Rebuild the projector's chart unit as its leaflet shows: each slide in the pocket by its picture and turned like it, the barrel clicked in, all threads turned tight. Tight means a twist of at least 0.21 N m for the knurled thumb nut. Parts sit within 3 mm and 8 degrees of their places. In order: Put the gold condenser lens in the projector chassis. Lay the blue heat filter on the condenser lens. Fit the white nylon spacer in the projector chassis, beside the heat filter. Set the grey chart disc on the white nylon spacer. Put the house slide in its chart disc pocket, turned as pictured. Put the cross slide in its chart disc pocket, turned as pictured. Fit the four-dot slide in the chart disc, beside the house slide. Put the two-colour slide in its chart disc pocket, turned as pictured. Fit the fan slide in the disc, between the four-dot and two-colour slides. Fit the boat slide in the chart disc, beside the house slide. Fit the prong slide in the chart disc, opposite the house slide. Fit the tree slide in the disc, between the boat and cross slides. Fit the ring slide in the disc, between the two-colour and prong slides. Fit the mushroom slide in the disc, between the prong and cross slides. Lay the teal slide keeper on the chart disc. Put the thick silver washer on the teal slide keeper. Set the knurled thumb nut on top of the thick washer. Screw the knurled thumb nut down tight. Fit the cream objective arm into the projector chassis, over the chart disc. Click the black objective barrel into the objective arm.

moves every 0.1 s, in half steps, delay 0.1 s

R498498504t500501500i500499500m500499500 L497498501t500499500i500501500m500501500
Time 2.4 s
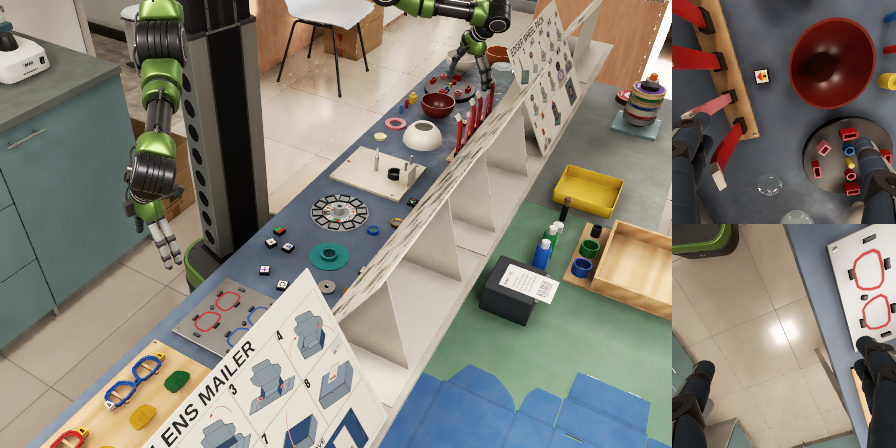C540 R405723502500600500567500426126t500425646i512574647m488574647e407638570 L611723709500600500433500574126t500575645i512426647m488426647e539648706

R500498504494496499500t500509500i500491500m500491500 L494498504500502496500t500491500i500509500m500509500
R500496509487492499500t500512500i500488500m500488500 L485498509499506488500t500488500i500512500m500512500
R502494516480488495500t500511499i500489499m500489499 L471494516496512479500t500489500i500511500m500511500
R500492520476486496500t500510499i500490499m500490499 L453488521496518474500t500489500i500511500m500511500
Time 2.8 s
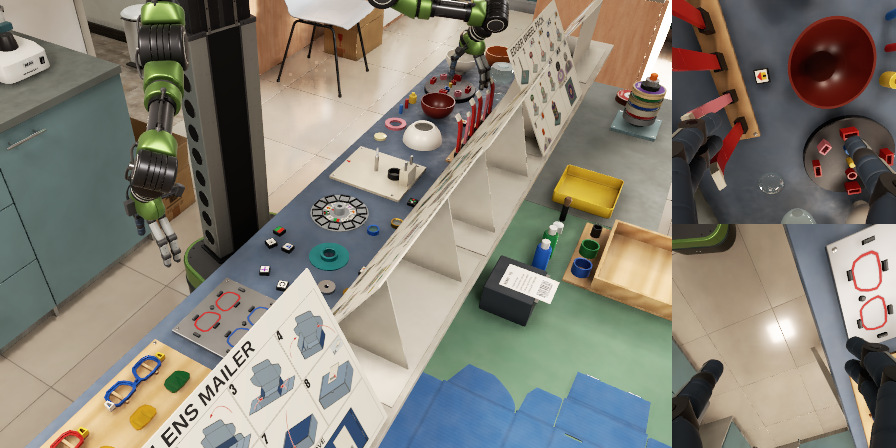C540 R405723503501600496569497428111t500435646i512563647m488563647e407641573 L611723709503600500434502575112t500565646i512436647m488436647e537650707

R504486535475474497500t500511500i500489500m500489500 L434478510499530473500t500489500i500511500m500511500
R512474560478458501500t500512500i500488500m500488500 L417466489504548477500t500489500i500511500m500511500
R523458591486434507500t500512500i500488500m500488500 L404454466509570489500t500489500i500511500m500511500
R531444617498414514500t500512500i500488500m500488500 L393444445514590502500t500489500i500511500m500511500
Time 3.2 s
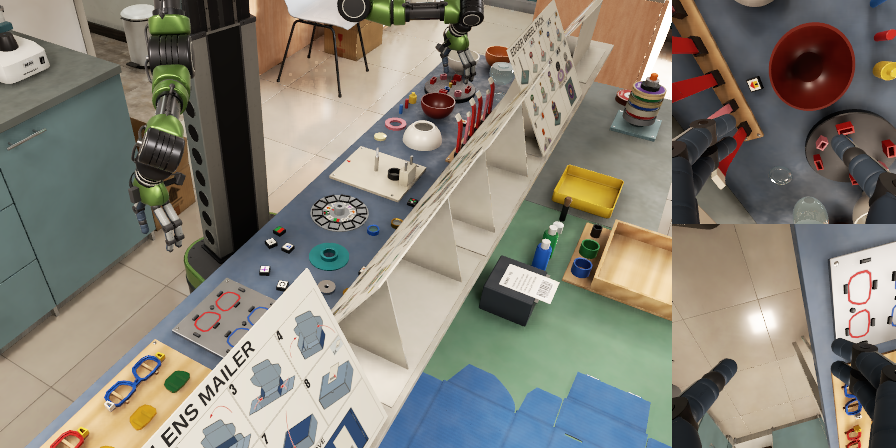C540 R406721509504599483580487441083t500449645i512550647m488550647e406654590 L600719710517599497451511586085t500552646i512449647m488449647e517661709

R537436633512398518500t500503500i500497500m500497500 L388438437517600516500t500489500i500511500m500511500
R540432641524392520500t500513499i500490500m500490500 L385436433516604527500t500496500i500503500m500503500
R539432642528390517500t500502500i500498500m500498500 L388438437514606528500t500487498i500510499m500510499
R539434642523388512500t500513498i500490499m500490499 L393442441511606520500t500496499i500503499m500503499
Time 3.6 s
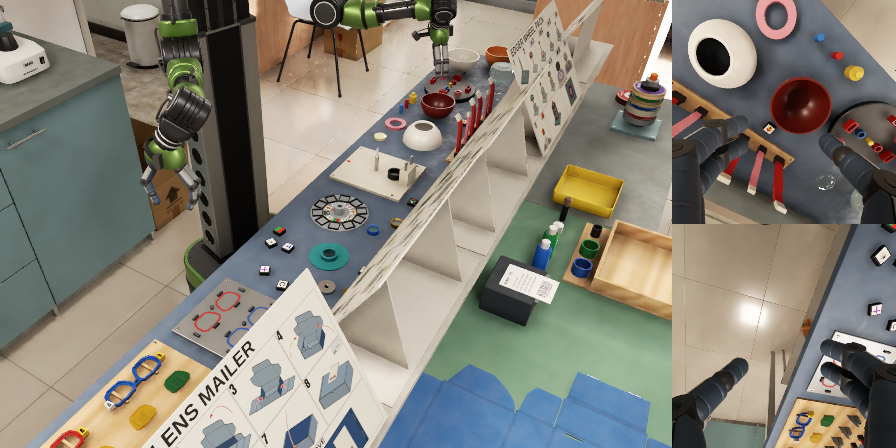C540 R412710530502600491600497492062t500461645i512540647m488540647e406665614 L582709699508600499503501600065t500541646i512459647m488459647e498667709

R536436639514392508500t500499500i500499500m500499500 L396444443506602511500t500486498i500511499m500511499
R533438633507402503500i500501500m500501500 L396444443502596505500t500504500i500498500m500498500
R527446615504422502500t500495501 L405448449499578502500t500506501
R522456593502446501500 L420458458499558502500
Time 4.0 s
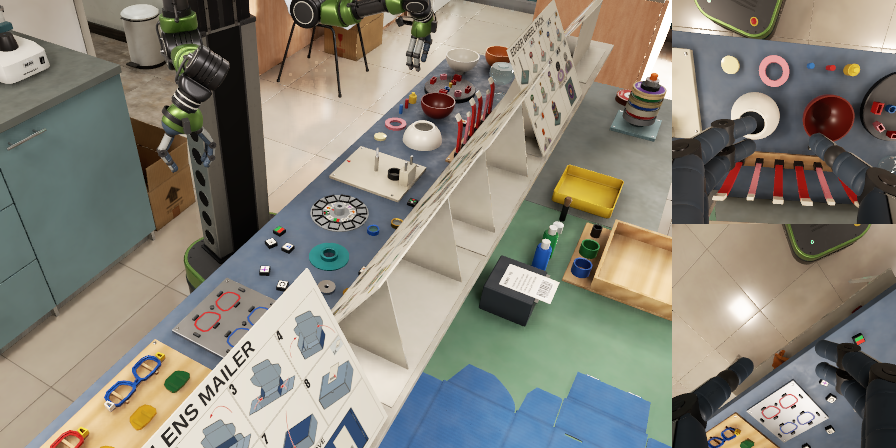C540 R418700552500600499587500549058t500462645i512537646m488537646e402668635 L565700689500600500556499583052t500534645i512465646m488465646e484668713

R517472560502468501500 L447472472499534502500
R509486533 Lt500501500
L490496493
hold
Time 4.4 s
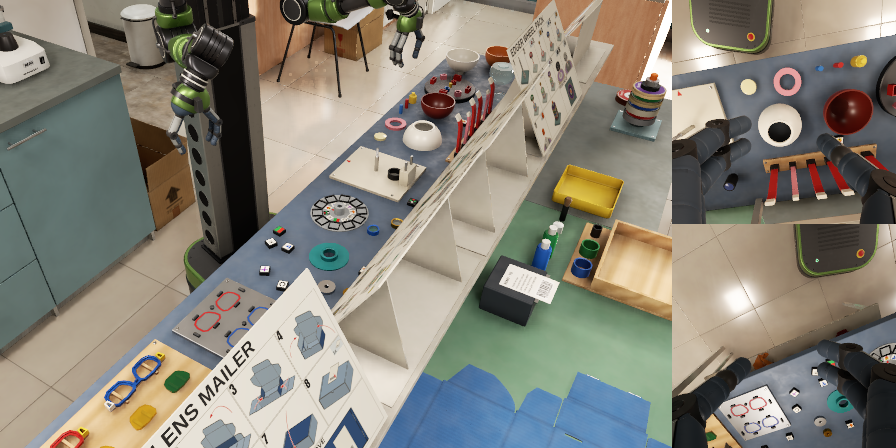C540 R421695562500600500577501564061t500461645i512538646m488538646e397668645 L557695685500600500572500570060t500539646i512462646m488462646e477668717

hold
hold
hold
hold
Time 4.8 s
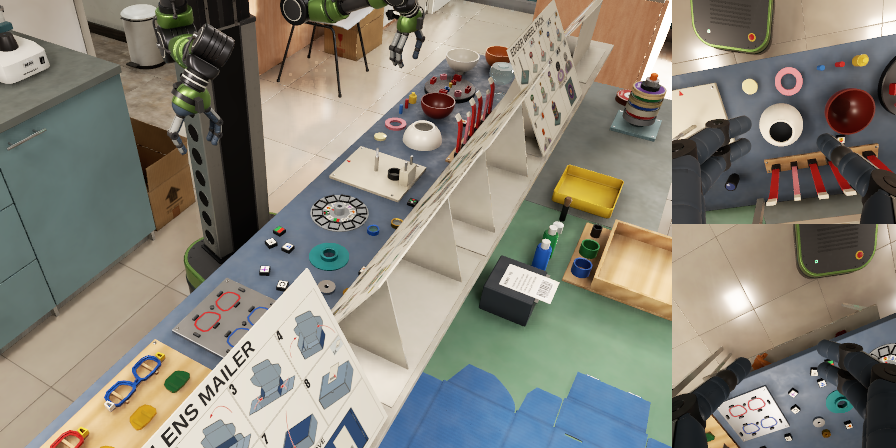C540 R421695562500600500577500564061t500461645i512538646m488538646e397668645 L557695685500600500572500570060t500539646i512462646m488462646e476668717

L498498504
R498498504
L497498503
R497498503
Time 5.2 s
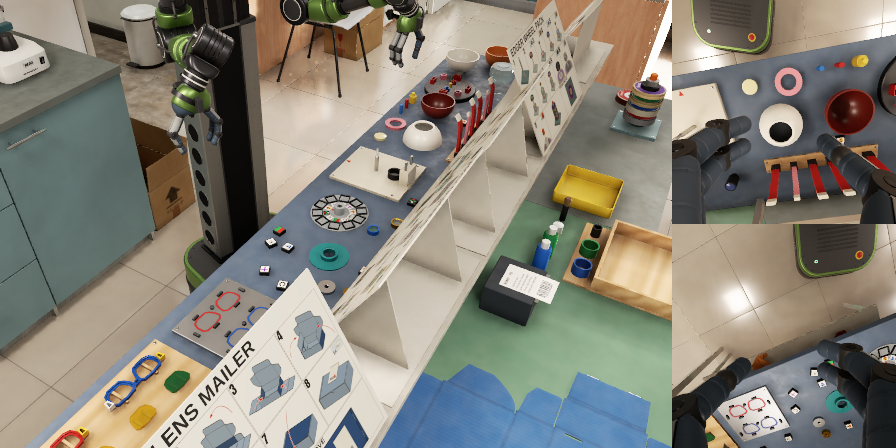C540 R421695562500600500577500564061t500461645i512538646m488538646e397668645 L557695685500600500572500570060t500539646i512462646m488462646e476668717

hold
hold
hold
B501499502
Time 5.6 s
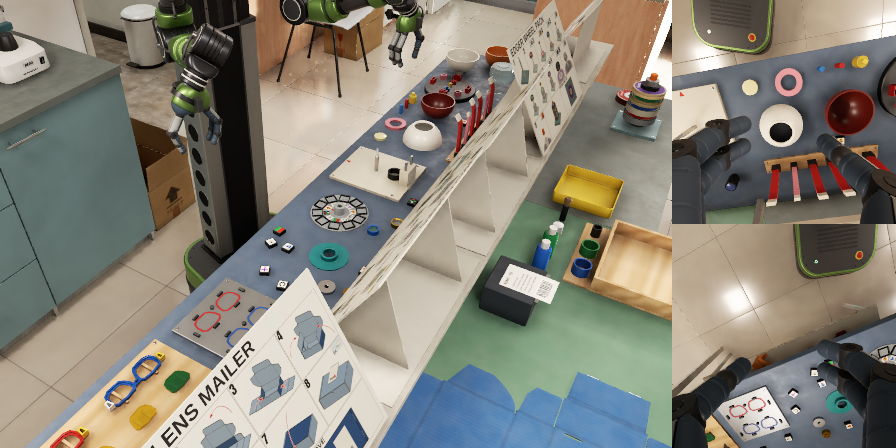C540 R421695562500600500577500564061t500461645i512538646m488538646e397668646 L556695685500600500572500570060t500539646i512462646m488462646e476668717

B507493511
B517484527
B528474545
B537467557
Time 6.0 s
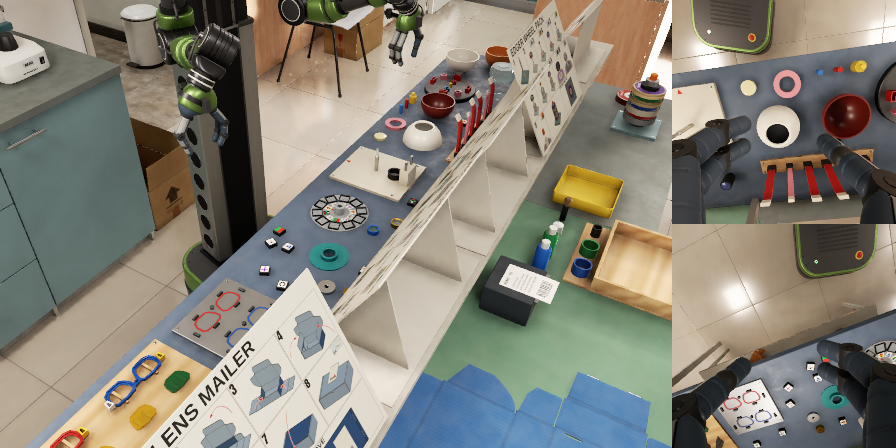C540 R430694555500600499572501570061t500461645i512538646m488538646e400668635 L556695688500600499566501575060t500539646i512462646m488462646e474668712

B542463564
B542463563
B536467557
B528475544
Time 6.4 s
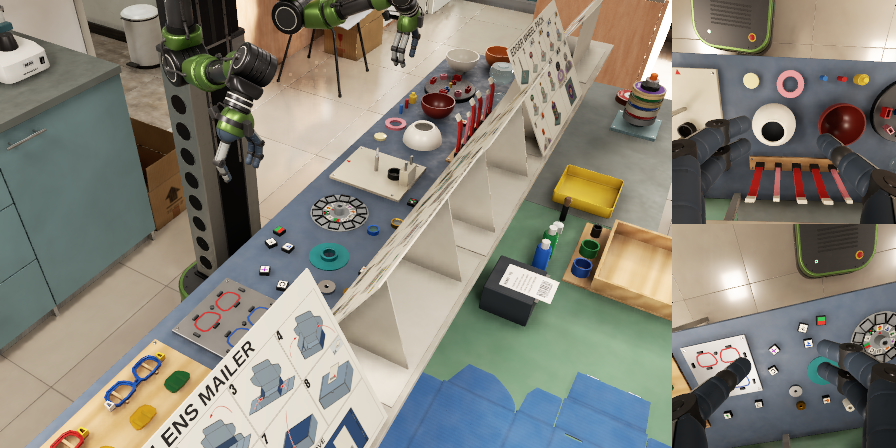C540 R453696534500600500560500580061t500461645i512538646m488538646e409668614 L556695685500600500553500585060t500539646i512462646m488462646e471668701

B517485528
hold
hold
L495498506
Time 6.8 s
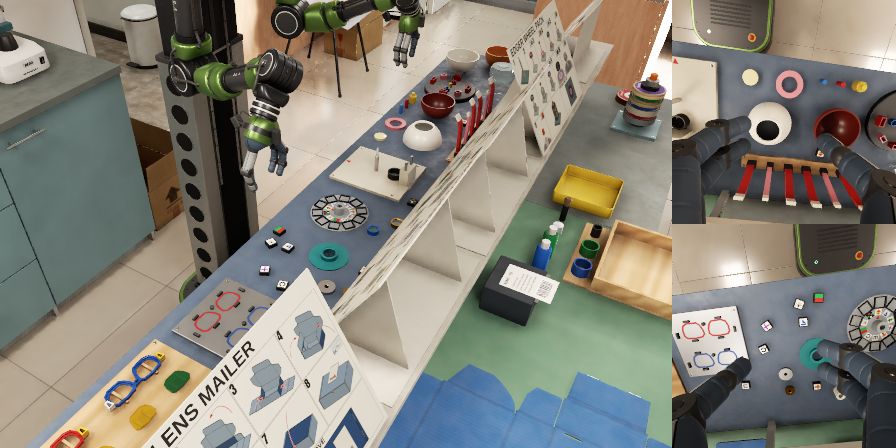C540 R464695529500600500554500584061t500460645i512538646m488538646e415668602 L557695687499600500547500588060t500539646i512462646m488462646e469668694

hold
hold
hold
hold
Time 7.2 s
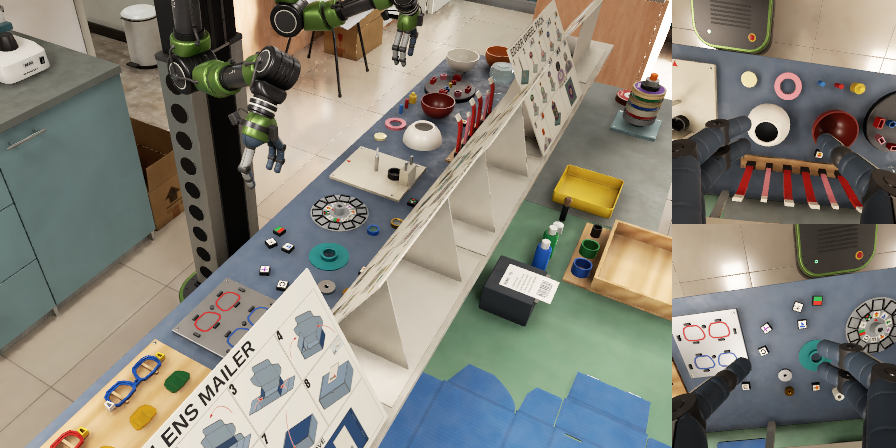C540 R463695529500600500554500584061t500460645i512538646m488538646e416668602 L556695687499600500548500588060t500539646i512462646m488462646e470668694

hold
hold
hold
hold
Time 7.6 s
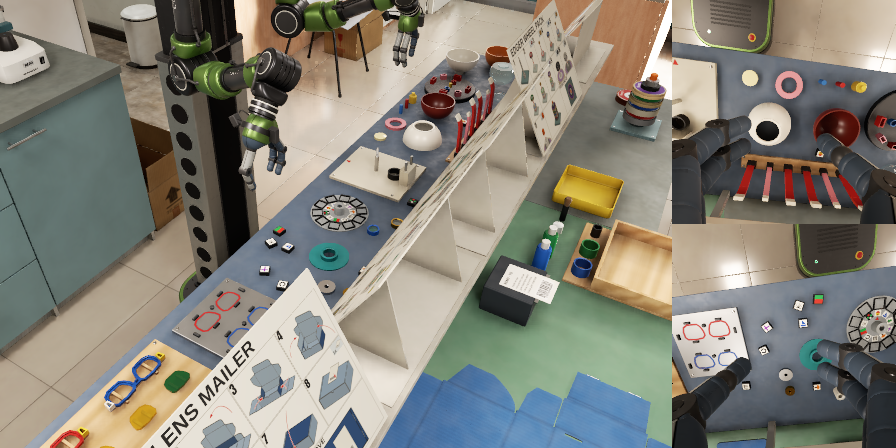C540 R463695529500600500554500584061t500460645i512538646m488538646e415668602 L556695687500600500548500588060t500539646i512462646m488462646e470668694

hold
hold
R498502499 L498502499
R497514501e500514500 L497512501e500514500
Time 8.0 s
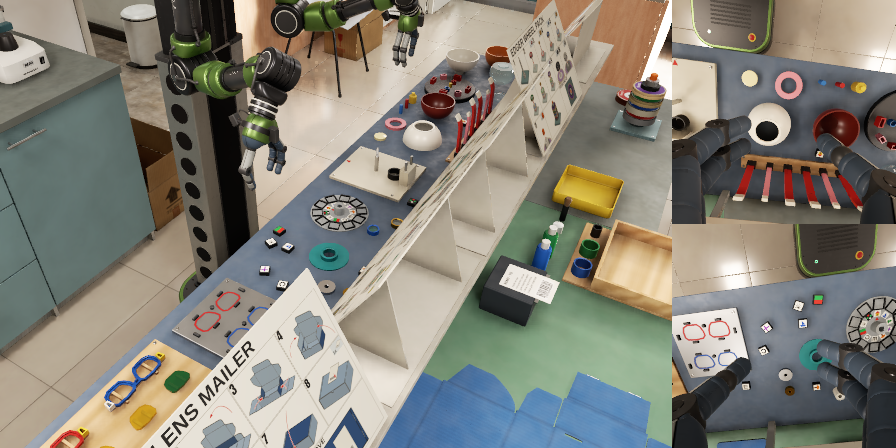C540 R463695529500600500554500584061t500460645i512538646m488538646e416668602 L557695687499600500548500588060t500539646i512462646m488462646e470668694

R497530503e500532500 L497530503e500532500
R497550503e499548502 L497550503e500548500
R499562502e499554502 L499564502e497554501
R499564502e499554502 L499564502e497554501
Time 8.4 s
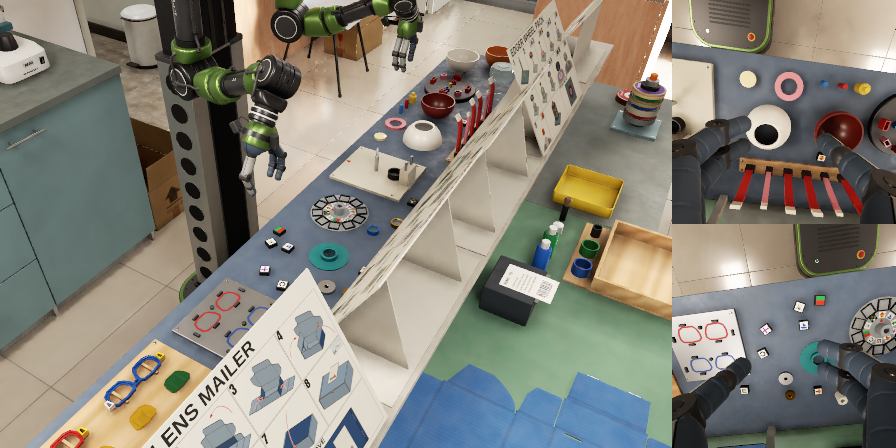C540 R463701529500600500554500584061t500460645i512538646m488538646e415672602 L556701687499600500548500588060t500539646i512462646m488462646e470672694

R499560502e499554502 L498558499e497554501
R497552501e500554500 L497552501e500554500
R497540501e503556497 L497540501e504556500
hold
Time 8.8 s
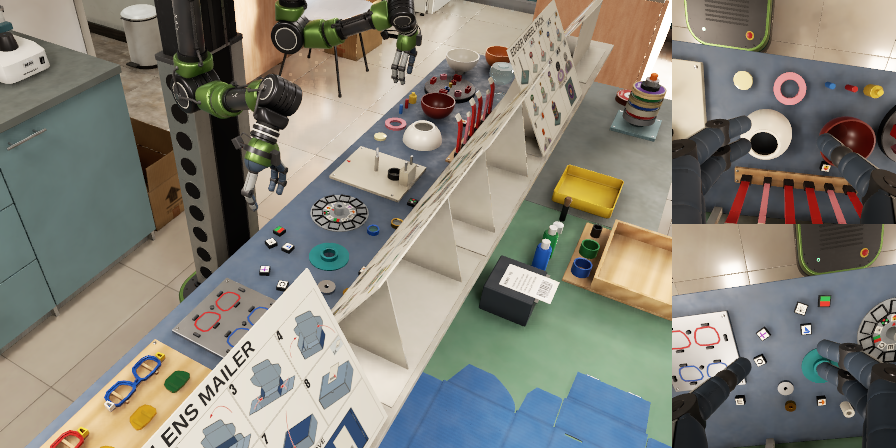C540 R463712529500600500554500584061t500460645i512538646m488538646e415683602 L556712687499600500548500588060t500539646i512462646m488462646e470683694

hold
hold
hold
R518508508
R542518519t500507499i500495500m500495500
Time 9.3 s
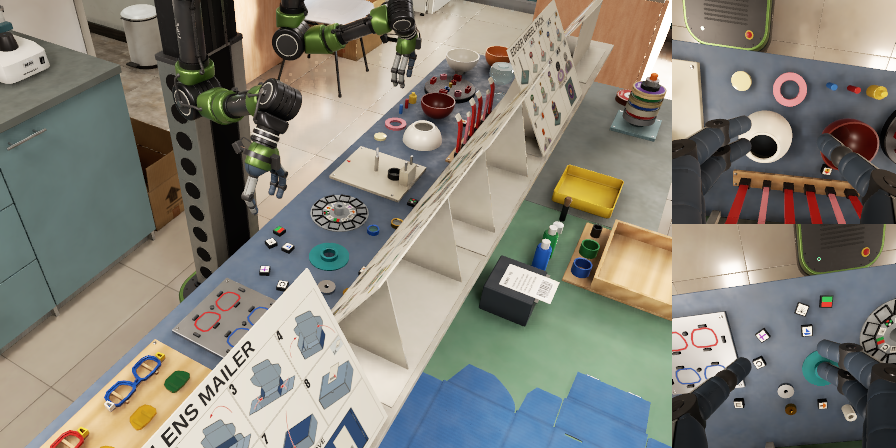C540 R463713529500600500554500584061t500460645i512538646m488538646e415686602 L556713687500600500548500588060t500539646i512462646m488462646e470686694

R575530529t500503500i500497500m500497500
R601540539t500509498i500493499m500493499
R621548548500498500500t500499500i500499500m500499500
R632550553
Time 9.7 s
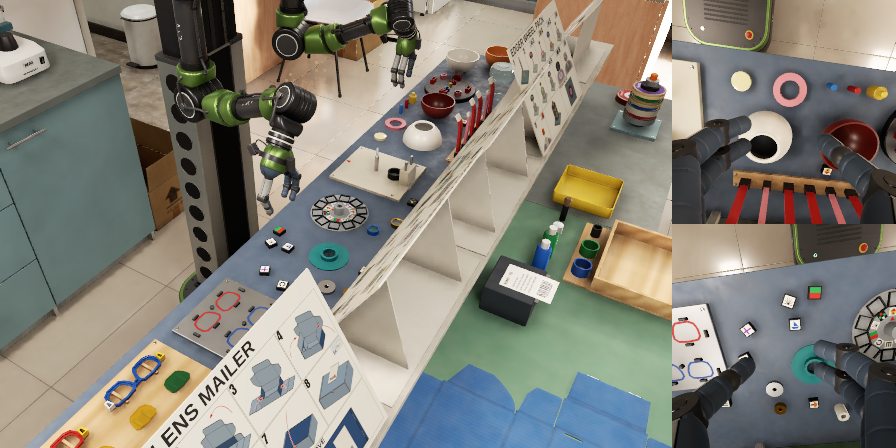C540 R476718534499600500554501584049t500467644i512533646m488533646e420686597 L556713687500600500548500588060t500539646i512462646m488462646e470686694

R636552554501498498500
R638552555501498498500
R639554556i500501500m500501500
R639554556501496498500
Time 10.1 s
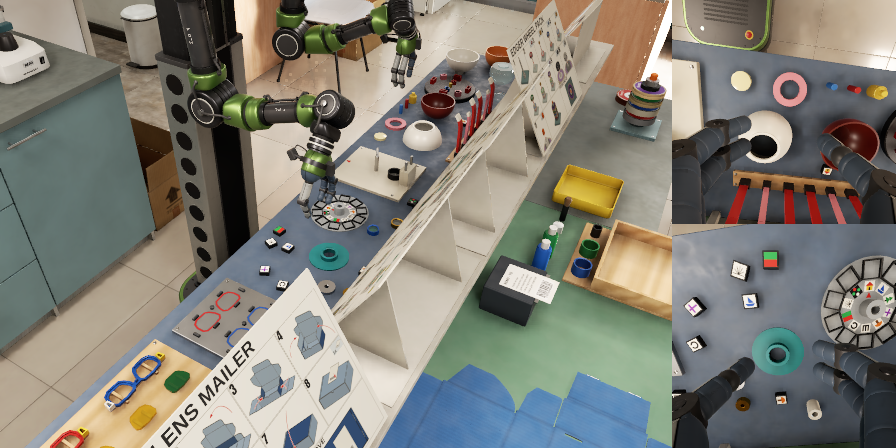C540 R498727543499600500553501585053t500464645i512534646m488534646e432685592 L556713687500600500548500588060t500539646i512462646m488462646e470686694

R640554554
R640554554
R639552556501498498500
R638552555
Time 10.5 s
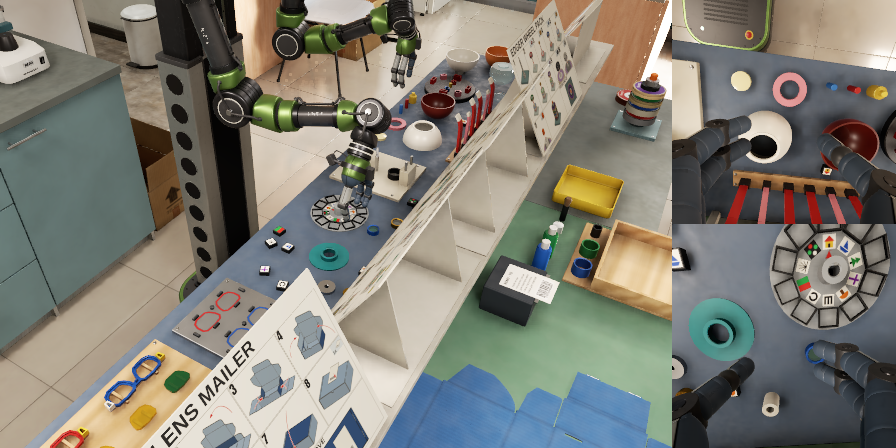C540 R518735550499600500552501586054t500464645i512535646m488535646e445682590 L556713687500600500548500588060t500539646i512462646m488462646e470686694

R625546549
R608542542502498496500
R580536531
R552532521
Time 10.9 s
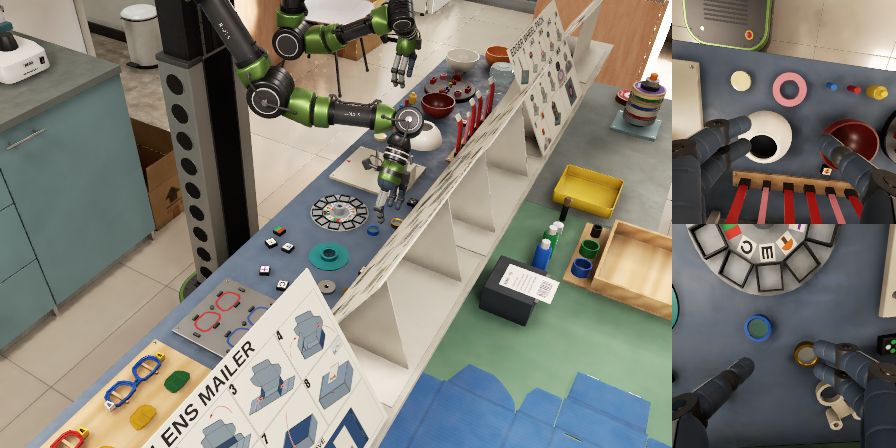C540 R540743559499600500551501586054t500464645i512535646m488535646e465674589 L557713687499600500548500588060t500539646i512462646m488462646e470686694

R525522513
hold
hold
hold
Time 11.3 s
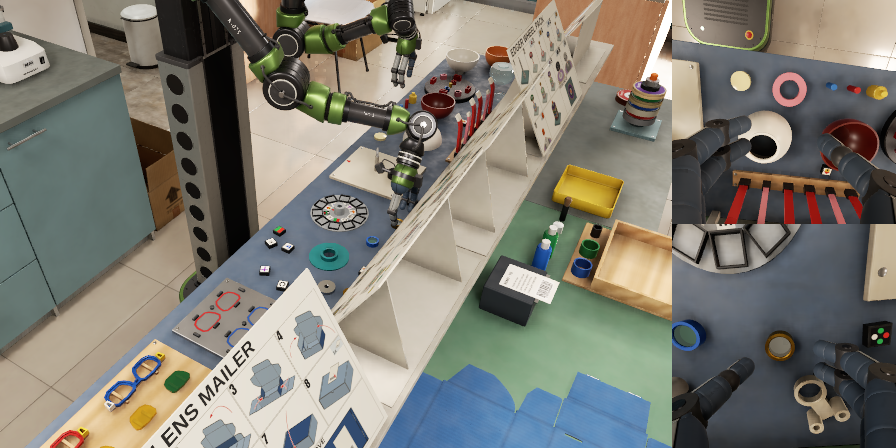C540 R547748562500600500551500586054t500464645i512535646m488535646e473669589 L557713687499600500548500588060t500539646i512462646m488462646e470686694

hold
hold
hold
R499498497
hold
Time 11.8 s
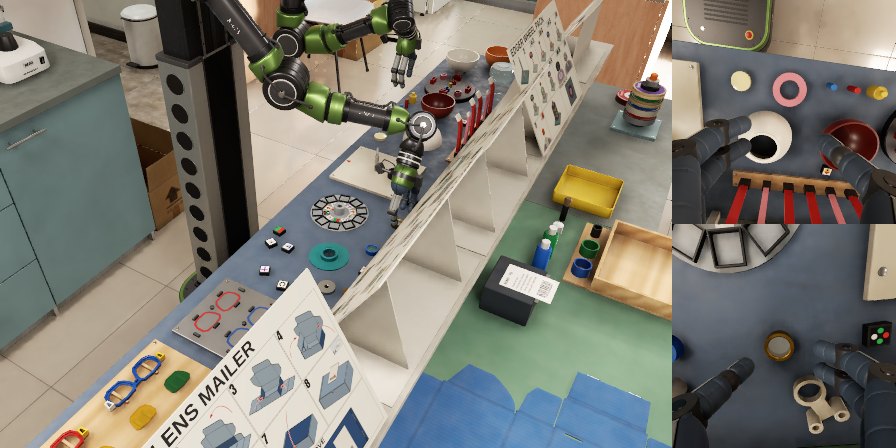C540 R547748562500600500551500586054t500464645i512535646m488535646e473670589 L557713687499600500548500588060t500539646i512462646m488462646e470686694

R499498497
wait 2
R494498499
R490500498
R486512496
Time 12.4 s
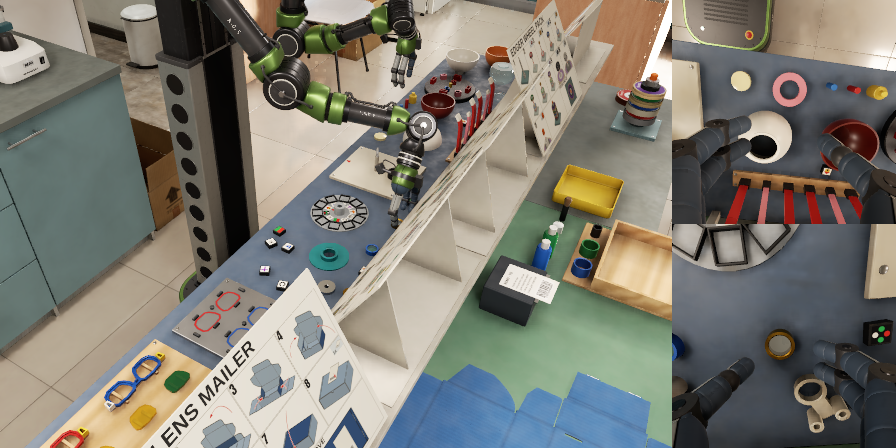C540 R547748561500600500551500586054t500464645i512535646m488535646e473670589 L557713687499600500548500588060t500539646i512462646m488462646e470686694

R485524495
R488534497
R492534499
R497522501
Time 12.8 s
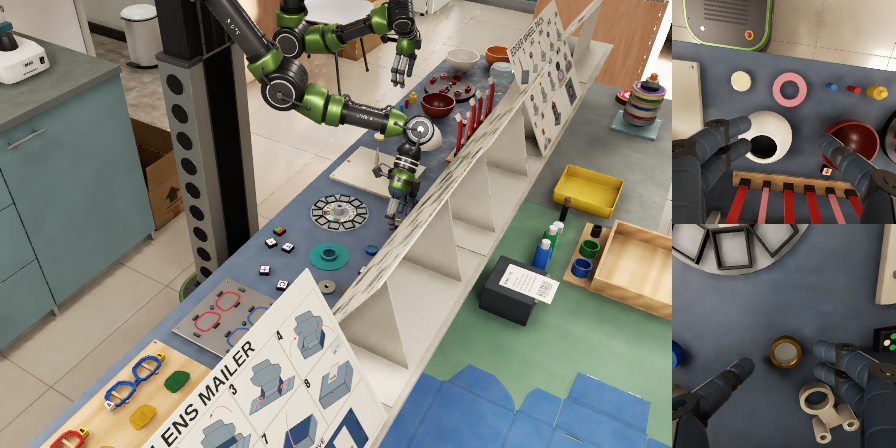C540 R545751561500600500551500586054t500464645i512535646m488535646e472670589 L556713687499600500548500588060t500539646i512462646m488462646e470686694

R497510501
hold
hold
Rt500504500i500496500m500496500
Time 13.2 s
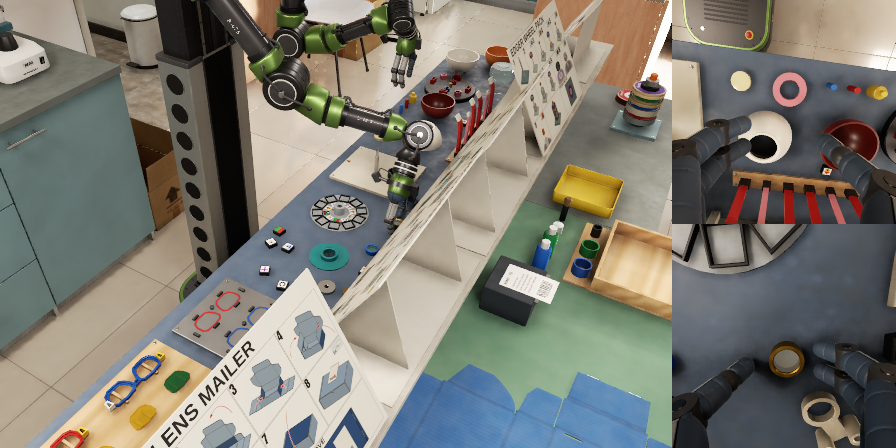C540 R545754561500600500551500586054t500464645i512535646m488535646e473669588 L557713687499600500548500588060t500539646i512462646m488462646e470686694

Ri500495500m500495500
R498500499499500502500t500505500
Rt500504500i500495500m500495500
Rt500504500i500495500
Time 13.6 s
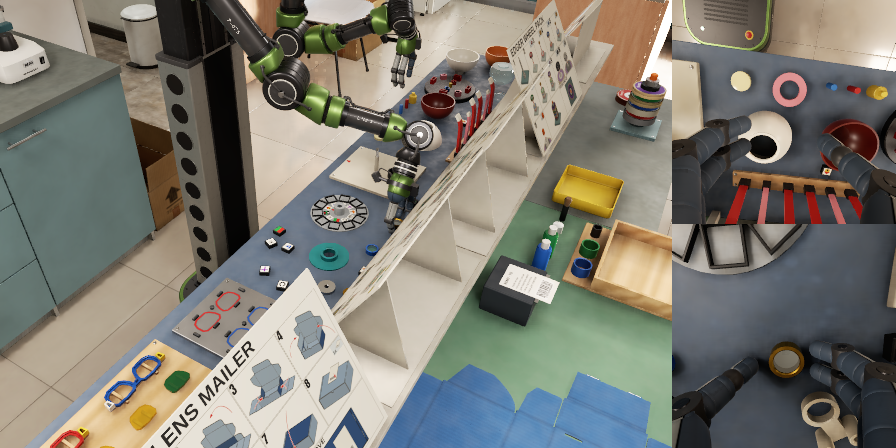C540 R545754561500600500551500586045t500469645i512530646m488531646e473669588 L556713687499600500548500588060t500539646i512462646m488462646e470686694

Rt500504500i500495500m500495500
Rt500504500i500496500
Rt500504500i500496500m500496500
R496500500t500504500i500496500m500496500
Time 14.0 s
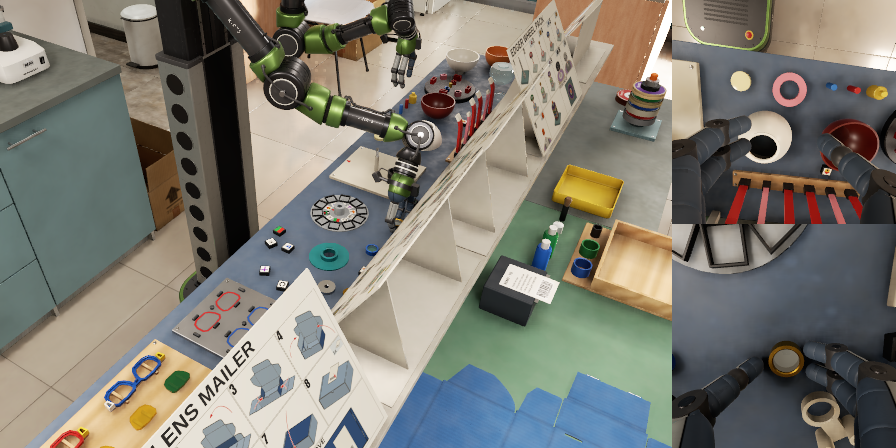C540 R545754561500600500551500586036t500473645i512526646m488527646e474669588 L557713687499600500548500588060t500539646i512462646m488462646e470686694

Rt500504500i500496500m500496500
Rt500504500i500496500m500496500
Rt500504500i500496500m500496500
Rt500504500i500496500m500496500
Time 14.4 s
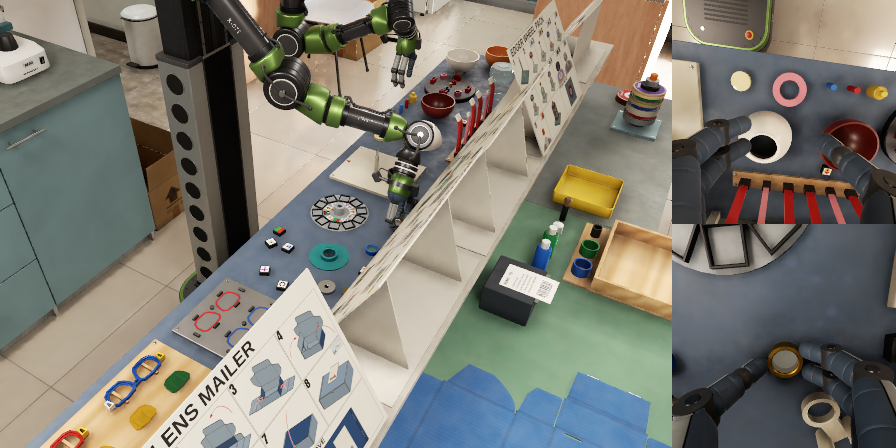C540 R545754561500600500551500586027t500478645i512522646m488522646e473669588 L557713687499600500548500588060t500539646i512462646m488462646e470686694

Rt500499500i500501500m500496500
Rm500496500
Rt500501500i500499500m500501500
Rt500505499i500497500m500499500
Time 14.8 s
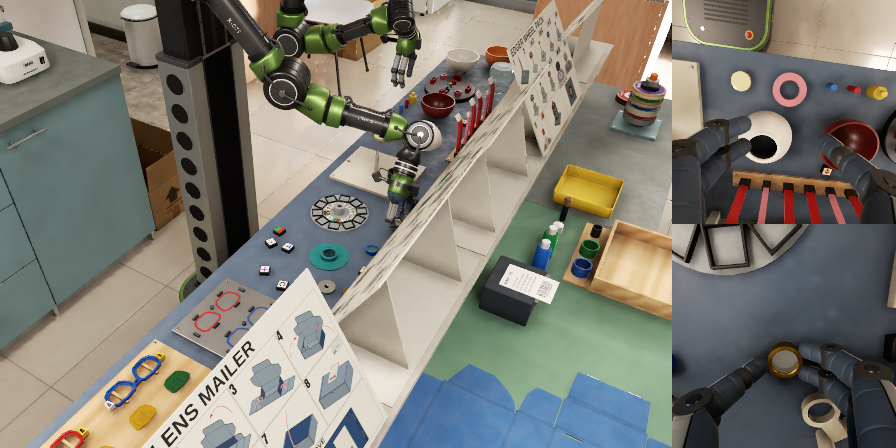C540 R545754561499600500551500586027t500477645i512522646m488520646e473669588 L557713687499600500548500588060t500539646i512462646m488462646e470686694

Rt500507498i500496499
Rm500498499
Rt500504499i500495499m500497499
hold
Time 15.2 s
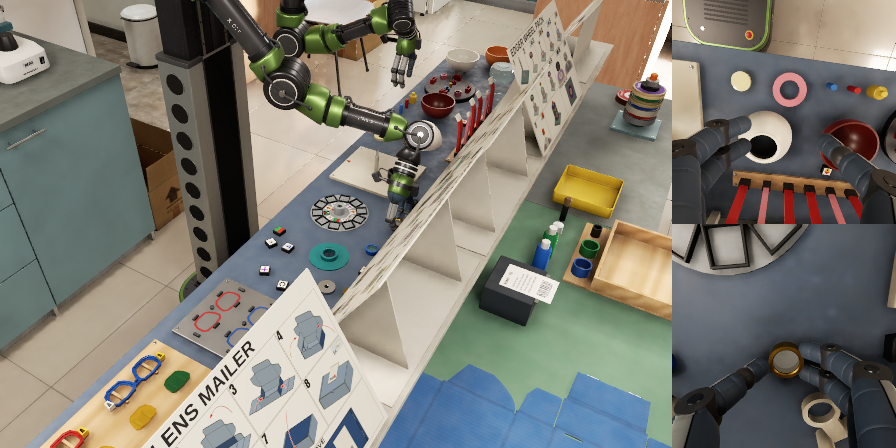C540 R545754561499600500551500586024t500479645i512522646m488520646e473669588 L557713687499600500548500588060t500539646i512462646m488462646e470686694

Ri500496499
hold
hold
R496490505
R493480516
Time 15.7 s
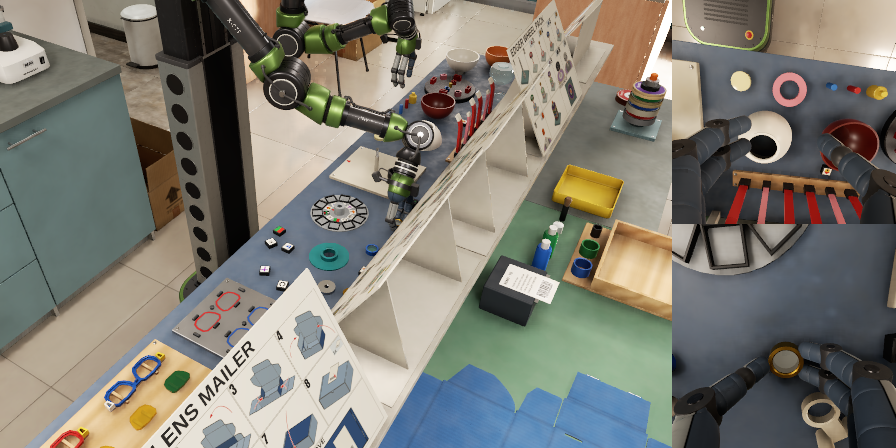C540 R545754561499600500551500586025t500479645i512522646m488520646e473669588 L557713687499600500548500588060t500539646i512462646m488462646e470686694

R484474541498498499500
R476476568498496499500
R464480600500492500500
R460482624501488498500
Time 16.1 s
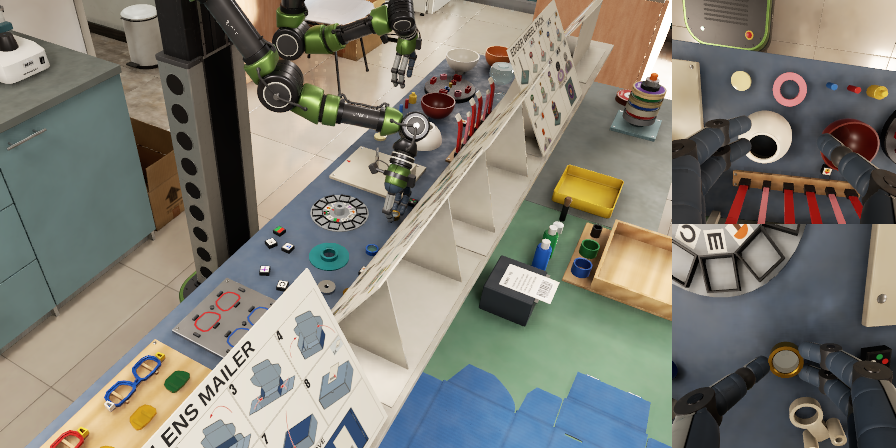C540 R543750568500600499550501587025t500479645i512522646m488520646e469672591 L557713687499600500548500588060t500539646i512462646m488462646e470686694

R463482641501484498500
R475482649500484500500
R499480644500484500500
R523480635502486501500
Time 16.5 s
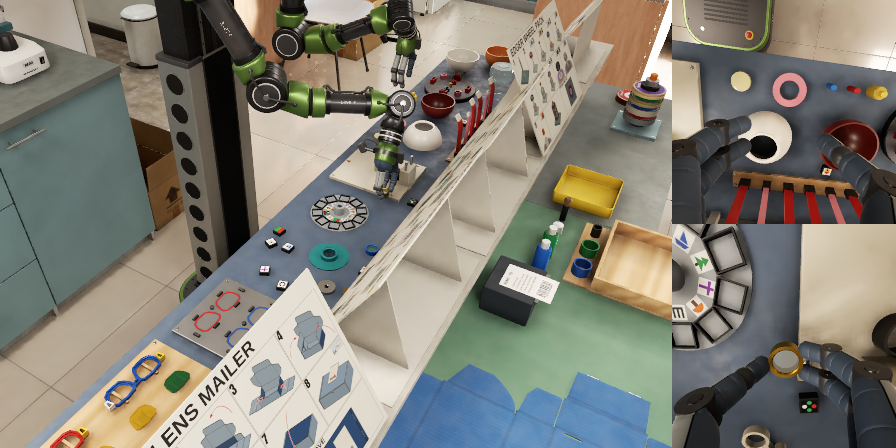C540 R537747591501600499542501591025t500479645i512522646m488520646e460677599 L556713687499600500548500588060t500539646i512462646m488462646e470686694

R543480615502488501500
R551484597502490501500
R545492571
R531502549
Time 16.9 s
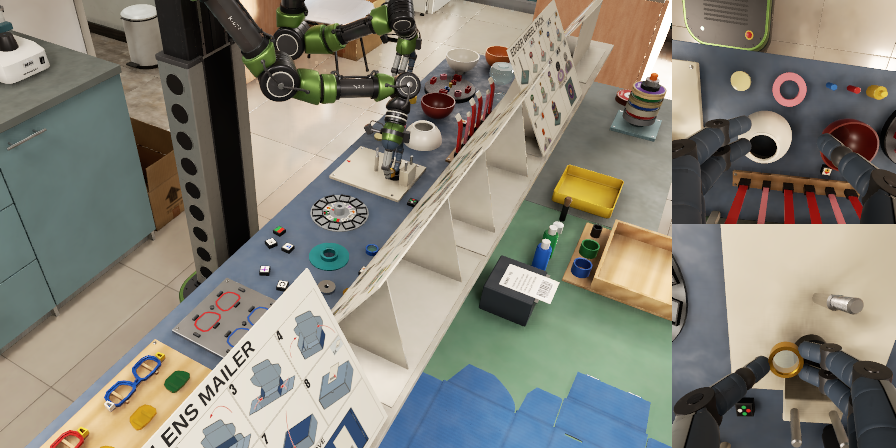C540 R545745611500600499536501593025t500479645i512522646m488520646e469672608 L557713687499600500548500588060t500539646i512462646m488462646e470686694

R515506526
R506504511
hold
hold
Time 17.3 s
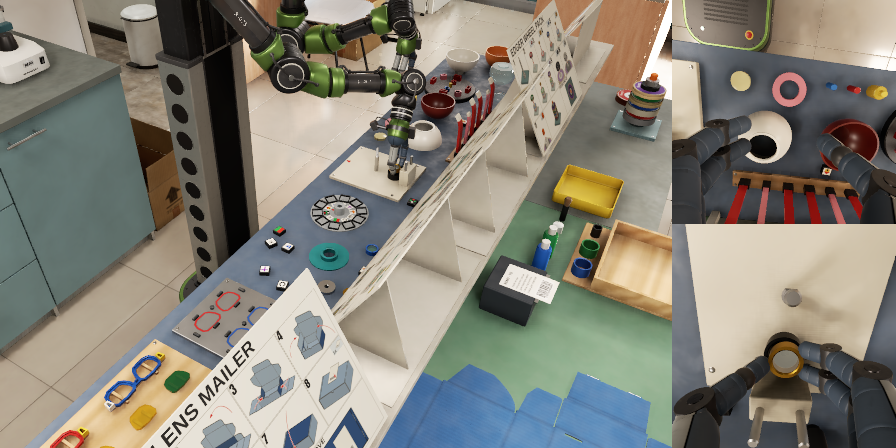C540 R547746614500600499535501594025t500479645i512522646m488520646e472669610 L557713687499600500548500588060t500539646i512462646m488462646e470686694

hold
hold
R496498498505498502500
R495500496509498504500
R495502496509500504500
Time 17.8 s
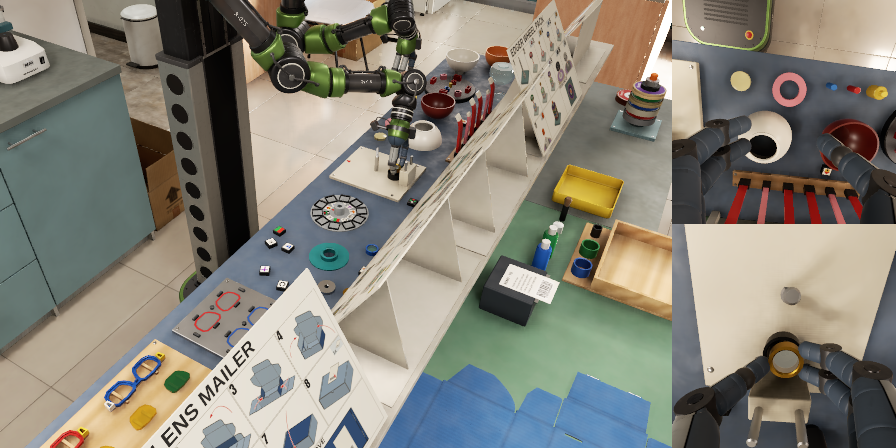C540 R547746614499600501535500594025t500479645i512522646m488520646e472669610 L557713687499600500548500588060t500539646i512462646m488462646e470686694

R495504496
hold
R496502498
hold
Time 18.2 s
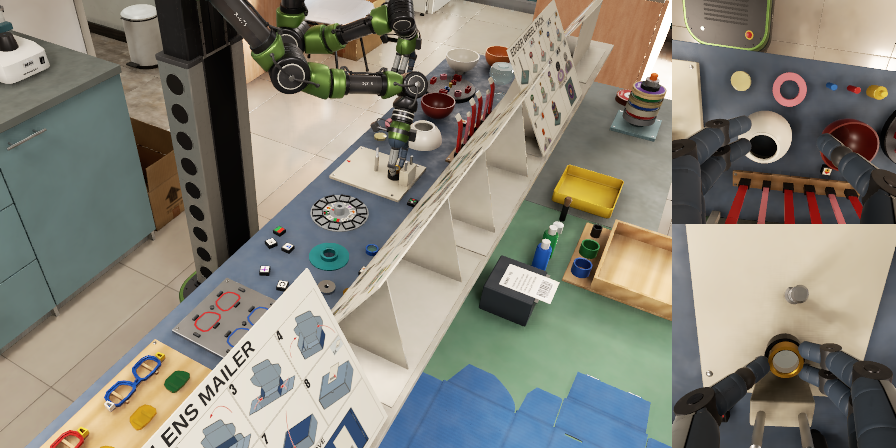C540 R547746614498600504535497594025t500479645i512522646m488520646e472669609 L557713687499600500548500588060t500539646i512462646m488462646e470686694

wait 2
R498498499t500503499i500497499
R498496499t500501500i500499500m500499500
R498494499t500499500i500501500m500501500
Rt500498500i500502500m500502500
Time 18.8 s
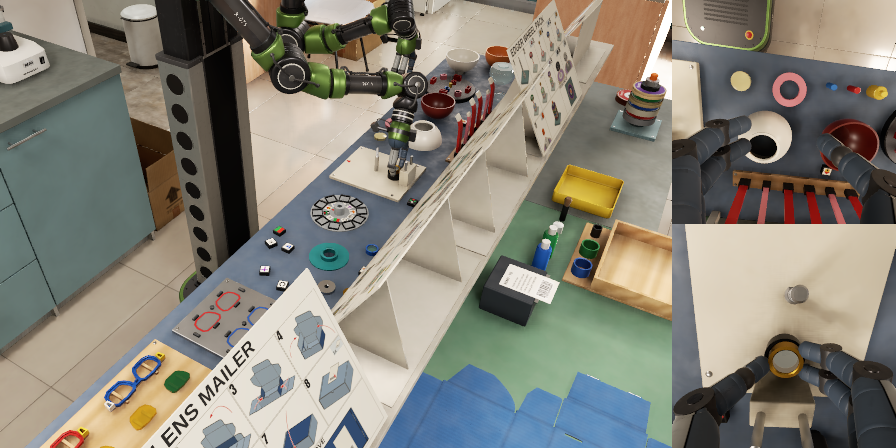C540 R547746614498600504535497594026t500478645i512522647m488521646e472669609 L557713687499600500548500588060t500539646i512462646m488462646e470686694

R496492498t500497500i500504500m500504500
R496490498t500496500i500504500m500504500
R496482498t500496500m500504500
R497478501
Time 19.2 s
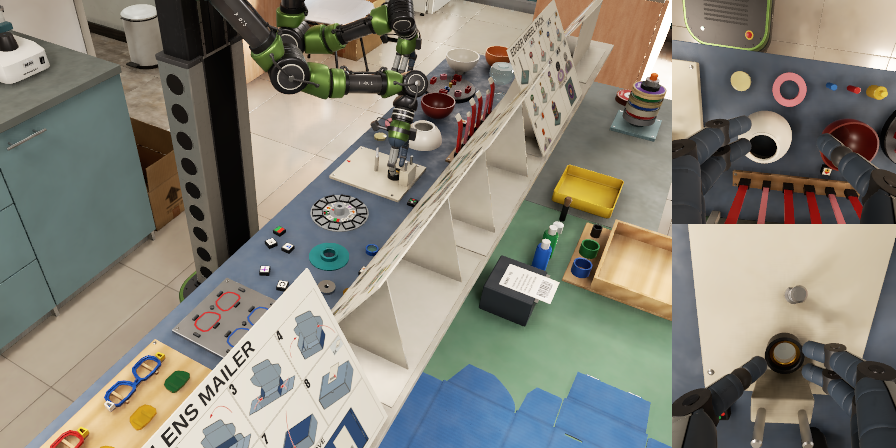C540 R547745614498600504535497594033t500475645i512526647m488524646e472669609 L557713687499600500548500588060t500539646i512462646m488462646e470686694

R497480501t500498500m500502500
hold
hold
hold
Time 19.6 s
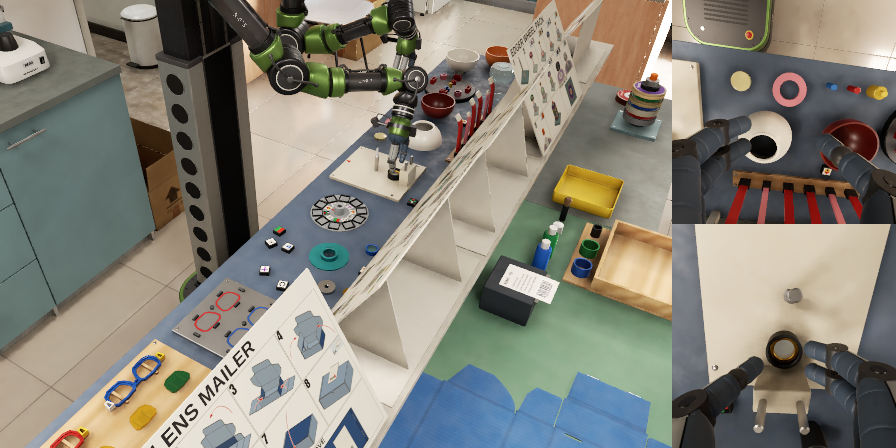C540 R547743614498600504535497594037t500472645i512527647m488526646e471670609 L557713687499600500548500588060t500539646i512462646m488462646e470686694

hold
R489492486t500491500i500508500m500509500
R477486468502500496500
R455490438501504494500i500507500m500507500
R434496413500508489500
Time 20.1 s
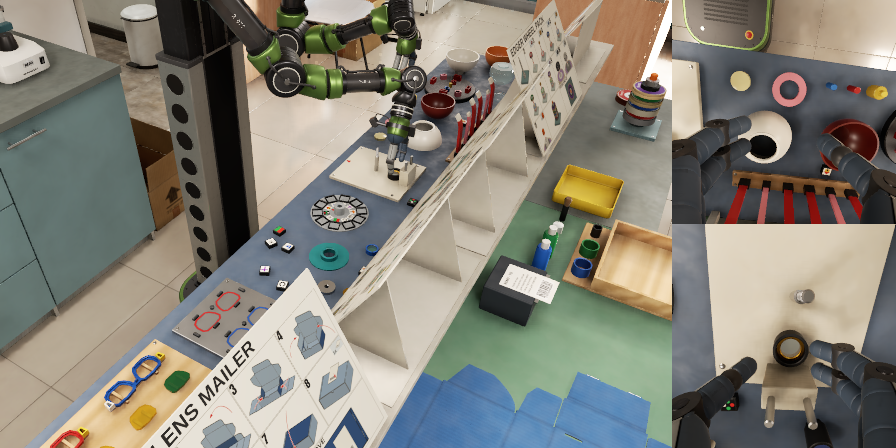C540 R545741611499600504535496594051t500465645i512533647m488534646e470671608 L557713687499600500548500588060t500539646i512462646m488462646e470686694

R417504386498514490500
R412506369498522490500
R419508352496528494500
R432508344496536498500
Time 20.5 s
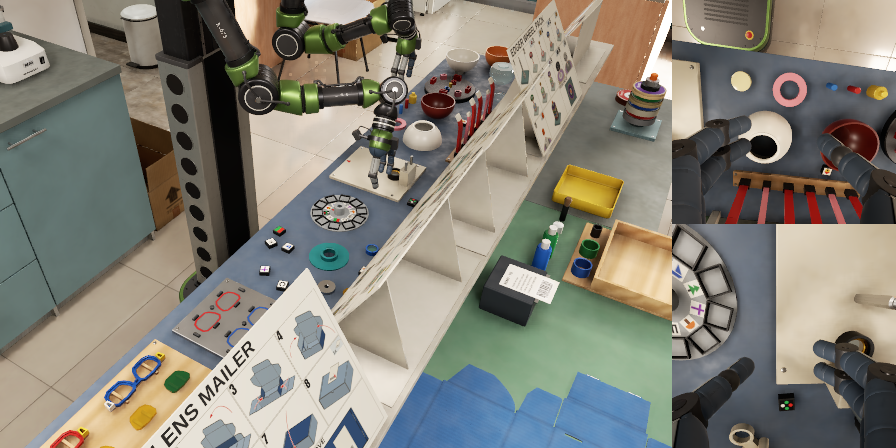C540 R533742593505600504543495590054t500464645i512535647m488535646e454680600 L556713687499600500548500588060t500539646i512462646m488462646e470686694

R452508338497540503500
R470508333497542507500
R486506330498542510500
R497506330498540510500
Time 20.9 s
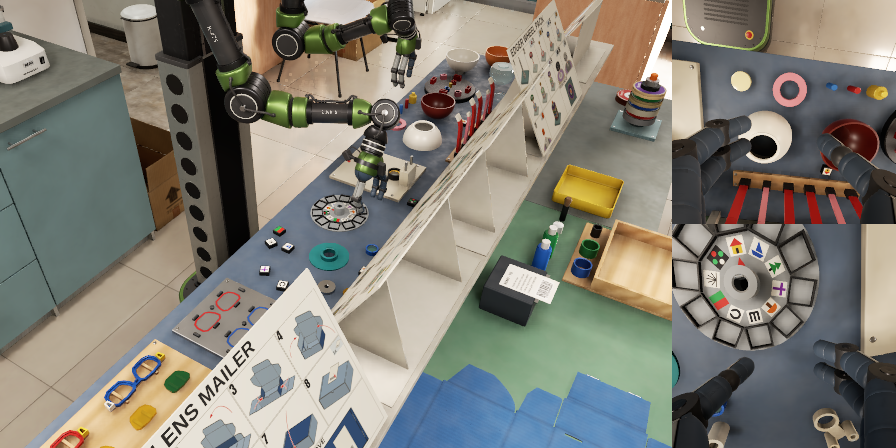C540 R526744563503600502564497577054t500463645i512535647m488535646e451681591 L557713687499600500548500588060t500539646i512462646m488462646e470686694

R503504341497534507500
R504506359496526505500
R504510394
R501514428497508501500
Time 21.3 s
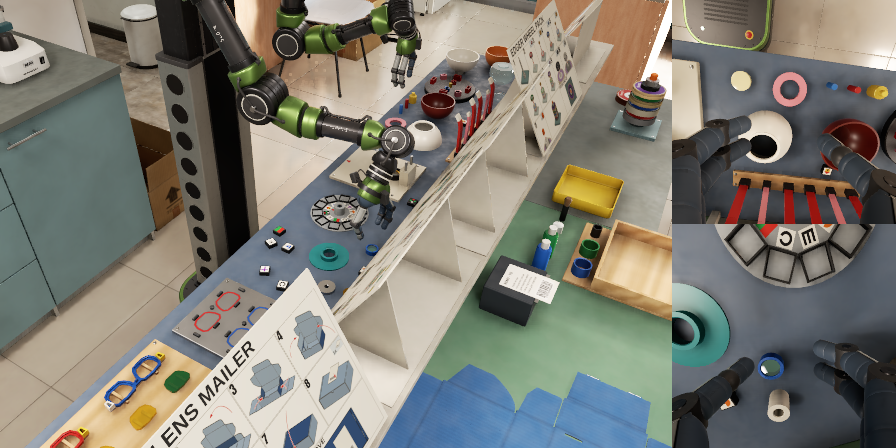C540 R527745541500600501575500566054t500463645i512535647m488535646e459677583 L557713687499600500548500588060t500539646i512462646m488462646e470686694

R500512461
hold
hold
hold
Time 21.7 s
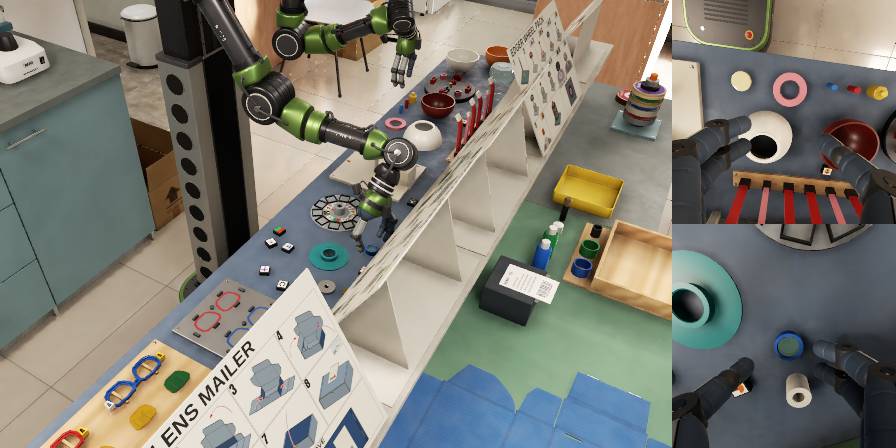C540 R527747534499600500577500564054t500463645i512535647m488535646e463674578 L556713687499600500548500588060t500539646i512462646m488462646e470686694

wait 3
R499498502
hold
hold
R498498504
R499502506501502498500
R499512508
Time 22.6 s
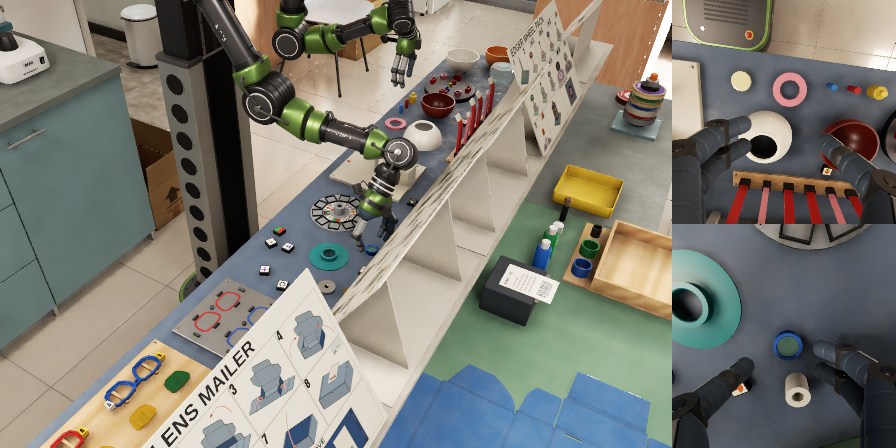C540 R527747534500600500577501564054t500463645i512535647m488535646e463674579 L556713687499600500548500588060t500539646i512462646m488462646e470686694

R498526510
R497534507
R498534505
R497524501
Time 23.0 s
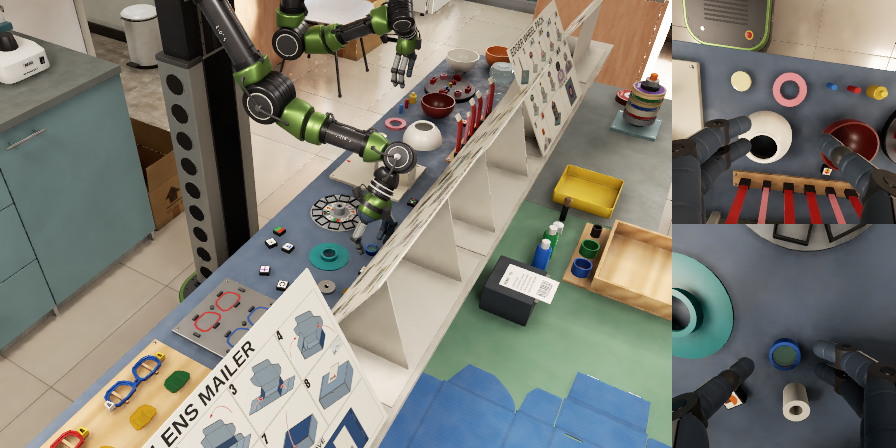C540 R527751535500600500577500563054t500463645i512535647m488535646e463674579 L556713687499600500548500588060t500539646i512462646m488462646e470686694

hold
hold
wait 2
Rt500505500i500495500m500495500
hold
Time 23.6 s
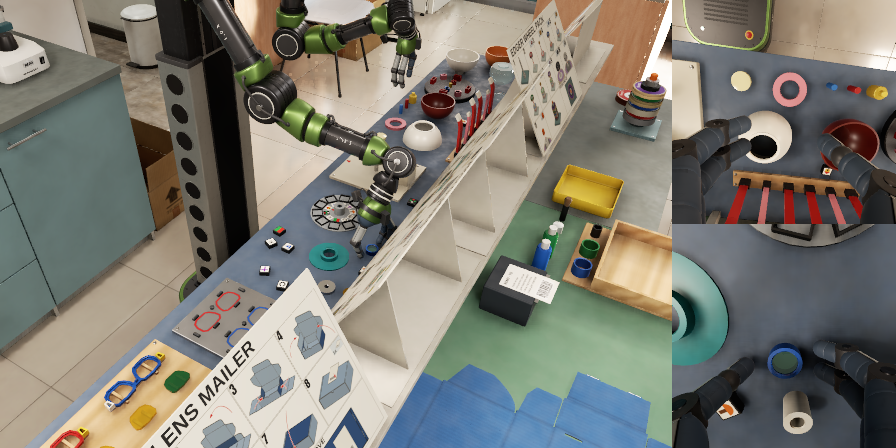C540 R527753535500600500577500563054t500463645i512535647m488535646e464673578 L556713687499600500548500588060t500539646i512462646m488462646e470686694

Rt500505500i500495500m500495500
Rt500505500i500495500m500495500
Rt500505500i500495500m500495500
Rt500505500i500495500m500495500
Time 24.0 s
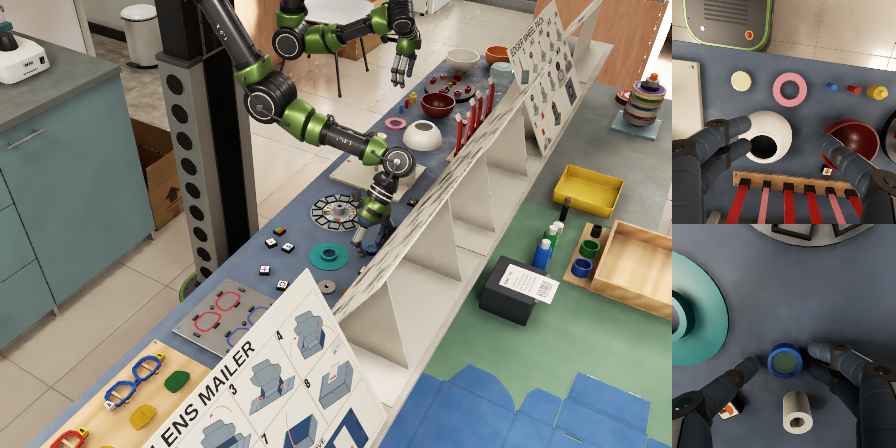C540 R527753535500600500577500563043t500469645i512530647m488530646e464673578 L556713687499600500548500588060t500539646i512462646m488462646e470686694

Rt500505500i500495500m500495500
Rt500505500i500495500m500495500
Rt500505500i500495500m500495500
Rt500505500i500495500m500495500
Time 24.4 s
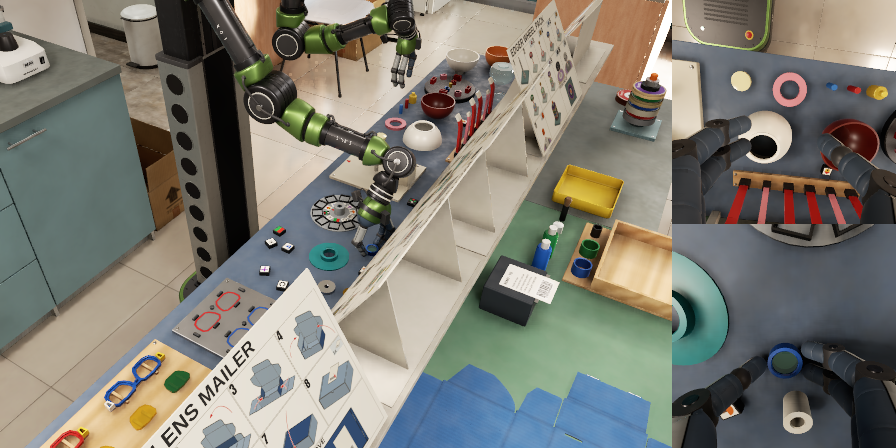C540 R527753535500600500577500563031t500476645i512524647m488523646e464673578 L556713687499600500548500588060t500539646i512462646m488462646e470686694

Rt500505500i500495500m500495500
Rt500501500i500499500m500499500
Rt500504499i500497499m500497499
Rt500505498i500496498
Rt500506498i500495499m500495499
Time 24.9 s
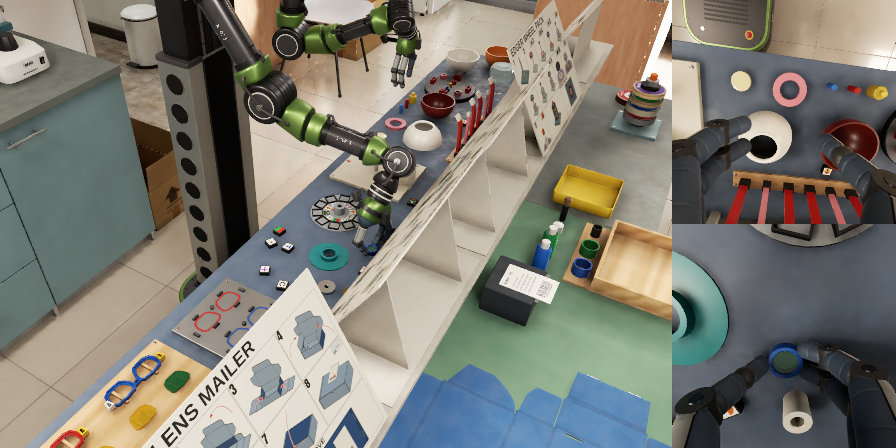C540 R527753535500600500577500563025t500478646i512521647m488521647e464673578 L556713687499600500548500588060t500539646i512462646m488462646e470686694

Ri500495499
hold
hold
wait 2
R499488508
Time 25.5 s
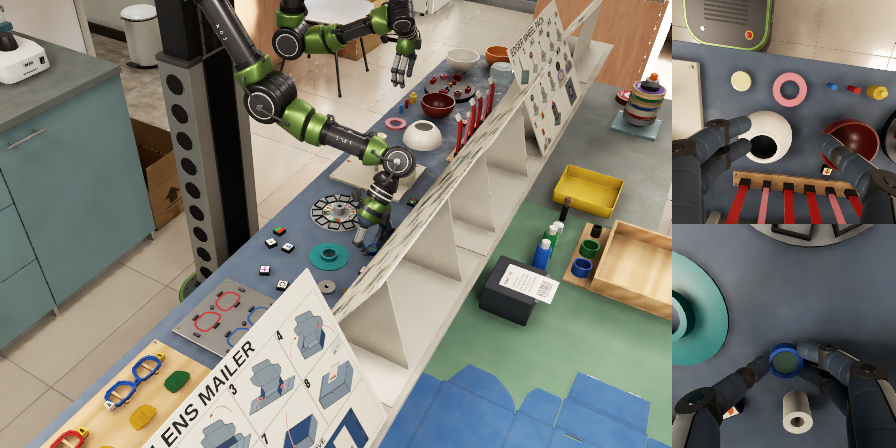C540 R527753535500600500577500563024t500479645i512520647m488520647e464673578 L556713687499600500548500588060t500539646i512462646m488462646e470686694

R498478519
R496474544500496500500
R494480572500492500500
R492484606500486500500
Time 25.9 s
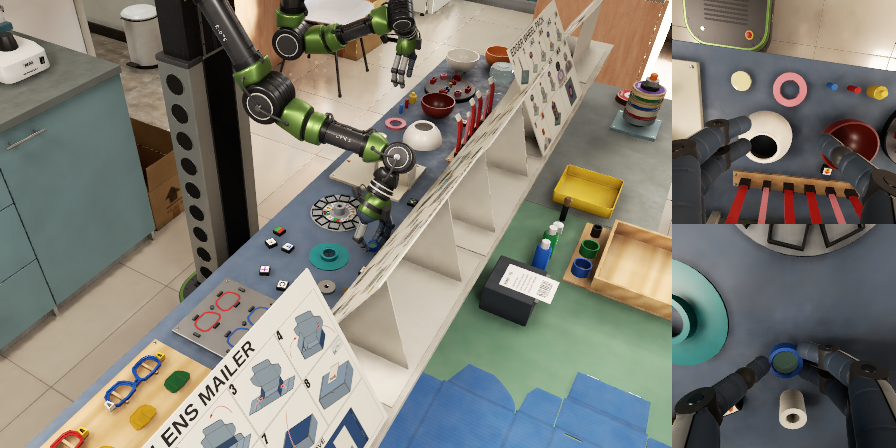C540 R527751538500600500577500564024t500479645i512520647m488520647e462674580 L557713687499600500548500588060t500539646i512462646m488462646e470686694

R492486630500480500500
R492486645500474500500
R496486651501468498500
R506486654502464496500
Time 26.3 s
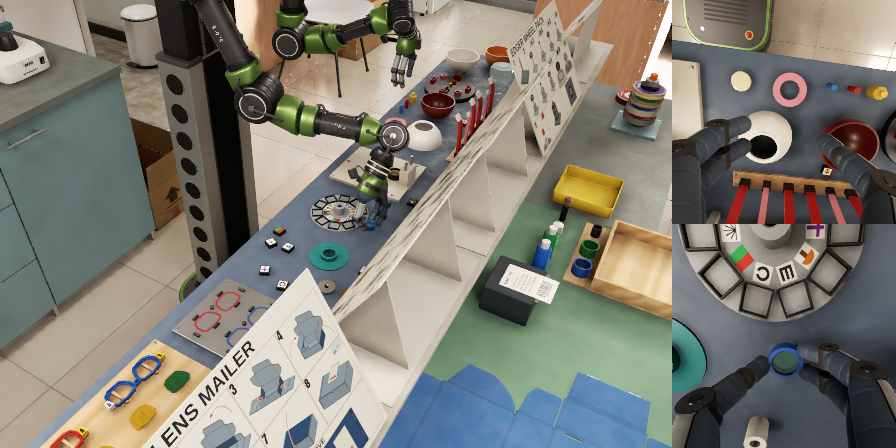C540 R526748560500600499569500573024t500479645i512520647m488520647e453680591 L556713687499600500548500588060t500539646i512462646m488462646e470686694

R517486652501460494500
R533486651502462496500
R549486645501464498500
R565484639501470503500
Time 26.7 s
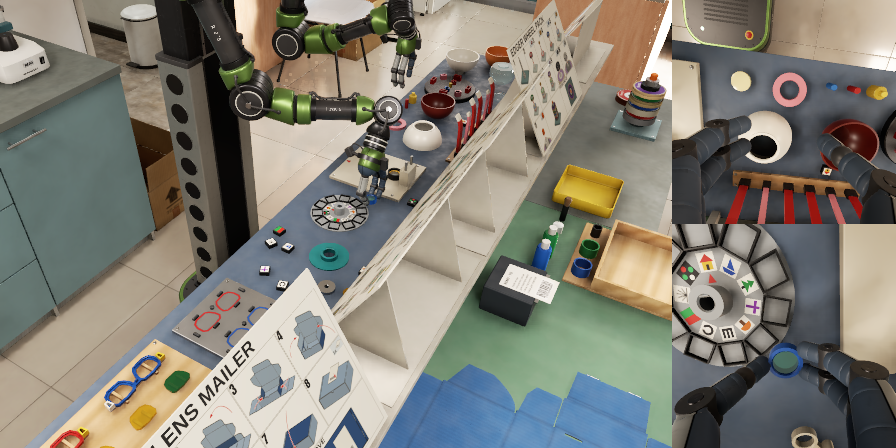C540 R529746585503600499552499586024t500479645i512520647m488520647e452680598 L556713687499600500548500588060t500539646i512462646m488462646e470686694

R575484630500474504500
R574484614500480504500
R566488597501484503500
R549496572502490501500
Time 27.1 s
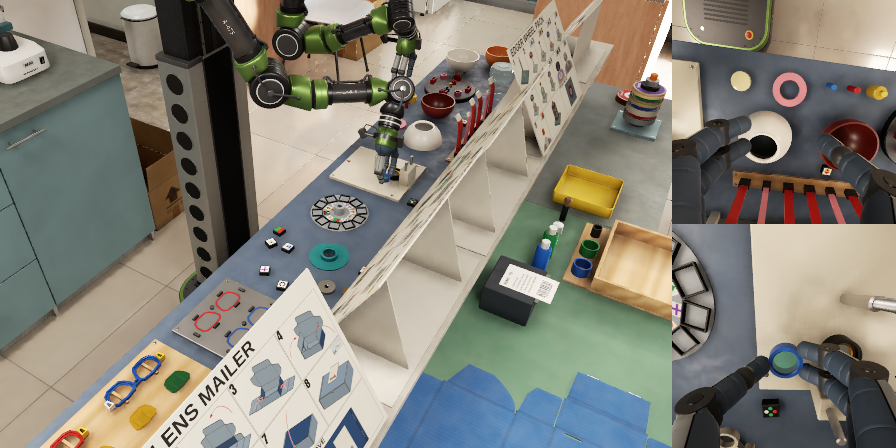C540 R540744603501600499540500592024t500479645i512520647m488520647e462676604 L557713687499600500548500588060t500539646i512462646m488462646e470686694

R533506550
hold
R506504511
hold
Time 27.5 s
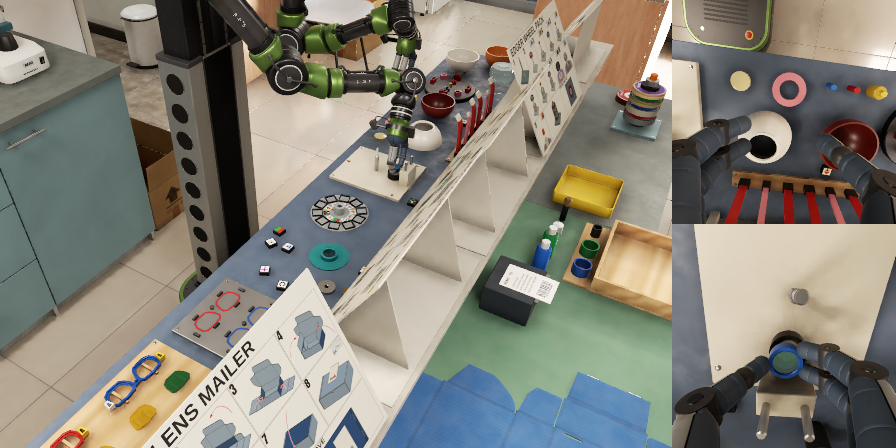C540 R547745614500600500536500593024t500479645i512520647m488520647e471670610 L557713687499600500548500588060t500539646i512462646m488462646e470686694

hold
hold
R496500498500498500500
hold
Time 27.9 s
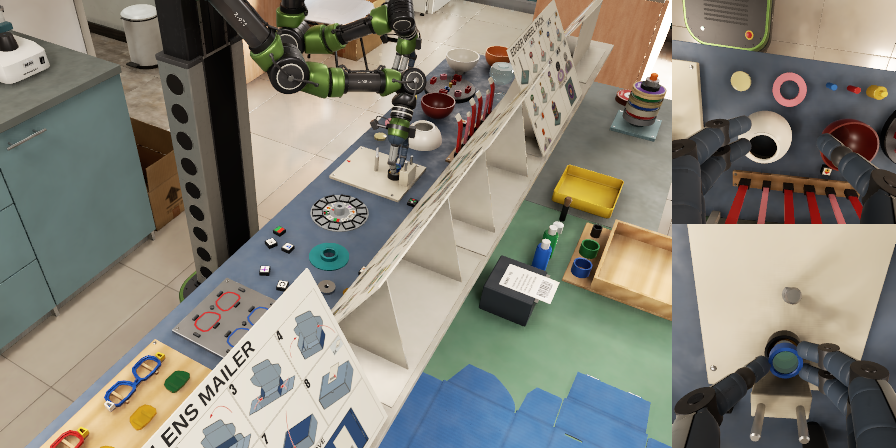C540 R547745614500600500536500593024t500479645i512520647m488520647e472670610 L557713687499600500548500588060t500539646i512462646m488462646e470686694

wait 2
R498498499
hold
R496498498503500497500
R495500498506500496500
R495504498508500497500
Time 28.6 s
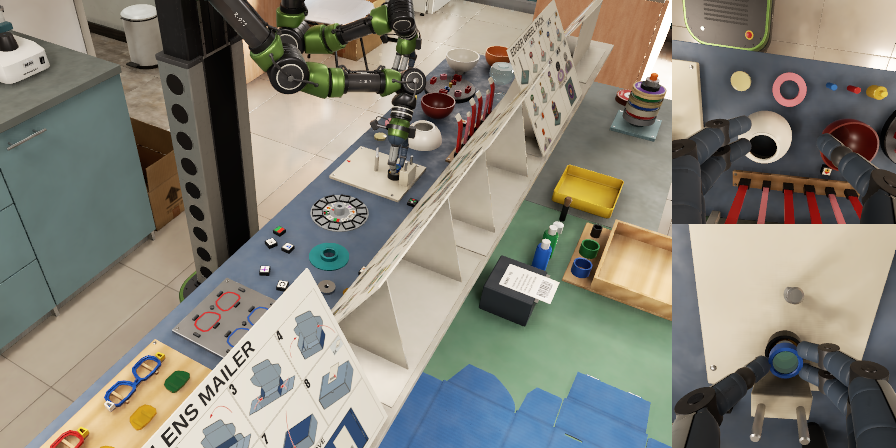C540 R547745614501600501535499594024t500479645i512520647m488520647e470670609 L557713687499600500548500588060t500539646i512462646m488462646e470686694

R496506498
R496508500
R496508500
hold
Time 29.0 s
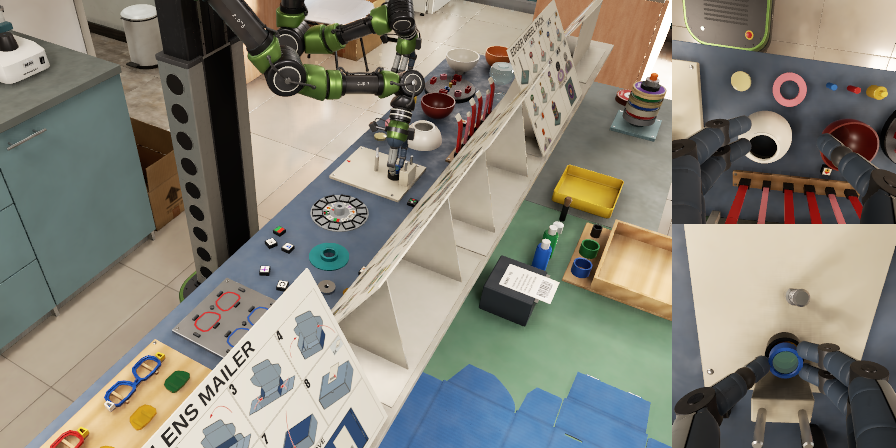C540 R547746614501600504535496594024t500479645i512520647m488520647e470671609 L557713687499600500548500588060t500539646i512462646m488462646e470686694

hold
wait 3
R496498498
R497498497
hold
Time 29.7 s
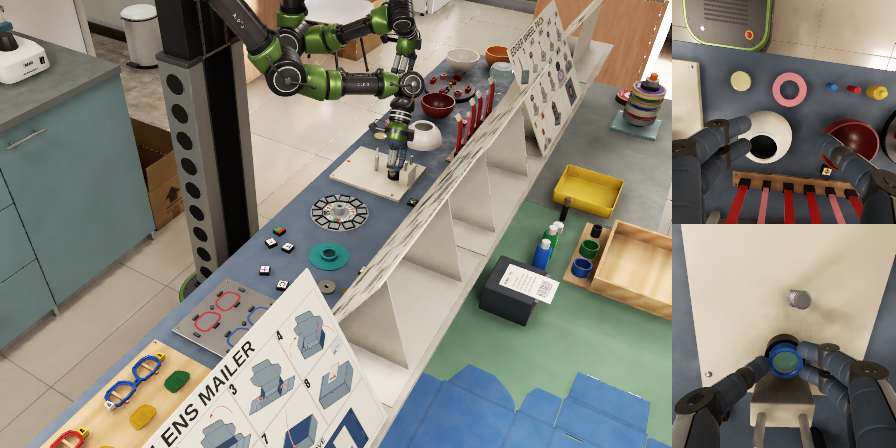C540 R547747614501600504535496594024t500479645i512520647m488520647e470671609 L557713687499600500548500588060t500539646i512462646m488462646e470686694

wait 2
Rt500504499i500496499
R496496500t500501500i500499500m500499500
Rt500499500i500501500m500501500
R496494500t500498500i500502500m500502500
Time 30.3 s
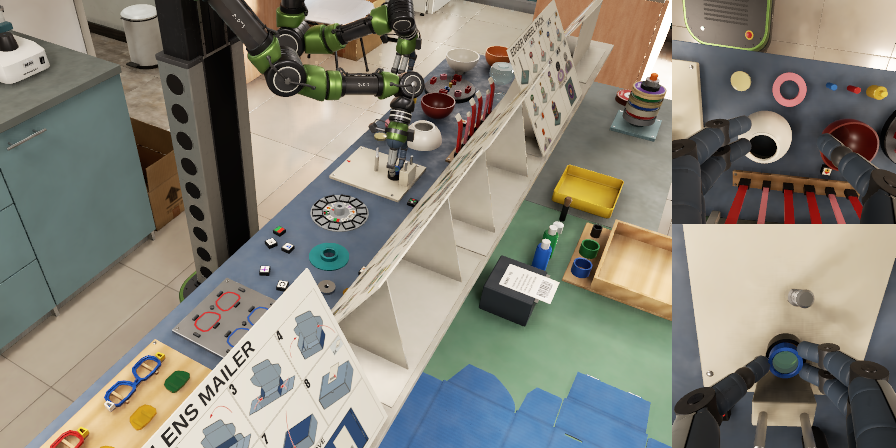C540 R546746614501600504535496594026t500478646i512521647m488521647e470671608 L557713687499600500548500588060t500539646i512462646m488462646e470686694

R498494499t500497500i500503500m500503500
R498490499t500496500i500504500m500504500
R498482499t500496500i500505500m500505500
R498476499
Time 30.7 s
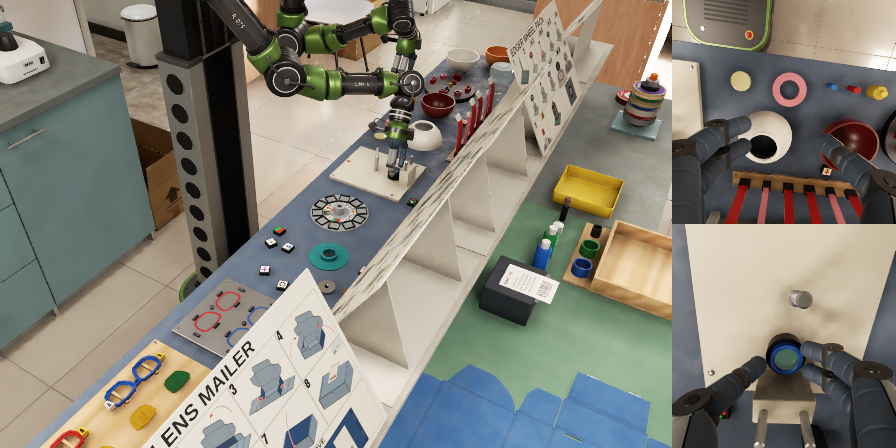C540 R547745614502600504535496594034t500474646i512525647m488525647e469671608 L557713687499600500548500588060t500539646i512462646m488462646e470686694

R496480498i500502499m500502499
hold
hold
hold
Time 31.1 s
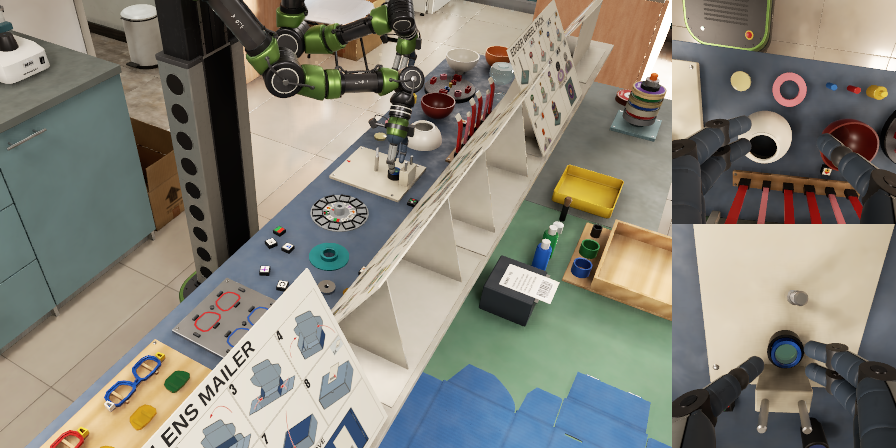C540 R546743613501600504535496594037t500473646i512527646m488527646e469672608 L557713687499600500548500588060t500539646i512462646m488462646e470686694

hold
R492492488t500493500i500506500m500506500
R484486473
R467486446
R455492420498502499500
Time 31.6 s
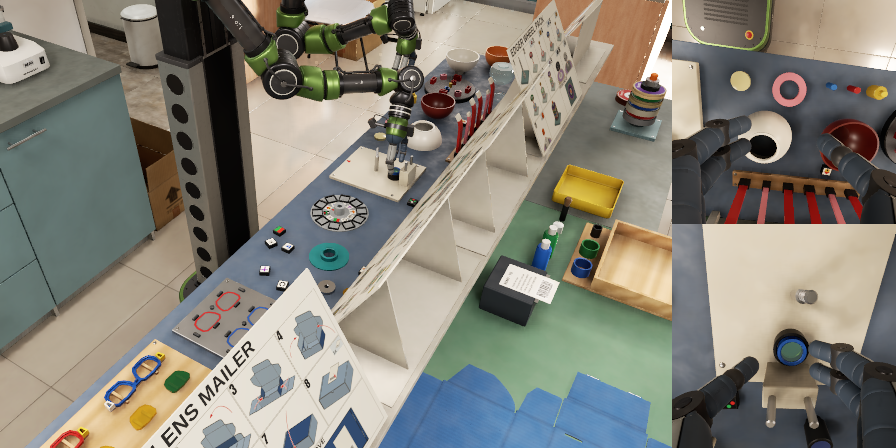C540 R545742611501600504535496594047t500467646i512532646m488532646e468672607 L557713687499600500548500588060t500539646i512462646m488462646e470686694

R443498393499506497500
R436500375496512494500
R438502360493524490500
R445502353489536486500
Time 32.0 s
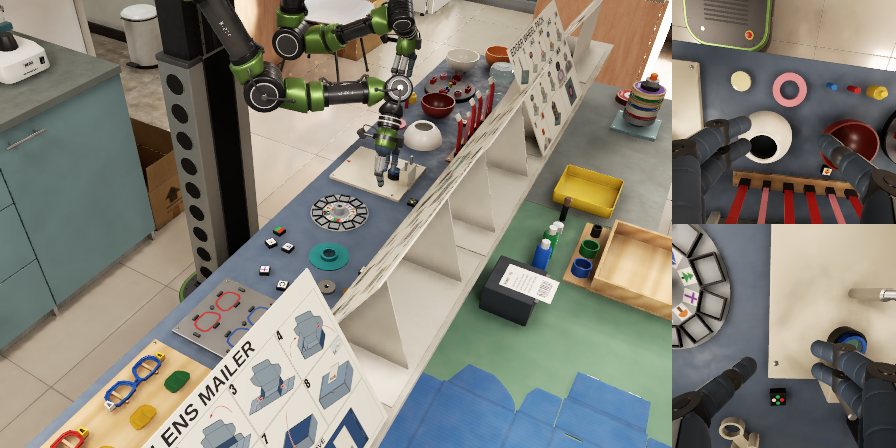C540 R537741594504600503539496592050t500466646i512533646m488533646e457678601 L557713687499600500548500588060t500539646i512462646m488462646e470686694

R459502348484548482500
R472502347480554480500
R487502347478554481500
R499502346479550484500
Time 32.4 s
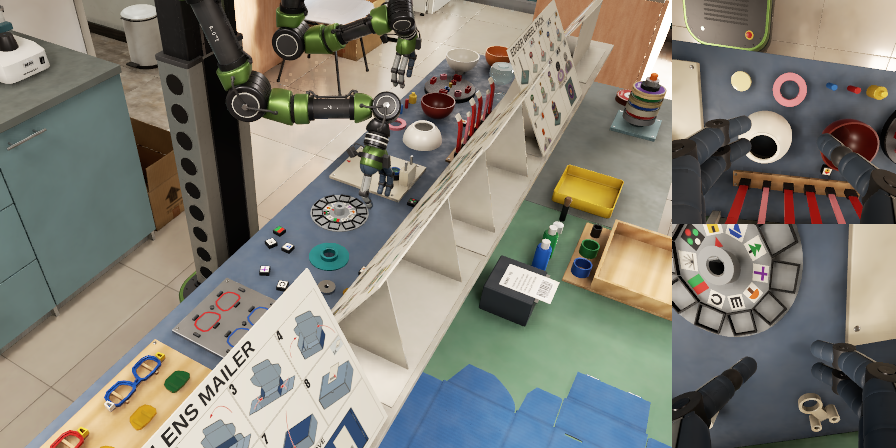C540 R531742566514599491564498577050t500466646i512533646m488533646e449681594 L556713687499600500548500588060t500539646i512462646m488462646e470686694

R510502345483540488500
R514502346488526492500
R515500358494514495500
R514500377
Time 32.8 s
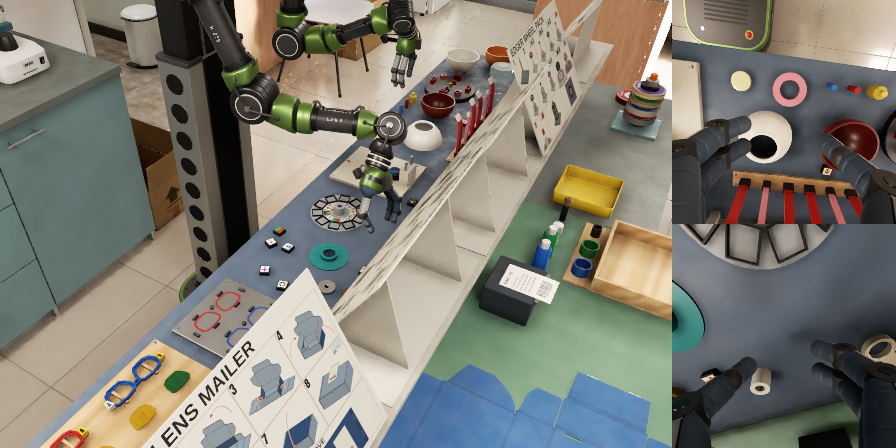C540 R533742543516597481576500565050t500466646i512533646m488533646e453680589 L557713687499600500548500588060t500539646i512462646m488462646e470686694

R511506406
R509512436
R505510465
hold
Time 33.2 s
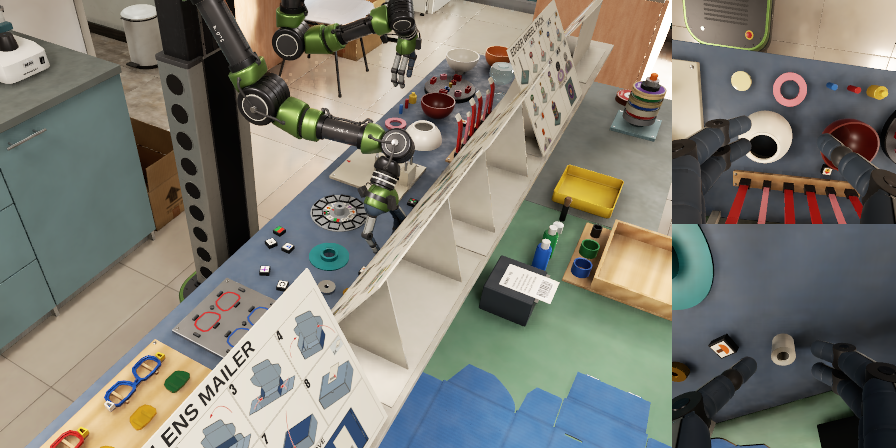C540 R535744528517597481577499563050t500466646i512533646m488533646e459676582 L556713687499600500548500588060t500539646i512462646m488462646e470686694

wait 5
R499500502
hold
hold
hold
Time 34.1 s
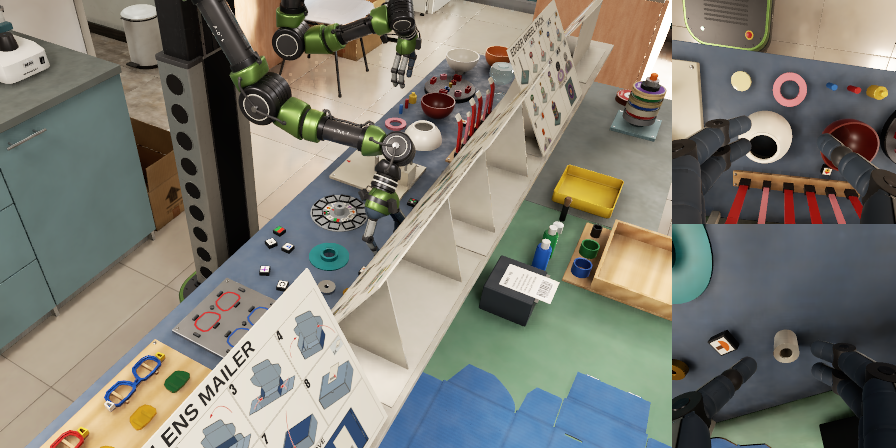C540 R536744527517597480577500563050t500466646i512533646m488533646e461675581 L556713687499600500548500588060t500539646i512462646m488462646e470686694

R501512498499500502500t500504500i500496500m500496500
R504526495t500505500i500495500m500495500
R505536494t500505500
R505536494t500506500i500495500m500495500
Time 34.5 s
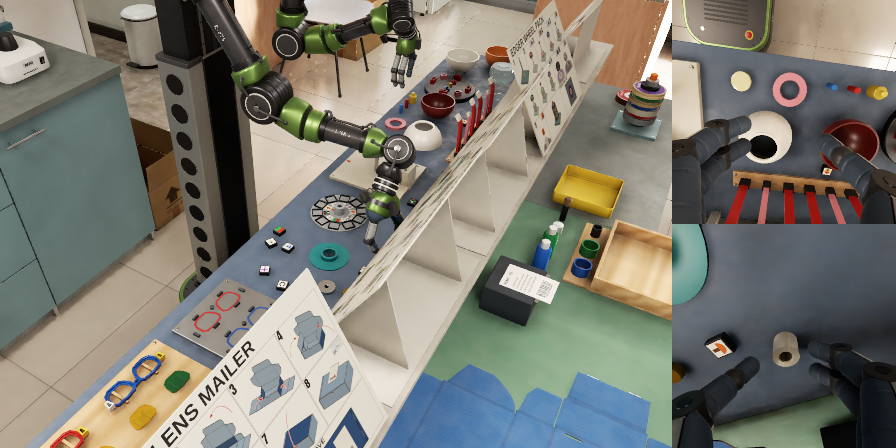C540 R536747527516597480577500563043t500469646i512529646m488529646e462675580 L556713687500600500548500588060t500539646i512462646m488462646e470686694

R502524495t500506500i500495500m500495500
Rt500506500i500495500
Rt500506500i500495500m500496500
Rt500506500i500495500m500496500
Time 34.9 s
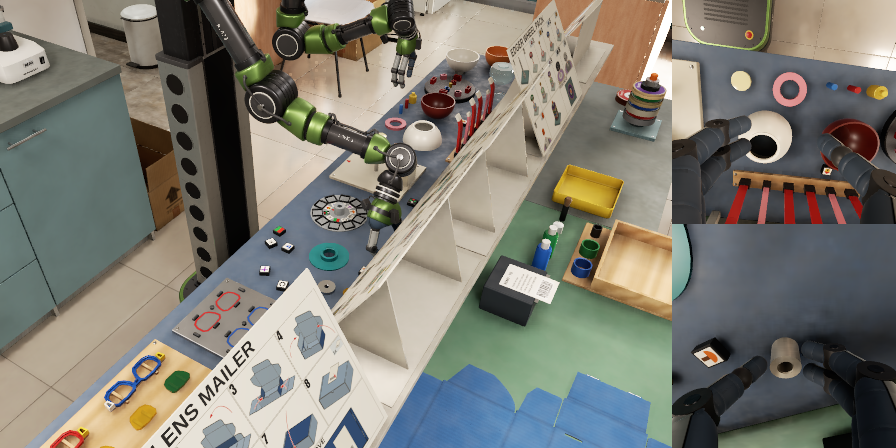C540 R537751526516597480577501563030t500476646i512524646m488524646e464673579 L557713687499600500548500588060t500539646i512462646m488462646e470686694

Rt500506500i500496500m500496500
Rt500506500i500495500m500496500
Rt500500499i500501500m500496500
Rm500496500
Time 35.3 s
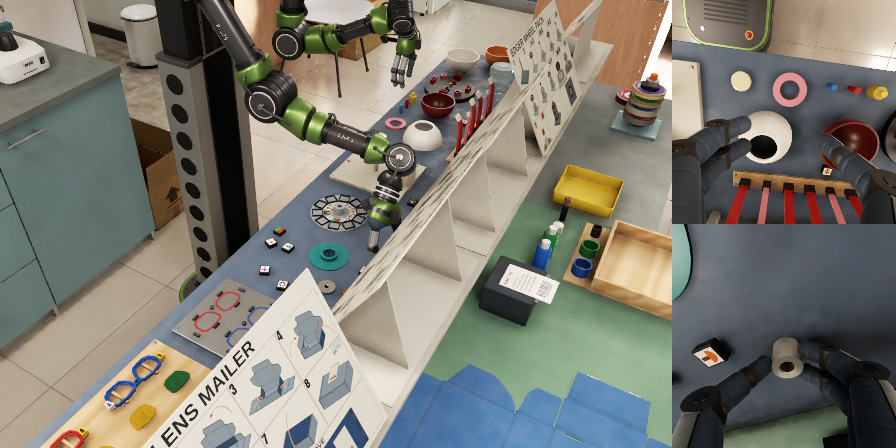C540 R537751526516597480577501563022t500482646i512521647m488520646e464673579 L556713687499600500548500588060t500539646i512462646m488462646e470686694

Rt500505498i500497499m500499499
Rt500510498i500493499m500497499
Ri500494499
Rt500508498i500493498m500495499
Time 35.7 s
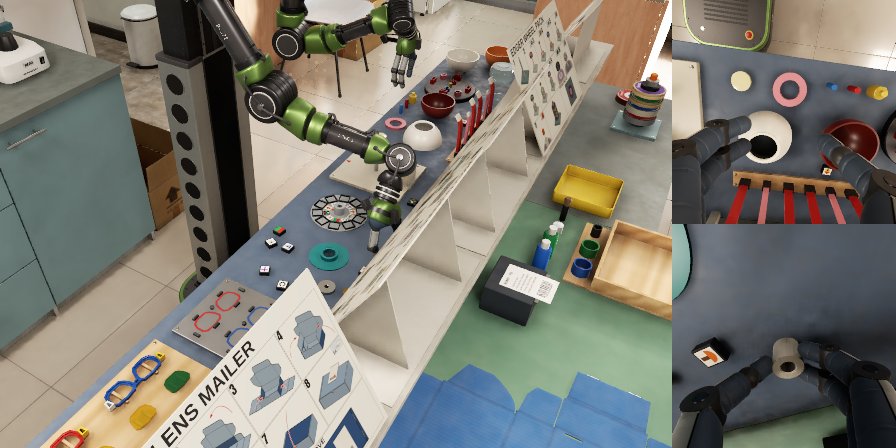C540 R537751526516597480577500563020t500483645i512521647m488520647e464673579 L556713687499600500548500588060t500539646i512462646m488462646e470686694

R494488504i500492497m500494498
R487466510500498500500t500508497
R472438518500492500500
R454412530500486500500m500494498
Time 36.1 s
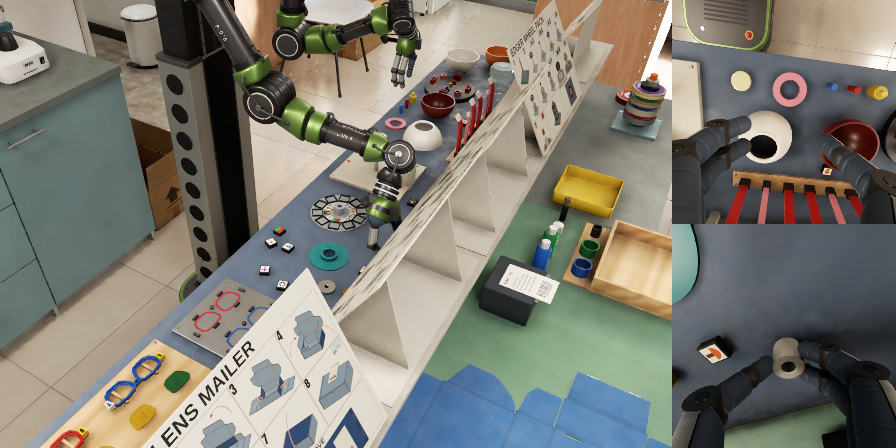C540 R536748526516597480577500564019t500483645i512521647m488520646e463674580 L557713687499600500548500588060t500539646i512462646m488462646e470686694

R447404544500480500500t500509497i500491498m500493498
R448408562500476500500t500510496i500490497
R459424587500470500500t500511496m500492498
R469440613500462500500
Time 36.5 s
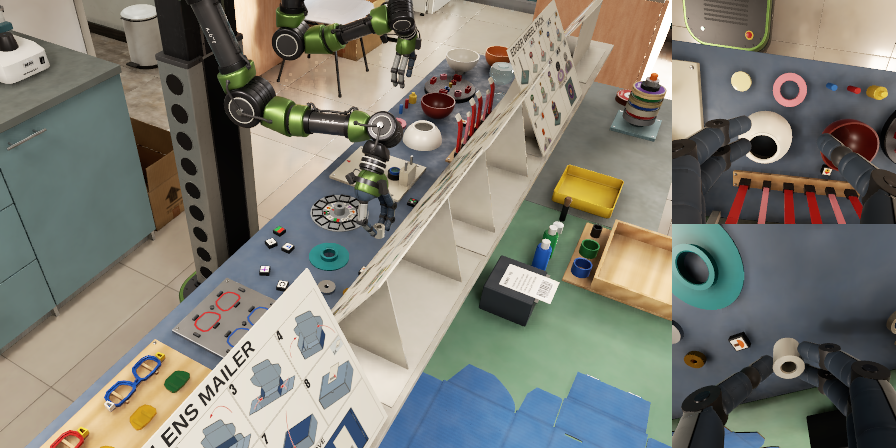C540 R528733534519597482569500572019t500484645i512521647m488520646e451680585 L556713687499600500548500588060t500539646i512462646m488462646e470686694

R482456639500456500500t500510496
R490468653500450500500
R496478660500446500500
R501486665500444500500
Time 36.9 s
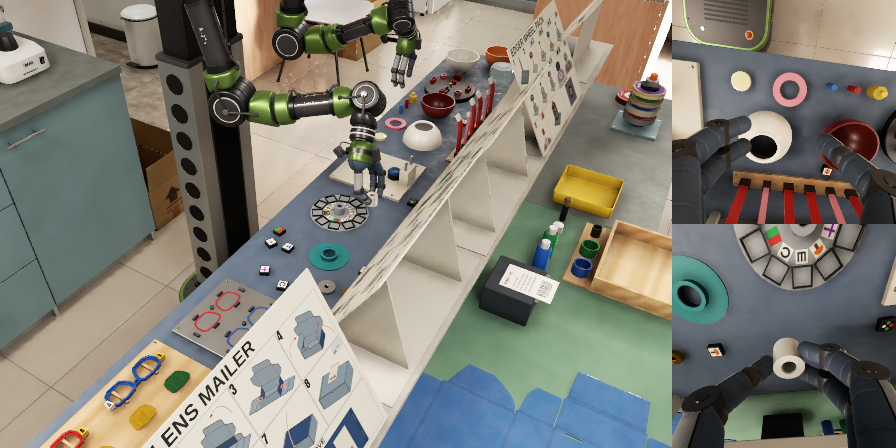C540 R526726556523596486550501587019t500484645i512521647m488519646e439684593 L557713687499600500548500588060t500539646i512462646m488462646e470686694

R504492666502442501500
R506498667502444501500
R509500666502446501500
R511500667503448499500
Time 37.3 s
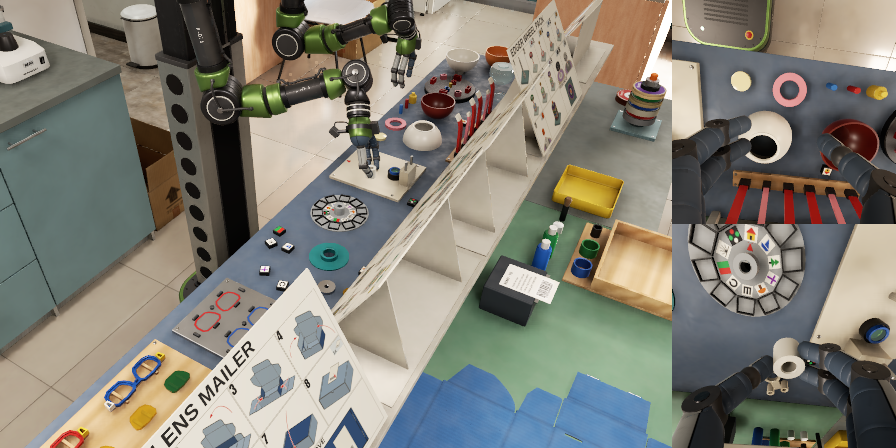C540 R527725583525597494520501598019t500484645i512521647m488520646e432685597 L556713687499600500548500588060t500539646i512462646m488462646e470686694

R511500662503452499500
R510500658503458499500
R512502639502466501500
R518504611502476501500
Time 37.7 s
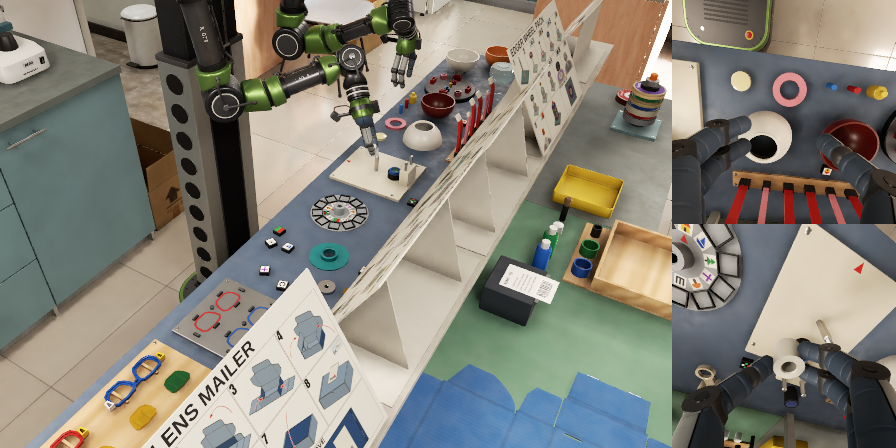C540 R528725609526597501494501600019t500484645i512521647m488520646e431685600 L557713687499600500548500588060t500539646i512462646m488462646e470686694

R523510572502484501500
R526514536503490499500
R522516510503492499500
hold
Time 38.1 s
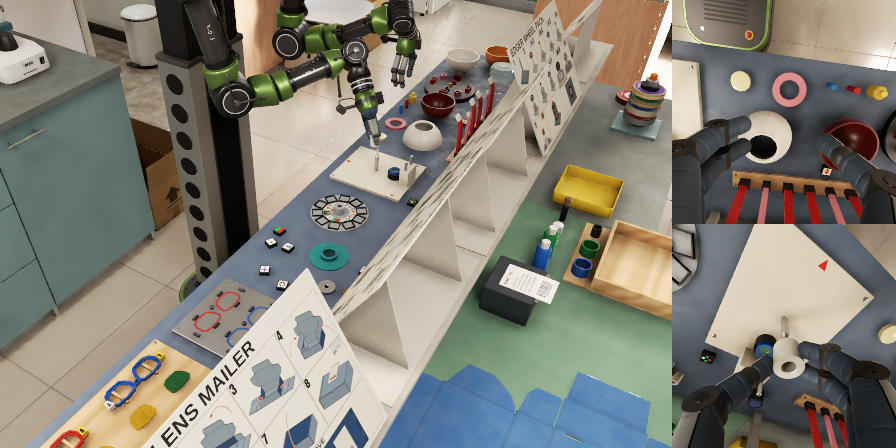C540 R532727621525597503485500599019t500484645i512521647m488520646e436684603 L557713687499600500548500588060t500539646i512462646m488462646e470686694

hold
hold
hold
hold
hold
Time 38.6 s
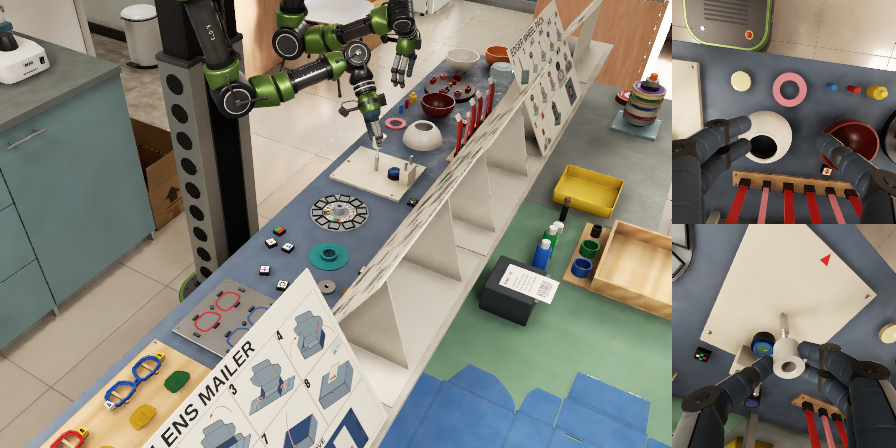C540 R534728621526597505483500599019t500484645i512521647m488520646e437684603 L557713687499600500548500588060t500539646i512462646m488462646e470686694

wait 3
R500502496503500503500t500509497i500489497m500491497
R501504494506500507500
R501512494
R499520497
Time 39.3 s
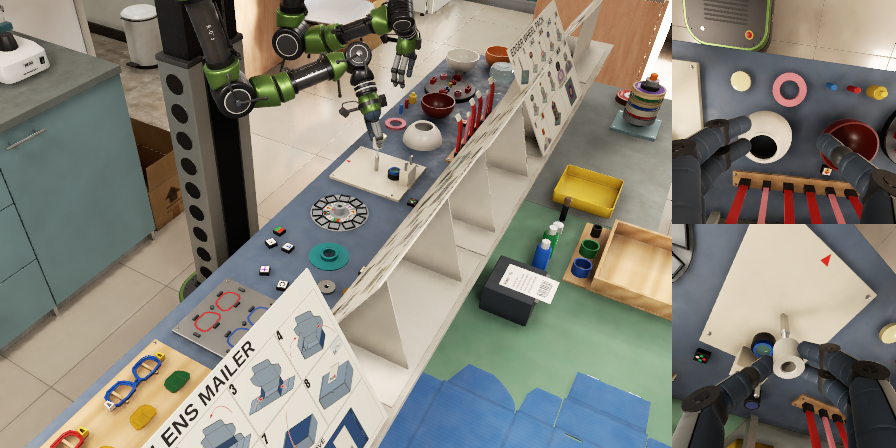C540 R534728620523597506483498599019t500484645i512520647m488519646e438684603 L556713687499600500548500588060t500539646i512462646m488462646e470686694

R498530499
R498538499
R496544498
R496546498
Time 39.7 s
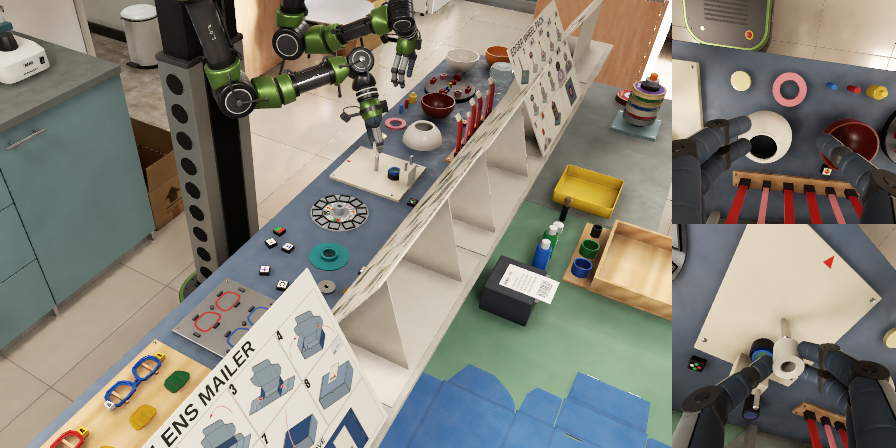C540 R534733620522597507483497599019t500484645i512520647m488519646e438684603 L557713687499600500548500588060t500539646i512462646m488462646e470686694

R498546499
R498546499
R498546499
R497546497
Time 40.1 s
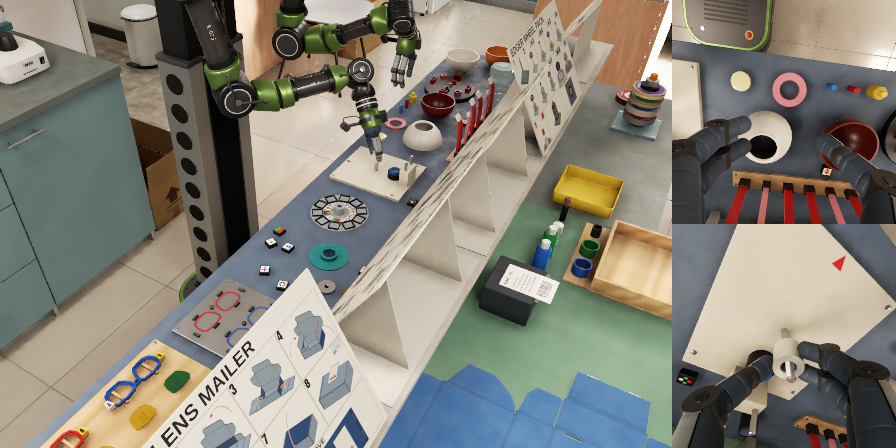C540 R534740620522597507483497599019t500484645i512520647m488519646e438684603 L556713687499600500548500588060t500539646i512462646m488462646e470686694

R497538497
R497528497
R497518497
hold
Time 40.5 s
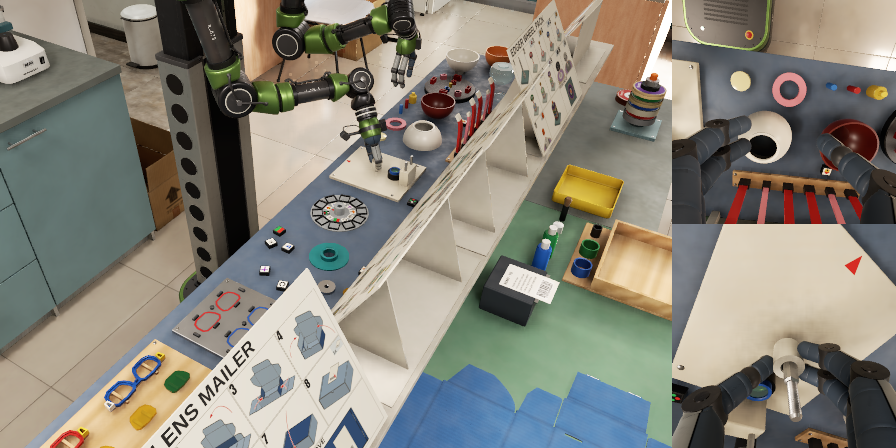C540 R534747620523597507483497599019t500484645i512521647m488519646e438684603 L557713687499600500548500588060t500539646i512462646m488462646e470686694

hold
R499502497
hold
hold
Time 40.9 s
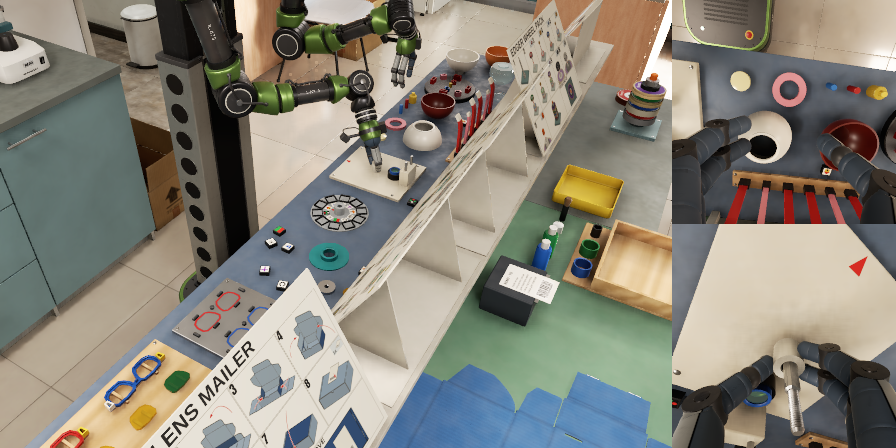C540 R534748620523597507483497599019t500484645i512521647m488519646e438684603 L557713687499600500548500588060t500539646i512462646m488462646e470686694

hold
R497498497t500506498i500491497m500494498
R497496497t500502499i500497499m500498499
Rt500499500i500501500m500501500
R496492498t500498500i500502500m500502500
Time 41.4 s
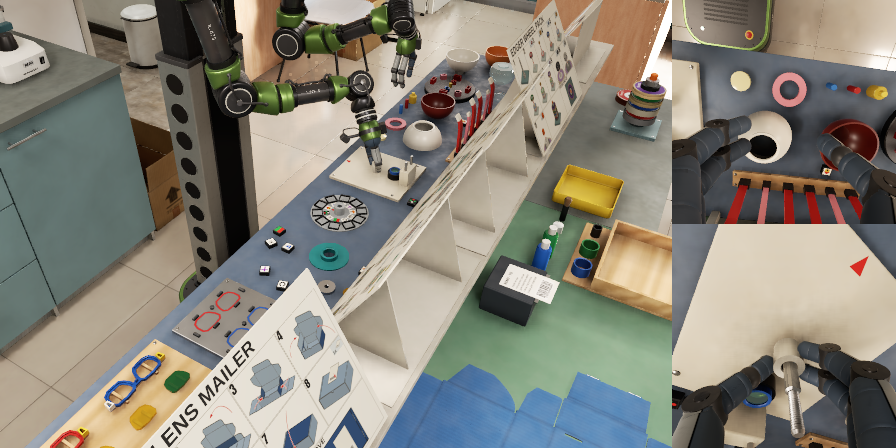C540 R534749620522597507483497599020t500484645i512521647m488520646e438684603 L557713687499600500548500588060t500539646i512462646m488462646e470686694

R493478501t500496500i500503500m500502500
R486462502t500495500i500503500m500503500
R473456501499500502500t500486500i500510500m500512500
R459462493498498504500t500485500i500511500m500513500
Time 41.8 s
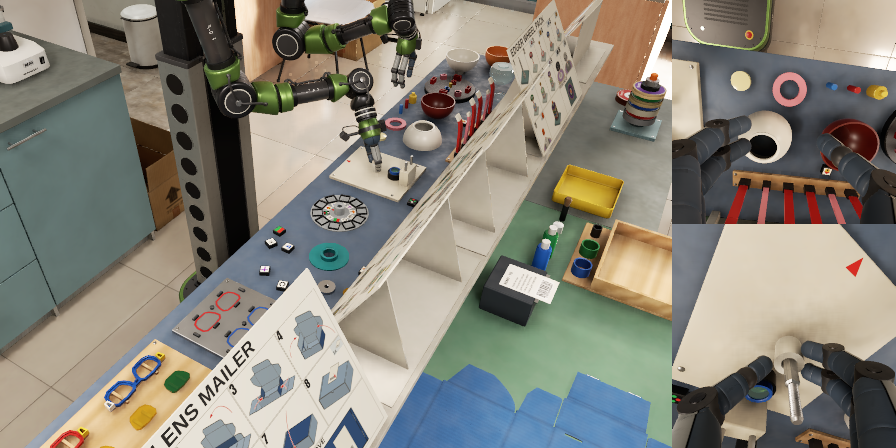C540 R533746620523597507483497599027t500480645i512525647m488523647e437684603 L557713687499600500548500588060t500539646i512462646m488462646e470686694

R447472467499496506500i500507500m500508500
R437482435498492510500
R429490400496490514500
R421496377494486517500
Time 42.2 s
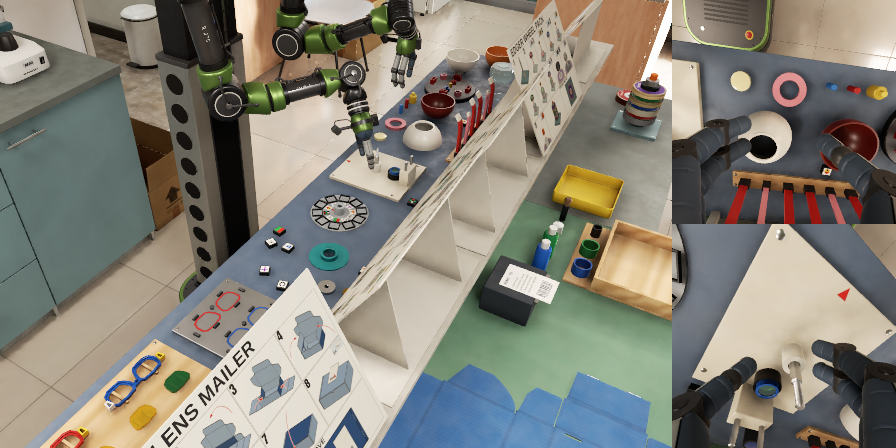C540 R525740614519598507481497598052t500465645i512534647m488534647e428685599 L557713687499600500548500588060t500539646i512462646m488462646e470686694

R416498364492484518500
R416500359491484520500
R423500365490486517500
R433502376491488516500
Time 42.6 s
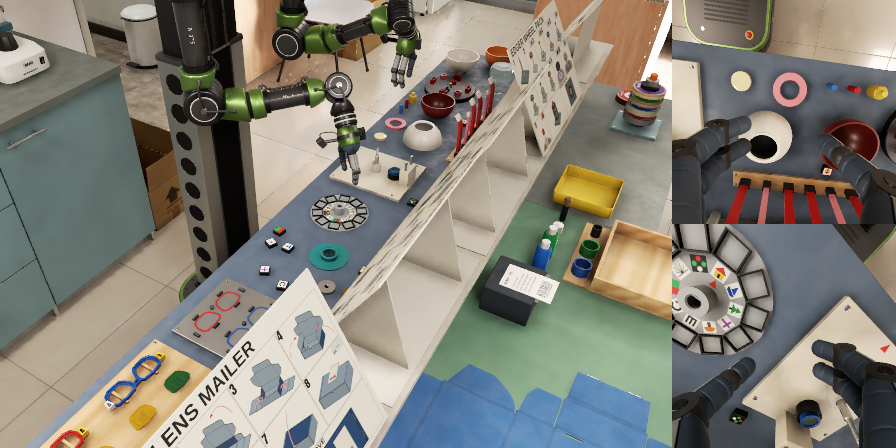C540 R513740595509599505473498596052t500465645i512534647m488534647e418686596 L556713687499600500548500588060t500539646i512462646m488462646e470686694

R456506397492490512500
R481510421494494508500
R501518448496496505500
R511522470
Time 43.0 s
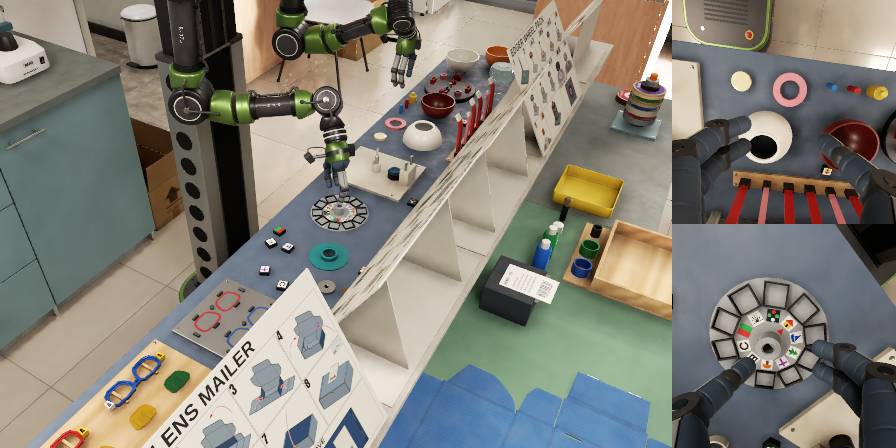C540 R505741576501600501468499595052t500465645i512534647m488534647e413686597 L556713687499600500548500588060t500539646i512462646m488462646e470686694

R510518487
hold
hold
hold
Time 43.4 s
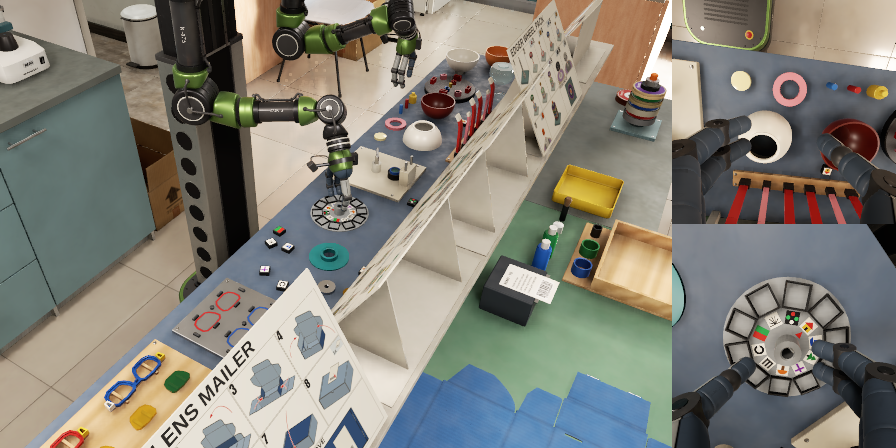C540 R507744573500600501467499594052t500465645i512534647m488534647e415686597 L557713687499600500548500588060t500539646i512462646m488462646e470686694

hold
hold
R501514503t500505500i500494499m500495500
R502528505499500502500
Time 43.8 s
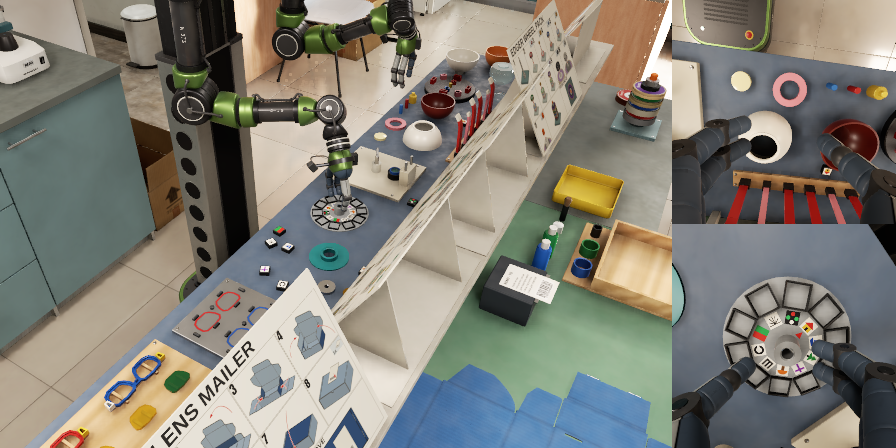C540 R507744573500600500467500594052t500465645i512534647m488534647e415686597 L556713687499600500548500588060t500539646i512462646m488462646e470686694

R502538505t500505500m500495500
R501536503t500505500i500495500m500495500
R497526501t500505500i500496500m500495500
R497514501t500505500i500496500m500495500
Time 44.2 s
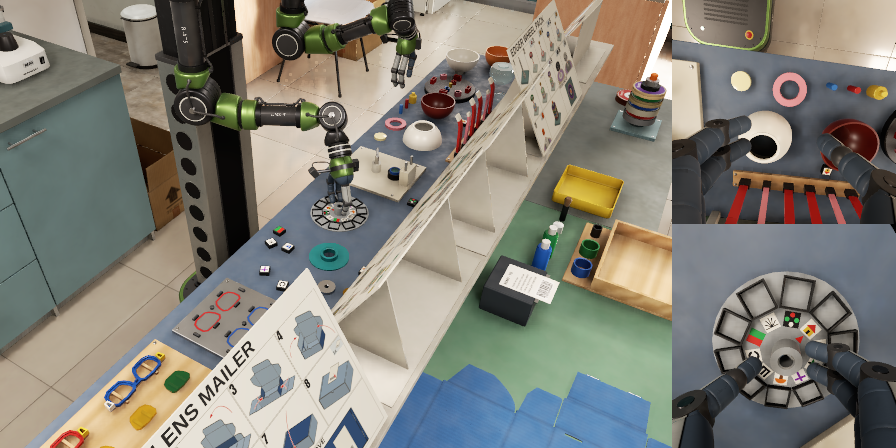C540 R507750574499600500467500594038t500472645i512527646m488528647e416686597 L557713687499600500548500588060t500539646i512462646m488462646e470686694

Rt500505500i500496500m500495500
Rt500505500i500496500m500495500
Rt500505500i500496500m500495500
Rt500505500i500496500m500495500
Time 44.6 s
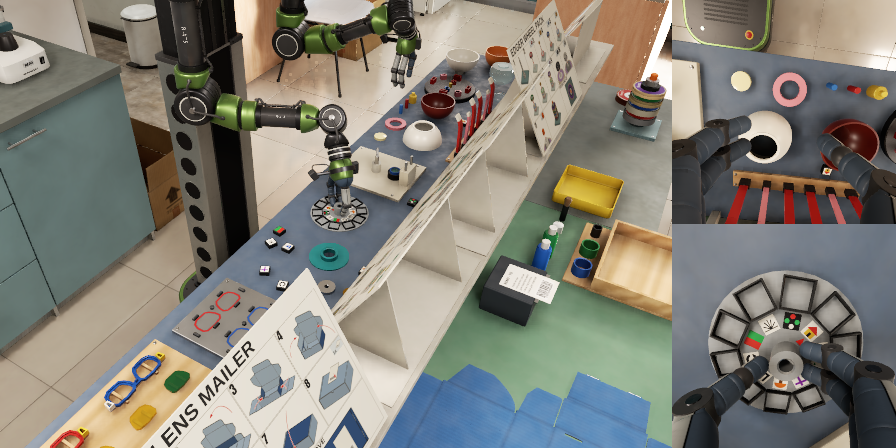C540 R507751574500600500467500594026t500478645i512522646m488521647e416686597 L556713687499600500548500588060t500539646i512462646m488462646e470686694

Rt500505500i500496500m500495500
Rt500501500i500500501m500499500
Rt500505498i500497499m500496498
Rt500509496i500494497m500493497
Rt500511496i500492497m500491497
hold
R498486499i500492498
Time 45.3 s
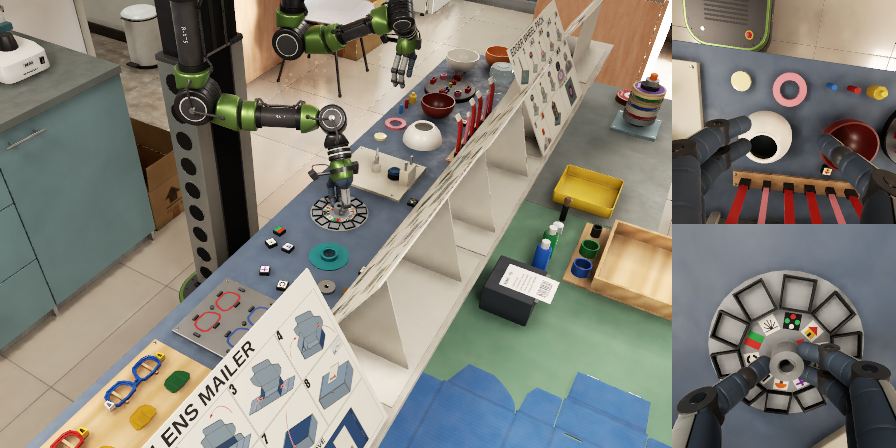C540 R507751574499600500467500594021t500481645i512520646m488519646e416686597 L556713687499600500548500588060t500539646i512462646m488462646e470686694

R498462499
R499432502
R499404502
R503396512500498500500
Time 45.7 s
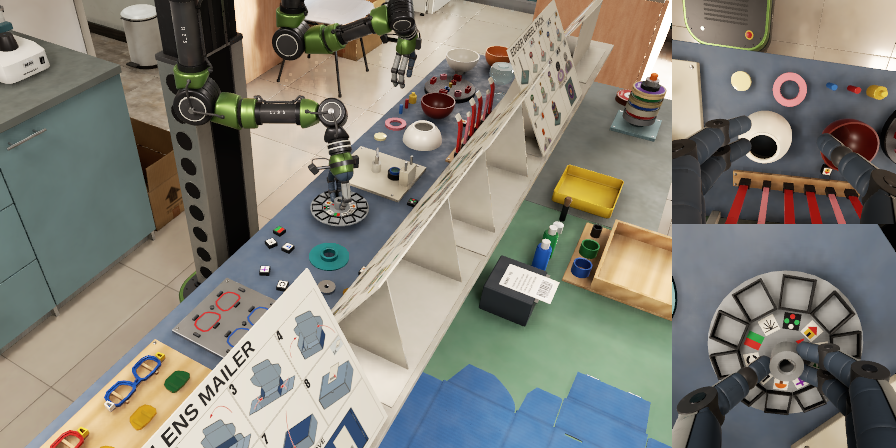C540 R507745574500600500467500594021t500481645i512520646m488519646e416686597 L557713687499600500548500588060t500539646i512462646m488462646e470686694

R513402525
R529418552500498500500
R546436584
R562454611
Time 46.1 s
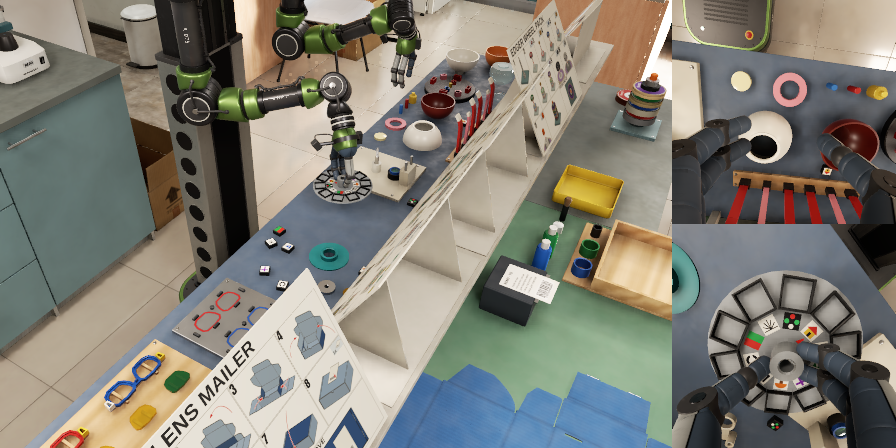C540 R510730579500600500466500594021t500481645i512520646m488519646e418686597 L556713687499600500548500588060t500539646i512462646m488462646e470686694

R572472629500498500500
R577484637
R579492643
R573496636
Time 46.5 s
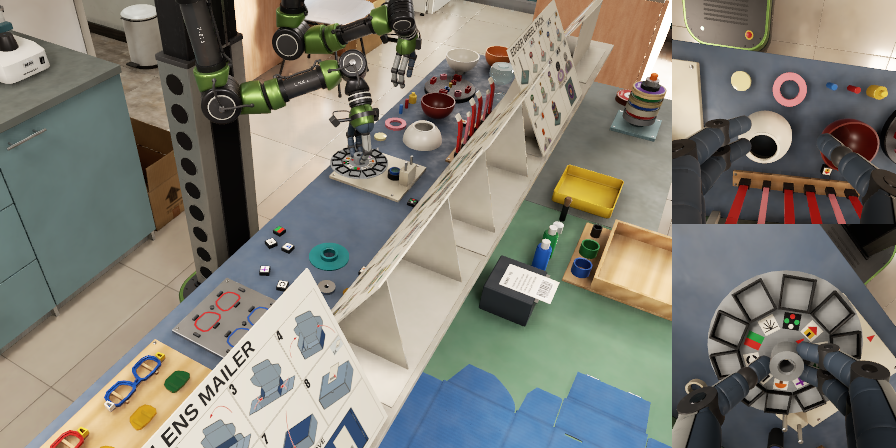C540 R522725599500600499465501594021t500481645i512520646m488519646e430685598 L557713687499600500548500588060t500539646i512462646m488462646e470686694

R565500619501498498500
R551506593
R533514563
R519516537
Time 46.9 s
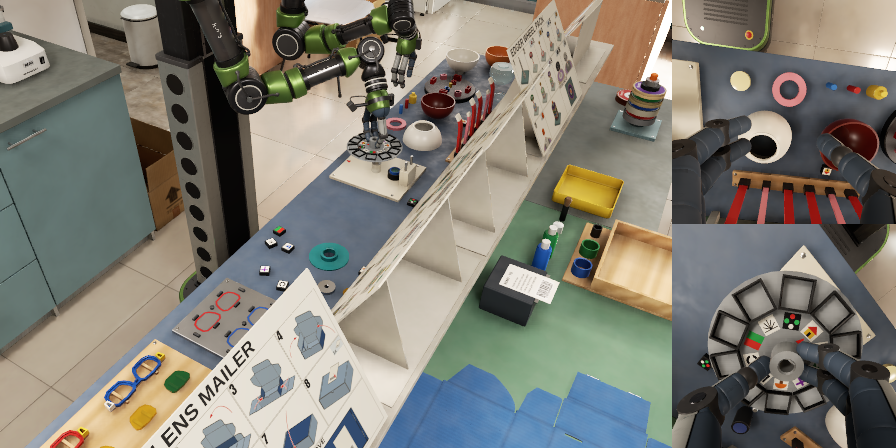C540 R533726619500600499465501594021t500481645i512520646m488519646e446682606 L557713687499600500548500588060t500539646i512462646m488462646e470686694

hold
hold
hold
hold
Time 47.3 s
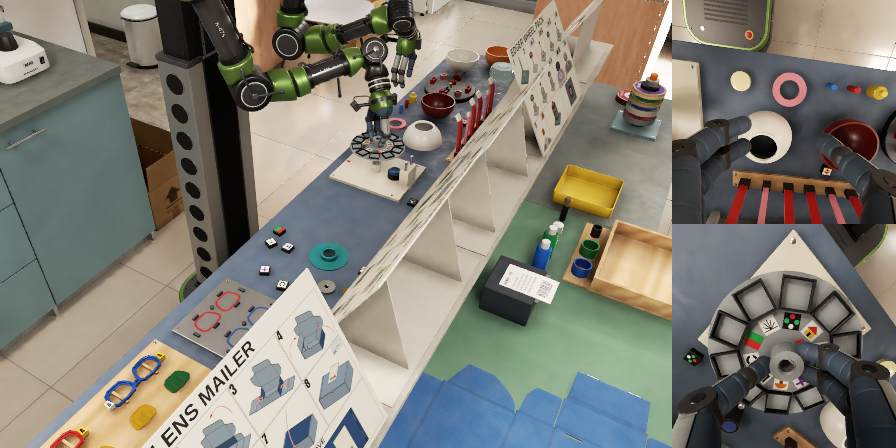C540 R534728621500600499465501594021t500481645i512520646m488519646e447681607 L557713687499600500548500588060t500539646i512462646m488462646e470686694

R500500500504502502500
R500504500505504504500
R500512500505506504500
R498520499
R498534499502502501500
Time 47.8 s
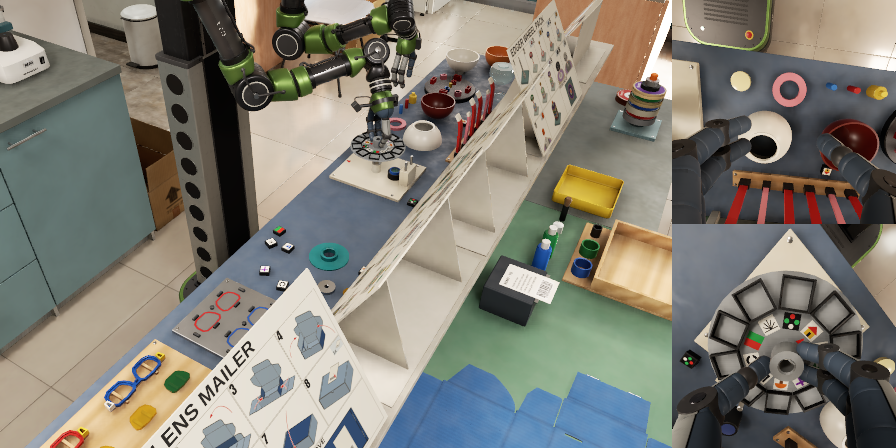C540 R535729621499600501467498594021t500481645i512520646m488519646e449681607 L557713687499600500548500588060t500539646i512462646m488462646e470686694

R498544499
R498552499
R496552498
R496542498
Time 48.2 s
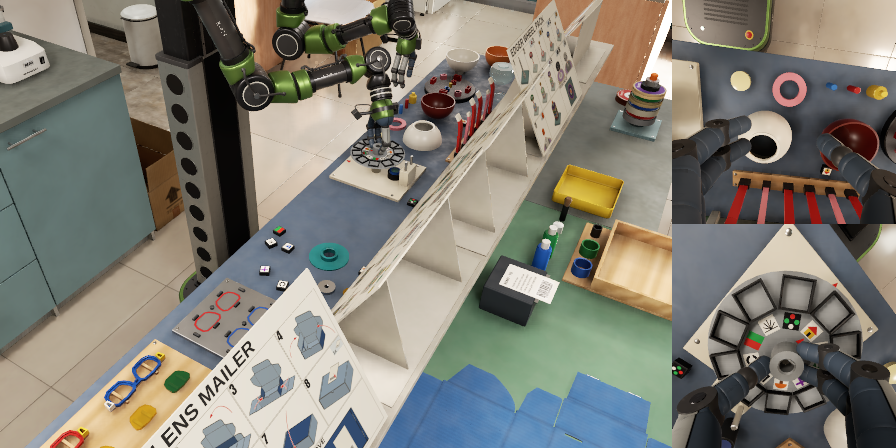C540 R535735621498600502467497594021t500481645i512520646m488519646e449681607 L557713687499600500548500588060t500539646i512462646m488462646e470686694

R496530498
R497518501
R497510501
hold
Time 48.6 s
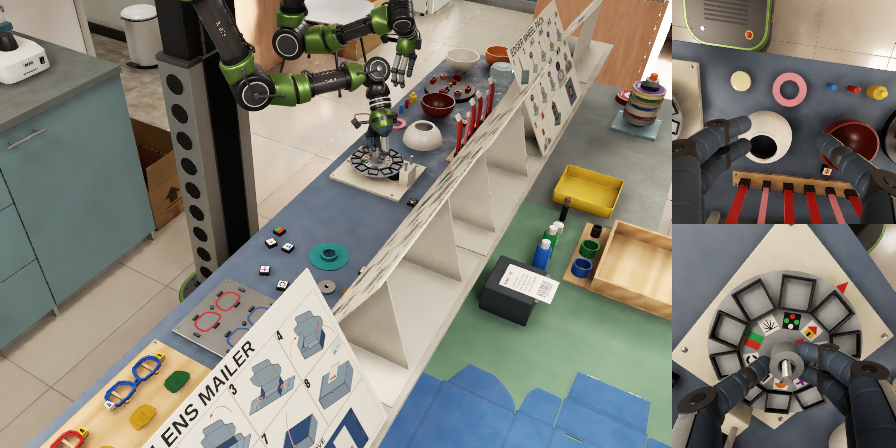C540 R534742621498600502467497594021t500481645i512520646m488519646e449681607 L557713687499600500548500588060t500539646i512462646m488462646e470686694

hold
hold
Rt500507498i500494498m500494498
R498496499t500502499i500498499m500498499
Rt500499500i500501500m500501500
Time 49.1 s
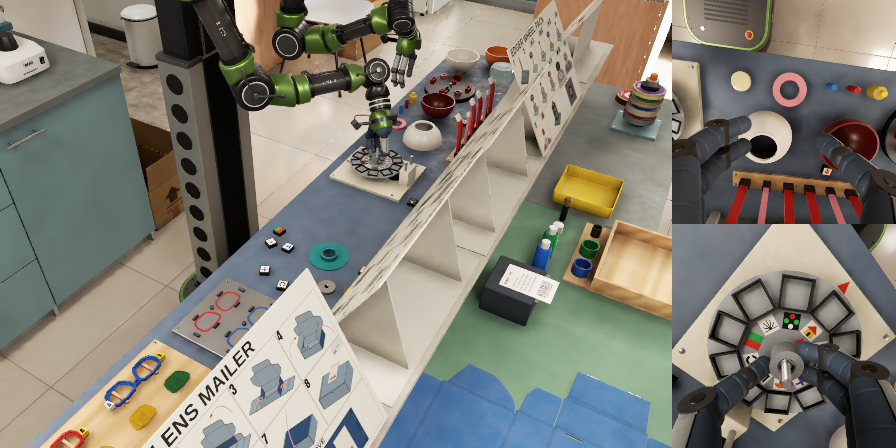C540 R534742621498600502467498594021t500481645i512520646m488519646e449681607 L557713687499600500548500588060t500539646i512462646m488462646e470686694

R498494499t500498500i500502500m500502500
R498492499t500497500i500503500m500503500
R498490499t500496500i500504500m500504500
R498484499t500495500i500504500m500505500
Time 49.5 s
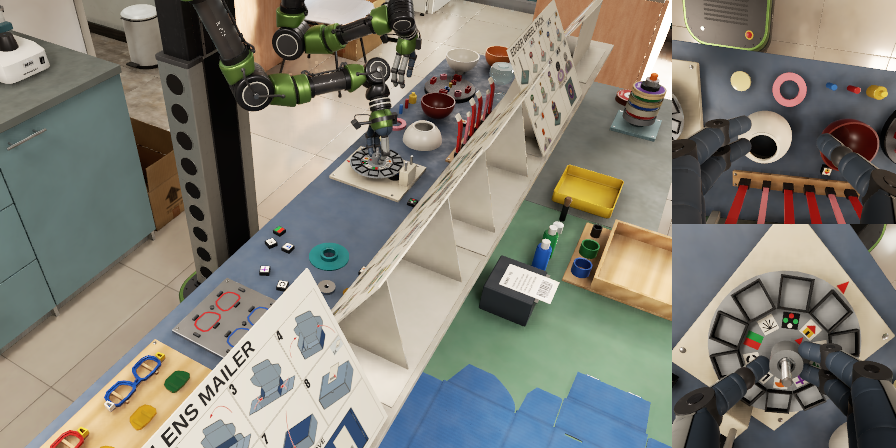C540 R535742621498600502467497594026t500478645i512522646m488521647e449681607 L557713687499600500548500588060t500539646i512462646m488462646e470686694

R498478499
R497480501
hold
hold
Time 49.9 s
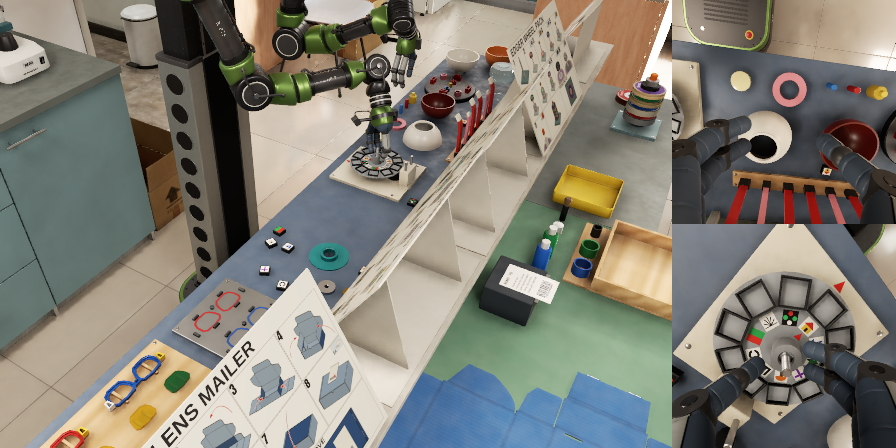C540 R535739621498600502467497594035t500474645i512526646m488525647e449681607 L557713687499600500548500588060t500539646i512462646m488462646e470686694

hold
hold
R484488493 L519512502t500495500i500505500m500505500
R465478484500504500500 L544526504500502500500
R432474470500508500500 L580548507500504500500t500495500
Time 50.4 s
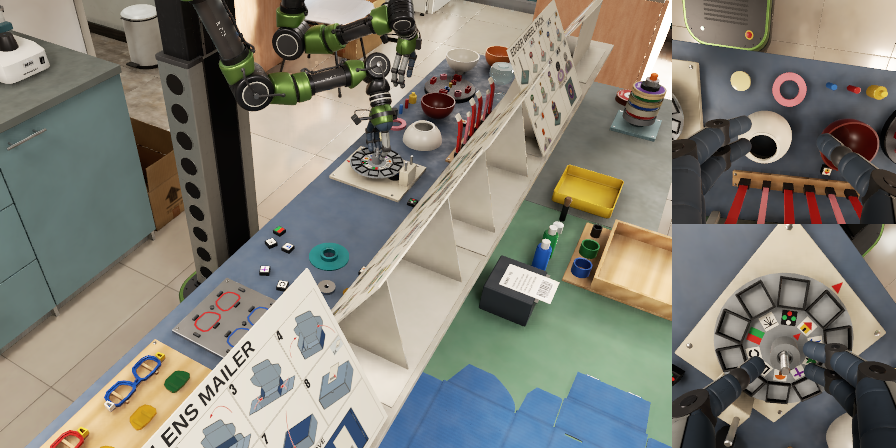C540 R534738621498600502467498594035t500473645i512526646m488526647e448681607 L557713687499600500548500588059t500539646i512463646m488463646e470686694

R404474459500514500500 L607562511
R375474446500520500500 L628574513501506498500t500489498i500508499m500508499
R356472440498526499500 L638580516501508498500t500496499i500502500m500502500
R346472433499530497500 L644584516499510497500t500488498i500509499m500509499
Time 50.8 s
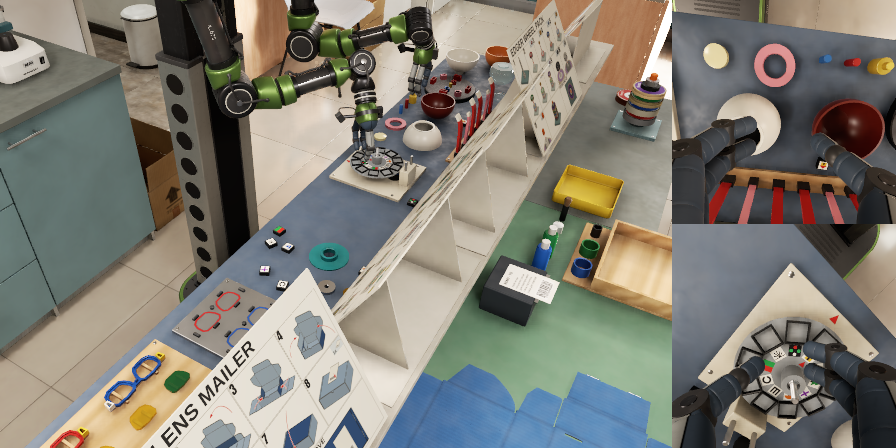C540 R521734616499600502473498596035t500473645i512526646m488526647e436684602 L573723689499600500549501587046t500532645i512468646m488468646e482686691

R346470429499532497500 L644582516500510496500t500504501i500498501m500498501
R356470420501532494500 L638578516500508496500
R366470412499532493500 L625572514500506496500
R382470397498536495500 L596564510
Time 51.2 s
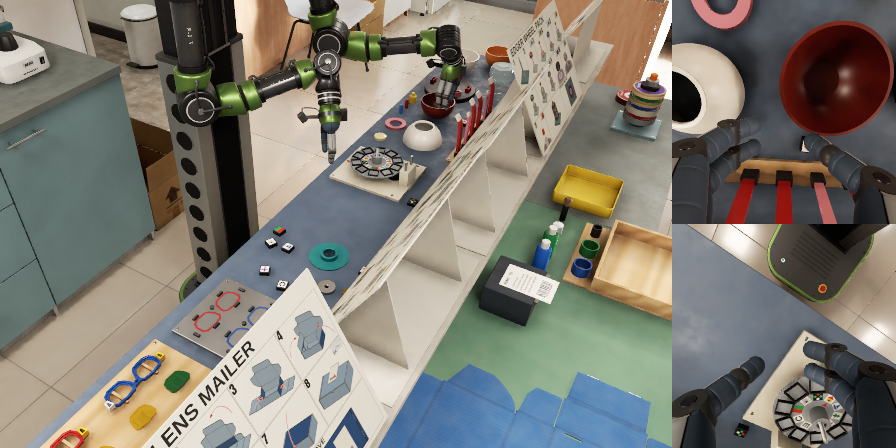C540 R495728602502600502492498600035t500473645i512526646m488526647e407685593 L599738692499600500554501584044t500531645i512470647m488470647e507681688

R394468385498540499500 L567552508
R407466371498546505500 L533534504501502498500
R416464359499550508500
R429464350499550508500 L502504501
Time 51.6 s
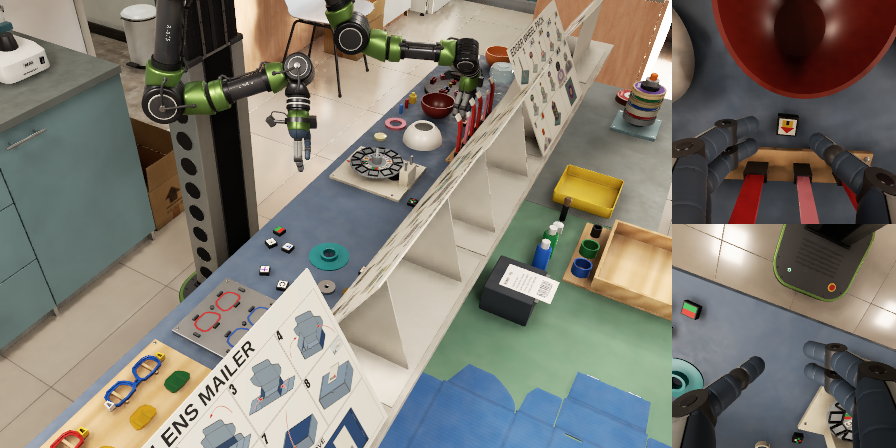C540 R480724586504600502511498599035t500473645i512526646m488526647e395682594 L610746693499600500555501583046t500532645i512469647m488469647e515677688

R439464343499546506500
R449466339498540505500 L500498500
R457466336497536503500
R464468339497530503500
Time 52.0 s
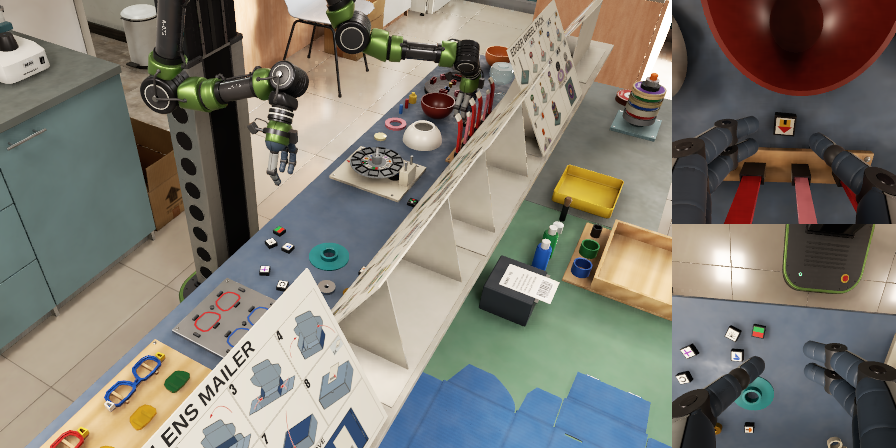C540 R469718561501600502537498593035t500473645i512526646m488526647e397682605 L610747693500600500556500583046t500532645i512469647m488469647e516677688

R471470349497526501500
R478476374497518503500
R482480402497512501500
R489488440
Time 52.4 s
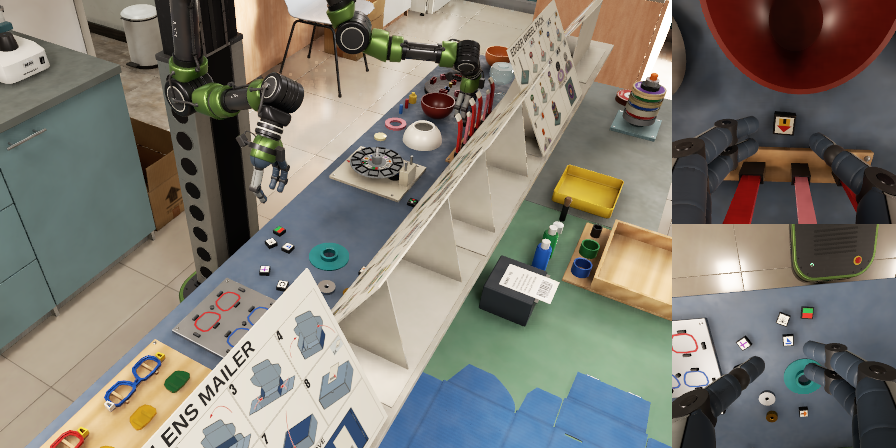C540 R465713537500600501551499586035t500473645i512526646m488526647e411685605 L611747693500600500556500583046t500532645i512469647m488469647e516677688

R494492469
R498498490497502501500
R499498497
hold
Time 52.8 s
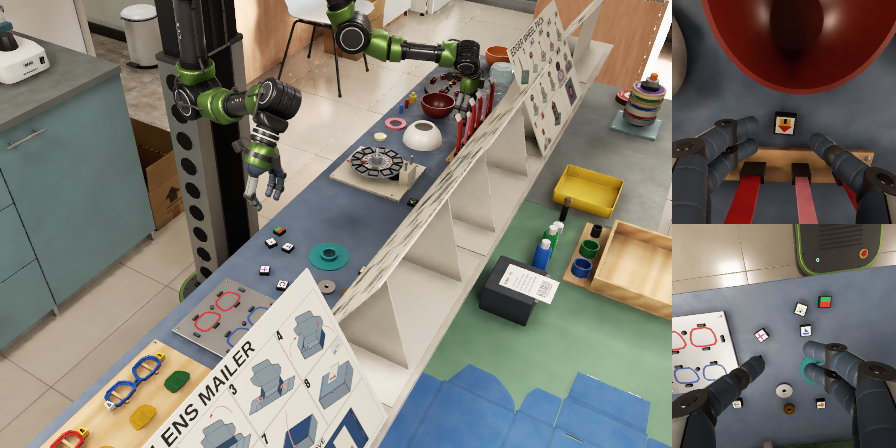C540 R463712529500600501554499584035t500473645i512526646m488526647e416686602 L610747693500600500556500583046t500532645i512469647m488469647e516677688

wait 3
L498498499
hold
L500498500
hold
hold
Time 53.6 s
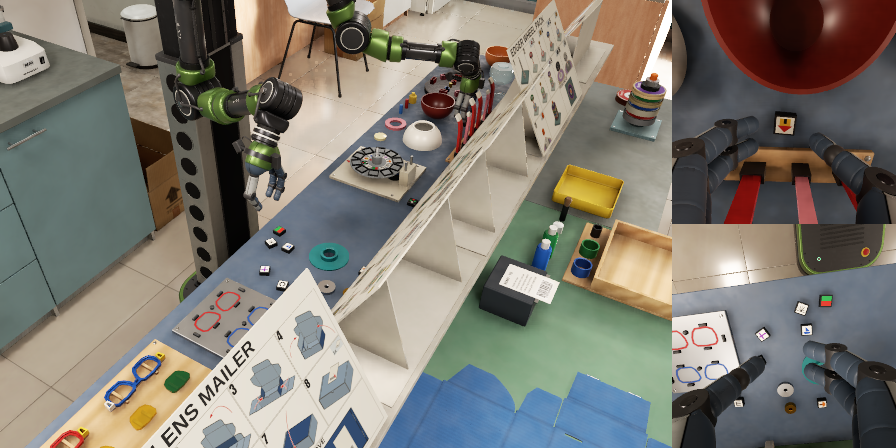C540 R464712529500600500554500584035t500473645i512526646m488526647e416686601 L611747693500600500556500583046t500532645i512469647m488469647e516677688

L498498499
hold
L496506500t500495500i500505500m500505500
L495518502
L494530504500498500500t500495500i500505500m500505500
L495534502t500495500i500505500m500505500
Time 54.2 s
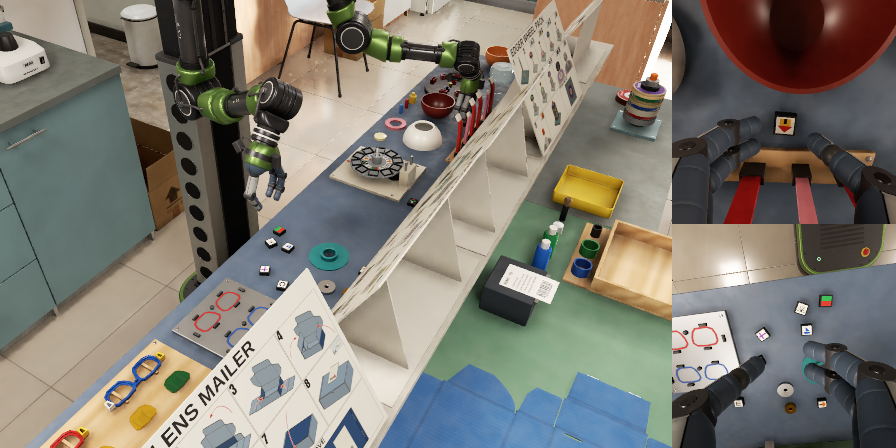C540 R464712529500600500554500584035t500473645i512526646m488526647e416686601 L610748693500600500556500583039t500529645i512472647m488472647e516677688

L497528503t500495500i500505500m500505500
L497518501t500495500i500505500m500505500
Lt500495500i500505500m500505500
Lt500495500i500505500m500505500
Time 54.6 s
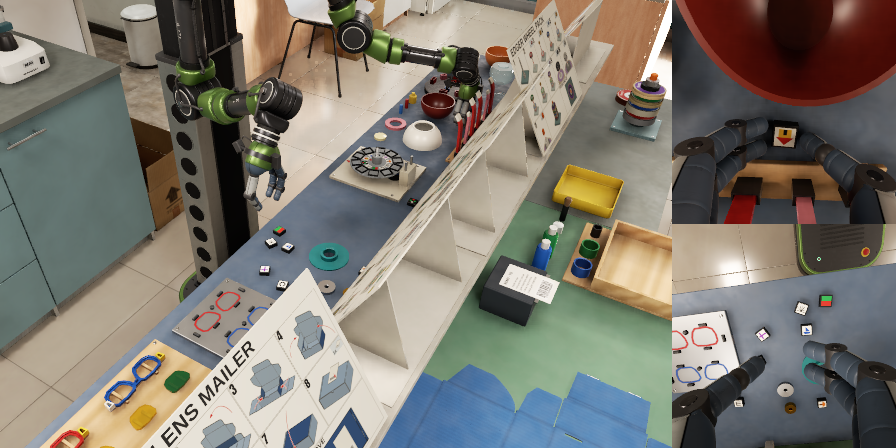C540 R464712529500600500554500584035t500473645i512526646m488526647e416686601 L610753693500600500555500584028t500523645i512478647m488478647e517677687

Lt500495500i500505500m500505500
Lt500501500i500505500m500502500
Lt500497499i500502499m500502499
Lt500494498i500503498m500504498
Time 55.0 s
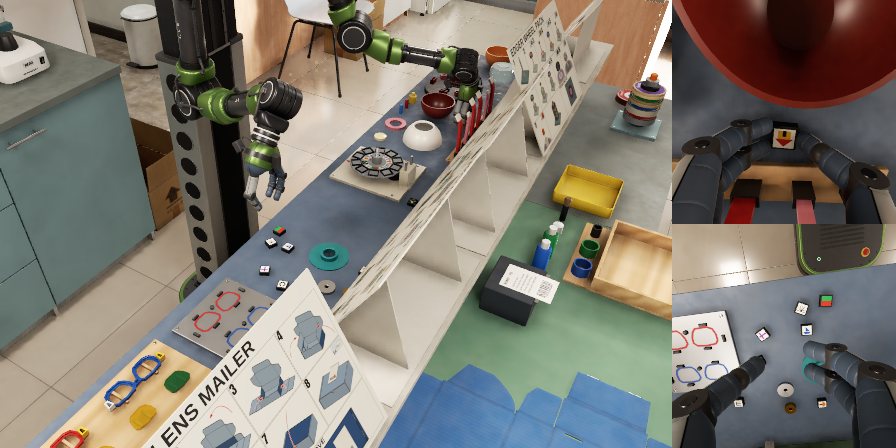C540 R464712529500600500554500584035t500473645i512526646m488526647e416686601 L610753693500600500555500584022t500520646i512482647m488481647e517677687

hold
Li500504499
Lm500504499
hold
L498494499
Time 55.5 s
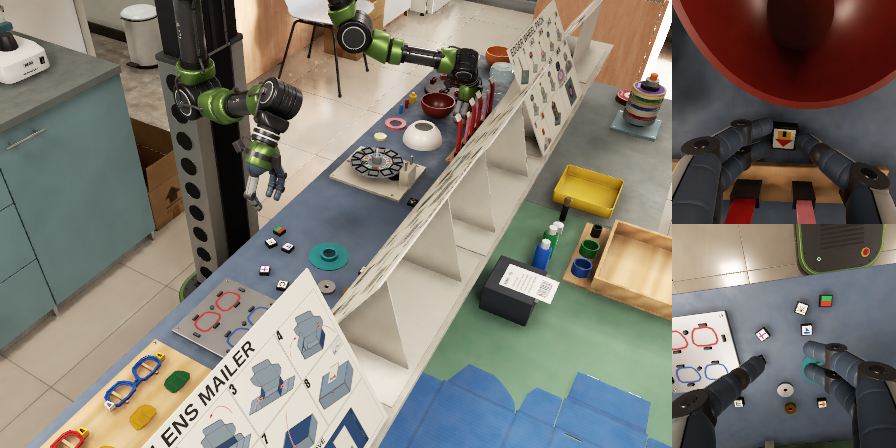C540 R464712529500600500554500584035t500473645i512526646m488526647e416686601 L610753694500600500555500584020t500519645i512482647m488481646e517677687

L498472499498494499500
L498448499498488499500
L493430497500478500500
L483426490500468500500
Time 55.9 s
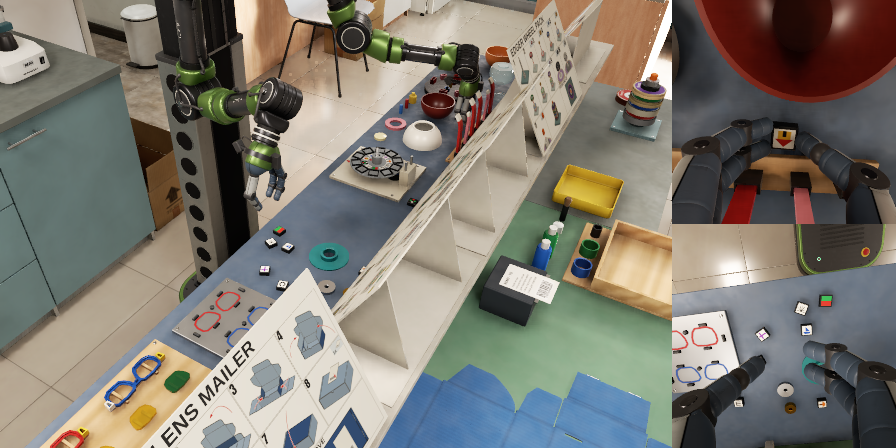C540 R464712529500600500554500584035t500473645i512526646m488526647e416686601 L610748693500600500552500586020t500519645i512482647m488481646e516677688

L458436472500454500500
L431450454500440500500
L403466433500418500500
L385476420496400498500
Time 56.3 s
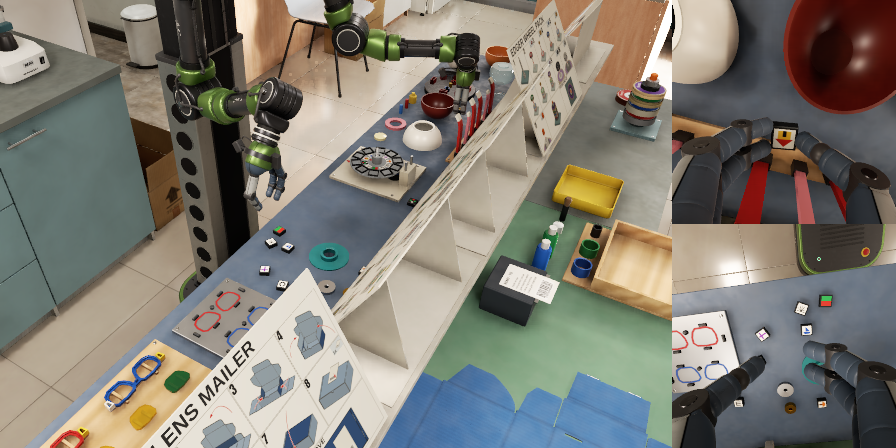C540 R464712529500600500554500584035t500473645i512526646m488526647e416686601 L601738687501600499521500598020t500519645i512482647m488481646e512679685

L374486415482400477500
L373492417470408454500
L376496425457410444500
L387496434447406448500
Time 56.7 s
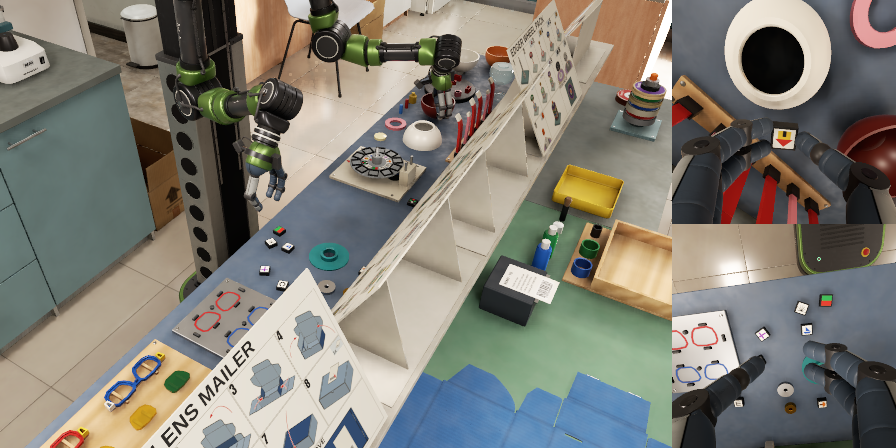C540 R464712529500600500554500584035t500473645i512526646m488526647e416686601 L582736673523597492469515594020t500519645i512482647m488481646e492684687

L401498442440400462500
L414500448437396479500
L424502450436394496500
L427502452437392509500
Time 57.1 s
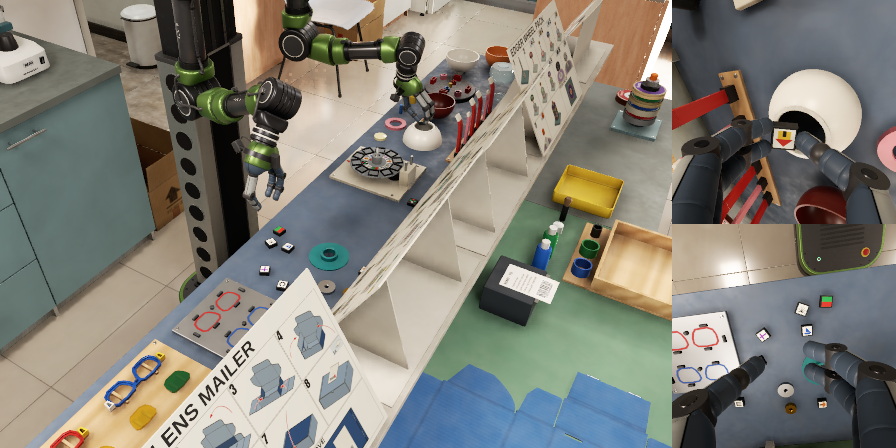C540 R463712529500600500554500584035t500473645i512526646m488526647e416686601 L569736664547587483436547561020t500519645i512482647m488481646e476686692

L429500453440392521500
L428500450444392532500
L425500447451394546500
L421498443461398557500
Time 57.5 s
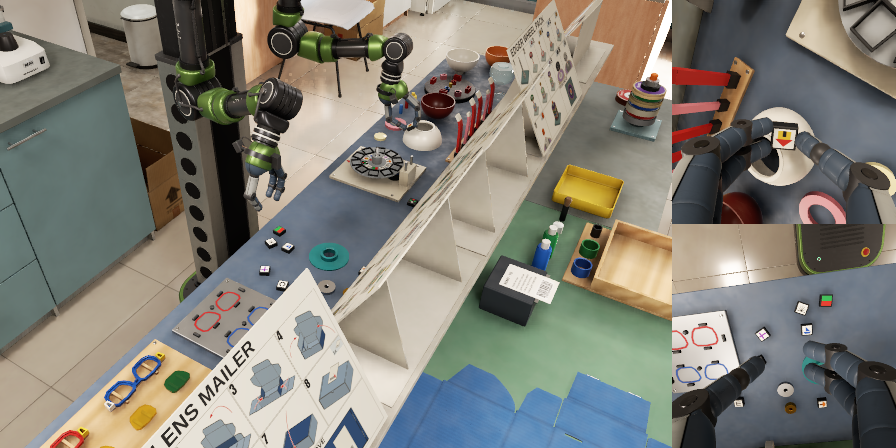C540 R464712529500600500554500584035t500473645i512526646m488526647e416686601 L557736655546587485411545488020t500519645i512482647m488481646e466685696

L409498433476404568500
L399498422491410575500
L384500411501416571500
L375500407507422558500
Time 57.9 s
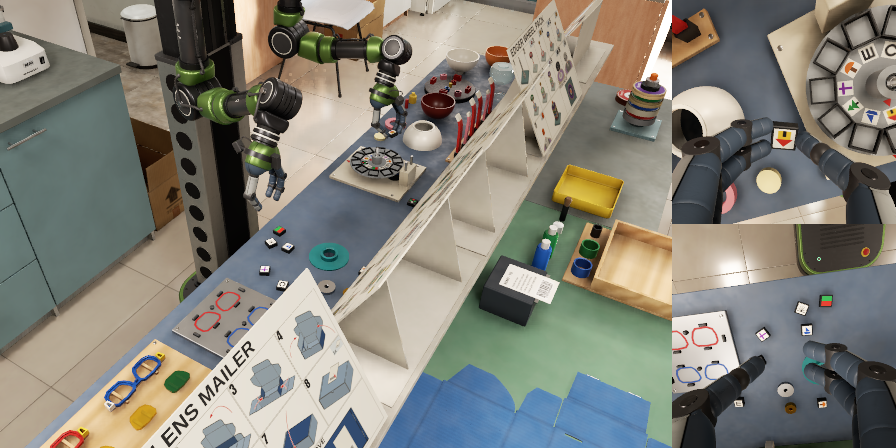C540 R464712529500600500554500584035t500473645i512526646m488526647e416686601 L541736643516598494421510440020t500519645i512482647m488481646e469685696

L377502412507430538500
L391506425502442521500
L423518448499458508500
L454530471497474503500
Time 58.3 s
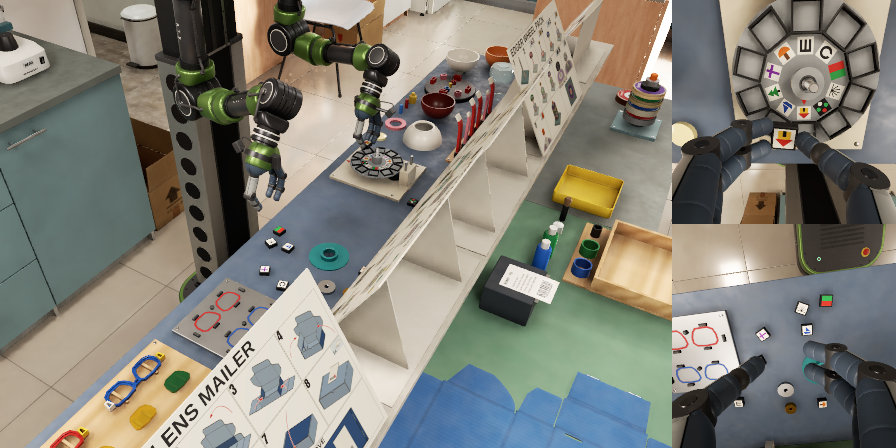C540 R464712529500600500554500584035t500473645i512526646m488526647e416686601 L525737632501600501443501418020t500519645i512482647m488481646e467685699

L479528488497486501500
L493518497
hold
hold
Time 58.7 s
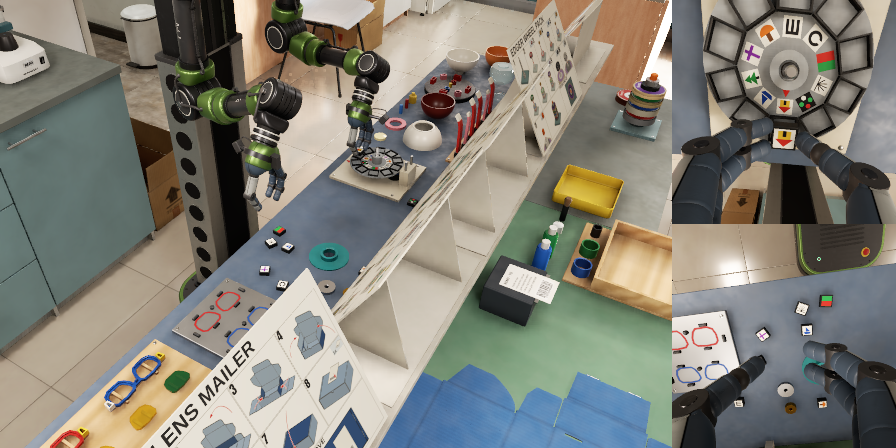C540 R464712529500600500554500584035t500473645i512526646m488526647e416686601 L521740629501600500450500413020t500519645i512482647m488481646e465685702

hold
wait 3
L501500503
L500500504
L500504504
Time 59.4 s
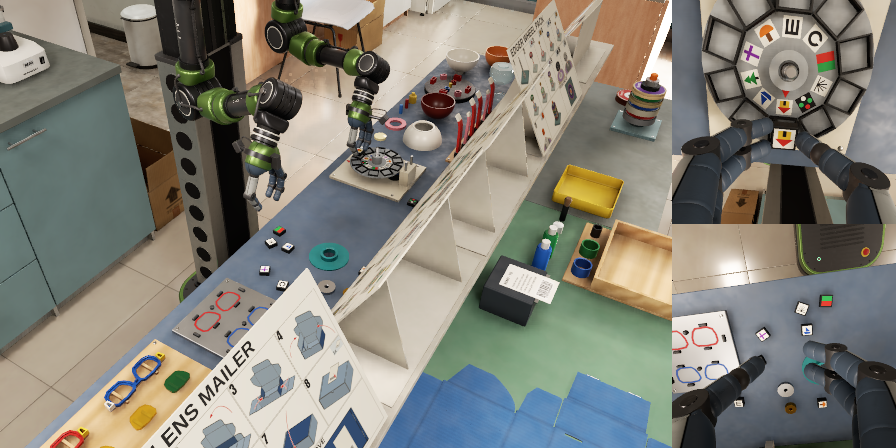C540 R464712529500600500554500584035t500473645i512526646m488526647e416686601 L521741629501600500450500413020t500519645i512482647m488481646e465685702

L498506504
L498508504
L497508501
hold
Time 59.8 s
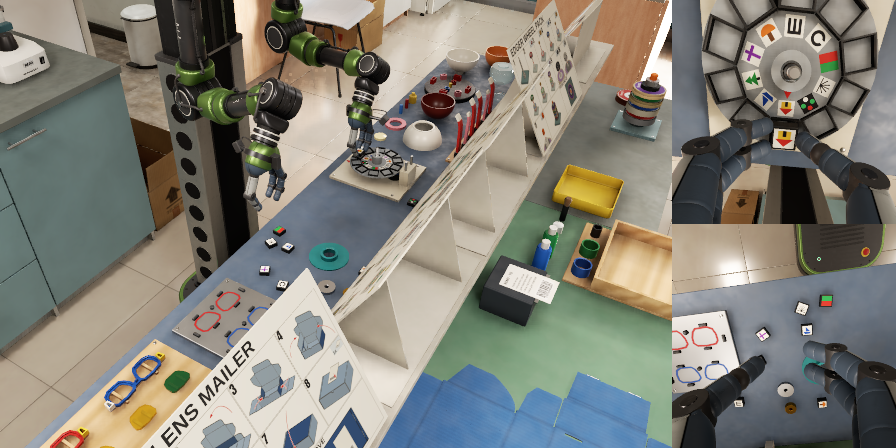C540 R464712529500600500554500584035t500473645i512526646m488526647e416686601 L521742629501600500450500413020t500519645i512482647m488481646e465684702

hold
hold
L499498502t500496499i500503499m500503500
L499496502t500499500i500501500m500501500
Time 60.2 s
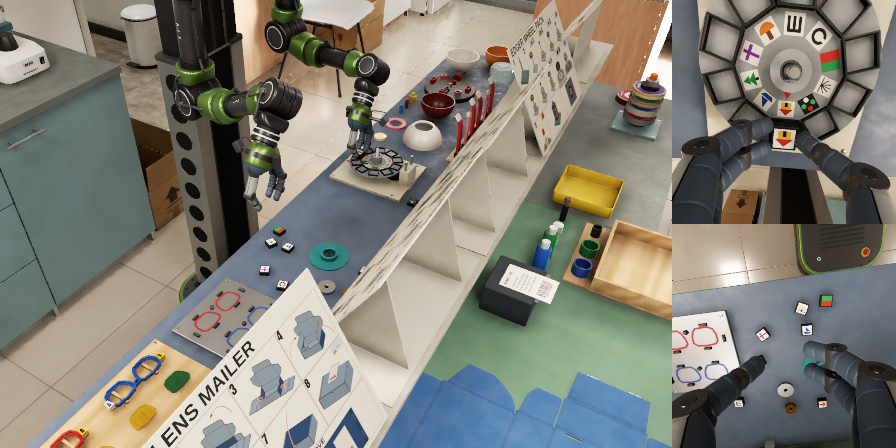C540 R464712529500600500554500584035t500473645i512526646m488526647e416686601 L521742629501600500450500413020t500519645i512482647m488481646e465684702

Lt500501500i500499500m500499500
L498494504t500502500i500498500m500498500
L503484508500498500500t500503500i500496500m500497500
L509472519500496500500t500503500m500497500
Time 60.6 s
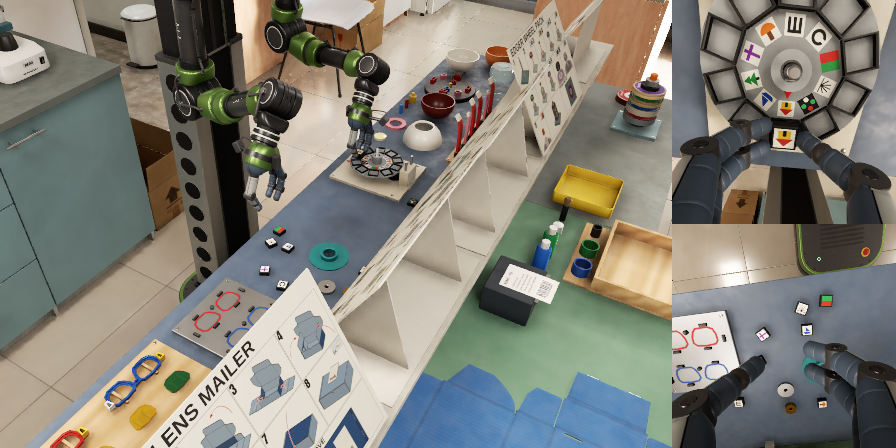C540 R464712529500600500554500584035t500473645i512526646m488526647e416686601 L521742629501600500450500413024t500521646i512480647m488480647e465684702

L524462544500488500500
L541454571500478500500
L560448601502462501500t500501500
L573442620502446501500
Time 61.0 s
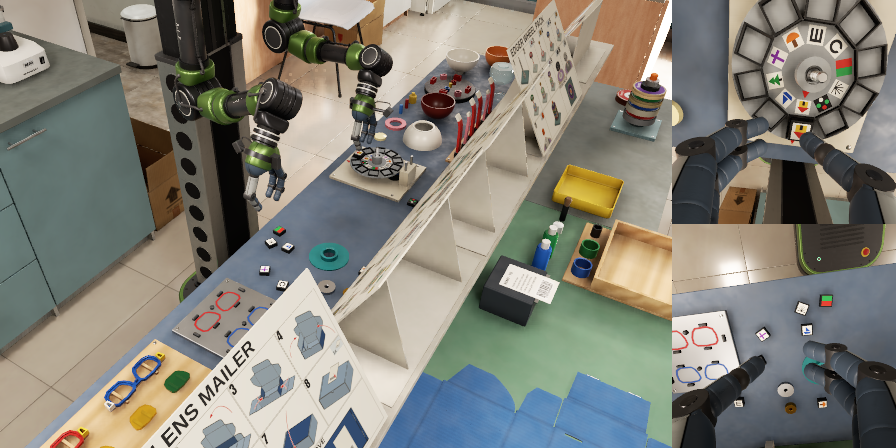C540 R464712529500600500554500584035t500473645i512526646m488526647e416686601 L524737635501600499455500411029t500523646i512477647m488477647e463684702

L581438633502434501500
L583436638502426501500
L582436640502424501500
L582436640503426499500
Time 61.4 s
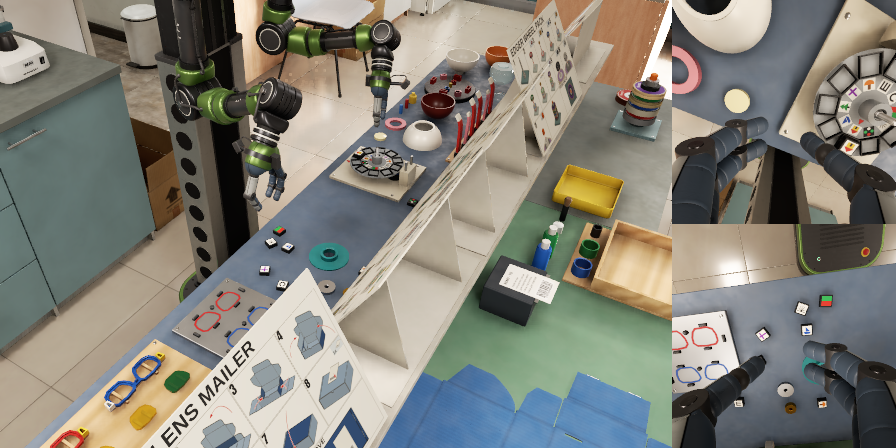C540 R464712529500600500554500584035t500473645i512526646m488526647e416686601 L539726658500600499492499400030t500524646i512477647m488477647e458684696

L580438634503434499500
L575442626503444499500
L561452604502458501500
L547462580502472501500
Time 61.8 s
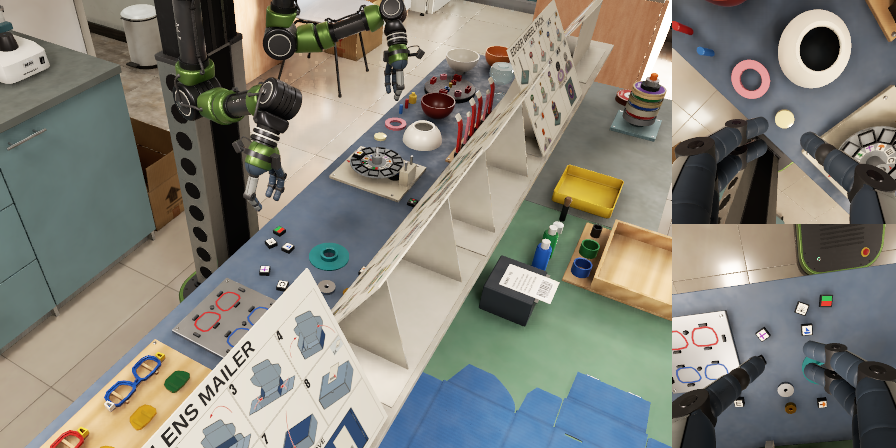C540 R464712529500600500554500584035t500473645i512526646m488526647e416686601 L551716679500600499528499404030t500524646i512477647m488477647e465685691

L528476550
L513488525503494499500
hold
hold
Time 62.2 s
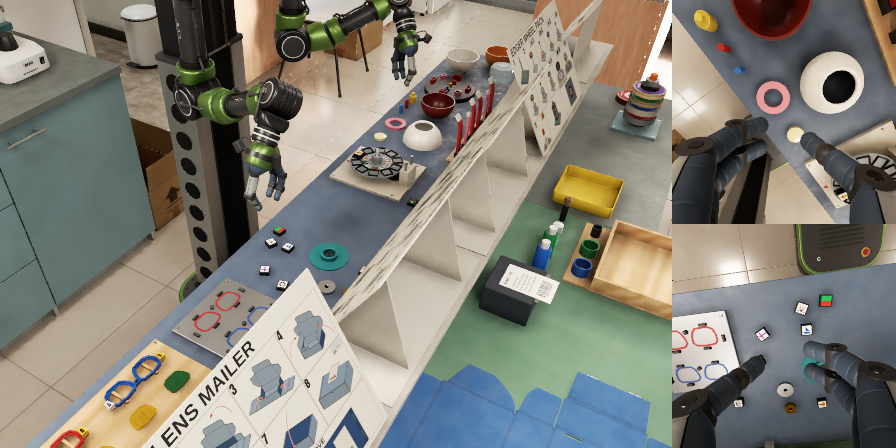C540 R464712529500600500554500584035t500473645i512526646m488526647e416686601 L556712687499600499536500407030t500524646i512477647m488477647e470686691

hold
hold
B500503500
B500513500
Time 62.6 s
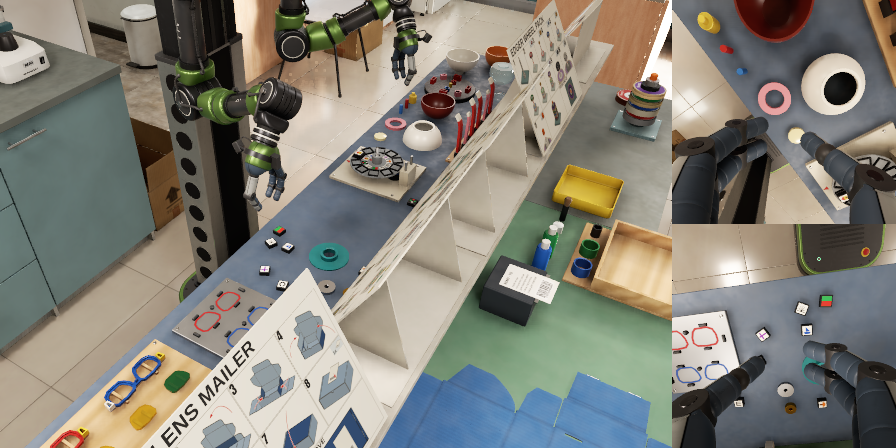C540 R464712529500600500554500584035t500473645i512526646m488526647e416686602 L556712687500600500537500407030t500524646i512477647m488477647e470686691

B500526500
B501540500
B501550500
B501557500
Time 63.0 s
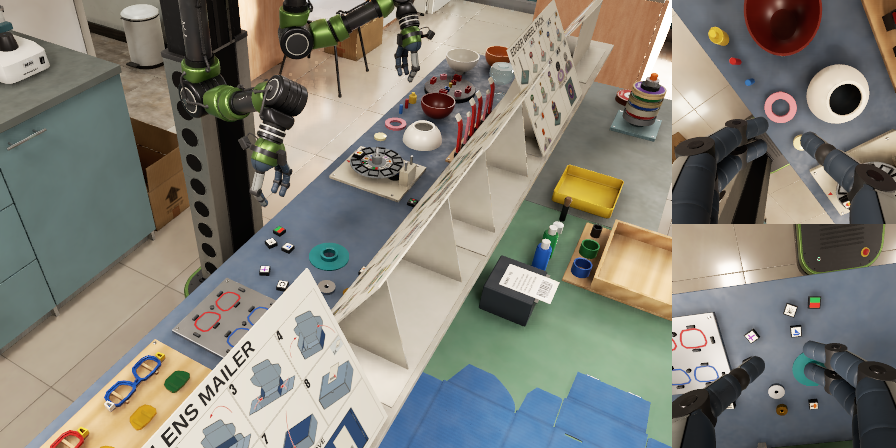C540 R469712539500600501554499584035t500473645i512526646m488526647e424686614 L562712697500600501537501407030t500524646i512477647m488477647e478686704

B501560500
B501559500
B501554500
B500545500
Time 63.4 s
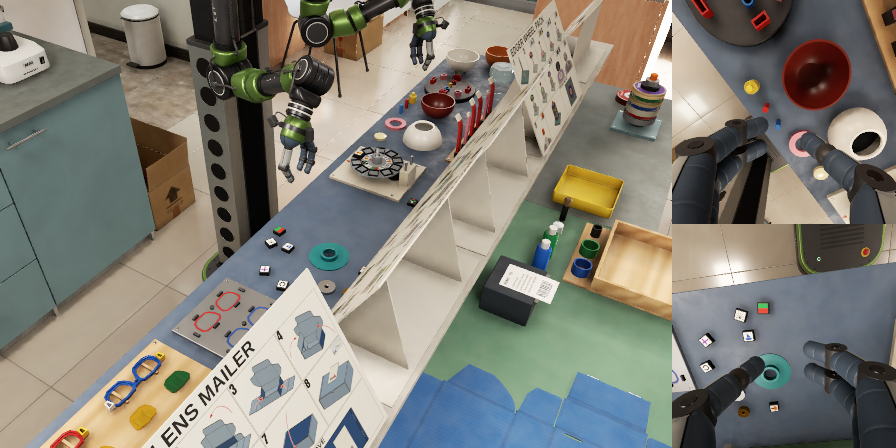C540 R484712562500600500554500584035t500473645i512526646m488526647e437686635 L576713720499600500537500407030t500524646i512477647m488477647e491686725

B500534500
B500521500
hold
hold
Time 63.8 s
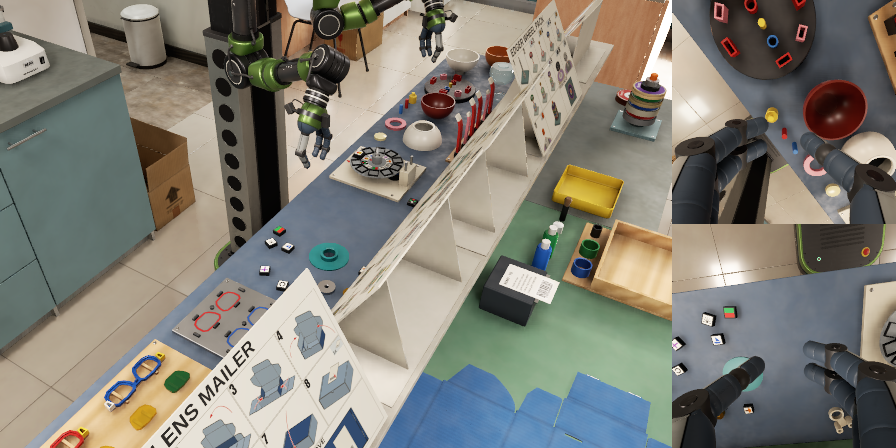C540 R490712573500600500554501584035t500473645i512526646m488526647e442686644 L583713731499600500537500407030t500524646i512477647m488477647e496686734

hold
hold
hold
hold
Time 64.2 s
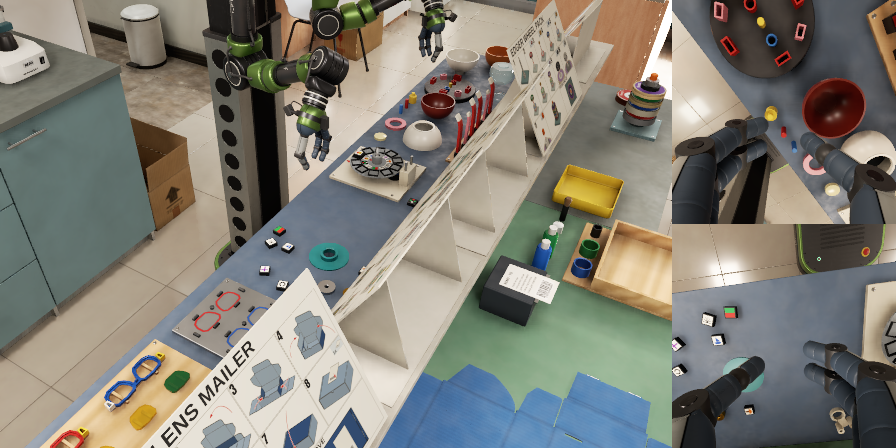C540 R489712571500600500554500584035t500473645i512526646m488526647e442686644 L582712729500600500537500407030t500524646i512477647m488477647e496686733

hold
hold
hold
hold
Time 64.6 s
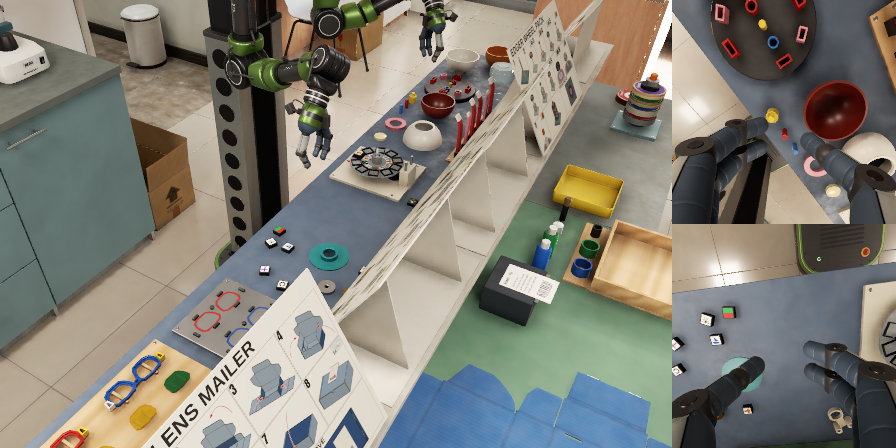C540 R490712572500600500554500584035t500473645i512526646m488526647e442686644 L582713730500600500537500407030t500524646i512477647m488477647e496686733

hold
hold
hold
R489510484500506500500t500494500i500505500m500505500
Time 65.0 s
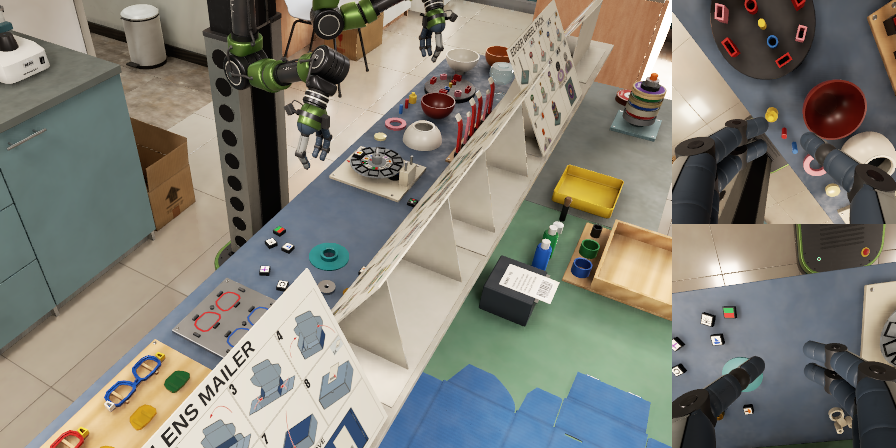C540 R490712572500600500554500584035t500473645i512526646m488526647e442686644 L582712730500600500537500407030t500524646i512477647m488477647e496686733

R478522462500512500500
R462540428500528500500
R450554405500542500500i500502500m500502500
R443564387498560499500
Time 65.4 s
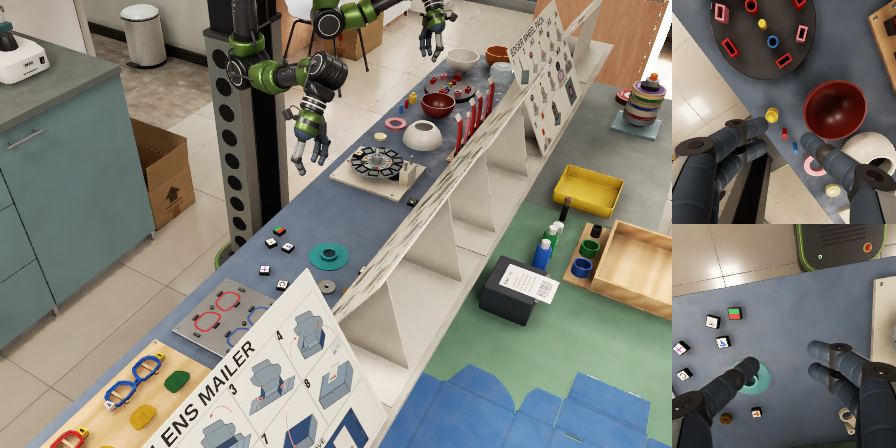C540 R486716565500600500561500579045t500468645i512530646m488530647e445686641 L582712730500600500537500407030t500524646i512477647m488477647e496686733

R437570377498572499500
R434572374497582501500
R433572371499586502500
R433572371499584502500
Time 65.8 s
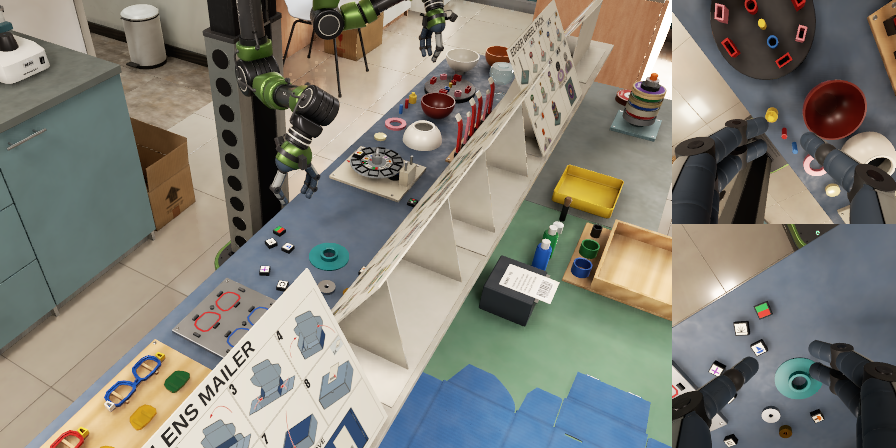C540 R477728545500600501587499549046t500467645i512531646m488531647e453685626 L582712730500600500537500407030t500524646i512477647m488477647e496686733

R433572371497580501500
R437566382497566501500
R444560396497552501500
R459550425499534502500
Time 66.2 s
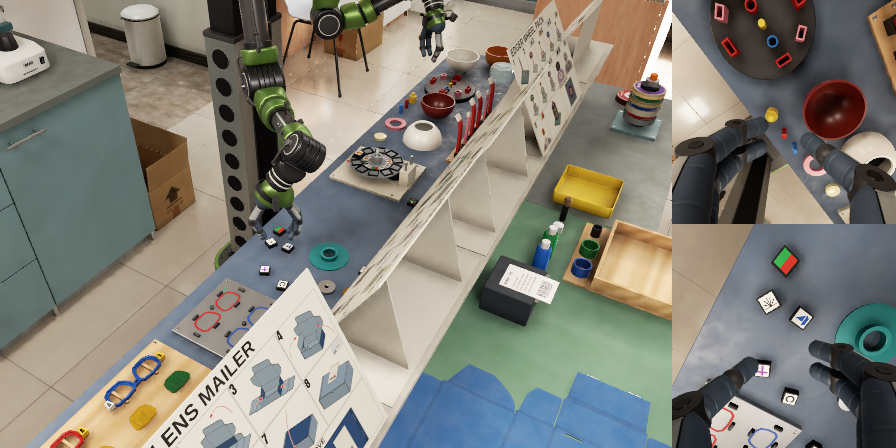C540 R467740524500600500600500508046t500467645i512531646m488531647e457679605 L582712730500600500537500407030t500524646i512477647m488477647e496686733

R472540450498520499500
R485524476
R493510490498504499500
hold
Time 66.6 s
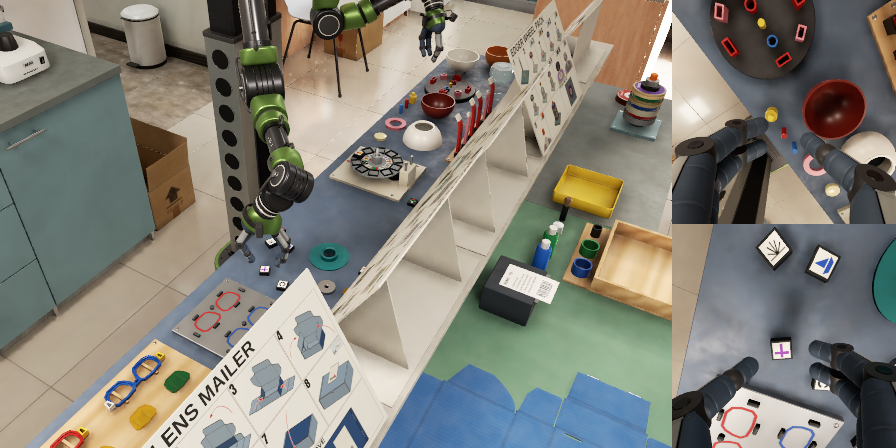C540 R462746515500600500600500496046t500467645i512531646m488531647e458675597 L582712729500600500537500407030t500524646i512477647m488477647e496686733

hold
hold
hold
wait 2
R500498504
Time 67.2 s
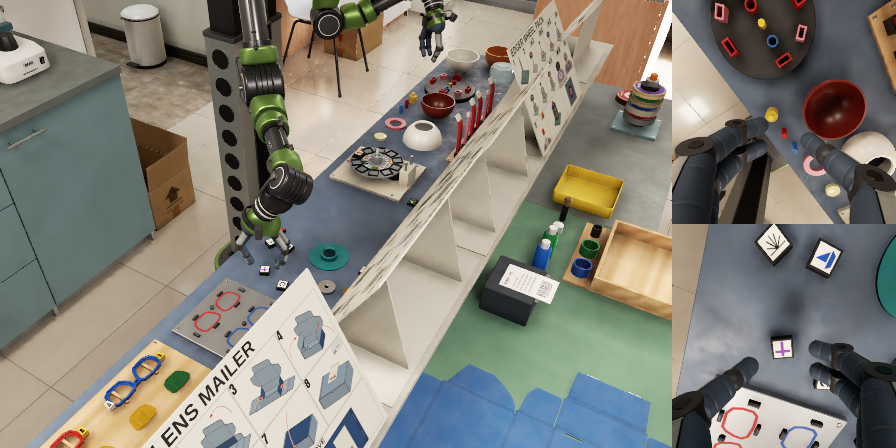C540 R462747515500600500600500495046t500467645i512531646m488531647e458675596 L582712729500600500537500407030t500524646i512477647m488477647e496686733

hold
hold
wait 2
R497512503499500502500t500505500i500495500m500495500
R496526505
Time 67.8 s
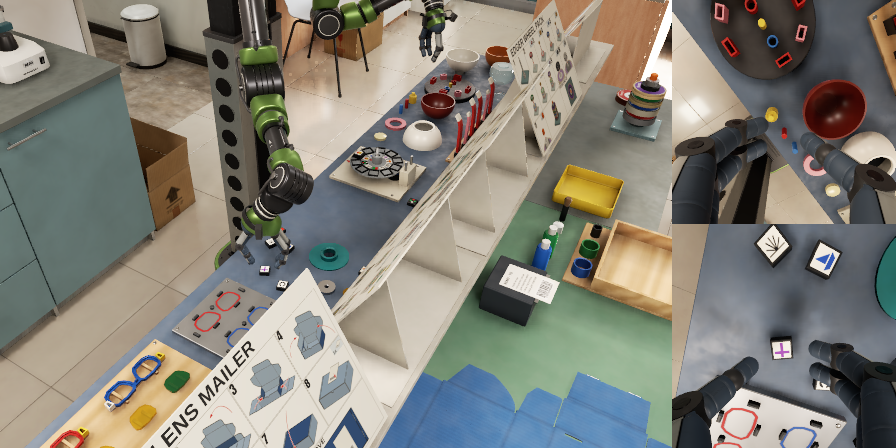C540 R462746515500600500600500495046t500467645i512531646m488531647e458675597 L582712730500600500537500407030t500524646i512477647m488477647e496686733

R496536505t500505500i500495500m500495500
R498534504t500505500i500495500m500495500
R499524502t500505500i500495500m500495500
Rt500505500i500495500m500495500
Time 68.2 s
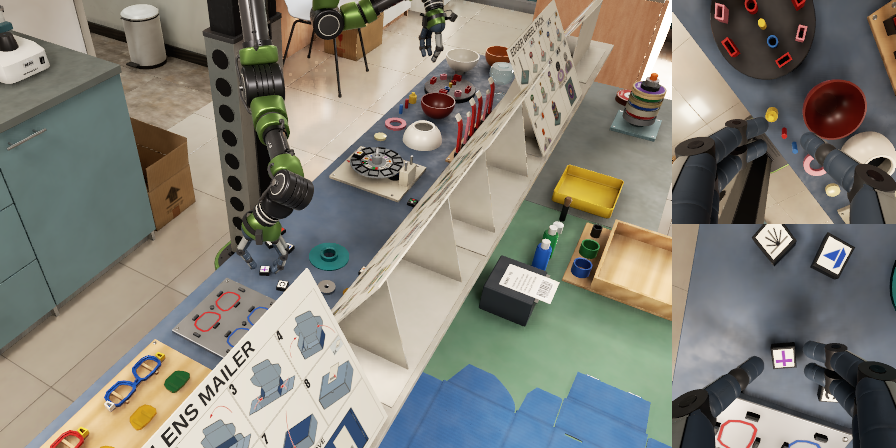C540 R462751516499600500600501495034t500473645i512525646m488525647e458674596 L582712730500600500537500407030t500524646i512477647m488477647e496686733

Rt500505500i500495500m500495500
Rt500505500i500495500m500495500
Rt500505500i500495500m500495500
Rt500499500i500495500m500495500
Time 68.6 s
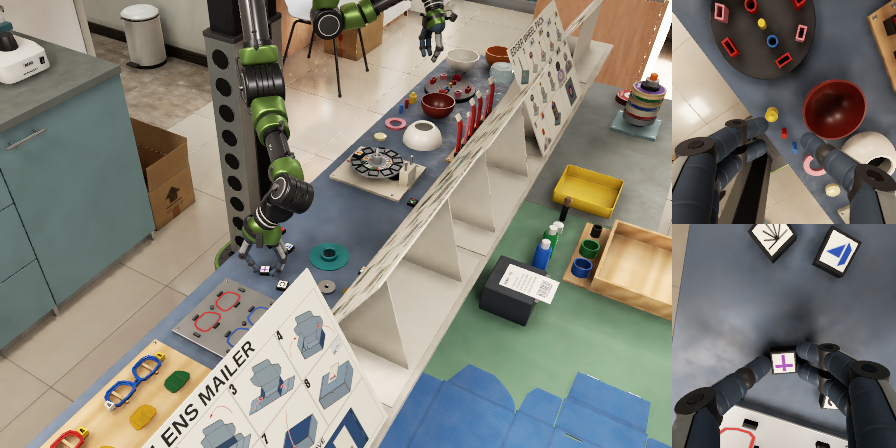C540 R462753516499600500600500495023t500480645i512519647m488519647e458674595 L582712730500600500537500407030t500524646i512477647m488477647e496686733

Rt500502499i500498499m500498499
Rt500506498i500497499m500497499
Ri500499499
Ri500497499m500497499
hold
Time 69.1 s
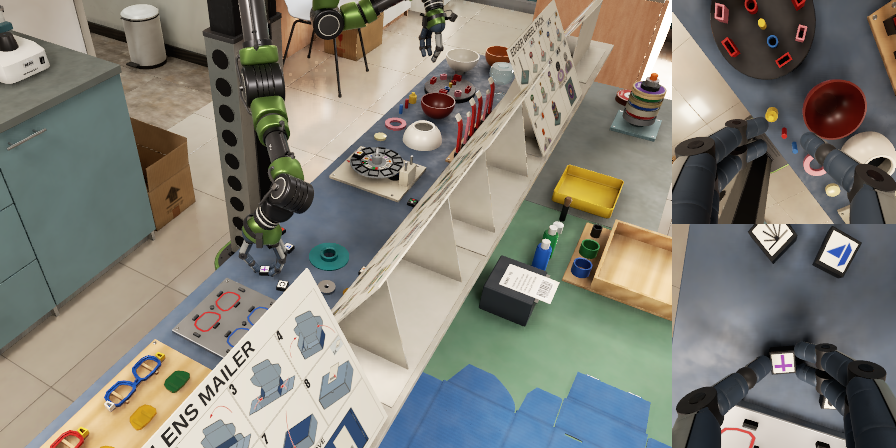C540 R462753516500600500600500495020t500481645i512518647m488518647e458674595 L582712730500600500537500407030t500524646i512477647m488477647e496686733

Rm500496499
R499484502
R499460502500498500500
R499428502500490500500
R498402504500482500500
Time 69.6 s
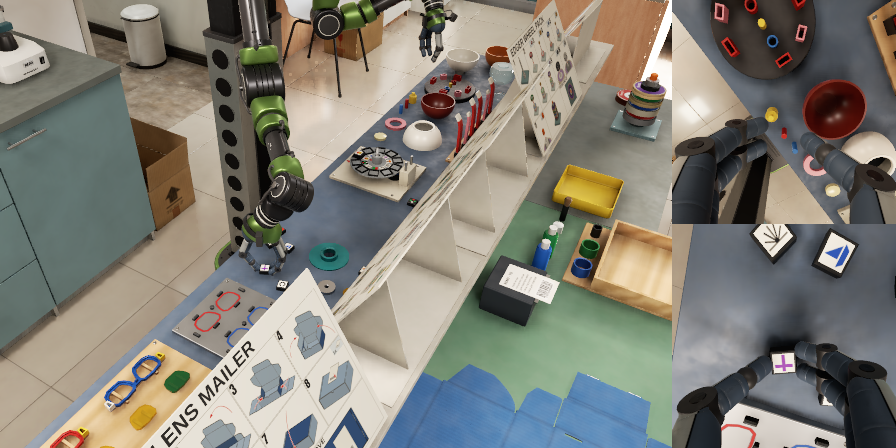C540 R462750516500600500600500496020t500481645i512518647m488518647e458675597 L582712729500600500537500407030t500524646i512477647m488477647e496686733

R505396513500476500500
R517406530500474500500
R539424555500466500500
R561438584502458501500
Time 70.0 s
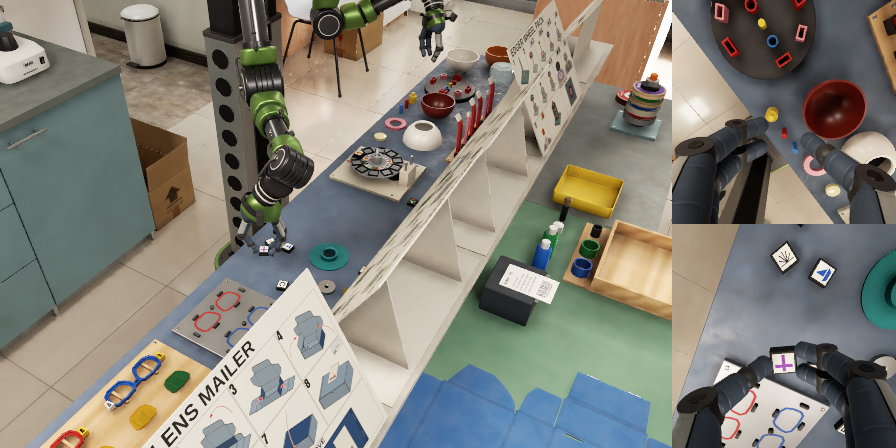C540 R463736517500600499600500507020t500481645i512518647m488518647e457677602 L582712730500600500537500407030t500524646i512477647m488477647e496686733

R578452609502446501500
R591464629502438501500
R596474637501430498500
R599480641501422498500
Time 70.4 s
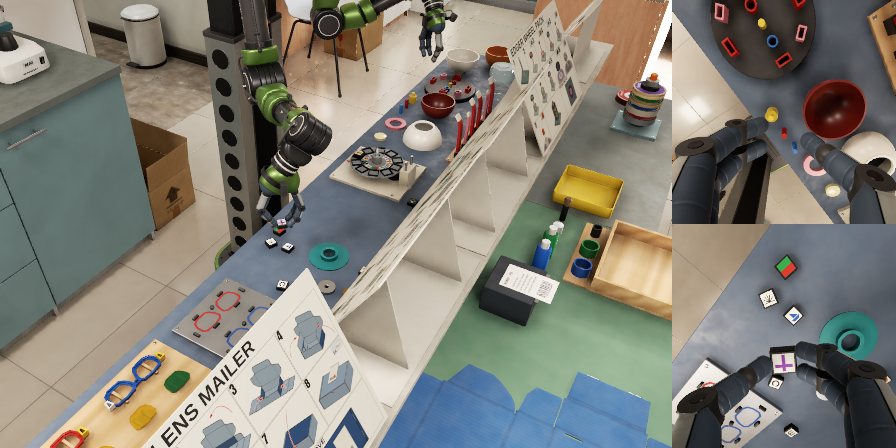C540 R474727532499600499594501534020t500481645i512518647m488518647e456682617 L582712730500600500537500407030t500524646i512477647m488477647e496686733

R599486641501418498500
R601490642503414499500
R601494642503412499500
R601496642503410499500
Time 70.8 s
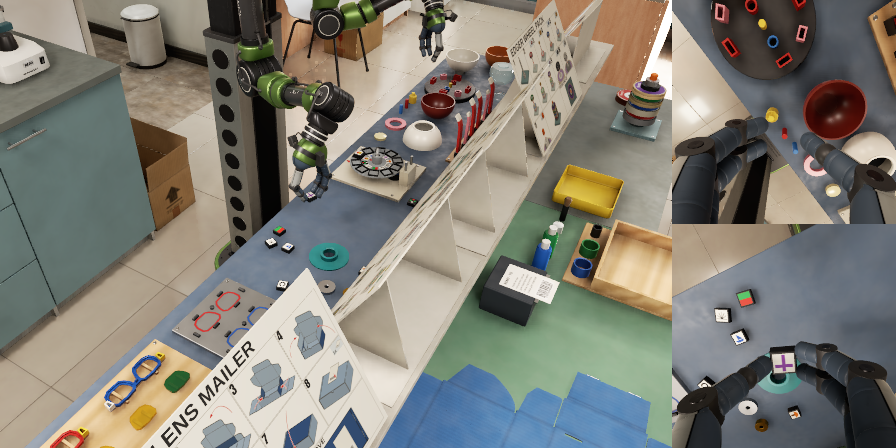C540 R490724555499600499571501571020t500481645i512518647m488518647e451686634 L582712730500600500537500407030t500524646i512477647m488477647e496686733

R601498642501410498500
R601500642501410498500
R601500642503412499500
R601502642503414499500
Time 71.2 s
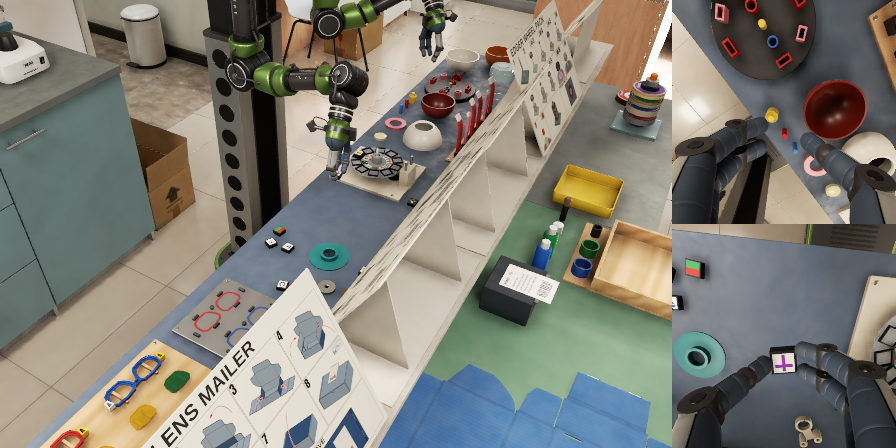C540 R509724580499600499522501598020t500481645i512518647m488518647e441686643 L582712730500600500537500407030t500524646i512477647m488477647e496686733

R603502642503416497500
R603504642503420497500
R601504642503424497500
R601508642503430499500
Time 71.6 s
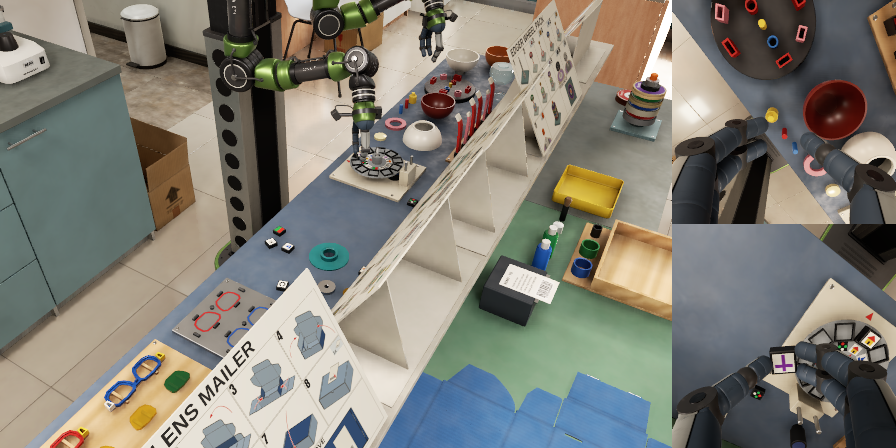C540 R523724600499600499481501598020t500481645i512518647m488518647e439685641 L582712730500600500537500407030t500524646i512477647m488477647e496686733

R597514636503438499500
R589524625503448499500
R571538600503458499500
R546554569503468499500
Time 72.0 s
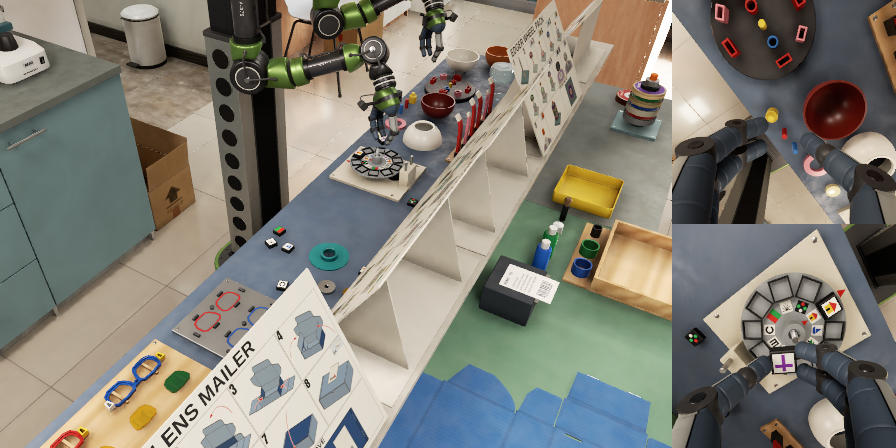C540 R541726624499600499445500583020t500481645i512518647m488518647e447686639 L582712730500600500537500407030t500524646i512477647m488477647e496686733

R526566540503478499500
R511570520502486496500
R503558508502490496500
R497536503
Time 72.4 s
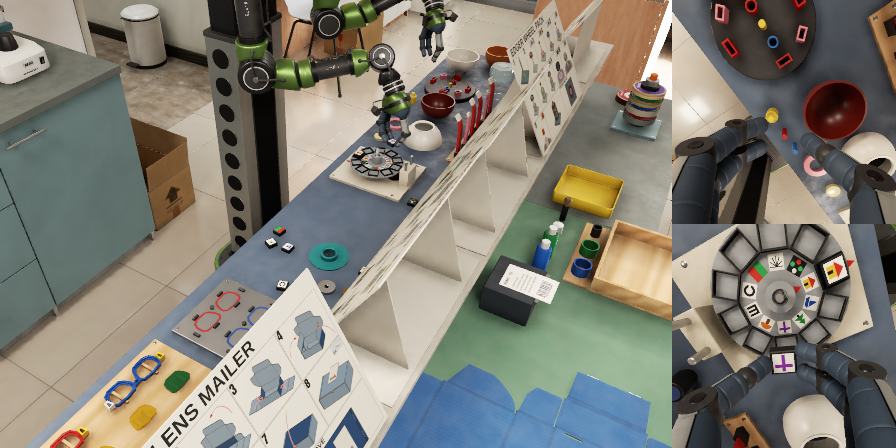C540 R546735631499600500435500576020t500481645i512518647m488518647e449686639 L582712730500600500537500407030t500524646i512477647m488477647e496686733

R497516501
R498504499500500500500
hold
hold
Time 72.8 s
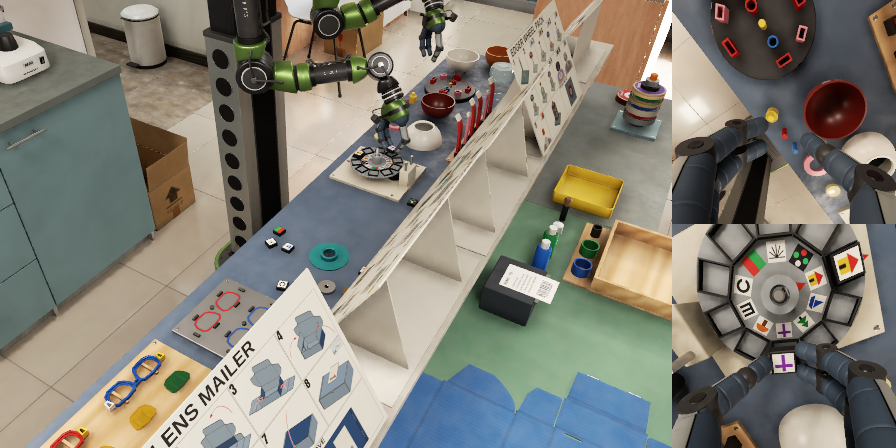C540 R546740631500600500433500574020t500481645i512518647m488518647e448686639 L582712730500600500537500407030t500524646i512477647m488477647e496686733

R497500501
R497500503
R496502505501498498500
R494504504
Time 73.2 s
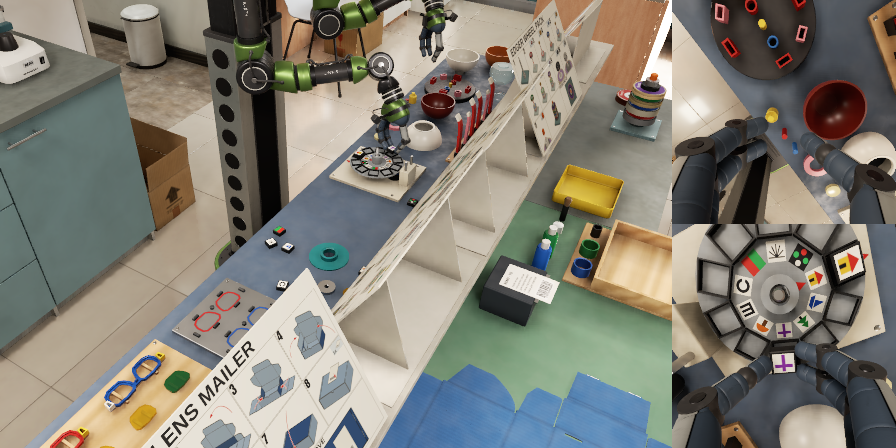C540 R546740632500600500433500574020t500481645i512518647m488518647e448686639 L582712730500600500537500407030t500524646i512477647m488477647e496686733

R495508502
R497510501
R498512499
hold
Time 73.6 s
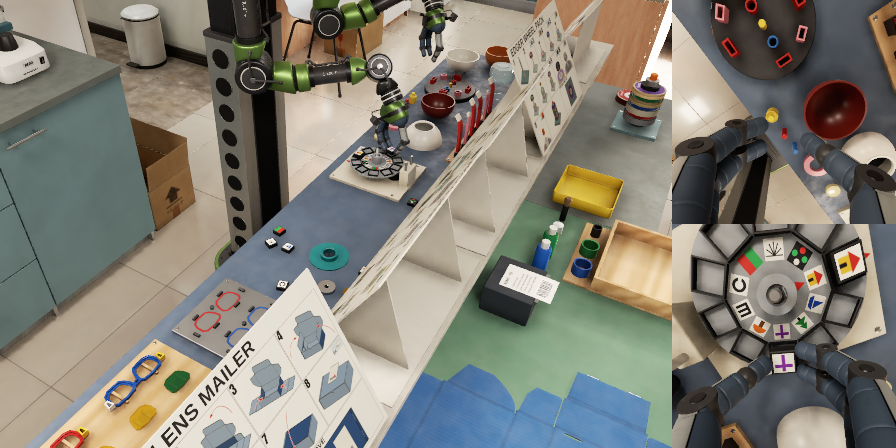C540 R545742632501600500433500574020t500481645i512518647m488518647e447686639 L582712730500600500537500407030t500524646i512477647m488477647e496686733

hold
hold
R497500501
hold
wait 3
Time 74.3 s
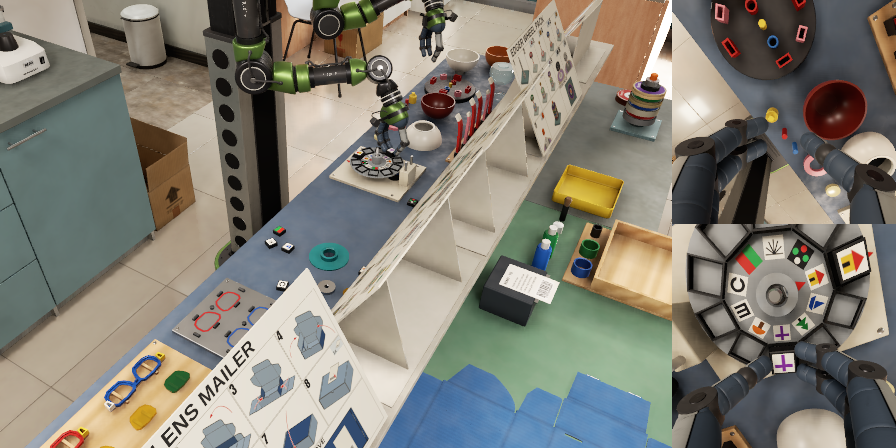C540 R545742632501600500433500574020t500481645i512518646m488518647e447686639 L582712730500600500537500407030t500524646i512477647m488477647e496686733

R496502498
Rt500504499m500495498
hold
hold
hold
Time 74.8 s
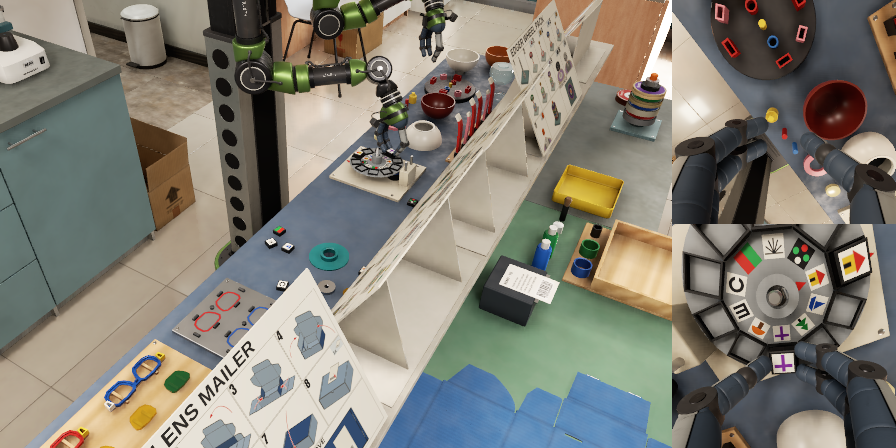C540 R545743632501600500433500574020t500480645i512518646m488518647e447686639 L582712730500600500537500407030t500524646i512477647m488477647e496686733

R497498501t500502499i500498499m500498499
R497496501t500501500i500500501m500500501
Rt500499500i500502500m500502500
R498492499t500497500i500503500m500503500
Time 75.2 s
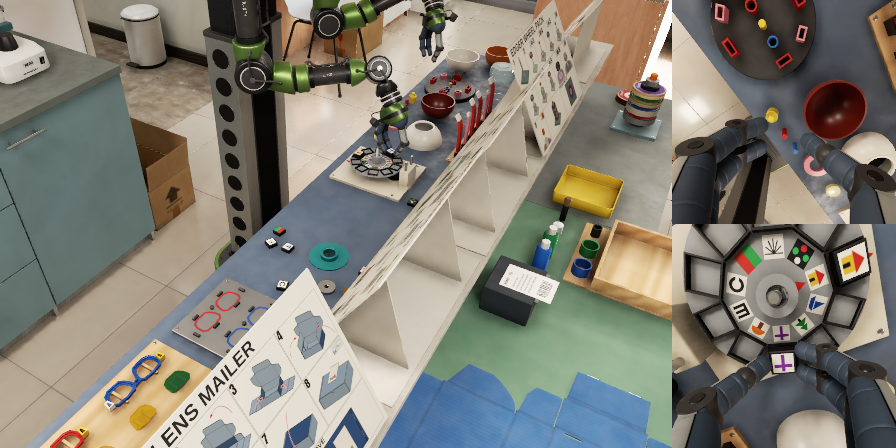C540 R545742632501600500433500574022t500480646i512519647m488519647e447686639 L582712730500600500537500407030t500524646i512477647m488477647e496686733

R498474499500504500500t500496500i500504500m500504500
R498450499500508500500t500492500i500508500m500508500
R501432494500516500500t500490500i500510500m500511500
R504424482500524500500
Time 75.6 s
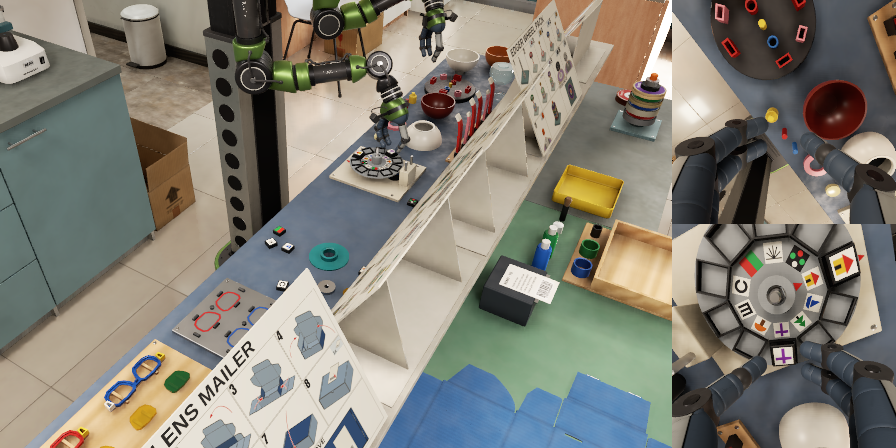C540 R545738632501600500435500576034t500474646i512525647m488525647e447686639 L582712730500600500537500407030t500524646i512477647m488477647e496686733

R511434450500538500500i500505500
R522446416500552500500
R531466378501572503500
R537480354501588503500
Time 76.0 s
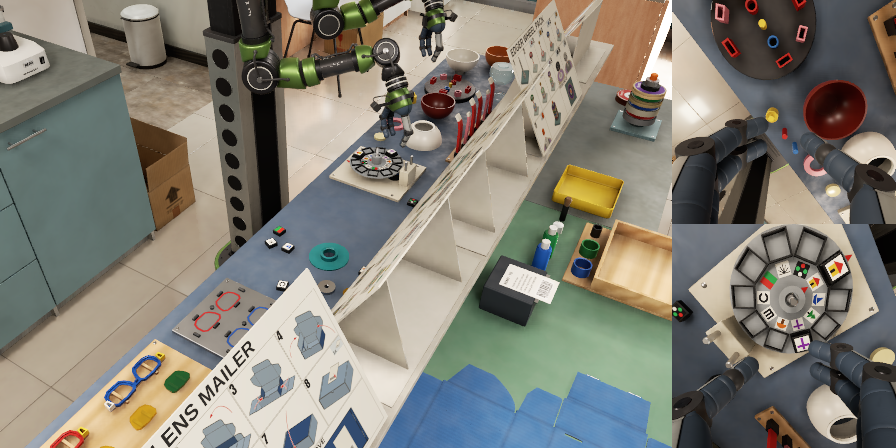C540 R548728623501600500453500588046t500468646i512531647m488532647e452686639 L582712730500600500537500407030t500524646i512477647m488477647e496686733

R541496341499598502500
R541508341497600501500
R535526358497588501500
R525542384497574501500
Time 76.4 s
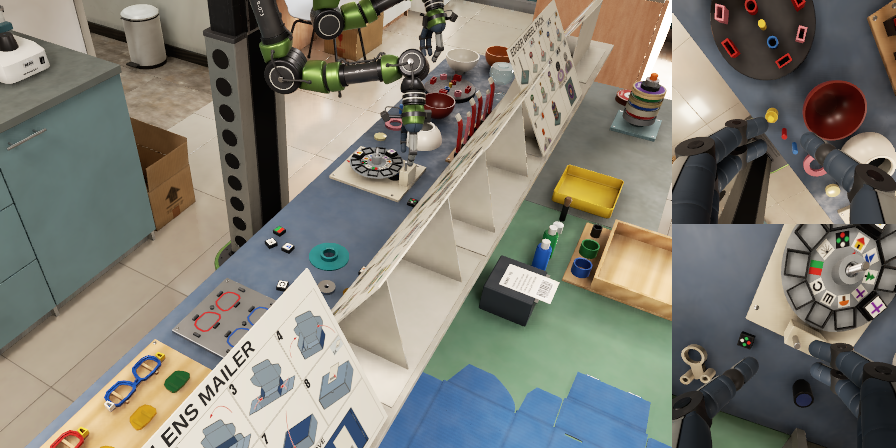C540 R555727598500600501505499600047t500467646i512531647m488532647e469683635 L582712730500600500537500407030t500524646i512477647m488477647e496686733

R515566423497558501500
R508584458497546501500
R501586483498534499500
R498576495498522499500
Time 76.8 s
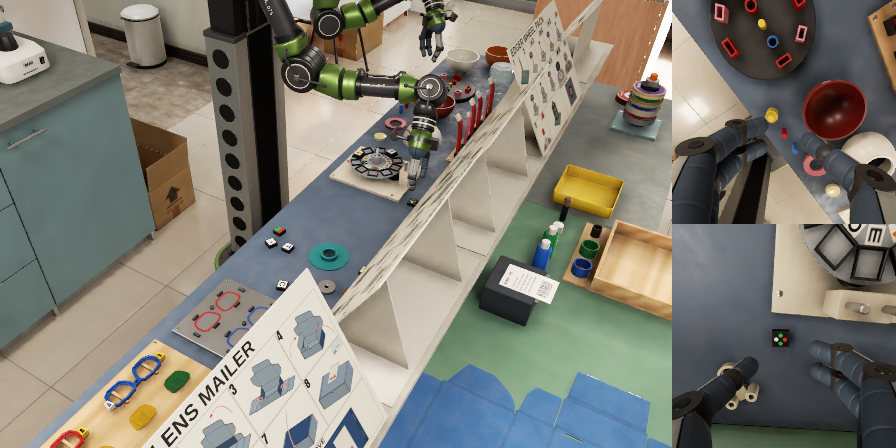C540 R558740585500600501539500592047t500467646i512531647m488532647e483678627 L582712730500600500537500407030t500524646i512477647m488477647e495686733

R498550499
hold
R500508500500502500500
R497502501
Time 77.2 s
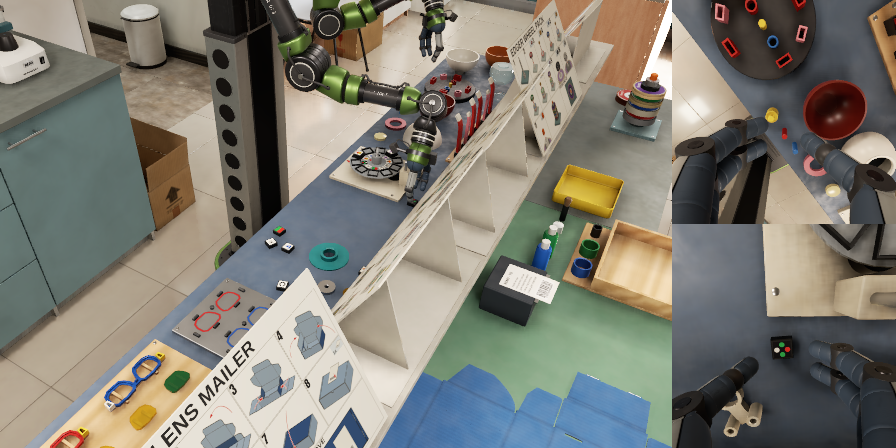C540 R558747585500600500544500590047t500467646i512531647m488532647e485677627 L582712730500600500537500407030t500524646i512477647m488477647e495686733

hold
hold
R496512500501502498500t500505500i500495500m500494500
R494524499499504497500
R492534499t500505500i500495500m500494500
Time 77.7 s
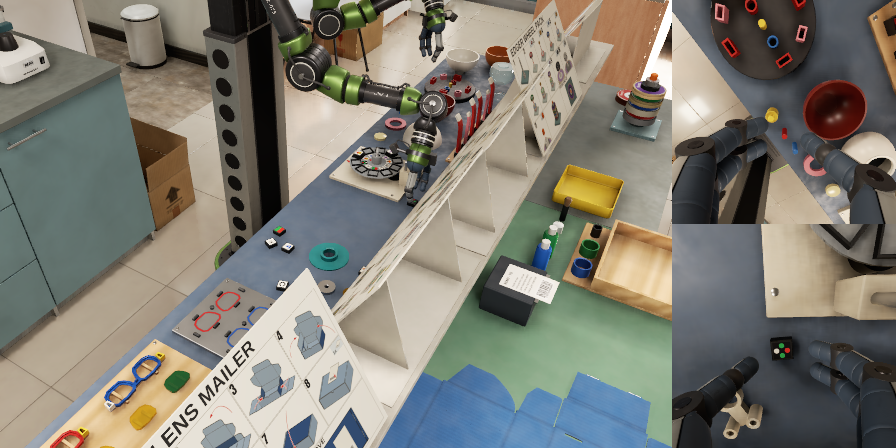C540 R558748585500600500545500590042t500470646i512529647m488529647e485677627 L582712730500600500537500407030t500524646i512477647m488477647e496686733

R494534499t500505500i500495500m500494500
R496524498t500505500i500495500m500494500
Rt500505500i500495500m500494500
Rt500505500i500495500m500494500
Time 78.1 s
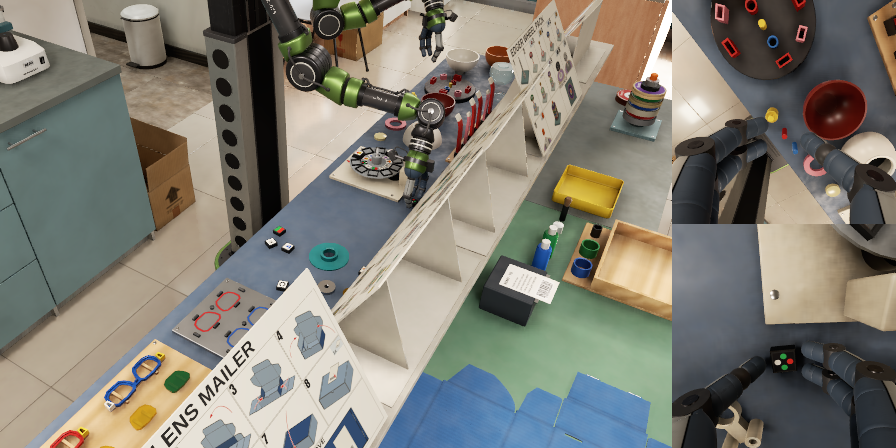C540 R557753585500600500546500589031t500475646i512524647m488523647e485676627 L582712730500600500537500407030t500524646i512477647m488477647e496686733

Rt500505500i500495500m500494500
Rt500505500i500495500m500494500
Rt500501500i500495500m500499500
Rt500503499i500498499m500497499
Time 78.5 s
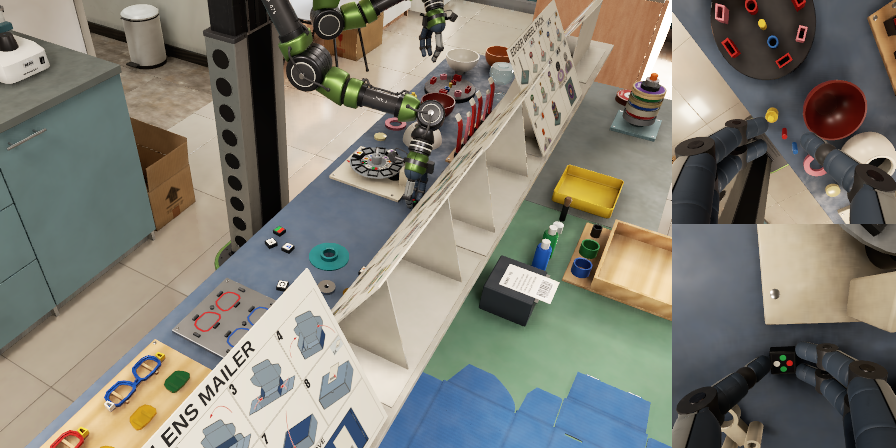C540 R557753585501600500546500589021t500480646i512519647m488517648e485676627 L582712730500600500537500407030t500524646i512477647m488477647e496686733

Rt500506498i500497499m500495498
hold
Rt500507498i500496499m500494498
hold
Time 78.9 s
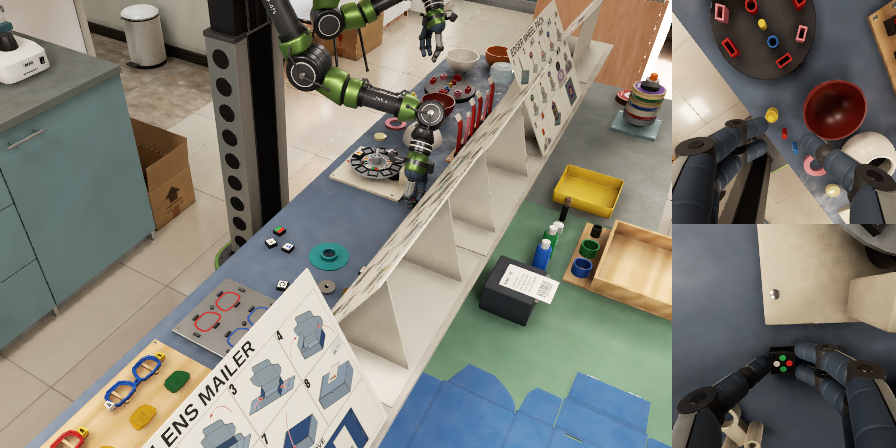C540 R557753585500600500546500589020t500480646i512518647m488517647e485676627 L582712730500600500537500407030t500524646i512477647m488477647e496686733

hold
R494482504500506500500
R488466508500518500500
R478454514500542500500
R467452520500566496500
R456452524499582478500
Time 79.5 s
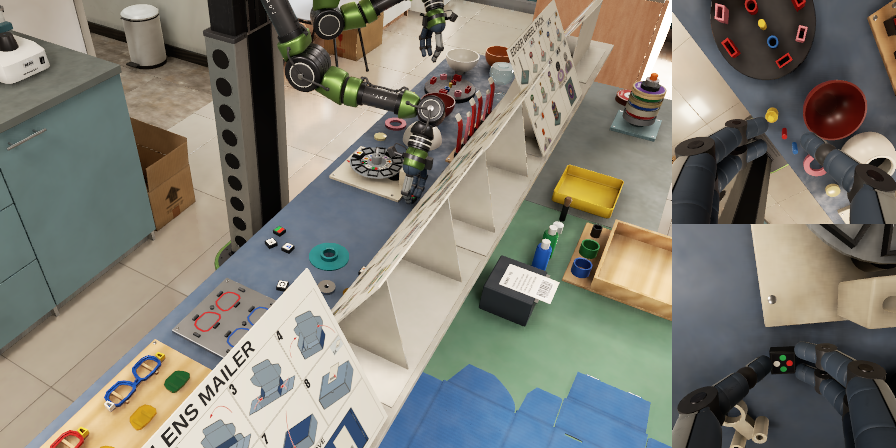C540 R555748586501600500557500582020t500480646i512518647m488517647e484677627 L582712730500600500537500407030t500524646i512477647m488477647e496686733

R450454528498590455500
R448460529498594440500
R450468528502596433500
R456476529511602437500
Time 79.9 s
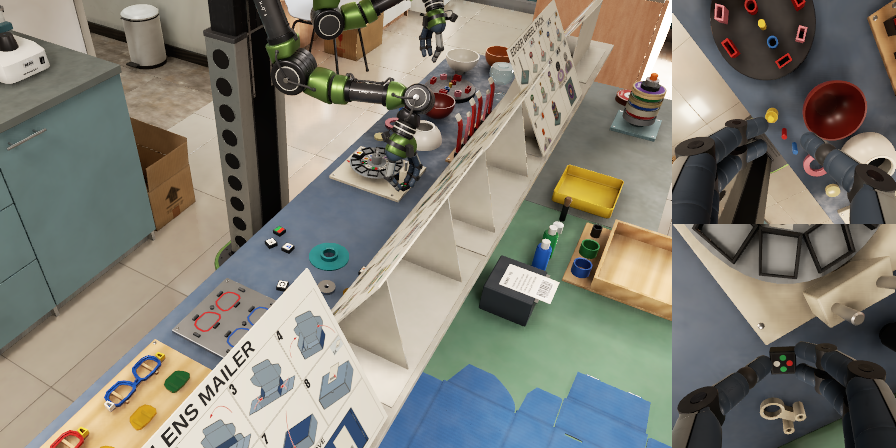C540 R550742590519598495585486550020t500480646i512518647m488517647e472682630 L582712730500600500537500407030t500524646i512477647m488477647e496686733

R462482527519604443500
R469486526529608454500
R472488524537610462500
R474490523544612471500
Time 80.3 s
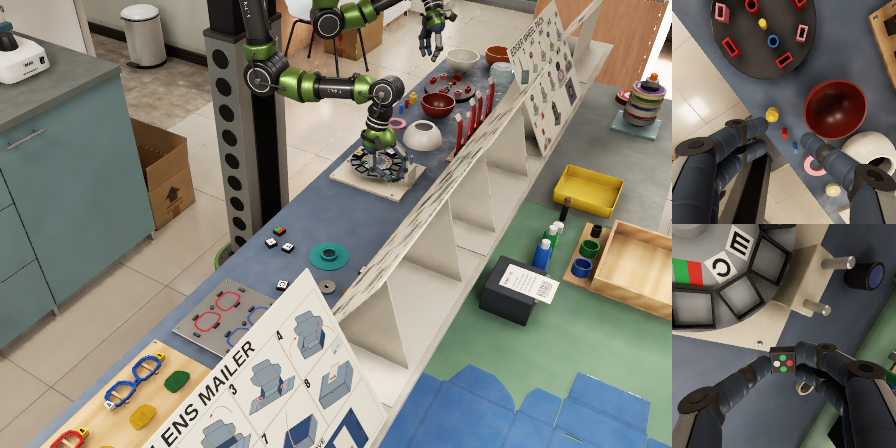C540 R544738594545588483589454495020t500480646i512518647m488517647e455685636 L582712730500600500537500407030t500524646i512477647m488477647e496686733

R474490523548612480500
R474492523552610491500
R474492523555608500500
R473494525559606511500
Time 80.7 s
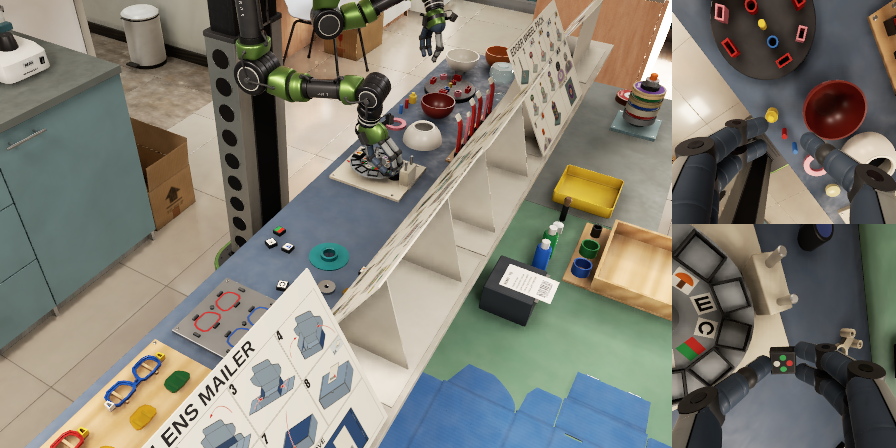C540 R540737598543587476559453434020t500480646i512518647m488517647e449686638 L582712730500600500537500407030t500524646i512477647m488477647e496686733

R473494527559606520500
R471494531556604532500
R467494534552602541500
R466496537543604537500
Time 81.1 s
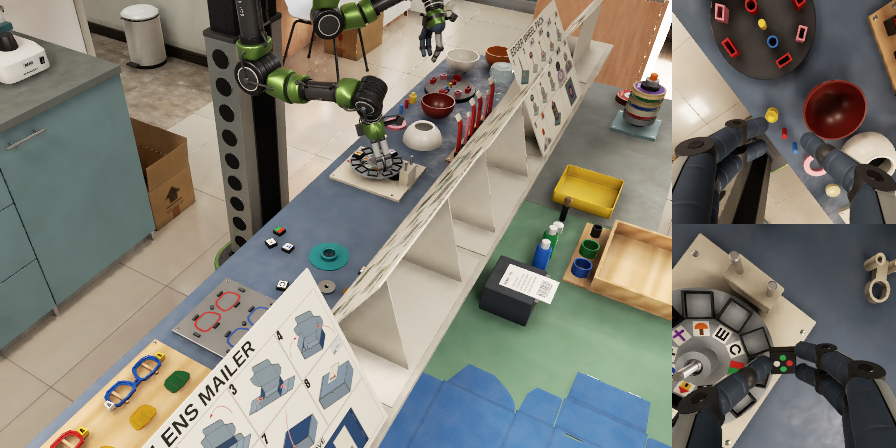C540 R535736602523596486510483402020t500480646i512518647m488517647e451686637 L582712730500600500537500407030t500524646i512477647m488477647e496686733

R463498538530608526500
R461500544518616514500
R458498545508620506500
R455498548504622502500
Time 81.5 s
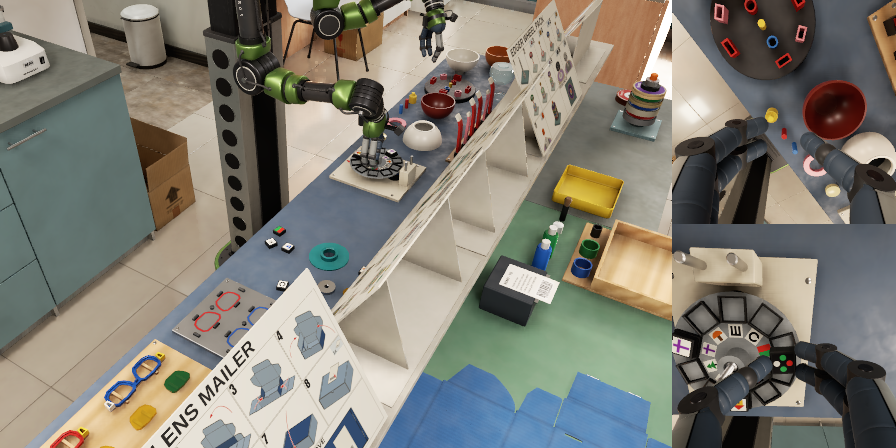C540 R530736608501600499453500412020t500480646i512518647m488517647e447686639 L582712730500600500537500407030t500524646i512477647m488477647e496686733

R455498548500618500500
R457500547501604498500
R462504542499586497500
R474518530499562497500
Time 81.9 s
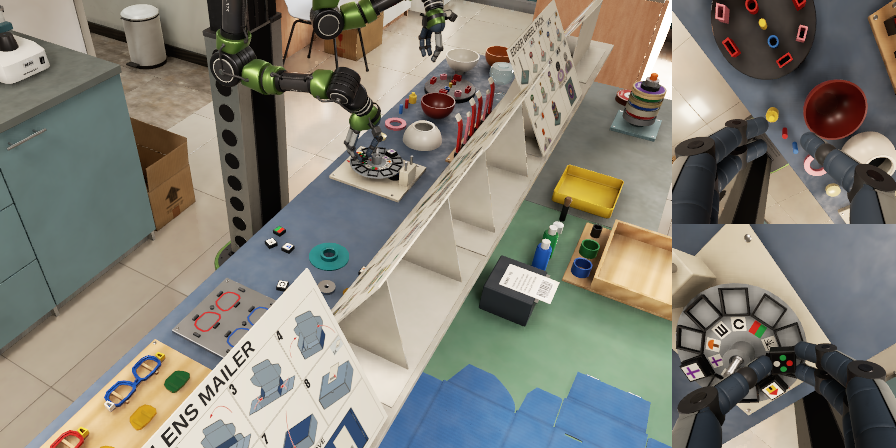C540 R522736617499600501406499466020t500480646i512518647m488517647e427683649 L582712730500600500537500407030t500524646i512477647m488477647e496686733

R483528519499540497500
R492526507500522500500
R495516502500510500500
hold
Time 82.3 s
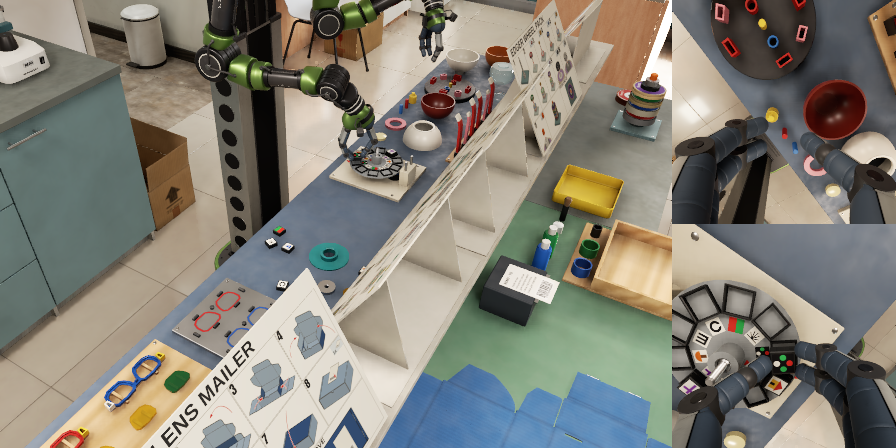C540 R519740620500600501401500489020t500480646i512518647m488517647e421682649 L582712730500600500537500407030t500524646i512477647m488477647e496686733

hold
hold
R499498502498498499500
R498500504498494499500
R498502504498490499500
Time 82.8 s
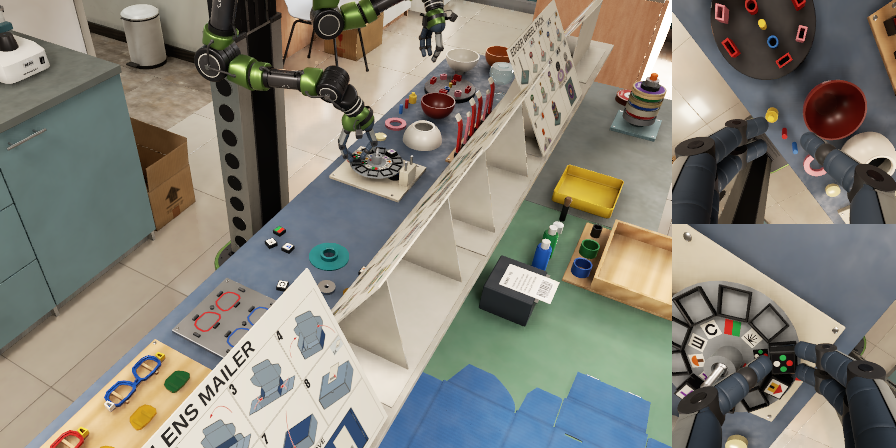C540 R519740620500600500401500489020t500480646i512518647m488517647e421682649 L582712730500600500537500407030t500524646i512477647m488477647e496686733

R498504504
R499508502
R499510502
R499510502
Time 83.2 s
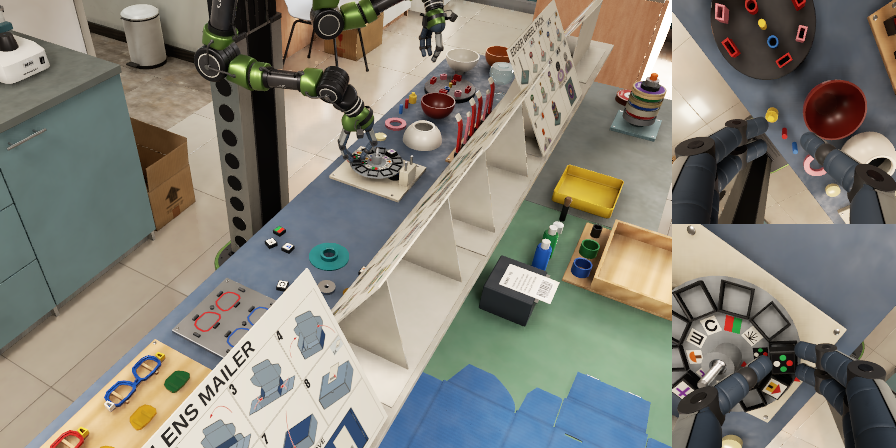C540 R519741620500600500401500485020t500480646i512518647m488517647e421682649 L582712730500600500537500407030t500524646i512477647m488477647e496686733

hold
hold
Rt500506498i500495498m500495498
hold
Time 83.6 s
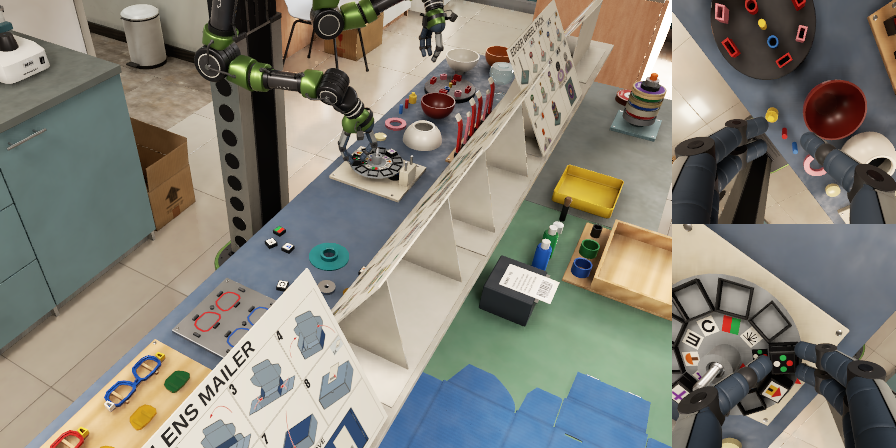C540 R519742620500600500401500485020t500481646i512518647m488517647e421682649 L582712730500600500537500407030t500524646i512477647m488477647e496686733

hold
Rt500503499i500498499m500497499
R498498499t500499500i500500501m500500501
Rt500498500i500501500m500501500
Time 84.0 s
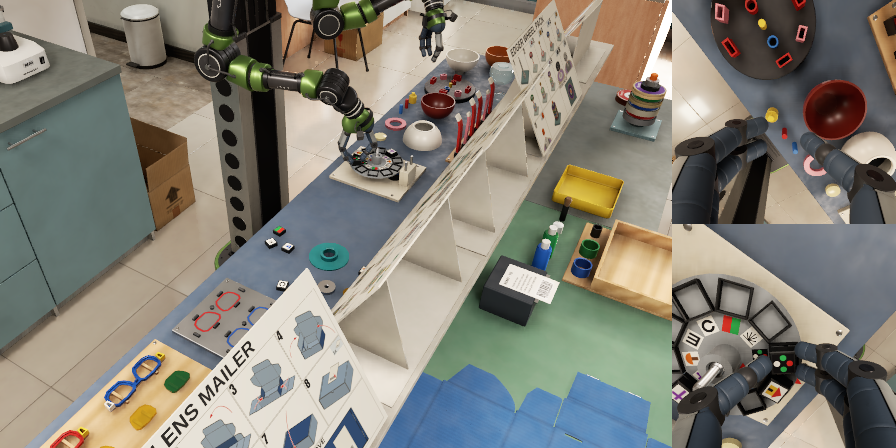C540 R519742620500600500401500485020t500480646i512518647m488517647e421682649 L582712730500600500537500407030t500524646i512477647m488477647e496686733

R498494499t500497500i500503500m500503500
R496488494t500496500i500504500m500504500
R492482483500502500500t500493500i500508500m500509500
R484484458500506500500t500490500i500510500m500512500
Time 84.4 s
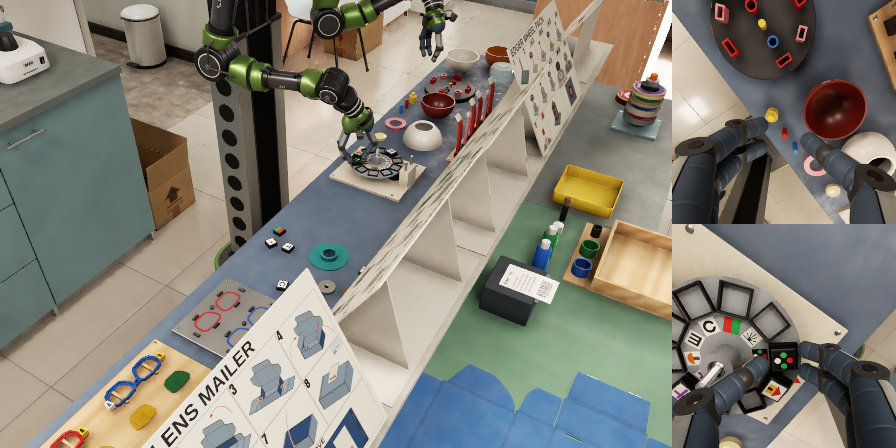C540 R519741619500600500401500485031t500475646i512523647m488522647e421682650 L582712730500600500537500407030t500524646i512477647m488477647e496686733

R475492428500512500500m500509499
R466500395500522500500
R457506371500532500500t500499500
R447510358499540502500
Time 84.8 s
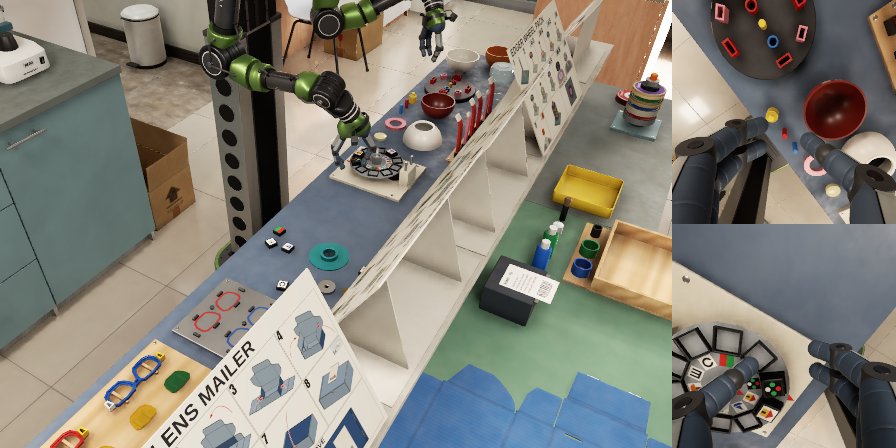C540 R515740608500600500400500493046t500467646i512531647m488531647e424682653 L582712730500600500537500407030t500524646i512477647m488477647e496686733

R436510353499546502500
R423510358499550502500
R409510365499554502500
R395510376499554502500
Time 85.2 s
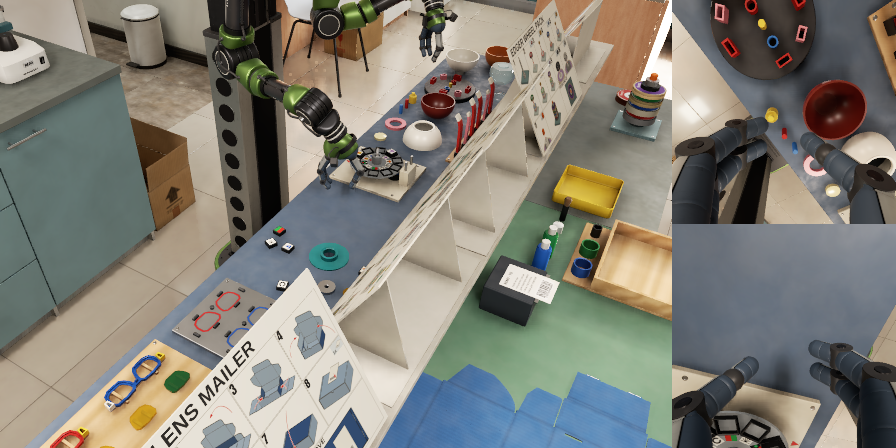C540 R505742584500600501402500519046t500468646i512531647m488531647e433684655 L582712730500600500537500407030t500524646i512477647m488477647e496686733

R384510387497554501500
R373510397497550501500
R369510406497546503500
R377508417498538504500
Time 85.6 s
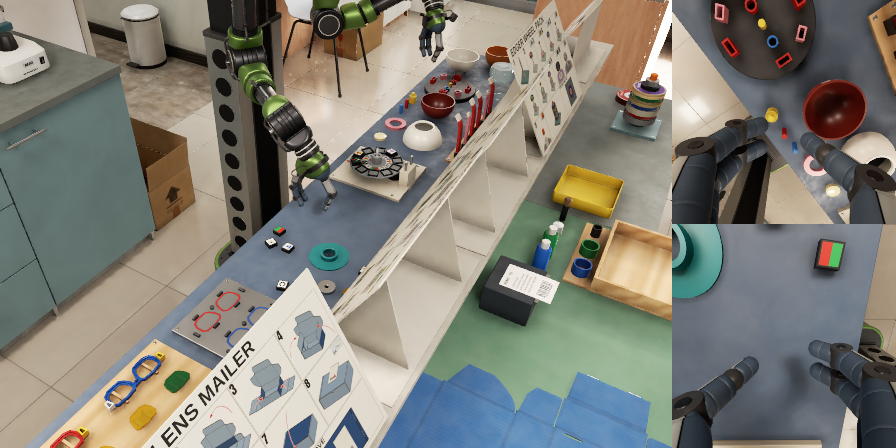C540 R484744563501600501413500549046t500468646i512531647m488531647e442685654 L582712730500600500537500407030t500524646i512477647m488477647e496686733

R393508430499528502500
R420514449499518502500
R444518464499512502500
R469514482
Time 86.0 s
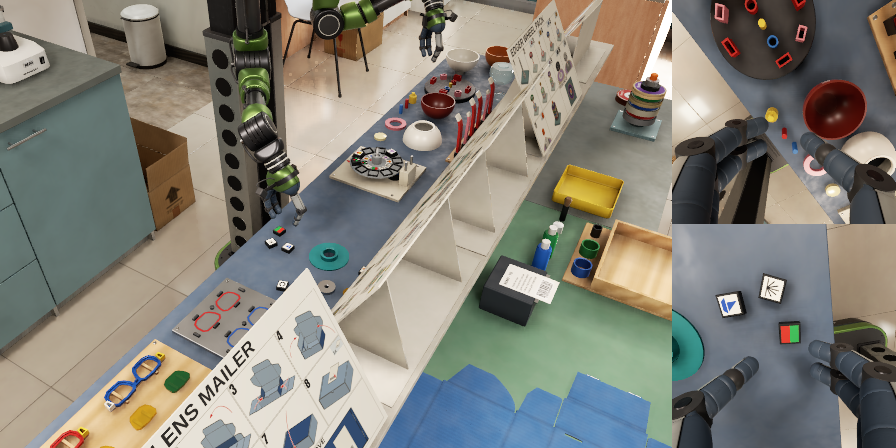C540 R470746553500600501420500560046t500468646i512531647m488531647e445685649 L582712730500600500537500407030t500524646i512477647m488477647e496686733

hold
hold
R497500501
hold
hold
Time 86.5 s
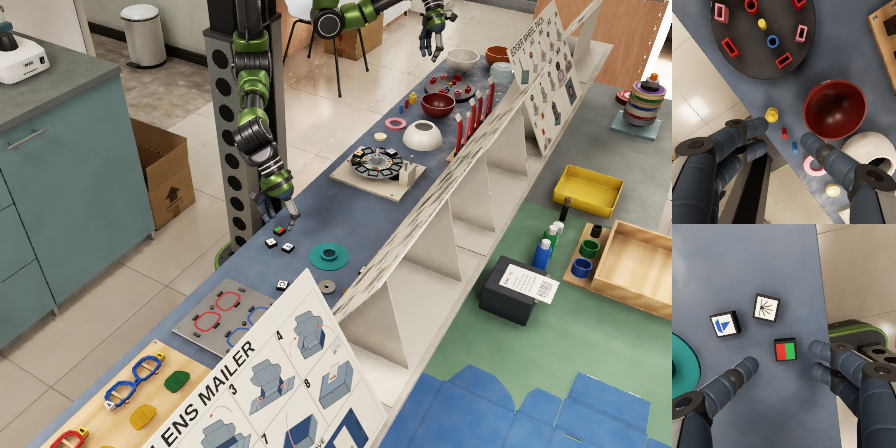C540 R468747552500600500421500561046t500468646i512531647m488531647e445685648 L582712730500600500537500407030t500524646i512477647m488477647e496686733

R498514504t500506500i500494500m500495500
R498526505
R498536505t500506500i500494500m500495500
R498534504t500506500i500494500m500495500
R499524502t500506500i500494500m500495500
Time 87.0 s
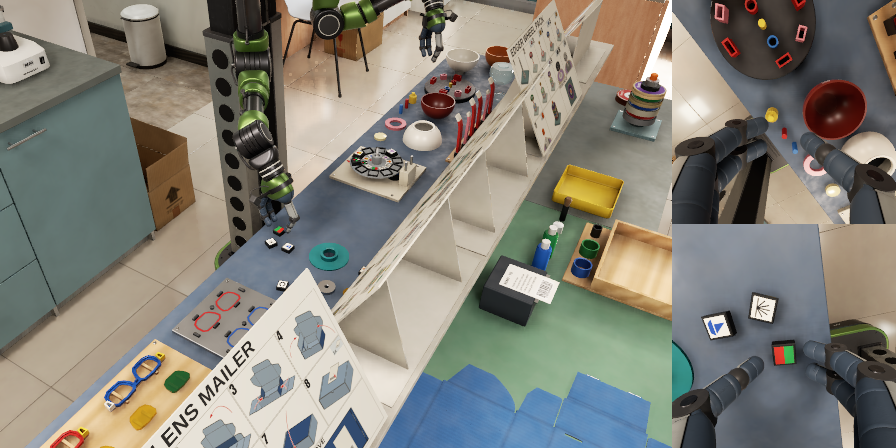C540 R468750553500600500421499561036t500473646i512526647m488527647e445685649 L582712730500600500537500407030t500524646i512477647m488477647e496686733

Rt500506500i500494500m500495500
Rt500506500i500494500m500495500
R497500501t500506500i500494500m500495500
Rt500501499i500499499m500495500
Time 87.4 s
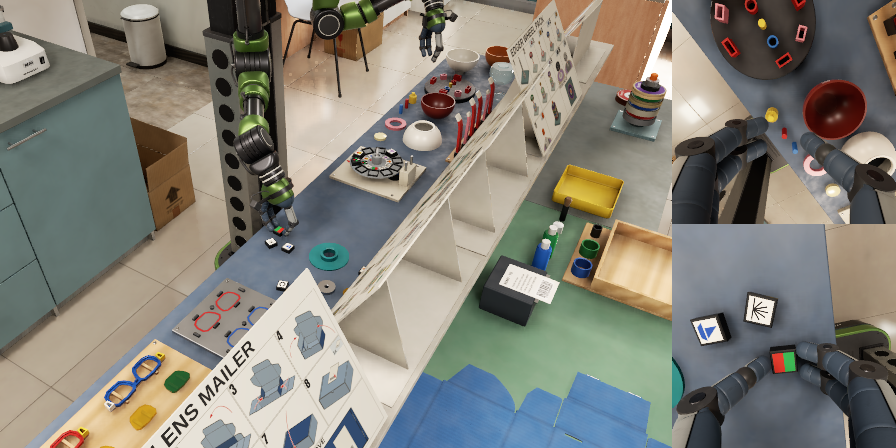C540 R468753553500600500421500561022t500481646i512519647m488520647e445685648 L582712730500600500537500407030t500524646i512477647m488477647e496686733

Rt500503499i500497499m500499500
Rt500506498i500495498m500498499
Rt500507498i500494499m500498499
Rm500497499
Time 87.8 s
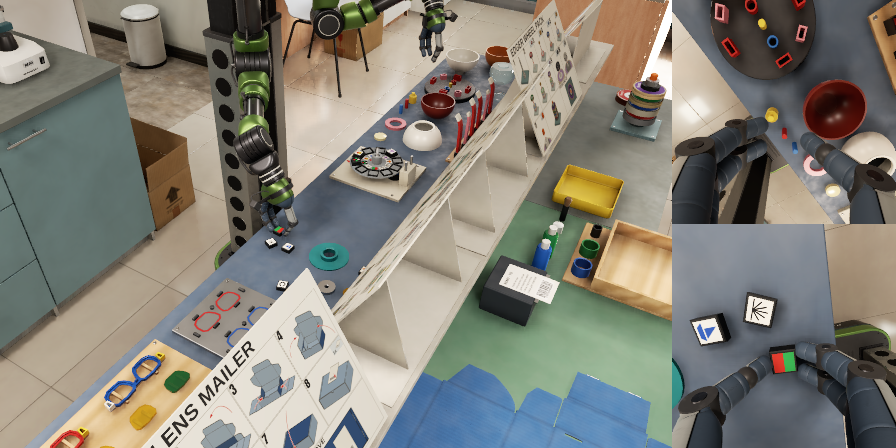C540 R468753553500600500421500561020t500482646i512519647m488520647e445685648 L582712730500600500537500407030t500524646i512477647m488477647e496686733

Ri500494498m500496499
hold
hold
R505488504
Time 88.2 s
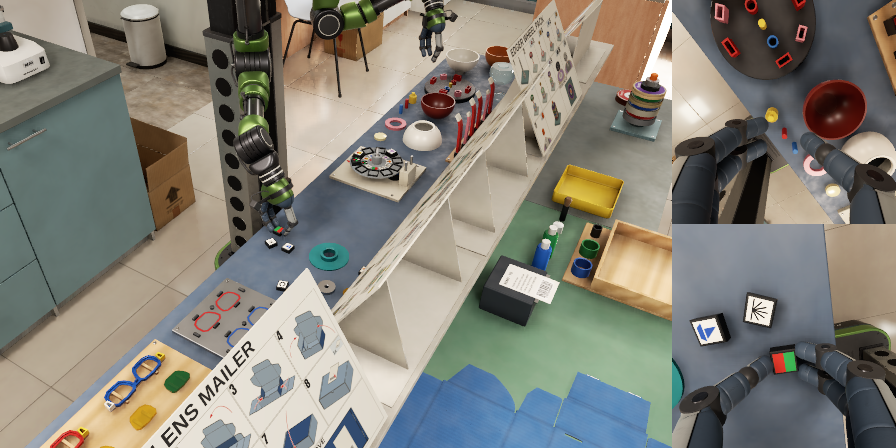C540 R468753553500600500421500561020t500482646i512518647m488520647e445685648 L582712730500600500537500407030t500524646i512477647m488477647e496686733

R512478512
R531472529500496500500
R553474548498494499500
R581476569498488499500
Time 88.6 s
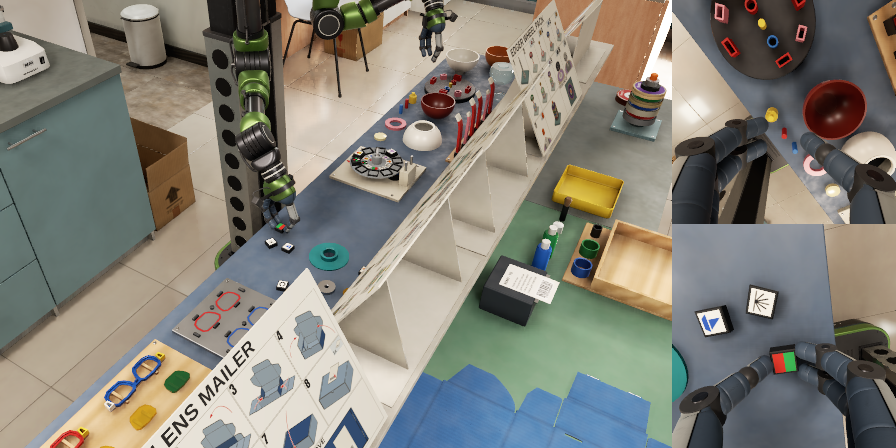C540 R471750555500600500420499560020t500482646i512518647m488520647e444685651 L582712730500600500537500407030t500524646i512477647m488477647e496686733

R598478585500482500500
R611478596501478498500
R613476599501474498500
R614476602501472498500
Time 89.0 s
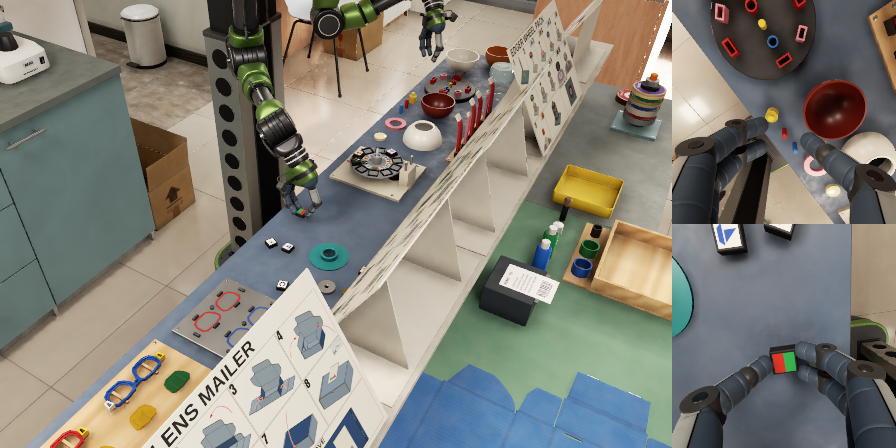C540 R487747569499600500415499552020t500482646i512518647m488520647e438684658 L582712730500600500537500407030t500524646i512477647m488477647e496686733

R616476602501470498500
R617478601501470498500
R617476601501470498500
R617476601501472498500
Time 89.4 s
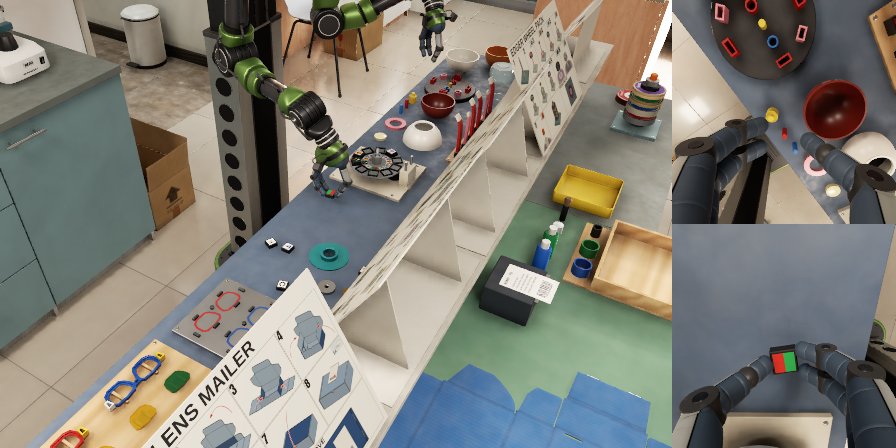C540 R506743585499600499407499538020t500482646i512518647m488520647e431683654 L582712730500600500537500407030t500524646i512477647m488477647e496686733

R616476598502476496500
R605480589502480496500
R588486577501486498500
R562496556501490498500
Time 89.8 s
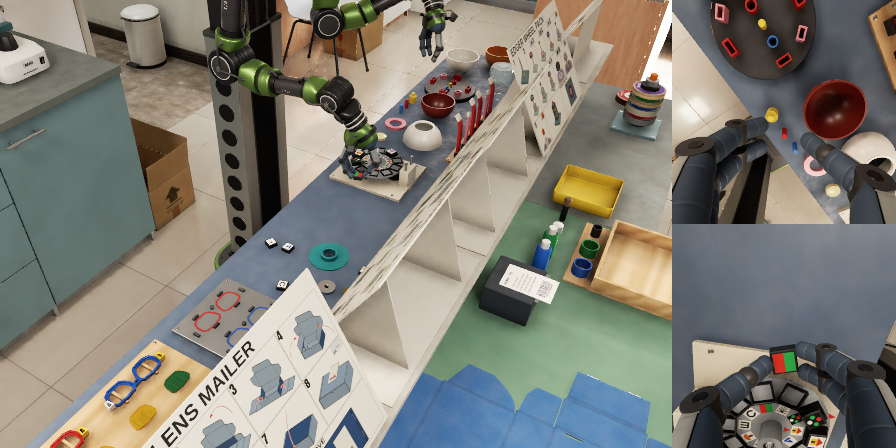C540 R522740599500600499403500526020t500482646i512518647m488520647e431684648 L582712730500600500537500407030t500524646i512477647m488477647e496686733

R540508538
R520510520
hold
hold
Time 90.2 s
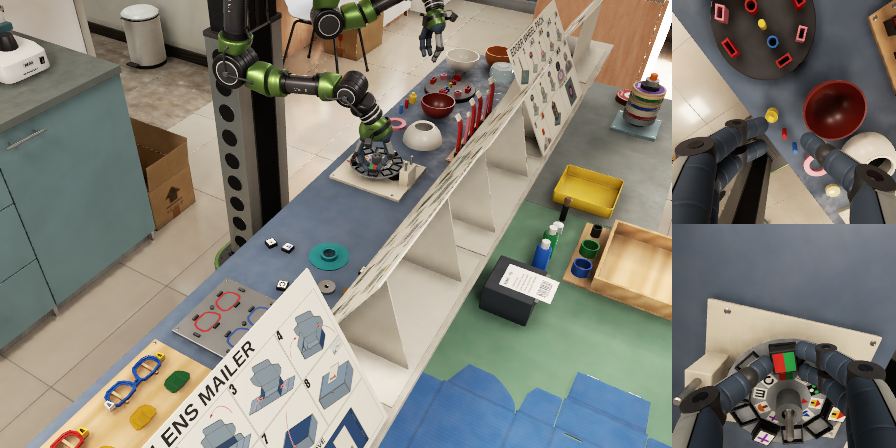C540 R531740607500600499402500522020t500482646i512518647m488520647e434685645 L582712730500600500537500407030t500524646i512477647m488477647e496686733

hold
hold
R498500499502502501500
R499500502504508502500
R499502502504510502500
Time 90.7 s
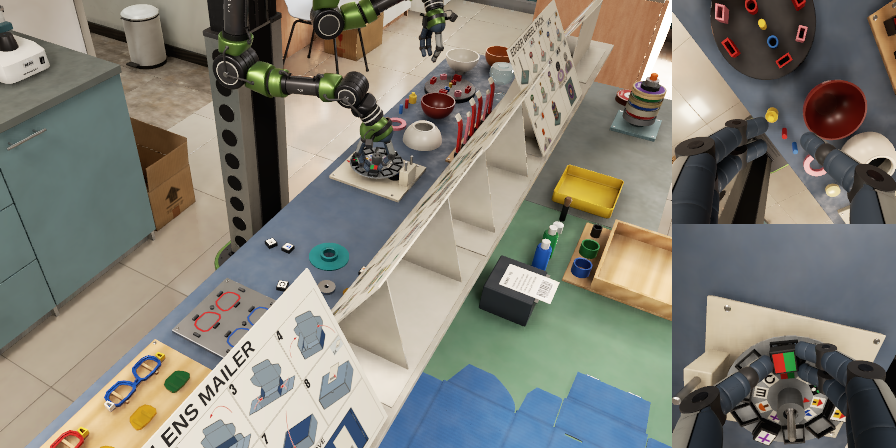C540 R531741607500600500403500522020t500482646i512518647m488520647e434685644 L582712730500600500537500407030t500524646i512477647m488477647e496686733

R499504502
R497506501
R497508501
hold
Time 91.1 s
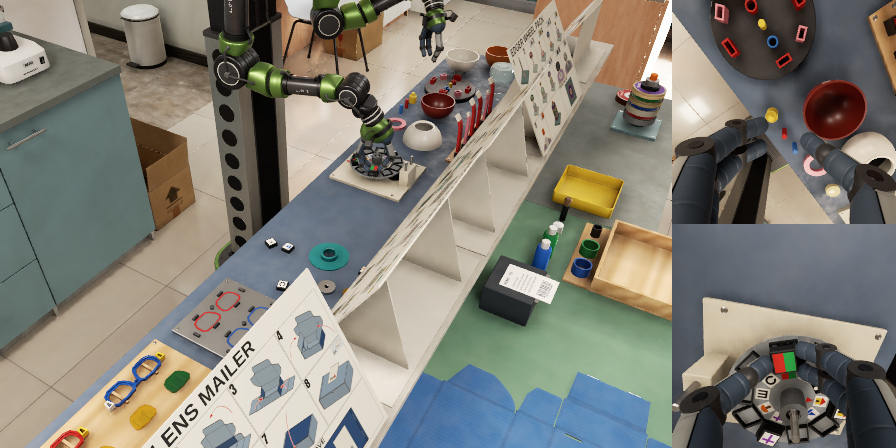C540 R531742607499600501403499526020t500482646i512518647m488520647e435685644 L582712730500600500537500407030t500524646i512477647m488477647e496686733

R497504501
hold
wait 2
Rt500503499i500497499m500498499
R498496499t500501500i500499500m500500501
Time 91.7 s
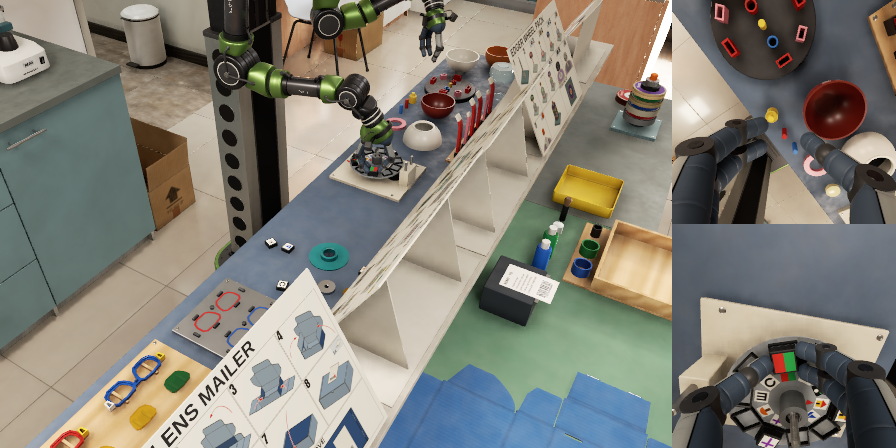C540 R531742607499600501403499526020t500482646i512518647m488519647e435685644 L582712730500600500537500407030t500524646i512477647m488477647e496686733

Rt500498500i500501500m500502500
R496494498t500497500i500503500m500503500
R490488493500502500500t500496500i500504500m500504500
R479482484500504500500t500492500i500508500m500507500
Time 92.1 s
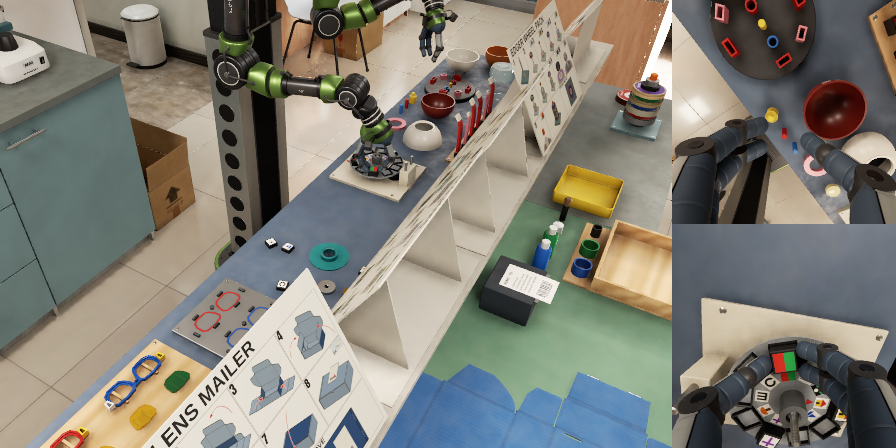C540 R531742607499600501403499526025t500479646i512520647m488522647e435685644 L582712730500600500537500407030t500524646i512477647m488477647e496686733

R456484461500508500500i500506500m500504500
R432492437500514500500i500504499
R406502412500522500500
R388506397498530499500
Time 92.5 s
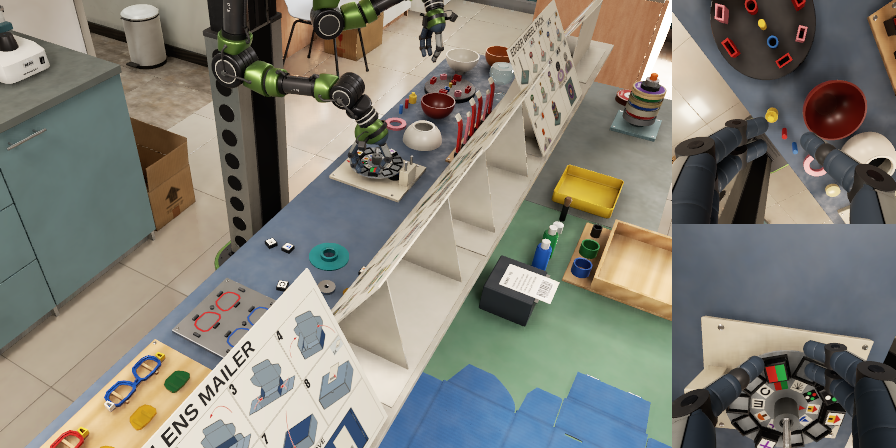C540 R524740600499600502405499531037t500472646i512527647m488526647e432684648 L582712730500600500537500407030t500524646i512477647m488477647e496686733

R379508389498536499500
R376510385497540501500
R376510385497544501500
R376510385497546501500
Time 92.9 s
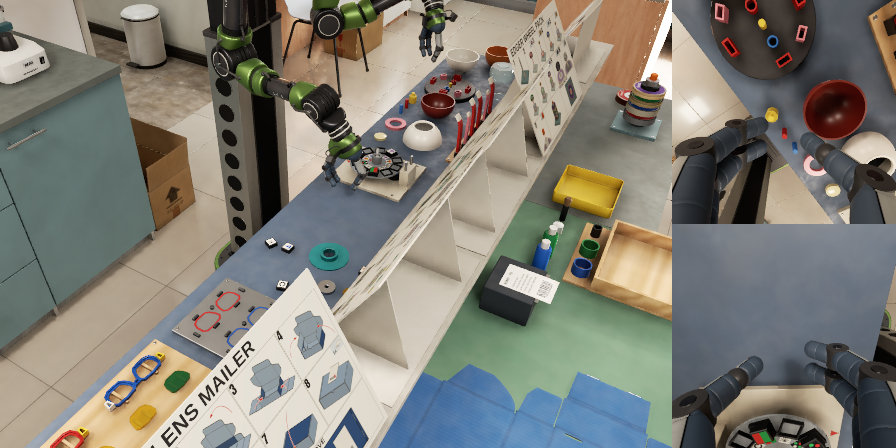C540 R508741584501600502412500547038t500472646i512527646m488526647e433684654 L582712730500600500537500407030t500524646i512477647m488477647e496686733

R376510385497546501500
R377510384499546502500
R375510383498544504500
R376508385498540504500
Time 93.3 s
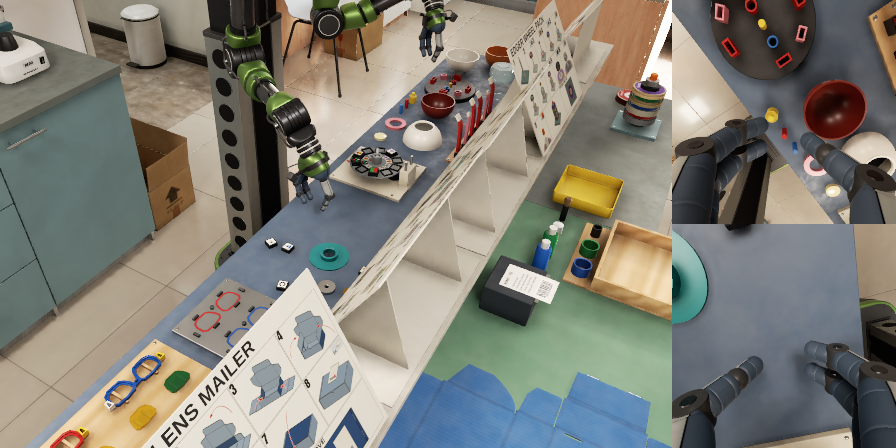C540 R488743565501600501426500568038t500472646i512527646m488526647e439684655 L582712730500600500537500407030t500524646i512477647m488477647e496686733

R385508394497532503500
R399508407497524501500
R424512429497516501500
R449516453
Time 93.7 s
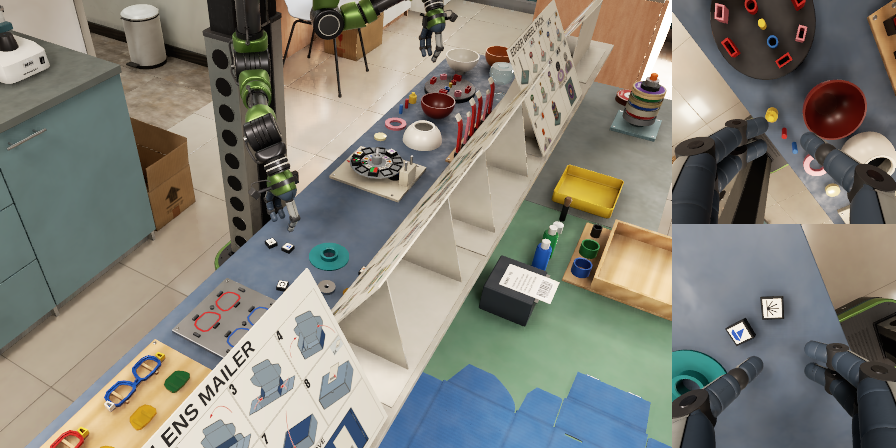C540 R468745546501600501442500582038t500472646i512527646m488526647e446686644 L582712730500600500537500407030t500524646i512477647m488477647e496686733

R471514476499504502500
R487508490
hold
hold
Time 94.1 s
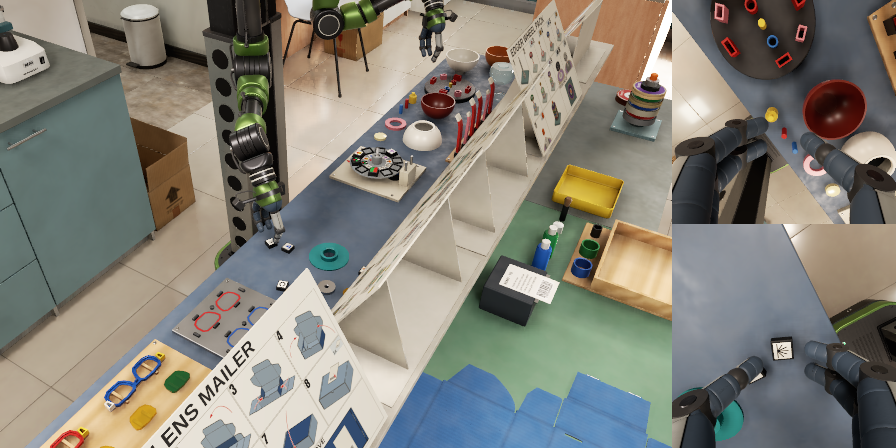C540 R463747541500600500444500583038t500472646i512527646m488526647e446686641 L582712730500600500537500407030t500524646i512477647m488477647e496686733

hold
R500512500
R502524501
R502534501
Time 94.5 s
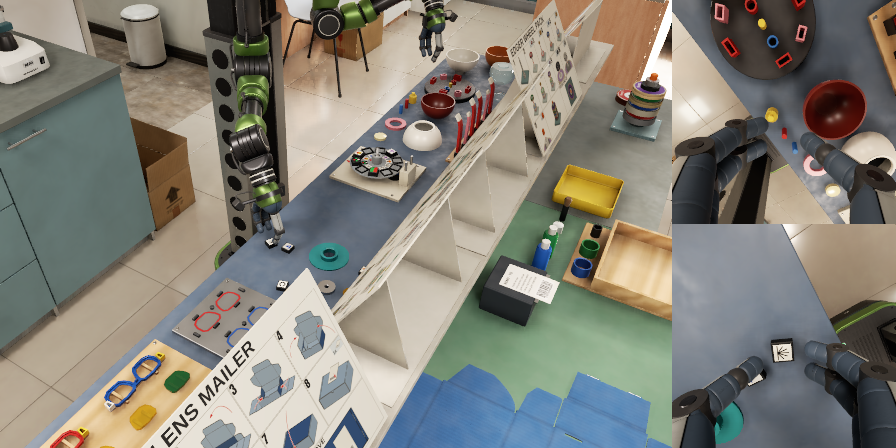C540 R463748541500600500444500583038t500472646i512527646m488526647e446686641 L582712730500600500537500407030t500524646i512477647m488477647e496686733

R500534500
R500524500499500502500
hold
hold
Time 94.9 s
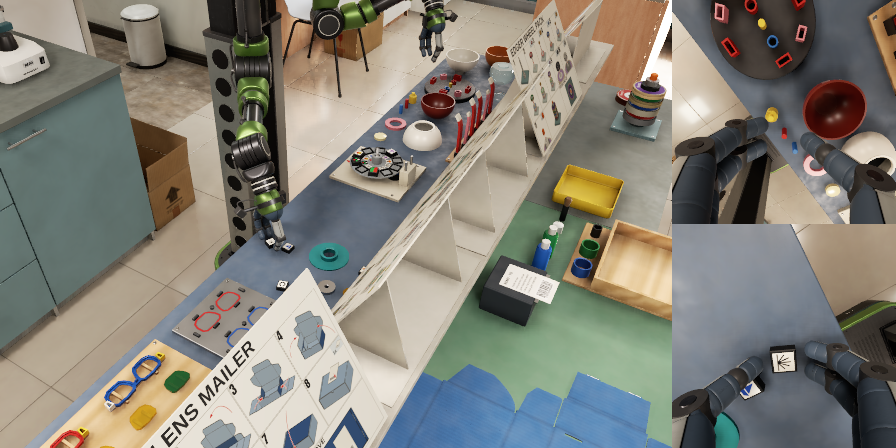C540 R464753541500600500445500583038t500472646i512527646m488526647e446686640 L582712730500600500537500407030t500524646i512477647m488477647e496686733

hold
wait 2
Rt500505499i500496500m500495499
Rt500506499m500494499
Ri500495500
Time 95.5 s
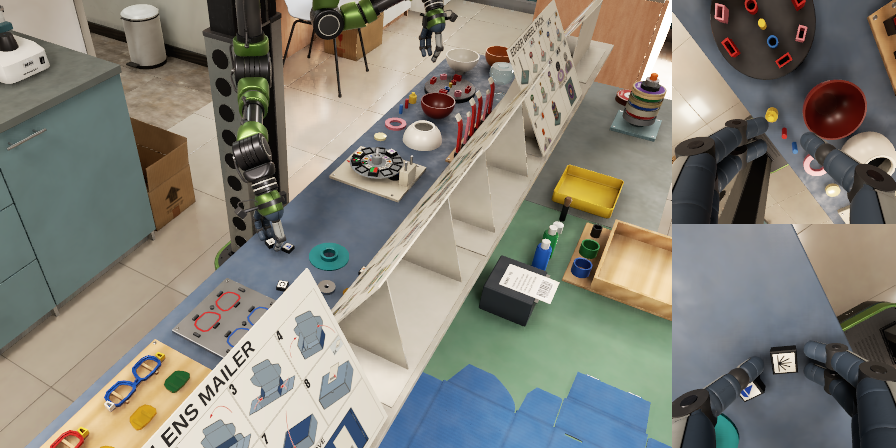C540 R464753541499600500445500583033t500474645i512525646m488524647e446686640 L582712730500600500537500407030t500524646i512477647m488477647e496686733

Rt500504500i500496500m500496500
Rt500504500i500496500m500496500
Rt500504500i500496500m500496500
Rt500504500i500496500m500496500
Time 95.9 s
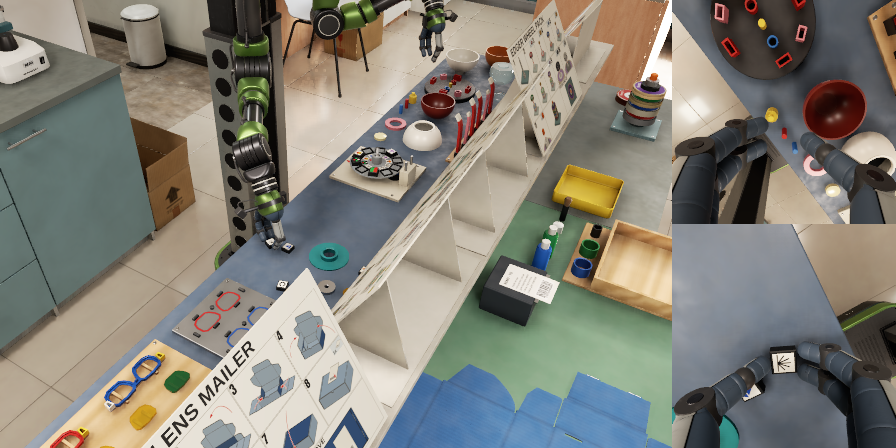C540 R464753541499600500445500583023t500480645i512521646m488519646e446686640 L582712730500600500537500407030t500524646i512477647m488477647e496686733

Rt500499500i500495500m500501500
Rt500501500i500499500m500499500
Rt500505498i500498499m500496499
Rm500496499
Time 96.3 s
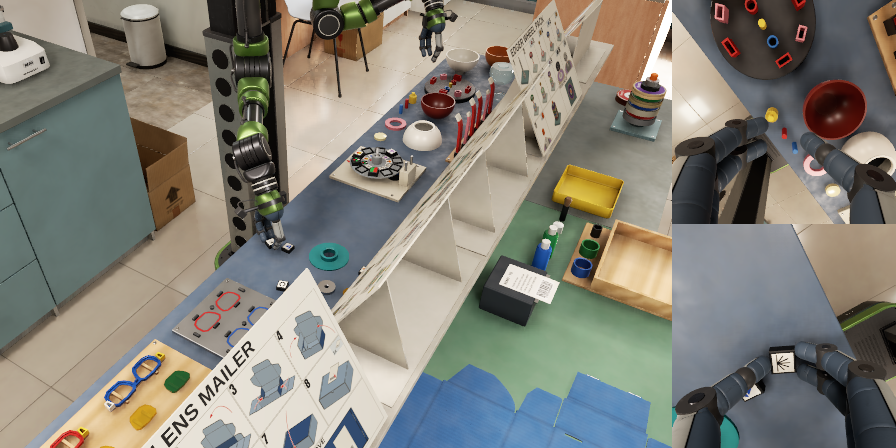C540 R464753541499600500445500583022t500480645i512519647m488519647e446686640 L582712730500600500537500407030t500524646i512477647m488477647e496686733

Ri500497499
hold
Ri500496499
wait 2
R503488508
R512476518500496500500
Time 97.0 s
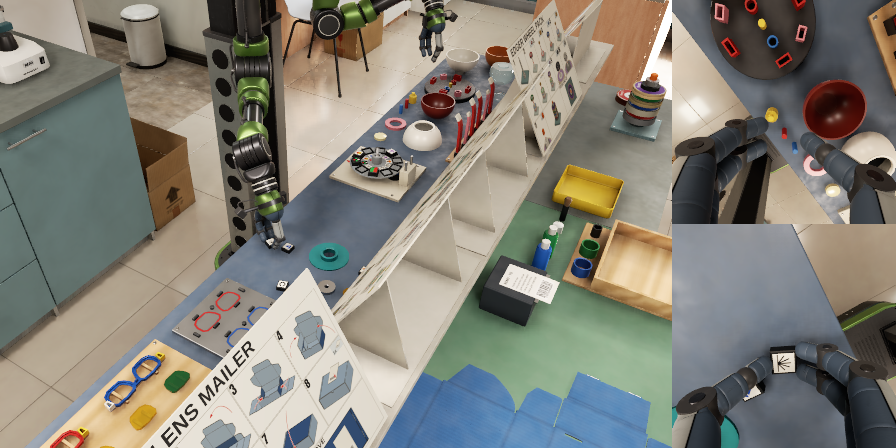C540 R464753541499600500445500583020t500481645i512519647m488518647e446686640 L582712730500600500537500407030t500524646i512477647m488477647e496686733

R532472541500484500500
R553474568500470500500
R577478593501450498500
R592478613501430498500
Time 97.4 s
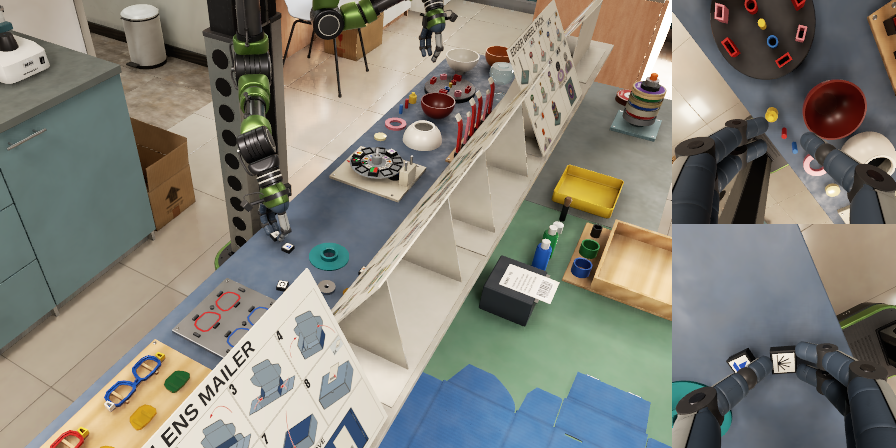C540 R468750546499600500439500579020t500481645i512519647m488518647e446686645 L582712730500600500537500407030t500524646i512477647m488477647e496686733

R601476622501412498500
R605476628501400498500
R607476629501392498500
R609478630501386498500
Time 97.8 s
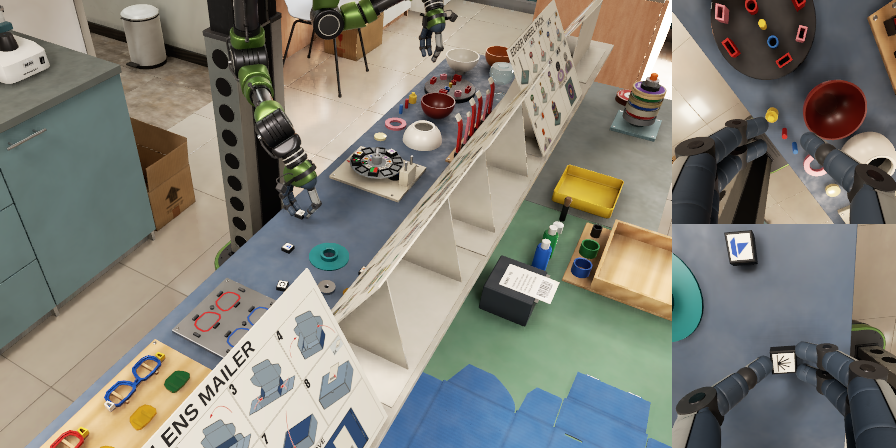C540 R484746565499600499411499546020t500481645i512519647m488518647e441684655 L582712730500600500537500407030t500524646i512477647m488477647e496686733

R607478629502386496500
R607476627503388497500
R607476629503396497500
R607476627503404499500
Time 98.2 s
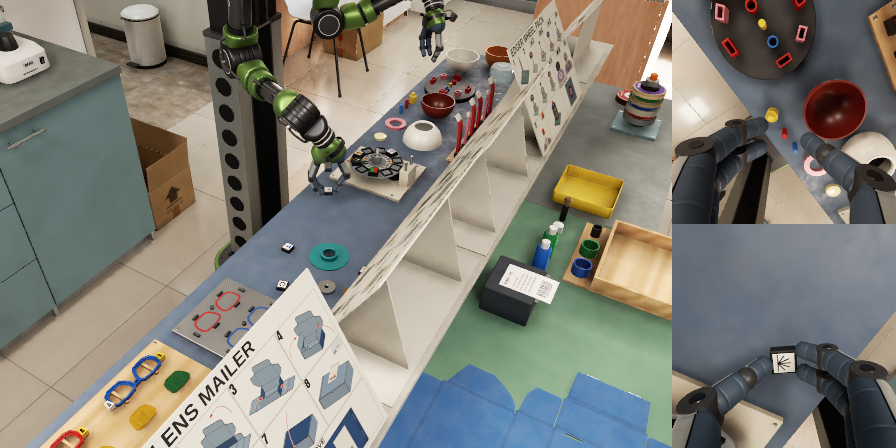C540 R501742586499600499401499484020t500481645i512519647m488518647e436684655 L582712730500600500537500407030t500524646i512477647m488477647e496686733

R598480618503422499500
R585484604503440499500
R562496576503462499500
R539508550
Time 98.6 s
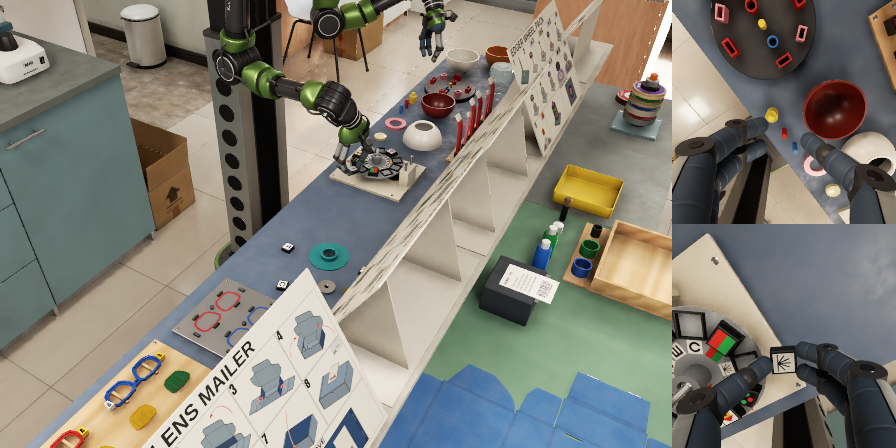C540 R518739605499600499419499441020t500481645i512519647m488518647e435685648 L582712730500600500537500407030t500524646i512477647m488477647e496686733

R519510526503490499500
hold
R503502503
R500500500501500498500
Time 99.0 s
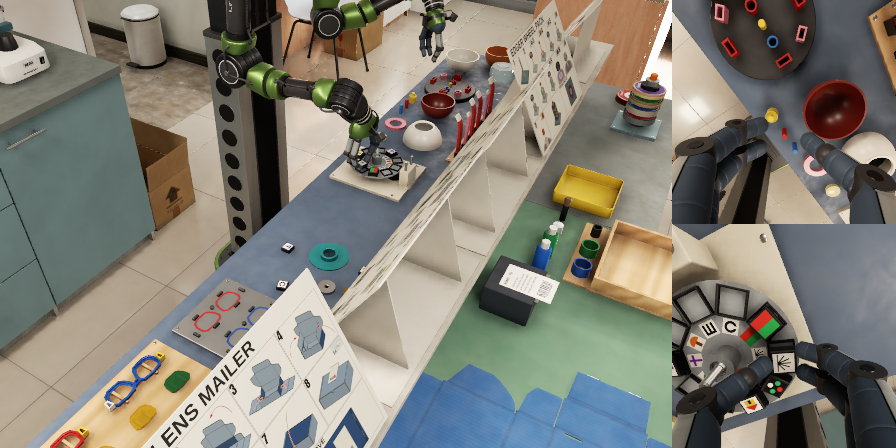C540 R523740611500600500426499433020t500481645i512519647m488518647e436685645 L582712730500600500537500407030t500524646i512477647m488477647e496686733

hold
hold
hold
R499500502500496500500
R499502502
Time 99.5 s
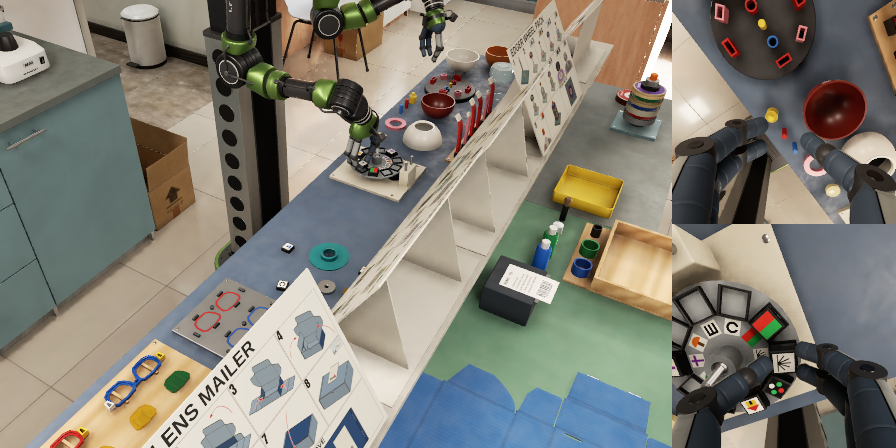C540 R523740611500600500425500433020t500481645i512519647m488518647e437685645 L582712730500600500537500407030t500524646i512477647m488477647e496686733

R499506502500496500500
R497508501
R497510501
R497508501
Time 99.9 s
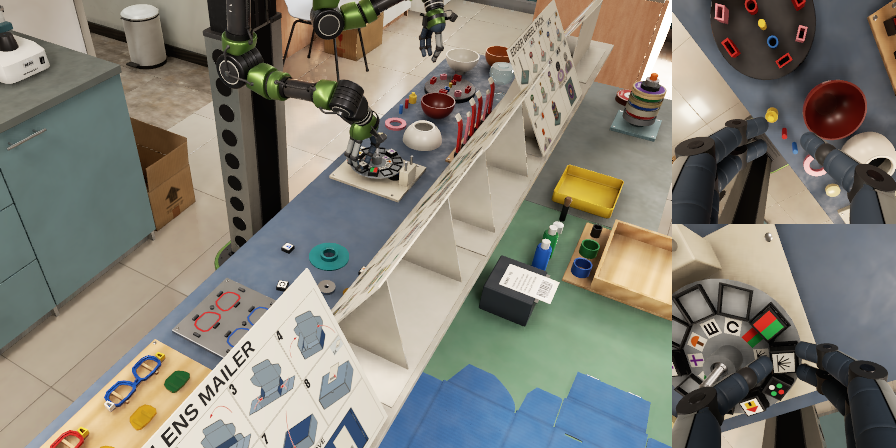C540 R523741612500600500427500432020t500481645i512519647m488518647e437685645 L582712730500600500537500407030t500524646i512477647m488477647e496686733

hold
hold
hold
Rt500503500i500497499m500497499
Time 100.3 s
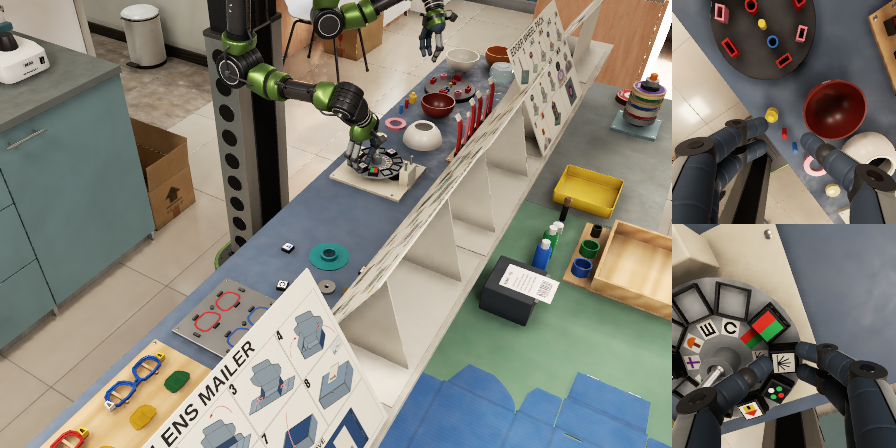C540 R523742612500600500427500432020t500481645i512519647m488518647e437685645 L582712730500600500537500407030t500524646i512477647m488477647e496686733

R498498499t500501500i500499500m500499500
R498496499t500499500i500501500m500501500
R498494499t500498500i500502500m500502500
R495486496t500497500i500504500m500504500
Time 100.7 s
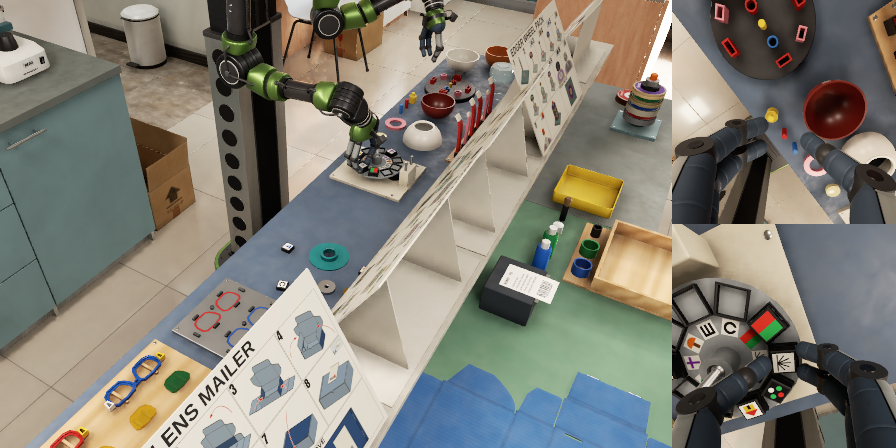C540 R523742611500600500427500432022t500480645i512520647m488519647e437685645 L582712730500600500537500407030t500524646i512477647m488477647e496686733

R489482486500502500500t500496500i500505500m500505500
R473484462500510500500t500490500i500510500m500511500
R454492436500520500500t500491500
R435500405500536500500i500506500
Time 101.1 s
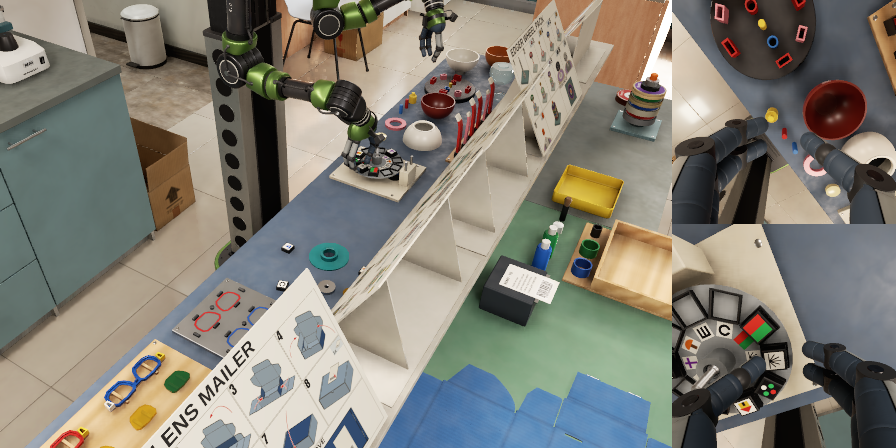C540 R520740606500600500424500435041t500471645i512528647m488528647e437685646 L582712730500600500537500407030t500524646i512477647m488477647e496686733

R420506385500552500500t500497500
R413508371500566500500
R409510365499576502500
R410510363497582501500
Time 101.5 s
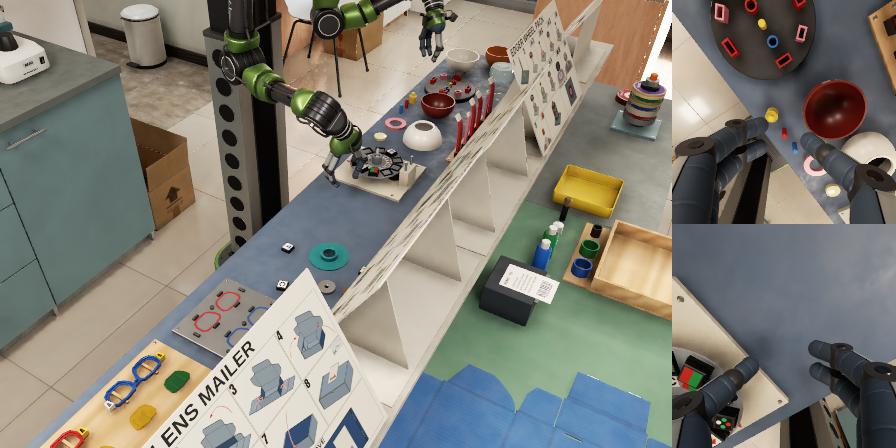C540 R509741589501600501409501458046t500468645i512531647m488531647e438685649 L582712730500600500537500407030t500524646i512477647m488477647e496686733

R407510364497586501500
R407510364497588501500
R408508362499588502500
R408508362499582502500
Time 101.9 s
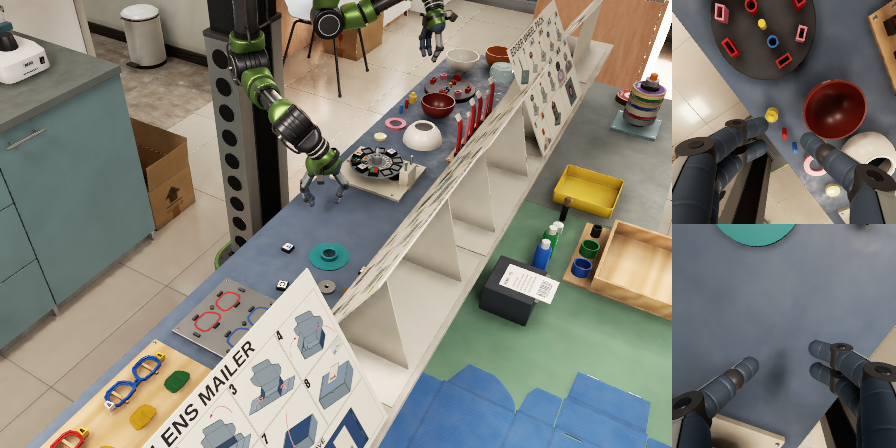C540 R493743564501600501401501511046t500468645i512531647m488531647e444686646 L582712730500600500537500407030t500524646i512477647m488477647e496686733

R409508365497574501500
R416508375497560501500
R428508391497546501500
R445512418497530501500
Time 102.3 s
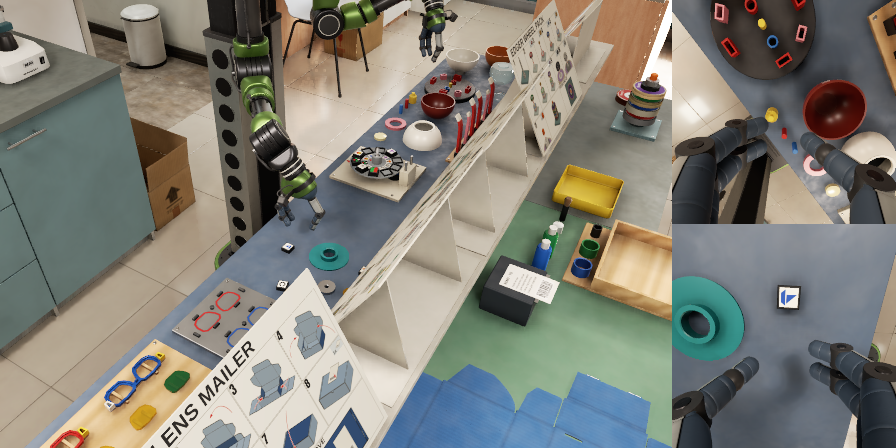C540 R481744545501600501410501543046t500468645i512531647m488531647e447686639 L582712730500600500537500407030t500524646i512477647m488477647e496686733

R463516446499518502500
R478514470
R490508489499504502500
hold
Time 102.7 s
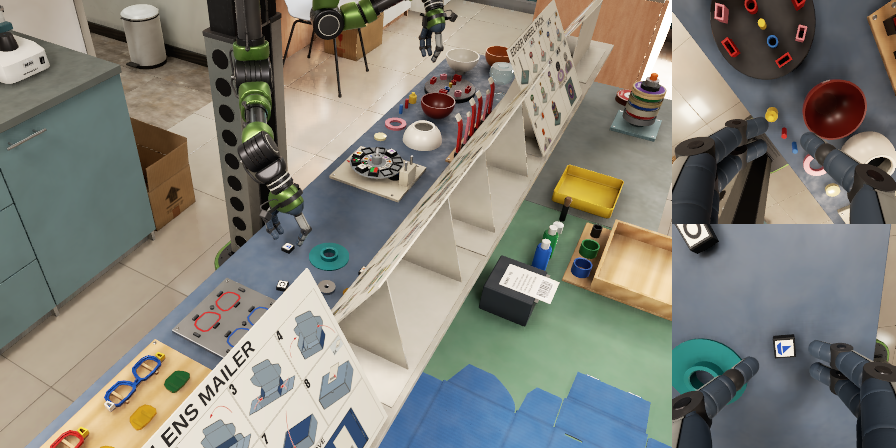C540 R475747536500600501415500553046t500468645i512531647m488531647e448685630 L582712730500600500537500407030t500524646i512477647m488477647e496686733

hold
R499498502
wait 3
R500498500
hold
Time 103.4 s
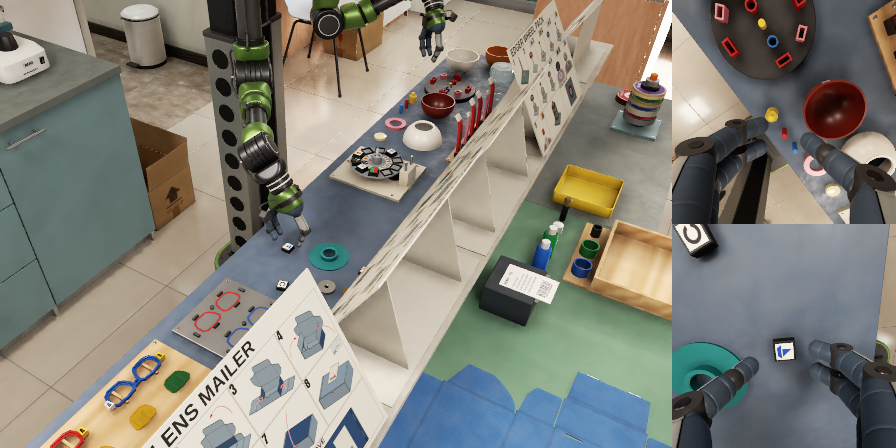C540 R475747536500600500415500553046t500468645i512531647m488531647e448685631 L582712730500600500537500407030t500524646i512477647m488477647e496686733

R501498503
hold
R499498502
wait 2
R497512503t500505500i500495500m500495500
R497526503
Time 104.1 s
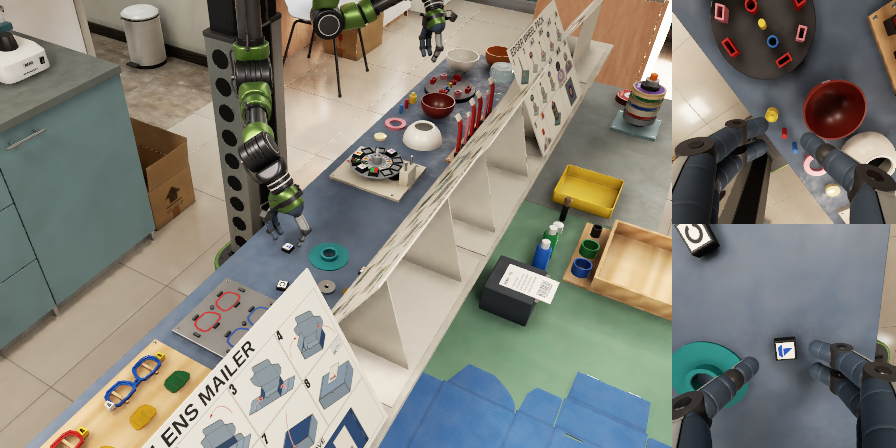C540 R475747536500600500415500553046t500468645i512531647m488531647e448685631 L582712730500600500537500407030t500524646i512477647m488477647e496686733

R496536505t500505500i500495500m500495500
R497534503t500505500i500495500m500495500
R499524502t500505500i500495500m500495500
Rt500505500i500495500m500495500
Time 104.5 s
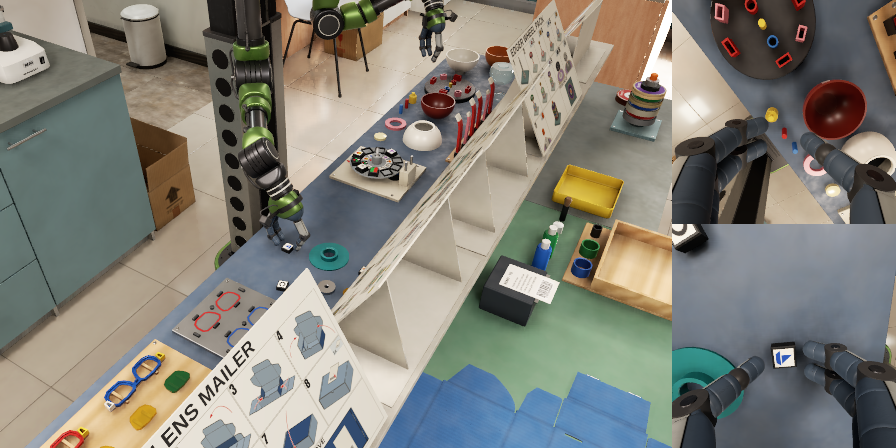C540 R474751536500600500415500553034t500474645i512525647m488525647e448685630 L582712730500600500537500407030t500524646i512477647m488477647e496686733

R499504502t500505500i500495500m500495500
Rt500505500i500495500m500495500
Rt500505500i500495500m500495500
Rt500499500i500495500m500495500
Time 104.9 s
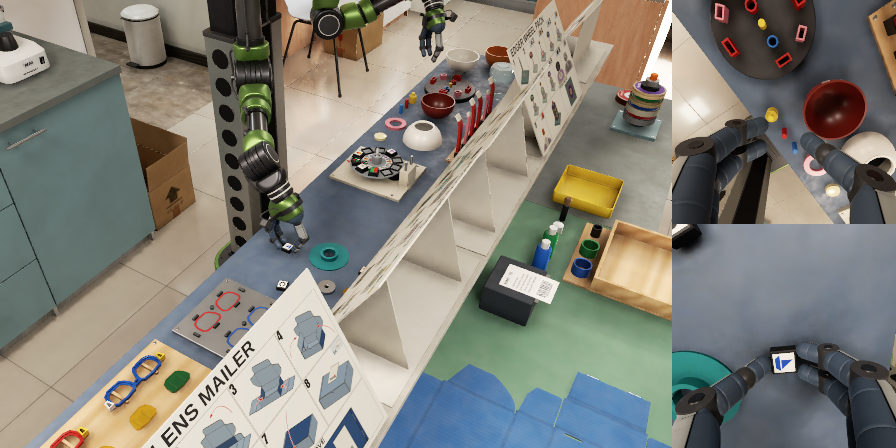C540 R474753536500600500415500553021t500480646i512519647m488519647e448685630 L582712730500600500537500407030t500524646i512477647m488477647e496686733

Rt500503499i500498499m500498499
Rt500506498i500497498m500497498
hold
Rt500506498i500496499m500496499
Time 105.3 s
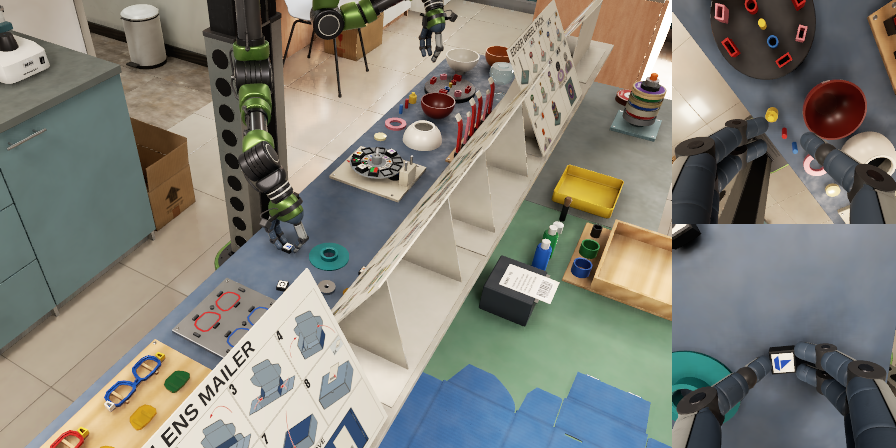C540 R474753536500600500415500553020t500481645i512518646m488518646e448685630 L582712730500600500537500407030t500524646i512477647m488477647e496686733

hold
hold
R499474502498492499500
R499448502498482499500
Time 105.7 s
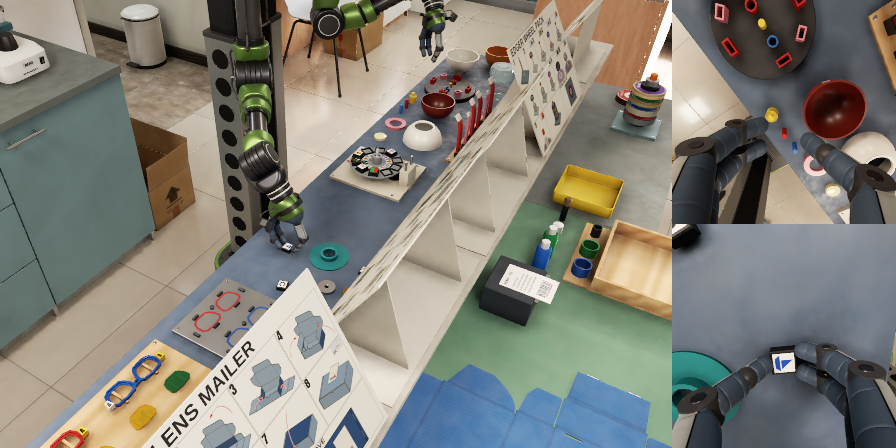C540 R474753536500600500415500553020t500481645i512518647m488518647e448685630 L582712730500600500537500407030t500524646i512477647m488477647e496686733

R501422503500462500500
R507412510500444500500
R521420522500426500500
R537436541500414500500
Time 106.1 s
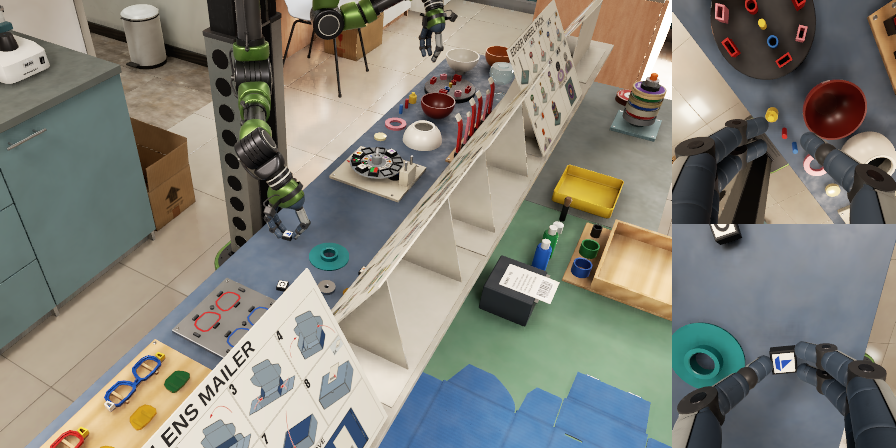C540 R475741537500600499406500533020t500481645i512518647m488518647e448685629 L582712730500600500537500407030t500524646i512477647m488477647e496686733

R552454556502402501500
R562468567500392500500
R567480571494386499500
R568488574486384498500
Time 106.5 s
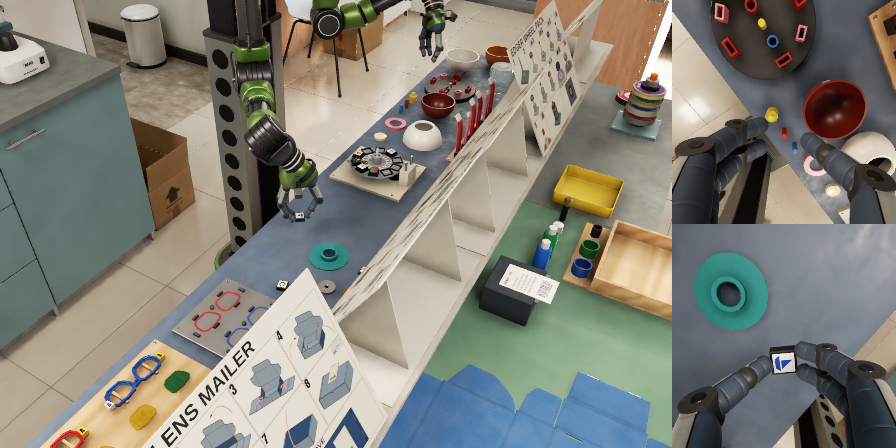C540 R485734547500600498404499471020t500481645i512518647m488518647e449685627 L582712730500600500537500407030t500524646i512477647m488477647e496686733

R568494579471388496500
R565498580457390494500
R562498578449392492500
R555500573447392496500
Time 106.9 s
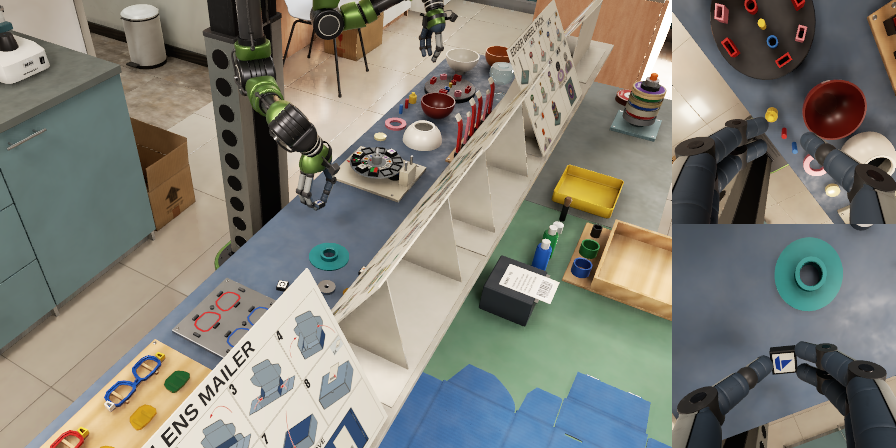C540 R494733557507598482433491426020t500481645i512518647m488518647e449686633 L582712730500600500537500407030t500524646i512477647m488477647e496686733

R549500568446392502500
R542500563448392508500
R536500558449392512500
R533500554451392517500
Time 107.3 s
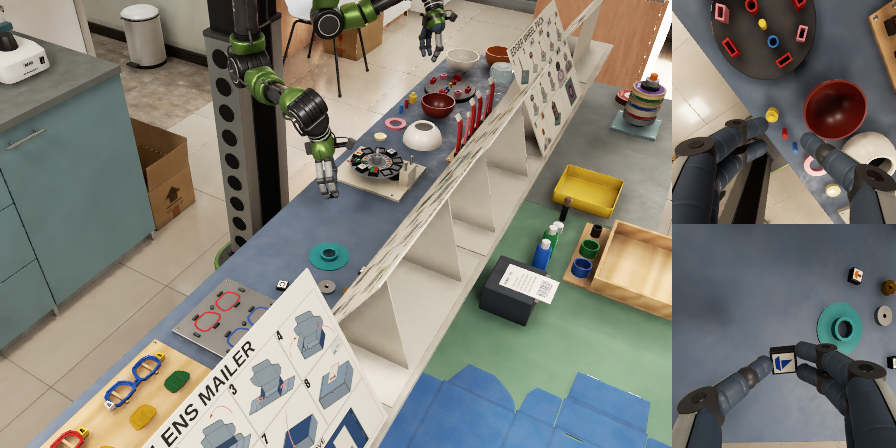C540 R504733569525588461494461408020t500481645i512518647m488518647e442685647 L582712730500600500537500407030t500524646i512477647m488477647e496686733

R528500550453392521500
R526500549458392525500
R524500548460390530500
R524500548463390534500
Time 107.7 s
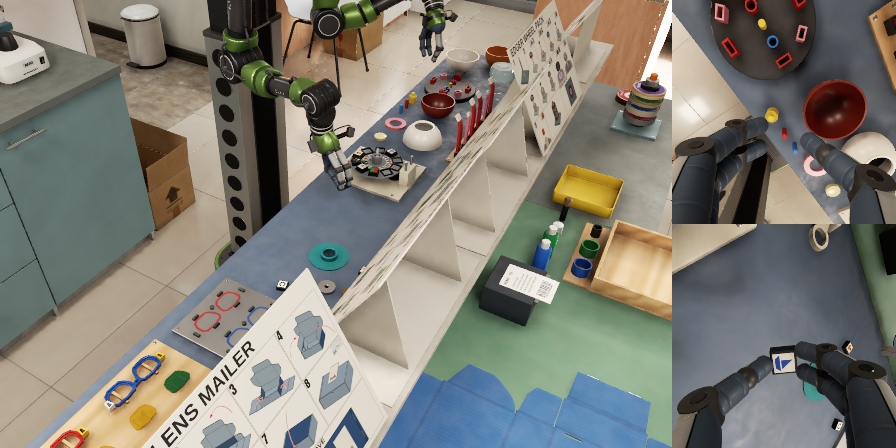C540 R508733576538582458544444430020t500481645i512518647m488518647e437685650 L582712730500600500537500407030t500524646i512477647m488477647e496686733

R524500548468390538500
R524498548470392542500
R525498551475392546500
R526498553479392547500
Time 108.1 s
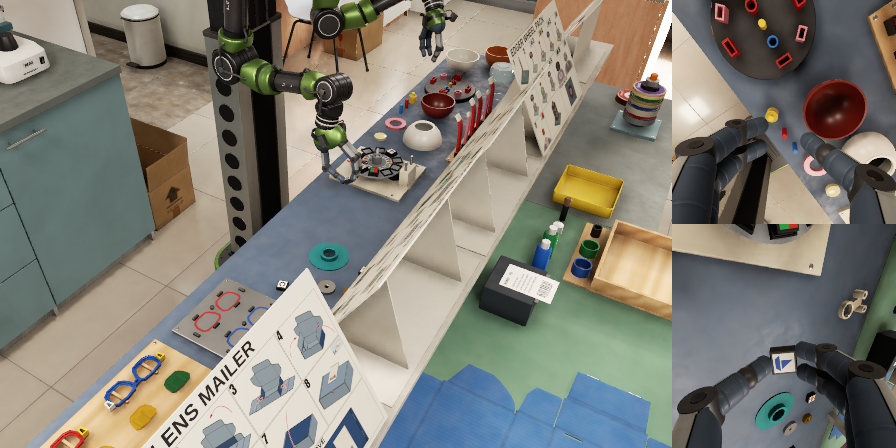C540 R512733584543584468585450482020t500481645i512518647m488518647e433684649 L582712730500600500537500407030t500524646i512477647m488477647e496686733

R527498558484392550500
R528498565488392552500
R527498571492392553500
R528498578495392555500
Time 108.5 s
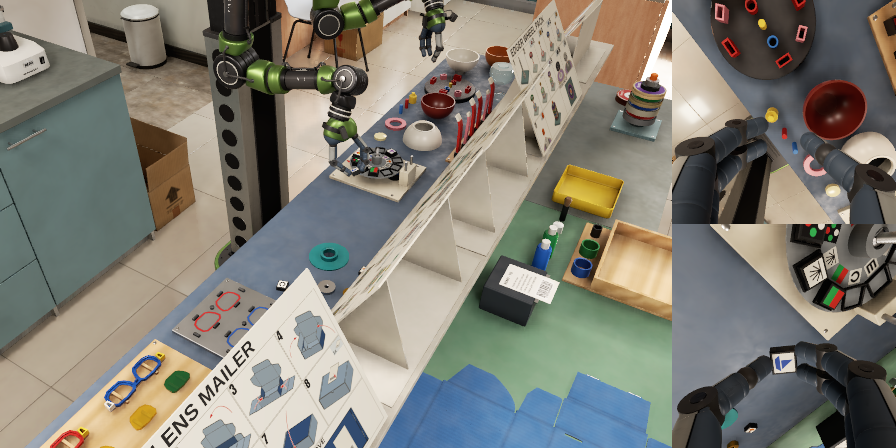C540 R518733596531594486585480548020t500481645i512518647m488518647e436685644 L582712730500600500537500407030t500524646i512477647m488477647e496686733

R531498588501392555500
R531498597505392553500
R529498603504390541500
R527498606503388528500
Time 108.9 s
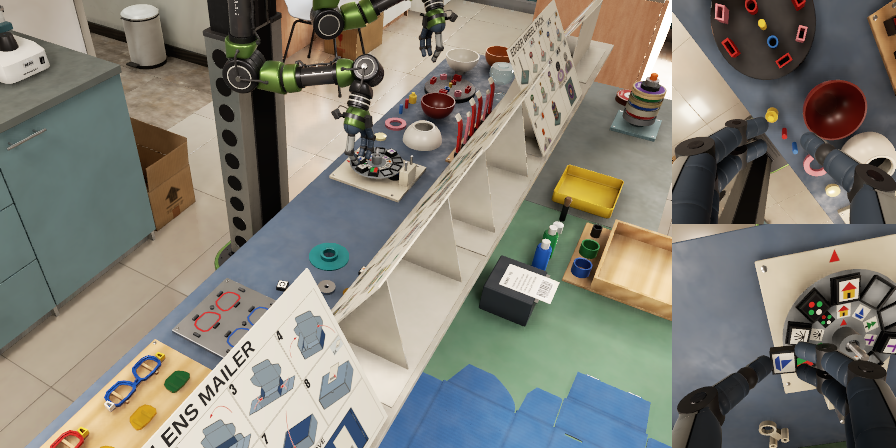C540 R522733609509600497551498586020t500481645i512518647m488518647e440686640 L582712730500600500537500407030t500524646i512477647m488477647e496686733

R523500609502386516500
R523504609501390507500
R519512599502404501500
R518520582503424499500
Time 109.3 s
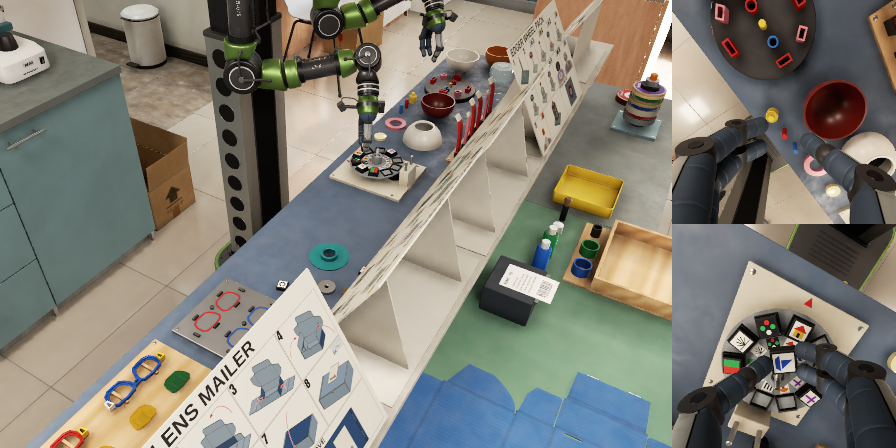C540 R526734628499600499484501599020t500481645i512518647m488518647e438685639 L582712730500600500537500407030t500524646i512477647m488477647e496686733

R511534553503448499500
R505544528503466499500
R500536511
hold
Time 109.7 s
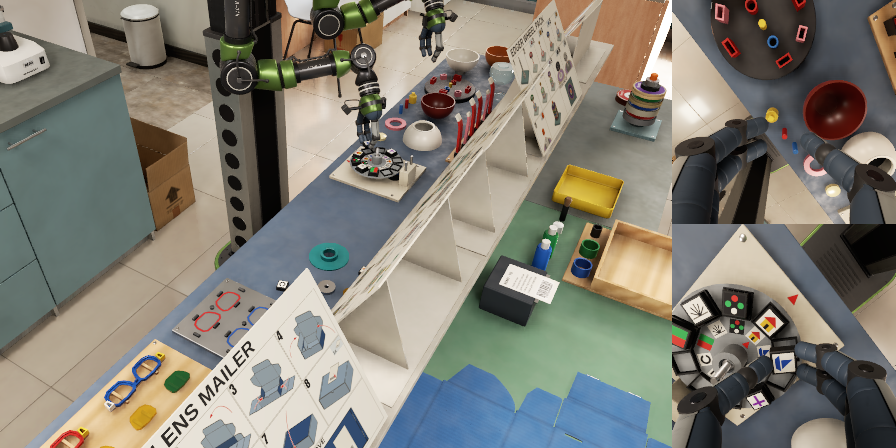C540 R528739635499600499461500592020t500481645i512518647m488518647e437685638 L582712730500600500537500407030t500524646i512477647m488477647e496686733

R497506501501498498500
hold
hold
hold
R498500499501500498500
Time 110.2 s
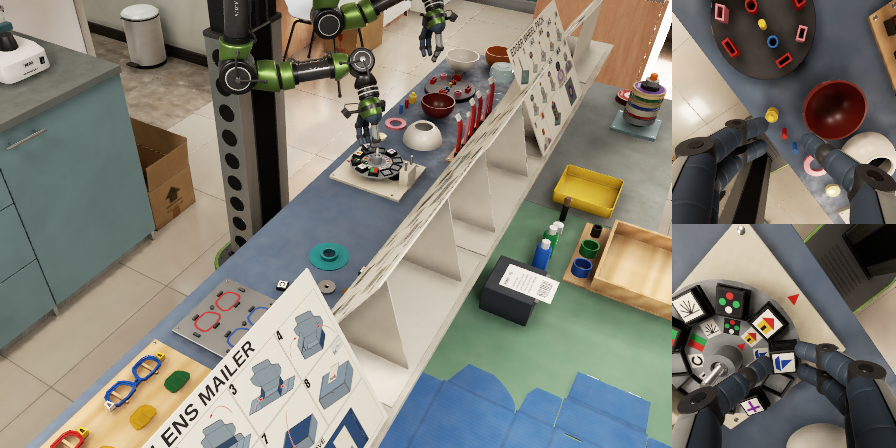C540 R528741635500600500459500591020t500481645i512518647m488518647e436685638 L582712730500600500537500407030t500524646i512477647m488477647e496686733

R498500499503500499500
R498502499
R498504499503500499500
R497506501
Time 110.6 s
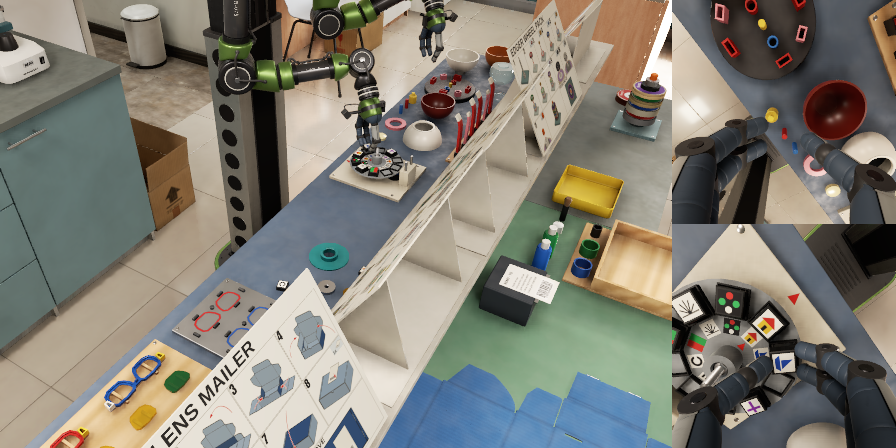C540 R528741635500600501459499591020t500481645i512518647m488518647e435685638 L582712730500600500537500407030t500524646i512477647m488477647e496686733

R497508501
hold
R499504502500504500500
R501500503500506500500
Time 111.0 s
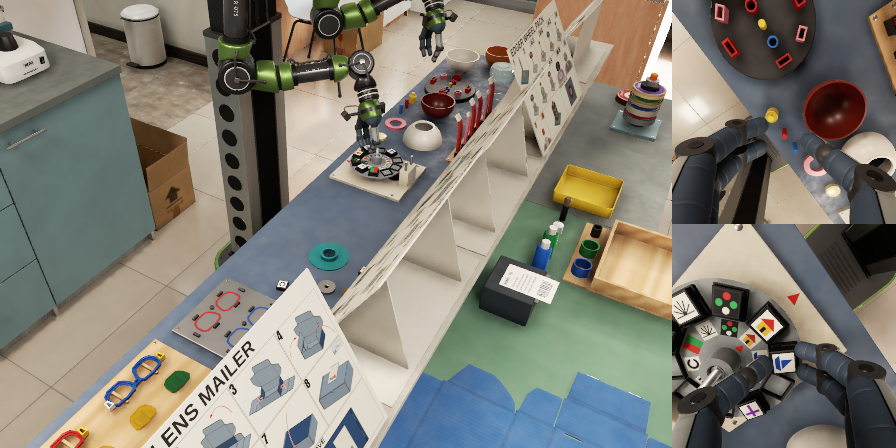C540 R528742635500600501459499591020t500481645i512518647m488518647e435685638 L582712730500600500537500407030t500524646i512477647m488477647e496686733

hold
hold
hold
R498498499t500503499i500496499m500496499
Rt500501500i500499500m500499500
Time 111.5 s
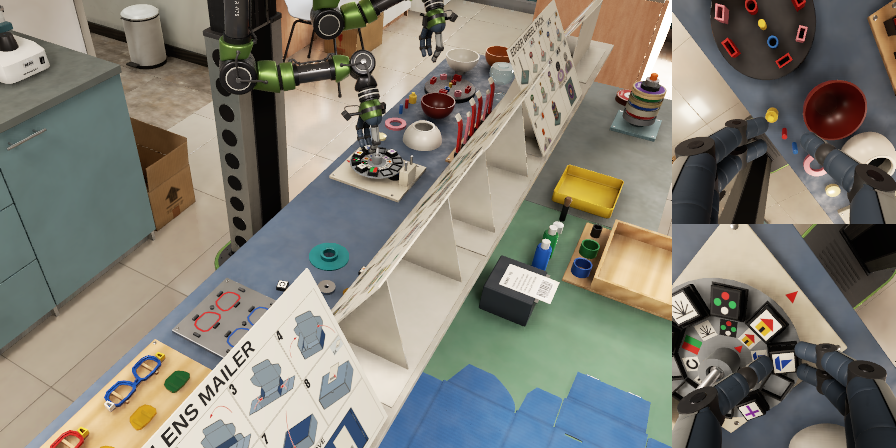C540 R528742636500600501461499592020t500481645i512518647m488518647e436685638 L582712730500600500537500407030t500524646i512477647m488477647e496686733

R498496499t500499500i500501500m500501500
R498494499t500498500i500502500m500502500
R495484496500502500500t500497500i500504500m500504500
R489474486500504500500t500497500
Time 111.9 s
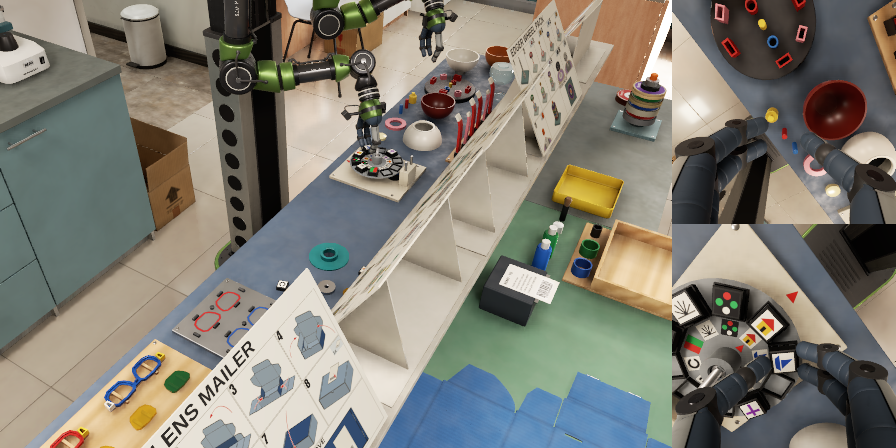C540 R528742635500600501462499592024t500479645i512520647m488520647e436685638 L582712730500600500537500407030t500524646i512477647m488477647e496686733

R474466464500510500500
R459462440500518500500
R441456412498530499500
R428452391498544499500
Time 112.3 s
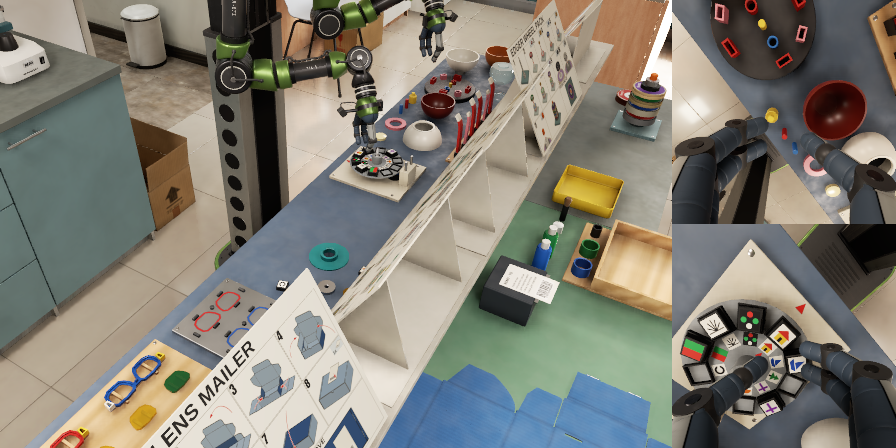C540 R523736627500600501470499595029t500477645i512523647m488523647e432685639 L582712730500600500537500407030t500524646i512477647m488477647e496686733

R421448379498556499500
R416446375499564502500
R415444372499568502500
R415444372497570501500
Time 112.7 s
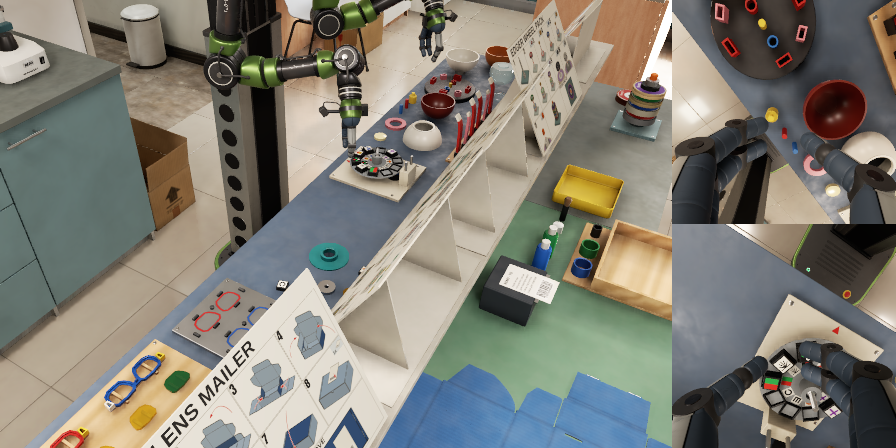C540 R512728609501600502498498600029t500476646i512523647m488523647e428684642 L582712730500600500537500407030t500524646i512477647m488477647e496686733

R417444373497570501500
R417446373497566503500
R421448379498558504500
R425452388498548504500
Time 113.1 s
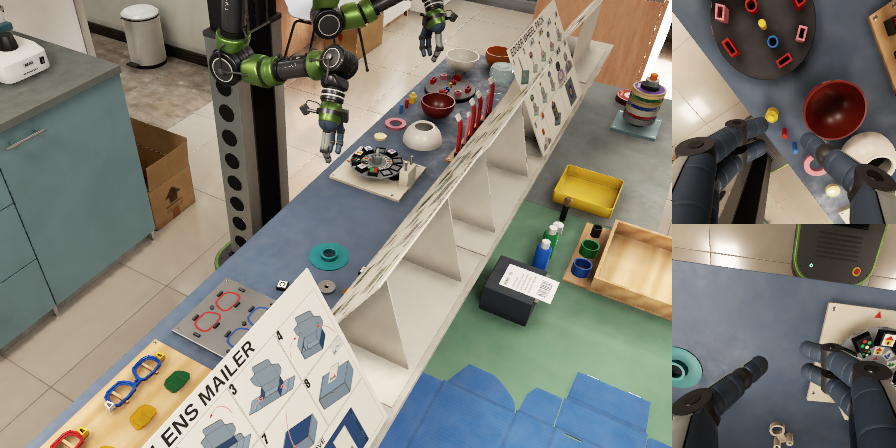C540 R499719589501600501535499594029t500476645i512523647m488523647e432684647 L582712730500600500537500407030t500524646i512477647m488477647e496686733

R439460407499534502500
R453468429497522501500
R470480458
R485490480
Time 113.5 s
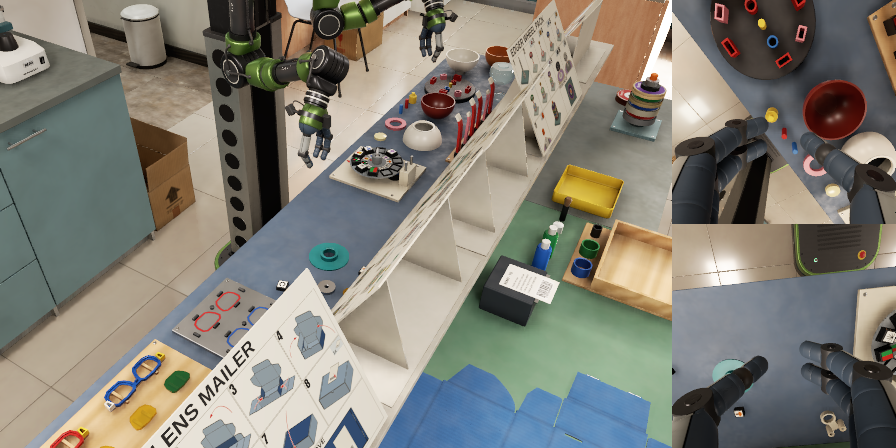C540 R490713574501600501552499585029t500476645i512523647m488523647e440685646 L582712730500600500537500407030t500524646i512477647m488477647e496686733

hold
R496498498
hold
hold
B500499500
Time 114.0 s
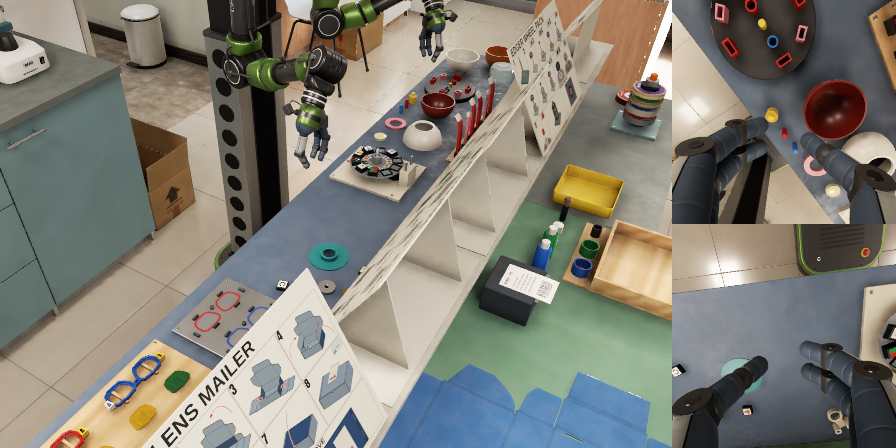C540 R489712572501600500553500585029t500476645i512523647m488523647e441685645 L582712730500600500537500407030t500524646i512477647m488477647e496686733

B500494500
B500488500
B500481500
B500475500
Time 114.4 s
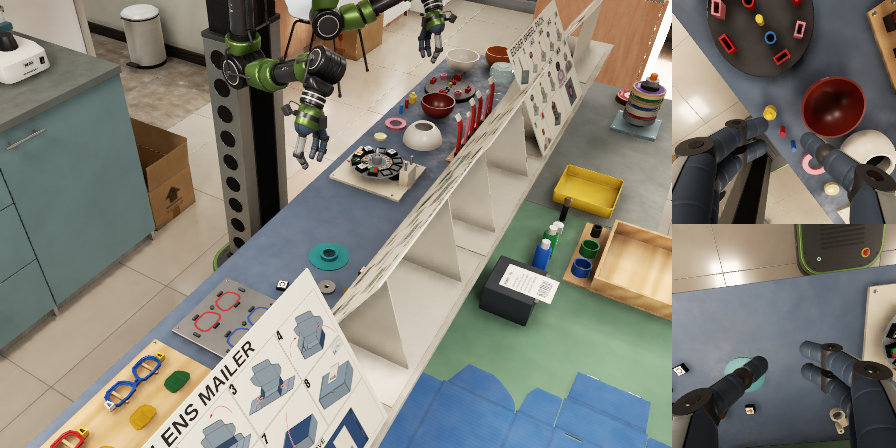C540 R487712569500600500553500585029t500476645i512523647m488523647e439685641 L580713727499600500537500407030t500524646i512477647m488477647e493686729

B500468500
B500462500
B500457500
B500452500
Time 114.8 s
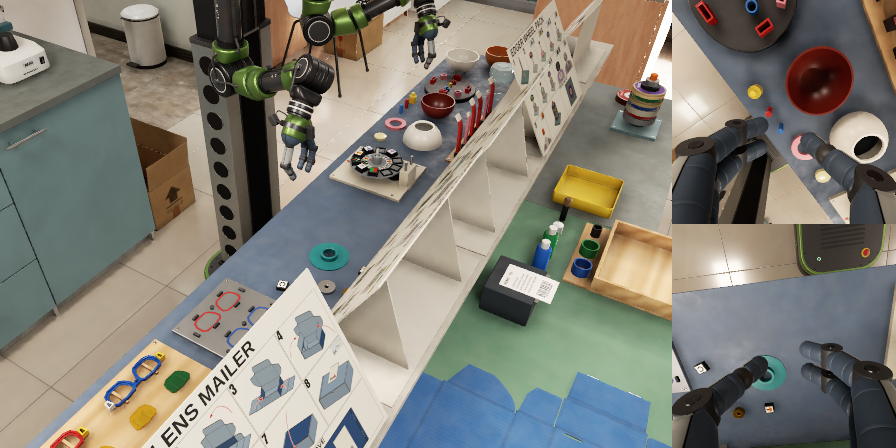C540 R480712557500600500553500585029t500476645i512523647m488523647e433685632 L573712715500600500537500407030t500524646i512477647m488477647e488686720

B500448500
B500443500
B500439500
B500435500
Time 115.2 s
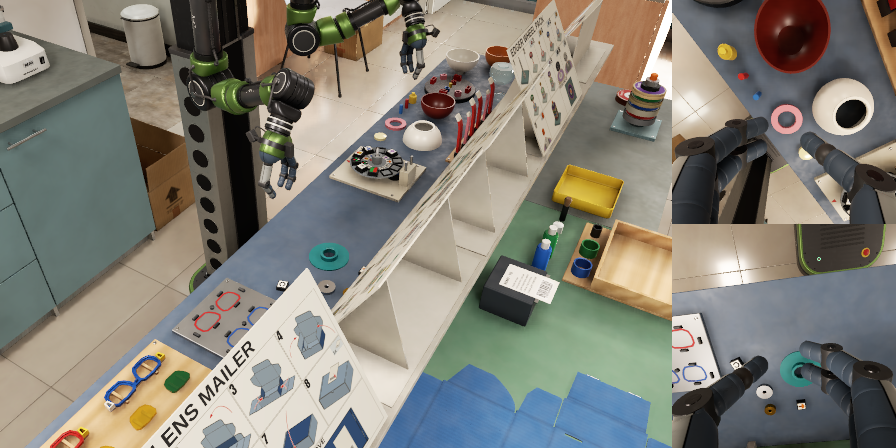C540 R468712538500600500553500585029t500476645i512523647m488523647e422685613 L562713695500600500537500407030t500524646i512477647m488477647e477686701

B500433500
B500430500
B500429500
B500427500
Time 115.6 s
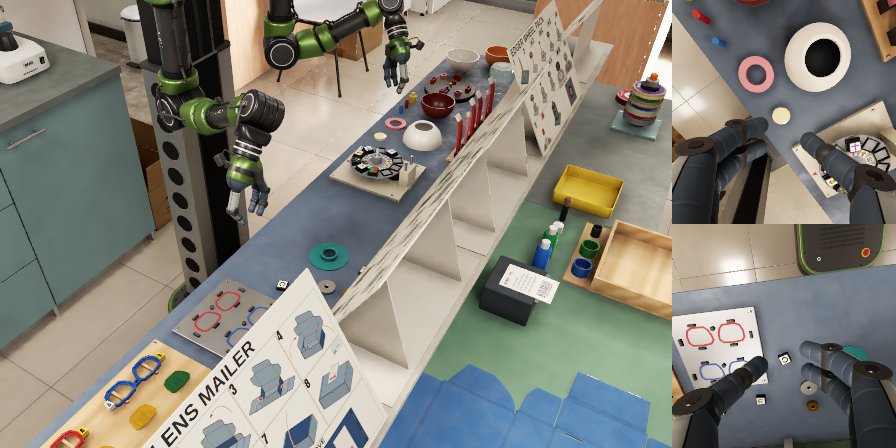C540 R452712509501600500553500585029t500476645i512523647m488523647e404685582 L545712667500600500537500407030t500524646i512477647m488477647e459686670

B501427500
B501427500
B500428500
B500429500
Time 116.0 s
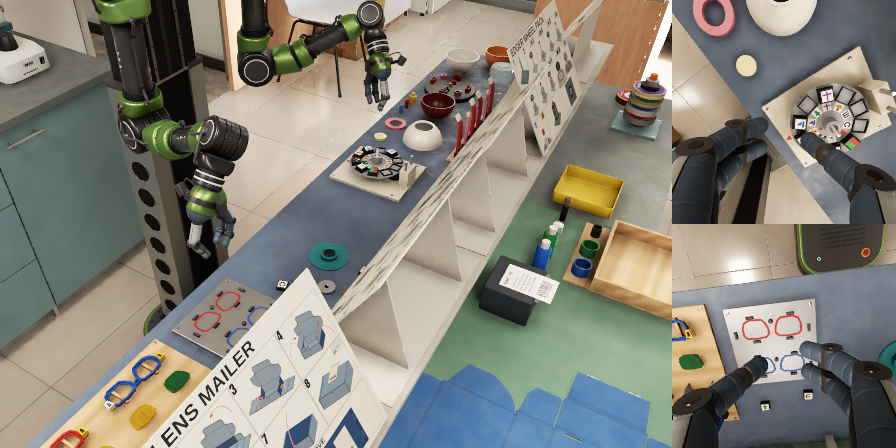C540 R436712482501600500553500585029t500476645i512523647m488523647e388685555 L530712640500600500537500407030t500524646i512477647m488477647e443686644

B500431500
B500433500
B500436500
B500440500
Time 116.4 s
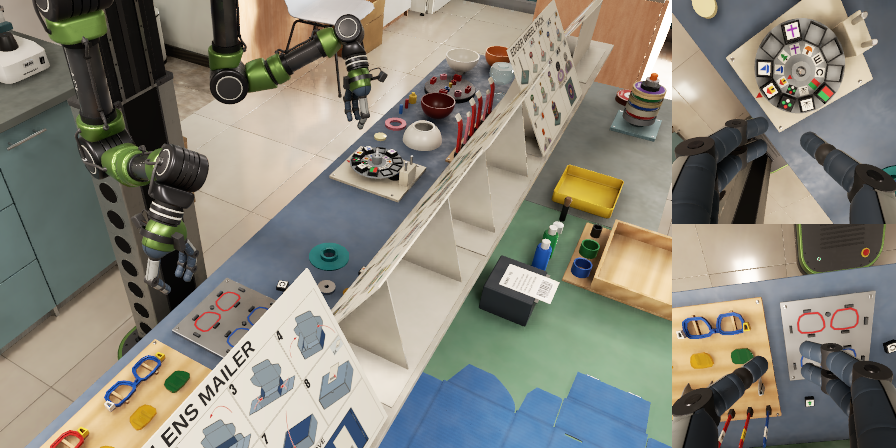C540 R423712461501600500553500585029t500476645i512523647m488523647e377685537 L516712618500600500537500407030t500524646i512477647m488477647e432686625

B500444500
B500448500
R500498504 B500453500
B500459500
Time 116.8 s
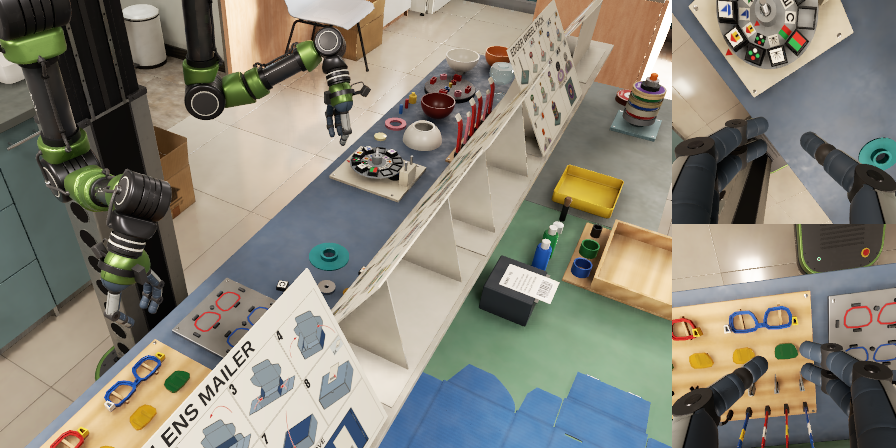C540 R411713440501600500553500585029t500476645i512523647m488523647e365685516 L505712598500600500537500407030t500524646i512477647m488477647e420686604

B500464500
B500470500
B500476500
B500483500
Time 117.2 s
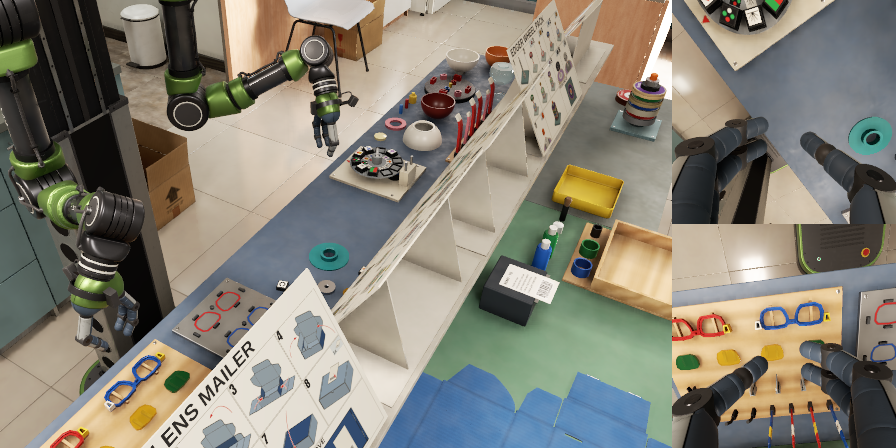C540 R403713427501600500553499585029t500476645i512523647m488523647e356685500 L497712584500600500537500407030t500524646i512477647m488477647e411686589

B500489500
hold
hold
hold
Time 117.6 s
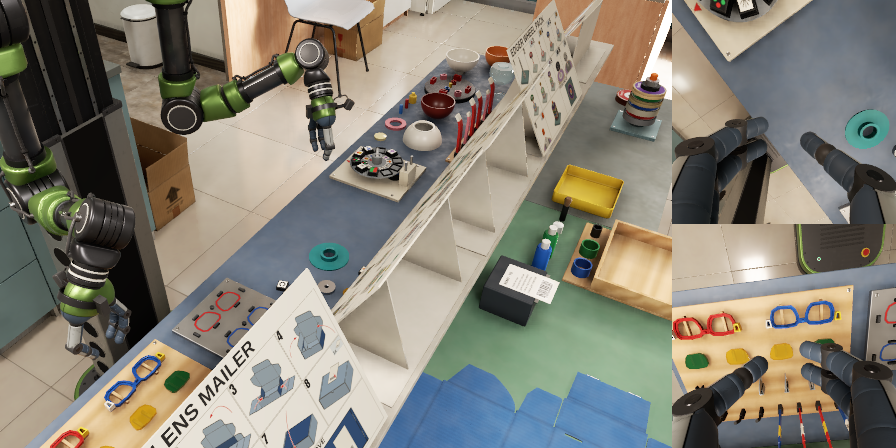C540 R402713424501600500553500585029t500476645i512523647m488523647e354685498 L495712582500600500537500407030t500524646i512477647m488477647e409686586

L498506479500516500500t500508500i500492500m500492500
L494512454500536500500
L490520423499562497500
L489526407499582493500
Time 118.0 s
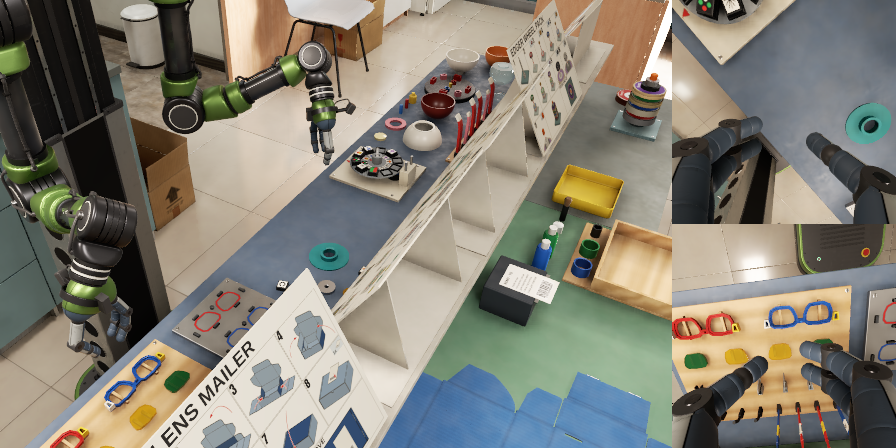C540 R402712425501600500553500585029t500476645i512523647m488523647e354685498 L495714577500600500521500402044t500531646i512470647m488470647e410686587

L488528398497598481500
L486530395495606467500
L484530399494608456500
L483528405496608450500
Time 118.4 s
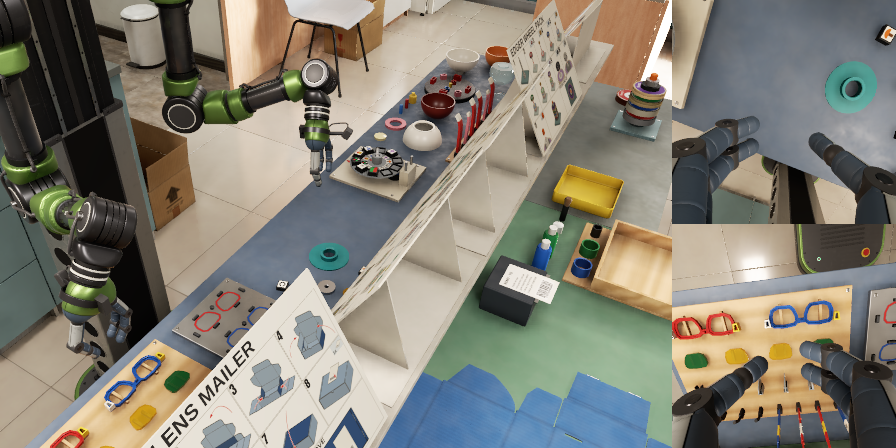C540 R402712425500600500553500585029t500476645i512523647m488523647e354685498 L494719560514599496465501406046t500532646i512469647m488469647e409686588

L486526415502606446500
L487524422507606444500
L489522432515604443500
L490520439521604444500
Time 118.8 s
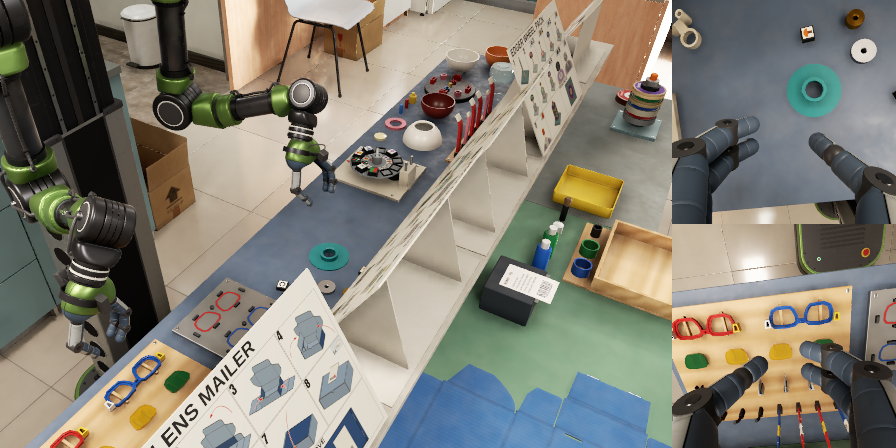C540 R402712425501600500553500585029t500476645i512523647m488523647e354685498 L493723547535592485425519436046t500532646i512469647m488469647e406685590

L490516445526604446500
L492514450532604449500
L492514455536604453500
L493514457539604456500
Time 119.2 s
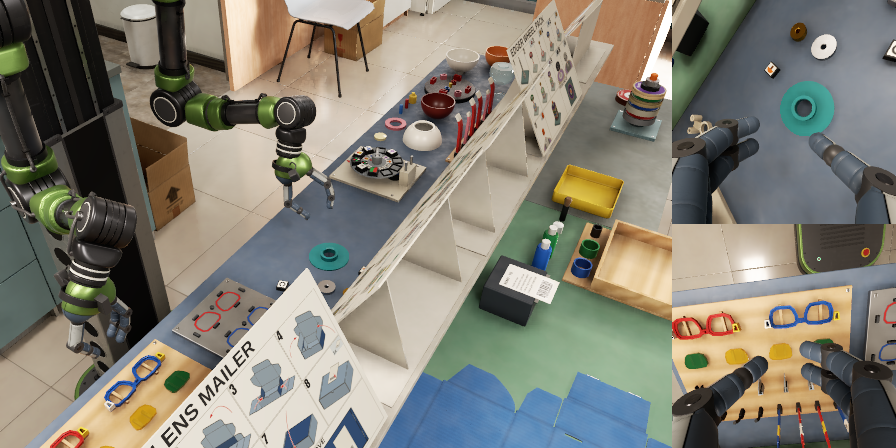C540 R402712425501600500553500585029t500476645i512523647m488523647e354685498 L492726537551581472415553499046t500532646i512469647m488469647e404685594

L495512458544606461500
L495510458548606467500
L495510456552606473500
L495510456555604479500
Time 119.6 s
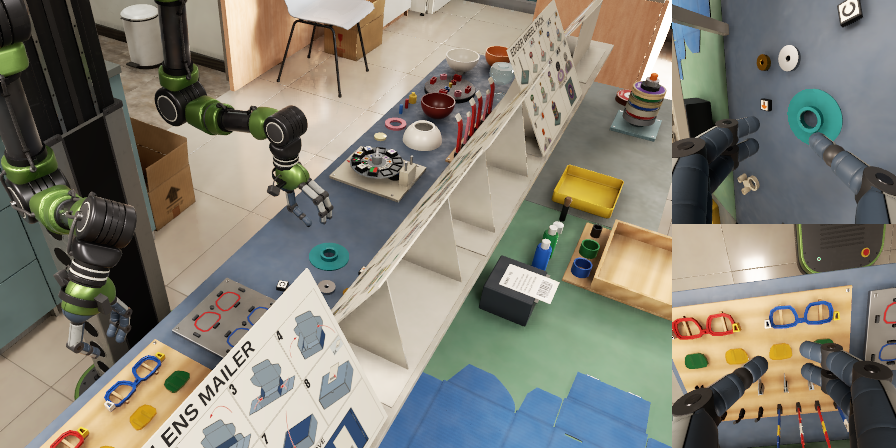C540 R402712425501600500553500585029t500476645i512523647m488523647e354685498 L492728530547580463445560558046t500532646i512469647m488469647e408685593

L496510455558604484500
L498510451558604489500
L498512446559604496500
L498514442560604503500
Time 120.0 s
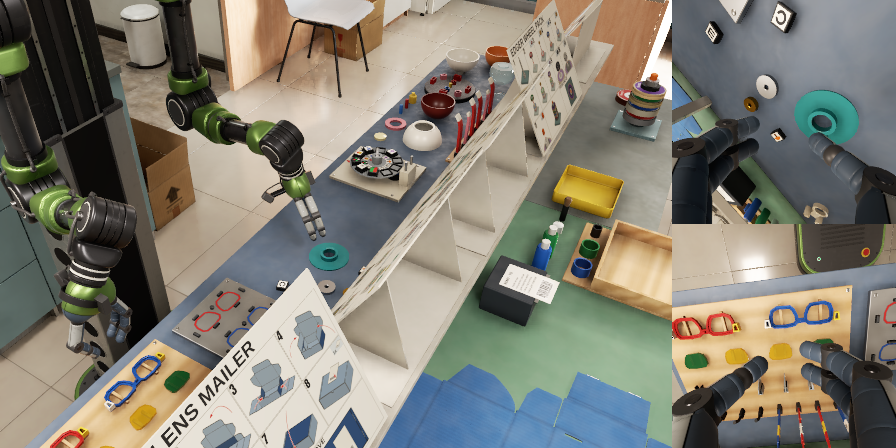C540 R402712425501600500553500585029t500476645i512523647m488523647e354685498 L491730522532589466495537593046t500532646i512469647m488469647e416686587

L496514435562602513500
L497516429564600520500
L495518423558600522500
L496518421547602521500
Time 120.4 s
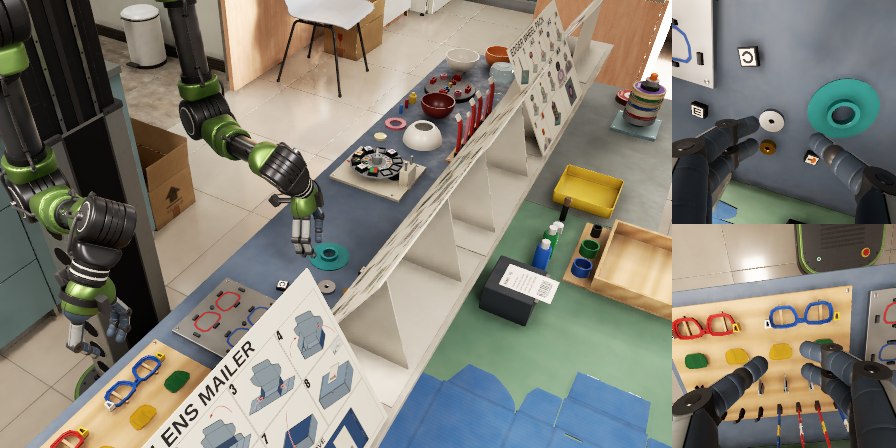C540 R402712425501600500553500585029t500476645i512523647m488523647e354685498 L491734511509599488547506588046t500532646i512469647m488469647e427684572

L493518422531608514500
L491518426517614506500
L491520426506618501500
L492522424500620500500
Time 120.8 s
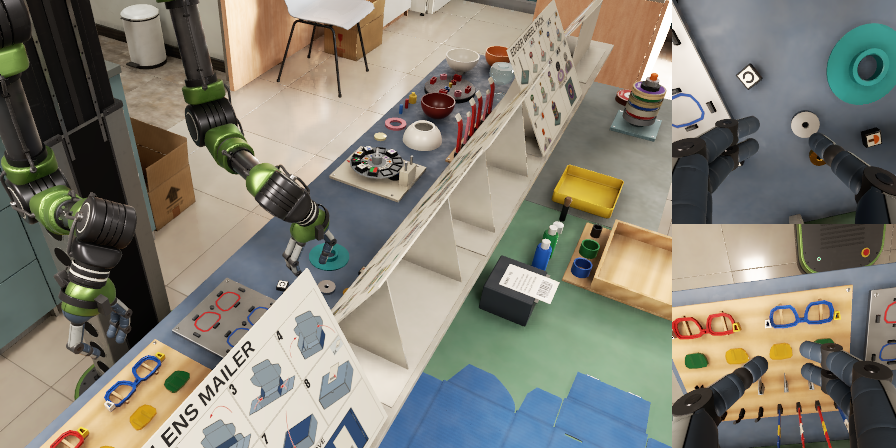C540 R402713425501600500553500585029t500476645i512523647m488523647e354685498 L490737500499600500586500551046t500532646i512469647m488469647e430682565

L491524417498620499500
L492526411496620500500
L491528402496612500500
L491530402496602500500
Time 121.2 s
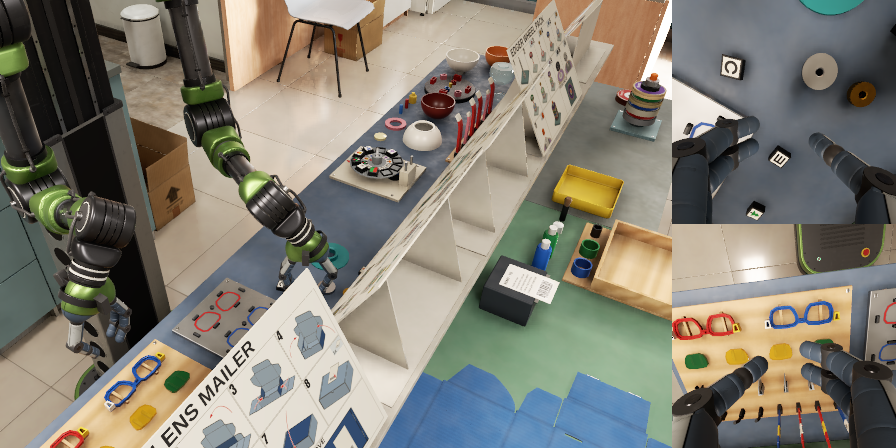C540 R402712425501600500553500585029t500476645i512523647m488523647e354685498 L489741486499600502599501486046t500532646i512469647m488469647e429682563

L493530418496576498500
L495528443496550500500
L496520470496524500500
L497510488496510500500
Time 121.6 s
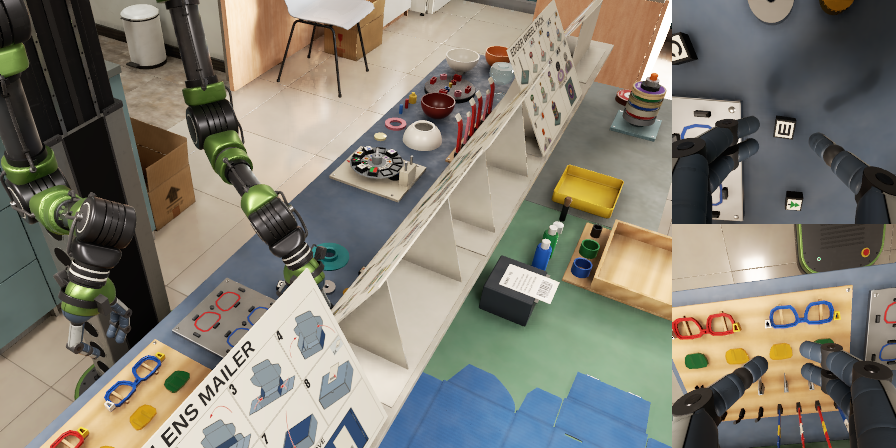C540 R402713425501600500553500585029t500476645i512523647m488523647e354685498 L488746473500600502585501447046t500532646i512469647m488469647e432679557

hold
hold
hold
L498512505497502501500t500495500i500505500m500505500
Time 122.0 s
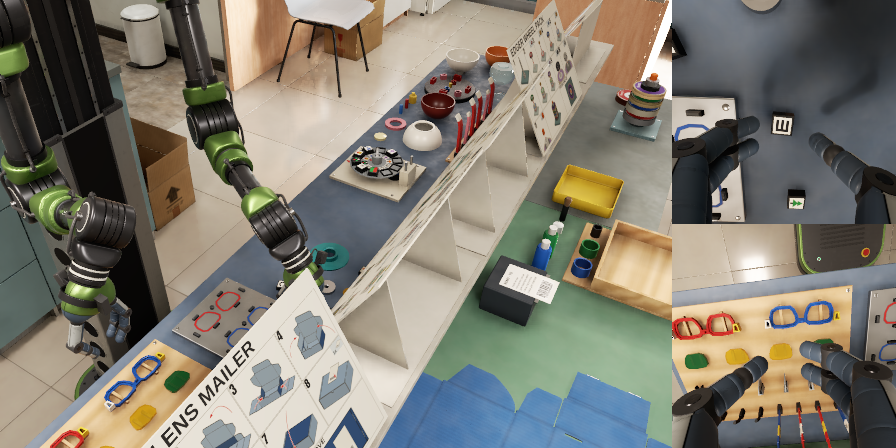C540 R402712425501600500553500585029t500476645i512523647m488523647e354685498 L488747472500600500583500444046t500532646i512469647m488469647e432679557

L497526507t500494500i500506500m500506500
L497536507t500494500i500506500m500506500
L498534505t500494500i500506500m500506500
L498524504t500494500i500506500m500506500
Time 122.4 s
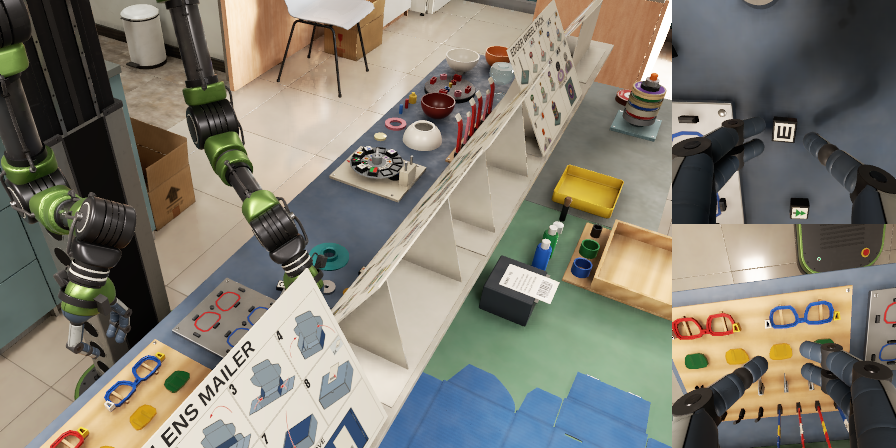C540 R402712425501600500553500585029t500476645i512523647m488523647e354685498 L488751472500600500583500444034t500526646i512475647m488475647e432679557

Lt500494500i500506500m500506500
Lt500494500i500506500m500506500
Lt500494500i500506500m500506500
Lt500498499i500502499m500502499
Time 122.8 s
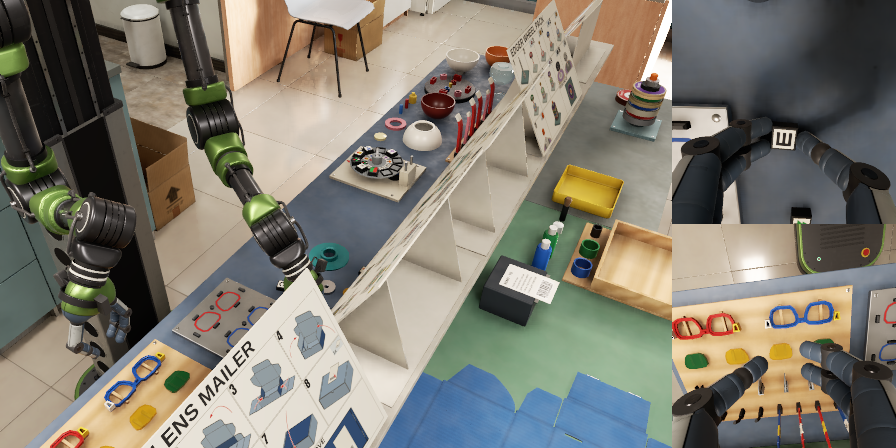C540 R402712425501600500553500585029t500476645i512523647m488523647e354685498 L487753472500600499583500444021t500520646i512481647m488481647e432679557

Lt500495498i500504498m500504498
Lt500494497
Li500505499m500505499
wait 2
L502486510500498500500
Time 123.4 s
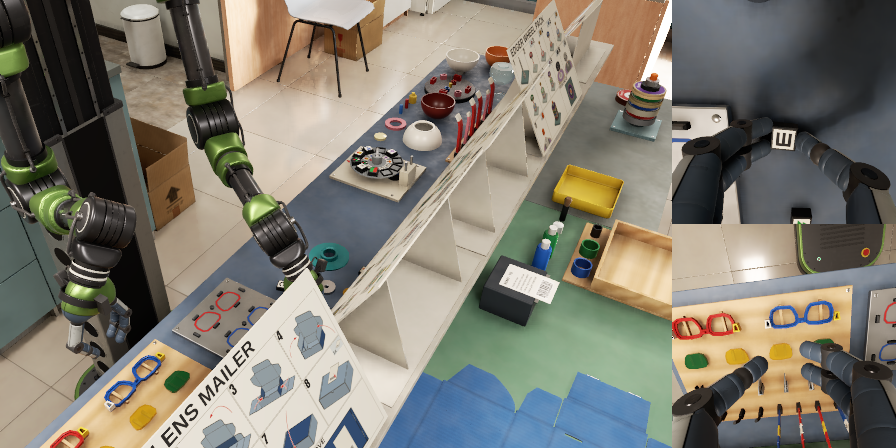C540 R402712425501600500553500585029t500476645i512523647m488523647e354685498 L487753472500600499583500444020t500519645i512481647m488481647e432679557

L505476524500492500500
L511474558500476500500
L519480594500454500500
L526484628500426500500
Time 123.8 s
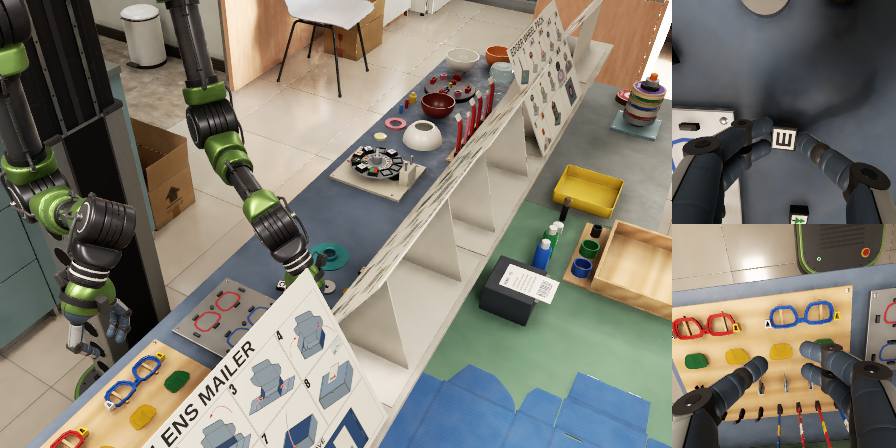C540 R402713425501600500553500585029t500476645i512523647m488523647e354685498 L489750477500600499586500450020t500519645i512482647m488482647e430681562

L533486646500404500500
L533486651500388500500
L533488646503380499500
L531488637503376499500
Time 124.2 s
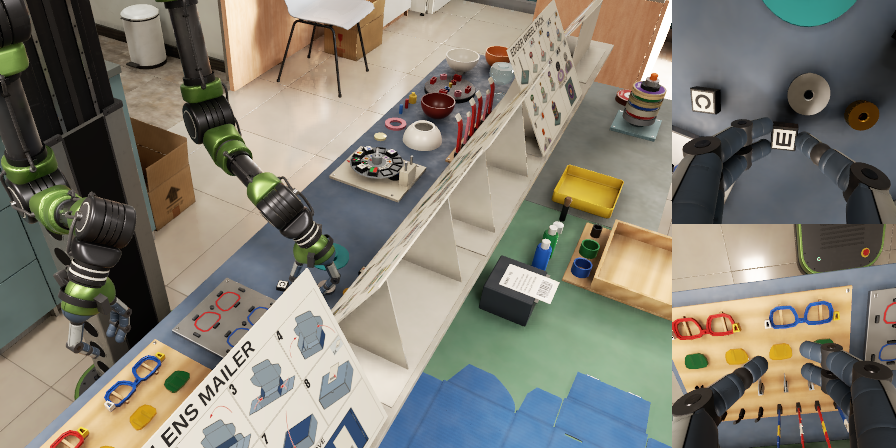C540 R402712425501600500553500585029t500476646i512523647m488523647e354685498 L493748497499600498600501492020t500519645i512482647m488482647e427684571

L531490628503376499500
L531490621503376499500
L532490615503376499500
L533490611502376501500
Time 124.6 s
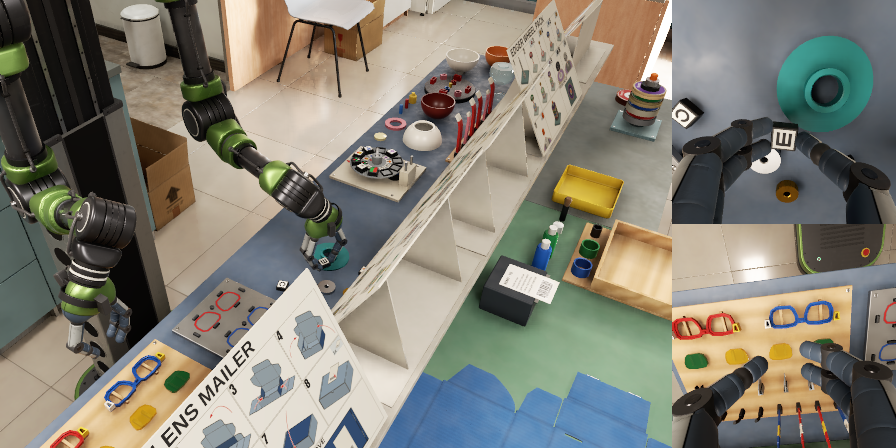C540 R402712425501600500553500585029t500476645i512523647m488523647e354685498 L498747519500600498582501557020t500519645i512482647m488482647e427684575

L534490610500376500500
L535490612489380491500
L536490615477386479500
L538490616467388470500
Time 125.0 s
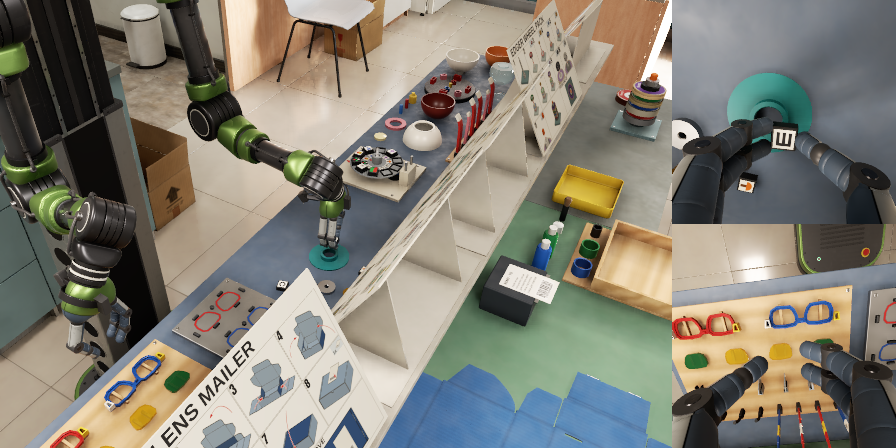C540 R402712425501600500553500585029t500476645i512523647m488523647e354685498 L504745536502600497526502596020t500519645i512482647m488482647e431684575

L538490611462388468500
L539490605461388469500
L540492597461386474500
L541492590461386478500
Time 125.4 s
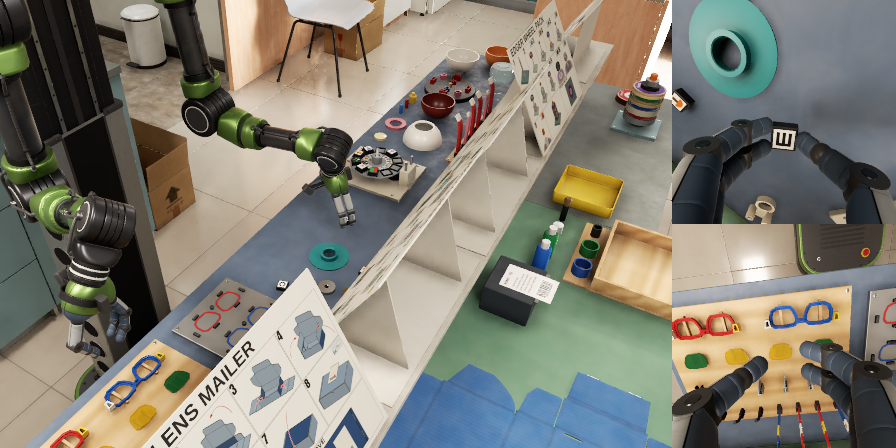C540 R402712425501600500553500585029t500476645i512523647m488523647e354685498 L511743556528595485459526588020t500519645i512482647m488482647e423685584

L543492585461384485500t500495499i500506498m500506498
L544492583463384490500
L546492584463382494500
L548490583463382499500
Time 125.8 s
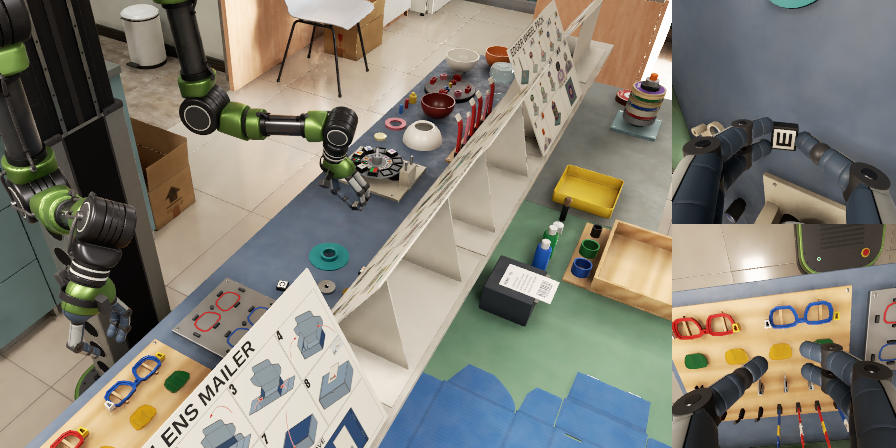C540 R402712425501600500553500585029t500476645i512523647m488523647e354685498 L519742570545589490419545538020t500519646i512482647m488482647e424685586

L552490585463382505500
L557488587464384512500
L563488594463384519500
L573488605466386527500
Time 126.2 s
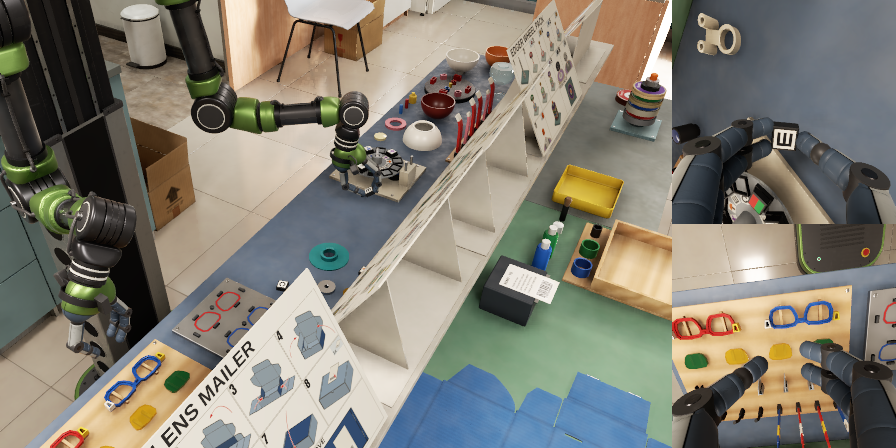C540 R402712425501600500553500585029t500476645i512523647m488523647e354685498 L527741582546589501413545479020t500519646i512482647m488482647e430685587

L581486617468390532500
L586486622474406539500
L581486617477428542500
L564490592482456540500
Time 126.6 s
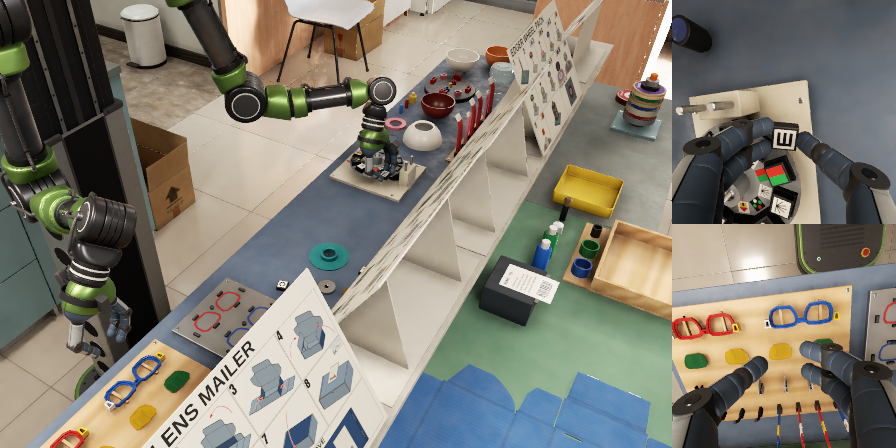C540 R402712425501600500553500585029t500476646i512523647m488523647e354685498 L541740603524597507442520421020t500519646i512482647m488482647e457676597

L541496564487478534500
L522504534492496527500
L508508517493504521500
L500504504496506514500
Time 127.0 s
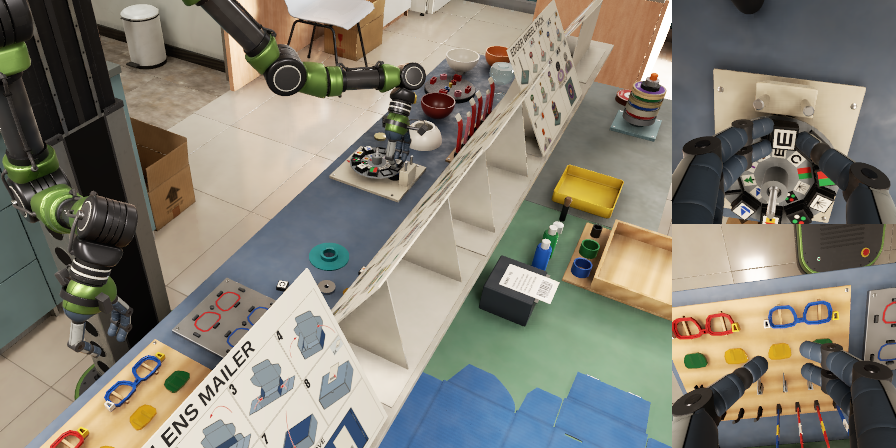C540 R402712425501600500553500585029t500476645i512523647m488523647e354685498 L548740613504600501451503413020t500519646i512482647m488482647e474663605

L497502501
hold
hold
hold
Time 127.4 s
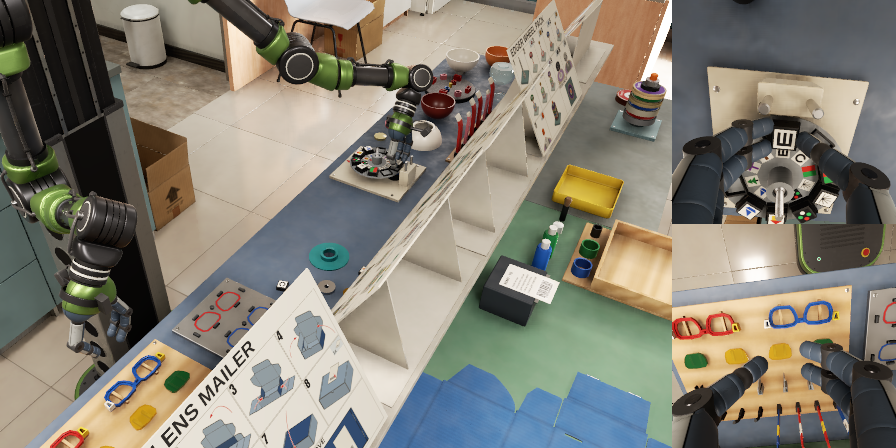C540 R402712425501600500553500585029t500476646i512523647m488523647e354685498 L548741614500600500449500414020t500519646i512482647m488482647e477661605

hold
hold
hold
L495496498
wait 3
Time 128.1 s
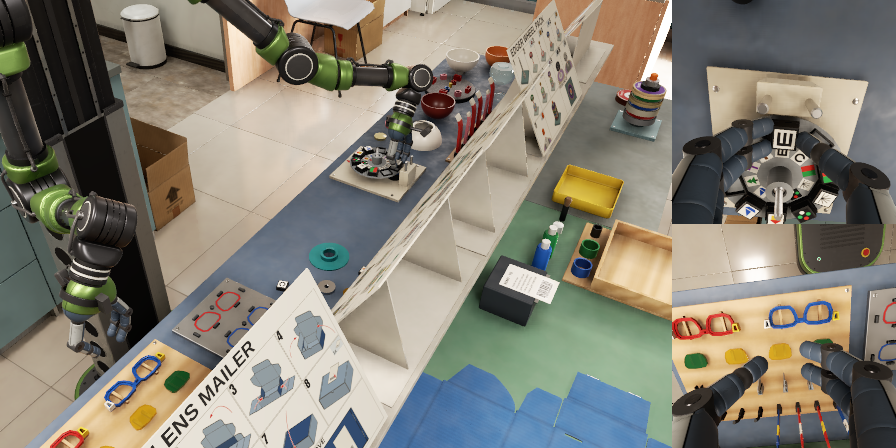C540 R402712425501600500553500585029t500476645i512523647m488523647e354685498 L548741614500600500449500414020t500519646i512482647m488482647e477661605

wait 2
L494498499
L490500502500498500500
L490502502
L493506501
L496506500
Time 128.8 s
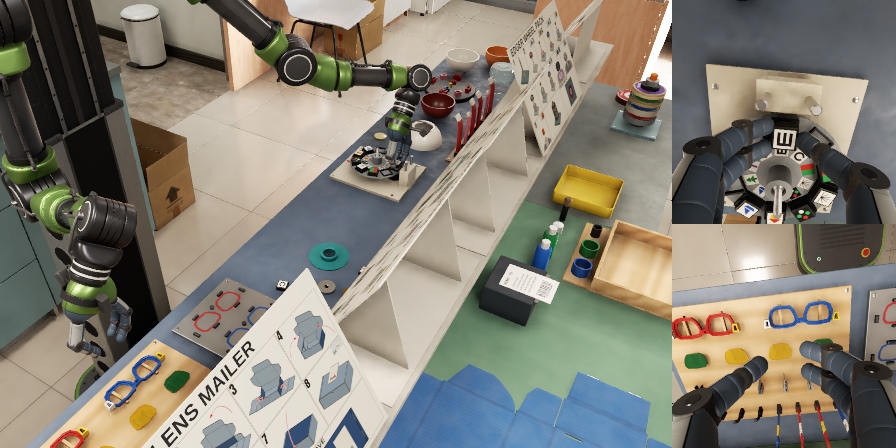C540 R402712425501600500553500585029t500476646i512523647m488523647e354685498 L547741614500600500449500414020t500519646i512482647m488482647e476662605

L498506499
L498504499
hold
hold
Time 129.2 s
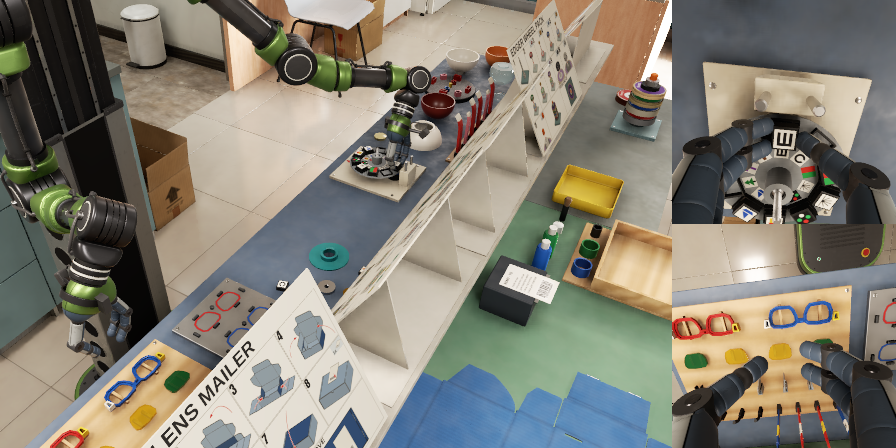C540 R402712425501600500553500585029t500476645i512523647m488523647e354685498 L547742614500600500450500414020t500519646i512482647m488482647e477661605

hold
Lt500497499i500502499m500502499
L496496498t500499500i500501500m500501500
Lt500502500i500498500m500499500
L498494499501500498500t500503500i500497500m500497500
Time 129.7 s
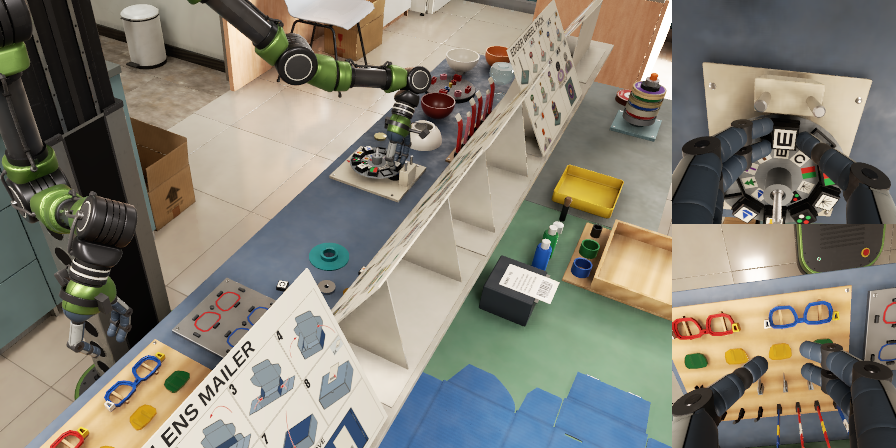C540 R402712425501600500553500585029t500476645i512523647m488523647e354685498 L547742614500600500450500414021t500520646i512482647m488482647e477661605

L498492499501496492500t500504500i500496500m500496500
L495488498504492486500t500507500i500492500m500492500
L489484491506492481500t500510500i500489500m500489500
L481482478508494477500
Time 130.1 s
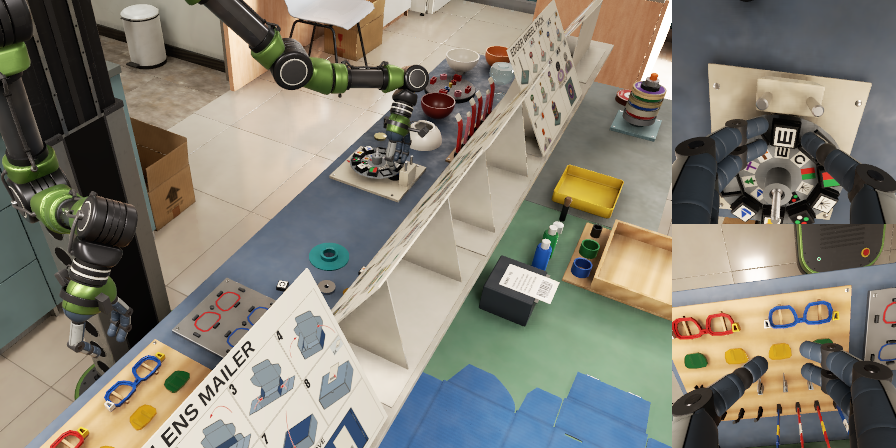C540 R402712425500600500553500585029t500476645i512523647m488523647e354685498 L547741614504600501452503412034t500526646i512475647m488476647e474664605

L462488448510508474500
L443494417511522470500
L423500389513544466500
L413502371516564463500
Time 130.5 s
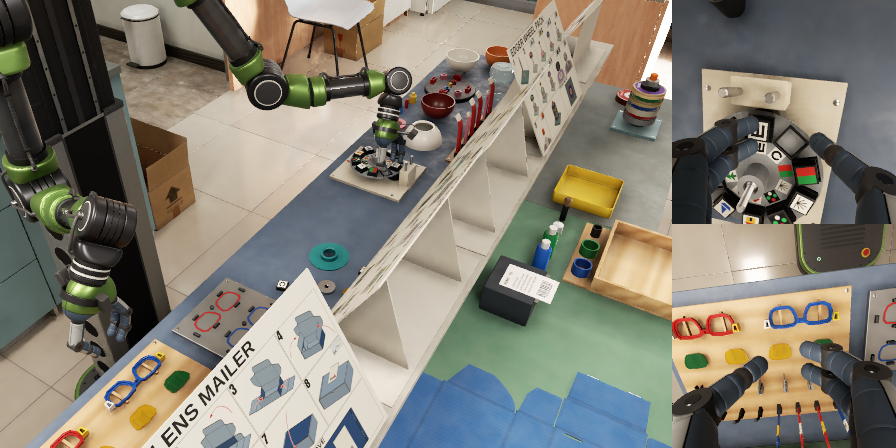C540 R402712425500600500553500585029t500476645i512523647m488523647e354685498 L542740605519598506448515416047t500533646i512468647m488469647e459675598

L407504364521586463500
L408504367525600468500
L414504374528608471500
L423504384530612476500
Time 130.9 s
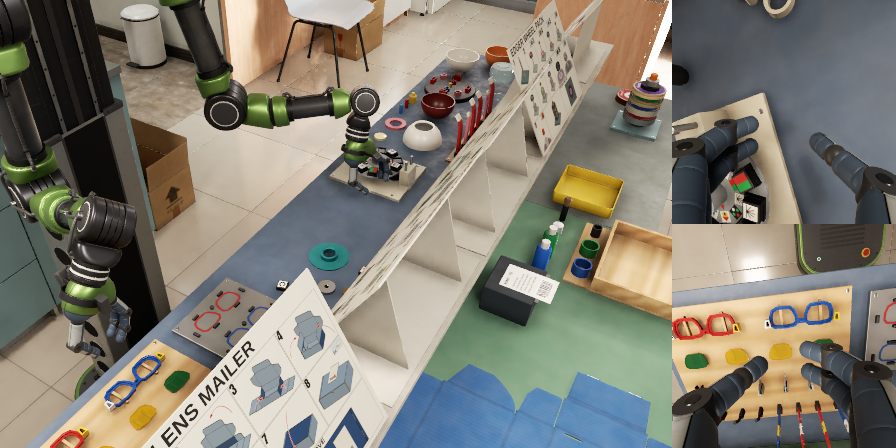C540 R402712425501600500553500585029t500476645i512523647m488523647e354685498 L528740583541591503421537451047t500533646i512468647m488469647e435684588

L429504394532614482500
L438504400533616486500
L442502404535616491500
L446502406535614496500
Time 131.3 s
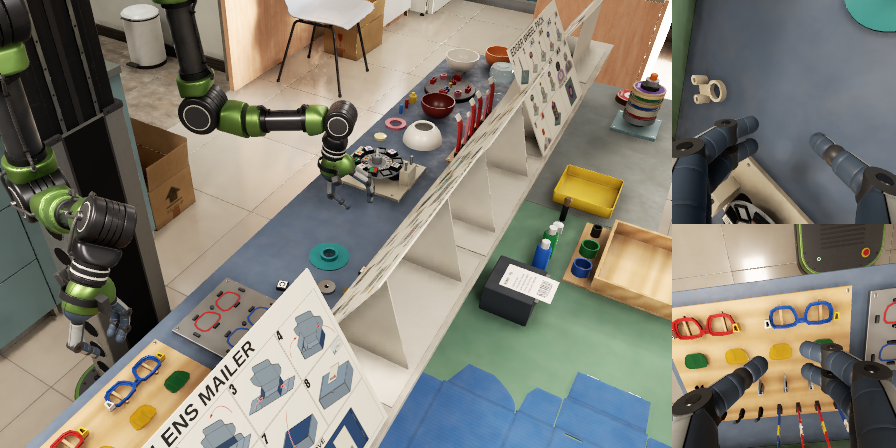C540 R402712425501600500553500585029t500476645i512523647m488523647e354685498 L517741565549587490414550514047t500533646i512468647m488469647e422686586

L448502405538614499500
L449502403539614502500
L453502400539614506500
L452502397540614509500
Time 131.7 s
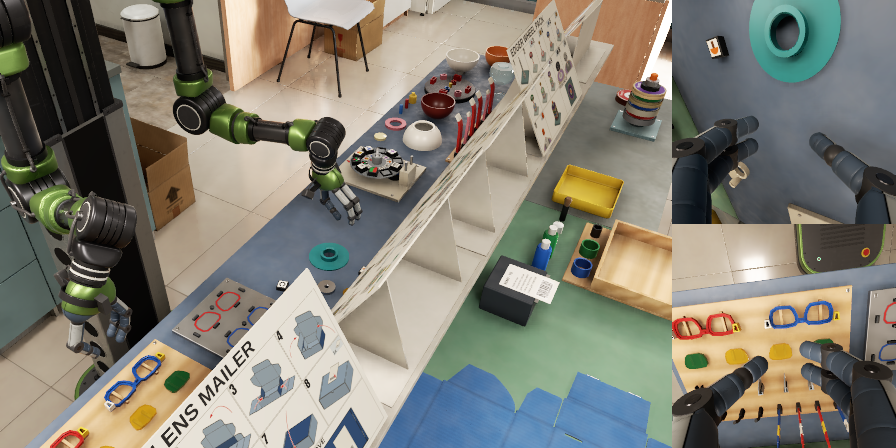C540 R402712425501600500553500585029t500476645i512523647m488523647e354685498 L509741549539590480444540572047t500533646i512468647m488469647e419686586

L454502392542612514500
L453500385542610519500
L454502377544608524500
L453502370545608527500
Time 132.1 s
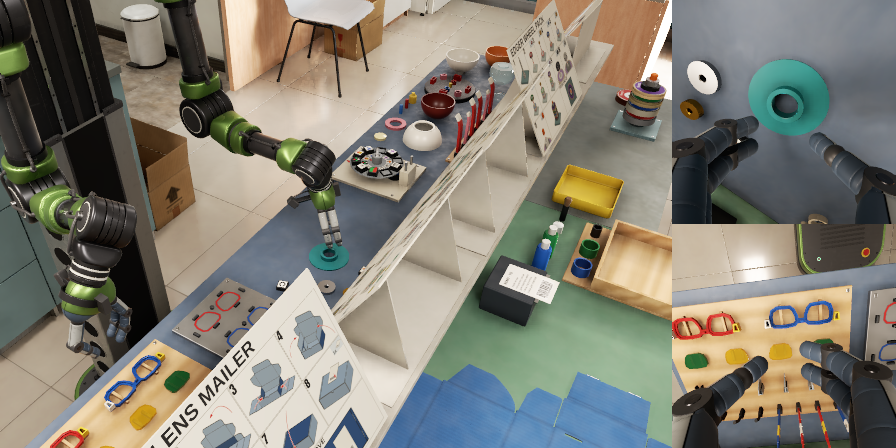C540 R402712425501600500553500585029t500476645i512523647m488523647e354685498 L501742531519597484498517599047t500533646i512468647m488469647e425685580

L455502366539610522500
L455500366527612514500
L456500368515614507500
L458500369505618502500
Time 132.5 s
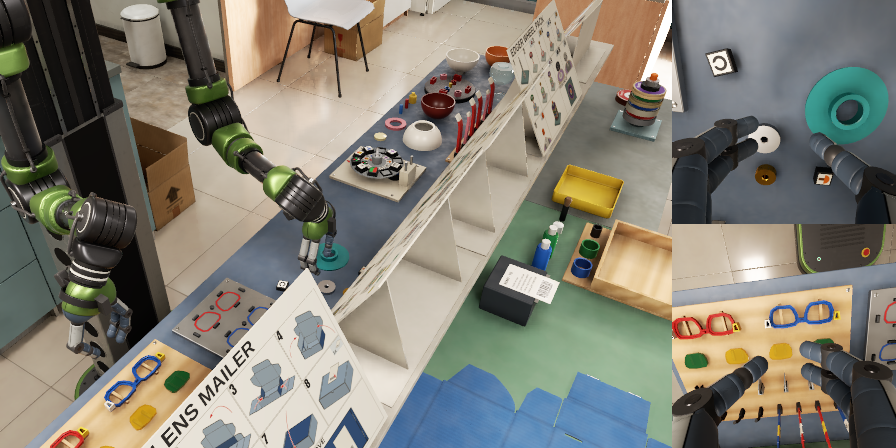C540 R402713425500600500553500585029t500476645i512523647m488523647e354685498 L494743509502600499556500583047t500533646i512468647m488469647e432682566

L459502366502620501500
L460502359500620500500
L461504351498618499500
L462504345497616501500
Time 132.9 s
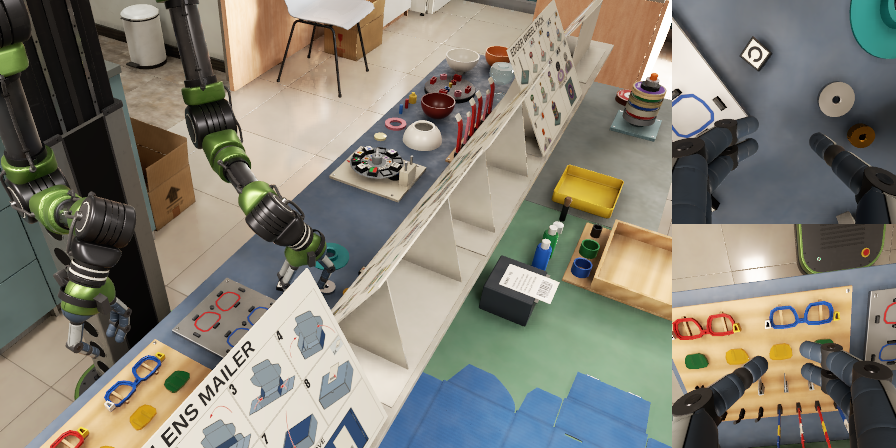C540 R402712425501600500553500585029t500476645i512523647m488523647e354685498 L487743484500600501598499522047t500533646i512468647m488469647e431679556

L462504340497608501500
L461502342496598500500
L462502354496580500500
L467502373496562500500
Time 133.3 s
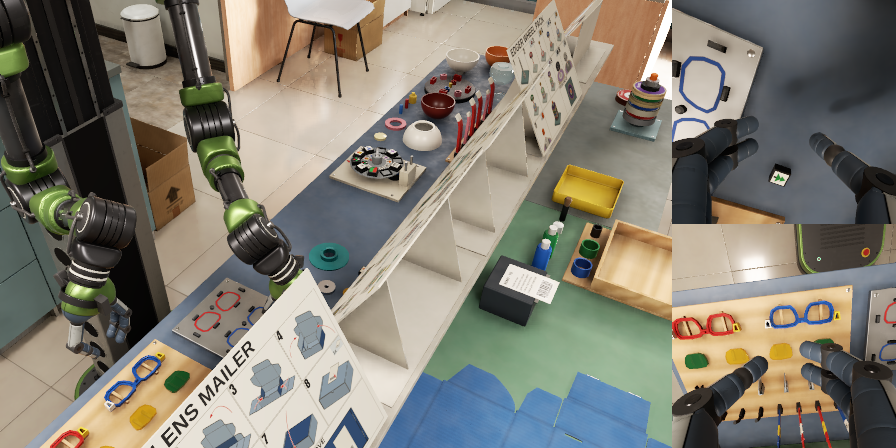C540 R402712425501600500553500585029t500476645i512523647m488523647e354685498 L482744461500600502595500470047t500533646i512468647m488469647e433675546

L476508406496540500500
L484512438497524501500
L492512470
L496506489497504501500
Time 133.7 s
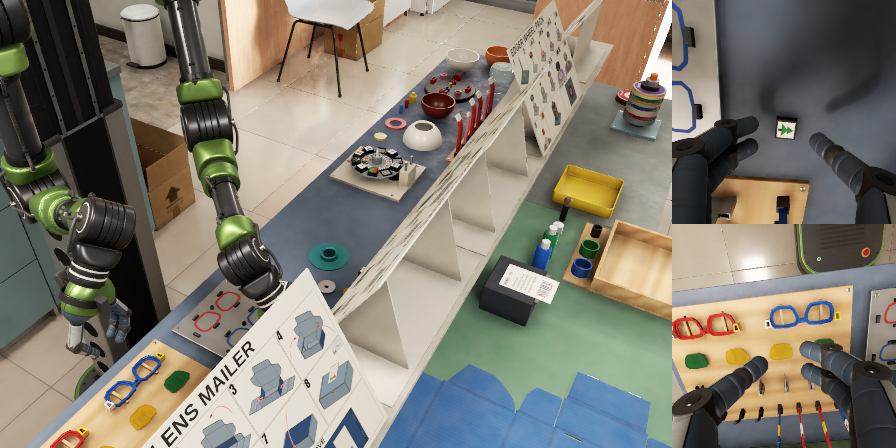C540 R402713425501600500553500585029t500476646i512523647m488523647e354685498 L478746444501600501585500448047t500533646i512468647m488469647e435665531

hold
hold
hold
hold
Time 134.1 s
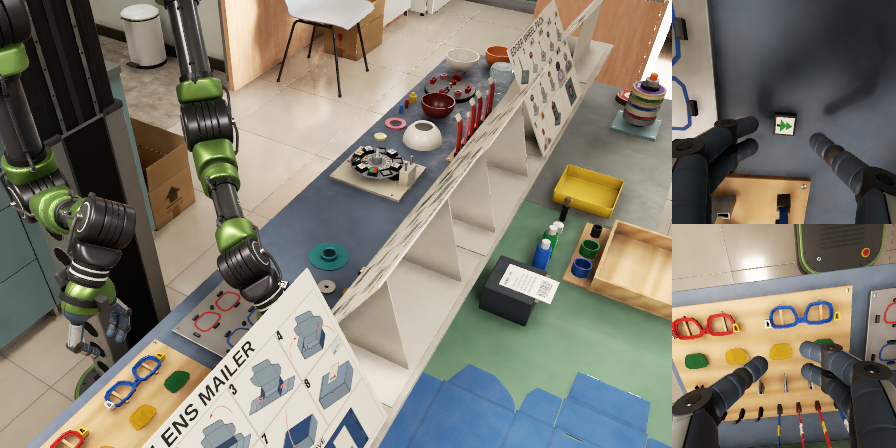C540 R402712425501600500553500585029t500476645i512523647m488523647e354685498 L477747444501600500585500447047t500533646i512468647m488469647e435665531

hold
L501498503
L502498505
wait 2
L500500504
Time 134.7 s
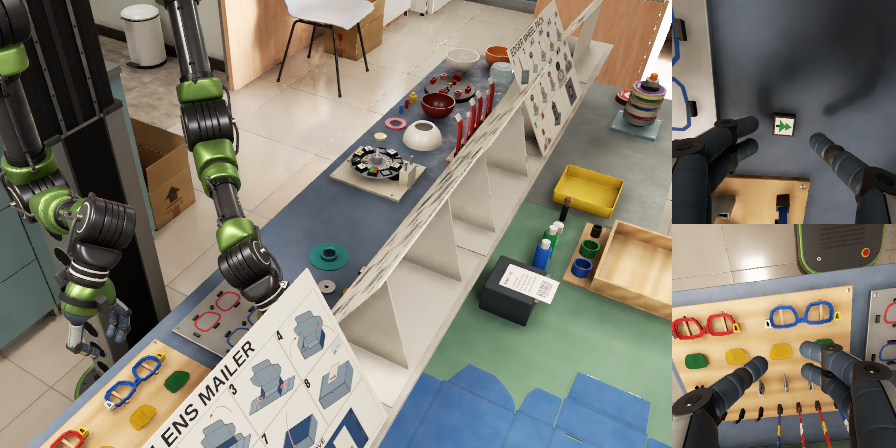C540 R402712425501600500553500585029t500476645i512523647m488523647e354685498 L478747444501600500585500448047t500533646i512468647m488469647e435665532

hold
hold
hold
L499510502499500502500
L500522504
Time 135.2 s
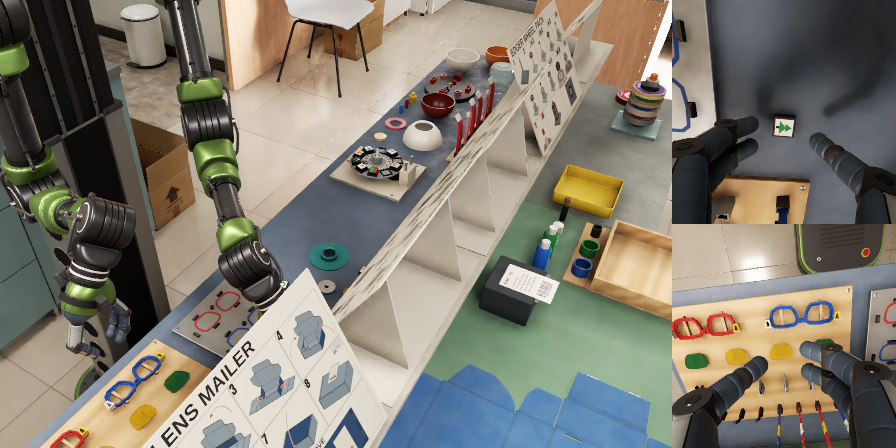C540 R402713425501600500553500585029t500476645i512523647m488523647e354685498 L478747444501600500585500448047t500533646i512468647m488469647e435665532

L500532504
L501532503
L499522502
hold
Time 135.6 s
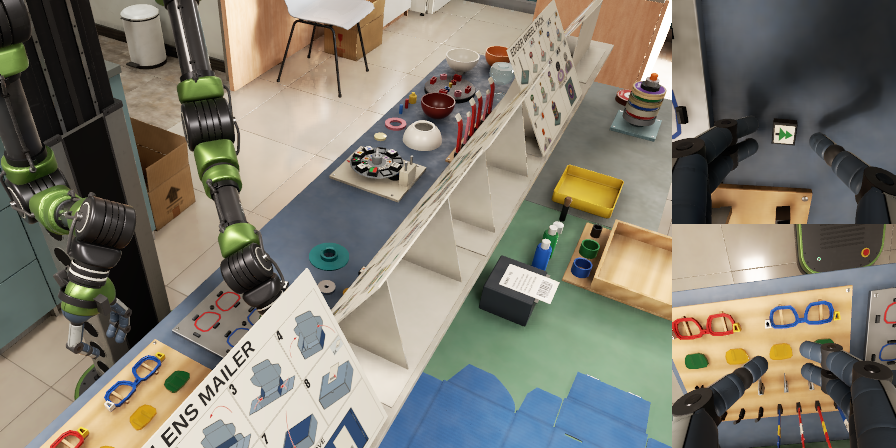C540 R402712425501600500553500585029t500476645i512523647m488523647e354685498 L478751444500600500585500448047t500533646i512468647m488469647e436663530

hold
L498500504
hold
hold
Lt500494500i500506500m500506500
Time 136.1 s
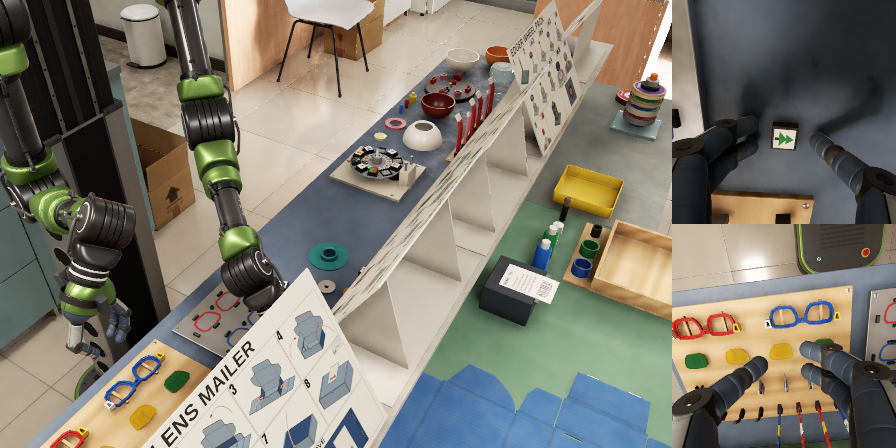C540 R402712425501600500553500585029t500476645i512523647m488523647e354685498 L478753445500600500585500448047t500533646i512468647m488469647e436662529

hold
Lt500494500i500506500m500506500
Lt500494500i500506500m500506500
Lt500494500i500506500m500506500
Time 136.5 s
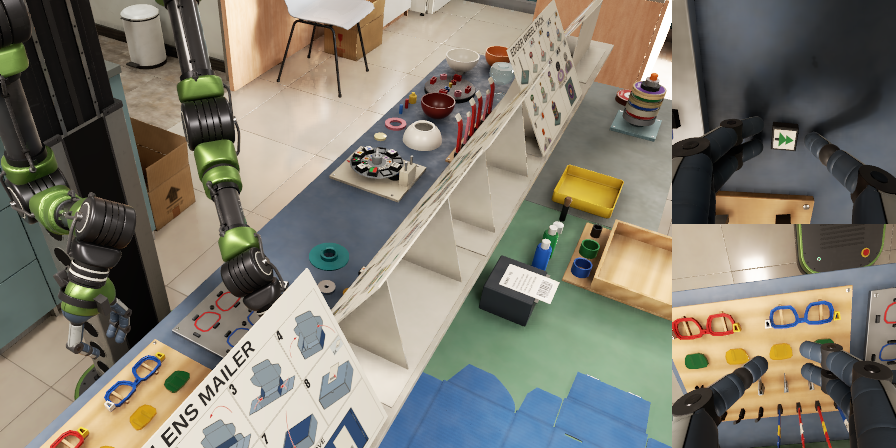C540 R402713425501600500553500585029t500476645i512523647m488523647e354685498 L478753444500600500585500448036t500527646i512474647m488474647e436662529

Lt500494500i500506500m500506500
Lt500494500i500506500m500506500
Lt500494500i500506500m500506500
Lt500499499i500503499m500501499
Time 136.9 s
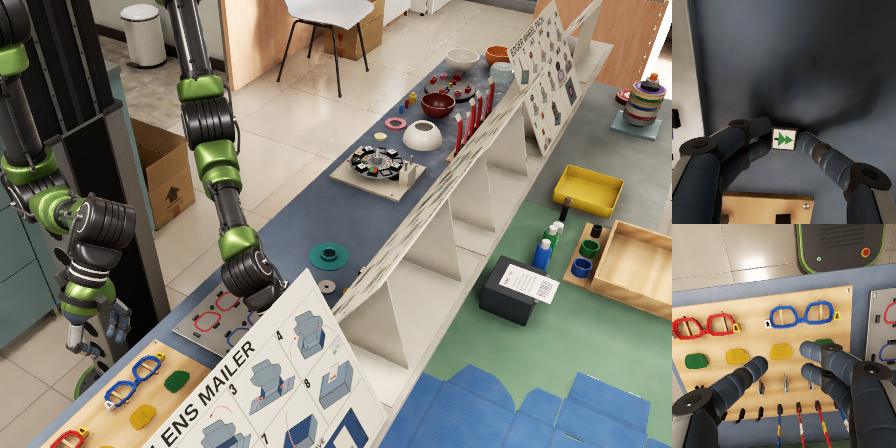C540 R402712425501600500553500585029t500476645i512523647m488523647e354685498 L478753444500600500585500448022t500520646i512481647m488481647e436662529

Lt500496498i500504498m500503498
Lt500493497i500504498m500505498
Lm500504499
Lt500494498
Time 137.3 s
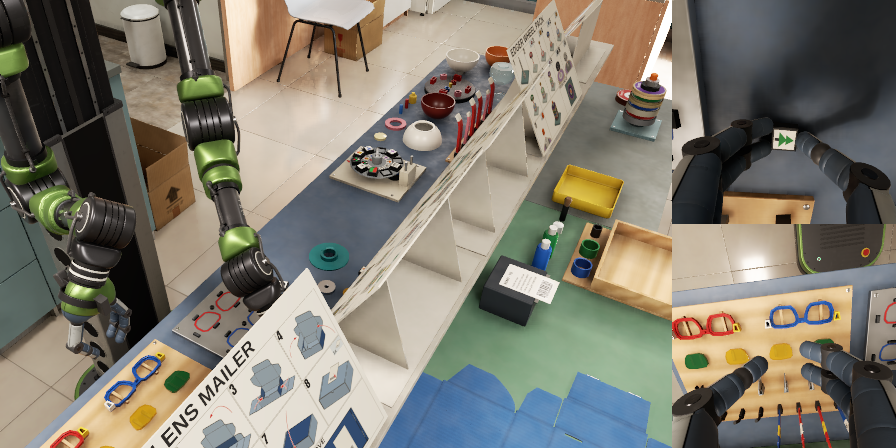C540 R402713425501600500553500585029t500476645i512523647m488523647e354685498 L478753445500600500585500448020t500519645i512482647m488482646e436662529

hold
hold
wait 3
L493476506
L484450512500498500500
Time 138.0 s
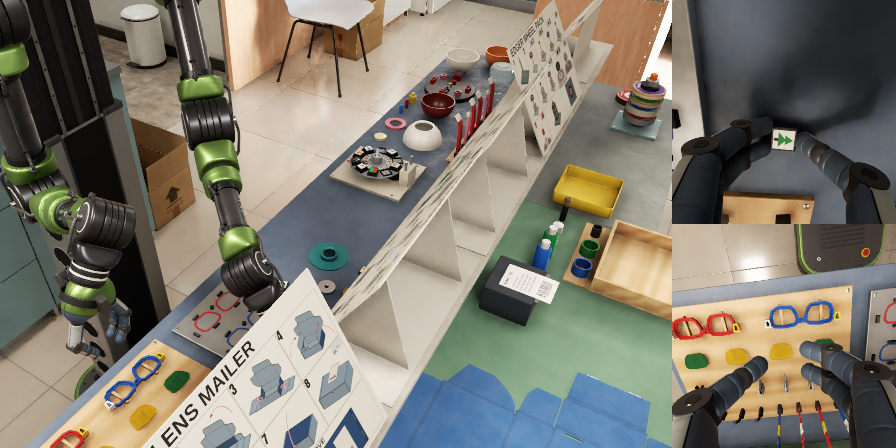C540 R402712425501600500553500585029t500476645i512523647m488523647e354685498 L478753444500600500585500448020t500519645i512481647m488481647e436663529

L465420524500492500500
L451404541500486500500
L450402559500482500500
L461414577500480500500
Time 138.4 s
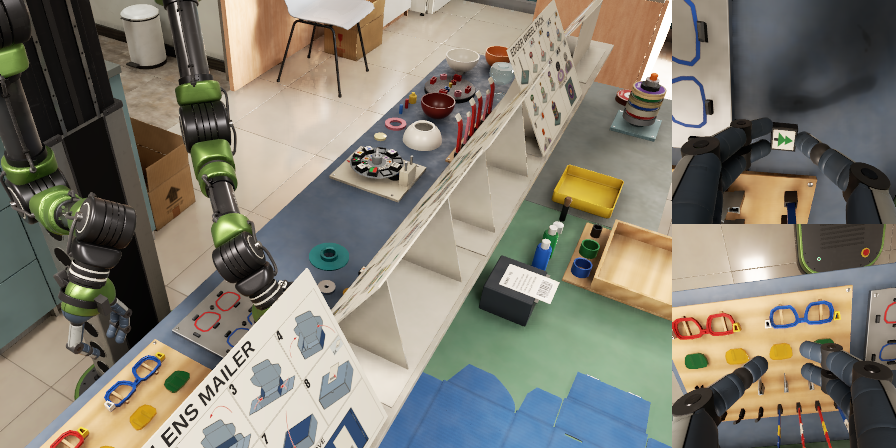C540 R402713425501600500553500585029t500476645i512523647m488523647e354685498 L474743447500600500587500451020t500519645i512481647m488481647e432669537

L487434604502476501500
L512454626501472503500
L535472647501468503500
L550486658502464501500
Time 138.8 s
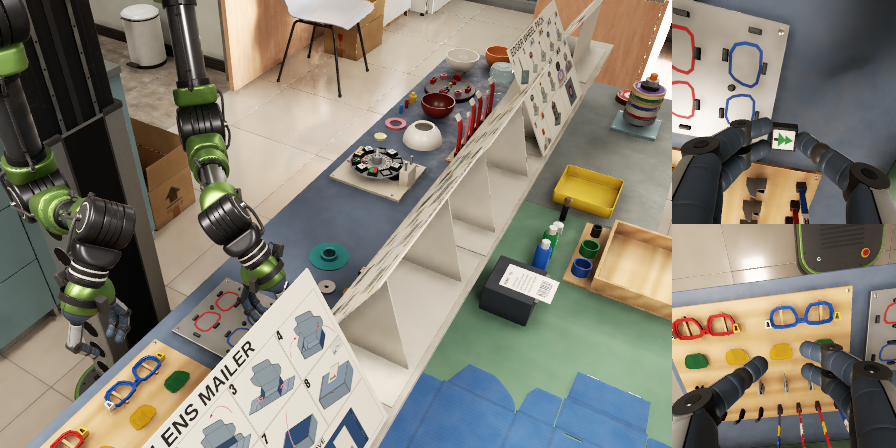C540 R402713425501600500553500585029t500476646i512523647m488523647e354685498 L470731462500600499592500462020t500519645i512481647m488481647e427678551

L556494663502460501500
L559498662503456499500
L561500663502454501500
L562502661503452499500
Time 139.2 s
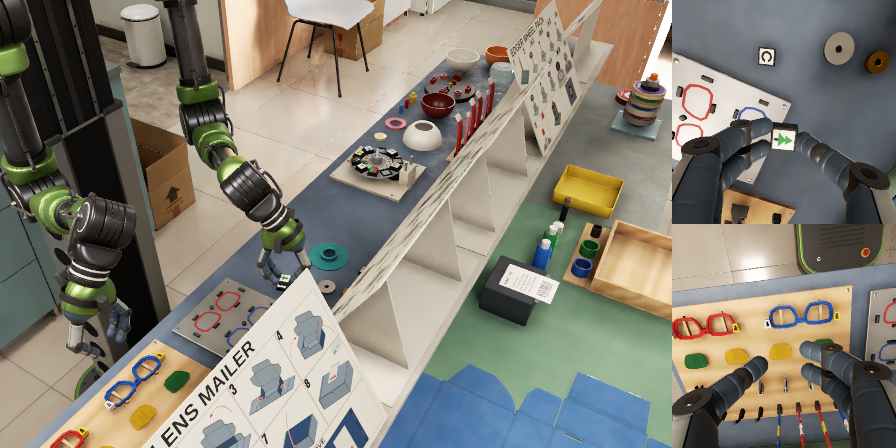C540 R402712425501600500553500585029t500476645i512523647m488523647e354685498 L478729487499600499598500482020t500519645i512481647m488481647e425683568

L561502663502450501500
L562502661501448498500
L561500663501448498500
L561500663503446499500
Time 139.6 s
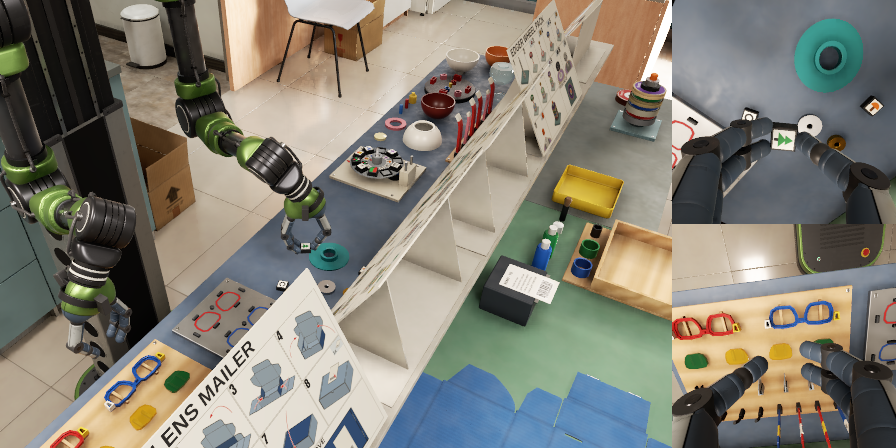C540 R402712425501600500553500585029t500476645i512523647m488523647e354685498 L488729513499600499600501510020t500519645i512481647m488481647e421685581

L561500663503446499500
L562502661502446501500
L562502661503446499500
L562502661503446499500
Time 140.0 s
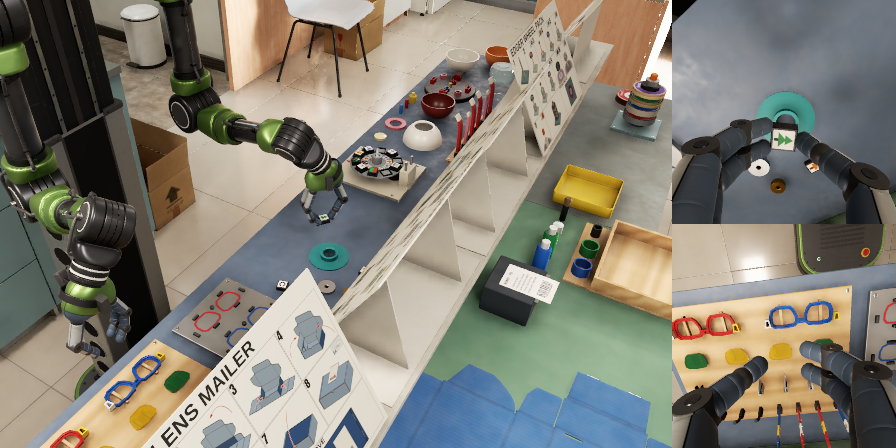C540 R402712425501600500553500585029t500476645i512523647m488523647e354685498 L498729539499600499592501539020t500519645i512481647m488481647e416686587

L561500663503446499500
L561500663503448499500
L561500663503448499500
L563502662503450499500
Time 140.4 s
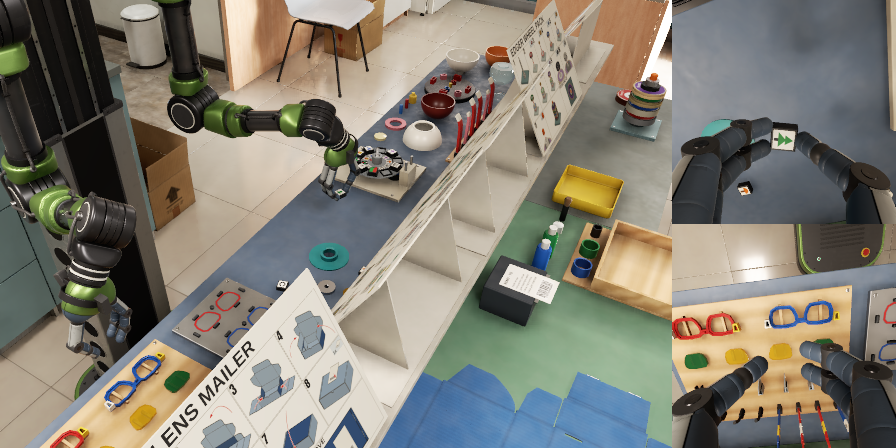C540 R402712425501600500553500585029t500476645i512523647m488523647e354685498 L508729565499600499577501564020t500519645i512481647m488481647e416686587

L563502664503452499500
L563500664503454499500
L561500663503456499500
L561500663503458499500
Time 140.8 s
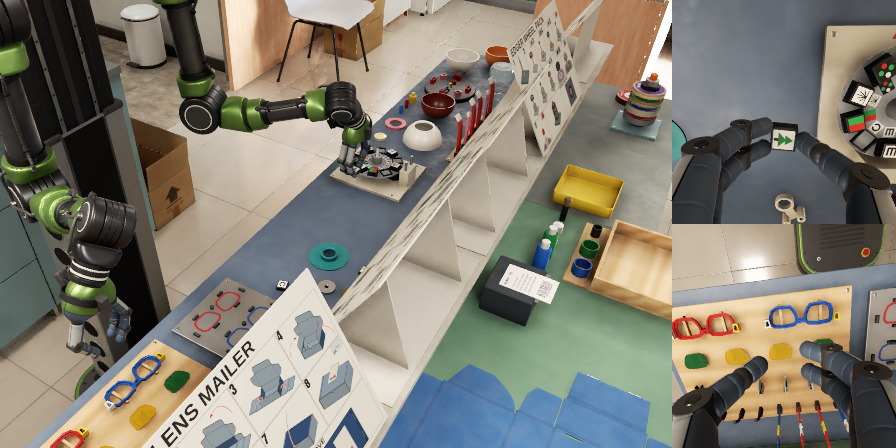C540 R402712425501600500553500585029t500476645i512523647m488523647e354685498 L518730591499600499556501583020t500519645i512481647m488481647e423686586

L561500663503462499500t500496499i500505498m500505498
L560500660503464499500
L557502651503470499500
L554508634503476499500
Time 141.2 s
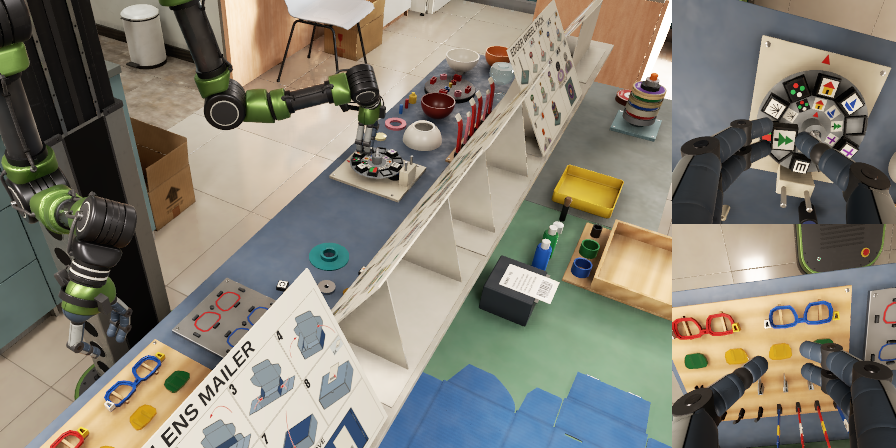C540 R402712425501600500553500585029t500476645i512523647m488523647e354685498 L528730617500600499537501593020t500519645i512482646m488482646e436684590

L545524599500482500500
L537542565501486498500
L526554531501490498500
L516556509503492499500
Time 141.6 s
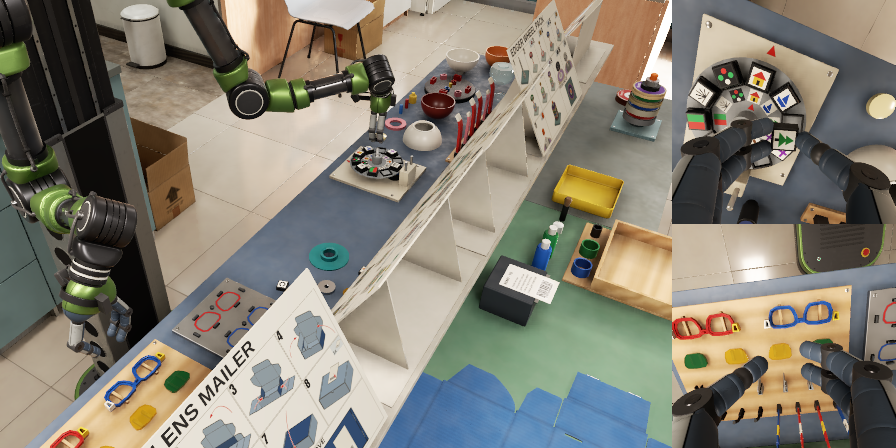C540 R402712425501600500553500585029t500476645i512523647m488523647e354685498 L536735636499600499525501597020t500519646i512482646m488482646e449679597

L508540501
hold
hold
L498500499
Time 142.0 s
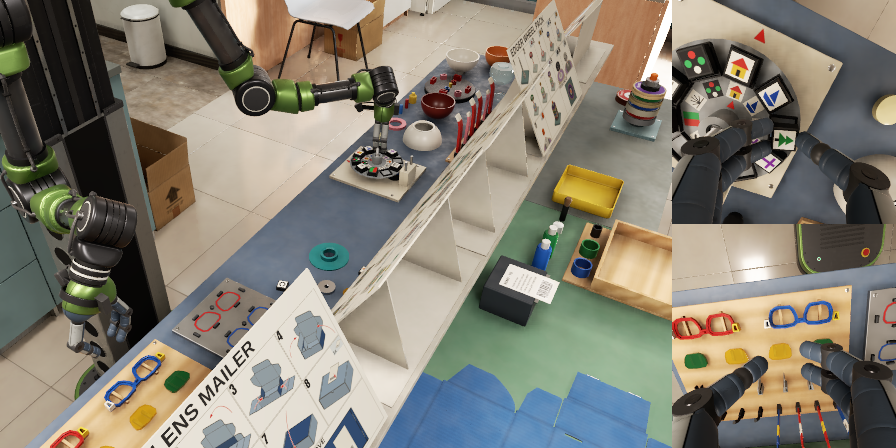C540 R402712425501600500553500585029t500476645i512523647m488523647e354685498 L538741637499600500522500598020t500519646i512482646m488482646e451678597

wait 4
L496498498
hold
hold
hold
L496498498
L495498496504502500500
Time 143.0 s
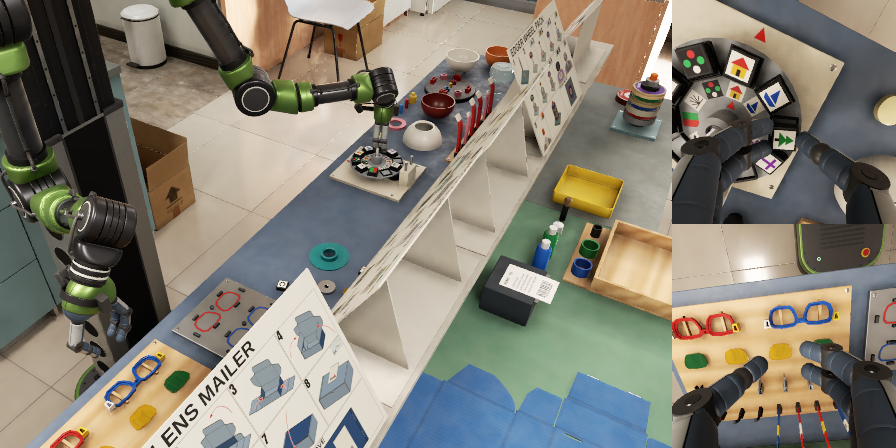C540 R402712425501600500553500585029t500476645i512523647m488523647e354685498 L538741636500600500522500598020t500519646i512482646m488482646e451679597

L494500495507502499500
L494502495507502499500
L495506498
hold
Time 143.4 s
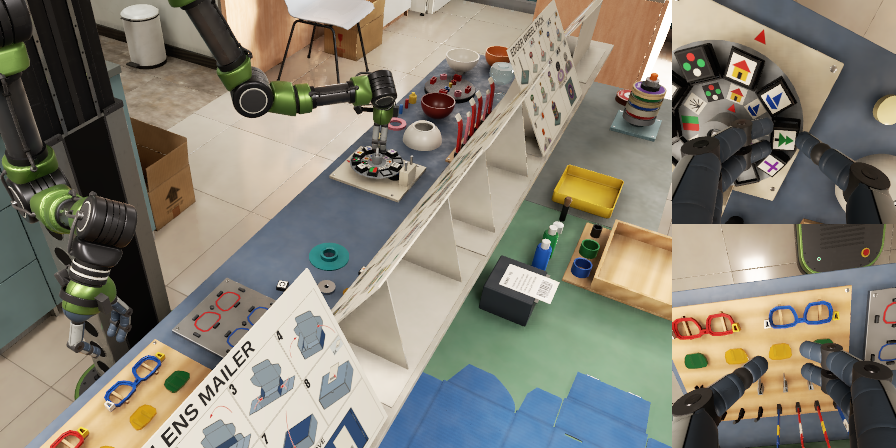C540 R402712425501600500553500585029t500476645i512523647m488523647e354685498 L537742636500600503523497597020t500519646i512482646m488482646e450679596

hold
L497500501
hold
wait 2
Li500503500m500503500
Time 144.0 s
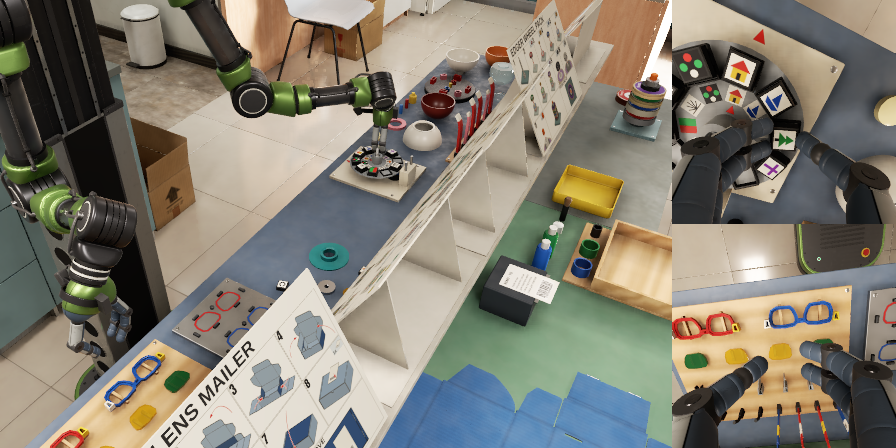C540 R402712425501600500553500585029t500476645i512523647m488523647e354685498 L537742636500600503523497597020t500519646i512482646m488482646e450679596

L498496499t500499500i500501500m500501500
L498494499t500501500i500499500m500499500
L498490499t500502500i500498500m500498500
L497472501500502500500t500503500i500497500m500497500
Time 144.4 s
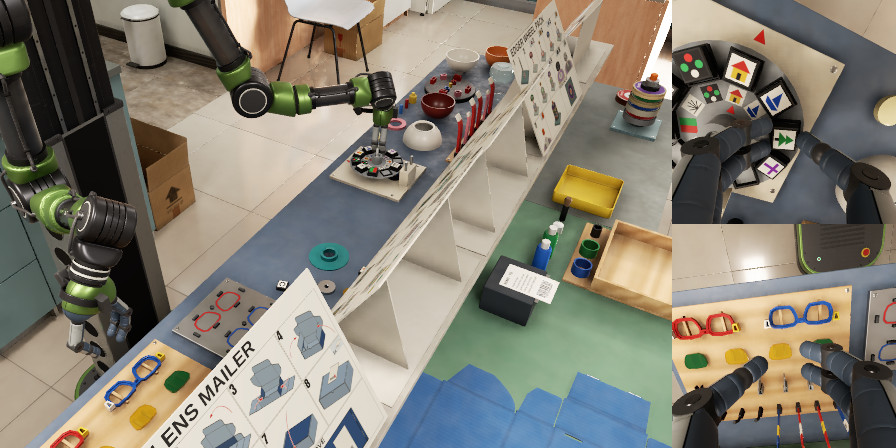C540 R402712425501600500553500585029t500476645i512523647m488523647e354685498 L537742636500600503523497597023t500521646i512480647m488480647e450679596

L496452498500504500500t500504500i500496500m500496500
L493434492500508500500t500511500i500489500m500489500
L486428478500510500500
L473436448500516500500
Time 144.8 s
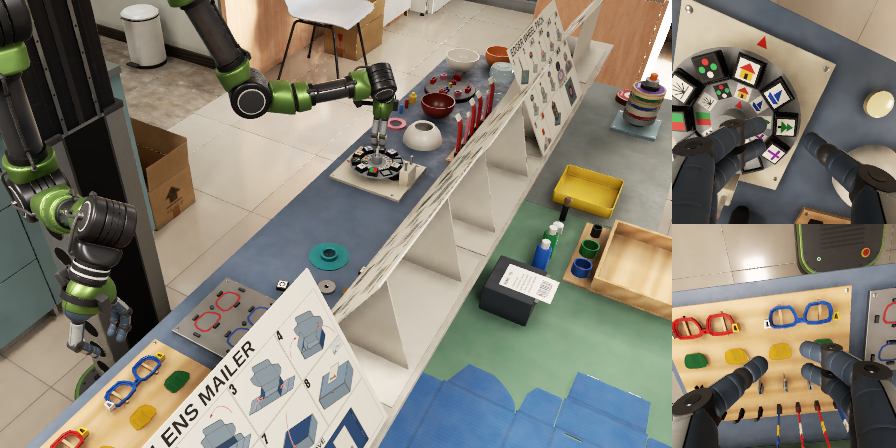C540 R402712425501600500553500585029t500476645i512523647m488523647e354685498 L537735635500600503526497597038t500528646i512473647m488473647e449680595

L456450417500522500500
L441466386500528500500
L429476365497534501500
L424484352497542501500
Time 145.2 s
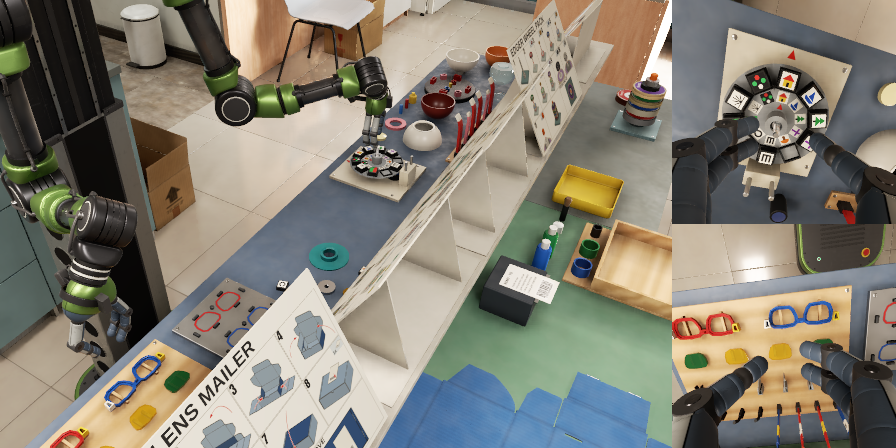C540 R402712425500600500553500585029t500476645i512523647m488523647e354685498 L529726619501600504540496592046t500532646i512469647m488469647e436684590

L422490347497546501500
L422496347497550501500
L421498349497552501500
L421500349497556501500
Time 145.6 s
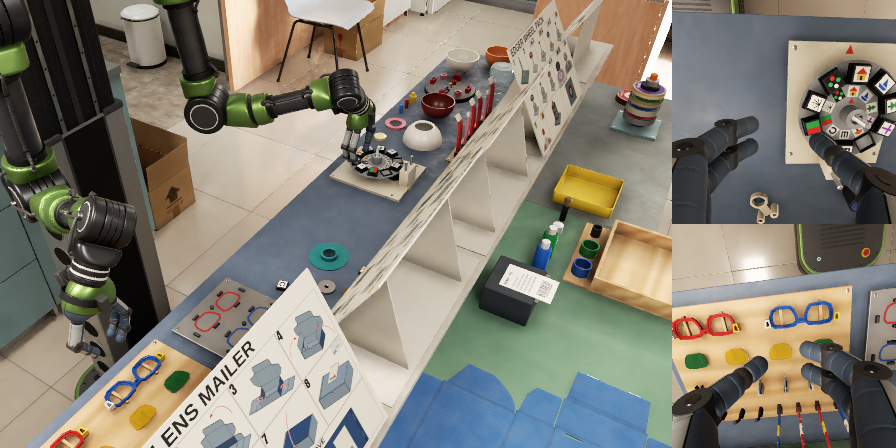C540 R402712425500600500553500585029t500476645i512523647m488523647e354685498 L518725597501600503560497580047t500532646i512469647m488469647e424685587

L422500347497556501500
L420500346497558501500
L420500346497558503500
L420502346497560503500
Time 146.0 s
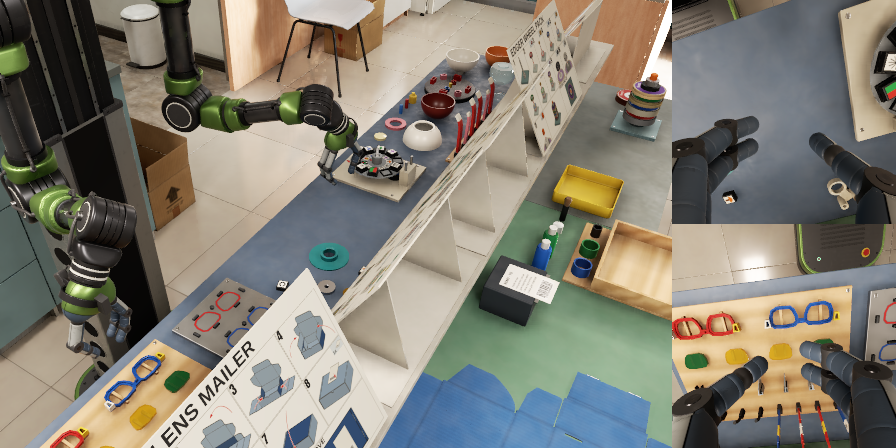C540 R402712425501600500553500585029t500476645i512523647m488523647e354685498 L506725571502600502582497557047t500532646i512469647m488469647e412686589

L422502347497558503500
L422504347497558503500
L422504347497556503500
L423508345497554503500
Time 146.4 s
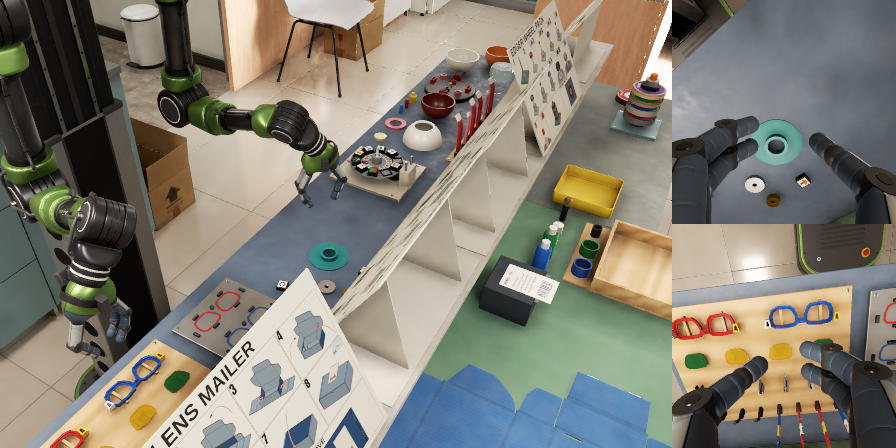C540 R402712425500600500553500585029t500476645i512523647m488523647e354685498 L493725546501600502596498528047t500532646i512469647m488469647e409685593

L423510345497550501500
L422516347497546501500
L424522352497542501500
L432534369498536504500
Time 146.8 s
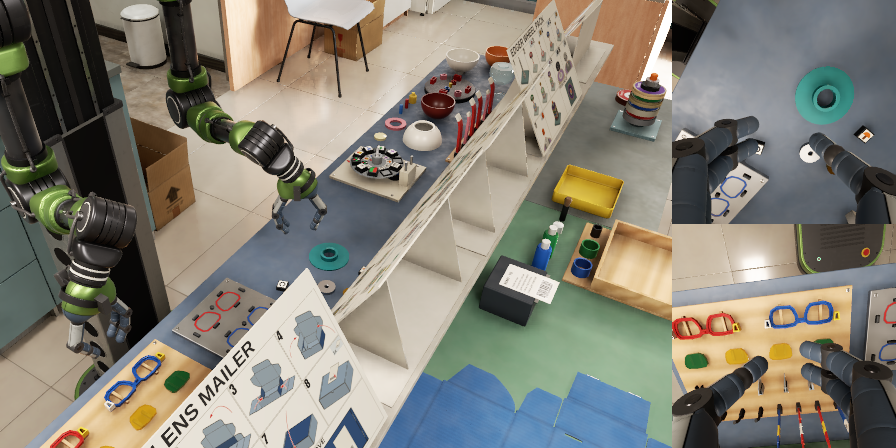C540 R402712425500600500553500585029t500476645i512523647m488523647e354685498 L481727521501600501600499500047t500532646i512469647m488469647e413686591

L445544392498530504500
L462562428497522503500
L479576460497518501500
L490580483497512501500
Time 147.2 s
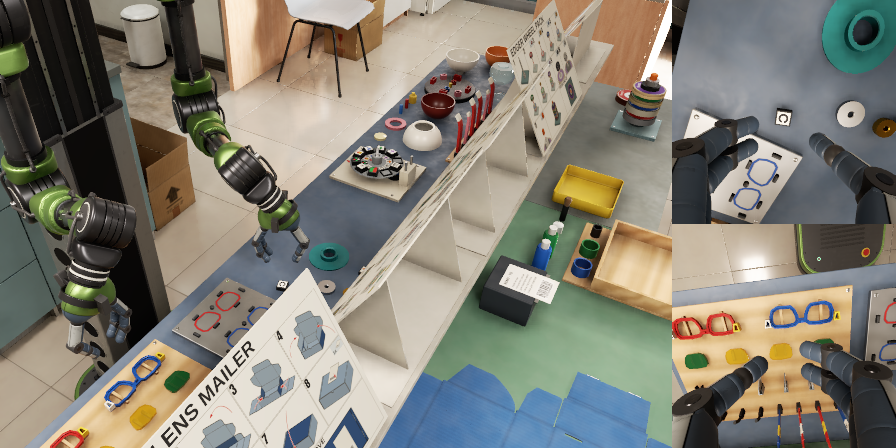C540 R402712425501600500553500585029t500476645i512523647m488523647e354685498 L473735505500600501599500484047t500532646i512469647m488469647e417686585

L495574496497508501500
L498550499
L499526502
hold
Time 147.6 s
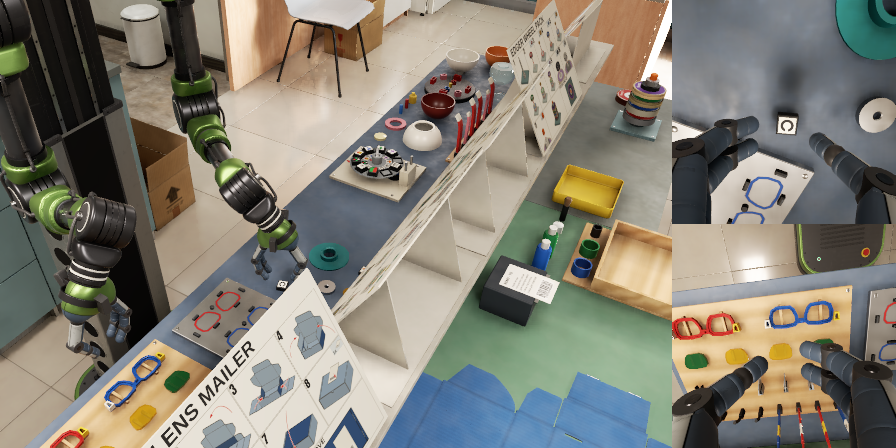C540 R402712425501600500553500585029t500476645i512523647m488523647e354685498 L472746503500600500598500479047t500532646i512469647m488469647e417686584

hold
hold
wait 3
L500500504
hold
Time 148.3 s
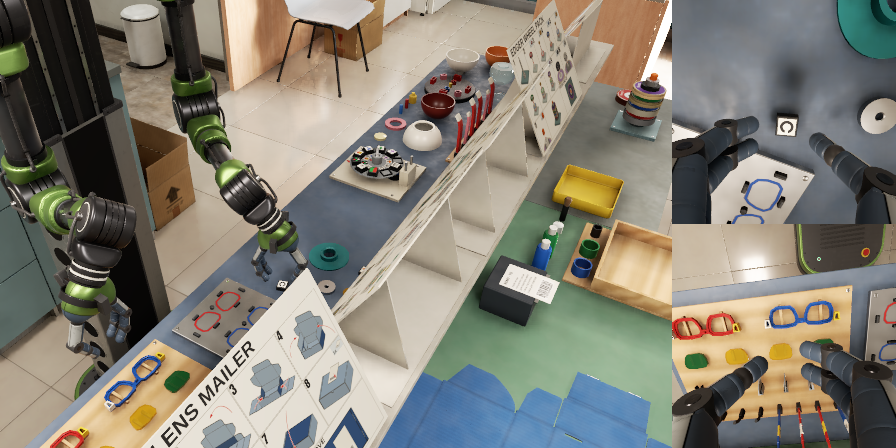C540 R402712425501600500553500585029t500476645i512523647m488523647e354685498 L472747503500600500598500479047t500532646i512469647m488469647e417686584

hold
hold
L502512501501502498500t500495500i500505500m500504500
L503524499m500505500
L503534499t500494500i500506500m500505500
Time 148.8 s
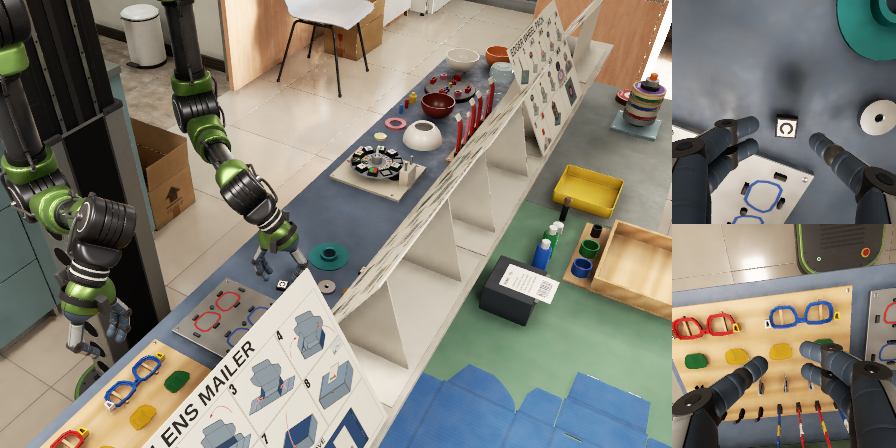C540 R402712425501600500553500585029t500476645i512523647m488523647e354685498 L473748504500600500598500479042t500530646i512471647m488470647e417686584

L500532500500500500500t500494500i500506500m500505500
L499524502t500494500i500506500m500505500
Lt500494500i500506500m500505500
Lt500494500i500506500m500505500
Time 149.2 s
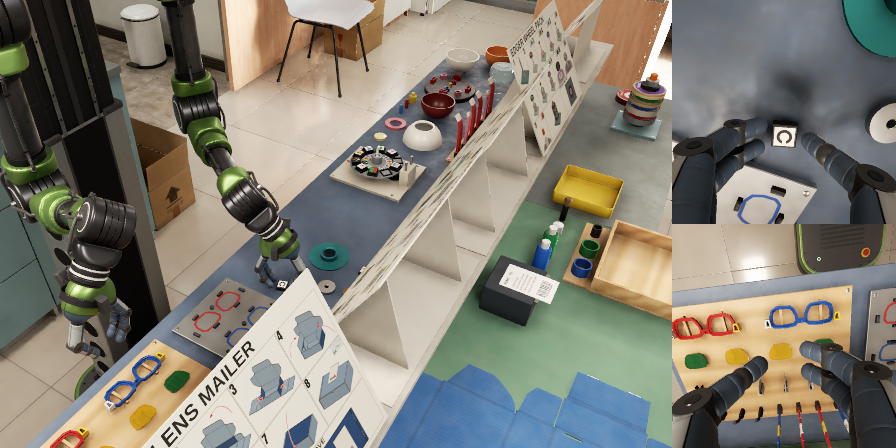C540 R402712425501600500553500585029t500476645i512523647m488523647e354685498 L473753503500600500598500478029t500523646i512478647m488477647e418686584

Lt500494500i500506500m500505500
Lt500494500i500506500m500505500
Lt500498499i500502499m500501499
L499500502t500495498i500504498m500503499
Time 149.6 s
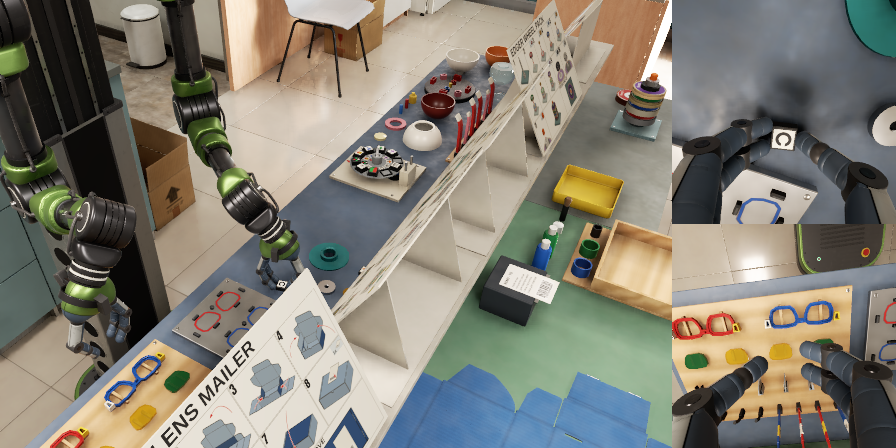C540 R402712425501600500553500585029t500476645i512523647m488523647e354685498 L473753503500600500598500478021t500519647i512481648m488480647e418686584

Lt500494497i500505497m500504498
Li500505498m500504499
hold
hold
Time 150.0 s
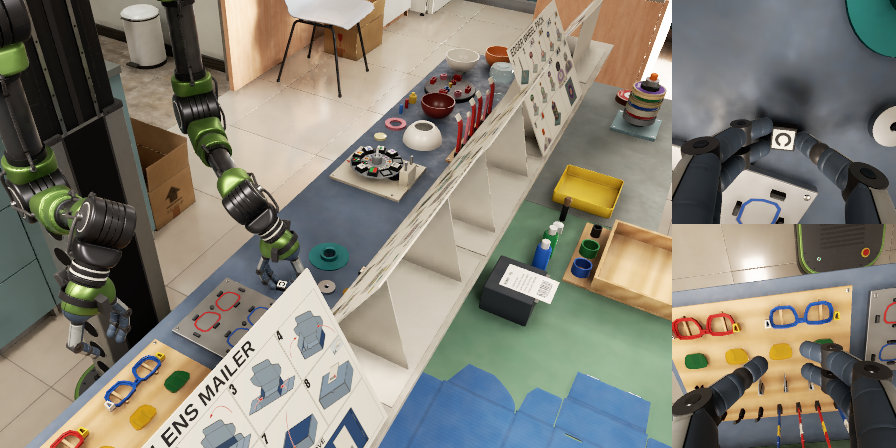C540 R402712425501600500553500585029t500476645i512523647m488523647e354685498 L473753503500600500598500478020t500518645i512481647m488480646e418686584

L503486508500496500500
L511476520500488500500
L528472545500466500500
L543478570500442500500
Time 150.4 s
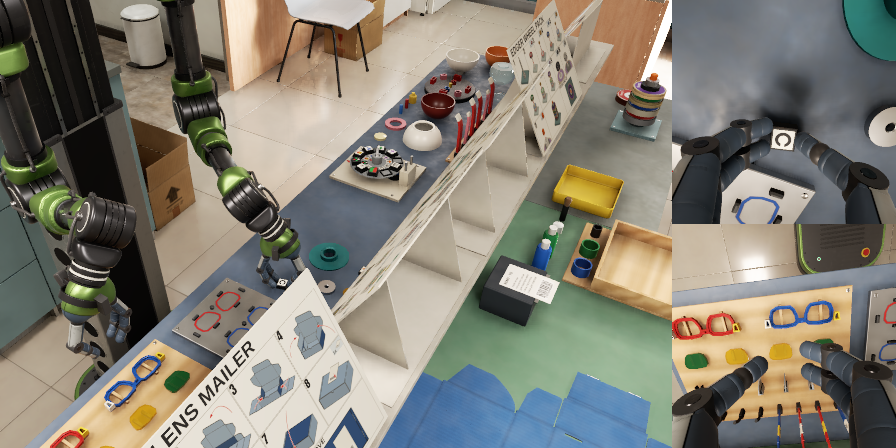C540 R402712425501600500553500585029t500476645i512523647m488523647e354685498 L474752504500600500598500480020t500518645i512481647m488480647e418686584

L557484589500416500500
L561486598500396500500
L562488596500384500500
L558486590501378498500
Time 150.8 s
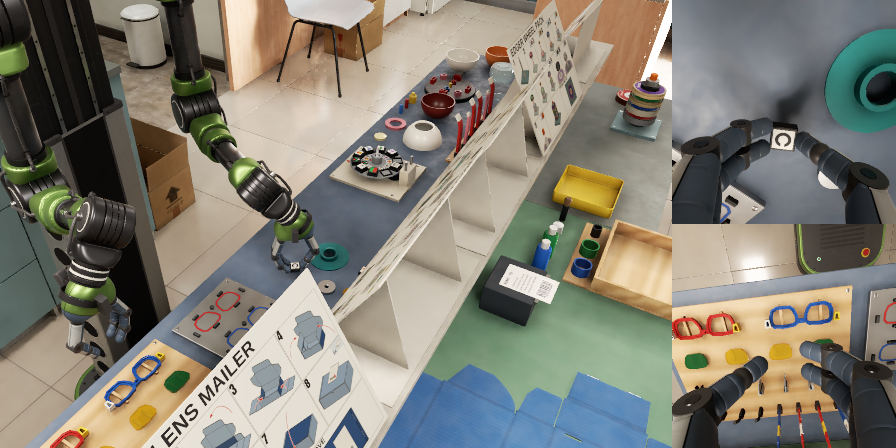C540 R402712425501600500553500585029t500476645i512523647m488523647e354685498 L481749517499600500598501520020t500518645i512481647m488480647e417686585

L554488585503376499500
L551488582501376498500
L550490579495378496500
L548490579487380490500
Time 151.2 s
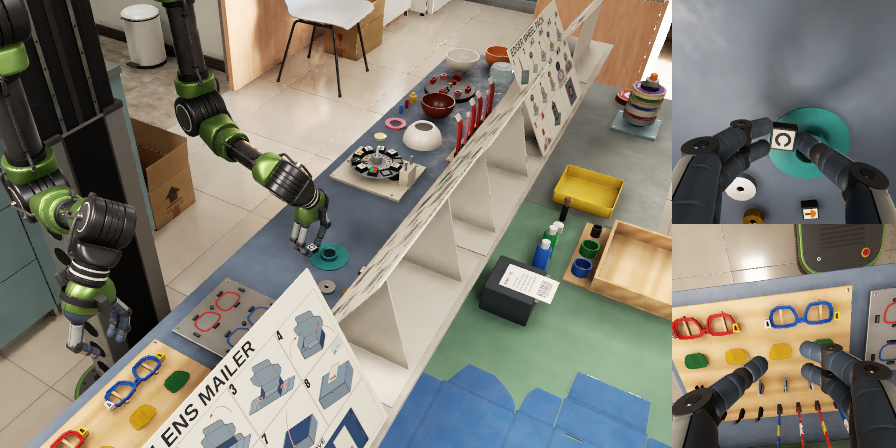C540 R402712425501600500553500585029t500476645i512523647m488523647e354685498 L491747531500600499563501578020t500518645i512481647m488480647e421685581

L545490580475382482500
L543490581466386474500
L540490577462388472500
L538492572459388473500
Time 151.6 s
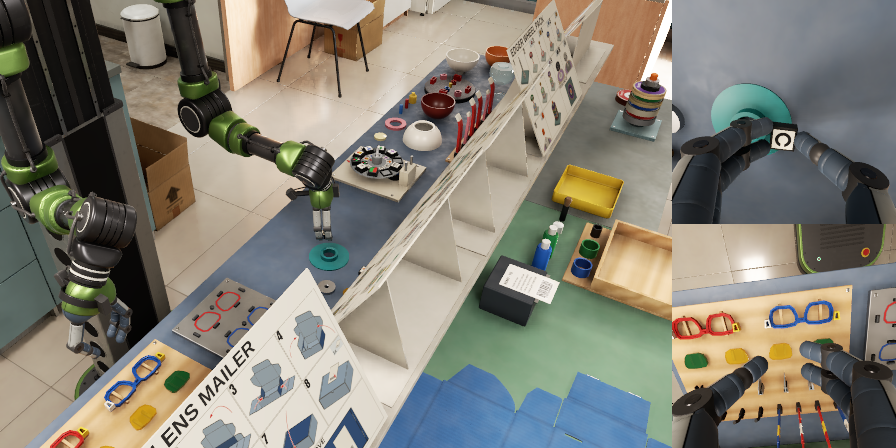C540 R402712425501600500553500585029t500476645i512523647m488523647e354685498 L499745543512599490501510599020t500518645i512481647m488480647e422685583

L534492566459386479500
L532494560459386484500
L532492556458384490500
L531492553459384495500
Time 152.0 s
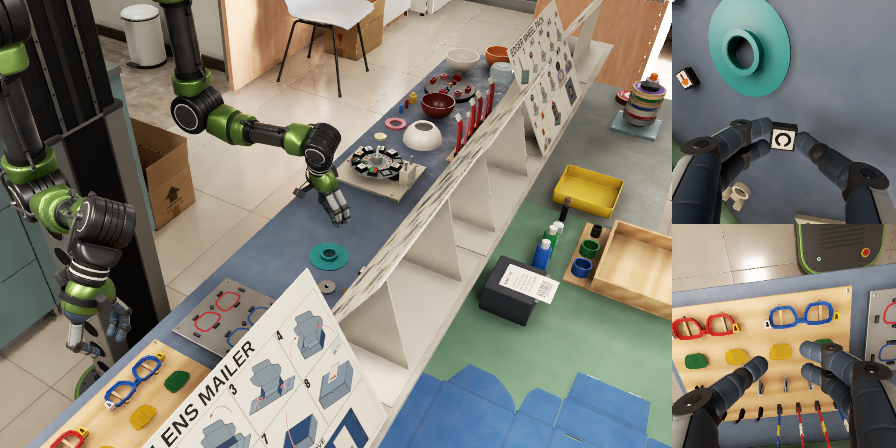C540 R402712425501600500553500585029t500476645i512523647m488523647e354685498 L505744554534592482445535576020t500518645i512481647m488480647e418686587

L531492553461384500500
L531492553462384507500
L533492554463384514500
L535492555465384519500
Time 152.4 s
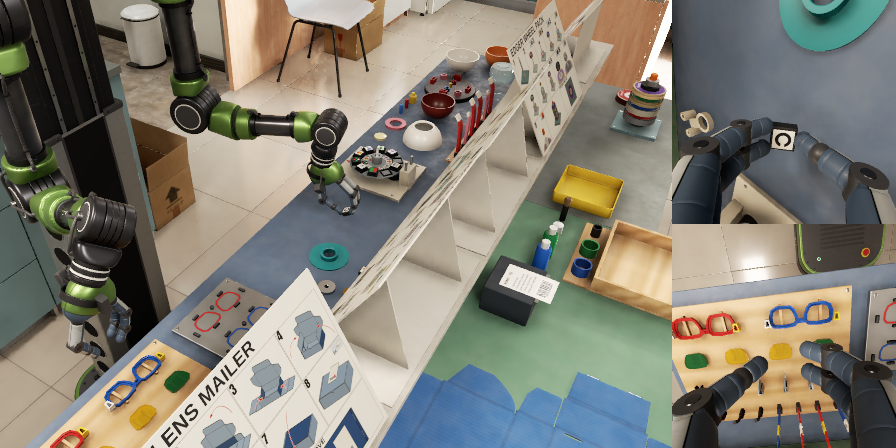C540 R402712425501600500553500585029t500476645i512523647m488523647e354685498 L511743563546588489414547518020t500518645i512481647m488480647e417686587

L536492556466384527500
L539492559468384532500
L544490563471386540500
L549488572473388545500
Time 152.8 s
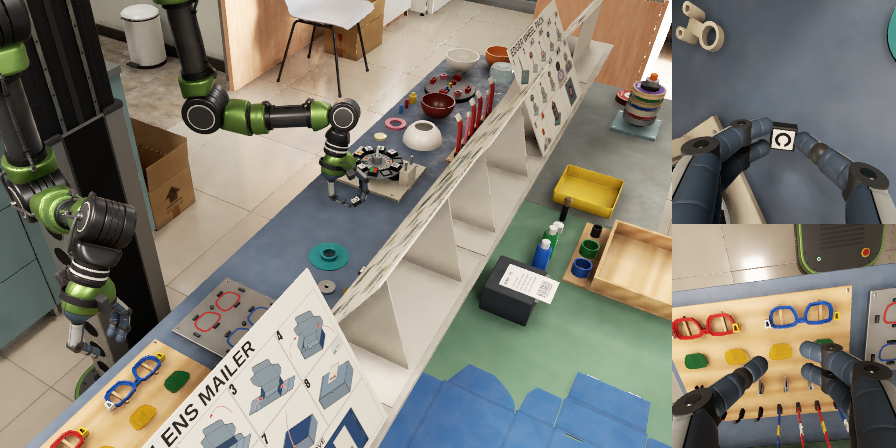C540 R402712425501600500553500585029t500476646i512523647m488523647e354685498 L517742572538593499418533452020t500518645i512481647m488480647e424685587

L555488582477392551500
L560486591482392551500
L562486596485388537500
L563484598490386522500
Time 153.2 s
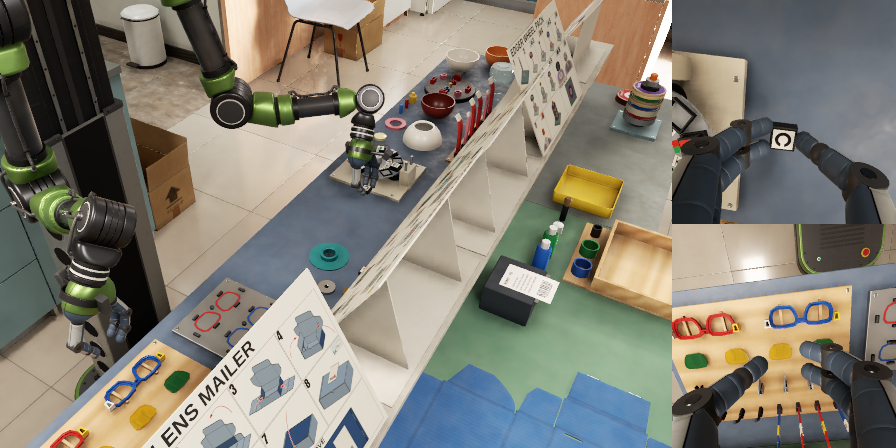C540 R402712425501600500553500585029t500476645i512523647m488523647e354685498 L527740586507600501465503406020t500518645i512481647m488480647e445681592

L562484602496390509500
L559486599499400502500
L547498580501426498500
L533510554501454498500
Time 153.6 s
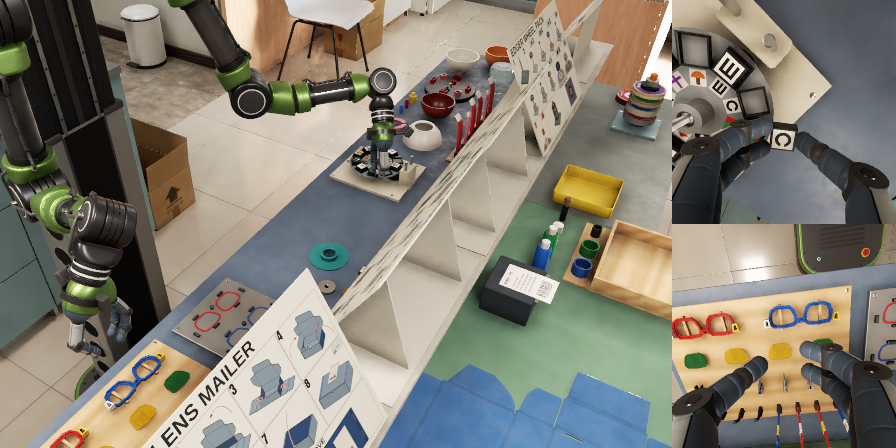C540 R402712425501600500553500585029t500476645i512523647m488523647e354685498 L537738603499600499525500403020t500518645i512481647m488480647e450679597

L517512530t500495499i500505499m500505498
hold
hold
hold
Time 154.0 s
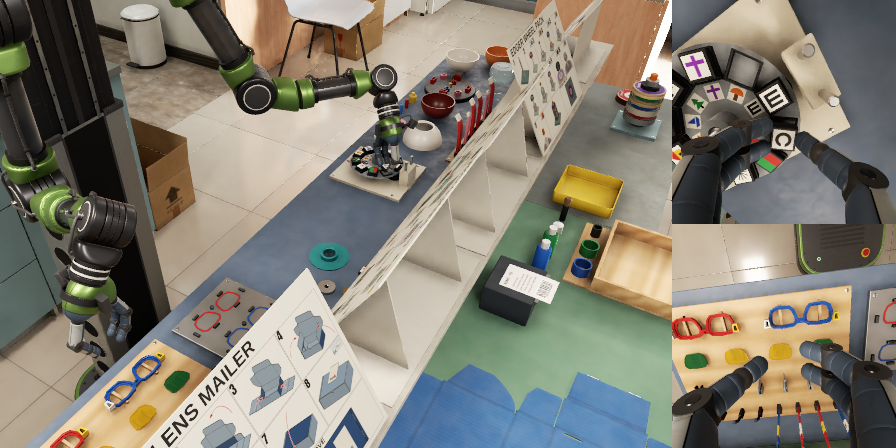C540 R402712425501600500553500585029t500476645i512523647m488523647e354685498 L540740608500600499538500408020t500519646i512482647m488481646e451678598

L496498498501500498500
hold
L498498499
L497498501501498498500
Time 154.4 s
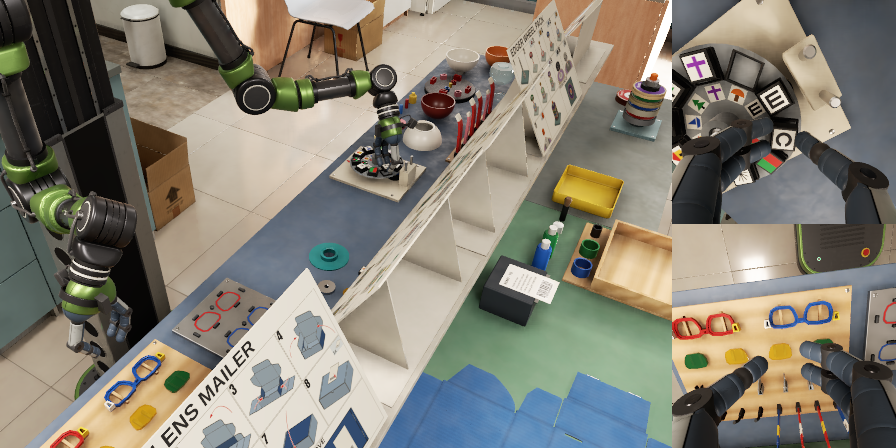C540 R402712425501600500553500585029t500476645i512523647m488523647e354685498 L540740608500600500538500408020t500519646i512482647m488481646e451678598

L496498500499496497500
L494502499500494496500
L494504499
L494508499
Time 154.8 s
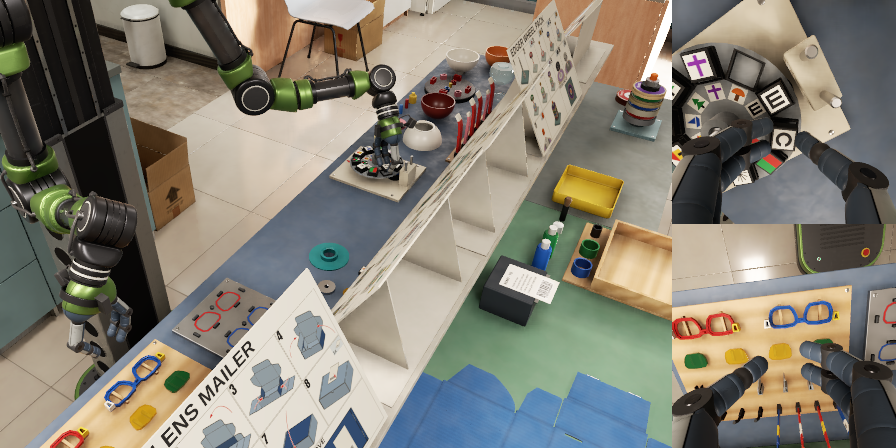C540 R402712425500600500553500585029t500476645i512523647m488523647e354685498 L540740608502600500540499408020t500519646i512482647m488481646e450679598

L496508498
L498508499
hold
hold
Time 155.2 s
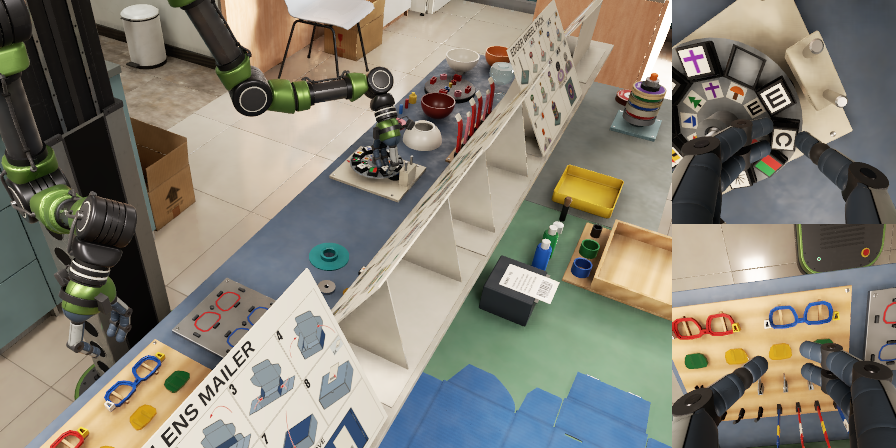C540 R402712425501600500553500585029t500476645i512523647m488523647e354685498 L540742608502600500541499409020t500519646i512482647m488481646e449679598

hold
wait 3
L496498498t500494498m500503499
hold
hold
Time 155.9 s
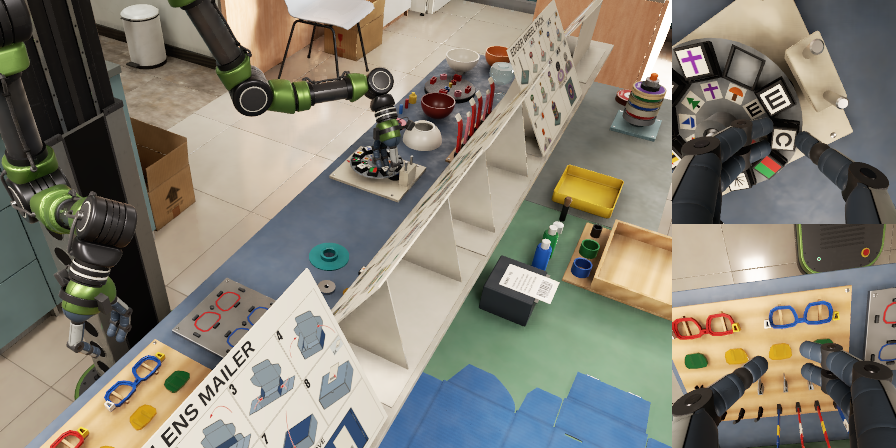C540 R402712425501600500553500585029t500476645i512523647m488523647e354685498 L540742608502600500541499409020t500519646i512482647m488481646e449679598

hold
L496496498t500496499i500504499
Lt500499500i500501500m500501500
L498494499t500501500i500499500m500499500
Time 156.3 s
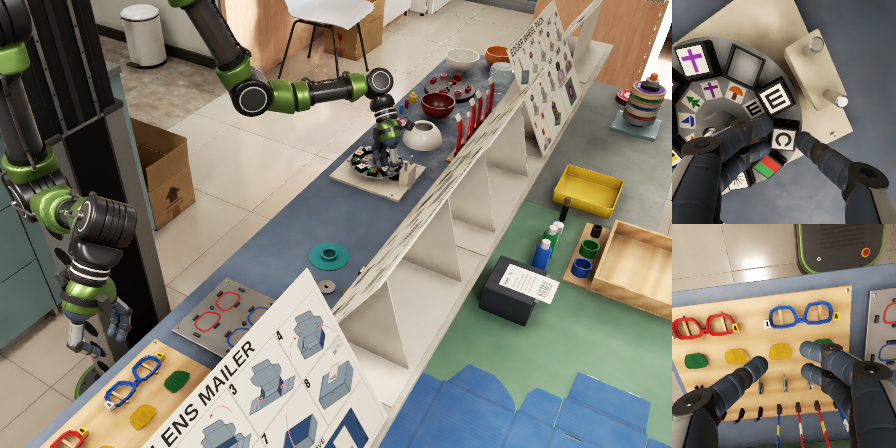C540 R402712425501600500553500585029t500476646i512523647m488523647e354685498 L539742607502600500541499409020t500519646i512482647m488481646e449679598

L498492499t500502500i500498500m500498500
L496480498500504500500t500503500i500497500m500496500
L497470492500510500500t500504500i500496500m500495500
L493470473500524500500t500512499i500489499m500489500
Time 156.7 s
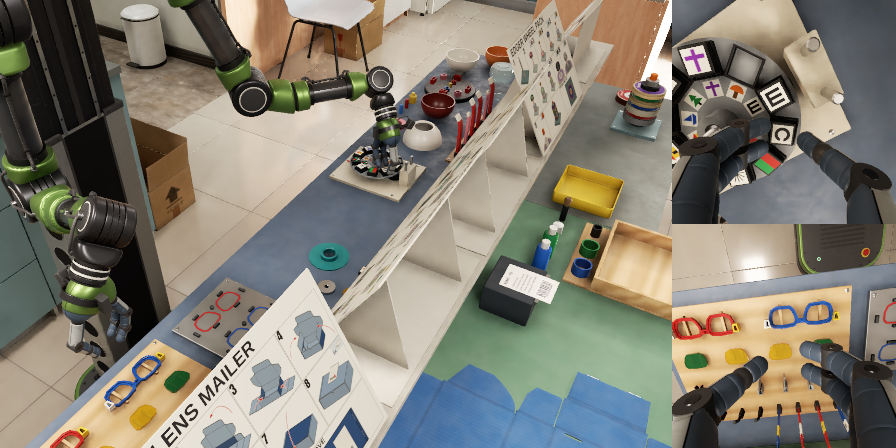C540 R402712425501600500553500585029t500476645i512523647m488523647e354685498 L539741607502600500540499408026t500521646i512479647m488478646e449679598

L488476449500540500500m500492500
L482486422499566502500t500507500i500493500
L478492402500588500500
L477496395502602496500
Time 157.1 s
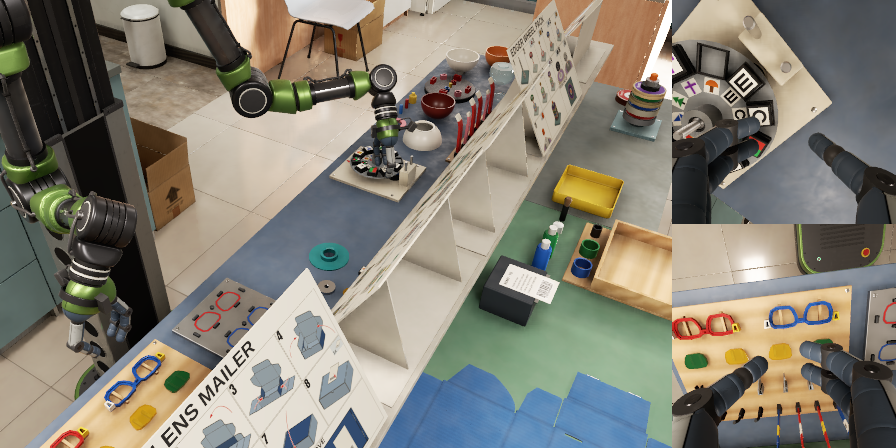C540 R402712425501600500553500585029t500476645i512523647m488523647e354685498 L538737599502600499516499401046t500532645i512469647m488469646e449679596

L475498395502608490500
L474498396510608474500
L472498400514604458500
L472500406518602451500
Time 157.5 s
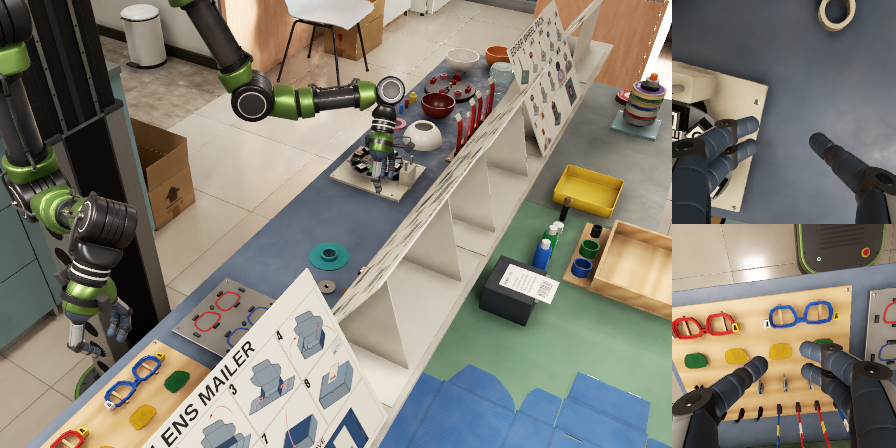C540 R402712425500600500553500585029t500476645i512523647m488523647e354685498 L534737579514599500451507413046t500532646i512469647m488469646e448680589

L473498413520604450500
L478498422525606454500
L481500430528606458500
L483500435532608464500
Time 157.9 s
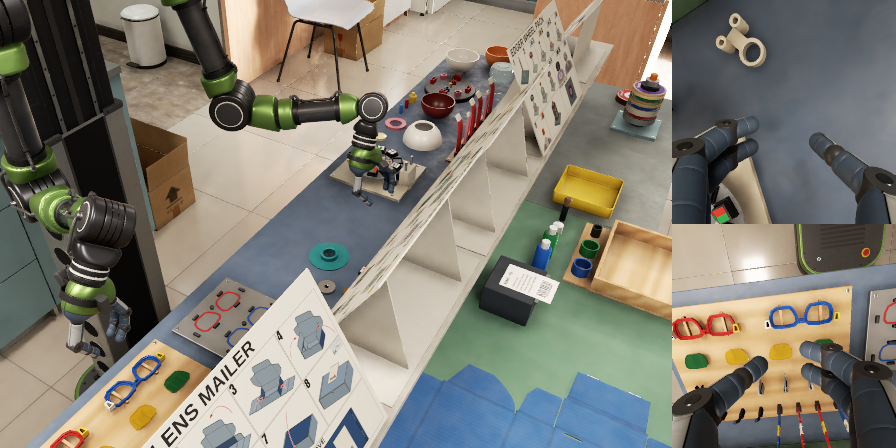C540 R402712425501600500553500585029t500476645i512523647m488523647e354685498 L531737567538593498419531450046t500532646i512469647m488469646e440683586

L483500440534608469500
L485498441537610477500
L486498443538610484500
L487498441539612491500
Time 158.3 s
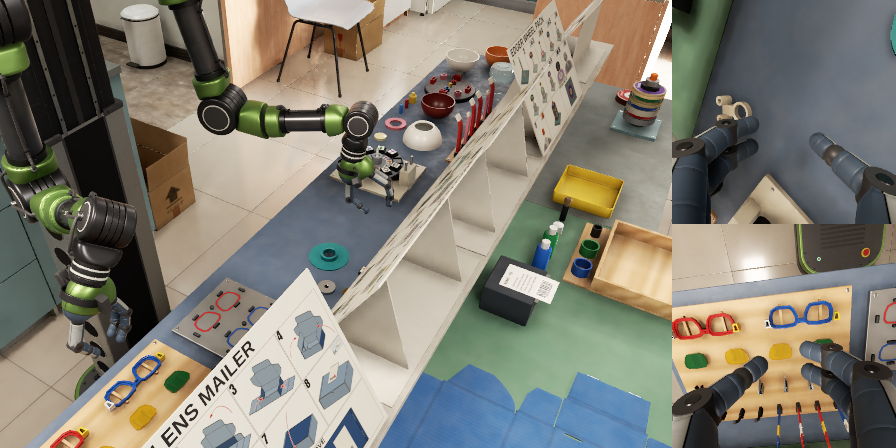C540 R402712425501600500553500585029t500476645i512523647m488523647e354685498 L529737556548586486416550520046t500532646i512469647m488469646e434684582

L487498441543610497500
L487498437544610504500
L488496433546608510500
L487496426545608518500
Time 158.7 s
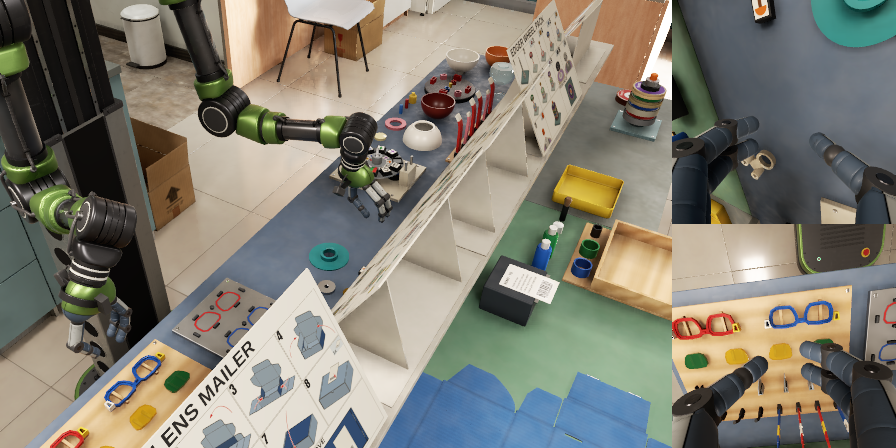C540 R402712425501600500553500585029t500476645i512523647m488523647e354685498 L527737546537591480446538575046t500532646i512469647m488469646e437683578

L486496419546606525500
L484498408546602534500
L482500398546598538500
L481502395538592532500
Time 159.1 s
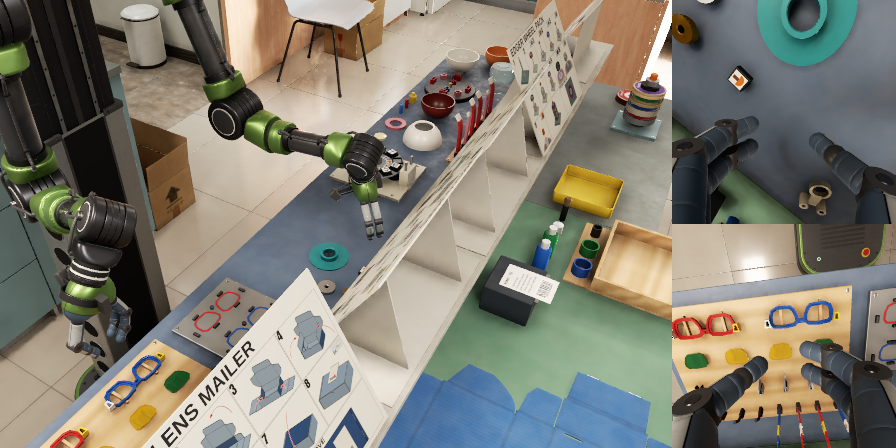C540 R402712425501600500553500585029t500476645i512523647m488523647e354685498 L525737534515598488489513599046t500532646i512469647m488469646e444680570

L480508399526586520500
L481518419513574510500
L485528441505560504500
L491540467499544502500
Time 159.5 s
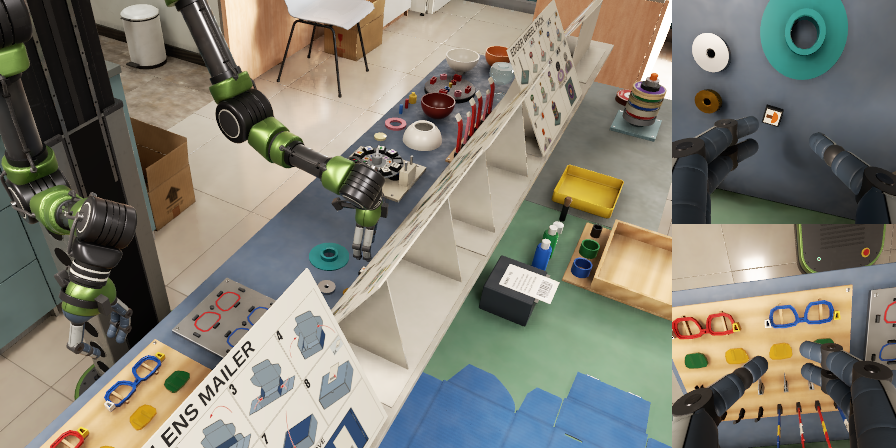C540 R402713425501600500553500585029t500476645i512523647m488523647e354685498 L522739518500600500535500594046t500532646i512469647m488469646e451674558

L494546484498530499500
L497536497
L497520501498508499500
L499506502
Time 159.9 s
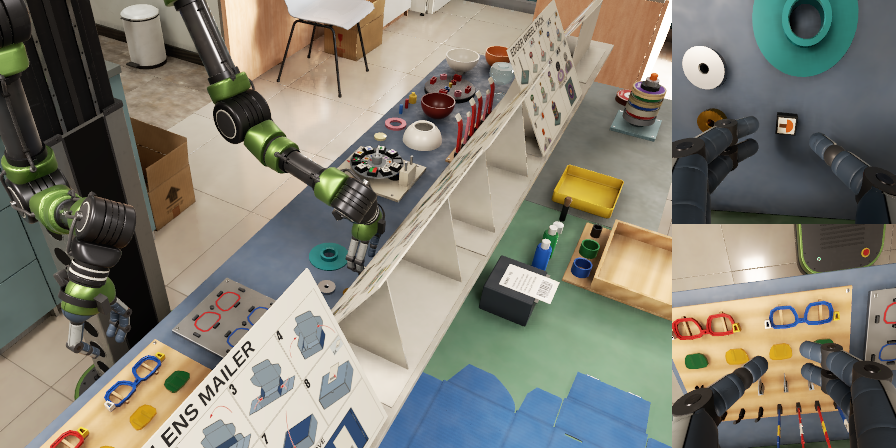C540 R402712425501600500553500585029t500476645i512523647m488523647e354685498 L522746515500600500550500586046t500532646i512469647m488469646e450674556

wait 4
L499500502
L501500503
hold
hold
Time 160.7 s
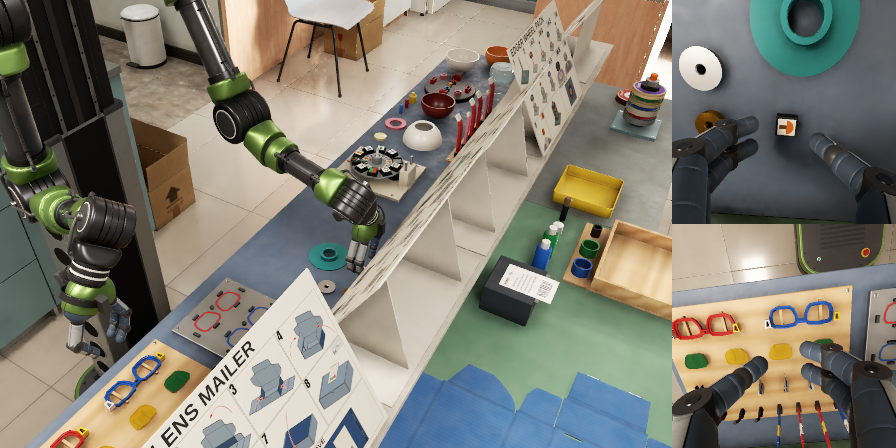C540 R402712425501600500553500585029t500476645i512523647m488523647e354685498 L522746515500600500551500586046t500532646i512469647m488469646e450674557

hold
L500512504500498500500t500495500i500505500m500504500
L500528504501498498500
L500536504t500494500i500506500m500505500
L498536504t500494500i500506500m500505500
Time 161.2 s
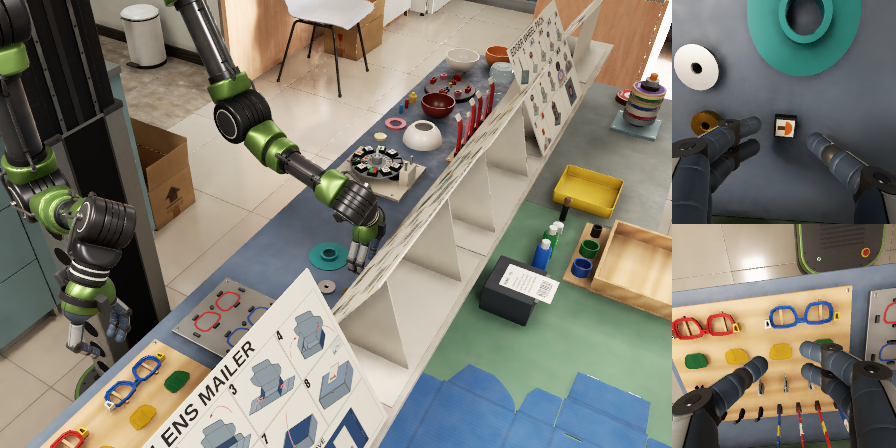C540 R402712425501600500553500585029t500476645i512523647m488523647e354685498 L522748515500600500551500586040t500529646i512472647m488471646e450674556

L499524502t500494500i500506500m500504500
Lt500494500i500506500m500504500
L499502502t500494500i500506500m500504501
Lt500494500i500506500m500504501
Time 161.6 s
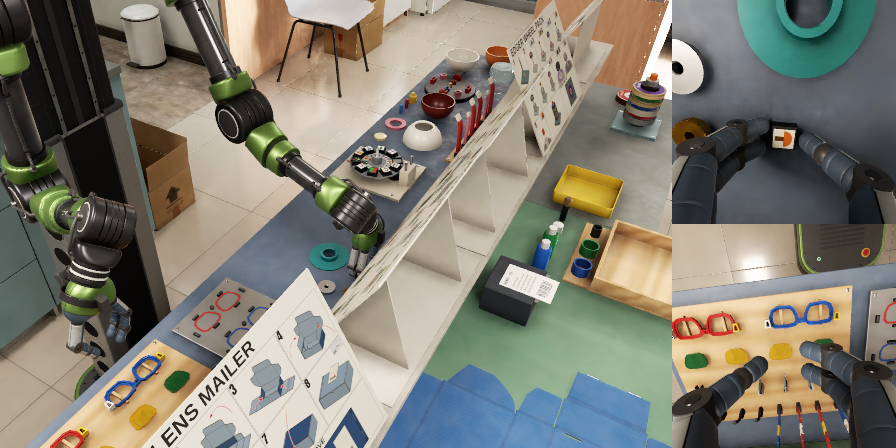C540 R402712425501600500553500585029t500476645i512523647m488523647e354685498 L522753515500600500550500586027t500522646i512479647m488476646e451673556

Lt500494500i500506500m500505500
Lt500500499i500501499m500506499
Lt500497499i500503499m500502499
Lt500493498i500506498m500504499
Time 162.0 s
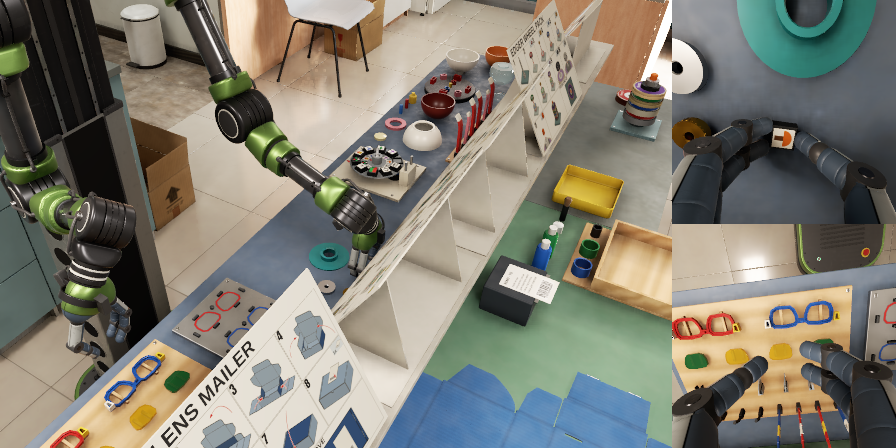C540 R402712425501600500553500585029t500476645i512523647m488523647e354685498 L522753516500600500550500586021t500519646i512481647m488481647e451673556

Lt500491498
Lt500493498m500504499
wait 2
L499474502500492500500
L499450502500482500500
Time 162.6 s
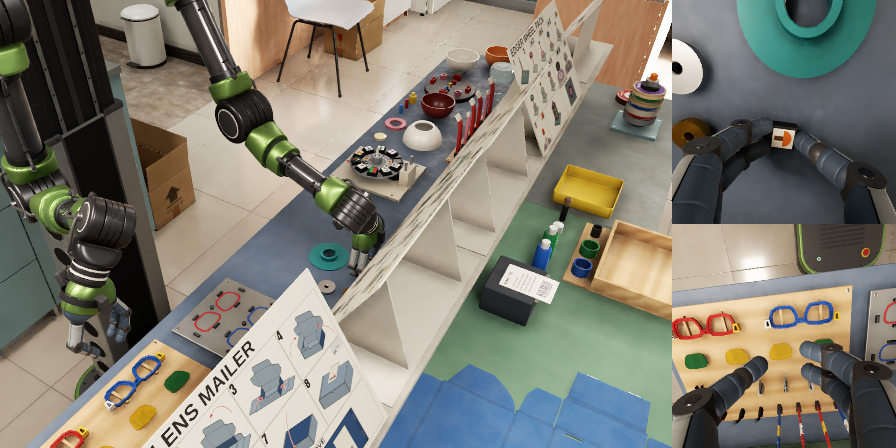C540 R402712425501600500553500585029t500476645i512523647m488523647e354685498 L522753516500600500550500586020t500518646i512481647m488480647e451673556

L501422503500464500500
L499410506498448499500
L504416521492442494500
L506432540482444486500
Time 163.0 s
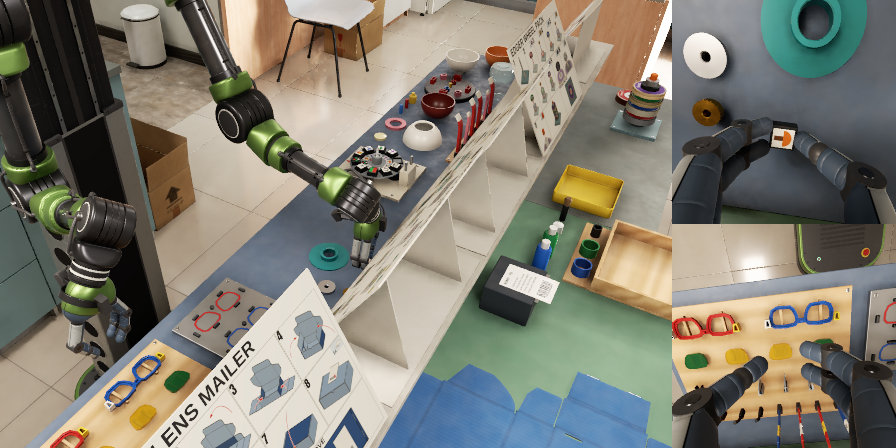C540 R402712425501600500553500585029t500476645i512523647m488523647e354685498 L522741516501600500531500595020t500518646i512481647m488480647e452673556

L510450566472440474500
L514462587461432465500
L516472597453418464500
L516480597449408468500
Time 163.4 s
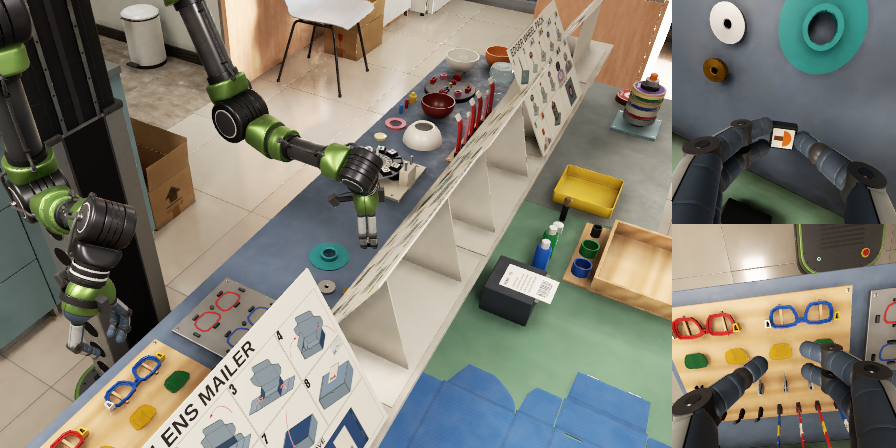C540 R402712425501600500553500585029t500476645i512523647m488523647e354685498 L525733526518597486497514599020t500518646i512481647m488480647e443680568

L515486588448400474500
L515490579449396482500
L514494572449394491500
L512494567449394497500
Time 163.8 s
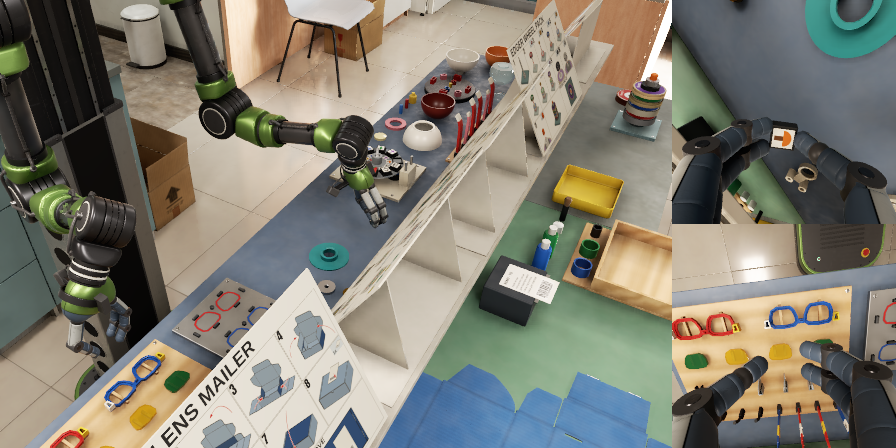C540 R402712425501600500553500585029t500476645i512523647m488523647e354685498 L528731538541588476457541580020t500518646i512481647m488480647e436683577

L512496562450394504500
L512494560452392509500
L513496559455392517500
L513496559456392524500
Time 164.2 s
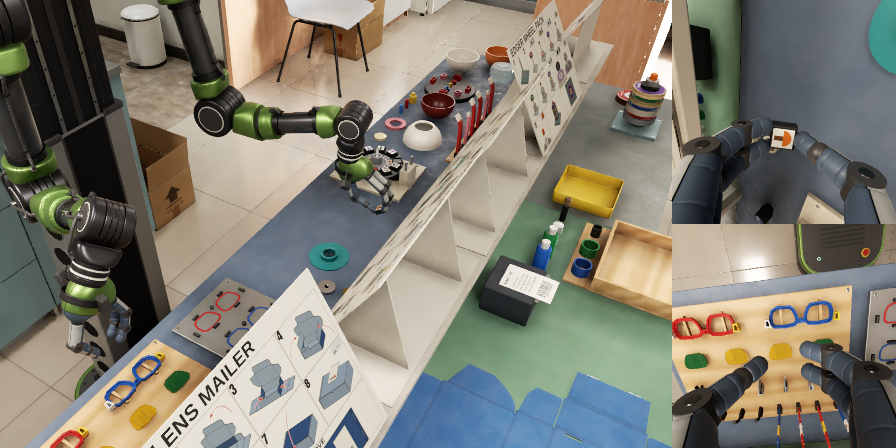C540 R402712425501600500553500585029t500476645i512523647m488523647e354685498 L530730549554582481423557528020t500518646i512481647m488480647e433684582

L516496558458394530500
L515496559459394537500
L518496563463396543500
L520496568467398549500
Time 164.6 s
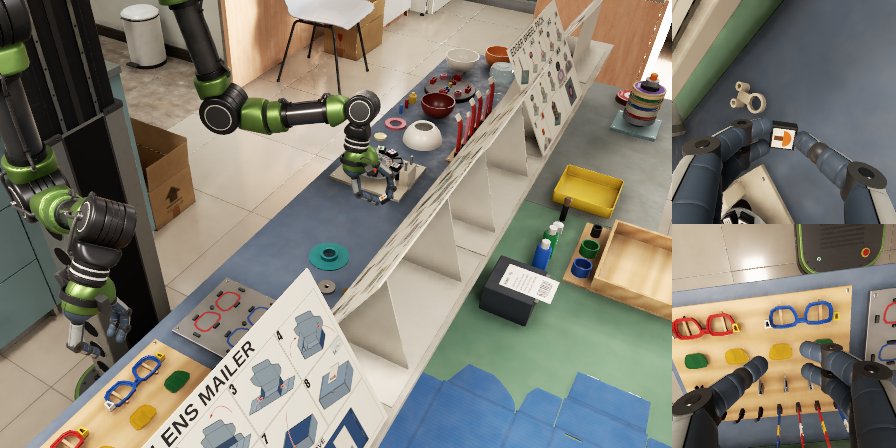C540 R402712425501600500553500585029t500476645i512523647m488523647e354685498 L533729559547588494419540457020t500518646i512481647m488480647e438683584

L521496575474400554500
L523496580478400558500
L523496585484400556500
L524496588488398552500
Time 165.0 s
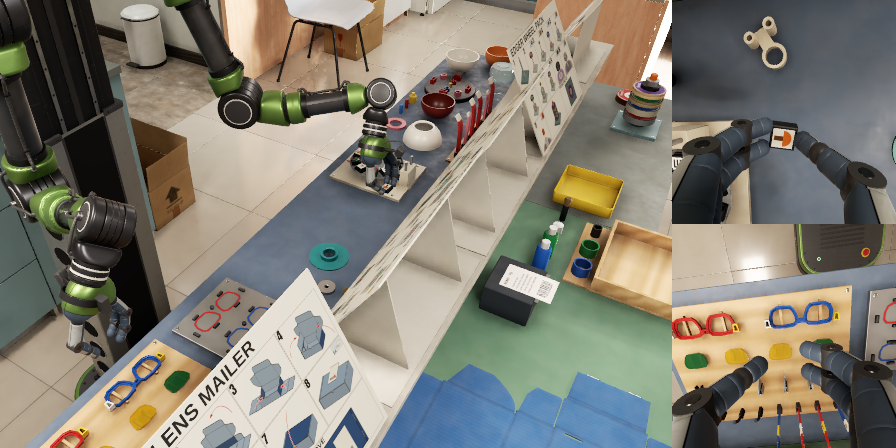C540 R402712425501600500553500585029t500476645i512523647m488523647e354685498 L536729570524597499444513418020t500518646i512481647m488480647e447681587

L523498587491392535500
L520498583496388518500
L518498582499384506500
L517498584500382500500
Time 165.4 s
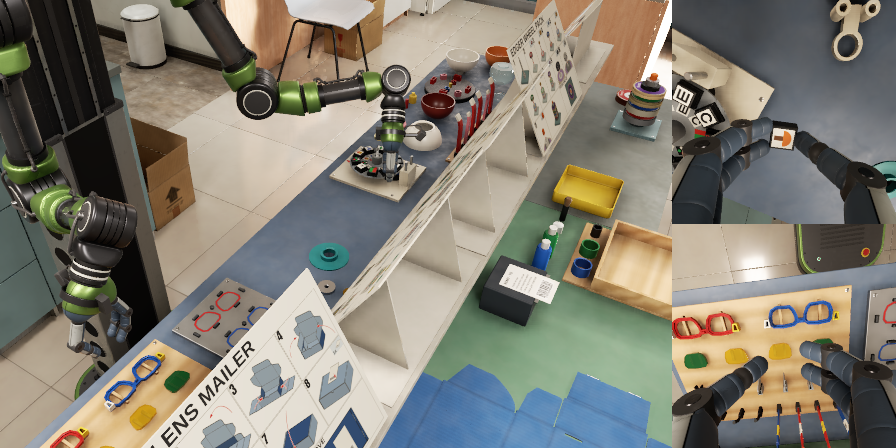C540 R402712425501600500553500585029t500476646i512523647m488523647e354685498 L540729584500600499499499400020t500518646i512481647m488480647e454678592

L518498587501382498500
L519498590501382498500
L523500596501382498500
L525502601501382498500
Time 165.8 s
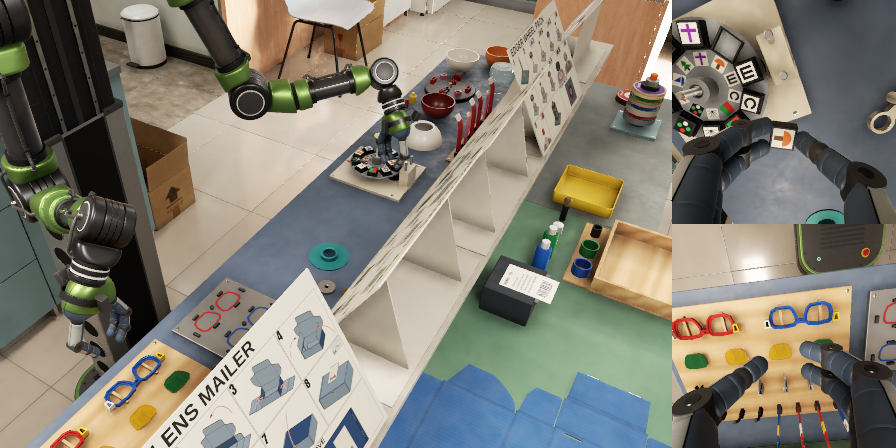C540 R402712425501600500553500585029t500476645i512523647m488523647e354685498 L543730598499600499561500421020t500518646i512481647m488480647e448680594

L525508605503388499500
L524512603503398499500
L520524583503416497500
L514536561503434497500
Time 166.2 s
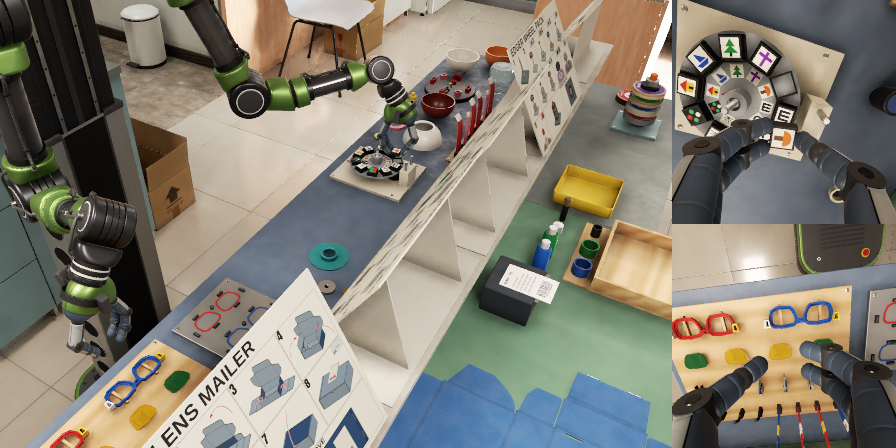C540 R402712425501600500553500585029t500476646i512523647m488523647e354685498 L547731615499600498596501474020t500518646i512481647m488480647e448680596

L507548534503454499500
L502552516503470499500
L498538505
hold
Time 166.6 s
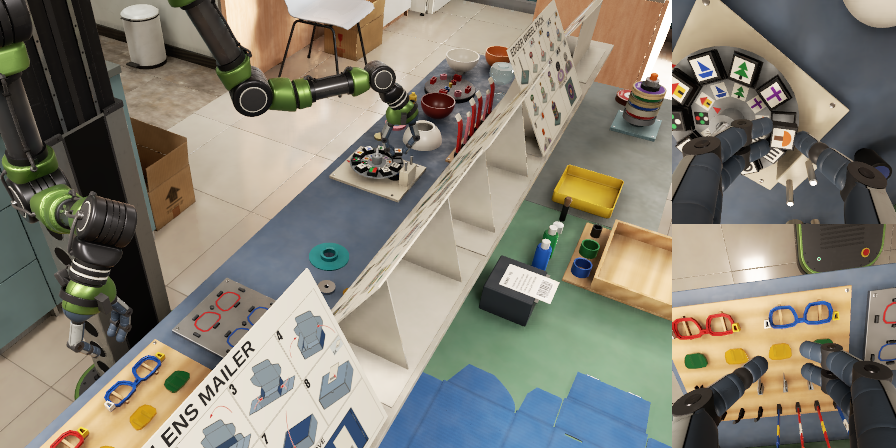C540 R402712425501600500553500585029t500476645i512523647m488523647e354685498 L549739623500600499600500506020t500518646i512481647m488480647e449679597

hold
L498500499
hold
hold
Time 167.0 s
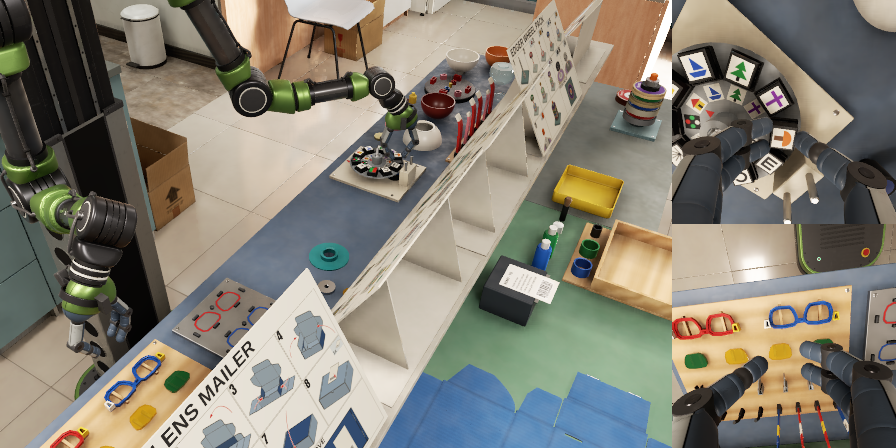C540 R402712425501600500553500585029t500476645i512523647m488523647e354685498 L549741623500600500600500508020t500518646i512481647m488480647e449679597

L498498499502496501500
L497500497503492499500
L498502495503490499500
L495504496502492501500
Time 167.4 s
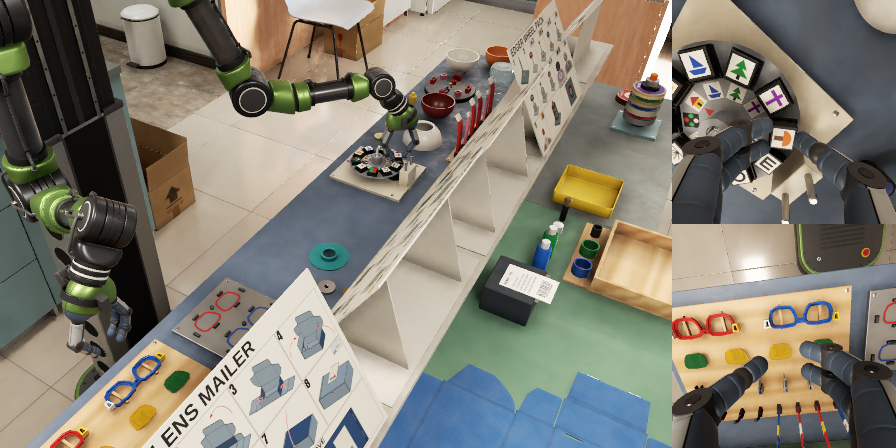C540 R402712425501600500553500585029t500476645i512523647m488523647e354685498 L549741623500600500599500510020t500518646i512481647m488480647e449679597

L496506498
L498506499
L497506501
L498502504
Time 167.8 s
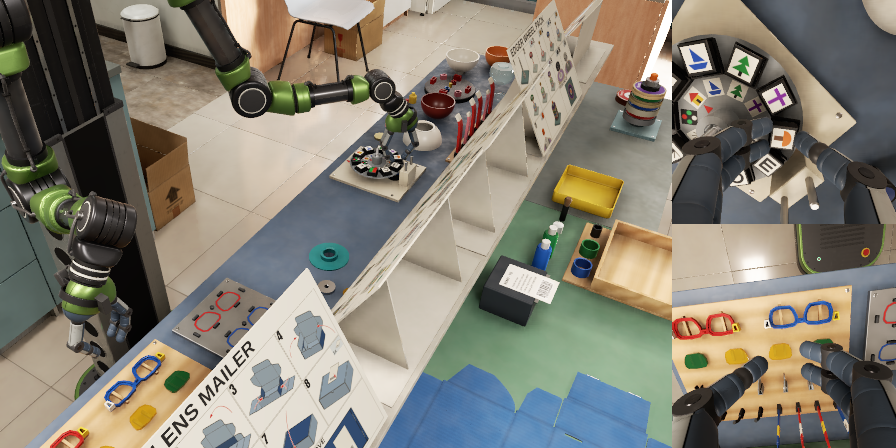C540 R402712425501600500553500585029t500476645i512523647m488523647e354685498 L549742622499600501599501513020t500518646i512481647m488480647e449679596

hold
hold
hold
L497498501
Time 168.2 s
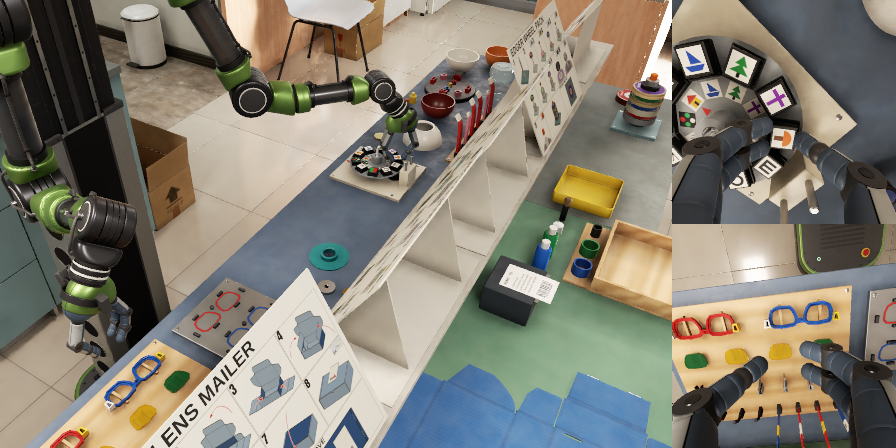C540 R402712425501600500553500585029t500476645i512523647m488523647e354685498 L549743623499600501599501513020t500518646i512481647m488480647e449679597

hold
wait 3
L496498498
hold
hold
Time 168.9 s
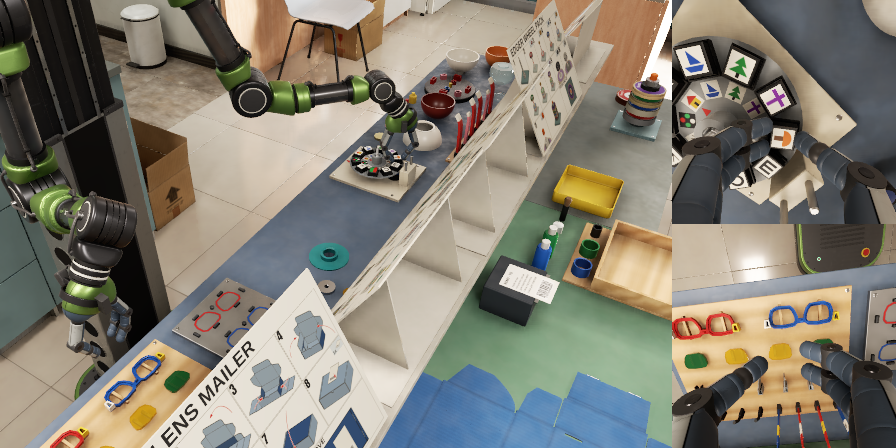C540 R402712425501600500553500585029t500476645i512523647m488523647e354685498 L549743623499600501599500513020t500518646i512481647m488480647e449679597

hold
Lt500495498i500505499m500504499
L497496501t500498500i500502500m500501500
L497494501t500501500i500499500m500499500
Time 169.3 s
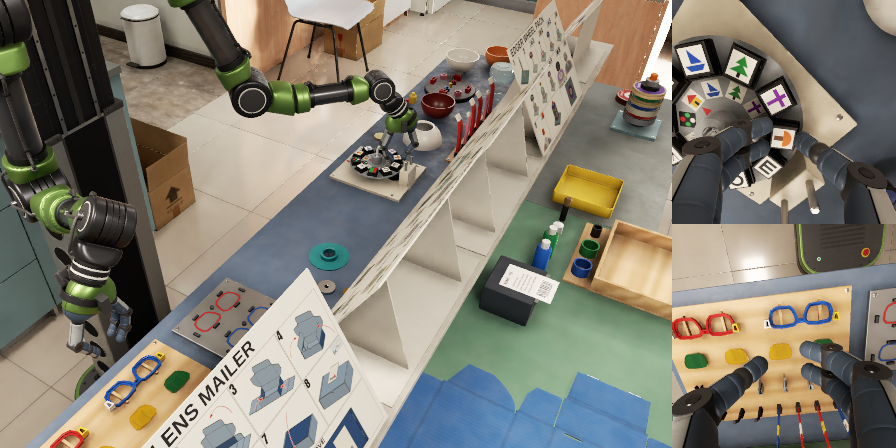C540 R402712425501600500553500585029t500476645i512523647m488523647e354685498 L549743623499600501599500513020t500518646i512481647m488480647e449679597

L497492501t500502500i500498500m500498500
L496492498t500503500i500497500m500496500
L496490498t500504500i500496500m500495500
L496482498t500505499i500497499m500498499
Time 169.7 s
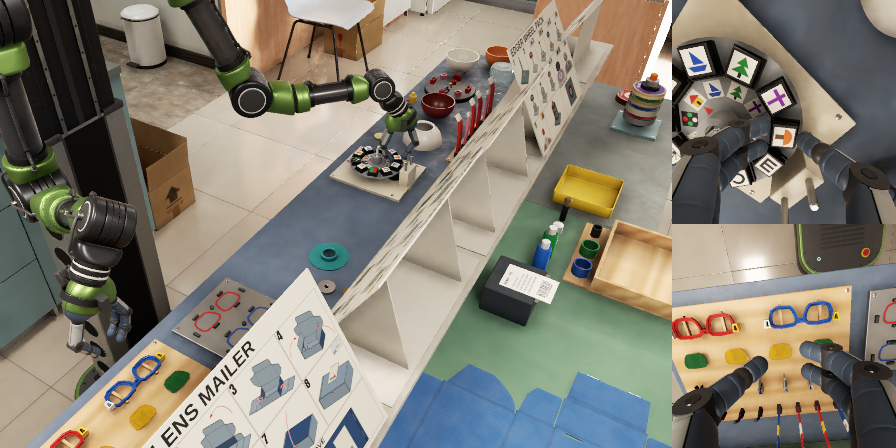C540 R402712425501600500553500585029t500476645i512523647m488523647e354685498 L549742623499600501599500513026t500521646i512479648m488477647e449679597

L498476499t500503499m500501499
Li500500499
L497488501
hold
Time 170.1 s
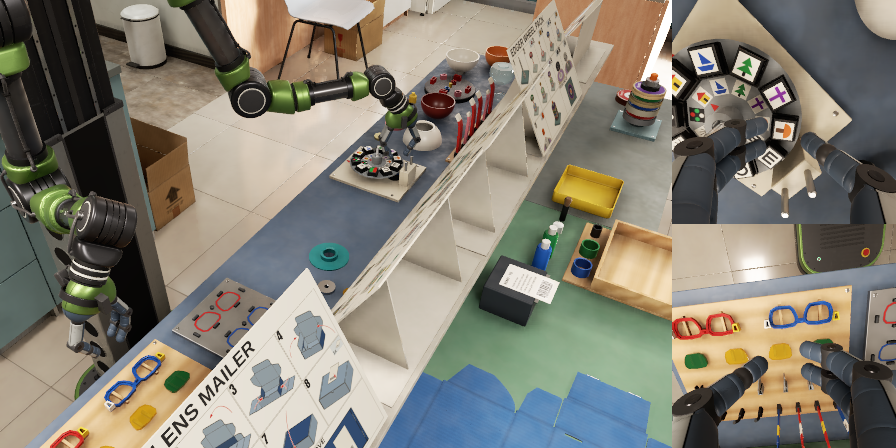C540 R402712425501600500553500585029t500476645i512523647m488523647e354685498 L549739623499600501599500513031t500524645i512477647m488477646e448680596

hold
hold
L497478497500502500500t500504500i500495500m500496500
L493462490500504500500t500513500i500487500m500487500
L483456470500508500500t500517500i500483500m500482500
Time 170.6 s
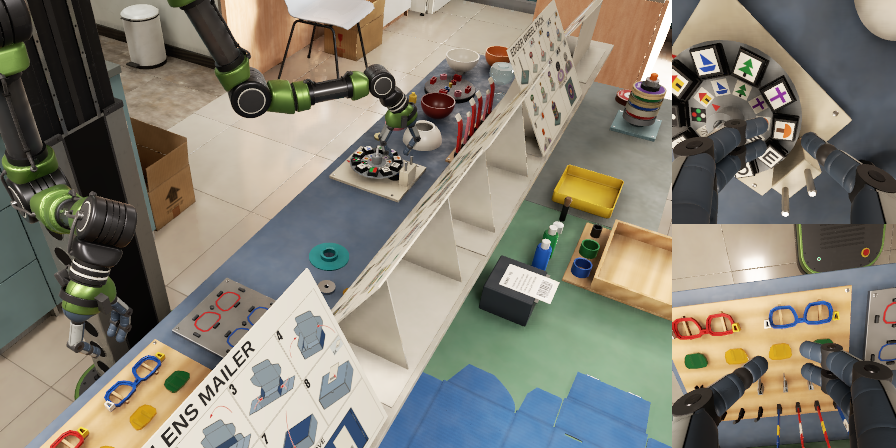C540 R402712425501600500553500585029t500476645i512523647m488523647e354685498 L549737623499600501599501513035t500527645i512474647m488475647e448680596

L470464445500512500500m500486500
L450478410500520500500
L437486382500528500500
L423494363500536500500
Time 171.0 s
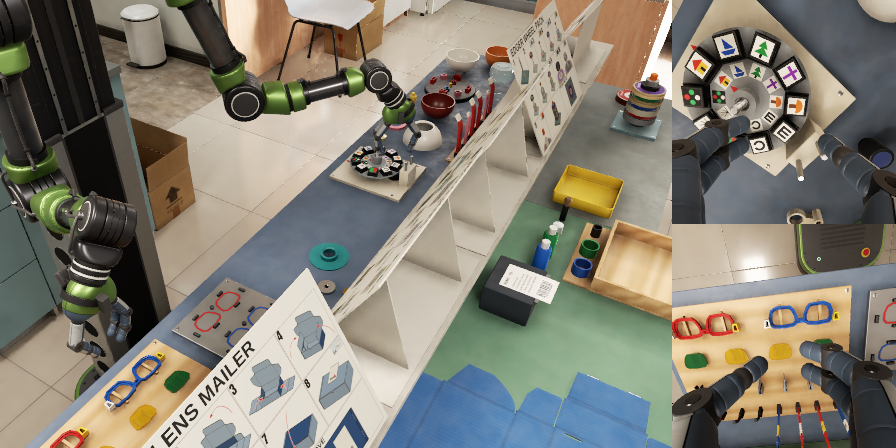C540 R402712425500600500553500585029t500476645i512523647m488523647e354685498 L544732613500600501600500505065t500542645i512460647m488459647e440682592

L419498354500542500500i500499500
L418500350498548499500
L417500349497550501500
L418500350497554501500
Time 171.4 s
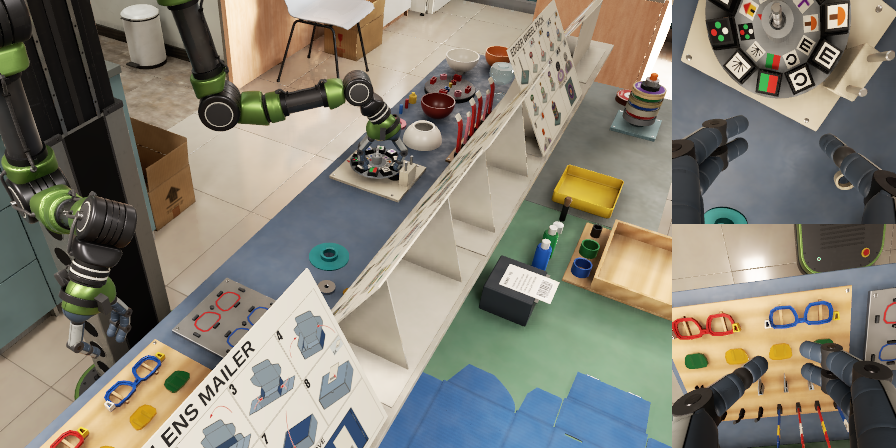C540 R402712425500600500553500585029t500476645i512523647m488523647e354685498 L533732592500600502599500485066t500542645i512459647m488459647e430685588

L417500349497554501500
L417500347497556501500
L417502347497554501500
L419504348497552501500
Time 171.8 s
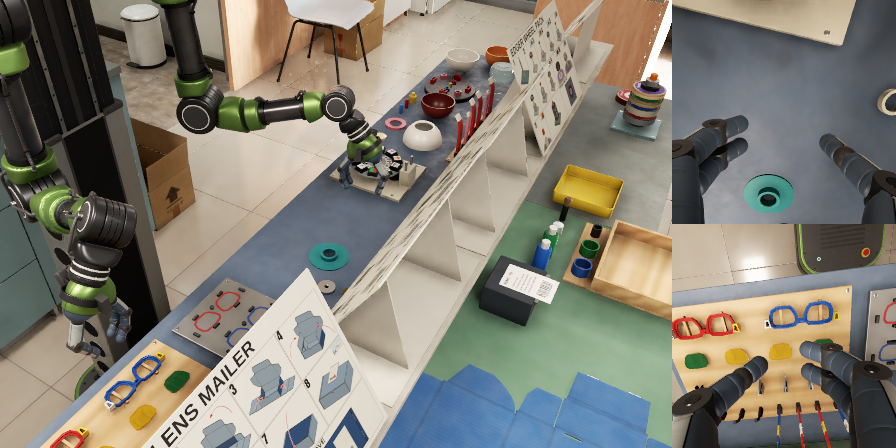C540 R402712425500600500553500585029t500476646i512523647m488523647e354685498 L520732567501600502590500456066t500542645i512459647m488459647e419686587

L420508350497548501500
L424516361497542501500
L433524376497534501500
L449540407497526501500
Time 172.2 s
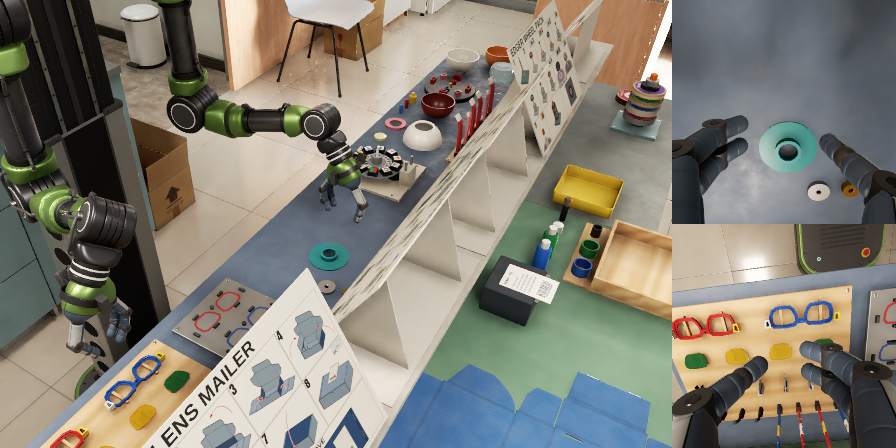C540 R402712425501600500553500585029t500476645i512523647m488523647e354685498 L507733543501600501574500433066t500542645i512459647m488459647e415686588

L466552439497518501500
L482562468497512501500
L492562488497508501500
L497544497
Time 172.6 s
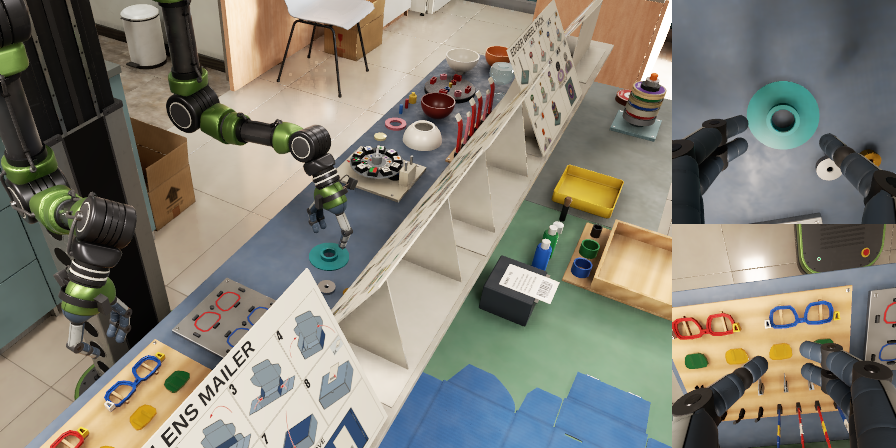C540 R402712425501600500553500585029t500476645i512523647m488523647e354685498 L501741530500600501565501424066t500542645i512459647m488459647e415686588

L499524502
hold
hold
hold
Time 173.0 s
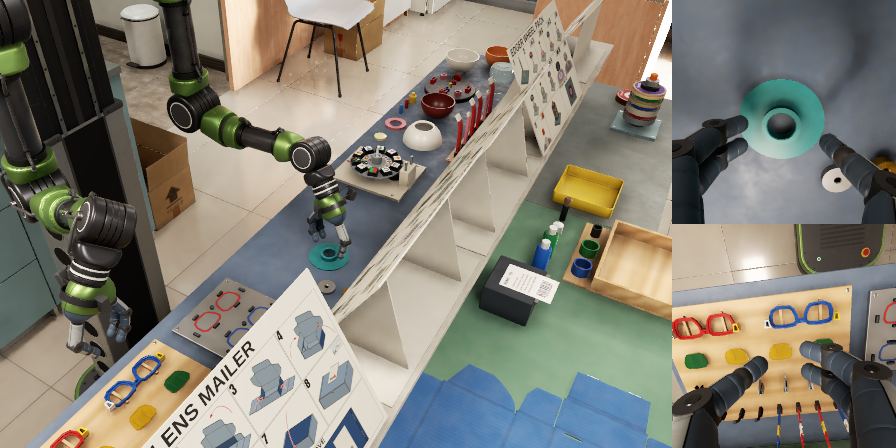C540 R402712425501600500553500585029t500476645i512523647m488523647e354685498 L500746530500600500564500423066t500542645i512459647m488459647e415686588

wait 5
L499512502t500495500i500505500m500505500
L498524504
L498534504t500495500i500505500m500505500
L498534504t500495500i500505500m500505500
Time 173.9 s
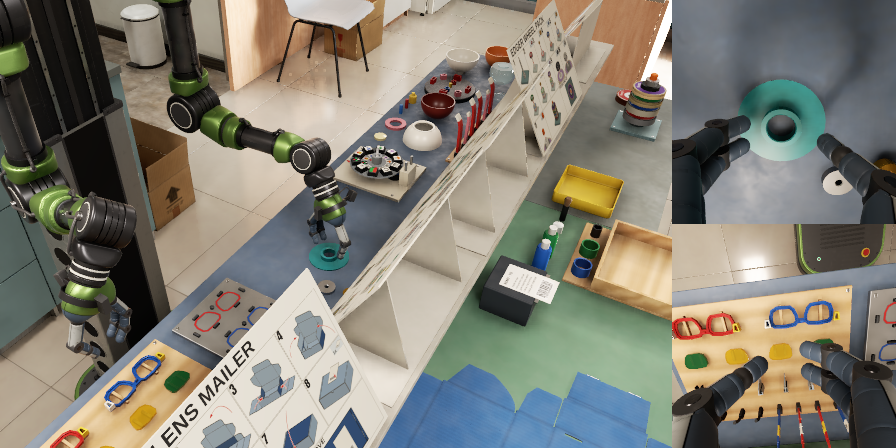C540 R402712425501600500553500585029t500476646i512523647m488523647e354685498 L501748530500600500564500423060t500539645i512462647m488462647e415686588

L499524502t500495500i500505500m500505500
Lt500495500i500505500m500505500
L499502502500500500500t500495500i500505500m500505500
L497500501t500495500i500505500m500505500
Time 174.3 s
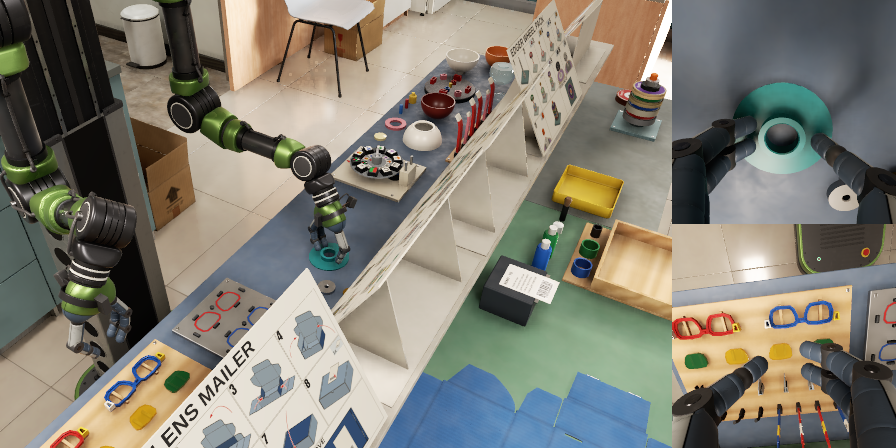C540 R402712425501600500553500585029t500476645i512523647m488523647e354685498 L501753530500600500564500423049t500533646i512468647m488467647e416686587

Lt500495500i500505500m500505500
Lt500495500i500505500m500505500
Lt500495500i500505500m500505500
Lt500498499i500501499m500502499
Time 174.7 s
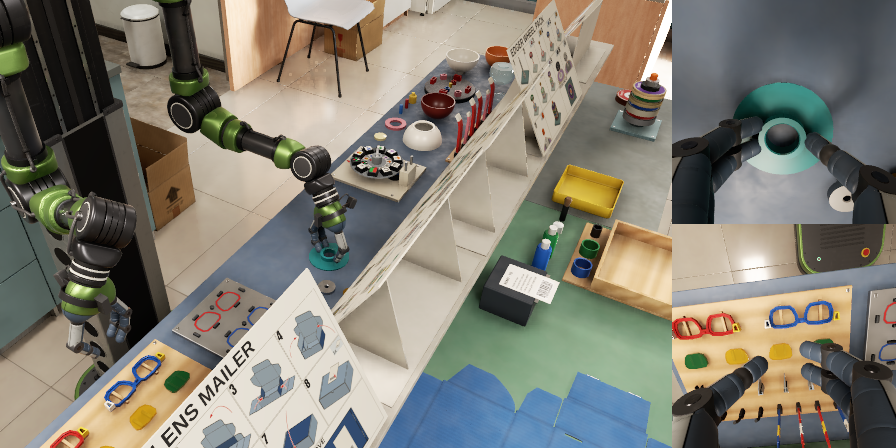C540 R402712425501600500553500585029t500476645i512523647m488523647e354685498 L500753530500600500564500423037t500527645i512473647m488473647e416686587

Lt500495498i500504499m500504499
Lt500493498i500505499m500505499
Li500505499m500505499
hold
L499486502i500505499
L499464502500498500500
L499436502500496500500
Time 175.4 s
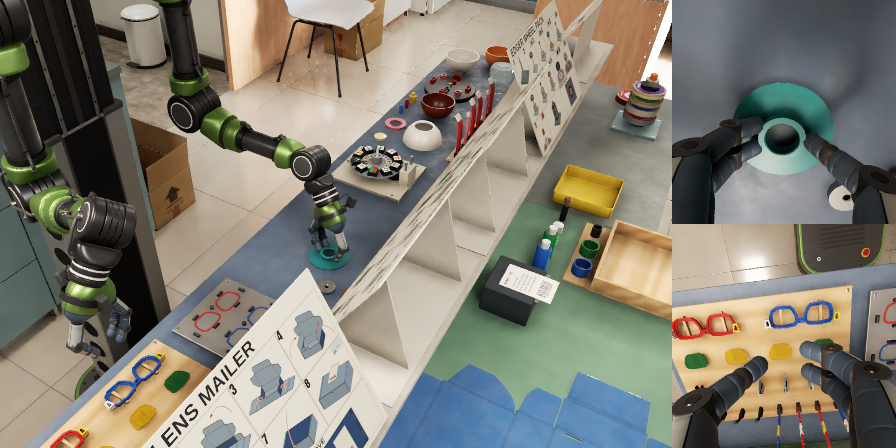C540 R402712425501600500553500585029t500476645i512523647m488523647e354685498 L500752530500600500564500423037t500527645i512473647m488473647e416686587

L499410502500490500500
L504402515500486500500
L511410534500484500500
L523428565500480500500
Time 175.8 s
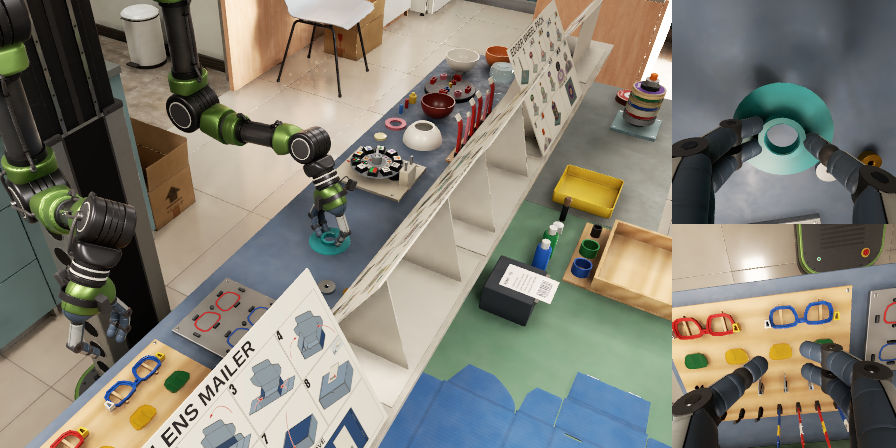C540 R402712425501600500553500585029t500476645i512523647m488523647e354685498 L501737532500600500569500427037t500527645i512473647m488473647e415686588

L535446597500474500500
L546460623500468500500
L551470641500462500500
L554480649502458501500
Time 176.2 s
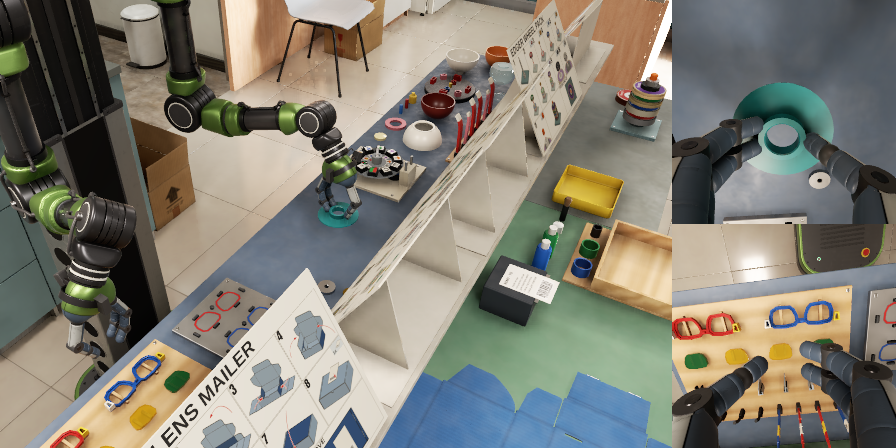C540 R402712425501600500553500585029t500476645i512523647m488523647e354685498 L508729549500600499580500440037t500527645i512473647m488473647e413686588

L556486654502456501500
L558492655503456499500
L558496655503454499500
L558498655503456499500
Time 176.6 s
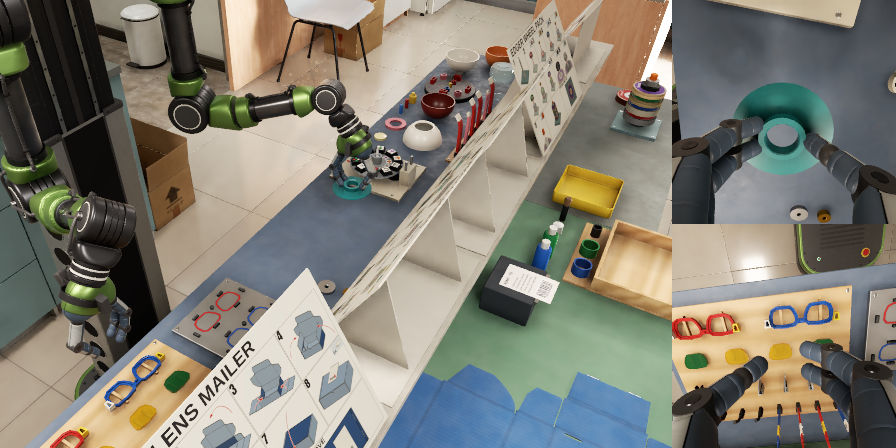C540 R402712425501600500553500585029t500476646i512523647m488523647e354685498 L516727571499600499591500458037t500527645i512473647m488473647e415686587

L558498655503456499500
L557500657503458499500
L558500655503462499500
L555500647501468498500
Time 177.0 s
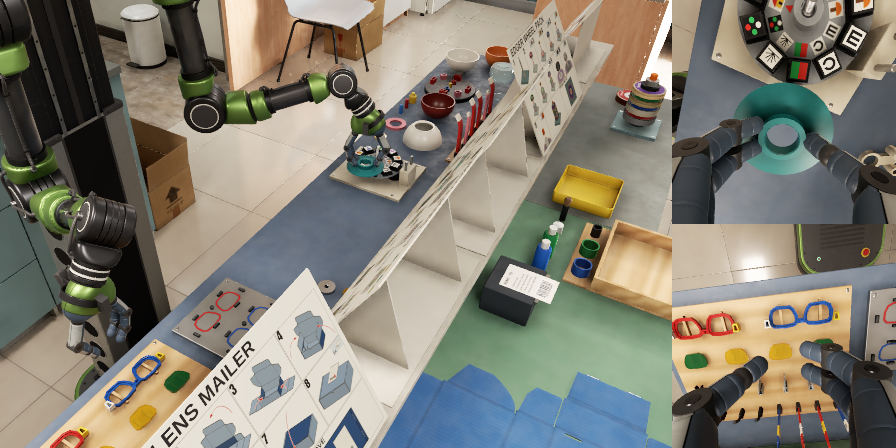C540 R402712425501600500553500585029t500476645i512523647m488523647e354685498 L525727596500600499598500482037t500527645i512473647m488473647e422686588

L550500634501474498500
L541506610501480498500
L529518581502486501500
L517532551502492501500
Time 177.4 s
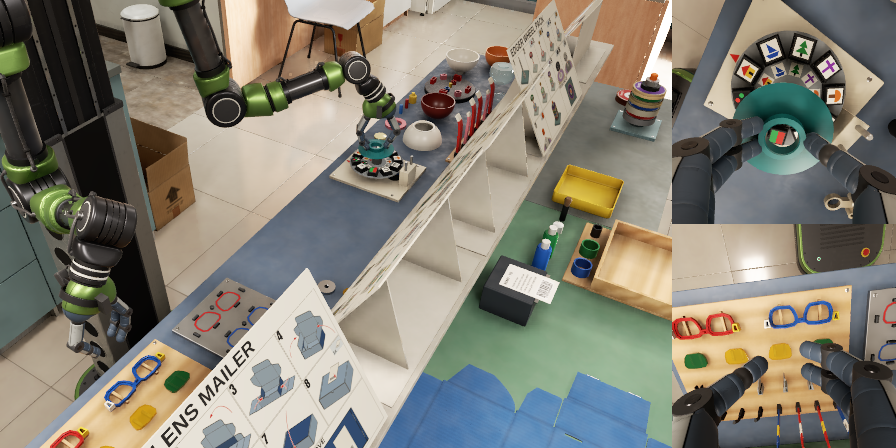C540 R402712425501600500553500585029t500476646i512523647m488523647e354685498 L533728617500600499600500496037t500527645i512473647m488473647e433684592

L506544525
L500540509
L497526501
hold
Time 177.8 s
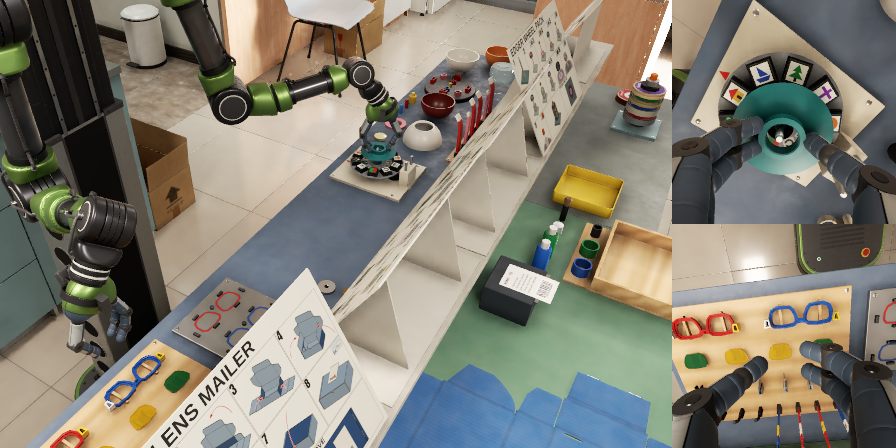C540 R402712425501600500553500585029t500476645i512523647m488523647e354685498 L535735622499600500600501498037t500527645i512473647m488473647e436683594

hold
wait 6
L496498498
L494500499
L494502499
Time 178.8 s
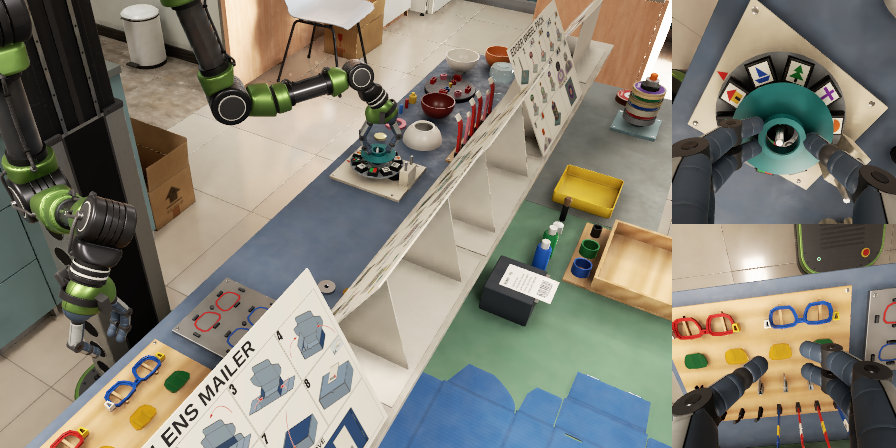C540 R402712425501600500553500585029t500476645i512523647m488523647e354685498 L535736622500600500600500498037t500527645i512473647m488473647e436683594

L494506499
L496508498
L498510499
L498510499
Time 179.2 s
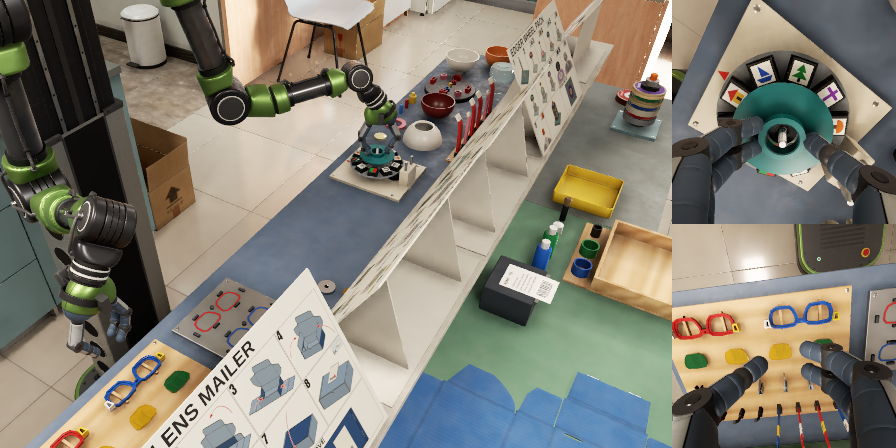C540 R402712425501600500553500585029t500476645i512523647m488523647e354685498 L534737622500600500600500498037t500527645i512473647m488473647e435684594

L497510501
L497512501
L497512501
hold
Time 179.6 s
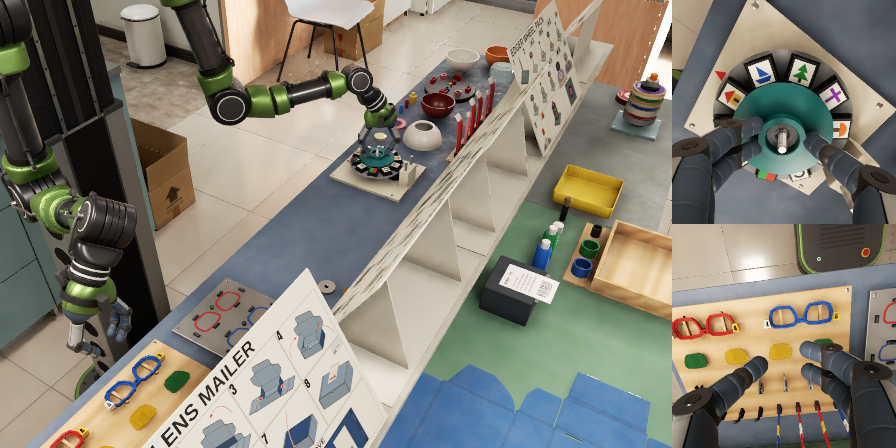C540 R402712425501600500553500585029t500476645i512523647m488523647e354685498 L534739622499600500600501498037t500527645i512473647m488473647e435684594

L498504499
hold
L498500499
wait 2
Lt500497499i500503499m500503499
L497498501t500501500i500501500m500501500
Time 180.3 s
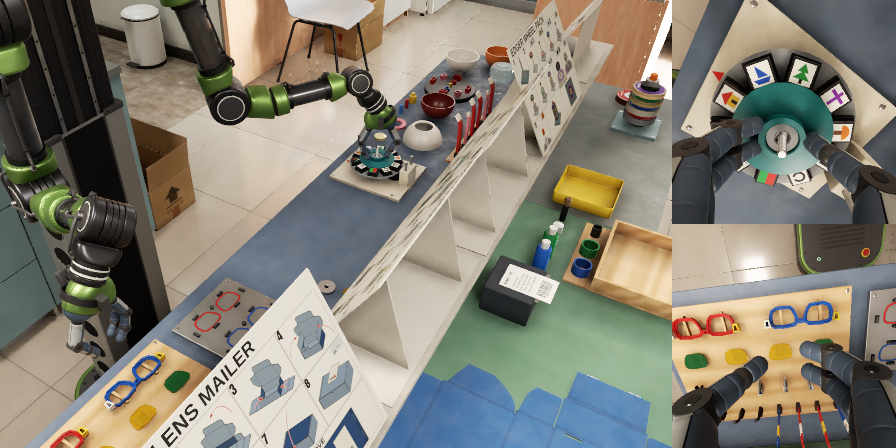C540 R402712425501600500553500585029t500476645i512523647m488523647e354685498 L534740622499600500600501498037t500527645i512473646m488473647e435684594

Lt500502500i500498500m500498500
L498494499t500502500i500497500m500497500
L497486492t500503500i500496500m500496500
L492480479t500508500i500492500m500492500
L483484451502506501500t500515500i500485500m500485500
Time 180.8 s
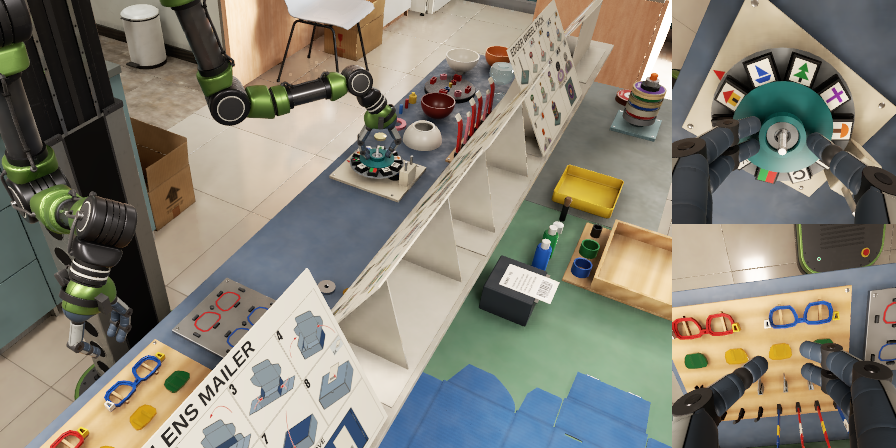C540 R402712425501600500553500585029t500476645i512523647m488523647e354685498 L534738620500600500600500498047t500532645i512468647m488468647e435684593

L473492418502512501500t500515500i500485500m500485500
L463502383500522500500m500490500
L455508355500528500500t500505500
L450510342498536499500
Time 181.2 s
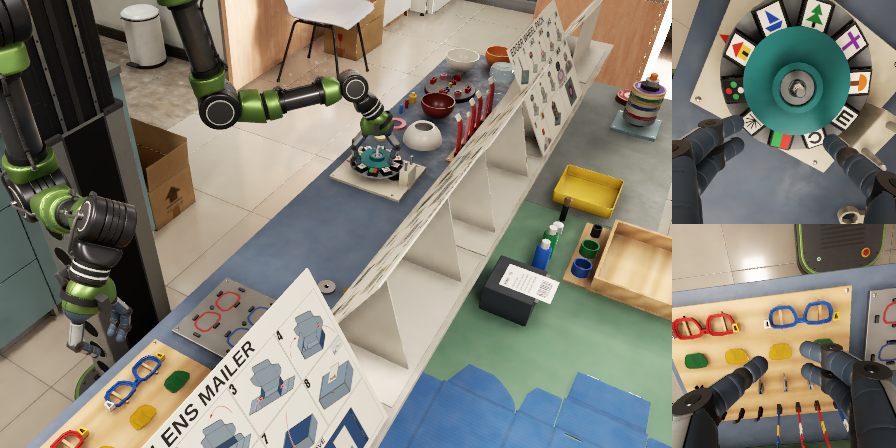C540 R402712425500600500553500585029t500476645i512523647m488523647e354685498 L529738604499600501599501489075t500546645i512454647m488454647e427685589

L448512337500542500500
L448512337498546499500
L449512335498550499500
L449512335497552501500
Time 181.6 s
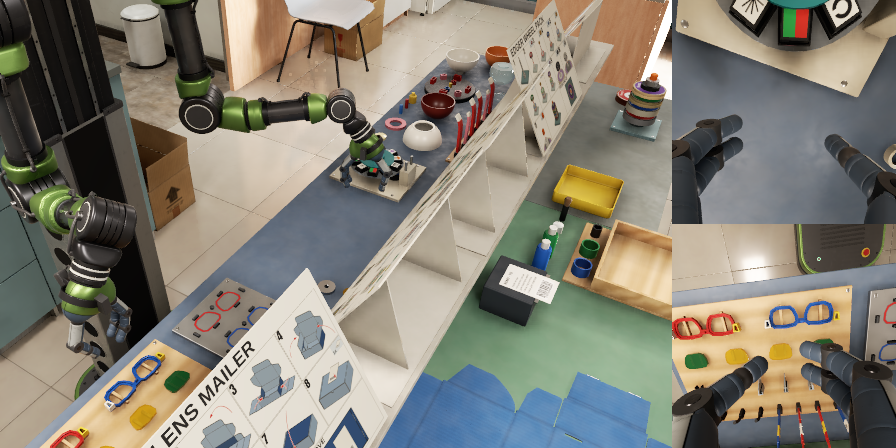C540 R402712425501600500553500585029t500476645i512523647m488523647e354685498 L522740580500600501595501468076t500547645i512454647m488454647e420686587

L449510335497552501500
L449510335497554501500
L449512335497552501500
L449512335498552499500
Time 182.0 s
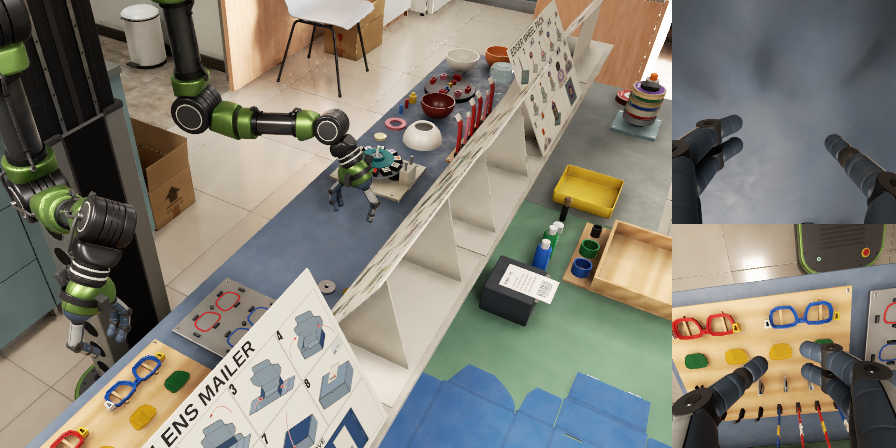C540 R402712425500600500553500585029t500476645i512523647m488523647e354685498 L515742553500600501581501442076t500547645i512454647m488454647e417686587

L449512335498548499500
L449510335497546501500
L451510336497540501500
L455510346497534501500
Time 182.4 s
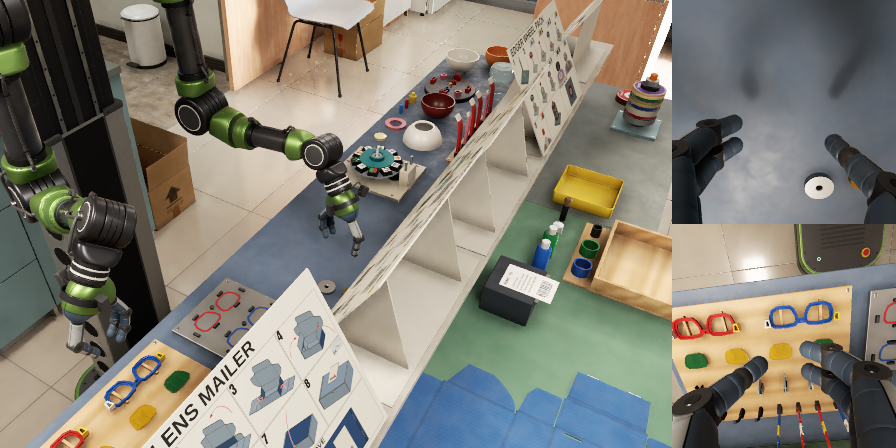C540 R402712425501600500553500585029t500476645i512523647m488523647e354685498 L507744527500600502563501422076t500547645i512454647m488454647e421686585

L458510363497526501500
L467514398497518501500
L479516429
L489514462
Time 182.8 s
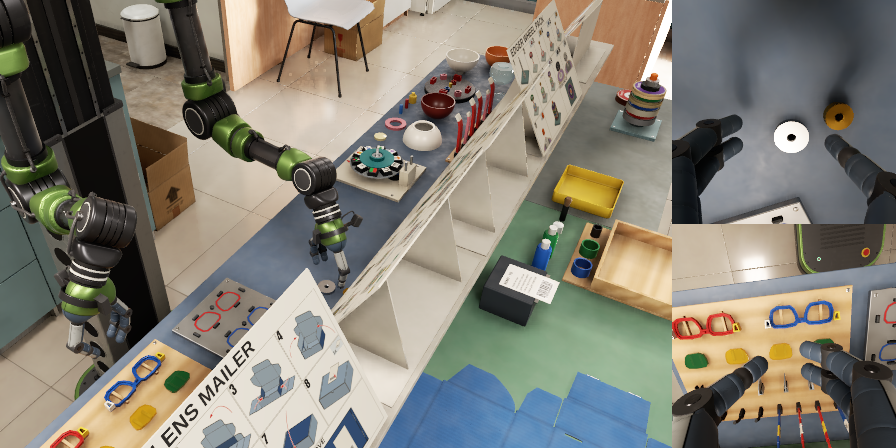C540 R402712425501600500553500585029t500476645i512523647m488523647e354685498 L501746505500600502551501414076t500547645i512454647m488454647e427685578

L494508484498502499500
hold
hold
hold
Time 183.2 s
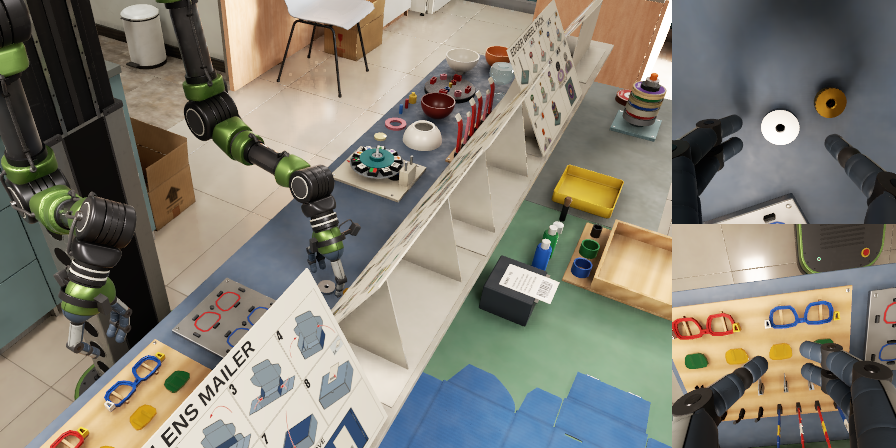C540 R402712425501600500553500585029t500476645i512523647m488523647e354685498 L500748502500600501550501413076t500547645i512454647m488454647e428684576

hold
hold
L501498503
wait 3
L497510503499500502500t500496500i500504500m500504500
L493520506497502501500t500495500i500505500m500505500
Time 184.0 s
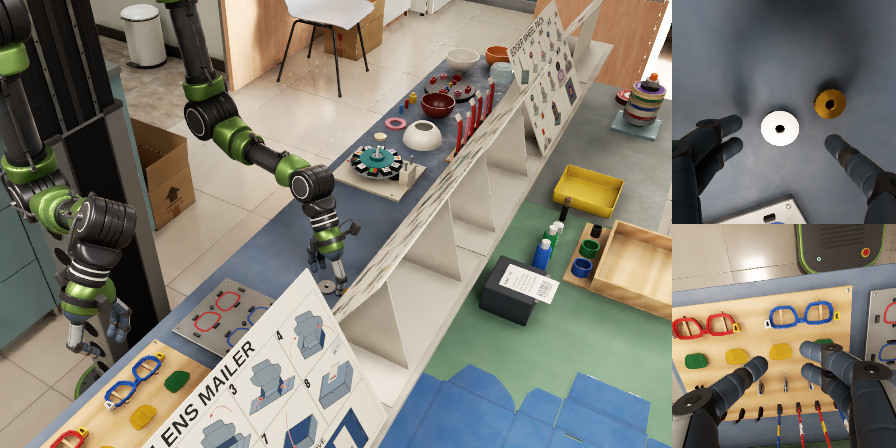C540 R402712425501600500553500585029t500476646i512523647m488523647e354685498 L500748502500600501550500413076t500547645i512454647m488454647e428684576

L493530506t500495500i500505500
L494532504t500495500i500505500m500505500
L497524503500500500500t500495500i500505500m500505500
L497512501t500495500i500505500m500505500
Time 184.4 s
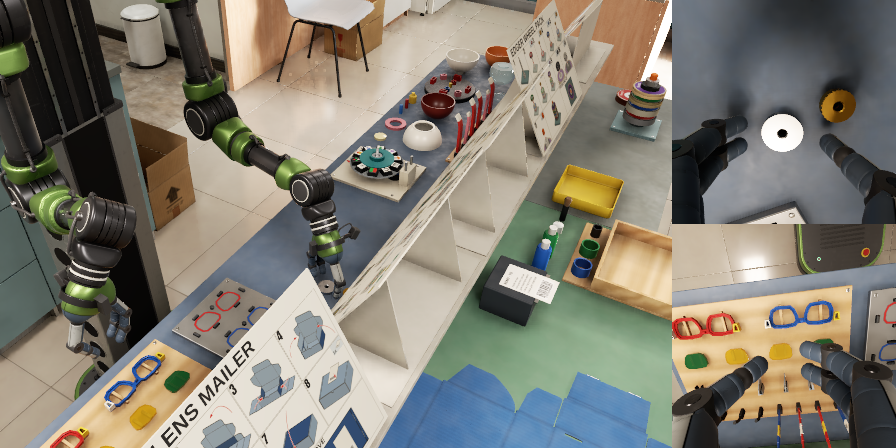C540 R402712425501600500553500585029t500476645i512523647m488523647e354685498 L499752502500600500549500413065t500542645i512459647m488459647e428684576

Lt500495500i500505500m500505500
Lt500495500i500505500m500505500
Lt500495500i500505500m500505500
Lt500495500i500505500m500505500
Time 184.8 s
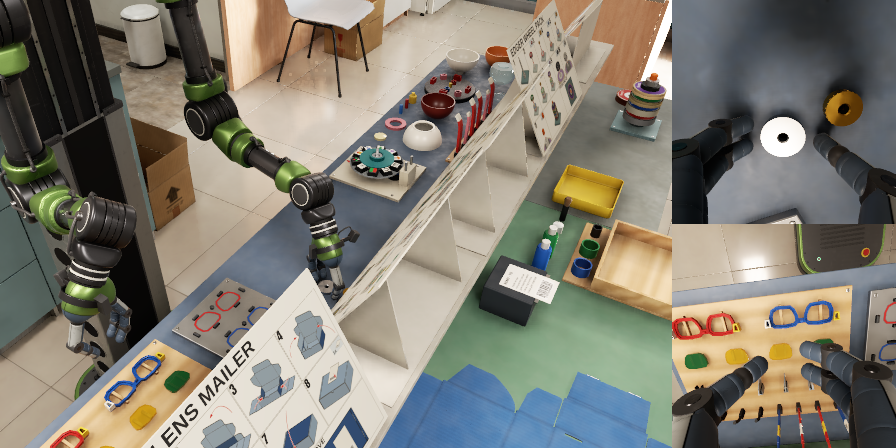C540 R402712425501600500553500585029t500476645i512523647m488523647e354685498 L499753502500600500549500413054t500536645i512465647m488465647e428684576

Lt500495500i500505500m500505500
Lt500495500i500505500m500505500
Lt500495500i500505500m500506500
Lt500495500i500505500m500506500
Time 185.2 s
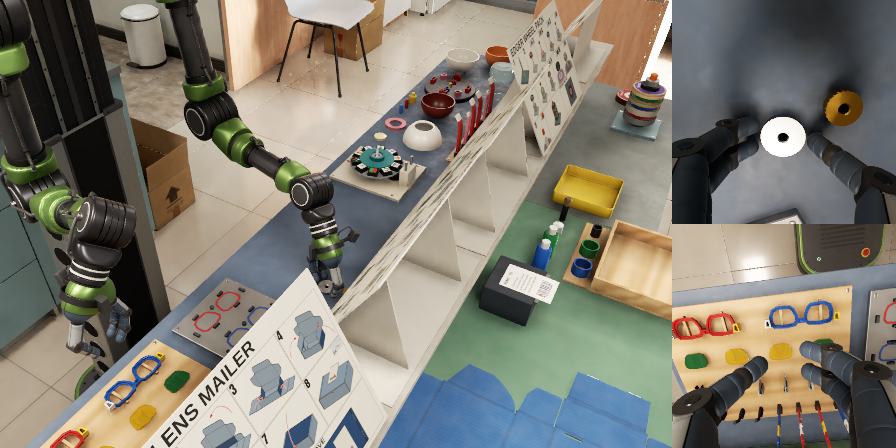C540 R402712425501600500553500585029t500476645i512523647m488523647e354685498 L499753502500600500549500413041t500529646i512471647m488471647e428684576

Lt500495500i500505500m500506500
Lt500499500i500501500m500506500
Lt500492497i500506498m500507498
Lt500483494i500513496m500513496
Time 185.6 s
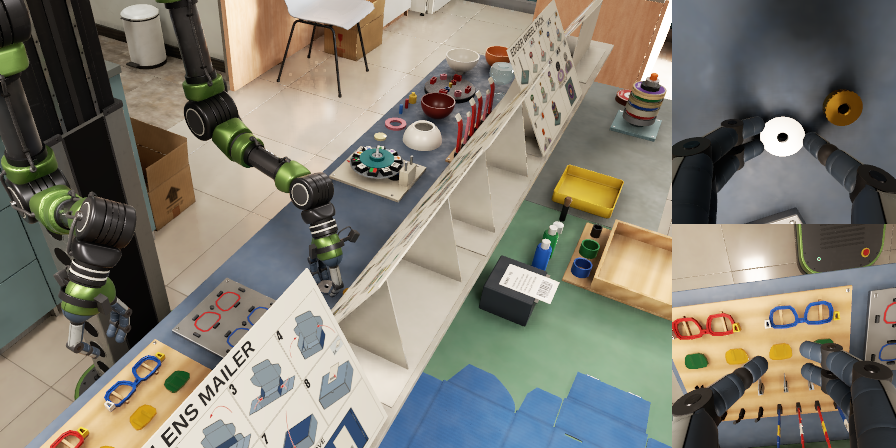C540 R402712425501600500553500585029t500476645i512523647m488523647e354685498 L499753502500600500549500413034t500526646i512474647m488475647e428684576

Lt500476490i500518494m500518493
hold
Lt500485495i500514496m500515496
Lt500484494i500514496m500514496
Li500515496
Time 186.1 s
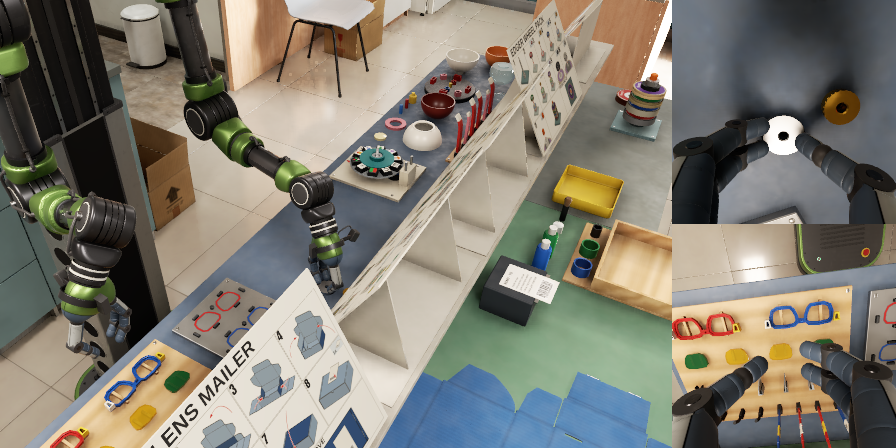C540 R402712425501600500553500585029t500476645i512523647m488523647e354685498 L499753502500600500549500413023t500519643i512479646m488479646e428684576

Lt500483493i500515495m500515495
L499490502
L499464502500498500500
L499432502500494500500
L498406504500490500500
L502402516500488500500
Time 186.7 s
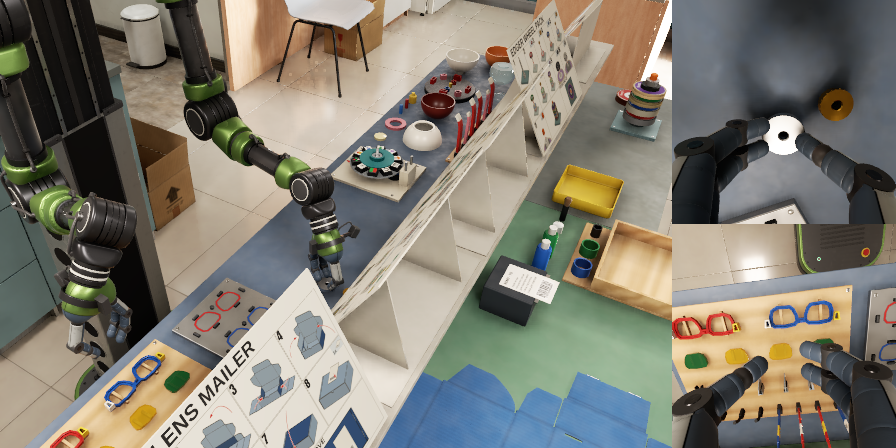C540 R402712425501600500553500585029t500476645i512523647m488523647e354685498 L499748502500600500550500413023t500519643i512479646m488479646e428684576

L508412536500486500500
L520430568500482500500
L530446599500476500500
L539458629500470500500
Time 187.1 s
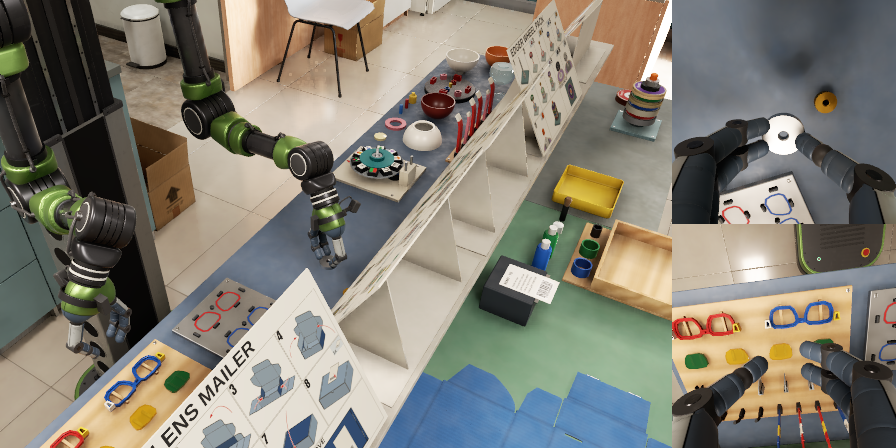C540 R402712425501600500553500585029t500476645i512523647m488523647e354685498 L501733509500600499558500418023t500519643i512479646m488479646e425685580

L542470646500466500500
L544478656502462501500
L545484658502458501500
L546490661502456501500
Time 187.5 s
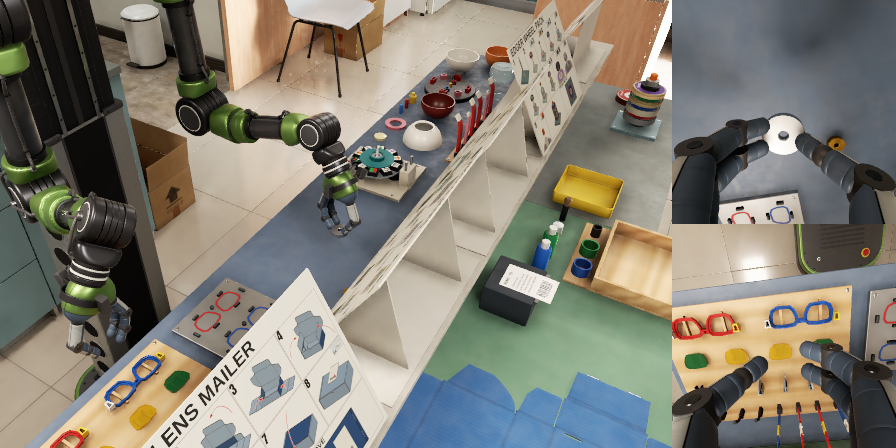C540 R402712425501600500553500585029t500476645i512523647m488523647e354685498 L507728529500600499570499429023t500519643i512479646m488479646e421686584

L546492661503454499500
L546496661503454499500
L548498662503454499500
L548500662503456499500
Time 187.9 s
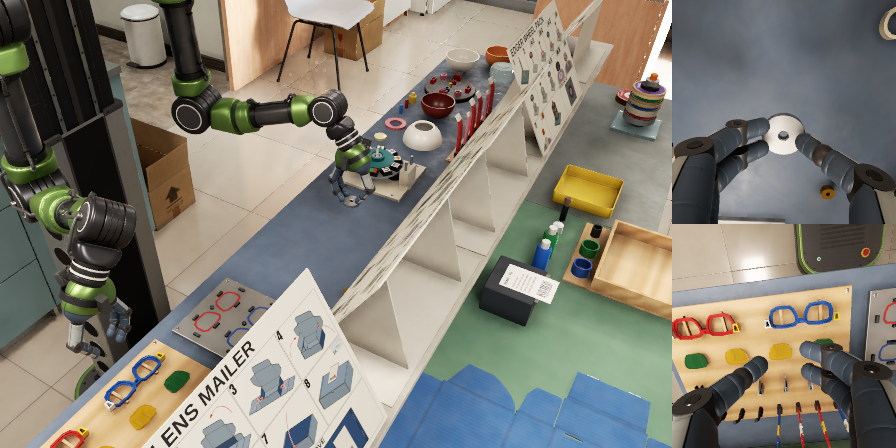C540 R402712425501600500553500585029t500476645i512523647m488523647e354685498 L515727555500600499586500449023t500519643i512479646m488479646e418686587

L548500662503456499500
L546500661503458499500
L546498661502460501500
L546500661502464501500
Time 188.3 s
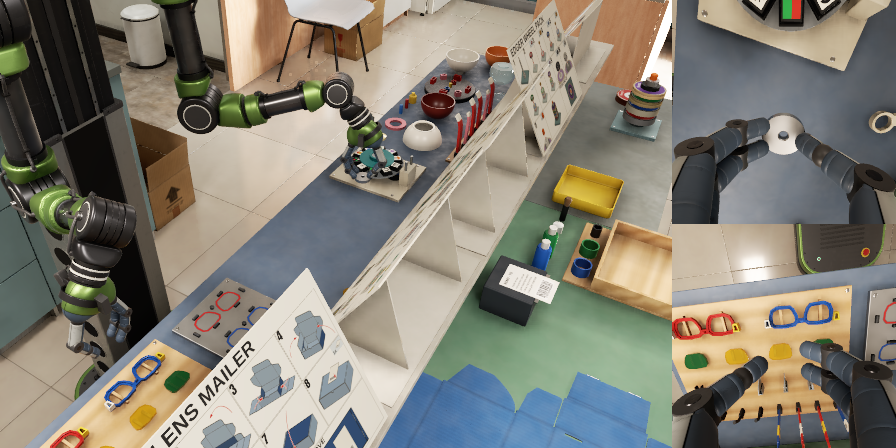C540 R402712425501600500553500585029t500476645i512523647m488523647e354685498 L522727581500600499596500472023t500519643i512479646m488479646e421686587

L548498662503466499500
L544500651503472499500
L539502634503478499500
L530506605503484499500
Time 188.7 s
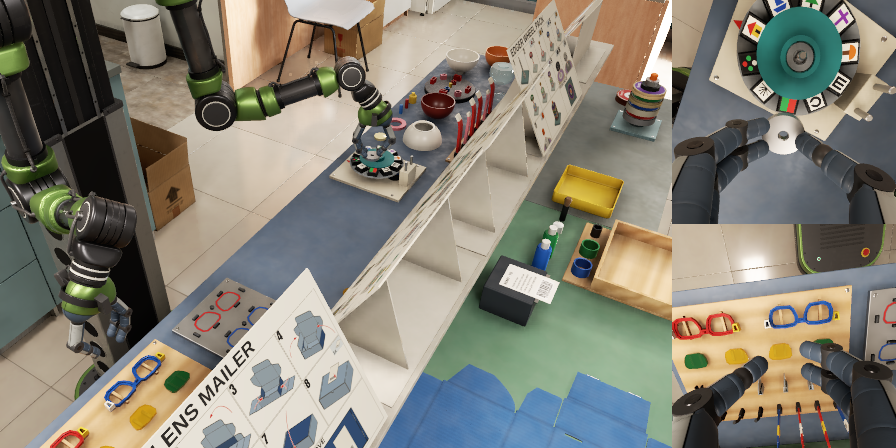C540 R402712425501600500553500585029t500476645i512523647m488523647e354685498 L530727607500600499600500491023t500519643i512479646m488479646e429685590

L520514573503488499500
L512516542
hold
L501504507
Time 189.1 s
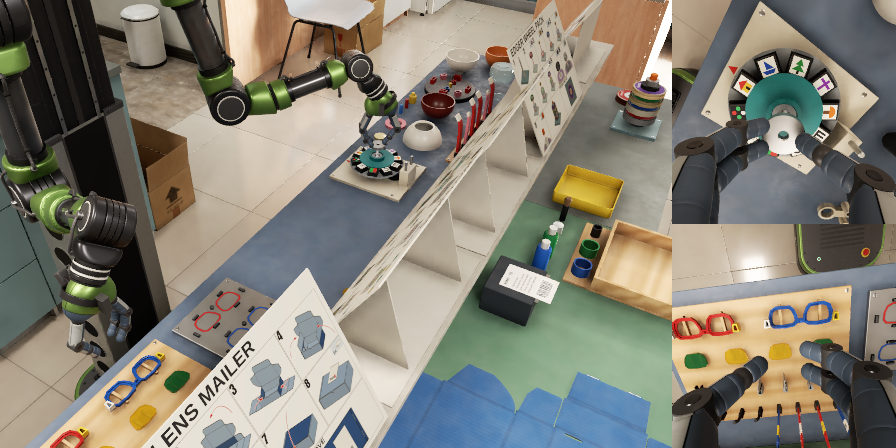C540 R402712425501600500553500585029t500476645i512523647m488523647e354685498 L534729621500600500600500499023t500519643i512479646m488479646e436683594

hold
hold
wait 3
L496498498
hold
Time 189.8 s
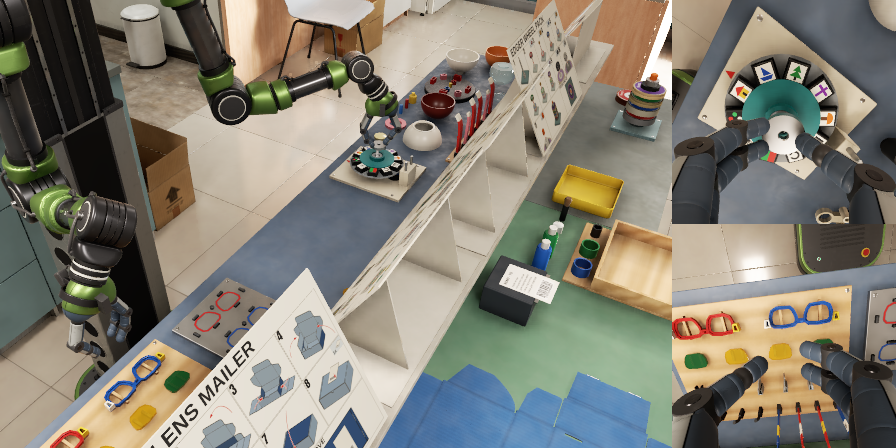C540 R402712425501600500553500585029t500476645i512523647m488523647e354685498 L535730622500600500600500499023t500519643i512479646m488479646e436683594

hold
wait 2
L496500500
L494500499499500502500
L492504499
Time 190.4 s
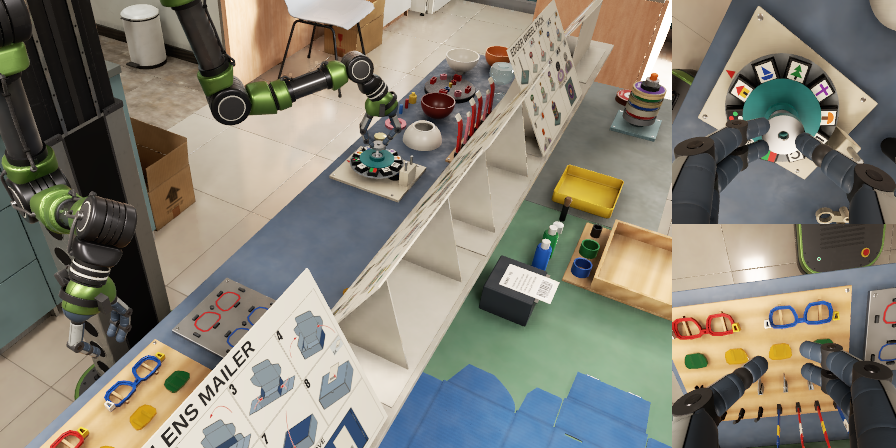C540 R402712425501600500553500585029t500476645i512523647m488523647e354685498 L534730622500600500600500499023t500519643i512479646m488479646e436683594

L494506499
L496510500
L497512501
L497512501
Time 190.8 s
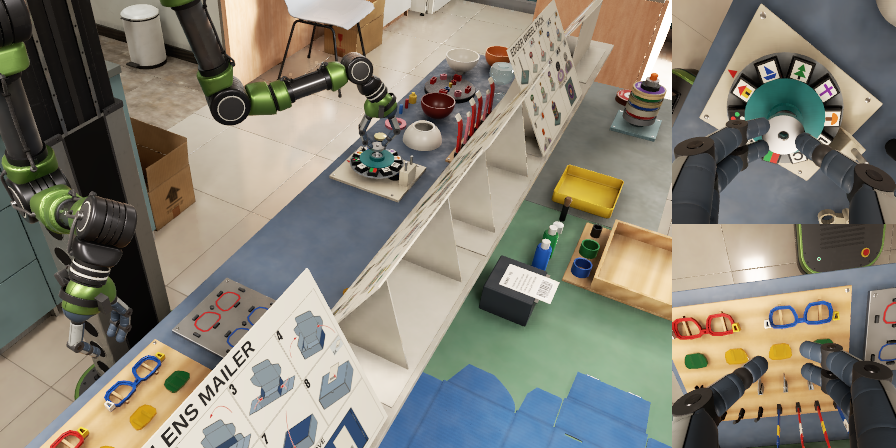C540 R402712425501600500553500585029t500476645i512523647m488523647e354685498 L534731621499600500600501499023t500519643i512479646m488479646e435684594

L498514499
L498512499
L498512499
L498510499
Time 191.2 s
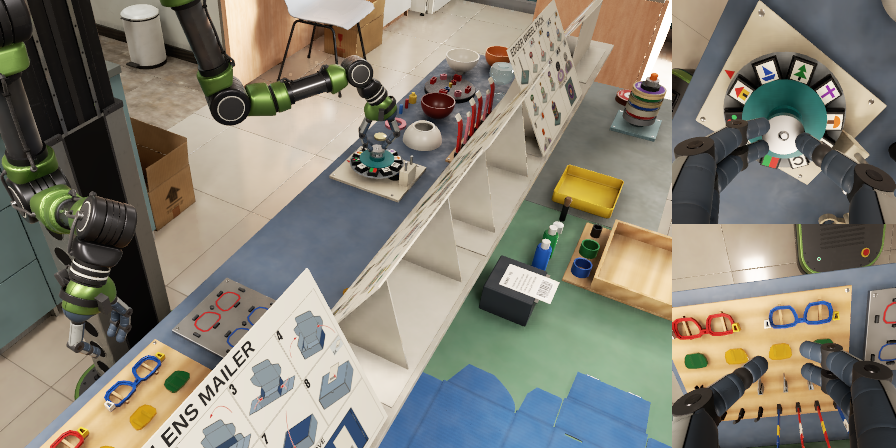C540 R402712425501600500553500585029t500476645i512523647m488523647e354685498 L534733621499600500600501499023t500519643i512479646m488479646e435684594

L496510500
L496510500
L497510501
L498508499
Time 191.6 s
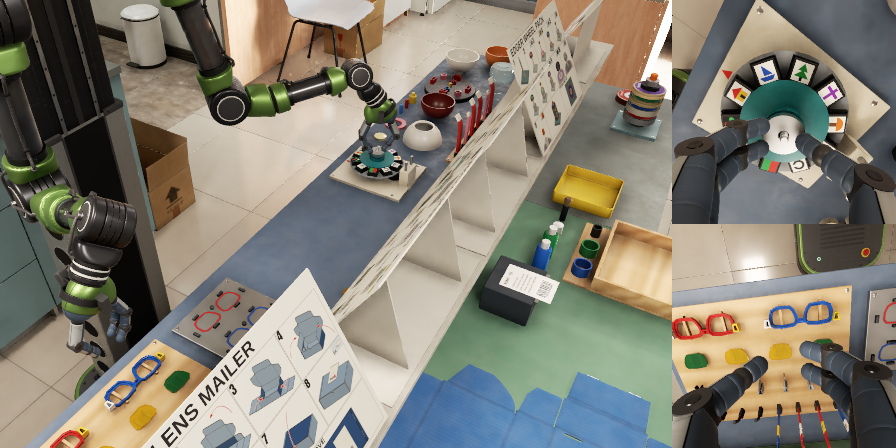C540 R402712425501600500553500585029t500476645i512523647m488523647e354685498 L534735621499600500600501499023t500519643i512479646m488479646e435684594

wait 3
Lt500485494i500513495m500513495
L498498499t500497499i500503499m500503499
Lt500511502i500491501m500491501
L497496501t500516502i500487501m500486501
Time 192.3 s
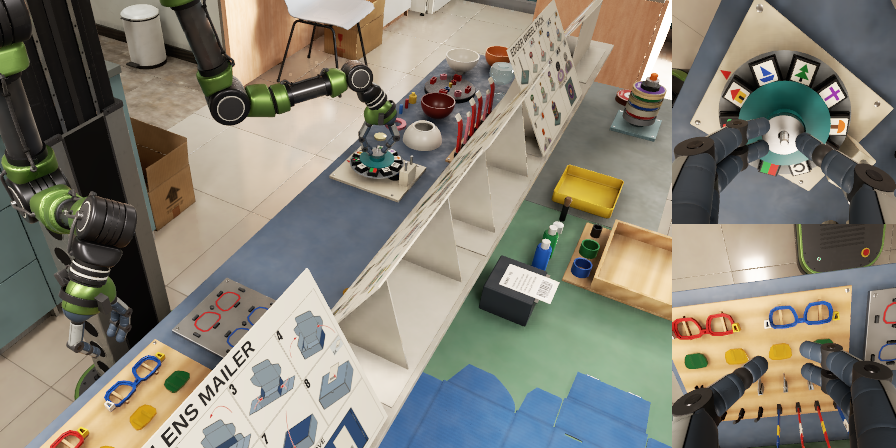C540 R402712425501600500553500585029t500476645i512523647m488523647e354685498 L534736621499600500600501499023t500519643i512479646m488479646e435684594

L497496501t500518502i500486501m500485501
L498494499i500493500m500492500
L497486492500504500500t500503500m500498500
L494482480500510500500
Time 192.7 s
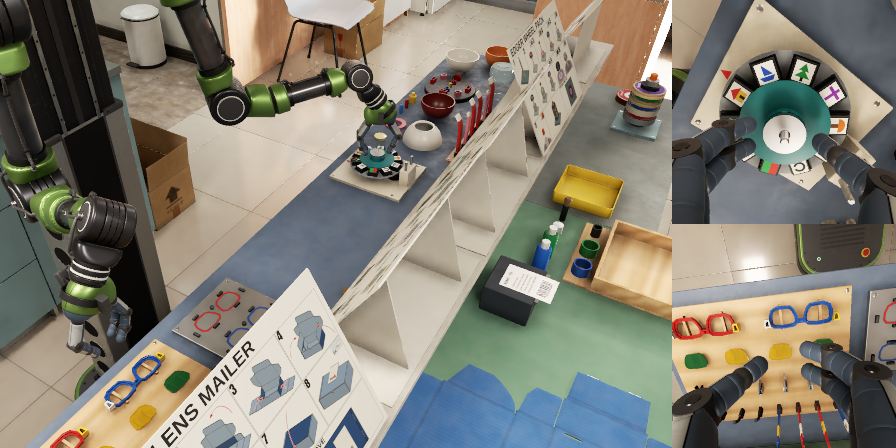C540 R402712425501600500553500585029t500476645i512523647m488523647e354685498 L534736621499600500600501499054t500537645i512466647m488465647e435684594

L488486453500526500500
L483496425500548500500t500499500
L480504399500576500500
L477508385500598500500
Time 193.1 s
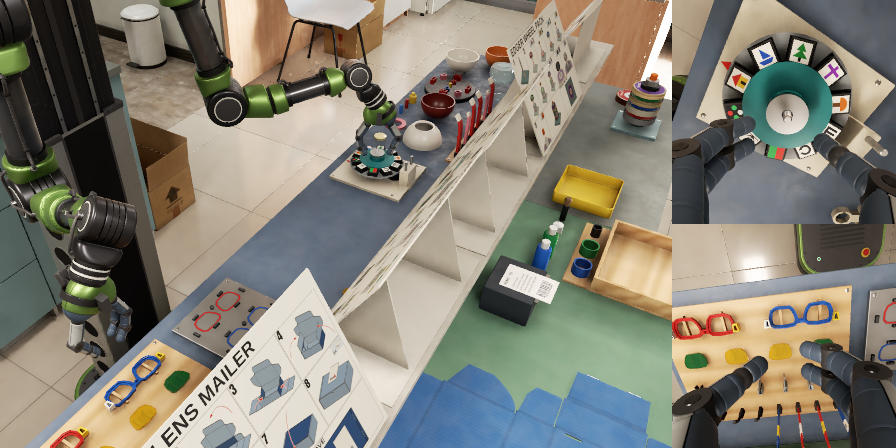C540 R402712425501600500553500585029t500476645i512523647m488523647e354685498 L533734615499600500599501487053t500536645i512466646m488466647e433684593

L478508383500612500500
L478508387498620499500
L479510394498622499500
L481508401497624501500
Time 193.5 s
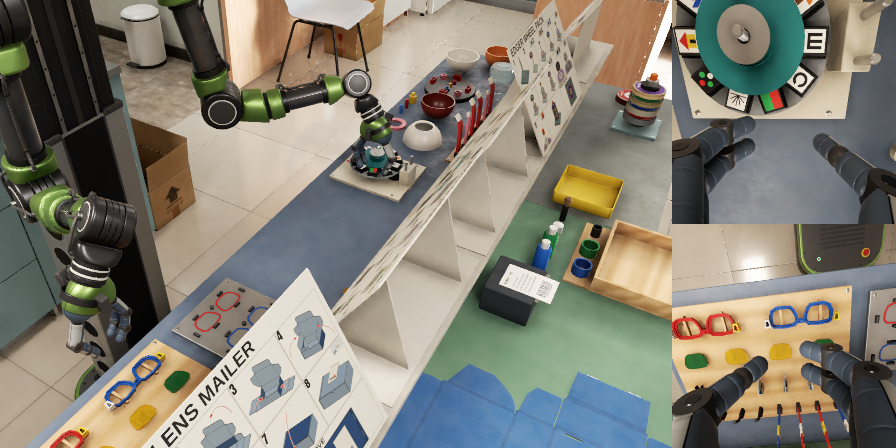C540 R402712425501600500553500585029t500476645i512523647m488523647e354685498 L529735597499600502575502434053t500536645i512466646m488466647e432684590

L483508407497624501500
L483506411497624501500
L484506414497622501500
L484506414498622499500
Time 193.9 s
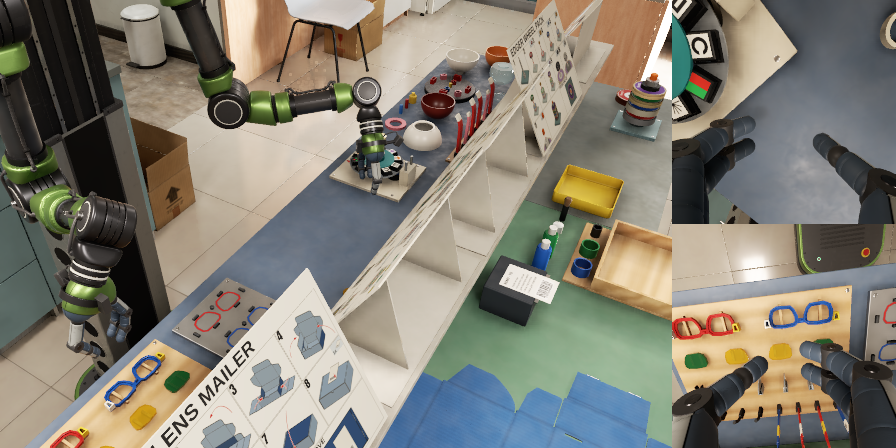C540 R402712425501600500553500585029t500476645i512523647m488523647e354685498 L527737581500600502516502401053t500536645i512466646m488466647e438683589

L483506411503618484500
L479508410504614467500
L475508410507610455500
L475506414509610449500
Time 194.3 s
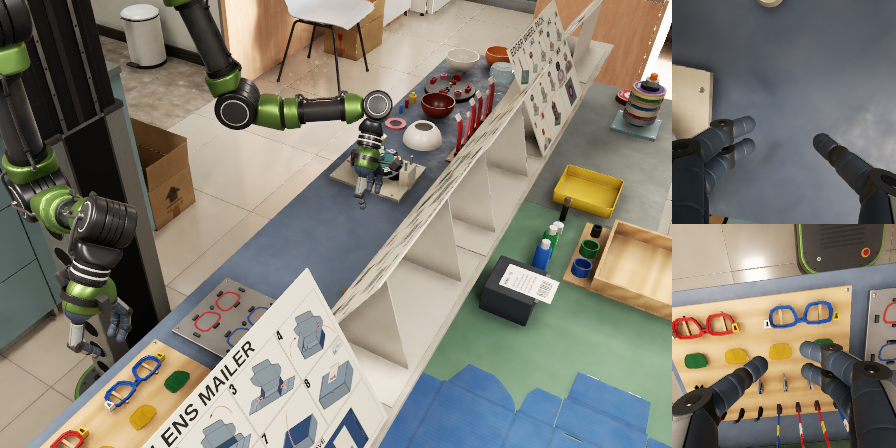C540 R402712425500600500553500585029t500476645i512523647m488523647e354685498 L524739565512599501444508417053t500536645i512466646m488466647e440683585

L477506420515610452500
L479506425520612456500
L484508429524612460500
L485508432526614466500
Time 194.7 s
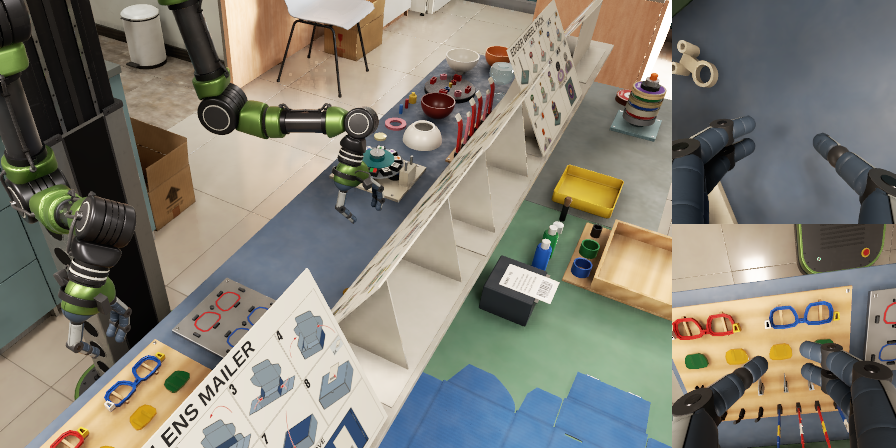C540 R402712425501600500553500585029t500476646i512523647m488523647e354685498 L521740551537593493412533466053t500536645i512466646m488466647e432684583

L486506434528614471500
L486504434531616479500
L486504434535616485500
L487504431538616493500
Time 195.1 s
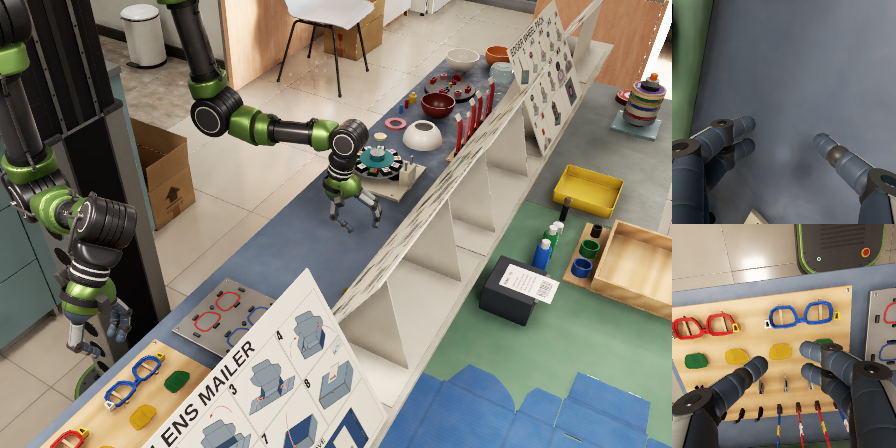C540 R402712425501600500553500585029t500476645i512523647m488523647e354685498 L520741542544588483415547523053t500536645i512466646m488466647e431684581

L487504426540614498500
L487506422543614506500
L485506412546612514500
L484506403549608522500
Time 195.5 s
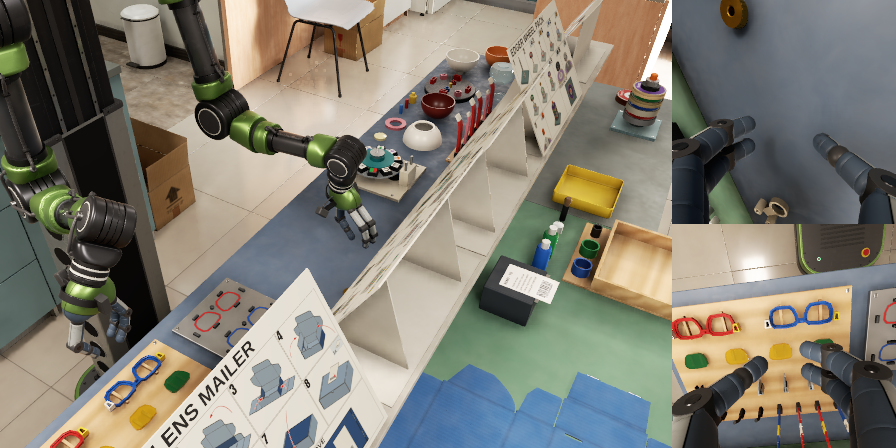C540 R402712425501600500553500585029t500476645i512523647m488523647e354685498 L518742530532592477450537578053t500536645i512466646m488466647e436683575

L483506396550596531500
L484506394546582534500
L482506393537574525500
L480506397522568514500
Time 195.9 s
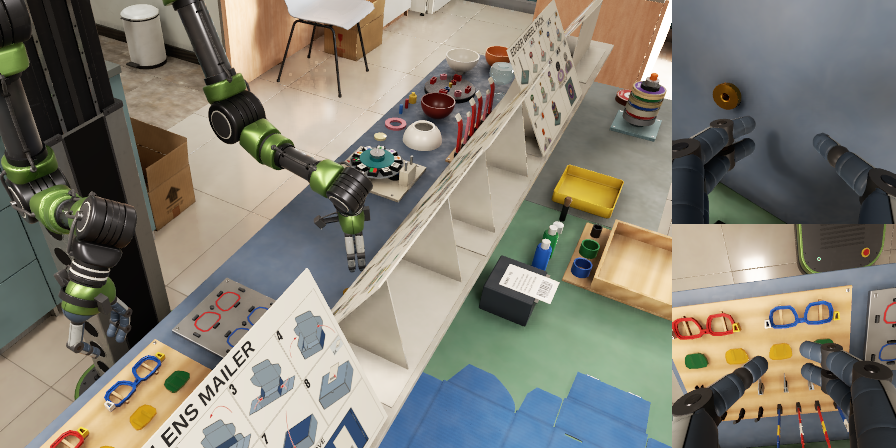C540 R402712425501600500553500585029t500476645i512523647m488523647e354685498 L515744513508599492499508600053t500536645i512466646m488466647e448675558

L480512417508554506500
L485516441502538501500
L490514469
L497508488
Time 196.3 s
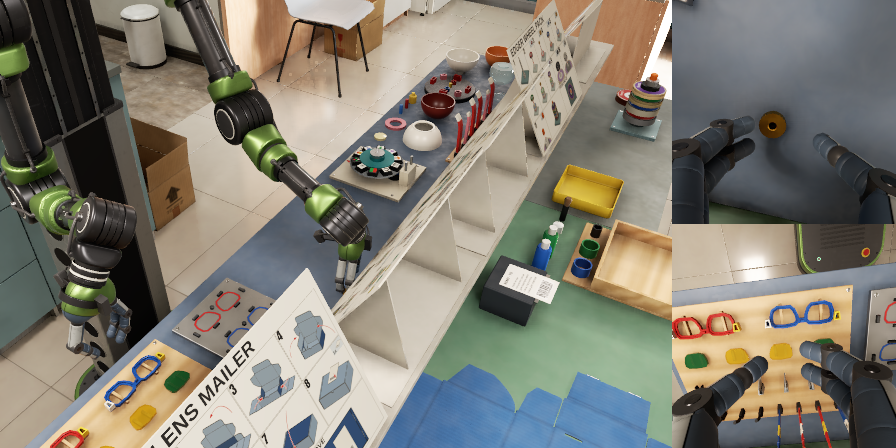C540 R402712425501600500553500585029t500476645i512523647m488523647e354685498 L513746498500600501533499594053t500536645i512466646m488466647e453667544

hold
L500500500
hold
hold
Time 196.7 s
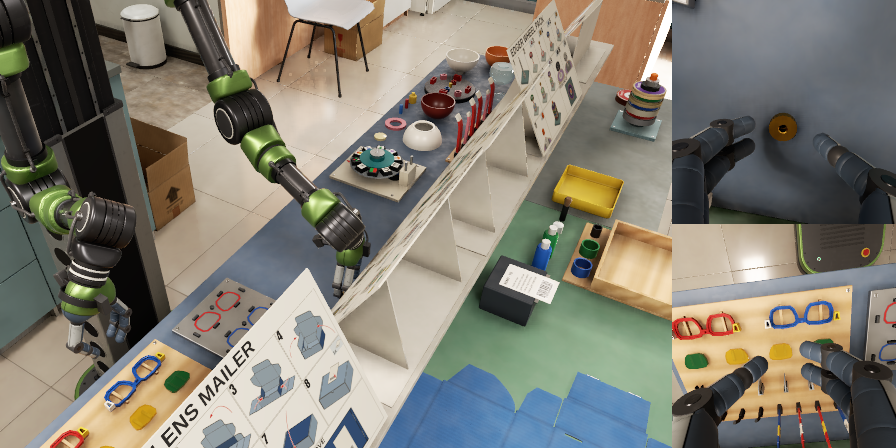C540 R402712425501600500553500585029t500476645i512523647m488523647e354685498 L512747497500600500535499594053t500536645i512466646m488466647e453666543

L499510502499502502500t500495500i500505500m500505500
L498522504
L501532503t500495500i500505500m500505500
L501532503t500495500i500505500m500505500
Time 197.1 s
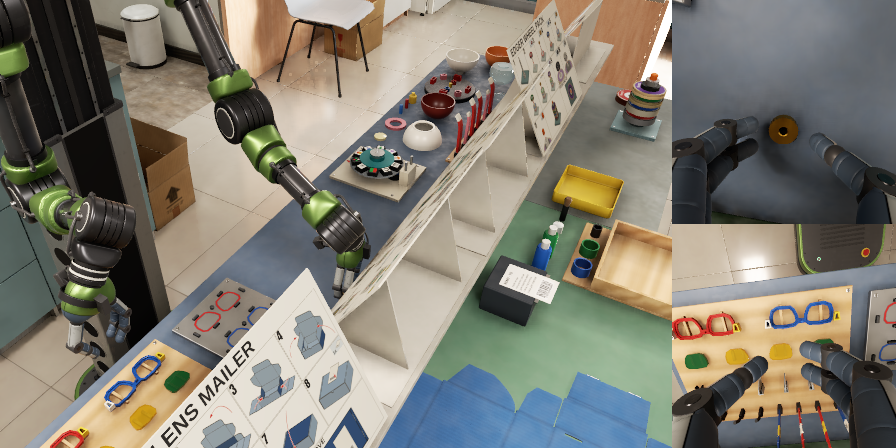C540 R402712425501600500553500585029t500476645i512523647m488523647e354685498 L512750497500600500536500593044t500531645i512470647m488470647e454665542

L499524502t500495500i500505500m500505500
Lt500495500i500505500m500505500
Lt500495500i500505500m500505500
Lt500495500i500505500m500505500
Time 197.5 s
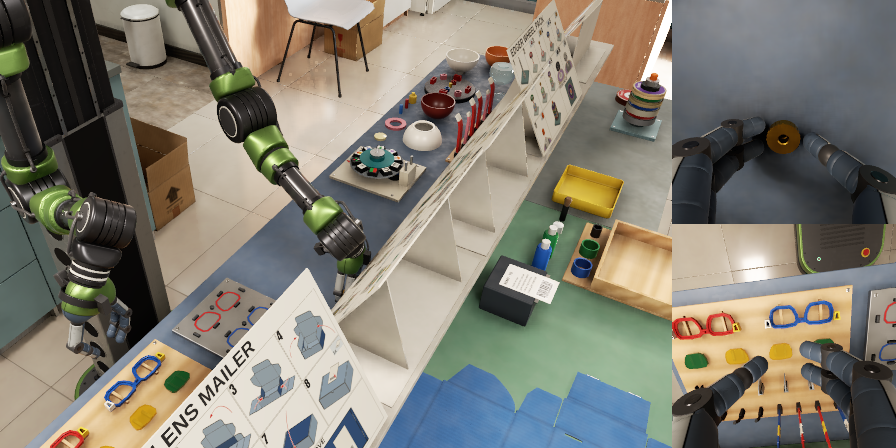C540 R402712425501600500553500585029t500476645i512523647m488523647e354685498 L513753497500600500536500593034t500526645i512475646m488475647e455664541

Lt500495500i500505500m500505500
Lt500495500i500505500m500505500
Lt500495500i500505500m500505500
Lt500501500i500499500m500505500
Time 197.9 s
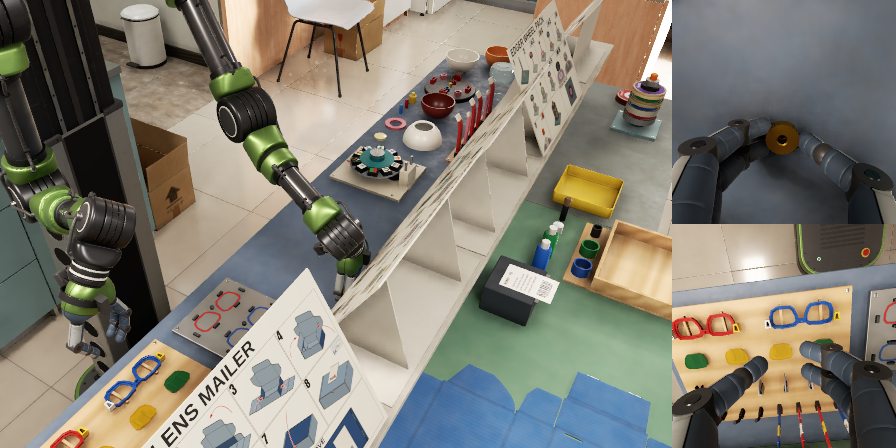C540 R402712425501600500553500585029t500476645i512523647m488523647e354685498 L513753497500600500536500593023t500521646i512480647m488481647e455664541

Lt500498499i500502499m500502499
Lt500494498i500505498m500504498
Lt500492497
Lt500493498
hold
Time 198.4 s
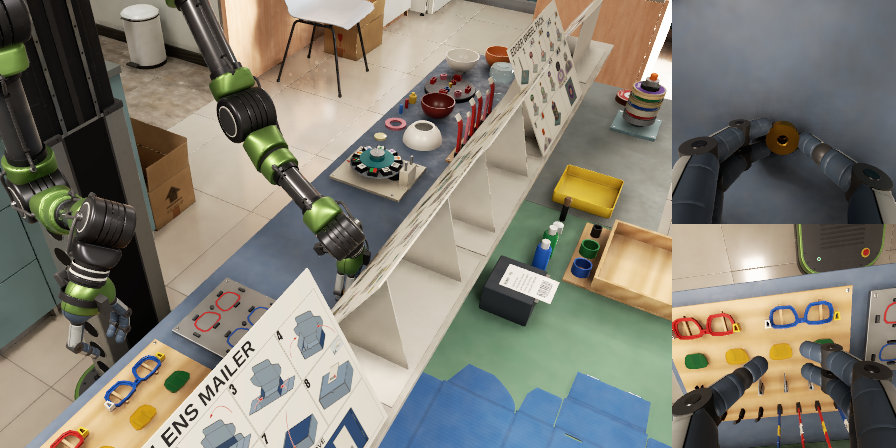C540 R402712425501600500553500585029t500476645i512523647m488523647e354685498 L513753497500600500536500593022t500520645i512480646m488482647e455664541

Lm500505499
L500498504
hold
Li500505499m500505498
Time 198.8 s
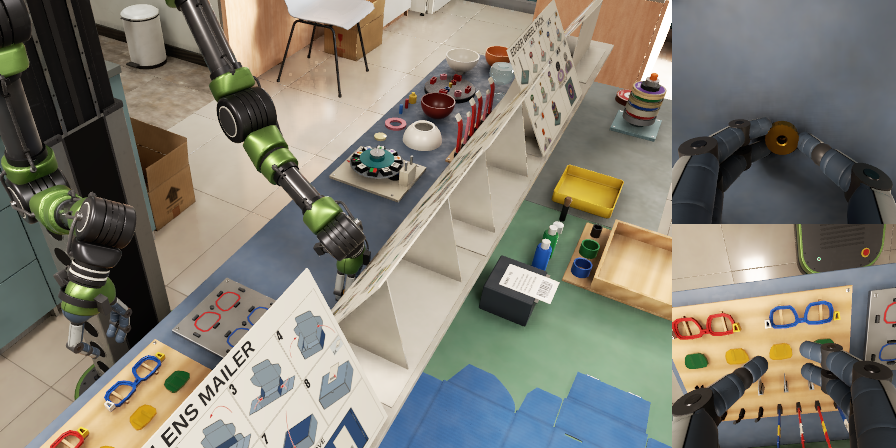C540 R402712425501600500553500585029t500476645i512523647m488523647e354685498 L513753497500600500536500593022t500520645i512480646m488482647e455664541

L498498504
hold
hold
hold
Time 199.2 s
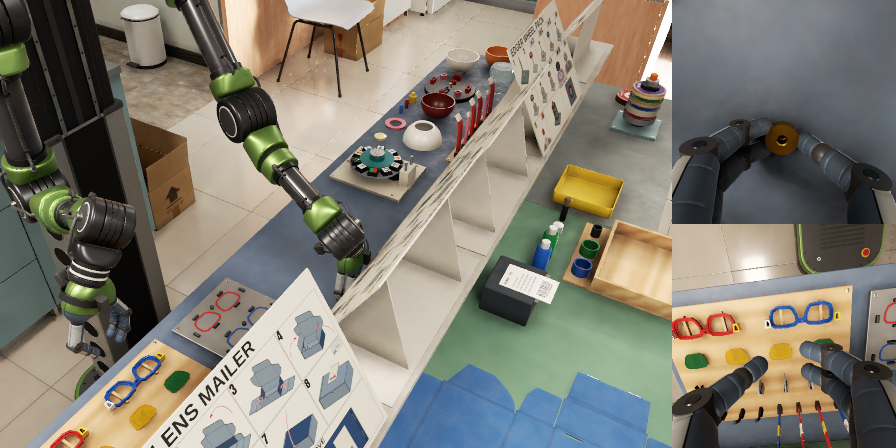C540 R402712425501600500553500585029t500476645i512523647m488523647e354685498 L513753497500600500536500593022t500520645i512480647m488482646e455664541

L500484511
L503474523498498499500
L507468553498494499500
L514470587500492500500
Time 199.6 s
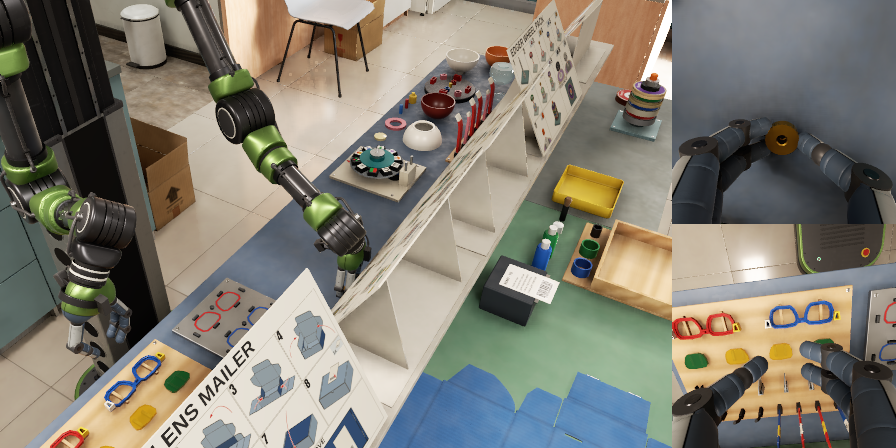C540 R402713425501600500553500585029t500476645i512523647m488523647e354685498 L513751499500600500535500594022t500520645i512480647m488482646e454666543

L520472623500486500500t500493498i500506498m500506498
L524472647500482500500t500492497i500507498
L526472663500476500500
L525472669500474500500
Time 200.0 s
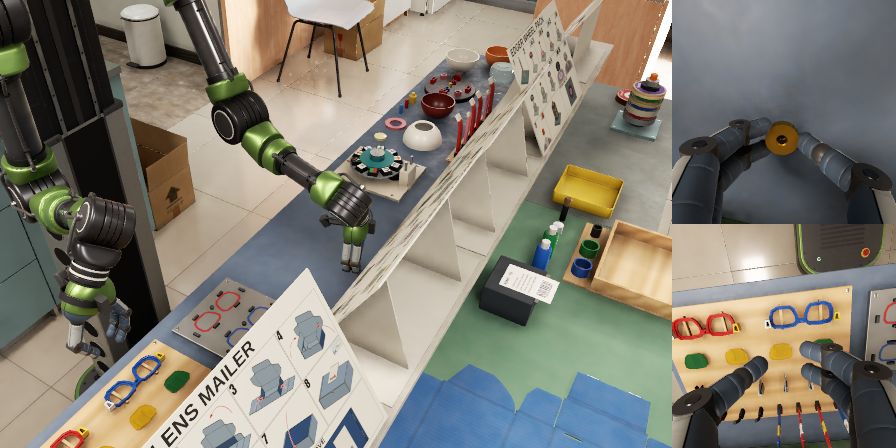C540 R402712425501600500553500585029t500476645i512523647m488523647e354685498 L516747518500600499528501596021t500519645i512480646m488482646e449674556

L527472670500470500500t500493498m500507498
L527472670503468499500
L527472670503466499500
L527472670503466499500
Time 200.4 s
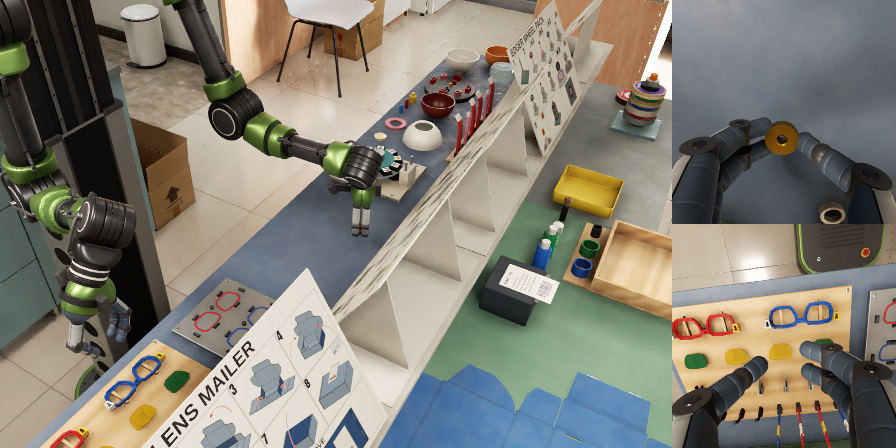C540 R402712425501600500553500585029t500476645i512523647m488523647e354685498 L521742546500600499511501599021t500520645i512481646m488482646e444680570

L527472670500466500500
L525470669502466501500
L526470667502466501500
L528470668503466499500
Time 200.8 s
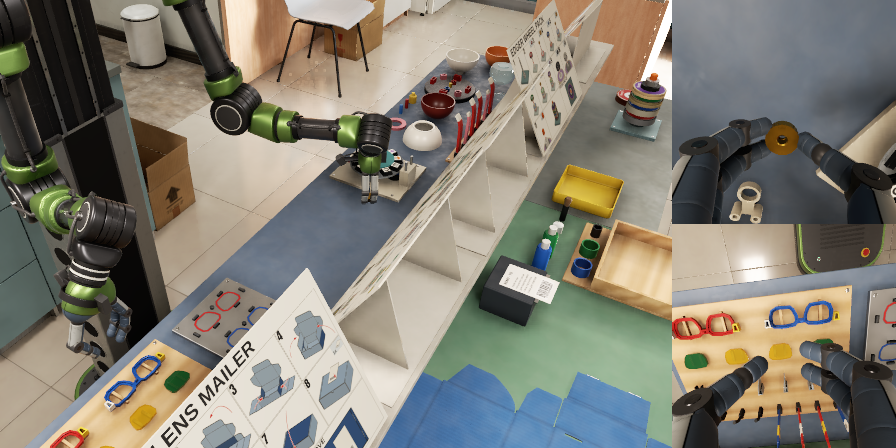C540 R402712425501600500553500585029t500476645i512523647m488523647e354685498 L526737577500600499489501599021t500520645i512481646m488482646e444681580

L528470668503470499500
L528470668503472499500
L526472663502476501500
L524474651500480500500
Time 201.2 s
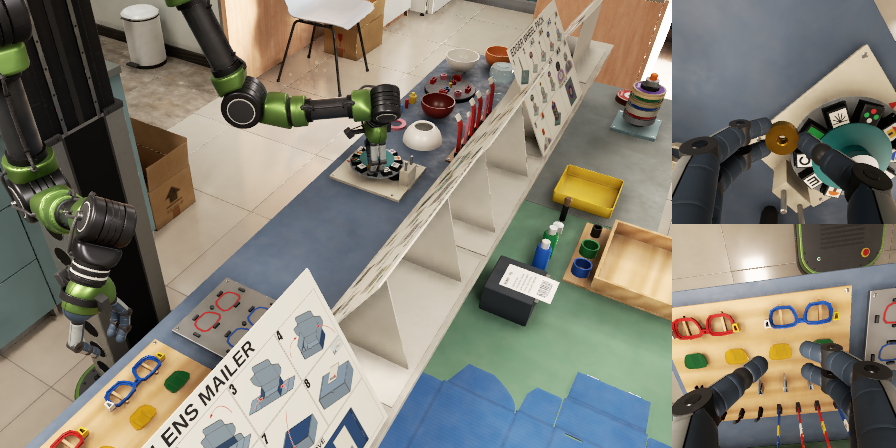C540 R402712425501600500553500585029t500476645i512523647m488523647e354685498 L530733601500600499475501597021t500520645i512481646m488482646e447680585

L519480625501486498500
L515486594501490498500
L506494555
L503496528
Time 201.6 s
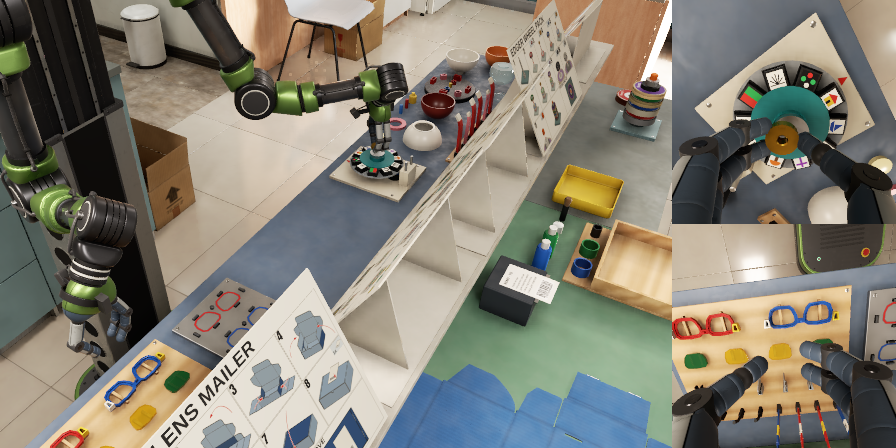C540 R402712425501600500553500585029t500476646i512523647m488523647e354685498 L533731621500600499467501594021t500520645i512481646m488482646e453678592

hold
hold
hold
hold
hold
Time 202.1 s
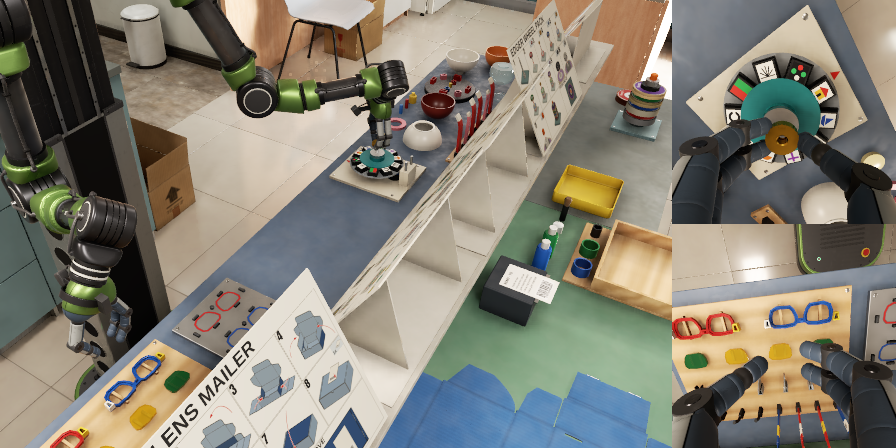C540 R402712425501600500553500585029t500476645i512523647m488523647e354685498 L533730623500600499466501594021t500520645i512481646m488482646e454678593

L496498498
L497498497
hold
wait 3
L498498499501500503500
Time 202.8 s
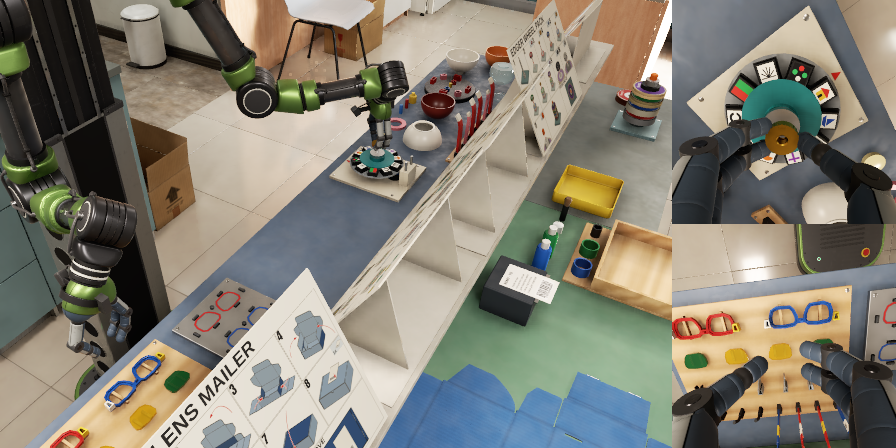C540 R402712425501600500553500585029t500476645i512523647m488523647e354685498 L533730622500600499466501594021t500520645i512481646m488482646e454678593

L501500498500500504500
L502504496
L501508498
L500510500
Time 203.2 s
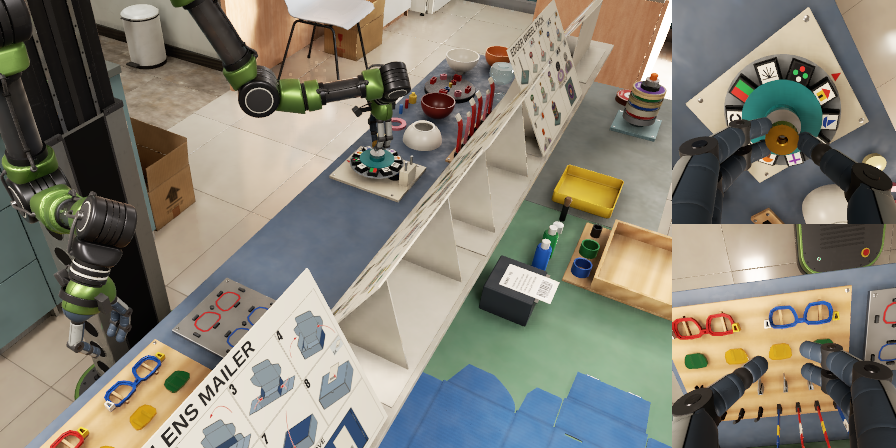C540 R402712425501600500553500585029t500476645i512523647m488523647e354685498 L534731622498600499466500594021t500520645i512481646m488482646e455677593

L498510499
L498510499
L498510499
L498508499
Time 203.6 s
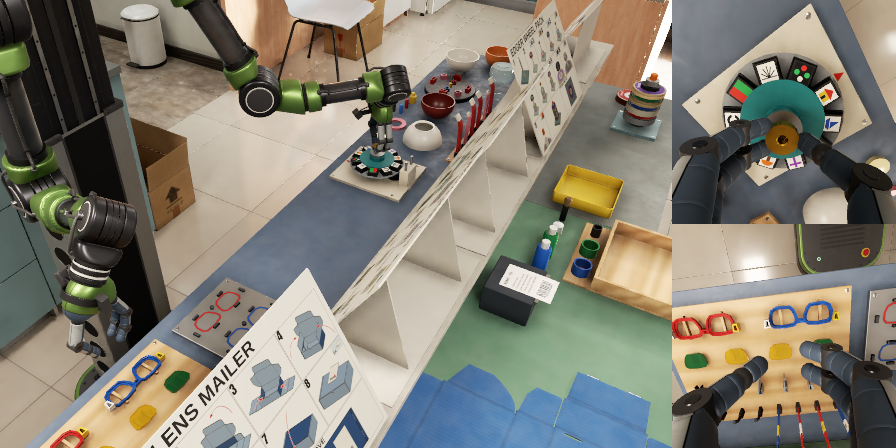C540 R402712425501600500553500585029t500476645i512523647m488523647e354685498 L534733622498600499466500594021t500520645i512481646m488482646e455677593

hold
hold
hold
L498500499500542500500
L499500497500584500500
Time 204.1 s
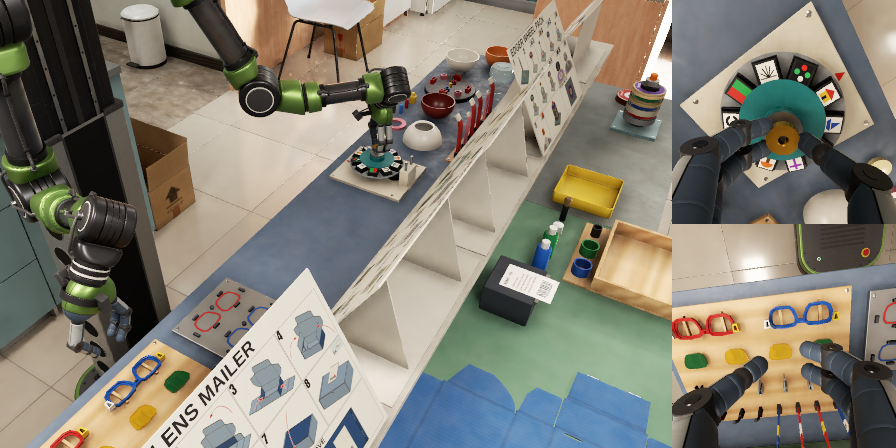C540 R402712425501600500553500585029t500476645i512523647m488523647e354685498 L534734622498600499467500594021t500520645i512481646m488482646e455677593

L501500498500618500500
L501500498500628500500
L501500498501632498500
L499500497501634498500m500505498
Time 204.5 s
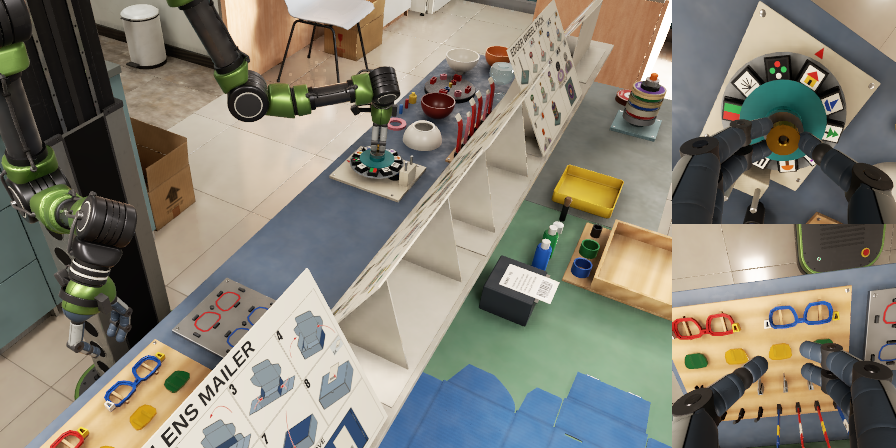C540 R402712425501600500553500585029t500476645i512523647m488523647e354685498 L534734622497600499519501598021t500520645i512481646m488483646e447680592

L499500497501634498500
L501498498502626496500
L501498498500592496500
hold
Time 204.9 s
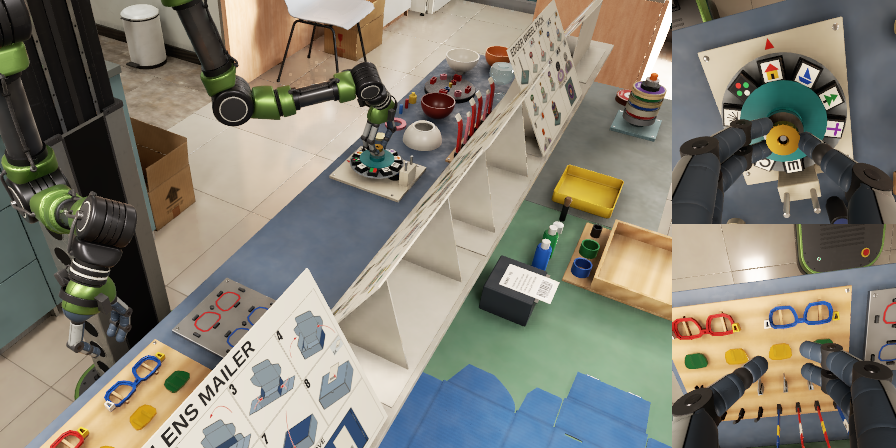C540 R402712425501600500553500585029t500476646i512523647m488523647e354685498 L534734622497600501580502560021t500520645i512481646m488483646e438683592

hold
hold
L501498498501502498500
hold
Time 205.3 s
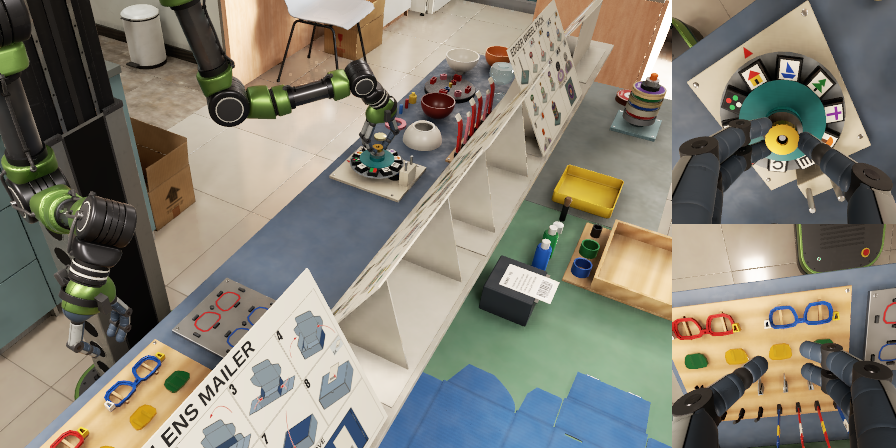C540 R402712425501600500553500585029t500476645i512523647m488523647e354685498 L534734621499600502591501540021t500520645i512481646m488482646e435684592

hold
L498500499t500496499i500504499m500503499
Lt500501500i500501500m500501500
Lt500502500i500499500m500499500
Lt500503500i500497500m500497500
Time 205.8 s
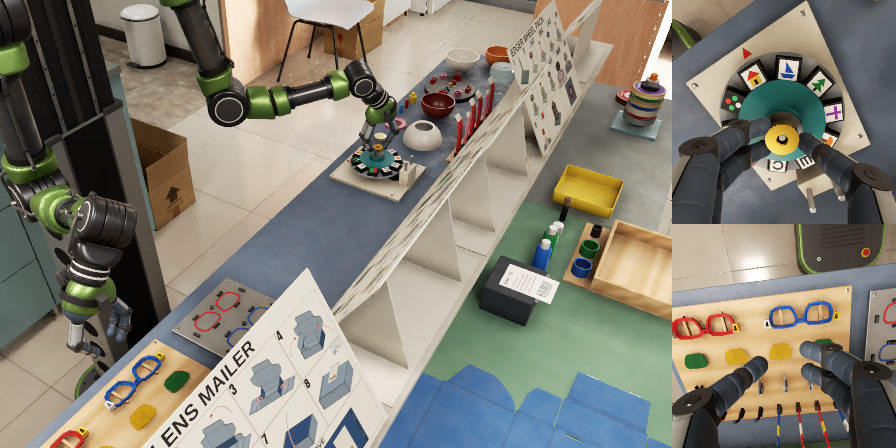C540 R402712425501600500553500585029t500476645i512523647m488523647e354685498 L534734621499600502592500540023t500521645i512480647m488482646e435684592

Lt500503500i500496500m500496500
L495498502498498499500t500506500i500493500m500493500
L480496515498490499500i500495500m500493500
L462496527496482498500t500504500
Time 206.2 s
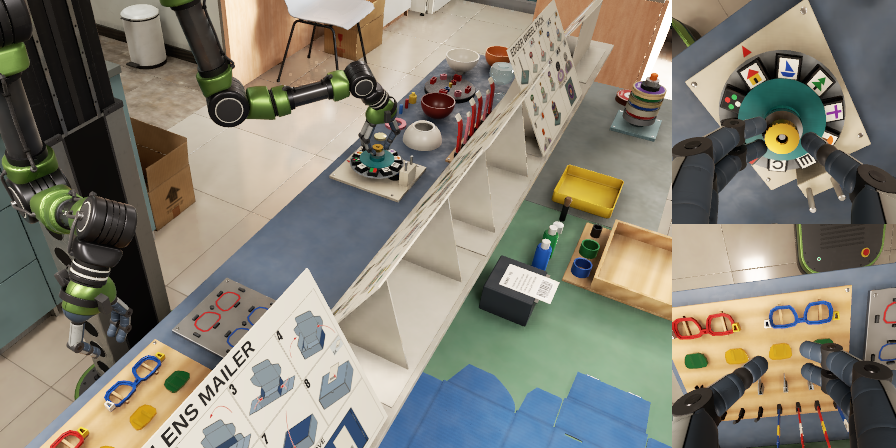C540 R402712425501600500553500585029t500476645i512523647m488523647e354685498 L534734621499600502591500541034t500526645i512474647m488476646e435684592

L446496524497484497500
L439498510
L453498501
L473498497500498500500
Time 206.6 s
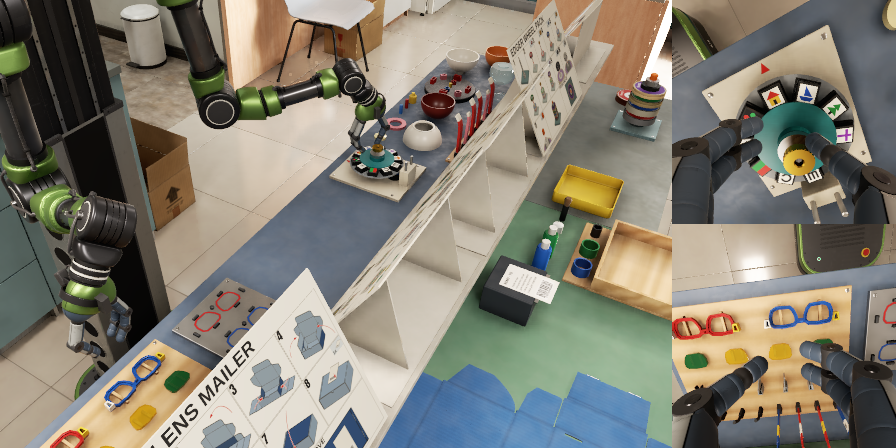C540 R402712425501600500553500585029t500476645i512523647m488523647e354685498 L526734624501600500588499548039t500529645i512473647m488473646e429685591

hold
hold
hold
hold
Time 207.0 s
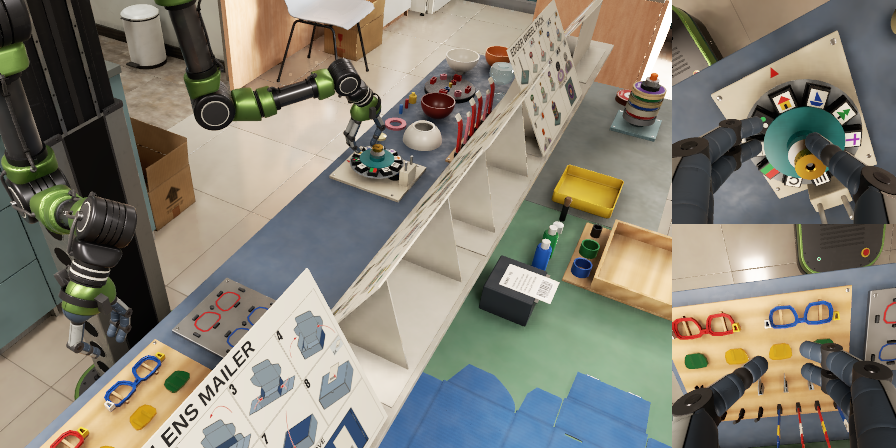C540 R402712425500600500553500585029t500476645i512523647m488523647e354685498 L524734624501600500588500548039t500529645i512473647m488472646e426685590

L513500495
L528500486
L538498478
L536498472
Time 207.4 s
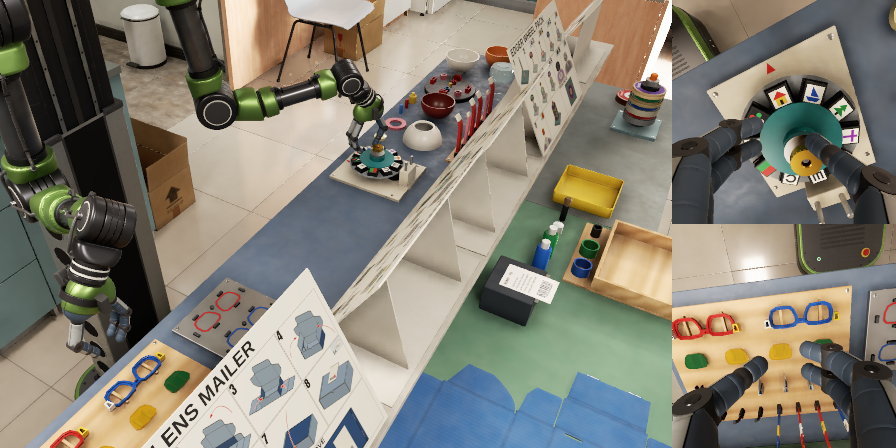C540 R402712425501600500553500585029t500476645i512523647m488523647e354685498 L528734623500600500587500549040t500530645i512473647m488472646e429685591

L527498464t500499500
L513498457499502502500t500497500
L494498456t500495500
L477498459
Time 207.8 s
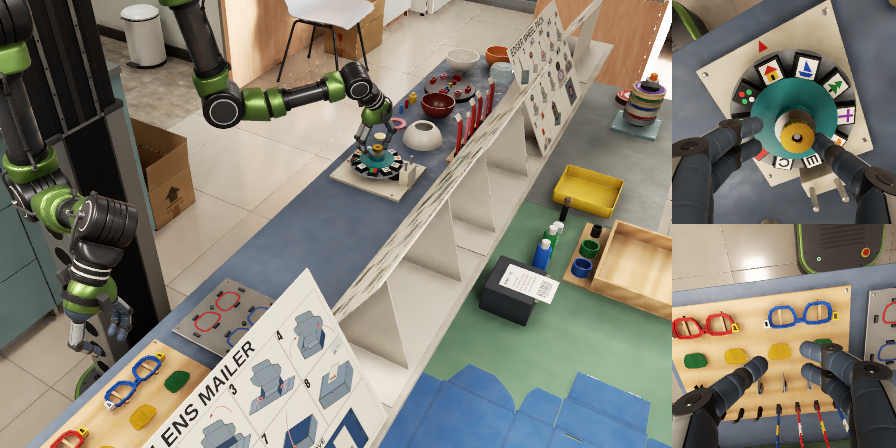C540 R403712425500600500553500585029t500476645i512523647m488523647e354685498 L532734617500600500588500548044t500533646i512473647m488472646e432684591

L456500465t500493499
L440500478t500492499
L429500512t500491498
L434498549
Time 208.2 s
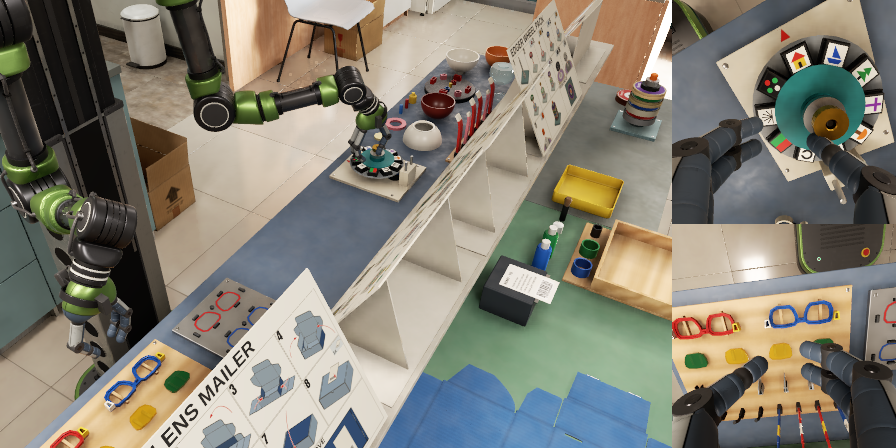C540 R402712425500600500553500585029t500476645i512523647m488523647e354685498 L526734612500600500588500547039t500529646i512473647m488472646e427685589

L473498569t500499500
L518500567t500503501
L548500539
L554502507
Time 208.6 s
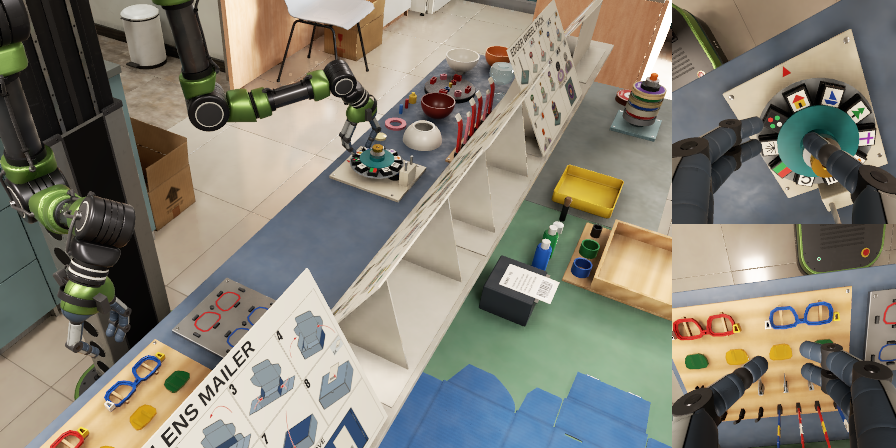C540 R402712425501600500553500585029t500476645i512523647m488523647e354685498 L524734623500600500588500548038t500528646i512473647m488472646e426685590

L547500484t500501500
L536498472
L523498462
L511498457
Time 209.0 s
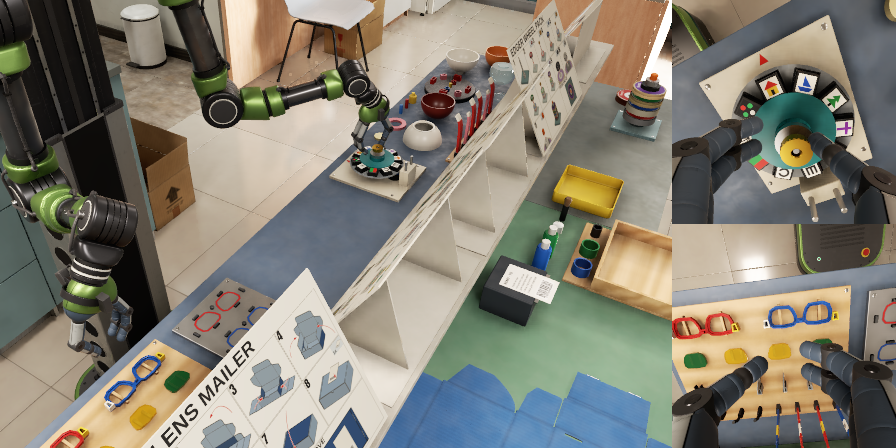C540 R402712425501600500553500585029t500476645i512523647m488523647e354685498 L530734622499600500588500548042t500531646i512473647m488472646e431684591

L494498456t500496499
L478498457t500494499
L456498465t500493498
L439500475t500492498
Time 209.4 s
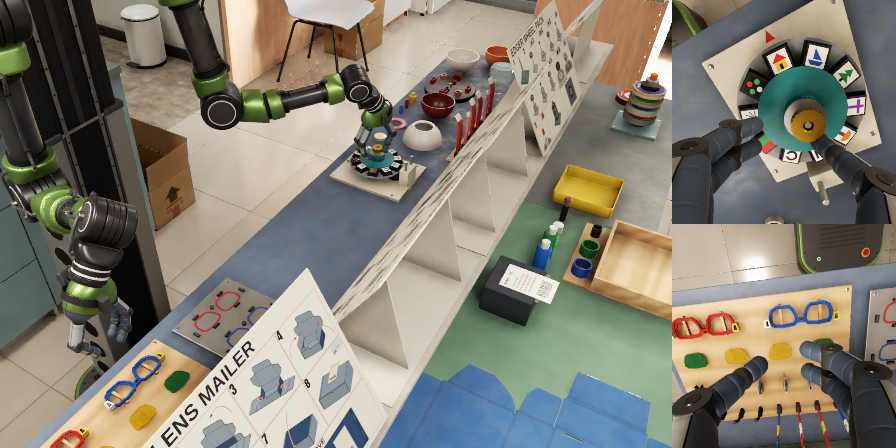C540 R403712425500600500553500585029t500476645i512523647m488523647e354685498 L531734615500600500588500548044t500534646i512473647m488472646e431685590

L427498511t500491498
L432498549
L473498571t500499500
L520500568t500503501
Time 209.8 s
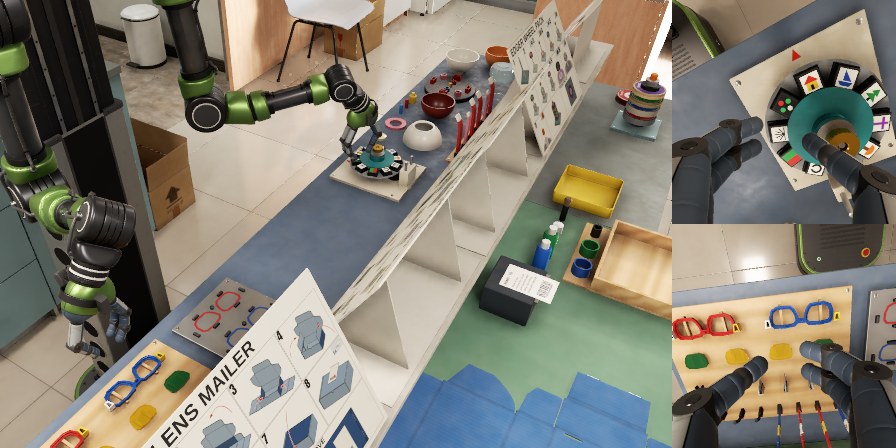C540 R402712425501600500553500585029t500476645i512523647m488523647e354685498 L520734617500600500588500548036t500525644i512473647m488472646e422686589

L549502537
L554502507
L545500483
L536498472t500501500
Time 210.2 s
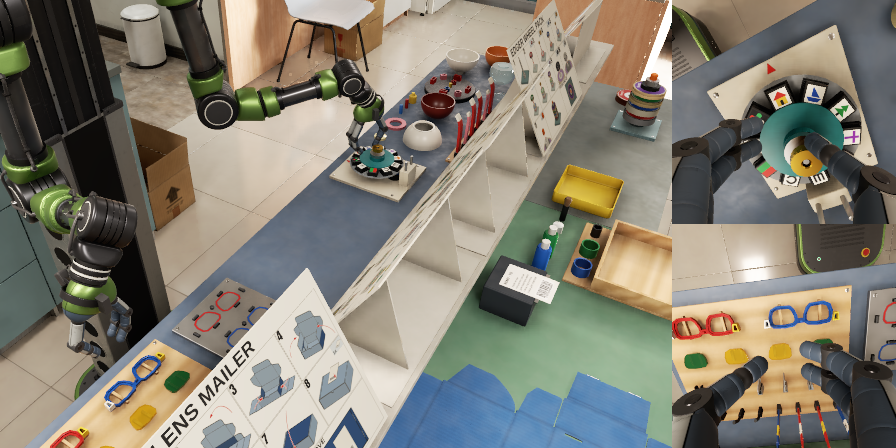C540 R403712425500600500553500585029t500476645i512523647m488523647e354685498 L528735623499600500588501548039t500529645i512473647m488472646e430685591

L523496462
L511498457t500498500
L494498456t500496500
L478498457t500494499
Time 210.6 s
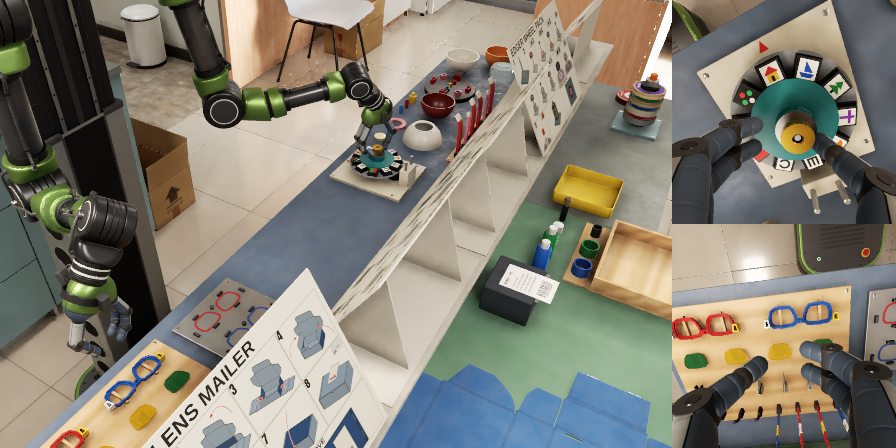C540 R402712425500600500553500585029t500476646i512523647m488523647e354685498 L532734618500600500588500548044t500534646i512473647m488472646e432684591

L457498463t500493499
L439500475t500491499
L427498511t500491499
L432498549
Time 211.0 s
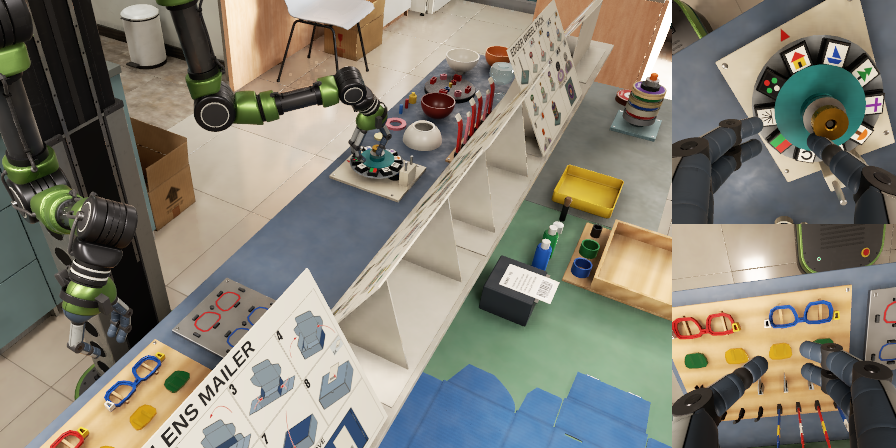C540 R402712425501600500553500585029t500476645i512523647m488523647e354685498 L525734613500600500588500547038t500527646i512473647m488472646e424685589

L473498569t500499500
L520500568t500503500
L550500540
L554502507
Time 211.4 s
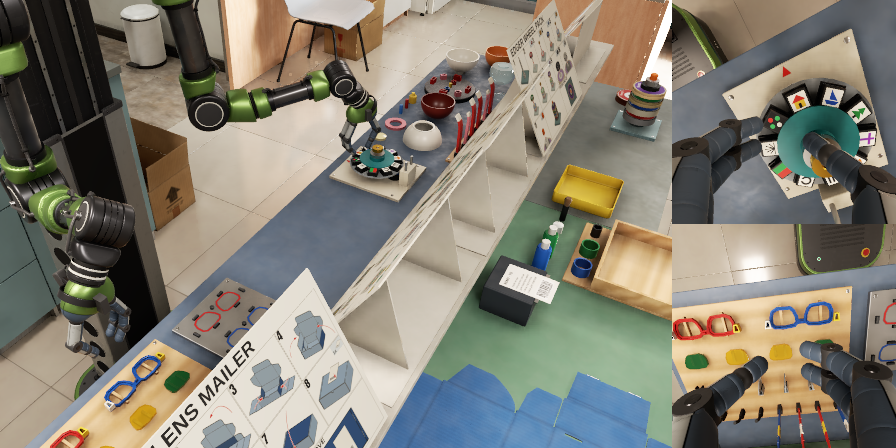C540 R402712425501600500553500585029t500476645i512523647m488523647e354685498 L524734623500600500588500548038t500528645i512473647m488472646e426685590

L545500483
L535498472
L523498462
L511498457
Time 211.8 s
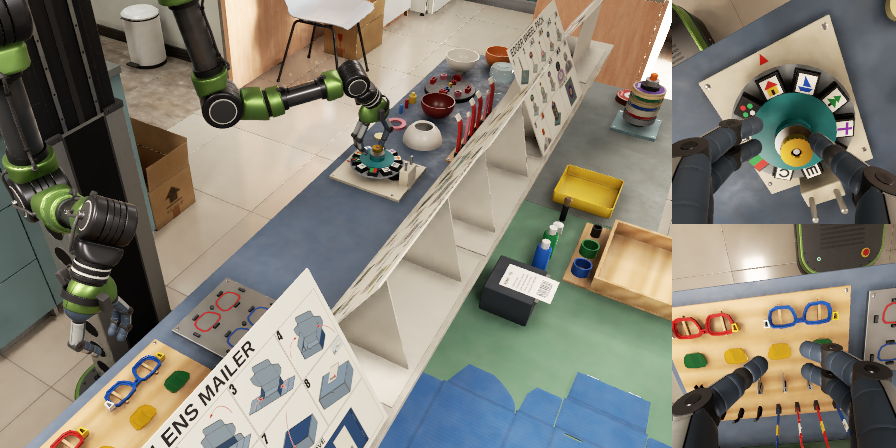C540 R402712425501600500553500585029t500476645i512523647m488523647e354685498 L530734622499600500588500548042t500532646i512473647m488472646e431684591

L494498456t500496500
L478498457t500494499
L456498465t500493499
L439500475t500491499
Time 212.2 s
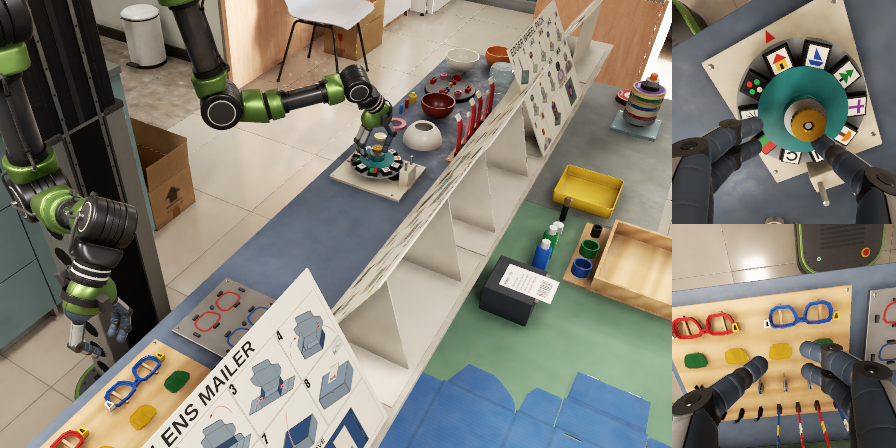C540 R403712425500600500553500585029t500476645i512523647m488523647e354685498 L531734615500600500588500548044t500534646i512473647m488472646e431685590

L427500511t500490499
L432498549t500495499
L473498569t500500499
L520500568t500503500
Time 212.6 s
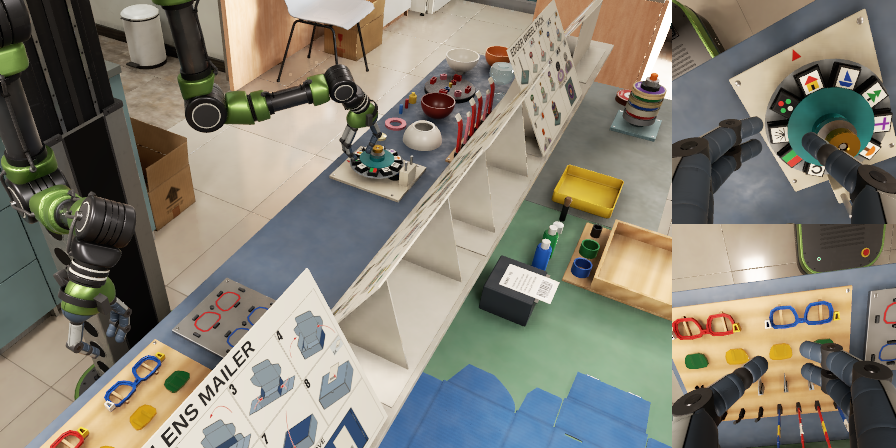C540 R402712425501600500553500585029t500476645i512523647m488523647e354685498 L520734617500600500588500548036t500525645i512473647m488472646e422686589

L550500540
L554502507
L545500483
L535498472t500501500
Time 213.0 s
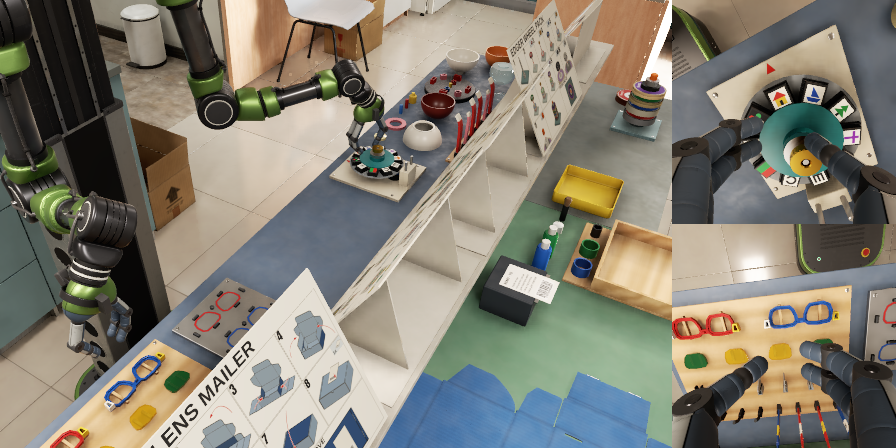C540 R403712425500600500553500585029t500476645i512523647m488523647e354685498 L528735623499600500588501548039t500529645i512473647m488472646e430685591

L523498462
L511498457t500498500
L494498456t500496500
L478498457t500494500
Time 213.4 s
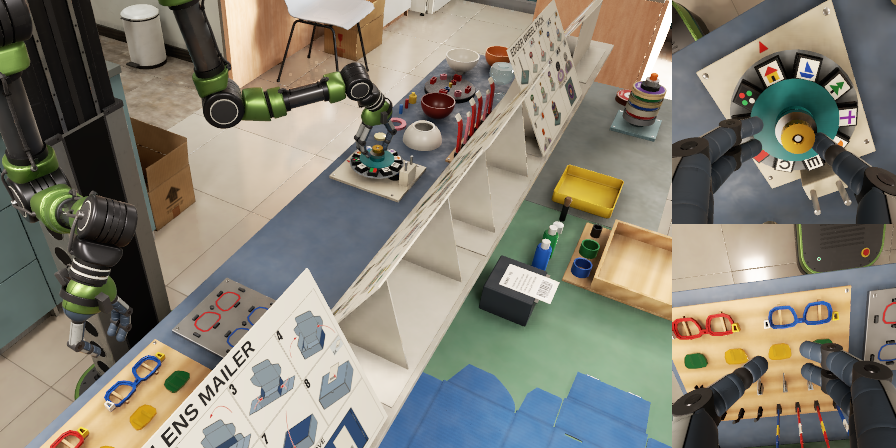C540 R402712425500600500553500585029t500476645i512523647m488523647e354685498 L532735617500600500588500548044t500534646i512473647m488472646e432684591

L457498463t500492499
L441500476t500491499
L427500511t500490498
L432500549t500495499
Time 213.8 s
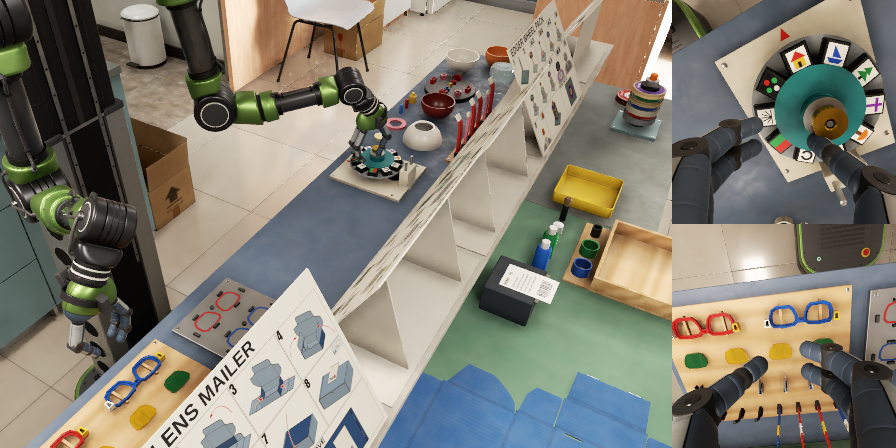C540 R402712425500600500553500585029t500476645i512523647m488523647e354685498 L526735612500600500588500547039t500529646i512473647m488472646e427685589

L473500571
L517500569t500503500
L533498548
L523500526
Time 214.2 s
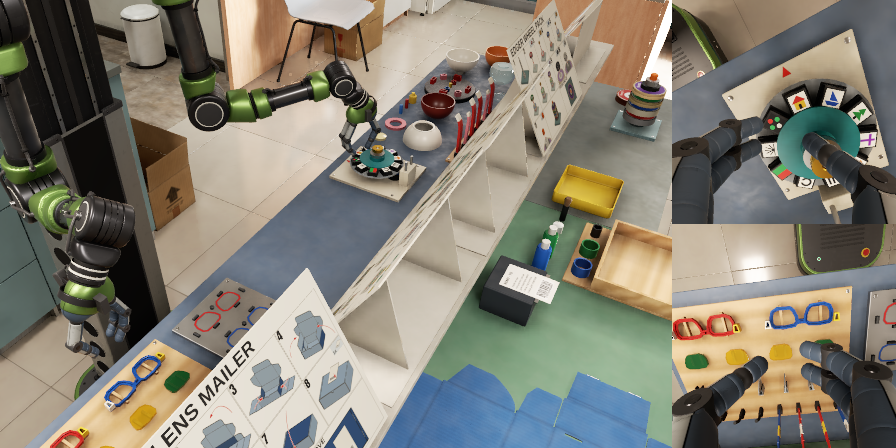C540 R402712425501600500553500585029t500476645i512523647m488523647e354685498 L522735623500600500588500548037t500527645i512473647m488472646e423685589

hold
hold
hold
hold
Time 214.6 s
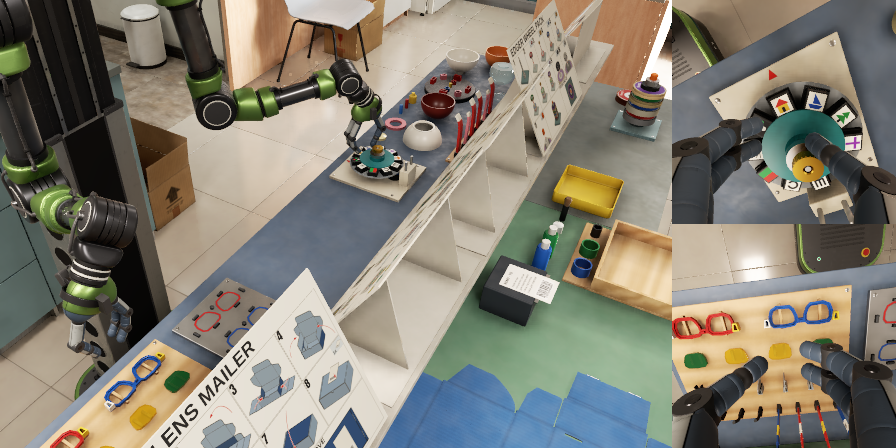C540 R402712425501600500553500585029t500476645i512523647m488523647e354685498 L524735625499600500588501548039t500528645i512473647m488472646e427685591

L514498489501498498500
L529498480
L536498472
L533498471
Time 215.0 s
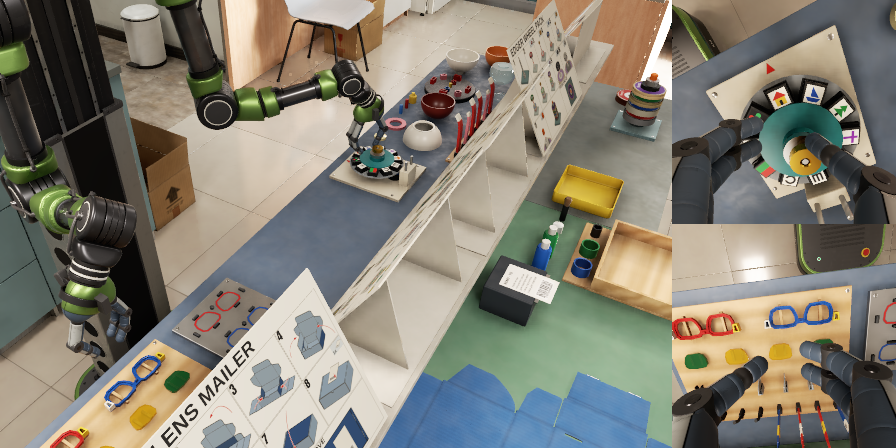C540 R402712425501600500553500585029t500476645i512523647m488523647e354685498 L527735623500600501587500549039t500528645i512473647m488472646e428685591

L526498461
L513498456t500497500
L494500454t500495500
L476498456t500494500
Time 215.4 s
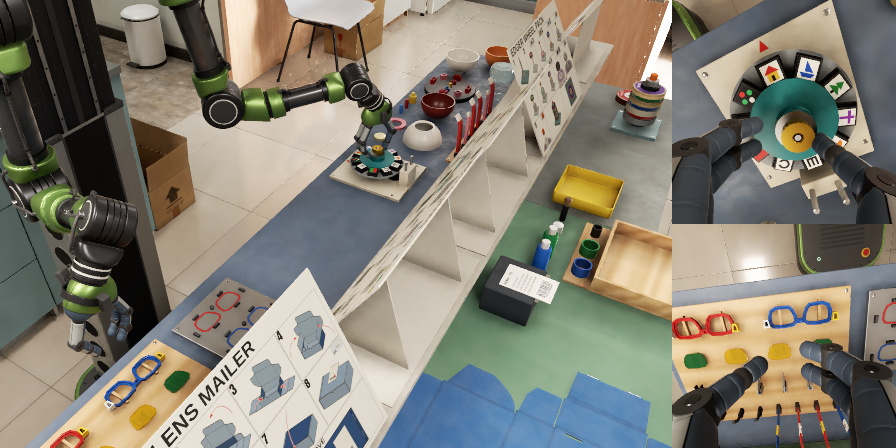C540 R403712425500600500553500585029t500476645i512523647m488523647e354685498 L532734617500600501587499549044t500534646i512473647m488472646e432684591

L455500464t500492499
L440500478t500491499
L428500514t500491499
L434500549t500494499
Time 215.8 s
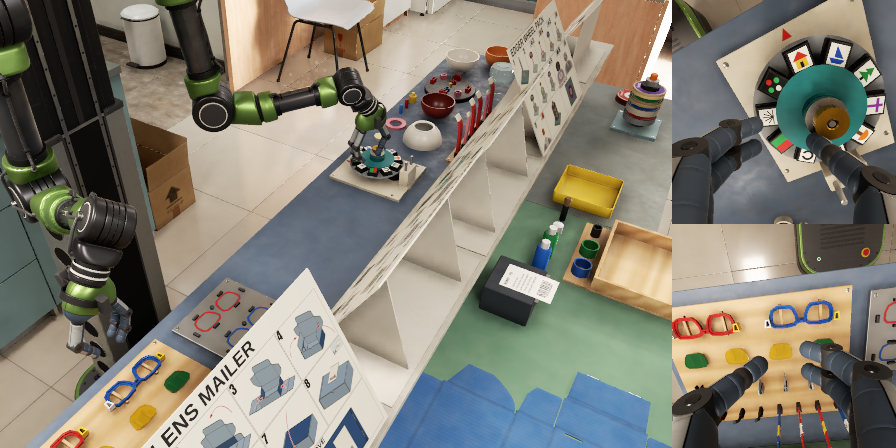C540 R402712425501600500553500585029t500476645i512523647m488523647e354685498 L524734613500600500588499548037t500526646i512472647m488472646e424685589

L473500569t500501500
L519500565t500504500
L548498539
L553498508
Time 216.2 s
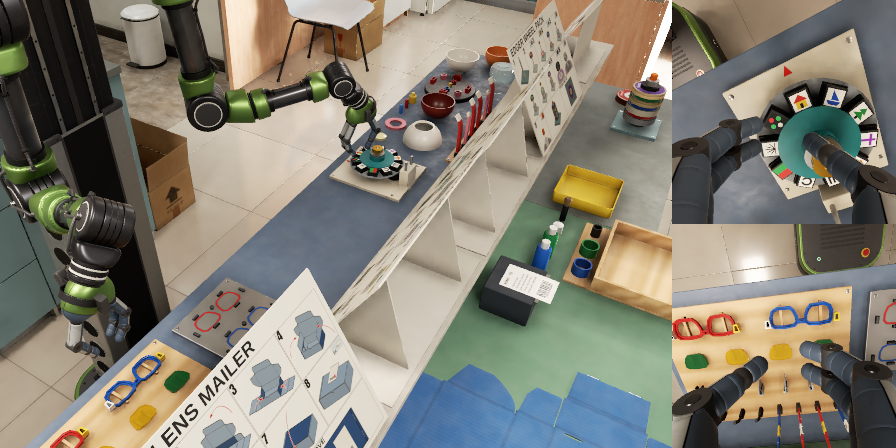C540 R402712425501600500553500585029t500476645i512523647m488523647e354685498 L522734622500600500587500549038t500527645i512473647m488472646e423686589

L546498486
L536496472
L526498461
L513498456
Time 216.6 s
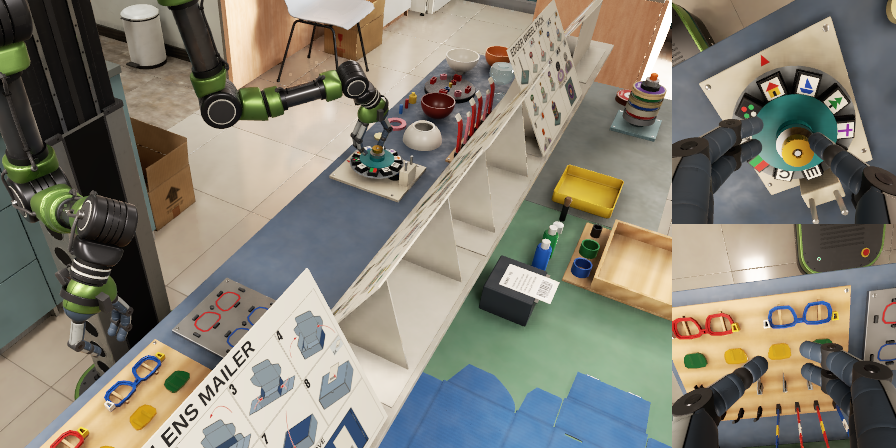C540 R402712425500600500553500585029t500476645i512523647m488523647e354685498 L530734622500600500587500549043t500532646i512473647m488472646e431685591

L494500454t500495500
L478498457t500493499
L455498463t500492499
L439500475t500491499
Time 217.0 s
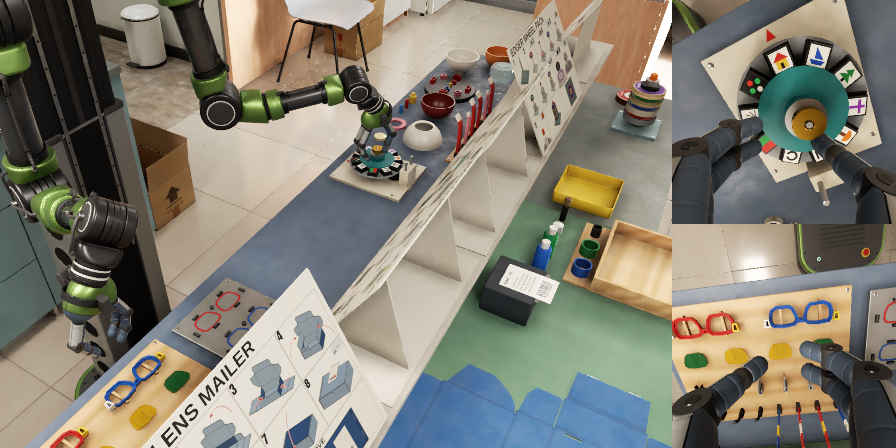C540 R402712425500600500553500585029t500476645i512523647m488523647e354685498 L531734615500600500587499549044t500534646i512473647m488472646e431685590

L427500511t500491499
L432500549t500494499
L473498569t500501500
L518500567t500503500
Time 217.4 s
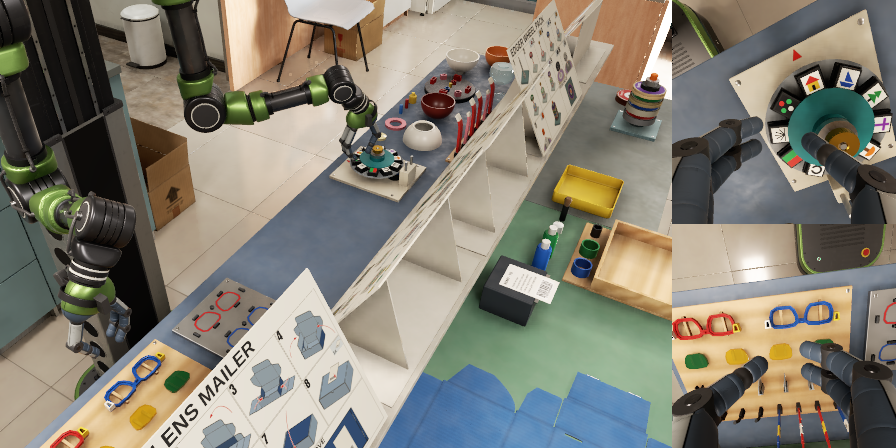C540 R402712425501600500553500585029t500476645i512523647m488523647e354685498 L520734618500600500587500549035t500525645i512472647m488472646e421686589

L548500539t500504500
L553500508
L547498484
L539496476
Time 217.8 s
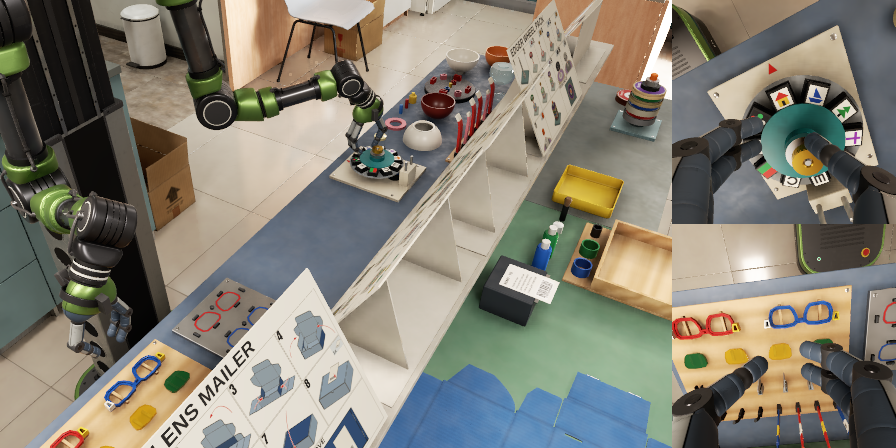C540 R403712425500600500553500585029t500476646i512523647m488523647e354685498 L527735623500600500587500549039t500528645i512473647m488472646e428685591

L537496477
L537498481499496497500t500498500
L526498492500464500500
L512498499500428500500
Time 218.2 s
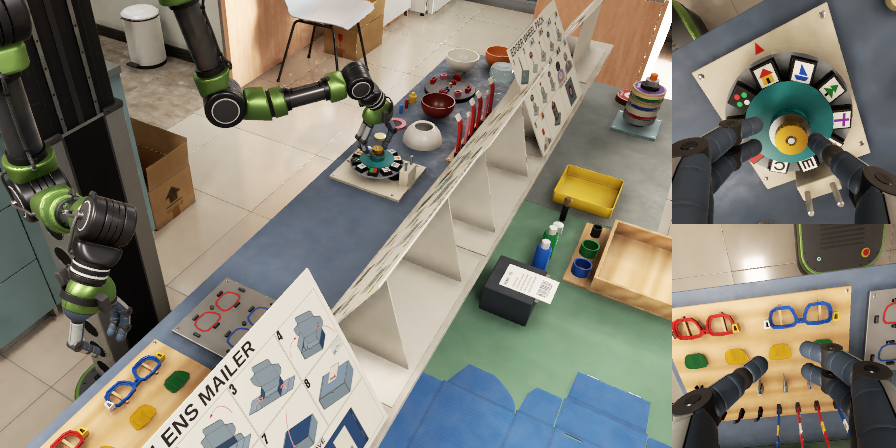C540 R402712425501600500553500585029t500476645i512523647m488523647e354685498 L533735620500600500586500550040t500530645i512473647m488472646e433684591

L501498503500400500500
L497496507501388498500
L498496505501384498500
L498496505501382498500
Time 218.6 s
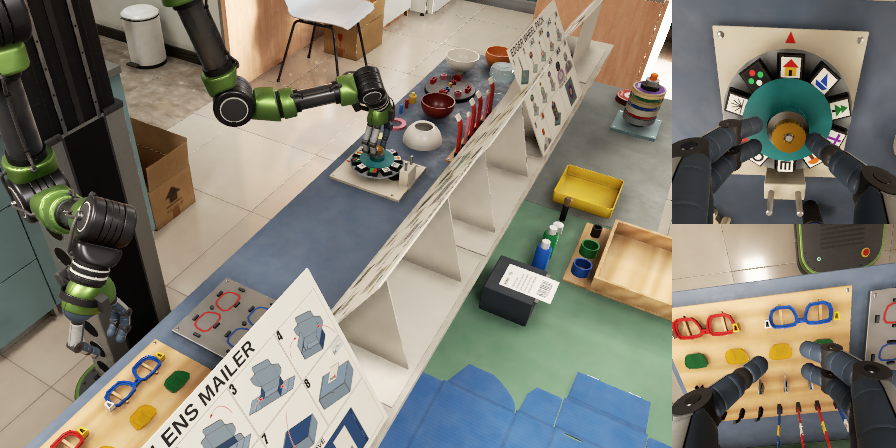C540 R402712425501600500553500585029t500476645i512523647m488523647e354685498 L534735621500600499541500591039t500529645i512473647m488472646e441682591

L498498504501380498500
L498498504500380500500
L498498504500382500500
L496496505499388502500
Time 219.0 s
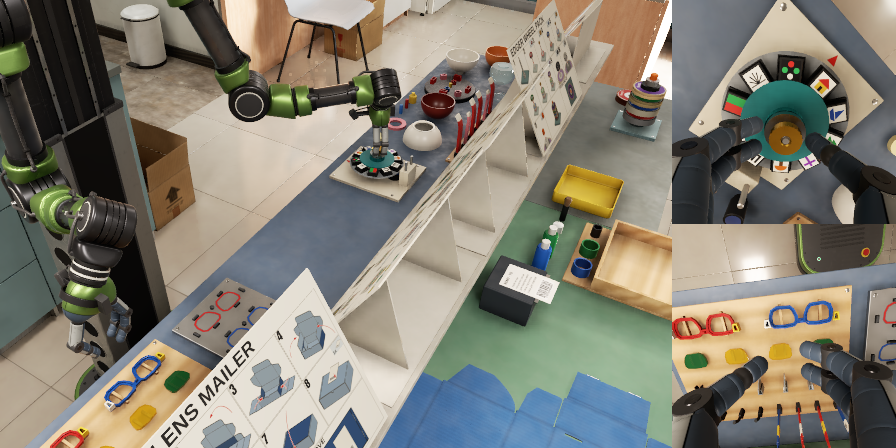C540 R402712425501600500553500585029t500476645i512523647m488523647e354685498 L534735621501600500483501599039t500529645i512473647m488472646e449680592

L496496505501420503500
L497496503501454503500
hold
hold
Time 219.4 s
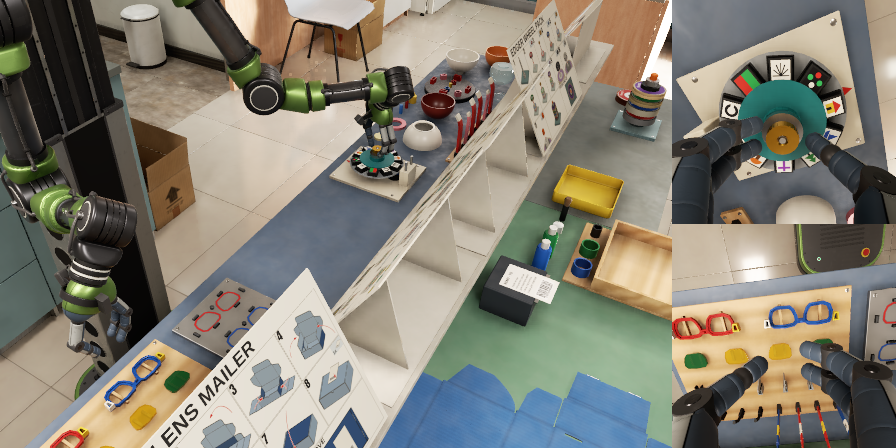C540 R402712425501600500553500585029t500476646i512523647m488523647e354685498 L534735622500600500443500582039t500529645i512473647m488472646e458676594

hold
hold
Lt500495500i500505500m500504500
hold
Lt500495500i500505500m500504500
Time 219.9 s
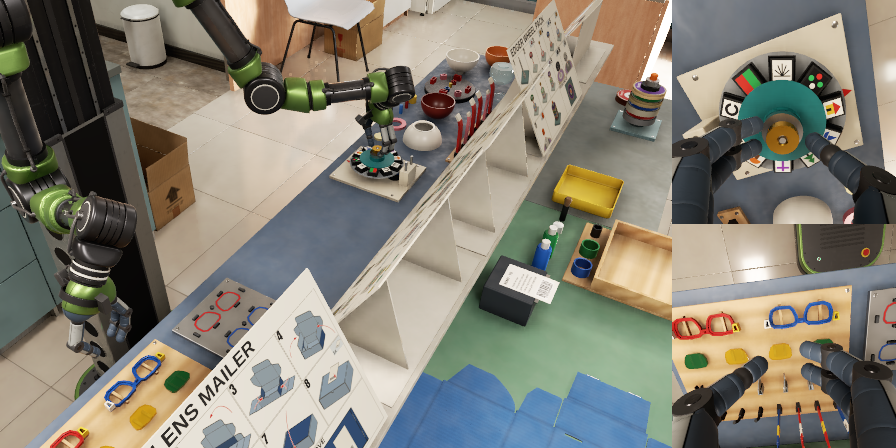C540 R402712425501600500553500585029t500476645i512523647m488523647e354685498 L534734622500600500442500582037t500528645i512473647m488473646e458675594

Lt500495500i500505500m500504500
Lt500495500i500505500m500504500
Lt500495500i500505500m500504500
Lt500501500i500505500m500504500
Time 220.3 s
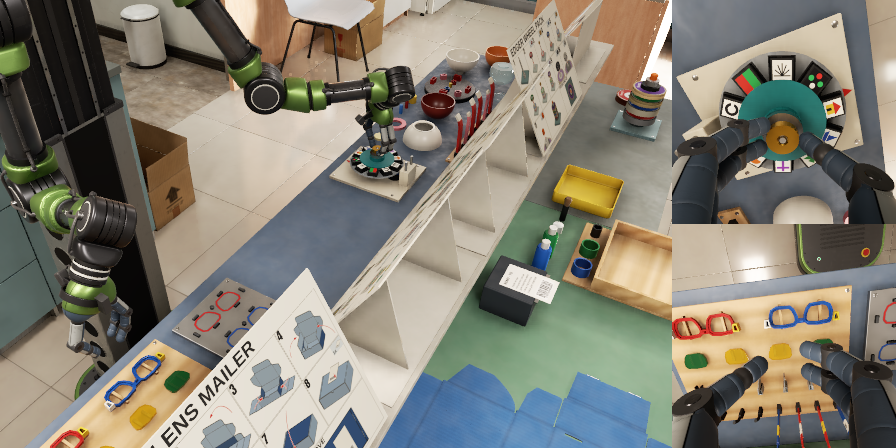C540 R402712425501600500553500585029t500476645i512523647m488523647e354685498 L534734622500600500442500582025t500522646i512480647m488478646e458675594

Lt500501500i500500499m500504501
Lt500494498i500505498m500502499
Lt500482494i500512496m500509497
Lt500478491i500515495m500512495
Lt500481492m500512495
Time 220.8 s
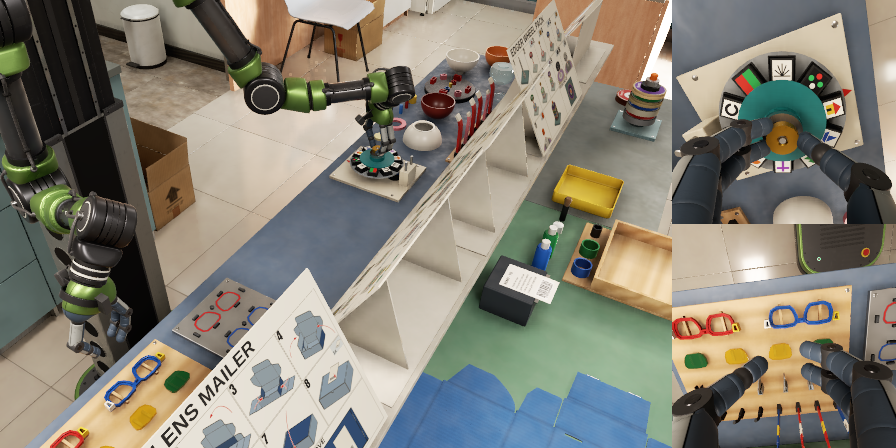C540 R402712425501600500553500585029t500476645i512523647m488523647e354685498 L533735622500600500442500582021t500519645i512482646m488481646e458675594

Lt500480492i500516494m500514495
Lt500478490i500518493m500516494
Lt500476489i500520492m500518493
Lt500475488i500521492m500519493
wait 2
L500498500501520498500
L500498500501540498500
L500496500501556498500
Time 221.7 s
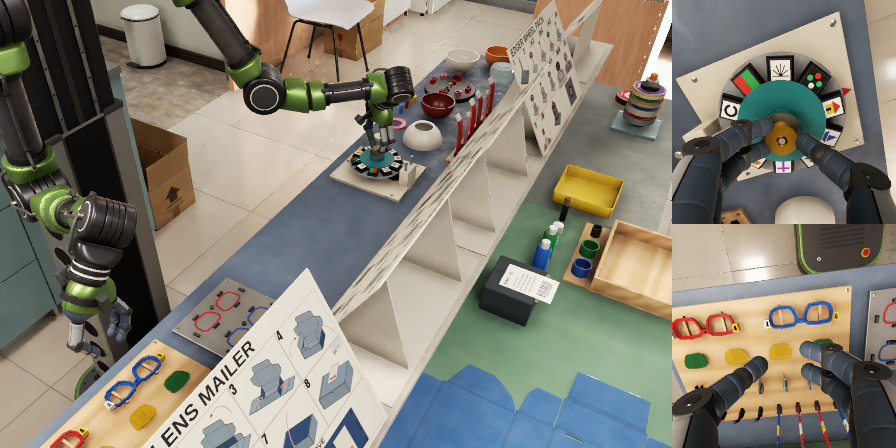C540 R402712425501600500553500585029t500476645i512523647m488523647e354685498 L533735622500600500446500584019t500519645i512482646m488482646e458676594

L500496500500560500500
L500496500500562500500
L500498500502562501500
L500498500503564499500
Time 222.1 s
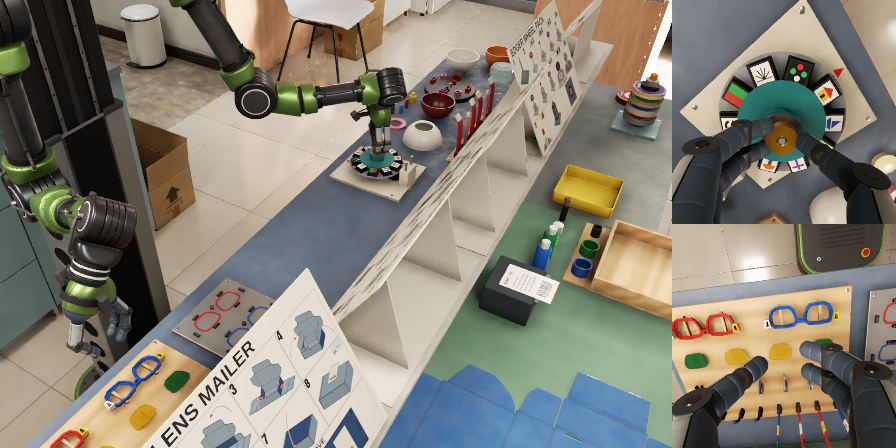C540 R402712425501600500553500585029t500476645i512523647m488523647e354685498 L534735622500600500476500597020t500519645i512482646m488482646e453678593

L501496498501564498500
L501496498501564498500
L501498498501562498500
L501496498501562498500
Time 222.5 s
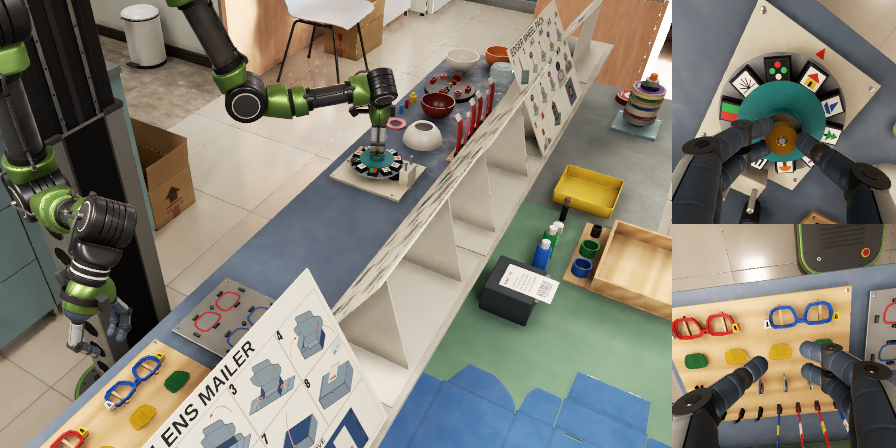C540 R402712425501600500553500585029t500476645i512523647m488523647e354685498 L534735622500600500511500599020t500519645i512482646m488482646e447680592

L501496498501562498500
L498498499501550498500
L496498500501538498500
L496498500500528500500i500523490m500515493
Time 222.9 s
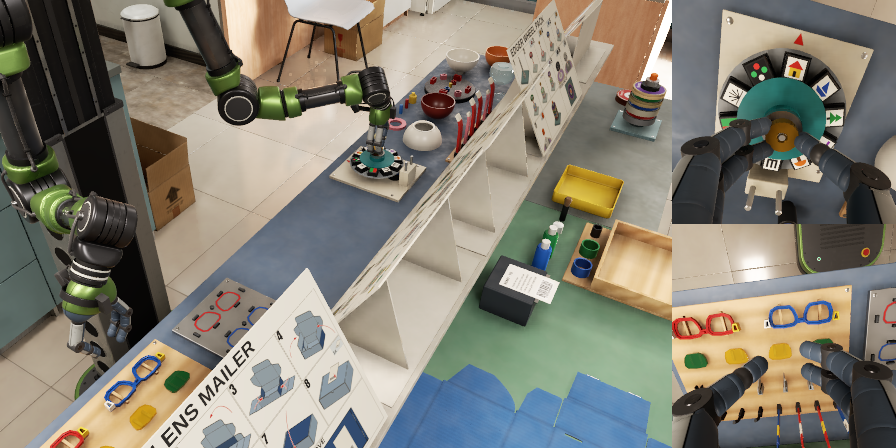C540 R402712425500600500553500585029t500476645i512523647m488523647e354685498 L535735622501600500543500590019t500518645i512481647m488484646e441682592

L496498500502524501500
L496498500500522500500
L496498500501522498500
L496498500501522498500
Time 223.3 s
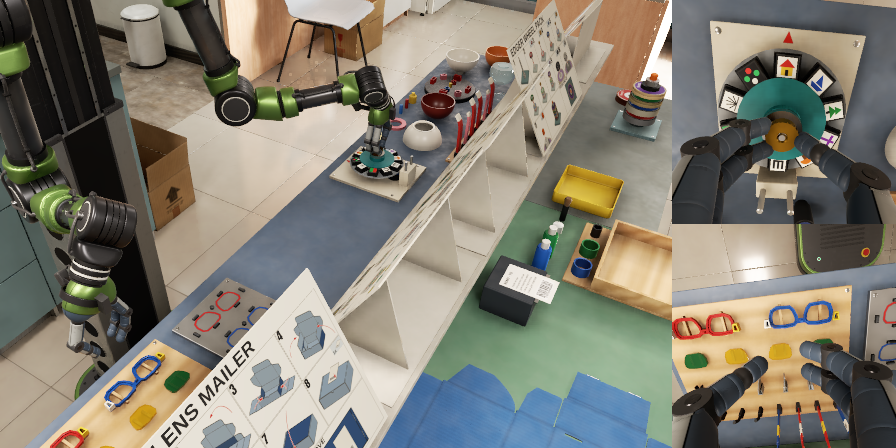C540 R402712425501600500553500585029t500476646i512523647m488523647e354685498 L535735622501600500553500585019t500518645i512481647m488484646e440683592

L496498500500522500500
L496498500500522500500
L497498501500496500500
hold
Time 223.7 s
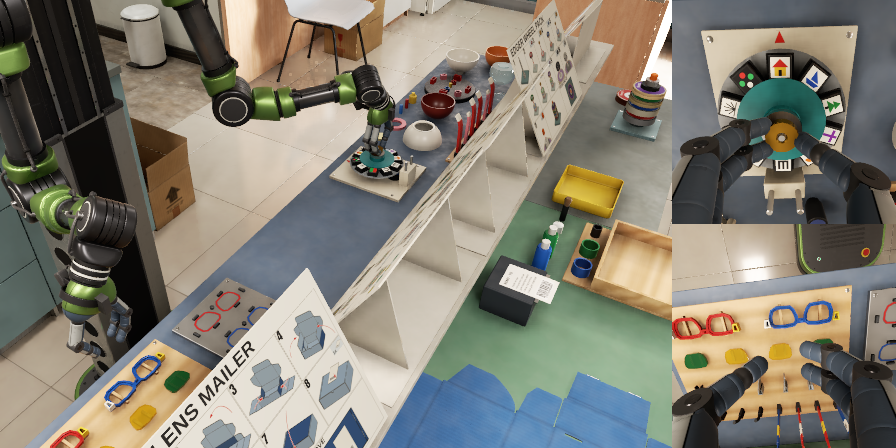C540 R402712425501600500553500585029t500476645i512523647m488523647e354685498 L535735622501600500561500579019t500518645i512481647m488483646e438683592

hold
hold
hold
L497498501500506500500
L498498499501510498500
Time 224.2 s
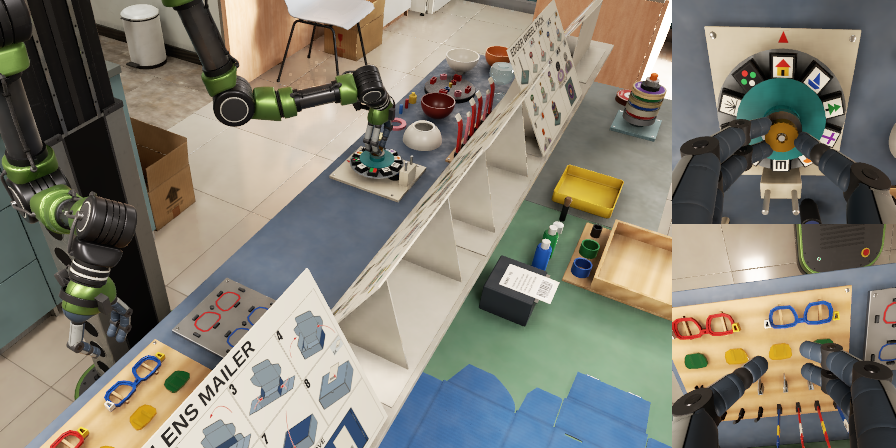C540 R402712425501600500553500585029t500476645i512523647m488523647e354685498 L535735622501600500557499582019t500518644i512481647m488483646e439683592

L498498499501514498500
L498498499501516498500
L497498501500516500500
L498498499500514500500
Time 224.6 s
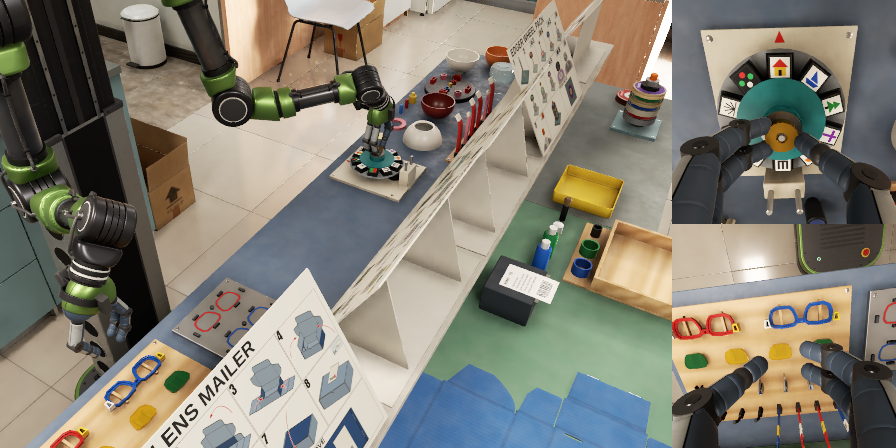C540 R402712425501600500553500585029t500476645i512523647m488523647e354685498 L535735622501600500563499578019t500518644i512480647m488483645e438683592

L497498501500510500500t500477489i500524490m500516493
hold
hold
hold
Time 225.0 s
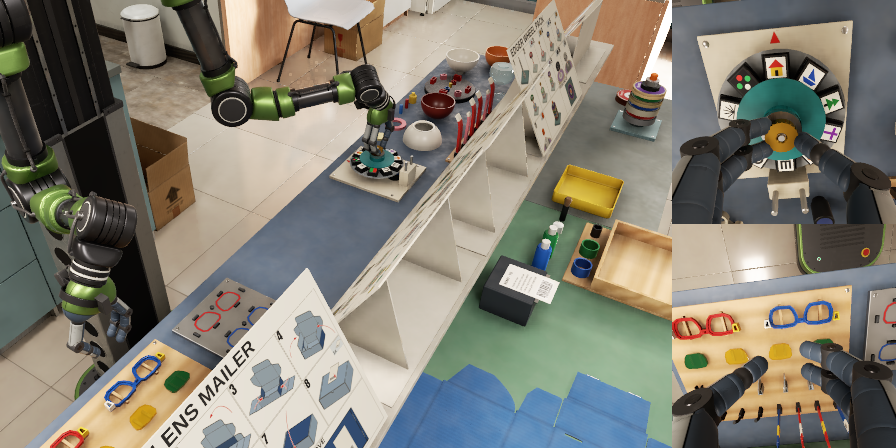C540 R402712425501600500553500585029t500476645i512523647m488523647e354685498 L535735622501600500566499575019t500518644i512480647m488483645e438683592

L498496499t500482493i500519493m500512495
Lt500494498i500507498m500504499
L498494499t500501500i500499500m500499500
L497494501t500502500i500498500m500498500
L497494501t500503500i500497500m500497500
L497494501t500503500i500497500m500496500
L497494501t500506500i500495499m500493500
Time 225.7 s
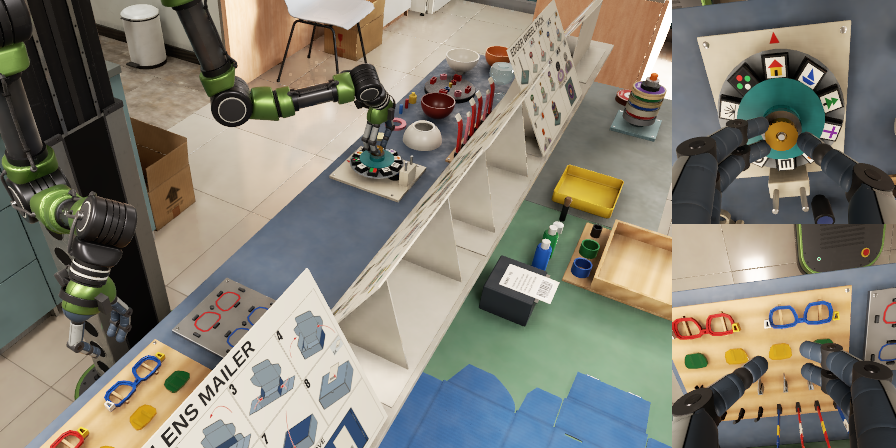C540 R402712425501600500553500585029t500476645i512523647m488523647e354685498 L535734622501600500566499575026t500522645i512477647m488480646e438683592

L498492499i500497499
L498484499
L498478499
L497480501
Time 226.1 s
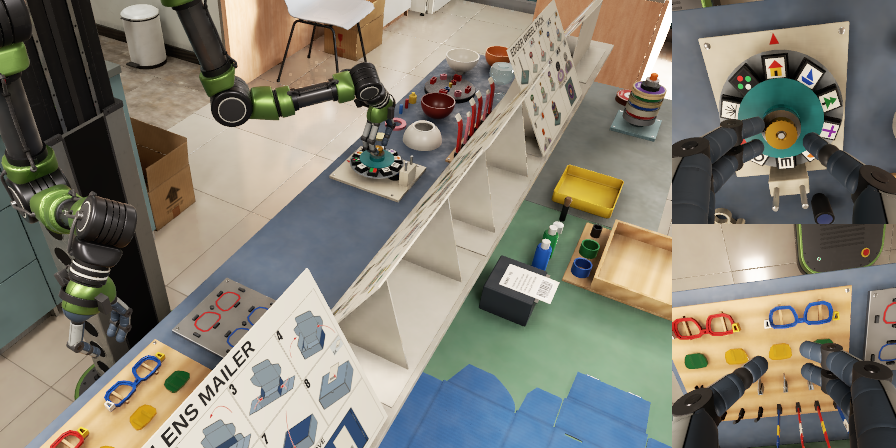C540 R402712425501600500553500585029t500476645i512523647m488523647e354685498 L535733622501600500567499575036t500527645i512474646m488474646e438683592

Lt500501500
L497494501
hold
hold
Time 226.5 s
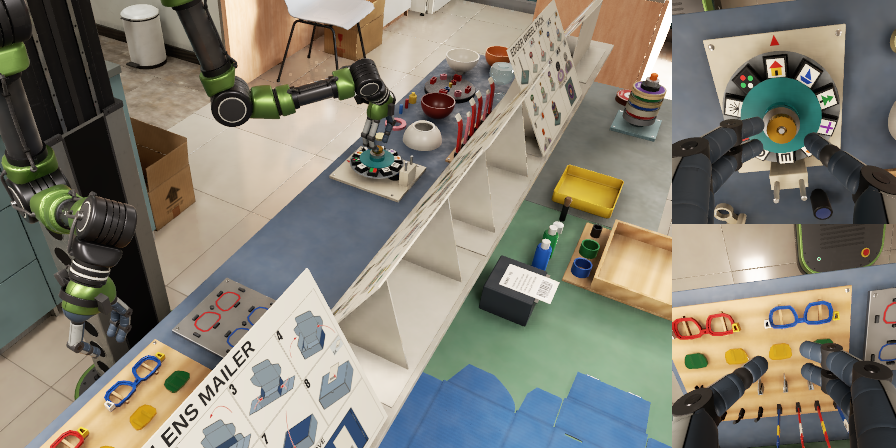C540 R402712425501600500553500585029t500476645i512523647m488523647e354685498 L534731622501600500567499575037t500528645i512474646m488474646e438683592

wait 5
L490486502498502499500
L482474501t500494499i500505499m500505499
L482472481495506498500t500498500i500503500m500502500
L489480451493508497500t500495499i500504499m500504500
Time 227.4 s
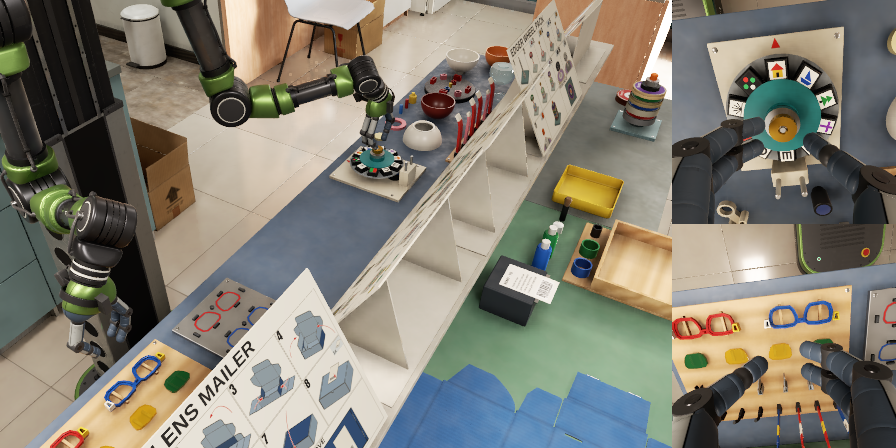C540 R402712425501600500553500585029t500476645i512523647m488523647e354685498 L533728621502600499568500574031t500525645i512476646m488476646e436684591

L505490410487514494500t500486495i500511497m500511497
L522494378482520492500t500498500i500501500m500501500
L532498354476526489500t500493498i500506499m500506499
L537500344472530490500t500508503i500495502m500495502
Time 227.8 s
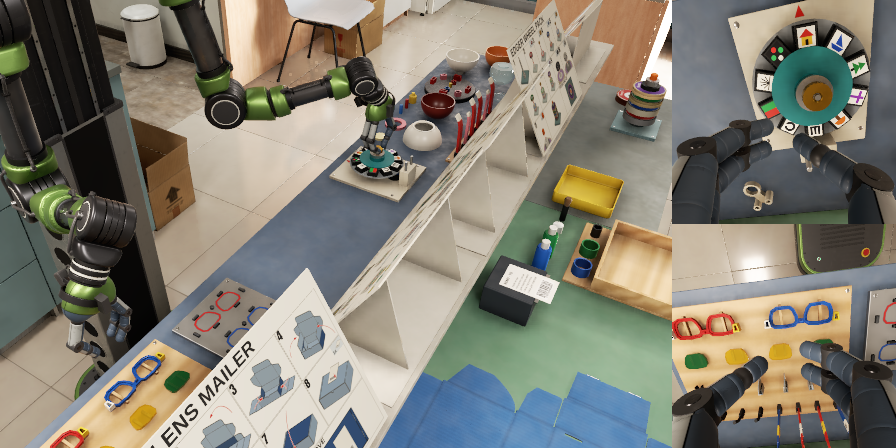C540 R402712425501600500553500585029t500476645i512523647m488523647e354685498 L536727604505599490575503567020t500518643i512481645m488481645e435684589

L543508340467532490500
L547516341466532489500
L554530355467532492500
L559546373470528493500
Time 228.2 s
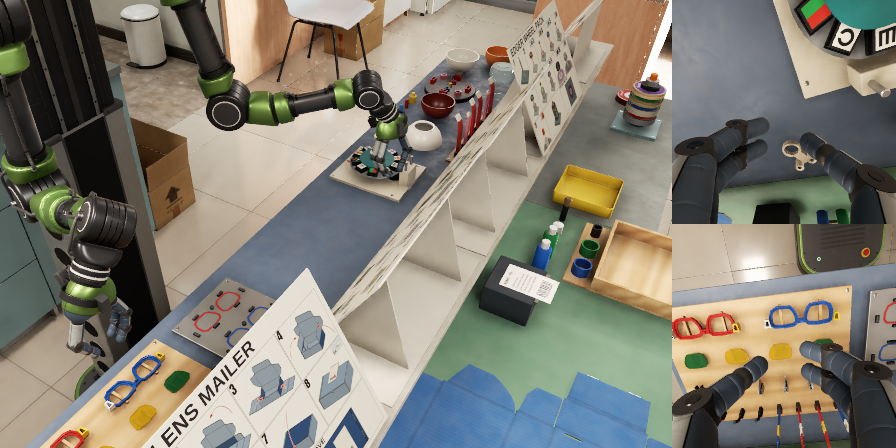C540 R402712425501600500553500585029t500476645i512523647m488523647e354685498 L544729578507596472586509551029t500524645i512478646m488477646e439683587

L566566400474524495500
L566580426480518495500
L555580450486512498500
L541568468490508498500
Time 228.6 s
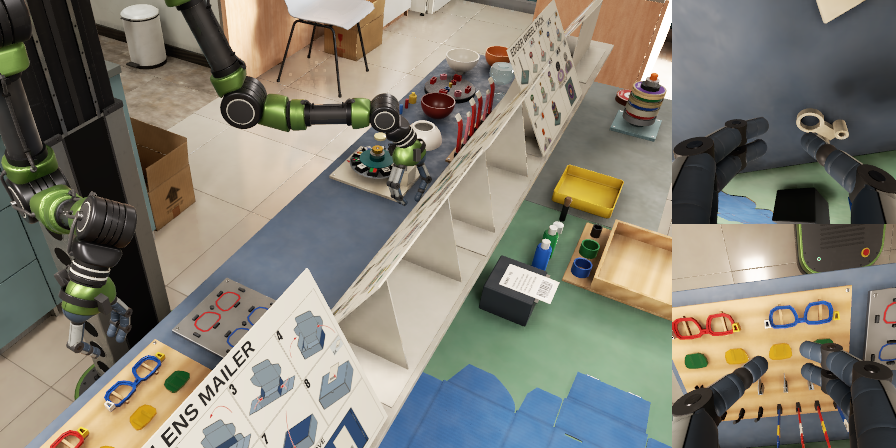C540 R402712425501600500553500585029t500476645i512523647m488523647e354685498 L553739564505592461591512540030t500524645i512478646m488477646e447681585

L523542482
L510520493
hold
hold
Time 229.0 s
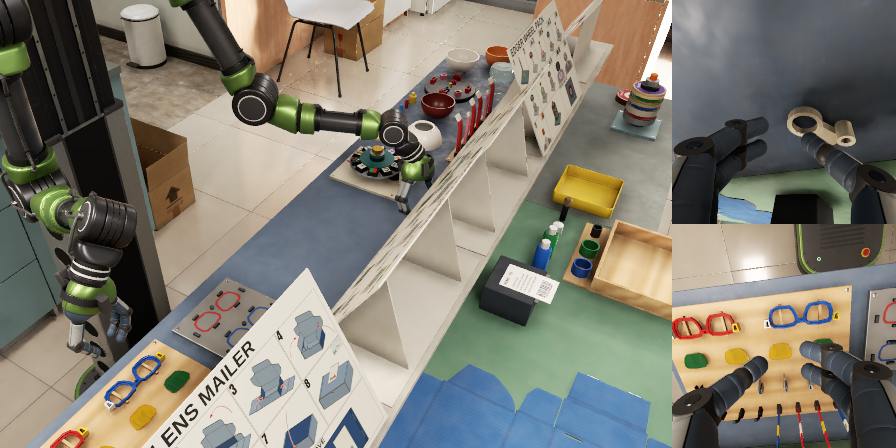C540 R402712425501600500553500585029t500476645i512523647m488523647e354685498 L557746561504591458592513537030t500524645i512477646m488477646e454678584

L497500501
hold
hold
L498498499500492500500
L497500497500484500500
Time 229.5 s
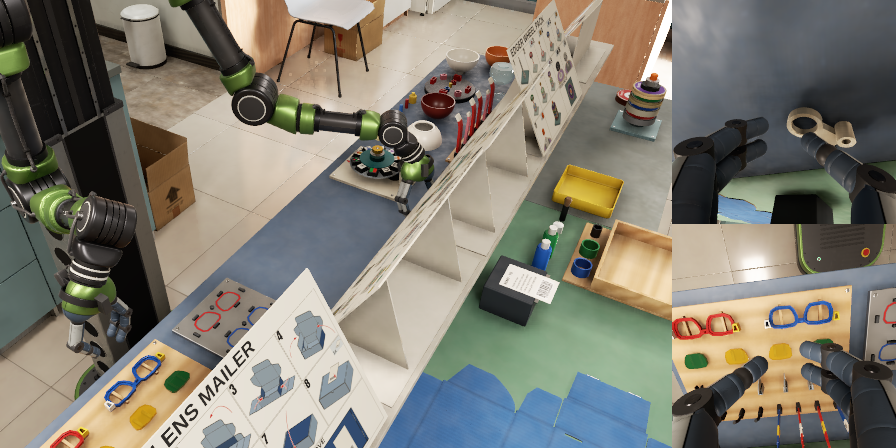C540 R402712425501600500553500585029t500476645i512523647m488523647e354685498 L557747561504591458592513537030t500524645i512477646m488477646e454678584

L499512488500478500500
L499526482500478500500
L500534480500484500500
L499534482
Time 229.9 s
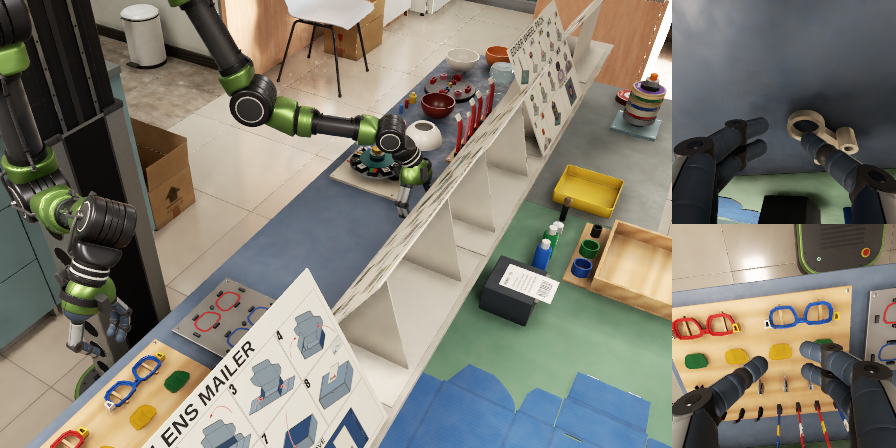C540 R402712425501600500553500585029t500476645i512523647m488523647e354685498 L558750559509591459587513548030t500524645i512477646m488477646e453678583

L499522488
L498512495
hold
hold
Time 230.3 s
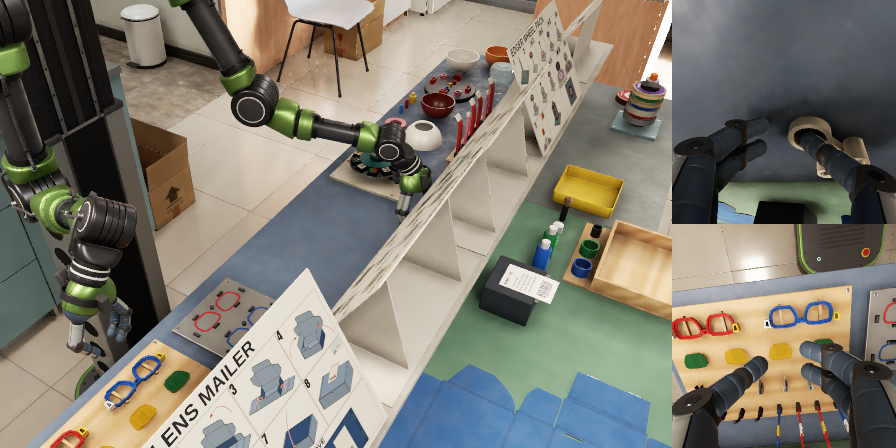C540 R402712425501600500553500585029t500476645i512523647m488523647e354685498 L558753558510591459586513550029t500524645i512477646m488477646e454678582

hold
Lt500501501
L493502506
L486502518t500501501
L475502531
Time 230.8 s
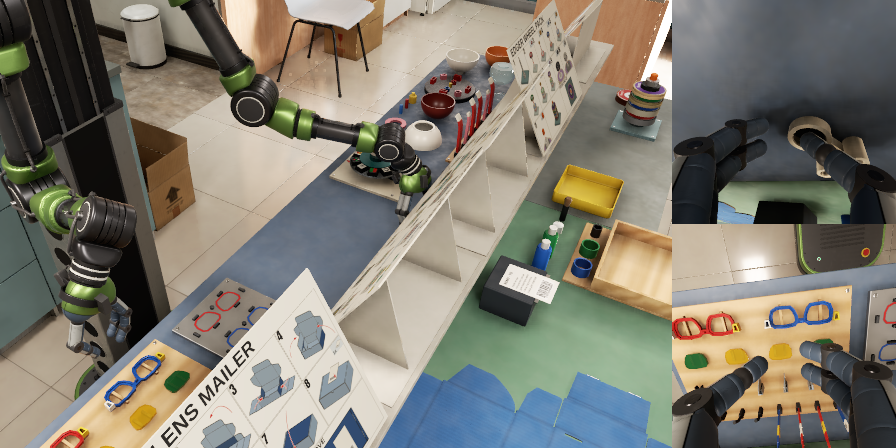C540 R402712425501600500553500585029t500476646i512523647m488523647e354685498 L558753558510591459586513549029t500524645i512477646m488477646e454678582

L467502544t500501501
L462502551
L459502558
L456502559
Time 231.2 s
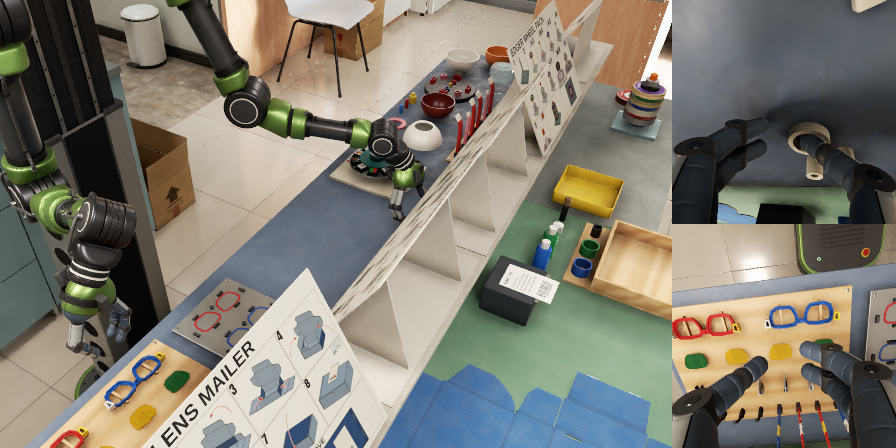C540 R402712425501600500553500585029t500476645i512523647m488523647e354685498 L553753564510591459586512549029t500524646i512477646m488477646e449680584

L456502559t500502500
L460504555
L465504548
L474502534
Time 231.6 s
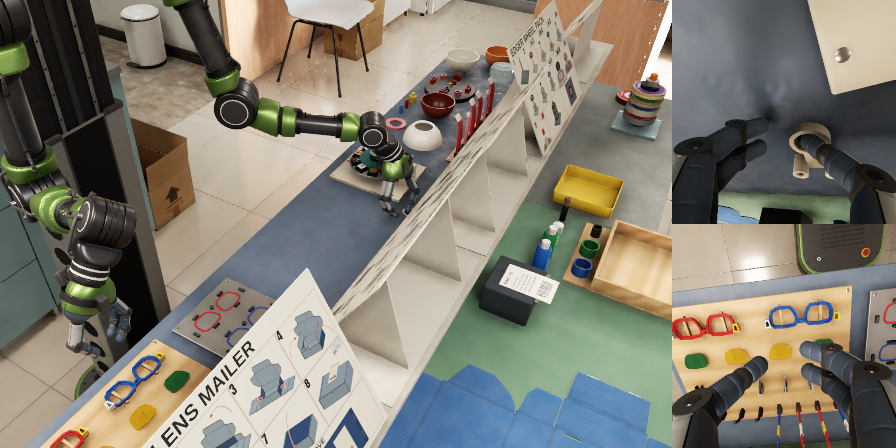C540 R402712425501600500553500585029t500476645i512523647m488523647e354685498 L547753573510590459586513549030t500524646i512477646m488477646e442682587

L486498518
L493486506
L497464501
L500454500t500499500
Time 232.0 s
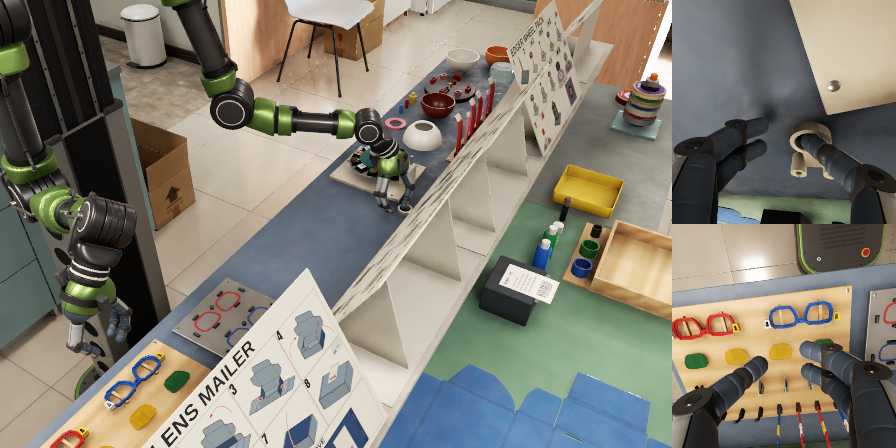C540 R402712425501600500553500585029t500476645i512523647m488523647e354685498 L545751576510591459586513549031t500525646i512477646m488477646e439683588

hold
hold
hold
hold
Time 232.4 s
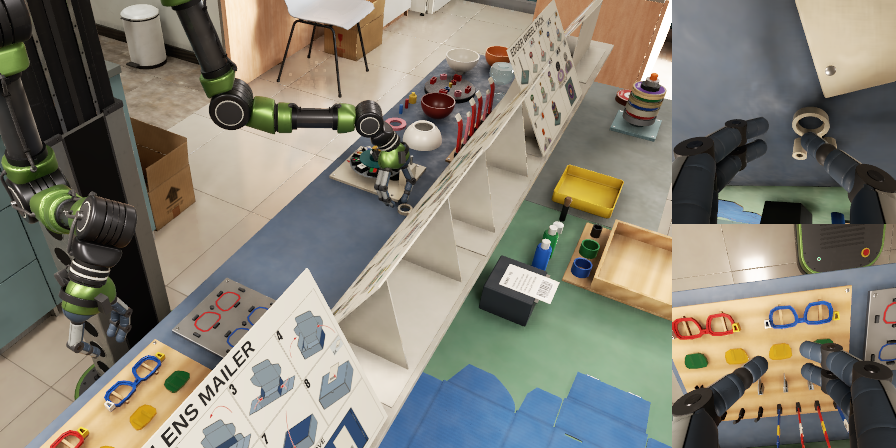C540 R402712425501600500553500585029t500476645i512523647m488523647e354685498 L545747576510591459586513549030t500524646i512477646m488477646e439683588

hold
L511494496508494501500t500504499i500495500m500496500
L525490489518488504500t500512499i500487500m500487500
L539486482531476509500t500520500i500480500m500480500
L547486477544466515500t500518500i500482500m500482500
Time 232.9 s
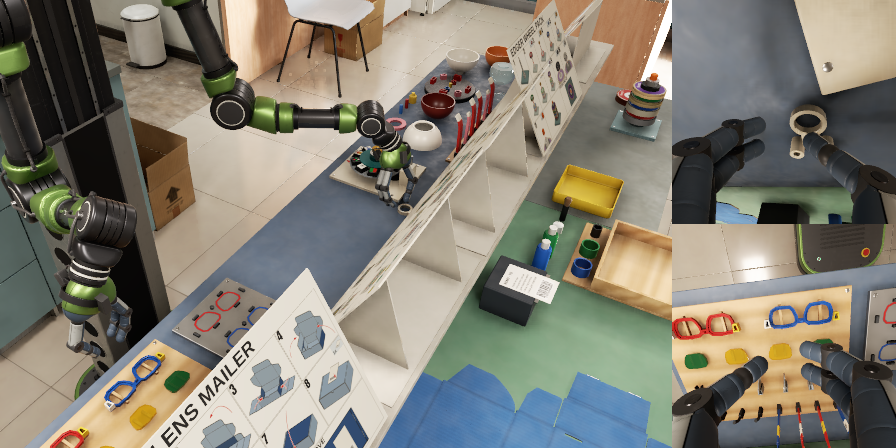C540 R402712425501600500553500585029t500476645i512523647m488523647e354685498 L547746575510593464584511553045t500532645i512470647m488470647e442682586

L555484474550460520500
L558484473552460521500
L549490478541470516500
L535498485526480510500
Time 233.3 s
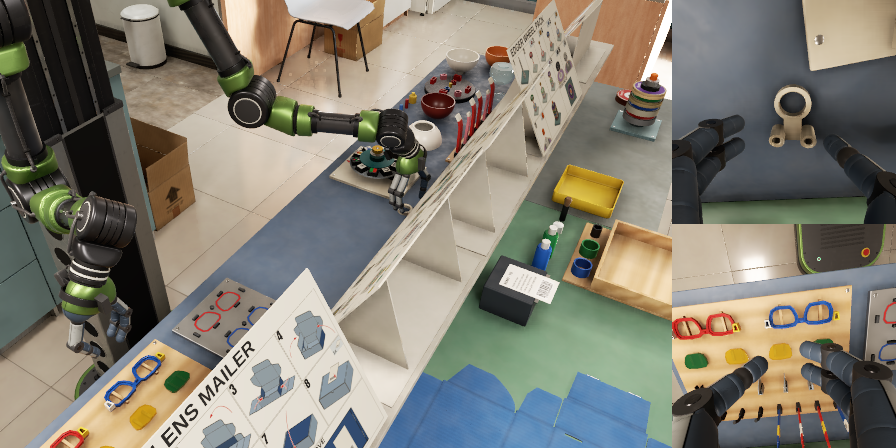C540 R402712425501600500553500585029t500476645i512523647m488523647e354685498 L555745572505599488571505570074t500546645i512455647m488456647e455677581

L518502495513490506500
hold
hold
hold
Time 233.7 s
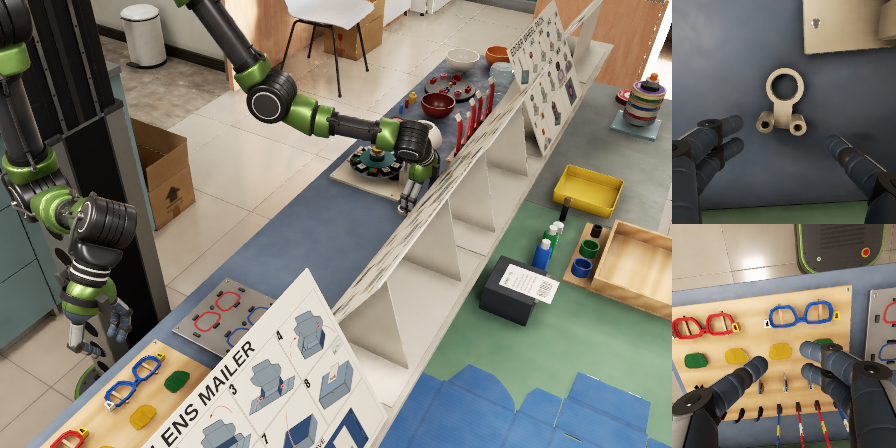C540 R402712425501600500553500585029t500476645i512523647m488523647e354685498 L560745571500600500565500576074t500547645i512455646m488455646e465671576

L498500499
hold
hold
L497514501t500494500i500505500m500505500
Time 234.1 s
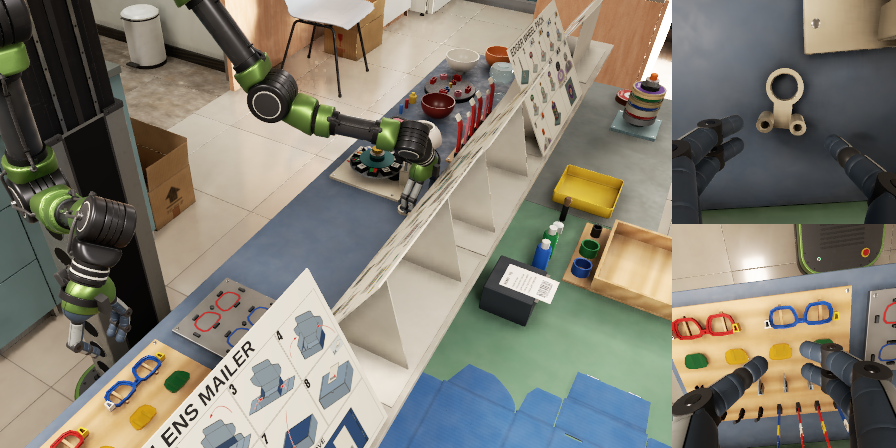C540 R402712425501600500553500585029t500476645i512523647m488523647e354685498 L560745571500600500565500576074t500547645i512455646m488455646e466671576

L495530502
L495540502i500505500m500505500
L497538501t500495500i500505500m500505500
L497526501t500495500i500505500m500505500
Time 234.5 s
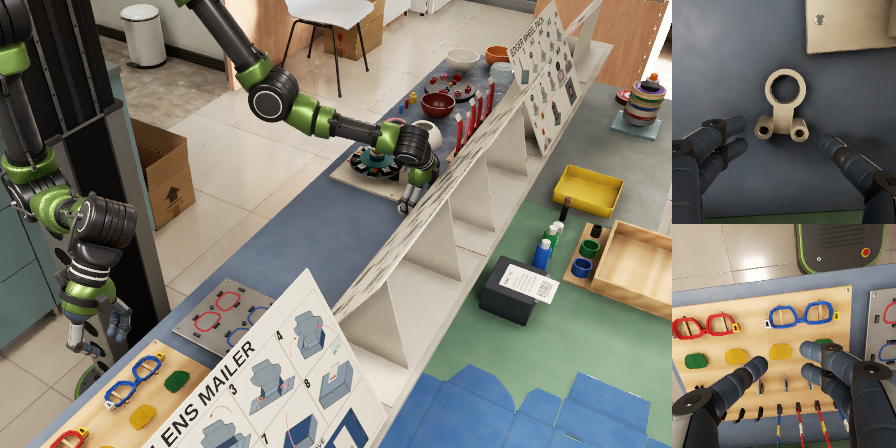C540 R402712425501600500553500585029t500476645i512523647m488523647e354685498 L559750571500600500565500576064t500541645i512460646m488460646e467670576

Lt500495500i500505500m500505500
L498502499500500500500t500495500i500505500m500505500
Lt500495500i500505500m500505500
Lt500495500i500505500m500505500
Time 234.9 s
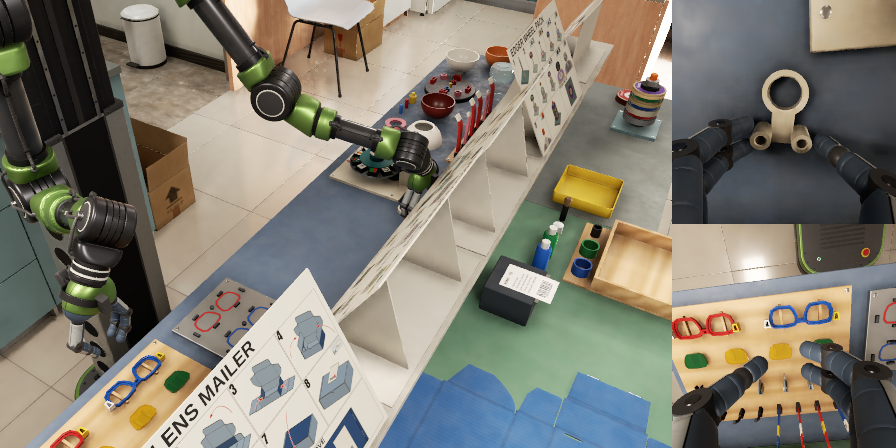C540 R402712425501600500553500585029t500476645i512523647m488523647e354685498 L560752571500600500565500576054t500536645i512465647m488465647e468669576

L497498501t500495500i500505500m500505500
Lt500501500i500501500m500505500
Lt500498500i500501500m500501500
Lt500493499i500505499m500504499
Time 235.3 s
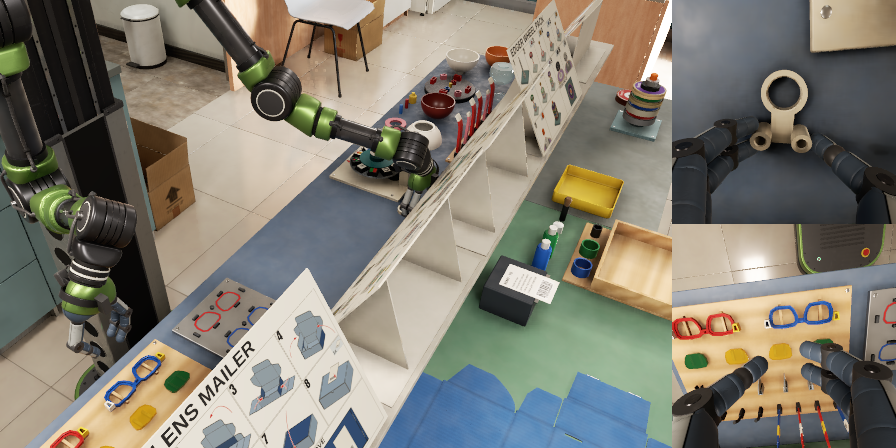C540 R402712425501600500553500585029t500476645i512523647m488523647e354685498 L560752571500600500565500576047t500533645i512468647m488470647e468669576

Lt500487497i500509498m500507498
Lt500486497i500510498m500509498
Lt500487497i500511498m500510498
L498486499i500512498
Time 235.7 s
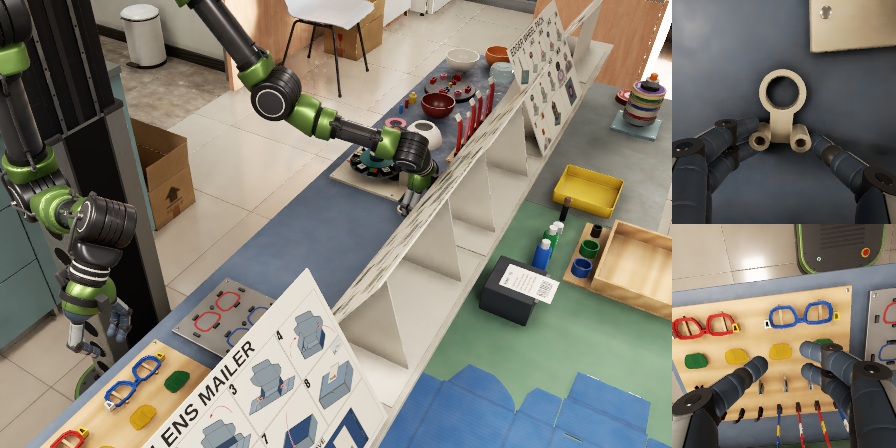C540 R402712425501600500553500585029t500476646i512523647m488523647e354685498 L560752571500600500565500576043t500530645i512469646m488470646e468669576

L498464499m500511498
L497434501500498500500
L497406501500494500500
L497394512500492500500
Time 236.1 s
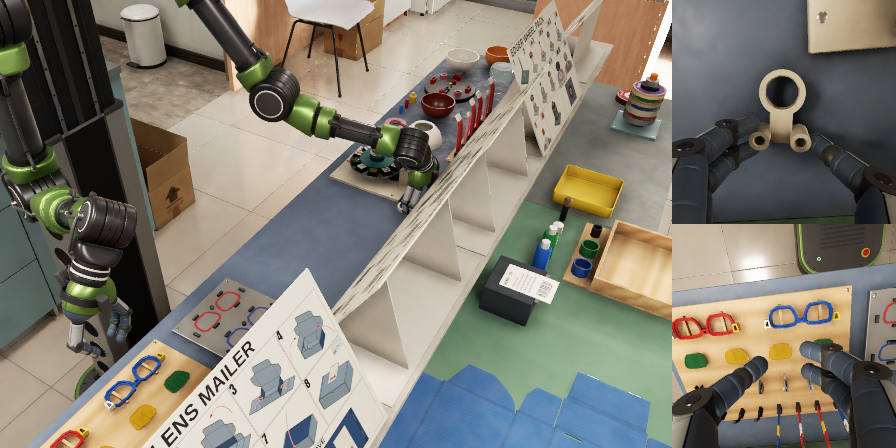C540 R402712425501600500553500585029t500476645i512523647m488523647e354685498 L560746571500600500564500577042t500529645i512470647m488471646e465671576

L495400526500490500500
L493418556502490501500
L491438588502488501500
L488458620502486501500
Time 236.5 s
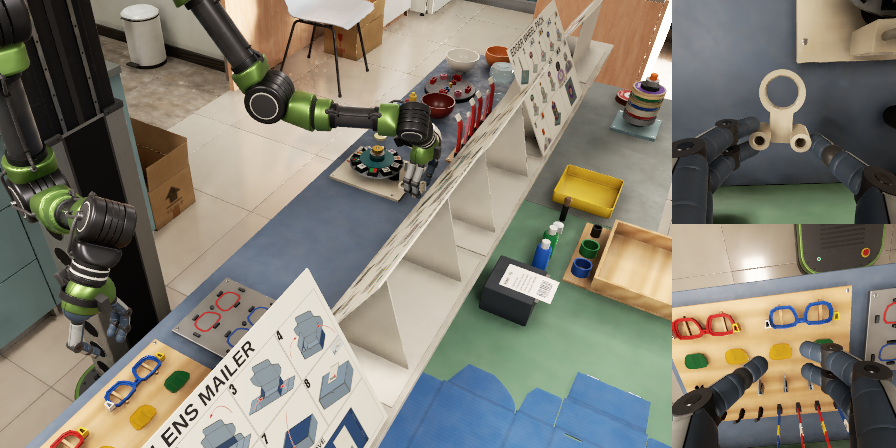C540 R402712425501600500553500585029t500476645i512523647m488523647e354685498 L559732574500600500561500579042t500529645i512470647m488471646e463672578

L488474639500484500500
L485488640500486500500
L487496628500488500500
L487506602
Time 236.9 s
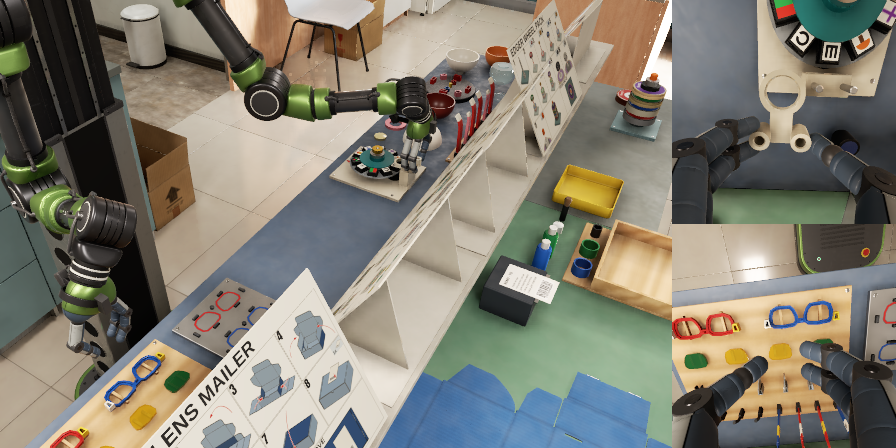C540 R402712425501600500553500585029t500476645i512523647m488523647e354685498 L558727595500600500554500584042t500529645i512470647m488471646e461674585

L493512569500494500500
L494516539
L496510518
hold
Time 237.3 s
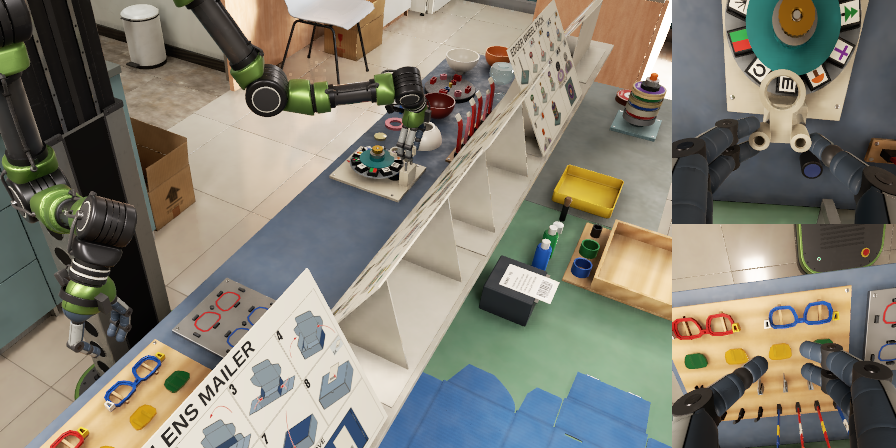C540 R402712425501600500553500585029t500476645i512523647m488523647e354685498 L556729609500600500551500586042t500529645i512470647m488471646e461674590

hold
L497498501
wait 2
L498498499502506501500
L498500499501510503500
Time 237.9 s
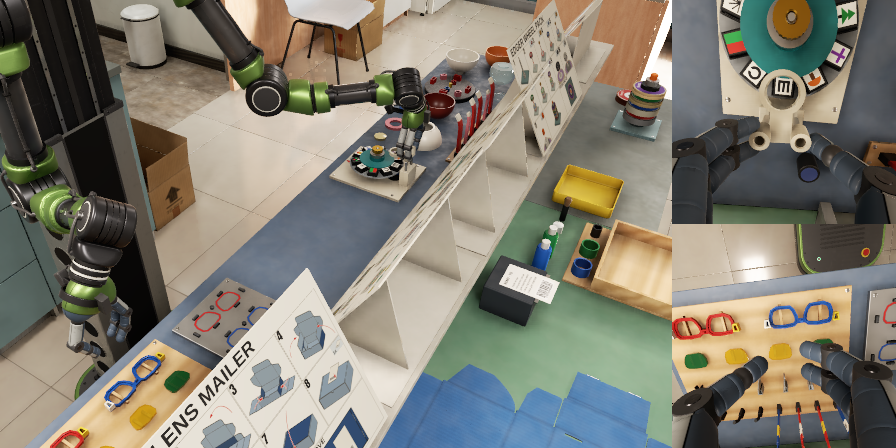C540 R402712425501600500553500585029t500476645i512523647m488523647e354685498 L556730610500600500551500586042t500529645i512470647m488471646e461674590

L496504498501510503500
L497508501
L497510501
L497512501
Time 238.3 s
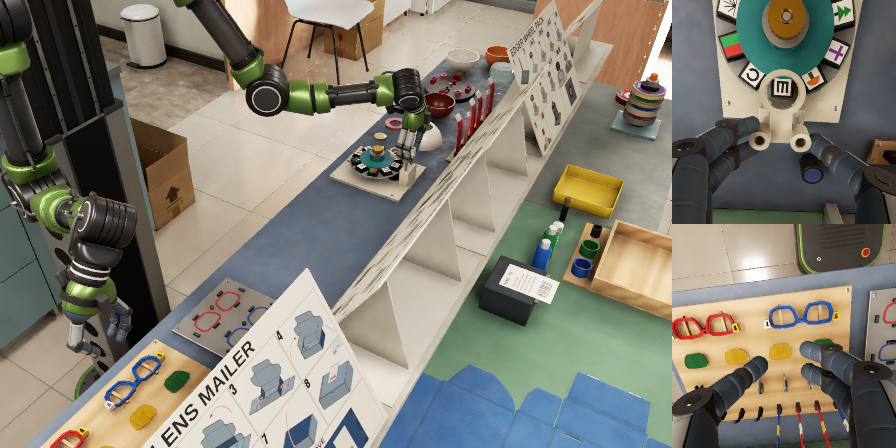C540 R402712425501600500553500585029t500476645i512523647m488523647e354685498 L556730609499600500555500584042t500529645i512470647m488471646e461674590

L497512501
L497512501
L498512499
L498512499
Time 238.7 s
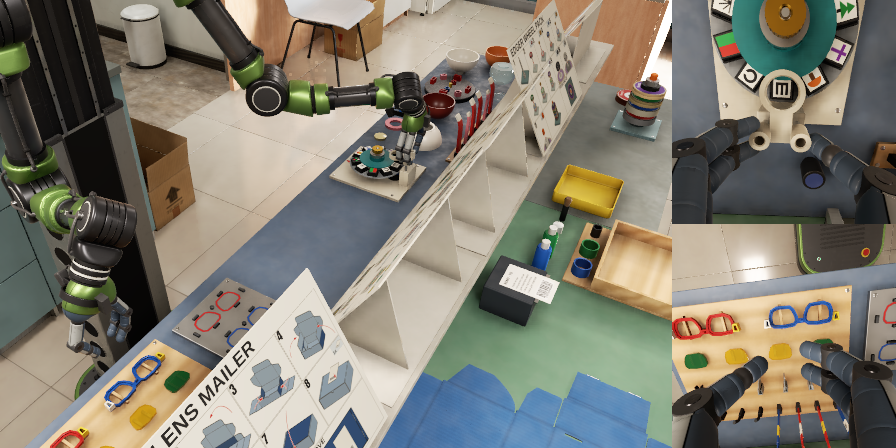C540 R402712425501600500553500585029t500476645i512523647m488523647e354685498 L556733610498600501555500584042t500529645i512470647m488471646e461674590

L498512499
L497512501
L497512501
L496512500
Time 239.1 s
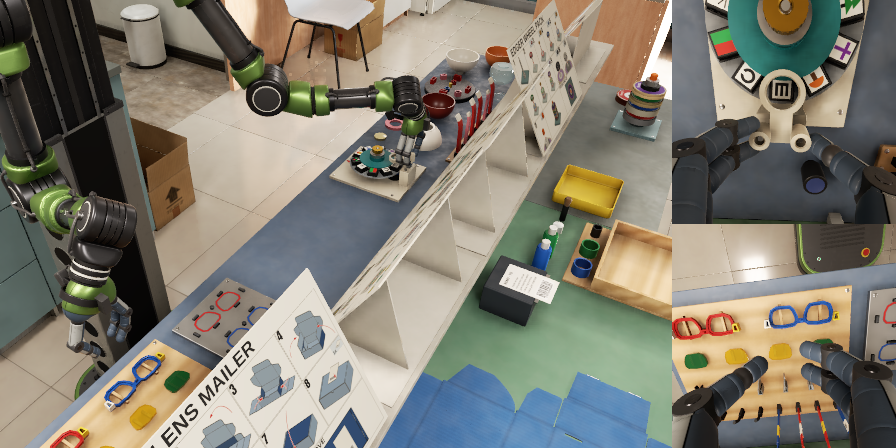C540 R402712425501600500553500585029t500476645i512523647m488523647e354685498 L556735610499600501555500584042t500529645i512470647m488471646e461674590

L496512498
L498510499
L498506499
L497502501
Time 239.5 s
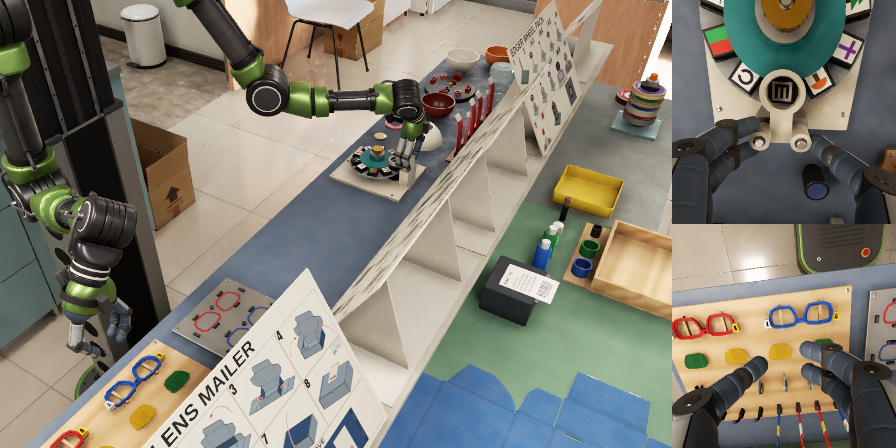C540 R402712425501600500553500585029t500476645i512523647m488523647e354685498 L556738610499600501555500584042t500529645i512470647m488471646e461674590

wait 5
L496500500
hold
hold
Lt500494499i500506499m500505499
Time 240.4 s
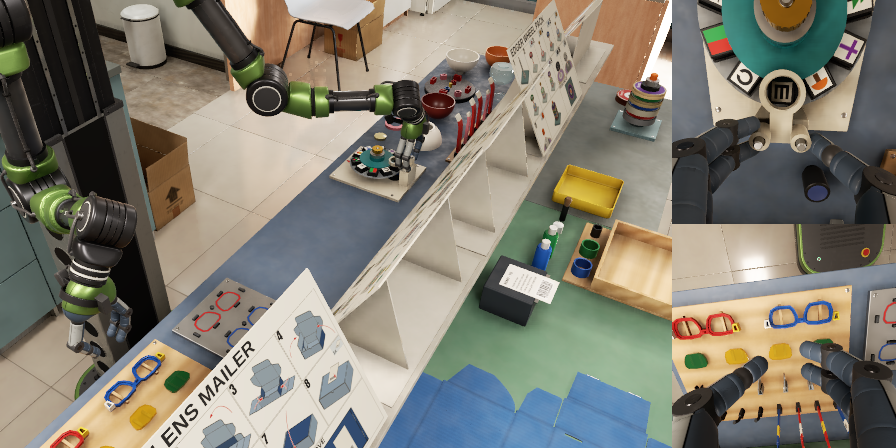C540 R402712425501600500553500585029t500476645i512523647m488523647e354685498 L556738610499600500555500584044t500530645i512469647m488470647e461674590

L497498501t500499500i500499500m500500501
L497496501t500501500i500498500m500498500
Lt500502500i500497500m500497500
L497496501t500503500i500497500m500497500
L498490499t500507500i500493500m500493500
L498472499t500507500m500492500
L498448499i500496500
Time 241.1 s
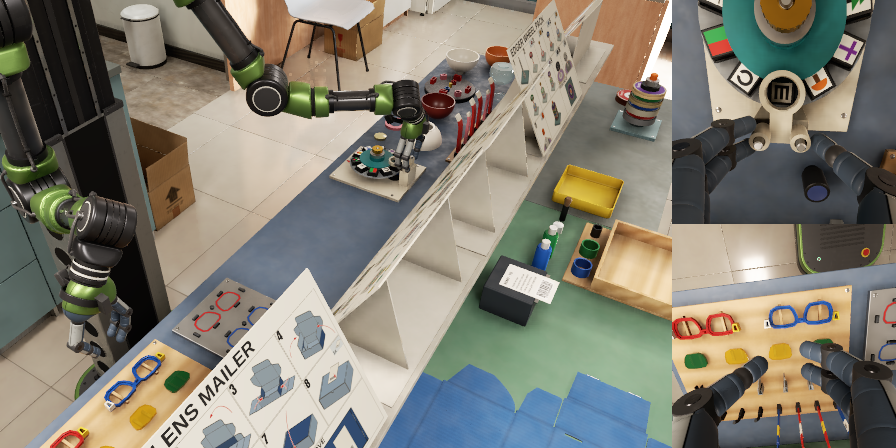C540 R402712425501600500553500585029t500476645i512523647m488523647e354685498 L556738610498600501555500584052t500534645i512465647m488466647e461674590

L496416498i500499500m500498500
L492394499500498500500
L474392490m500501500
L450406480
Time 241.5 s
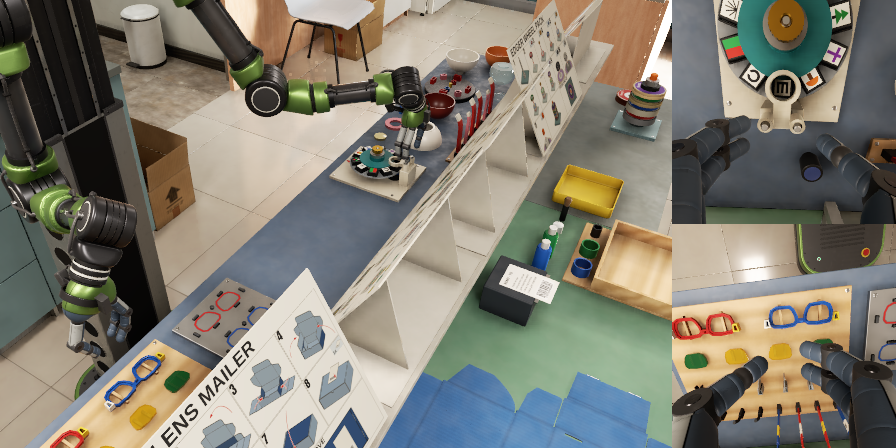C540 R402712425501600500553500585029t500476646i512523647m488523647e354685498 L555724610499600501554500584061t500539645i512462647m488461647e460675590

L414426462500498500500
L381444447
L356464435498496499500
L342478432
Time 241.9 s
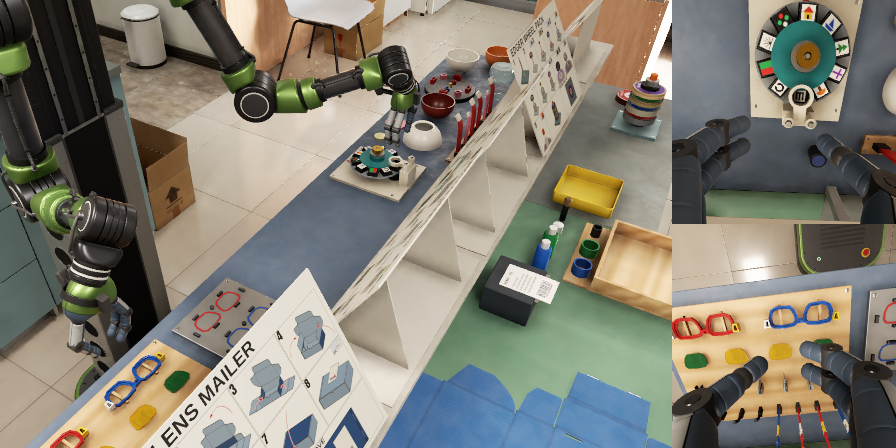C540 R402712425500600500553500585029t500476645i512523647m488523647e354685498 L545713605500600501554500584061t500539645i512462647m488461647e452679588

L339490430499496502500
L339496430499496502500
L344500432
L353504436
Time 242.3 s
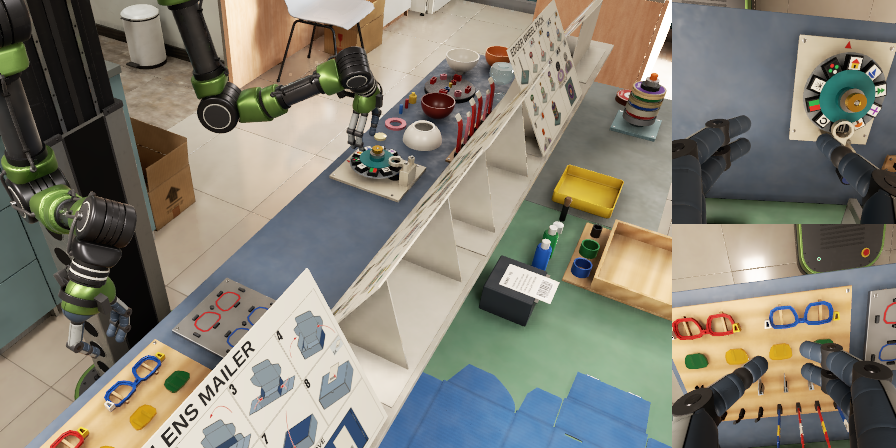C540 R402712425501600500553500585029t500476645i512523647m488523647e354685498 L520710593500600500552499586061t500539645i512462647m488461647e430685586

L380508451499498502500
L409514464
L446512478
hold
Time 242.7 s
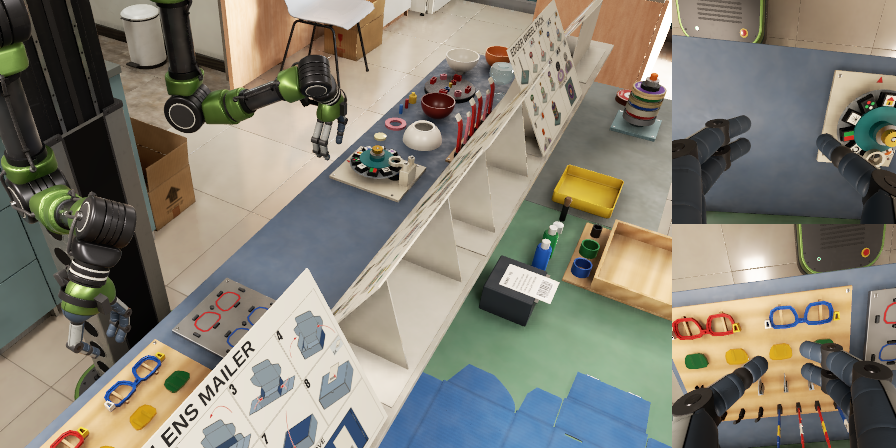C540 R402712425501600500553500585029t500476645i512523647m488523647e354685498 L498711583500600500551499586061t500539645i512462647m488461647e410686589

hold
L497502501
hold
hold
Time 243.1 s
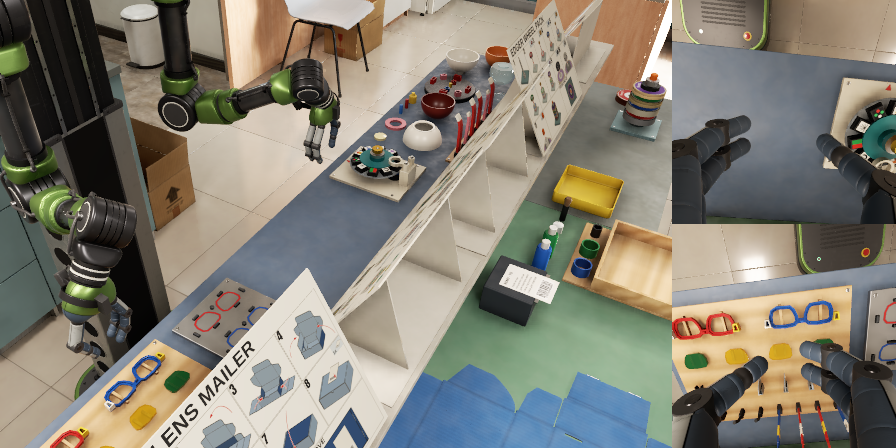C540 R402712425501600500553500585029t500476646i512523647m488523647e354685498 L496712582500600500551500586061t500539645i512462647m488461647e409686589

B500504500
B500515500
B500529500
L503502508498500499500 B500543500
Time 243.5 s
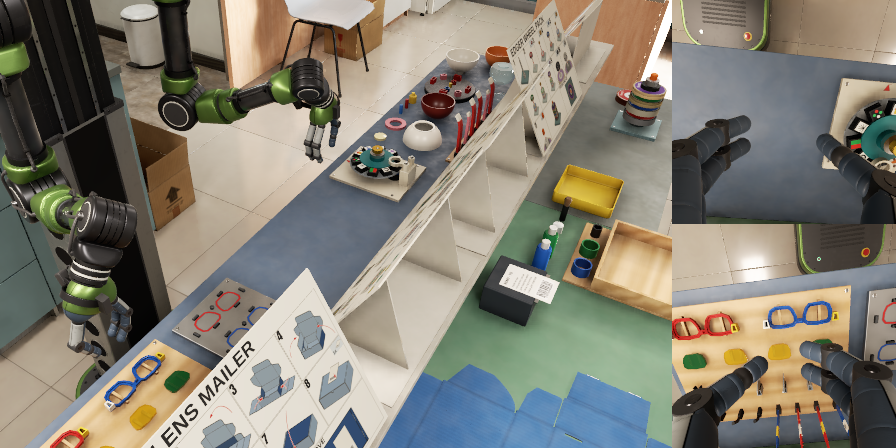C540 R403713427501600501553499585029t500476645i512523647m488523647e357685503 L497712585500600501551499586061t500539645i512462647m488461647e412686594

B500551501
B499554501
L500500504 B499551501
B500543500
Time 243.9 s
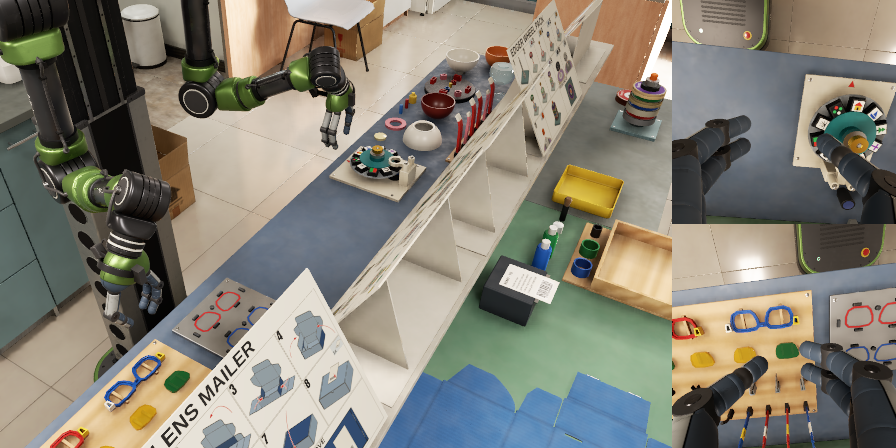C540 R416712448500600500553500585029t500476645i512523647m488523647e368685522 L509713605500600499550501586061t500539645i512462647m488461647e422685613

B500529500
B500512500
hold
hold
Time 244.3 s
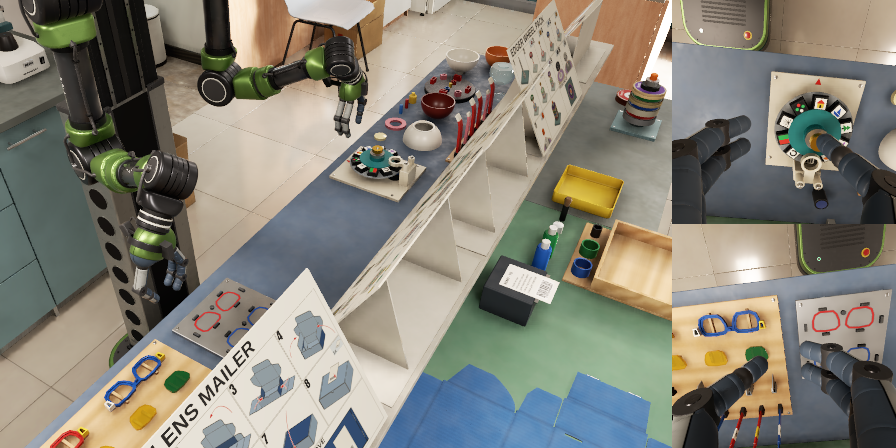C540 R421712457500600499553500585029t500476645i512523647m488523647e372685529 L514713615500600499550501586061t500539645i512462647m488461647e426685620

hold
hold
hold
hold
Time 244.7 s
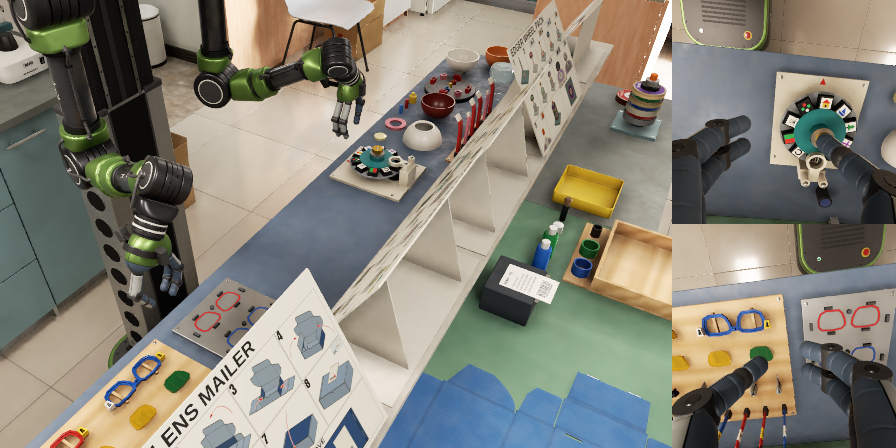C540 R420713455501600500553500585029t500476645i512523647m488523647e372685528 L513712612500600500550500586061t500539645i512462647m488461647e426685620

hold
hold
hold
L521506498t500499500i500501500m500501500
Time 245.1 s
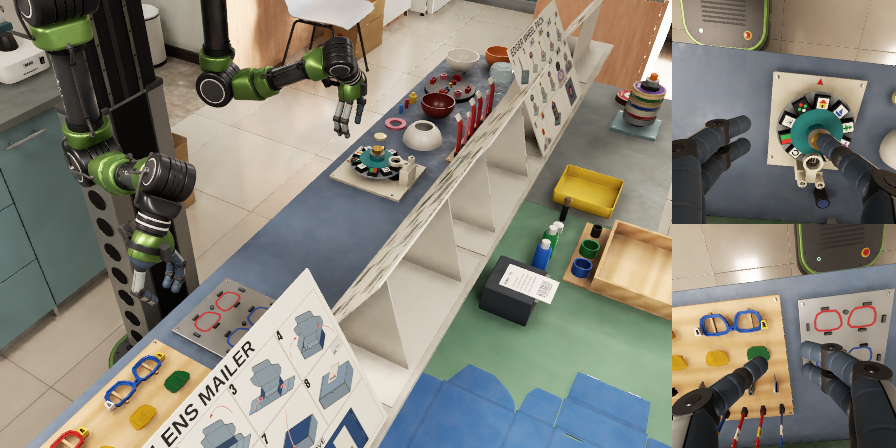C540 R420712456500600500553500585029t500476645i512523647m488523647e372685528 L514713613500600500550500586061t500539645i512462647m488461647e426686620

L547518497
L588532495
L617542493
L640550490
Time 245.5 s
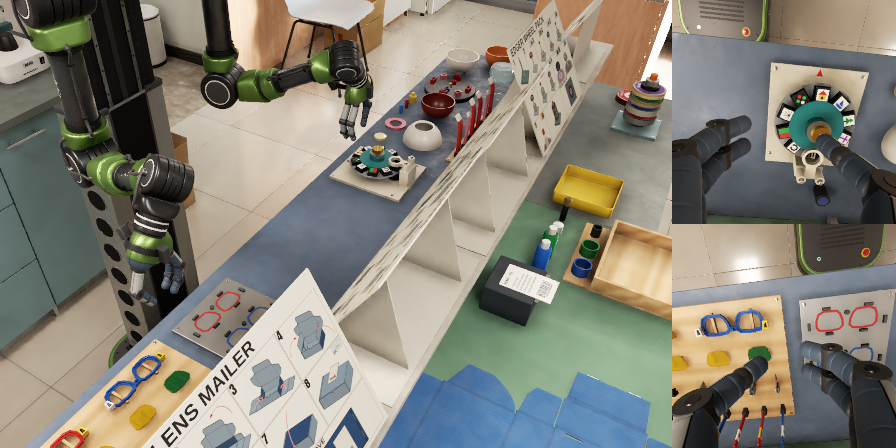C540 R420712455501600500553500585029t500476645i512523647m488523647e372685528 L520715612500600500550500586059t500539645i512462647m488462647e432686618

L650554488
L655554486
L655554486
L657554487
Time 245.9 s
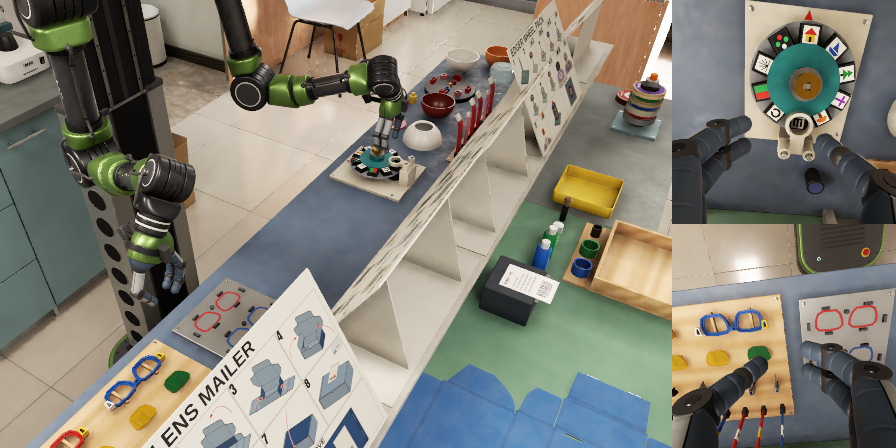C540 R420712455501600500553500585029t500476645i512523647m488523647e372685528 L547725610499600500550501586059t500538645i512462647m488462647e458682613

L654554488
L645552488
L629548490
L598542491
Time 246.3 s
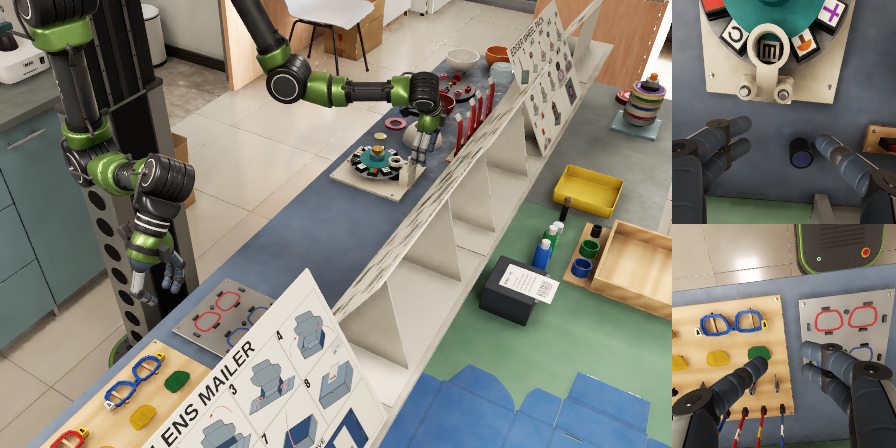C540 R420712455501600500553500585029t500476645i512523647m488523647e372685528 L569733609499600500550501586059t500538645i512462647m488462647e476675610

L566536494
L534524498
L513510499
hold
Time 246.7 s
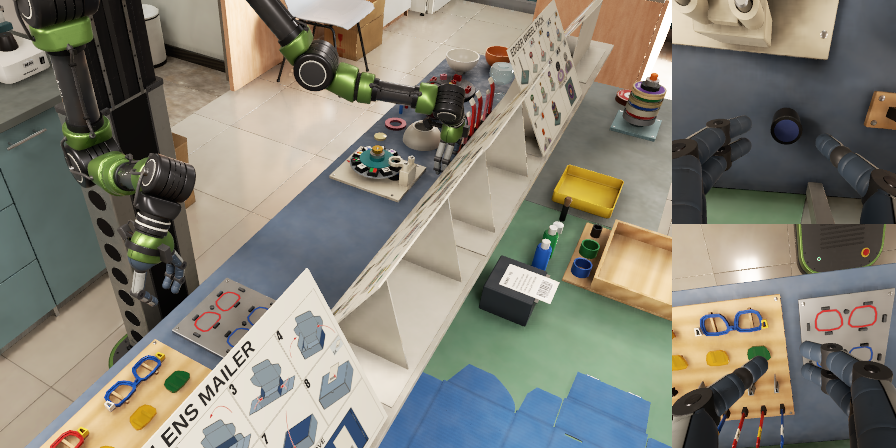C540 R420712455501600500553500585029t500476645i512523647m488523647e372685528 L584740608500600500550500586059t500538645i512462647m488462647e492665607

hold
hold
hold
hold
hold
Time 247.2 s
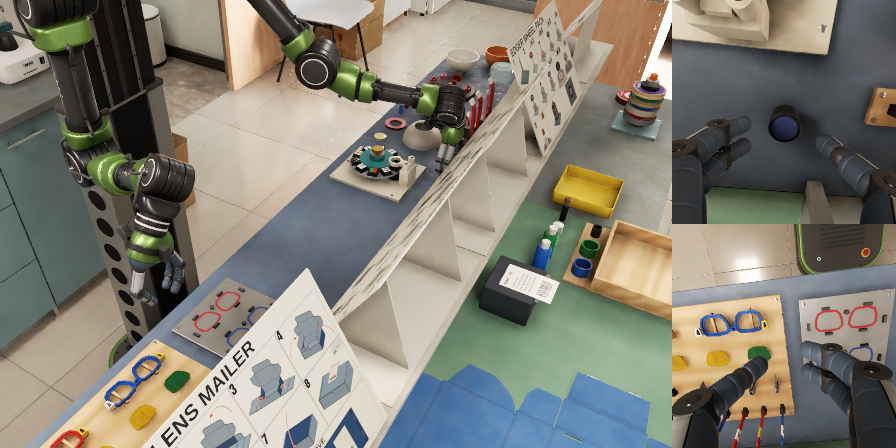C540 R420712455501600500553500585029t500476645i512523647m488523647e372685528 L584740608500600500550500586059t500538645i512462647m488462647e492665607

L500498500
hold
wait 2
L498516504500502500500
L498532504
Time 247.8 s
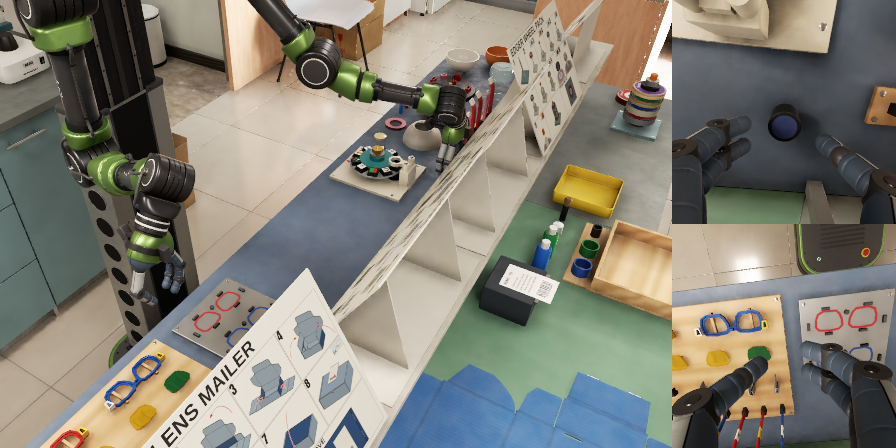C540 R420712455501600500553500585029t500476645i512523647m488523647e372685528 L584740608500600500550500586059t500538645i512462647m488462647e492665607

L498544505
L498542504
L497530501
L497514501
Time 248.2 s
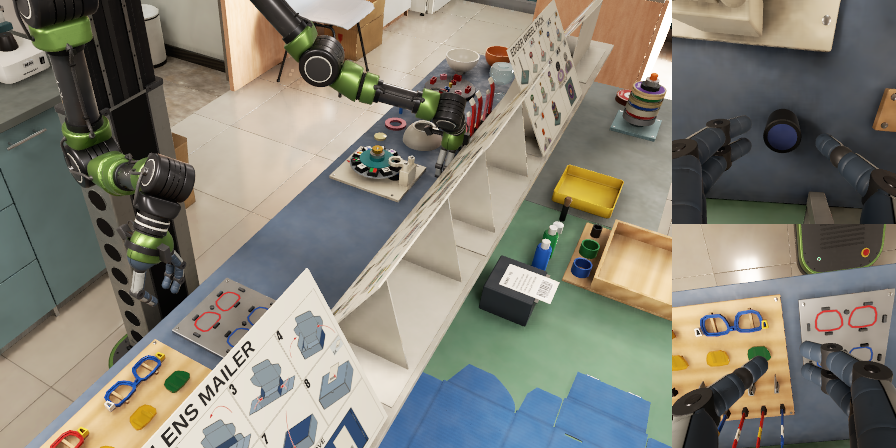C540 R420712455501600500553500585029t500476645i512523647m488523647e372685528 L584747608500600500551500586059t500538645i512462647m488462647e495662607

hold
hold
hold
hold
Lt500496500i500504500m500504500
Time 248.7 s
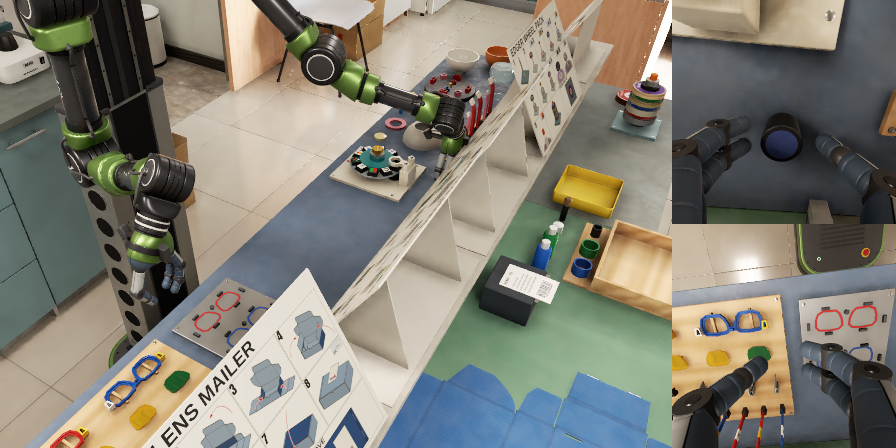C540 R420712455501600500553500585029t500476645i512523647m488523647e372685528 L584748608500600500551500586059t500538645i512462647m488462647e495662607

Lt500495500i500505500m500505500
Lt500495500i500505500m500505500
Lt500495500i500505500m500505500
Lt500495500i500505500m500505500
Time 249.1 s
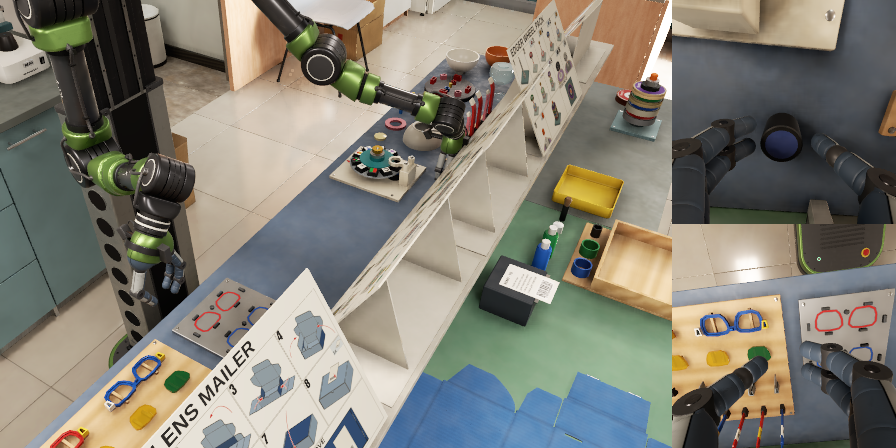C540 R420712455501600500553500585029t500476646i512523647m488523647e372685528 L584748608500600500551500586048t500533645i512467647m488467647e495662607

Lt500495500i500505500m500505500
Lt500495500i500505500m500506500
Lt500495500i500505500m500506500
Lt500495500i500505500m500506500
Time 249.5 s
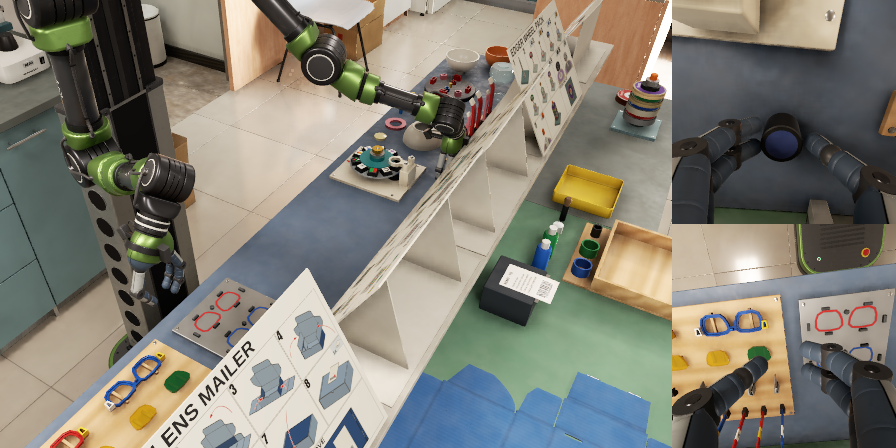C540 R420712455501600500553500585029t500476645i512523647m488523647e372685528 L584748608500600500551500586037t500527645i512473647m488473647e495662607

Lt500495500i500505500m500506500
Lt500495500i500505500m500506500
Lt500499500i500501500m500501500
Lt500493498i500506498m500506498
Lt500486495i500511496m500512496
Lt500480492i500515495m500516494
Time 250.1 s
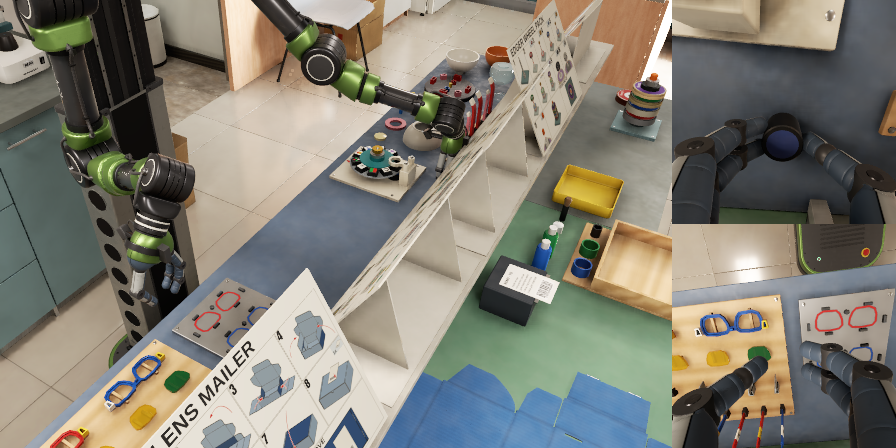C540 R420712455501600500553500585029t500476645i512523647m488523647e372685528 L584748608500600500551500586029t500524646i512477647m488477647e495662607

hold
Li500515495m500516494
hold
hold
hold
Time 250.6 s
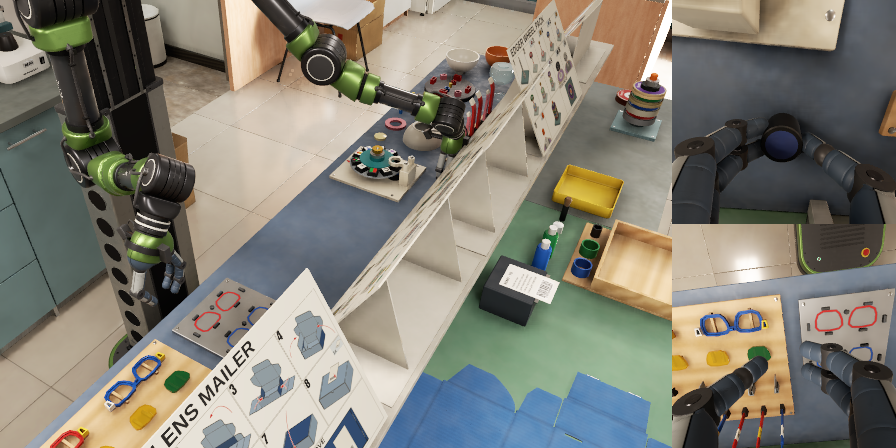C540 R420712455501600500553500585029t500476645i512523647m488523647e372685528 L584748608500600500551500586027t500522645i512478646m488478647e495662607

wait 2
L498472499
L498444499
L496410500
L490390502
L472390505502500501500
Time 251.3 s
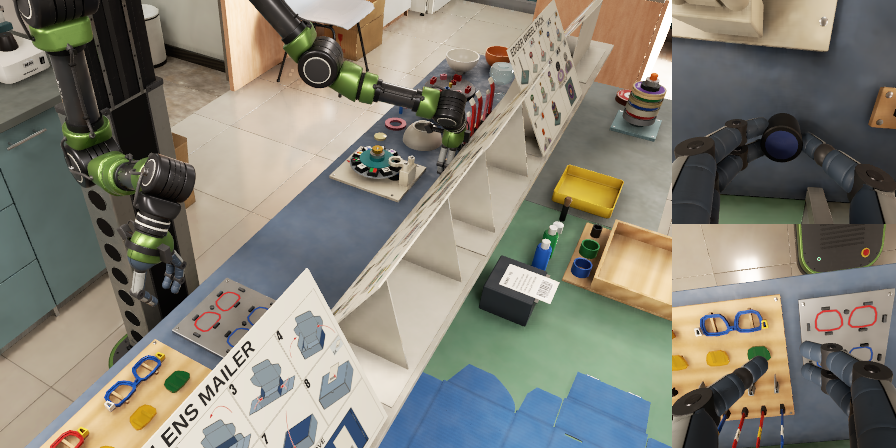C540 R420712455500600500553500585029t500476645i512523647m488523647e372685528 L584742608500600500551500586027t500522645i512478646m488478647e492664608

L450404508
L413430514
L382452519
L356474523
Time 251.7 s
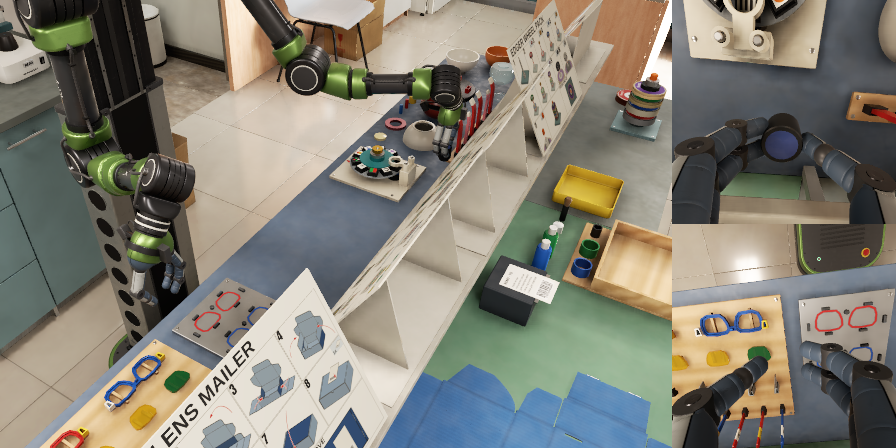C540 R420712455500600500553500585029t500476645i512523647m488523647e372685528 L578726609500600501551499586027t500522645i512478646m488478647e483671609

L351490525
L369506523
L397520520
L435536513
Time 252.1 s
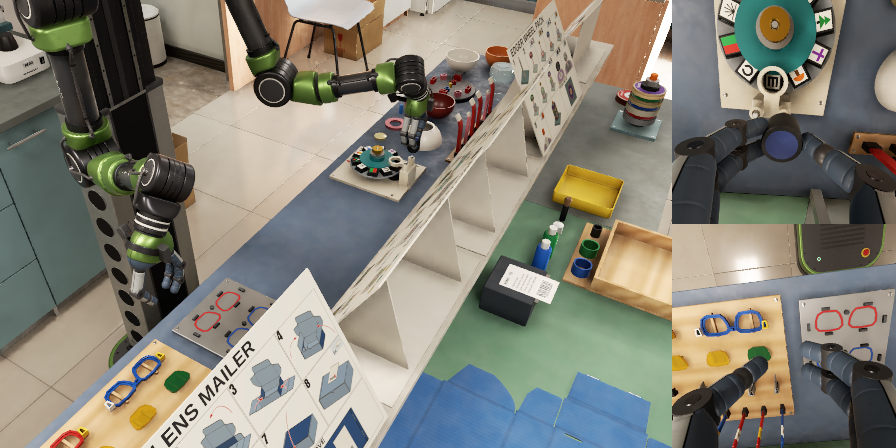C540 R420712455501600500553500585029t500476645i512523647m488523647e372685528 L553723613501600500551499586027t500522645i512478646m488478647e458682613

L464544506
L486536502
hold
hold
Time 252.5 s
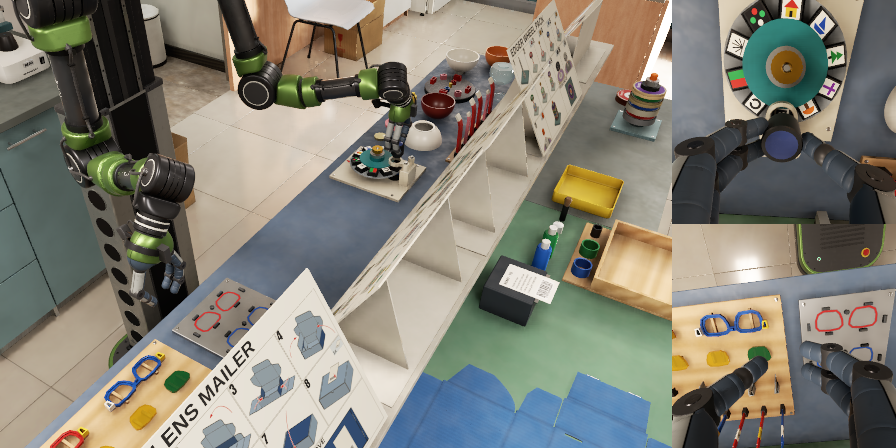C540 R420712455501600500553500585029t500476646i512523647m488523647e372685528 L547729614500600501551499586027t500522645i512478646m488478647e454683614

hold
hold
L495500502497500497500
L492500503491500490500
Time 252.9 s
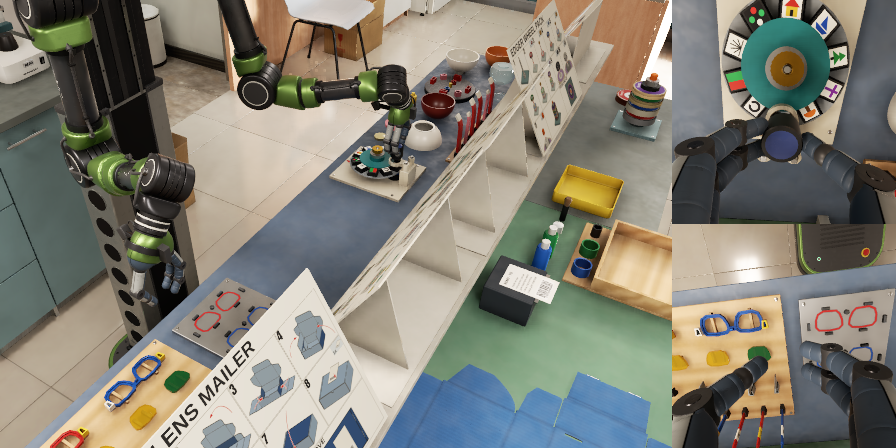C540 R420712455501600500553500585029t500476645i512523647m488523647e372685528 L547730614500600501551500586027t500522645i512478646m488478647e454684614

L492504503489500486500
L492506503
L495510502
L497512501
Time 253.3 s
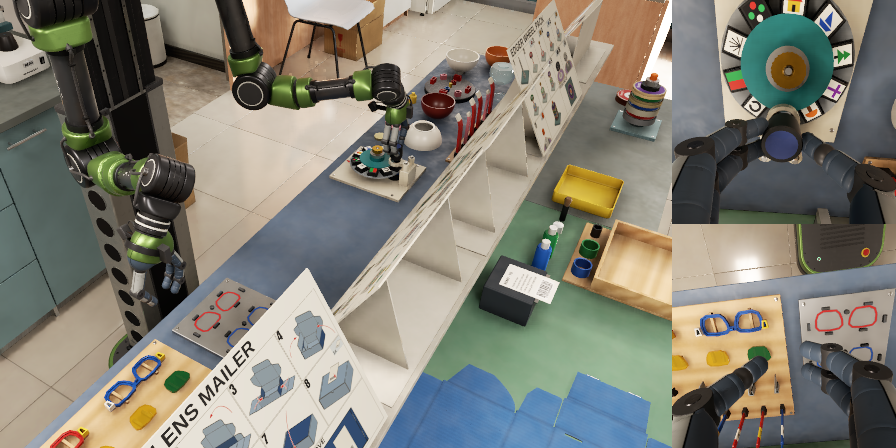C540 R420712455501600500553500585029t500476645i512523647m488523647e372685528 L547730615505600496551501586027t500522645i512478646m488478647e450684615

L499514502
L500514500
L497514501
L497516501
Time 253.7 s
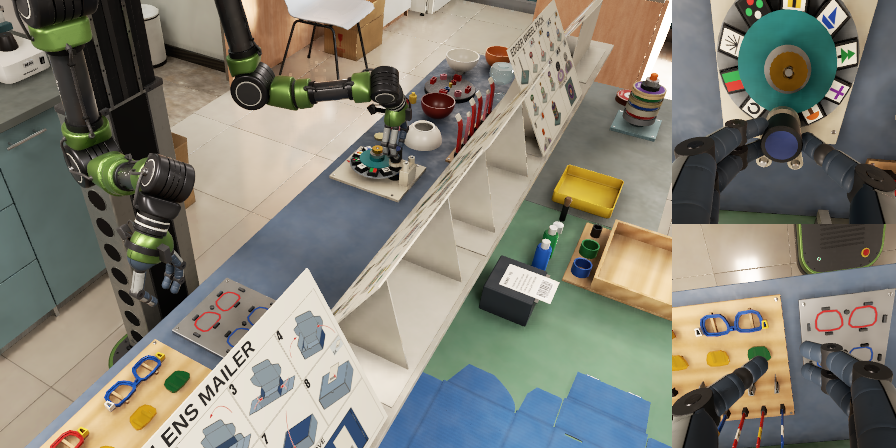C540 R420712455501600500553500585029t500476645i512523647m488523647e372685528 L547733615506600495551501586027t500522644i512478646m488478647e449684615

L497518501
L497522501
L498522499
hold
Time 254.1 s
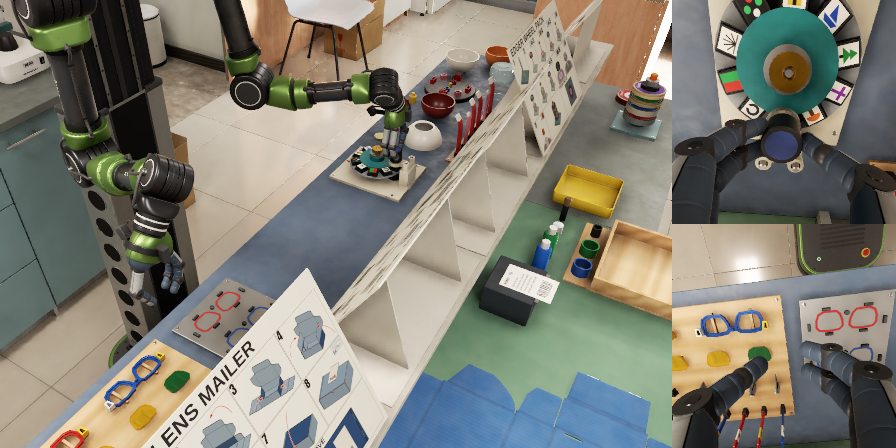C540 R420712455501600500553500585029t500476645i512523647m488523647e372685528 L547734615507600496551500586026t500521644i512478646m488478646e449684615

L497516501
hold
hold
L497506501t500488496i500510497m500511497
L497498501t500497500i500502500m500503500
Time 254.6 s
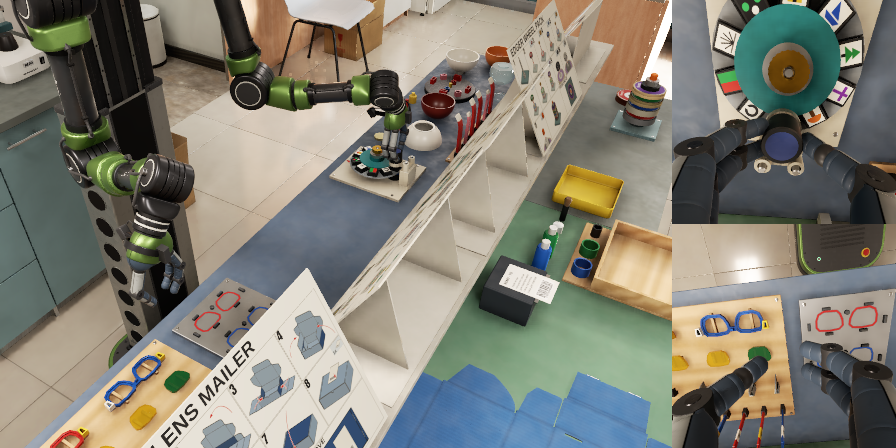C540 R420712455501600500553500585029t500476645i512523647m488523647e372685528 L547735615507600495551501586026t500522644i512478646m488478646e449684615

L497496501t500501500i500499500m500499500
L497496501t500502500i500498500m500498500
L497496501t500503500i500497500m500497500
L497494501t500505500i500495500m500494500
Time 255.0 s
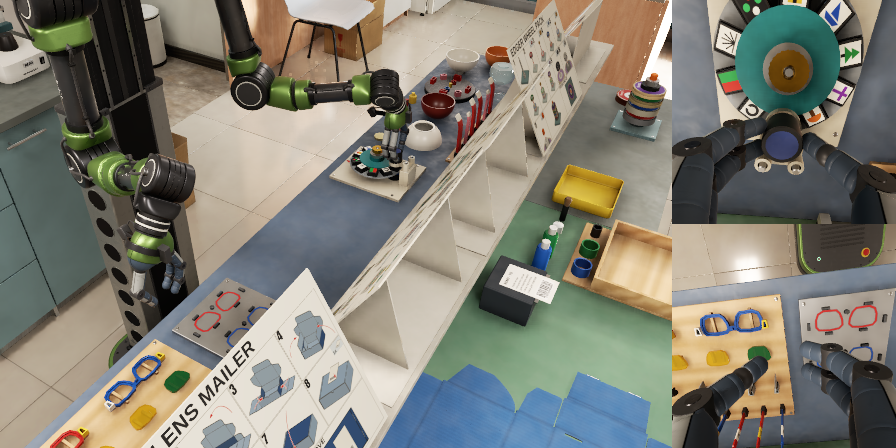C540 R420712455501600500553500585029t500476645i512523647m488523647e372686528 L547734615506600495551501586032t500525645i512475646m488476646e449685615

L497494501t500506500i500495500m500494500
L497492501
L499486502
L499478502t500501501
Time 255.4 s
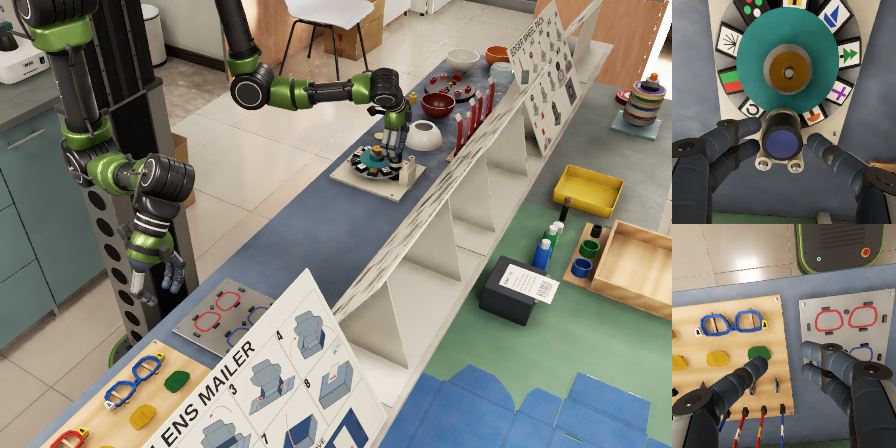C540 R420712455501600500553500585029t500476645i512523647m488523647e372685528 L547733615506600496551501586043t500530645i512471646m488470646e449684615

hold
L498488499
hold
Li500499500
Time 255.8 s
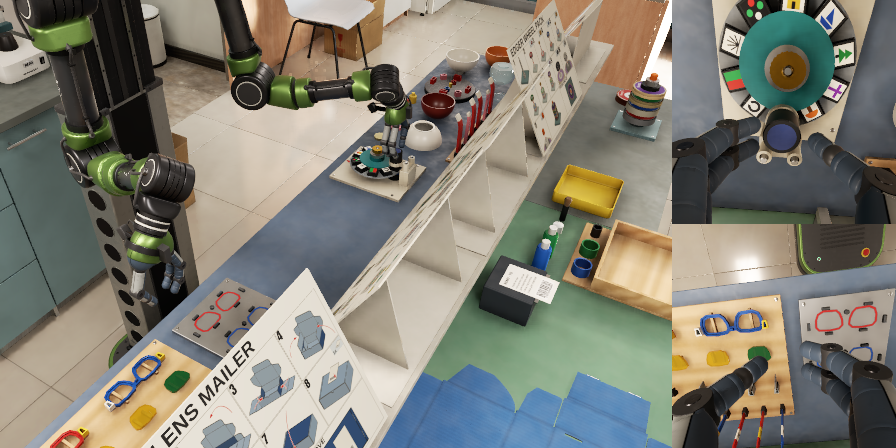C540 R420712455501600500553500585029t500476645i512523647m488523647e372685528 L547731615506600496551501586044t500531646i512470646m488470646e449684615

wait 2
L488482501t500508500i500492500m500492500
L474464504
L448446503
L426434504m500497500
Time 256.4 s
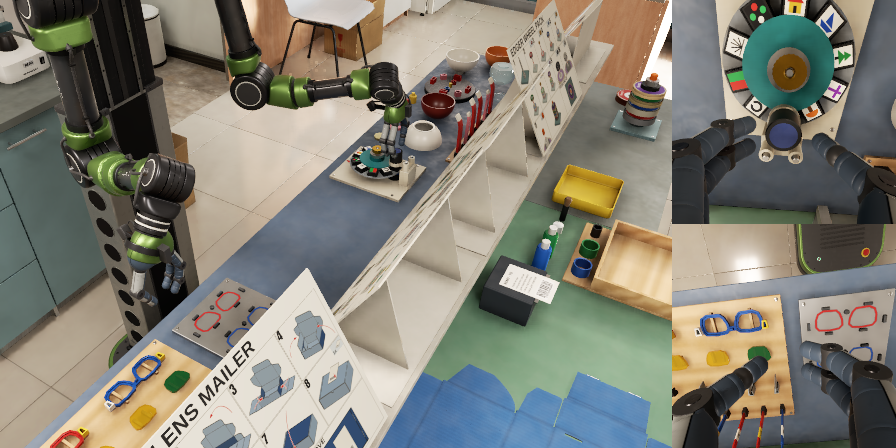C540 R420712455501600500553500585029t500476645i512523647m488523647e372685528 L545728615506600496551501586057t500538646i512464646m488464647e447685616

L406422504
L397416504t500501500
L397416504
L404424503
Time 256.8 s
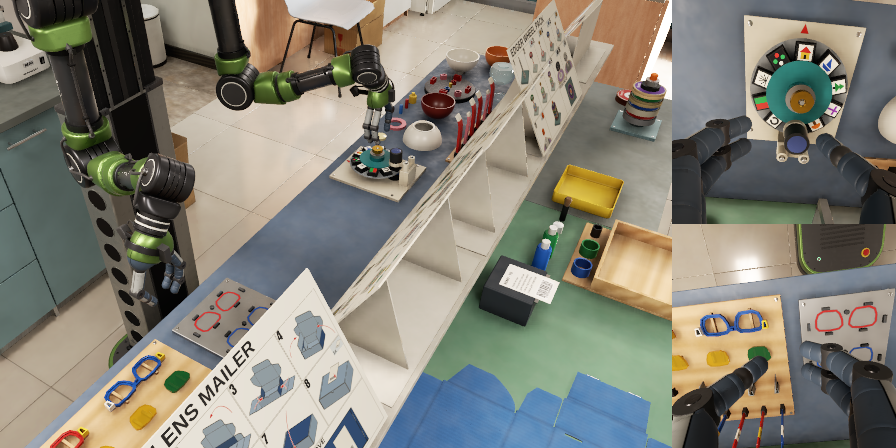C540 R420712455501600500553500585029t500476645i512523647m488523647e372685528 L530715615507600496551500586060t500539646i512462646m488462647e435686617

L422438502
L442454502
L464472502
hold
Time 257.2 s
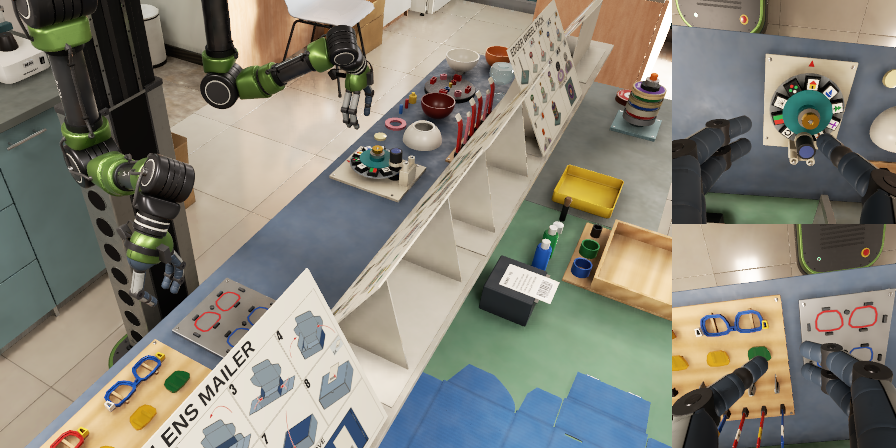C540 R420712455501600500553500585029t500476645i512523647m488523647e372685528 L519706615507600496551500586060t500539646i512462646m488462647e429686619

hold
hold
hold
hold
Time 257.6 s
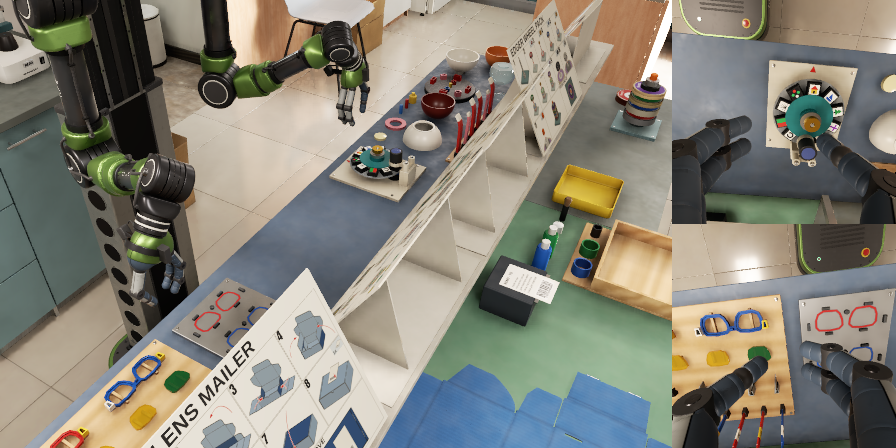C540 R420712455501600500553500585029t500476645i512523647m488523647e372685528 L517705615506600496551501586060t500539646i512462646m488462647e428686619

hold
hold
hold
hold
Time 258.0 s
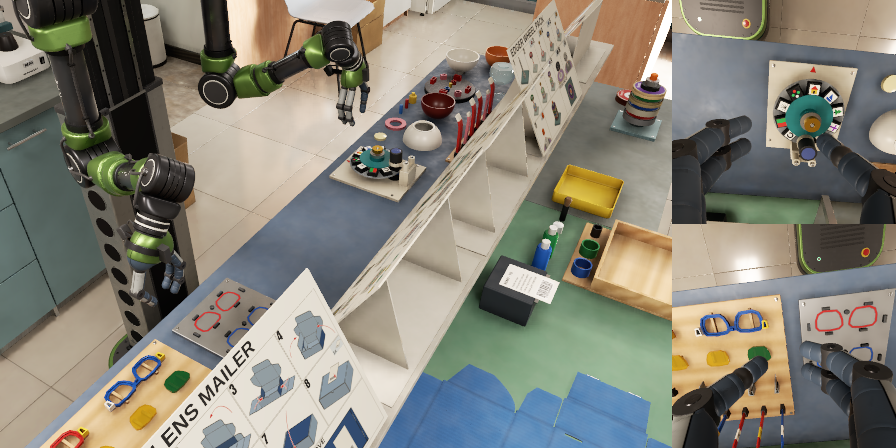C540 R420712455501600500553500585029t500476645i512523647m488523647e372685528 L517705615506600495551501586060t500539646i512462646m488462647e428686619

hold
hold
hold
hold
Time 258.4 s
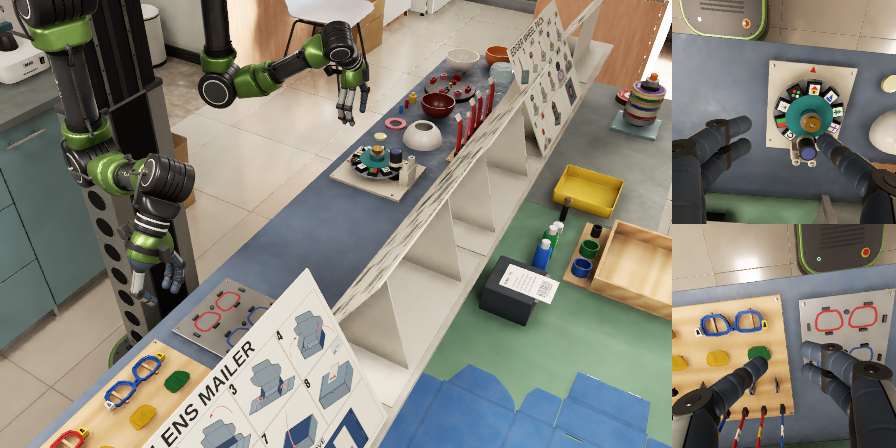C540 R420712455501600500553500585029t500476645i512523647m488523647e372685528 L517705615506600496551501586060t500539646i512462646m488462647e428686619

done
